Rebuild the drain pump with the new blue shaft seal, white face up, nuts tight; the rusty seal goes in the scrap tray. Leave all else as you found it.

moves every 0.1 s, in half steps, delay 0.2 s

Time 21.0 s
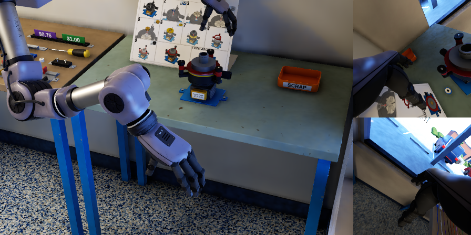C533 R495672455500600500593500464096t515488623i526605624m505606625r484606622l460602603e409652504 L533683679500600500407500536096t515512623i526395624m505394625r484394622l460398603e450606736

hold
R500496500 L500496500e500496500
R500486500e500486500 L500486500e500486500
R500472500e500472500 L500472500e500472500
R500460500e500460500 L500460500e507448502
R500450500e502456499 L500450500e518426502
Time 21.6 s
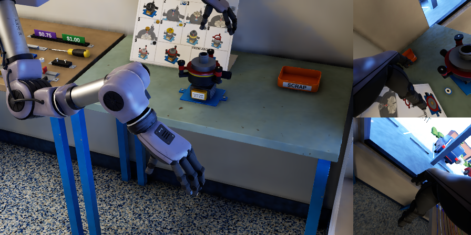C533 R495669455500600500593500464096t515488623i526605624m505606625r484606622l460602603e409649504 L533680679500600500407500536096t515512623i526395624m505394625r484394622l460398603e450603736

R500442500e503450497 L501442502e517428501
R502446499e501452497 L499446503e508444499
R500452500e502454499 L496450501e502454499
R500456500e500454500 L497452503e500454500
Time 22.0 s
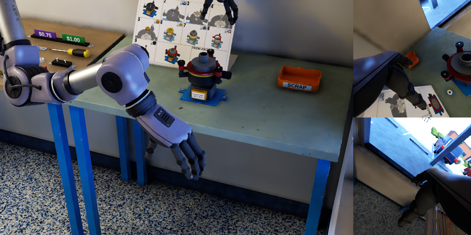C533 R495659455500600500593500464096t515488623i526605624m505606625r484606622l460602603e409642503 L534671678500600501407500536096t515512623i526395624m505394625r484394622l460398603e453592736

R500454500e500454500 L499450503e500454500
R500454500e500454500 L497452503e500454500
R500452500e500454500 L497450503e502452499
R500454500e500454500 L497450503e500452500
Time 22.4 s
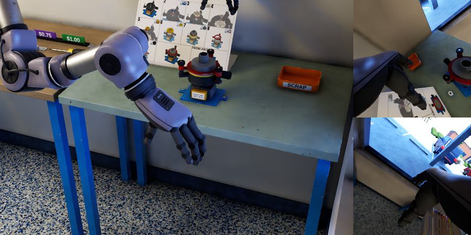C533 R495650455500600500593500464096t515488623i526605624m505606625r484606622l460602603e409632503 L533661678500600501407500536096t515512623i526395624m505394625r484394622l460398603e453582736

R498454501e500454500 L497450503e502454499
R500456500e500456500 L498454501e500456500
R500464500e499456503 L499462503e478488499
R501480502e499474503 L497478503e480504498
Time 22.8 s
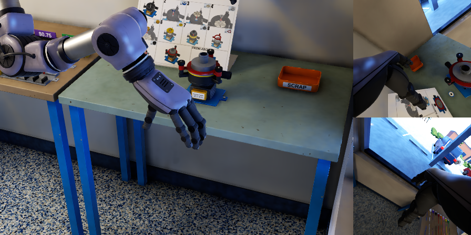C533 R495638455500600500593500464096t515488623i526605624m505606625r484606622l460602603e409619503 L533650678500600501407500536096t515512623i526395624m505394625r484394622l460398603e453569736

Le491504499
Le502498499
Le502500499
R499498498 Le502500499
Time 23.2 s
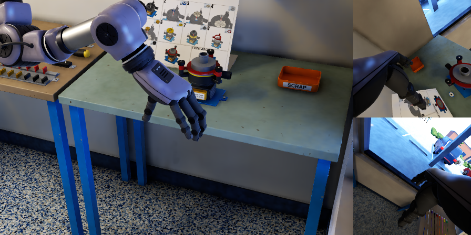C533 R495636455500600500593500464096t515488623i526605624m505606625r484606622l460602603e409616504 L533647679500600500407500536096t515512623i526395624m505394625r484394622l460398603e450570736

Le502500499
Le502500499
Le502500499
L500500500 B501497500
B505487500
B510473500
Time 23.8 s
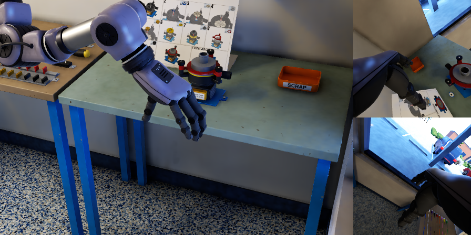C533 R495636455500600500593500464096t515488623i526605624m505606625r484606622l460602603e409616503 L533647679500600500407500536096t515512623i526395624m505394625r484394622l460398603e450570736

B515462500
B516458500
B513464500
B508479500
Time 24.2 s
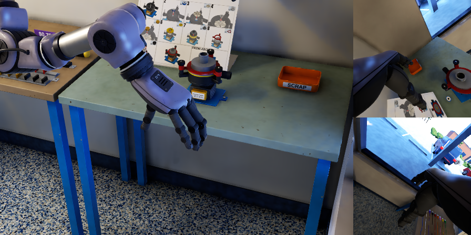C533 R495636442500600500593500464096t515488623i526605624m505606625r484606622l460602603e408616489 L533647666500600500407500536096t515512623i526395624m505394625r484394622l460398603e450570721

hold
hold
hold
hold
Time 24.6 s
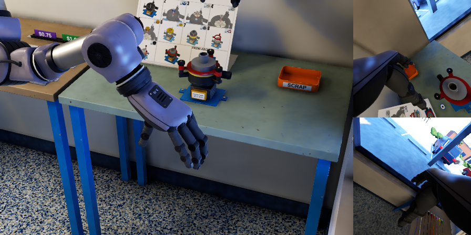C533 R495636434500600500593500464096t515488623i526605624m505606625r484606622l460602603e408616483 L533647658500600500407500536096t515512623i526395624m505394625r484394622l460398603e450570715

hold
L498502501
L490514495500508500500
L482528489500518500500
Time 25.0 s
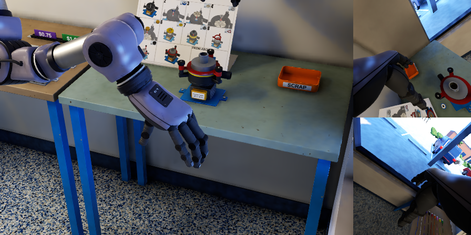C533 R495636435500600500593500464096t515488623i526605624m505606625r484606622l460602603e408616483 L533647658500600500407500536096t515512623i526395624m505394625r484394622l460398603e450570716

L468548479500530500500
L459560474500538500500
L458562474500538500500
L463554479500536500500
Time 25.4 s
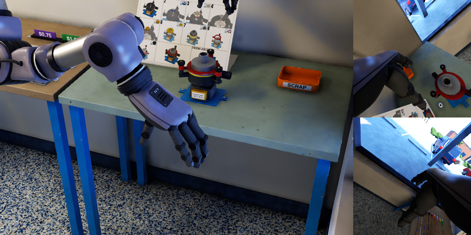C533 R495636434500600500593500464096t515488623i526605624m505606625r484606622l460602603e408616483 L527656655500600500416500554096t515512623i526395624m505394625r484394622l460398603e440587711

L471540484500528500500
L482526489500520500500
L492512496500510500500
L497504499500504500500
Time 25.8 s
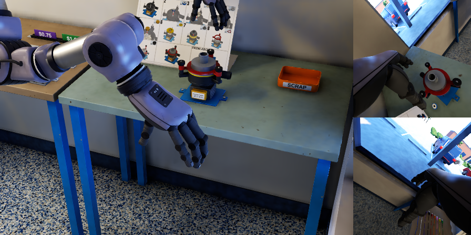C533 R495636434500600500593500464096t515488623i526605624m505606625r484606622l460602603e408616483 L521665651500600500428500570096t515512623i526395624m505394625r484394622l460398603e435596707

hold
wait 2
Lr501508501l500501501
Lr503538496l504520506
Lr505562470l511551497
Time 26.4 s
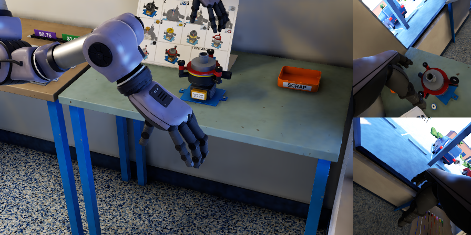C533 R495636434500600500593500464096t515488623i526605624m505606625r484606622l460602603e408616483 L520666651500600500430500571096t515512623i526395624m505394625r484394622l460398603e435596707

Lr504552450l512561470
Lr501526455l507539452
Lr500504475l502513464
hold
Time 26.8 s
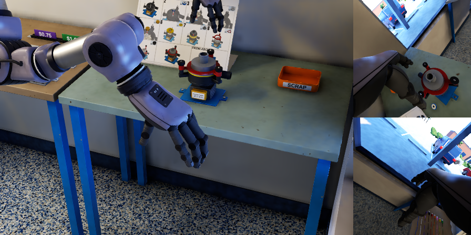C533 R495636434500600500593500464096t515488623i526605624m505606625r484606622l460602603e408616483 L520666651500600500430500571096t515512623i526395624m505394625r489460576l474463577e435596707

Lr500499496l500500496
L503504497500510500500t500497501i500503501m500503500l500499497
L506510487500526500500t500493501i499507501m500507500
L513520477500550500500t500491501i499509501m500510500
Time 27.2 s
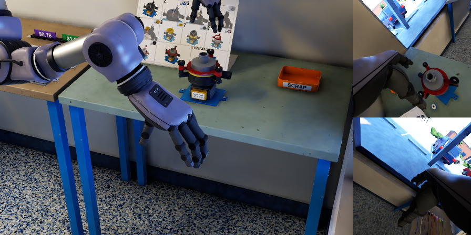C533 R495636434500600500593500464096t515488623i526605624m505606625r484606622l460602603e408616483 L520666651500600500430500571096t515512623i526395624m505394625r489460567l473463561e435596707

L518528465500574500500t500490500i499510500m500511500
L523534454500592500500t500490500i499509500m500511500
L524538446500604500500t500489500i499510500m500510500
L527540442501610502500t500489500i499510500m500510500
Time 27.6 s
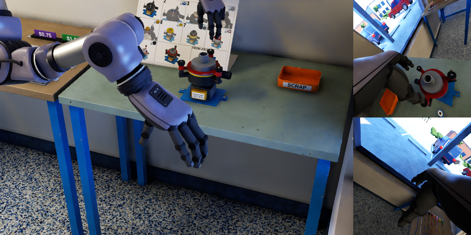C533 R495636435500600500593500464096t515488623i526605624m505606625r484606622l460602603e408616483 L523671646500600500464500593080t515501624i525407626m505406625r489460567l473463560e441605699

L527540442501612502500t500489500i499510500m500511500
L525538443501608502500t500489500i499510500m500511500
L520532453503592501500t500490500i499510500m500511500
L517526463503574501500t500491500i499505500m500505500
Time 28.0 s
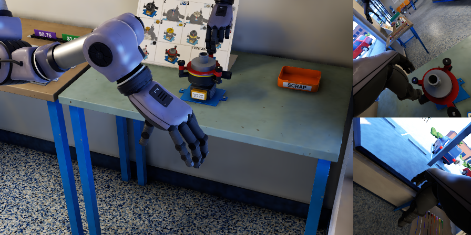C533 R495636434500600500593500464096t515488623i526605624m505606625r484606622l460602603e409616483 L529680633501600499549501587050t515486624i523421626m505422625r489460567l473463560e465621660

L511518475504552501500t500498500i500505500m500505500
L506512485504532501500t500497500
L501506496504514499500t500495499i500505499m500504499r500500499l500500499
L500502500502504499500t500501500i500501500m500501500
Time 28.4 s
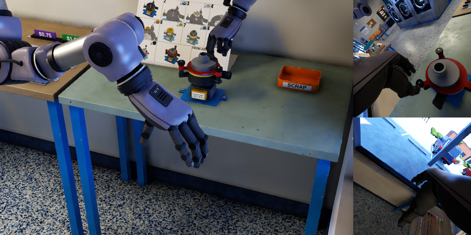C533 R495636434500600500593500464096t515488623i526605624m505606625r484606622l460602603e408616483 L532684626500600499579501561035t515479624i523429626m505429625r489460567l473463560e477617642

Lt499500500
Lt500501500i500499500
Lt500499500m500499500l500500501
hold
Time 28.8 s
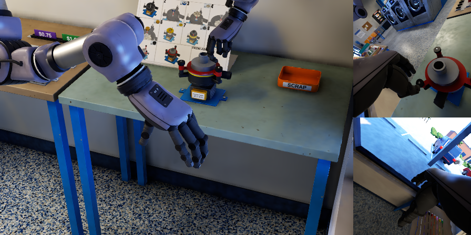C533 R495636434500600500593500464096t515488623i526605624m505606625r484606622l460602603e408616483 L532684626500600500580500559033t515478624i523430626m505430625r489460566l473463559e477617641

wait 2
L500516500500510500500
L500532500500520500500
L501538497500526500500
L501538497502526499500
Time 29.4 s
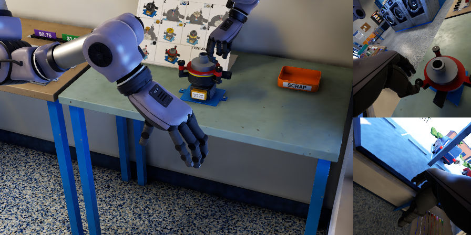C533 R495636435500600500593500464096t515488623i526605624m505606625r484606622l460602603e408616483 L532686626500600500583500556032t515477624i523430625m505429625r489460566l473463560e478617640

L501532497502522499500
L500524500502516499500
L501514502500510500500
hold
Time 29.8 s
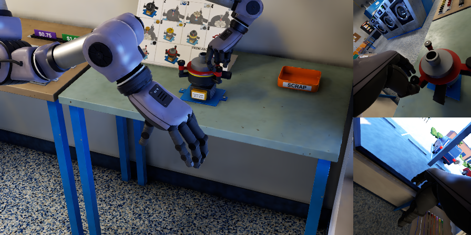C533 R495636434500600500593500464096t515488623i526605624m505606625r484606622l460602603e408616483 L532694626500600500591500541032t515477624i523430625m505429625r489460566l473463560e485611632

hold
hold
Lt500499500i500502500m500502500
L500498500500498500500t500496500i500505500m500505500
hold
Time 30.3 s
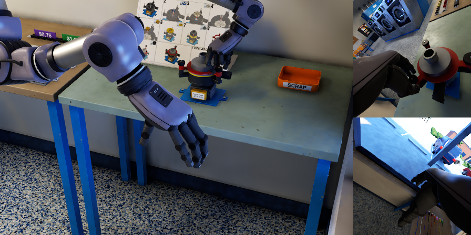C533 R495636434500600500593500464096t515488623i526605624m505606625r484606622l460602603e408616483 L532695626500600500592500539032t515477624i523430625m505429625r489460566l473463560e488608630

L500500500500498500500t500496500i500505500m500505500
L500498500500496500500t500497500i500505500m500505500
L500498500500494500500t500497500i500505500m500505500
L498498501500486500500t500499500i500501500m500501500
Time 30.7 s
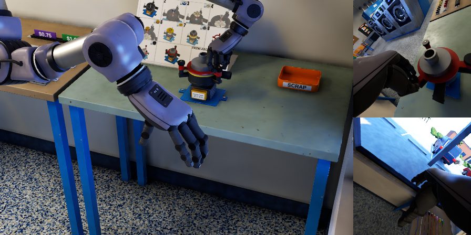C533 R495636434500600500593500464096t515488623i526605624m505606625r484606622l460602603e408616483 L532695626500600500592500540022t515472624i522436625m505435625r489460566l473463560e487609630

L500498500500474500500t501490498i500504499m500504498r500500499l500500499
L501500502500452500500t502480493i499510496m500509495r500500497l500500497
L500500500500430500500t503473490i499514495m500514494
L500500500499406498500m500514494r500500497l500500497
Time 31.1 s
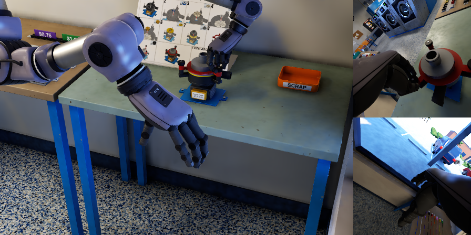C533 R495636434500600500593500464096t515488623i526605624m505606625r484606622l460602603e408616483 L532694626500600500585500553019t515471624i522438626m505437626r489460565l473463559e482613635

L500500500499388498500t503475490i499514495m500515493r500500497l500500498
L500500500499382498500l500500498
L500500500499376498500r500500497l500500498
L502500499497378499500m500515494l500500498
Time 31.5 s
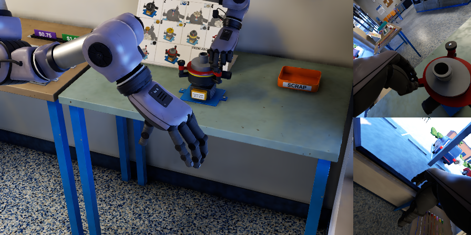C533 R495636434500600500593500464096t515488623i526605624m505606625r484606622l460602603e408616483 L531695626500600501532499595016t515468624i522438625m505437625r489460561l473463556e464624653

L502500499497378499500r500499497l500499498
L502500499499378498500
L503500501501378497500
L503500501501382497500r500499499l500499498
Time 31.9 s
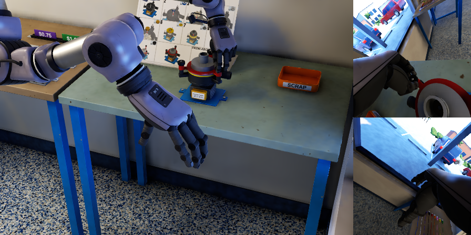C533 R495636434500600500593500464096t515488623i526605624m505606625r484606622l460602603e408616483 L531695625499600500458499591016t515469624i522438625m505437625r488460558l473462554e447628661

L503500501503384497500
L501500502504384499500
L501500502504382499500
L501500502504382499500
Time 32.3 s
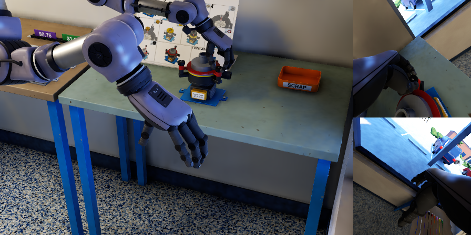C533 R495636434500600500593500464096t515488623i526605624m505606625r484606622l460602603e408616483 L532695625499600499404499528016t516469624i522438625m505437625r488458557l473461551e431633649

L501500502504382501500
L501500502503380501500
L501500502503378501500
L501500502503380501500
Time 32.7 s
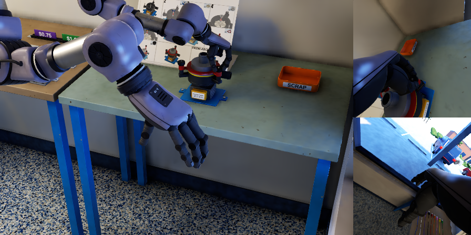C533 R495636434500600500593500464096t515488623i526605624m505606625r484606622l460602603e408616483 L532694625500600499422499438016t516469624i522438625m505437625r488458556l472461551e436634627

L501500502503378501500
L499500503500378500500
L499500503500378500500
L499500503499380503500
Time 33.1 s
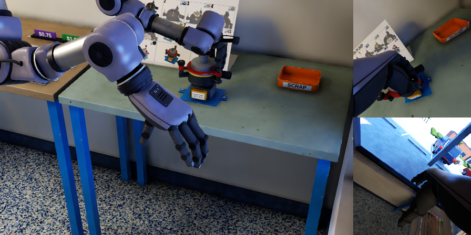C533 R495636434500600500593500464096t515488623i526605624m505606625r484606622l460602603e408616483 L532694625501600500497500400016t516469624i522439625m505438625r488458556l472461551e457627617

L499500503499382503500
L498500501501418502500
L498500501501462502500
hold
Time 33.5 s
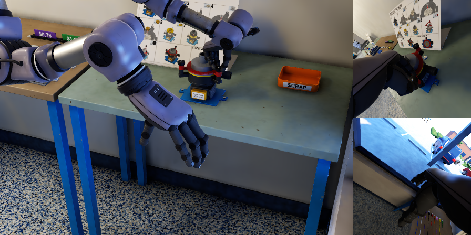C533 R495636434500600500593500464096t515488623i526605624m505606625r484606622l460602603e408616483 L532694626501600500572500431016t515469624i522439625m505438625r488458556l472461551e478614616

L499500498
hold
Lt502477492i499511496m500512494r500499499l500499500
L499500498498502501500t500490498i500504499m500505498
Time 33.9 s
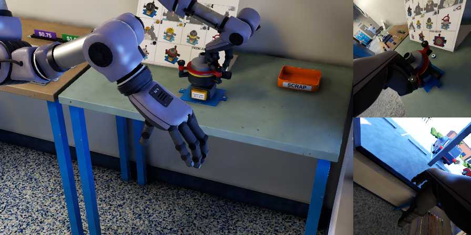C533 R495636434500600500593500464096t515488623i526605624m505606625r484606622l460602603e408616483 L532694626500600501578501437016t515469624i522439625m505438625r488458556l472461551e479613616

L500502500497506499500t500501500i500499500m500500501r500501500l500501500
L499502498497514499500m500499500r500501501l500501500
L499502498500524500500
L501502497500546500500t500500499i500499500m500499500
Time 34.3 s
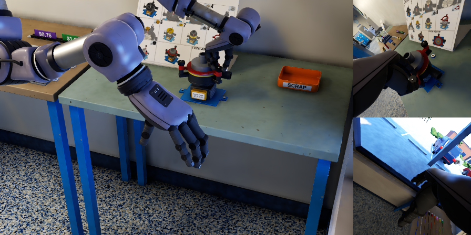C533 R495636434500600500593500464096t515488623i526605624m505606625r484606622l460602603e408616483 L532694626500600500576500435019t515471624i522438625m505437626r488458556l472461551e479613616

L499502498500568500500t499502500i500498500m500498500
L499504498499594498500t499506500i501494500m500493500r500501502l500500502
L499502498499608498500t499506500i501493499m500494499r500501505l500501504
L497502499499620498500t500503500i500495500r500501505l500501505
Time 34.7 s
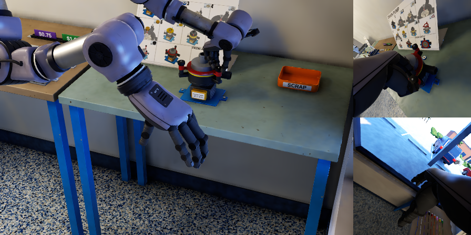C533 R495636434500600500593500464096t515488623i526605624m505606625r484606622l460602603e408616483 L532695626500600500538500408025t515474624i522434625m505433626r488458557l473461552e466622616

L499500498501622497500r500501506l500501505
L500500500501622497500t500499500i500500501m500501500l500500504
L498500501499624498500i500501500m500501500r500500503l500500503
L498498501499622498500r500500502
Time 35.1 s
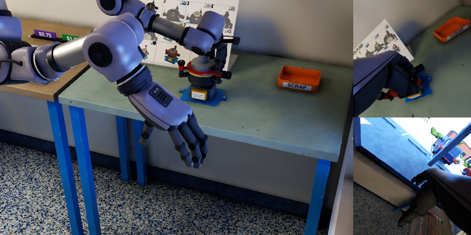C533 R495636434500600500593500464096t515488623i526605624m505606625r484606622l460602603e409616483 L532695625499600500455499411033t515477624i523429625m505430625r489460564l473462558e443632622

L498498501499622498500t500499501
L500498500499622496500
L501498502497620497500
L501498502497618499500
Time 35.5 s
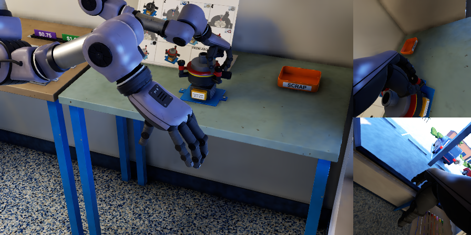C533 R495636434500600500593500464096t515488623i526605624m505606625r484606622l460602603e408616483 L531695625498600501406499466031t515476624i523430625m505430625r489460566l473462559e432634632

L501496502497616499500
L501496502497618499500
L501496502496620499500
L503498501496622501500
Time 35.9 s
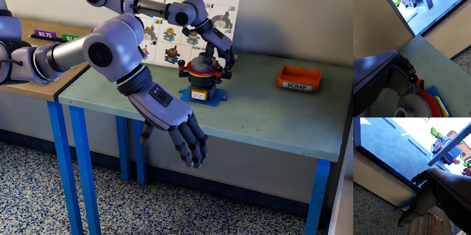C533 R495636434500600500593500464096t515488623i526605624m505606625r484606622l460602603e408616483 L531695625499600502412499547031t515476625i523430625m505430625r489460566l473462559e431633650

L504496501496620501500
L504496501496622501500
L504496501496622501500
L504496501499622503500
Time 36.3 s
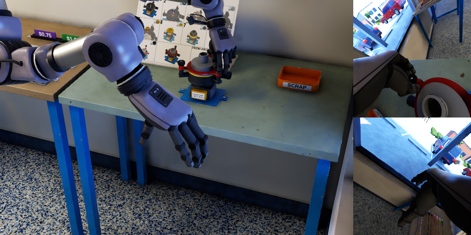C533 R495636434500600500593500464096t515488623i526605624m505606625r484606622l460602603e408616483 L531695626501600501489499599031t515476625i523430625m505430625r489460566l473462559e454626659

L502496499499620503500
L502496499501620502500
L501496497501620502500
L501494496501594504500
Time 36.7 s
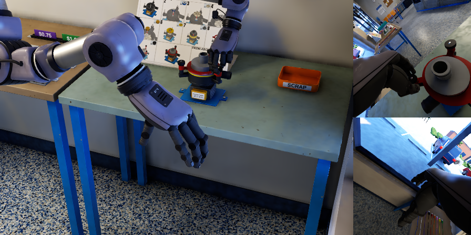C533 R495636434500600500593500464096t515488623i526605624m505606625r484606622l460602603e408616483 L532695626501600500560500580031t515476625i523430625m505430625r489460566l473462559e472620647

L501494497501548504500
L501498502503514501500
hold
Lt500498499
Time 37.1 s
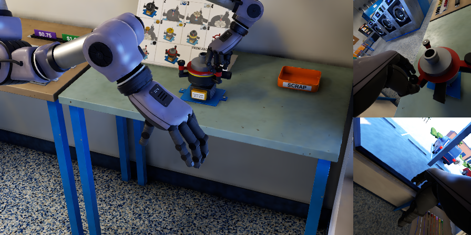C533 R495636434500600500593500464096t515488623i526605624m505606625r484606622l460602603e408616483 L532695626500600499592501539031t515476625i523430625m505430625r489460566l473462559e487609630

Lt500495499i500503500m500503500
L500498500500498500500t500495500i500504500m500504500
Li500504500m500504500
L498500501500498500500t500497500i500504500m500504500
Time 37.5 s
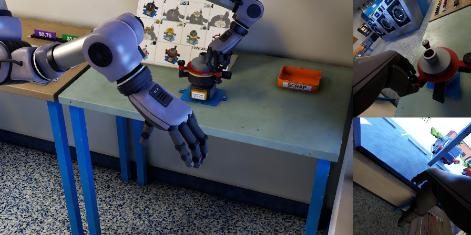C533 R495636434500600500593500464096t515488623i526605624m505606625r484606622l460602603e408616483 L532695626500600500592500539026t515473624i522432625m505432625r489460566l473462559e487608630

L500500500500496500500t500501500i500504500m500504500
L500500500500496500500i500505500m500499500
L500498500500490500500t501492498i500502499m500502499
L500498500500480500500t502481495i499507498m500507497r500500497l500500498
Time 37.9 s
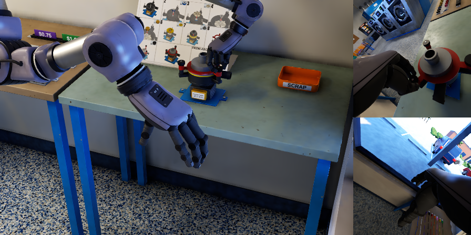C533 R495636434500600500593500464096t515488623i526605624m505606625r484606622l460602603e408616483 L532694626500600500591500541022t515472625i522436625m505436625r489460566l473462559e486609631

L501498502500460500500t502479494i499509497m500509497
L500500500500440500500t502484495i499508497m500507497r500500497l500500497
L498500501500416500500t503482494i499510497m500508497r500500497
L498500501499396498500t503480493i499511496m500510496r500500497l500500498
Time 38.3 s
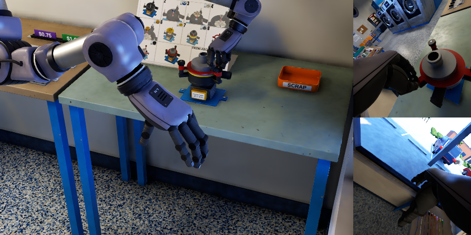C533 R495636434500600500593500464096t515488623i526605624m505606625r484606622l460602603e408616483 L532694626500600500577500564018t514469624i522436625m505436625r489460563l473462557e480615638

L498500501499382498500t503477492i499513496m500511496r500500497l500500498
L499500498497380499500t503475490i499514495m500512495r500499497l500500498
L499500498497378499500l500499498
L499500498497378499500t504475490r500499498l500499498
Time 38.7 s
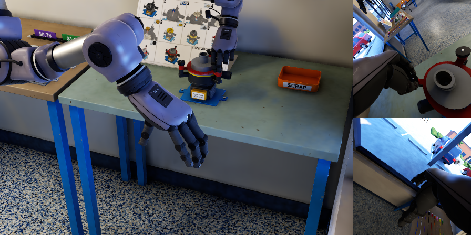C533 R495636434500600500593500464096t515488623i526605624m505606625r484606622l460602603e408616483 L531694626500600501508499600017t514468624i522436625m505437625r489460559l473462555e460625656

L499500498499376498500r500499498l500499498
L502500499499376498500
L502500499499380498500
L502500499501384497500r500499499l500499499
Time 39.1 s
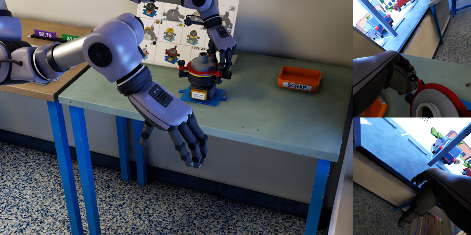C533 R495636434500600500593500464096t515488623i526605624m505606625r484606622l460602603e408616483 L531694625498600500429499570017t515468624i522436625m505437624r488458557l473461552e439630658

L502500499503382497500
L502500499503382497500
L502500499504382499500
L503500501504380499500
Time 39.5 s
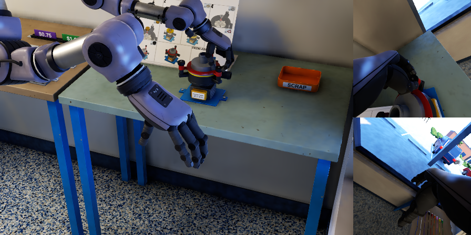C533 R495636434500600500593500464096t515488623i526605624m505606625r484606622l460602603e408616483 L531694625499600499400499506017t515468624i522436625m505437624r488457556l472460551e430634646

L503500501504380501500
L503500501503378501500
L503500501503378501500
L503500501503376501500
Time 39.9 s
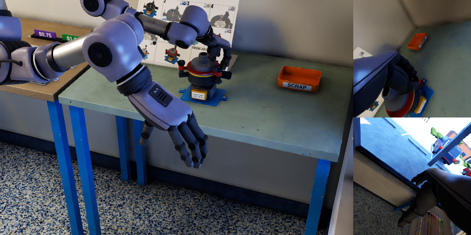C533 R495636434500600500593500464096t515488623i526605624m505606625r484606622l460602603e408616483 L532694625500600499438499422017t516469624i522437625m505437624r488457556l472460551e438633625

L501500504503378501500
L501500504503378501500
L501500504501376504500
L499500504499378504500
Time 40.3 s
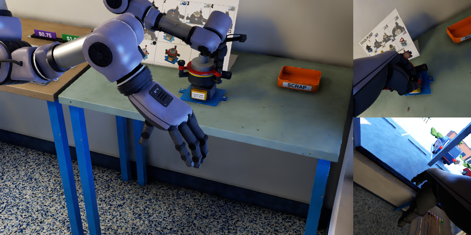C533 R495636434500600500593500464096t515488623i526605624m505606625r484606622l460602603e408616483 L532694625501600499509499400017t515469624i522437625m505437624r488457556l472460551e454628618

L499498503501400502500
L499498503501446502500
hold
hold
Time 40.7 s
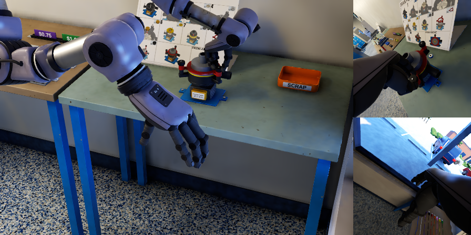C533 R495636434500600500593500464096t515488623i526605624m505606625r484606622l460602603e408616483 L532694626501600500577500436017t515469624i522437625m505437624r488457556l472460551e478614616

Lt502479493i499510497m500509497
L499500503501506502500t501492498i500504499m500503499
L498500501500516500500t500501500i500499500m500499500
L498500501500528500500
L500502500500550500500i500499500
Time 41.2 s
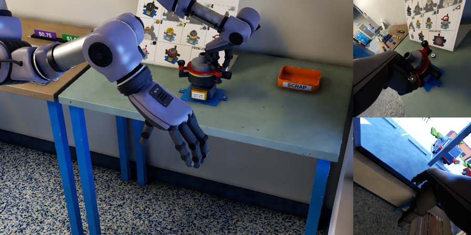C533 R495636434500600500593500464096t515488623i526605624m505606625r484606622l460602603e408616483 L532694626500600500577500436018t515469624i522437625m505437625r488457556l472460551e478614616

L501502497498574501500t500499500i500499500m500499500
L497504499500596500500t500501500i500497500m500498500
L497502499500612500500t500506500i500495500m500495500r500501502l500501502
L497502497500620500500i500496500r500501505l500501504
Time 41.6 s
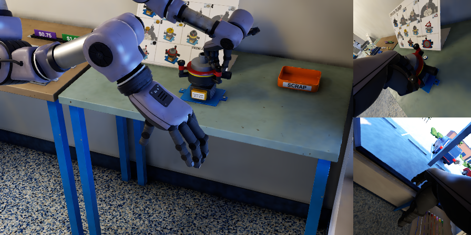C533 R495636434500600500593500464096t515488623i526605624m505606625r484606622l460602603e408616483 L533694626500600499543499410022t515471624i522435625m505435625r488457556l472460551e465623616

L497502499499620498500r500501506l501502505
L499500498501620497500t500501500r500501506l500501505
L498500501501622497500r500501505l500501504
L498500501499622498500
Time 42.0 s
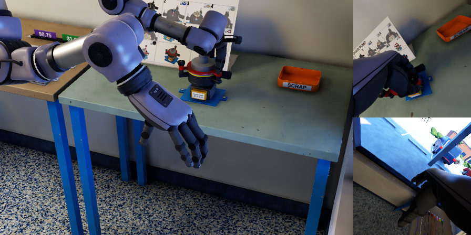C533 R495636434500600500593500464096t515488623i526605624m505606625r484606622l460602603e409616483 L532695625499600499461499408032t515477624i523431625m505430625r488459561l473462556e442632623

L498500501497624499500t500499500r500501502
L500498500497620497500l500500501
L500498500497620497500r500500501
L501498502497618499500
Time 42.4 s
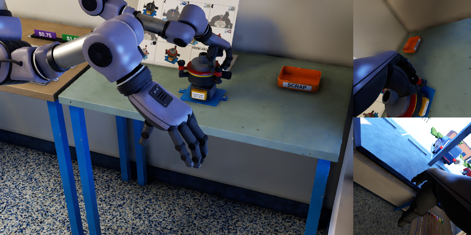C533 R495636434500600500593500464096t515488623i526605624m505606625r484606622l460602603e408616483 L531695625498600501409499460032t515477624i523430625m505430625r489460565l473462559e431634633

L501498502497616499500
L500498500497618499500
L500498500496620501500
L503496501496620501500
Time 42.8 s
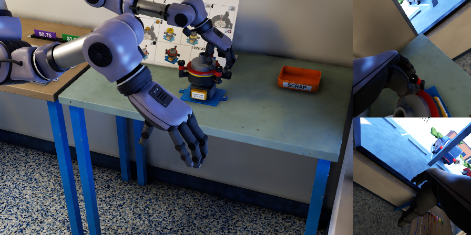C533 R495636434500600500593500464096t515488623i526605624m505606625r484606622l460602603e408616483 L531695626499600501409499542031t515476624i523430625m505430625r489460566l473462560e432633651

L504496501496620501500
L502498499496624501500
L504496501496622501500
L502496499499624503500
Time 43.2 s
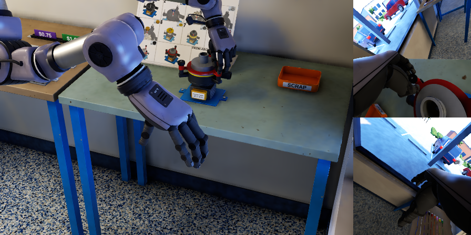C533 R495636435500600500593500464096t515488623i526605624m505606625r484606622l460602603e408616483 L531695626500600502472498596031t515476624i523430625m505430625r489460566l473462560e450627660

L504496499499624503500
L503496497499622503500
L501496497501618502500
L499496496501582504500
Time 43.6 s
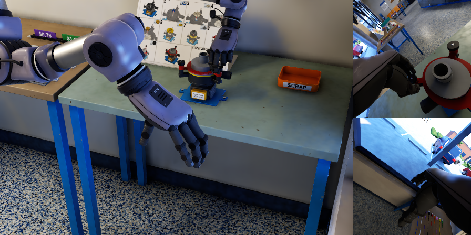C533 R495636434500600500593500464096t515488623i526605624m505606625r484606622l460602603e408616483 L532695626501600500555499583031t515476624i523430625m505430625r489460566l473462560e473620646

L499496496503538503500
L500496500503510501500
hold
hold
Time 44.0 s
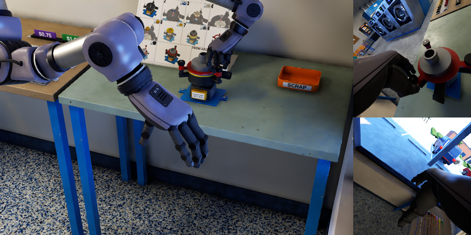C533 R495636434500600500593500464096t515488623i526605624m505606625r484606622l460602603e408616483 L532694626500600499592500539031t515476624i523430625m505430625r489460566l473462560e486609630

L500500500500498500500t500499500
Lt500496500i500503500m500504500
L500500500500498500500t500495500
L500498500500498500500t500495500i500504500m500504500
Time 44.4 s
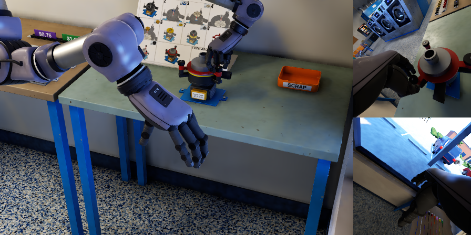C533 R495636434500600500593500464096t515488623i526605624m505606625r484606622l460602603e408616483 L532694626500600500592500539031t515476624i523430625m505430625r489460566l473462560e486609630

L500498500500496500500t500496500i500503500m500504500
L500500500500494500500t500501500i500503501m500504501
L500500500500486500500i500504501m500504501
L498500501500474500500i500505500m500499500
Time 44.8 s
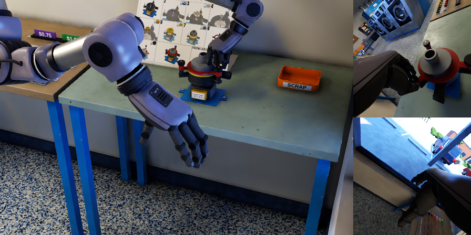C533 R495636434500600500593500464096t515488623i526605624m505606625r484606622l460602603e408616483 L532694626500600500592500540022t515471625i522435625m505435625r489460566l473462560e486610631

L499500503500452500500t500498499i500502499m500502499
L500500500500430500500t501487497i500506498m500507497r500500498l500500499
L502500499500406500500t502477493i499510496m500512495r500500497l500500497
L502500499499388498500t503473490i499514495m500516493r500500497
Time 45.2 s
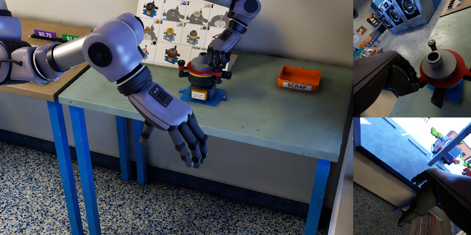C533 R495636434500600500593500464096t515488623i526605624m505606625r484606622l460602603e408616483 L531694626500600500582500558021t515472624i522438626m505436626r489460566l473462560e482614636

L500498500499380498500r500500497l500500497
L500498500497376499500i499514495r500500497l500500498
L502500499497378499500t502475490r500500497l500500498
L502500499499378498500r500500497l500500498
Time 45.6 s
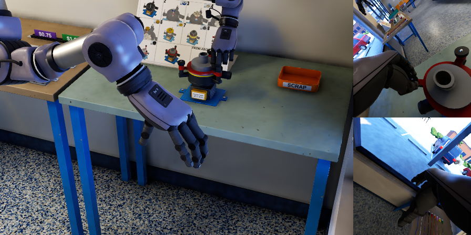C533 R495636434500600500593500464096t515488623i526605624m505606625r484606622l460602603e408616483 L531694626499600501511499599016t516468624i522439625m505436625r489460562l473462556e458625657

L502500499499376498500
L503500501499376496500r500499497l500499498
L503500501501380496500
L503498501503384497500
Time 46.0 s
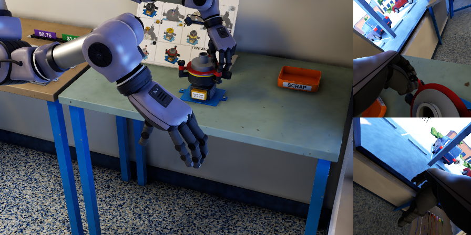C533 R495636434500600500593500464096t515488623i526605624m505606625r484606622l460602603e408616483 L531694625498600500439499579016t516468624i522439625m505436625r489460559l473462554e441630660

L503500501504384499500r500499499l500499498
L501500504502386499500
L501500504502382499500
L501500504504380499500
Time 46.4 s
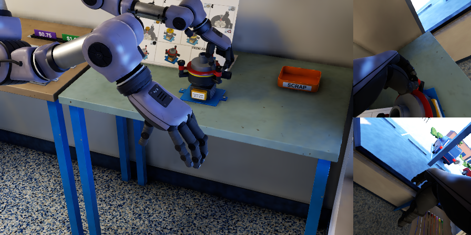C533 R495636434500600500593500464096t515488623i526605624m505606625r484606622l460602603e408616483 L532694625499600499400499497016t516468624i522438625m505437625r488458556l472461552e429634639

L501500504504380501500
L501500504503378501500
L499500504503380501500
L499500503501378502500t500474490r500499499l500499500
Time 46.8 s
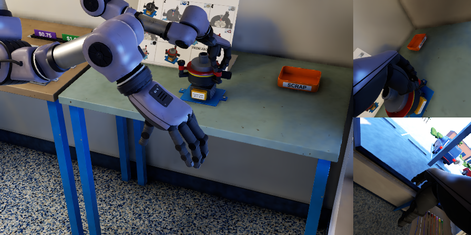C533 R495636434500600500593500464096t515488623i526605624m505606625r484606622l460602603e408616483 L532694625500600499437499423016t516469624i522439625m505437625r488458556l472461551e440633624

L499500503501376502500
L499500503501378502500
L497500503501378502500
L496500501501382502500
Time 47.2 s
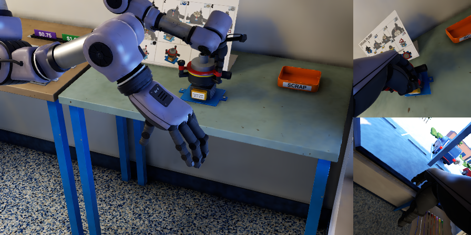C533 R495636434500600500593500464096t515488623i526605624m505606625r484606622l460602603e408616483 L533694625501600499508499400016t515469624i522439625m505437625r488457555l472460551e457627618

L496498499501416502500
hold
L497500499
L497500499498500501500
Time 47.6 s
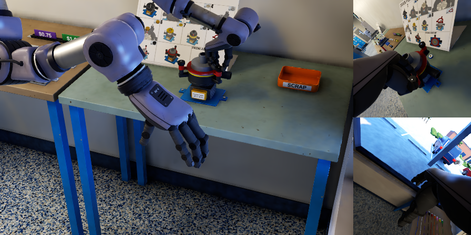C533 R495636435500600500593500464096t515488623i526605624m505606625r484606622l460602603e408616483 L532694626501600500577500436016t514469624i522440625m505437625r488457555l472460551e478614616

hold
hold
L497500499500504500500t502477492i499510497m500513495
L499500498500506500500t501490497i500504499m500505498
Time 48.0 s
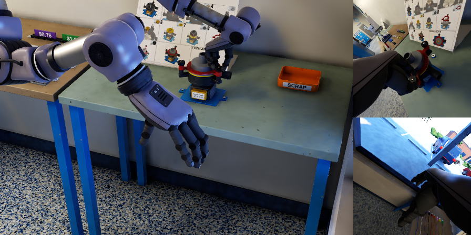C533 R495636434500600500593500464096t515488623i526605624m505606625r484606622l460602603e408616483 L532694626500600500578500437016t514469624i522440625m505437625r488457555l472460551e478614617

L499500496500516500500t500501500i500499500m500499500
L499502498500528500500
L499502498500552500500
L499502498500574500500t499500500i500500499m500499500
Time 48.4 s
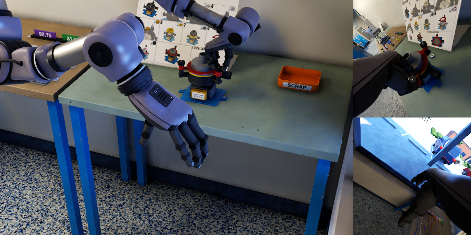C533 R495636434500600500593500464096t515488623i526605624m505606625r484606622l460602603e408616483 L532694626500600500571500429020t515471624i522438625m505436626r488457555l472460551e476615616

L497504497499598498500t499502500i500498500m500498500
L499502496499614498500t499505500i501494500m500494500r500501502l500501502
L497502497501624497500t499506500i501493500r500502506l500501504
L499498498501626497500t500503500i501494500m500497500r500503507l500501504
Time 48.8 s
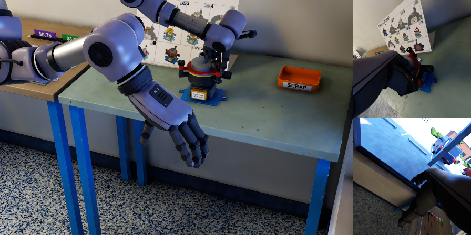C533 R495636434500600500593500464096t515488623i526605624m505606625r484606622l460602603e408616483 L532694626500600499526499403023t515473624i522436625m505434626r488457555l472460551e465622616

L498498501501624497500i500498500r500502506l500501505
L499498503501622497500t501499500r500501505l500501504
L499498503501626497500r500500503l500501504
L498496501499624496500
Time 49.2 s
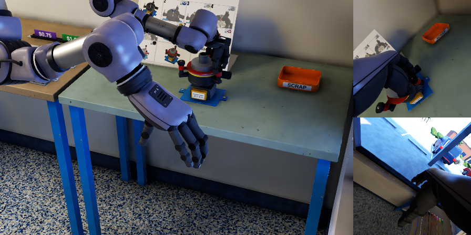C533 R495636434500600500593500464096t515488623i526605624m505606625r484606622l460602603e408616483 L532695625498600499434498425032t515477624i523430625m505430626r489460564l473462557e438633626

L498494501499622496500r500500501
L499494503499618496500
L501494502499618496500
L501494504499618496500
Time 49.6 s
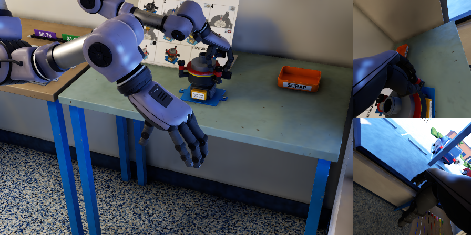C533 R495636434500600500593500464096t515488623i526605624m505606625r484606622l460602603e408616483 L531695625498600500400498500032t515476624i523430625m505430626r489460566l473462560e429634642

L501494502499620496500
L501494502497620499500
L503496501497622499500
L503496503497626499500
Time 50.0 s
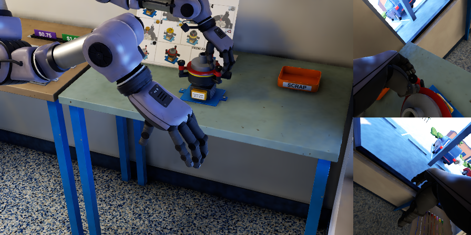C533 R495636434500600500593500464096t515488623i526605624m505606625r484606622l460602603e408616483 L531695626499600501433498574032t515476624i523430625m505430626r489460566l473462560e439630658

L503494501497626499500
L503494501497624499500
L503496501498626501500
L503498501500626500500
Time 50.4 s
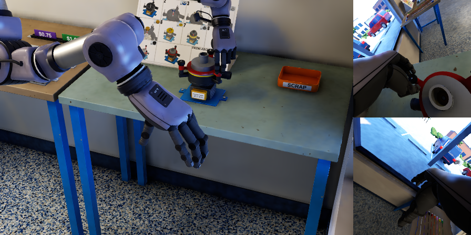C533 R495636435500600500593500464096t515488623i526605624m505606625r484606622l460602603e408616483 L531695626500600501503499600032t515476624i523430625m505430626r489460566l473462560e455626659

L504498499500626500500
L501498497500622500500
L501496497503586501500
L500498500503540501500
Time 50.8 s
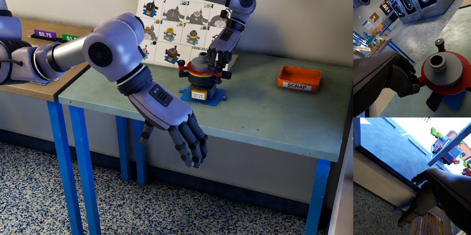C533 R495636434500600500593500464096t515488623i526605624m505606625r484606622l460602603e408616483 L532695626500600499578500562032t515476624i523430625m505430626r489460566l473462560e478616641

hold
L501500502
hold
hold
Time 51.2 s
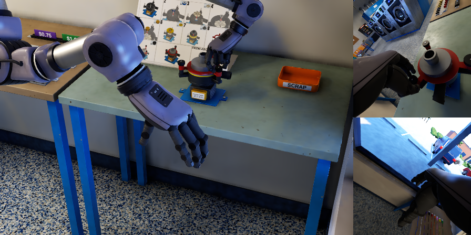C533 R495636434500600500593500464096t515488623i526605624m505606625r484606622l460602603e408616483 L532694626499600500592501539032t515476624i523430625m505430626r489460566l473462560e487609630

hold
L503502501
hold
hold
hold
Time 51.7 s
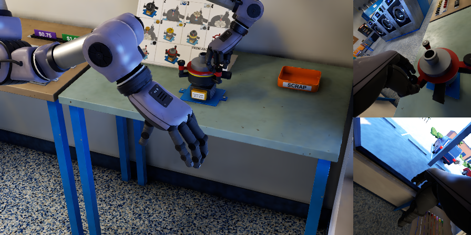C533 R495636434500600500593500464096t515488623i526605624m505606625r484606622l460602603e408616483 L532694626500600500592500539032t515476624i523430625m505430626r489460566l473462560e487608630

Lt500499500m500502499
L500498500500498500500t500495500i500503500m500505499
Li500504500m500505500
L498500501500498500500t500495500i500504500m500504500
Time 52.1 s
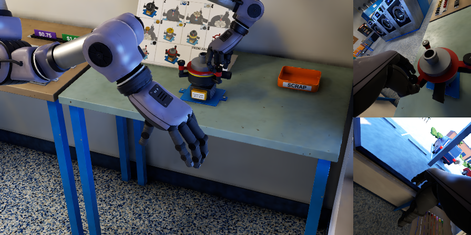C533 R495636434500600500593500464096t515488623i526605624m505606625r484606622l460602603e408616483 L532694626500600500592500539029t515475624i522431625m505432625r489460566l473462560e487608630

L500498500499498498500t500496500i500504500m500504500
L500498500500494500500t500501500i500504500m500502500
L500500500500486500500i500504500m500500499
L502498499500474500500i500504501
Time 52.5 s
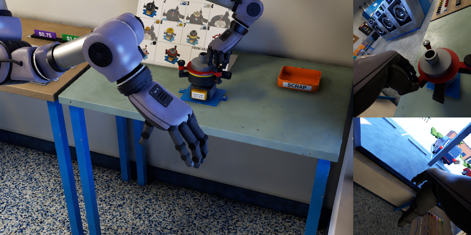C533 R495636434500600500593500464096t515488623i526605624m505606625r484606622l460602603e408616483 L532694626500600500591500541021t515472625i522436625m505436626r489460566l473462560e486610631

L500500500500452500500t500493498i500502499m500504499
L500500500500430500500t501482495i499507497m500509497r500499498l500500498
L501502502499406498500t503474491i499512495m500513495r500500497
L500500500499388498500t503474490i499513495m500515494r500500497l500500497
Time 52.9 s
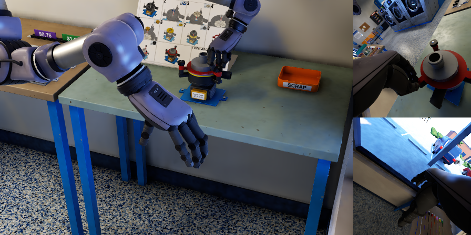C533 R495636434500600500593500464096t515488623i526605624m505606625r484606622l460602603e408616483 L532694626500600500578500563019t515470624i522437626m505436625r489460566l473462560e482613636

L500500500499380498500r500500497
L500500500497378499500r500500497l500500498
L502500499497378499500r500500497l500500498
L502500499499376498500r500500497l500500498
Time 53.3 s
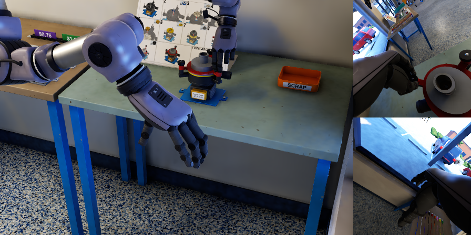C533 R495636434500600500593500464096t515488623i526605624m505606625r484606622l460602603e408616483 L531694626499600501501499600016t515468624i522437625m505436625r489460561l473462556e458625657

L502500499499380498500
L502500499499378496500r500499497l500499498
L504500501501380496500
L504500501503384497500
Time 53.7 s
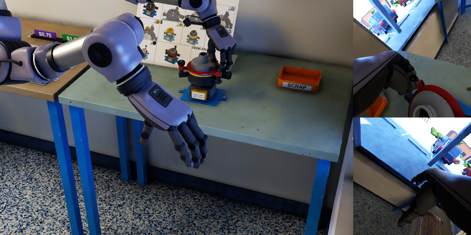C533 R495636434500600500593500464096t515488623i526605624m505606625r484606622l460602603e408616483 L531694625498600500423499564016t516468624i522437625m505436625r488460558l473462554e437631657

L504500501504382499500r500499499l500499498
L503500501504380499500
L503500501504378499500
L503500503502380499500
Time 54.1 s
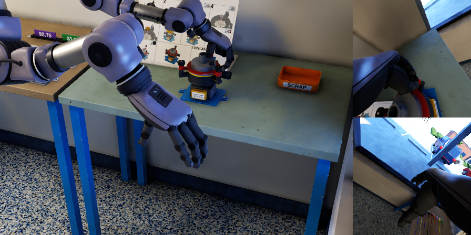C533 R495636434500600500593500464096t515488623i526605624m505606625r484606622l460602603e408616483 L532694625499600499401499485016t516468624i522437625m505437625r488458556l472460551e429634639

L503500503502378499500
L503500503502380499500
L501500504503380501500
L501500504503378501500
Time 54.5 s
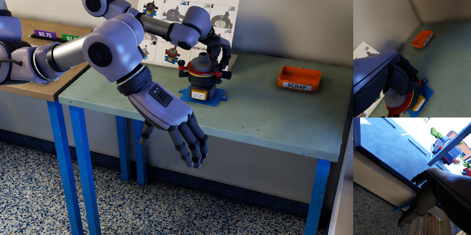C533 R495636434500600500593500464096t515488623i526605624m505606625r484606622l460602603e408616483 L532694625500600499447499415016t516469624i522438624m505437625r488458556l472460551e440632624

L501500504501380502500t501474490i499511497r500499500l500499500
L501498504501376502500
L501496504499378503500
L499496503499386503500
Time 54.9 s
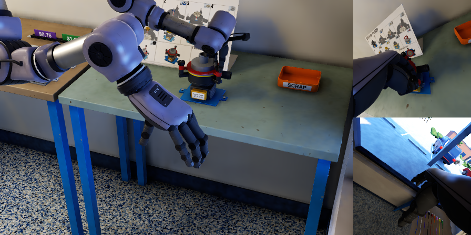C533 R495636434500600500593500464096t515488623i526605624m505606625r484606622l460602603e408616483 L533694626501600500531500405016t515469624i522438625m505437625r488457556l472460551e463623616

L498494501499428503500
L498492501499474503500
hold
hold
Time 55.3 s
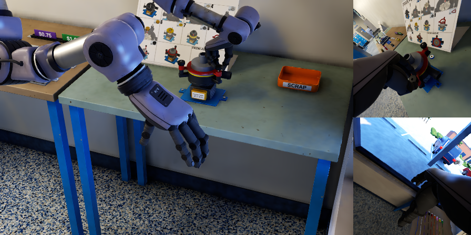C533 R495636434500600500593500464096t515488623i526605624m505606625r484606622l460602603e408616483 L532693626501600501575500434016t514468624i522438625m505437625r488457556l472460551e477615616

L500500500
Lt504474490i499510496m500515493
hold
hold
L500484500500506500500
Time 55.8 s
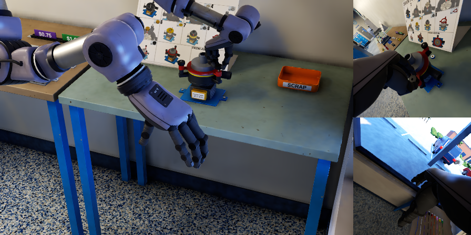C533 R495636434500600500593500464096t515488623i526605624m505606625r484606622l460602603e408616483 L532692626500600500575500434016t514468624i522438625m505437625r488457556l472460551e477615617

L500470500500514500500t503476491i499509497m500514493
L497468499500522500500t503477491
L494476500500534500500t503478492i499508498m500513494
L492482501500554500500
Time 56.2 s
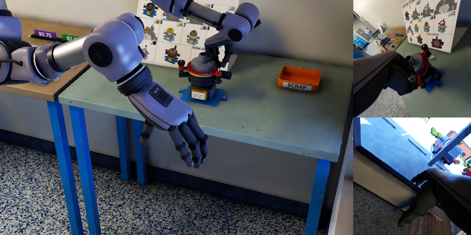C533 R495636434500600500593500464096t515488623i526605624m505606625r484606622l460602603e408616483 L532688626500600500571500429016t515469624i522438625m505437625r488457556l472460551e473618617

L485484501500576500500
L484484501500594500500
L479484501500608500500
L480482503502614499500t502479493
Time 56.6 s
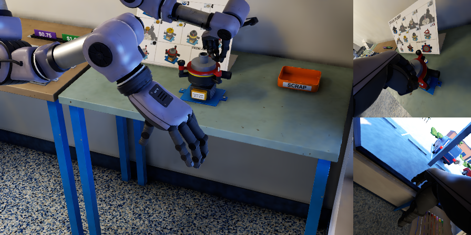C533 R495636434500600500593500464096t515488623i526605624m505606625r484606622l460602603e408616483 L531685626500600499542499409017t515469624i522438625m505437625r488457556l472460551e463624617

L478480503501614497500
L474482505501614497500
L467484509499614498500
L449490519499614498500
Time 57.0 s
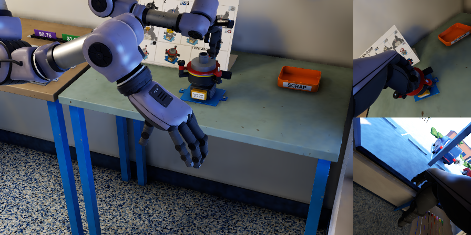C533 R495636434500600500593500464096t515488623i526605624m505606625r484606622l460602603e408616483 L526680626499600500457499410017t515469624i522438625m505437625r488457556l472460551e432633624

L431496532499614498500
L407506544499608498500
L395512552499602498500
L386516555497596499500
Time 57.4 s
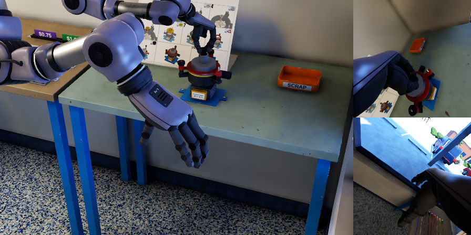C533 R495636434500600500593500464096t515488623i526605624m505606625r484606622l460602603e408616483 L514679631499600501405500469017t515469624i522438625m505437625r488457556l472460551e409632645

L388516555496590501500
L388516555496588501500
L386518555496588501500
L388518555496586501500
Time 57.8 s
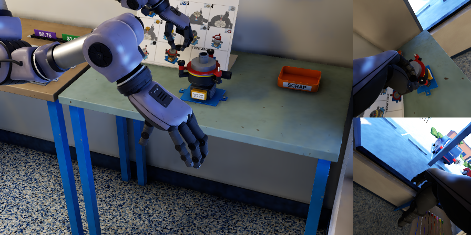C533 R495636434500600500593500464096t515488623i526605624m505606625r484606622l460602603e409616483 L494681641500600502404500527017t515469624i522438625m505437625r488457556l472460551e395620674

L390522556499586503500
L400532553499580503500i500506498
L412542546499574503500
L422556543499572503500
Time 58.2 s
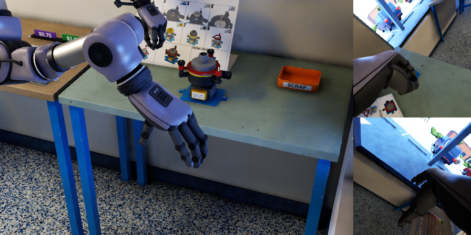C533 R495636435500600500593500464096t515488623i526605624m505606625r484606622l460602603e409616483 L468686653501600501444499583016t516468624i522439625m505437625r488457556l472460551e402587709

L437570538499568503500
L446586529499564503500
L455598524499560503500
L460604520499556503500t500479492i500505498
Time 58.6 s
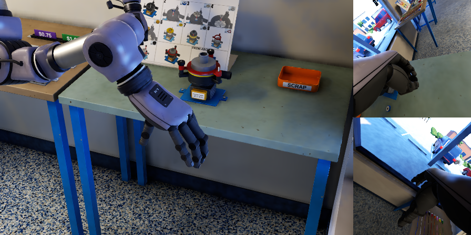C533 R495636435500600500593500464096t515488623i526605624m505606625r484606622l460602603e408616483 L453699662501600501491499600016t516468624i522439625m505437625r488457556l472459551e406591708

L467596515499550503500
L472580511501540504500
L482562510501528504500
L491544505501516502500
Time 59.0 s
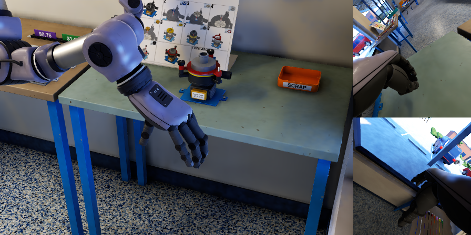C533 R495636434500600500593500464096t515488623i526605624m505606625r484606622l460602603e408616483 L446716665501600499526500597016t515468624i522439625m505436625r488457556l472460551e404606696

L497534503
L498524501t501480493m500515493
L500512500
hold
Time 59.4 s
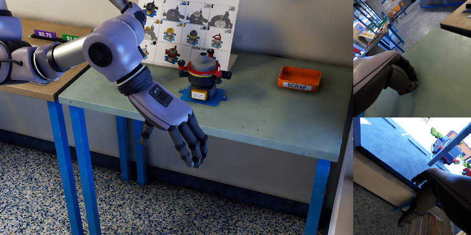C533 R495636434500600500593500464096t515488623i526605624m505606625r484606622l460602603e408616483 L443727666500600499539501592016t515468624i522439625m505436625r488457556l472459551e407615687

hold
Lt501488496i500503499m500509496
Lt500498500i500501500m500502500
Lt500501500i500499500m500499500
L501502502500498500500
Li500499500m500499500
L501498502502500499500t500501500i500499500m500499500
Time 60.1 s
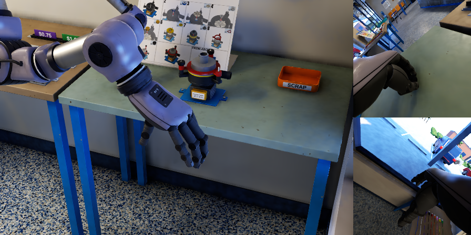C533 R495636434500600500593500464096t515488623i526605624m505606625r484606622l460602603e408616483 L443728666500600500539500592019t515470624i522438625m505435625r488457556l472460551e408616686

L500486500t500504500i500496500m500496500
L500470500500502500500t500508500i501493500m500494500r500502504l500502503
L509462501t500506500m500496500r500503506l500501504
L523460499500502500500m500499500r500502507l500501504
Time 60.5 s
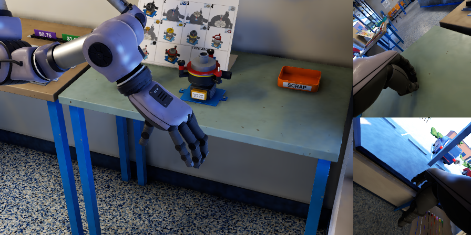C533 R495636434500600500593500464096t515488623i526605624m505606625r484606622l460602603e408616483 L443727666500600500539500592024t515472624i522435625m505432625r488457556l472460551e406614688

L545454495500504500500r500501506l500501504
L564444495500508500500l500501504
L581436496498508501500l500501503
L589428493498510501500
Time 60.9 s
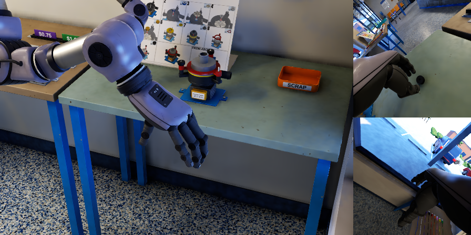C533 R495636434500600500593500464096t515488623i526605624m505606625r484606622l460602603e408616483 L449717666500600500542500591033t515477624i523430625m505429625r489460565l473462557e409609694

L594422491500510500500
L592424492500510500500l500500501
L595428493500510500500
L599430492500510500500r500500501
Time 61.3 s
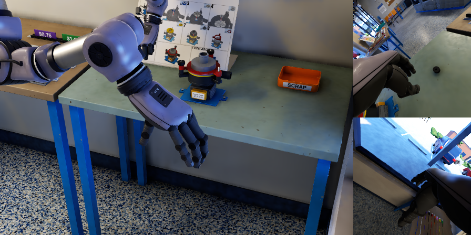C533 R495636434500600500593500464096t515488623i526605624m505606625r484606622l460602603e408616483 L468702664500600500548500588033t515477624i523430625m505429625r489460565l473462559e422604701

L602436491500510500500
L604444490498510501500
L611452490498512501500
L610460488500512500500
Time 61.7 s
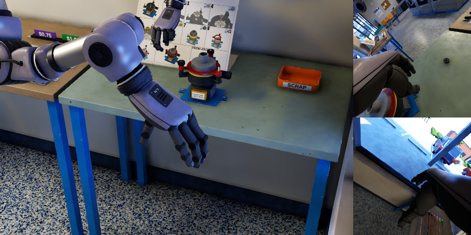C533 R495636435500600500593500464096t515488623i526605624m505606625r484606622l460602603e408616483 L485689663501600500554499584033t515477624i523430625m505429625r489460566l473462560e433604701

L600474490502512499500
L592486492502514499500
L585508495502522499500
L575530496502528499500
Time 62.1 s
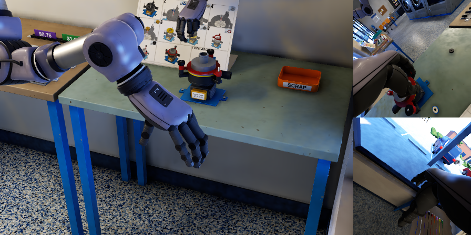C533 R495636434500600500593500464096t515488623i526605624m505606625r484606622l460602603e408616483 L510680661500600500562500579033t515477624i523430625m505429625r489460566l473462560e454613686

L559542495502530499500
L544540498502528499500
L523540501502532499500
L510542499502536499500
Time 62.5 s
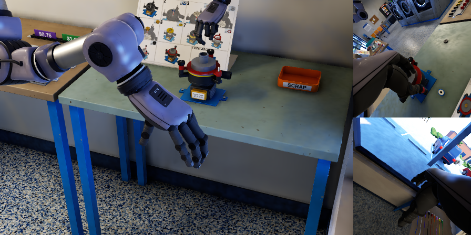C533 R495636434500600500593500464096t515488623i526605624m505606625r484606622l460602603e408616483 L525686660500600499575501566033t515477624i523430625m505429625r489460566l473462560e472615665

L501538497504534499500
L498530501504528499500
L497518503502518499500
hold
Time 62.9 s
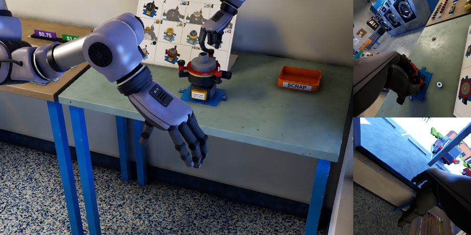C533 R495636434500600500593500464096t515488623i526605624m505606625r484606622l460602603e408616483 L527692660500600499587501549033t515477624i523430625m505429625r489460566l473462560e479613655

L500504500502502499500
L500502500
hold
hold
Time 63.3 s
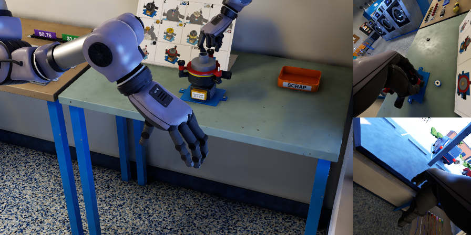C533 R495636434500600500593500464096t515488623i526605624m505606625r484606622l460602603e408616483 L527695660500600500591500542033t515477624i523430625m505429625r489460566l473462560e482612652

hold
hold
L498500501
hold
hold
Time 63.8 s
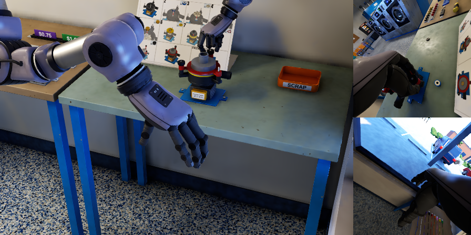C533 R495636434500600500593500464096t515488623i526605624m505606625r484606622l460602603e408616483 L527695660500600500591500542033t515477624i523430625m505429625r489460566l473462560e481612652

hold
Lt500499500m500501500
L500500500500498500500t500496500i500503500m500504500
L500498500
L501498502500498500500t500496500m500504500
L501500502500496500500t500497500i500503500m500504500
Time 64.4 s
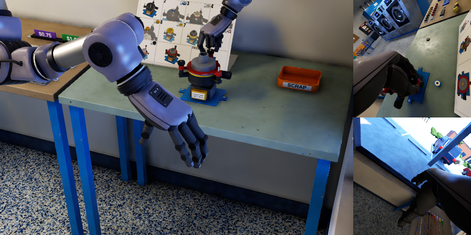C533 R495636434500600500593500464096t515488623i526605624m505606625r484606622l460602603e408616483 L527695660500600500591500542031t515476624i523431625m505431625r489460566l473462560e481612652

L500500500500494500500t500497500m500504500
L500498500500486500500t500497500i500503500m500499500
L500498500500474500500t500497500i500503500m500499500
L498500501500452500500t500501500i500503501
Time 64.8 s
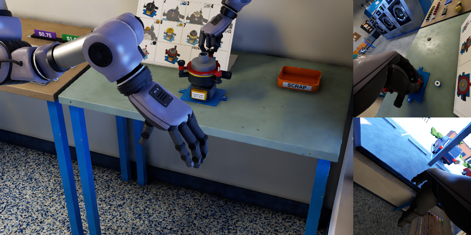C533 R495636434500600500593500464096t515488623i526605624m505606625r484606622l460602603e408616483 L526695660500600500589500545022t515471624i522435625m505435625r489460566l473462560e480612654

L498500501500430500500t500498499i500499500m500502499
L498502501500406500500t501490497i500503499m500506498r500500498l500500498
L500500500499388498500t502481494i499507497m500510496r500500497
L500500500497380499500t503476491i499512496m500514495r500500497l500500497
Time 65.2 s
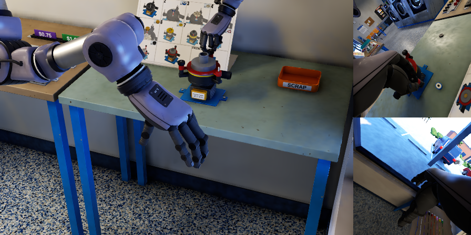C533 R495636434500600500593500464096t515488623i526605624m505606625r484606622l460602603e408616483 L526695661500600501565499576021t515470624i522436625m505434625r489460566l473462560e471615665

L499498498497378499500t502476491i499513495m500514494r500500497
L500498500497380499500r500500497l500500498
L500498500499384496500i499512496r500500497l500500498
L502500499499392496500r500500497l500500498
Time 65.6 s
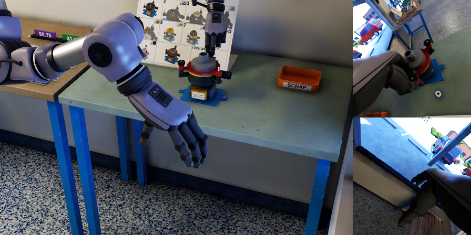C533 R495636434500600500593500464096t515488623i526605624m505606625r484606622l460602603e408616483 L526695660499600501496498600017t515467623i522436625m505435625r489460563l473462557e455615681

L502500499499400496500t503477491r500499497l500500498
L503498501499406498500
L503498501501406497500r500499498l500499498
L503500501501406497500
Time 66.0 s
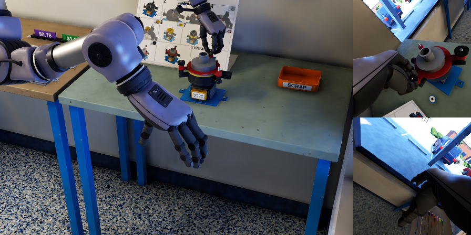C533 R495636434500600500593500464096t515488623i526605624m505606625r484606622l460602603e408616483 L526695660499600500422499562017t515467623i522436625m505435625r488460558l473462554e433617687

L503500501501400497500
L503500501502394499500r500499499l500499498
L503500503504390499500
L503500503504382499500
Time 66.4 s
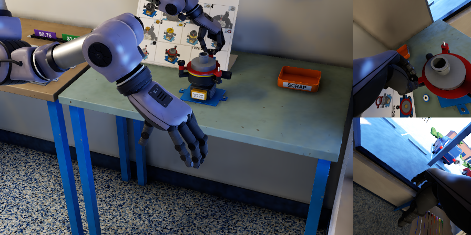C533 R495636434500600500593500464096t515488623i526605624m505606625r484606622l460602603e408616483 L526695659499600499400499507017t516467623i522436625m505435625r488459557l473461552e425624677

L504500505502380499500
L502500506503380501500
L502498506503376501500
L502500506503378501500
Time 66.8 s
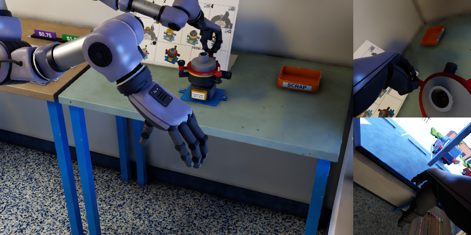C533 R495636434500600500593500464096t515488623i526605624m505606625r484606622l460602603e408616483 L527695659500600499426499433017t516468624i522437625m505436624r488458556l472460551e429632658

L500500506503380501500t500476490m500512495r500499499l500499500
L500500506501380502500
L498500507501380502500
L497500505501382504500
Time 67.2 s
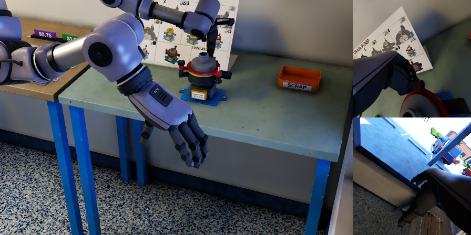C533 R495636434500600500593500464096t515488623i526605624m505606625r484606622l460602603e408616483 L527695659501600499516499401017t515468624i522437624m505436624r488457556l472460551e453630642

L497498503499404504500
L497498503499450503500
Lt504475490i499509497
L496500501
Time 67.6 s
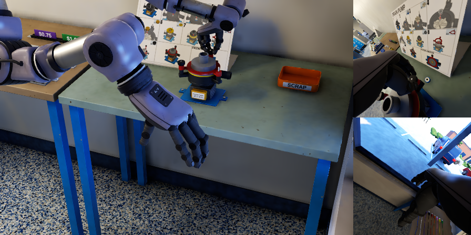C533 R495636434500600500593500464096t515488623i526605624m505606625r484606622l460602603e408616483 L527694660501600500578500438017t513469623i522438624m505436625r488457555l472459551e470622640

hold
Lt502487496i500505499m500506498
L496500501500504500500t499500500i500501500m500501500
L496500501500510500500t499500500i500499500m500499500
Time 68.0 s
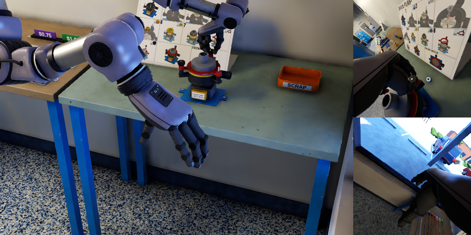C533 R495636434500600500593500464096t515488623i526605624m505606625r484606622l460602603e408616483 L527694660500600500579500439017t514469623i522438624m505436625r488457555l472459551e470622640

L498502501498520501500t499500500
L499502498498538501500i500498500m500498500
L499504498500562500500t500500499m500498500
L497504499500588500500t500503499i500496500m500496500
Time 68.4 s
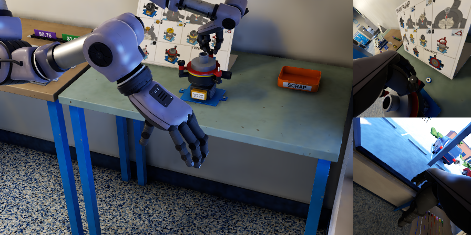C533 R495636434500600500593500464096t515488623i526605624m505606625r484606622l460602603e408616483 L527694660500600500573500432021t514472624i522437625m505435625r488457555l472459551e467624640

L497504499498608501500t499503499i500498500m500498500
L497502499500620500500
L499500498499622498500
L499500498499622498500t501501501i500498500m500499500r500502504l500502503
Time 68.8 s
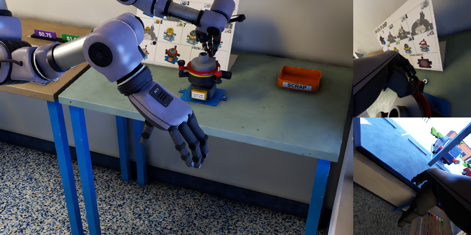C533 R495636434500600500593500464096t515488623i526605624m505606625r484606622l460602603e408616483 L527695660499600500518500402027t513475623i522434625m505431625r488457555l472459551e449631643

L500498500499624498500r500501505l500501504
L499498498499626498500i500497500r500501505l500501504
L499498498497626499500t501500500r500501506l500501505
L499498498497622497500t501500500r500501505
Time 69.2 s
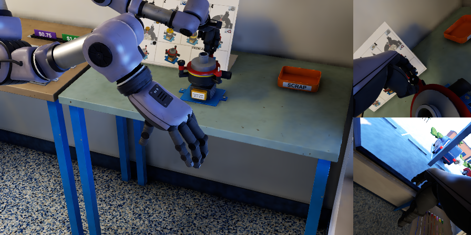C533 R495636434500600500593500464096t515488623i526605624m505606625r484606622l460602603e408616483 L527695660499600500447500415029t514476624i522432625m505431625r488459559l473461553e434633652

L500496500497622497500r500501504l500501503
L498496501497614497500l500501502
L500496500497606497500
L500496500497598499500
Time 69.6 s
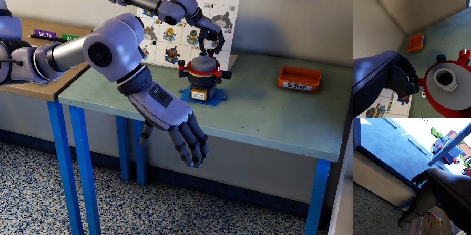C533 R495636434500600500593500464096t515488623i526605624m505606625r484606622l460602603e408616483 L526695660499600501400499497031t515476624i523431625m505430625r489460565l473462558e425624676

L502496499497594499500
L502496499497596499500
L502496499497598499500
L502494499497608499500
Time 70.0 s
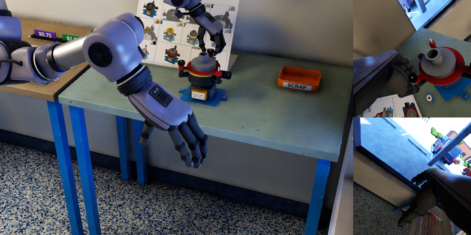C533 R495636434500600500593500464096t515488623i526605624m505606625r484606622l460602603e408616483 L526695660499600501421499561031t515476624i523430625m505430625r489460566l473463559e435616688

L504494499498614501500
L504494499498620501500
L504496499496624501500
L504498499498622501500
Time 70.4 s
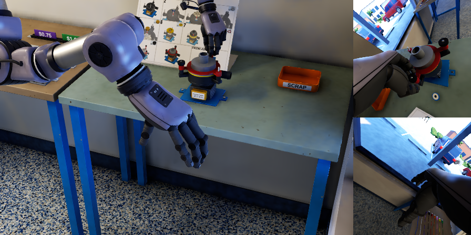C533 R495636435500600500593500464096t515488623i526605624m505606625r484606622l460602603e409616483 L526695661500600502485498599031t515476624i523430625m505430625r489460566l473463559e454615682

L503498497498622501500
L503498497501622502500
L503496497501614502500
L503496495501570502500
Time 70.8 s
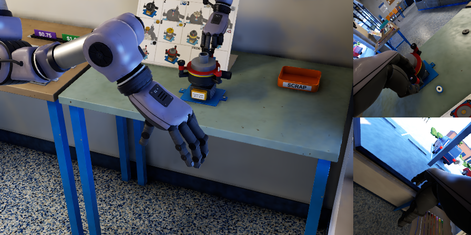C533 R495636434500600500593500464096t515488623i526605624m505606625r484606622l460602603e408616483 L526695661501600499566500575031t515476624i523430625m505430625r489460566l473463559e476614660

L499498498503530501500
hold
L502500499
hold
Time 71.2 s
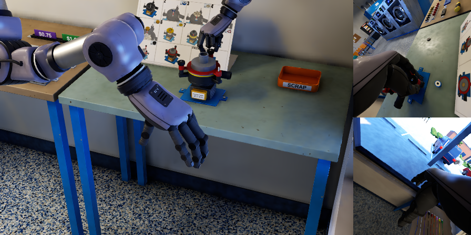C533 R495636435500600500593500464096t515488623i526605624m505606625r484606622l460602603e408616483 L526695661500600500591500542031t515476624i523430625m505430625r489460566l473463559e481612652

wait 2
Lt500501500i500498500
L500500500500498500500t500497500i500502500m500503500
Lt500496500m500504500
L501498502500498500500m500504500
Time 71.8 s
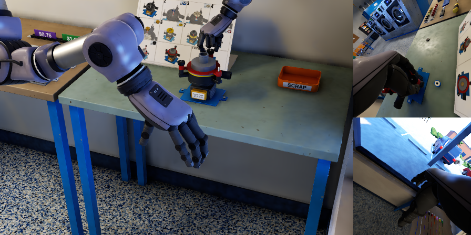C533 R495636434500600500593500464096t515488623i526605624m505606625r484606622l460602603e408616483 L526695660500600500591500542031t515476624i523430625m505430625r489460566l473463559e481612652

Lt500497500i500503500m500504500
L500500500500496500500t500497500m500504500
L500500500500494500500t500497500i500503500m500499500
L500498500500486500500t500502500i500503500m500499500
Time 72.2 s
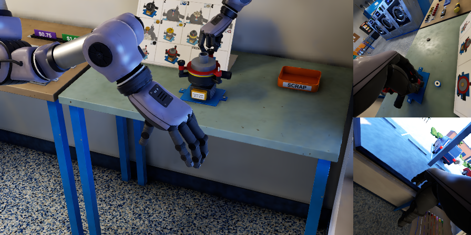C533 R495636434500600500593500464096t515488623i526605624m505606625r484606622l460602603e408616483 L527694660500600500590500543023t515472624i522433625m505435625r489460566l473463559e481612652

L500498500500474500500t500502500i500503501
L498500501500452500500i500503501
L498500501499430498500t500495499i500500499m500502499
L498500501499408498500t501484496i500505497m500507497r500500498l500499498
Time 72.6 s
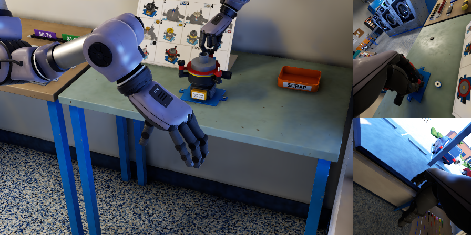C533 R495636434500600500593500464096t515488623i526605624m505606625r484606622l460602603e408616483 L526694660500600500585500552023t515473624i522436625m505434625r489460566l473463559e479613655

L500500500499390498500t502475492i499510496m500512495r500500497l500500497
L500500500497382499500t503475490i499512496m500514494
L500498500497378499500t503477491r500500497l500500498
L502498499497380499500i499512496m500515494r500500497l500500498
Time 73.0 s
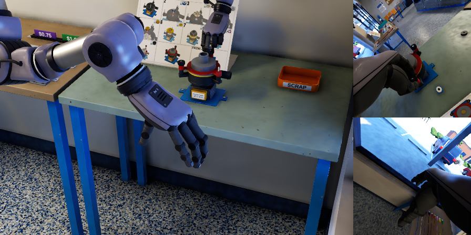C533 R495636434500600500593500464096t515488623i526605624m505606625r484606622l460602603e408616483 L526695660500600502539498592017t515468623i522437624m505434625r489460564l473462558e466616671

L502500499499384496500l500500498
L502500499499390496500t501478491r500499497l500500498
L503500501499400496500
L503498501499404496500r500499497l500499498
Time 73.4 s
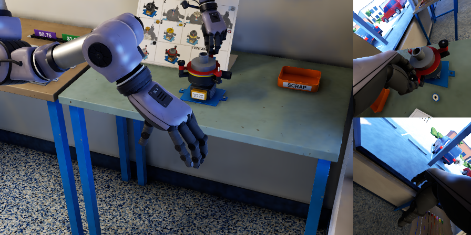C533 R495636434500600500593500464096t515488623i526605624m505606625r484606622l460602603e408616483 L526695660499600501448498585016t517467623i522437624m505435625r489460560l473463555e440615689

L503498501501404497500
L503500501501406497500
L503500503504400499500r500499499l500499499
L503500503502392499500
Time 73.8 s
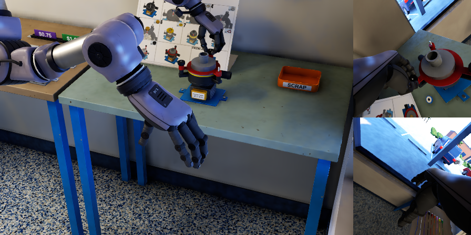C533 R495636434500600500593500464096t515488623i526605624m505606625r484606622l460602603e408616483 L526694659499600499406499533016t516467623i522437624m505435625r488459557l473462553e427622681

L503500503502384499500
L502500506504380499500t500477491m500513495r500499499l500499499
L502500506504378501500
L500500506503376501500
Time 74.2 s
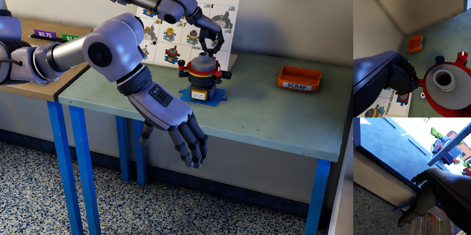C533 R495636434500600500593500464096t515488623i526605624m505606625r484606622l460602603e408616483 L527694659500600498409499458016t516468623i522438624m505436625r488458556l472461552e426630662

L500500506503380501500
L500500506503380501500
L497500505503380501500
L497500505501380502500
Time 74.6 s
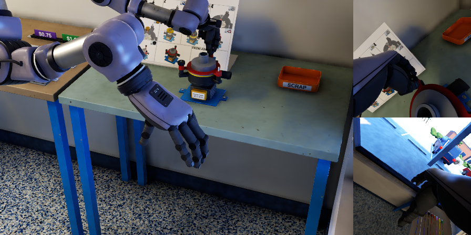C533 R495636434500600500593500464096t515488623i526605624m505606625r484606622l460602603e408616483 L527694659501600499475499403016t516468624i522438624m505436625r488457555l472460551e443632646

L496500506501380502500
L495500504501378502500
L495500504499408504500t500475490i499510497
L496500501499456503500
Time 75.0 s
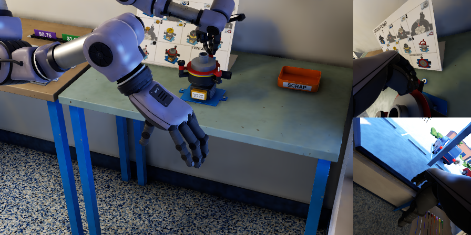C533 R495636434500600500593500464096t515488623i526605624m505606625r484606622l460602603e408616483 L527694660501600500548499412016t515468624i522439624m505436625r488457555l472460551e459627641

hold
L496500499
hold
Lt501476491i499509497m500512495
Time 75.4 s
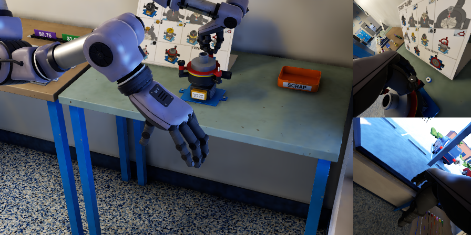C533 R495636434500600500593500464096t515488623i526605624m505606625r484606622l460602603e408616483 L527694660501600500580500440016t514469624i522439624m505436625r488457555l472460551e470622640

Lt500488497i500504499m500506498
L496502499500504500500t500500499i500499500m500500501
L496502499500512500500t500500499m500499500
L497502499498524501500t500500499i500499500
L499502498498544501500t499499500i500499500m500498499
L499502498500566500500t499500500i500498500m500498500
L499504496499588498500t499504500i500495500m500495500r500501501l500500501
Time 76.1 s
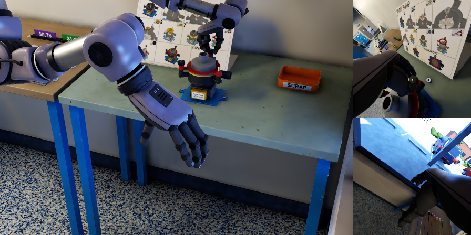C533 R495636434500600500593500464096t515488623i526605624m505606625r484606622l460602603e408616483 L527694660500600500573500431021t515472624i522438625m505435625r488457555l472460551e466624640

L499504498497608499500i501495500m500496500r500501505l500501504
L499502498499618498500t500504500i500495500r500502507l501502505
L499500498499624498500t501501501i500497501r500502507l501502506
L499498496499626498500r500501505
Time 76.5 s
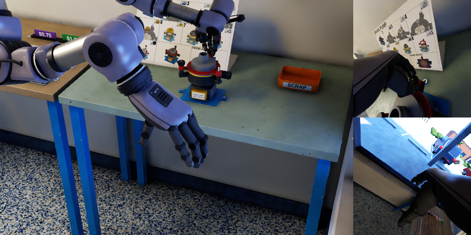C533 R495636434500600500593500464096t515488623i526605624m505606625r484606622l460602603e408616483 L527695660499600499527500404028t514475624i522433625m505431625r488458557l472460552e454629642

L500498500499624498500r500501503l500500503
L499496498499622496500r500500502
L499496498499622496500l500500501
L499496498499624496500r500500501
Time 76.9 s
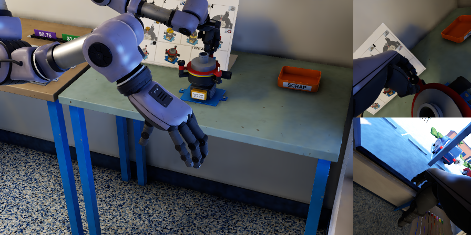C533 R495636434500600500593500464096t515488623i526605624m505606625r484606622l460602603e408616483 L527695660498600500443499418032t515476625i523430626m505430625r489460565l473462559e433632653

L499496498499622496500
L499494498497614497500
L499494498497606497500
L502494499497600497500
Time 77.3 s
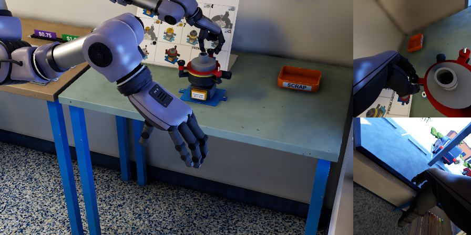C533 R495636434500600500593500464096t515488623i526605624m505606625r484606622l460602603e408616483 L526695660499600501400499498031t515476625i522430626m505430625r489460566l473462559e425624676

L501494497497596499500
L502494499497596499500
L502494499497598499500
L502494499497608499500
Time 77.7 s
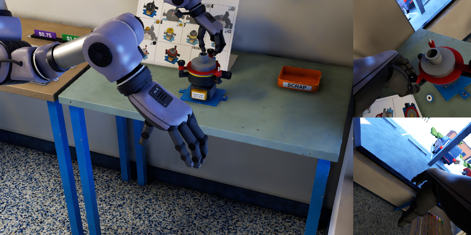C533 R495636434500600500593500464096t515488623i526605624m505606625r484606622l460602603e408616483 L526695660499600501417498556032t515476625i523430626m505430625r489460566l473462559e432618686

L504494499497614499500
L503496497497620499500
L503498497498622501500
L503498497498622501500
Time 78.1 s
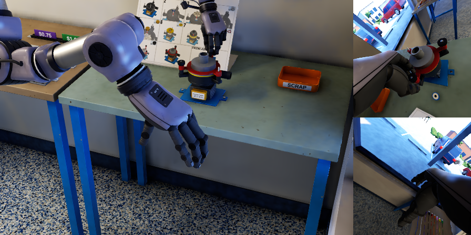C533 R495636434500600500593500464096t515488623i526605624m505606625r484606622l460602603e408616483 L526695661500600501487499599032t515476625i523430626m505430625r489460566l473462559e455615682

L505496496500624500500
L503498497500626500500
L503498497501610502500
L503496497501568502500
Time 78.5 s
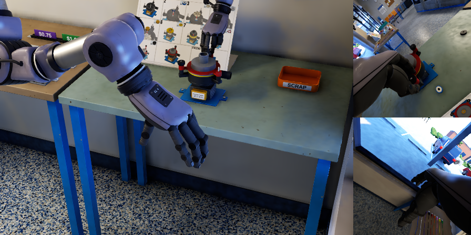C533 R495636435500600500593500464096t515488623i526605624m505606625r484606622l460602603e409616483 L526695661501600500559500581032t515476625i523430626m505430625r489460566l473462559e471615666

hold
hold
hold
hold
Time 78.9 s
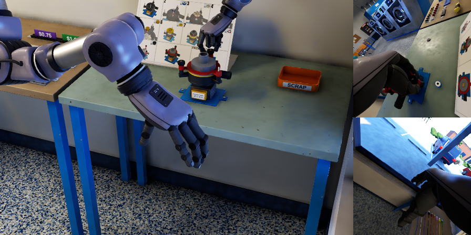C533 R495636435500600500593500464096t515488623i526605624m505606625r484606622l460602603e408616483 L526694661499600499591501542032t515476625i523430626m505430625r489460566l473462559e481612652

hold
L502502499
hold
hold
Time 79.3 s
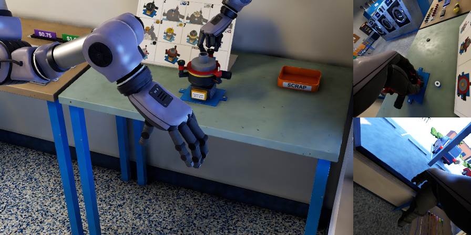C533 R495636434500600500593500464096t515488623i526605624m505606625r484606622l460602603e408616483 L526695661500600500591501542032t515476625i523430626m505430625r489460566l473462559e481612652

hold
Lt500496500i500503500m500502501
L500498500t500494500i499506500m500504501
L500498500500498500500t500494500m500505500
Lt500495500i499506500m500506500
L500500500500496500500t500500499m500506500
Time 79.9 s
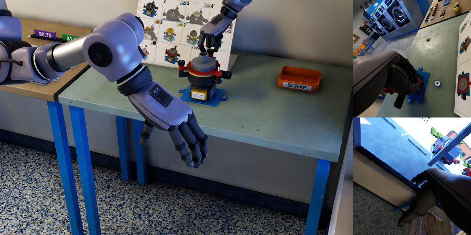C533 R495636434500600500593500464096t515488623i526605624m505606625r484606622l460602603e408616483 L527694660500600500591500542026t515473625i522433626m505432626r489460566l473462559e481612652

L500498500500494500500t500498499i500502499m500501499
L500498500500486500500t501487496i499507497m500504497r500500499l500500499
L503498501500474500500t502476492i499511496m500509495r500500497l500500497
L501498502500452500500t503470489i499515495m500513495
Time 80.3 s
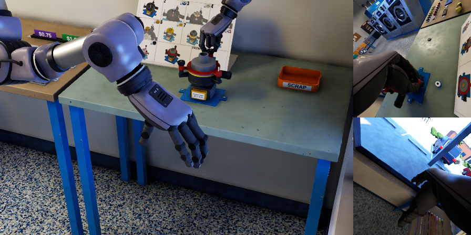C533 R495636434500600500593500464096t515488623i526605624m505606625r484606622l460602603e408616483 L526694660500600500589500546021t515472624i522437626m505436626r489460566l473462559e480612653

L500498500499432498500r500500497l500500498
L500500500499406498500t503476491i499513496m500511495r500500497l500500498
L501500497499390498500t504475490i499513495m500513494l500500498
L501498497499380498500t505474490i499514495m500514494r500500497l500500498
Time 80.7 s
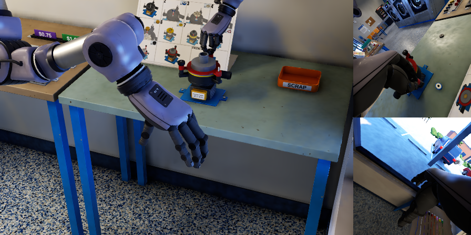C533 R495636434500600500593500464096t515488623i526605624m505606625r484606622l460602603e408616483 L526694661500600500570500571017t514468624i522438625m505436625r489460563l473462557e475614661

L502498499499378498500i499515495l500499498
L502498499497378499500r500499497l500499498
L503500501499384496500
L503500501499392496500r500499498l500499498
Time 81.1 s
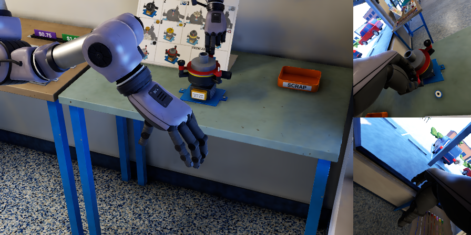C533 R495636434500600500593500464096t515488623i526605624m505606625r484606622l460602603e408616483 L526694660499600501486499599017t515468624i522437625m505436625r489460559l473462554e449615685

L503500501499400496500
L504500501501406497500
L503498501501408497500r500499499l500499499
L503500503501406497500
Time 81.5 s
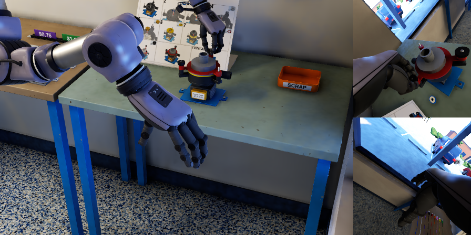C533 R495636434500600500593500464096t515488623i526605624m505606625r484606622l460602603e408616483 L526694659499600499422499562017t516468624i522437625m505436625r488459557l472461552e433617687

L503500503504400499500
L503500503504392499500
L503500503502386499500
L503500503502380499500
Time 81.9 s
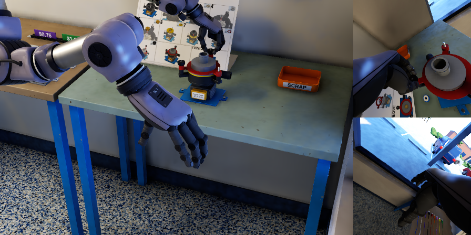C533 R495636434500600500593500464096t515488623i526605624m505606625r484606622l460602603e408616483 L526694659499600499400499497017t516468624i522437625m505437625r488458556l472460551e425626672

L502500506503380501500
L502500506504378501500t501473489m500512495r500499500
L502500506503378501500
L499500504503378501500
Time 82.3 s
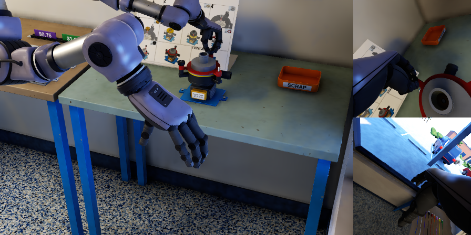C533 R495636434500600500593500464096t515488623i526605624m505606625r484606622l460602603e408616483 L527694659500600498428499431016t516469624i522438625m505437625r488458556l472460551e429632658

L497500505503378501500
L497500505501380502500
L497500503501380502500
L497500503501378502500
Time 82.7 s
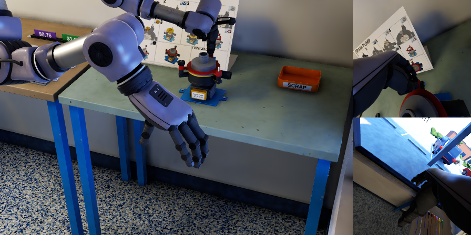C533 R495636434500600500593500464096t515488623i526605624m505606625r484606622l460602603e408616483 L528694660501600499507499400016t514469624i522439625m505437625r488457556l472460551e448631643

L496500501501410502500
L496498499499456503500t505472489i499512495
L497500499
hold
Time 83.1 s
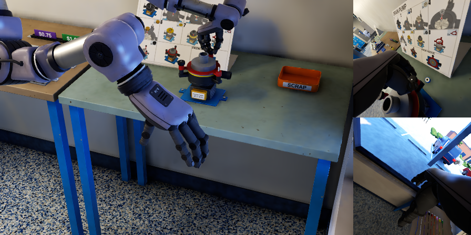C533 R495636435500600500593500464096t515488623i526605624m505606625r484606622l460602603e408616483 L527694660501600501578500438016t513469624i522439625m505437625r488457556l472460551e470622640

hold
Lt504473490i499512496m500511495
Lt502487496i500506498m500506498
L497500499500506500500t500501500i500499500m500501500
L497500499500516500500m500499500
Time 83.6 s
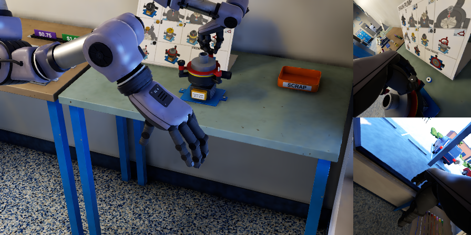C533 R495636434500600500593500464096t515488623i526605624m505606625r484606622l460602603e408616483 L527694660500600500580500440016t514469624i522439625m505437625r488457556l472460551e470622640

L499502498500530500500
L501502497499552498500t500499500i500499500m500498500
L499502498499574498500t499500500i500499500m500498500
L499502498499600498500t499505500i500495500m500494500r500501501l500500501
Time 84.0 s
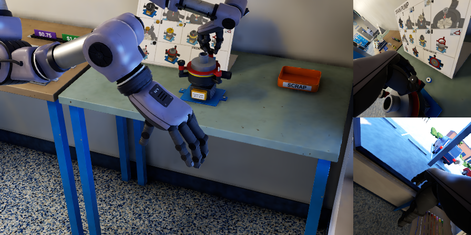C533 R495636434500600500593500464096t515488623i526605624m505606625r484606622l460602603e408616483 L527694660500600500573500432021t515472625i522437625m505436625r488457556l472460551e468623640

L499502498500614500500t499506499i501493500r500502505l500501504
L499500498502622499500t500504499m500497500r500503506
L499500498501626497500t501501500i500498500r500502506l500501504
L500498500499624496500r500501505l500501504
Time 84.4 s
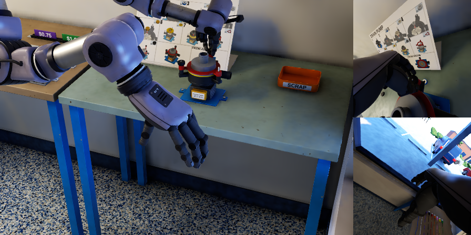C533 R495636434500600500593500464096t515488623i526605624m505606625r484606622l460602603e408616483 L527695660499600499519499402030t514476625i522432625m505431625r488458558l472460552e452630642

L500496500499624496500l500501504
L499496498499624496500t500499500r500500502l500501503
L499496498499626498500r500500501
L497496499499624498500r500500501
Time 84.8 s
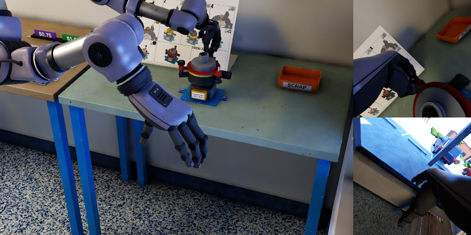C533 R495636434500600500593500464096t515488623i526605624m505606625r484606622l460602603e408616483 L527695660499600500430499429032t515477624i523430625m505430625r489460565l473462558e429631659

L499494498499620496500
L499494498499612496500
L502494499497602497500
L502494499497596497500
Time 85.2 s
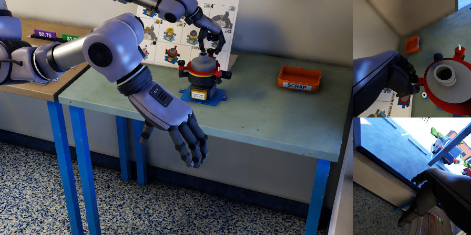C533 R495636434500600500593500464096t515488623i526605624m505606625r484606622l460602603e408616483 L526695660498600501400498506032t515476624i523430625m505430625r489460566l473462559e426623678

L503494501497594497500
L502494499499596498500
L502494499499602498500
L502496499497612499500
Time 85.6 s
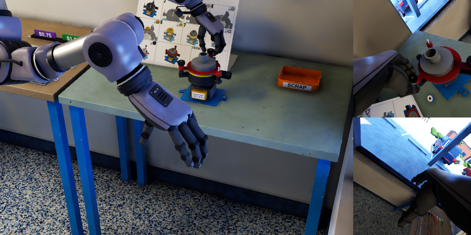C533 R495636434500600500593500464096t515488623i526605624m505606625r484606622l460602603e408616483 L526695660499600501426499567032t515476624i523430625m505430625r489460566l473462559e437615688

L504496501497618499500
L504496499497624499500
L503496497498622501500
L501498497501624502500
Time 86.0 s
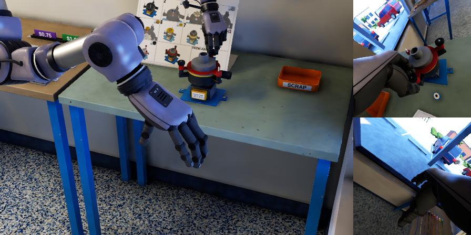C533 R495636435500600500593500464096t515488623i526605624m505606625r484606622l460602603e409616483 L526695661500600501495499600032t515476624i523430625m505430625r489460566l473462559e457615680

L503498497503622501500
L503498497502624499500
L503496497501594502500
L501498497503548501500
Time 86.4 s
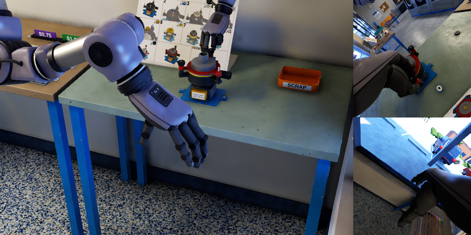C533 R495636434500600500593500464096t515488623i526605624m505606625r484606622l460602603e408616483 L526695661500600499573500568032t515476624i523430625m505430625r489460566l473462559e478613658

hold
hold
hold
Lt500496500i500503500m500503500
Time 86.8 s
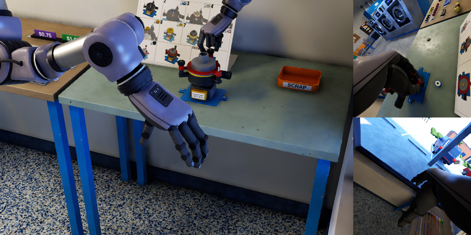C533 R495636435500600500593500464096t515488623i526605624m505606625r484606622l460602603e408616483 L526694660500600500591500542032t515476624i523430625m505430625r489460566l473462559e481612652

L501500502500500500500t500495500i500504500m500505500
L501500502500498500500t500495500i500504500
Lt500496500i500504500m500505500
L500498500500496500500t500496500i500504500m500501500
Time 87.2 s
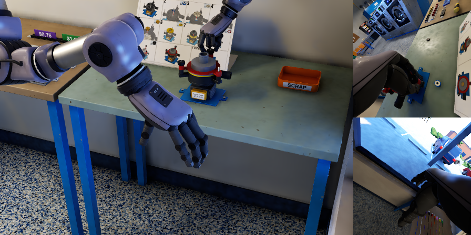C533 R495636434500600500593500464096t515488623i526605624m505606625r484606622l460602603e408616483 L527694660500600500591500542026t515473624i522433625m505433625r489460566l473462559e481612652

L500498500500494500500t500499500i500504500m500499500
L500498500500486500500t500496499i500502500m500503499
L500498500500474500500t501486496i500506498m500509497r500500498l500500498
L500500500500454500500t502484495i499507497r500500497
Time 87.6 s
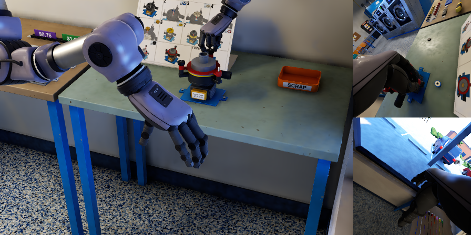C533 R495636434500600500593500464096t515488623i526605624m505606625r484606622l460602603e408616483 L527694660500600500589500546021t515471625i522436626m505434626r489460566l473462559e480613654

L500500500499430498500t503482494i499508497m500509497r500500497l500500497
L500500500499408498500t503480493i499509497m500510496r500500497
L500500500499388498500t502478492i499511497m500511496r500500497l500500498
L500498500497382499500t503476491i499513496m500513495r500500497l500500498
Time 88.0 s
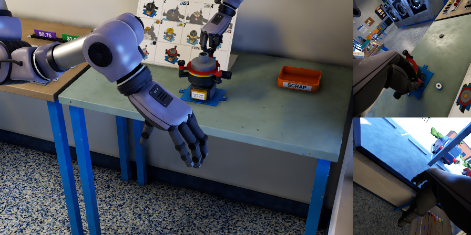C533 R495636434500600500593500464096t515488623i526605624m505606625r484606622l460602603e408616483 L527694660500600501571499571018t515469624i522436625m505436625r489460563l473462557e475614661

L500498500497380499500t503475490i499514495m500513494r500500497l500500498
L500500500497380499500r500499497l500499498
L500500500499382498500l500499498
L500500500499392498500
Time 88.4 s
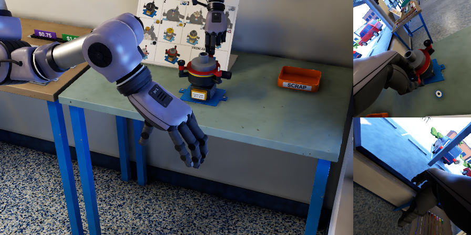C533 R495636434500600500593500464096t515488623i526605624m505606625r484606622l460602603e408616483 L526694660499600501498499600017t515468624i522436625m505436625r489460560l473462554e455615681

L502498499499400496500m500513495r500499498l500499498
L503498501501406496500
L503498501501406497500
L503498501501404497500
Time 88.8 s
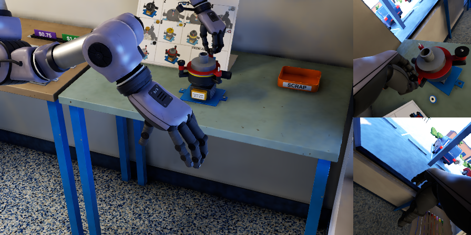C533 R495636434500600500593500464096t515488623i526605624m505606625r484606622l460602603e408616483 L526694660499600500422499563017t516468624i522436625m505436625r488458557l472461552e433617687

L503500501501400497500
L503500501502394499500
L504500501502384499500
L505500503502380499500t501475490m500512495r500499500l500499500
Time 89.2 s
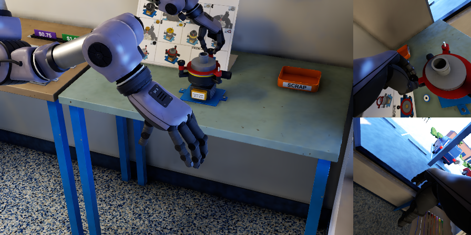C533 R495636434500600500593500464096t515488623i526605624m505606625r484606622l460602603e408616483 L526694659499600499400499507017t516468624i522436625m505436625r488458556l472460551e425624677

L503500503502378499500
L503500503503378501500
L502500506503378501500
L502500506503380501500
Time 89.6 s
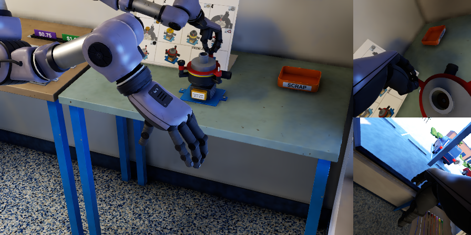C533 R495636434500600500593500464096t515488623i526605624m505606625r484606622l460602603e408616483 L527694659500600498436499423017t515468624i522437625m505437625r488457556l472460551e433632653

L502498506501376504500
L499498504501376504500
L499496504501380504500
L499494504501380502500
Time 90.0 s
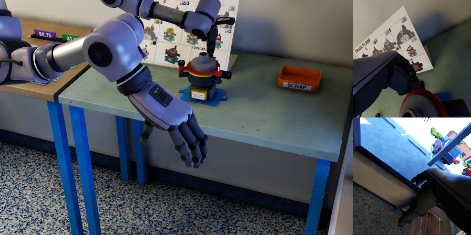C533 R495636434500600500593500464096t515488623i526605624m505606625r484606622l460602603e408616483 L527694660501600499518499402017t514469624i522438625m505436625r488457556l472460551e454630642

L499492504499412503500
L499492503
L498494501499494503500
L498498501
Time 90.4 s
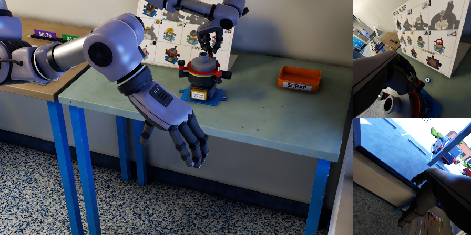C533 R495636434500600500593500464096t515488623i526605624m505606625r484606622l460602603e408616483 L527693660501600500577499437017t514468624i522438625m505436625r488457556l472460551e469623641

hold
hold
hold
hold
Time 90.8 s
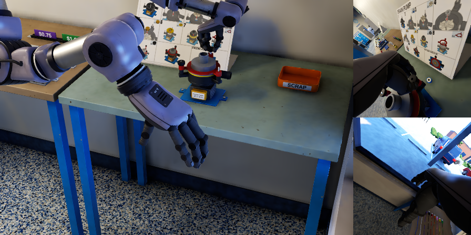C533 R495636434500600500593500464096t515488623i526605624m505606625r484606622l460602603e408616483 L527692660500600500577500436017t514468624i522438625m505436625r488457556l472460551e468623641

hold
L498500501t505474490i499512496
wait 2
L499500503500502500500
L498490501500514500500t503476490i499511496m500511495
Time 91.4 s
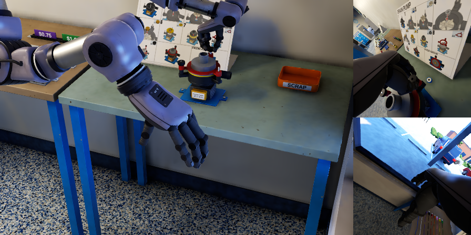C533 R495636434500600500593500464096t515488623i526605624m505606625r484606622l460602603e408616483 L527692660500600500577500436017t515469624i522437625m505436625r488457556l472460551e468623641

L498478501500528500500
L498472501500538500500t502477492m500510496
L497474503500544500500t502479492i499511497
L492484503500550500500
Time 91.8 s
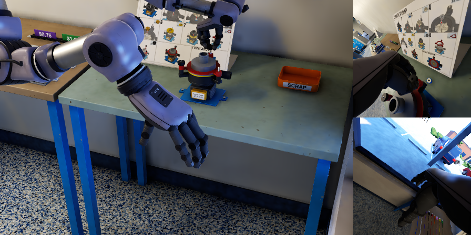C533 R495636434500600500593500464096t515488623i526605624m505606625r484606622l460602603e408616483 L527690660500600500568500427017t515468624i522437625m505436625r488457556l472460551e466624641

L487494504500558500500t502479493
L479502507500578500500t502480493
L474502511500596500500
L468504513502608499500
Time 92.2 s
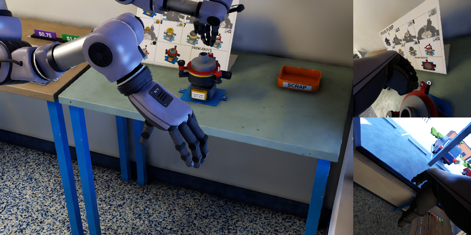C533 R495636434500600500593500464096t515488623i526605624m505606625r484606622l460602603e408616483 L524687661500600499527500404017t515468624i522437625m505436625r488457556l472460551e450630645

L471502514501610497500
L469502515499612498500
L469502515497612499500
L469502515497612499500
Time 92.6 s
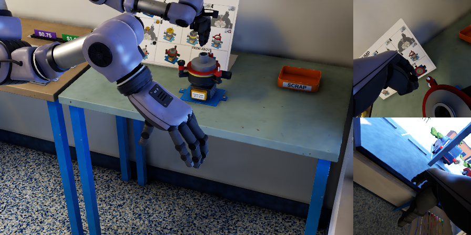C533 R495636434500600500593500464096t515488623i526605624m505606625r484606622l460602603e408616483 L519687663499600501460500408017t515468624i522437625m505436625r488457556l472460551e432632654

L469502515497612499500
L469502515497612499500
L469502515497610499500
L467502515496604499500
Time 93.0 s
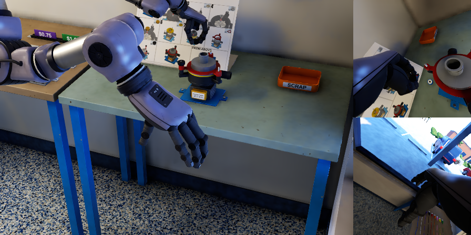C533 R495636434500600500593500464096t515488623i526605624m505606625r484606622l460602603e408616483 L512688666499600501406500466017t515468624i522437625m505436625r488457556l472460551e414623677

L468502517496598499500
L468502517497588499500
L468504517498574501500
L466506518499564503500
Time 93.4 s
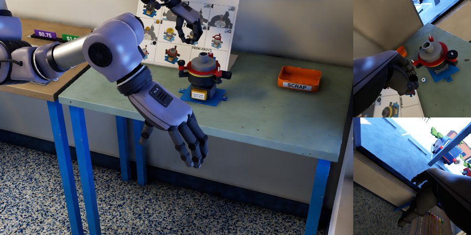C533 R495636435500600500593500464096t515488623i526605624m505606625r484606622l460602603e409616483 L504689670501600501411500545017t515468624i522437625m505436625r488457556l472460551e416600704

L465508520499564503500
L462508519499562503500
L458508520499562503500
L456508521499560503500
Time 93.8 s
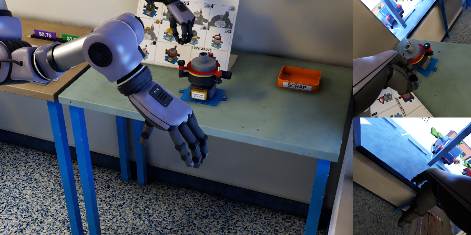C533 R495636434500600500593500464096t515488623i526605624m505606625r484606622l460602603e408616483 L497690673501600501441499580017t515468624i522437625m505436625r488457556l472459551e427587713

L445512525497572503500
L428518531497592503500
L419530534499602503500
L419548536499598503500
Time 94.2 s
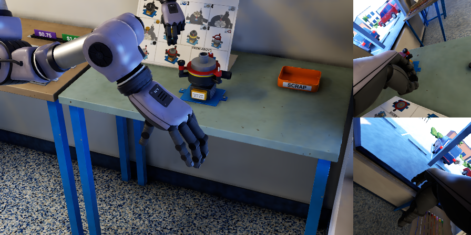C533 R495636434500600500593500464096t515488623i526605624m505606625r484606622l460602603e408616483 L487693678501600501480499598017t515468624i522437625m505436625r488457556l472460551e433583714

L432572531501580502500
L451590523501558504500
L465598514501538504500t501481493i499511496m500510496
L477594508501524502500
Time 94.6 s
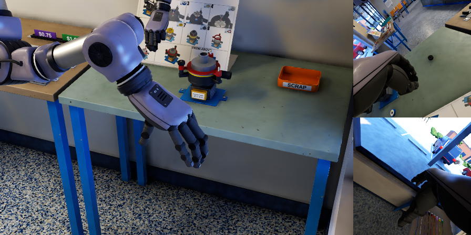C533 R495636435500600500593500464096t515488623i526605624m505606625r484606622l460602603e408616483 L472704685502600500542500591017t515468624i522437625m505436625r488457556l472460551e429596707

L484582508503514501500
L491566503503508501500
L494548502503504501500
L497532499
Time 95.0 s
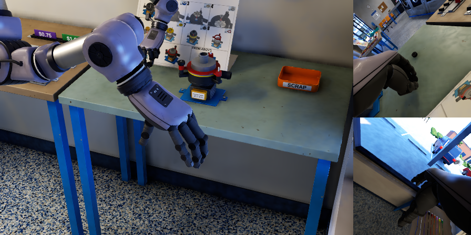C533 R495636434500600500593500464096t515488623i526605624m505606625r484606622l460602603e408616483 L467724687501600499557500582017t514468624i522437625m505436625r488457556l472459551e432617687

L500520500
hold
hold
hold
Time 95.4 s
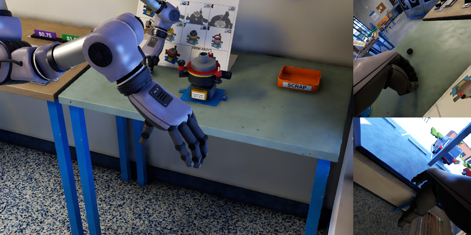C533 R495636434500600500593500464096t515488623i526605624m505606625r484606622l460602603e408616483 L467728686500600500558500582017t514468624i522437625m505436625r488457556l472460551e436620683

Lt503481494i499510497
Lt501491498i500505499m500505499
Lt499500500i500499500m500500501
Lt500501500m500499500
L500502500500498500500
Li500499500m500499500
L499500498t500501500i500498500m500498500
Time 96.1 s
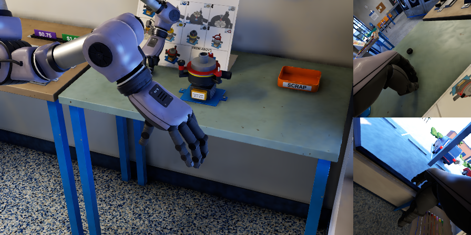C533 R495636434500600500593500464096t515488623i526605624m505606625r484606622l460602603e408616483 L467728687500600500558500582021t514471624i522436625m505435625r488457556l472459551e436620683

L499486498501500502500t500505500i501495500m500494500r500500501l500500501
L500468500501502502500t500507500i501494500m500494500r500501505l500501504
L505448496500502500500t501505500i500496500m500497500r500503506l501503506
L509436489r500502507l501502506
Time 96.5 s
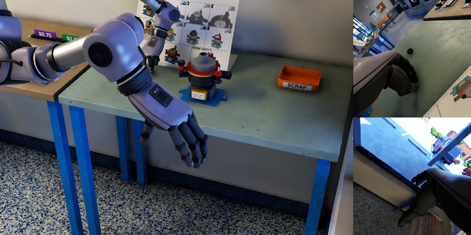C533 R495636434500600500593500464096t515488623i526605624m505606625r484606622l460602603e408616483 L467727686500600500557500582027t514473624i522432625m505431625r488457556l472460552e433618686

L516418478m500501500r500501505
L520402470l500500502
L526392464498502501500r500500502
L528396457498504501500
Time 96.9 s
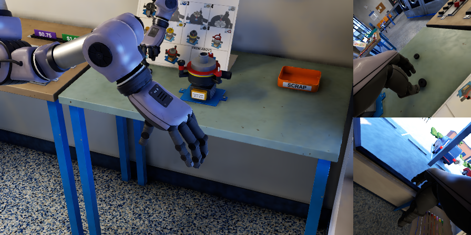C533 R495636434500600500593500464096t515488623i526605624m505606625r484606622l460602603e408616483 L469715684500600501558499581033t515477624i523429625m505429625r489460564l473462558e428611695

L536408444498504501500l500500501
L546424430498506501500
L558450415498508501500
L564472407498510501500
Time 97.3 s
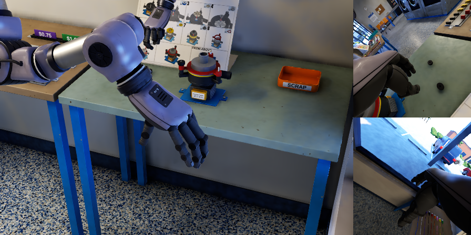C533 R495636435500600500593500464096t515488623i526605624m505606625r484606622l460602603e408616483 L474693675500600501560499580033t515477624i523429625m505430625r489460566l473462559e430596707

L566486402498510501500
L565494406500510500500
L559498417500510500500
L547500432500508500500
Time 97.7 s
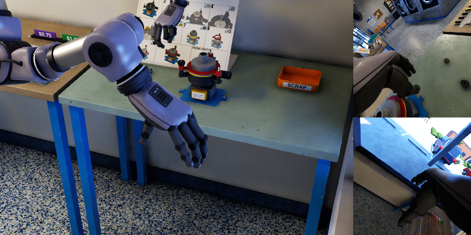C533 R495636434500600500593500464096t515488623i526605624m505606625r484606622l460602603e408616483 L487686657500600500565500576033t515477624i523429625m505430625r489460566l473462560e434609696

L535508448502506499500
L525518462502506499500
L515532476
L507538489500502500500
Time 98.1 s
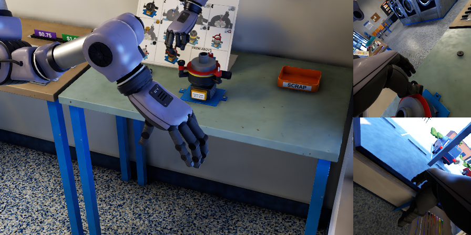C533 R495636434500600500593500464096t515488623i526605624m505606625r484606622l460602603e408616483 L498686641500600500570500571033t515477624i523429625m505430625r489460566l473462560e442624673

L501536497
L500528500
L500518500
hold
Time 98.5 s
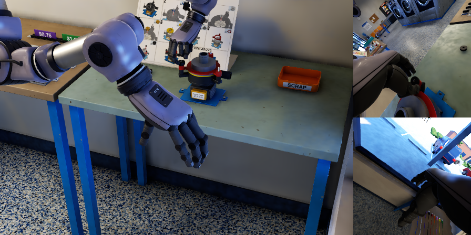C533 R495636434500600500593500464096t515488623i526605624m505606625r484606622l460602603e408616483 L499693639499600500571500570033t515477624i523429625m505430625r489460566l473462560e443627667

hold
hold
hold
hold
L502498499
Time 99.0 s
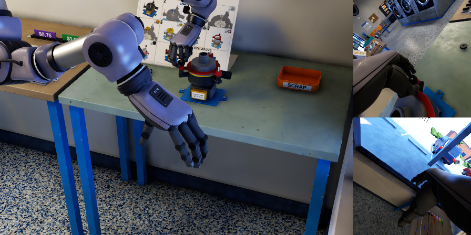C533 R495636434500600500593500464096t515488623i526605624m505606625r484606622l460602603e408616483 L499695639500600500571500570033t515477624i523429625m505430625r489460566l473462560e443627666

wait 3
Lm500502500
L500500500500498500500t500496500i500504500m500505500
Lm500505500
L500498500500498500500i500504500m500505500
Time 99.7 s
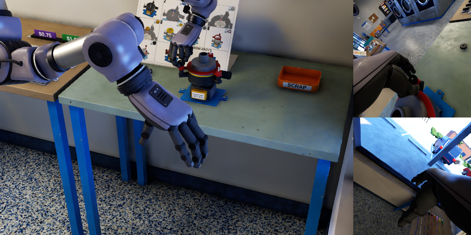C533 R495636434500600500593500464096t515488623i526605624m505606625r484606622l460602603e408616483 L499695639500600500571500570032t515477624i523429625m505431625r489460566l473462560e443627666

L500498500500498500500t500497500i500504500m500502500
L501500502500494500500t500497500m500500499
L501500502500486500500t500497500i500504500m500500499
L500498500500472500500t500497500i500504500
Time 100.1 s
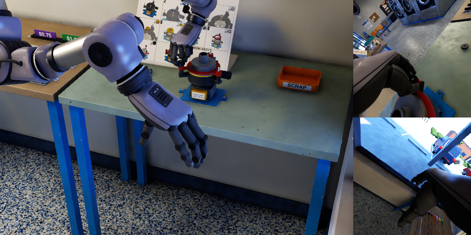C533 R495636434500600500593500464096t515488623i526605624m505606625r484606622l460602603e408616483 L499695639500600500570500572023t515472624i522435625m505434626r489460566l473462560e443627667

L500498500500452500500t500497500i500499500
L500500500499432498500t500496499i500502499m500502499
L500500500499408498500t502486496i499508498m500507498r500500498l500500498
L499500498499392498500t503477491i499515495m500512495r500500497
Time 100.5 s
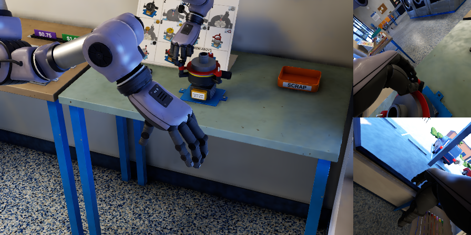C533 R495636434500600500593500464096t515488623i526605624m505606625r484606622l460602603e408616483 L499694639500600501549500587021t515470624i522435625m505434625r489460566l473462560e438624675

L499500498499384498500t504475490i499516495m500512495r500500497l500500497
L499500498499382498500t504475490i499516494m500512495r500500497
L501500497499382498500r500500497l500500498
L502500499499382498500r500500497l500500498
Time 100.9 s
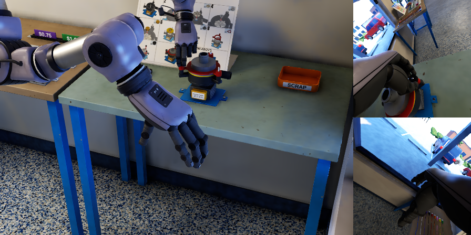C533 R495636434500600500593500464096t515488623i526605624m505606625r484606622l460602603e408616483 L499695638499600501475499597018t515468623i522436625m505436624r489460563l473462557e421619685

L502500499499384496500m500511496r500500497l500500498
L502498499501382497500
L502500499504382499500t503475490r500499497l500499498
L502500499504384499500
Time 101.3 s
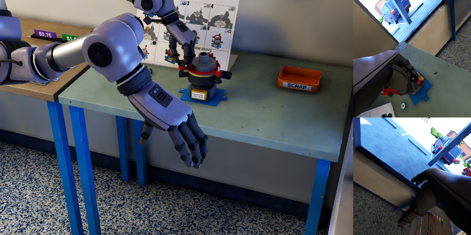C533 R495636434500600500593500464096t515488623i526605624m505606625r484606622l460602603e408616483 L499695638499600499417499556017t515468624i522436625m505437624r489460559l473462555e406623675

L502500499504384499500
L503500501504380499500i499516495m500510496r500499499l500499498
L503500501504382499500
L503500503503384501500
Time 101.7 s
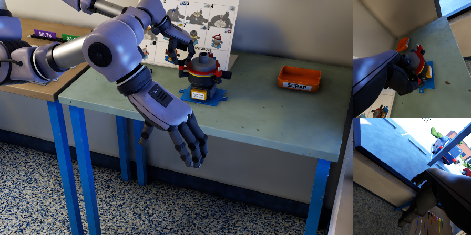C533 R495636434500600500593500464096t515488623i526605624m505606625r484606622l460602603e408616483 L499695638499600499406499465017t515469624i522436625m505437624r488459556l473461553e399630645

L503500503503384501500
L503500503503384501500
L501500504503382501500
L501500504501390504500
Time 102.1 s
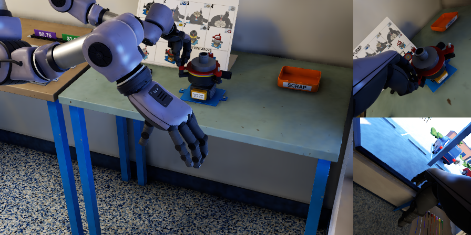C533 R495636434500600500593500464096t515488623i526605624m505606625r484606622l460602603e408616483 L500695638501600499463499407017t514469624i522437625m505438624r488458556l472460551e414634631

L501498504501428504500t505473490m500508497r500499500
hold
L499500503
L499500503501500502500
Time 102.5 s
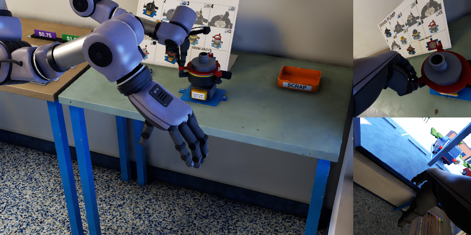C533 R495636434500600500593500464096t515488623i526605624m505606625r484606622l460602603e408616483 L500694638501600500523499403018t514469624i522437625m505437625r488458556l472460551e426634628

hold
Lt504479493i499511496m500507497
Lt501493498i500504499m500502499
L501500502498506501500t500501500i500499500m500499500
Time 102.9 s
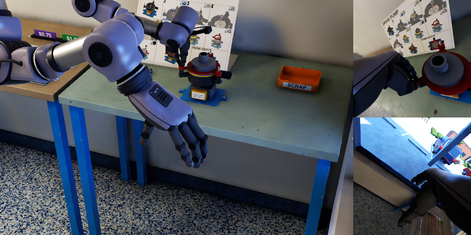C533 R495636434500600500593500464096t515488623i526605624m505606625r484606622l460602603e408616483 L500694638501600500526500403017t514469624i522437625m505437625r488457556l472460551e427634628

L501500502498516501500
L499502503500528500500i500499500m500499500
L498502501501550502500t500500499i500499500m500499500
L497502499501572502500t500502500i500497500m500497500
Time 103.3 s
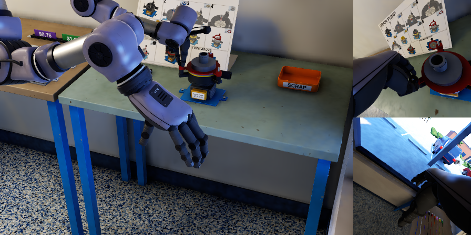C533 R495636434500600500593500464096t515488623i526605624m505606625r484606622l460602603e408616483 L500694638500600500515500401022t514472624i522436625m505436625r488457556l472460551e425634628

L497502499500596500500t500505500i500495500m500494500r500501503l500501502
L497502499499610498500m500495500r500501505l500501504
L497500499499618498500m500498500r500501505l501502505
L497500499499618498500t501500500i500499500r500501505l500501505
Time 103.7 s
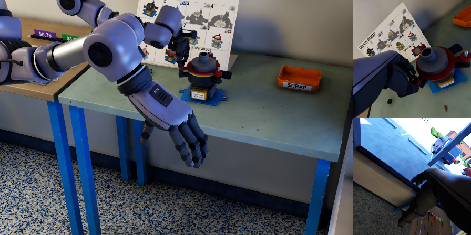C533 R495636434500600500593500464096t515488623i526605624m505606625r484606622l460602603e408616483 L500695638499600500464500407029t514475624i522432625m505431625r488458558l473461552e415634631

L498500501499618498500r500501505l500501504
L498500501497618499500r500501504
L498498501497618499500
L498498501497616499500l500500501
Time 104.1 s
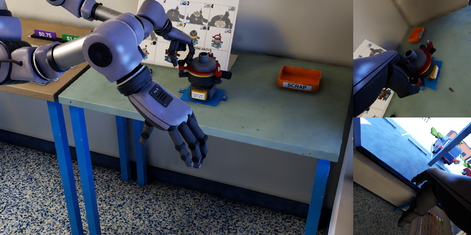C533 R495636434500600500593500464096t515488623i526605624m505606625r484606622l460602603e409616483 L500695638499600501403499475031t515476624i523430625m505431625r489459565l473463559e399629649

L499498503497618499500
L501498502498620501500
L501498502498618501500
L500498500496618501500
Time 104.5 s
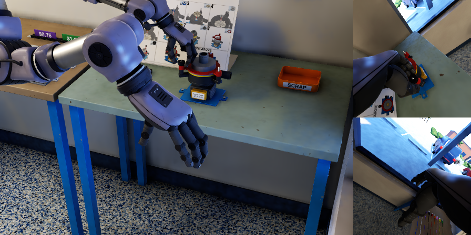C533 R495636434500600500593500464096t515488623i526605624m505606625r484606622l460602603e408616483 L499695638500600501411499546031t515476624i523430625m505431625r489460566l473463560e402625667

L501498502497620503500
L502496499497618503500
L502496499496620501500
L500498500497618503500
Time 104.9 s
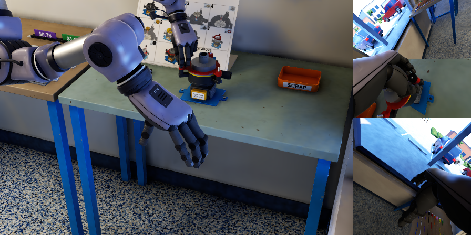C533 R495636435500600500593500464096t515488623i526605624m505606625r484606622l460602603e409616483 L499695639500600502474498597031t515476624i523430625m505431625r489460566l473463560e420619684

L502498499499620503500
L503496497499610503500
L501496497499570504500
L499498498501530504500
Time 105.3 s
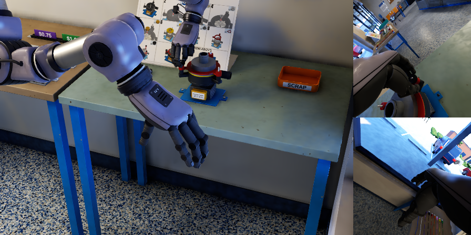C533 R495636434500600500593500464096t515488623i526605624m505606625r484606622l460602603e408616483 L500695639502600500554499584031t515476624i523430625m505431625r489460566l473463560e438624675

L498500501
hold
Lt500499500i500502500
L500500500500498500500t500496500i500505500m500504500
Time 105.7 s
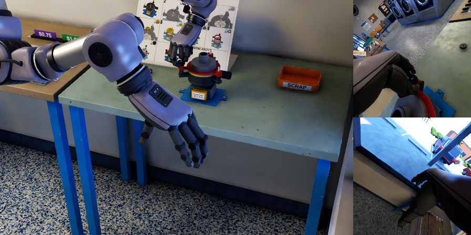C533 R495636434500600500593500464096t515488623i526605624m505606625r484606622l460602603e408616483 L499695639500600500571500570031t515476624i523430625m505431625r489460566l473463560e443627666

hold
L500500500500498500500t500497501i500505500m500504501
L500498500500498500500t500497500i500505500m500501500
L501498502500496500500t500496500i500503500m500499500
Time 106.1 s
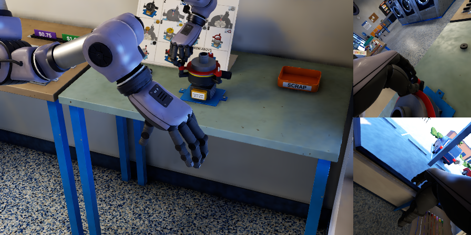C533 R495636434500600500593500464096t515488623i526605624m505606625r484606622l460602603e408616483 L499695639500600500571500571023t515473624i522435625m505434625r489460566l473463560e443627667

L501498502500494500500t500495500i500500499
L500498500500486500500t499500500i500503499m500501500
L500498500500474500500t501491497i499509498m500506498r500500499l500500499
L500500500500452500500t502481493i499514496m500511496r500500497l500500497
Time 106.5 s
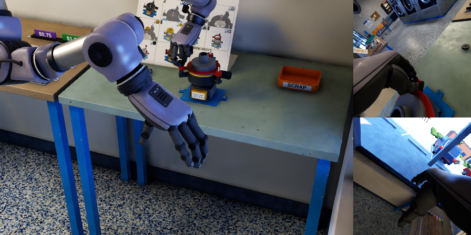C533 R495636434500600500593500464096t515488623i526605624m505606625r484606622l460602603e408616483 L499694639500600500567500574021t515470625i522436625m505433625r489460566l473463560e443626668

L500500500500430500500t504473489i499516494m500513494
L500500500499408498500m500512495r500500497l500500497
L500500500499394498500i499516494m500513495r500500497l500500498
L500498500499384498500l500500498
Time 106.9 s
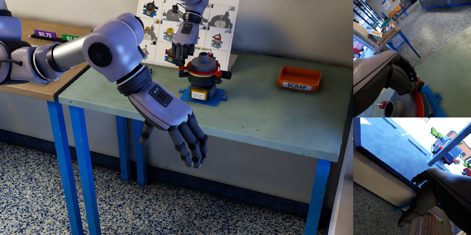C533 R495636434500600500593500464096t515488623i526605624m505606625r484606622l460602603e408616483 L499695639499600501535499594017t515468624i522438625m505435625r489460563l473463557e438624675

L502498499499382498500r500500497l500500498
L502500499499382498500l500499498
L503500501499382498500r500499497l500499498
L503500501501384497500
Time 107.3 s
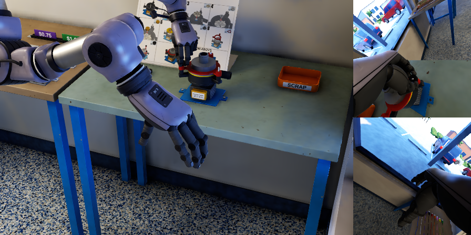C533 R495636434500600500593500464096t515488623i526605624m505606625r484606622l460602603e408616483 L499695638499600500446499584017t515468624i522438625m505436625r489459559l473462554e416620683

L503500501503382497500
L503500501504386499500t502475490m500512495r500499499l500499499
L503500501504384499500
L503500501504384499500
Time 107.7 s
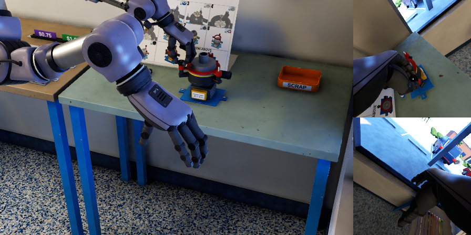C533 R495636434500600500593500464096t515488623i526605624m505606625r484606622l460602603e408616483 L499694638499600499401499516017t517468624i522438625m505436625r488458557l473461552e400626662

L501500504502384499500t501474490r500499499l500499499
L501500504502382499500
L501500504503384501500
L501500504503382501500
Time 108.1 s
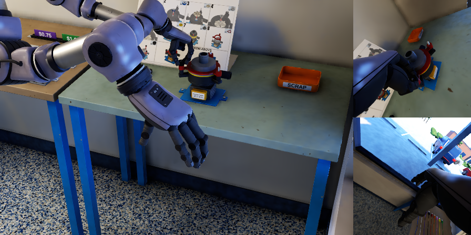C533 R495636434500600500593500464096t515488623i526605624m505606625r484606622l460602603e408616483 L500694638500600499416499446017t516469624i522438625m505437624r488457556l472460551e400630645

L501500504503382501500
L499500504503382501500
L499500504501394502500
L499498503501430502500
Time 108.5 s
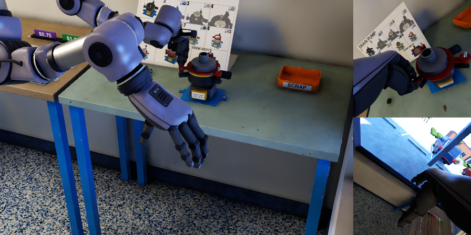C533 R495636434500600500593500464096t515488623i526605624m505606625r484606622l460602603e408616483 L500694638501600499494499400017t515469624i522439625m505437624r488457556l472460551e419634629

L499498503501474502500
Lt503477491i499513496m500510496
L498500501501500502500t503475490i499514495
Lt503473490i499515495m500511496
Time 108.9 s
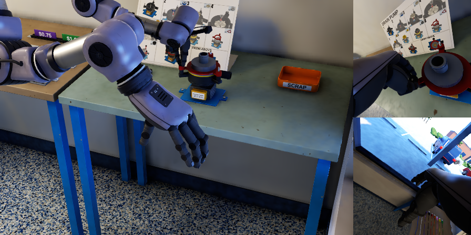C533 R495636434500600500593500464096t515488623i526605624m505606625r484606622l460602603e408616483 L500694638501600500525500403017t514469624i522439625m505436625r488457556l472460551e427634628

hold
Lt502479493i499511497m500509497
L497500503498502501500t501493498i500504499m500503499
L497500503498506501500t500501500i500500499m500500499
L498502501500516500500i500499500m500499500
L497502499500528500500i500499500
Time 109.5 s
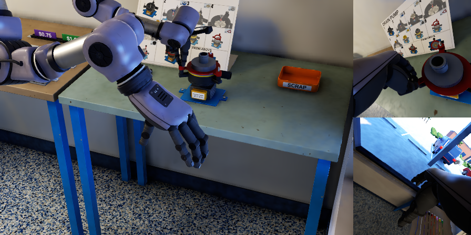C533 R495636434500600500593500464096t515488623i526605624m505606625r484606622l460602603e408616483 L500694638500600500525500403018t515470624i522438626m505436625r488457556l472460551e427634628

L497502499498550501500t500500499i500499500m500498500
L498502501498574501500t500502500i500497500m500497500
L498502501499596498500t500505500i501493500m500494500r500501503l500501502
L497502499499610498500t499505500m500496500r500502506l500502505
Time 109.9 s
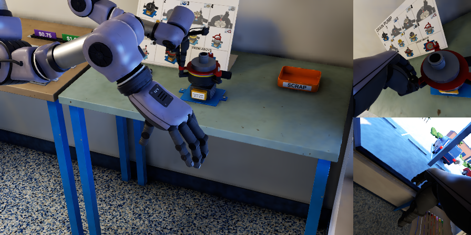C533 R495636434500600500593500464096t515488623i526605624m505606625r484606622l460602603e408616483 L500694638499600500499500400022t515472624i522437626m505434625r488457556l472460551e419634629

L497500499499616498500m500499500r500503507l501502506
L500498500499618498500t500501500i500499500r500502506l500501505
L498498501499618498500t500499500r500501504l500500503
L498498501497620499500r500500503l500500502
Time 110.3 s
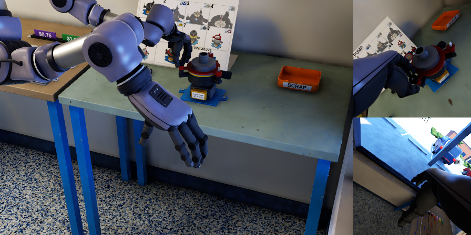C533 R495636434500600500593500464096t515488623i526605624m505606625r484606622l460602603e408616483 L500695638499600500430499429033t514477624i523430626m505430625r489460562l473462557e403631640

L498496501497620497500
L501496502497620497500m500499500
L500496500497620499500
L502496499497618499500
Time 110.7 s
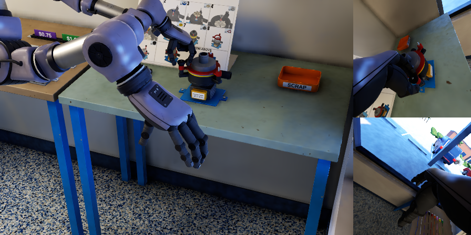C533 R495636434500600500593500464096t515488623i526605624m505606625r484606622l460602603e409616483 L499695638499600501400499505031t515476624i523430626m505431625r489460566l473462559e399626661

L500496500497618499500
L501496502496620499500
L502496499496618501500
L502494499496618501500
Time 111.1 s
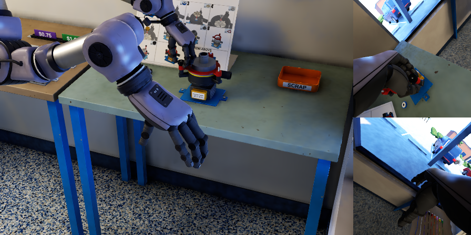C533 R495636434500600500593500464096t515488623i526605624m505606625r484606622l460602603e409616483 L499695638500600502429498571032t515476624i523430626m505430625r489460566l473462559e410622678

L502494499496618501500
L503496501496618501500
L504498499498618501500
L503498497499610503500
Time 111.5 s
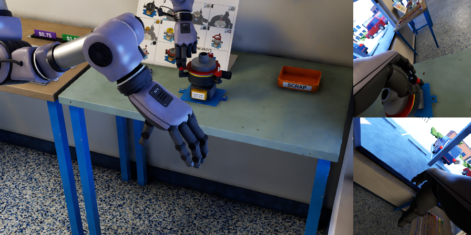C533 R495636435500600500593500464096t515488623i526605624m505606625r484606622l460602603e408616483 L499695639501600501516499599032t515476624i523430626m505430625r489460566l473462559e434622680

L503498495499572503500
hold
hold
L500498500
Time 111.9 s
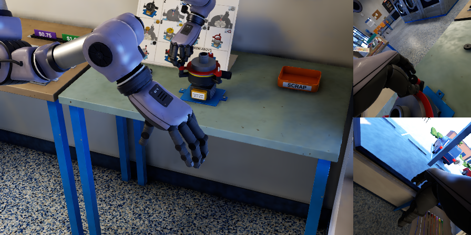C533 R495636434500600500593500464096t515488623i526605624m505606625r484606622l460602603e408616483 L499695639500600499571500571032t515476624i523430626m505430625r489460566l473462559e443627667

hold
Lt500499500i500503500m500501500
Lt500496500i499506500m500505500
hold
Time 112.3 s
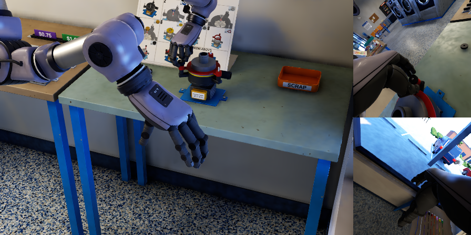C533 R495636434500600500593500464096t515488623i526605624m505606625r484606622l460602603e408616483 L499694639500600500571500571032t515476624i523430626m505430625r489460566l473462559e443627667

Lt500496500i499506499m500505500
L501500502500498500500t500497500i499506499m500505500
L501498502500496500500t500497500i500503500m500505500
L501498502500494500500t500496500i500499500m500499500
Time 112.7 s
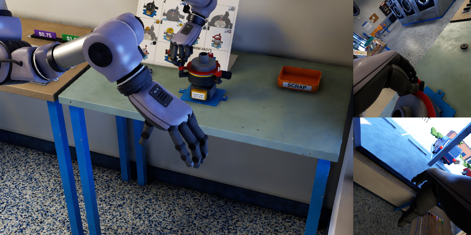C533 R495636434500600500593500464096t515488623i526605624m505606625r484606622l460602603e408616483 L499694639500600500571500571022t515472624i522436625m505435625r489460566l473462559e443627667

L503498501500486500500t501491498i500505499m500505498r500500499
L502498499500474500500t502482494i499511496m500510495r500500497l500500498
L500500500500452500500t503475490i499516494m500516493
L500500500500430500500r500500497l500500497
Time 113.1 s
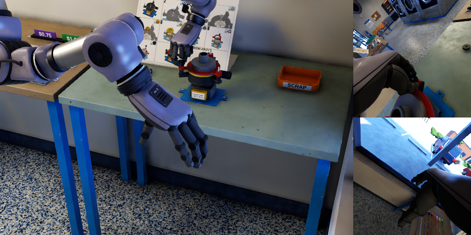C533 R495636434500600500593500464096t515488623i526605624m505606625r484606622l460602603e408616483 L499694639500600500565500576019t515469624i522437626m505435626r489460565l473462559e442626670

L500498500499410498500t503475490i499515495m500515494r500500497
L500498500501392497500l500500498
L500498500499382498500r500500497l500500498
L502500499499382498500
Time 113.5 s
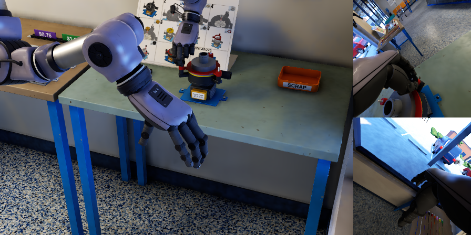C533 R495636434500600500593500464096t515488623i526605624m505606625r484606622l460602603e408616483 L499694638499600500527500596016t515468624i522438625m505436625r489460562l473462556e435622679

L503500501499382498500r500499497l500499498
L503498501501382497500
L503500501501382497500
L503500501501382497500i499516494r500499499l500499498
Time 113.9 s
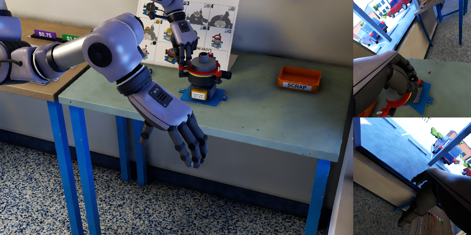C533 R495636434500600500593500464096t515488623i526605624m505606625r484606622l460602603e408616483 L499694638499600500438499579016t515468624i522438625m505436625r488459558l473462553e411621680

L503500501502384499500
L503500501504384499500
L501500504504384499500r500499499l500499499
L501500504504384499500
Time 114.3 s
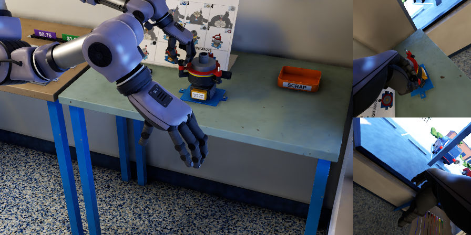C533 R495636434500600500593500464096t515488623i526605624m505606625r484606622l460602603e408616483 L499694637499600499400499506016t516469624i522438625m505437625r488458557l472461551e398628656

L501500504503382501500
L501500504503382501500
L501500504503382501500
L499500504503382501500
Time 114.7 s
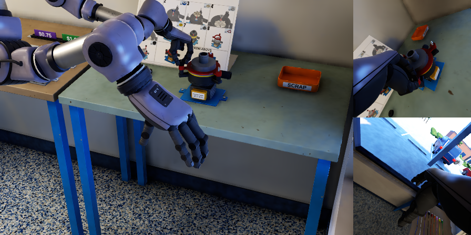C533 R495636434500600500593500464096t515488623i526605624m505606625r484606622l460602603e408616483 L500694638500600499421499438016t516469624i522439625m505437625r488457556l472460551e402631640

L499500504501384502500
L499500503501392502500
L499498503503432501500t502474490i499513495
hold
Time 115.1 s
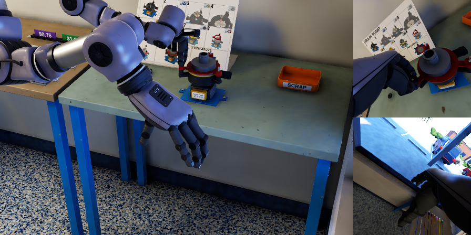C533 R495636434500600500593500464096t515488623i526605624m505606625r484606622l460602603e408616483 L500694638501600499495499400016t515469624i522439625m505438625r488457556l472460551e419634629

L498500501501496502500
hold
Lt501480493i499510497m500510496
Lt500493498i500503499m500504499
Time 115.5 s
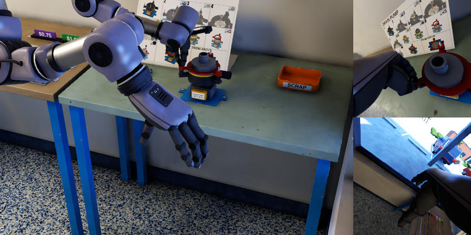C533 R495636434500600500593500464096t515488623i526605624m505606625r484606622l460602603e408616483 L500694638500600500526500403016t515469624i522439625m505438625r488457556l472460551e427634628

L498500501498506501500t500501500i500499500m500499500
L498500501498516501500
L498500501500528500500
L497502499500550500500t499500500i500499500m500499500
L497502499500574500500t499502500i500497500m500497500
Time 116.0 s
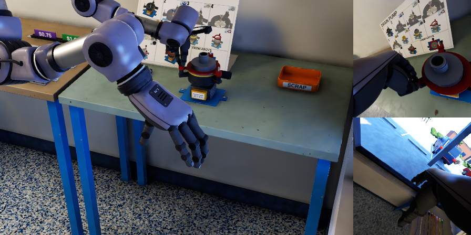C533 R495636434500600500593500464096t515488623i526605624m505606625r484606622l460602603e408616483 L500694638500600500519500402020t515472624i522438625m505436625r488457556l472460551e425634628

L497502499499596498500t499506500i501493500m500494500r500501503l500501502
L498502501499610498500i501493500r500502506l500501504
L498500501499616498500t500502500i500496500r500503507l500501504
L498498501499620498500r500501506l500501505
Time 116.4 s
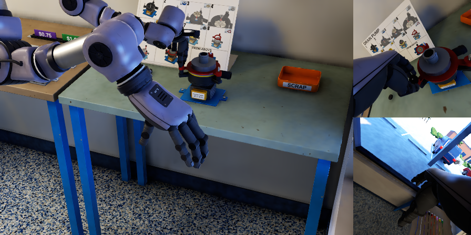C533 R495636434500600500593500464096t515488623i526605624m505606625r484606622l460602603e408616483 L500695638499600500473500404026t515474624i522434625m505433625r488458557l472460551e414634631

L498498501499620498500r500500504l500501504
L500496500497618499500l500501504
L500496500497618497500
L500496500497618497500r500500501
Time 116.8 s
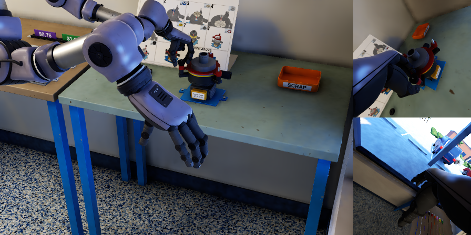C533 R495636434500600500593500464096t515488623i526605624m505606625r484606622l460602603e409616483 L499695638498600501407499464032t514477624i523430625m505430625r489460565l473462558e399629650

L498498501497618499500
L501496502497618499500
L501496502497618499500
L502494499497616499500
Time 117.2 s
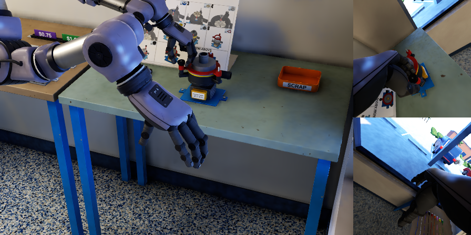C533 R495636434500600500593500464096t515488623i526605624m505606625r484606622l460602603e408616483 L499695638499600501407499536032t514477624i523430625m505430625r489460566l473462559e402625667

L502496499496618501500
L503496501496618501500
L504496501496616501500
L502496499498618501500
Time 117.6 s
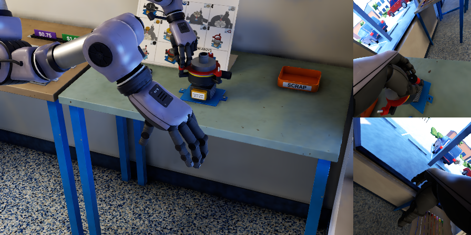C533 R495636434500600500593500464096t515488623i526605624m505606625r484606622l460602603e409616483 L499695639500600502474498597032t514477624i523430625m505430625r489460566l473462559e425619684

L503498497498618501500
L504498499499612503500
L504498499499572503500
L501498497501528502500
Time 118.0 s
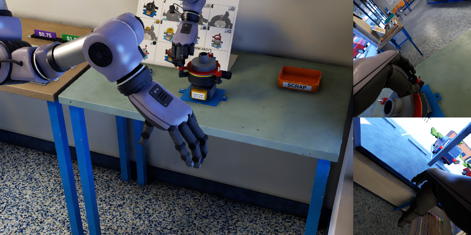C533 R495636434500600500593500464096t515488623i526605624m505606625r484606622l460602603e408616483 L499695639501600500554499584032t514477624i523430625m505430625r489460566l473462559e441626670

L498500501
hold
Lt501498500i500502500m500502500
Lt501495500i500505500m500505500
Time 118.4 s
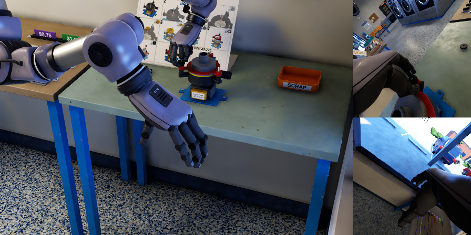C533 R495636434500600500593500464096t515488623i526605624m505606625r484606622l460602603e408616483 L499694639500600500571500570032t514477624i523430625m505430625r489460566l473462559e443627667

Lm500505500
L500498500500498500500t500496500i500505500m500505500
Lt500496500i500505500m500505500
L501498502500496500500t500496500i500505500m500506500
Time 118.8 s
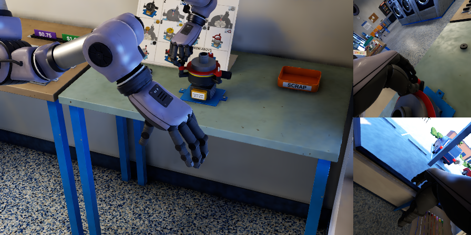C533 R495636434500600500593500464096t515488623i526605624m505606625r484606622l460602603e408616483 L499694639500600500571500571023t515472624i522435625m505435626r489460566l473462559e443627667

L501500502500494500500t500496499i500502499m500503498
L501500502500486500500t501485495i499507497m500508496r500500498l500500498
L500498500500474500500t502476491i499512496m500513494r500500497
L500498500500452500500t503474489i499513495m500514493r500500497l500500497
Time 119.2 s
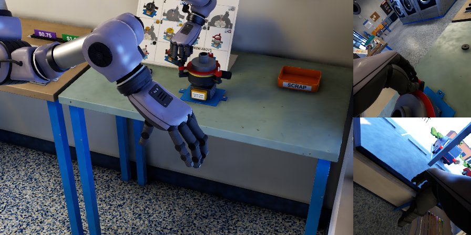C533 R495636434500600500593500464096t515488623i526605624m505606625r484606622l460602603e408616483 L499694639500600500568500573020t515471624i522437625m505436626r489460566l473462559e443626668

L500498500500430500500t503477492i499512496m500514494r500500497
L500498500499408498500t502483494i499509497m500511495r500500497l500500498
L502498499499394498500t503480493i499511497m500513495r500500497l500500498
L502498499499384498500t503477491i499512496m500514494r500500497l500500498
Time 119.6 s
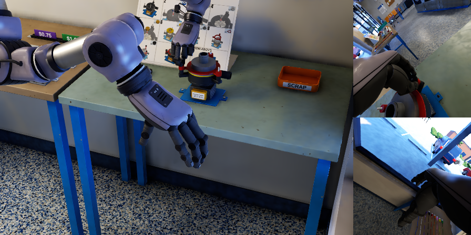C533 R495636434500600500593500464096t515488623i526605624m505606625r484606622l460602603e408616483 L499694639499600501535500594017t515469624i522438625m505437625r489460562l473462556e435622679

L502498499499382498500t503474490i499514495m500515493r500499497l500499498
L503498501499380498500r500499497l500499498
L503498501501382497500t503475490l500499498
L503498501501382497500r500499498l500499498
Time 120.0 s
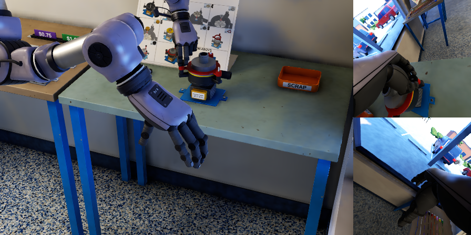C533 R495636434500600500593500464096t515488623i526605624m505606625r484606622l460602603e408616483 L499694638499600500456499590016t515468624i522438625m505437625r488459558l473461554e416619684

L503498501501384497500
L503498503503384497500
L503498503504384499500
L503500503504380499500
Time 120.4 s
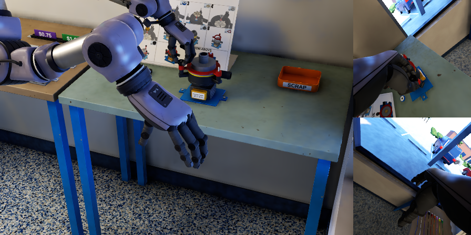C533 R495636434500600500593500464096t515488623i526605624m505606625r484606622l460602603e408616483 L499694638499600499404499527016t516468624i522438625m505437625r488458556l472460551e400626663

L501498504504382499500
L501498504504384501500
L501500504503382501500
L501498504502382499500
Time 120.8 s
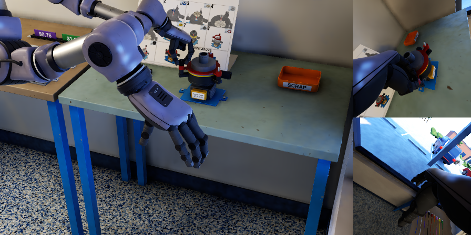C533 R495636434500600500593500464096t515488623i526605624m505606625r484606622l460602603e408616483 L500694637500600499416499446016t516469624i522438625m505437625r488458556l472460551e402631640

L499498504502386499500
L499500504501384502500
L499498504501390504500
L499498503501428504500t501474490m500514494r500499500l500499499
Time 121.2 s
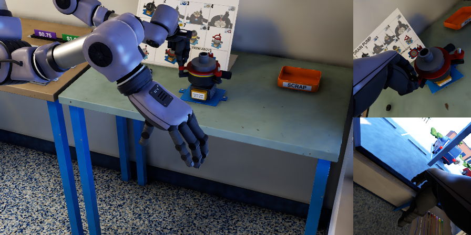C533 R495636434500600500593500464096t515488623i526605624m505606625r484606622l460602603e408616483 L500694638501600499473500404016t516469624i522438625m505438625r488458556l472460551e413634631

hold
Lt501477492i499511497m500512495
Lt502475490i499512496m500513494
Lt502480493i499509497m500511496
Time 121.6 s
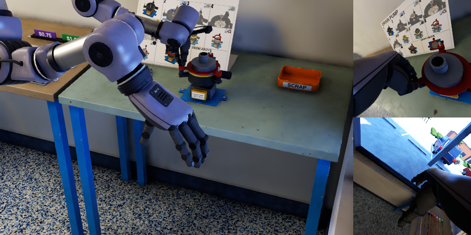C533 R495636434500600500593500464096t515488623i526605624m505606625r484606622l460602603e408616483 L500694638500600500526500403016t515469624i522439625m505437625r488457556l472460551e427634628

L496500501500502500500t501493498i500503499m500504499
L496500501500506500500t500501500i500500499m500499500
L498500501500516500500i500499500
L498500501500528500500i500499500
L497502499500550500500t500500499i500499500m500499500
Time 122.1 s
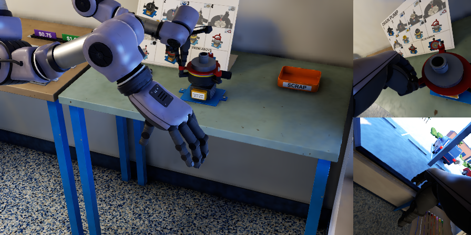C533 R495636434500600500593500464096t515488623i526605624m505606625r484606622l460602603e408616483 L500694638500600500524500403019t515471624i522438625m505437626r488457556l472459550e427634628

L497502499498574501500t499502500i500497500m500497500
L496502499498596501500t499505500i501494500m500494500r500501503l500501503
L498500501499612498500i501493500r500502506l500501504
L498500501499618498500i500496500r500503507l500501504
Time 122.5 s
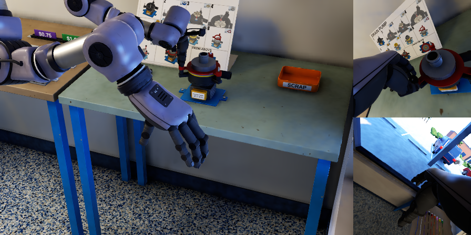C533 R495636434500600500593500464096t515488623i526605624m505606625r484606622l460602603e408616483 L500694638499600500484500401024t515473624i522435625m505434625r488457556l472459551e415634631

L497498499499622498500t500501500r500502506l500501504
L499498498499620498500r500501504l500501504
L500498500499620496500t500499500l500501504
L501496502497620497500r500500502l500501503
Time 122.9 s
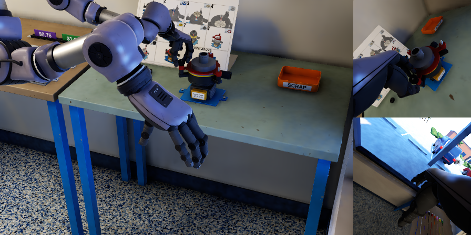C533 R495636434500600500593500464096t515488623i526605624m505606625r484606622l460602603e409616483 L499695638498600500417499445032t515477624i523430625m505430625r489460564l473461556e400630644

L499496503497618497500
L498496501497620499500
L500496500497620499500
L500494500497618499500
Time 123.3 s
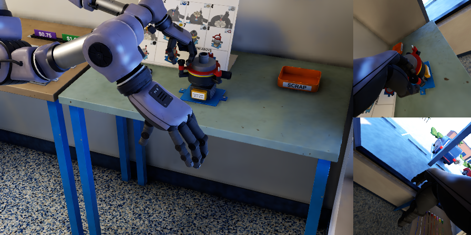C533 R495636434500600500593500464096t515488623i526605624m505606625r484606622l460602603e408616483 L499695638499600501401499514032t515476624i523430625m505430625r489460566l473462560e400627661

L502494499497620499500
L502496499496618499500
L502496499496616501500
L503496501496620501500
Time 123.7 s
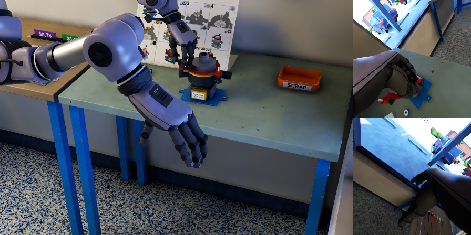C533 R495636435500600500593500464096t515488623i526605624m505606625r484606622l460602603e409616483 L499695639500600502454498589031t515476624i523430625m505430625r489460566l473462560e420619684

L502496499496618501500
L504496499498618501500
L503498497498610501500
L503498497499572503500
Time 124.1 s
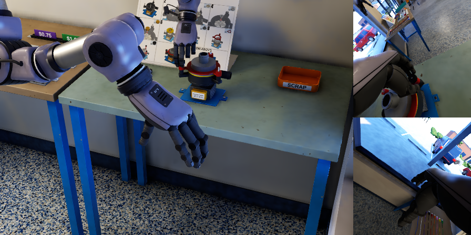C533 R495636435500600500593500464096t515488623i526605624m505606625r484606622l460602603e408616483 L499695639500600501526499597031t515476624i523430625m505430625r489460566l473462560e434622680

L501498497501530502500
hold
L500500500
Lt500499500i500501500m500502500
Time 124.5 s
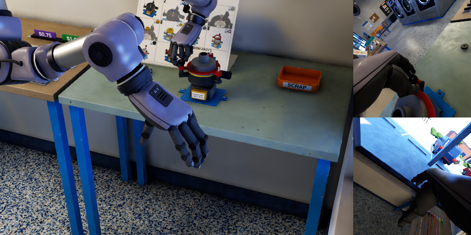C533 R495636434500600500593500464096t515488623i526605624m505606625r484606622l460602603e408616483 L499694639500600500571500570031t515476624i523430625m505430625r489460566l473462560e443627667

Lt500496500i500504500m500505500
Lm500505500
L500500500500498500500t500496500i500504500m500506500
Lt500496500i500504500m500506499
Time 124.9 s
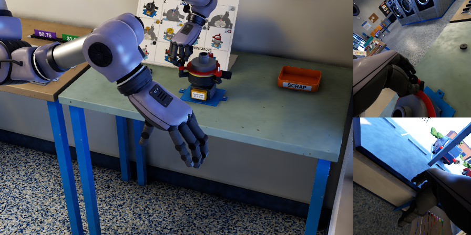C533 R495636434500600500593500464096t515488623i526605624m505606625r484606622l460602603e408616483 L499694639500600500571500570028t515475624i522431625m505432626r489460566l473462560e443627667

L500498500500496500500i500504500m500500499
L500498500500494500500t500501500i500504500
L501498502500486500500t501494498i500502499m500505498r500500499
L500498500500474500500t502484495i500506498m500510497r500500497l500500497
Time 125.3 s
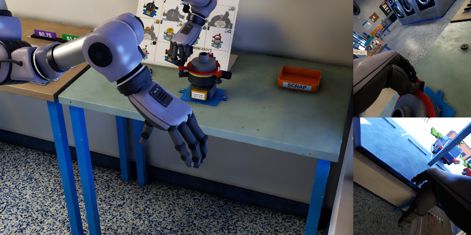C533 R495636434500600500593500464096t515488623i526605624m505606625r484606622l460602603e408616483 L499694639500600500570500572021t515471624i522436625m505436626r489460566l473462560e443627667

L500500500500452500500t502480494i499508497m500512496
L500500500499430498500t502479493i499510497m500512496r500500497
L500500500499408498500t502482494i499508497m500511496r500500497l500500498
L500500500499394498500t502480493i499509497m500512495r500500497l500500498
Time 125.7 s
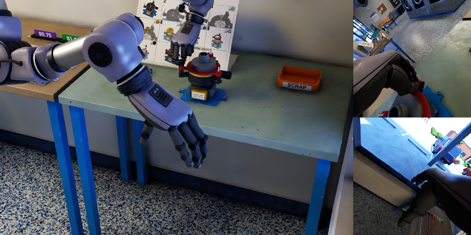C533 R495636434500600500593500464096t515488623i526605624m505606625r484606622l460602603e408616483 L499694639500600501549500587018t515469624i522437625m505437625r489460564l473462557e438624676

L500500500499384498500t502478492i499511496m500514494r500500497l500500498
L502500499499380498500t503475491i499512496m500515494r500499497l500500498
L502500499499382498500l500499498
L503500501499384498500r500499498l500499498
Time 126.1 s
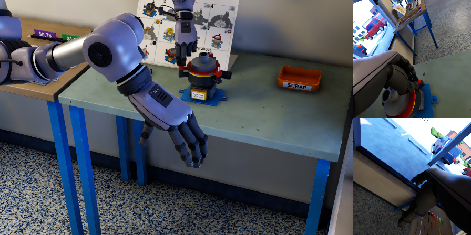C533 R495636434500600500593500464096t515488623i526605624m505606625r484606622l460602603e408616483 L499694638499600501486499599017t515468624i522437625m505436625r489460560l473462555e426619685

L503500501501382497500r500499498l500499498
L503500501503384497500
L503500501503382497500
L503500501504384499500t501476490r500499499l500499499
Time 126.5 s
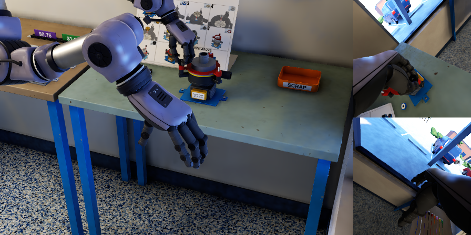C533 R495636434500600500593500464096t515488623i526605624m505606625r484606622l460602603e408616483 L499694638499600499411499546017t516468624i522437625m505437625r488459557l473461552e402624669

L503500503502382499500
L503500503502384499500
L501500504503382501500
L501500504503382501500
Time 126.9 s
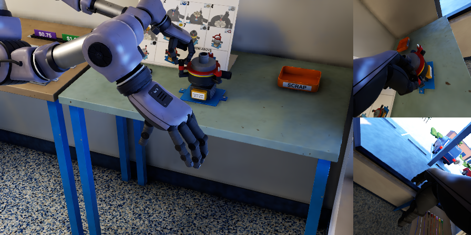C533 R495636434500600500593500464096t515488623i526605624m505606625r484606622l460602603e408616483 L500694637500600498406499465017t516469624i522438625m505437625r488458556l472460551e399630645

L501500504503382501500
L499498504503386501500
L499496504503384501500
L499494504503390501500
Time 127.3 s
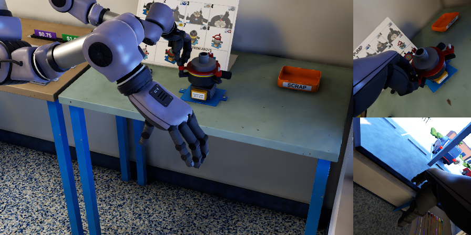C533 R495636434500600500593500464096t515488623i526605624m505606625r484606622l460602603e408616483 L500694638500600499455499411017t515469624i522438624m505437625r488457556l472460551e409633633

L499494503503436501500
L499494503501480502500
L498496501499500503500
hold
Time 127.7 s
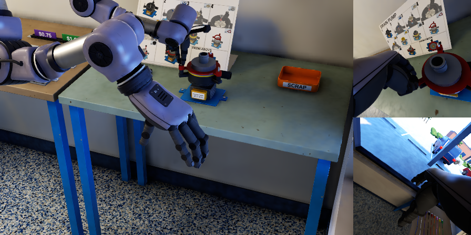C533 R495636434500600500593500464096t515488623i526605624m505606625r484606622l460602603e408616483 L500693638501600500523500403017t514469624i522438624m505437625r488457556l472460551e426634628

hold
L498500501500502500500
hold
L498498501
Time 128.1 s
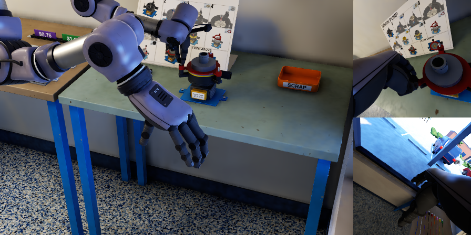C533 R495636434500600500593500464096t515488623i526605624m505606625r484606622l460602603e408616483 L500692638500600500522500403017t514469624i522438624m505437625r488457556l472460551e426634628

L498484501t502477491i499509497m500513494
L498470501500502500500
L497468503500512500500t501481494i500507498m500511496
L495478504500526500500t501486496i500505499m500509497r500499500
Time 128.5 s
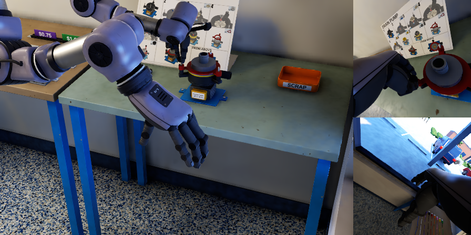C533 R495636434500600500593500464096t515488623i526605624m505606625r484606622l460602603e408616483 L500690638500600500522500402017t514469623i522438624m505437625r488457556l472460551e426634628

L488488508500548500500t502486496m500509496
L482494510500572500500
L475496515500596500500t502485496m500510496
L474494517500610500500t502482495i500506498m500511496
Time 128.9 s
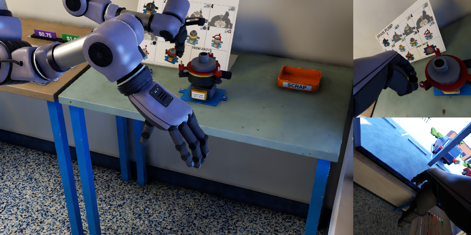C533 R495636434500600500593500464096t515488623i526605624m505606625r484606622l460602603e408616483 L498686639500600500497500400018t514470624i522438625m505437626r488457556l472460551e420634629

L473492520499616498500t503480493i500507497m500511495
L473492520499618498500t503479493i499508497m500512495
L473492520499616498500
L474492522499618498500t503480493
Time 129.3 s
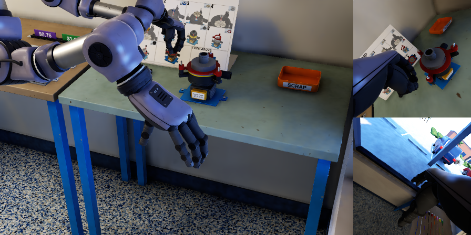C533 R495636434500600500593500464096t515488623i526605624m505606625r484606622l460602603e409616483 L492685643499600500421499439017t514469624i522438624m505437626r488457556l472460551e394628645

L472494522497616499500
L468496525497616499500
L461504534496618499500
L455512541496612501500
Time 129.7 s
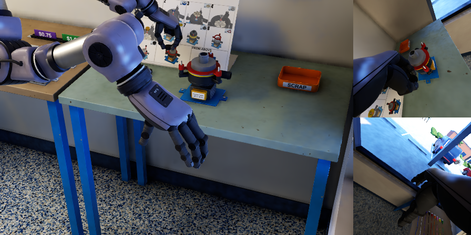C533 R495636434500600500593500464096t515488623i526605624m505606625r484606622l460602603e409616483 L486684648500600502402500518017t514469624i522438624m505437626r488457556l472460551e389613679

L454516545496594501500
L454520545498582501500
L456520544498570501500
L456522544499568503500
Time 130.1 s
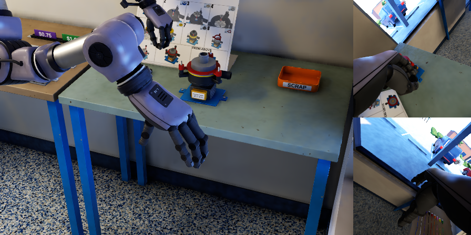C533 R495636435500600500593500464096t515488623i526605624m505606625r484606622l460602603e409616483 L478686655500600501432500573017t514469624i522438624m505437626r488457556l472460551e401596703

L455524549499568503500
L455526549499566503500
L455526547499566503500
L446544554501584502500
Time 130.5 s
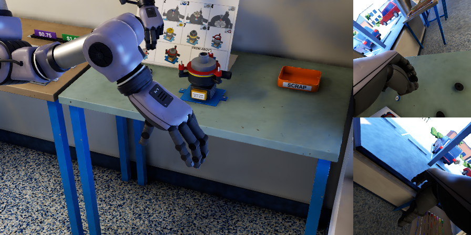C533 R495636435500600500593500464096t515488623i526605624m505606625r484606622l460602603e409616483 L467692666501600501479500598017t514469624i522438624m505437626r488457556l472460551e422580716

L440564560501602502500
L443588555499606503500
L454600545501600502500
L465600529501586504500
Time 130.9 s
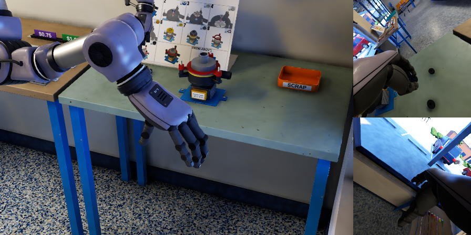C533 R495636435500600500593500464096t515488623i526605624m505606625r484606622l460602603e408616483 L456705678502600500544499590017t514469624i522438624m505437626r488457556l472460551e418595708

L474586517503568503500
L485566511503548503500
L490548508503530501500
L497536503503516501500
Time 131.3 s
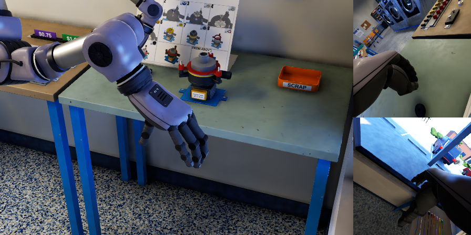C533 R495636434500600500593500464096t515488623i526605624m505606625r484606622l460602603e408616483 L450723682501600499582500557017t514469624i522438624m505437626r488457556l472460551e417616688

L498528501
L500516500t503483494i500506498
Lt503485495m500510495
L500502500t502486496i500505499m500510496
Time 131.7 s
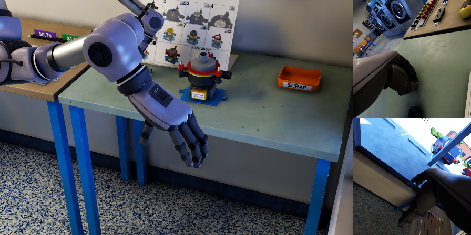C533 R495636434500600500593500464096t515488623i526605624m505606625r484606622l460602603e408616483 L449728683500600500586500551017t515469624i522438625m505437625r488457556l472460551e420621682

Lt501487496m500509497
Lt501489497i500504499m500507498
Lt500496499i500502499m500503499
Lt500501500i500500499m500500499
L500502500500498500500i500499500
Li500499500m500499500
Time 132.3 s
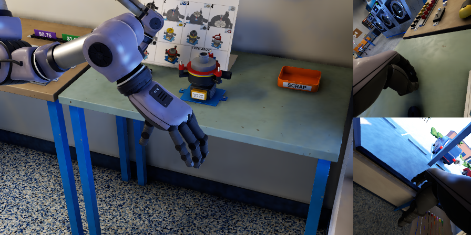C533 R495636434500600500593500464096t515488623i526605624m505606625r484606622l460602603e408616483 L449728683500600500586500551020t515471624i522437624m505436625r488457556l472460551e420621682

Lt500501500i500499500m500499500
L500500500t500502500i500497500m500497500
L500486500500502500500t500507500i501493500m500492500r500501502l500501502
L502468499t500512500i501490501m500490500r500501505l500501504
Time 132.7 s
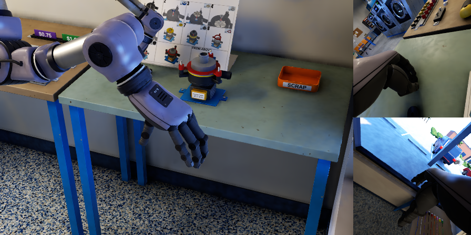C533 R495636434500600500593500464096t515488623i526605624m505606625r484606622l460602603e408616483 L449728683500600500586500552022t515472624i522436624m505435625r488457556l472460551e420621682

L507450496t500509500r500501505l501502505
L518440490t500504500i500495500r500501505l500501505
L537428479500498500500i500498500r500501504l500501504
L557420468r500502504l500500503
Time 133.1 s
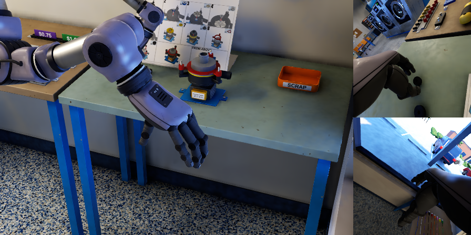C533 R495636434500600500593500464096t515488623i526605624m505606625r484606622l460602603e408616483 L451719682500600500586500551043t515482624i523425625m505425625r488458561l473462556e417616689

L574420456498494501500
L586426450498492501500r500501502
L593434445498488501500
L597440442500484500500
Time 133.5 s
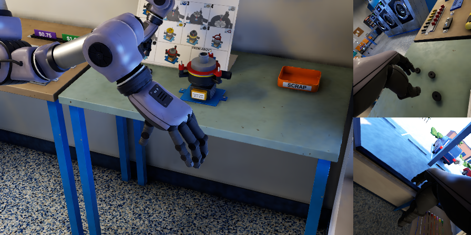C533 R495636434500600500593500464096t515488623i526605624m505606625r484606622l460602603e408616483 L465703673500600500584500554043t515482624i523424625m505424625r489460565l473462559e422611695

L598450441500480500500
L602458440500478500500
L604464440498474501500
L604466438498472501500
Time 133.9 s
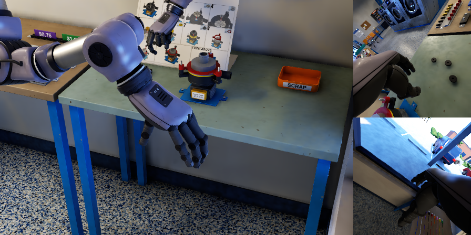C533 R495636434500600500593500464096t515488623i526605624m505606625r484606622l460602603e408616483 L483693663500600500578500563043t515482624i523424625m505424625r489460566l473462559e431612693

L602468440500472500500
L597470442500474500500
L586474448500476500500
L570478457499480498500
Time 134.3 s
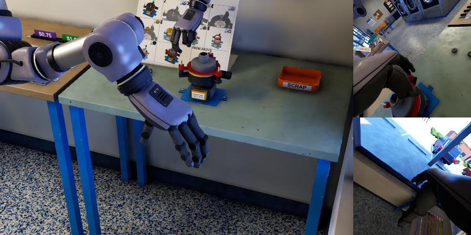C533 R495636434500600500593500464096t515488623i526605624m505606625r484606622l460602603e408616483 L504686651500600500564500577043t515482624i523424625m505424625r489460566l473462559e445618682

L551486470501486497500
L535490480502490499500
L518496490
hold
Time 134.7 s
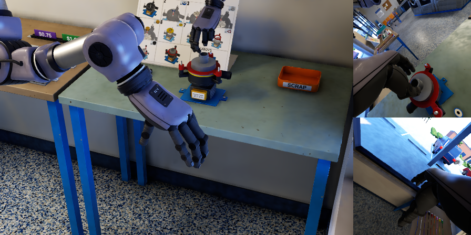C533 R495636434500600500593500464096t515488623i526605624m505606625r484606622l460602603e408616483 L518682643500600500553500585043t515482624i523424625m505424625r489460566l473462559e455620672

hold
hold
L500512500
L500526500
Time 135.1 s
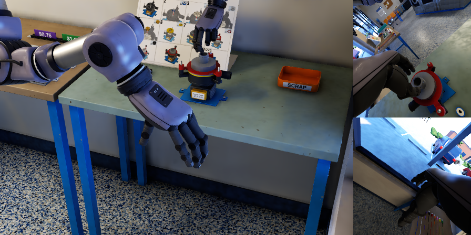C533 R495636434500600500593500464096t515488623i526605624m505606625r484606622l460602603e408616483 L519682642500600500552500585043t515482624i523424625m505424625r489460566l473462559e457620671

L499538498
L500540500499500498500
L500534500
L500522500
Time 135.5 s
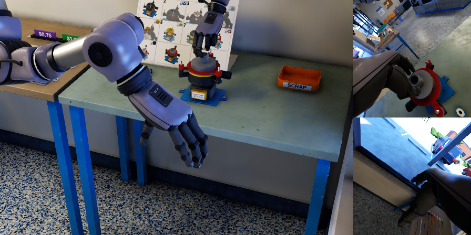C533 R495636434500600500593500464096t515488623i526605624m505606625r484606622l460602603e408616483 L519689642500600500552500585043t515482624i523424625m505424625r489460566l473462559e458622667

L500512500
hold
hold
hold
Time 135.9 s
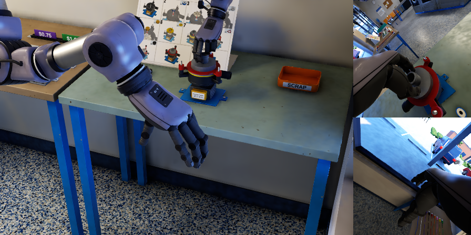C533 R495636434500600500593500464096t515488623i526605624m505606625r484606622l460602603e408616483 L519692642500600500552500585043t515482624i523424625m505424625r489460566l473462559e458622665

Lt500499500i500502500m500501500
Lt500496500i500505500m500504500
L500500500500498500500
Lt500496500i500505500m500504500
Lt500497500i500505500m500504500
Lt500497500i500505500m500504500
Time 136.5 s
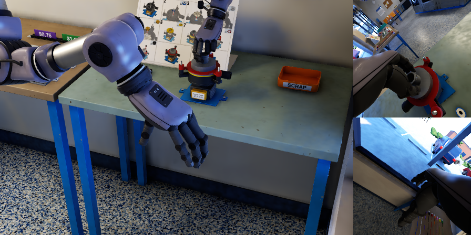C533 R495636434500600500593500464096t515488623i526605624m505606625r484606622l460602603e408616483 L519692642500600500551500586036t515479624i523429625m505428625r489460566l473462559e458622666

Lt500497500i500499500m500504500
Lt500497500i500499500m500504500
Lt501492499i500506499m500504499r500500499l500500499
L500496500t501484496i499511498m500508497r500500497l500500497
L500484500500502500500t501489497i499507498m500505497
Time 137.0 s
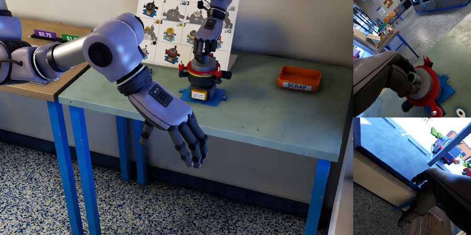C533 R495636434500600500593500464096t515488623i526605624m505606625r484606622l460602603e408616483 L519692642500600500551500586030t515476624i522431625m505432625r489460566l473462559e458622666

L500468500t501486496i499507498m500506497r500500497l500500498
L503456501t501484495i499508497m500507497r500500497l500500498
L501450502t502481494i499510497m500509497l500500498
L494444500t502479494i499511497m500510497r500500497l500500498
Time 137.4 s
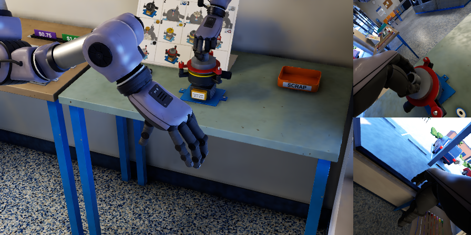C533 R495636434500600500593500464096t515488623i526605624m505606625r484606622l460602603e408616483 L519688642501600500552500585027t515475624i522433625m505432625r489460562l473462556e457621669

L485444499t502476493i499513497m500512496l500499498
L466448494t503475492i499513496r500499497l500499498
L447458493m500512495l500499498
L425474489r500499498l500499498
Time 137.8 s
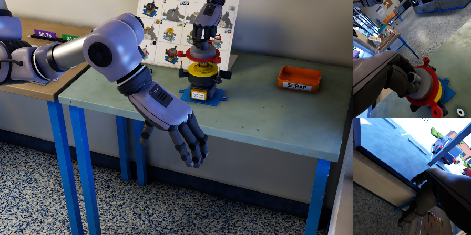C533 R495636434500600500593500464096t515488623i526605624m505606625r484606622l460602603e408616483 L517676641501600500552499585026t515474624i522433625m505433625r489460559l473462554e453619677

L410486488
L396498486
L390506486r500498499l500499499
L394528485
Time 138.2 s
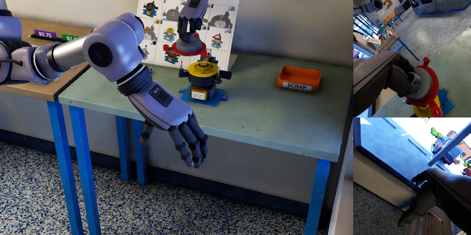C533 R495636434500600500593500464096t515488623i526605624m505606625r484606622l460602603e408616483 L503672639501600500552499585026t515474624i522434625m505433625r488459557l472460551e444616686

L407554487
L435582490
L458602495
L477612495
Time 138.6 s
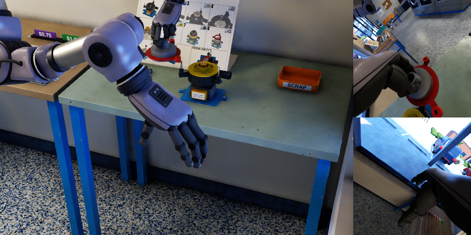C533 R495636434500600500593500464096t515488623i526605624m505606625r484606622l460602603e408616483 L480680636501600500552500585026t515474624i522434625m505433625r488457556l472460551e423617688

L484614497
L489606498
L491592499
L493572498
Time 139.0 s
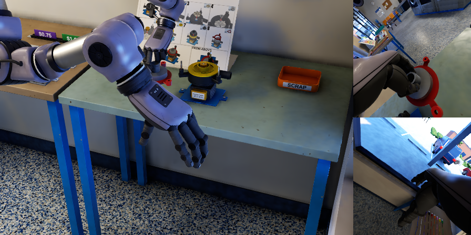C533 R495636434500600500593500464096t515488623i526605624m505606625r484606622l460602603e408616483 L475700635500600499552501585026t515474624i522434625m505433625r488457556l472460550e419624676

L496552499
L498536501
L500526500
L500514500
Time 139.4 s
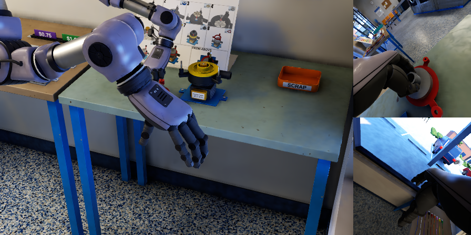C533 R495636434500600500593500464096t515488623i526605624m505606625r484606622l460602603e408616483 L474717635500600500552500585026t515474624i522434625m505433625r488457556l472460550e421629666

hold
hold
hold
Lt501487497i500507499m500506498
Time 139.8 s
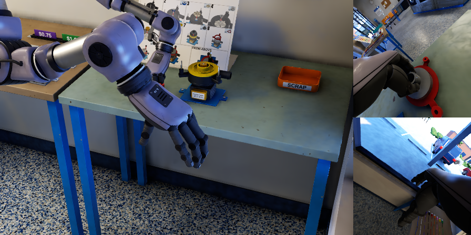C533 R495636434500600500593500464096t515488623i526605624m505606625r484606622l460602603e408616483 L474720635500600500552500585026t515474624i522434625m505433625r488457556l472460550e422630664

L501502502500498500500t501500500i500501500m500501500
Lt500501500i500499500m500499500
L500502500500498500500
Lt500500499i500499500m500499500
L500498500500502500500t500501500m500499500
L500484500t500505500i500495500m500495500
L500466500t500508501i501492500m500492500r500502504l500501504
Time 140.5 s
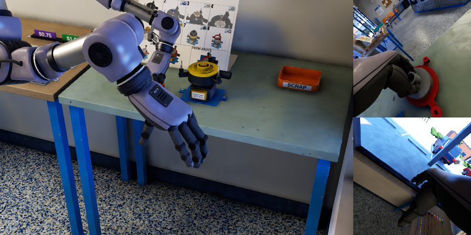C533 R495636434500600500593500464096t515488623i526605624m505606625r484606622l460602603e408616483 L474720635500600500551500586031t515476624i522431625m505431625r488457556l472460550e422630664

L503450501t500506500i501494500m500494500r500501505
L507440502t500502500r500501505l500501504
L520426502i500499500r500501505l500501504
L532414502r500501505l500501504
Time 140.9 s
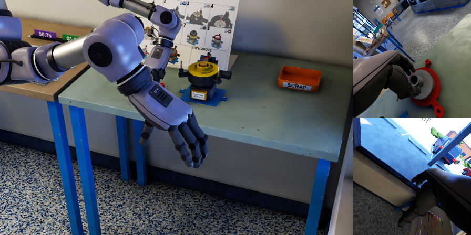C533 R495636434500600500593500464096t515488623i526605624m505606625r484606622l460602603e408616483 L474712635501600500552500585045t515483624i523424625m505424625r488458560l472461554e420627669

L554416503r500501504l500501504
L570430506l500501502
L590444510
L604458515
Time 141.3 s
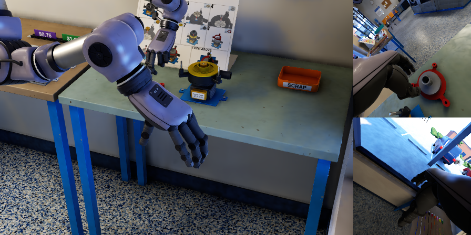C533 R495636434500600500593500464096t515488623i526605624m505606625r484606622l460602603e408616483 L482696636501600500552500585044t515483624i523424625m505423625r489460565l473462559e426624677

L609478516
L609492516
L596502514
L578504512
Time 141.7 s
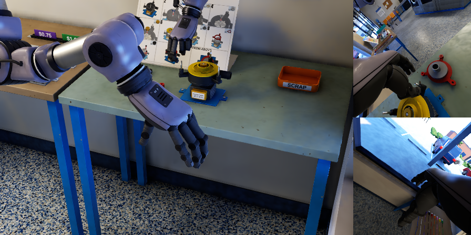C533 R495636434500600500593500464096t515488623i526605624m505606625r484606622l460602603e408616483 L503689639500600500552500585044t515483624i523424625m505423625r489460566l473462559e445623674

L554506509
L535504505
L516502503
hold
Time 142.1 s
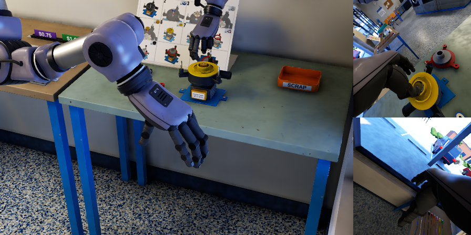C533 R495636434500600500593500464096t515488623i526605624m505606625r484606622l460602603e408616483 L517689641500600499552501585044t515483624i523424625m505423625r489460566l473462559e456622668

hold
hold
L500514500
L500528500
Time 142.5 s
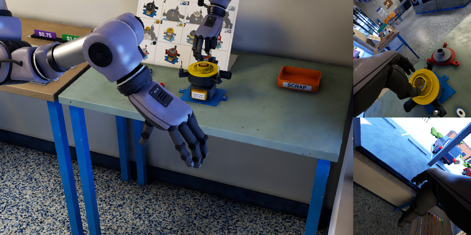C533 R495636434500600500593500464096t515488623i526605624m505606625r484606622l460602603e408616483 L519689642500600500552500585044t515483624i523424625m505423625r489460566l473462559e458622667

L499540498
L500542500
L500536500
L500524500
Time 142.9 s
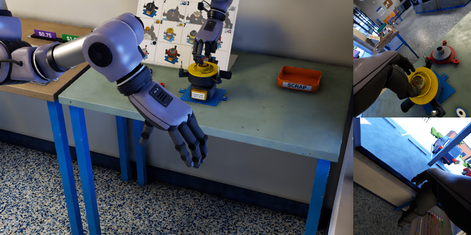C533 R495636434500600500593500464096t515488623i526605624m505606625r484606622l460602603e408616483 L519696642500600500552500585044t515483624i523424625m505423625r489460566l473462559e459623663

L500512500
hold
L500500500
hold
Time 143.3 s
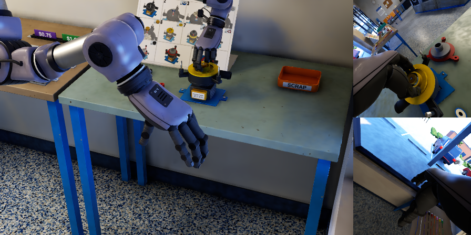C533 R495636434500600500593500464096t515488623i526605624m505606625r484606622l460602603e408616483 L519700642500600500552500585044t515483624i523424625m505423625r489460566l473462559e461623661

Lt500499500i500502500m500501500
Lt500495500i500505500m500504500
L500500500500498500500
Lt500500501i500501500m500499500
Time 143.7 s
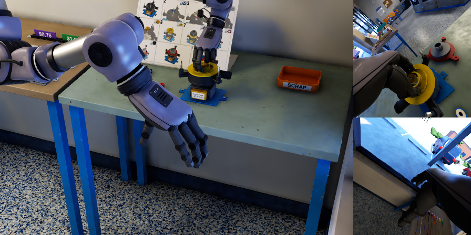C533 R495636434500600500593500464096t515488623i526605624m505606625r484606622l460602603e408616483 L519700642500600500552500585043t515482624i523425625m505424625r489460566l473462559e460623661

Lt500492499i500504499m500503499r500500499l500500499
Lt501483496i499507498m500507498r500500497l500500497
Lt502478495i499510498m500510498
Lt502480495i499511498r500500497l500500498
L502498499t502479495i499512498m500511497r500500497l500500498
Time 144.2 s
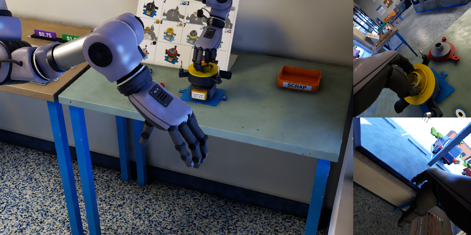C533 R495636434500600500593500464096t515488623i526605624m505606625r484606622l460602603e408616483 L519700642500600500551500586040t515480624i523426625m505425625r489460565l473462558e460623661

L502484499500502500500l500500498
L500468500r500500497l500500498
L498458501
L497454503r500499497l500499498
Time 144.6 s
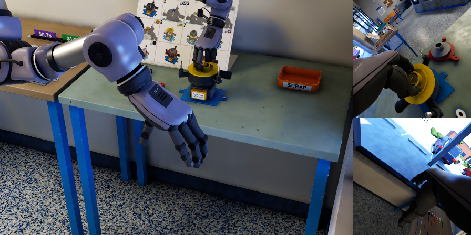C533 R495636434500600500593500464096t515488623i526605624m505606625r484606622l460602603e408616483 L519698641501600500552500586039t515479624i523427625m505425625r489460560l473462555e459623663

L494454508
L487460517
L470472536r500499499l500499498
L454484551
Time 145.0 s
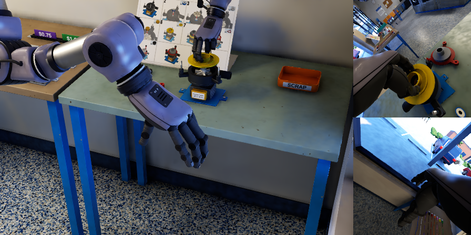C533 R495636434500600500593500464096t515488623i526605624m505606625r484606622l460602603e408616483 L518689643501600500552500585039t515479624i523427625m505425625r488459557l473461553e456621670

L440496571
L429504583
L424512589
L425524584
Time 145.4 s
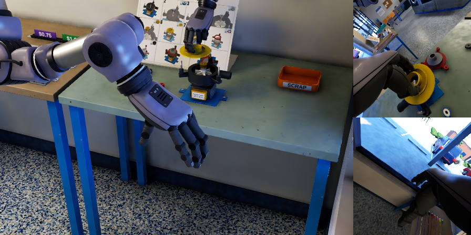C533 R495636434500600500593500464096t515488623i526605624m505606625r484606622l460602603e408616483 L508686654501600500552500585039t515479624i523427625m505425625r488458557l472461551e446614688

L441548568
L453574556
L472598535
L489608518
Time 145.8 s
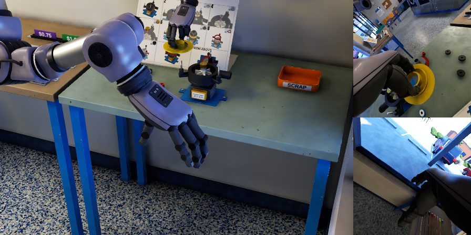C533 R495636435500600500593500464096t515488623i526605624m505606625r484606622l460602603e408616483 L494693670500600500552500585039t515479624i523427625m505425625r488458557l472461551e439608696

L499606504
L502592499
L502572499
L502554499
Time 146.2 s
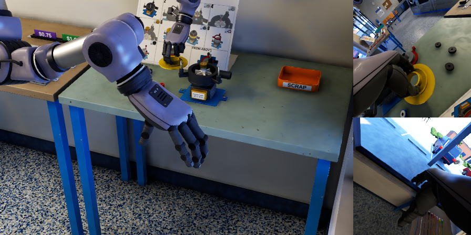C533 R495636434500600500593500464096t515488623i526605624m505606625r484606622l460602603e408616483 L491715674500600499552501586039t515479624i523427625m505425625r488458557l472461551e446619680

L502538499
L502526499
L502514499
hold
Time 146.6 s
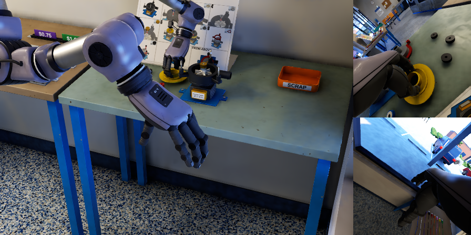C533 R495636434500600500593500464096t515488623i526605624m505606625r484606622l460602603e408616483 L491725674500600499552501586039t515479624i523427625m505425625r488458557l472461551e456621670

L500500500
hold
Lt502484496i499509498m500508498r500499499l500499500
Lt501495499i500503499m500503499r500499500
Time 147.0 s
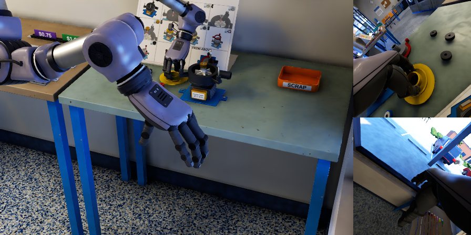C533 R495636434500600500593500464096t515488623i526605624m505606625r484606622l460602603e408616483 L491726674500600500552500585039t515480624i523427625m505425625r488457556l472460551e456621669

Lt500501500i500499500m500499500r500501500l500501500
L500502500500498500500r500501501l500501500
Li500499500m500499500
Lt500501500i500499500m500499500
L500498500t500502500i500497500m500497500
L500482500500502500500t500505500i500495500m500495500r500501502l500501502
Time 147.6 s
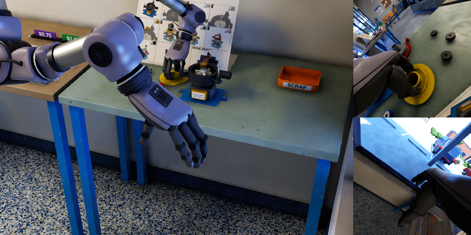C533 R495636434500600500593500464096t515488623i526605624m505606625r484606622l460602603e408616483 L491727674500600500551500586043t515482624i523425625m505424625r488458557l472461551e457621669

L502464499t500506500r500501505l500501504
L506446494t500503500m500499500r500501505l500500506
L515436482r500501506l500501505
L528428465500506500500t500499500l500501504
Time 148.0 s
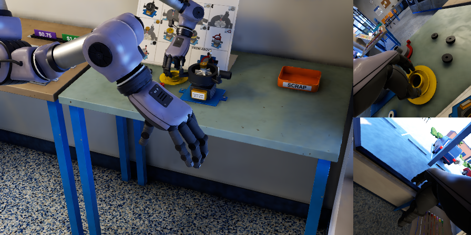C533 R495636434500600500593500464096t515488623i526605624m505606625r484606622l460602603e408616483 L492722674500600500552500585052t515487624i523420625m505419625r489459560l473462554e451621674

L540424451500514500500r500500503
L555424433498522501500l500500502
L562428426498526501500r500500501
L566430421498530501500
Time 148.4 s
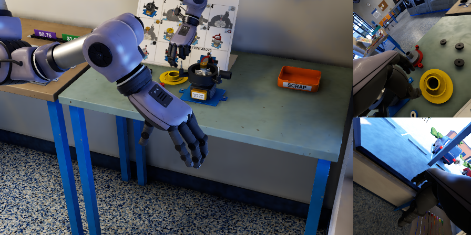C533 R495636434500600500593500464096t515488623i526605624m505606625r484606622l460602603e408616483 L500704664500600500560499580052t515486624i523420625m505420625r489460565l473463559e446619680

L567432423501530502500
L562448428501524502500
L552466442500516500500
L537482458500512500500
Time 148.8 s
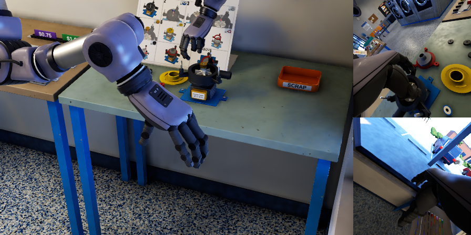C533 R495636434500600500593500464096t515488623i526605624m505606625r484606622l460602603e408616483 L513691648500600500574500567052t515486624i523420625m505420625r489460566l473462560e457622666

L525490473
L513496483
L504498494500502500500
L500500500
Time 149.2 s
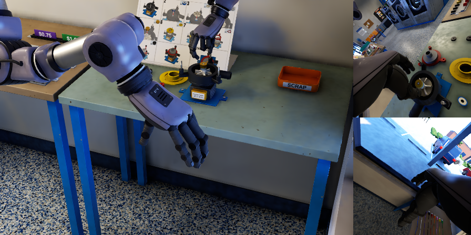C533 R495636434500600500593500464096t515488623i526605624m505606625r484606622l460602603e408616483 L519688642500600500578500563052t515486624i523420625m505420625r489460566l473462560e463622658

hold
L500504500500502500500t500498500i500502500m500501500
L500516500500512500500t500495500i500505500m500505500
L500530500500524500500i499508500m500508500
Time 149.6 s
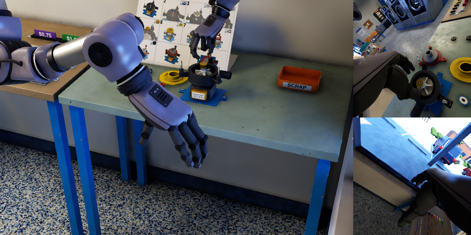C533 R495636434500600500593500464096t515488623i526605624m505606625r484606622l460602603e408616483 L519688642500600500579500562051t515486624i523420625m505420625r489460566l473462560e464622658

L502538499500530500500t500496500i500505500m500504500
L502538499502530499500t500496500i500505500m500504500
L500532500502526499500t500496500m500504500
L499524498500520500500t500496500
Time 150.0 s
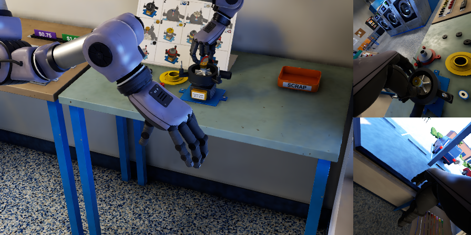C533 R495636434500600500593500464096t515488623i526605624m505606625r484606622l460602603e408616483 L519696642500600500589500546039t515481624i523428625m505427625r489460566l473462560e468622649

L500514500500512500500t500498500i500501500m500501500
Lt501491498i500505499m500503499r500500498l500500498
Lt501500500i500501500m500499500r500500501l500500499
Lt500494499i500503500m500503500r500500499
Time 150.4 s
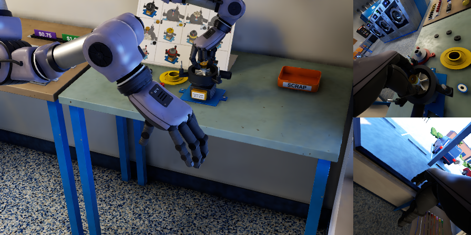C533 R495636434500600500593500464096t515488623i526605624m505606625r484606622l460602603e408616483 L519699642500600499593500537032t515477624i523430625m505430625r489460566l473462560e471621645

Lt499502501i500500501m500500501r500500501l500500501
Lt499498501i500503501m500504501
L500498500500498500500t500498501i500505500m500504500
Lt500496500i499507500m500505500
L500498500500498500500t500495500i499507500m500505500
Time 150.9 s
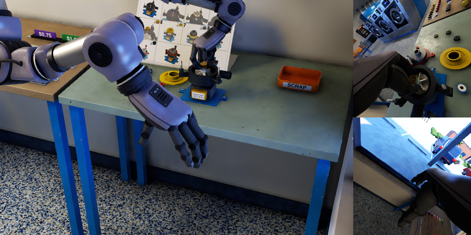C533 R495636434500600500593500464096t515488623i526605624m505606625r484606622l460602603e408616483 L519699642500600500593500537025t515473624i522434626m505433626r489460566l473462559e471621645

L500498500500496500500t500499500i500501500m500505500
L501498502500494500500t501489497i500506497m500504498r500500499l500500499
L501500502500486500500t502478493i499511496m500508496r500500497l500500497
L500498500500474500500t503475490i499514495m500510494
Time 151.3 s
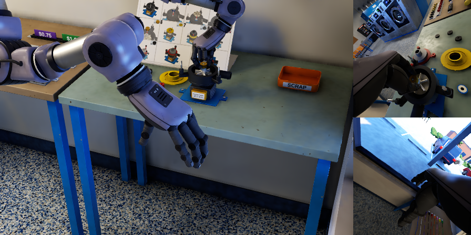C533 R495636434500600500593500464096t515488623i526605624m505606625r484606622l460602603e408616483 L519699642500600500592500539020t515472625i522437626m505437626r489460566l473462559e470621646

L500498500500452500500t503476491m500511495r500500497l500500497
L500498500500430500500t503476491i499514495m500513494r500500497l500500498
L501498497499408498500t503476491l500500498
L502498499499390498500t503473490i499515495m500515494r500500497l500500498
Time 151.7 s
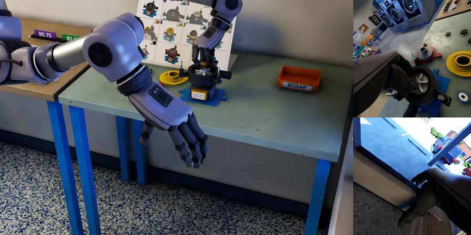C533 R495636434500600500593500464096t515488623i526605624m505606625r484606622l460602603e408616483 L519699642499600500574500567016t515469624i522439625m505437625r489460562l473462555e466622654

L502498499499380498500l500499498
L502498499499376498500r500499497l500499498
L502500499499380498500t503474490i499516494m500515493l500499498
L503500501499380496500
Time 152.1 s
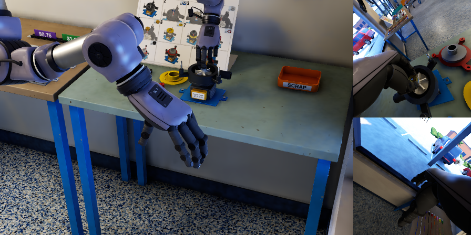C533 R495636434500600500593500464096t515488623i526605624m505606625r484606622l460602603e408616483 L519699641499600501501499600016t515468624i522439626m505436625r489460559l473462553e447623673

L503500501499382496500r500499498l500499499
L503500501501388496500
L503500503501388497500
L503500503501390497500
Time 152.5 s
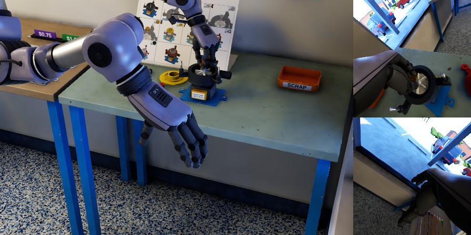C533 R495636434500600500593500464096t515488623i526605624m505606625r484606622l460602603e408616483 L519699641499600500426499568016t515468624i522439626m505437625r488458556l472461551e427625674

L503500503504386499500
L501500504504386499500
L501500504504386499500
L501500504502380499500
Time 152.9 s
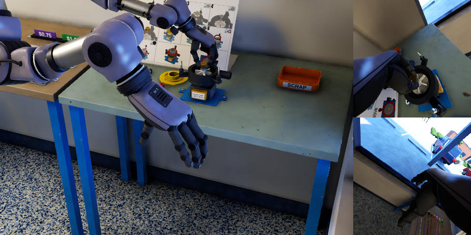C533 R495636434500600500593500464096t515488623i526605624m505606625r484606622l460602603e408616483 L519699640499600499400499495016t515468624i522439626m505437625r488458556l472461551e418632657

L501500504503378501500
L500500506503380501500
L499500504503378501500
L497500505503378501500
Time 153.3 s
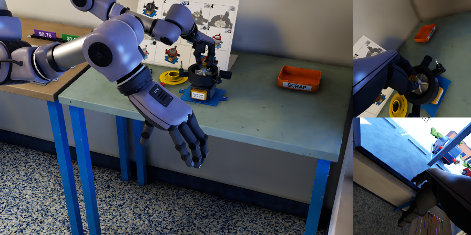C533 R495636434500600500593500464096t515488623i526605624m505606625r484606622l460602603e408616483 L520699641500600499439499421016t515469624i522439625m505437625r488458556l472461551e426634638

L497500505503376501500
L497500503501378502500
L497500503501380502500
L497500503501378504500
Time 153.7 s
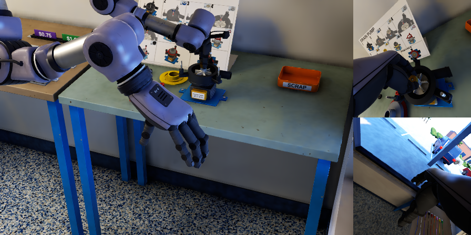C533 R495636434500600500593500464096t515488623i526605624m505606625r484606622l460602603e408616483 L520698641501600499521499402016t515469624i522439625m505437625r488458556l472461551e446632629

L496500501501404504500
L497498499501452502500
L497500499
L497500499498498501500
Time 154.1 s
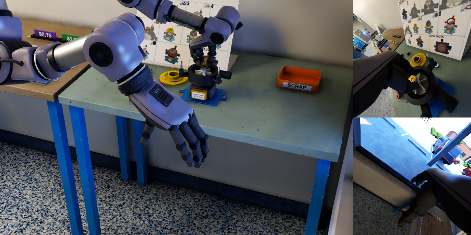C533 R495636435500600500593500464096t515488623i526605624m505606625r484606622l460602603e408616483 L520698642500600501575500434016t515469624i522440625m505437625r488458556l472460551e461627629

hold
hold
hold
L497500499500504500500t501486496i499507498m500507498
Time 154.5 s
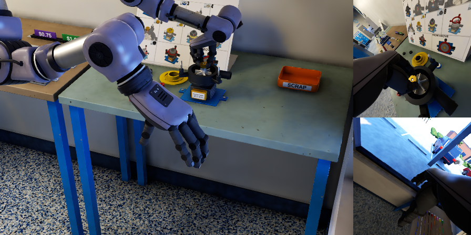C533 R495636434500600500593500464096t515488623i526605624m505606625r484606622l460602603e408616483 L520698642500600500577500436016t515469624i522440625m505437625r488458556l472461551e463626630

L497500499500508500500t499500500i500501500m500501500
L497502499500516500500t500501500i500499500m500499500
L499502498500530500500
L499502496500552500500t500499500i500499500m500499500
L499502498499574498500t500500499i500499500m500498500
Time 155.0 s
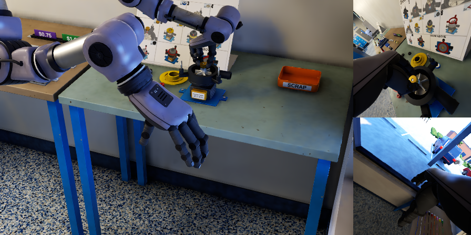C533 R495636434500600500593500464096t515488623i526605624m505606625r484606622l460602603e408616483 L520698642500600500570500428020t515472625i522438626m505436625r488458556l472461551e461627629

L499502496499598498500t499503499i500495499m500495499r500500501
L499502498499616498500t499505499i501492499m500493500r500501505l500501504
L499500498499624498500m500496501r500502506l501502505
L500498500501622497500t500502500i500497500m500499500r500502506l500502505
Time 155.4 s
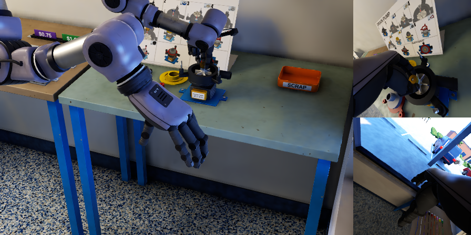C533 R495636434500600500593500464096t515488623i526605624m505606625r484606622l460602603e408616483 L520699641499600499513499401028t515475624i522433625m505431625r488458557l472461552e445632629

L502496499501626497500r500501505l500501504
L499496498501628497500r500500504l500500503
L500496500499626496500t500499500
L500496500499624496500
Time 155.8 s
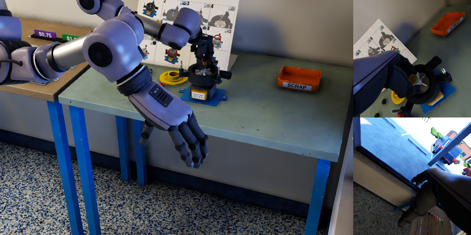C533 R495636434500600500593500464096t515488623i526605624m505606625r484606622l460602603e408616483 L519699641498600500442499419032t515477624i523430625m505430625r489460564l473463558e429634636

L500494500499624496500
L500494500499620496500
L501492502499618496500
L501492502499616496500
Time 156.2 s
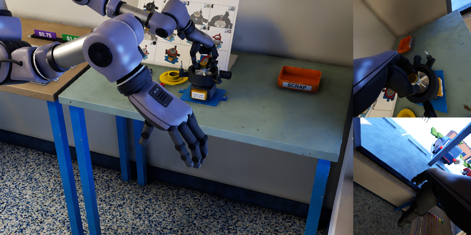C533 R495636434500600500593500464096t515488623i526605624m505606625r484606622l460602603e408616483 L519700641498600500400498491031t515476624i523430625m505430625r489460566l473462559e418633653

L500494500497614497500
L502494499497614497500
L503494501497614499500
L504494501497618499500
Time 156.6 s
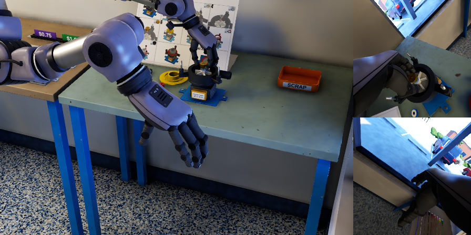C533 R495636434500600500593500464096t515488623i526605624m505606625r484606622l460602603e408616483 L518700641499600501431498573031t515476624i523430625m505430625r489460566l473462559e429625675

L504496501497624499500
L504496501497624499500
L504496499498624501500
L504496499500626500500
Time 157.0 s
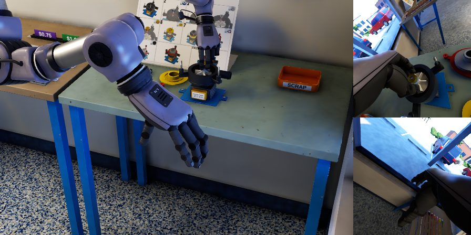C533 R495636434500600500593500464096t515488623i526605624m505606625r484606622l460602603e408616483 L519699642500600501498499600031t515476624i523430625m505430625r489460566l473462559e444623675

L504498499500626500500
L502500499500622500500
L503498497501600502500
L503496497503552501500
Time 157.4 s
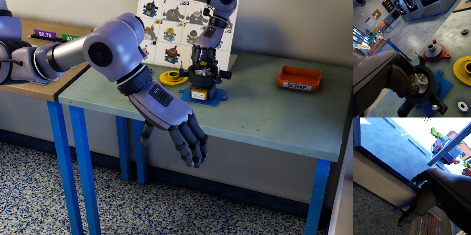C533 R495636435500600500593500464096t515488623i526605624m505606625r484606622l460602603e408616483 L519699642500600499575500566031t515476624i523430625m505430625r489460566l473462559e463623657

hold
hold
hold
hold
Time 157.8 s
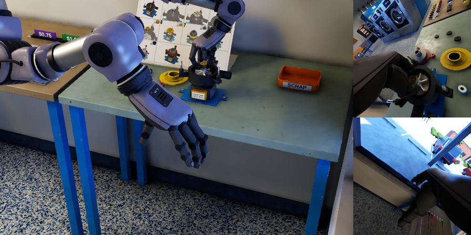C533 R495636435500600500593500464096t515488623i526605624m505606625r484606622l460602603e408616483 L519698642499600500593501538031t515476624i523430625m505430625r489460566l473462559e470621646

Lm500501500
Lt500496500i500503500m500504500
L500500500499498498500
Li500503500m500504500
L500498500500496500500t500497500i500503500m500504500
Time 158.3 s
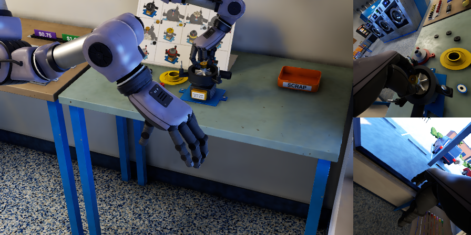C533 R495636434500600500593500464096t515488623i526605624m505606625r484606622l460602603e408616483 L519699642500600500593500538026t515473624i522432625m505434625r489460566l473462559e470621646

L502498499500494500500t500497500i500503500m500504500
L500498500500486500500t500497500i500503500m500499500
L499500503500474500500t500499500i500504500
L501500502500452500500t501491498i500503499m500505498r500500499
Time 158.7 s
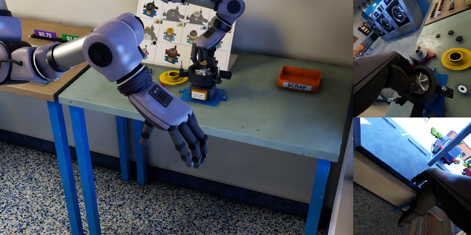C533 R495636434500600500593500464096t515488623i526605624m505606625r484606622l460602603e408616483 L519698641500600500590500543021t515471624i522435625m505436625r489460566l473462559e469622647

L500500500500432500500t503481494i499507498m500511497r500500497l500500498
L498500501500408500500t503475491i499510496m500513495
L498500501500388500500t504474490i499512496m500513495r500500497l500500497
L498500501497378499500r500500497
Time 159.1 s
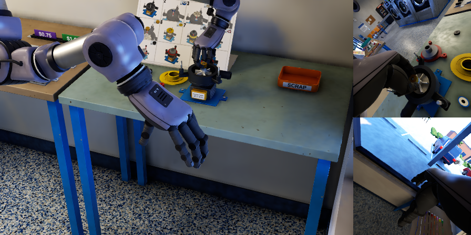C533 R495636434500600500593500464096t515488623i526605624m505606625r484606622l460602603e408616483 L519698642500600501562499578018t515469624i522436625m505437625r489460563l473462558e463623658

L497500499497378499500l500500498
L497500499497376499500t504476491r500500497l500500498
L497500499499378498500i499513496l500500498
L499500498499382498500r500499497l500499498
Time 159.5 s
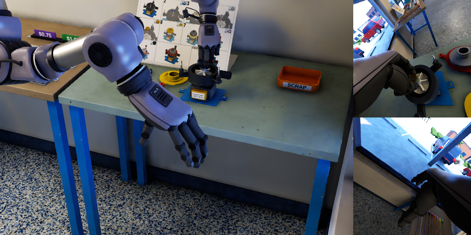C533 R495636434500600500593500464096t515488623i526605624m505606625r484606622l460602603e408616483 L519698641499600501491499600017t515468624i522436625m505437625r489460560l473462555e448623672

L499500498499386498500
L499500498501388496500
L499500498501390497500r500499499l500499498
L501500497501390497500
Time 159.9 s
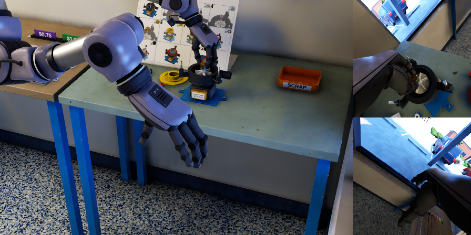C533 R495636434500600500593500464096t515488623i526605624m505606625r484606622l460602603e408616483 L519698641498600500420499560017t515468624i522436625m505437625r488459557l473462553e428625675

L502500499502386499500
L502500499504382499500r500499499l500499499
L502500499504380499500
L502500499504378499500
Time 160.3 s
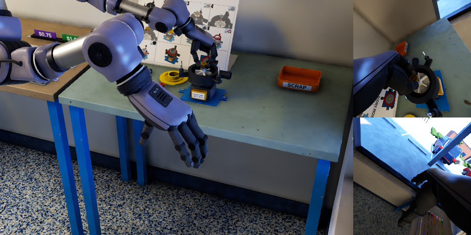C533 R495636434500600500593500464096t515488623i526605624m505606625r484606622l460602603e408616483 L519698641499600498403499475017t516469624i522436625m505438625r488458556l472461551e418633652

L504500501504376501500
L504500501503376501500
L503500501503376501500t502475490i499512496m500510495
L503500503503378501500
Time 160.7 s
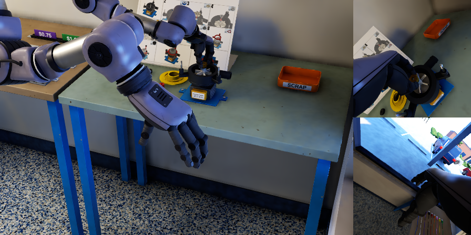C533 R495636434500600500593500464096t515488623i526605624m505606625r484606622l460602603e408616483 L519698641500600499457499410017t515469624i522437625m505438625r488457556l472460551e430634635

L503500503503378503500
L501500504501376504500
L501500504501376502500
L499498503501406502500
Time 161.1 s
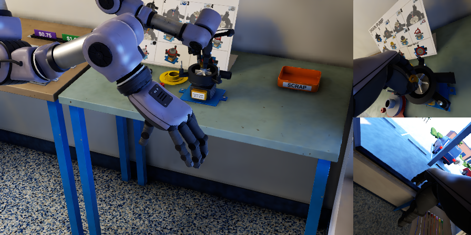C533 R495636434500600500593500464096t515488623i526605624m505606625r484606622l460602603e408616483 L520698641501600499542499409017t513469624i522437625m505438624r488457556l472460551e452630629

L499498503501450504500
hold
hold
hold
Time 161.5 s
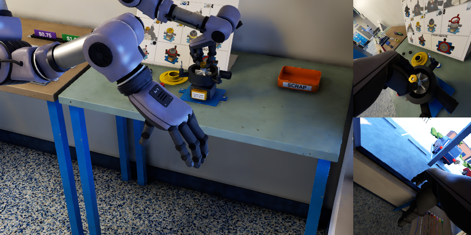C533 R495636434500600500593500464096t515488623i526605624m505606625r484606622l460602603e408616483 L520698641500600500576500435017t513469624i522437625m505437624r488457556l472460551e462626630

L499500503500502500500t503487496i500506498m500506498
L499500503500506500500t499500500i500501500m500501500
L499500503500516500500t500501500i500499500m500499500
L500502500500528500500
L499502498500550500500t500499500i500499500m500499500
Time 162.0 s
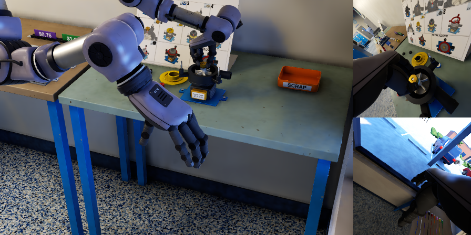C533 R495636434500600500593500464096t515488623i526605624m505606625r484606622l460602603e408616483 L520698641500600500575500434019t513470624i522437625m505437625r488457556l472460551e462626630

L499502498500572500500t500500499i500498500m500499500
L499502498500596500500t500503500i500495500m500496500
L500502500500612500500t500504499i500497500m500496499
L497500499502618499500t500503500i500499500m500497500
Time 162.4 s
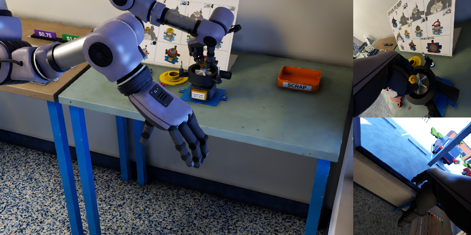C533 R495636434500600500593500464096t515488623i526605624m505606625r484606622l460602603e408616483 L520698641500600499541500409023t513472624i522434625m505435625r488457556l472460551e450631629

L497500499501622497500t501502500r500501502l500501502
L499500498499622498500i500499501r500501505l501502505
L497500499499622498500t501500501m500499501r500501505l501502506
L498498501499620498500i500498500r500501506l500501505
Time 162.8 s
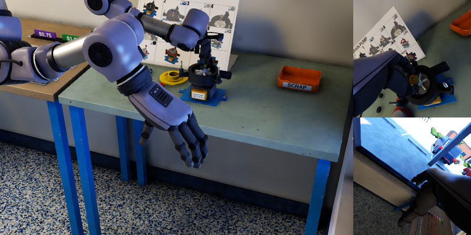C533 R495636434500600500593500464096t515488623i526605624m505606625r484606622l460602603e408616483 L520699641499600500470500405029t513476623i522432625m505431625r488458556l472460551e434634633

L498500501497620499500t501500500r500501505l500500504
L500498500497620499500t501500500r500501504
L500498500497618497500
L500498500495616497500r500500501
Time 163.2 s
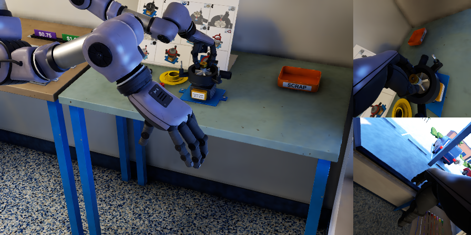C533 R495636434500600500593500464096t515488623i526605624m505606625r484606622l460602603e408616483 L519699641499600501404499471031t514476624i523430625m505430626r489460564l473462558e418632653

L499498503496612499500r500500501
L501498502498610501500
L500498500498610501500
L502496499496612501500
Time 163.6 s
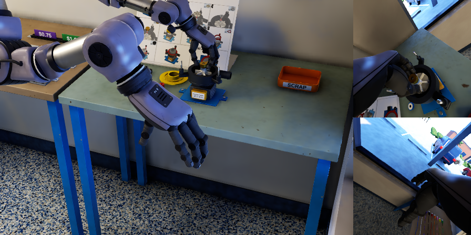C533 R495636434500600500593500464096t515488623i526605624m505606625r484606622l460602603e408616483 L519699641500600501409499542031t515476624i523430625m505430626r489460566l473462559e421628668

L503496501497616503500
L504496501497620503500
L504496499497624503500
L502496499497622503500
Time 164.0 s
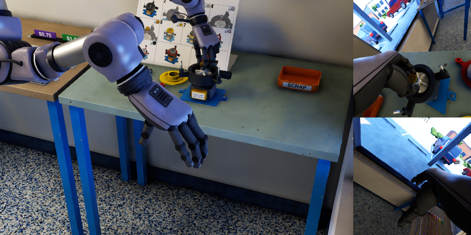C533 R495636435500600500593500464096t515488623i526605624m505606625r484606622l460602603e408616483 L519699642501600502477498597031t515476624i523430625m505430626r489460566l473462559e444623675

L502498499499624503500
L502498499501620502500
L501498497501622504500
L501496496501596504500
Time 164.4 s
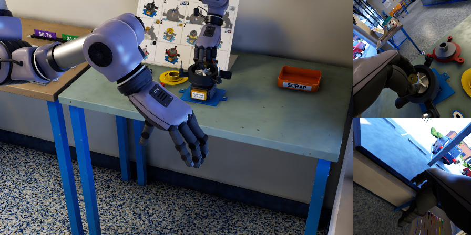C533 R495636435500600500593500464096t515488623i526605624m505606625r484606622l460602603e408616483 L519699642502600500560499580031t515476624i523430625m505430626r489460566l473462559e463623657

L501494496501548504500
L498498501503514503500
hold
hold
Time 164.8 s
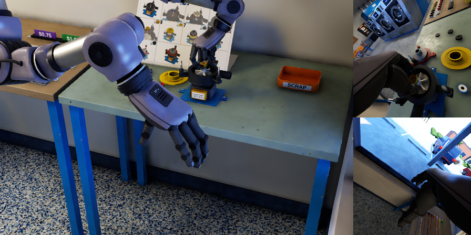C533 R495636434500600500593500464096t515488623i526605624m505606625r484606622l460602603e408616483 L519698642500600499593500538031t515476624i523430625m505430626r489460566l473462559e470621646

L500498500t500497500i500503500m500504500
L501498502500498500500t500495500i500504500m500506500
Li500504500
L500500500500498500500t500496500i500504500m500506499
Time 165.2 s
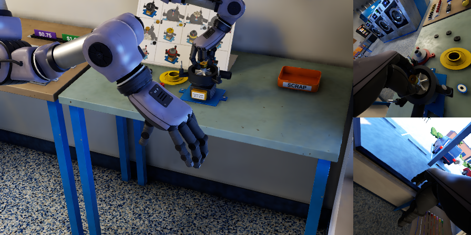C533 R495636434500600500593500464096t515488623i526605624m505606625r484606622l460602603e408616483 L519698642500600500593500537028t515475624i522432625m505432626r489460566l473462559e470621646

L500498500500496500500t500496500i500504500m500501499
L500498500500494500500t500501500i500504500
L500498500500486500500i500504500
L500498500500474500500t501495499i500502500m500503499
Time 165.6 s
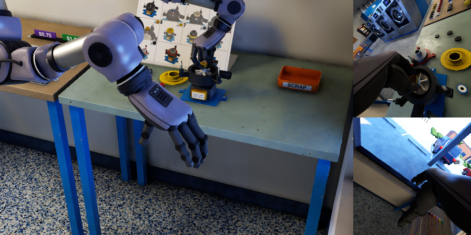C533 R495636434500600500593500464096t515488623i526605624m505606625r484606622l460602603e408616483 L519698642500600500592500539021t515471624i522436625m505436626r489460566l473462559e470621646

L500498500500452500500t501484496i500506498m500508498r500500497l500500498
L502500499500430500500t501483495i500507497m500508497
L500500500499408498500t501482494i499509497m500510496r500500497l500500498
L500500500499388498500t502480493i499510496m500511495r500500497l500500498
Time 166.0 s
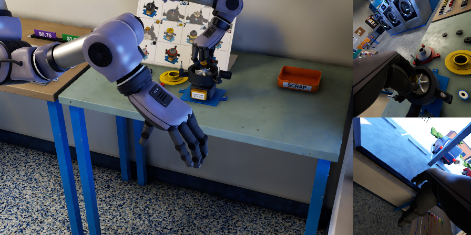C533 R495636434500600500593500464096t515488623i526605624m505606625r484606622l460602603e408616483 L519698642500600500583500556019t515470624i522438625m505436625r489460565l473462559e467622651

L500500500497382499500t502478492i499511496m500513495l500500498
L502500499497378499500t503476491i499513496m500514494r500500497l500500498
L502500499499378498500t503475490i499513495r500500497l500500498
L502500499499380498500m500514494l500499498
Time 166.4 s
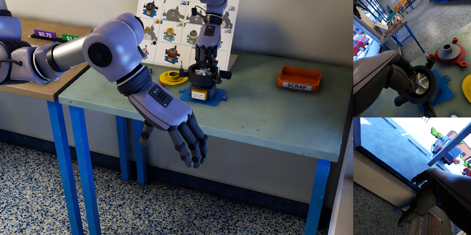C533 R495636434500600500593500464096t515488623i526605624m505606625r484606622l460602603e408616483 L519698641499600501523499597017t515468624i522438625m505436625r489460561l473462556e453623669

L502500499499384496500r500499497l500499498
L503500501501386496500
L503500501501388497500t502475490l500499498
L503500501501388497500t501475490r500499499
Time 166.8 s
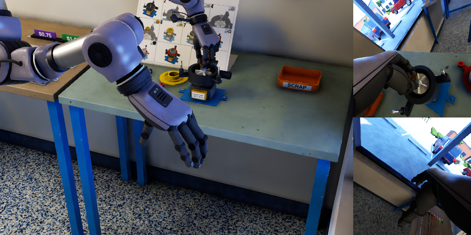C533 R495636434500600500593500464096t515488623i526605624m505606625r484606622l460602603e408616483 L519698641499600500434499575016t516468624i522438625m505436625r488459557l473461553e428625675

L503500501501388497500
L503500501504386499500
L503500501504382499500
L503500503504380499500
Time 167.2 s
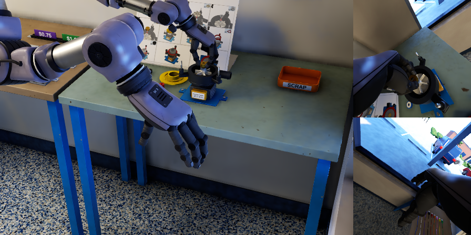C533 R495636434500600500593500464096t515488623i526605624m505606625r484606622l460602603e408616483 L519698640499600498400499506016t516468624i522438625m505436625r488458556l472460551e418631657

L501500504502380499500
L501500504503376501500
L501500504503378501500
L499500504503380501500
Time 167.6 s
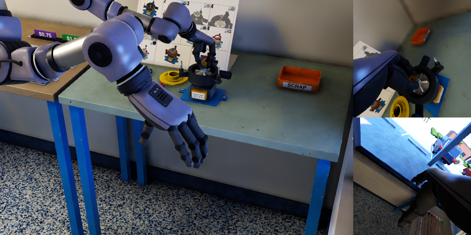C533 R495636434500600500593500464096t515488623i526605624m505606625r484606622l460602603e408616483 L520698640500600499431499428016t515468624i522438624m505436625r488458556l472460551e425634638

L499500504503378501500
L499500504501380502500
L499500503501378502500
L497500503501382502500
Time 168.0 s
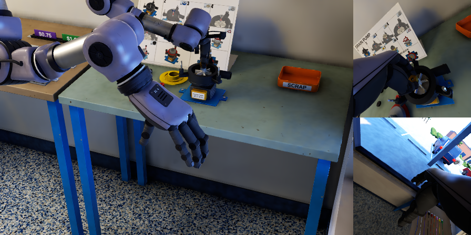C533 R495636434500600500593500464096t515488623i526605624m505606625r484606622l460602603e408616483 L520698641501600499499499400016t515469624i522439624m505436625r488458556l472460551e441633630

L496500501501406502500
L496500501499450503500i499511496m500514494r500499500l500499499
hold
hold
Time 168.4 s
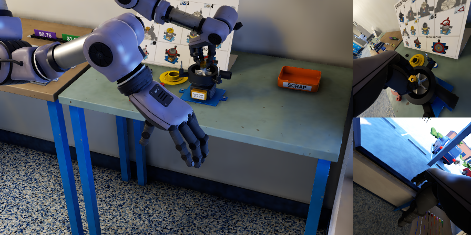C533 R495636435500600500593500464096t515488623i526605624m505606625r484606622l460602603e408616483 L520698642501600501575500434016t515468624i522439624m505436625r488458556l472460551e462626630

hold
L497500499500504500500t501487496i500506498m500507497
L497502499500506500500t500501500i500501500m500501500
L497502499500516500500i500499500m500499500
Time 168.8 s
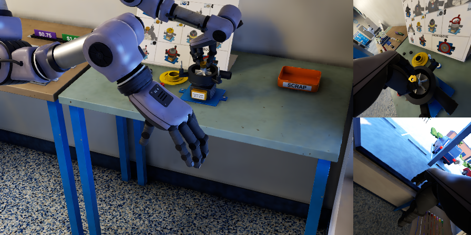C533 R495636434500600500593500464096t515488623i526605624m505606625r484606622l460602603e408616483 L520698642500600500576500435017t515469624i522439624m505436625r488457556l472459550e462626630

L499502498500528500500
L499502498500550500500t500499500i500499500m500499500
L499502498499574498500t499500500i500499500m500498500
L497502499499598498500t499504500i500495500m500495500l500500501
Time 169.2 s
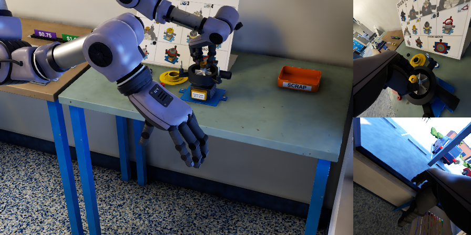C533 R495636434500600500593500464096t515488623i526605624m505606625r484606622l460602603e408616483 L520698641500600500566501425021t515471624i522437625m505435625r488457556l472459550e460627629

L497502499500614500500t499505499i501493500m500496500r500502504l500501504
L499500498500620500500r500503506l501503505
L501500497499622498500t501502500i500498500m500499500r500503507l501502506
L499500498499626498500i500500501r500501506l500501505
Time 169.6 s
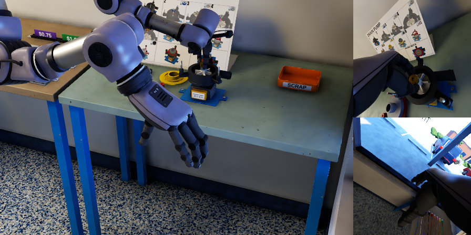C533 R495636434500600500593500464096t515488623i526605624m505606625r484606622l460602603e408616483 L520698641499600500492499400031t514476624i523430625m505431625r488459560l473461554e439633631

L498498501499624496500l500500503
L500496500499622496500
L498496501499622496500l500501501
L500496500499620496500
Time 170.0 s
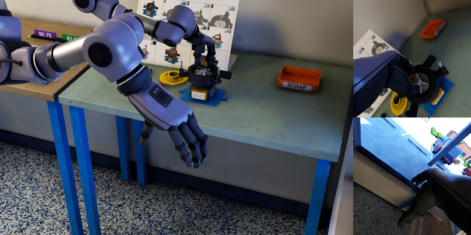C533 R495636434500600500593500464096t515488623i526605624m505606625r484606622l460602603e408616483 L519699641498600500425499434032t515477624i523430626m505430625r489460565l473462559e425634639

L501496502499620496500
L501496502499616496500r500500501
L500496500497612499500
L500494500497612499500
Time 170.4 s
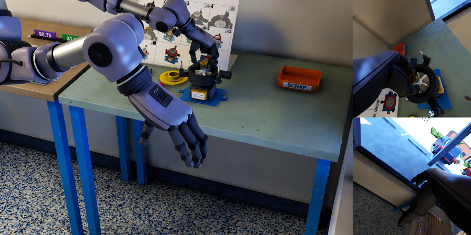C533 R495636434500600500593500464096t515488623i526605624m505606625r484606622l460602603e408616483 L519699641499600501403499522032t515477624i523430626m505430625r489460566l473463560e419630663

L503494501497614499500
L503496501497614499500
L502496499496618501500
L503494501496622501500
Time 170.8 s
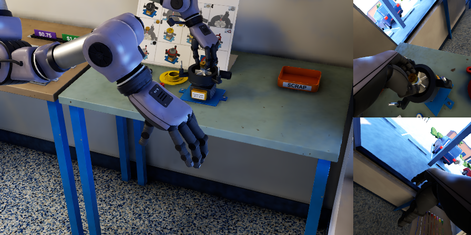C533 R495636435500600500593500464096t515488623i526605624m505606625r484606622l460602603e408616483 L519699642500600502448498585032t515477624i523430626m505430625r489460566l473463559e433624677

L504494501498622501500
L504496501498624501500
L504498499498622501500
L504498499498622501500
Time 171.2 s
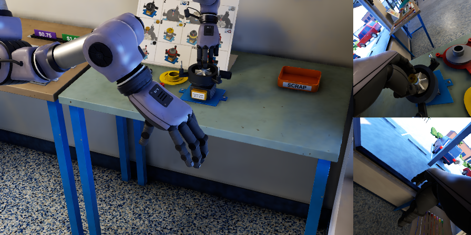C533 R495636434500600500593500464096t515488623i526605624m505606625r484606622l460602603e409616483 L519699642501600501531499595032t515477624i523430626m505430625r489460566l473463559e454623667

L503498497501624502500
L503496497503598501500
L501496497503552501500
L501500502
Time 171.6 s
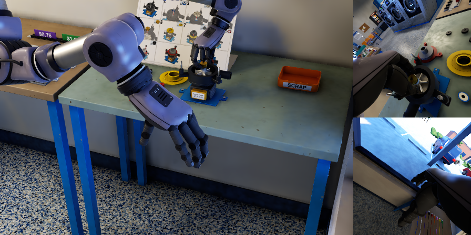C533 R495636434500600500593500464096t515488623i526605624m505606625r484606622l460602603e408616483 L519698641500600499590500544032t515477624i523430626m505430625r489460566l473463559e469622648

hold
hold
Lt500497500i500505499m500503500
L500498500500498500500t500496500i499506499m500504500
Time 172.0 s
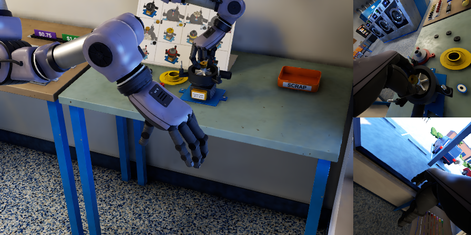C533 R495636434500600500593500464096t515488623i526605624m505606625r484606622l460602603e408616483 L519698642500600500593500537032t515477624i523430626m505430625r489460566l473463559e470621646

Lt500496500i499505500m500504500
L500500500500498500500t500496500i500503500m500504500
L500500500500498500500t500497500i500499500m500504500
L500498500500494500500t500496500i500498500m500505500
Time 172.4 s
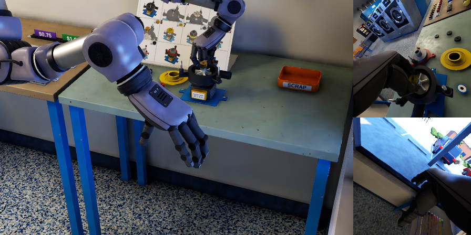C533 R495636434500600500593500464096t515488623i526605624m505606625r484606622l460602603e408616483 L519698642500600500592500538023t515473624i522435625m505434625r489460566l473463559e470621646

L500498500500486500500t500496499i500503499m500502499
L500500500500474500500t501488496i499508498m500505497r500500497l500499498
L499500503500452500500l500500497
L499500503500430500500t502487497m500506498r500500497
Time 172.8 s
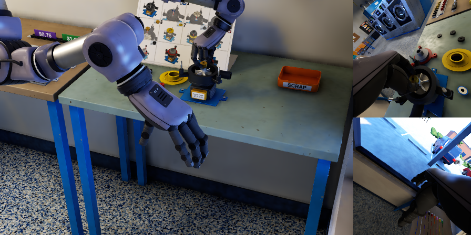C533 R495636434500600500593500464096t515488623i526605624m505606625r484606622l460602603e408616483 L519698642500600500589500545021t515471624i522436625m505436625r489460566l473463559e469622647

L498500501499408498500t502485495i499507498m500507497r500500497l500500498
L498500501499390498500t503482495i499509498m500508497r500500497l500500498
L498500501497380499500t503480493i499511497m500510496r500500497l500500498
L498500501497378499500t503478492i499512496m500511495r500500497l500500498
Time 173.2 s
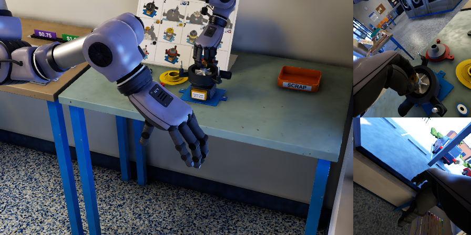C533 R495636434500600500593500464096t515488623i526605624m505606625r484606622l460602603e408616483 L519698642500600501544499590018t515470624i522437625m505437625r489460561l473462556e458623664

L500500500499380498500t504475491i499513496m500512495l500499498
L500500500499380498500r500499497l500499498
L500500500499384498500l500499498
L499500498499384496500i499514495
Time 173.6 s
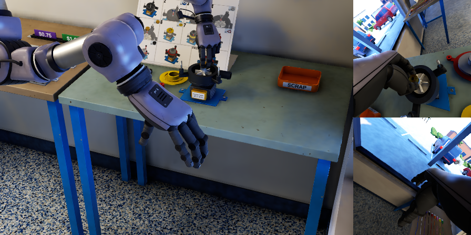C533 R495636434500600500593500464096t515488623i526605624m505606625r484606622l460602603e408616483 L519698641499600501460498592017t515469624i522436625m505437624r489460558l473462553e437623677

L499500498501390496500r500499499l500499499
L499500498501390497500
L502500499502386499500
L502500499502386499500r500499499l500499499
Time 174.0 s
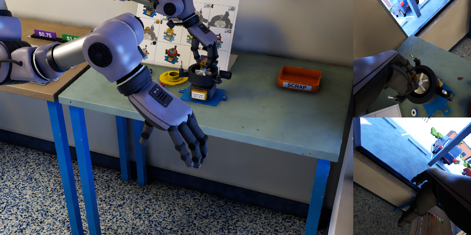C533 R495636434500600500593500464096t515488623i526605624m505606625r484606622l460602603e408616483 L519698641499600499406499535017t515469624i522436625m505438624r488458556l472461552e421628667

L501500497504384499500
L502500499504380499500
L502500499504378499500
L503500501504376499500
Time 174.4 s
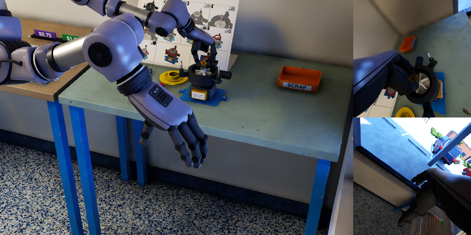C533 R495636434500600500593500464096t515488623i526605624m505606625r484606622l460602603e408616483 L519698641499600498411499455017t515469624i522437625m505438624r488457555l472460551e419633648

L503500501503380501500
L503500501503376501500
L503500501503380503500
L503498501503378503500t503474490m500509497
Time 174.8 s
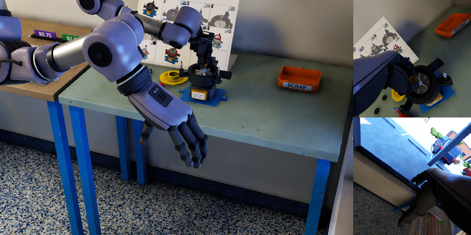C533 R495636434500600500593500464096t515488623i526605624m505606625r484606622l460602603e408616483 L520698641501600498467499405017t515469624i522437625m505439624r488457555l472460551e429634635

L501496504501380504500
L501496504501378502500
L501492502501406504500
L501490502
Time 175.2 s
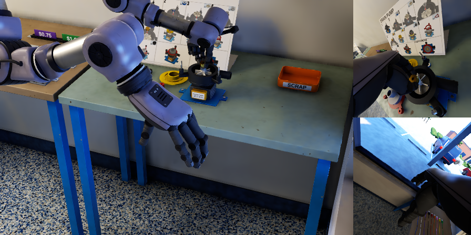C533 R495636434500600500593500464096t515488623i526605624m505606625r484606622l460602603e408616483 L520698641501600499559499420017t514469624i522437625m505438625r488457555l472460551e456629629

L501492502501492502500
hold
Lt504482494i499510497m500507497
Lt504483494
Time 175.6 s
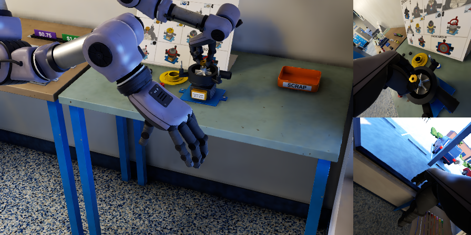C533 R495636434500600500593500464096t515488623i526605624m505606625r484606622l460602603e408616483 L520696641500600500574500433017t514469624i522437625m505438625r488457555l472460551e461627630

Lt504480493i499511497
L501492502500508500500t503477492i499513496m500509496
L501484502500522500500
L498478501500534500500t503478492
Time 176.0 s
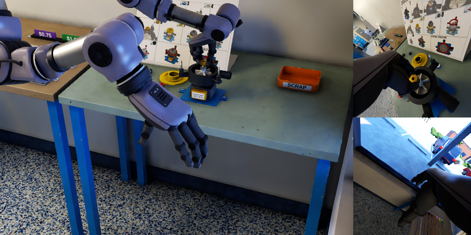C533 R495636434500600500593500464096t515488623i526605624m505606625r484606622l460602603e408616483 L520696641500600500572500431017t516469624i522436625m505438625r488457555l472460551e460627630

L496476499500540500500t502486495i499509497m500505498
L487476500500546500500t502485495
L473480503500554500500t502483494i499511496m500506497
L453484505500568500500t502481493i499512496m500507497
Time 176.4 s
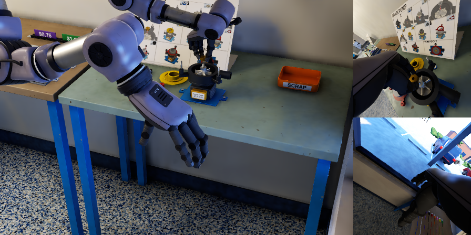C533 R495636434500600500593500464096t515488623i526605624m505606625r484606622l460602603e408616483 L519691641500600500555500416018t516469624i522436625m505438625r488457555l472460551e455629630

L434482505500588500500t502480493
L422478507500602500500
L417476509502612499500
L411480513501614497500
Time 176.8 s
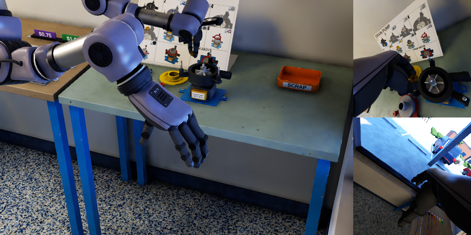C533 R495636434500600500593500464096t515488623i526605624m505606625r484606622l460602603e408616483 L507687642499600499494499400017t516469624i522436625m505438625r488457555l472460551e426635633

L405488513499612498500
L399496513499612498500
L391502514497614499500
L387510515497612499500
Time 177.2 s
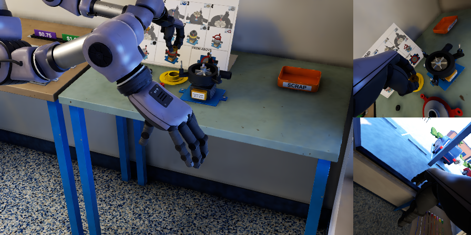C533 R495636434500600500593500464096t515488623i526605624m505606625r484606622l460602603e409616483 L488684645499600501423500436017t516469624i522436625m505438625r488457555l472460551e389626646

L379516516497614499500
L387520515496606499500
L399524513496598501500
L413528512496588501500
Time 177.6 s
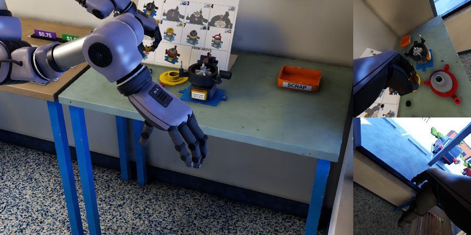C533 R495636434500600500593500464096t515488623i526605624m505606625r484606622l460602603e409616483 L464687648500600501400500510017t516469624i522436625m505438625r488457555l472460551e369604670

L425536510496582501500
L434544512498578501500
L441550512499576503500
L446558510499578503500
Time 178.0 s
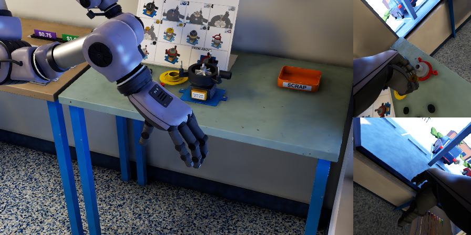C533 R495636434500600500593500464096t515488623i526605624m505606625r484606622l460602603e409616483 L450692650501600501420500559017t516469624i522436625m505438625r488457555l472460551e370594683

L453564510497580503500
L456568506497582503500
L452582508499592503500
L451586506499594504500
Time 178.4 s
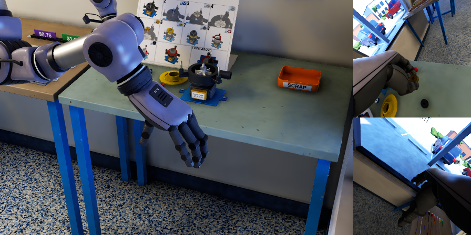C533 R495636434500600500593500464096t515488623i526605624m505606625r484606622l460602603e409616483 L439704652501600501463499593017t516469624i522436625m505438625r488457555l472460551e381594694

L458576506497584505500t501481494
L466560505499566504500
L479546505499544504500
L488536502501524502500
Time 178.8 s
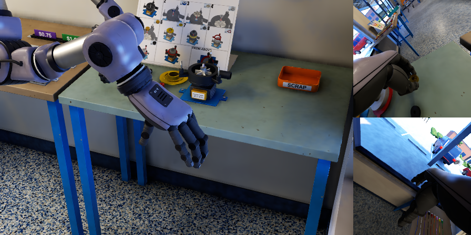C533 R495636434500600500593500464096t515488623i526605624m505606625r484606622l460602603e408616483 L429722653501600500529500596017t515469624i522436625m505438625r488457555l472460551e390610685

L496530501501510502500
L496522499t502482494
L499512498t502488496i499509497m500504498
L500504500
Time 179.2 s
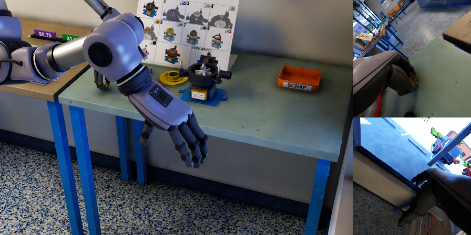C533 R495636434500600500593500464096t515488623i526605624m505606625r484606622l460602603e408616483 L427728653500600500540500592017t515469624i522436625m505438625r488457555l472460551e392614680

Lt502485495
Lt502482494i499510497m500505498
Lt501488497i499507498m500504499
Lt500498500i500502500m500501500
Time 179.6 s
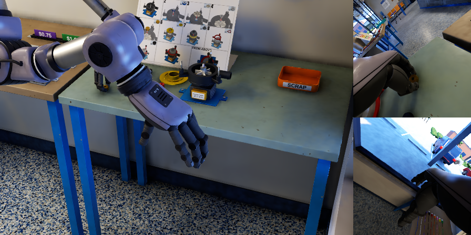C533 R495636434500600500593500464096t515488623i526605624m505606625r484606622l460602603e408616483 L427728653500600500540500592018t515470624i522437625m505438624r488457555l472460551e393615679

L501502502500498500500t500501500i500499500m500499500
Lt500501500
L501502502500498500500t500501500i500499500m500499500
Lt500501500i500499500m500499500
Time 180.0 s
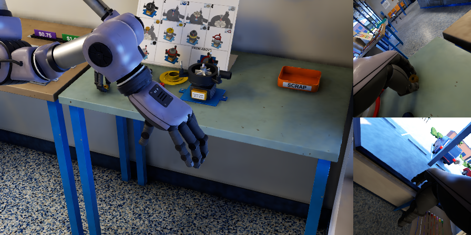C533 R495636434500600500593500464096t515488623i526605624m505606625r484606622l460602603e408616483 L427728653500600500539500592021t515472624i522435625m505437625r488457555l472460551e393615679

L500498500500500500500t500504500i500496500m500496500
L500486500500502500500t500505500i500495500m500496500
L500474500i500497500m500496500r500501502l500501501
L500472500r500501505l500501504
L500478500i500499500m500498500r500503506l501503505
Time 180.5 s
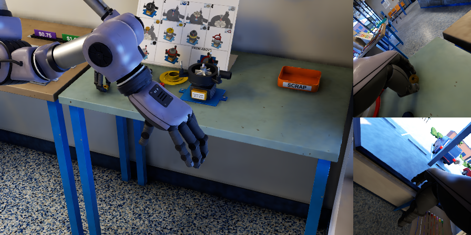C533 R495636434500600500593500464096t515488623i526605624m505606625r484606622l460602603e408616483 L427727653500600500539500592029t515476624i522431625m505433625r488457555l472460551e392613681

L500488500r500502506l501502506
Lr500501505l500501505
Lr500500504
hold
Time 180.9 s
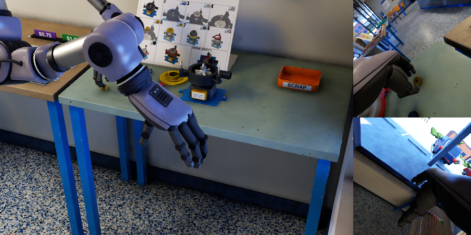C533 R495636434500600500593500464096t515488623i526605624m505606625r484606622l460602603e408616483 L427723653500600500540500592032t515477624i523430625m505430625r489460562l473463557e391611683

hold
Lt500506502i500493502m500506497
Lt500517502i502481502m500520483
Lt500528500i502472500m500523467
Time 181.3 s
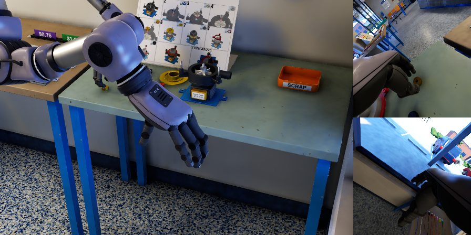C533 R495636434500600500593500464096t515488623i526605624m505606625r484606622l460602603e408616483 L427723653500600500540500592034t515478624i523428626m505432624r489460566l473462559e391612683

Lt501528498i503474498m500517460
Lt501519497m500507473
Lm500502484
Lt500503499
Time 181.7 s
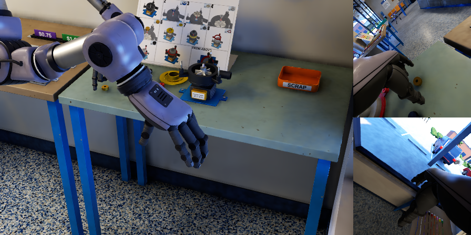C533 R495636434500600500593500464096t515488623i526605624m505606625r484606622l460602603e408616483 L427723653500600500540500592066t515507624i526398625m505456585r489460566l473462559e391612683

Lm500500496
hold
L506498498t500492501i500507501
L522494497t500489501i499510501
L544486494500498500500t500487501i499511501
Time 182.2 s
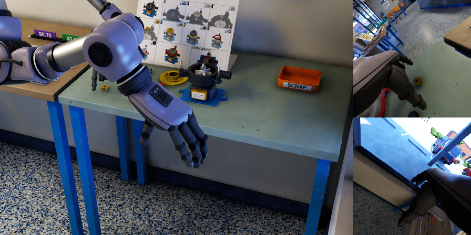C533 R495636434500600500593500464096t515488623i526605624m505606625r484606622l460602603e408616483 L427723653500600500540500592072t515512623i526395625m505457575r489460566l473462559e391612683

L570474489500494500500t500489497i499510498
L590464485500488500500t500489492i499510493
L602456484500482500500t500489488i499510489
L607450485500474500500t500490487i500509486
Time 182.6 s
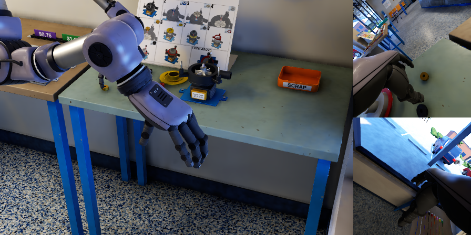C533 R495636434500600500593500464096t515488623i526605624m505606625r484606622l460602603e408616483 L435720652500600500538500593050t515498624i525409625m505457574r489460566l473462559e395612684

L606446488500470500500t500490492i500509491
L605446486500466500500t500490496i499509496
L609448486500466500500t500499500i500501500
L607456485499470498500t500500499i500501500
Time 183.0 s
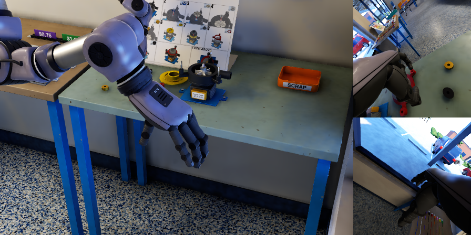C533 R495636434500600500593500464096t515488623i526605624m505606625r484606622l460602603e408616483 L457710649500600500522500598029t516483609i524423610m505457574r489460566l473462559e405612690

L609464486499474498500t500498500i500503500
L613470485499476498500t500496499i500505498m500500499
L618476486500480500500t499500500i500501500m500499500
L613482485500482500500t500499500i500501500m500500501
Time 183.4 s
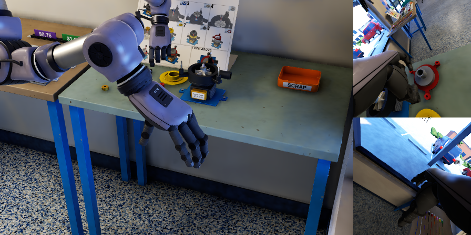C533 R495636434500600500593500464096t515488623i526605624m505606625r484606622l460602603e408616483 L483700646500600500497500600022t516479609i523428610m505457574r489460566l473462559e420613692

L611484484500484500500t501496499i500505499m500500499r500500499l500500499
L601486485499486498500t500501500i500501500m500501500r500500501l500500501
L623480490501486491500t500500499i500499502r500500501l500500501
L522492501500500500500t499502500i500495503m500500501 B500500500
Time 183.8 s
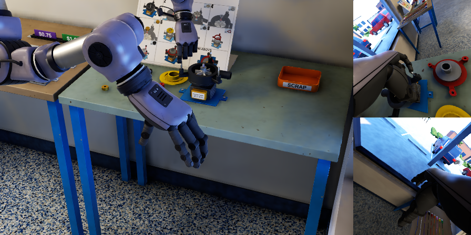C533 R494636434500600500593500464096t515488623i526605624m505606625r484606622l460602603e409616483 L499697643496600499487500599018t516477608i523432608m505456574r489460565l473462559e430618686

L517494501499500498500i500496503
Lt500500501
L515498499i500496502
L516498499i500496502
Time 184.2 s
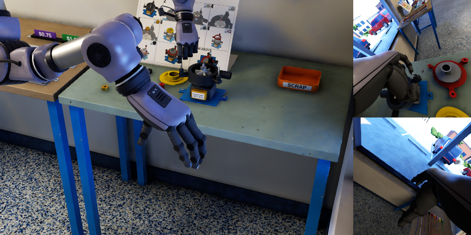C533 R494636435500600500593500464096t515488623i526605624m505606625r484606622l460602603e408616483 L499696643496600499488501599019t515478608i523432609m505457575r489460566l473462560e430618686

L515498499i500495503
hold
L510498499i500495503
hold
L508498497i500495502
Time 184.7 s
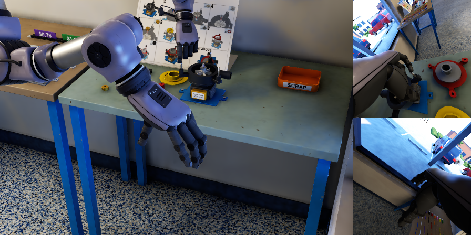C533 R494636435500600500593500464096t515488623i526605624m505606625r484606622l460602603e408616483 L499696643496600499488501599019t515477609i523431609m505457575r489460566l473462560e430618687

L506498498i500495502
L504498499
L502498499i500496501
L494492502502500499500i500501499
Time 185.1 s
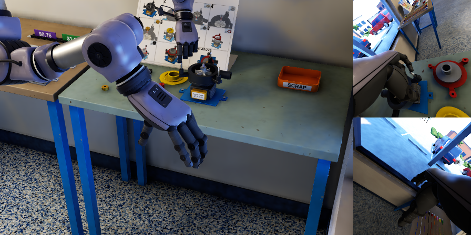C533 R495636434500600500593500464096t515488623i526605624m505606625r484606622l460602603e408616483 L500696643497600499487501599021t515477609i523426612m505457575r489460566l473462560e429618687

L494478502503500495500i500503498
L504466501502500493500i500504499
L515468499501498496500i500502499
L532478495
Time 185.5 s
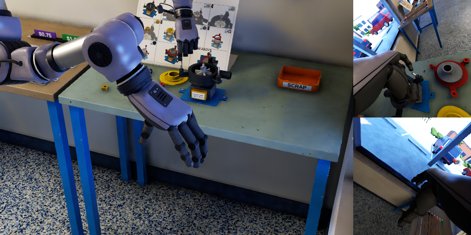C533 R495636434500600500593500464096t515488623i526605624m505606625r484606622l460602603e408616483 L500693643499600500487500599020t515477609i523428610m505457575r489460566l473462560e428616689

L549498494500496500500
L564512491500494500500
L571518491500492500500
L565518493500492500500
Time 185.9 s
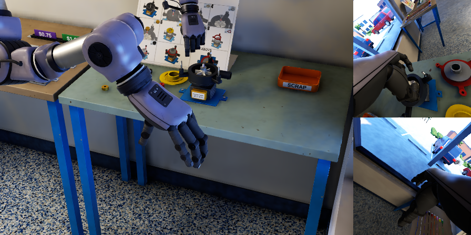C533 R495636435500600500593500464096t515488623i526605624m505606625r484606622l460602603e408616483 L507690642500600500484500599019t515477609i523429610m505457575r489460566l473462560e432616689

L549514496502492499500
L531508498502492499500
hold
hold
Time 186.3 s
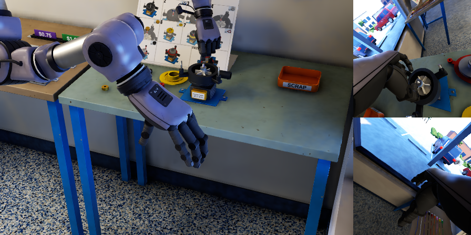C533 R495636434500600500593500464096t515488623i526605624m505606625r484606622l460602603e408616483 L520693641500600500478500598019t515477609i523429610m505457575r489460566l473462560e442621678

L500500500
hold
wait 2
L500516500
L500532500
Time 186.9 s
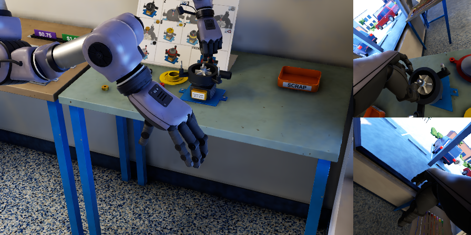C533 R495636435500600500593500464096t515488623i526605624m505606625r484606622l460602603e408616483 L520693641500600501478499597019t515477609i523429610m505457575r489460566l473462560e442621678

L499544498
L499548498
L501542497
L500530500
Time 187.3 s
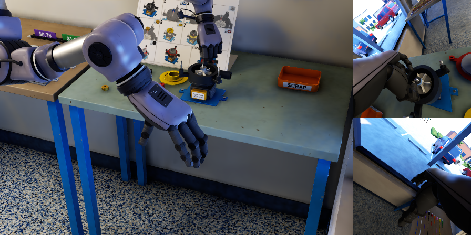C533 R495636435500600500593500464096t515488623i526605624m505606625r484606622l460602603e408616483 L520700641500600500478499597019t515477609i523429610m505457575r489460566l473462560e443624673

L501514502
hold
hold
hold
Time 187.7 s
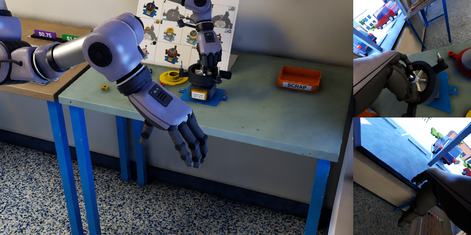C533 R495636435500600500593500464096t515488623i526605624m505606625r484606622l460602603e408616483 L520705641500600501478499597019t515477609i523429610m505457575r489460566l473462560e445625671

Li500502500
Lt500497500i499505500
L500500500500498500500t500496500
Li500505500
Lt500498500i500505500
Lt500498500i500505500
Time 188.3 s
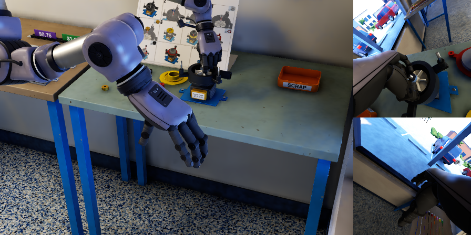C533 R495636435500600500593500464096t515488623i526605624m505606625r484606622l460602603e408616483 L520705641500600501477499597014t515474609i523434610m505457575r489460566l473462560e444625671

Lt500498500i500505500
Lt500497500i500505500
Lt500501499i500501499
L500498500t500498498i500502498m500500498r500500499l500500499
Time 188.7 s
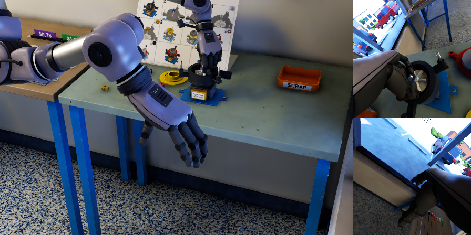C533 R495636435500600500593500464096t515488623i526605624m505606625r484606622l460602603e408616483 L520705641500600501477499597009t515472609i522440610m505457575r489460566l473462560e444625671

L500484500500502500500t501495497i500504497m500500497r500500497l500500497
L500468500i500505498m500500497
L501456502t501494499i500506498m500500497r500500497l500500497
L496450501m500500497r500500497l500500498
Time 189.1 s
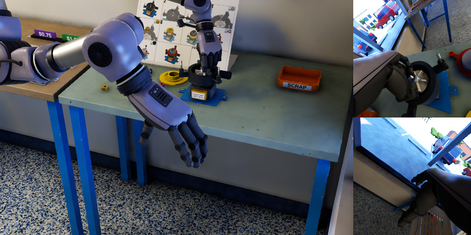C533 R495636434500600500593500464096t515488623i526605624m505606625r484606622l460602603e408616483 L520703641500600501478499597008t515471607i522440609m505457572r489460564l473462558e443624672

L486440503500506500500m500500497r500500497l500500498
L473434503498512501500m500500497r500500497l500500498
L459438503498524501500m500500497r500499497l500500498
L446452503500534500500
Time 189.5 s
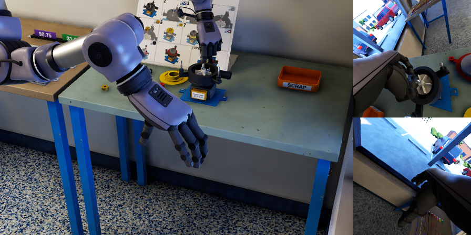C533 R495636434500600500593500464096t515488623i526605624m505606625r484606622l460602603e408616483 L519692641501600501480499598008t515471608i522441609m505456569r489460561l473462555e440620681

L432476504500548500500m500500497r500499498l500499498
L417496505499560503500
L399508507499576503500
L384514507499588503500m500499498r500499499l500499499
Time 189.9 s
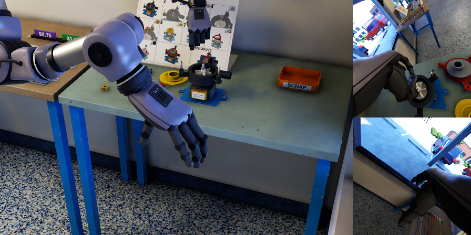C533 R495636435500600500593500464096t515488623i526605624m505606625r484606622l460602603e408616483 L506684642501600501508499600008t515471608i522441609m505456565r488459558l473462553e436615689

L374520509501596502500
L376524508501592502500
L380538509501582502500
L391554509501566502500r500499499l500499499
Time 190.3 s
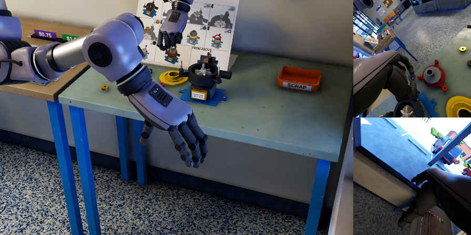C533 R495636435500600500593500464096t515488623i526605624m505606625r484606622l460602603e408616483 L483687643501600500565499576008t515471608i522441609m505455563r488458557l472461552e426619685

L406576509501548502500
L420594508501532502500
L435604507
L443610507501506502500
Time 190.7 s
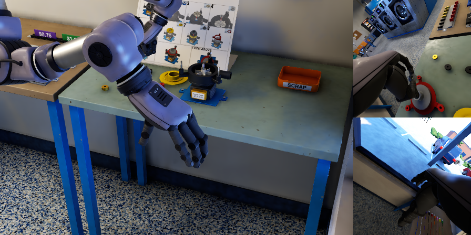C533 R495636435500600500593500464096t515488623i526605624m505606625r484606622l460602603e408616483 L463697645501600500589499545008t515471608i522441609m505455563r488457556l472460551e414624675

L451604506
L460592505
L468572505
L480550503
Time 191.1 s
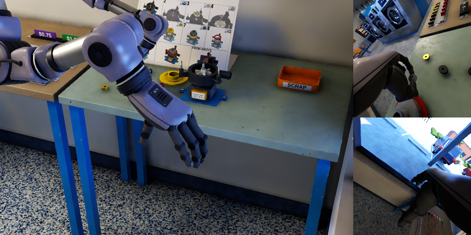C533 R495636435500600500593500464096t515488623i526605624m505606625r484606622l460602603e408616483 L450721647500600499592501539008t515471608i522441609m505455563r488457556l472460551e410629661

L490538501
L497526499
L499514498
L500504500
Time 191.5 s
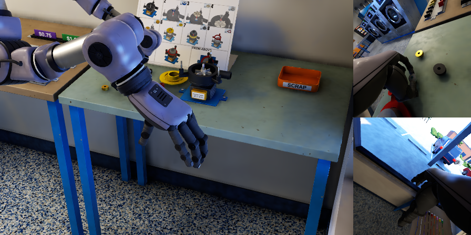C533 R495636435500600500593500464096t515488623i526605624m505606625r484606622l460602603e408616483 L447732647500600499592500539008t515471608i522441609m505455563r488457556l472460551e412631657

hold
hold
Lt501497499i500503499
Lt500500499i500501500
L501500502500498500500t500501500i500499500
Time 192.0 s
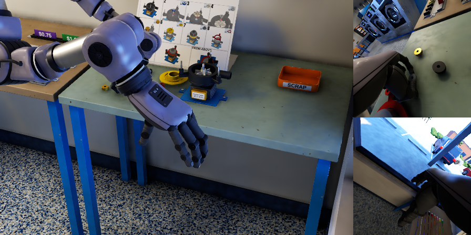C533 R495636435500600500593500464096t515488623i526605624m505606625r484606622l460602603e408616483 L447733647500600500592500539008t515471608i522441609m505455563r488457556l472460551e412631657

hold
L500500500t500501500i500499500
L499498498t500502500i500499500
L499484498t500506500i500494500m500500501
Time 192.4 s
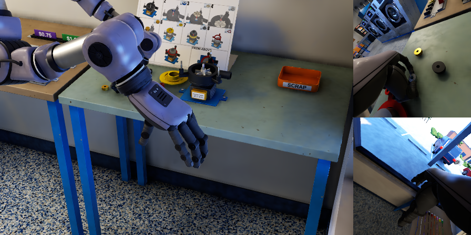C533 R495636435500600500593500464096t515488623i526605624m505606625r484606622l460602603e408616483 L447733647500600500592500540010t515472608i522439610m505455563r488457556l472460551e412631657

L500470500500502500500t500507500i501491500m500501505r500502505l500501504
L499466503t501503500m500500506r500503506l501503505
L500472500t500499500m500500506r500502508l501502506
L500484500t500498500i500499500m500500506l500501505
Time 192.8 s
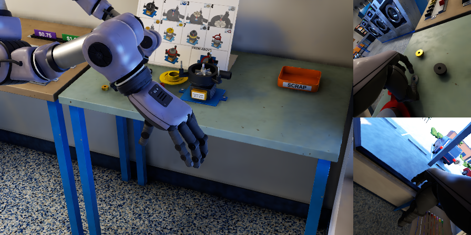C533 R495636435500600500593500464096t515488623i526605624m505606625r484606622l460602603e408616483 L447728647500600500592500539020t515479608i523432610m505456566r488459558l472461553e409630659

Lm500501505r500500504
L500498500l500500502
hold
hold
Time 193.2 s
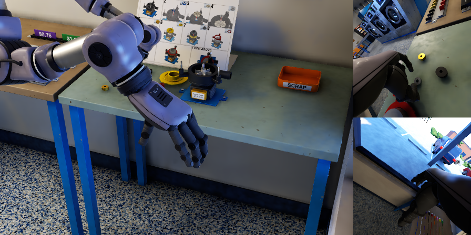C533 R495636435500600500593500464096t515488623i526605624m505606625r484606622l460602603e408616483 L447726647500600500592500539019t515477608i523430610m505457573r489460565l473462559e408629661

hold
Lt500502504i500497505
Lt500511512i501486513
Lt500524515i502473515
Lt500529510i502474509
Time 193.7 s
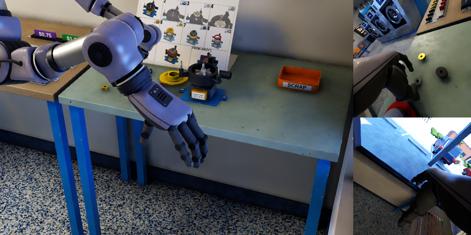C533 R495636435500600500593500464096t515488623i526605624m505606625r484606622l460602603e408616483 L447725647500600500592500539022t515479611i523428614m505457574r489460566l473462559e408629661

Lt500522503i502482501
Li501492498
Lt500505499
hold
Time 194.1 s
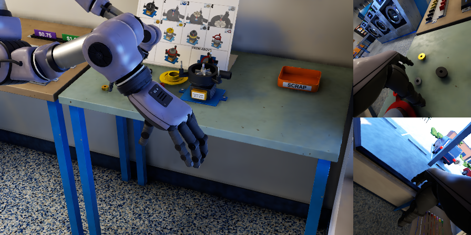C533 R495636435500600500593500464096t515488623i526605624m505606625r484606622l460602603e408616483 L447725647500600500592500539068t515509624i526397625m505457574r489460566l473462559e408629661

hold
Lt500497501i500501500
L502500499500498500500t500493502i499503500
L516492497500494500500t500490501i499506499
L536480494500490500500t500490501i499506499
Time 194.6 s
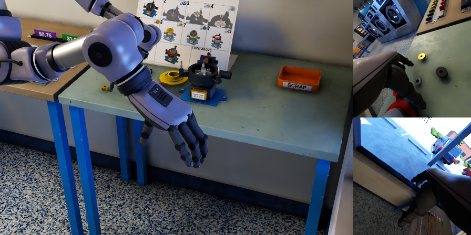C533 R495636435500600500593500464096t515488623i526605624m505606625r484606622l460602603e408616483 L447725647500600500592500539065t515509624i525403627m505457574r489460566l473462559e408629661

L561462492500482500500t500490499
L577448491500478500500t500490499i500505499
L584432493500478500500t500490500i499507500
L589420493500478500500t500490500i499509500
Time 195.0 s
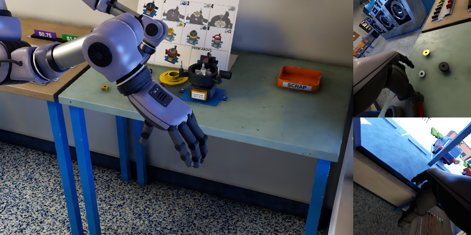C533 R495636435500600500593500464096t515488623i526605624m505606625r484606622l460602603e408616483 L458718646500600500587500550047t515495624i524410626m505457574r489460566l473462559e414629665

L585412495500482500500t500489500i499510500
L580410494500486500500t500490500i499511500
L580410494498486501500t500492500i499511500
L585416495498486501500t500493500i500505500
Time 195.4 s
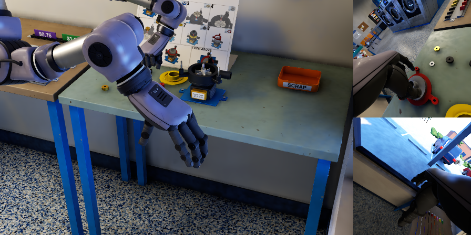C533 R495636435500600500593500464096t515488623i526605624m505606625r484606622l460602603e408616483 L473703644501600501580499560031t515484624i523421626m505457574r489460566l473462559e421627671

L595434495500488500500t500499500i500505500
L609452491500492500500t500498500
L614480489498494501500i500504499
L610504488t500493499i499508498m500500498r500500498l500500498
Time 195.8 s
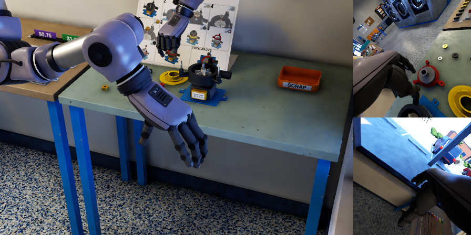C533 R495636435500600500593500464096t515488623i526605624m505606625r484606622l460602603e408616483 L495686643501600500574499567020t515478624i523430626m505457574r489460566l473462559e440623676

L594516490t500498500i500501500m500500501r500500501l500500501
L578518488502500499500t500498500i500502500m500500501r500500501l500500501
L555516494t500502500i500496501
L534510495
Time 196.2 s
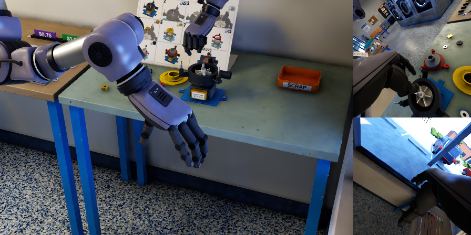C533 R495636434500600500593500464096t515488623i526605624m505606625r484606622l460602603e408616483 L513687641500600499573501568014t515474624i522434625m505457574r489460566l473462559e454624665

L515506499t500501500
hold
L500502500
hold
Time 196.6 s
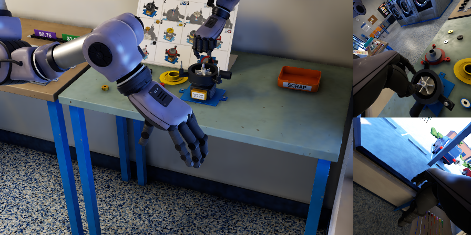C533 R495636435500600500593500464096t515488623i526605624m505606625r484606622l460602603e408616483 L520689640500600500573500568017t515475624i522431626m505457574r489460566l473462560e463622658

L500500500500498500500
L500502500500484500500
L501504502500464500500
L501506502500438500500
L501508504500418500500
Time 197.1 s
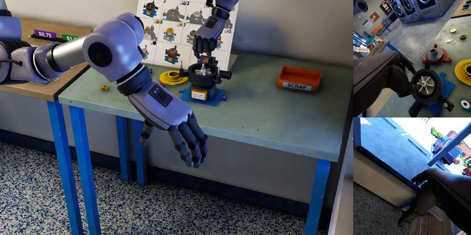C533 R495636434500600500593500464096t515488623i526605624m505606625r484606622l460602603e408616483 L520690640500600500568500574017t515475624i522431626m505457574r489460566l473462560e463622659

L501510504499402498500
L501510504499394498500
L499510503497390499500
L499510503497394499500
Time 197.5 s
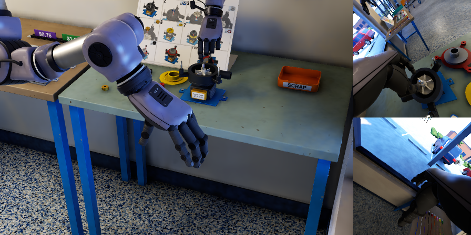C533 R495636435500600500593500464096t515488623i526605624m505606625r484606622l460602603e408616483 L520692641500600502504498600017t515475624i522431626m505457574r489460566l473462560e448622675

L499510503497406497500
L500508500499422496500
L500510500499442498500
L500518500499460498500
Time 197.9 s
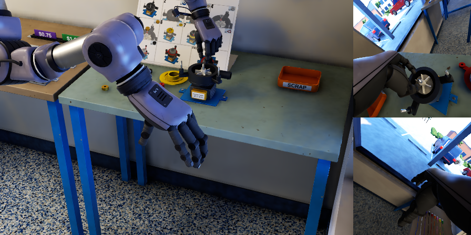C533 R495636435500600500593500464096t515488623i526605624m505606625r484606622l460602603e408616483 L520694642499600500441499581017t515475624i522431626m505457574r489460566l473462560e433622679

L500532500501478497500
L498544501
L499542498
L500532500
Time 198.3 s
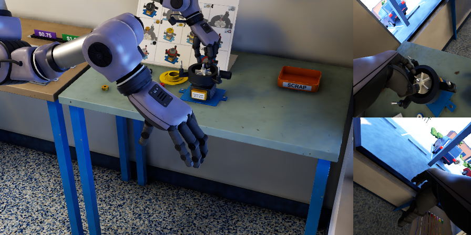C533 R495636435500600500593500464096t515488623i526605624m505606625r484606622l460602603e408616483 L520699642499600500427500568017t515475624i522431626m505457574r489460566l473462560e429625675

L500518500
hold
L500500500
hold
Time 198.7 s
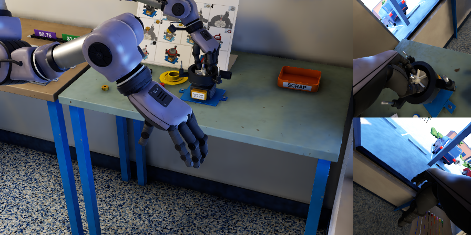C533 R495636435500600500593500464096t515488623i526605624m505606625r484606622l460602603e408616483 L520704642500600500427500568017t515475624i522431626m505457574r489460566l473462560e429627671

Lt500499500i500502500
Lt500496500i500505500
Lt500496500
L500500500500498500500t500496500i500505500
Lt500496500i500505500
Li500505500
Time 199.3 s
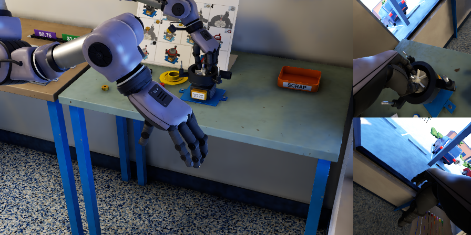C533 R495636435500600500593500464096t515488623i526605624m505606625r484606622l460602603e408616483 L520704642500600500427500568010t515471624i522436626m505457574r489460566l473462560e429627671

Lt500497500i500506500
Lt500501500i500504500
Lt500496499i499505498m500500499r500500499l500500499
Lt501491497i499509496m500500497r500500497l500500497
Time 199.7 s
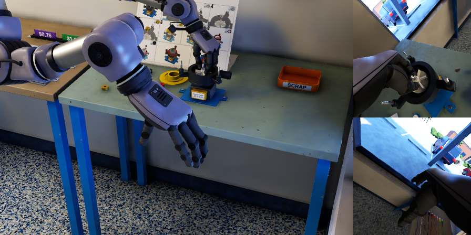C533 R495636435500600500593500464096t515488623i526605624m505606625r484606622l460602603e408616483 L520704642500600500426500568006t515470624i522440626m505457574r489460566l473462560e429627671

L499498503t501487496i499512495
L501484502500502500500m500500497r500500497l500500497
L501468502t502488497i499513495m500500497r500500497l500500498
L501454502t503489497m500500497r500500497l500500498
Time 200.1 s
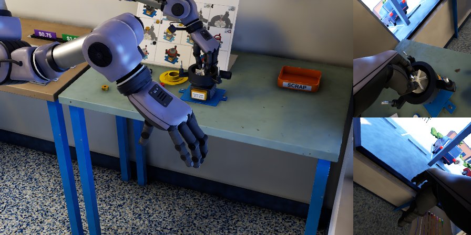C533 R495636434500600500593500464096t515488623i526605624m505606625r484606622l460602603e408616483 L520703641500600500427500568004t514468623i521442625m505457571r489460563l473462557e429626672

L501448502t503488497i499514495m500500497r500500497l500500498
L500446500m500500497r500499497l500499498
L496448501m500500497l500499498
L484448508500504500500m500500497r500499498l500499498
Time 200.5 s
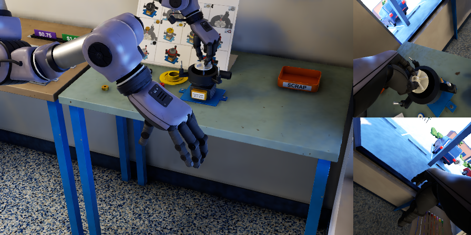C533 R495636434500600500593500464096t515488623i526605624m505606625r484606622l460602603e408616483 L520694642500600500427500568003t514467624i521442626m505457568r489460560l473462554e428625676

L469450515500508500500t503489497i499511496r500499498l500499498
L448466522498512501500t503491497i499510496m500499498
L429486526498514501500t503489497i499511496r500499499l500499499
L410506534501514502500t503488496i499513495m500499499r500499499
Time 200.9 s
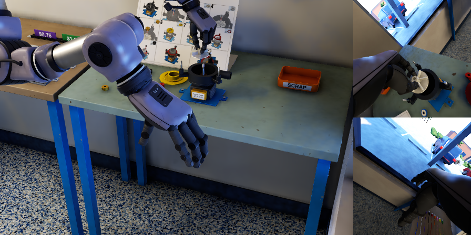C533 R495636435500600500593500464096t515488623i526605624m505606625r484606622l460602603e408616483 L514683644501600501430500572004t514468624i521442626m505456564r488458557l472461552e424616689

L401522540501516502500t503487496m500499499
L395536544498516501500
L395546544498514501500t503488497i499512495
L402560541500510500500t503490497i499510496
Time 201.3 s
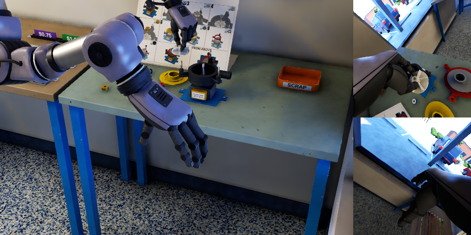C533 R495636434500600500593500464096t515488623i526605624m505606625r484606622l460602603e408616483 L497686651500600501438499578004t514468624i521442625m505455563r488457556l472460551e417606699

L413576538500508500500t503494499i500506498
L427592535498506501500t503495499i500505498m500500501r500500501
L437600534501506502500m500501502l500500501
L448596528501504502500t501492498i499507497
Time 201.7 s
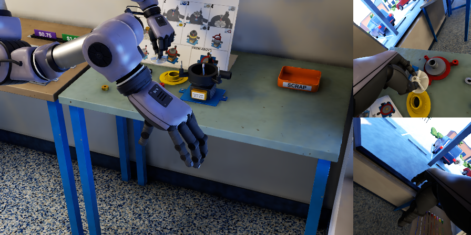C533 R495636435500600500593500464096t515488623i526605624m505606625r484606622l460602603e408616483 L476702660500600500444500583006t515469624i521442625m505455563r488457556l472460551e406601701

L458584520t501491497i499509497m500501500
L470566517500502500500t501489497i499510497m500499499l500500499
L479552511t502488497i499511496r500500499
L490536508t502488497i499513495
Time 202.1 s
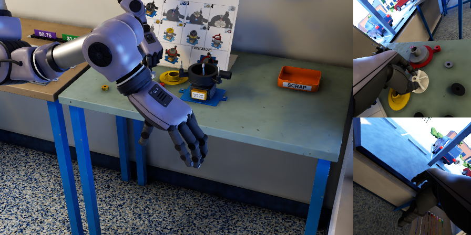C533 R495636435500600500593500464096t515488623i526605624m505606625r484606622l460602603e408616483 L467720665500600500445500584005t515468624i521442625m505456564r488457557l472460552e405609693

L499526503t503487496i499514494
L501516502t503491498i499509497m500500499
Lt503495499i500505498
Lm500501501r500500501l500500501
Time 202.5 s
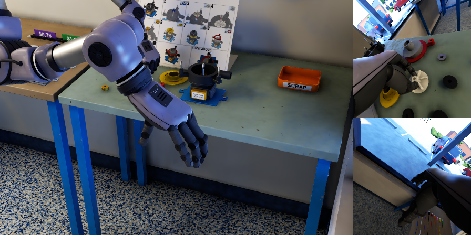C533 R495636435500600500593500464096t515488623i526605624m505606625r484606622l460602603e408616483 L465726666500600500445500584005t514468624i521442625m505455563r488457556l472460551e406612690

Lt502493498i499507498
Lt501494498i499506498m500500501
Lt501498500i500502500m500499499r500500499l500500499
Lt500501500i500499500r500500499l500500499
L500500500500498500500
Lt500501500i500499500
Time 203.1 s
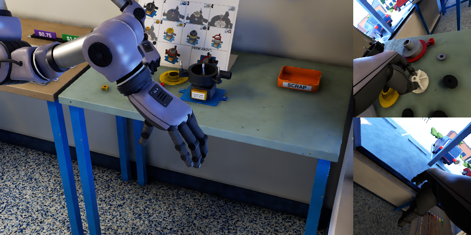C533 R495636435500600500593500464096t515488623i526605624m505606625r484606622l460602603e408616483 L465726666500600500445500584006t514469624i522441626m505455563r488457556l472460551e406613690

Lt500501500i500499500
L500498500500502500500t500504500i500497500
L499484498t501508500i501491500m500501503r500501503l500501502
L502468499m500502507r500501505l501502505
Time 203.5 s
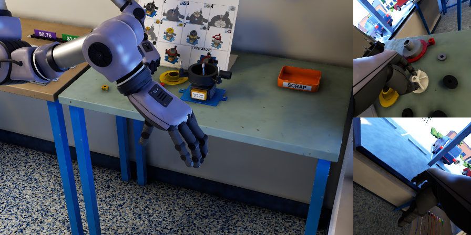C533 R495636435500600500593500464096t515488623i526605624m505606625r484606622l460602603e408616483 L465726666500600500445500583008t514470624i522439626m505455563r488457556l472460551e406613690

L508452497t500503500i500495500m500502507r500501505l501502505
L516438497m500501507r500501505l500501505
L528424490t500499500m500500505r500501505l500500504
L542418486r500501504
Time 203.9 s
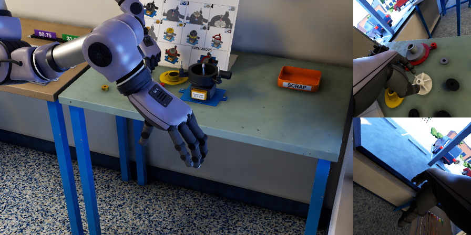C533 R495636434500600500593500464096t515488623i526605624m505606625r484606622l460602603e408616483 L467717665500600500446500584018t515477624i522431626m505457571r488459562l473462556e404606696

L561422475
L575438466
L588448460r500500501
L595452457
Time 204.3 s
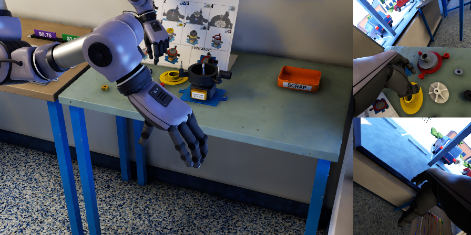C533 R495636435500600500593500464096t515488623i526605624m505606625r484606622l460602603e408616483 L476703662500600500446500584017t515476624i522431626m505457574r489460565l473462559e407600702

L599458456
L602466453
L599476454
L593482456
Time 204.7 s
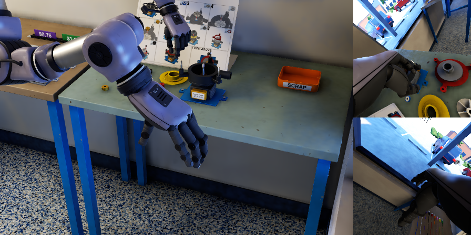C533 R495636435500600500593500464096t515488623i526605624m505606625r484606622l460602603e408616483 L499692651500600500446500584017t515476624i522431626m505457574r489460566l473462559e419608697

L580488462
L567492467
L547496476
L530498483
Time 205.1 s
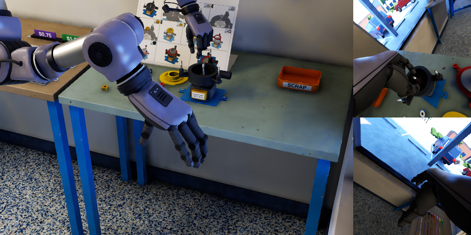C533 R495636435500600500593500464096t515488623i526605624m505606625r484606622l460602603e408616483 L516690643500600500446500584017t515476624i522431626m505457574r489460566l473462559e430618685

L515500495
hold
L500500500
hold
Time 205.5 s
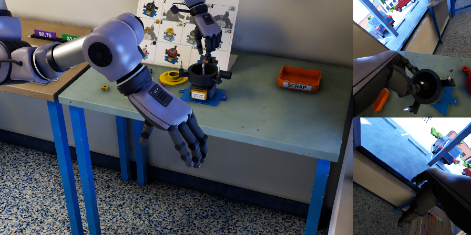C533 R495636435500600500593500464096t515488623i526605624m505606625r484606622l460602603e408616483 L520689641500600500446500584017t515476624i522431626m505457574r489460566l473462559e433621682

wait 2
L500516500
L500536500
L500550500
L500558500
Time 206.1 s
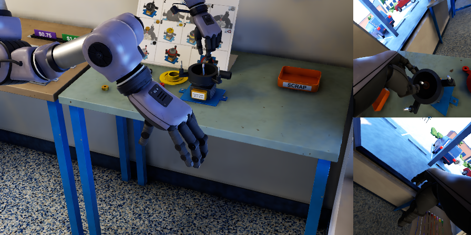C533 R495636435500600500593500464096t515488623i526605624m505606625r484606622l460602603e408616483 L520692641500600500445500584017t515476624i522431626m505457574r489460566l473462559e433622680

L500560500
L499558498
L500544500
L500532500
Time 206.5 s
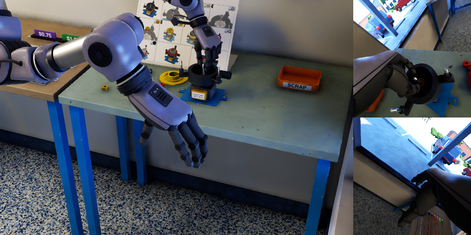C533 R495636434500600500593500464096t515488623i526605624m505606625r484606622l460602603e408616483 L520703641500600500446500584017t515476624i522431626m505457574r489460566l473462559e436625673

L501514502
hold
L498502501
hold
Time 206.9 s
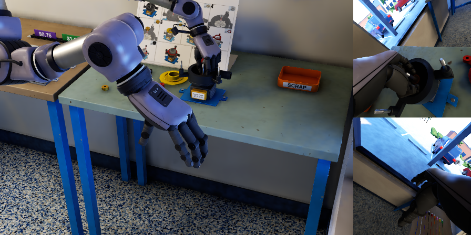C533 R495636435500600500593500464096t515488623i526605624m505606625r484606622l460602603e408616483 L521709641500600500446500584017t515476624i522432626m505457574r489460566l473462559e437626670

R498500501 Lt500499500i500502500
R494500502498500501500 Lt500496500i500505500
R487500506496498501500 L498502501500498500500
R476500510494496500500 Lt500496500i499506500
R467502513492494501500 Lt500501500i499506500
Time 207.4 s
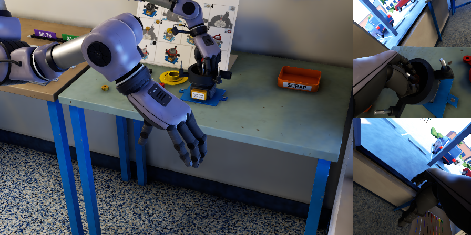C533 R494636435500600499593500464096t515488623i526605624m505606625r484606622l460602603e407616484 L521709641500600500445500584013t515474624i522434626m505457574r489460566l473462559e437626671

R455502517490492501500 Lt501498500i500503499
R450500521489490504500 Lt501492498i500508497m500500499r500500498l500500499
R441500526487488504500 Lt501485496i499511495m500500497r500500497l500500497
R439500527485488507500 L500500500t501485496i499513496r500500497
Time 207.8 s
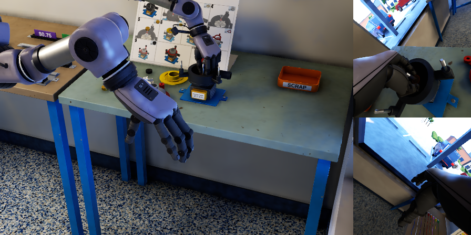C533 R485636438499600491595498469096t515488623i526605624m505606625r484606622l460602603e396619483 L520709641500600500445500583012t515473624i522437626m505457574r489460566l473462559e436626671

R436502528486486509500 L500484500502502499500i499513496m500500497r500500497l500500498
R436502528486486509500 L500468500t503489498i499511497m500500497r500500497l500500498
R436502528487486511500 L500456500t504494499i500507498m500500497r500500497l500500498
R437500527487486513500 L500452500t504495499i500505498m500500497r500500497l500500498
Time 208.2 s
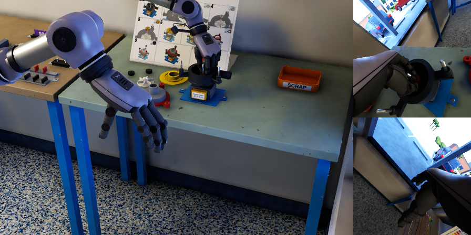C533 R472636444495598480598500479096t515488623i526605624m505606625r484606622l460602603e380619482 L520706641500600501446500584010t513471624i522437625m505457569r489460562l473462556e435626672

R443500524489486512500 L500448500m500500497l500499498
R446502522489486512500 L500448500t501494499r500499498
R454502520491488511500 L500450500m500499498l500499499
R461500517493488511500 L502452499
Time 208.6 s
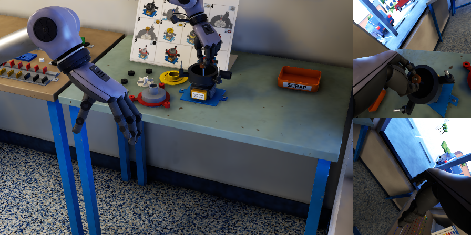C533 R461636448491595472599506487096t515488623i526605624m505606625r484606622l460602603e369616480 L520697641500600501446500584011t515472624i522436625m505457566r489459559l473462553e434624676

R472500511496492508500 L507464496
R484500508497496505500 L512478492
R492500503499498504500 L513488494
hold
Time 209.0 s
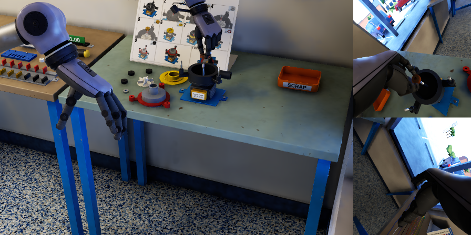C533 R453636451487593466599512494096t515488623i526605624m505606625r484606622l460602603e359610477 L522688641500600501446500584011t514472624i522437625m505456565r488459558l473461553e434621681

R500500500
hold
hold
hold
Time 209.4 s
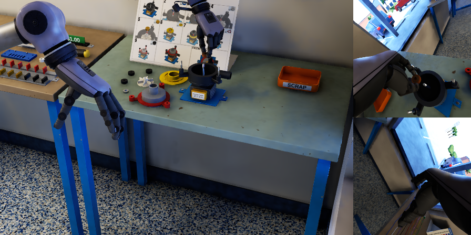C533 R453636451486593466599513494096t515488623i526605624m505606625r484606622l460602603e359609477 L522687640500600501446500584011t514472624i522437625m505456565r488459558l473461553e434621681

L499502498
hold
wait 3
B504503501
B512507501
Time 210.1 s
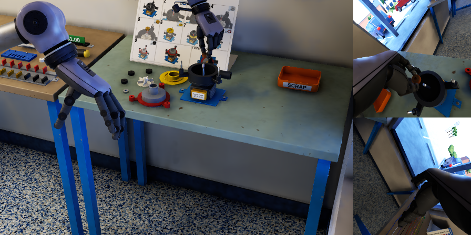C533 R453636451486593466599513494096t515488623i526605624m505606625r484606622l460602603e359610477 L522688640500600501446500584011t514472624i522437625m505456565r488459558l473461553e434621681

B523513502
B532519503
B540524504
B546528505
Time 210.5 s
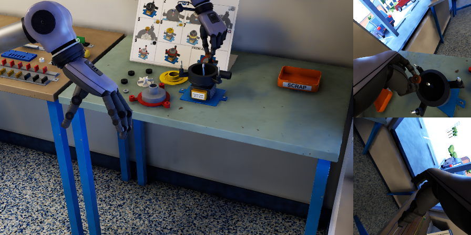C533 R458636452486593466599513495096t515488623i526605624m505606625r484606622l460602603e364610477 L527688641500600501445500584011t514472624i522437625m505456565r488459558l473461553e439621682

B552531505
B557534506
B558535506
B560537506
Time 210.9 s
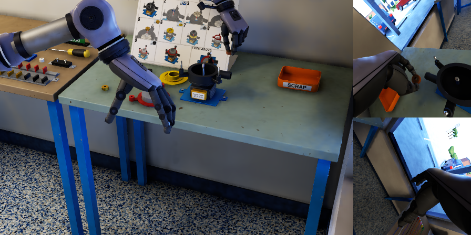C533 R486636458486593466599513496096t515488623i526605624m505606625r484606622l460602603e394610482 L551687648500600501444500583011t514472624i522437625m505456565r488459558l473461553e466621688

B559537505
B558535505
B556533506
B551531506
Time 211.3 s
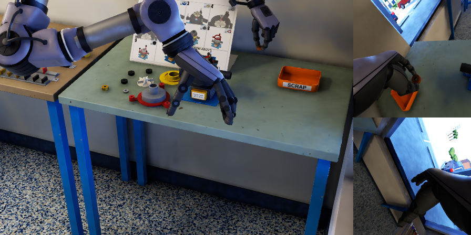C533 R516636464487593465599513498096t515488623i526605624m505606625r484606622l460602603e425610487 L579687656500600501443500582011t514472624i522437625m505456565r488459558l473461553e493621694

B546528505
L498500501 B538523503
B530518503
B521513502
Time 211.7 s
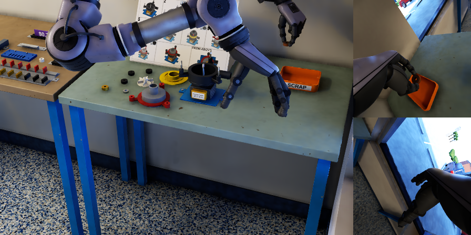C533 R542636470487593465599513499096t515488623i526605624m505606625r484606622l460602603e449610492 L601687663500600501441500581011t514472624i522437625m505456565r488459558l473461553e514621699

B512507501
Lt502493498i499505499m500500501
hold
hold
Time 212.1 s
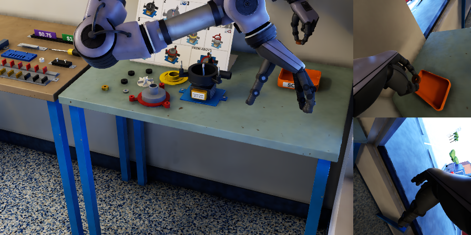C533 R552636473488593465599513500096t515488623i526605624m505606625r484606622l460602603e456610493 L610687665500600501441500581011t514472624i522437625m505456565r488459558l473461553e520621701

hold
hold
hold
L500516500
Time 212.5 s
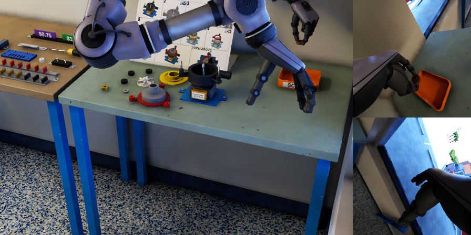C533 R551636472487593465599513500096t515488623i526605624m505606625r484606622l460602603e455610493 L610687665500600501441500581011t515471624i522436626m505456566r488459558l473461553e520621701

L497534499
L497560497
L497578497
L497596497i499508498r500499500
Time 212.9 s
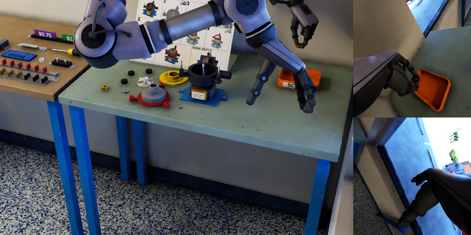C533 R551636472487593465599513500096t515488623i526605624m505606625r484606622l460602603e456610493 L609692665500600501441500581011t515471624i522436626m505456566r488459558l473461553e520622699

L495602497t501493499i499509498m500500499r500499499l500499499
L495596497t501491498i499510497m500500498
L497580499t502489497i499511496l500499499
L498564501t502487496i499512496r500499499
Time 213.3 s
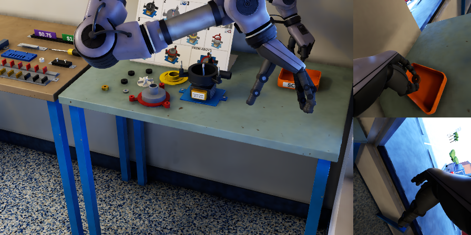C533 R551636472487593465599513500096t515488623i526605624m505606625r484606622l460602603e456610493 L609712664500600500441500581011t515472624i522437626m505456565r488458557l472460552e524627689

L498550501t503486496i499513496m500499499l500500499
L498536501
L500524500
L502514499t503489497i499511496
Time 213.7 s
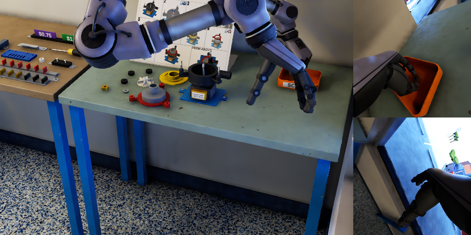C533 R551636472487593465599513500096t515488623i526605624m505606625r484606622l460602603e456610493 L608725664500600500441500581010t514471624i522437625m505455563r488457556l472460551e531629681

Lt503493499i500507498
L500500500t503495499i500505499r500501500l500500501
Lt502494499m500501501r500501501
Lt501495499i500504499
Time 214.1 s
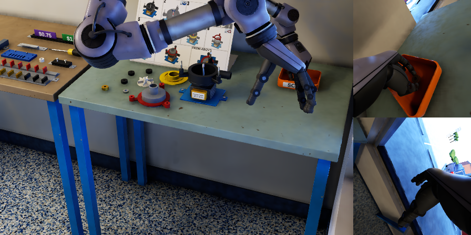C533 R551636472488593465599513500096t515488623i526605624m505606625r484606622l460602603e456610493 L608727664500600500441500581011t515472624i522437625m505455563r488457556l472460551e533629679

R498500501 Lt500498500i500502500m500500501r500499500
R496500501 Lt499500500i500500499m500499499l500500499
R494500502499498503500 L500502500500498500500t500501500i500499500
R492500503497496503500
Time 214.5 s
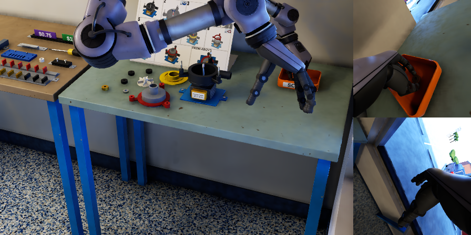C533 R551636473487593465599513500096t515488623i526605624m505606625r484606622l460602603e455609492 L608727664500600501441500581013t515473625i522436626m505455564r488457557l472460552e533629679

R489500506497496503500 Lt500501500i500499500
R485500505497496505500 L500498500t500503500i500497500
R483500506497496505500 L500484500500502500500i500496500
R483500506496494506500 L500466500m500501502r500501501l500501501
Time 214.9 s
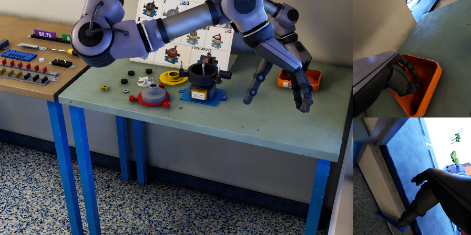C533 R549636473486592463599515502096t515488623i526605624m505606625r484606622l460602603e454609492 L608727664500600500440500580015t515474624i522435625m505454563r488457556l472460551e533629679

R480500509496494506500 L499452498t501500500m500502506r500502504l500501504
R479502507496494508500 L500446494t500499500m500502507r500501505l500501505
R481500506496494508500 L504440480500498500500t500499500m500501507r500501505l500501505
R481500506496492508500 L506436462500496500500m500500505r500501505l500501504
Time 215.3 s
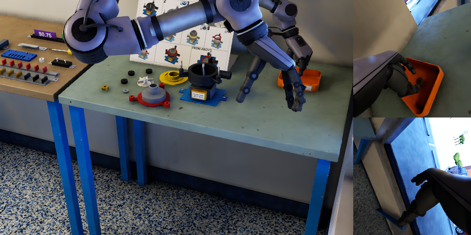C533 R545636475484590460598520505096t515488623i526605624m505606625r484606622l460602603e451605491 L608720664500600501441500581018t515476624i522432626m505456567r488458559l473461553e529629682

R481500506496492506500 L509434434500492500500m500500504l500501503
R481500506496494506500 L512432411500486500500r500501503
R484500508497494505500 L516434404500484500500l500500501
R485500505498494507500 L517440408500482500500l500500501
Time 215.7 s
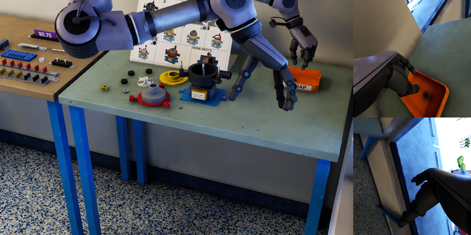C533 R540636476482588456596525510096t515488623i526605624m505606625r484606622l460602603e447600488 L610704651500600501436499577017t515476624i522432626m505457574r489459565l473462559e520631679

R488500502497496505500 L514450415498480501500
R491500505499496504500 L509458432500478500500
R493502504 L505470452500480500500
R494500500499498503500 L504482467500484500500
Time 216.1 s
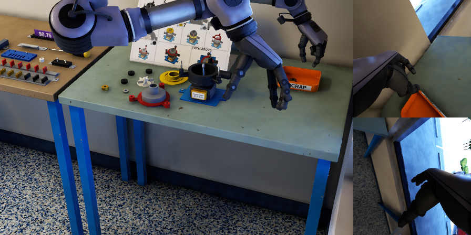C533 R538636477480586454595529513096t515488623i526605624m505606625r484606622l460602603e445596485 L613693634500600501426500567017t515476624i522432626m505457574r489460566l473462559e518634664

L504492486
hold
L500500500500500500500
hold
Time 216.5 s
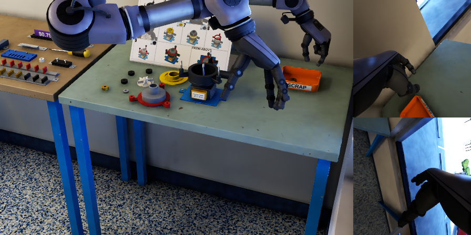C533 R537636477480586453594530514096t515488623i526605624m505606625r484606622l460602603e444595485 L614691630500600501421500561017t515476624i522432626m505457574r489460566l473462559e517634658

B499500501
B497498506
B493494517
R500500500 B488490530
B482486543
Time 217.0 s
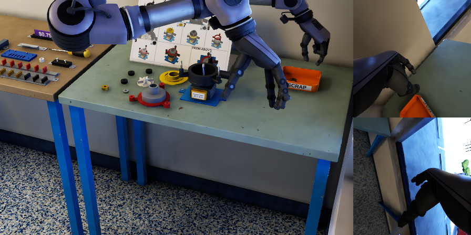C533 R538636478480586453594530516096t515488623i526605624m505606625r484606622l460602603e445595483 L612691632500600501420500560017t515476624i522432626m505457574r489460566l473462559e514634658

B478483554
B475480562
B472477569
B469475575
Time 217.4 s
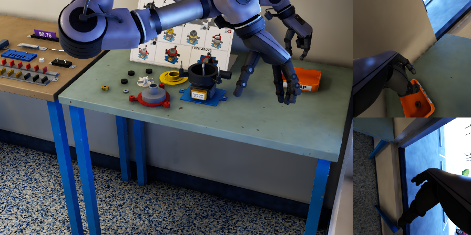C533 R546636483487586450591530529096t515488623i526605624m505606625r484606622l460602603e454596476 L596691646500600500412500548017t515476624i522432626m505457574r489460566l473462559e496634658

B469474578
B468473580
B469473579
B470475577
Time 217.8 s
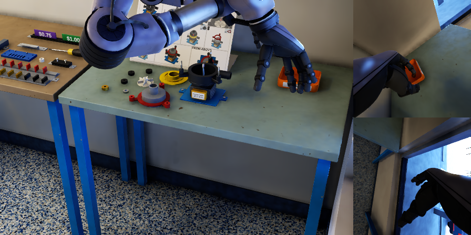C533 R556636492499586449582530549096t515488623i526605624m505606625r484606622l460602603e468596465 L569691663500600500404500527017t515476624i522432626m505457574r489460566l473462559e468634652

B471476574
B474479565
B477481556
L502500499 B481484548
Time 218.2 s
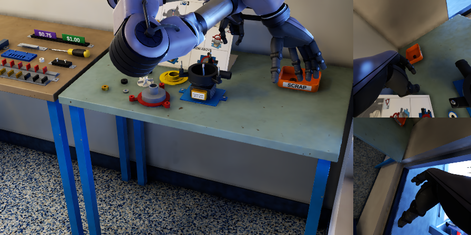C533 R564636503509586450570530565096t515488623i526605624m505606625r484606622l460602603e483596458 L541691672500600500400500506017t515476624i522432626m505457574r489460566l473462559e445634641

B485489536
B490493524
B496497511
hold
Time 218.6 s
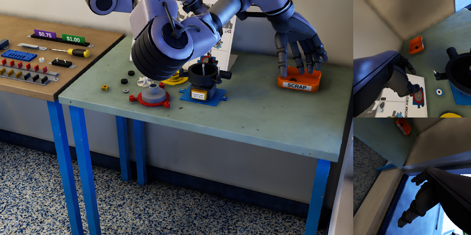C533 R567636509515586451562530572096t515488623i526605624m505606625r484606622l460602603e492596455 L525691675500600500400500495017t515476624i522432626m505457574r489460566l473462559e433634633

hold
hold
hold
hold
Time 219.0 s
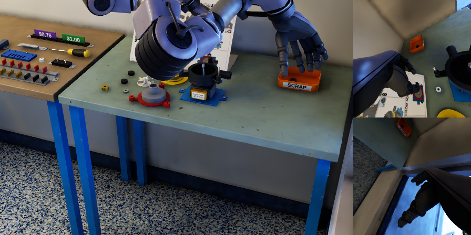C533 R568636510515586451562530573096t515488623i526605624m505606625r484606622l460602603e493596455 L525691675500600500400500494017t515476624i522432626m505457574r489460566l473462559e433634633

L499520496
L495542491
L490572484
L490590482
L491592480
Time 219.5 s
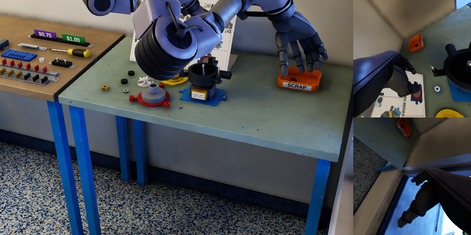C533 R568636510515586451562530573096t515488623i526605624m505606625r484606622l460602603e493596455 L524695674500600500400500494017t515476624i522432626m505457574r489460566l473462559e433634632

L492578484
L494560487
L496536493
L499518496
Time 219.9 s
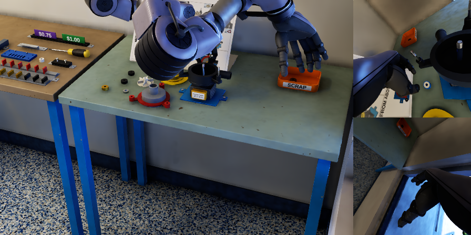C533 R568636510516586451562530573096t515488623i526605624m505606625r484606622l460602603e493596455 L522713670499600500400499494017t515476624i522432626m505457574r489460566l473462559e436634630

hold
L500500500
hold
hold
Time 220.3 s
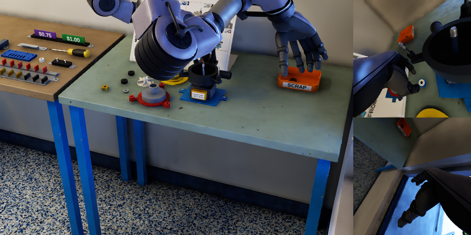C533 R568636510515586451562530573096t515488623i526605624m505606625r484606622l460602603e493596455 L522718670500600500400500494017t515476624i522432626m505457574r489460566l473462559e437634630

L500514500
L500528500
L500538500
L501540502
L501536502
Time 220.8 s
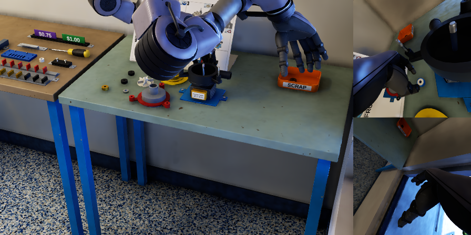C533 R568636510515586451562530573096t515488623i526605624m505606625r484606622l460602603e493596455 L522721669500600500400500494017t515476624i522432626m505457574r489460566l473462559e439634631

L500526500
L500512500
hold
hold
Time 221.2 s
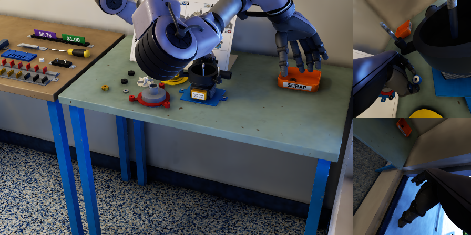C533 R568636510516586451562530573096t515488623i526605624m505606625r484606622l460602603e493596455 L522728670500600500400500494017t515476624i522432625m505457574r489460566l473462559e443634633

L500502500500498500500t500496500i500503500
Lt500495500i500504500
Lt500495500i500504500
Lt500494500i499505500
Li500505500
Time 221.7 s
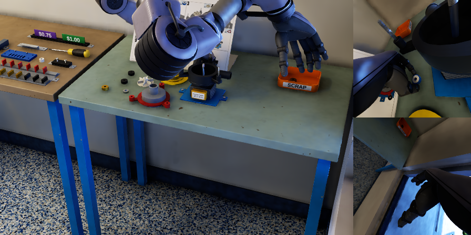C533 R568636510515586451562530573096t515488623i526605624m505606625r484606622l460602603e493596455 L522728670500600500400500493013t515474625i522435625m505457574r489460566l473462559e443634633

Lt500497499i500502499
Lt501491497i500507497m500500499r500500499l500500499
L499500498t502486496i499512496m500500497r500500497l500500497
L499486498500502500500t502484496i499513496
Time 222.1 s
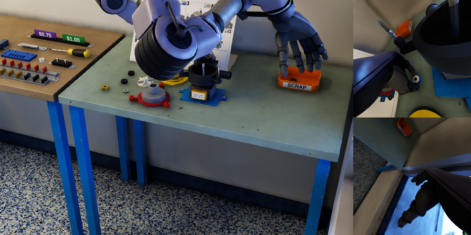C533 R568636510515586451562530573096t515488623i526605624m505606625r484606622l460602603e493596455 L522728670500600500400500493011t515473625i522437626m505457574r489460566l473462559e443634633

L500470500t502486496m500500497r500500497l500500498
L498456501t502486496i499514495m500500497r500500497l500500498
L496448501m500500497l500500498
L489434510m500500497r500500497l500500498
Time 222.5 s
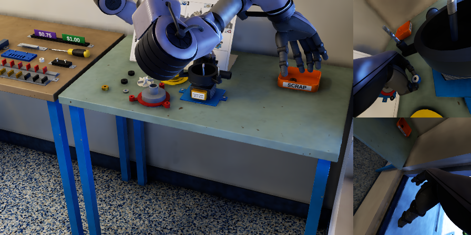C533 R568636510515586451562530573096t515488623i526605624m505606625r484606622l460602603e493596455 L522724670499600500400499494009t514470624i522437625m505457570r489460562l473462556e440634632

L475420521
L462410532t503487496m500500497r500499497l500499498
L452404539500502500500
L450402544m500500497r500499498l500499498
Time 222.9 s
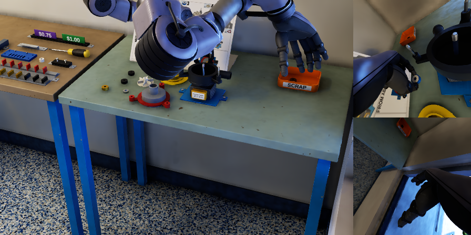C533 R568636510515586451562530573096t515488623i526605624m505606625r484606622l460602603e493596455 L519712672500600501400500494009t514470624i522437625m505457567r489460559l473462554e432634631

L451406544498504501500
L460420537498510501500
L466434530498514501500m500499499r500499499l500499499
L475454521498514501500
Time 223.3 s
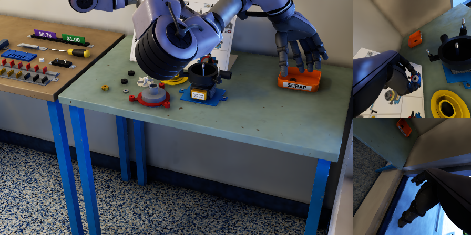C533 R568636510515586451562530573096t515488623i526605624m505606625r484606622l460602603e493596455 L510692680500600501400500495009t514470624i522437625m505457564r488458557l473461552e417632639

L485470513500510500500
L494486506500506500500
hold
hold
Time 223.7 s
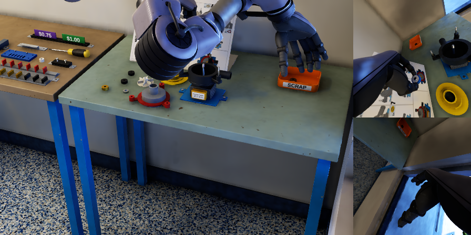C533 R568636510515586451562530573096t515488623i526605624m505606625r484606622l460602603e493596455 L504681685500600501400500505009t514470624i522437625m505456563r488458556l472460551e408628651

hold
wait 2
Lt504486496m500499500
hold
hold
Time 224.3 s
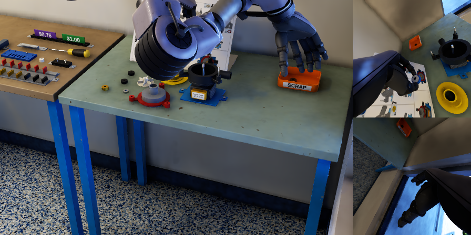C533 R568636510515586451562530573096t515488623i526605624m505606625r484606622l460602603e493596455 L504681685500600501400500506009t514470624i522437625m505456563r488458556l472460551e408628651

B499500497
B496502489
L500500500 B490504478
B484506466
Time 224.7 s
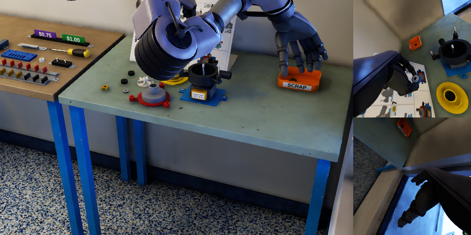C533 R567636510515586451562530572096t515488623i526605624m505606625r484606622l460602603e492596455 L504681685500600501400500506010t515471624i522437625m505455563r488458556l472460551e408628651

B479507454
B476509444
B472511436
B468512428
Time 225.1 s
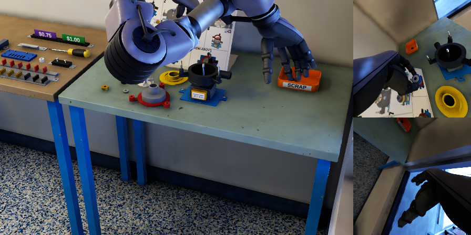C533 R555636499511586450568530567096t515488623i526605624m505606625r484606622l460602603e475596451 L508681679500600501401500515010t515471624i522437625m505455563r488458556l472460551e410628654

B467513424
B465514419
B465514420
B464514419
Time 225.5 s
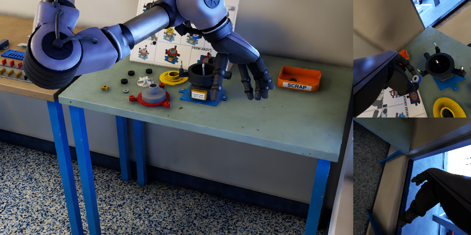C533 R519636475499586449582530549096t515488623i526605624m505606625r484606622l460602603e426595448 L515681661500600501407499537010t515471624i522437625m505455563r488458556l472460551e414628661

B466514421
B467513425
B470511432
B474510440
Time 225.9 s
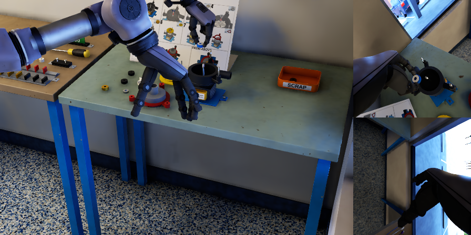C533 R479636461487586451591530529096t515488623i526605624m505606625r484606622l460602603e382595456 L518681643500600501418499558010t515471624i522437625m505455563r488458556l472460551e420628666

B477509448
B482507458
B487505470
B492503482
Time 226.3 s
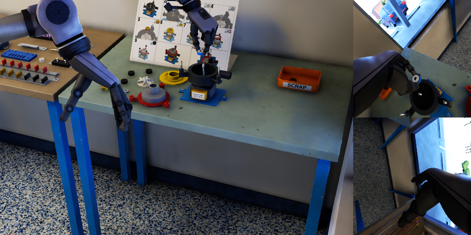C533 R449636457480586454595530513096t515488623i526605624m505606625r484606622l460602603e354595467 L517681630500600501429499570010t515471624i522437625m505455563r488458556l472460551e424628669

Lt502487496
hold
hold
hold
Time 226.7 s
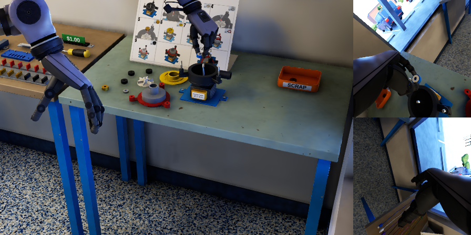C533 R440636457477586454595530509096t515488623i526605624m505606625r484606622l460602603e349596470 L517681627500600501432499574010t515471624i522437625m505455563r488458556l472460551e425628669

hold
L504508518
L508518537500502500500
L513526557500504500500
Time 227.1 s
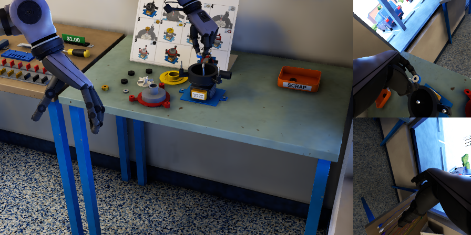C533 R441636457477586454595530509096t515488623i526605624m505606625r484606622l460602603e349596470 L517681627500600501432500573010t515471624i522437625m505455563r488458556l472460551e425627670

L515530563
L512526553500502500500
L508518535
L503510516
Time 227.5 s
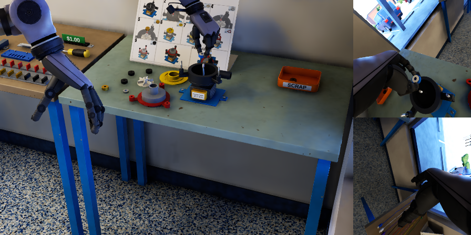C533 R441636457477586454595530509096t515488623i526605624m505606625r484606622l460602603e349596470 L520686638500600501434500575010t515471624i522437625m505455563r488458556l472460551e429622680

hold
L500500500
hold
hold
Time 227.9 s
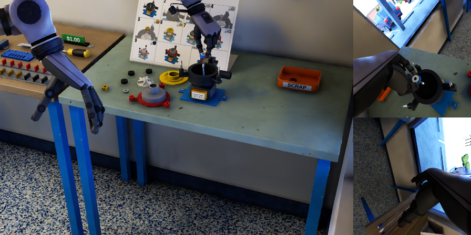C533 R441636457477586454595530509096t515488623i526605624m505606625r484606622l460602603e349596470 L520688641500600501434500575010t515471624i522437625m505455563r488458556l472460551e430622681

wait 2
L500518500
L502534499
L502536499
L503528501
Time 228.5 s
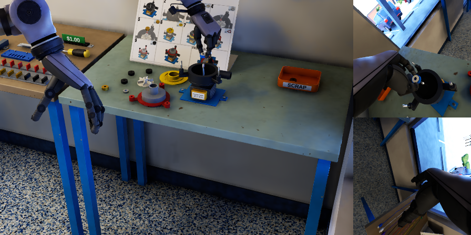C533 R441636457477586454595530509096t515488623i526605624m505606625r484606622l460602603e349596470 L520689642500600501434499575010t515471624i522437625m505455563r488458556l472460551e430622680

L501520502
L500514500
hold
L500502500
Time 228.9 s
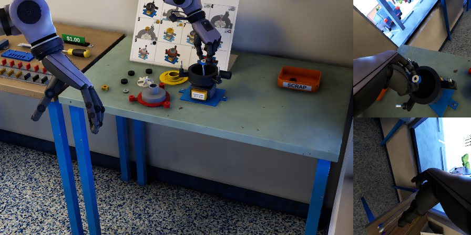C533 R441636457477586454595530509096t515488623i526605624m505606625r484606622l460602603e349596470 L521696642500600501434499575010t515471624i522437625m505455563r488458556l472460551e431624676

hold
hold
L500516500
L500534500
L499546498
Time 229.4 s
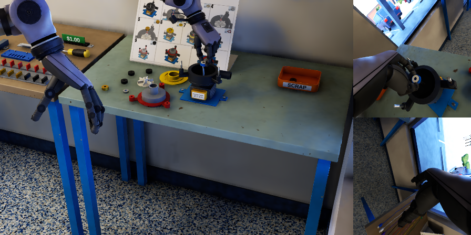C533 R441636457477586454595530509096t515488623i526605624m505606625r484606622l460602603e349596470 L521697642500600501434500575010t515471624i522437625m505455563r488458556l472460551e431625676

L500546500
L500542500
L500532500
L500518500
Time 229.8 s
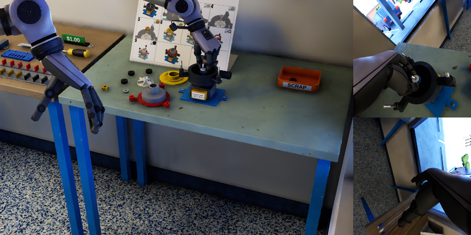C533 R441636457477586454595530509096t515488623i526605624m505606625r484606622l460602603e349596470 L521706642500600501434500575010t515471624i522437625m505455563r488458556l472460551e433627671

hold
hold
hold
Lt501493499i499507498
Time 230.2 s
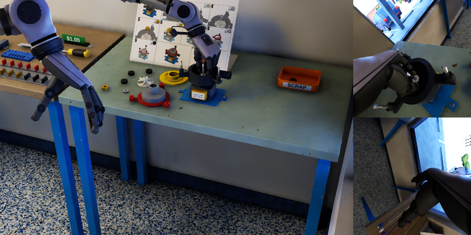C533 R441636457477586454595530509096t515488623i526605624m505606625r484606622l460602603e349596470 L521709642500600501434500575010t515471624i522438625m505455563r488458556l472460551e433627669

Lt500499500i500501500
Lt500501500i500499500
L498502501500498500500
Lt500501500i500499500
L498500501500500500500t500501500i500499500
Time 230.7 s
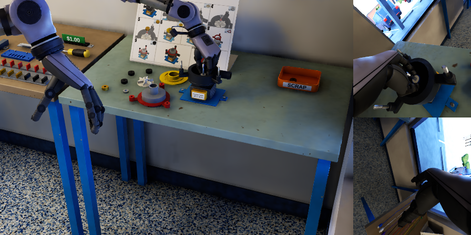C533 R441636457477586454595530509096t515488623i526605624m505606625r484606622l460602603e349596470 L521709642500600501434500575013t515473624i522437625m505455563r488458556l472460551e433627669

L498486501500502500500t500503500i500497500
L500468500i500497500
L500454500m500501502r500501502l500501502
L500450500i500498500m500501505r500501505l500501504
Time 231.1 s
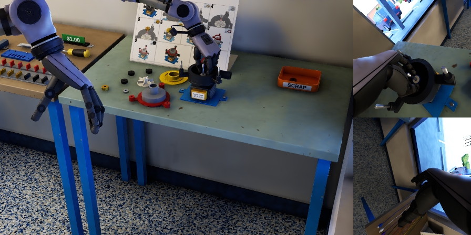C533 R441636457477586454595530509096t515488623i526605624m505606625r484606622l460602603e349596470 L521706642500600501434500575016t515475624i522434625m505455563r488458556l472460551e432627671

L498444501m500500506r500502506l500501504
L494440502m500500506r500502506l500501505
L484440508m500500505r500501505l500501504
L473446513498502501500m500501504l500501503
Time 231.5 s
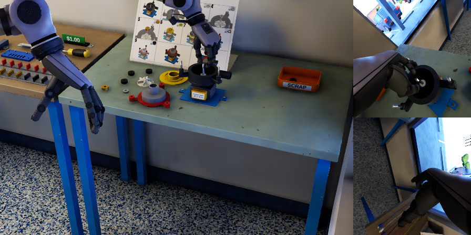C533 R441636457477586454595530509096t515488623i526605624m505606625r484606622l460602603e349596470 L520696642500600501434500575017t515476624i522432625m505456568r489459561l473461555e430625676

L462470519m500501503r500500502
L453498524500504500500r500500501l500500501
L438524529500506500500m500500501
L424540538500508500500
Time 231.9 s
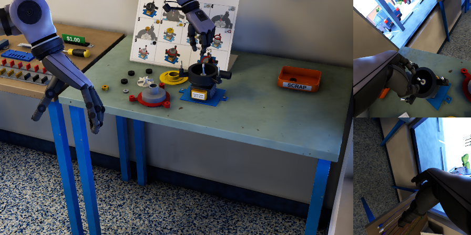C533 R441636457477586454595530509096t515488623i526605624m505606625r484606622l460602603e349596470 L513688645500600501435500576017t515476624i522432625m505457574r489460566l473463559e424617688

L412550546500508500500
L408554548500508500500
L403556550498510501500
L403554550499510503500
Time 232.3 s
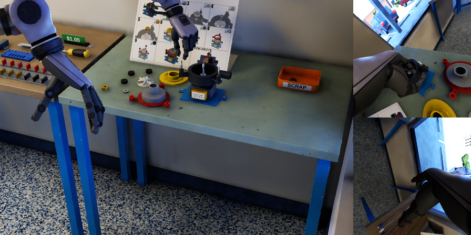C533 R441636457477586454595530509096t515488623i526605624m505606625r484606622l460602603e349596470 L498695653501600501439500579017t515476624i522432625m505457574r489460566l473462559e417611694

L408554546501508502500
L410554539500506500500
L423550528500504500500
L437542519500504500500
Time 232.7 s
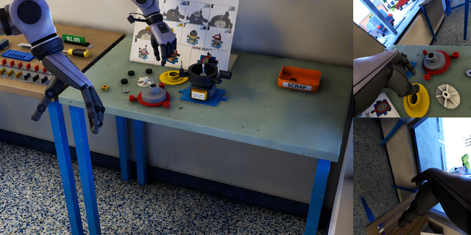C533 R441636457477586454595530509096t515488623i526605624m505606625r484606622l460602603e349596470 L476708663501600500444500583017t515476624i522432625m505457574r489460566l473462559e407604699

L457530510
L470520506
L486512503
hold
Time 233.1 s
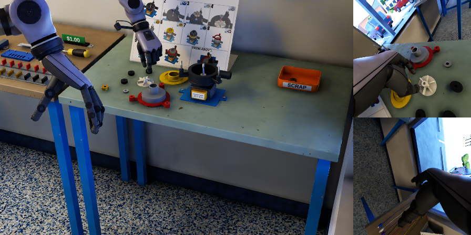C533 R441636457477586454595530509096t515488623i526605624m505606625r484606622l460602603e349596470 L467715666501600500446500584017t515476624i522432625m505457574r489460566l473462559e404604698

hold
hold
hold
L500512500501506502500
L500528500501510502500
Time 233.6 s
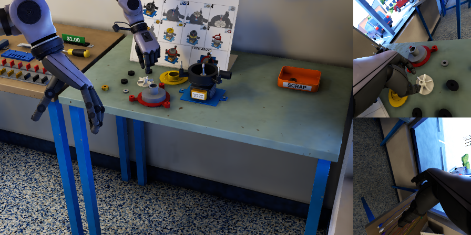C533 R441636457477586454595530509096t515488623i526605624m505606625r484606622l460602603e349596470 L466716666501600500446500584017t515476624i522432625m505457574r489460566l473462559e404605697

L502540499500510500500
L500542500500508500500
L500534500
L499522498
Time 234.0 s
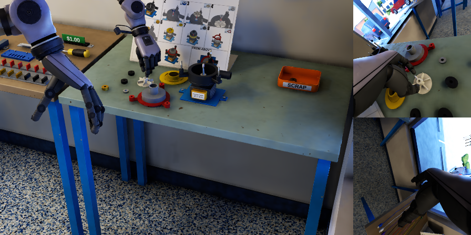C533 R441636457477586454595530509096t515488623i526605624m505606625r484606622l460602603e349596470 L466722666500600500451500587017t515476624i522432625m505457574r489460566l473462559e407611692

L500512500
hold
hold
hold
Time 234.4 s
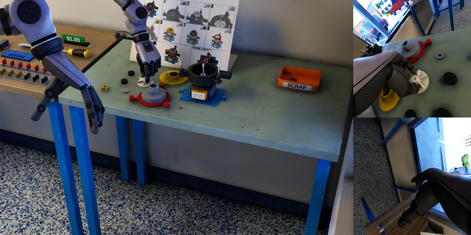C533 R441636457477586454595530509096t515488623i526605624m505606625r484606622l460602603e349596470 L466726666500600500452500588017t515476624i522432625m505457574r489460566l473462559e408613690

Lt500499500
Lt501496500i500503500
L500500500500498500500
Lt500496500i500503500
Lt500497500i500503500
Lt500497500i500503500
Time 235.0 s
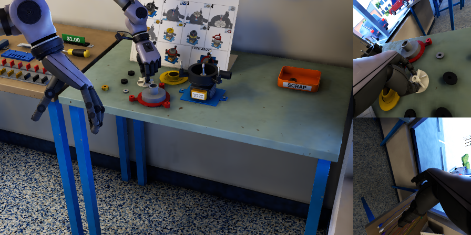C533 R441636457477586454595530509096t515488623i526605624m505606625r484606622l460602603e349596470 L466726666500600501452499587013t515473624i522434625m505457574r489460566l473462559e408613690

Lt500497500i500503500
Lt500497500i500503500
Lt500497500i500503500
L500498500t500499500i500504500
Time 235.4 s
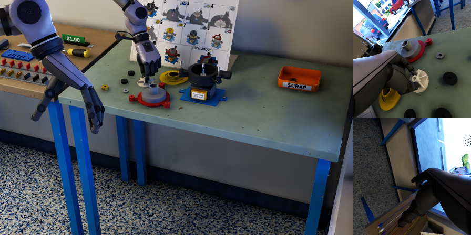C533 R441636457477586454595530509096t515488623i526605624m505606625r484606622l460602603e349596470 L466726666500600501451499587006t515469624i522438625m505457574r489460566l473462559e408613690

L500486500500502500500t500498499i500502499
L502470499t501493498i500506498m500500498r500500498l500500499
L509452495t501490497i499508497m500500497r500500497l500500497
L520438489m500500497r500500497
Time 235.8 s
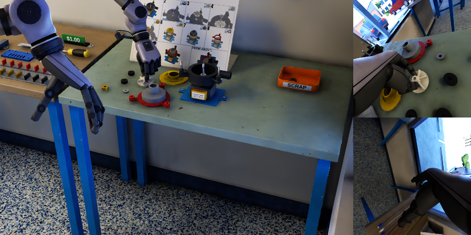C533 R441636457477586454595530509096t515488623i526605624m505606625r484606622l460602603e349596470 L466724666500600501452499588006t515468624i522440625m505457574r489460566l473462559e407612691

L530420483t501491498i499509497m500500497r500500497l500500498
L541408478500502500500t502490497i499510496m500500497r500500497l500500498
L556410473t502488497i499512496m500500497r500500497l500500498
L573420467499504498500t503488496m500500497r500499497l500500498
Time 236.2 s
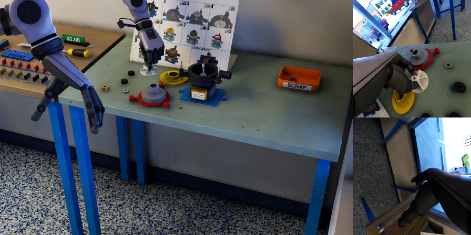C533 R441636457477586454595530509096t515488623i526605624m505606625r484606622l460602603e349596470 L471707663500600501452499588003t514466624i522440625m505456570r489460561l473462556e407602701

L589442464t503487496i499512496m500500497r500499497l500499498
L602460464500504500500m500500497l500499498
L605472462498504501500
L606474464i499513495m500499497r500499499l500499498
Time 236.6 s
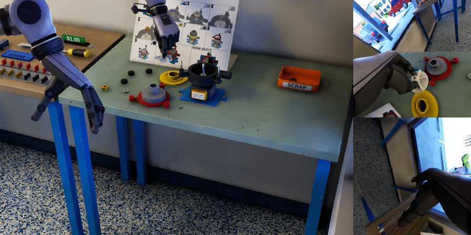C533 R441636457477586454595530509096t515488623i526605624m505606625r484606622l460602603e349596470 L489694656500600501455499589003t514466624i522440625m505456566r488459558l473461553e416602703

L602476464500504500500
L597476461500506500500
L580478461499508498500r500499499l500499499
L559480463501510497500
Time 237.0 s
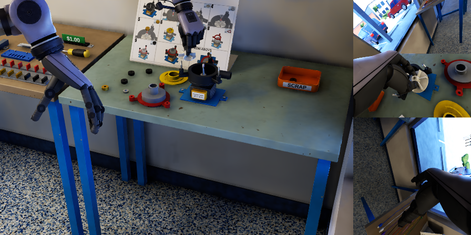C533 R441636457477586454595530509096t515488623i526605624m505606625r484606622l460602603e349596470 L510689648500600500458500591003t514466624i522440625m505455563r488458557l472461551e430613693

L538486470502510499500
L524492477500508500500
L513496489
hold
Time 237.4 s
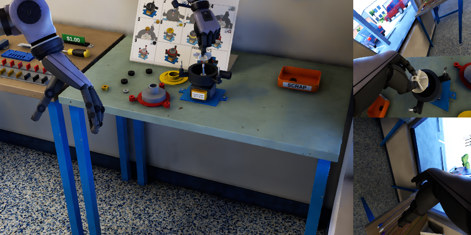C533 R441636457477586454595530509096t515488623i526605624m505606625r484606622l460602603e349596470 L519686642500600500463500593003t514466624i522440625m505455563r488457556l472460551e436618686

hold
L498500501
hold
hold
Lt504488496
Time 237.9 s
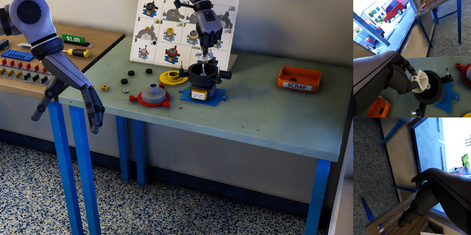C533 R441636457477586454595530509096t515488623i526605624m505606625r484606622l460602603e349596470 L520686641500600500464500593003t514466624i522440625m505455563r488457556l472460551e438619684

hold
hold
L500518500
L500534500
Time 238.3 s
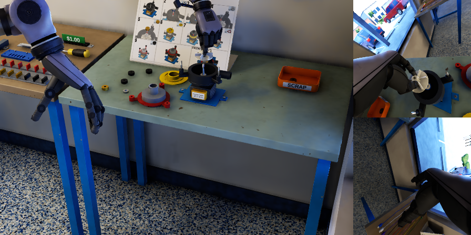C533 R441636457477586454595530509096t515488623i526605624m505606625r484606622l460602603e349596470 L520686641500600500464500593003t515466624i522440625m505455563r488457556l472460551e438619684

L499536498
L500528500
L500520500
L499514498
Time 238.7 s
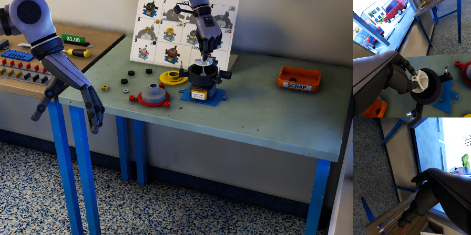C533 R441636457477586454595530509096t515488623i526605624m505606625r484606622l460602603e349596470 L520692641500600500464500593003t515466624i522440625m505455563r488457556l472460551e438621681

hold
hold
hold
L500512500
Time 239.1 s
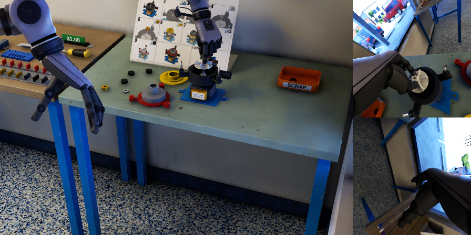C533 R441636457477586454595530509096t515488623i526605624m505606625r484606622l460602603e349596470 L520694641500600500464500593003t515466624i522440625m505455563r488457556l472460551e438622679

L500526500
L500536500
L500538500
L500534500
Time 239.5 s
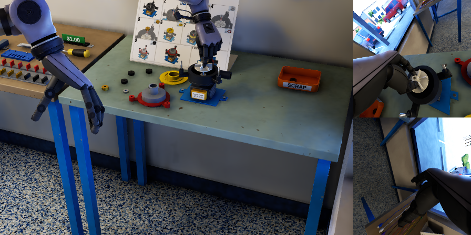C533 R441636457477586454595530509096t515488623i526605624m505606625r484606622l460602603e349596470 L520699641500600500464500593004t515466624i522441625m505455563r488457556l472460551e439623676

L499524498
L500514500
hold
hold
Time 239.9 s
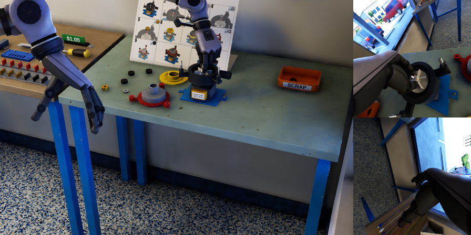C533 R441636457477586454595530509096t515488623i526605624m505606625r484606622l460602603e349596470 L520704641500600500464500593004t515466624i522441625m505455563r488457556l472460551e440625673

Lt503490498i499510497
Lt501497499i500503499
L500500500500498500500t500501500i500499500
hold
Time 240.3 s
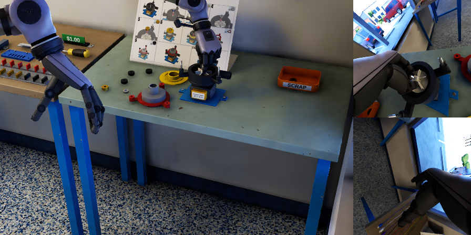C533 R441636457477586454595530509096t515488623i526605624m505606625r484606622l460602603e349596470 L520704641500600500464500593004t515467624i522441625m505455563r488457556l472460551e440625673

Li500499500
Lt500501500i500499500
L500488500500502500500t500503500i500497500
L500472500t500507500i500493500m500501503r500501503l500501502
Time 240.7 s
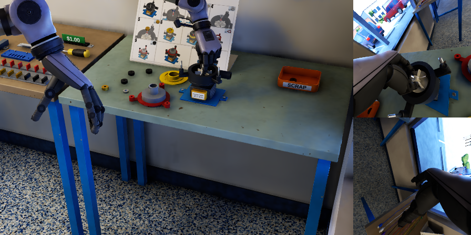C533 R441636457477586454595530509096t515488623i526605624m505606625r484606622l460602603e349596470 L520704641500600500463500593007t515468624i522439625m505455563r488457556l472460551e440625673

L500458500m500501507r500502506l500501504
L498456501m500501508r500503507l500501504
L500464500m500500506r500501506l500501505
L500474500m500500504r500500504l500501504
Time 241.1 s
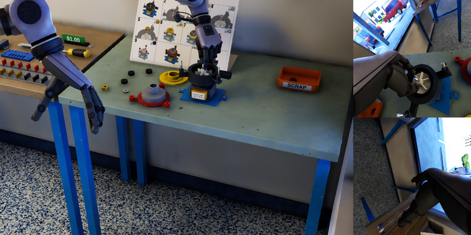C533 R441636457477586454595530509096t515488623i526605624m505606625r484606622l460602603e349596470 L520698641501600500464500593015t514475624i522432625m505457568r488459560l472461553e439623676

L499488498m500500503l500501504
L500494500
Lr500500501
hold
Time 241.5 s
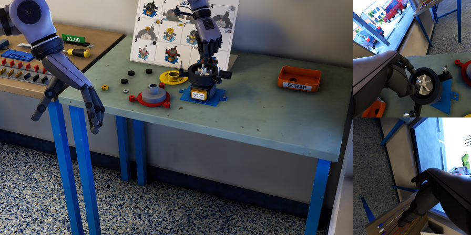C533 R441636457477586454595530509096t515488623i526605624m505606625r484606622l460602603e349596470 L520693641500600500464500593016t514475624i522432625m505457573r489460565l473462559e438622679

hold
Lt500504501i500494502
Lt500515503i501483503
Lt501527501i503472501
Lt501530498i503472497
Lt501522496i502482496
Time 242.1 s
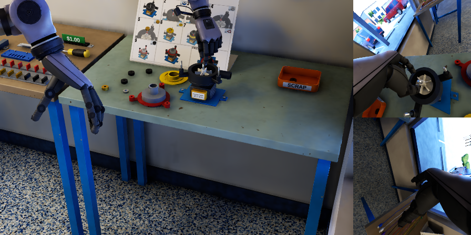C533 R441636457477586454595530509096t515488623i526605624m505606625r484606622l460602603e349596470 L520693641500600500464500593026t514481625i523424628m505457574r489460566l473462559e438621680

hold
Lt500504499
Li500499500
hold
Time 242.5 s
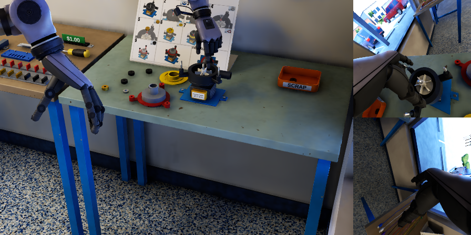C533 R441636457477586454595530509096t515488623i526605624m505606625r484606622l460602603e349596470 L520693641500600500464500593070t515511623i526396625m505457574r489460566l473462559e438621680

L496500499t500493501i500507501
L482494502500502500500t500490501i499511501
L461490505500506500500t500489501i499512501
L433488508500514500500t500490499i499510497
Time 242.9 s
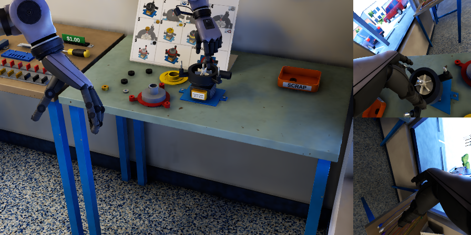C533 R441636457477586454595530509096t515488623i526605624m505606625r484606622l460602603e349596470 L520693641500600500464500593065t515508624i525400625m505457574r489460566l473462559e437621681

L408490508500522500500t500490495i499510493
L392494511501530502500t500490490i500510489
L386500513501538502500t500490486i500509487
L384506512498542501500t500490489i500509491
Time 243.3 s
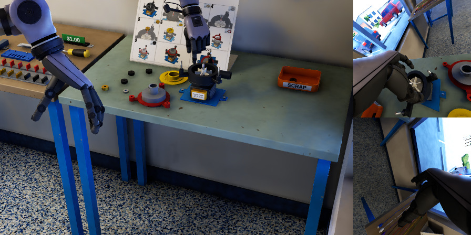C533 R441636457477586454595530509096t515488623i526605624m505606625r484606622l460602603e349596470 L507691642501600500473500596045t516495623i524414622m505457574r489460566l473462559e430617688

L382514512498548501500t500490494i499509496
L386528511499556503500t500494498i500503499
L389546510501568502500i500504500
L401564506501576502500i500501500
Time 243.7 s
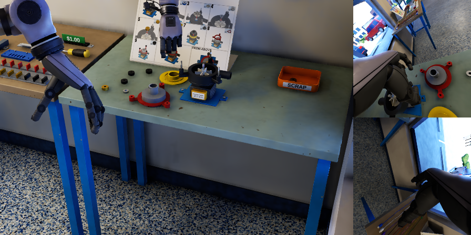C533 R441636457477586454595530509096t515488623i526605624m505606625r484606622l460602603e349596470 L483692645501600500502500600026t516482609i523426610m505457574r489460566l473462559e419609697

L409578505501584502500t500497499i500504499m500500499r500500499l500500499
L421586503501586502500t499500500i500501500m500500501r500501500l500501500
L429586501501582502500t500501500m500500501
L439574500501570502500t500497499i500503499m500500499r500500499l500500499
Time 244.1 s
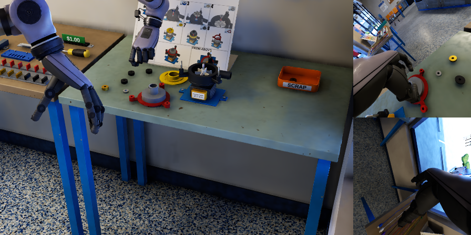C533 R441636457477586454595530509096t515488623i526605624m505606625r484606622l460602603e349596470 L460706647501600500558499581019t516478608i523431609m505457573r489460566l473462559e409620681

L451560498501558502500t500499500i500500501m500499500r500499500l500499500
L466540501503540501500t500498500i500502500
L478526499503526501500t500500501i500498501m500500501r500500501l500500501
L489514499503514501500i500499500
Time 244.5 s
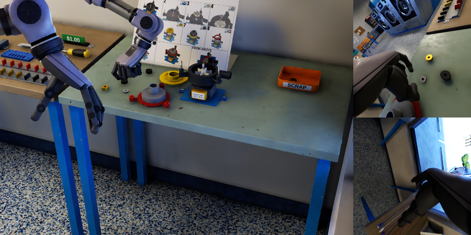C533 R441636457477586454595530509096t515488623i526605624m505606625r484606622l460602603e349596470 L449720647501600499588500547018t516477608i523432610m505456574r489460565l473462559e407627664

hold
hold
hold
hold
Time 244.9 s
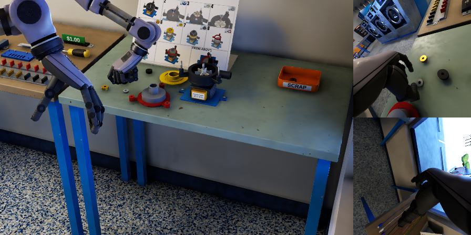C533 R441636457477586454595530509096t515488623i526605624m505606625r484606622l460602603e349596470 L446723647500600500592500539018t515476609i523431610m505456575r489460566l473462559e407628661

L503514501
L503528501
L503538501
L501540502
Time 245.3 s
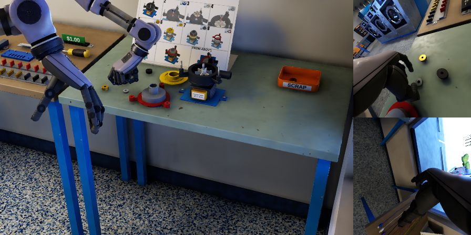C533 R441636457477586454595530509096t515488623i526605624m505606625r484606622l460602603e349596470 L447725647500600500592500539018t515476609i523431610m505456575r489460566l473462559e408629660

L501534502
L500524500
L500512500499500498500
L500504500
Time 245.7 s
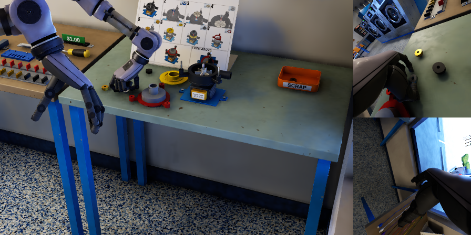C533 R441636457477586454595530509096t515488623i526605624m505606625r484606622l460602603e349596470 L447732647500600500592500539018t515476609i523431610m505456575r489460566l473462559e413631657

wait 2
L500502500500498500500t500497500i500503500
Lt500495500i500505500
hold
L500502500i500504500
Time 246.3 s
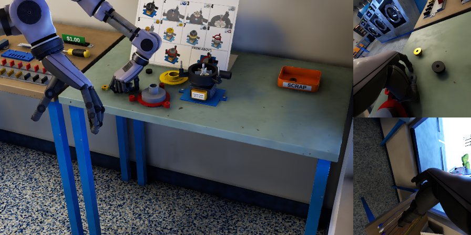C533 R441636457477586454595530509096t515488623i526605624m505606625r484606622l460602603e349596470 L447733647500600500592500540016t516475608i523432609m505456575r489460566l473462559e413631657

Li500504501
Li500504501
Lt500498501i500504501
L500500500t500501500i500500501
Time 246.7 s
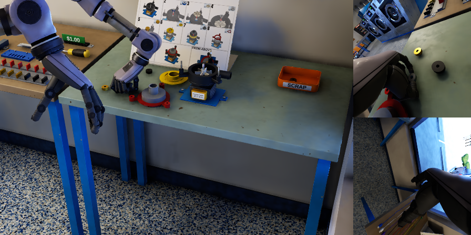C533 R441636457477586454595530509096t515488623i526605624m505606625r484606622l460602603e349596470 L447733647500600500592500540010t516471608i522437609m505456575r489460566l473462559e413631657

L500486500t500498499i500502499m500500499r500500499l500500499
L502468499t501495498i500504497m500500497r500500497l500500497
L509444501500496500500
L519426500500490500500t501494499i500506498m500500497r500500497l500500498
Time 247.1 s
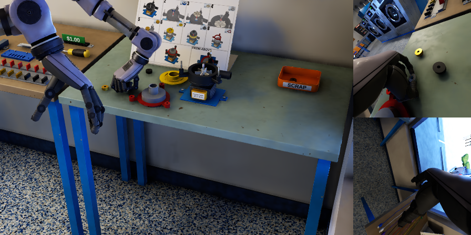C533 R441636457477586454595530509096t515488623i526605624m505606625r484606622l460602603e349596470 L447730647500600500592500540008t516471608i522440609m505456573r489460565l473462558e411630659

L533412497500484500500m500500497r500500497l500500498
L549404496498480501500m500500497l500500498
L568404494498480501500t500494498m500500497r500500497l500500498
L580412494499480503500m500500497l500499498
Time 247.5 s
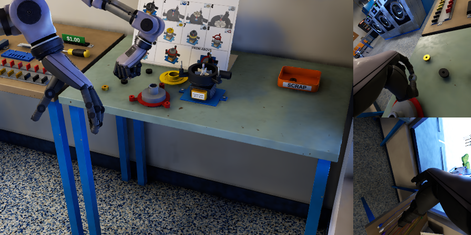C533 R441636457477586454595530509096t515488623i526605624m505606625r484606622l460602603e349596470 L452715647501600500588499547007t516470608i522440610m505456570r489460561l473462556e407627666

L592418490499480503500m500500497r500499497l500499498
L598426490500480500500
L602442491500484500500t502495498m500500497r500499498l500499498
L612460488498486501500t502494498i500506497r500499498
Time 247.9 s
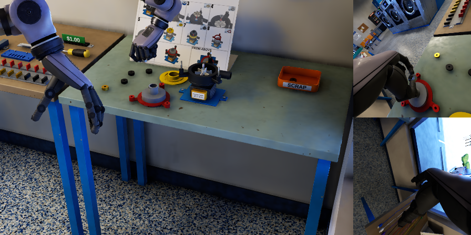C533 R441636457477586454595530509096t515488623i526605624m505606625r484606622l460602603e349596470 L469697645500600500581500559007t515470608i522440610m505456566r488459558l473461553e417623678

L616482488498490501500m500499498
L616496486500494500500r500499499l500499499
L616506486500496500500m500499499
L609510486
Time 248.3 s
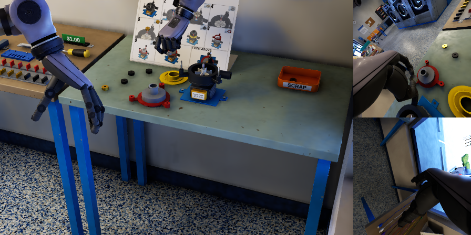C533 R441636457477586454595530509096t515488623i526605624m505606625r484606622l460602603e349596470 L495690643500600500575500567007t515470608i522441610m505455563r488458556l472460551e440625673

L595510489501498497500
L575508490501498497500
L553506495
L535504497
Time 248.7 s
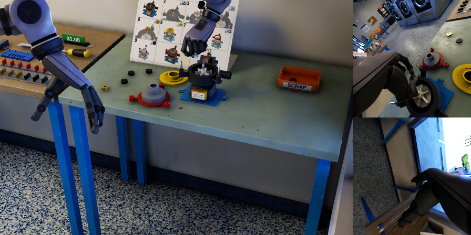C533 R441636457477586454595530509096t515488623i526605624m505606625r484606622l460602603e349596470 L515692641500600500573500568007t515470608i522441610m505455563r488458556l472460551e459624660

L516502499
hold
hold
hold
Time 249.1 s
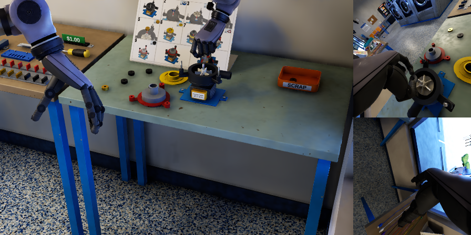C533 R441636457477586454595530509096t515488623i526605624m505606625r484606622l460602603e349596470 L520692640500600500573500568007t515470608i522441610m505455563r488458556l472460551e464623657

hold
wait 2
L500514500
L498528501
L498530501
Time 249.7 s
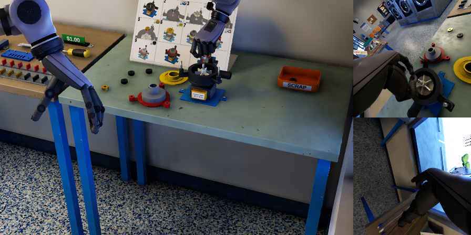C533 R441636457477586454595530509096t515488623i526605624m505606625r484606622l460602603e349596470 L520693640501600500573500568007t515470608i522441610m505455563r488458556l472460551e463623657

L500522500
L502514499
L499512498
hold
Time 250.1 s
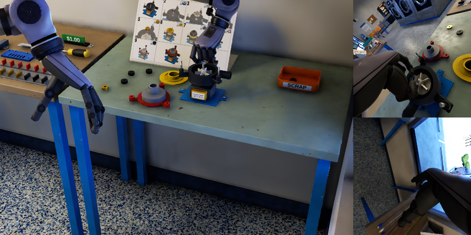C533 R441636457477586454595530509096t515488623i526605624m505606625r484606622l460602603e349596470 L519698640500600500573500568007t515470608i522441610m505455563r488458556l472460551e465623654

L500502500
hold
hold
L500510500
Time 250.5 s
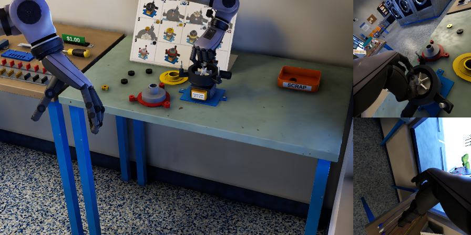C533 R441636457477586454595530509096t515488623i526605624m505606625r484606622l460602603e349596470 L519699640500600500573500568007t515470609i522441610m505455563r488458556l472460551e465623654

L500520500
L500522500
L500518500
hold
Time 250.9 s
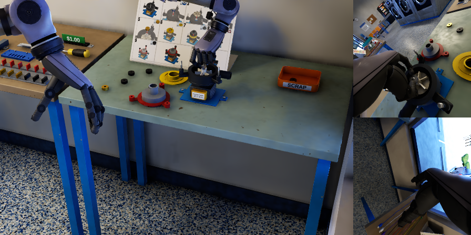C533 R441636457477586454595530509096t515488623i526605624m505606625r484606622l460602603e349596470 L519702640500600500573500568007t515470609i522441610m505455563r488458556l472460551e467622652

hold
hold
hold
L500502500t502495498i500504498
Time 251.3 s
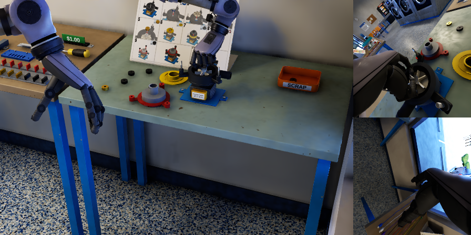C533 R441636457477586454595530509096t515488623i526605624m505606625r484606622l460602603e349596470 L519704640500600500573500568007t515470609i522441609m505455563r488458556l472460551e468622651

L500502500500498500500t500499500i500501500
Lt500501500i500499500
L500502500500498500500
Lt500502500i500498500
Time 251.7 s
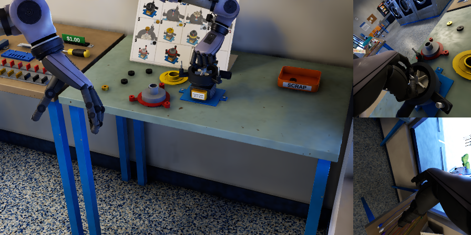C533 R441636457477586454595530509096t515488623i526605624m505606625r484606622l460602603e349596470 L519704640501600500573500569008t515470609i522440609m505455563r488458556l472460551e467622651

L500498500500500500500t500502500
L500484500500502500500t500504500i500496500
L500472500t500506500i501492500m500501504r500501503l500501503
L500468500m500502507r500501505l501502505
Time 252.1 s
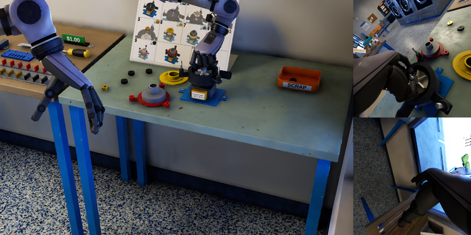C533 R441636457477586454595530509096t515488623i526605624m505606625r484606622l460602603e349596470 L519703640501600500573500569012t515473608i522438609m505455563r488458556l472460551e467622652

L498474501t500502500m500502508r500501506l501502506
L499484503m500500506r500501506l500501505
Lm500499504r500501505
Lm500499503l500500502
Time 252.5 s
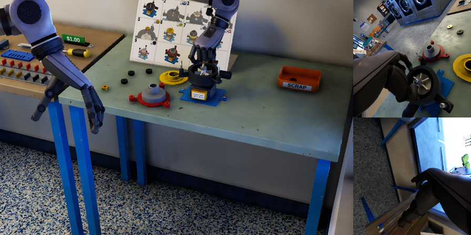C533 R441636457477586454595530509096t515488623i526605624m505606625r484606622l460602603e349596470 L519697640501600500573499568018t515477608i523431610m505457571r489459562l473462557e464623655

Lm500500502
Lr500500501
Lt500502504i500496506m500500505
Lt500511512i501485514m500496522
Lt500525515i502472515m500473543
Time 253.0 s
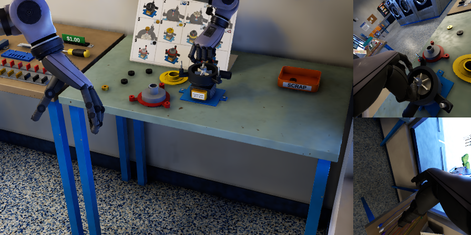C533 R441636457477586454595530509096t515488623i526605624m505606625r484606622l460602603e349596470 L519697640500600500573500568019t515477609i523430611m505457575r489460566l473462559e464623655

Lt500530510i502473508m500448544
Li502481500m500445526
Lt501511499m500466506
Lt500504499m500484499
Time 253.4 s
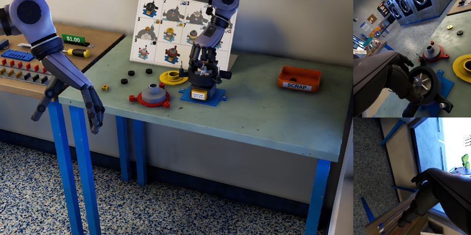C533 R441636457477586454595530509096t515488623i526605624m505606625r484606622l460602603e349596470 L519697640500600500573500568081t515505625i525399626m505419624r489460566l473462559e464623655

hold
L500498500t500498501i500502501m500502500
L496484501500494500500t500494501i499505501m500508500
L489466504500486500500t500491501i499508501m500511500
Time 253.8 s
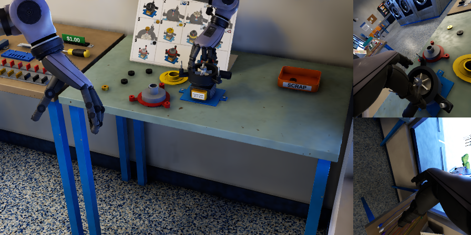C533 R441636457477586454595530509096t515488623i526605624m505606625r484606622l460602603e349596470 L519697640500600500573500568096t515511623i526395625m505395625r489460566l473462559e464623655

L469444508500474500500t500489501i499509500m500511500
L449434511500464500500t500490500i499510499m500511500
L423448515498460501500i499510499m500511500
L404470515498460501500i499510500m500511500
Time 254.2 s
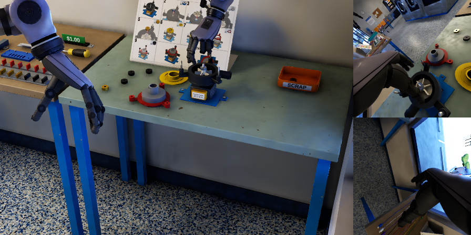C533 R441636457477586454595530509096t515488623i526605624m505606625r484606622l460602603e349596470 L515689641501600501563499577080t515501625i525406626m505408625r489460566l473462559e458624663

L389496516497464503500t500499498i499510500m500511500
L387516517497468503500t500495500i499511500m500511500
L388530519498470501500t500492500i499511500m500505500
L388538519497470499500t500489500i500505500m500505500
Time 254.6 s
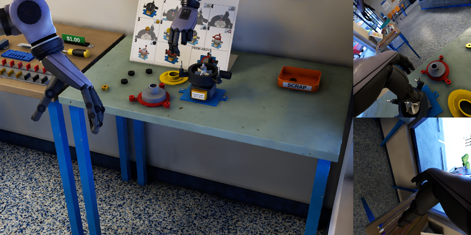C533 R441636457477586455595530509096t515488623i526605624m505606625r484606622l460602603e349595470 L495684644500600501541499591060t515495624i524419625m505422625r489460566l473462559e437616688

L389544516498468501500t500489500i500504500m500504500
L391548516498468501500t500489500i500503500
L394552512500470500500t500498500
L393556513500468500500t500495499i500505499m500504499r500500498l500500498
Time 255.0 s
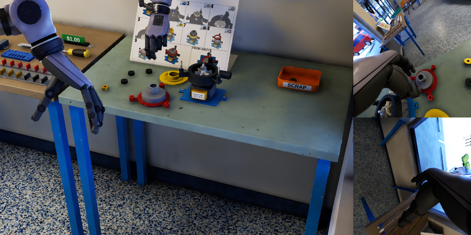C533 R441636457477586454595530509096t515488623i526605624m505606625r484606622l460602603e349596470 L472692648500600500519500598040t515483624i523427625m505429625r489460566l473462559e419605700

L396558512500468500500t500499500i500501500m500499500r500501500l500500501
L397560514500468500500t500499500i500499500m500499500l500500501
L403558512499470498500t500496500i500501500m500501500r500499500l500500501
L405556511500470500500t500499500i500499500m500499500r500499500
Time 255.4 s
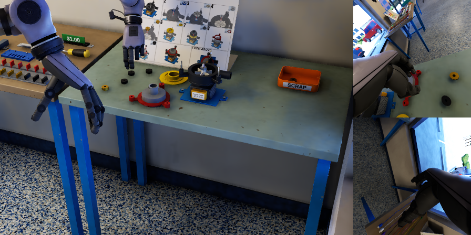C533 R441636457477586454595530509096t515488623i526605624m505606625r484606622l460602603e349596470 L450704650500600500496500600033t515479624i522431625m505431625r489460565l473462559e399602698

L418546508500474500500t500498500m500501500
L437538507500480500500m500499500
L453528505500486500500
L470518504500490500500
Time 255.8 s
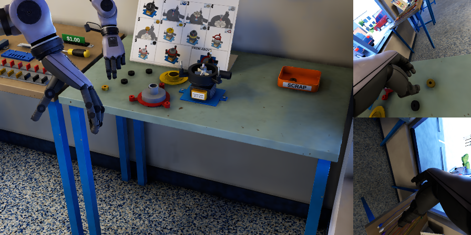C533 R441636457477586454595530509096t515488623i526605624m505606625r484606622l460602603e349596470 L432714652500600500476500597032t515477624i523430625m505430625r489459566l473462559e385601691

L486508503
hold
hold
hold
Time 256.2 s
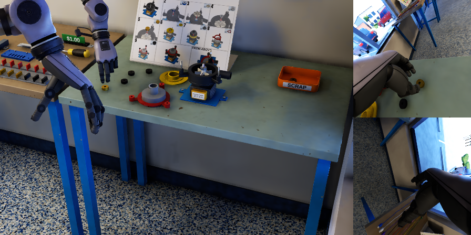C533 R441636457477586454595530509096t515488623i526605624m505606625r484606622l460602603e349596470 L427718653500600500471500596032t515476624i523430625m505430625r489459566l473462559e381600688

hold
L500512500
L500528500
L502540499
L500542500
L501534502
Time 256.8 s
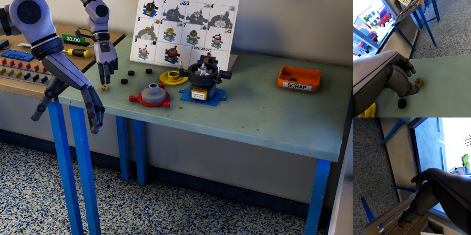C533 R441636457477586454595530509096t515488623i526605624m505606625r484606622l460602603e349596470 L427722653500600500471500596032t515476624i523430625m505430625r489459566l473462559e383604685

L501524502
L500512500
L499504498
hold
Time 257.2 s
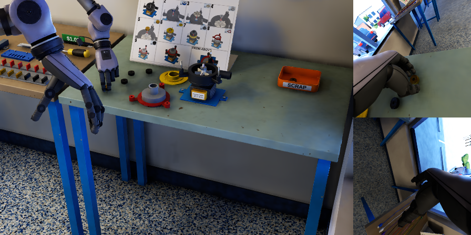C533 R441636457477586454595530509096t515488623i526605624m505606625r484606622l460602603e349596470 L427728653500600500471500596032t515476624i523430625m505430625r489459566l473462559e385608683

hold
L500500500500498500500t500499500m500501500
Lt500496500i500503500m500504500
hold
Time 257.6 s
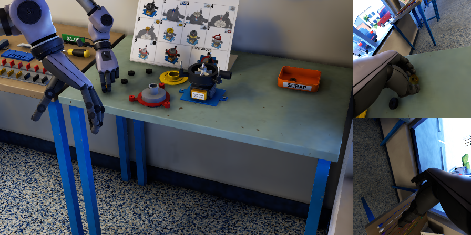C533 R441636457477586454595530509096t515488623i526605624m505606625r484606622l460602603e349596470 L427728653500600500470500596032t515476624i523430625m505430625r489459566l473462559e385608683

Lt500496500i500504500m500504500
Lt500496500i500503500m500504500
Li500504500m500504500
Lt500496500m500504500
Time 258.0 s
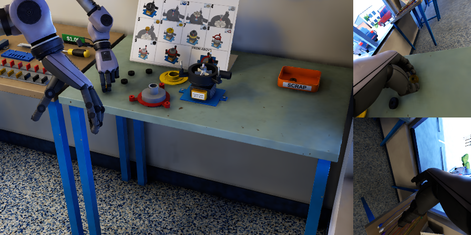C533 R441636457477586454595530509096t515488623i526605624m505606625r484606622l460602603e349596470 L427728653500600500470500595024t515472624i522433625m505435625r489459566l473462559e385608683

L501498502t500501500i500499500m500500501
L501486502t500492498i500502500m500503499r500500499l500500499
L501474502t501483495i499507498m500507497r500500497l500500497
L508464497500488500500t502478492i499511497m500510495
L520458496502474499500i499511496r500500497l500500498
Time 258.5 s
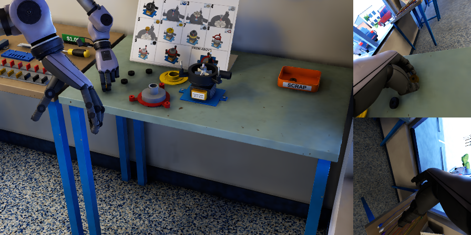C533 R441636457477586454595530509096t515488623i526605624m505606625r484606622l460602603e349596470 L427726653500600500470500595019t515469624i522434625m505437625r489459565l473462559e384606684

L532442494502454499500t503480493i499513496m500511495r500500497l500500498
L544428492500438500500m500511496l500500498
L546424491500434500500m500510496r500500497l500500498
L545426489499438498500l500499498
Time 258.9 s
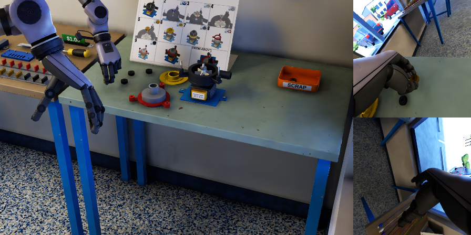C533 R441636457477586454595530509096t515488623i526605624m505606625r484606622l460602603e349596470 L431718653500600501453499588017t515468624i522435625m505438625r489459561l473462556e379601686

L543430490499440498500r500499497l500499498
L546434491501442497500
L546438491501442497500r500499498l500499498
L545440489501442497500
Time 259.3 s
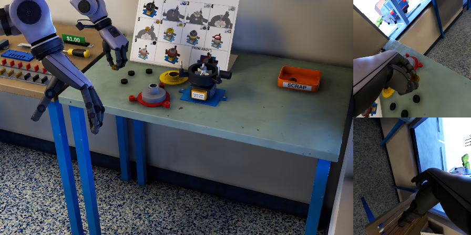C533 R441636457477586454595530509096t515488623i526605624m505606625r484606622l460602603e349596470 L441701651499600500417499555017t515468624i522435625m505438625r488459558l473461553e366595678

L556442490501434497500
L576444489502418499500r500499499l500499499
L599452486502406499500
L613466485501398497500
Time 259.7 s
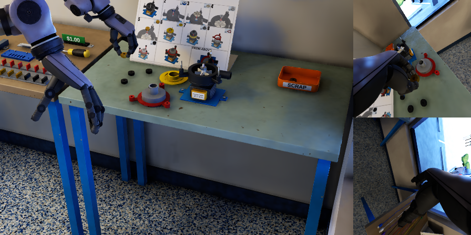C533 R441636457477586454595530509096t515488623i526605624m505606625r484606622l460602603e349596470 L451689649499600500401499514017t515468624i522435625m505438625r488458556l472460551e363598667

L622482486502396499500
L628494486502392499500
L628502484503390501500
L625510483503388501500
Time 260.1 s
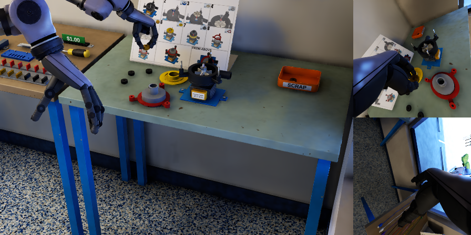C533 R441636457477586454595530509096t515488623i526605624m505606625r484606622l460602603e349596470 L475683647500600499417499445017t515468624i522435625m505438625r488457555l472460551e379620646

L625512481503386501500
L617514484501388502500
L607514485501396502500
L591514488501410504500
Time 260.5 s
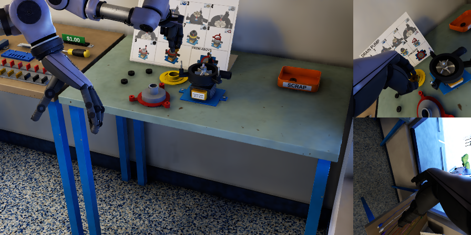C533 R441636457477586454595530509096t515488623i526605624m505606625r484606622l460602603e349596470 L500685644501600499481499402017t515468624i522435625m505438625r488457555l472460551e419634634

L571510491501428504500
L549506494501450502500
L530504496501470502500
L514502497500486500500
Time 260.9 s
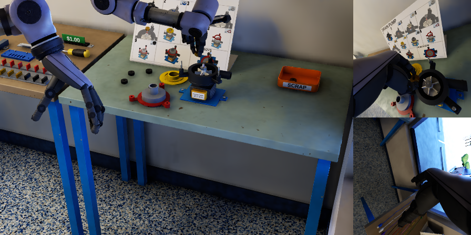C533 R441636457477586454595530509096t515488623i526605624m505606625r484606622l460602603e349596470 L517688642500600500540500408017t515468624i522435625m505438625r488457555l472460551e449631630

L504500499500496500500m500509497
hold
hold
hold
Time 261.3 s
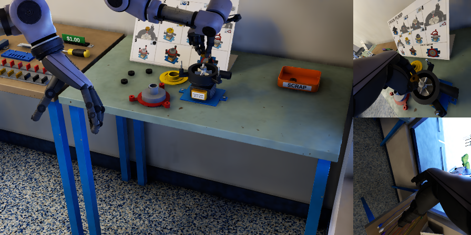C533 R441636457477586454595530509096t515488623i526605624m505606625r484606622l460602603e349596470 L520688641500600500549500413017t515468624i522435625m505438625r488457555l472460551e452630629

hold
hold
L497516499
L495530497
L495532497
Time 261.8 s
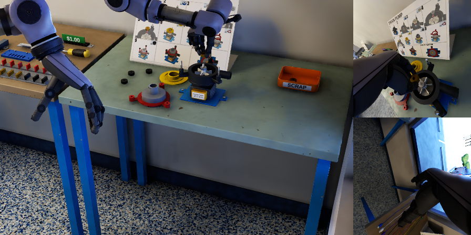C533 R441636457477586454595530509096t515488623i526605624m505606625r484606622l460602603e349596470 L520688641500600500548500413017t515468624i522435625m505438625r488457555l472460551e452630629

L497524499
L500518500
L500514500
hold
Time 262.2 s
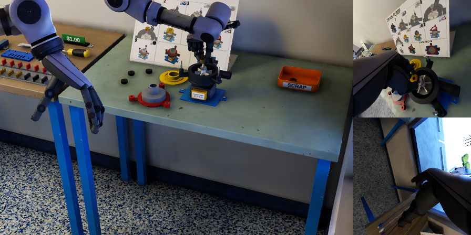C533 R441636457477586454595530509096t515488623i526605624m505606625r484606622l460602603e349596470 L519694641500600500548500413017t515468624i522435625m505438625r488457555l472460551e453630629

L500502500
hold
hold
L500500500500488500500
L500502500500476500500
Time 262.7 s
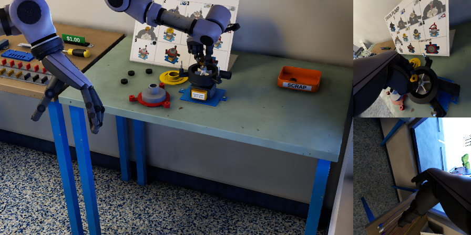C533 R441636457477586454595530509096t515488623i526605624m505606625r484606622l460602603e349596470 L519696641500600500548500412017t515468624i522435625m505438625r488457555l472460551e453630628

L502502499500468500500
L500500500500462500500
L502500499500462500500
L501502502500466500500
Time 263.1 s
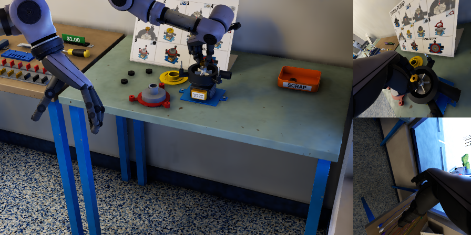C533 R441636457477586454595530509096t515488623i526605624m505606625r484606622l460602603e349596470 L519696641500600500560500420017t515468624i522435625m505438625r488457555l472460551e456629629

L500504500500476500500
L500508500498486501500
hold
hold
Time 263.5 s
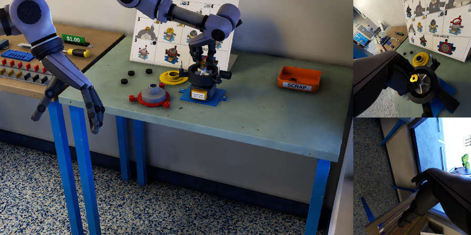C533 R441636457477586454595530509096t515488623i526605624m505606625r484606622l460602603e349596470 L519697641501600500578500437016t515468624i522435625m505439625r488457555l472460551e462626630

L498502501500500500500
hold
L500502500500502500500t503477491i499514495
L500502500500516500500t503475490i499515495m500510496
L498502501500534500500t503474490
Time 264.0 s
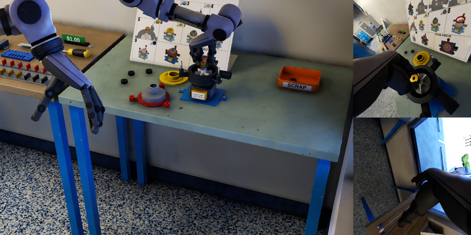C533 R441636457477586454595530509096t515488623i526605624m505606625r484606622l460602603e349596470 L519697641500600500579500439016t515468624i522436625m505439625r488457555l472460551e462626630

L498504501500556500500
L498504501500576500500
L498504501499598498500t504474490
L498504501499612498500
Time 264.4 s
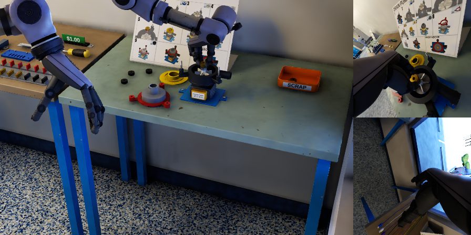C533 R441636457477586454595530509096t515488623i526605624m505606625r484606622l460602603e349596470 L519697641500600500558500419016t515468624i522436625m505439625r488457555l472460551e458628629

L499504503499620498500
L499504503500624500500
L499504503501626497500
L499504503499624498500
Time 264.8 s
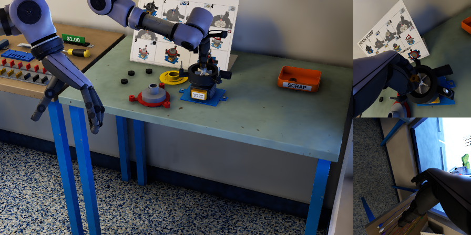C533 R441636457477586454595530509096t515488623i526605624m505606625r484606622l460602603e349596470 L519697641499600499472499404016t515469624i522436625m505440625r488457555l472460551e433634633

L499504503499624498500
L501504502499626498500
L501504502499622498500
L501502502497620499500
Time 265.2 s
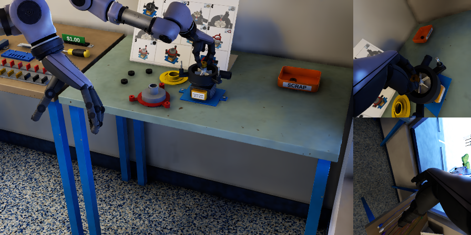C533 R441636457477586454595530509096t515488623i526605624m505606625r484606622l460602603e349596470 L519698641499600500413499450016t516469624i522436625m505440625r488457555l472460551e421634643

L501502502497618499500
L501504502497614499500
L501504502498612501500t502473489m500508497
L501502502498614501500
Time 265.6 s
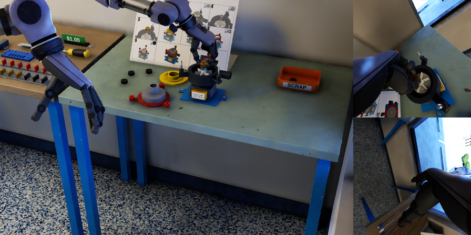C533 R441636457477586454595530509096t515488623i526605624m505606625r484606622l460602603e349596470 L519698642499600501408499540016t516469624i522436625m505440625r488457555l472460551e421628668

L500504500498614501500
L502504499498618501500
L502502499498624501500
L502502499498624501500
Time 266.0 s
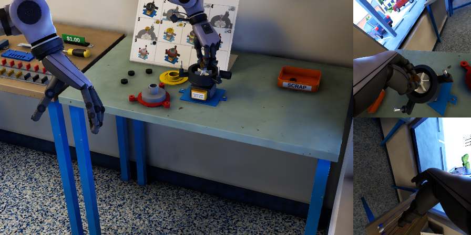C533 R441636457477586454595530509096t515488623i526605624m505606625r484606622l460602603e349596470 L520698642500600501467499594016t516468624i522436625m505440625r488457555l472460551e439623677

L501502497498624501500
L499502498501624502500
L499502498501624502500
L499502498503626501500
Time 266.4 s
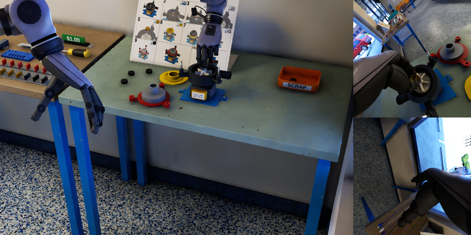C533 R441636457477586454595530509096t515488623i526605624m505606625r484606622l460602603e349596470 L520698641501600500551500586016t516467624i522435625m505439625r488457555l472460551e460623662

L499502498503610501500
L499502498503586501500t503475490i499517494
L499500498503554501500
L499500498503528501500
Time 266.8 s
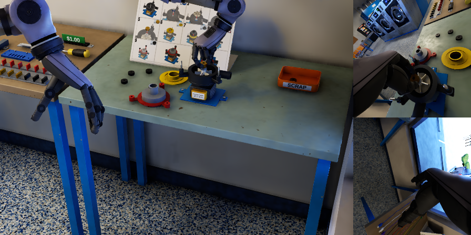C533 R441636457477586454595530509096t515488623i526605624m505606625r484606622l460602603e349596470 L520698641500600499596500527016t515467624i522435625m505439625r488457555l472460551e471622643

hold
hold
hold
hold
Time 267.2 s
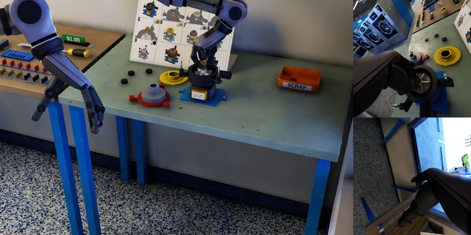C533 R441636457477586454595530509096t515488623i526605624m505606625r484606622l460602603e349596470 L520698641500600500599500515016t515468624i522435625m505439625r488457555l472460551e472621640

L498502501
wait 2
L498504501499498498500t502487496i499508498m500505498
L498504501499494498500t500499500i500500501m500501500
L497504503500486500500t500501500i500499500m500499500
L497504503500472500500
L497504503500450500500t500500499i500499500m500499500
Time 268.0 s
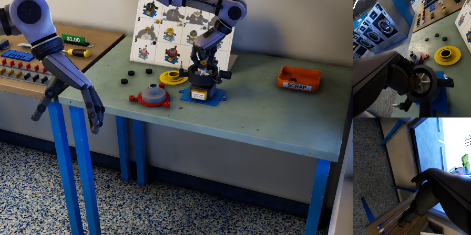C533 R441636457477586454595530509096t515488623i526605624m505606625r484606622l460602603e349596470 L520698641500600500599500517018t515469624i522435625m505439625r488457555l472460551e471622641

L497502503500428500500i500498500m500499500
L497502505500404500500t501503500i500495500m500495500r500500501
L497500503500386500500t501505500i500495500m500492499r500502505l500501504
L498500501498378501500i500497500m500492499r500503506
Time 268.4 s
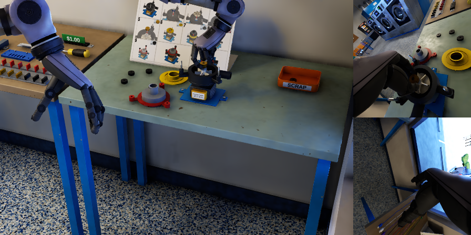C533 R441636457477586454595530509096t515488623i526605624m505606625r484606622l460602603e349596470 L519698641501600500588499548022t514472624i522433625m505436626r488457555l472460551e469622648

L497498499497376499500m500497500r500502507l500501504
L499498498497378497500t500500501i500501500r500501505l500501504
L497500497497378497500m500502500r500500504l500501504
L499500496497382497500l500501504
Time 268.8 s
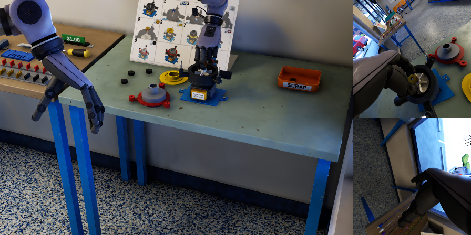C533 R441636457477586454595530509096t515488623i526605624m505606625r484606622l460602603e349595470 L519698642500600502513498599033t515477624i523429625m505428625r489460563l473461555e447623672

L499498496497384497500l500501502
L501498496497384497500
L501498496499386496500
L503498497501390497500
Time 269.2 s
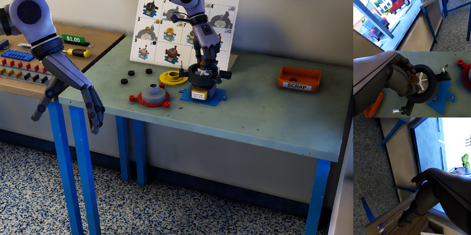C533 R441636457477586454595530509096t515488623i526605624m505606625r484606622l460602603e349596470 L519699641499600501434498575031t515476625i523430625m505430625r489460566l473462559e428626674

L503498497501390497500
L503500497501388497500
L503500497501382497500
L503500497503380497500
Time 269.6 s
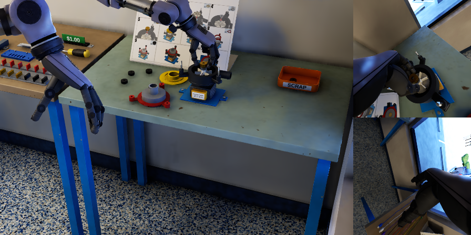C533 R441636457477586454595530509096t515488623i526605624m505606625r484606622l460602603e349596470 L519698641498600499400498506031t515476625i523430625m505430625r489460566l473462559e418631657

L503498497504378499500
L503498497502378499500
L504498501502380499500
L504498501503376501500
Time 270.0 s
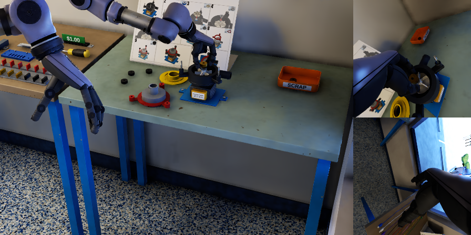C533 R441636457477586454595530509096t515488623i526605624m505606625r484606622l460602603e349596470 L519699641499600499423499436031t515476625i523430625m505430625r489460566l473462559e422634642

L503496501503378501500
L502496499503380501500
L501498502503376503500
L503498501501376504500
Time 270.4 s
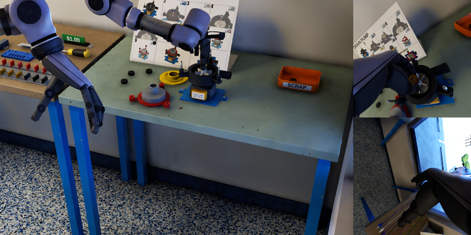C533 R441636457477586454595530509096t515488623i526605624m505606625r484606622l460602603e349596470 L520699641501600498497498400031t515476625i523430625m505430625r489460566l473462559e440633631

L501496502501376502500
L500496500501404502500
L500496500499450503500
hold
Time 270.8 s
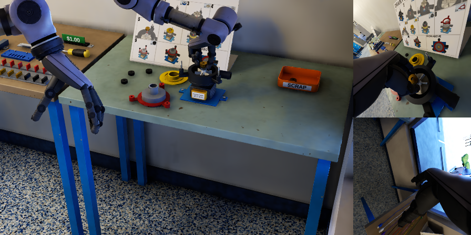C533 R441636457477586454595530509096t515488623i526605624m505606625r484606622l460602603e349596470 L520699641501600500581499441031t515476625i523430625m505430625r489460566l473462559e464625630

hold
hold
hold
Lt500497499i500502500m500501500
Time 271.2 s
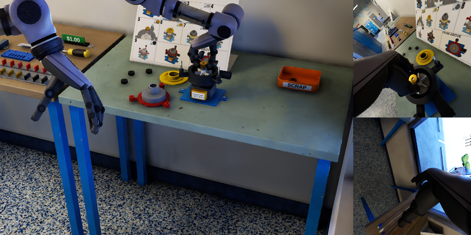C533 R441636457477586454595530509096t515488623i526605624m505606625r484606622l460602603e349596470 L520698641500600500588499452031t515476625i523430625m505430625r489460566l473462559e465625631

L500502500500502500500t500494499i500505500m500505500
Lt500494500
L500502500500502500500i500505500m500505500
L500500500500504500500t500502500i500505500m500505500
L498500501500506500500i500503500m500505500
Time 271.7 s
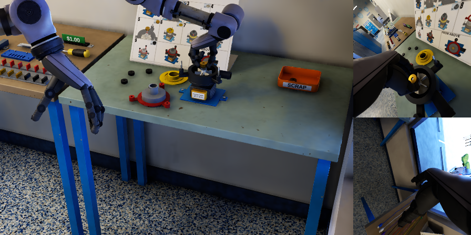C533 R441636457477586454595530509096t515488623i526605624m505606625r484606622l460602603e349596470 L520698641500600500587499451022t515471624i522434625m505434625r489460566l473462559e466625631

L500500500500514500500t501489497i500504498m500503498r500500499l500500499
L502502499500526500500t502476493i499508497m500506497r500500497l500500497
L502502499500548500500t503473491i499510497m500508496
L500500500500570500500t502476492i499511497m500509496r500500497l500500498
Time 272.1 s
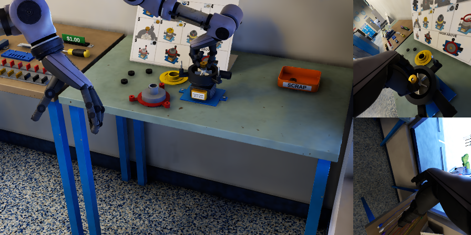C533 R441636457477586454595530509096t515488623i526605624m505606625r484606622l460602603e349596470 L520699641500600499581499442019t515470624i522436625m505437625r489460564l473462558e464626630

L498500501502590499500t503476491i499513495m500511495r500500497l500500498
L500502500502606499500t503474490i499515495m500512495l500500498
L500500500500612500500i499514495r500500497l500500498
L498500501499618498500l500499498
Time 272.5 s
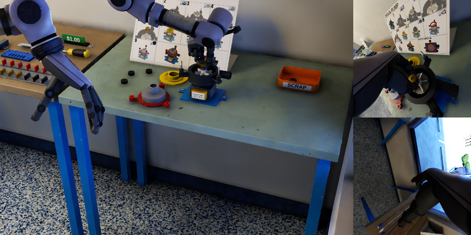C533 R441636457477586454595530509096t515488623i526605624m505606625r484606622l460602603e349596470 L520699641500600499543500410017t515469624i522436625m505437624r489460561l473462555e455629628

L498500501499618498500r500499497l500499498
L498500501501616497500
L498500501499616498500t503473489m500511495l500499498
L498500501499618498500r500499499
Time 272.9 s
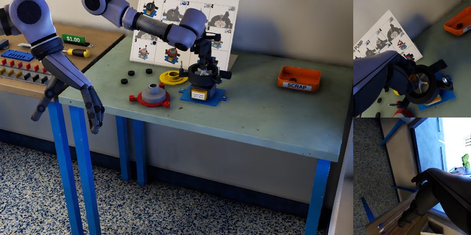C533 R441636457477586454595530509096t515488623i526605624m505606625r484606622l460602603e349596470 L520699641499600500453499412017t515469624i522437625m505438625r488459557l473461553e429634635

L498500501499618498500
L498500501497618499500
L499500503497614499500t503474490r500499499l500499499
L499500503497614499500
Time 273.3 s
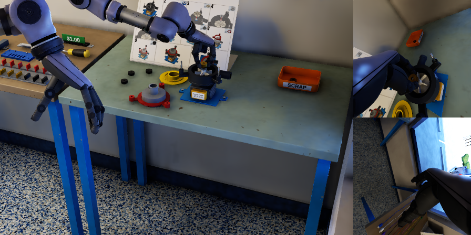C533 R441636457477586454595530509096t515488623i526605624m505606625r484606622l460602603e349596470 L519699641499600501406499465017t515468624i522436625m505437625r488458556l472461551e419634646

L501500502497610499500
L501500502496612501500
L500500500496612501500
L498500501496614501500
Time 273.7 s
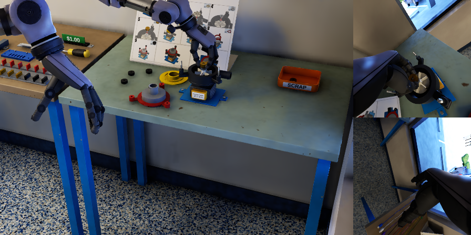C533 R441636457477586454595530509096t515488623i526605624m505606625r484606622l460602603e349596470 L519699641500600502415499553017t515468624i522436625m505438624r488457556l472460550e423628670

L498498501499618503500
L501498502499618503500
L501500502497618503500
L501498502497618503500
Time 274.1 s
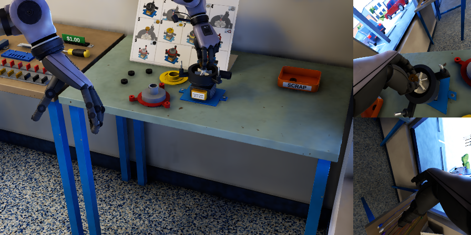C533 R441636457477586454595530509096t515488623i526605624m505606625r484606622l460602603e349596470 L519699641501600502480498598017t515468624i522436625m505437624r488457556l472460550e441623675

L500498500499616503500
L500498500501614502500
L500498500501616504500
L500498500501616504500
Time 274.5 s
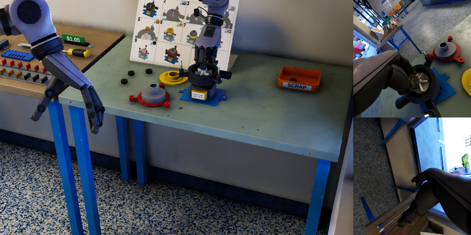C533 R441636457477586454595530509096t515488623i526605624m505606625r484606622l460602603e349596470 L519699642502600500551499586017t515468624i522436625m505437625r488457556l472460550e457623665

L500498500501600504500
L500498500503574503500
L498498501503542501500
L498498501503518501500
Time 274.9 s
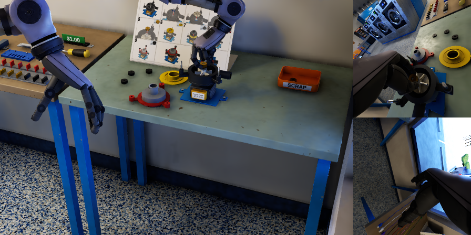C533 R441636457477586454595530509096t515488623i526605624m505606625r484606622l460602603e349596470 L520699641501600499597500524017t515468624i522436625m505437625r488457556l472460550e471622643

L498498501
hold
Lt502478492i499513496m500510496
Lt501490498i500505499m500504499
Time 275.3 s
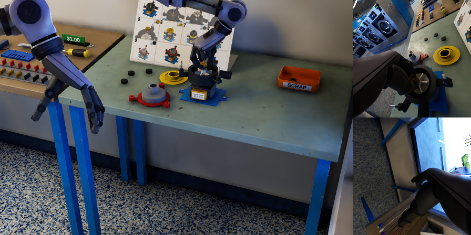C533 R441636457477586454595530509096t515488623i526605624m505606625r484606622l460602603e349596470 L520699641500600500599500516017t515468624i522436625m505437625r488457556l472460550e471621641

L498498501500496500500t500501500i500499500m500499500
L498498501500488500500
L498500501500476500500i500499500
L500500500500454500500t500499500i500499500m500499500
L499500503500432500500t500501500i500497500m500498500
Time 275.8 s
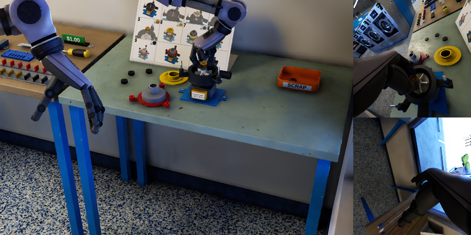C533 R441636457477586454595530509096t515488623i526605624m505606625r484606622l460602603e349596470 L519699641500600500598500521021t515472625i522435625m505436625r488457556l472460550e471622642

L499500503500408500500t501505499i500495500m500495500r500501502l500501502
L498500501497390499500t501506499m500495500r500501505l501502505
L498500501497380499500t500504500i500498500r500503506l501502506
L497500499497378499500t500501500r500502506l500502505
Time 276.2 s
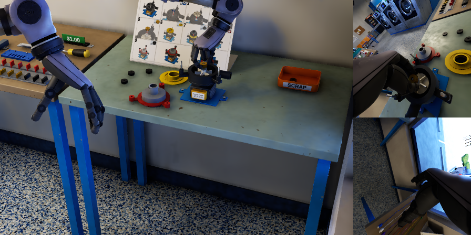C533 R441636457477586454595530509096t515488623i526605624m505606625r484606622l460602603e349596470 L519699641500600501573499568028t515474624i522431625m505432625r488458557l472460552e463623657

L497500497497376499500r500501505l500501504
L497498497497376499500t500499500r500500504
L499498498497380499500
L501500497497380497500
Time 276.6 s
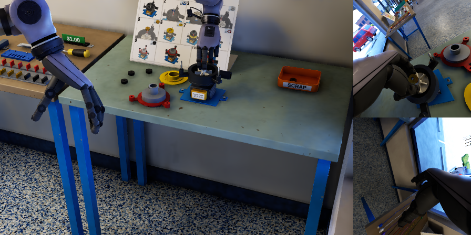C533 R441636457477586454595530509096t515488623i526605624m505606625r484606622l460602603e349595470 L519699642499600502496498600032t515477624i523430625m505430625r489460564l473463558e444623674

L501500496499382496500l500500501
L501500496499386496500
L503498495501390496500
L501498497501390496500
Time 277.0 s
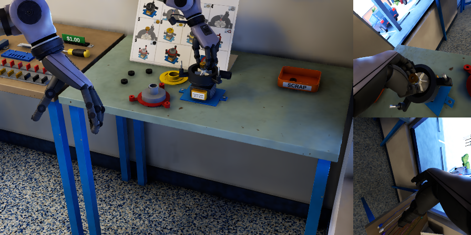C533 R441636457477586454595530509096t515488623i526605624m505606625r484606622l460602603e349596470 L519699641498600501430498571032t515476624i523430625m505430625r489460566l473463559e429625674

L501500496501386497500
L503500497501382497500
L505498496503378497500
L504498499504380499500
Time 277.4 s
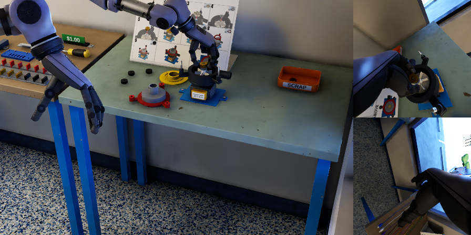C533 R441636457477586454595530509096t515488623i526605624m505606625r484606622l460602603e349596470 L519699641498600499400498501031t515476624i523430625m505430625r489460566l473463560e418631658

L504500499502378499500
L504500499502378499500
L504498499503380501500
L502498499503378501500
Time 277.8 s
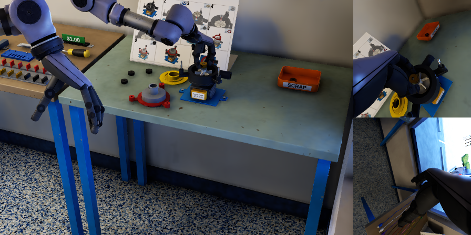C533 R441636457477586454595530509096t515488623i526605624m505606625r484606622l460602603e349596470 L519699641500600498443498418031t515476624i523430625m505430625r489460566l473463560e428634636

L502498499503378501500
L501498502503380503500
L503496501501380504500
L503496501501378502500
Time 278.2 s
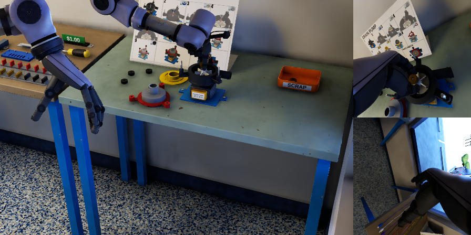C533 R441636457477586454595530509096t515488623i526605624m505606625r484606622l460602603e349596470 L519699641501600499516499401031t515476624i523430625m505430625r489460566l473463560e444632629

L501498502501396502500
L498498501499438504500
hold
hold
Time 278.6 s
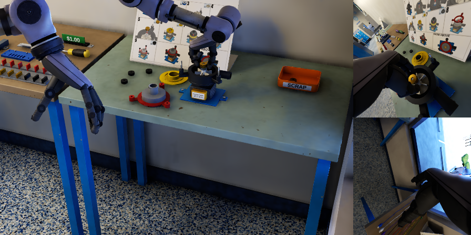C533 R441636457477586454595530509096t515488623i526605624m505606625r484606622l460602603e349596470 L520699642501600501586499449031t515476624i523430625m505430625r489460566l473463560e465625631

L503498501500500500500
Lt500498500i500502500m500502500
L500500500t500496500i500505500m500504500
L500502500500502500500m500504500
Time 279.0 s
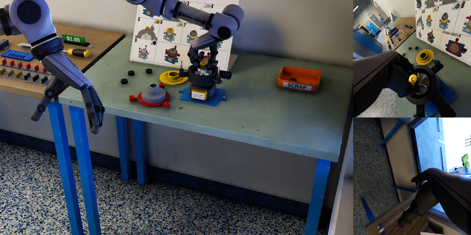C533 R441636457477586454595530509096t515488623i526605624m505606625r484606622l460602603e349596470 L520699641500600500587500451031t515476624i523430625m505430625r489460566l473463560e466625631

Lt500497500i500505500m500504500
L500500500500502500500t500497500i500505500m500504500
L500500500500504500500t500497500i500505500m500504500
L499502498500508500500t500501500i500499500m500502500
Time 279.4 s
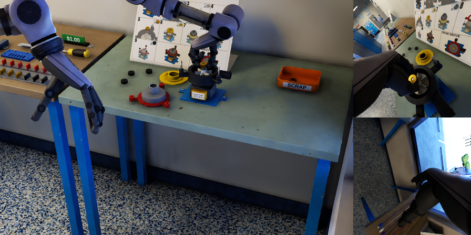C533 R441636457477586454595530509096t515488623i526605624m505606625r484606622l460602603e349596470 L520699641500600500587500451023t515473624i522435625m505434625r489460566l473463560e466625631

L499502498500518500500t501492498i500504499m500503499r500500499l500500499
L499502498500532500500t502481494i499510496m500507496r500500497l500500498
L500500500500554500500t502478493i499512496m500509496l500500497
L500500500500576500500t501482494i499510496m500507497r500500497
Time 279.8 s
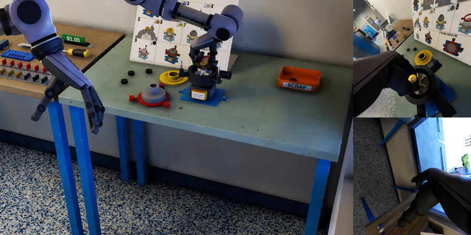C533 R441636457477586454595530509096t515488623i526605624m505606625r484606622l460602603e349596470 L520699641500600500582500443020t515471624i522436626m505437625r489460565l473463559e463626630

L500500500499596498500t501479493i499512496m500509497r500500497l500500497
L499500498499610498500t502477492i499514496m500510496
L499500498502616499500t502474490i499515495m500511495r500500497l500500498
L499500498502614499500l500499498
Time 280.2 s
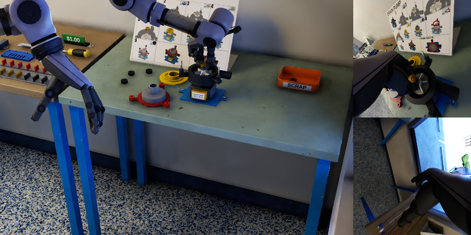C533 R441636457477586454595530509096t515488623i526605624m505606625r484606622l460602603e349596470 L520699641500600499537499407018t515470624i522437625m505438624r489460561l473463556e448631629

L497500499499618498500r500499497l500499498
L497500499499618498500l500499498
L497500499499618498500
L498500501497614499500r500499499l500499498
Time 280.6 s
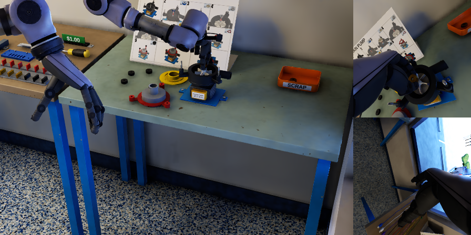C533 R441636457477586454595530509096t515488623i526605624m505606625r484606622l460602603e349596470 L520699641499600500467499406017t515469624i522437625m505438624r489460558l473462553e433634633

L498500501497618499500
L498500501497616499500
L496500501497614499500r500499499l500499500
L497500503497612499500
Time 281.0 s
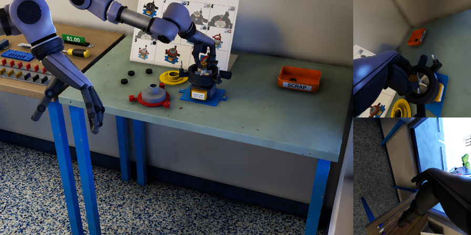C533 R441636457477586454595530509096t515488623i526605624m505606625r484606622l460602603e349596470 L519699641499600501408499461017t515469624i522437625m505438624r488459557l472461551e419633647

L499500503498612501500
L499500503498614501500
L499498503498614501500
L499498503498614501500
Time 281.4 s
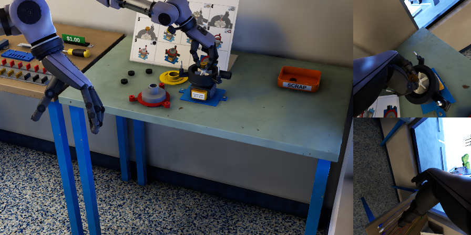C533 R441636457477586454595530509096t515488623i526605624m505606625r484606622l460602603e349596470 L519699641500600502413499550017t515469624i522437625m505438624r488458556l472460551e424627671

L501498502497616503500
L501498502497616503500
L501498502499618503500
L501498502499618503500
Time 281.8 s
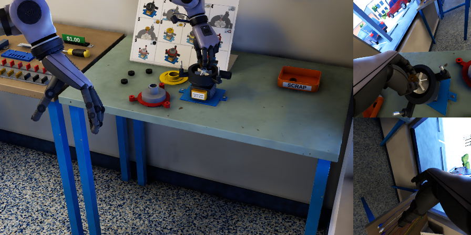C533 R441636457477586454595530509096t515488623i526605624m505606625r484606622l460602603e349596470 L519699641501600501476499597017t515469624i522437625m505438624r488458556l472460551e443623675

L501498502499616504500
L503498501501616504500
L503498501501616502500
L502498499501612502500
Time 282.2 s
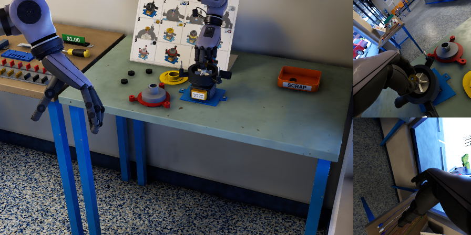C533 R441636457477586454595530509096t515488623i526605624m505606625r484606622l460602603e349596470 L519699642501600500556499583017t515469624i522437625m505437624r488458556l472460551e463623658

L502498499503592501500
L500496500503566501500
L500496500503534501500
hold
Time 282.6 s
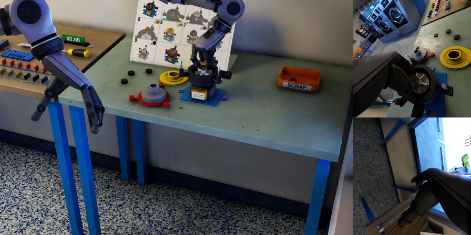C533 R441636457477586454595530509096t515488623i526605624m505606625r484606622l460602603e349596470 L519699642501600499595499530017t515469624i522437625m505438624r488458556l472460551e470622644

L500498500
hold
hold
hold
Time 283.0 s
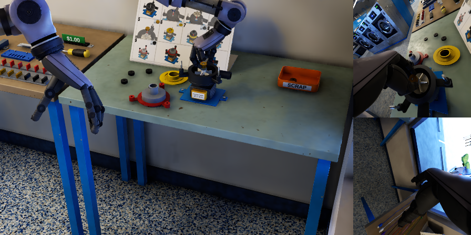C533 R441636457477586454595530509096t515488623i526605624m505606625r484606622l460602603e349596470 L519699642501600500599500516017t515469624i522437625m505438624r488458556l472460551e471622641

hold
L500496500
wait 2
Lt502482494i499511496m500508497
L500496500500496500500t501495499i500503499m500502499
L500496500500486500500t500501500i500499500m500499500
L501496502500472500500
L501498502500450500500i500499500m500499500
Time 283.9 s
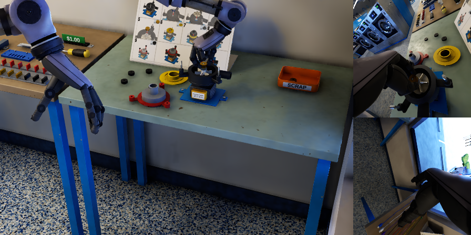C533 R441636457477586454595530509096t515488623i526605624m505606625r484606622l460602603e349596470 L519699641500600500598500518019t515471624i522436625m505437625r488458556l472460551e471622642

L499500503500428500500t500500499i500499500m500499500
L498500501500408500500t500503500i500497500m500497500
L498500501497394499500t500505500i500495500m500495500r500501503l500501503
L498500501497384499500m500494500r500501505l500501504
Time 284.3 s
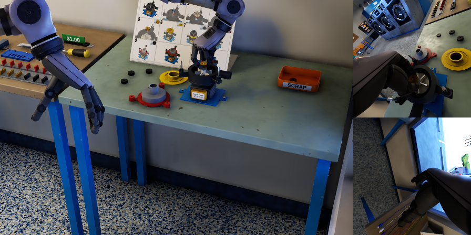C533 R441636457477586454595530509096t515488623i526605624m505606625r484606622l460602603e349596470 L519699642500600501584499555022t515472624i522435625m505435625r488458556l472460551e466623652

L496500501497384499500m500497500r500501505l500501505
L497500497497384499500r500501506l500501504
L499500496497384499500t500500501r500501505l500501504
L499500498497386499500r500501504
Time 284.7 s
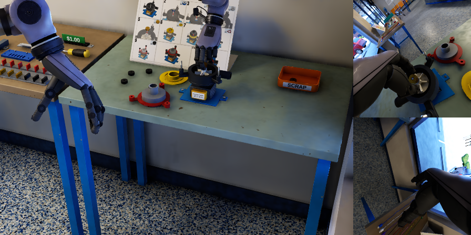C533 R441636457477586454595530509096t515488623i526605624m505606625r484606622l460602603e349595470 L519698642500600502518498598032t515476624i523430625m505429625r488459561l473461556e449623672

L499500498497386497500m500501500
L499500498499388496500
L499500496499390496500
L501500497501390496500
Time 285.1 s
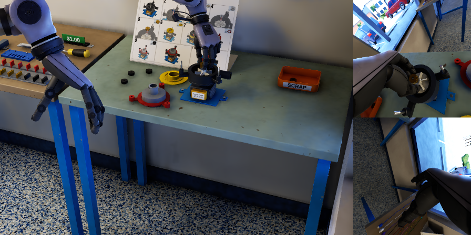C533 R441636457477586454595530509096t515488623i526605624m505606625r484606622l460602603e349596470 L519699641499600501441499581032t515476625i523430625m505430625r489460566l473462559e430625675

L501500497501392497500
L503500495501390497500
L503500497503386497500
L501500497504384499500
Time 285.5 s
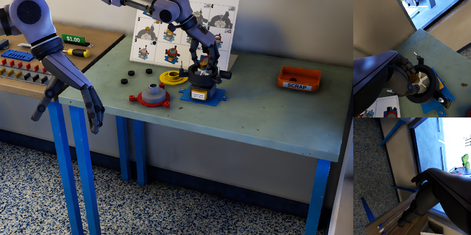C533 R441636457477586454595530509096t515488623i526605624m505606625r484606622l460602603e349596470 L519699641498600499403499525031t515476625i523430625m505430625r489460566l473462559e420629664

L503500497504386499500
L504500499502384499500
L504500499502386499500
L503500501503384501500
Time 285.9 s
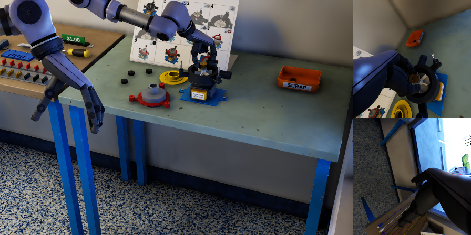C533 R441636457477586454595530509096t515488623i526605624m505606625r484606622l460602603e349596470 L519699641499600499421499439031t515476625i523430625m505430625r489460566l473462559e423634641

L502498499503386501500
L502498499503386501500
L500500500503386503500
L501498502501386504500
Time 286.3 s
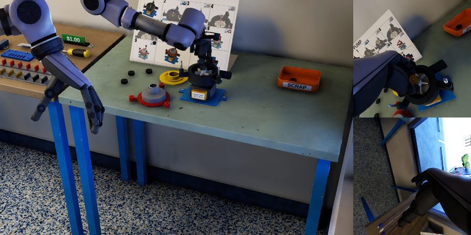C533 R441636457477586454595530509096t515488623i526605624m505606625r484606622l460602603e349596470 L520699641501600498481498402031t515476625i523430625m505430625r489460566l473462559e435634632

L501498502501390504500
L501496502501422504500
L500498500501466502500
L497500499
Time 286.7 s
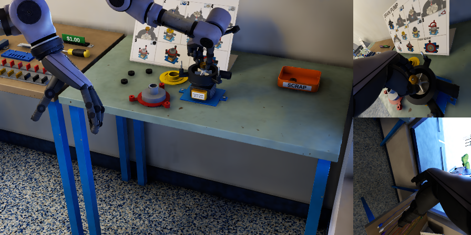C533 R441636457477586454595530509096t515488623i526605624m505606625r484606622l460602603e349596470 L520699641501600500564499423031t515476625i523430625m505430625r489460566l473462559e459628629

hold
hold
hold
L500502500
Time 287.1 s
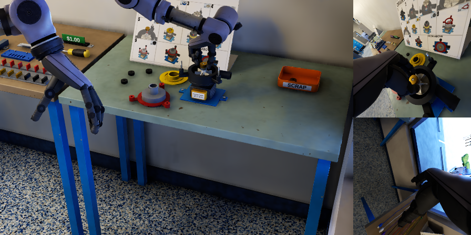C533 R441636457477586454595530509096t515488623i526605624m505606625r484606622l460602603e349596470 L520698641500600500569500428031t515476625i523430625m505430625r489460566l473462559e460627629

hold
L500502500
hold
hold
hold
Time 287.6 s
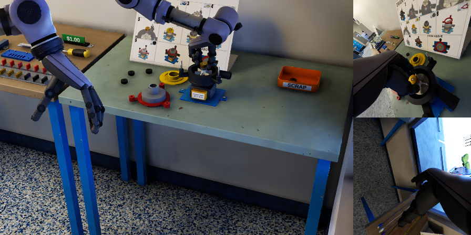C533 R441636457477586454595530509096t515488623i526605624m505606625r484606622l460602603e349596470 L520699641500600500569500428031t515476625i523430625m505430625r489460566l473462559e460627629

Lt500496500i500503500m500502501
Lt500494500i499505500m500504501
L500500500500502500500t500494500i499505500m500505500
Lt500494500i499506500m500506500
L500500500500504500500t500500499i499506500m500506500
L500500500500506500500i499506500m500501500
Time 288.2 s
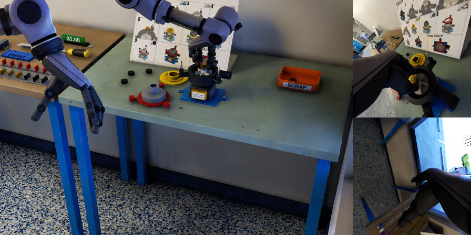C533 R441636457477586454595530509096t515488623i526605624m505606625r484606622l460602603e349596470 L520699641500600500569500428023t515472625i522434626m505434626r489460566l473462559e460627629

L499502498500514500500t501491498i500503499m500503498
L499502498500526500500t502479494i500506497m500508496r500499498l500500498
L499500498500548500500t502476493i499508497m500510496r500500497
L499500498500568500500t502476492i499511496m500511495r500500497l500500497
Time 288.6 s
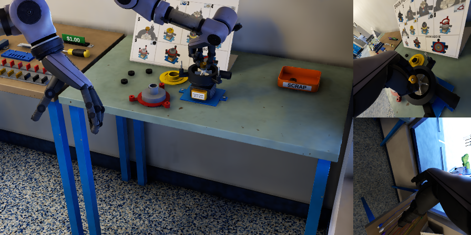C533 R441636457477586454595530509096t515488623i526605624m505606625r484606622l460602603e349596470 L520699641500600500563500422019t515471624i522438626m505436626r489460566l473462559e458628629

L497500499500592500500t502474490i499513495m500513494r500500497
L497500499500610500500t502472489i499514495m500514494r500500497l500500498
L498500501500618500500r500500497l500500498
L496500501501622497500r500499497l500500498
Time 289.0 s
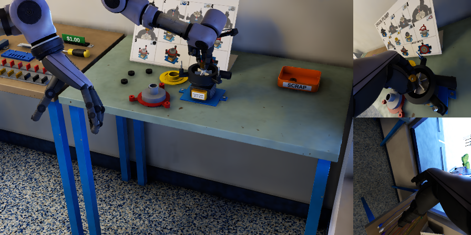C533 R441636457477586454595530509096t515488623i526605624m505606625r484606622l460602603e349596470 L520699641500600499514499401016t516468624i522438625m505437625r489460562l473462556e443633630

L496500501501620497500r500499497l500499498
L496500501499622498500
L497500503500620500500r500499498l500499498
L497500503499620498500
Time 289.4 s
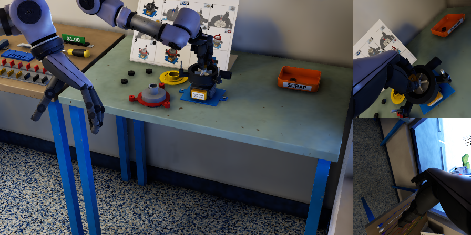C533 R441636457477586454595530509096t515488623i526605624m505606625r484606622l460602603e349596470 L520699640499600500435499424016t515468624i522438625m505437625r488459558l473461553e423634640

L497500503499618498500
L497500505497616499500r500499499l500499499
L497500505497612499500
L499500504497610499500
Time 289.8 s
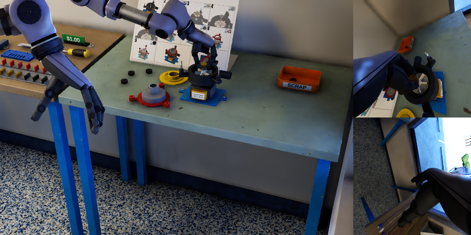C533 R441636457477586454595530509096t515488623i526605624m505606625r484606622l460602603e349596470 L519699640499600501400499498016t515468624i522438625m505437625r488458556l472461552e418631658

L499500504500610500500
L499500504500614500500
L501498504498610501500t500473489
L501498504496598501500
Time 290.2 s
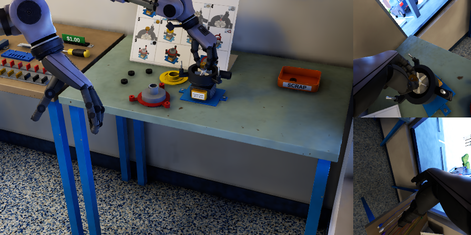C533 R441636457477586454595530509096t515488623i526605624m505606625r484606622l460602603e349596470 L519699641500600502429499570016t516468624i522438625m505437625r488457556l472460551e429625675

L501498504497586503500
L503498501499576503500
L503498501500562500500
L503498501500552500500
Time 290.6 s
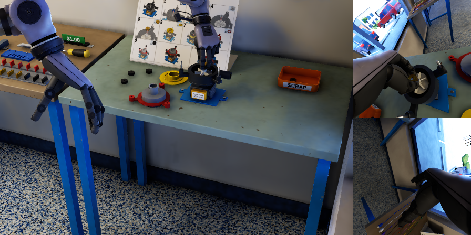C533 R441636457477586454595530509096t515488623i526605624m505606625r484606622l460602603e349596470 L519699641500600501480500598016t516468624i522438625m505437625r488457556l472460551e442623676

L503498501499536503500
L503498501499518503500t496474490i499515495
hold
hold
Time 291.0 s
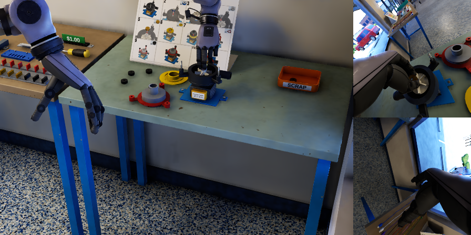C533 R441636457477586454595530509096t515488623i526605624m505606625r484606622l460602603e349596470 L519699641500600500518500598015t519467624i522438625m505437625r488457556l472460551e451623670

L504498499502504499500t495474489i499513495m500515493
L504498501502520499500
L504498501500540500500
L506498500500554500500t494474489
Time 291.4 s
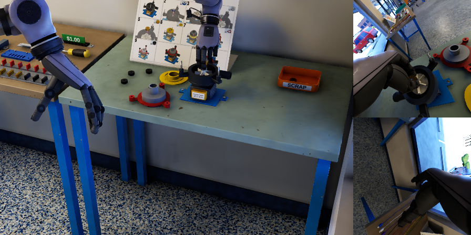C533 R441636457477586454595530509096t515488623i526605624m505606625r484606622l460602603e349596470 L518699641500600500519500598015t518467624i522439625m505436625r488457556l472460551e451623670

L506498500500562500500
L511496496499564498500t495477490i500507497m500517492
L513496494499564498500
L513496489499558498500t494480491i500501500m500519491
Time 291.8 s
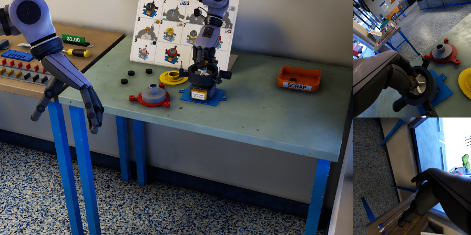C533 R440636457477586454595530509096t515488623i526605624m505606625r484606622l460602603e349596470 L517699643500600501551500586010t517464623i521444623m505435626r488457556l472460551e459623663

L513494487500546500500t501478491i500504499m500516494
L514494485497528499500
hold
L515494489499502498500t498484492i499509497m500515494
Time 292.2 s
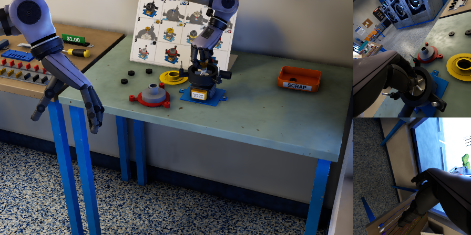C533 R440636457477586454595530509096t515488623i526605624m505606625r484606622l460602603e349596470 L517700644499600501580500560001t518458621i521447622m505437625r488457556l472460551e466623653

hold
Lt498484492
hold
Lt496494497i500502499m500508496r500501502l500501502
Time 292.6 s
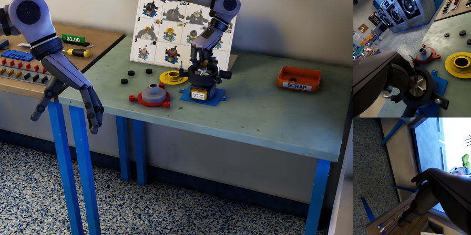C533 R440636457477586454595530509096t515488623i526605624m505606625r484606622l460602603e349596470 L517699643499600501583500556000t521455621i521445624m505438626r488457556l472460551e467622651

Lt495513502i501489501m500495499r500503506l501502505
L515496489t494526504i502480502m500486500r500502506l500501506
L513496489499498496500t493530504i502481502m500485500r500501506l500501505
Lt490534504r500500505l500501504
L516494497t488537503m500497500
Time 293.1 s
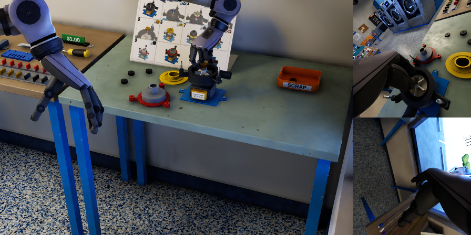C533 R440636457477586454595530509096t515488623i526605624m505606625r484606622l460602603e349596470 L517699642499600501583500556017t523459620i523427626m505427625r489460562l473462557e467623651

L515482495498502501500t488530500
L498472501t499502500
L492466509t503491500
L487466517t504488501
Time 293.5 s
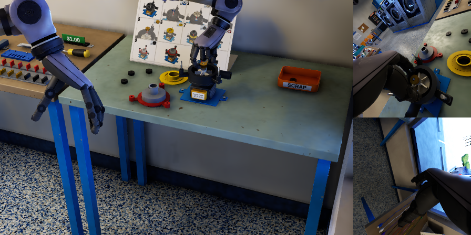C533 R441636457477586454595530509096t515488623i526605624m505606625r484606622l460602603e349596470 L519696641500600500583500556057t511495624i523423626m505423625r489460566l473463559e467623652

L475464532500500500500
L462464544
L449472562
L443488568
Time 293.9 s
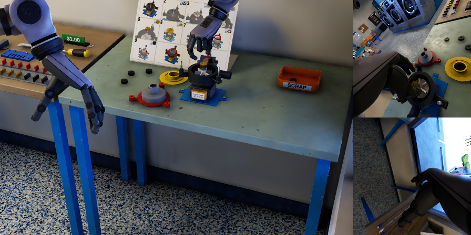C533 R441636457477586454595530509096t515488623i526605624m505606625r484606622l460602603e349596470 L514688647500600501583499556045t515483625i523423626m505424625r489460566l473463560e459623663

L434506575
L434522575
L440540571
L448560564
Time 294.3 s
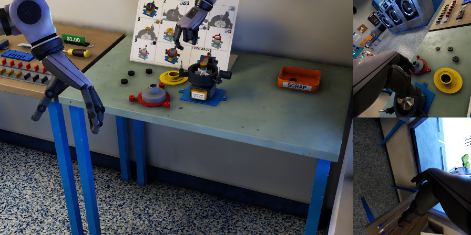C533 R441636457477586454595530509096t515488623i526605624m505606625r484606622l460602603e349595470 L502689662500600500583499556045t515483625i523423626m505424625r489460566l473463560e448619681

L463578542500498500500
L477590527
L486584515500498500500
L492568509
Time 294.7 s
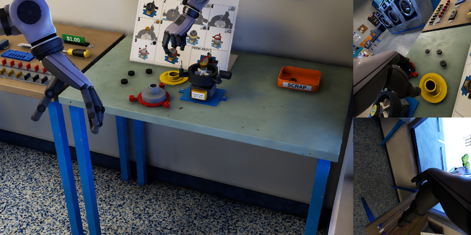C533 R441636457477586454595530509096t515488623i526605624m505606625r484606622l460602603e349596470 L493702672500600500582500557045t515483625i523423626m505424625r489460566l473463560e444618683

L496550508
L499532503
L501516502
hold
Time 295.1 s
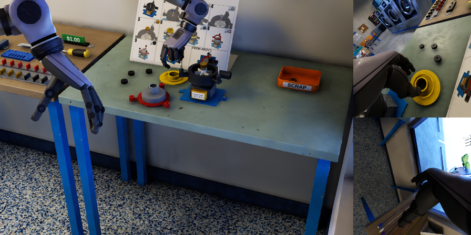C533 R441636457477586454595530509096t515488623i526605624m505606625r484606622l460602603e349596470 L492715674500600500582501557045t515483625i523423626m505424625r489460566l473463560e449622674

hold
hold
hold
L500514500
L500528500
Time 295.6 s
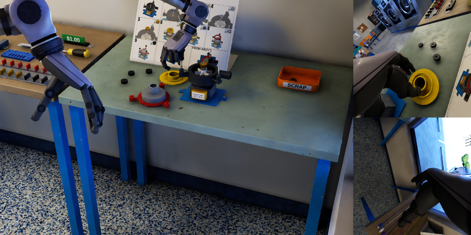C533 R441636457477586454595530509096t515488623i526605624m505606625r484606622l460602603e349596470 L492716674500600500582500557045t515483625i523423626m505424625r489460566l473463560e450623672

L502540499
L502542499
L503534501
L500524500
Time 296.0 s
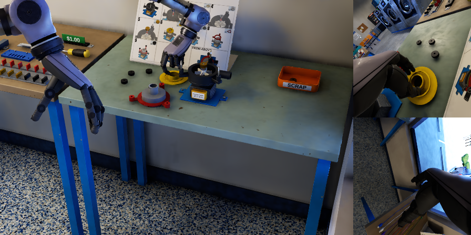C533 R441636457477586454595530509096t515488623i526605624m505606625r484606622l460602603e349596470 L492722674500600500582500557045t515483625i523423626m505424625r489460566l473463560e455623667

L498512501
hold
hold
hold
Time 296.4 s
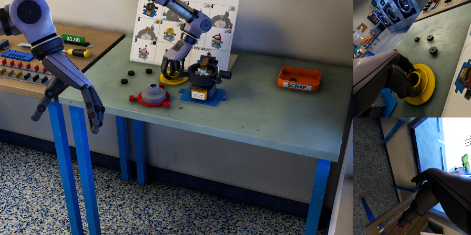C533 R441636457477586454595530509096t515488623i526605624m505606625r484606622l460602603e349596470 L492726674500600500582500557045t515483625i523423626m505424625r489460566l473463560e464622661

L500500500500498500500t500499500i500503500m500502500
Lt500496500i499507500m500505500
Lm500505500
Lt500499500i500502500m500501500
Lt501490498i500505498m500503498r500500499l500500499
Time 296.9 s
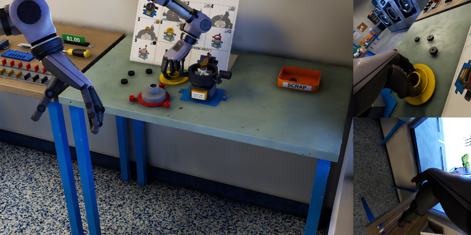C533 R441636457477586454595530509096t515488623i526605624m505606625r484606622l460602603e349596470 L492726674500600500582500558042t515482625i523426626m505425625r489460566l473463560e463622661

Lt501481496i499509498m500506498r500500497l500500497
Lt502476494i499512497m500509497
L502498499t502478495r500500497l500500497
L502486499t502478495i499513497m500511497r500500497l500500498
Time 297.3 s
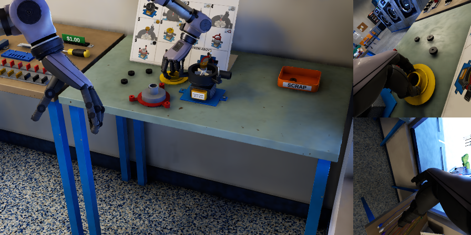C533 R441636457477586454595530509096t515488623i526605624m505606625r484606622l460602603e349596470 L492726674500600500582500558039t515480624i523427626m505426625r489460563l473463557e463622661

L502468499l500500498
L503448497500498500500r500500497l500500498
L513430487499494498500
L518412479499492498500r500499497l500499498
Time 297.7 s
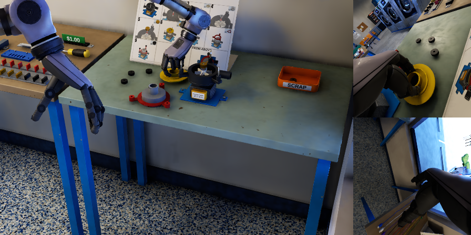C533 R441636457477586454595530509096t515488623i526605624m505606625r484606622l460602603e349596470 L492720674500600501581500558039t515480624i523428625m505427625r489460560l473463554e454623668

L523398473498490501500
L530394463499486503500
L541402452498484501500r500499499l500499499
L553420438498480501500
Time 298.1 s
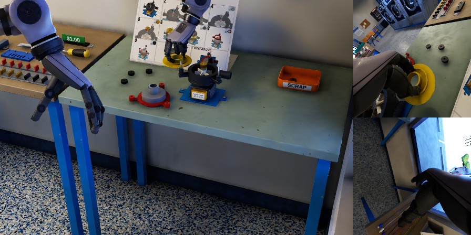C533 R441636457477586454595530509096t515488623i526605624m505606625r484606622l460602603e349596470 L497700668501600501577499564039t515480624i523428625m505427625r488459557l473462553e446619681

L565436430498478501500
L567458425498480501500r500499499l500499499
L562476426498484501500
L552498434498488501500
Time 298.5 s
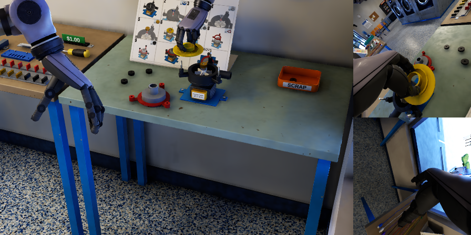C533 R441636457477586454595530509096t515488623i526605624m505606625r484606622l460602603e349596470 L509687654501600501567499574039t515480624i523428625m505427625r488457556l472461552e451619678

L543514445
L530520463
L518516477
L508508491
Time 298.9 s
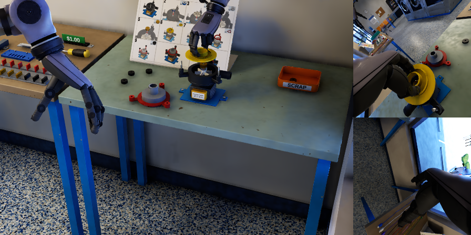C533 R441636457477586454595530509096t515488623i526605624m505606625r484606622l460602603e349596470 L518688643500600500563500577039t515480624i523428625m505427625r488457556l472460551e458622668

hold
hold
hold
L500514500500498500500
L501530502
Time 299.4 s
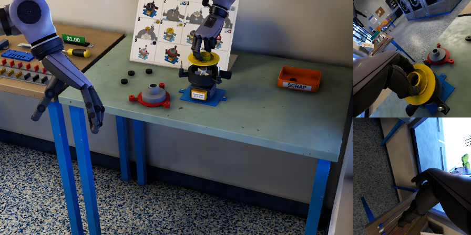C533 R441636457477586454595530509096t515488623i526605624m505606625r484606622l460602603e349596470 L519689642500600500563500577039t515480624i523428625m505427625r488457556l472460551e460622663

L501540502
L503538501
L503534501
L501524502
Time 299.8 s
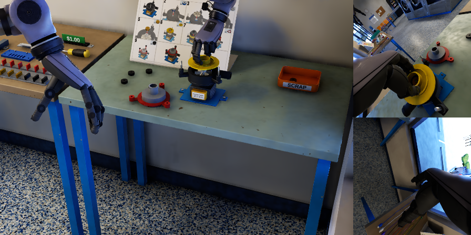C533 R441636457477586454595530509096t515488623i526605624m505606625r484606622l460602603e349596470 L519695642500600500563500578039t515480624i523428625m505427625r488457556l472460551e462623661

L500512500
L499504498
L497504497
L494504496
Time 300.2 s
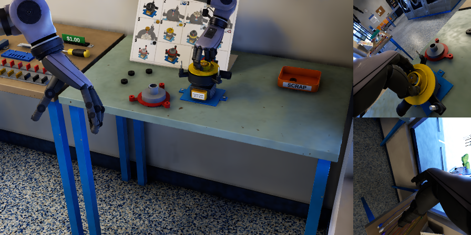C533 R441636457477586454595530509096t515488623i526605624m505606625r484606622l460602603e349596470 L520700642500600500563500578038t515480624i523428625m505427625r488457556l472460551e464623658

L493504492
L492504490
L494504494
L497502499500500500500
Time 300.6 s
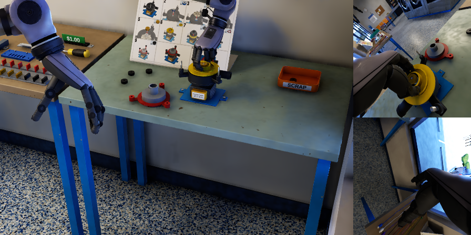C533 R441636457477586454595530509096t515488623i526605624m505606625r484606622l460602603e349596470 L519700641500600500563500578039t515480624i523428625m505427625r488457556l472460551e463623658

L500500500
L501500504
hold
Lt503477494
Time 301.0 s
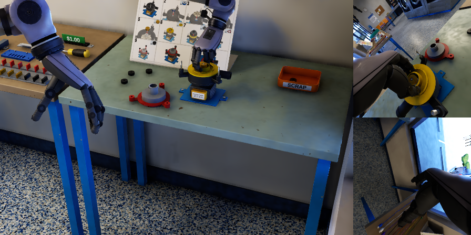C533 R441636457477586454595530509096t515488623i526605624m505606625r484606622l460602603e349596470 L519700641500600500563500578038t515481624i523428625m505427625r488457556l472460551e463623658

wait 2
Lt501488498i500506499m500505499
Lt499500500i500501500m500501500
L502500499500498500500t500501500i500499500m500499500
hold
Lt500501500i500499500m500499500
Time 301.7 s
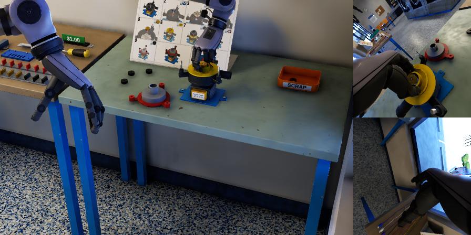C533 R441636457477586454595530509096t515488623i526605624m505606625r484606622l460602603e349596470 L519700641500600500562500578042t515483624i523427626m505426625r488457556l472460551e463623658

L500498500500502500500i500499500m500499500
L500482500t500504500i500495500m500495500
L498466501t500504500i501494500m500494500r500502505l500501504
L490454501t500502500m500496500r500501505
L478452497500498500500i500498500m500499500r500501505l500501505
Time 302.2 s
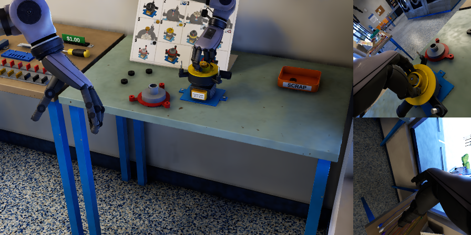C533 R441636457477586454595530509096t515488623i526605624m505606625r484606622l460602603e349596470 L519699641500600500563500578046t515484624i523424626m505424625r488457556l472460551e462623658

L459456497500496500500r500501505l500501504
L439466495498494501500r500501505l500501504
L418484494499492503500r500501504
L404502492499492503500
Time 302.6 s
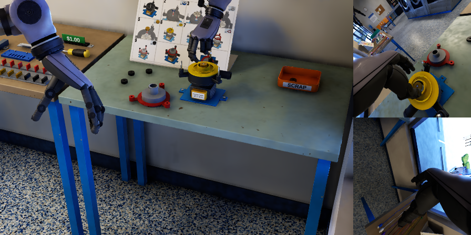C533 R441636457477586454595530509096t515488623i526605624m505606625r484606622l460602603e349596470 L513688641501600501561499579052t515487624i523420626m505420625r489459563l473462557e451623670

L387514490498492501500
L379522490498492501500
L388544487498490501500
L408566484498492501500
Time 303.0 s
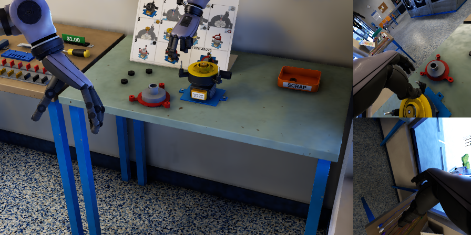C533 R441636457477586454595530509096t515488623i526605624m505606625r484606622l460602603e349596470 L492689639501600500557499582052t515486624i523420626m505420625r489460566l473462559e431622680

L436576486500494500500
L462574487
L484558491500498500500
L494540494
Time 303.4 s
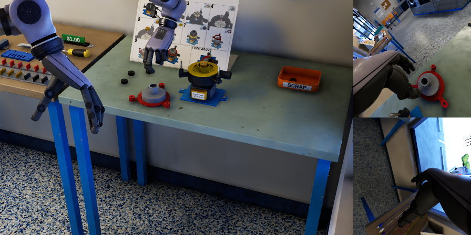C533 R441636457477586454595530509096t515488623i526605624m505606625r484606622l460602603e349596470 L475702636500600500552500585052t515486624i523420626m505420625r489460566l473462559e418625673

L499522498
hold
hold
hold
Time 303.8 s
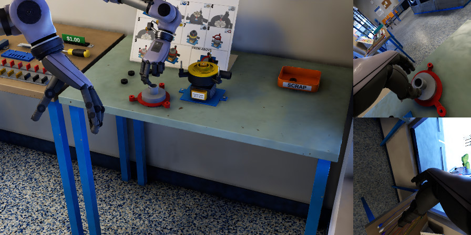C533 R441636457477586454595530509096t515488623i526605624m505606625r484606622l460602603e349596470 L474709635500600500552500585052t515486624i523420626m505420625r489460566l473462559e419627670

hold
L501514502t500496500i500504500m500503500
L501528502i500502500m500502500
L500538500t501490499i500505499m500505499r500500498l500500499
L500540500t500499500i500502500m500502500r500500501l500500501
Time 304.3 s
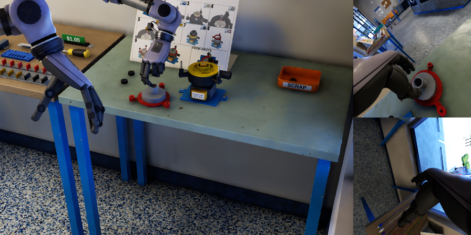C533 R441636457477586454595530509096t515488623i526605624m505606625r484606622l460602603e349596470 L474710635500600500552500585050t515486624i523421626m505421625r489460566l473462559e419627669

L501536502t500494499i500504499m500503499r500500499l500501500
L502526499t500503500i500499500m500500501r500500501l500500501
L500512500i500499500
hold
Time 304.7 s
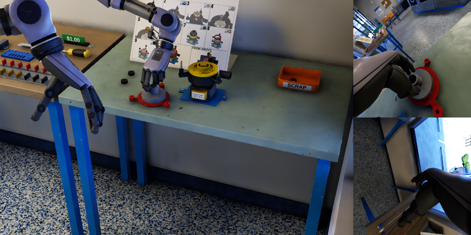C533 R441636457477586454595530509096t515488623i526605624m505606625r484606622l460602603e349596470 L474719635500600500552500585039t515479624i523426625m505425625r489460565l473463559e422630664

hold
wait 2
Lt500497500i500503500m500504499
Lt500496500i500504500m500506499
L500500500500498500500t500496500i500504500m500505500
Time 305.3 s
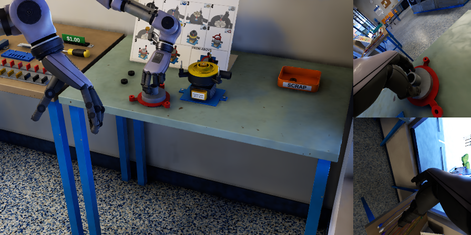C533 R441636457477586454595530509096t515488623i526605624m505606625r484606622l460602603e349596470 L474720635500600500552500585043t515482624i523424625m505424626r489460566l473462560e422630664

Lt500496500i500504500m500504500
Li500504500m500504500
Lt500497500i500504500m500505500
Lt500497500i500504500m500499500
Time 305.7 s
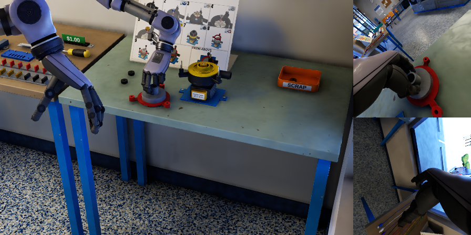C533 R441636457477586454595530509096t515488623i526605624m505606625r484606622l460602603e349596470 L474720635500600500551500586032t515477624i523430625m505431625r489460566l473462560e422630664

Lt500501500i500504500m500499500
Lt500496500i500501500m500503499
L500498500t501486497i500506499m500509498r500500498l500500498
L500484500500502500500t501483496i500506498m500509497r500500497
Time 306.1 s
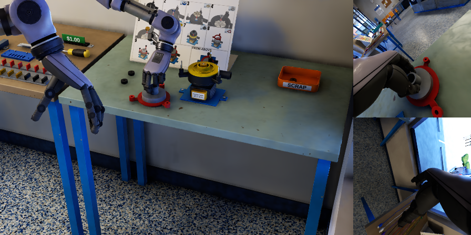C533 R441636457477586454595530509096t515488623i526605624m505606625r484606622l460602603e349596470 L474720635500600500551500586030t515477624i522433625m505432625r489460566l473462560e422630664

L500466500t501482495i499508498m500509497r500500497l500500497
L501438502t501482495i499509497m500510496r500500497
L501414502t501481494i499510497m500511496r500500497l500500498
L503396501t502478493i499511497m500512495r500500497l500500498
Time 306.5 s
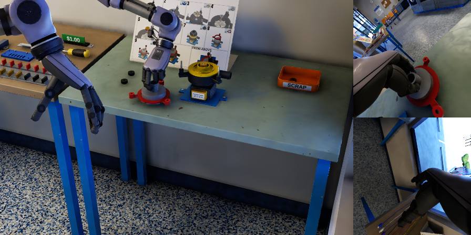C533 R441636457477586454595530509096t515488623i526605624m505606625r484606622l460602603e349596470 L474713635500600500552500585027t515474624i522433625m505433625r489460562l473462557e420628668

L504388501t502475492i499512497m500513495r500500497l500500498
L513386502500502500500t503474491i499513496m500514494r500499497l500500498
L528392503l500499498
L559406506499502503500r500499498l500499498
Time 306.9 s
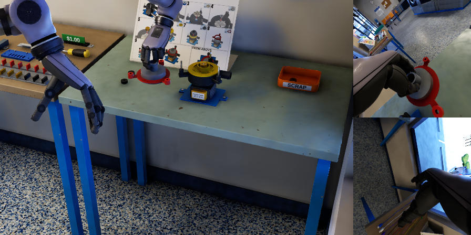C533 R441636457477586454595530509096t515488623i526605624m505606625r484606622l460602603e349596470 L474693636501600500552499585026t515474624i522434625m505433625r489460559l473462555e417623678

L584430512
L604456514r500499499l500499498
L613474515
L615496514
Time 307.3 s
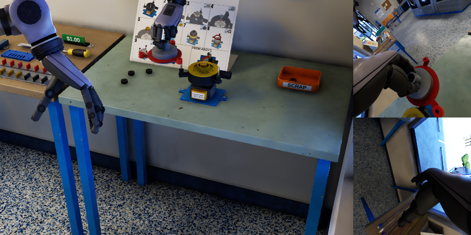C533 R441636457477586454595530509096t515488623i526605624m505606625r484606622l460602603e349596470 L490675638500600500553500585026t515474624i522434625m505433625r488458556l473461552e434615689

L608512514
L586524511
L566530507501502497500
L546528506
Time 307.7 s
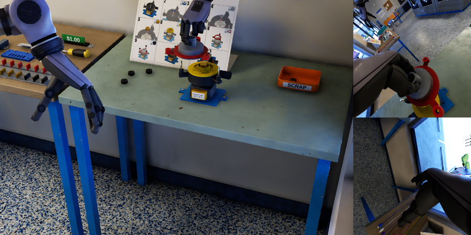C533 R441636457477586454595530509096t515488623i526605624m505606625r484606622l460602603e349596470 L512676641499600500553501585026t515474624i522434625m505433625r488458556l472460551e451619678

L528522503
L513512502
hold
hold
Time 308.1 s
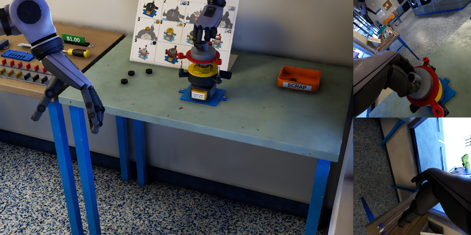C533 R441636457477586454595530509096t515488623i526605624m505606625r484606622l460602603e349596470 L519681641500600500554500584026t515474624i522434625m505433625r488458556l472460551e457621671

hold
L500508500500502500500
L502514499500504500500
L502516499
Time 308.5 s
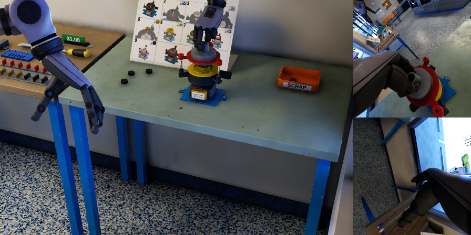C533 R441636457477586454595530509096t515488623i526605624m505606625r484606622l460602603e349596470 L519682642500600500554500584026t515474624i522434625m505433625r488458556l472460551e457621671

L501514502
L501512502
L500508500
L500504500
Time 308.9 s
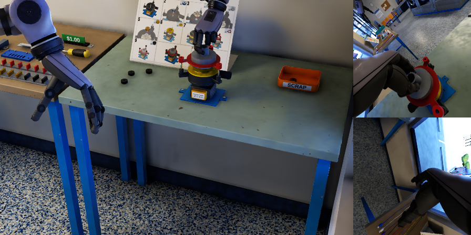C533 R441636457477586454595530509096t515488623i526605624m505606625r484606622l460602603e349596470 L519685642500600500555500583026t515474624i522434625m505433625r488458556l472460551e458622668

hold
L500500500
hold
L500500500
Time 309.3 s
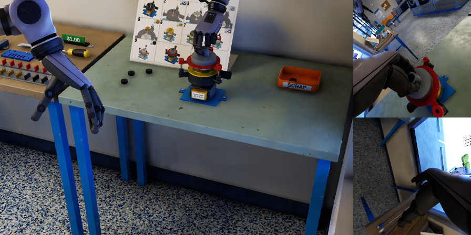C533 R441636457477586454595530509096t515488623i526605624m505606625r484606622l460602603e349596470 L519686642500600500555500583026t515474624i522434625m505433625r488458556l472460551e458622668

L501512502
L503524503
L503526501
L501520502
L501512502
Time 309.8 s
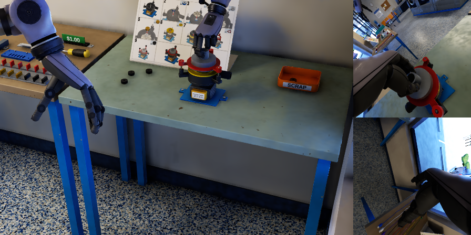C533 R441636457477586454595530509096t515488623i526605624m505606625r484606622l460602603e349596470 L519689642500600500555500583026t515474624i522434625m505433625r488458556l472460551e458622666

L500504500
L497504499
L496504495
L496502493
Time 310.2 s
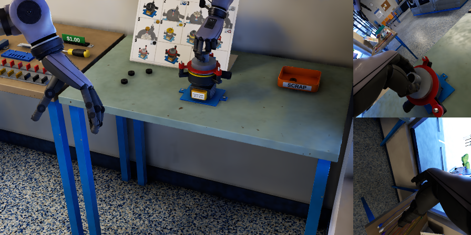C533 R441636457477586454595530509096t515488623i526605624m505606625r484606622l460602603e349596470 L519691642500600500555500583026t515474624i522434625m505434625r488458556l472460551e459622665

L493504492
hold
hold
L503500501
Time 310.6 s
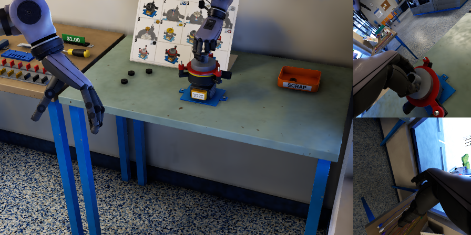C533 R441636457477586454595530509096t515488623i526605624m505606625r484606622l460602603e349596470 L519692641500600500555500583026t515474624i522434625m505434625r488458556l472460551e458623665

L503498503
L503498503
hold
hold
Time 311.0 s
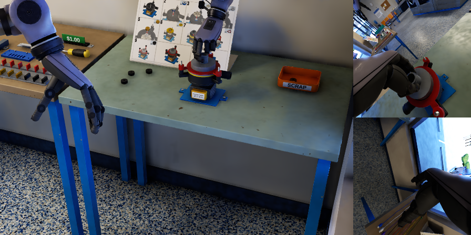C533 R441636457477586454595530509096t515488623i526605624m505606625r484606622l460602603e349596470 L519692641500600500555500583026t515474624i522434625m505434625r488458556l472460551e458623665

L501500502t501480494i499509497m500510497l500499500
Lt500493498i500503499m500503499l500499500
L500500500500498500500t500501500i500499500m500500499l500501500
Lm500500499l500501500
Lt500501500m500499500
L500498500500502500500i500499500
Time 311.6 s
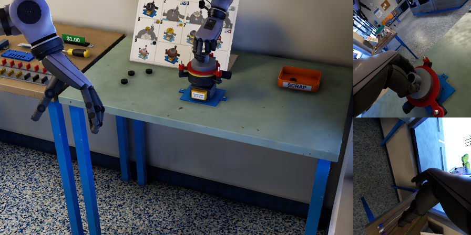C533 R441636457477586454595530509096t515488623i526605624m505606625r484606622l460602603e349596470 L519692641500600500555500584029t515476624i522433625m505432625r488458556l472460551e458623665

L500482500t500502500i500497500m500497500
L500466500t500506500i501493500m500493500r500501503l500501502
L501458502t500507500m500493500r500501505l500501504
L499460503t500504500r500502506l500502505
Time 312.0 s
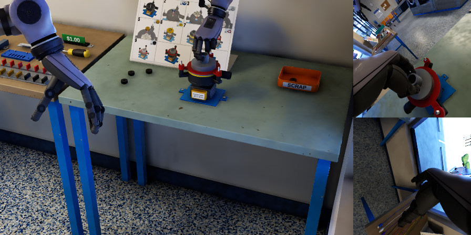C533 R441636457477586454595530509096t515488623i526605624m505606625r484606622l460602603e349596470 L519688641501600500555499583036t515479624i523429625m505429625r488458557l473461552e458622666

L487474506500492500500t500501500i500498500r500501506l500501505
L468490511500482500500t500499500l500500504
L439498520500464500500r500500503l500500503
L415500529498448501500
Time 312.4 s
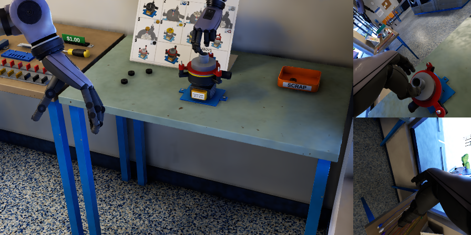C533 R441636457477586454595530509096t515488623i526605624m505606625r484606622l460602603e349596470 L517683642501600501552499585044t515483624i523425625m505424625r489460564l473463557e456621671

L394502536498438501500
L386502536498434501500
L379508536498434501500
L381518536497438499500
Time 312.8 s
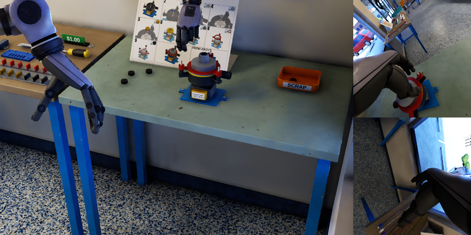C533 R441636457477586455595530509096t515488623i526605624m505606625r484606622l460602603e349595470 L496683649500600502511498599043t515482624i523424625m505424625r489460566l473463559e432605701

L383536535497450499500
L388552536497462499500
L399570532497478499500
L405582532500490500500
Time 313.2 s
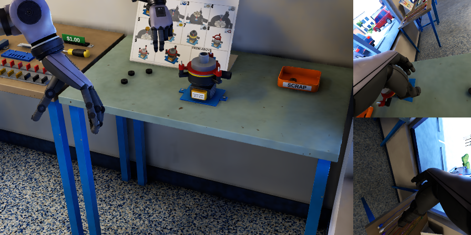C533 R441636457477586454595530509096t515488623i526605624m505606625r484606622l460602603e349596470 L473689656500600500475500597043t515482624i523424625m505424625r489460566l473463559e416588712

L414586527
L419586527
L428576524500500500500
L441562520
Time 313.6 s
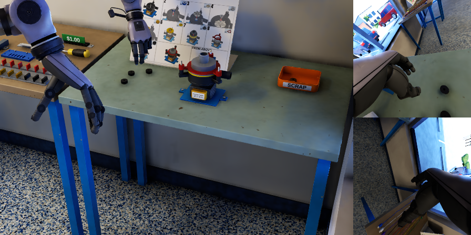C533 R441636457477586454595530509096t515488623i526605624m505606625r484606622l460602603e349596470 L454707662500600500471500596043t515482624i523424625m505424625r489460566l473463559e401596703

L458546514
L473530509
L487514504
L496504501
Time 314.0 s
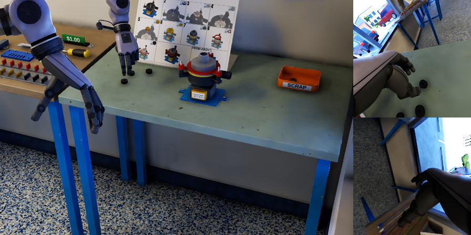C533 R441636457477586454595530509096t515488623i526605624m505606625r484606622l460602603e349596470 L444717665500600500471500596043t515482624i523424625m505424625r489460566l473463559e397601698

hold
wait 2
L500512500t500497500i500502500m500503500
L500528500t500495500i500504500m500504500
L500540500m500504500
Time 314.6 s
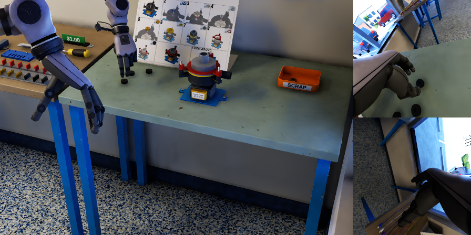C533 R441636457477586454595530509096t515488623i526605624m505606625r484606622l460602603e349596470 L444718665500600500471500596043t515482624i523424625m505424625r489460566l473463559e397602697

L501542502t500500501i500499500m500500501
L501534502t500493499i500503500m500503499r500500499l500500499
L500526500t499500500i500501500m500501500r500500501l500500501
Lt500496499i500501500m500502499r500500501l500499500
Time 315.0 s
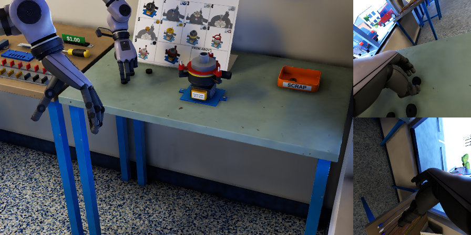C533 R441636457477586454595530509096t515488623i526605624m505606625r484606622l460602603e349596470 L444726666500600500471500596037t515479625i523427625m505427625r489460566l473463559e399608692

L500504500t501488497i500505499m500506498r500500498l500499499
Lt500499500i500501500m500501500r500500499l500500499
Lt501493499i500504500m500503500r500500498l500500499
Lt500508502i500498501m500497502r500500501l500501501
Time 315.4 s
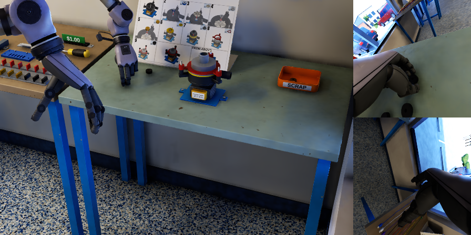C533 R441636457477586454595530509096t515488623i526605624m505606625r484606622l460602603e349596470 L444728666500600500471500596023t515469623i522431625m505432624r489460565l473462559e400610691

Lt500503501i500500501m500500501
L500500500500498500500t499500501i500503500m500504501l500500501
Li499505500m500505500r500500501
Lt500496500i499506500m500505500
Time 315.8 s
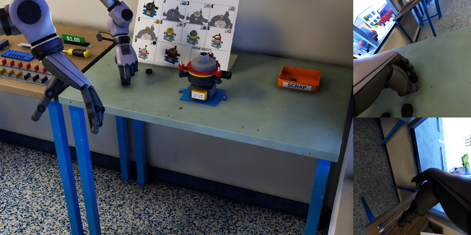C533 R441636457477586454595530509096t515488623i526605624m505606625r484606622l460602603e349596470 L444728666500600500471500596028t515474624i522431626m505431625r489460565l473463559e400609691

Lt500496500i500505500m500506500
Lt500499499i500501499m500501499
Lt501489497i500505498m500504498r500500498l500500499
Lt502480494i499508497m500507496r500500497l500500497
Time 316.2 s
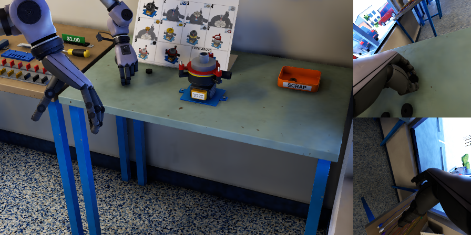C533 R441636457477586454595530509096t515488623i526605624m505606625r484606622l460602603e349596470 L444728665500600500470500595020t515471625i522436626m505437626r489460566l473462560e399609691

L500496500t502477492i499511497m500510496r500500497
L500484500r500500497l500500498
L502472499500498500500i499511497m500512495r500500497l500500498
L509464497500488500500t503480493r500500497l500500498
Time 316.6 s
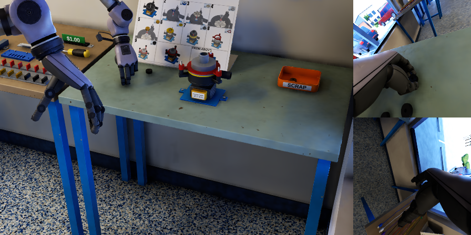C533 R441636457477586454595530509096t515488623i526605624m505606625r484606622l460602603e349596470 L444728665500600500470500595018t515469624i522436625m505436625r489460563l473462557e399609691

L520456491500474500500r500500497l500500498
L533442485500458500500
L540430482500448500500r500499497l500499498
L544426479500444500500
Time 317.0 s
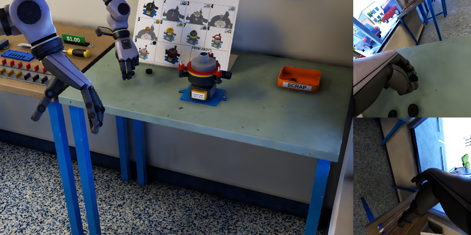C533 R441636457477586454595530509096t515488623i526605624m505606625r484606622l460602603e349596470 L446721665500600500462500592017t515468624i522437625m505436625r489460560l473462555e397604695

L543428477499446498500
L543428477499446498500r500499499l500499498
L544430479501448497500
L544430479501446497500
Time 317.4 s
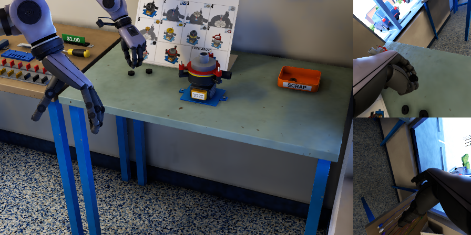C533 R441636457477586454595530509096t515488623i526605624m505606625r484606622l460602603e349596470 L455704660499600500427499568017t515468624i522437625m505436625r488459557l473461553e385597694

L544430479501444497500
L555424475502434499500
L571422468502418499500
L588436460501404497500
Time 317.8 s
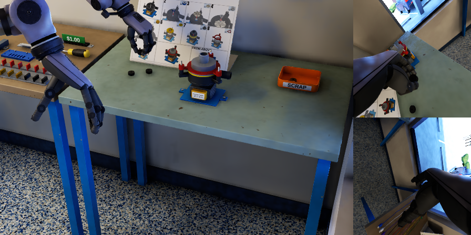C533 R441636457477586454595530509096t515488623i526605624m505606625r484606622l460602603e349596470 L463691656499600500409499541017t515468624i522437625m505436625r488458556l472461551e380597690

L599458456501396497500
L604484452502396499500
L609502448503392501500
L607510447501394502500
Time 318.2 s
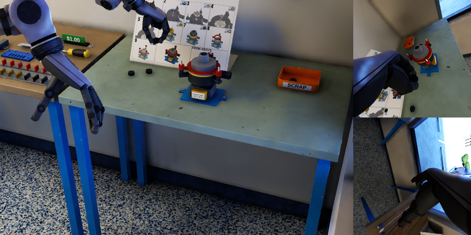C533 R441636457477586454595530509096t515488623i526605624m505606625r484606622l460602603e349596470 L483678648500600499405500468017t515468624i522437625m505436625r488458556l472461551e384621657

L607512447501390502500
L607512449503390501500
L604514450503390503500
L597512455501394504500
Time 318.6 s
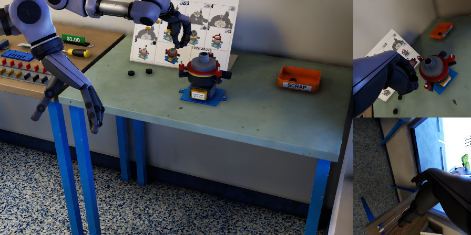C533 R441636457477586454595530509096t515488623i526605624m505606625r484606622l460602603e349596470 L505680638501600499455499411017t515468624i522437625m505436625r488458556l472461551e417634630

L592510459501400502500
L577508466501416502500
L561506473501432502500
L540504482501454502500
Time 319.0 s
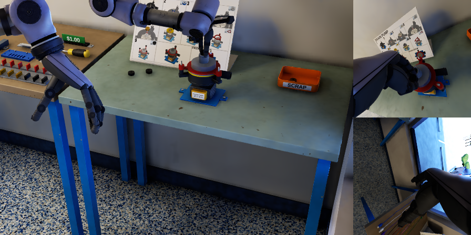C533 R441636457477586454595530509096t515488623i526605624m505606625r484606622l460602603e349596470 L524683629501600500526500403017t515468624i522437625m505436625r488458556l472461551e454628619

L524502490500470500500
L511500494
Lt501484495i499509497m500510496r500499499l500499499
L499500498498500501500t501487496i499508498m500508497
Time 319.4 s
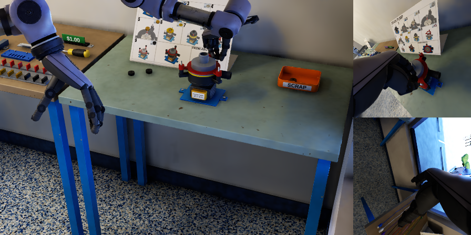C533 R441636457477586454595530509096t515488623i526605624m505606625r484606622l460602603e349596470 L532683626500600501553500415017t515468624i522437625m505436625r488458556l472461551e466622617

hold
Lt501486496
hold
hold
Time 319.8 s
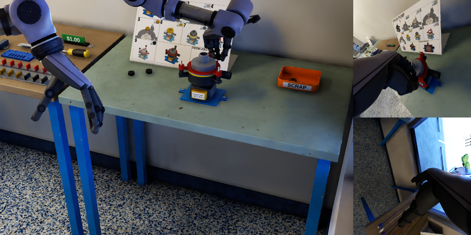C533 R441636457477586454595530509096t515488623i526605624m505606625r484606622l460602603e349596470 L532683626500600500555500416018t515469624i522437625m505436625r488457555l472460550e467622617

L502518499
L502534499
L500536500
L500528500t502483494i499508497m500509496
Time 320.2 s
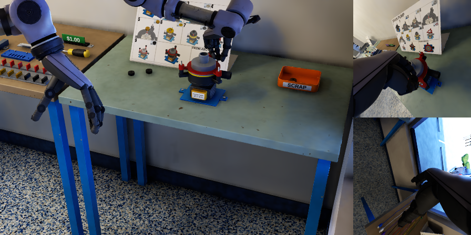C533 R441636457477586454595530509096t515488623i526605624m505606625r484606622l460602603e349596470 L532686626500600500555500416018t514469624i522437625m505436625r488457555l472460550e468621617

L500520500t502485496i500507498m500508497
L502514499
hold
L500502500
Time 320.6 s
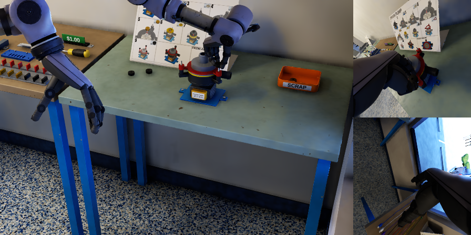C533 R441636457477586454595530509096t515488623i526605624m505606625r484606622l460602603e349596470 L532691626500600500555500416018t514469624i522437625m505436625r488457555l472460550e470620616

hold
hold
L500500500500488500500
L500502500500474500500
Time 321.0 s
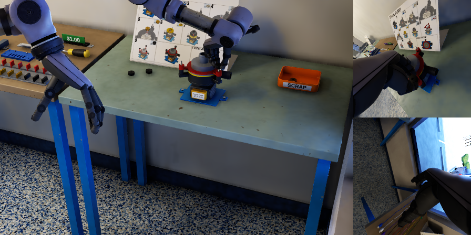C533 R441636457477586454595530509096t515488623i526605624m505606625r484606622l460602603e349596470 L532692626500600500555500416018t514469624i522437625m505436625r488457555l472460550e470620616

L500504500500464500500
L500504500500462500500
L501502502500462500500
L501502502500464500500
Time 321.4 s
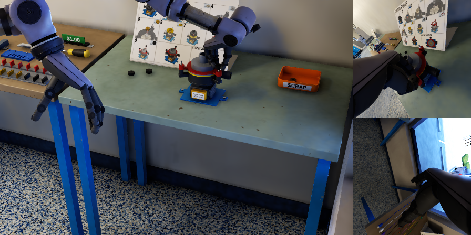C533 R441636457477586454595530509096t515488623i526605624m505606625r484606622l460602603e349596470 L532693625500600500570500428018t514469624i522437625m505436625r488457555l472460550e476616616

L500506500500472500500t503484495i499508497m500509496
L500510500500484500500t503483494
L498508501
Lt502485495i500507498m500508497
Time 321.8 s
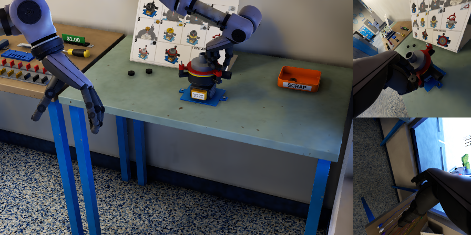C533 R441636457477586454595530509096t515488623i526605624m505606625r484606622l460602603e349596470 L532694626501600500584500446018t515469624i522437625m505437625r488457555l472460550e481612617

Lt502484495
Lt502482494i499509497m500509496
L500502500500502500500i499508498m500509497
L500502500500514500500t503478492i499511497m500511496
L500502500500532500500t503480493i499509497m500510496
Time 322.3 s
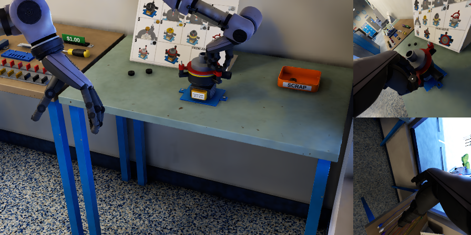C533 R441636457477586454595530509096t515488623i526605624m505606625r484606622l460602603e349596470 L532694626501600500585500447017t515469624i522437625m505437625r488457555l472460550e481612617

L500502500500556500500t503478492i499511496m500512495
L500502500500576500500t503475491i499512496m500513495
L499504498500598500500t503474490i499513496
L499504498500614500500
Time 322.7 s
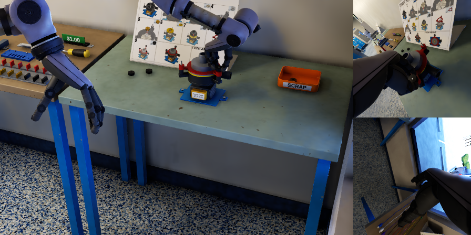C533 R441636457477586454595530509096t515488623i526605624m505606625r484606622l460602603e349596470 L532694626500600500566500425017t515469624i522437625m505437625r488457555l472460550e476615616

L499504498499624498500m500513494
L497504499499624498500
L497504499501626497500
L497504499501624497500
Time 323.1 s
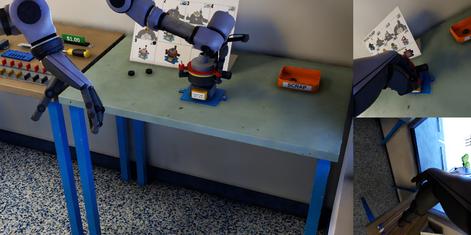C533 R441636457477586454595530509096t515488623i526605624m505606625r484606622l460602603e349596470 L532694625499600499481499402017t515469624i522438625m505437625r488457555l472460550e450629619

L496502499499626498500
L496502499499622498500
L496502501499622498500
L496502501499622498500
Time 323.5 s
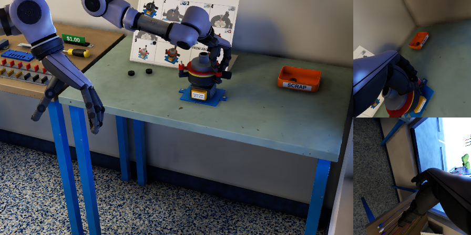C533 R441636457477586454595530509096t515488623i526605624m505606625r484606622l460602603e349596470 L532694625499600500419499442017t515469624i522438625m505437625r488457555l472460550e435634627

L497502503499618498500
L497502503497620499500
L497502503498620501500
L497502503498624501500
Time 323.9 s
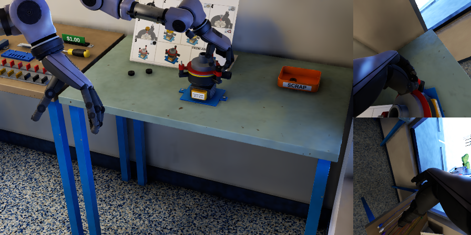C533 R441636457477586454595530509096t515488623i526605624m505606625r484606622l460602603e349596470 L532695625500600501406499533017t515469624i522438625m505437625r488457555l472460550e431633649

L497504505498622501500
L499502504498624501500
L499502504498626501500
L501502504499626503500
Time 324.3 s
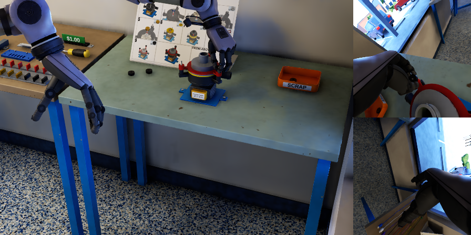C533 R441636457477586454595530509096t515488623i526605624m505606625r484606622l460602603e349596470 L531695626500600501465499594017t516469624i522438625m505437625r488457555l472460550e448628660

L501502504499622503500
L501502504501624502500t501474490i499513495m500513495
L503502503501626502500
L503502501501622502500
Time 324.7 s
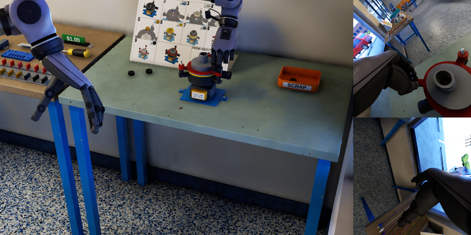C533 R441636457477586454595530509096t515488623i526605624m505606625r484606622l460602603e349596470 L532695626501600500551500586017t515468624i522437625m505437625r488457555l472460550e471621647

L502500499501606502500
L500500500503578501500
L500500500502546499500
hold
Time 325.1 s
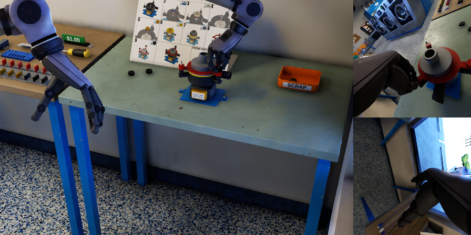C533 R441636457477586454595530509096t515488623i526605624m505606625r484606622l460602603e349596470 L532695626500600499595500530017t514468624i522437625m505436625r488457555l472460550e489607628

L498500501502504499500
hold
hold
Lt503478492i499511497m500512495
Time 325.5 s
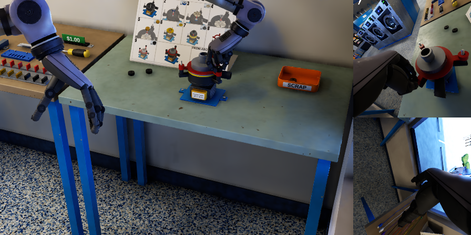C533 R441636457477586454595530509096t515488623i526605624m505606625r484606622l460602603e349596470 L532695626500600500597500523017t514468624i522437625m505436625r488457555l472460550e489607627

L500500500500496500500t501491497i500505499m500505498
L499500498500486500500t500501500i500499500m500499500
L499500498500472500500
L500500500500450500500i500499500m500499500
L498500501500428500500t501500500i500499500m500499500
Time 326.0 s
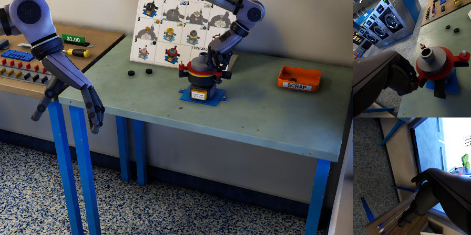C533 R441636457477586454595530509096t515488623i526605624m505606625r484606622l460602603e349596470 L532694626500600500596500527019t514470624i522437625m505436625r488457555l472460550e488607628

L498500501500404500500t500501500i500498500m500498500
L497500499499390498500t501506500i501494500m500495500r500501502l500501502
L498500501497384499500t501506500i501494500m500496500r500502506l501502505
L497500499497380499500t501504500i500497500m500498500r500502508l501502506
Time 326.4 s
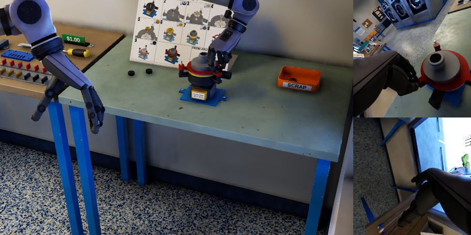C533 R441636457477586454595530509096t515488623i526605624m505606625r484606622l460602603e349596470 L532694626500600501572499569023t514471624i522434625m505433626r488457555l472460550e479616639

L499500498497380499500r500502506l500502505
L499500496497378499500r500501504l500501504
L497500499497378499500r500500503l500500503
L499500496497380497500
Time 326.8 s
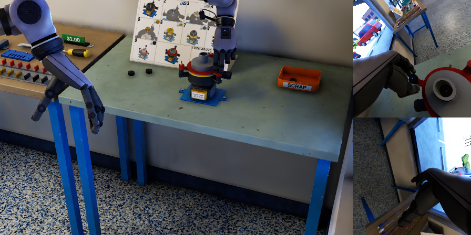C533 R441636457477586454595530509096t515488623i526605624m505606625r484606622l460602603e349595470 L532694626499600502498498600032t515476624i523430625m505430626r489460563l473462556e458626657

L501500497499380496500
L501500497501380496500
L503498497501380497500
L501500497501380497500
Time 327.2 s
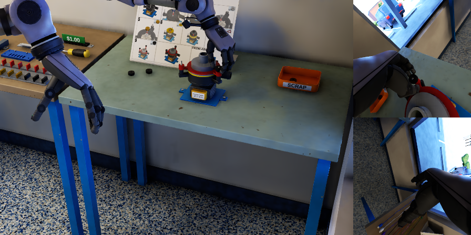C533 R441636457477586454595530509096t515488623i526605624m505606625r484606622l460602603e349596470 L531695626498600500423499564032t515477624i523430625m505430626r489460566l473462559e437631657

L501500497504382499500
L503500497504382499500
L505500496504382499500
L504500499504380499500
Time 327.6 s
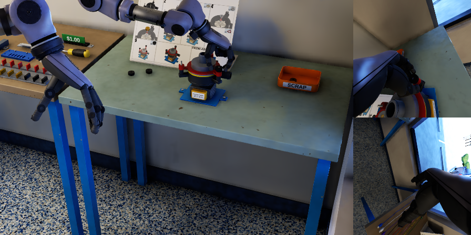C533 R441636457477586454595530509096t515488623i526605624m505606625r484606622l460602603e349596470 L531694625499600498403498475032t515477624i523430625m505430626r489460566l473462559e430634635

L504498499504378501500
L504498501504380501500
L504496501503380501500
L501498502503382501500
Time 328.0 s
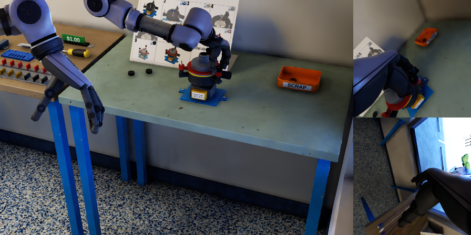C533 R441636457477586454595530509096t515488623i526605624m505606625r484606622l460602603e349596470 L532695625500600498446498416032t515477624i523430625m505430626r489460566l473462559e440633624

L501498502503380503500
L503498501501380504500
L503496501501382502500
L499496503501390502500
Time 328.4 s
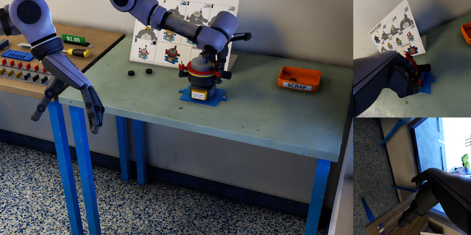C533 R441636457477586454595530509096t515488623i526605624m505606625r484606622l460602603e349596470 L532695626501600499539499408032t515477624i523430625m505430626r489460566l473462559e468621616

L498494501501426504500
L498496501499470504500
hold
hold
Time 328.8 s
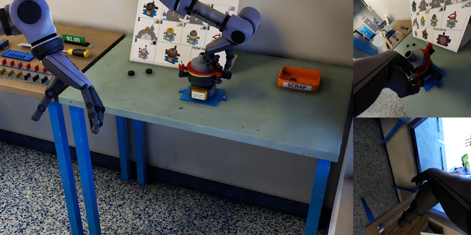C533 R441636457477586454595530509096t515488623i526605624m505606625r484606622l460602603e349596470 L532694626501600501586500448032t515477624i523430625m505430626r489460566l473462559e482611617

hold
hold
Lt500497500i500503500m500504499
L500500500500502500500t500496500i500504500m500506499
Lt500496500i500504500m500505500
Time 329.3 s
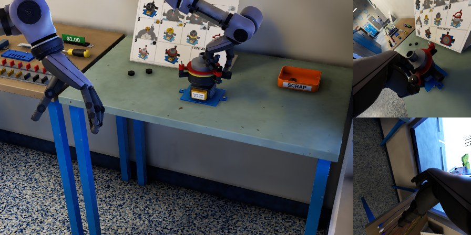C533 R441636457477586454595530509096t515488623i526605624m505606625r484606622l460602603e349596470 L532694626500600500586500449032t515477624i523430625m505430626r489460566l473462559e482611617

L500502500500502500500t500496500i500504500m500504500
L500500500500504500500t500497500i500504500m500504500
L500500500500506500500t500501500i500504500m500505500
L500502500500514500500i500505500m500499500
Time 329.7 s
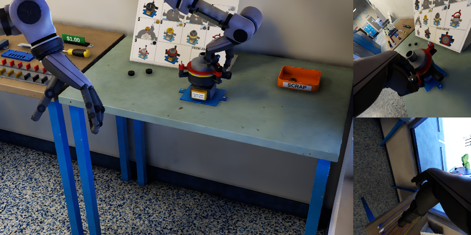C533 R441636457477586454595530509096t515488623i526605624m505606625r484606622l460602603e349596470 L532694626500600500585500447021t515472624i522436625m505436625r489460566l473462559e482611617

L501502497500526500500i500505500m500499500
L501500497500548500500t500495499i500502499m500504499
L501500497499570498500t501484496i499507497m500510497r500500498l500500498
L501502497499594498500t503474492i499513495m500514494r500500497
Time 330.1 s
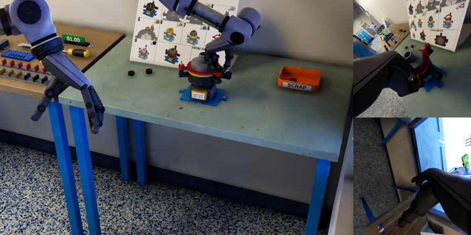C533 R441636457477586454595530509096t515488623i526605624m505606625r484606622l460602603e349596470 L532694626500600500577500436022t515473624i522438626m505436626r489460566l473462559e480613617

L501502497499614498500t503473490i499515494m500514493r500500497l500500497
L499500498500622500500m500515493r500500497
L499500498501626497500t502474490i499515495r500500497l500500498
L497500499501624497500r500500497l500500498
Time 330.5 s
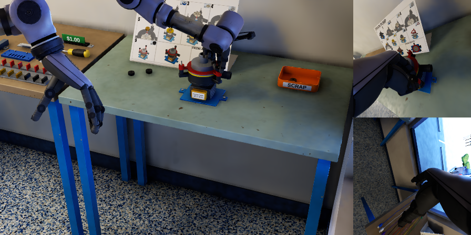C533 R441636457477586454595530509096t515488623i526605624m505606625r484606622l460602603e349596470 L532695625499600499506499400017t516470624i522438625m505438625r489460562l473462556e457627618

L497500499499624498500r500500497l500500498
L496500499499624498500
L496500499499624498500r500499497l500499498
L496500501499622498500
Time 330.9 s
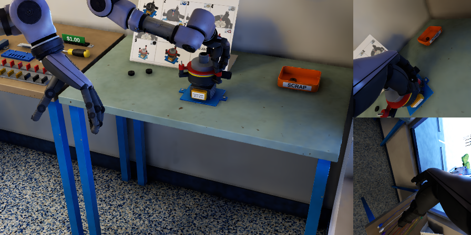C533 R441636457477586454595530509096t515488623i526605624m505606625r484606622l460602603e349596470 L532695625499600500434499425017t515470624i522439625m505438625r489460559l473462554e440633624

L497500503499620498500
L497500503499618498500r500499499l500499498
L497500503498620501500
L497500505498618501500
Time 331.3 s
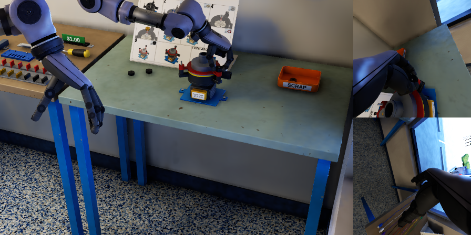C533 R441636457477586454595530509096t515488623i526605624m505606625r484606622l460602603e349596470 L532695625499600501400499501017t515470624i522439625m505438625r488459556l473461552e429634639

L497500505498618501500
L499500504498620501500
L500500506499624503500
L502500506499624503500
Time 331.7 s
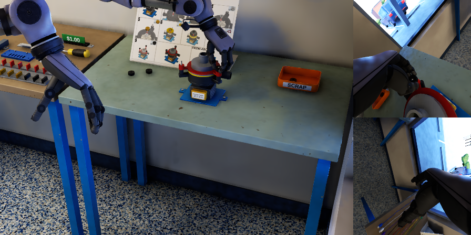C533 R441636457477586454595530509096t515488623i526605624m505606625r484606622l460602603e349596470 L531695625500600502443499582017t515470624i522439625m505438625r488458556l472460551e442630659

L502500506499626503500
L502498506499624503500
L504498505499624503500
L505500503499626503500
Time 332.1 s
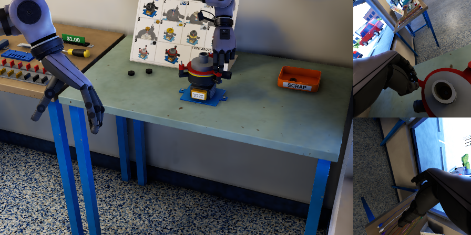C533 R441636457477586454595530509096t515488623i526605624m505606625r484606622l460602603e349596470 L531695626501600501517499599017t515470624i522439625m505438625r488458556l472460551e459625656

L505498503501626502500
L503496501503606501500
L502496499503582501500
L502496499503548501500
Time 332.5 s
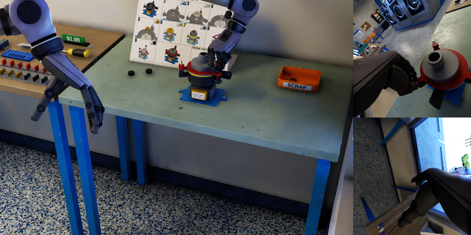C533 R441636457477586454595530509096t515488623i526605624m505606625r484606622l460602603e349596470 L532695626501600499587500550017t515469624i522439625m505438625r488458556l472460551e481615637

hold
Lt501475491i499513495r500499500l500499500
Lt500482494i499509497m500511495
L502498499500502500500
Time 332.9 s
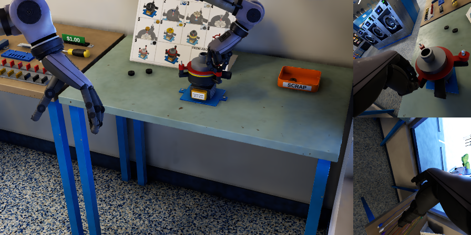C533 R441636457477586454595530509096t515488623i526605624m505606625r484606622l460602603e349596470 L532695626500600500597500523017t515470624i522439625m505438625r488458556l472460551e488607627

hold
L501498497500500500500t501488497i500506498m500508497
L501498497500496500500t500497499i500501499m500502499
L502498499500492500500t500501500i500499500m500499500
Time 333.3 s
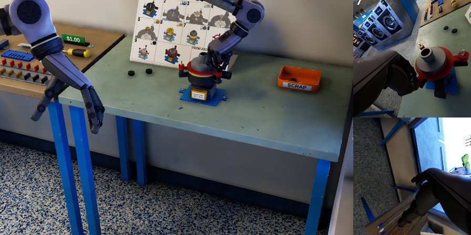C533 R441636457477586454595530509096t515488623i526605624m505606625r484606622l460602603e349596470 L532695626500600500597500522018t514471624i522439625m505438625r488457556l472460551e488607627

L502500499500484500500
L502500499500470500500i500499500m500499500
L500500500500446500500t500501500
L498500501500422500500t500503500i500497500m500497500
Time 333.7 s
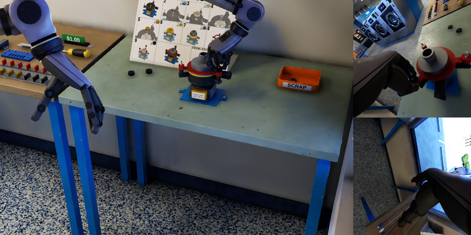C533 R441636457477586454595530509096t515488623i526605624m505606625r484606622l460602603e349596470 L532695626500600500595500530021t514472624i522437625m505436626r488457556l472460551e488608628

L499502503499400498500t500505500i501493500m500494499r500502504l500502503
L498502501499388498500i501493500m500494499r500503506l501502505
L496500501498382501500t500502500i500497500m500497500r500503507l501502506
L496500499496380499500r500501505l500501505
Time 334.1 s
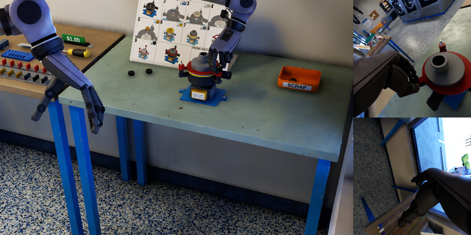C533 R441636457477586454595530509096t515488623i526605624m505606625r484606622l460602603e349596470 L532695626501600502562498578030t514476624i522431625m505431625r488458558l472461553e478617640

L497500499497380499500m500501500r500500504
L495502497497378499500t501499500l500500502
L499502498497382499500
L499502498499380496500
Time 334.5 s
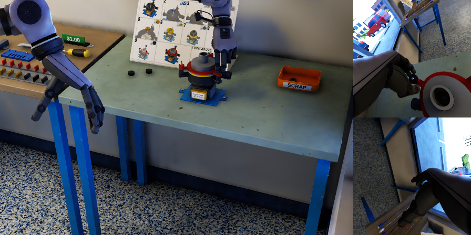C533 R441636457477586454595530509096t515488623i526605624m505606625r484606622l460602603e349596470 L532694626499600501472498596032t515477624i523430625m505430625r489460565l473462559e451627660

L499500498501382496500
L499500498501382497500
L502500499501382497500
L501502497501380497500
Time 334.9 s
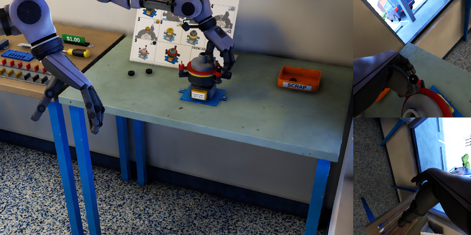C533 R441636457477586454595530509096t515488623i526605624m505606625r484606622l460602603e349596470 L531694625499600500415499552032t515476624i523430625m505430625r489460566l473462559e436632656

L501502497504382499500
L501502497504380499500
L504500499504382499500
L502500499504380499500
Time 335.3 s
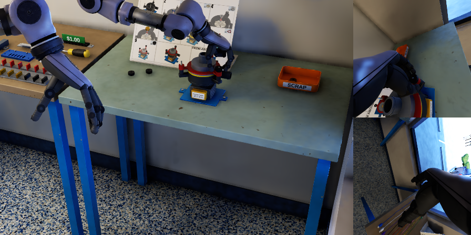C533 R441636457477586454595530509096t515488623i526605624m505606625r484606622l460602603e349596470 L532695625499600498408498461031t515476624i523430625m505430625r489460566l473462559e431634634

L502498499504382501500
L502500499503380501500
L503500501503382501500
L501498502503380503500
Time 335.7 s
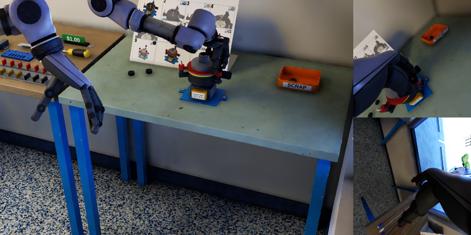C533 R441636457477586454595530509096t515488623i526605624m505606625r484606622l460602603e349596470 L532695625501600498469499405031t515476624i523430625m505430625r489460566l473462559e446631621

L501496502501380504500
L501498504501382504500
L499498504501382504500
L499496503501394504500
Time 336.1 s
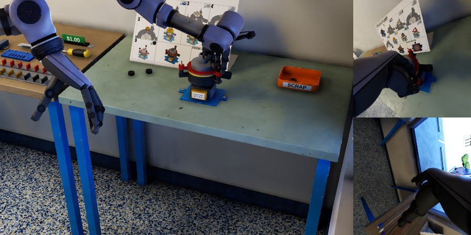C533 R441636457477586454595530509096t515488623i526605624m505606625r484606622l460602603e349596470 L532695625502600499542498409031t515476624i523430625m505430625r489460566l473462559e463624616

L498496501501438504500
hold
L496500501499496503500
hold
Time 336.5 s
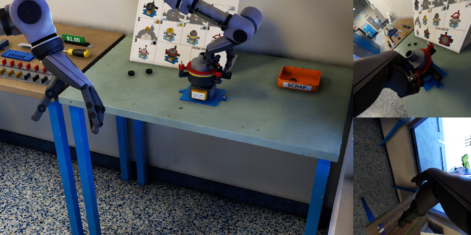C533 R441636457477586454595530509096t515488623i526605624m505606625r484606622l460602603e349596470 L532695626500600500586500449031t515476624i523430625m505430625r489460566l473462559e482611617

hold
L499500498500502500500t500498500i500503500m500502500
Lt500496500i499505500m500505500
L500500500500502500500i499506500
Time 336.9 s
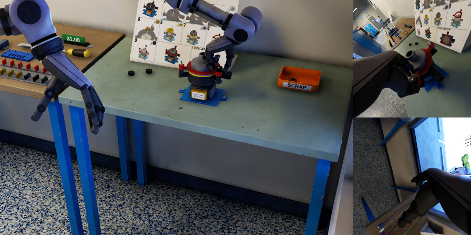C533 R441636457477586454595530509096t515488623i526605624m505606625r484606622l460602603e349596470 L532695626500600500586500449031t515476624i523430625m505430625r489460566l473462559e482611617

L502500499500502500500t500496500i499506500m500505500
L500500500500504500500t500496500i499506500m500505500
L500500500500506500500i499506500m500505500
L500502500500514500500t500496499i500504499m500502499
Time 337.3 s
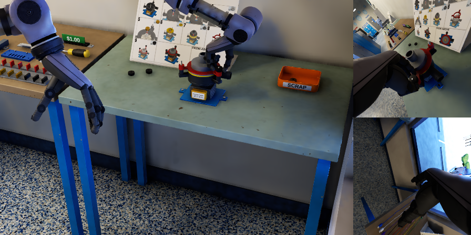C533 R441636457477586454595530509096t515488623i526605624m505606625r484606622l460602603e349596470 L532695626500600500585500447021t515472624i522436626m505436625r489460566l473462559e482611617

L502502499500526500500t501484495i499508497m500506497r500500498l500500498
L501502497500548500500t502474491i499513495m500510495r500500497
L499502498500570500500t502473490i499515494m500512494r500500497l500500497
L499502498499594498500t503473490i499516494m500514494r500500497
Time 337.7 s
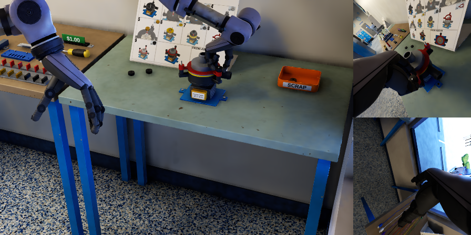C533 R441636457477586454595530509096t515488623i526605624m505606625r484606622l460602603e349596470 L532695626500600500573500432017t515470624i522438626m505437625r489460564l473462558e478615616

L499502498499612498500r500500497l500500498
L497500497499622498500r500500497l500500498
L497502497502624499500r500499497l500500498
L497502497502624499500
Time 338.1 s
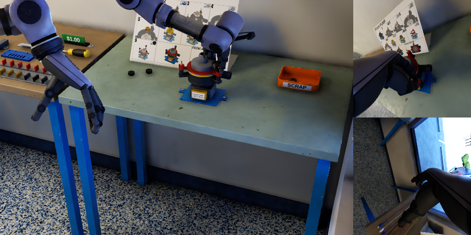C533 R441636457477586454595530509096t515488623i526605624m505606625r484606622l460602603e349596470 L533695625500600499506499400016t515470624i522439625m505438625r489460560l473462555e457627618

L496502499499624498500r500499498l500499498
L496502499499626498500
L496500501499626498500r500499498l500499498
L494500502499622498500
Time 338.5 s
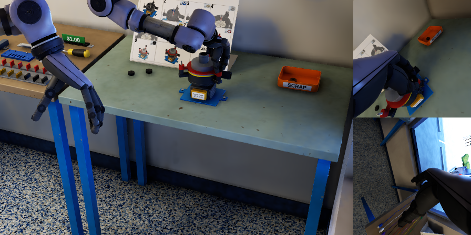C533 R441636457477586454595530509096t515488623i526605624m505606625r484606622l460602603e349596470 L532695625499600500426499433016t515470624i522439625m505438625r488459557l473461553e436634627

L495500504497622499500
L497502503498618501500r500499499l500499499
L497500503500618500500
L497500505497618499500
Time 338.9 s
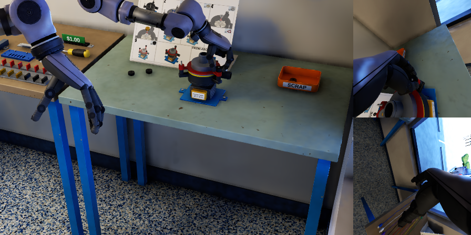C533 R441636457477586454595530509096t515488623i526605624m505606625r484606622l460602603e349596470 L532695625499600500400499501016t516469624i522439625m505438625r488458556l473461551e429634639

L497500505498618501500
L500500506498622501500
L500500506499624503500
L502500506497624503500
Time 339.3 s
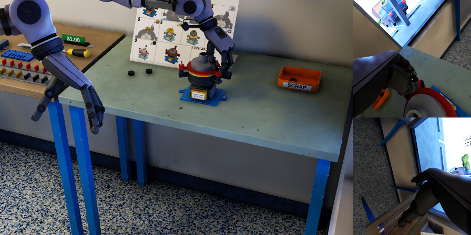C533 R441636457477586454595530509096t515488623i526605624m505606625r484606622l460602603e349596470 L531695625500600502444499583016t516469624i522439625m505438625r488457555l472460551e442630659

L502500506499624503500
L504500505498624501500
L503500503499624503500
L503500503501626502500
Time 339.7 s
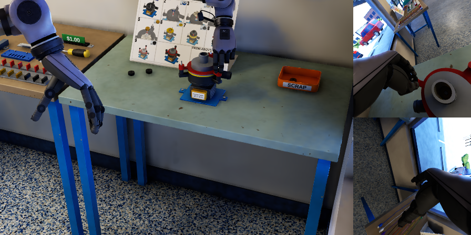C533 R441636457477586454595530509096t515488623i526605624m505606625r484606622l460602603e349596470 L531695626501600501528499596016t516469624i522439625m505438625r488457555l472460551e465624653

L504500501501622502500
L504498501501604502500
L502496499503582501500
L502498499503550501500
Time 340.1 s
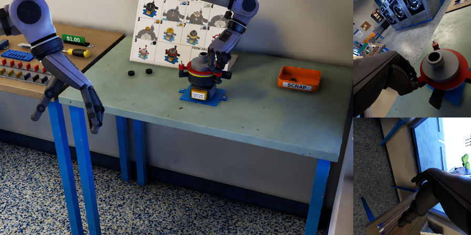C533 R441636457477586454595530509096t515488623i526605624m505606625r484606622l460602603e349596470 L532695626500600499590500543016t516469624i522439625m505438625r488457555l472460551e485611632

hold
hold
hold
hold
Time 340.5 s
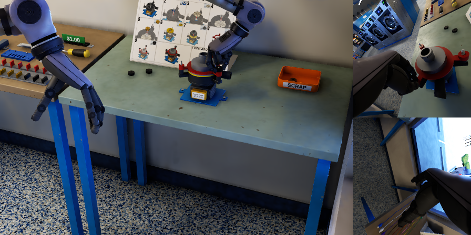C533 R441636457477586454595530509096t515488623i526605624m505606625r484606622l460602603e349596470 L532695626500600500597500522016t516469624i522439625m505438625r488457555l472460551e490606626

Lt501474490
hold
L503498497
hold
hold
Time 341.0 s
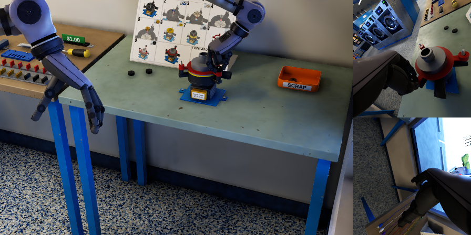C533 R441636457477586454595530509096t515488623i526605624m505606625r484606622l460602603e349596470 L532695626500600500597500523016t515469624i522439625m505438625r488457555l472460551e490605626

L501498497499498498500t502476491i499514495m500512494
L501498497499494498500t501489497i500506498m500506498
L501498497500486500500t500501500i500499500m500501500
L503498497500474500500m500499500
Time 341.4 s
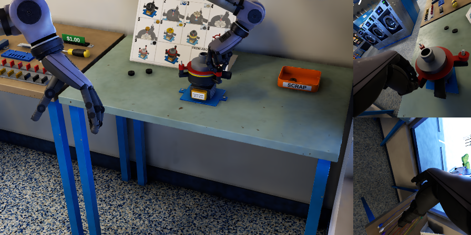C533 R441636457477586454595530509096t515488623i526605624m505606625r484606622l460602603e349596470 L532695626500600500597500524016t515469624i522439625m505437625r488457555l472460551e488607627

L502500499500450500500
L500500500500426500500t500500499i500500499m500500499
L501500502499404498500t500501500i500499500m500499500
L500502500499390498500t500506500i501495500m500495500r500501502l500501501
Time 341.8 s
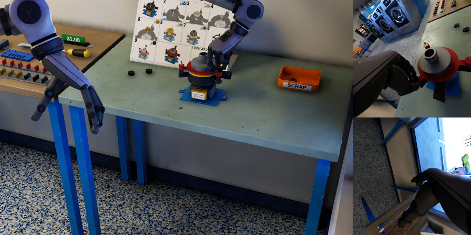C533 R441636457477586454595530509096t515488623i526605624m505606625r484606622l460602603e349596470 L532695626500600501588500548021t515471624i522436626m505435626r488457555l472460551e483613634

L498500501497384499500i501493499m500494499r500501505l500501504
L497500499497382499500t500504500r500501505l500501505
L496500499497382499500t500501500i500498500m500499500r500501505l500501505
L496502499497382499500i500501500r500501505l500501504
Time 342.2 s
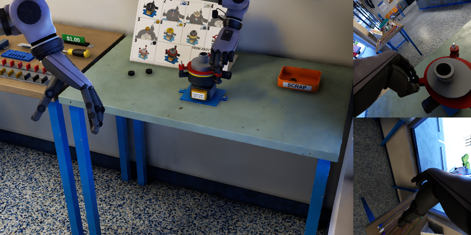C533 R441636457477586454595530509096t515488623i526605624m505606625r484606622l460602603e349595470 L532695626500600502538498592030t515476624i522431625m505431625r488458558l473461552e469622649

L497502499497380499500r500501505l500501503
L497502499497380497500i500501500r500501503
L499500498499378496500l500500501
L499500498499380498500l500500501
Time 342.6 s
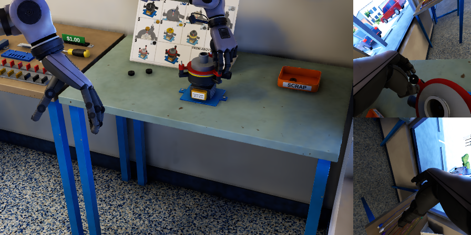C533 R441636457477586454595530509096t515488623i526605624m505606625r484606622l460602603e349596470 L532695626499600501457498590032t515477624i523430625m505430625r489459564l473462558e447628660

L501500497501382497500
L501500497501382497500
L499502498504380499500
L502500499504380499500
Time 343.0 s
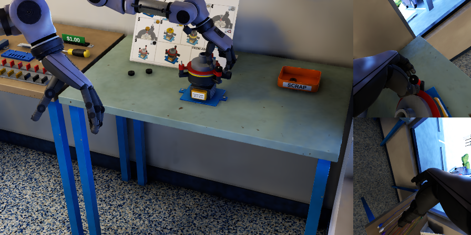C533 R441636457477586454595530509096t515488623i526605624m505606625r484606622l460602603e349596470 L532695625498600499404499527032t515477624i523430625m505430625r489460566l473462559e431633648

L504500499504380499500
L502500499504380499500
L502500499504378501500
L503500501503380501500
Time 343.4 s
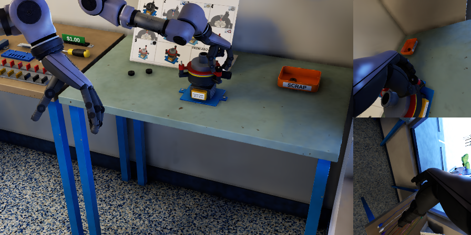C533 R441636457477586454595530509096t515488623i526605624m505606625r484606622l460602603e349596470 L532695625500600498422499437032t515477624i523430625m505430625r489460566l473462559e436633627

L503498501503382501500
L499498503503380501500
L501498502503378503500
L499498504501380504500
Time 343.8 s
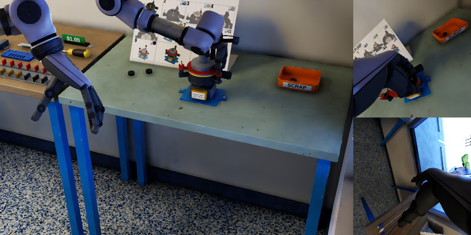C533 R441636457477586454595530509096t515488623i526605624m505606625r484606622l460602603e349596470 L533695625501600499496499400032t515477624i523430625m505430625r489460566l473462559e456627617

L499496504501380504500
L497498505501388504500
L499496503501426504500
hold
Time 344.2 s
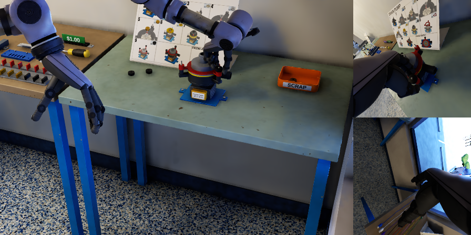C533 R441636457477586454595530509096t515488623i526605624m505606625r484606622l460602603e349596470 L533695625501600500572499430032t515477624i523430625m505430625r489460566l473462559e479613616

hold
L498502501498500501500
hold
hold
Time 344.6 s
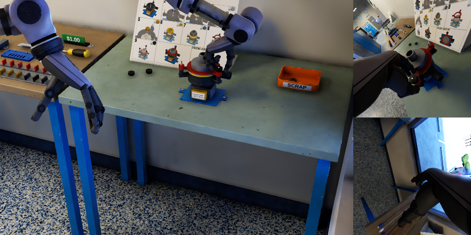C533 R441636457477586454595530509096t515488623i526605624m505606625r484606622l460602603e349596470 L532695626500600500586500448032t515477624i523430625m505430625r489460566l473462559e483610617

hold
hold
L498500501
hold
hold
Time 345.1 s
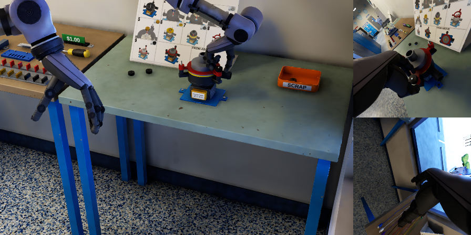C533 R441636457477586454595530509096t515488623i526605624m505606625r484606622l460602603e349596470 L532695626500600500586500448032t515477624i523430625m505430625r489460566l473462559e482611617

hold
Lt500499500i500501500m500502500
Lt500496500i500504500m500505500
L500500500500502500500m500505500
Lt500496500i500504500m500505500
L500500500500504500500t500497500i500504500m500505500
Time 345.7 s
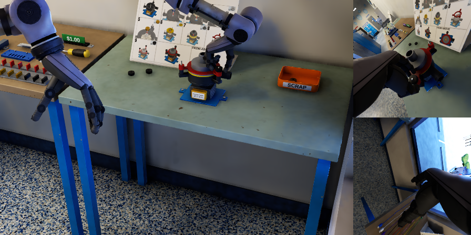C533 R441636457477586454595530509096t515488623i526605624m505606625r484606622l460602603e349596470 L532695626500600500586500448027t515474624i522432625m505433625r489460566l473462559e482611617

L500500500500506500500t500497500i500504500m500505500
L500500500500514500500t500497500i500505500m500500499
L500500500500526500500t500495499i500502499m500503498
L502502499500548500500t501485495i499507497m500508496r500500498l500500498
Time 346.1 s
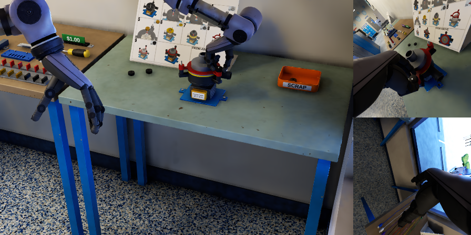C533 R441636457477586454595530509096t515488623i526605624m505606625r484606622l460602603e349596470 L532695626500600500584500445021t515472624i522436625m505437626r489460566l473462559e481612617

L502502499502568499500t502481494i499509497m500511496r500500497
L499500498501590497500r500500497l500500497
L500500500499606498500t502481494i499510497m500511496r500500497
L499500498500614500500t502478492i499511496m500513495r500500497l500500498
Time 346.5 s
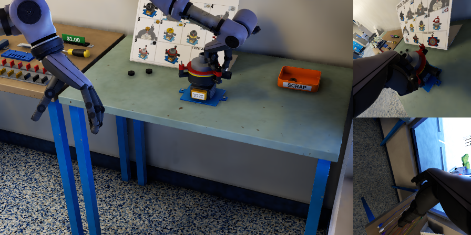C533 R441636457477586454595530509096t515488623i526605624m505606625r484606622l460602603e349596470 L532695626500600500563500422018t515469624i522437625m505437625r489460564l473462558e474617616

L499500498502614499500t501475490i499512495m500513494r500500497l500500498
L499500498499614498500i499512496r500499497l500500498
L500500500499614498500r500499497l500499498
L500500500499612498500t501476491l500499498
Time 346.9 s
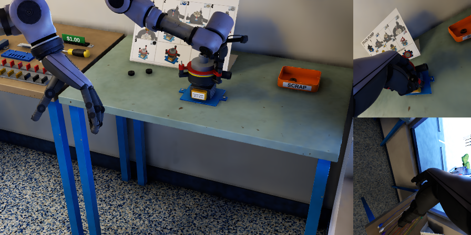C533 R441636457477586454595530509096t515488623i526605624m505606625r484606622l460602603e349596470 L532695625499600500479500402017t516469624i522437625m505438625r489460560l473462555e447631620

L498500501499616498500
L498500501497616499500r500499499l500499498
L498500501497614499500
L498500501497616499500
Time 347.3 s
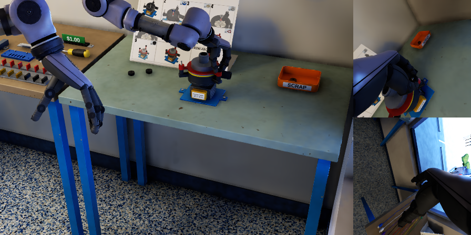C533 R441636457477586454595530509096t515488623i526605624m505606625r484606622l460602603e349596470 L532695625499600501415499448017t516469624i522437625m505438625r488459557l473461553e431634632

L499500503497614499500
L499500503497616499500
L499500503498614501500
L499500503496616501500
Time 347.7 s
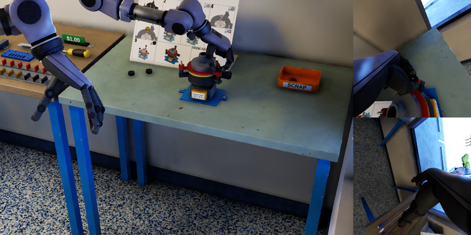C533 R441636457477586454595530509096t515488623i526605624m505606625r484606622l460602603e349596470 L532695625500600501404499526017t516469624i522437625m505438625r488458556l472461551e431633649

L499500503497616503500
L499500503497614503500
L501500502497612503500
L501498502497606503500
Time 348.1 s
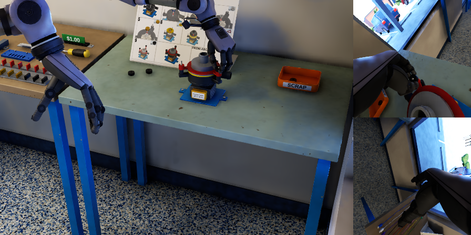C533 R441636457477586454595530509096t515488623i526605624m505606625r484606622l460602603e349596470 L532695625501600502453499588017t516469624i522437625m505438625r488458556l472461551e447628660

L499498503499594503500
L499498503499582503500t498477491r500499499l500499499
L501498502499568503500
L500498500501556502500t495478491
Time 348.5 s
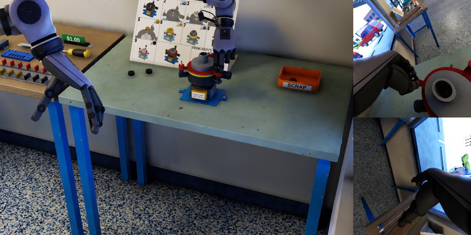C533 R441636457477586454595530509096t515488623i526605624m505606625r484606622l460602603e349596470 L532695626501600500516499599016t519468624i522437625m505438625r488458556l472461551e461625655

L500498500501546502500
L500498500501528502500
L500498500501512502500t493478491m500512495
hold
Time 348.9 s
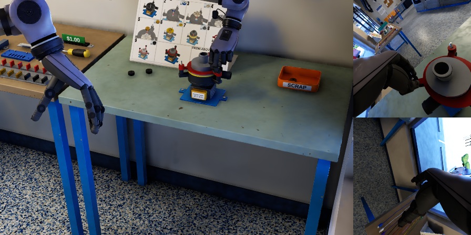C533 R441636457477586454595530509096t515488623i526605624m505606625r484606622l460602603e349596470 L532695626500600499557500582015t520467623i522437625m505438625r488457556l472460550e474619645

hold
L502498499
Lt492478491
L502498499500512500500
L502498499500530500500
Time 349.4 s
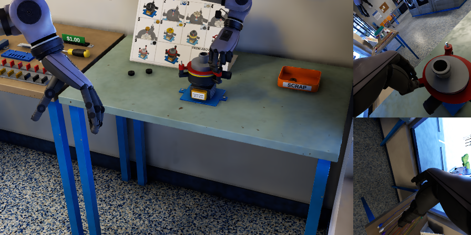C533 R441636457477586454595530509096t515488623i526605624m505606625r484606622l460602603e349596470 L531695626500600500558500581015t520467623i522437625m505438625r488457556l472460550e474619644

L502498499502544499500t491478491
L504498499502548499500
L504498499500548500500
L504498499500546500500
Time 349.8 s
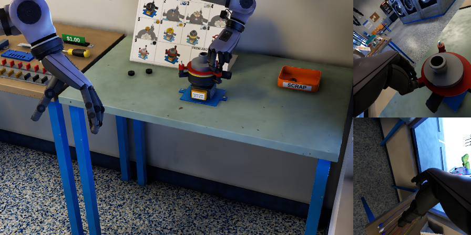C533 R441636457477586454595530509096t515488623i526605624m505606625r484606622l460602603e349596470 L531695626500600500576500564014t519467623i522439625m505437625r488457556l472460550e480615638

L503498497500536500500t489479491
L506498492499520498500i500506498m500517493
L506496487499508498500
hold
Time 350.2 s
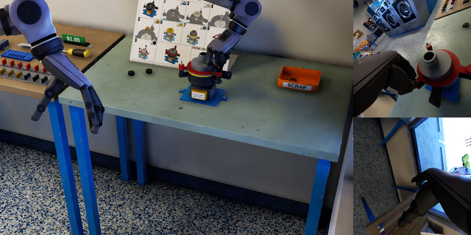C533 R441636457477586454595530509096t515488623i526605624m505606625r484606622l460602603e349596470 L531695628499600500589500545011t516465623i521443623m505436626r488457556l472460550e485611633

hold
L506498487t496491496i500502499m500509496
L506498487499500498500t499500500i500501500m500501500
Lt500501500i500499500m500499500
hold
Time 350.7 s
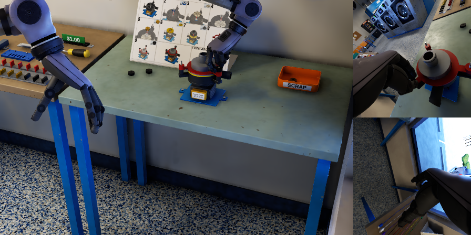C533 R441636457477586454595530509096t515488623i526605624m505606625r484606622l460602603e349596470 L531695628499600501590500544012t517466623i521443623m505435626r488457556l472460550e485611632

Lt498500500i500499500m500499500
L505496490t497501500m500499500
L506482492t496505500i500496500m500495500r500500501
L504464492t495509500i501491500m500495499r500502505l500501504
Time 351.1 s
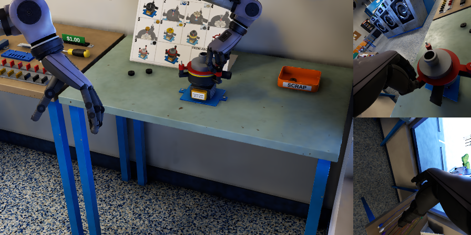C533 R441636457477586454595530509096t515488623i526605624m505606625r484606622l460602603e349596470 L531695627500600501590500544016t519467623i522440624m505433626r488457556l472460550e485611632

L500452500500492500500t496509500i501491500m500497499r500501505l501503505
L493448511500482500500t499505501i501493501r500501505l501502506
L484452520498468501500i500498501r500501505l500501505
L474458528498458501500t501499501r500501505
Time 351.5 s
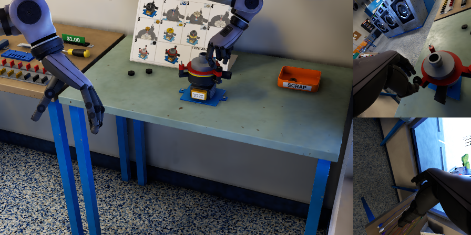C533 R441636457477586454595530509096t515488623i526605624m505606625r484606622l460602603e349596470 L532687626501600501588499548032t514477623i523430624m505429625r488458560l473462555e479617638

L455474543499450503500l500500502
L440492554499444503500r500501502
L422502569498430501500
L410504579498420501500
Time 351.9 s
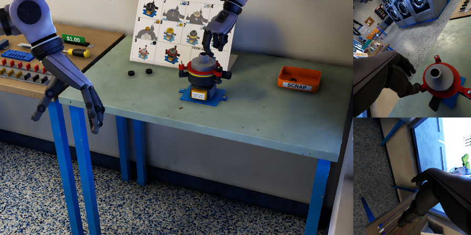C533 R441636457477586454595530509096t515488623i526605624m505606625r484606622l460602603e349595470 L525680633501600501570499572033t515477625i523430625m505429625r489459566l473462559e464622659

L405504581498416501500
L406504578496418501500
L404512579496422501500
L407524580496430501500
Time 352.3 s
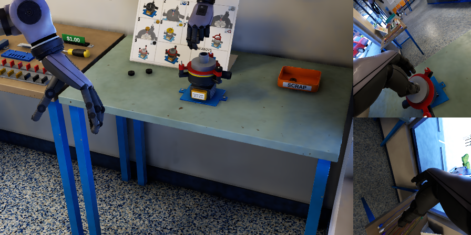C533 R441636457477586455595530509096t515488623i526605624m505606625r484606622l460602603e349595469 L510681647501600502528498596032t515476625i523430625m505429625r489460566l473462559e444614688

L414542576497446499500
L419560574497462499500
L428576569498478501500
L432588567500490500500
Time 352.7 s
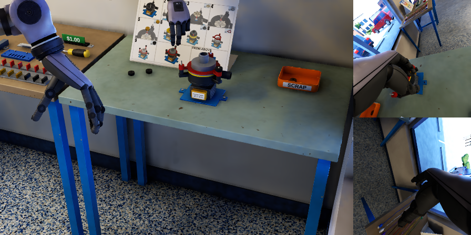C533 R441636457477586455595530509096t515488623i526605624m505606625r484606622l460602603e349595470 L491685662500600501480499598032t515476625i523430625m505429625r489460566l473462559e432587713

L436590562
L439588558
L449576549
L457564542
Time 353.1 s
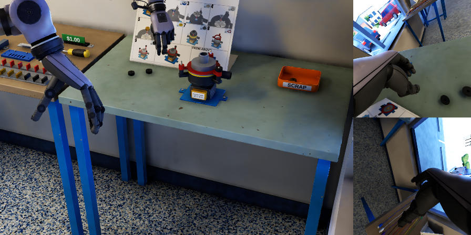C533 R441636457477586454595530509096t515488623i526605624m505606625r484606622l460602603e349596470 L477702676500600500470500595032t515476625i523430625m505429625r489460566l473462559e422592710

L470544529
L479528520
L491514510
L497506505
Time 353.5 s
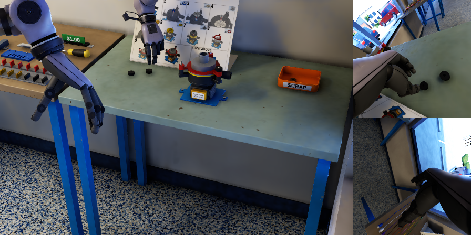C533 R441636457477586454595530509096t515488623i526605624m505606625r484606622l460602603e349596470 L467717685500600500471500596032t515476625i523430625m505429625r489460566l473462559e419601703

hold
hold
L500500500
hold
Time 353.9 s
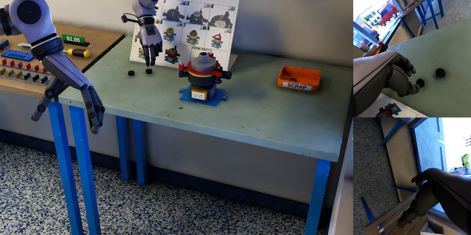C533 R441636457477586454595530509096t515488623i526605624m505606625r484606622l460602603e349596470 L467718686500600500471500596032t515476625i523430625m505429625r489460566l473462559e419602703

hold
L500514500
L500528500
L501538497
L500542500
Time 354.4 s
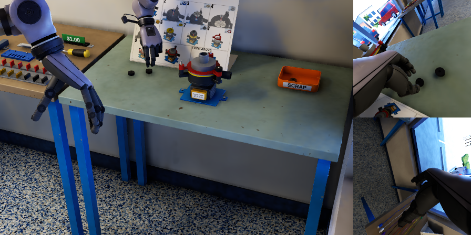C533 R441636457477586454595530509096t515488623i526605624m505606625r484606622l460602603e349596470 L467720686500600500471500596032t515476625i523430625m505429625r489460566l473462559e419603702

L500536500
L499526498
L500512500
hold
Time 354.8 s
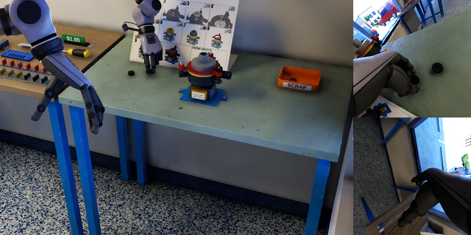C533 R441636457477586454595530509096t515488623i526605624m505606625r484606622l460602603e349596470 L467728686500600500471500596032t515476625i523430625m505429625r489460566l473462559e422612694

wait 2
L500500500500498500500t500496500i500503500m500503500
Lt500495500i500504500m500505500
Lt500495500i500504500m500505500
L500500500t500495500i500504500m500505500
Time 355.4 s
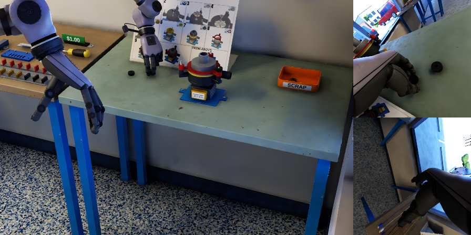C533 R441636457477586454595530509096t515488623i526605624m505606625r484606622l460602603e349596470 L467728686500600500470500595029t515475625i522431625m505431625r489460566l473462559e422612694

Lt500495500i500504500m500505500
Lt500498500i500505500m500505500
Lt500495498i500502499m500502499
L500498500t501486495i500505498m500505497r500499498l500500498
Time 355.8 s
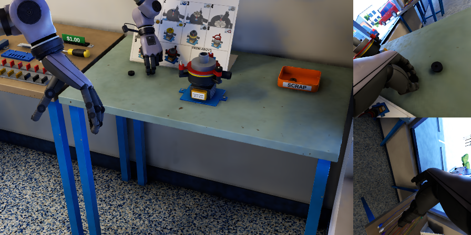C533 R441636457477586454595530509096t515488623i526605624m505606625r484606622l460602603e349596470 L467728686500600500470500595021t515471625i522435625m505436626r489460566l473462559e422612694

L500488500500502500500t502477492i499508497m500508496r500500497
L504474499t503477492i499511497m500510496r500500497l500500497
L515470493500496500500t503479493r500500497
L528470484500488500500r500500497l500500498
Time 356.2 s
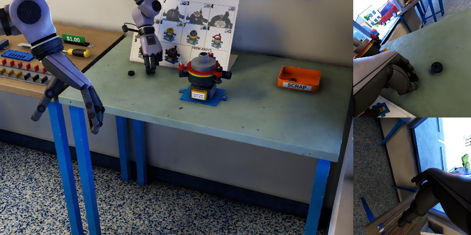C533 R441636457477586454595530509096t515488623i526605624m505606625r484606622l460602603e349596470 L467727686500600500470500596018t515468624i522435625m505437625r489460564l473462557e421610696

L552462472500478500500m500510496r500500497l500500498
L571450466500468500500r500500497l500500498
L576444464500456500500
L576444462500446500500r500499497l500499498
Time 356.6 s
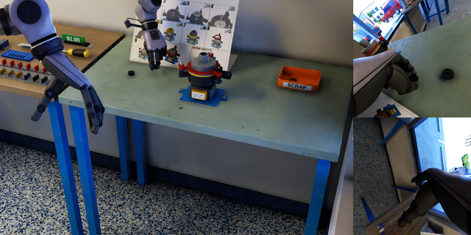C533 R441636457477586454595530509096t515488623i526605624m505606625r484606622l460602603e349596470 L473720683500600501463499593017t515468624i522435625m505437625r489460561l473462555e420606699

L568448464500444500500
L566452465499442498500
L561454469499444498500r500499499l500499499
L561454469499442498500
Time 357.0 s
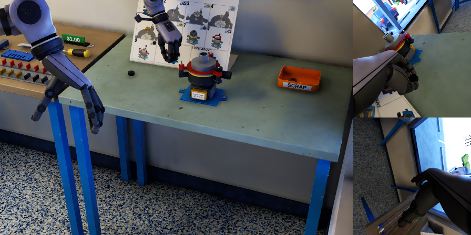C533 R441636457477586454595530509096t515488623i526605624m505606625r484606622l460602603e349596470 L490708674498600500429499571017t515468624i522435625m505437625r488459557l473461552e416604701

L568452469501438497500
L567452467501436497500i499512496r500499499l500499499
L576446464501426497500
L587438462502414499500
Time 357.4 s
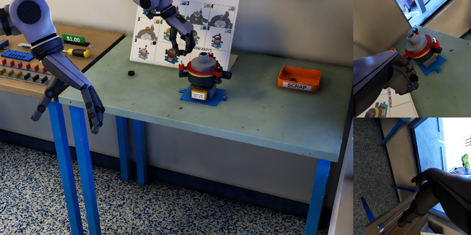C533 R441636457477586454595530509096t515488623i526605624m505606625r484606622l460602603e349596470 L503698668499600499407499536017t515468624i522435625m505437625r488458556l472461552e412611693

L589438464502400499500
L578448469502390499500
L554466478503388501500
L533482487503384501500
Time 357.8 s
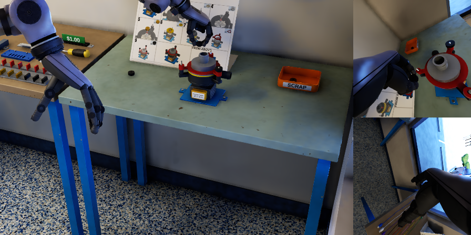C533 R441636457477586454595530509096t515488623i526605624m505606625r484606622l460602603e349596470 L520685661500600498404499474017t515468624i522436625m505437625r488457555l472460551e420625674

L516496497503386501500
L506504500503384503500
L503506501503390503500
L503508501501390504500
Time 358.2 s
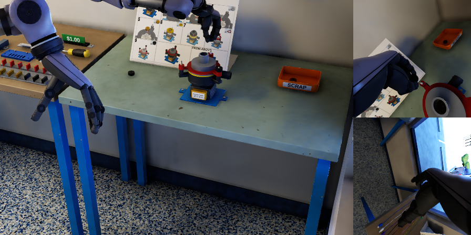C533 R441636457477586454595530509096t515488623i526605624m505606625r484606622l460602603e349596470 L527682659501600498453499412017t515468624i522436625m505437625r488457555l472460551e436632652

L501508504501402504500
L499504504501416504500
L498504501501440504500
L498504501501460504500
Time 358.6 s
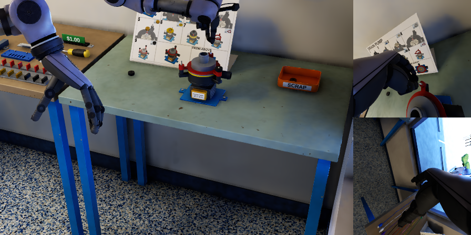C533 R441636457477586454595530509096t515488623i526605624m505606625r484606622l460602603e349596470 L527683660502600500524499403017t515468624i522436625m505437625r488457555l472460551e453630644

L498502501499478503500
hold
L500500500501498502500
hold
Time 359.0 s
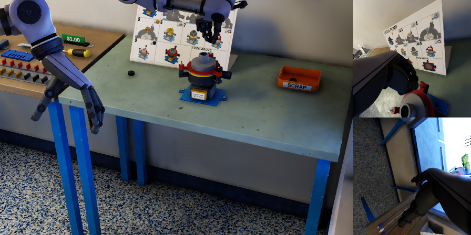C533 R441636457477586454595530509096t515488623i526605624m505606625r484606622l460602603e349596470 L527683660501600500548499413017t515468624i522436625m505437625r488457555l472460551e458628643

hold
hold
hold
L499516498
L499532498
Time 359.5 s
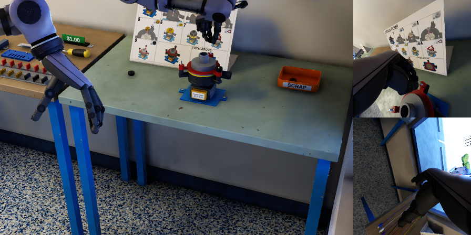C533 R441636457477586454595530509096t515488623i526605624m505606625r484606622l460602603e349596470 L527684660500600500549500413017t515468624i522436625m505437625r488457555l472460551e458628643

L497536499
L500530500
L500522500
L499514498
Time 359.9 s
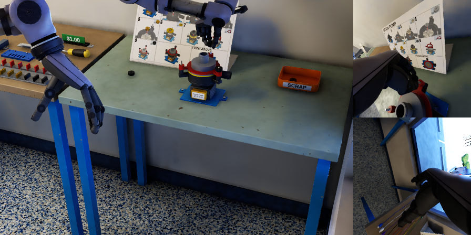C533 R441636457477586454595530509096t515488623i526605624m505606625r484606622l460602603e349596470 L527688660500600500549500413017t515468624i522436625m505437625r488457555l472460551e459628641

hold
L500502500
hold
hold
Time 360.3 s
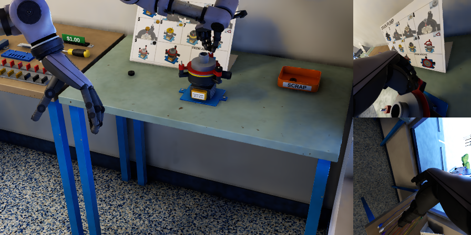C533 R441636457477586454595530509096t515488623i526605624m505606625r484606622l460602603e349596470 L527692660500600500549500413017t515468624i522436625m505437625r488457555l472460551e459628641

L500500500500486500500
L500502500500470500500
L503502501500460500500
L501502502500454500500
L501502502500454500500
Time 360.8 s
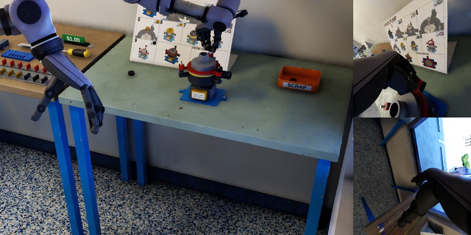C533 R441636457477586454595530509096t515488623i526605624m505606625r484606622l460602603e349596470 L527692659500600500560500420017t515468624i522436625m505437625r488457555l472460551e464626640

L501502502500454500500
L501502502500454500500
L501502502498458501500
L501506502498468501500
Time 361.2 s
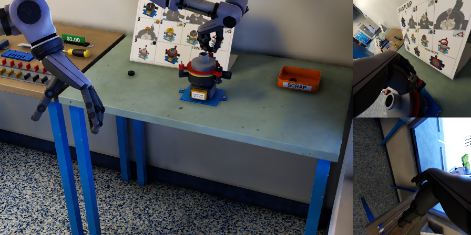C533 R441636457477586454595530509096t515488623i526605624m505606625r484606622l460602603e349596470 L527693660500600500581500441017t515468624i522436625m505437625r488457555l472460551e470622641

L498510501500480500500
hold
L501502502500498500500
hold
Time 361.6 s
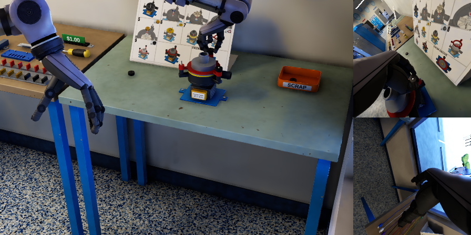C533 R441636457477586454595530509096t515488623i526605624m505606625r484606622l460602603e349596470 L527694660500600500593500462017t515469624i522436625m505438625r488457555l472460551e475619641

hold
L500502500500516500500t503477492i499513496m500510496
L500502500500534500500t503475490i499514495m500511495
L500502500500556500500t503474490
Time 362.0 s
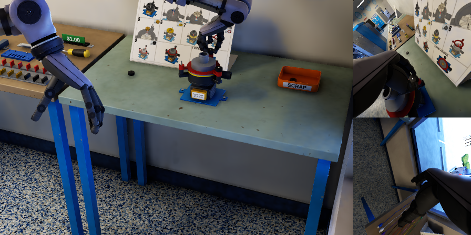C533 R441636457477586454595530509096t515488623i526605624m505606625r484606622l460602603e349596470 L527694660500600500592500462017t515469624i522436625m505437625r488457555l472460551e475619641

L500502500500574500500
L499502498499594498500
L499504498499612498500t504474490
L499502498500620500500
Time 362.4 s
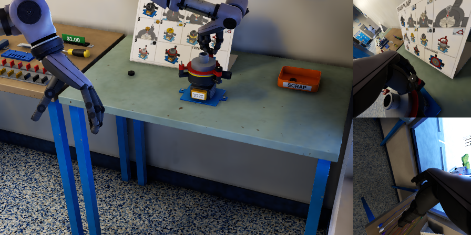C533 R441636457477586454595530509096t515488623i526605624m505606625r484606622l460602603e349596470 L527694660500600500573500432017t514469624i522436625m505438625r488457555l472460551e468623640

L499502498502620499500
L497502499501622497500
L497502499499620498500
L497502499499620498500
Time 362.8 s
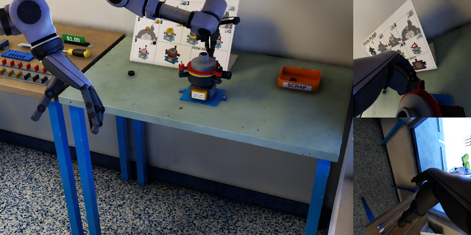C533 R441636457477586454595530509096t515488623i526605624m505606625r484606622l460602603e349596470 L527694659499600500490500401017t514469624i522436625m505438624r488457555l472460551e441633646

L496502499499620498500
L496502501499622498500
L496502501498622501500
L496502501498614501500
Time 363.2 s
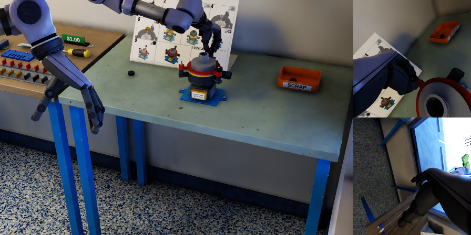C533 R441636457477586454595530509096t515488623i526605624m505606625r484606622l460602603e349596470 L526694659499600500418500442017t514468624i522436625m505438624r488457555l472460551e426630662

L496502501497608499500
L497502503497604499500
L497502503497598499500
L497502503500598500500
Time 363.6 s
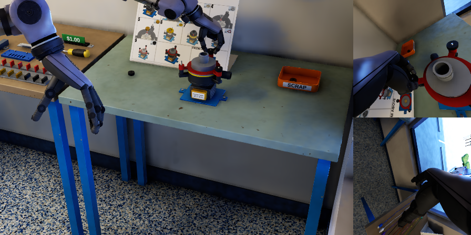C533 R441636457477586454595530509096t515488623i526605624m505606625r484606622l460602603e349596470 L526694660499600500402499518017t515468624i522436625m505438624r488457555l472460551e427622681

L497502503501598502500
L499502503499600503500
L499502504498608501500
L499502504498614501500
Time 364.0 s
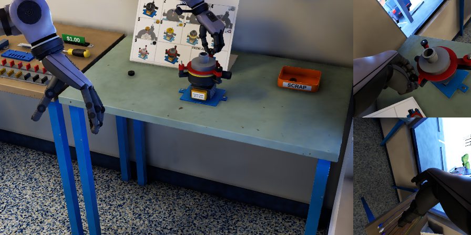C533 R441636457477586454595530509096t515488623i526605624m505606625r484606622l460602603e349596470 L526695660500600501430499571017t515468624i522436625m505438624r488457555l472460551e436616688

L501502504499620503500
L501502502501620502500
L501502502501622502500
L501502502501624502500
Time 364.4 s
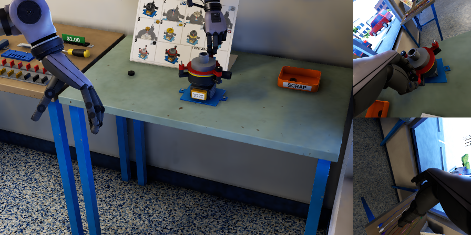C533 R441636457477586454595530509096t515488623i526605624m505606625r484606622l460602603e349596470 L527695660501600500511500599017t515467624i522435625m505437624r488457555l472460551e461616676

L500502500501620502500
L500500500503620501500t503477491i499516495m500512495
L500500500503602501500
L500500500503576503500
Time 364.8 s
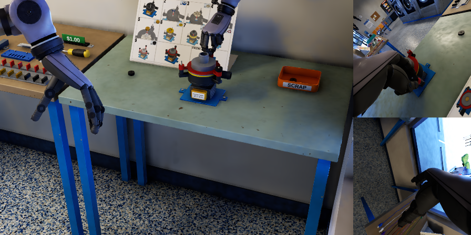C533 R441636457477586454595530509096t515488623i526605624m505606625r484606622l460602603e349596470 L527695660501600499576500565017t515467624i522435625m505437625r488457555l472460551e477614659

L500500500503544501500
L500500500503518501500
hold
hold
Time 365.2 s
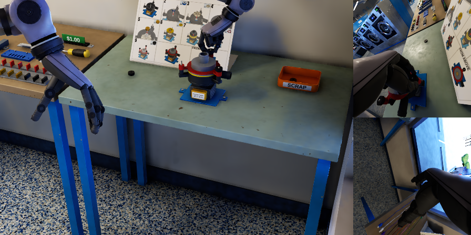C533 R441636457477586454595530509096t515488623i526605624m505606625r484606622l460602603e349596470 L527695660500600499599500513017t515468624i522435625m505437624r488457555l472460551e482613647

L499500503502498499500t503479493i499513496m500510496
L499500503502494499500t501491498i500506499m500504499
L499500503500486500500t500500499i500499500m500499500
L499500503500474500500t500500499
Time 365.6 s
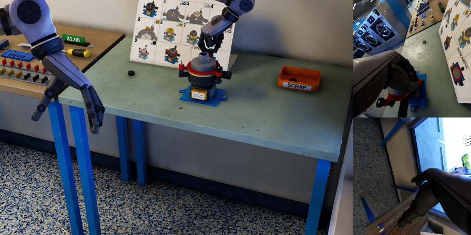C533 R441636457477586454595530509096t515488623i526605624m505606625r484606622l460602603e349596470 L527694660500600500599500513017t515468624i522435625m505437624r488457555l472460551e482613647

L498500501499450498500i500499500
L496500501499428498500t501500500i500499500m500499500
L497500503500406500500t501501500i500497500m500498500
L496500501498390501500t501505500i500496500m500495500r500501502l500501502
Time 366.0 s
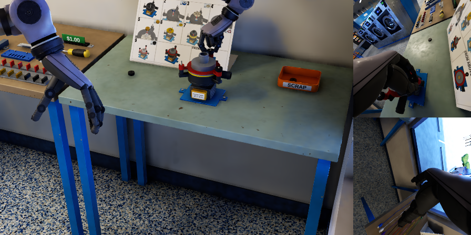C533 R441636457477586454595530509096t515488623i526605624m505606625r484606622l460602603e349596470 L527695660501600501592499538021t514471624i522434625m505435625r488457555l472460551e480613653

L497498499497382499500m500495500r500501505l500501504
L497498499497384499500r500501506l500501504
L497498497496384499500m500499500r500501505l500501505
L497498497496384499500m500501500r500501505l500501504
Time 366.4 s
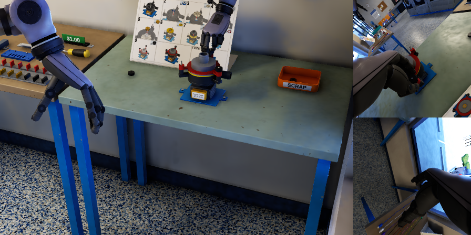C533 R441636457477586454595530509096t515488623i526605624m505606625r484606622l460602603e349595470 L527694661500600502540498592031t515475624i523430625m505430625r488458559l473461554e464616673

L497500497497382499500r500501504l500501504
L498500494497384497500
L498500494497392497500
L498498494497398497500r500500501
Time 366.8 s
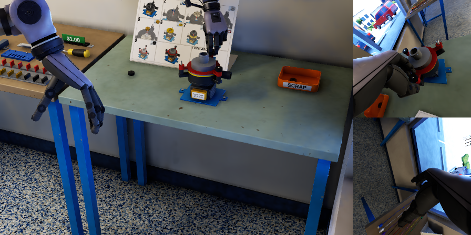C533 R441636457477586454595530509096t515488623i526605624m505606625r484606622l460602603e349595470 L526695660498600502460497592031t515476624i523430625m505430625r489460565l473462559e443615688

L500498494499402496500
L503498495499404496500
L501500496499398496500
L501500496501394497500
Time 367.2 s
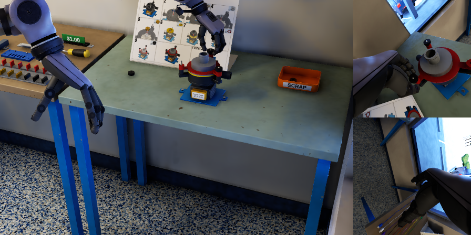C533 R441636457477586454595530509096t515488623i526605624m505606625r484606622l460602603e349596470 L526694660498600500409498542031t515476624i523430625m505430625r489460566l473462560e429621683

L501500496502388499500
L503500497502382499500
L504500499502384499500
L504500499504384499500
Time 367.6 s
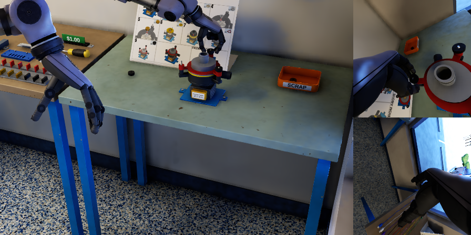C533 R441636457477586454595530509096t515488623i526605624m505606625r484606622l460602603e349596470 L526694660499600499405499468031t515476624i523430625m505430625r489460566l473462560e426629665

L502498499504384499500
L501498497502380499500
L502500499501382502500
L502500499501384502500
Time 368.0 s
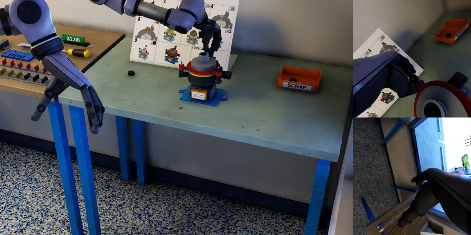C533 R441636457477586454595530509096t515488623i526605624m505606625r484606622l460602603e349596470 L527694660500600499450499413031t515476624i523430625m505430625r489460566l473462560e434633652

L502498499501382502500
L500498500501382502500
L501498502501384504500
L499498503501382504500
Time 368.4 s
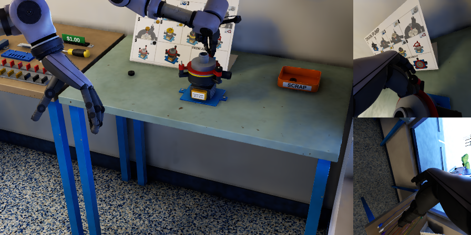C533 R441636457477586454595530509096t515488623i526605624m505606625r484606622l460602603e349596470 L527695660501600499531499405031t515476624i523430625m505430625r489460566l473462560e454630642

L498496501501396502500
L497496499499438503500
L497498499499476503500
hold
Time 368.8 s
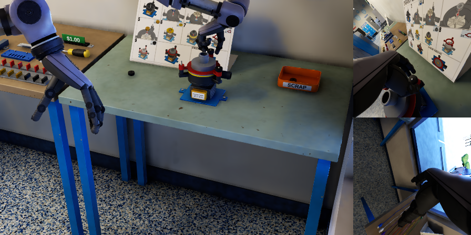C533 R441636457477586454595530509096t515488623i526605624m505606625r484606622l460602603e349596470 L527694660501600501589499455031t515476624i523430625m505430625r489460566l473462560e473620641

hold
L502500499500502500500i500502500m500502500
Lt500497500i500504500m500505500
L499502498500502500500
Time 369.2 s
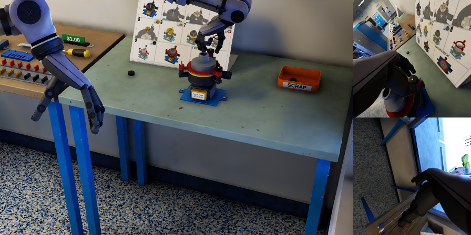C533 R441636457477586454595530509096t515488623i526605624m505606625r484606622l460602603e349596470 L527694660500600500593500464031t515476624i523430625m505430625r489460566l473462560e475619642

L500502500500502500500i500504500m500505500
L500500500500504500500t500498500i500504500m500505500
L500500500500506500500t500498500i500504500m500505500
L500500500500514500500t500497501i500504500m500500499
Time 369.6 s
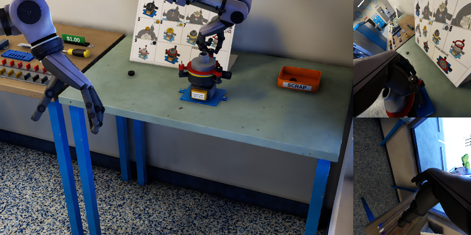C533 R441636457477586454595530509096t515488623i526605624m505606625r484606622l460602603e349596470 L527694660500600500593500462022t515473624i522435625m505436625r489460566l473462560e475619642

L502500499500526500500t500502500i500504500m500499499
L500502500500548500500t500497499i500502499m500504498
L499502498500570500500t501486496i499507497m500510497r500500498l500500498
L501502497500592500500t502476492i499512496m500514495r500500497
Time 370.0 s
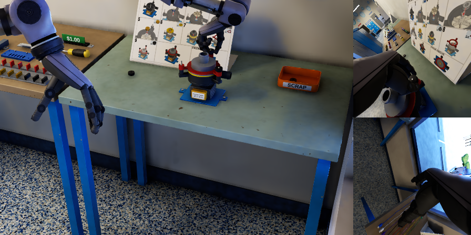C533 R441636457477586454595530509096t515488623i526605624m505606625r484606622l460602603e349596470 L527694660500600500584500445021t515473624i522437626m505436625r489460566l473462560e471621641

L501500497499608498500t502473490i499513495m500513494r500500497l500500497
L499500498499618498500i499514495m500514494r500500497
L499500496500620500500r500500497l500500498
L497500497500622500500i499513496r500500497l500500498
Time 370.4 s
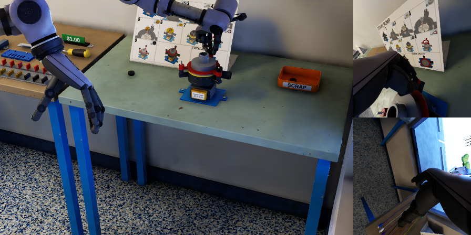C533 R441636457477586454595530509096t515488623i526605624m505606625r484606622l460602603e349596470 L527694660500600499535499406017t516470624i522439625m505438625r489460563l473462557e459628641

L497500499499620498500r500500497l500500498
L496500499499622498500
L496500499499618498500t501475491r500499497l500499498
L496500501499620498500
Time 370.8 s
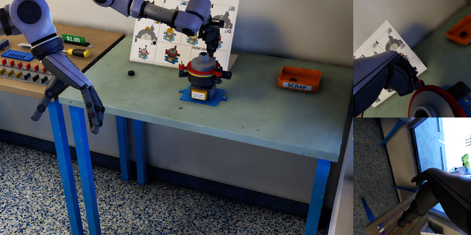C533 R441636457477586454595530509096t515488623i526605624m505606625r484606622l460602603e349596470 L527694659499600500443499418017t516470624i522439625m505438625r489460559l473462554e433633652

L494500502497618499500
L495500504498614501500r500499499l500499498
L495500504498608501500
L497500503497602499500
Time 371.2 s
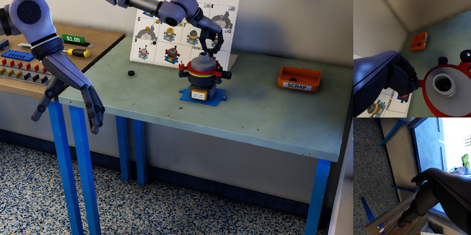C533 R441636457477586454595530509096t515488623i526605624m505606625r484606622l460602603e349596470 L527695659499600501401499489017t516470624i522439625m505438625r488458557l473461552e425627671

L497500505498600501500
L497500505498596501500
L498500507499598503500
L500500506499596503500
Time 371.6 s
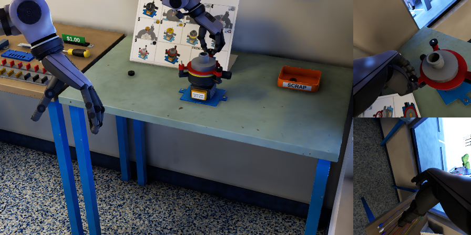C533 R441636457477586454595530509096t515488623i526605624m505606625r484606622l460602603e349596470 L526695659500600501413499550017t516470624i522439625m505438625r488458556l472460551e429620683

L500500506499604503500
L502500506499614503500
L502500506499618503500
L504500505499620503500
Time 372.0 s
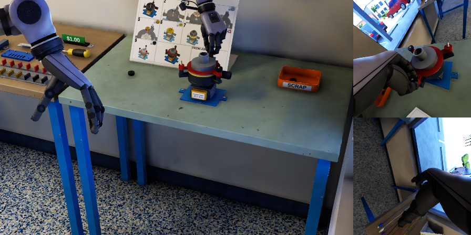C533 R441636457477586454595530509096t515488623i526605624m505606625r484606622l460602603e349596470 L526695660501600501478499597016t516470624i522439625m505438625r488458556l472460551e449615685

L504500505499618503500t501476491m500515493r500499499l500499500
L503498503501620502500
L504498501503620501500
L504498501503618501500
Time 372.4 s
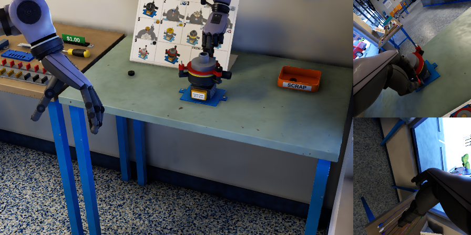C533 R441636457477586454595530509096t515488623i526605624m505606625r484606622l460602603e349596470 L526695660501600500560499580016t515469624i522439625m505438625r488457555l472460551e471616666

L504498499503602503500
L504498499503580503500
L503498497503548501500
hold
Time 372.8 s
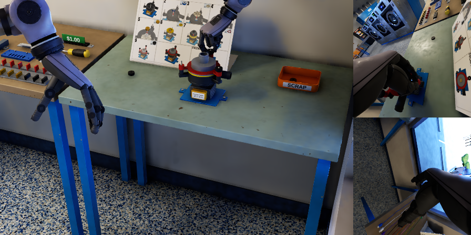C533 R441636457477586454595530509096t515488623i526605624m505606625r484606622l460602603e349596470 L526695661500600500598500521016t515470624i522439625m505438625r488457555l472460551e481613649

L501498497500504500500
hold
Lt502478492i499511496m500514494
L501498497500498500500t501490497i500505498m500507497
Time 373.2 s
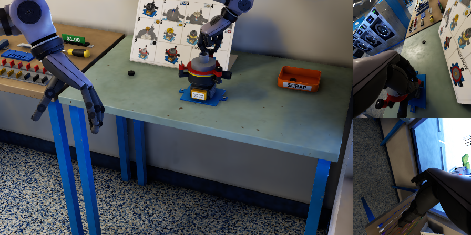C533 R441636457477586454595530509096t515488623i526605624m505606625r484606622l460602603e349596470 L527695660500600500599500512017t515470624i522439625m505438625r488457555l472460551e481614647

L501498497500496500500t500501500i500499500m500500501
L501500497500488500500m500499500
L502500499500478500500i500499500
L500500500500456500500t500500499m500499499
L500500500500434500500t500501500i500499500m500499500
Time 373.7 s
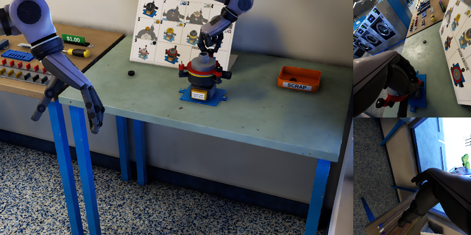C533 R441636457477586454595530509096t515488623i526605624m505606625r484606622l460602603e349596470 L527695660500600500599500515020t515472624i522437625m505437626r488457555l472460551e481614648

L500500500500412500500t500505500i501494500m500494500r500501502l500501501
L498500501500394500500i501492500m500494500r500501505l500501504
L498500501498388501500i501493500r500501506l501502506
L496500501497384499500i500498500m500499500r500501505l501502506
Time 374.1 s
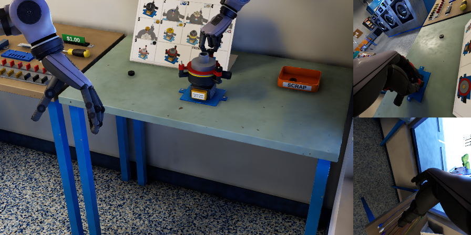C533 R441636457477586454595530509096t515488623i526605624m505606625r484606622l460602603e349596470 L527695660500600501577499563027t515475624i522433625m505432626r488458556l472460552e475615661

L497498499497384499500t500500501i500501500r500501505
L496498499497384499500m500501500r500501504l500500502
L497500499497382499500r500501503l500500501
L497502499497384499500
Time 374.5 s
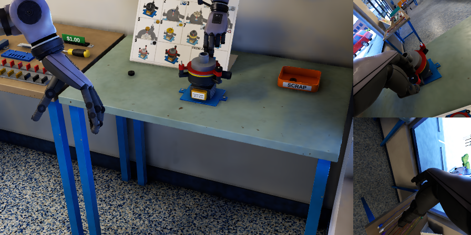C533 R441636457477586455595530509096t515488623i526605624m505606625r484606622l460602603e349595470 L527695660500600502517498599033t515477624i523429625m505429625r489459563l473462558e460616677

L497502497497392497500
L499500496499400496500
L499498496499400496500
L501498497501404496500
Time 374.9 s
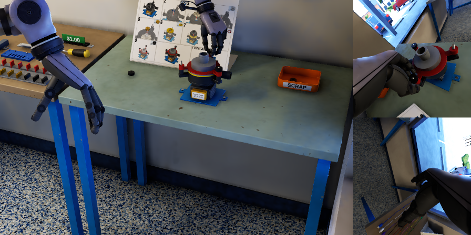C533 R441636457477586454595530509096t515488623i526605624m505606625r484606622l460602603e349596470 L526695660498600501432498574032t515476625i523430625m505430625r489460566l473462559e436616688

L501500497501404497500
L501502497501398497500
L501502497501388497500
L502500499504384499500
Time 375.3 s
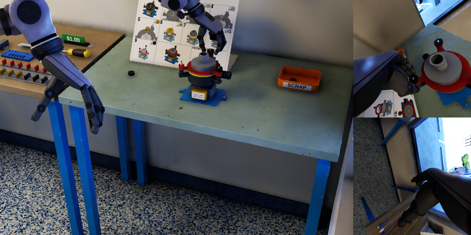C533 R441636457477586454595530509096t515488623i526605624m505606625r484606622l460602603e349596470 L526694660499600499401499514032t515476625i523430625m505430625r489460566l473462559e425624676

L504500499504382499500
L502500499504382499500
L500500500503384501500
L503498501503382501500
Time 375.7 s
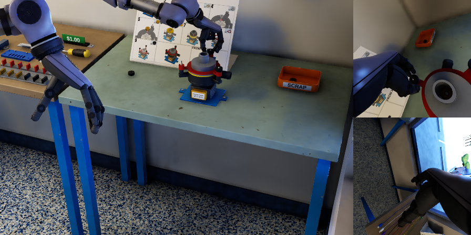C533 R441636457477586454595530509096t515488623i526605624m505606625r484606622l460602603e349596470 L527695659500600498417499445032t515476625i523430625m505430625r489460566l473462559e427631661

L503498501503386501500
L501500502503384503500
L500500500503384503500
L501498502503384503500
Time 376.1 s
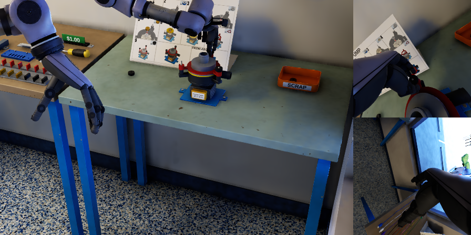C533 R441636457477586454595530509096t515488623i526605624m505606625r484606622l460602603e349596470 L527695660501600499494499400032t515476625i523430625m505430625r489460566l473462559e447631644

L499498503501384502500
L499496503501384502500
L499496503499386503500
L501496502499424504500
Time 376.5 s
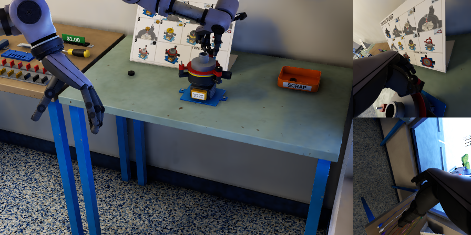C533 R441636457477586454595530509096t515488623i526605624m505606625r484606622l460602603e349596470 L527695660502600500569498427032t515476625i523430625m505430625r489460566l473462559e468624641

L498498501499468504500
hold
hold
L501500502500502500500t500498500i500501500m500502500
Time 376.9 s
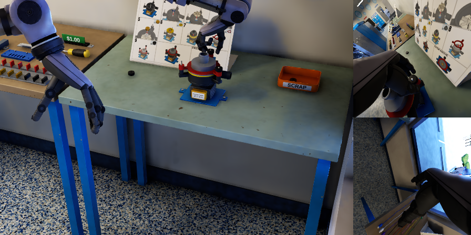C533 R441636457477586454595530509096t515488623i526605624m505606625r484606622l460602603e349596470 L527694660500600500593500464032t515476625i523430625m505430625r489460566l473462559e475619642

Lt500494500i500505500m500505500
L500500500500502500500m500505500
L500500500500502500500t500494500i500505500m500505500
L500500500500504500500t500495500i500505500m500505500
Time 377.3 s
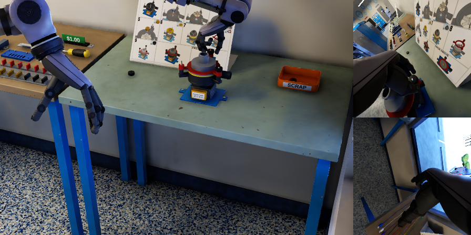C533 R441636457477586454595530509096t515488623i526605624m505606625r484606622l460602603e349596470 L527695660500600500593500464028t515474625i522431625m505432625r489460566l473462559e475619642

L500502500500506500500t500500499i500505500m500501500
L500502500500514500500t500500499i499506500
L500502500500526500500t501487496i500505498m500506497r500500499
L501500497500548500500t502477493i499508496m500511495r500500497l500500498
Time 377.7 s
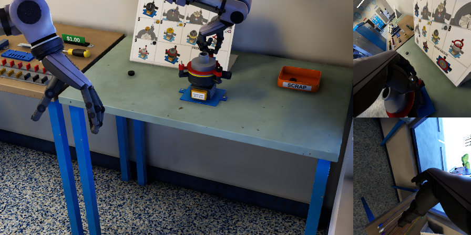C533 R441636457477586454595530509096t515488623i526605624m505606625r484606622l460602603e349596470 L527695660500600500592500460020t515471625i522437626m505436626r489460566l473462559e475619641

L501500497500570500500t502475492i499509496m500511495
L499500498500592500500t501477493i499510497m500511496r500500497l500500497
L497500499499610498500t501476491i499512496m500513495r500500497
L497500499501618497500t501473490i499513496m500514494l500500498
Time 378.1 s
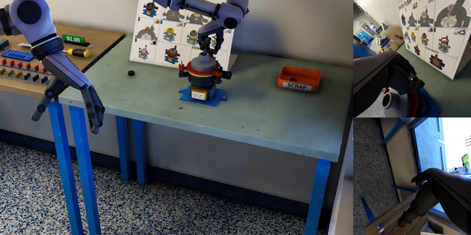C533 R441636457477586454595530509096t515488623i526605624m505606625r484606622l460602603e349596470 L527695660500600499575500434017t516468624i522438625m505437625r489460563l473462558e469623640

L497502499502622499500t502472489i499514495m500515493r500500497l500500498
L497500499502620499500l500500498
L496500501499622498500r500499497l500499498
L496500501499618498500
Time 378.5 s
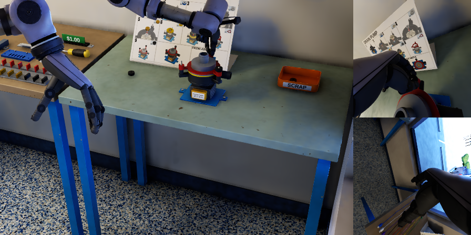C533 R441636457477586454595530509096t515488623i526605624m505606625r484606622l460602603e349596470 L527695659499600500492500400016t516468624i522438625m505437625r489460559l473462555e443632645

L496500501499620498500
L497500503499622498500r500499499l500499498
L497500503499620498500
L497500503499612498500
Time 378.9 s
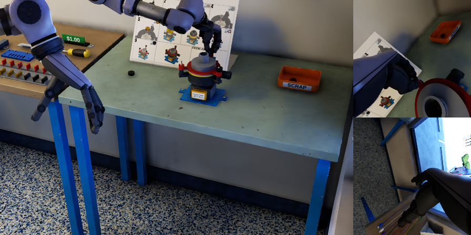C533 R441636457477586454595530509096t515488623i526605624m505606625r484606622l460602603e349596470 L527695659499600500426499432016t516468624i522438625m505437625r488459557l473462553e429632657

L497500505497608499500
L497500505498604501500
L499500504498598501500
L499500504498596501500
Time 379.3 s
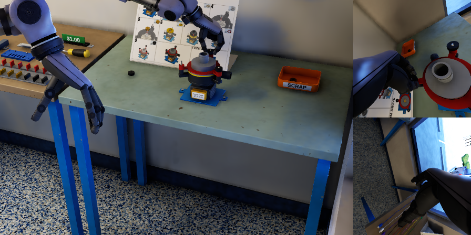C533 R441636457477586454595530509096t515488623i526605624m505606625r484606622l460602603e349596470 L526695659499600500401499517016t516468624i522438625m505437625r488458556l472461551e427622680

L500500506498598501500t501472489m500514494r500499499l500499500
L499500504498598501500
L501500504498602501500
L502500506498614501500
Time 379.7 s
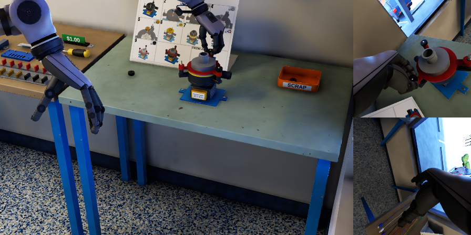C533 R441636457477586454595530509096t515488623i526605624m505606625r484606622l460602603e349596470 L526695659500600501435499576016t516468624i522438625m505437625r488457556l472460551e440615688

L503498503498620501500
L503498503499620503500
L505500503501620502500
L504500501501620502500
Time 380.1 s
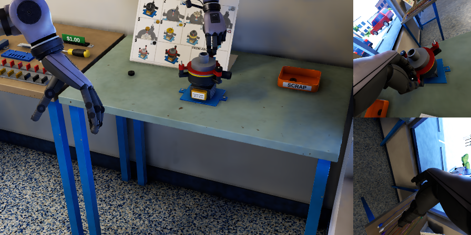C533 R441636457477586454595530509096t515488623i526605624m505606625r484606622l460602603e349596470 L526695660501600501499499600016t516468624i522438625m505436625r488457555l472460551e454616682

L504498499501622502500
L504498499501622504500
L501498497503606503500
L501498497503580501500
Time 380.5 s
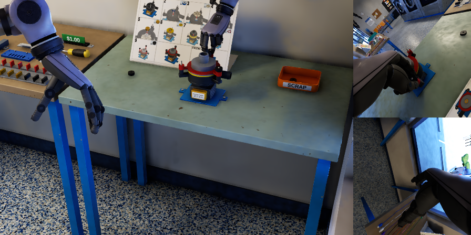C533 R441636457477586454595530509096t515488623i526605624m505606625r484606622l460602603e349596470 L527695661501600499581499558016t515467624i522438625m505436625r488457555l472460551e479613655

L501498496503548501500
L499498496501520502500
hold
hold
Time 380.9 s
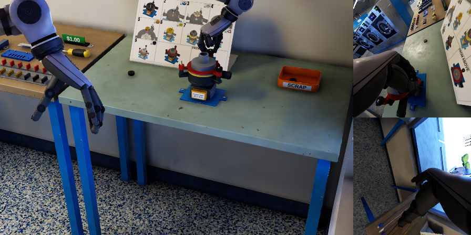C533 R441636457477586454595530509096t515488623i526605624m505606625r484606622l460602603e349596470 L527695661501600500599499514016t515468624i522438625m505436625r488457555l472460551e481613648

Lt500482494i499509497m500510496
L499500498500494500500t500496499i500502499m500502499
L499500498500484500500t500501500i500499500m500499500
L499498498500472500500
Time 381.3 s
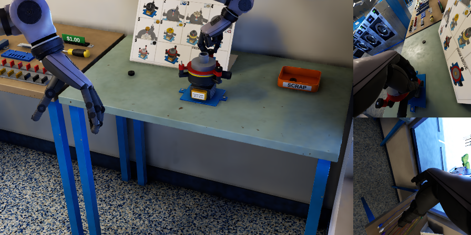C533 R441636457477586454595530509096t515488623i526605624m505606625r484606622l460602603e349596470 L527695660500600500599500514017t515469625i522438625m505436625r488457555l472460551e481613647

L499500498500450500500i500499500m500499500
L499500498500428500500t500500499i500499500
L498500501500404500500t500502500i500496500m500496500
L498500501498388501500t500507500i501493500m500493500r500502504l500501503
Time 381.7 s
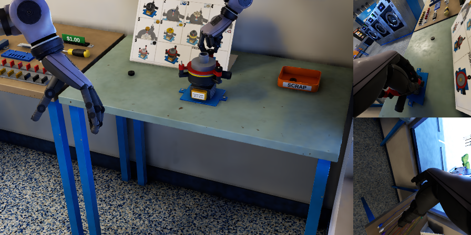C533 R441636457477586454595530509096t515488623i526605624m505606625r484606622l460602603e349596470 L527695660501600500592499539021t515471625i522436625m505434626r488457555l472460551e481613650

L498500501498380501500i501493500m500495500r500501505l501502505
L498500501497378499500t500504500i500498500m500499500r500501506l501502506
L497500499497378499500t500500499r500501506
L497498499497378499500t500499500r500501505l500500503
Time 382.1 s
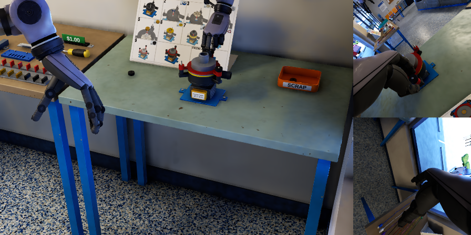C533 R441636457477586454595530509096t515488623i526605624m505606625r484606622l460602603e349595470 L527695660500600502538498593034t515477625i523428625m505428626r488458560l473462555e469616668

L497498499497384497500l500500502
L497500499497392497500
L499500498499396496500
L501500496499402496500
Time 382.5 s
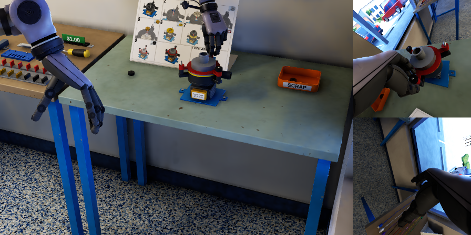C533 R441636457477586454595530509096t515488623i526605624m505606625r484606622l460602603e349595470 L526695660498600501447498585032t515476625i523430625m505430626r489459565l473462559e442615688

L501500497501404496500r500501501
L501500497501402497500
L501500497501404497500
L502500499501394497500
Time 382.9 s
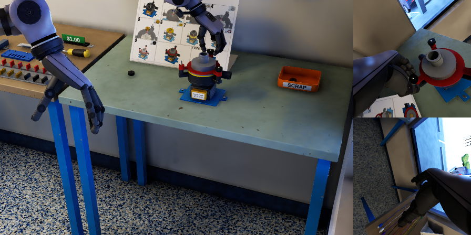C533 R441636457477586454595530509096t515488623i526605624m505606625r484606622l460602603e349596470 L526695660498600499405499532032t515476625i523430625m505430626r489460566l473462559e428621682

L502502499504386499500
L504500499504382499500
L504500499504378499500
L503500501504380501500
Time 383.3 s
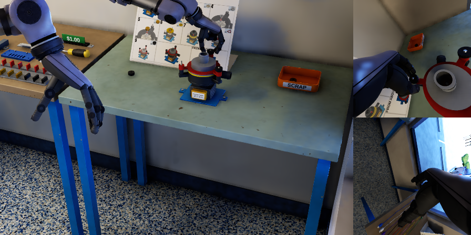C533 R441636457477586454595530509096t515488623i526605624m505606625r484606622l460602603e349596470 L526695659499600498407498464032t515476625i523430625m505430626r489460566l473462559e425628669

L502500499504378501500
L504498499503380501500
L503498501503380501500
L503498501503378503500
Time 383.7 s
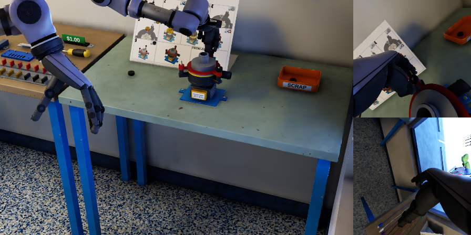C533 R441636457477586454595530509096t515488623i526605624m505606625r484606622l460602603e349596470 L527695659501600498467499406032t515476625i523430625m505430626r489460566l473462559e436633650

L501498502503380503500
L501496502503414503500
L499496503501458504500
hold
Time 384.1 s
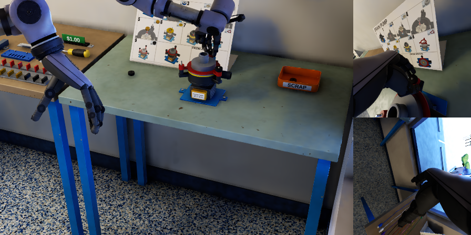C533 R441636457477586454595530509096t515488623i526605624m505606625r484606622l460602603e349596470 L527695660501600500552499415032t515476625i523430625m505430626r489460566l473462559e460627640

hold
L502500499500502500500t500498500i500501500m500502500
Lt500495500i500504500m500505500
L500500500500502500500t500494500i500505500m500506500
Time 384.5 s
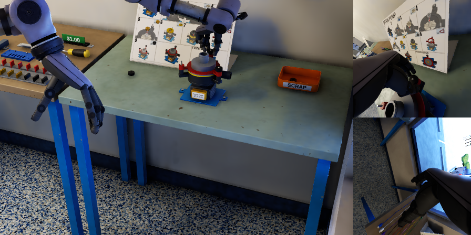C533 R441636457477586454595530509096t515488623i526605624m505606625r484606622l460602603e349596470 L527695660500600500556500417032t515476625i523430625m505430626r489460566l473462559e462626640

L500500500500502500500t500494500i500505500m500506500
L500500500500504500500t500495500i500505500m500506500
L500500500500506500500t500500499i500505500m500501499
L500500500500514500500t501493498i500503499m500504498
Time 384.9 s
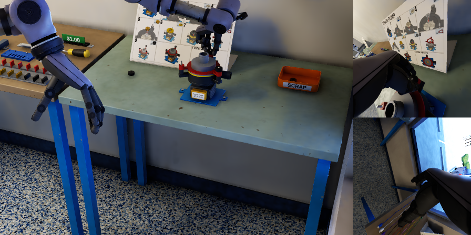C533 R441636457477586454595530509096t515488623i526605624m505606625r484606622l460602603e349596470 L527695660500600500555500416021t515471625i522435626m505436626r489460566l473462559e462627640

L500500500500526500500t502481494i499507497m500509496r500500497l500500498
L499500498500548500500t503473491i499511496m500512495
L500500500500570500500t501479493i499509497m500510496r500500497l500500497
L500500500500592500500r500500497
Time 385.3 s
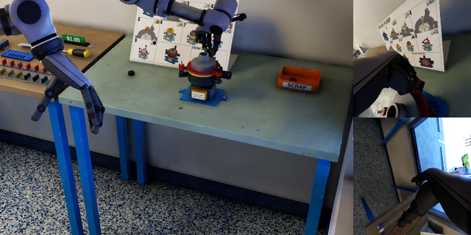C533 R441636457477586454595530509096t515488623i526605624m505606625r484606622l460602603e349596470 L527695660500600499537499407017t515469624i522437625m505437625r489460564l473462558e457629641

L498500501500606500500t501478492i499510497m500511495r500500497l500500498
L498500501499610498500t502475490i499512496m500513494r500500497l500500498
L498500501499612498500t502473489i499513496m500514494r500500497l500500498
L498500501499612498500l500499498
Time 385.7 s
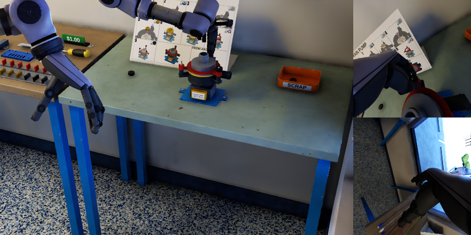C533 R441636457477586454595530509096t515488623i526605624m505606625r484606622l460602603e349596470 L527695659499600499477499403017t515469624i522437625m505437625r489460561l473462556e444632645

L498500501499614498500r500499498l500499498
L499500503499614498500i499513495r500499498l500499498
L499500503499614498500
L499498503497612499500
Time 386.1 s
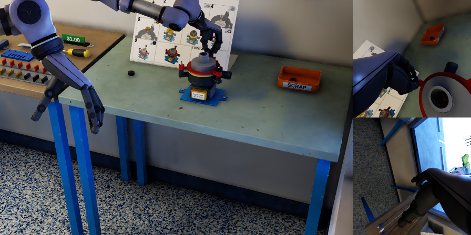C533 R441636457477586454595530509096t515488623i526605624m505606625r484606622l460602603e349596470 L527695659499600500414499449017t515468624i522437625m505437625r489460558l473461553e428631659

L499498503497608499500r500498499l500499499
L499498503498600501500
L499500503498598501500
L499500503498598501500
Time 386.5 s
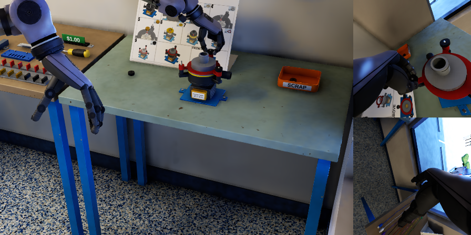C533 R441636457477586454595530509096t515488623i526605624m505606625r484606622l460602603e349596470 L526695659500600501405499532017t515468624i522437625m505437625r488458556l472460551e428622681

L499500503499596503500
L501498502499598503500
L501498502496596501500
L500498500496590501500
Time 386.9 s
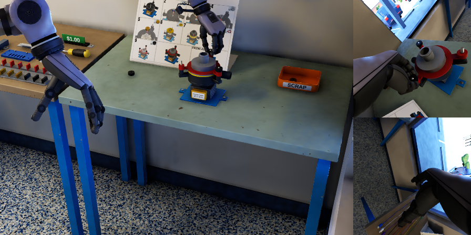C533 R441636457477586454595530509096t515488623i526605624m505606625r484606622l460602603e349596470 L526695660500600502447499585016t517468624i522436625m505437625r488457556l472460551e441615688

L500498500499578503500t497475490
L500498500499570503500
L500498500499556503500
L500498500501546502500
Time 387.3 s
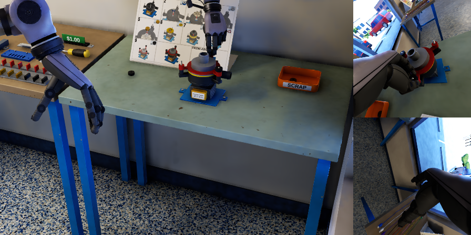C533 R441636457477586454595530509096t515488623i526605624m505606625r484606622l460602603e349596470 L526695660501600500501500600015t520467624i522437625m505438625r488457556l472460551e455616681

L500498500501526502500t494475490
hold
Lt492476490
hold
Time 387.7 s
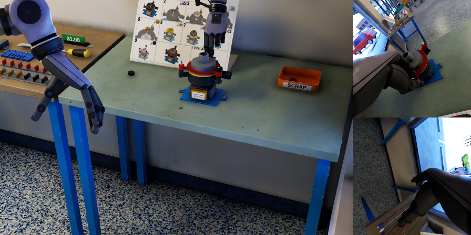C533 R441636457477586454595530509096t515488623i526605624m505606625r484606622l460602603e349596470 L526695660500600500521500598015t520467624i522437625m505438625r488457556l472460551e461616676

hold
hold
L502496499t491476490
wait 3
Lt494483494i500509498m500510496
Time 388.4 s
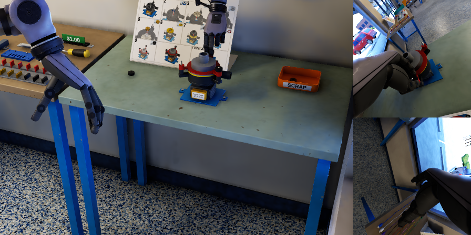C533 R441636457477586454595530509096t515488623i526605624m505606625r484606622l460602603e349596470 L526695660500600500521500598015t519467624i522437625m505437625r488457556l472460551e461616676

Lt498495499i500502500m500503499
Lt500501500i500499500m500499500
L504498501500500500500
L503498501i500499500m500499500
L502496499500502500500t499500500m500499500
L500482500t499503500i500497500m500497500
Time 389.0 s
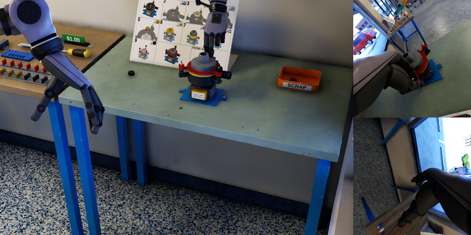C533 R441636457477586454595530509096t515488623i526605624m505606625r484606622l460602603e349596470 L526695660500600500521500598019t520469624i522435625m505436626r488457556l472460551e461616676

L500468500t497508499i501493499m500493499r500501503l500501503
L491462503t496508500i501494500m500495500r500501505l501502505
L479464505500498500500t497504500i500497500r500501505l501502505
L460462512500494500500t498501500r500501506l500501505
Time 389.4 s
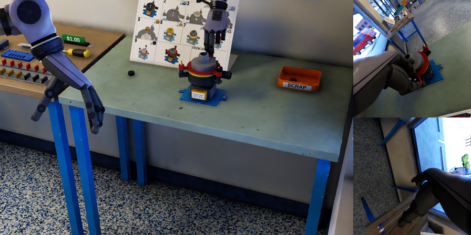C533 R441636457477586454595530509096t515488623i526605624m505606625r484606622l460602603e349596470 L526691660500600500522500598026t519473624i522432625m505432626r488458557l472460552e460615678

L442462515500490500500t499499500i500501500r500501505
L426476519498488501500
L418496521498486501500l500500501
L411520524498486501500r500500501
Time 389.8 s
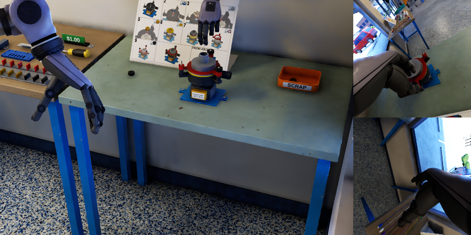C533 R441636457477586454595530509096t515488623i526605624m505606625r484606622l460602603e349596470 L517682662500600501517499598033t515477624i523429625m505429626r489460565l473462559e447606696

L406538529498484501500
L401550531498484501500
L396552535500482500500
L393554534500482500500
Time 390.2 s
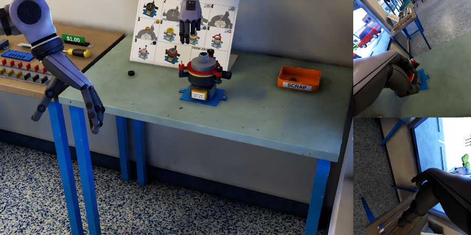C533 R441636457477586454595530509096t515488623i526605624m505606625r484606622l460602603e349596470 L501686667500600500508500600033t515477624i523429625m505429626r489460566l473462559e439597706

L397552533500482500500
L399552532498484501500
L395554533500482500500
L398558530500480500500
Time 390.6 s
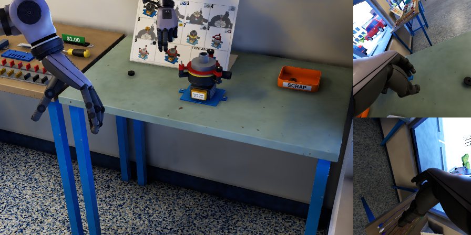C533 R441636457477586454595530509096t515488623i526605624m505606625r484606622l460602603e349596470 L477698674500600500494500600033t515477624i523429625m505429626r489460566l473462559e425590711

L408560527500480500500
L424556519500480500500
L441550513500482500500
L461536509501486502500
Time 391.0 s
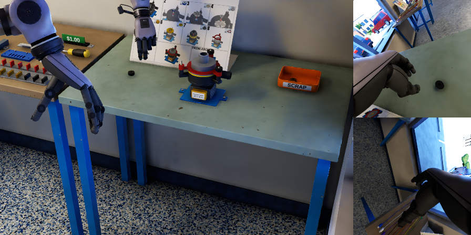C533 R441636457477586454595530509096t515488623i526605624m505606625r484606622l460602603e349596470 L459709680500600500482500598033t515477624i523429625m505429626r489460566l473462559e415592709

L477524506501490502500
L488512502
hold
hold
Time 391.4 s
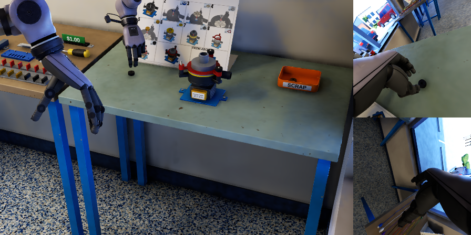C533 R441636457477586454595530509096t515488623i526605624m505606625r484606622l460602603e349596470 L450717682500600500471500596033t515477624i523429625m505429626r489460566l473462559e409597705

L501500502
hold
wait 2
L500512500
L501526502
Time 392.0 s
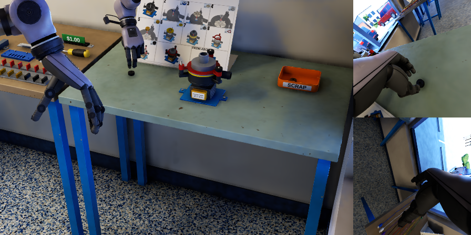C533 R441636457477586454595530509096t515488623i526605624m505606625r484606622l460602603e349596470 L449718682500600500471500596033t515477624i523429625m505429626r489460566l473462559e409597705

L501540502
L501544502
L500536500
L498526501
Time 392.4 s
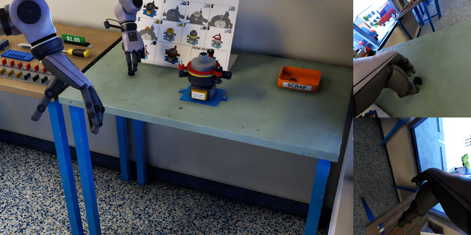C533 R441636457477586454595530509096t515488623i526605624m505606625r484606622l460602603e349596470 L449724682500600500471500596033t515477624i523429625m505429626r489460566l473462559e409602701

hold
L500504500
hold
hold
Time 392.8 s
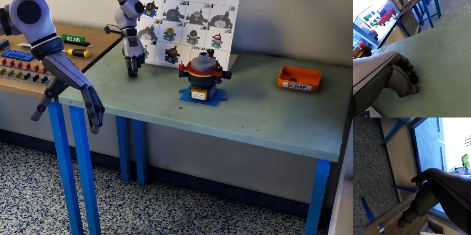C533 R441636457477586454595530509096t515488623i526605624m505606625r484606622l460602603e349596470 L449728682500600500471500596033t515477624i523429625m505429626r489460566l473462559e411608696

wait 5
L500500500500498500500t500497500i500502500m500505499
Lt500496500i500504500m500506499
Lt500496500m500506499
Lt500496500i500504500m500505500
Lt500496500i500504500m500504500
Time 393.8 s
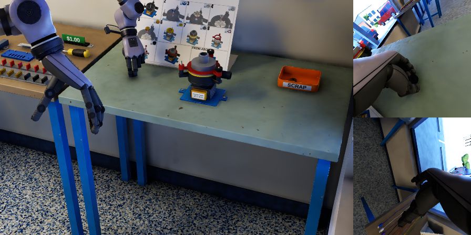C533 R441636457477586454595530509096t515488623i526605624m505606625r484606622l460602603e349596470 L449728682500600500470500595026t515474624i522432625m505434625r489460566l473462559e410608696

Lt500496500i500504500m500504500
Lt499501500i500504500m500499500
L498498501t500495499i500501500m500502499
L499488498t501486496i500505498m500506497r500500497l500500498
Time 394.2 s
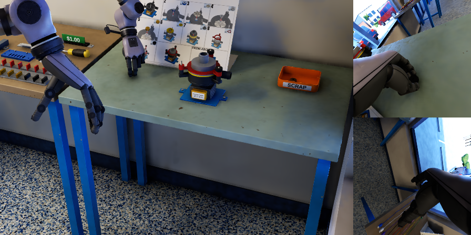C533 R441636457477586454595530509096t515488623i526605624m505606625r484606622l460602603e349596470 L449728682500600500470500595020t515472625i522435625m505437625r489460566l473462559e410608696

L503474497t502479493i499507497m500509496
L513468487t502481494i499508497r500500497l500500497
L525466475499496498500i499510497m500510496r500500497
L541458452499492498500l500500498
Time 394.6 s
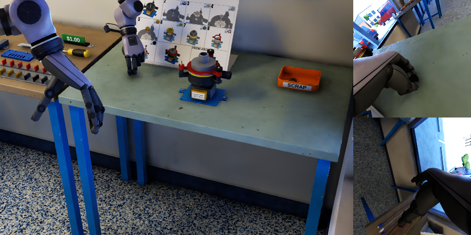C533 R441636457477586454595530509096t515488623i526605624m505606625r484606622l460602603e349596470 L449725682500600500470499595018t515469624i522436625m505438625r489460563l473462557e409604700

L555446437500486500500t502482494r500500497l500500498
L557444432501468502500t502481493r500499497l500500498
L554448433500452500500t502479493i499511497m500510496l500499498
L542458444499440498500r500499497l500499498
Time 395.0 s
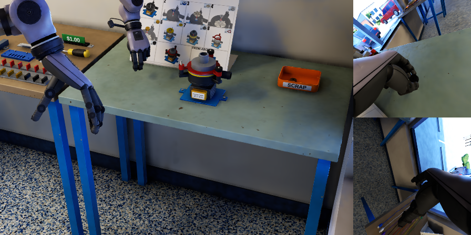C533 R441636457477586454595530509096t515488623i526605624m505606625r484606622l460602603e349596470 L457717673500600500465499594017t515469624i522436625m505438625r489459560l473462555e407600702

L530470458499434498500l500499498
L519482468499432498500t503479493r500499498l500499498
L514486474501432497500
L514486474501430497500
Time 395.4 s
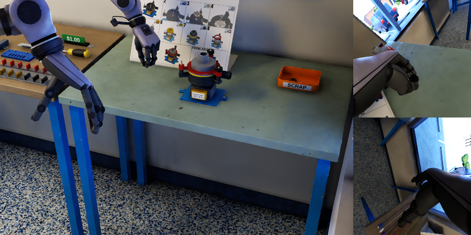C533 R441636457477586454595530509096t515488623i526605624m505606625r484606622l460602603e349596470 L467707661499600500428499569017t515469624i522436625m505438625r488458557l473461552e393604693

L513488475501430497500
L513488475500428500500
L520486472500414500500
L532480470502402499500
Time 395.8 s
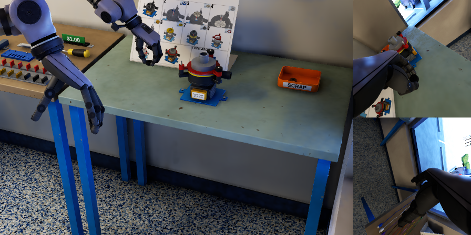C533 R441636457477586454595530509096t515488623i526605624m505606625r484606622l460602603e349596470 L470704657500600500405500532017t515469624i522436625m505438625r488457556l472461551e384609681

L544472466502392499500
L552466466502386499500
L558462466502384499500
L564458464503382501500
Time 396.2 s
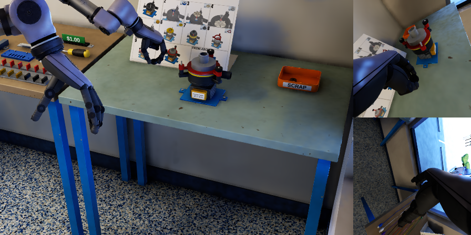C533 R441636457477586454595530509096t515488623i526605624m505606625r484606622l460602603e349596470 L477698650500600499409499458017t515469624i522436625m505438625r488457556l472461551e383621654

L564458464501384502500
L564460466501388502500
L556464471501400504500
L548470473501418504500
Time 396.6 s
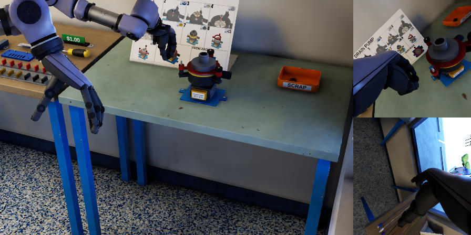C533 R441636457477586454595530509096t515488623i526605624m505606625r484606622l460602603e349596470 L490690643502600499470500404017t515469624i522436625m505438625r488457556l472461551e406632633

L534478482499440504500
L523486488499460504500
L511494494499478504500
hold
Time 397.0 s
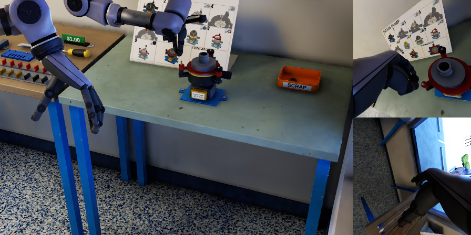C533 R441636457477586454595530509096t515488623i526605624m505606625r484606622l460602603e349596470 L499684639501600500523500403017t515469624i522436625m505438625r488457556l472461551e425634628

hold
hold
hold
hold
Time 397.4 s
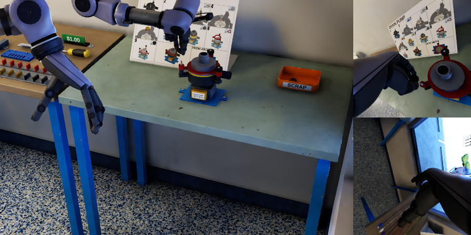C533 R441636457477586454595530509096t515488623i526605624m505606625r484606622l460602603e349596470 L500683638500600500529500404017t515469624i522436625m505438625r488457556l472461551e427634628

hold
L499516498
L499532498
L497538499
L500530500
L500520500
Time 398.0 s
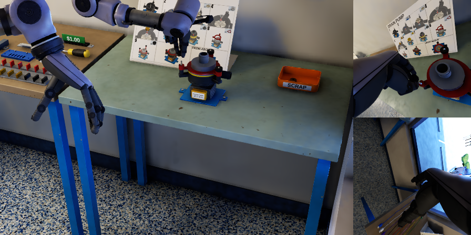C533 R441636457477586454595530509096t515488623i526605624m505606625r484606622l460602603e349596470 L500687638499600500529500404017t515469624i522436625m505438625r488457556l472461551e427634628

L500514500
hold
hold
hold
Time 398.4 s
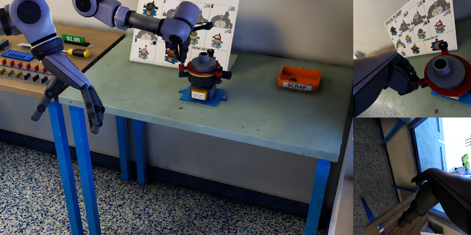C533 R441636457477586454595530509096t515488623i526605624m505606625r484606622l460602603e349596470 L500692638499600500529500404017t515469624i522436625m505438625r488457556l472461551e428634628

L500504500499484498500
L500508500500470500500
L502510499500472500500
L500512500500480500500
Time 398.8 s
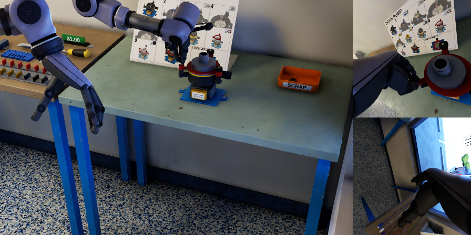C533 R441636457477586454595530509096t515488623i526605624m505606625r484606622l460602603e349596470 L500692638500600499533500406017t515469624i522436625m505438625r488457556l472461551e428634628

hold
L500504500
hold
hold
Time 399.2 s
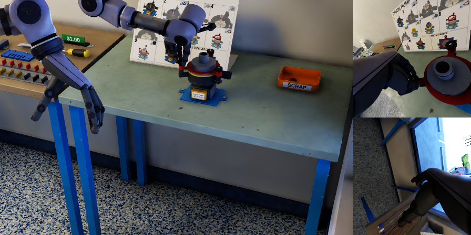C533 R441636457477586454595530509096t515488623i526605624m505606625r484606622l460602603e349596470 L500694638500600500547500412017t515469624i522436625m505438625r488457556l472461551e432634628

L500502500500516500500t503477491i499513495m500511496l500499500
L500502500500534500500t503475491i499514495
L500502500500556500500t503474490m500512495
L500502500500574500500i499514495
L499502498500592500500
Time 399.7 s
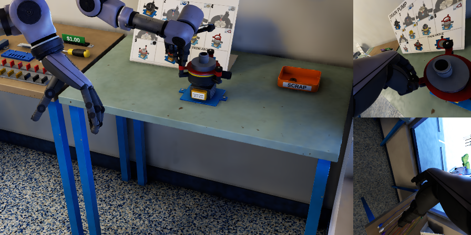C533 R441636457477586454595530509096t515488623i526605624m505606625r484606622l460602603e349596470 L500694638500600500532500405017t515469624i522436625m505439625r488457556l472460551e427634628

L499502498499606498500
L500502500499614498500
L498502501499616498500
L498502501499614498500
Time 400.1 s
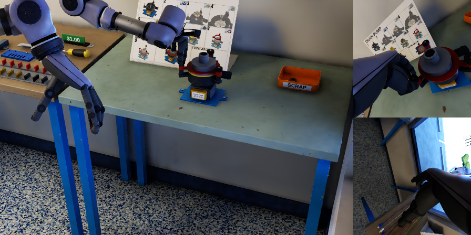C533 R441636457477586454595530509096t515488623i526605624m505606625r484606622l460602603e349596470 L500694638499600500467500406017t515469624i522436625m505439625r488457556l472460551e410633632

L498502501499614498500
L498502501499614498500
L498502501499616498500
L498502501498614501500
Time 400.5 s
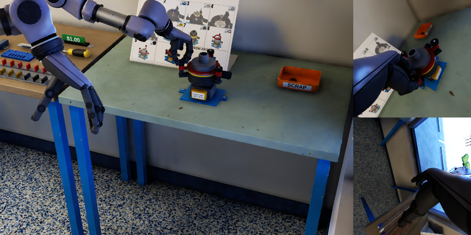C533 R441636457477586454595530509096t515488623i526605624m505606625r484606622l460602603e349596470 L499694638499600500408500460017t515469624i522436625m505439625r488457556l472460551e398629648

L498502501498614501500
L498502501498612501500
L499502503498612501500
L499502503498616501500
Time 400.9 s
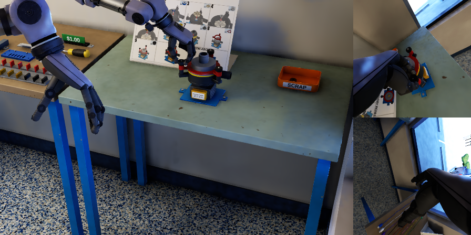C533 R441636457477586454595530509096t515488623i526605624m505606625r484606622l460602603e349596470 L499694638499600501405499530017t515469624i522436625m505439625r488457556l472460551e401625665

L499502503498616501500
L499502503498614501500
L499502503499616503500
L499502503499616503500
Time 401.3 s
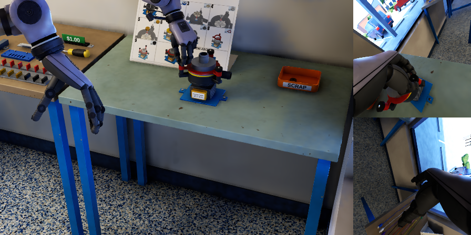C533 R441636457477586454595530509096t515488623i526605624m505606625r484606622l460602603e349596470 L500694638501600501464499593017t516469624i522436625m505439625r488457556l472460551e422619685

L499502503499616503500
L501502502501614502500
L501502502501610502500
L501500502501592502500
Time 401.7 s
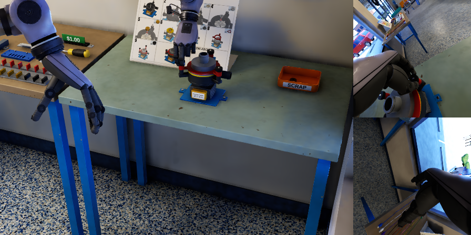C533 R441636457477586454595530509096t515488623i526605624m505606625r484606622l460602603e349596470 L500694638501600500534500594017t516469624i522436625m505439625r488457556l472460551e436623678

L501500502501568504500
L499500503503540501500
hold
hold
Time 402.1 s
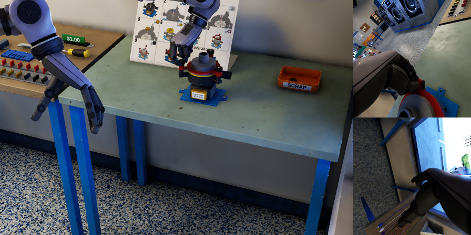C533 R441636457477586454595530509096t515488623i526605624m505606625r484606622l460602603e349596470 L500694638500600499586500551017t516469624i522436625m505439625r488457556l472460551e446629659

L501500502501500502500
hold
hold
L499500503502498499500t502481493i499511496m500509496
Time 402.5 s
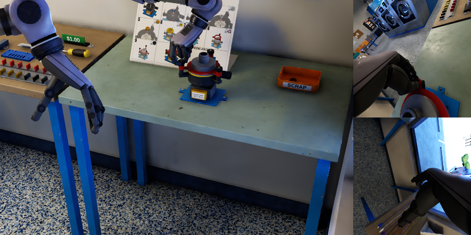C533 R441636457477586454595530509096t515488623i526605624m505606625r484606622l460602603e349596470 L500694638500600500588500548017t516469624i522436625m505439625r488457556l472460551e447629658

L499500503502494499500t500493498i500504499m500503499
L499500503500484500500t500501500i500499500m500499500
L499500503500472500500
L499500503500450500500i500499500
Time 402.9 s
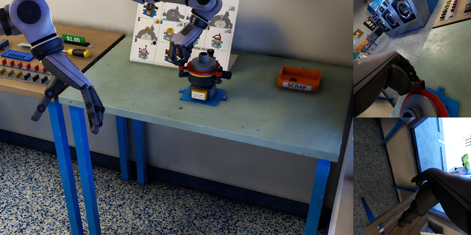C533 R441636457477586454595530509096t515488623i526605624m505606625r484606622l460602603e349596470 L500694638500600500586500551018t515470624i522436625m505438625r488457556l472460551e446629660

L498500501500428500500t501500500i500499500m500500499
L496500501500404500500t501502500i500497500m500498500
L498500501499388498500t501505500i500495500m500494500r500501503l500501502
L498500501497378499500t500505500m500494500r500502506l500501504
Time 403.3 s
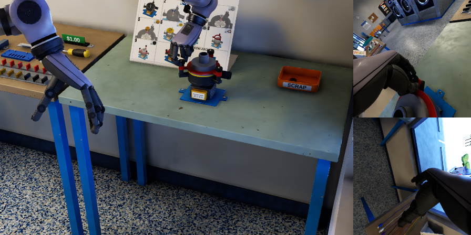C533 R441636457477586454595530509096t515488623i526605624m505606625r484606622l460602603e349596470 L500694638500600501566499575022t515471624i522434625m505436625r488457556l472460551e442627668

L497498499497376499500i500498500m500495499r500502506l500501504
L497498497497374499500t499501500m500499500r500501506l500501505
L498498494497380497500i500501500
L500498494499378496500r500500503l500501503
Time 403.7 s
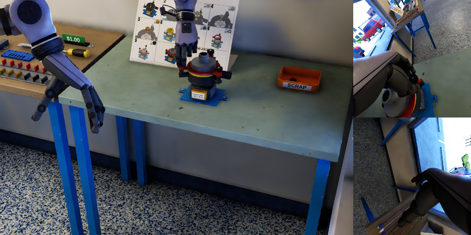C533 R441636457477586454595530509096t515488623i526605624m505606625r484606622l460602603e349596470 L499694639499600502479498598032t516476624i523430625m505429625r489460562l473461555e422619684

L501498496499380496500m500501500
L501498496499378496500l500501501
L501500496501376497500
L503500495501378497500
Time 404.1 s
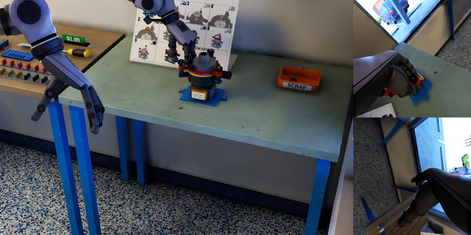C533 R441636457477586454595530509096t515488623i526605624m505606625r484606622l460602603e349596470 L499694638498600500412499548032t515476624i523430625m505430625r489460566l473462559e403624669

L503498495501380497500
L501498497503376497500
L503498497504376499500
L506498498502376499500
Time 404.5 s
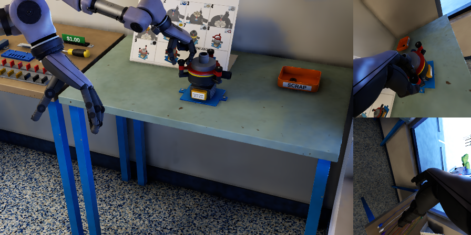C533 R441636457477586454595530509096t515488623i526605624m505606625r484606622l460602603e349596470 L499694638499600499403498474031t515476624i523431625m505430625r489460566l473463559e398629650

L504498501502376499500
L503500501502376499500
L502500499503378501500
L503498501501378502500
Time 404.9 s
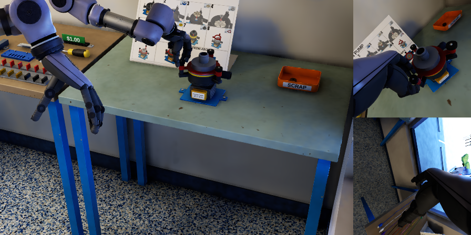C533 R441636457477586454595530509096t515488623i526605624m505606625r484606622l460602603e349596470 L500694638500600499468499405031t515476624i523431625m505430625r489460566l473463559e415634630

L503498501501386502500
L503498501501426502500
hold
L498500501501494502500
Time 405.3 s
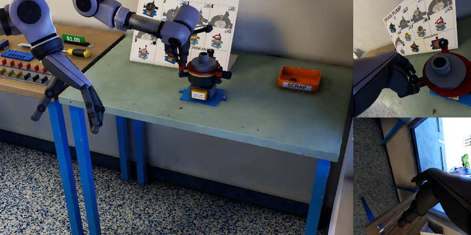C533 R441636457477586454595530509096t515488623i526605624m505606625r484606622l460602603e349596470 L500694638501600499540499408031t515476624i523431625m505430625r489460566l473463559e430634628

hold
hold
Lt500499500m500501500
L500500500500502500500t500495500i500503500m500505500
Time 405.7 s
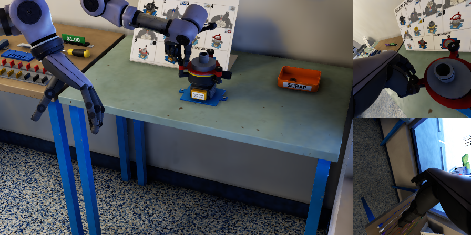C533 R441636457477586454595530509096t515488623i526605624m505606625r484606622l460602603e349596470 L500694638500600500552500414031t515476624i523431625m505430625r489460566l473463559e434634629

hold
L500502500500502500500t500496500i500503500m500505500
L500502500500504500500t500496500i500504500m500505500
L500500500500506500500t500501500m500505500
L500500500500514500500i500504500m500499500
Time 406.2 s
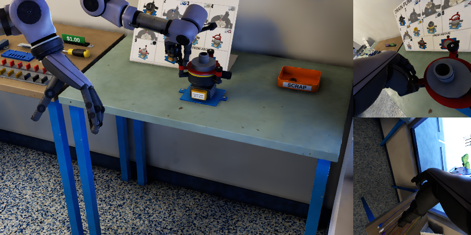C533 R441636457477586454595530509096t515488623i526605624m505606625r484606622l460602603e349596470 L500694638500600500551500414023t515472624i522433625m505435625r489460566l473463559e434634629

L499500498500526500500i500504501
L499500498500548500500t500499500i500499500m500501499
L499502498500568500500t501491498i500503499m500506498r500500499l500500499
L499502498500590500500t502483495i499507497m500510497r500500497l500500498
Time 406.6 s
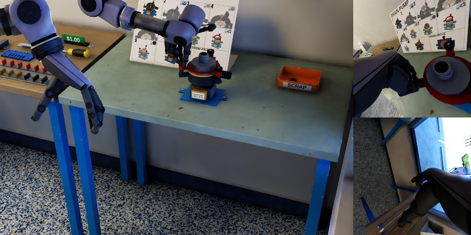C533 R441636457477586454595530509096t515488623i526605624m505606625r484606622l460602603e349596470 L500694638500600500537500407022t515473624i522437626m505435625r489460566l473463559e429634628

L499500498499606498500t502476492i499511496m500513495l500500497
L497500499499612498500t502474490i499512495m500514494r500500497
L497500499499614498500i499512496m500514494r500500497l500500498
L498500501499616498500l500500498
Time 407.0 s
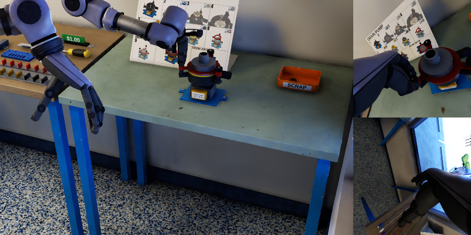C533 R441636457477586454595530509096t515488623i526605624m505606625r484606622l460602603e349596470 L500694638499600500472500404017t516469624i522438625m505438625r489460563l473463557e412633631

L498500501499616498500t501475491r500500497l500500498
L496500501499618498500l500499498
L496500501497616499500r500499497l500499498
L497500503497616499500
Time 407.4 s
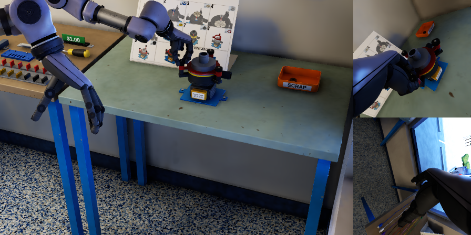C533 R441636457477586454595530509096t515488623i526605624m505606625r484606622l460602603e349596470 L500694638499600501411500455016t516469624i522438625m505438625r489460559l473463554e399630646

L497500503498616501500r500499498l500499498
L499500503498614501500
L499500503498616501500
L499500503498614501500r500498499l500499499
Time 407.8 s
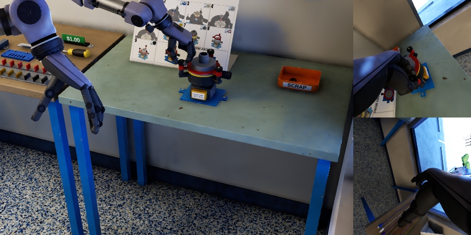C533 R441636457477586454595530509096t515488623i526605624m505606625r484606622l460602603e349596470 L499695638500600501407499536016t516469624i522438625m505438625r488459557l473461552e403624670

L499500504499616503500
L499500504499616503500
L501498504497616503500
L501498504497616503500
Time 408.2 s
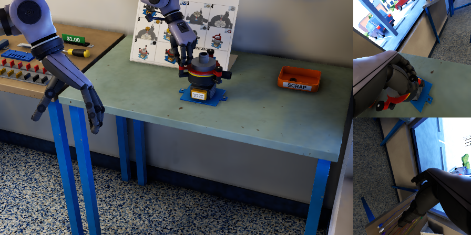C533 R441636457477586454595530509096t515488623i526605624m505606625r484606622l460602603e349596470 L499695638501600502462499592016t516469624i522438625m505438625r488457555l472460551e422620684

L501500502499614503500t500476490m500515493
L501500502501618502500
L503498501501612502500
L503498501501594504500
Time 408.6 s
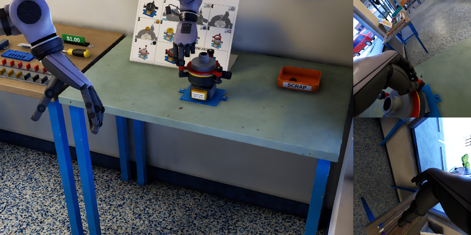C533 R441636457477586454595530509096t515488623i526605624m505606625r484606622l460602603e349596470 L499695638501600500533499594016t516469624i522438625m505438625r488457555l472460551e435623678

L502498499501570504500
L502498499501538502500
hold
hold
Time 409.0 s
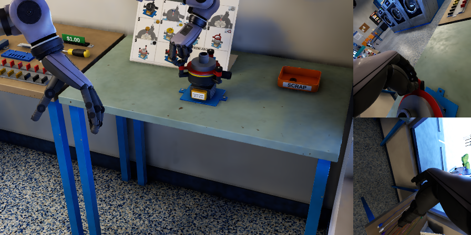C533 R441636457477586454595530509096t515488623i526605624m505606625r484606622l460602603e349596470 L499695639500600499584500554016t515469624i522439625m505438625r488457555l472460551e446629661

Lt500483495i500507498m500512495
Li500506498m500511495
hold
Lt500491498i500503499m500506498
L500498500502498499500t500499500i500501500m500501500
L500498500502490499500t500500499i500499500m500499500
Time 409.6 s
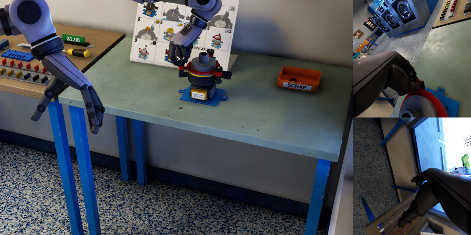C533 R441636457477586454595530509096t515488623i526605624m505606625r484606622l460602603e349596470 L499695639500600500587500549017t515470624i522438625m505437625r488457555l472460551e446629659

L500500500500480500500t500500499
L500500500500464500500t500500499i500499500m500499500
L500500500500440500500t500501500i500499500
L499500503500416500500t500504500i500495500m500495499
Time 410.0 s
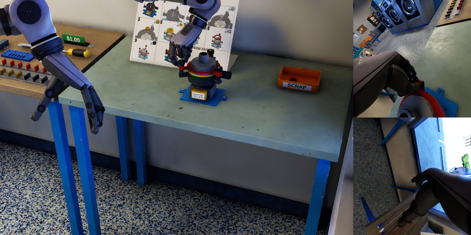C533 R441636457477586454595530509096t515488623i526605624m505606625r484606622l460602603e349596470 L499694638500600501579500561021t515472624i522436625m505435626r488457555l472460551e445628663

L499500503497394499500t500505501i501493500m500494500r500502504l500501504
L498500501497382499500t500503501m500496500r500503506
L497500499497380499500i500498500r500502507l500501504
L499500496499380498500r500501506l500501504
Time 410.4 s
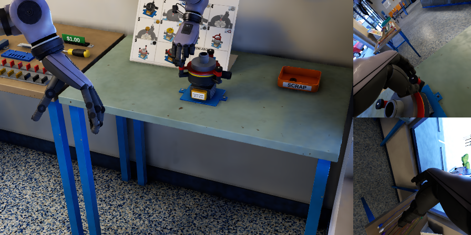C533 R441636457477586454595530509096t515488623i526605624m505606625r484606622l460602603e349596470 L499694639500600501531499595031t515476624i522431625m505430625r488458558l472461553e437624675

L497500499499378498500l500501504
L499500498499378496500r500500503l500501503
L499500498499378496500
L499500496499378498500r500500501l500500501
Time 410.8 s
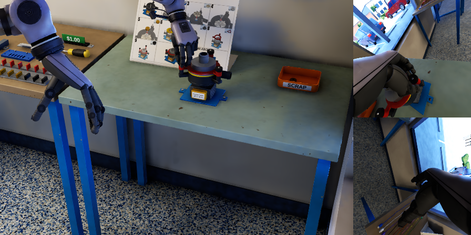C533 R441636457477586454595530509096t515488623i526605624m505606625r484606622l460602603e349596470 L499694638498600501449499586032t515476625i523430625m505430625r489460565l473462558e419620684

L501500496501378497500
L501500497503378497500
L501500497504380499500
L502500499504380499500
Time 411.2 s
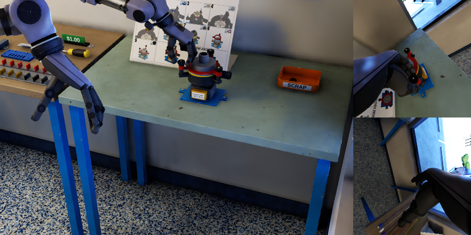C533 R441636457477586454595530509096t515488623i526605624m505606625r484606622l460602603e349596470 L499694638499600498400499505032t515476625i523430625m505430625r489460566l473462559e399627659

L504500499504380499500
L501500497504378501500
L502500499504378501500
L502500499503380501500
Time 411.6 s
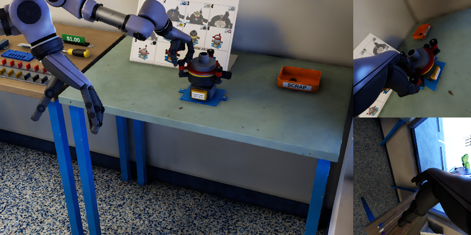C533 R441636457477586454595530509096t515488623i526605624m505606625r484606622l460602603e349596470 L500695638500600498424499435032t515476625i523430625m505430625r489460566l473462559e401631642

L503498501503380501500
L501498502503378503500
L501498502501378504500
L500498500501406504500
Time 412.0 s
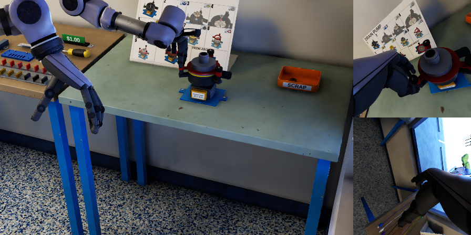C533 R441636457477586454595530509096t515488623i526605624m505606625r484606622l460602603e349596470 L500695638501600499500499400032t515476625i523430625m505430625r489460566l473462559e417634629

L500496500501450504500
hold
hold
hold
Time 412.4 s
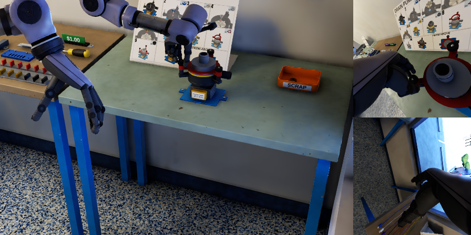C533 R441636457477586454595530509096t515488623i526605624m505606625r484606622l460602603e349596470 L500694638501600500552499414032t515476625i523430625m505430625r489460566l473462559e433634629

Lt500496500i500503500m500504500
L501502502500502500500t500494500i500504500m500505500
Lt500494500i500504500m500505500
L500500500500502500500t500495500i500504500m500506500
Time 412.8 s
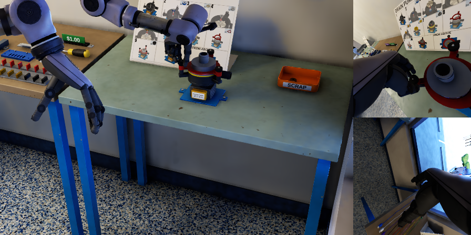C533 R441636457477586454595530509096t515488623i526605624m505606625r484606622l460602603e349596470 L500694638500600500551499414026t515473625i522432625m505433626r489460566l473462559e434634629

L500500500500504500500t501500500i500504500m500506500
L498500501500506500500i500504500m500501499
L500500500500514500500t500500499i500505500m500500499
L499500498500526500500i500505500
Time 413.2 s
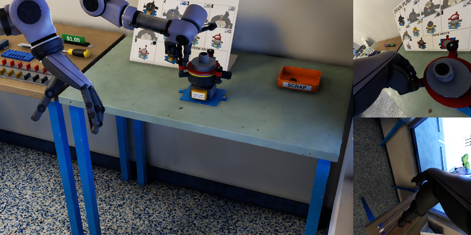C533 R441636457477586454595530509096t515488623i526605624m505606625r484606622l460602603e349596470 L500694638500600500549500413021t515472625i522436625m505437626r489460566l473462559e433634629

L499502498500548500500t500493498i500502499m500504499
L499502498500568500500t501483496i500506497m500508497r500500498l500500498
L499502496500592500500t502475492i499511496m500512495r500500497
L497500499500608500500t502471489i499514495m500514494r500500497l500500497
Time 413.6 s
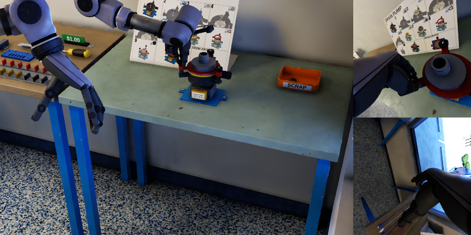C533 R441636457477586454595530509096t515488623i526605624m505606625r484606622l460602603e349596470 L500695638500600499520499402018t515471624i522438625m505437625r489460566l473462559e426634628

L496500499499612498500r500500497
L496500499499616498500t502473490r500500497l500500498
L496500501499618498500r500500497l500500498
L496500501499618498500r500500497l500500498
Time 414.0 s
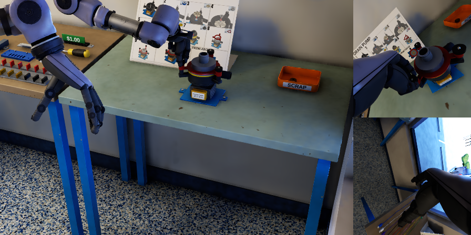C533 R441636457477586454595530509096t515488623i526605624m505606625r484606622l460602603e349596470 L500695638499600499445499417016t516469624i522438625m505437625r489460561l473462556e408633634

L496500501499618498500
L497500503499616498500m500514494r500499497l500499498
L497500503499616498500
L497500505497614499500
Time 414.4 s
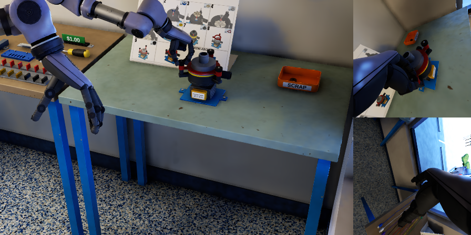C533 R441636457477586454595530509096t515488623i526605624m505606625r484606622l460602603e349596470 L500695637499600500401499485016t516469624i522438625m505438625r488459558l473462554e398628651

L497500505498616501500r500499499l500499498
L499500504498614501500
L499500504498616501500
L499500504498618501500
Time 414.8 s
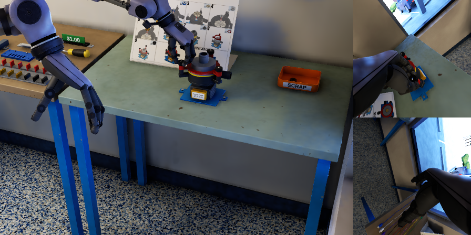C533 R441636457477586454595530509096t515488623i526605624m505606625r484606622l460602603e349596470 L499695638500600501421499562016t516469624i522438625m505438625r488458556l472461551e407623675

L501500504499618503500
L501500504499618503500
L501498504499616503500
L503498503499616503500
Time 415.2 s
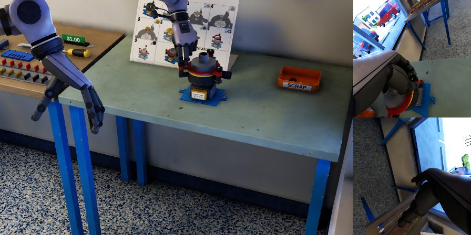C533 R441636457477586454595530509096t515488623i526605624m505606625r484606622l460602603e349596470 L499695638501600501492499600016t516469624i522438625m505438625r488458556l472460551e427620683

L503500503499614503500
L503498501499612503500
L503498501501594502500
L502498499501570502500
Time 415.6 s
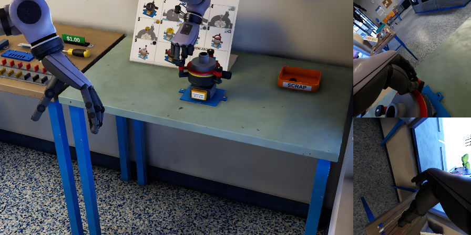C533 R441636457477586454595530509096t515488623i526605624m505606625r484606622l460602603e349596470 L499695639501600500559499581016t516469624i522438625m505437625r488458556l472460551e439625673

L501498497501540502500
hold
hold
hold
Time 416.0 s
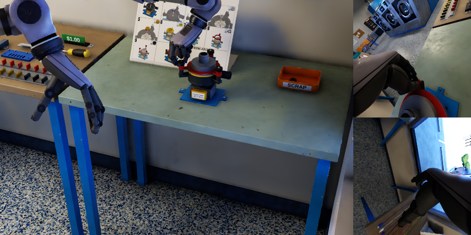C533 R441636457477586454595530509096t515488623i526605624m505606625r484606622l460602603e349596470 L499695639500600499587500548016t516469624i522439625m505437625r488458556l472460551e446629659

L501498497503498501500t500486496i499507498m500508497
L502498499500494500500t500499500i500501500m500501500
L500500500500486500500t500501500i500499500m500499500
L500500500500474500500
L499500498500450500500t500500499i500499499m500500499
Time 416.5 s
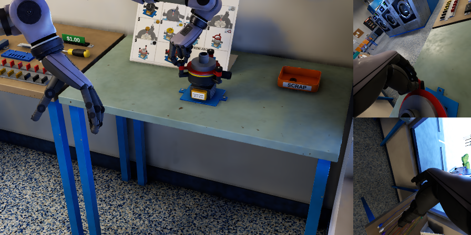C533 R441636457477586454595530509096t515488623i526605624m505606625r484606622l460602603e349596470 L499695639500600500587500550018t515470625i522438625m505437626r488458556l472460551e446629659

L500500500500428500500t500500499i500499500m500499500
L498500501500404500500t500504500i500495500m500495500
L500500500499386498500t500506500i501493500m500493500r500501505l500501504
L498500501499378498500t500505500i501494500m500496500
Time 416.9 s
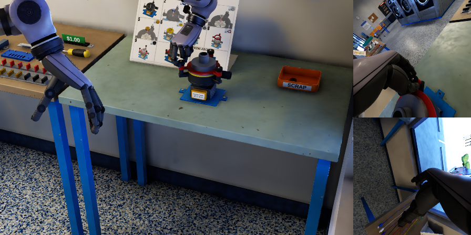C533 R441636457477586454595530509096t515488623i526605624m505606625r484606622l460602603e349596470 L499695638500600501559499580022t515472624i522435625m505435626r488458556l472460551e440625672

L497500499497378499500t500502500i500498500r500501505l500501505
L497500499497380499500r500501505l500501505
L497500499499378496500r500501505
L499500496499380496500t500499500
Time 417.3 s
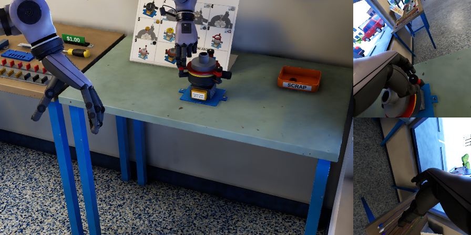C533 R441636457477586454595530509096t515488623i526605624m505606625r484606622l460602603e349596470 L499695638499600502489498599033t515477624i523429625m505429626r489459561l473462555e427620683

L499498496499380496500l500500501
L501498497501378497500
L499500498502378499500
L501502497504380499500
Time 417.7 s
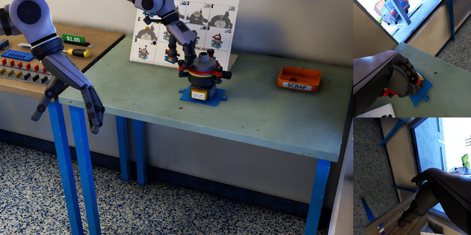C533 R441636457477586454595530509096t515488623i526605624m505606625r484606622l460602603e349596470 L499695638499600499417499556032t515476624i523430625m505430626r489460566l473462559e406623675

L501500497504378499500
L503500497504378499500
L504500499504376499500
L503500501504376499500
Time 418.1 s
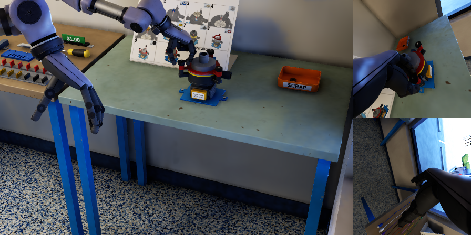C533 R441636457477586454595530509096t515488623i526605624m505606625r484606622l460602603e349596470 L499695638499600498407498464032t515476624i523430625m505430626r489460566l473462559e400630645

L503498501504378501500
L503498501503380503500
L502498499503380501500
L501500502503378501500
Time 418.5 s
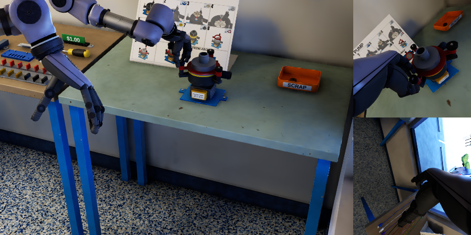C533 R441636457477586454595530509096t515488623i526605624m505606625r484606622l460602603e349596470 L500695638501600499468499405032t515476624i523430625m505430626r489460566l473462559e415634630

L499498503501386504500
L501496502501426504500
hold
L497500499501494504500
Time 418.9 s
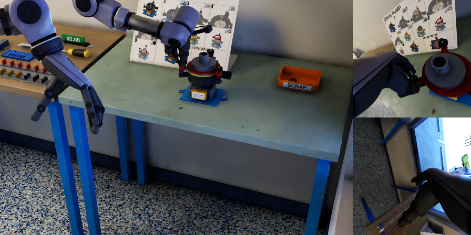C533 R441636457477586454595530509096t515488623i526605624m505606625r484606622l460602603e349596470 L500695638502600499540498408032t515476624i523430625m505430626r489460566l473462559e430634628

L500500500
hold
Lt500499500i500501500m500502500
L500500500500502500500t500496500i500504500m500506500
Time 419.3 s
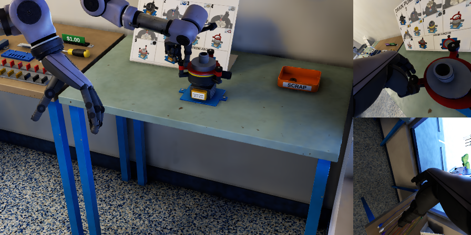C533 R441636457477586454595530509096t515488623i526605624m505606625r484606622l460602603e349596470 L500694638500600500552500415032t515476624i523430625m505430626r489460566l473462559e434634629

Lt500496500
L500500500500502500500t500496500i500504500m500506499
L500500500500502500500t500496500i500504500m500506499
L500500500500504500500t500496500i500504500m500503500
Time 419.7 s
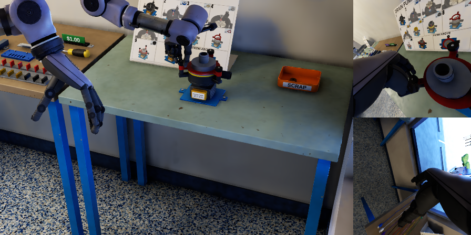C533 R441636457477586454595530509096t515488623i526605624m505606625r484606622l460602603e349596470 L500695638500600500551500414024t515473624i522433625m505435626r489460566l473462559e434634629

L500500500500506500500t500501500i500504500m500499500
L500502500500514500500i500505500
L499502498500526500500t500494498i500502499m500504498
L499500498500548500500t501482495i500506498m500509497r500500498l500500498
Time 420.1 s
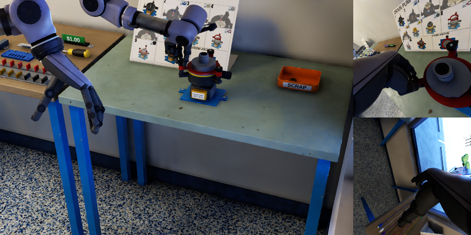C533 R441636457477586454595530509096t515488623i526605624m505606625r484606622l460602603e349596470 L500695638500600500548500412021t515472625i522437625m505436626r489460566l473462559e433634628

L499500498500570500500t502476493i499509497m500512496r500500497
L497500499500590500500t502475492i499511496m500512495r500500497l500500497
L497500499500606500500t502474490i499513495m500514494r500500497
L496500499500614500500t502473489r500500497l500500498
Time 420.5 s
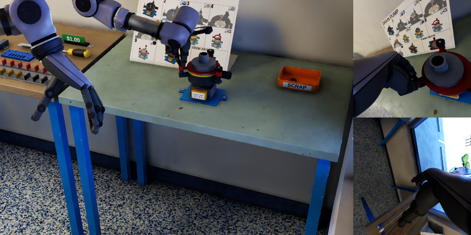C533 R441636457477586454595530509096t515488623i526605624m505606625r484606622l460602603e349596470 L500695638500600500511500401017t516469624i522438625m505437625r489460564l473462557e422634628

L496500499499614498500r500500497l500500498
L496500501499618498500t502474490m500515494r500500497l500500498
L496500501499618498500
L497500503499618498500r500499497l500499498
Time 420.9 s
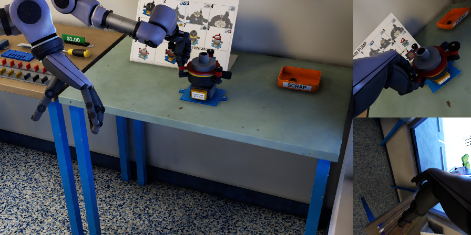C533 R441636457477586454595530509096t515488623i526605624m505606625r484606622l460602603e349596470 L500695637499600500437500423016t516469624i522438625m505437625r489460560l473462555e404632637

L497500503497614499500
L497500503498616501500
L497500505498616501500t501474489m500514493r500499499l500499498
L497500505497616499500
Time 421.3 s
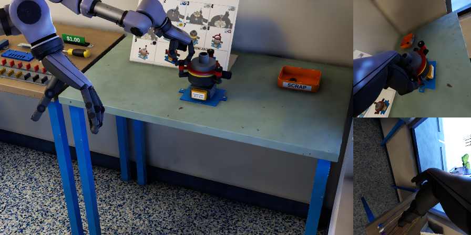C533 R441636457477586454595530509096t515488623i526605624m505606625r484606622l460602603e349596470 L500695637499600500400499495016t516469624i522438625m505438625r488459557l473461553e399627657

L497500505497618499500
L499500504498616501500
L501500504499618503500
L501498504499616503500
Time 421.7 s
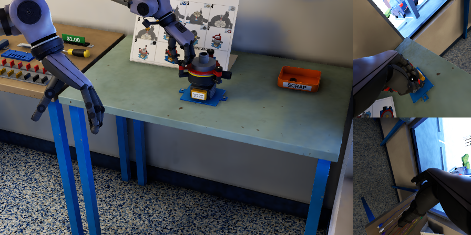C533 R441636457477586454595530509096t515488623i526605624m505606625r484606622l460602603e349596470 L499695638500600501428500570016t516469624i522438625m505437625r488458556l472461551e412621680

L501498504498616501500
L503498503498616501500
L503498503499616503500
L505498503499618503500
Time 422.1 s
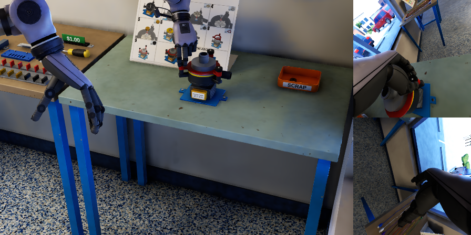C533 R441636457477586454595530509096t515488623i526605624m505606625r484606622l460602603e349596470 L499695638501600501492499600016t516469624i522438625m505437625r488458556l472461551e427620683

L504498501501614502500
L504498499501594502500
L504498499501570504500
L501498497501538502500
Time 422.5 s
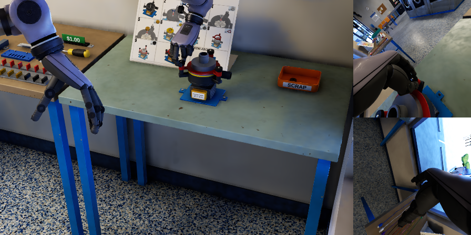C533 R441636457477586454595530509096t515488623i526605624m505606625r484606622l460602603e349596470 L499695639501600500567499574016t515469624i522438625m505437625r488458556l472461551e442627668

hold
hold
L501498497
Lt501480493i499509497m500512495r500499500l500499500
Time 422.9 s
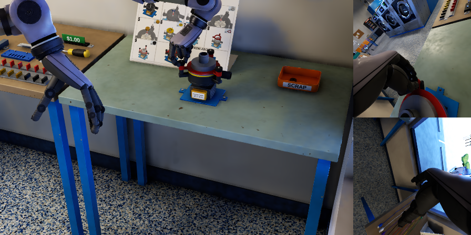C533 R441636457477586454595530509096t515488623i526605624m505606625r484606622l460602603e349596470 L499695639500600500587500549016t515469624i522438625m505437625r488458556l472461551e446629659

Lt500493498i500503499m500504498
L501498497500496500500t500501500i500499500m500499500r500501500l500501500
L501498497500486500500r500501500l500501500
L500498500500472500500i500499500m500499500
L500500500500450500500t500500499
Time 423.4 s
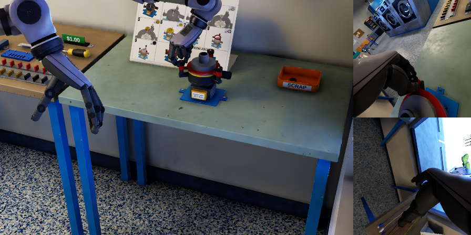C533 R441636457477586454595530509096t515488623i526605624m505606625r484606622l460602603e349596470 L499695639500600500586500551020t515471624i522437625m505436625r488458556l472461551e446629659

L500500500500428500500t500502500i500497500m500497500
L498500501500406500500t500505500i501494500m500495500r500501503l500501502
L498500501500392500500i501493500m500495500r500501505l500501504
L496500501499386498500i500496500m500497500r500500506l500501506
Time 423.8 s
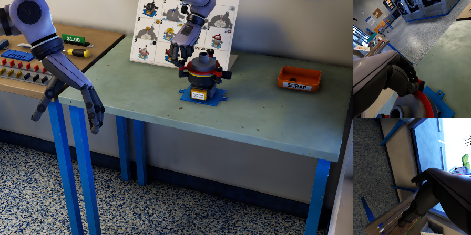C533 R441636457477586454595530509096t515488623i526605624m505606625r484606622l460602603e349596470 L500695638500600501550499586026t515473624i522433625m505433625r488459557l473461551e439625672

L497500499497380499500i500499500r500501506l500501505
L497500499497382499500i500501500r500501505l500500504
L499500498499382498500
L499500498499384498500l500500502
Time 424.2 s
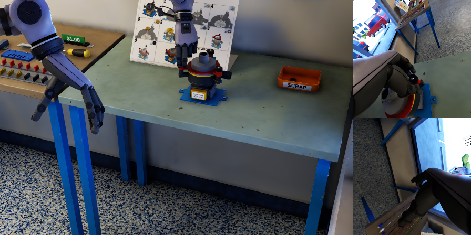C533 R441636457477586454595530509096t515488623i526605624m505606625r484606622l460602603e349596470 L499695638499600501471499596032t515476624i523429625m505430625r489460564l473462558e423620684

L499500498501384496500
L499500498501384497500t500500501
L499500496501382497500
L501500497503380497500
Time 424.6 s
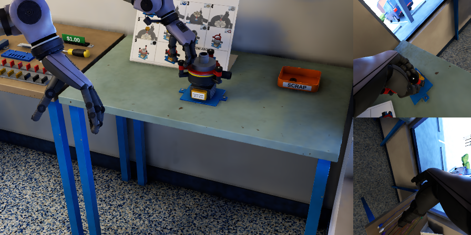C533 R441636457477586454595530509096t515488623i526605624m505606625r484606622l460602603e349596470 L499695638499600499415499552032t515476624i523430625m505430625r489460566l473462560e408622676

L501500497504384499500
L501500497504384499500
L504500501504382499500
L504500499504380499500
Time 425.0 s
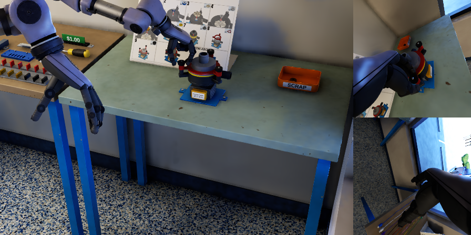C533 R441636457477586454595530509096t515488623i526605624m505606625r484606622l460602603e349596470 L499695638499600498407499462032t515476625i523430625m505430625r489460566l473462560e399629647

L502500499503388501500
L502498499503428501500
L501498502504472501500
hold
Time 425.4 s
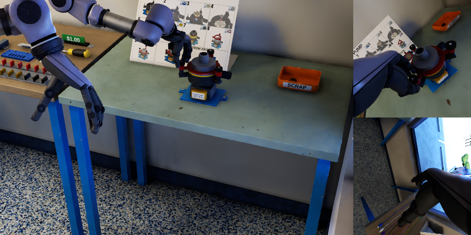C533 R441636457477586454595530509096t515488623i526605624m505606625r484606622l460602603e349596470 L500695638501600499455499411032t515476625i523430625m505430625r489460566l473462560e409633633

hold
Lt500497500i500501500m500502500
L500500500501502502500t500494500i500504500m500505500
Lt500494500m500505500
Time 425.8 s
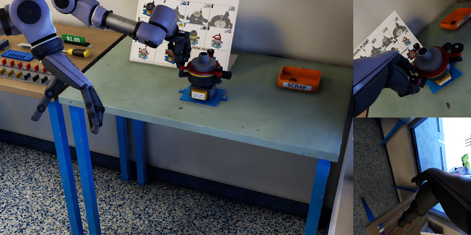C533 R441636457477586454595530509096t515488623i526605624m505606625r484606622l460602603e349596470 L500695638501600500458500409031t515476625i523430625m505430625r489460566l473462560e410633632

L500500500500502500500t500494500i500504500m500505500
L500500500500504500500t500500499i500504500m500505500
L498500501500506500500t500500499i500504500m500505500
L500500500500514500500i500504500m500500499
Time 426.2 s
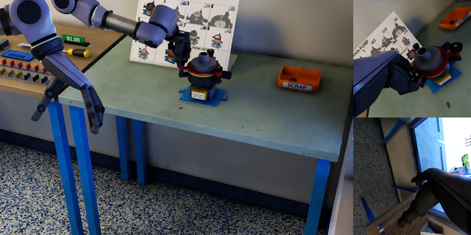C533 R441636457477586454595530509096t515488623i526605624m505606625r484606622l460602603e349596470 L500695638500600500456500410021t515472625i522435625m505436626r489460566l473462560e410633632

L500500500500526500500t501487497i500503499m500504498r500500499l500500499
L500500500500548500500t502477493i499508497m500509496r500500497l500500497
L498500501500568500500t502474491i499510496m500511495
L498500501498584501500t502479493m500509496r500500497l500500497
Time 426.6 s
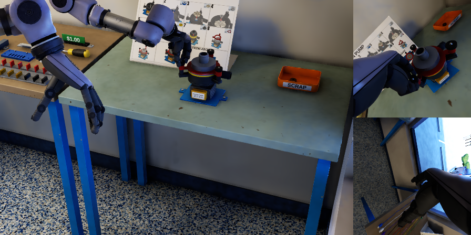C533 R441636457477586454595530509096t515488623i526605624m505606625r484606622l460602603e349596470 L500695638500600500439500420018t515470624i522436625m505438625r489460564l473462558e406632635

L500500500497594499500t502477492i499511497m500510496r500500497l500500498
L498500501497600499500t502474490i499513496m500512495l500500498
L498500501499598498500t502473490r500500497l500500498
L500500500500598500500l500499498
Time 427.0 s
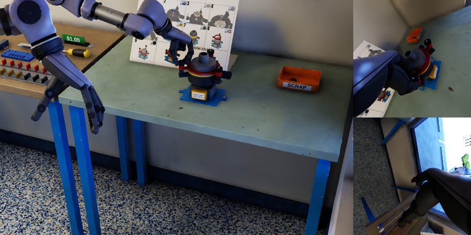C533 R441636457477586454595530509096t515488623i526605624m505606625r484606622l460602603e349596470 L499695638499600500406499465017t515469624i522436625m505438625r489460561l473462555e399630644

L498500501498602501500r500499497l500499498
L498500501498600501500
L498500501498598501500i499514495l500499498
L500500500498596501500r500499499
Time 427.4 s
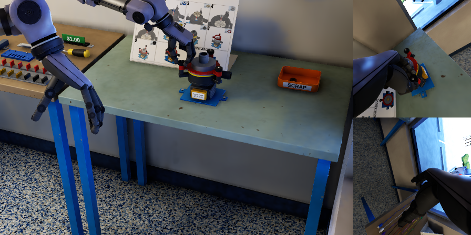C533 R441636457477586454595530509096t515488623i526605624m505606625r484606622l460602603e349596470 L499695638500600501410500543017t516468624i522436625m505438625r488459557l473461553e403624669

L500500500496590501500
L498500501497580503500
L497500499499568503500t499474490r500498499l500499499
L497500499499558503500
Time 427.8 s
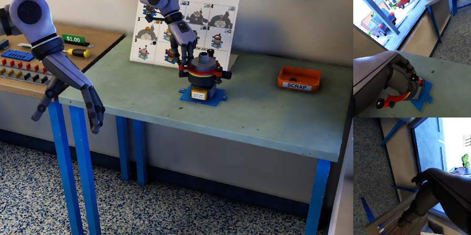C533 R441636457477586454595530509096t515488623i526605624m505606625r484606622l460602603e349596470 L500695638501600501447500585016t518468624i522436625m505439625r488458556l472461551e414620681

L496500499498548501500
L496498499498528501500t496475490
hold
Lt494475490i499515495
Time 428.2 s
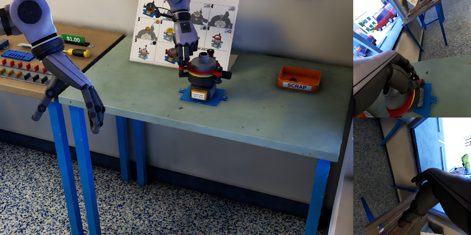C533 R441636457477586454595530509096t515488623i526605624m505606625r484606622l460602603e349596470 L500695638501600500483500599015t520467624i522435625m505439625r488457556l472460550e425619685

L495500497501502502500
hold
hold
Lt495481493i499511496m500508496
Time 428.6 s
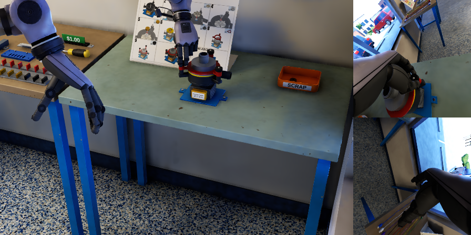C533 R441636457477586454595530509096t515488623i526605624m505606625r484606622l460602603e349596470 L500695638501600500484500599016t519468624i522435625m505439625r488457556l472460550e425620684

Lt498493498i500504499m500503499
L493500498501500502500t500501500i500499500m500499500
hold
Lt499500500i500499500m500499500
L498498501t500500499
L500482500t500502500i500497500m500499499
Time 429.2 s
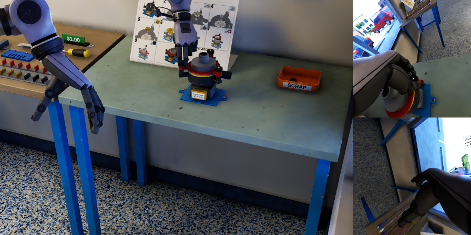C533 R441636457477586454595530509096t515488623i526605624m505606625r484606622l460602603e349596470 L499695638500600500484500599020t519470625i522434625m505436626r488457556l472460550e425620684

L498464501t499507500i501494500m500494499r500501503l500501503
L492448501t497507500i500495500m500493499r500501505l501502505
L481436500500498500500t497504500i500498500m500495500r500501505l501502506
L461424496500492500500i500501500r500501505l500501505
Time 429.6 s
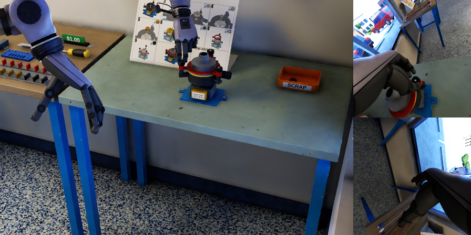C533 R441636457477586454595530509096t515488623i526605624m505606625r484606622l460602603e349596470 L498688638500600501484499599031t518476624i523429625m505431625r488457558l473461553e425616689

L443418494498486501500t499500500m500500501r500501504l500501504
L436428492498486501500t499500500r500502504
L444442491498488501500
L459458491498490501500r500501502
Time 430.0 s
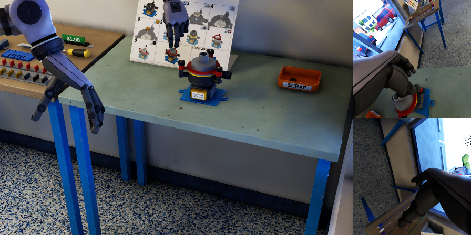C533 R441636457477586454595530509096t515488623i526605624m505606625r484606622l460602603e349596470 L488672637500600501476499597033t516477624i523430625m505429625r489459564l473463559e421600705

L471470495500492500500
L487486498
hold
hold
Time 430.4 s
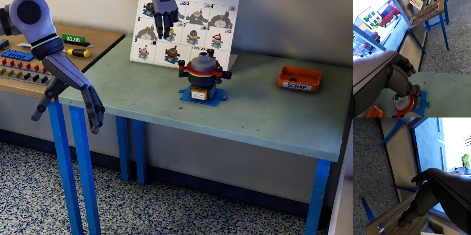C533 R441636457477586454595530509096t515488623i526605624m505606625r484606622l460602603e349596470 L482666636500600501471499596033t515477624i523430625m505429626r489460566l473463559e421590711

hold
hold
hold
hold
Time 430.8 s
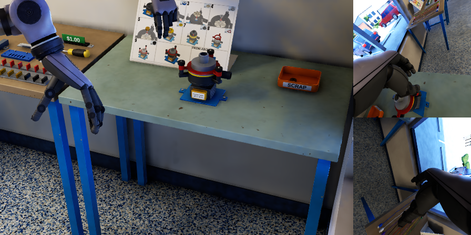C533 R441636457477586454595530509096t515488623i526605624m505606625r484606622l460602603e349596470 L482666636500600500471500596033t515477624i523430625m505429626r489460566l473463559e421590711

hold
hold
hold
hold
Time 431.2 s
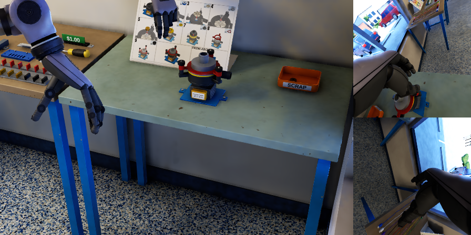C533 R441636457477586454595530509096t515488623i526605624m505606625r484606622l460602603e349596470 L482666636500600501471500596033t515477624i523430625m505429626r489460566l473463559e421590711

done
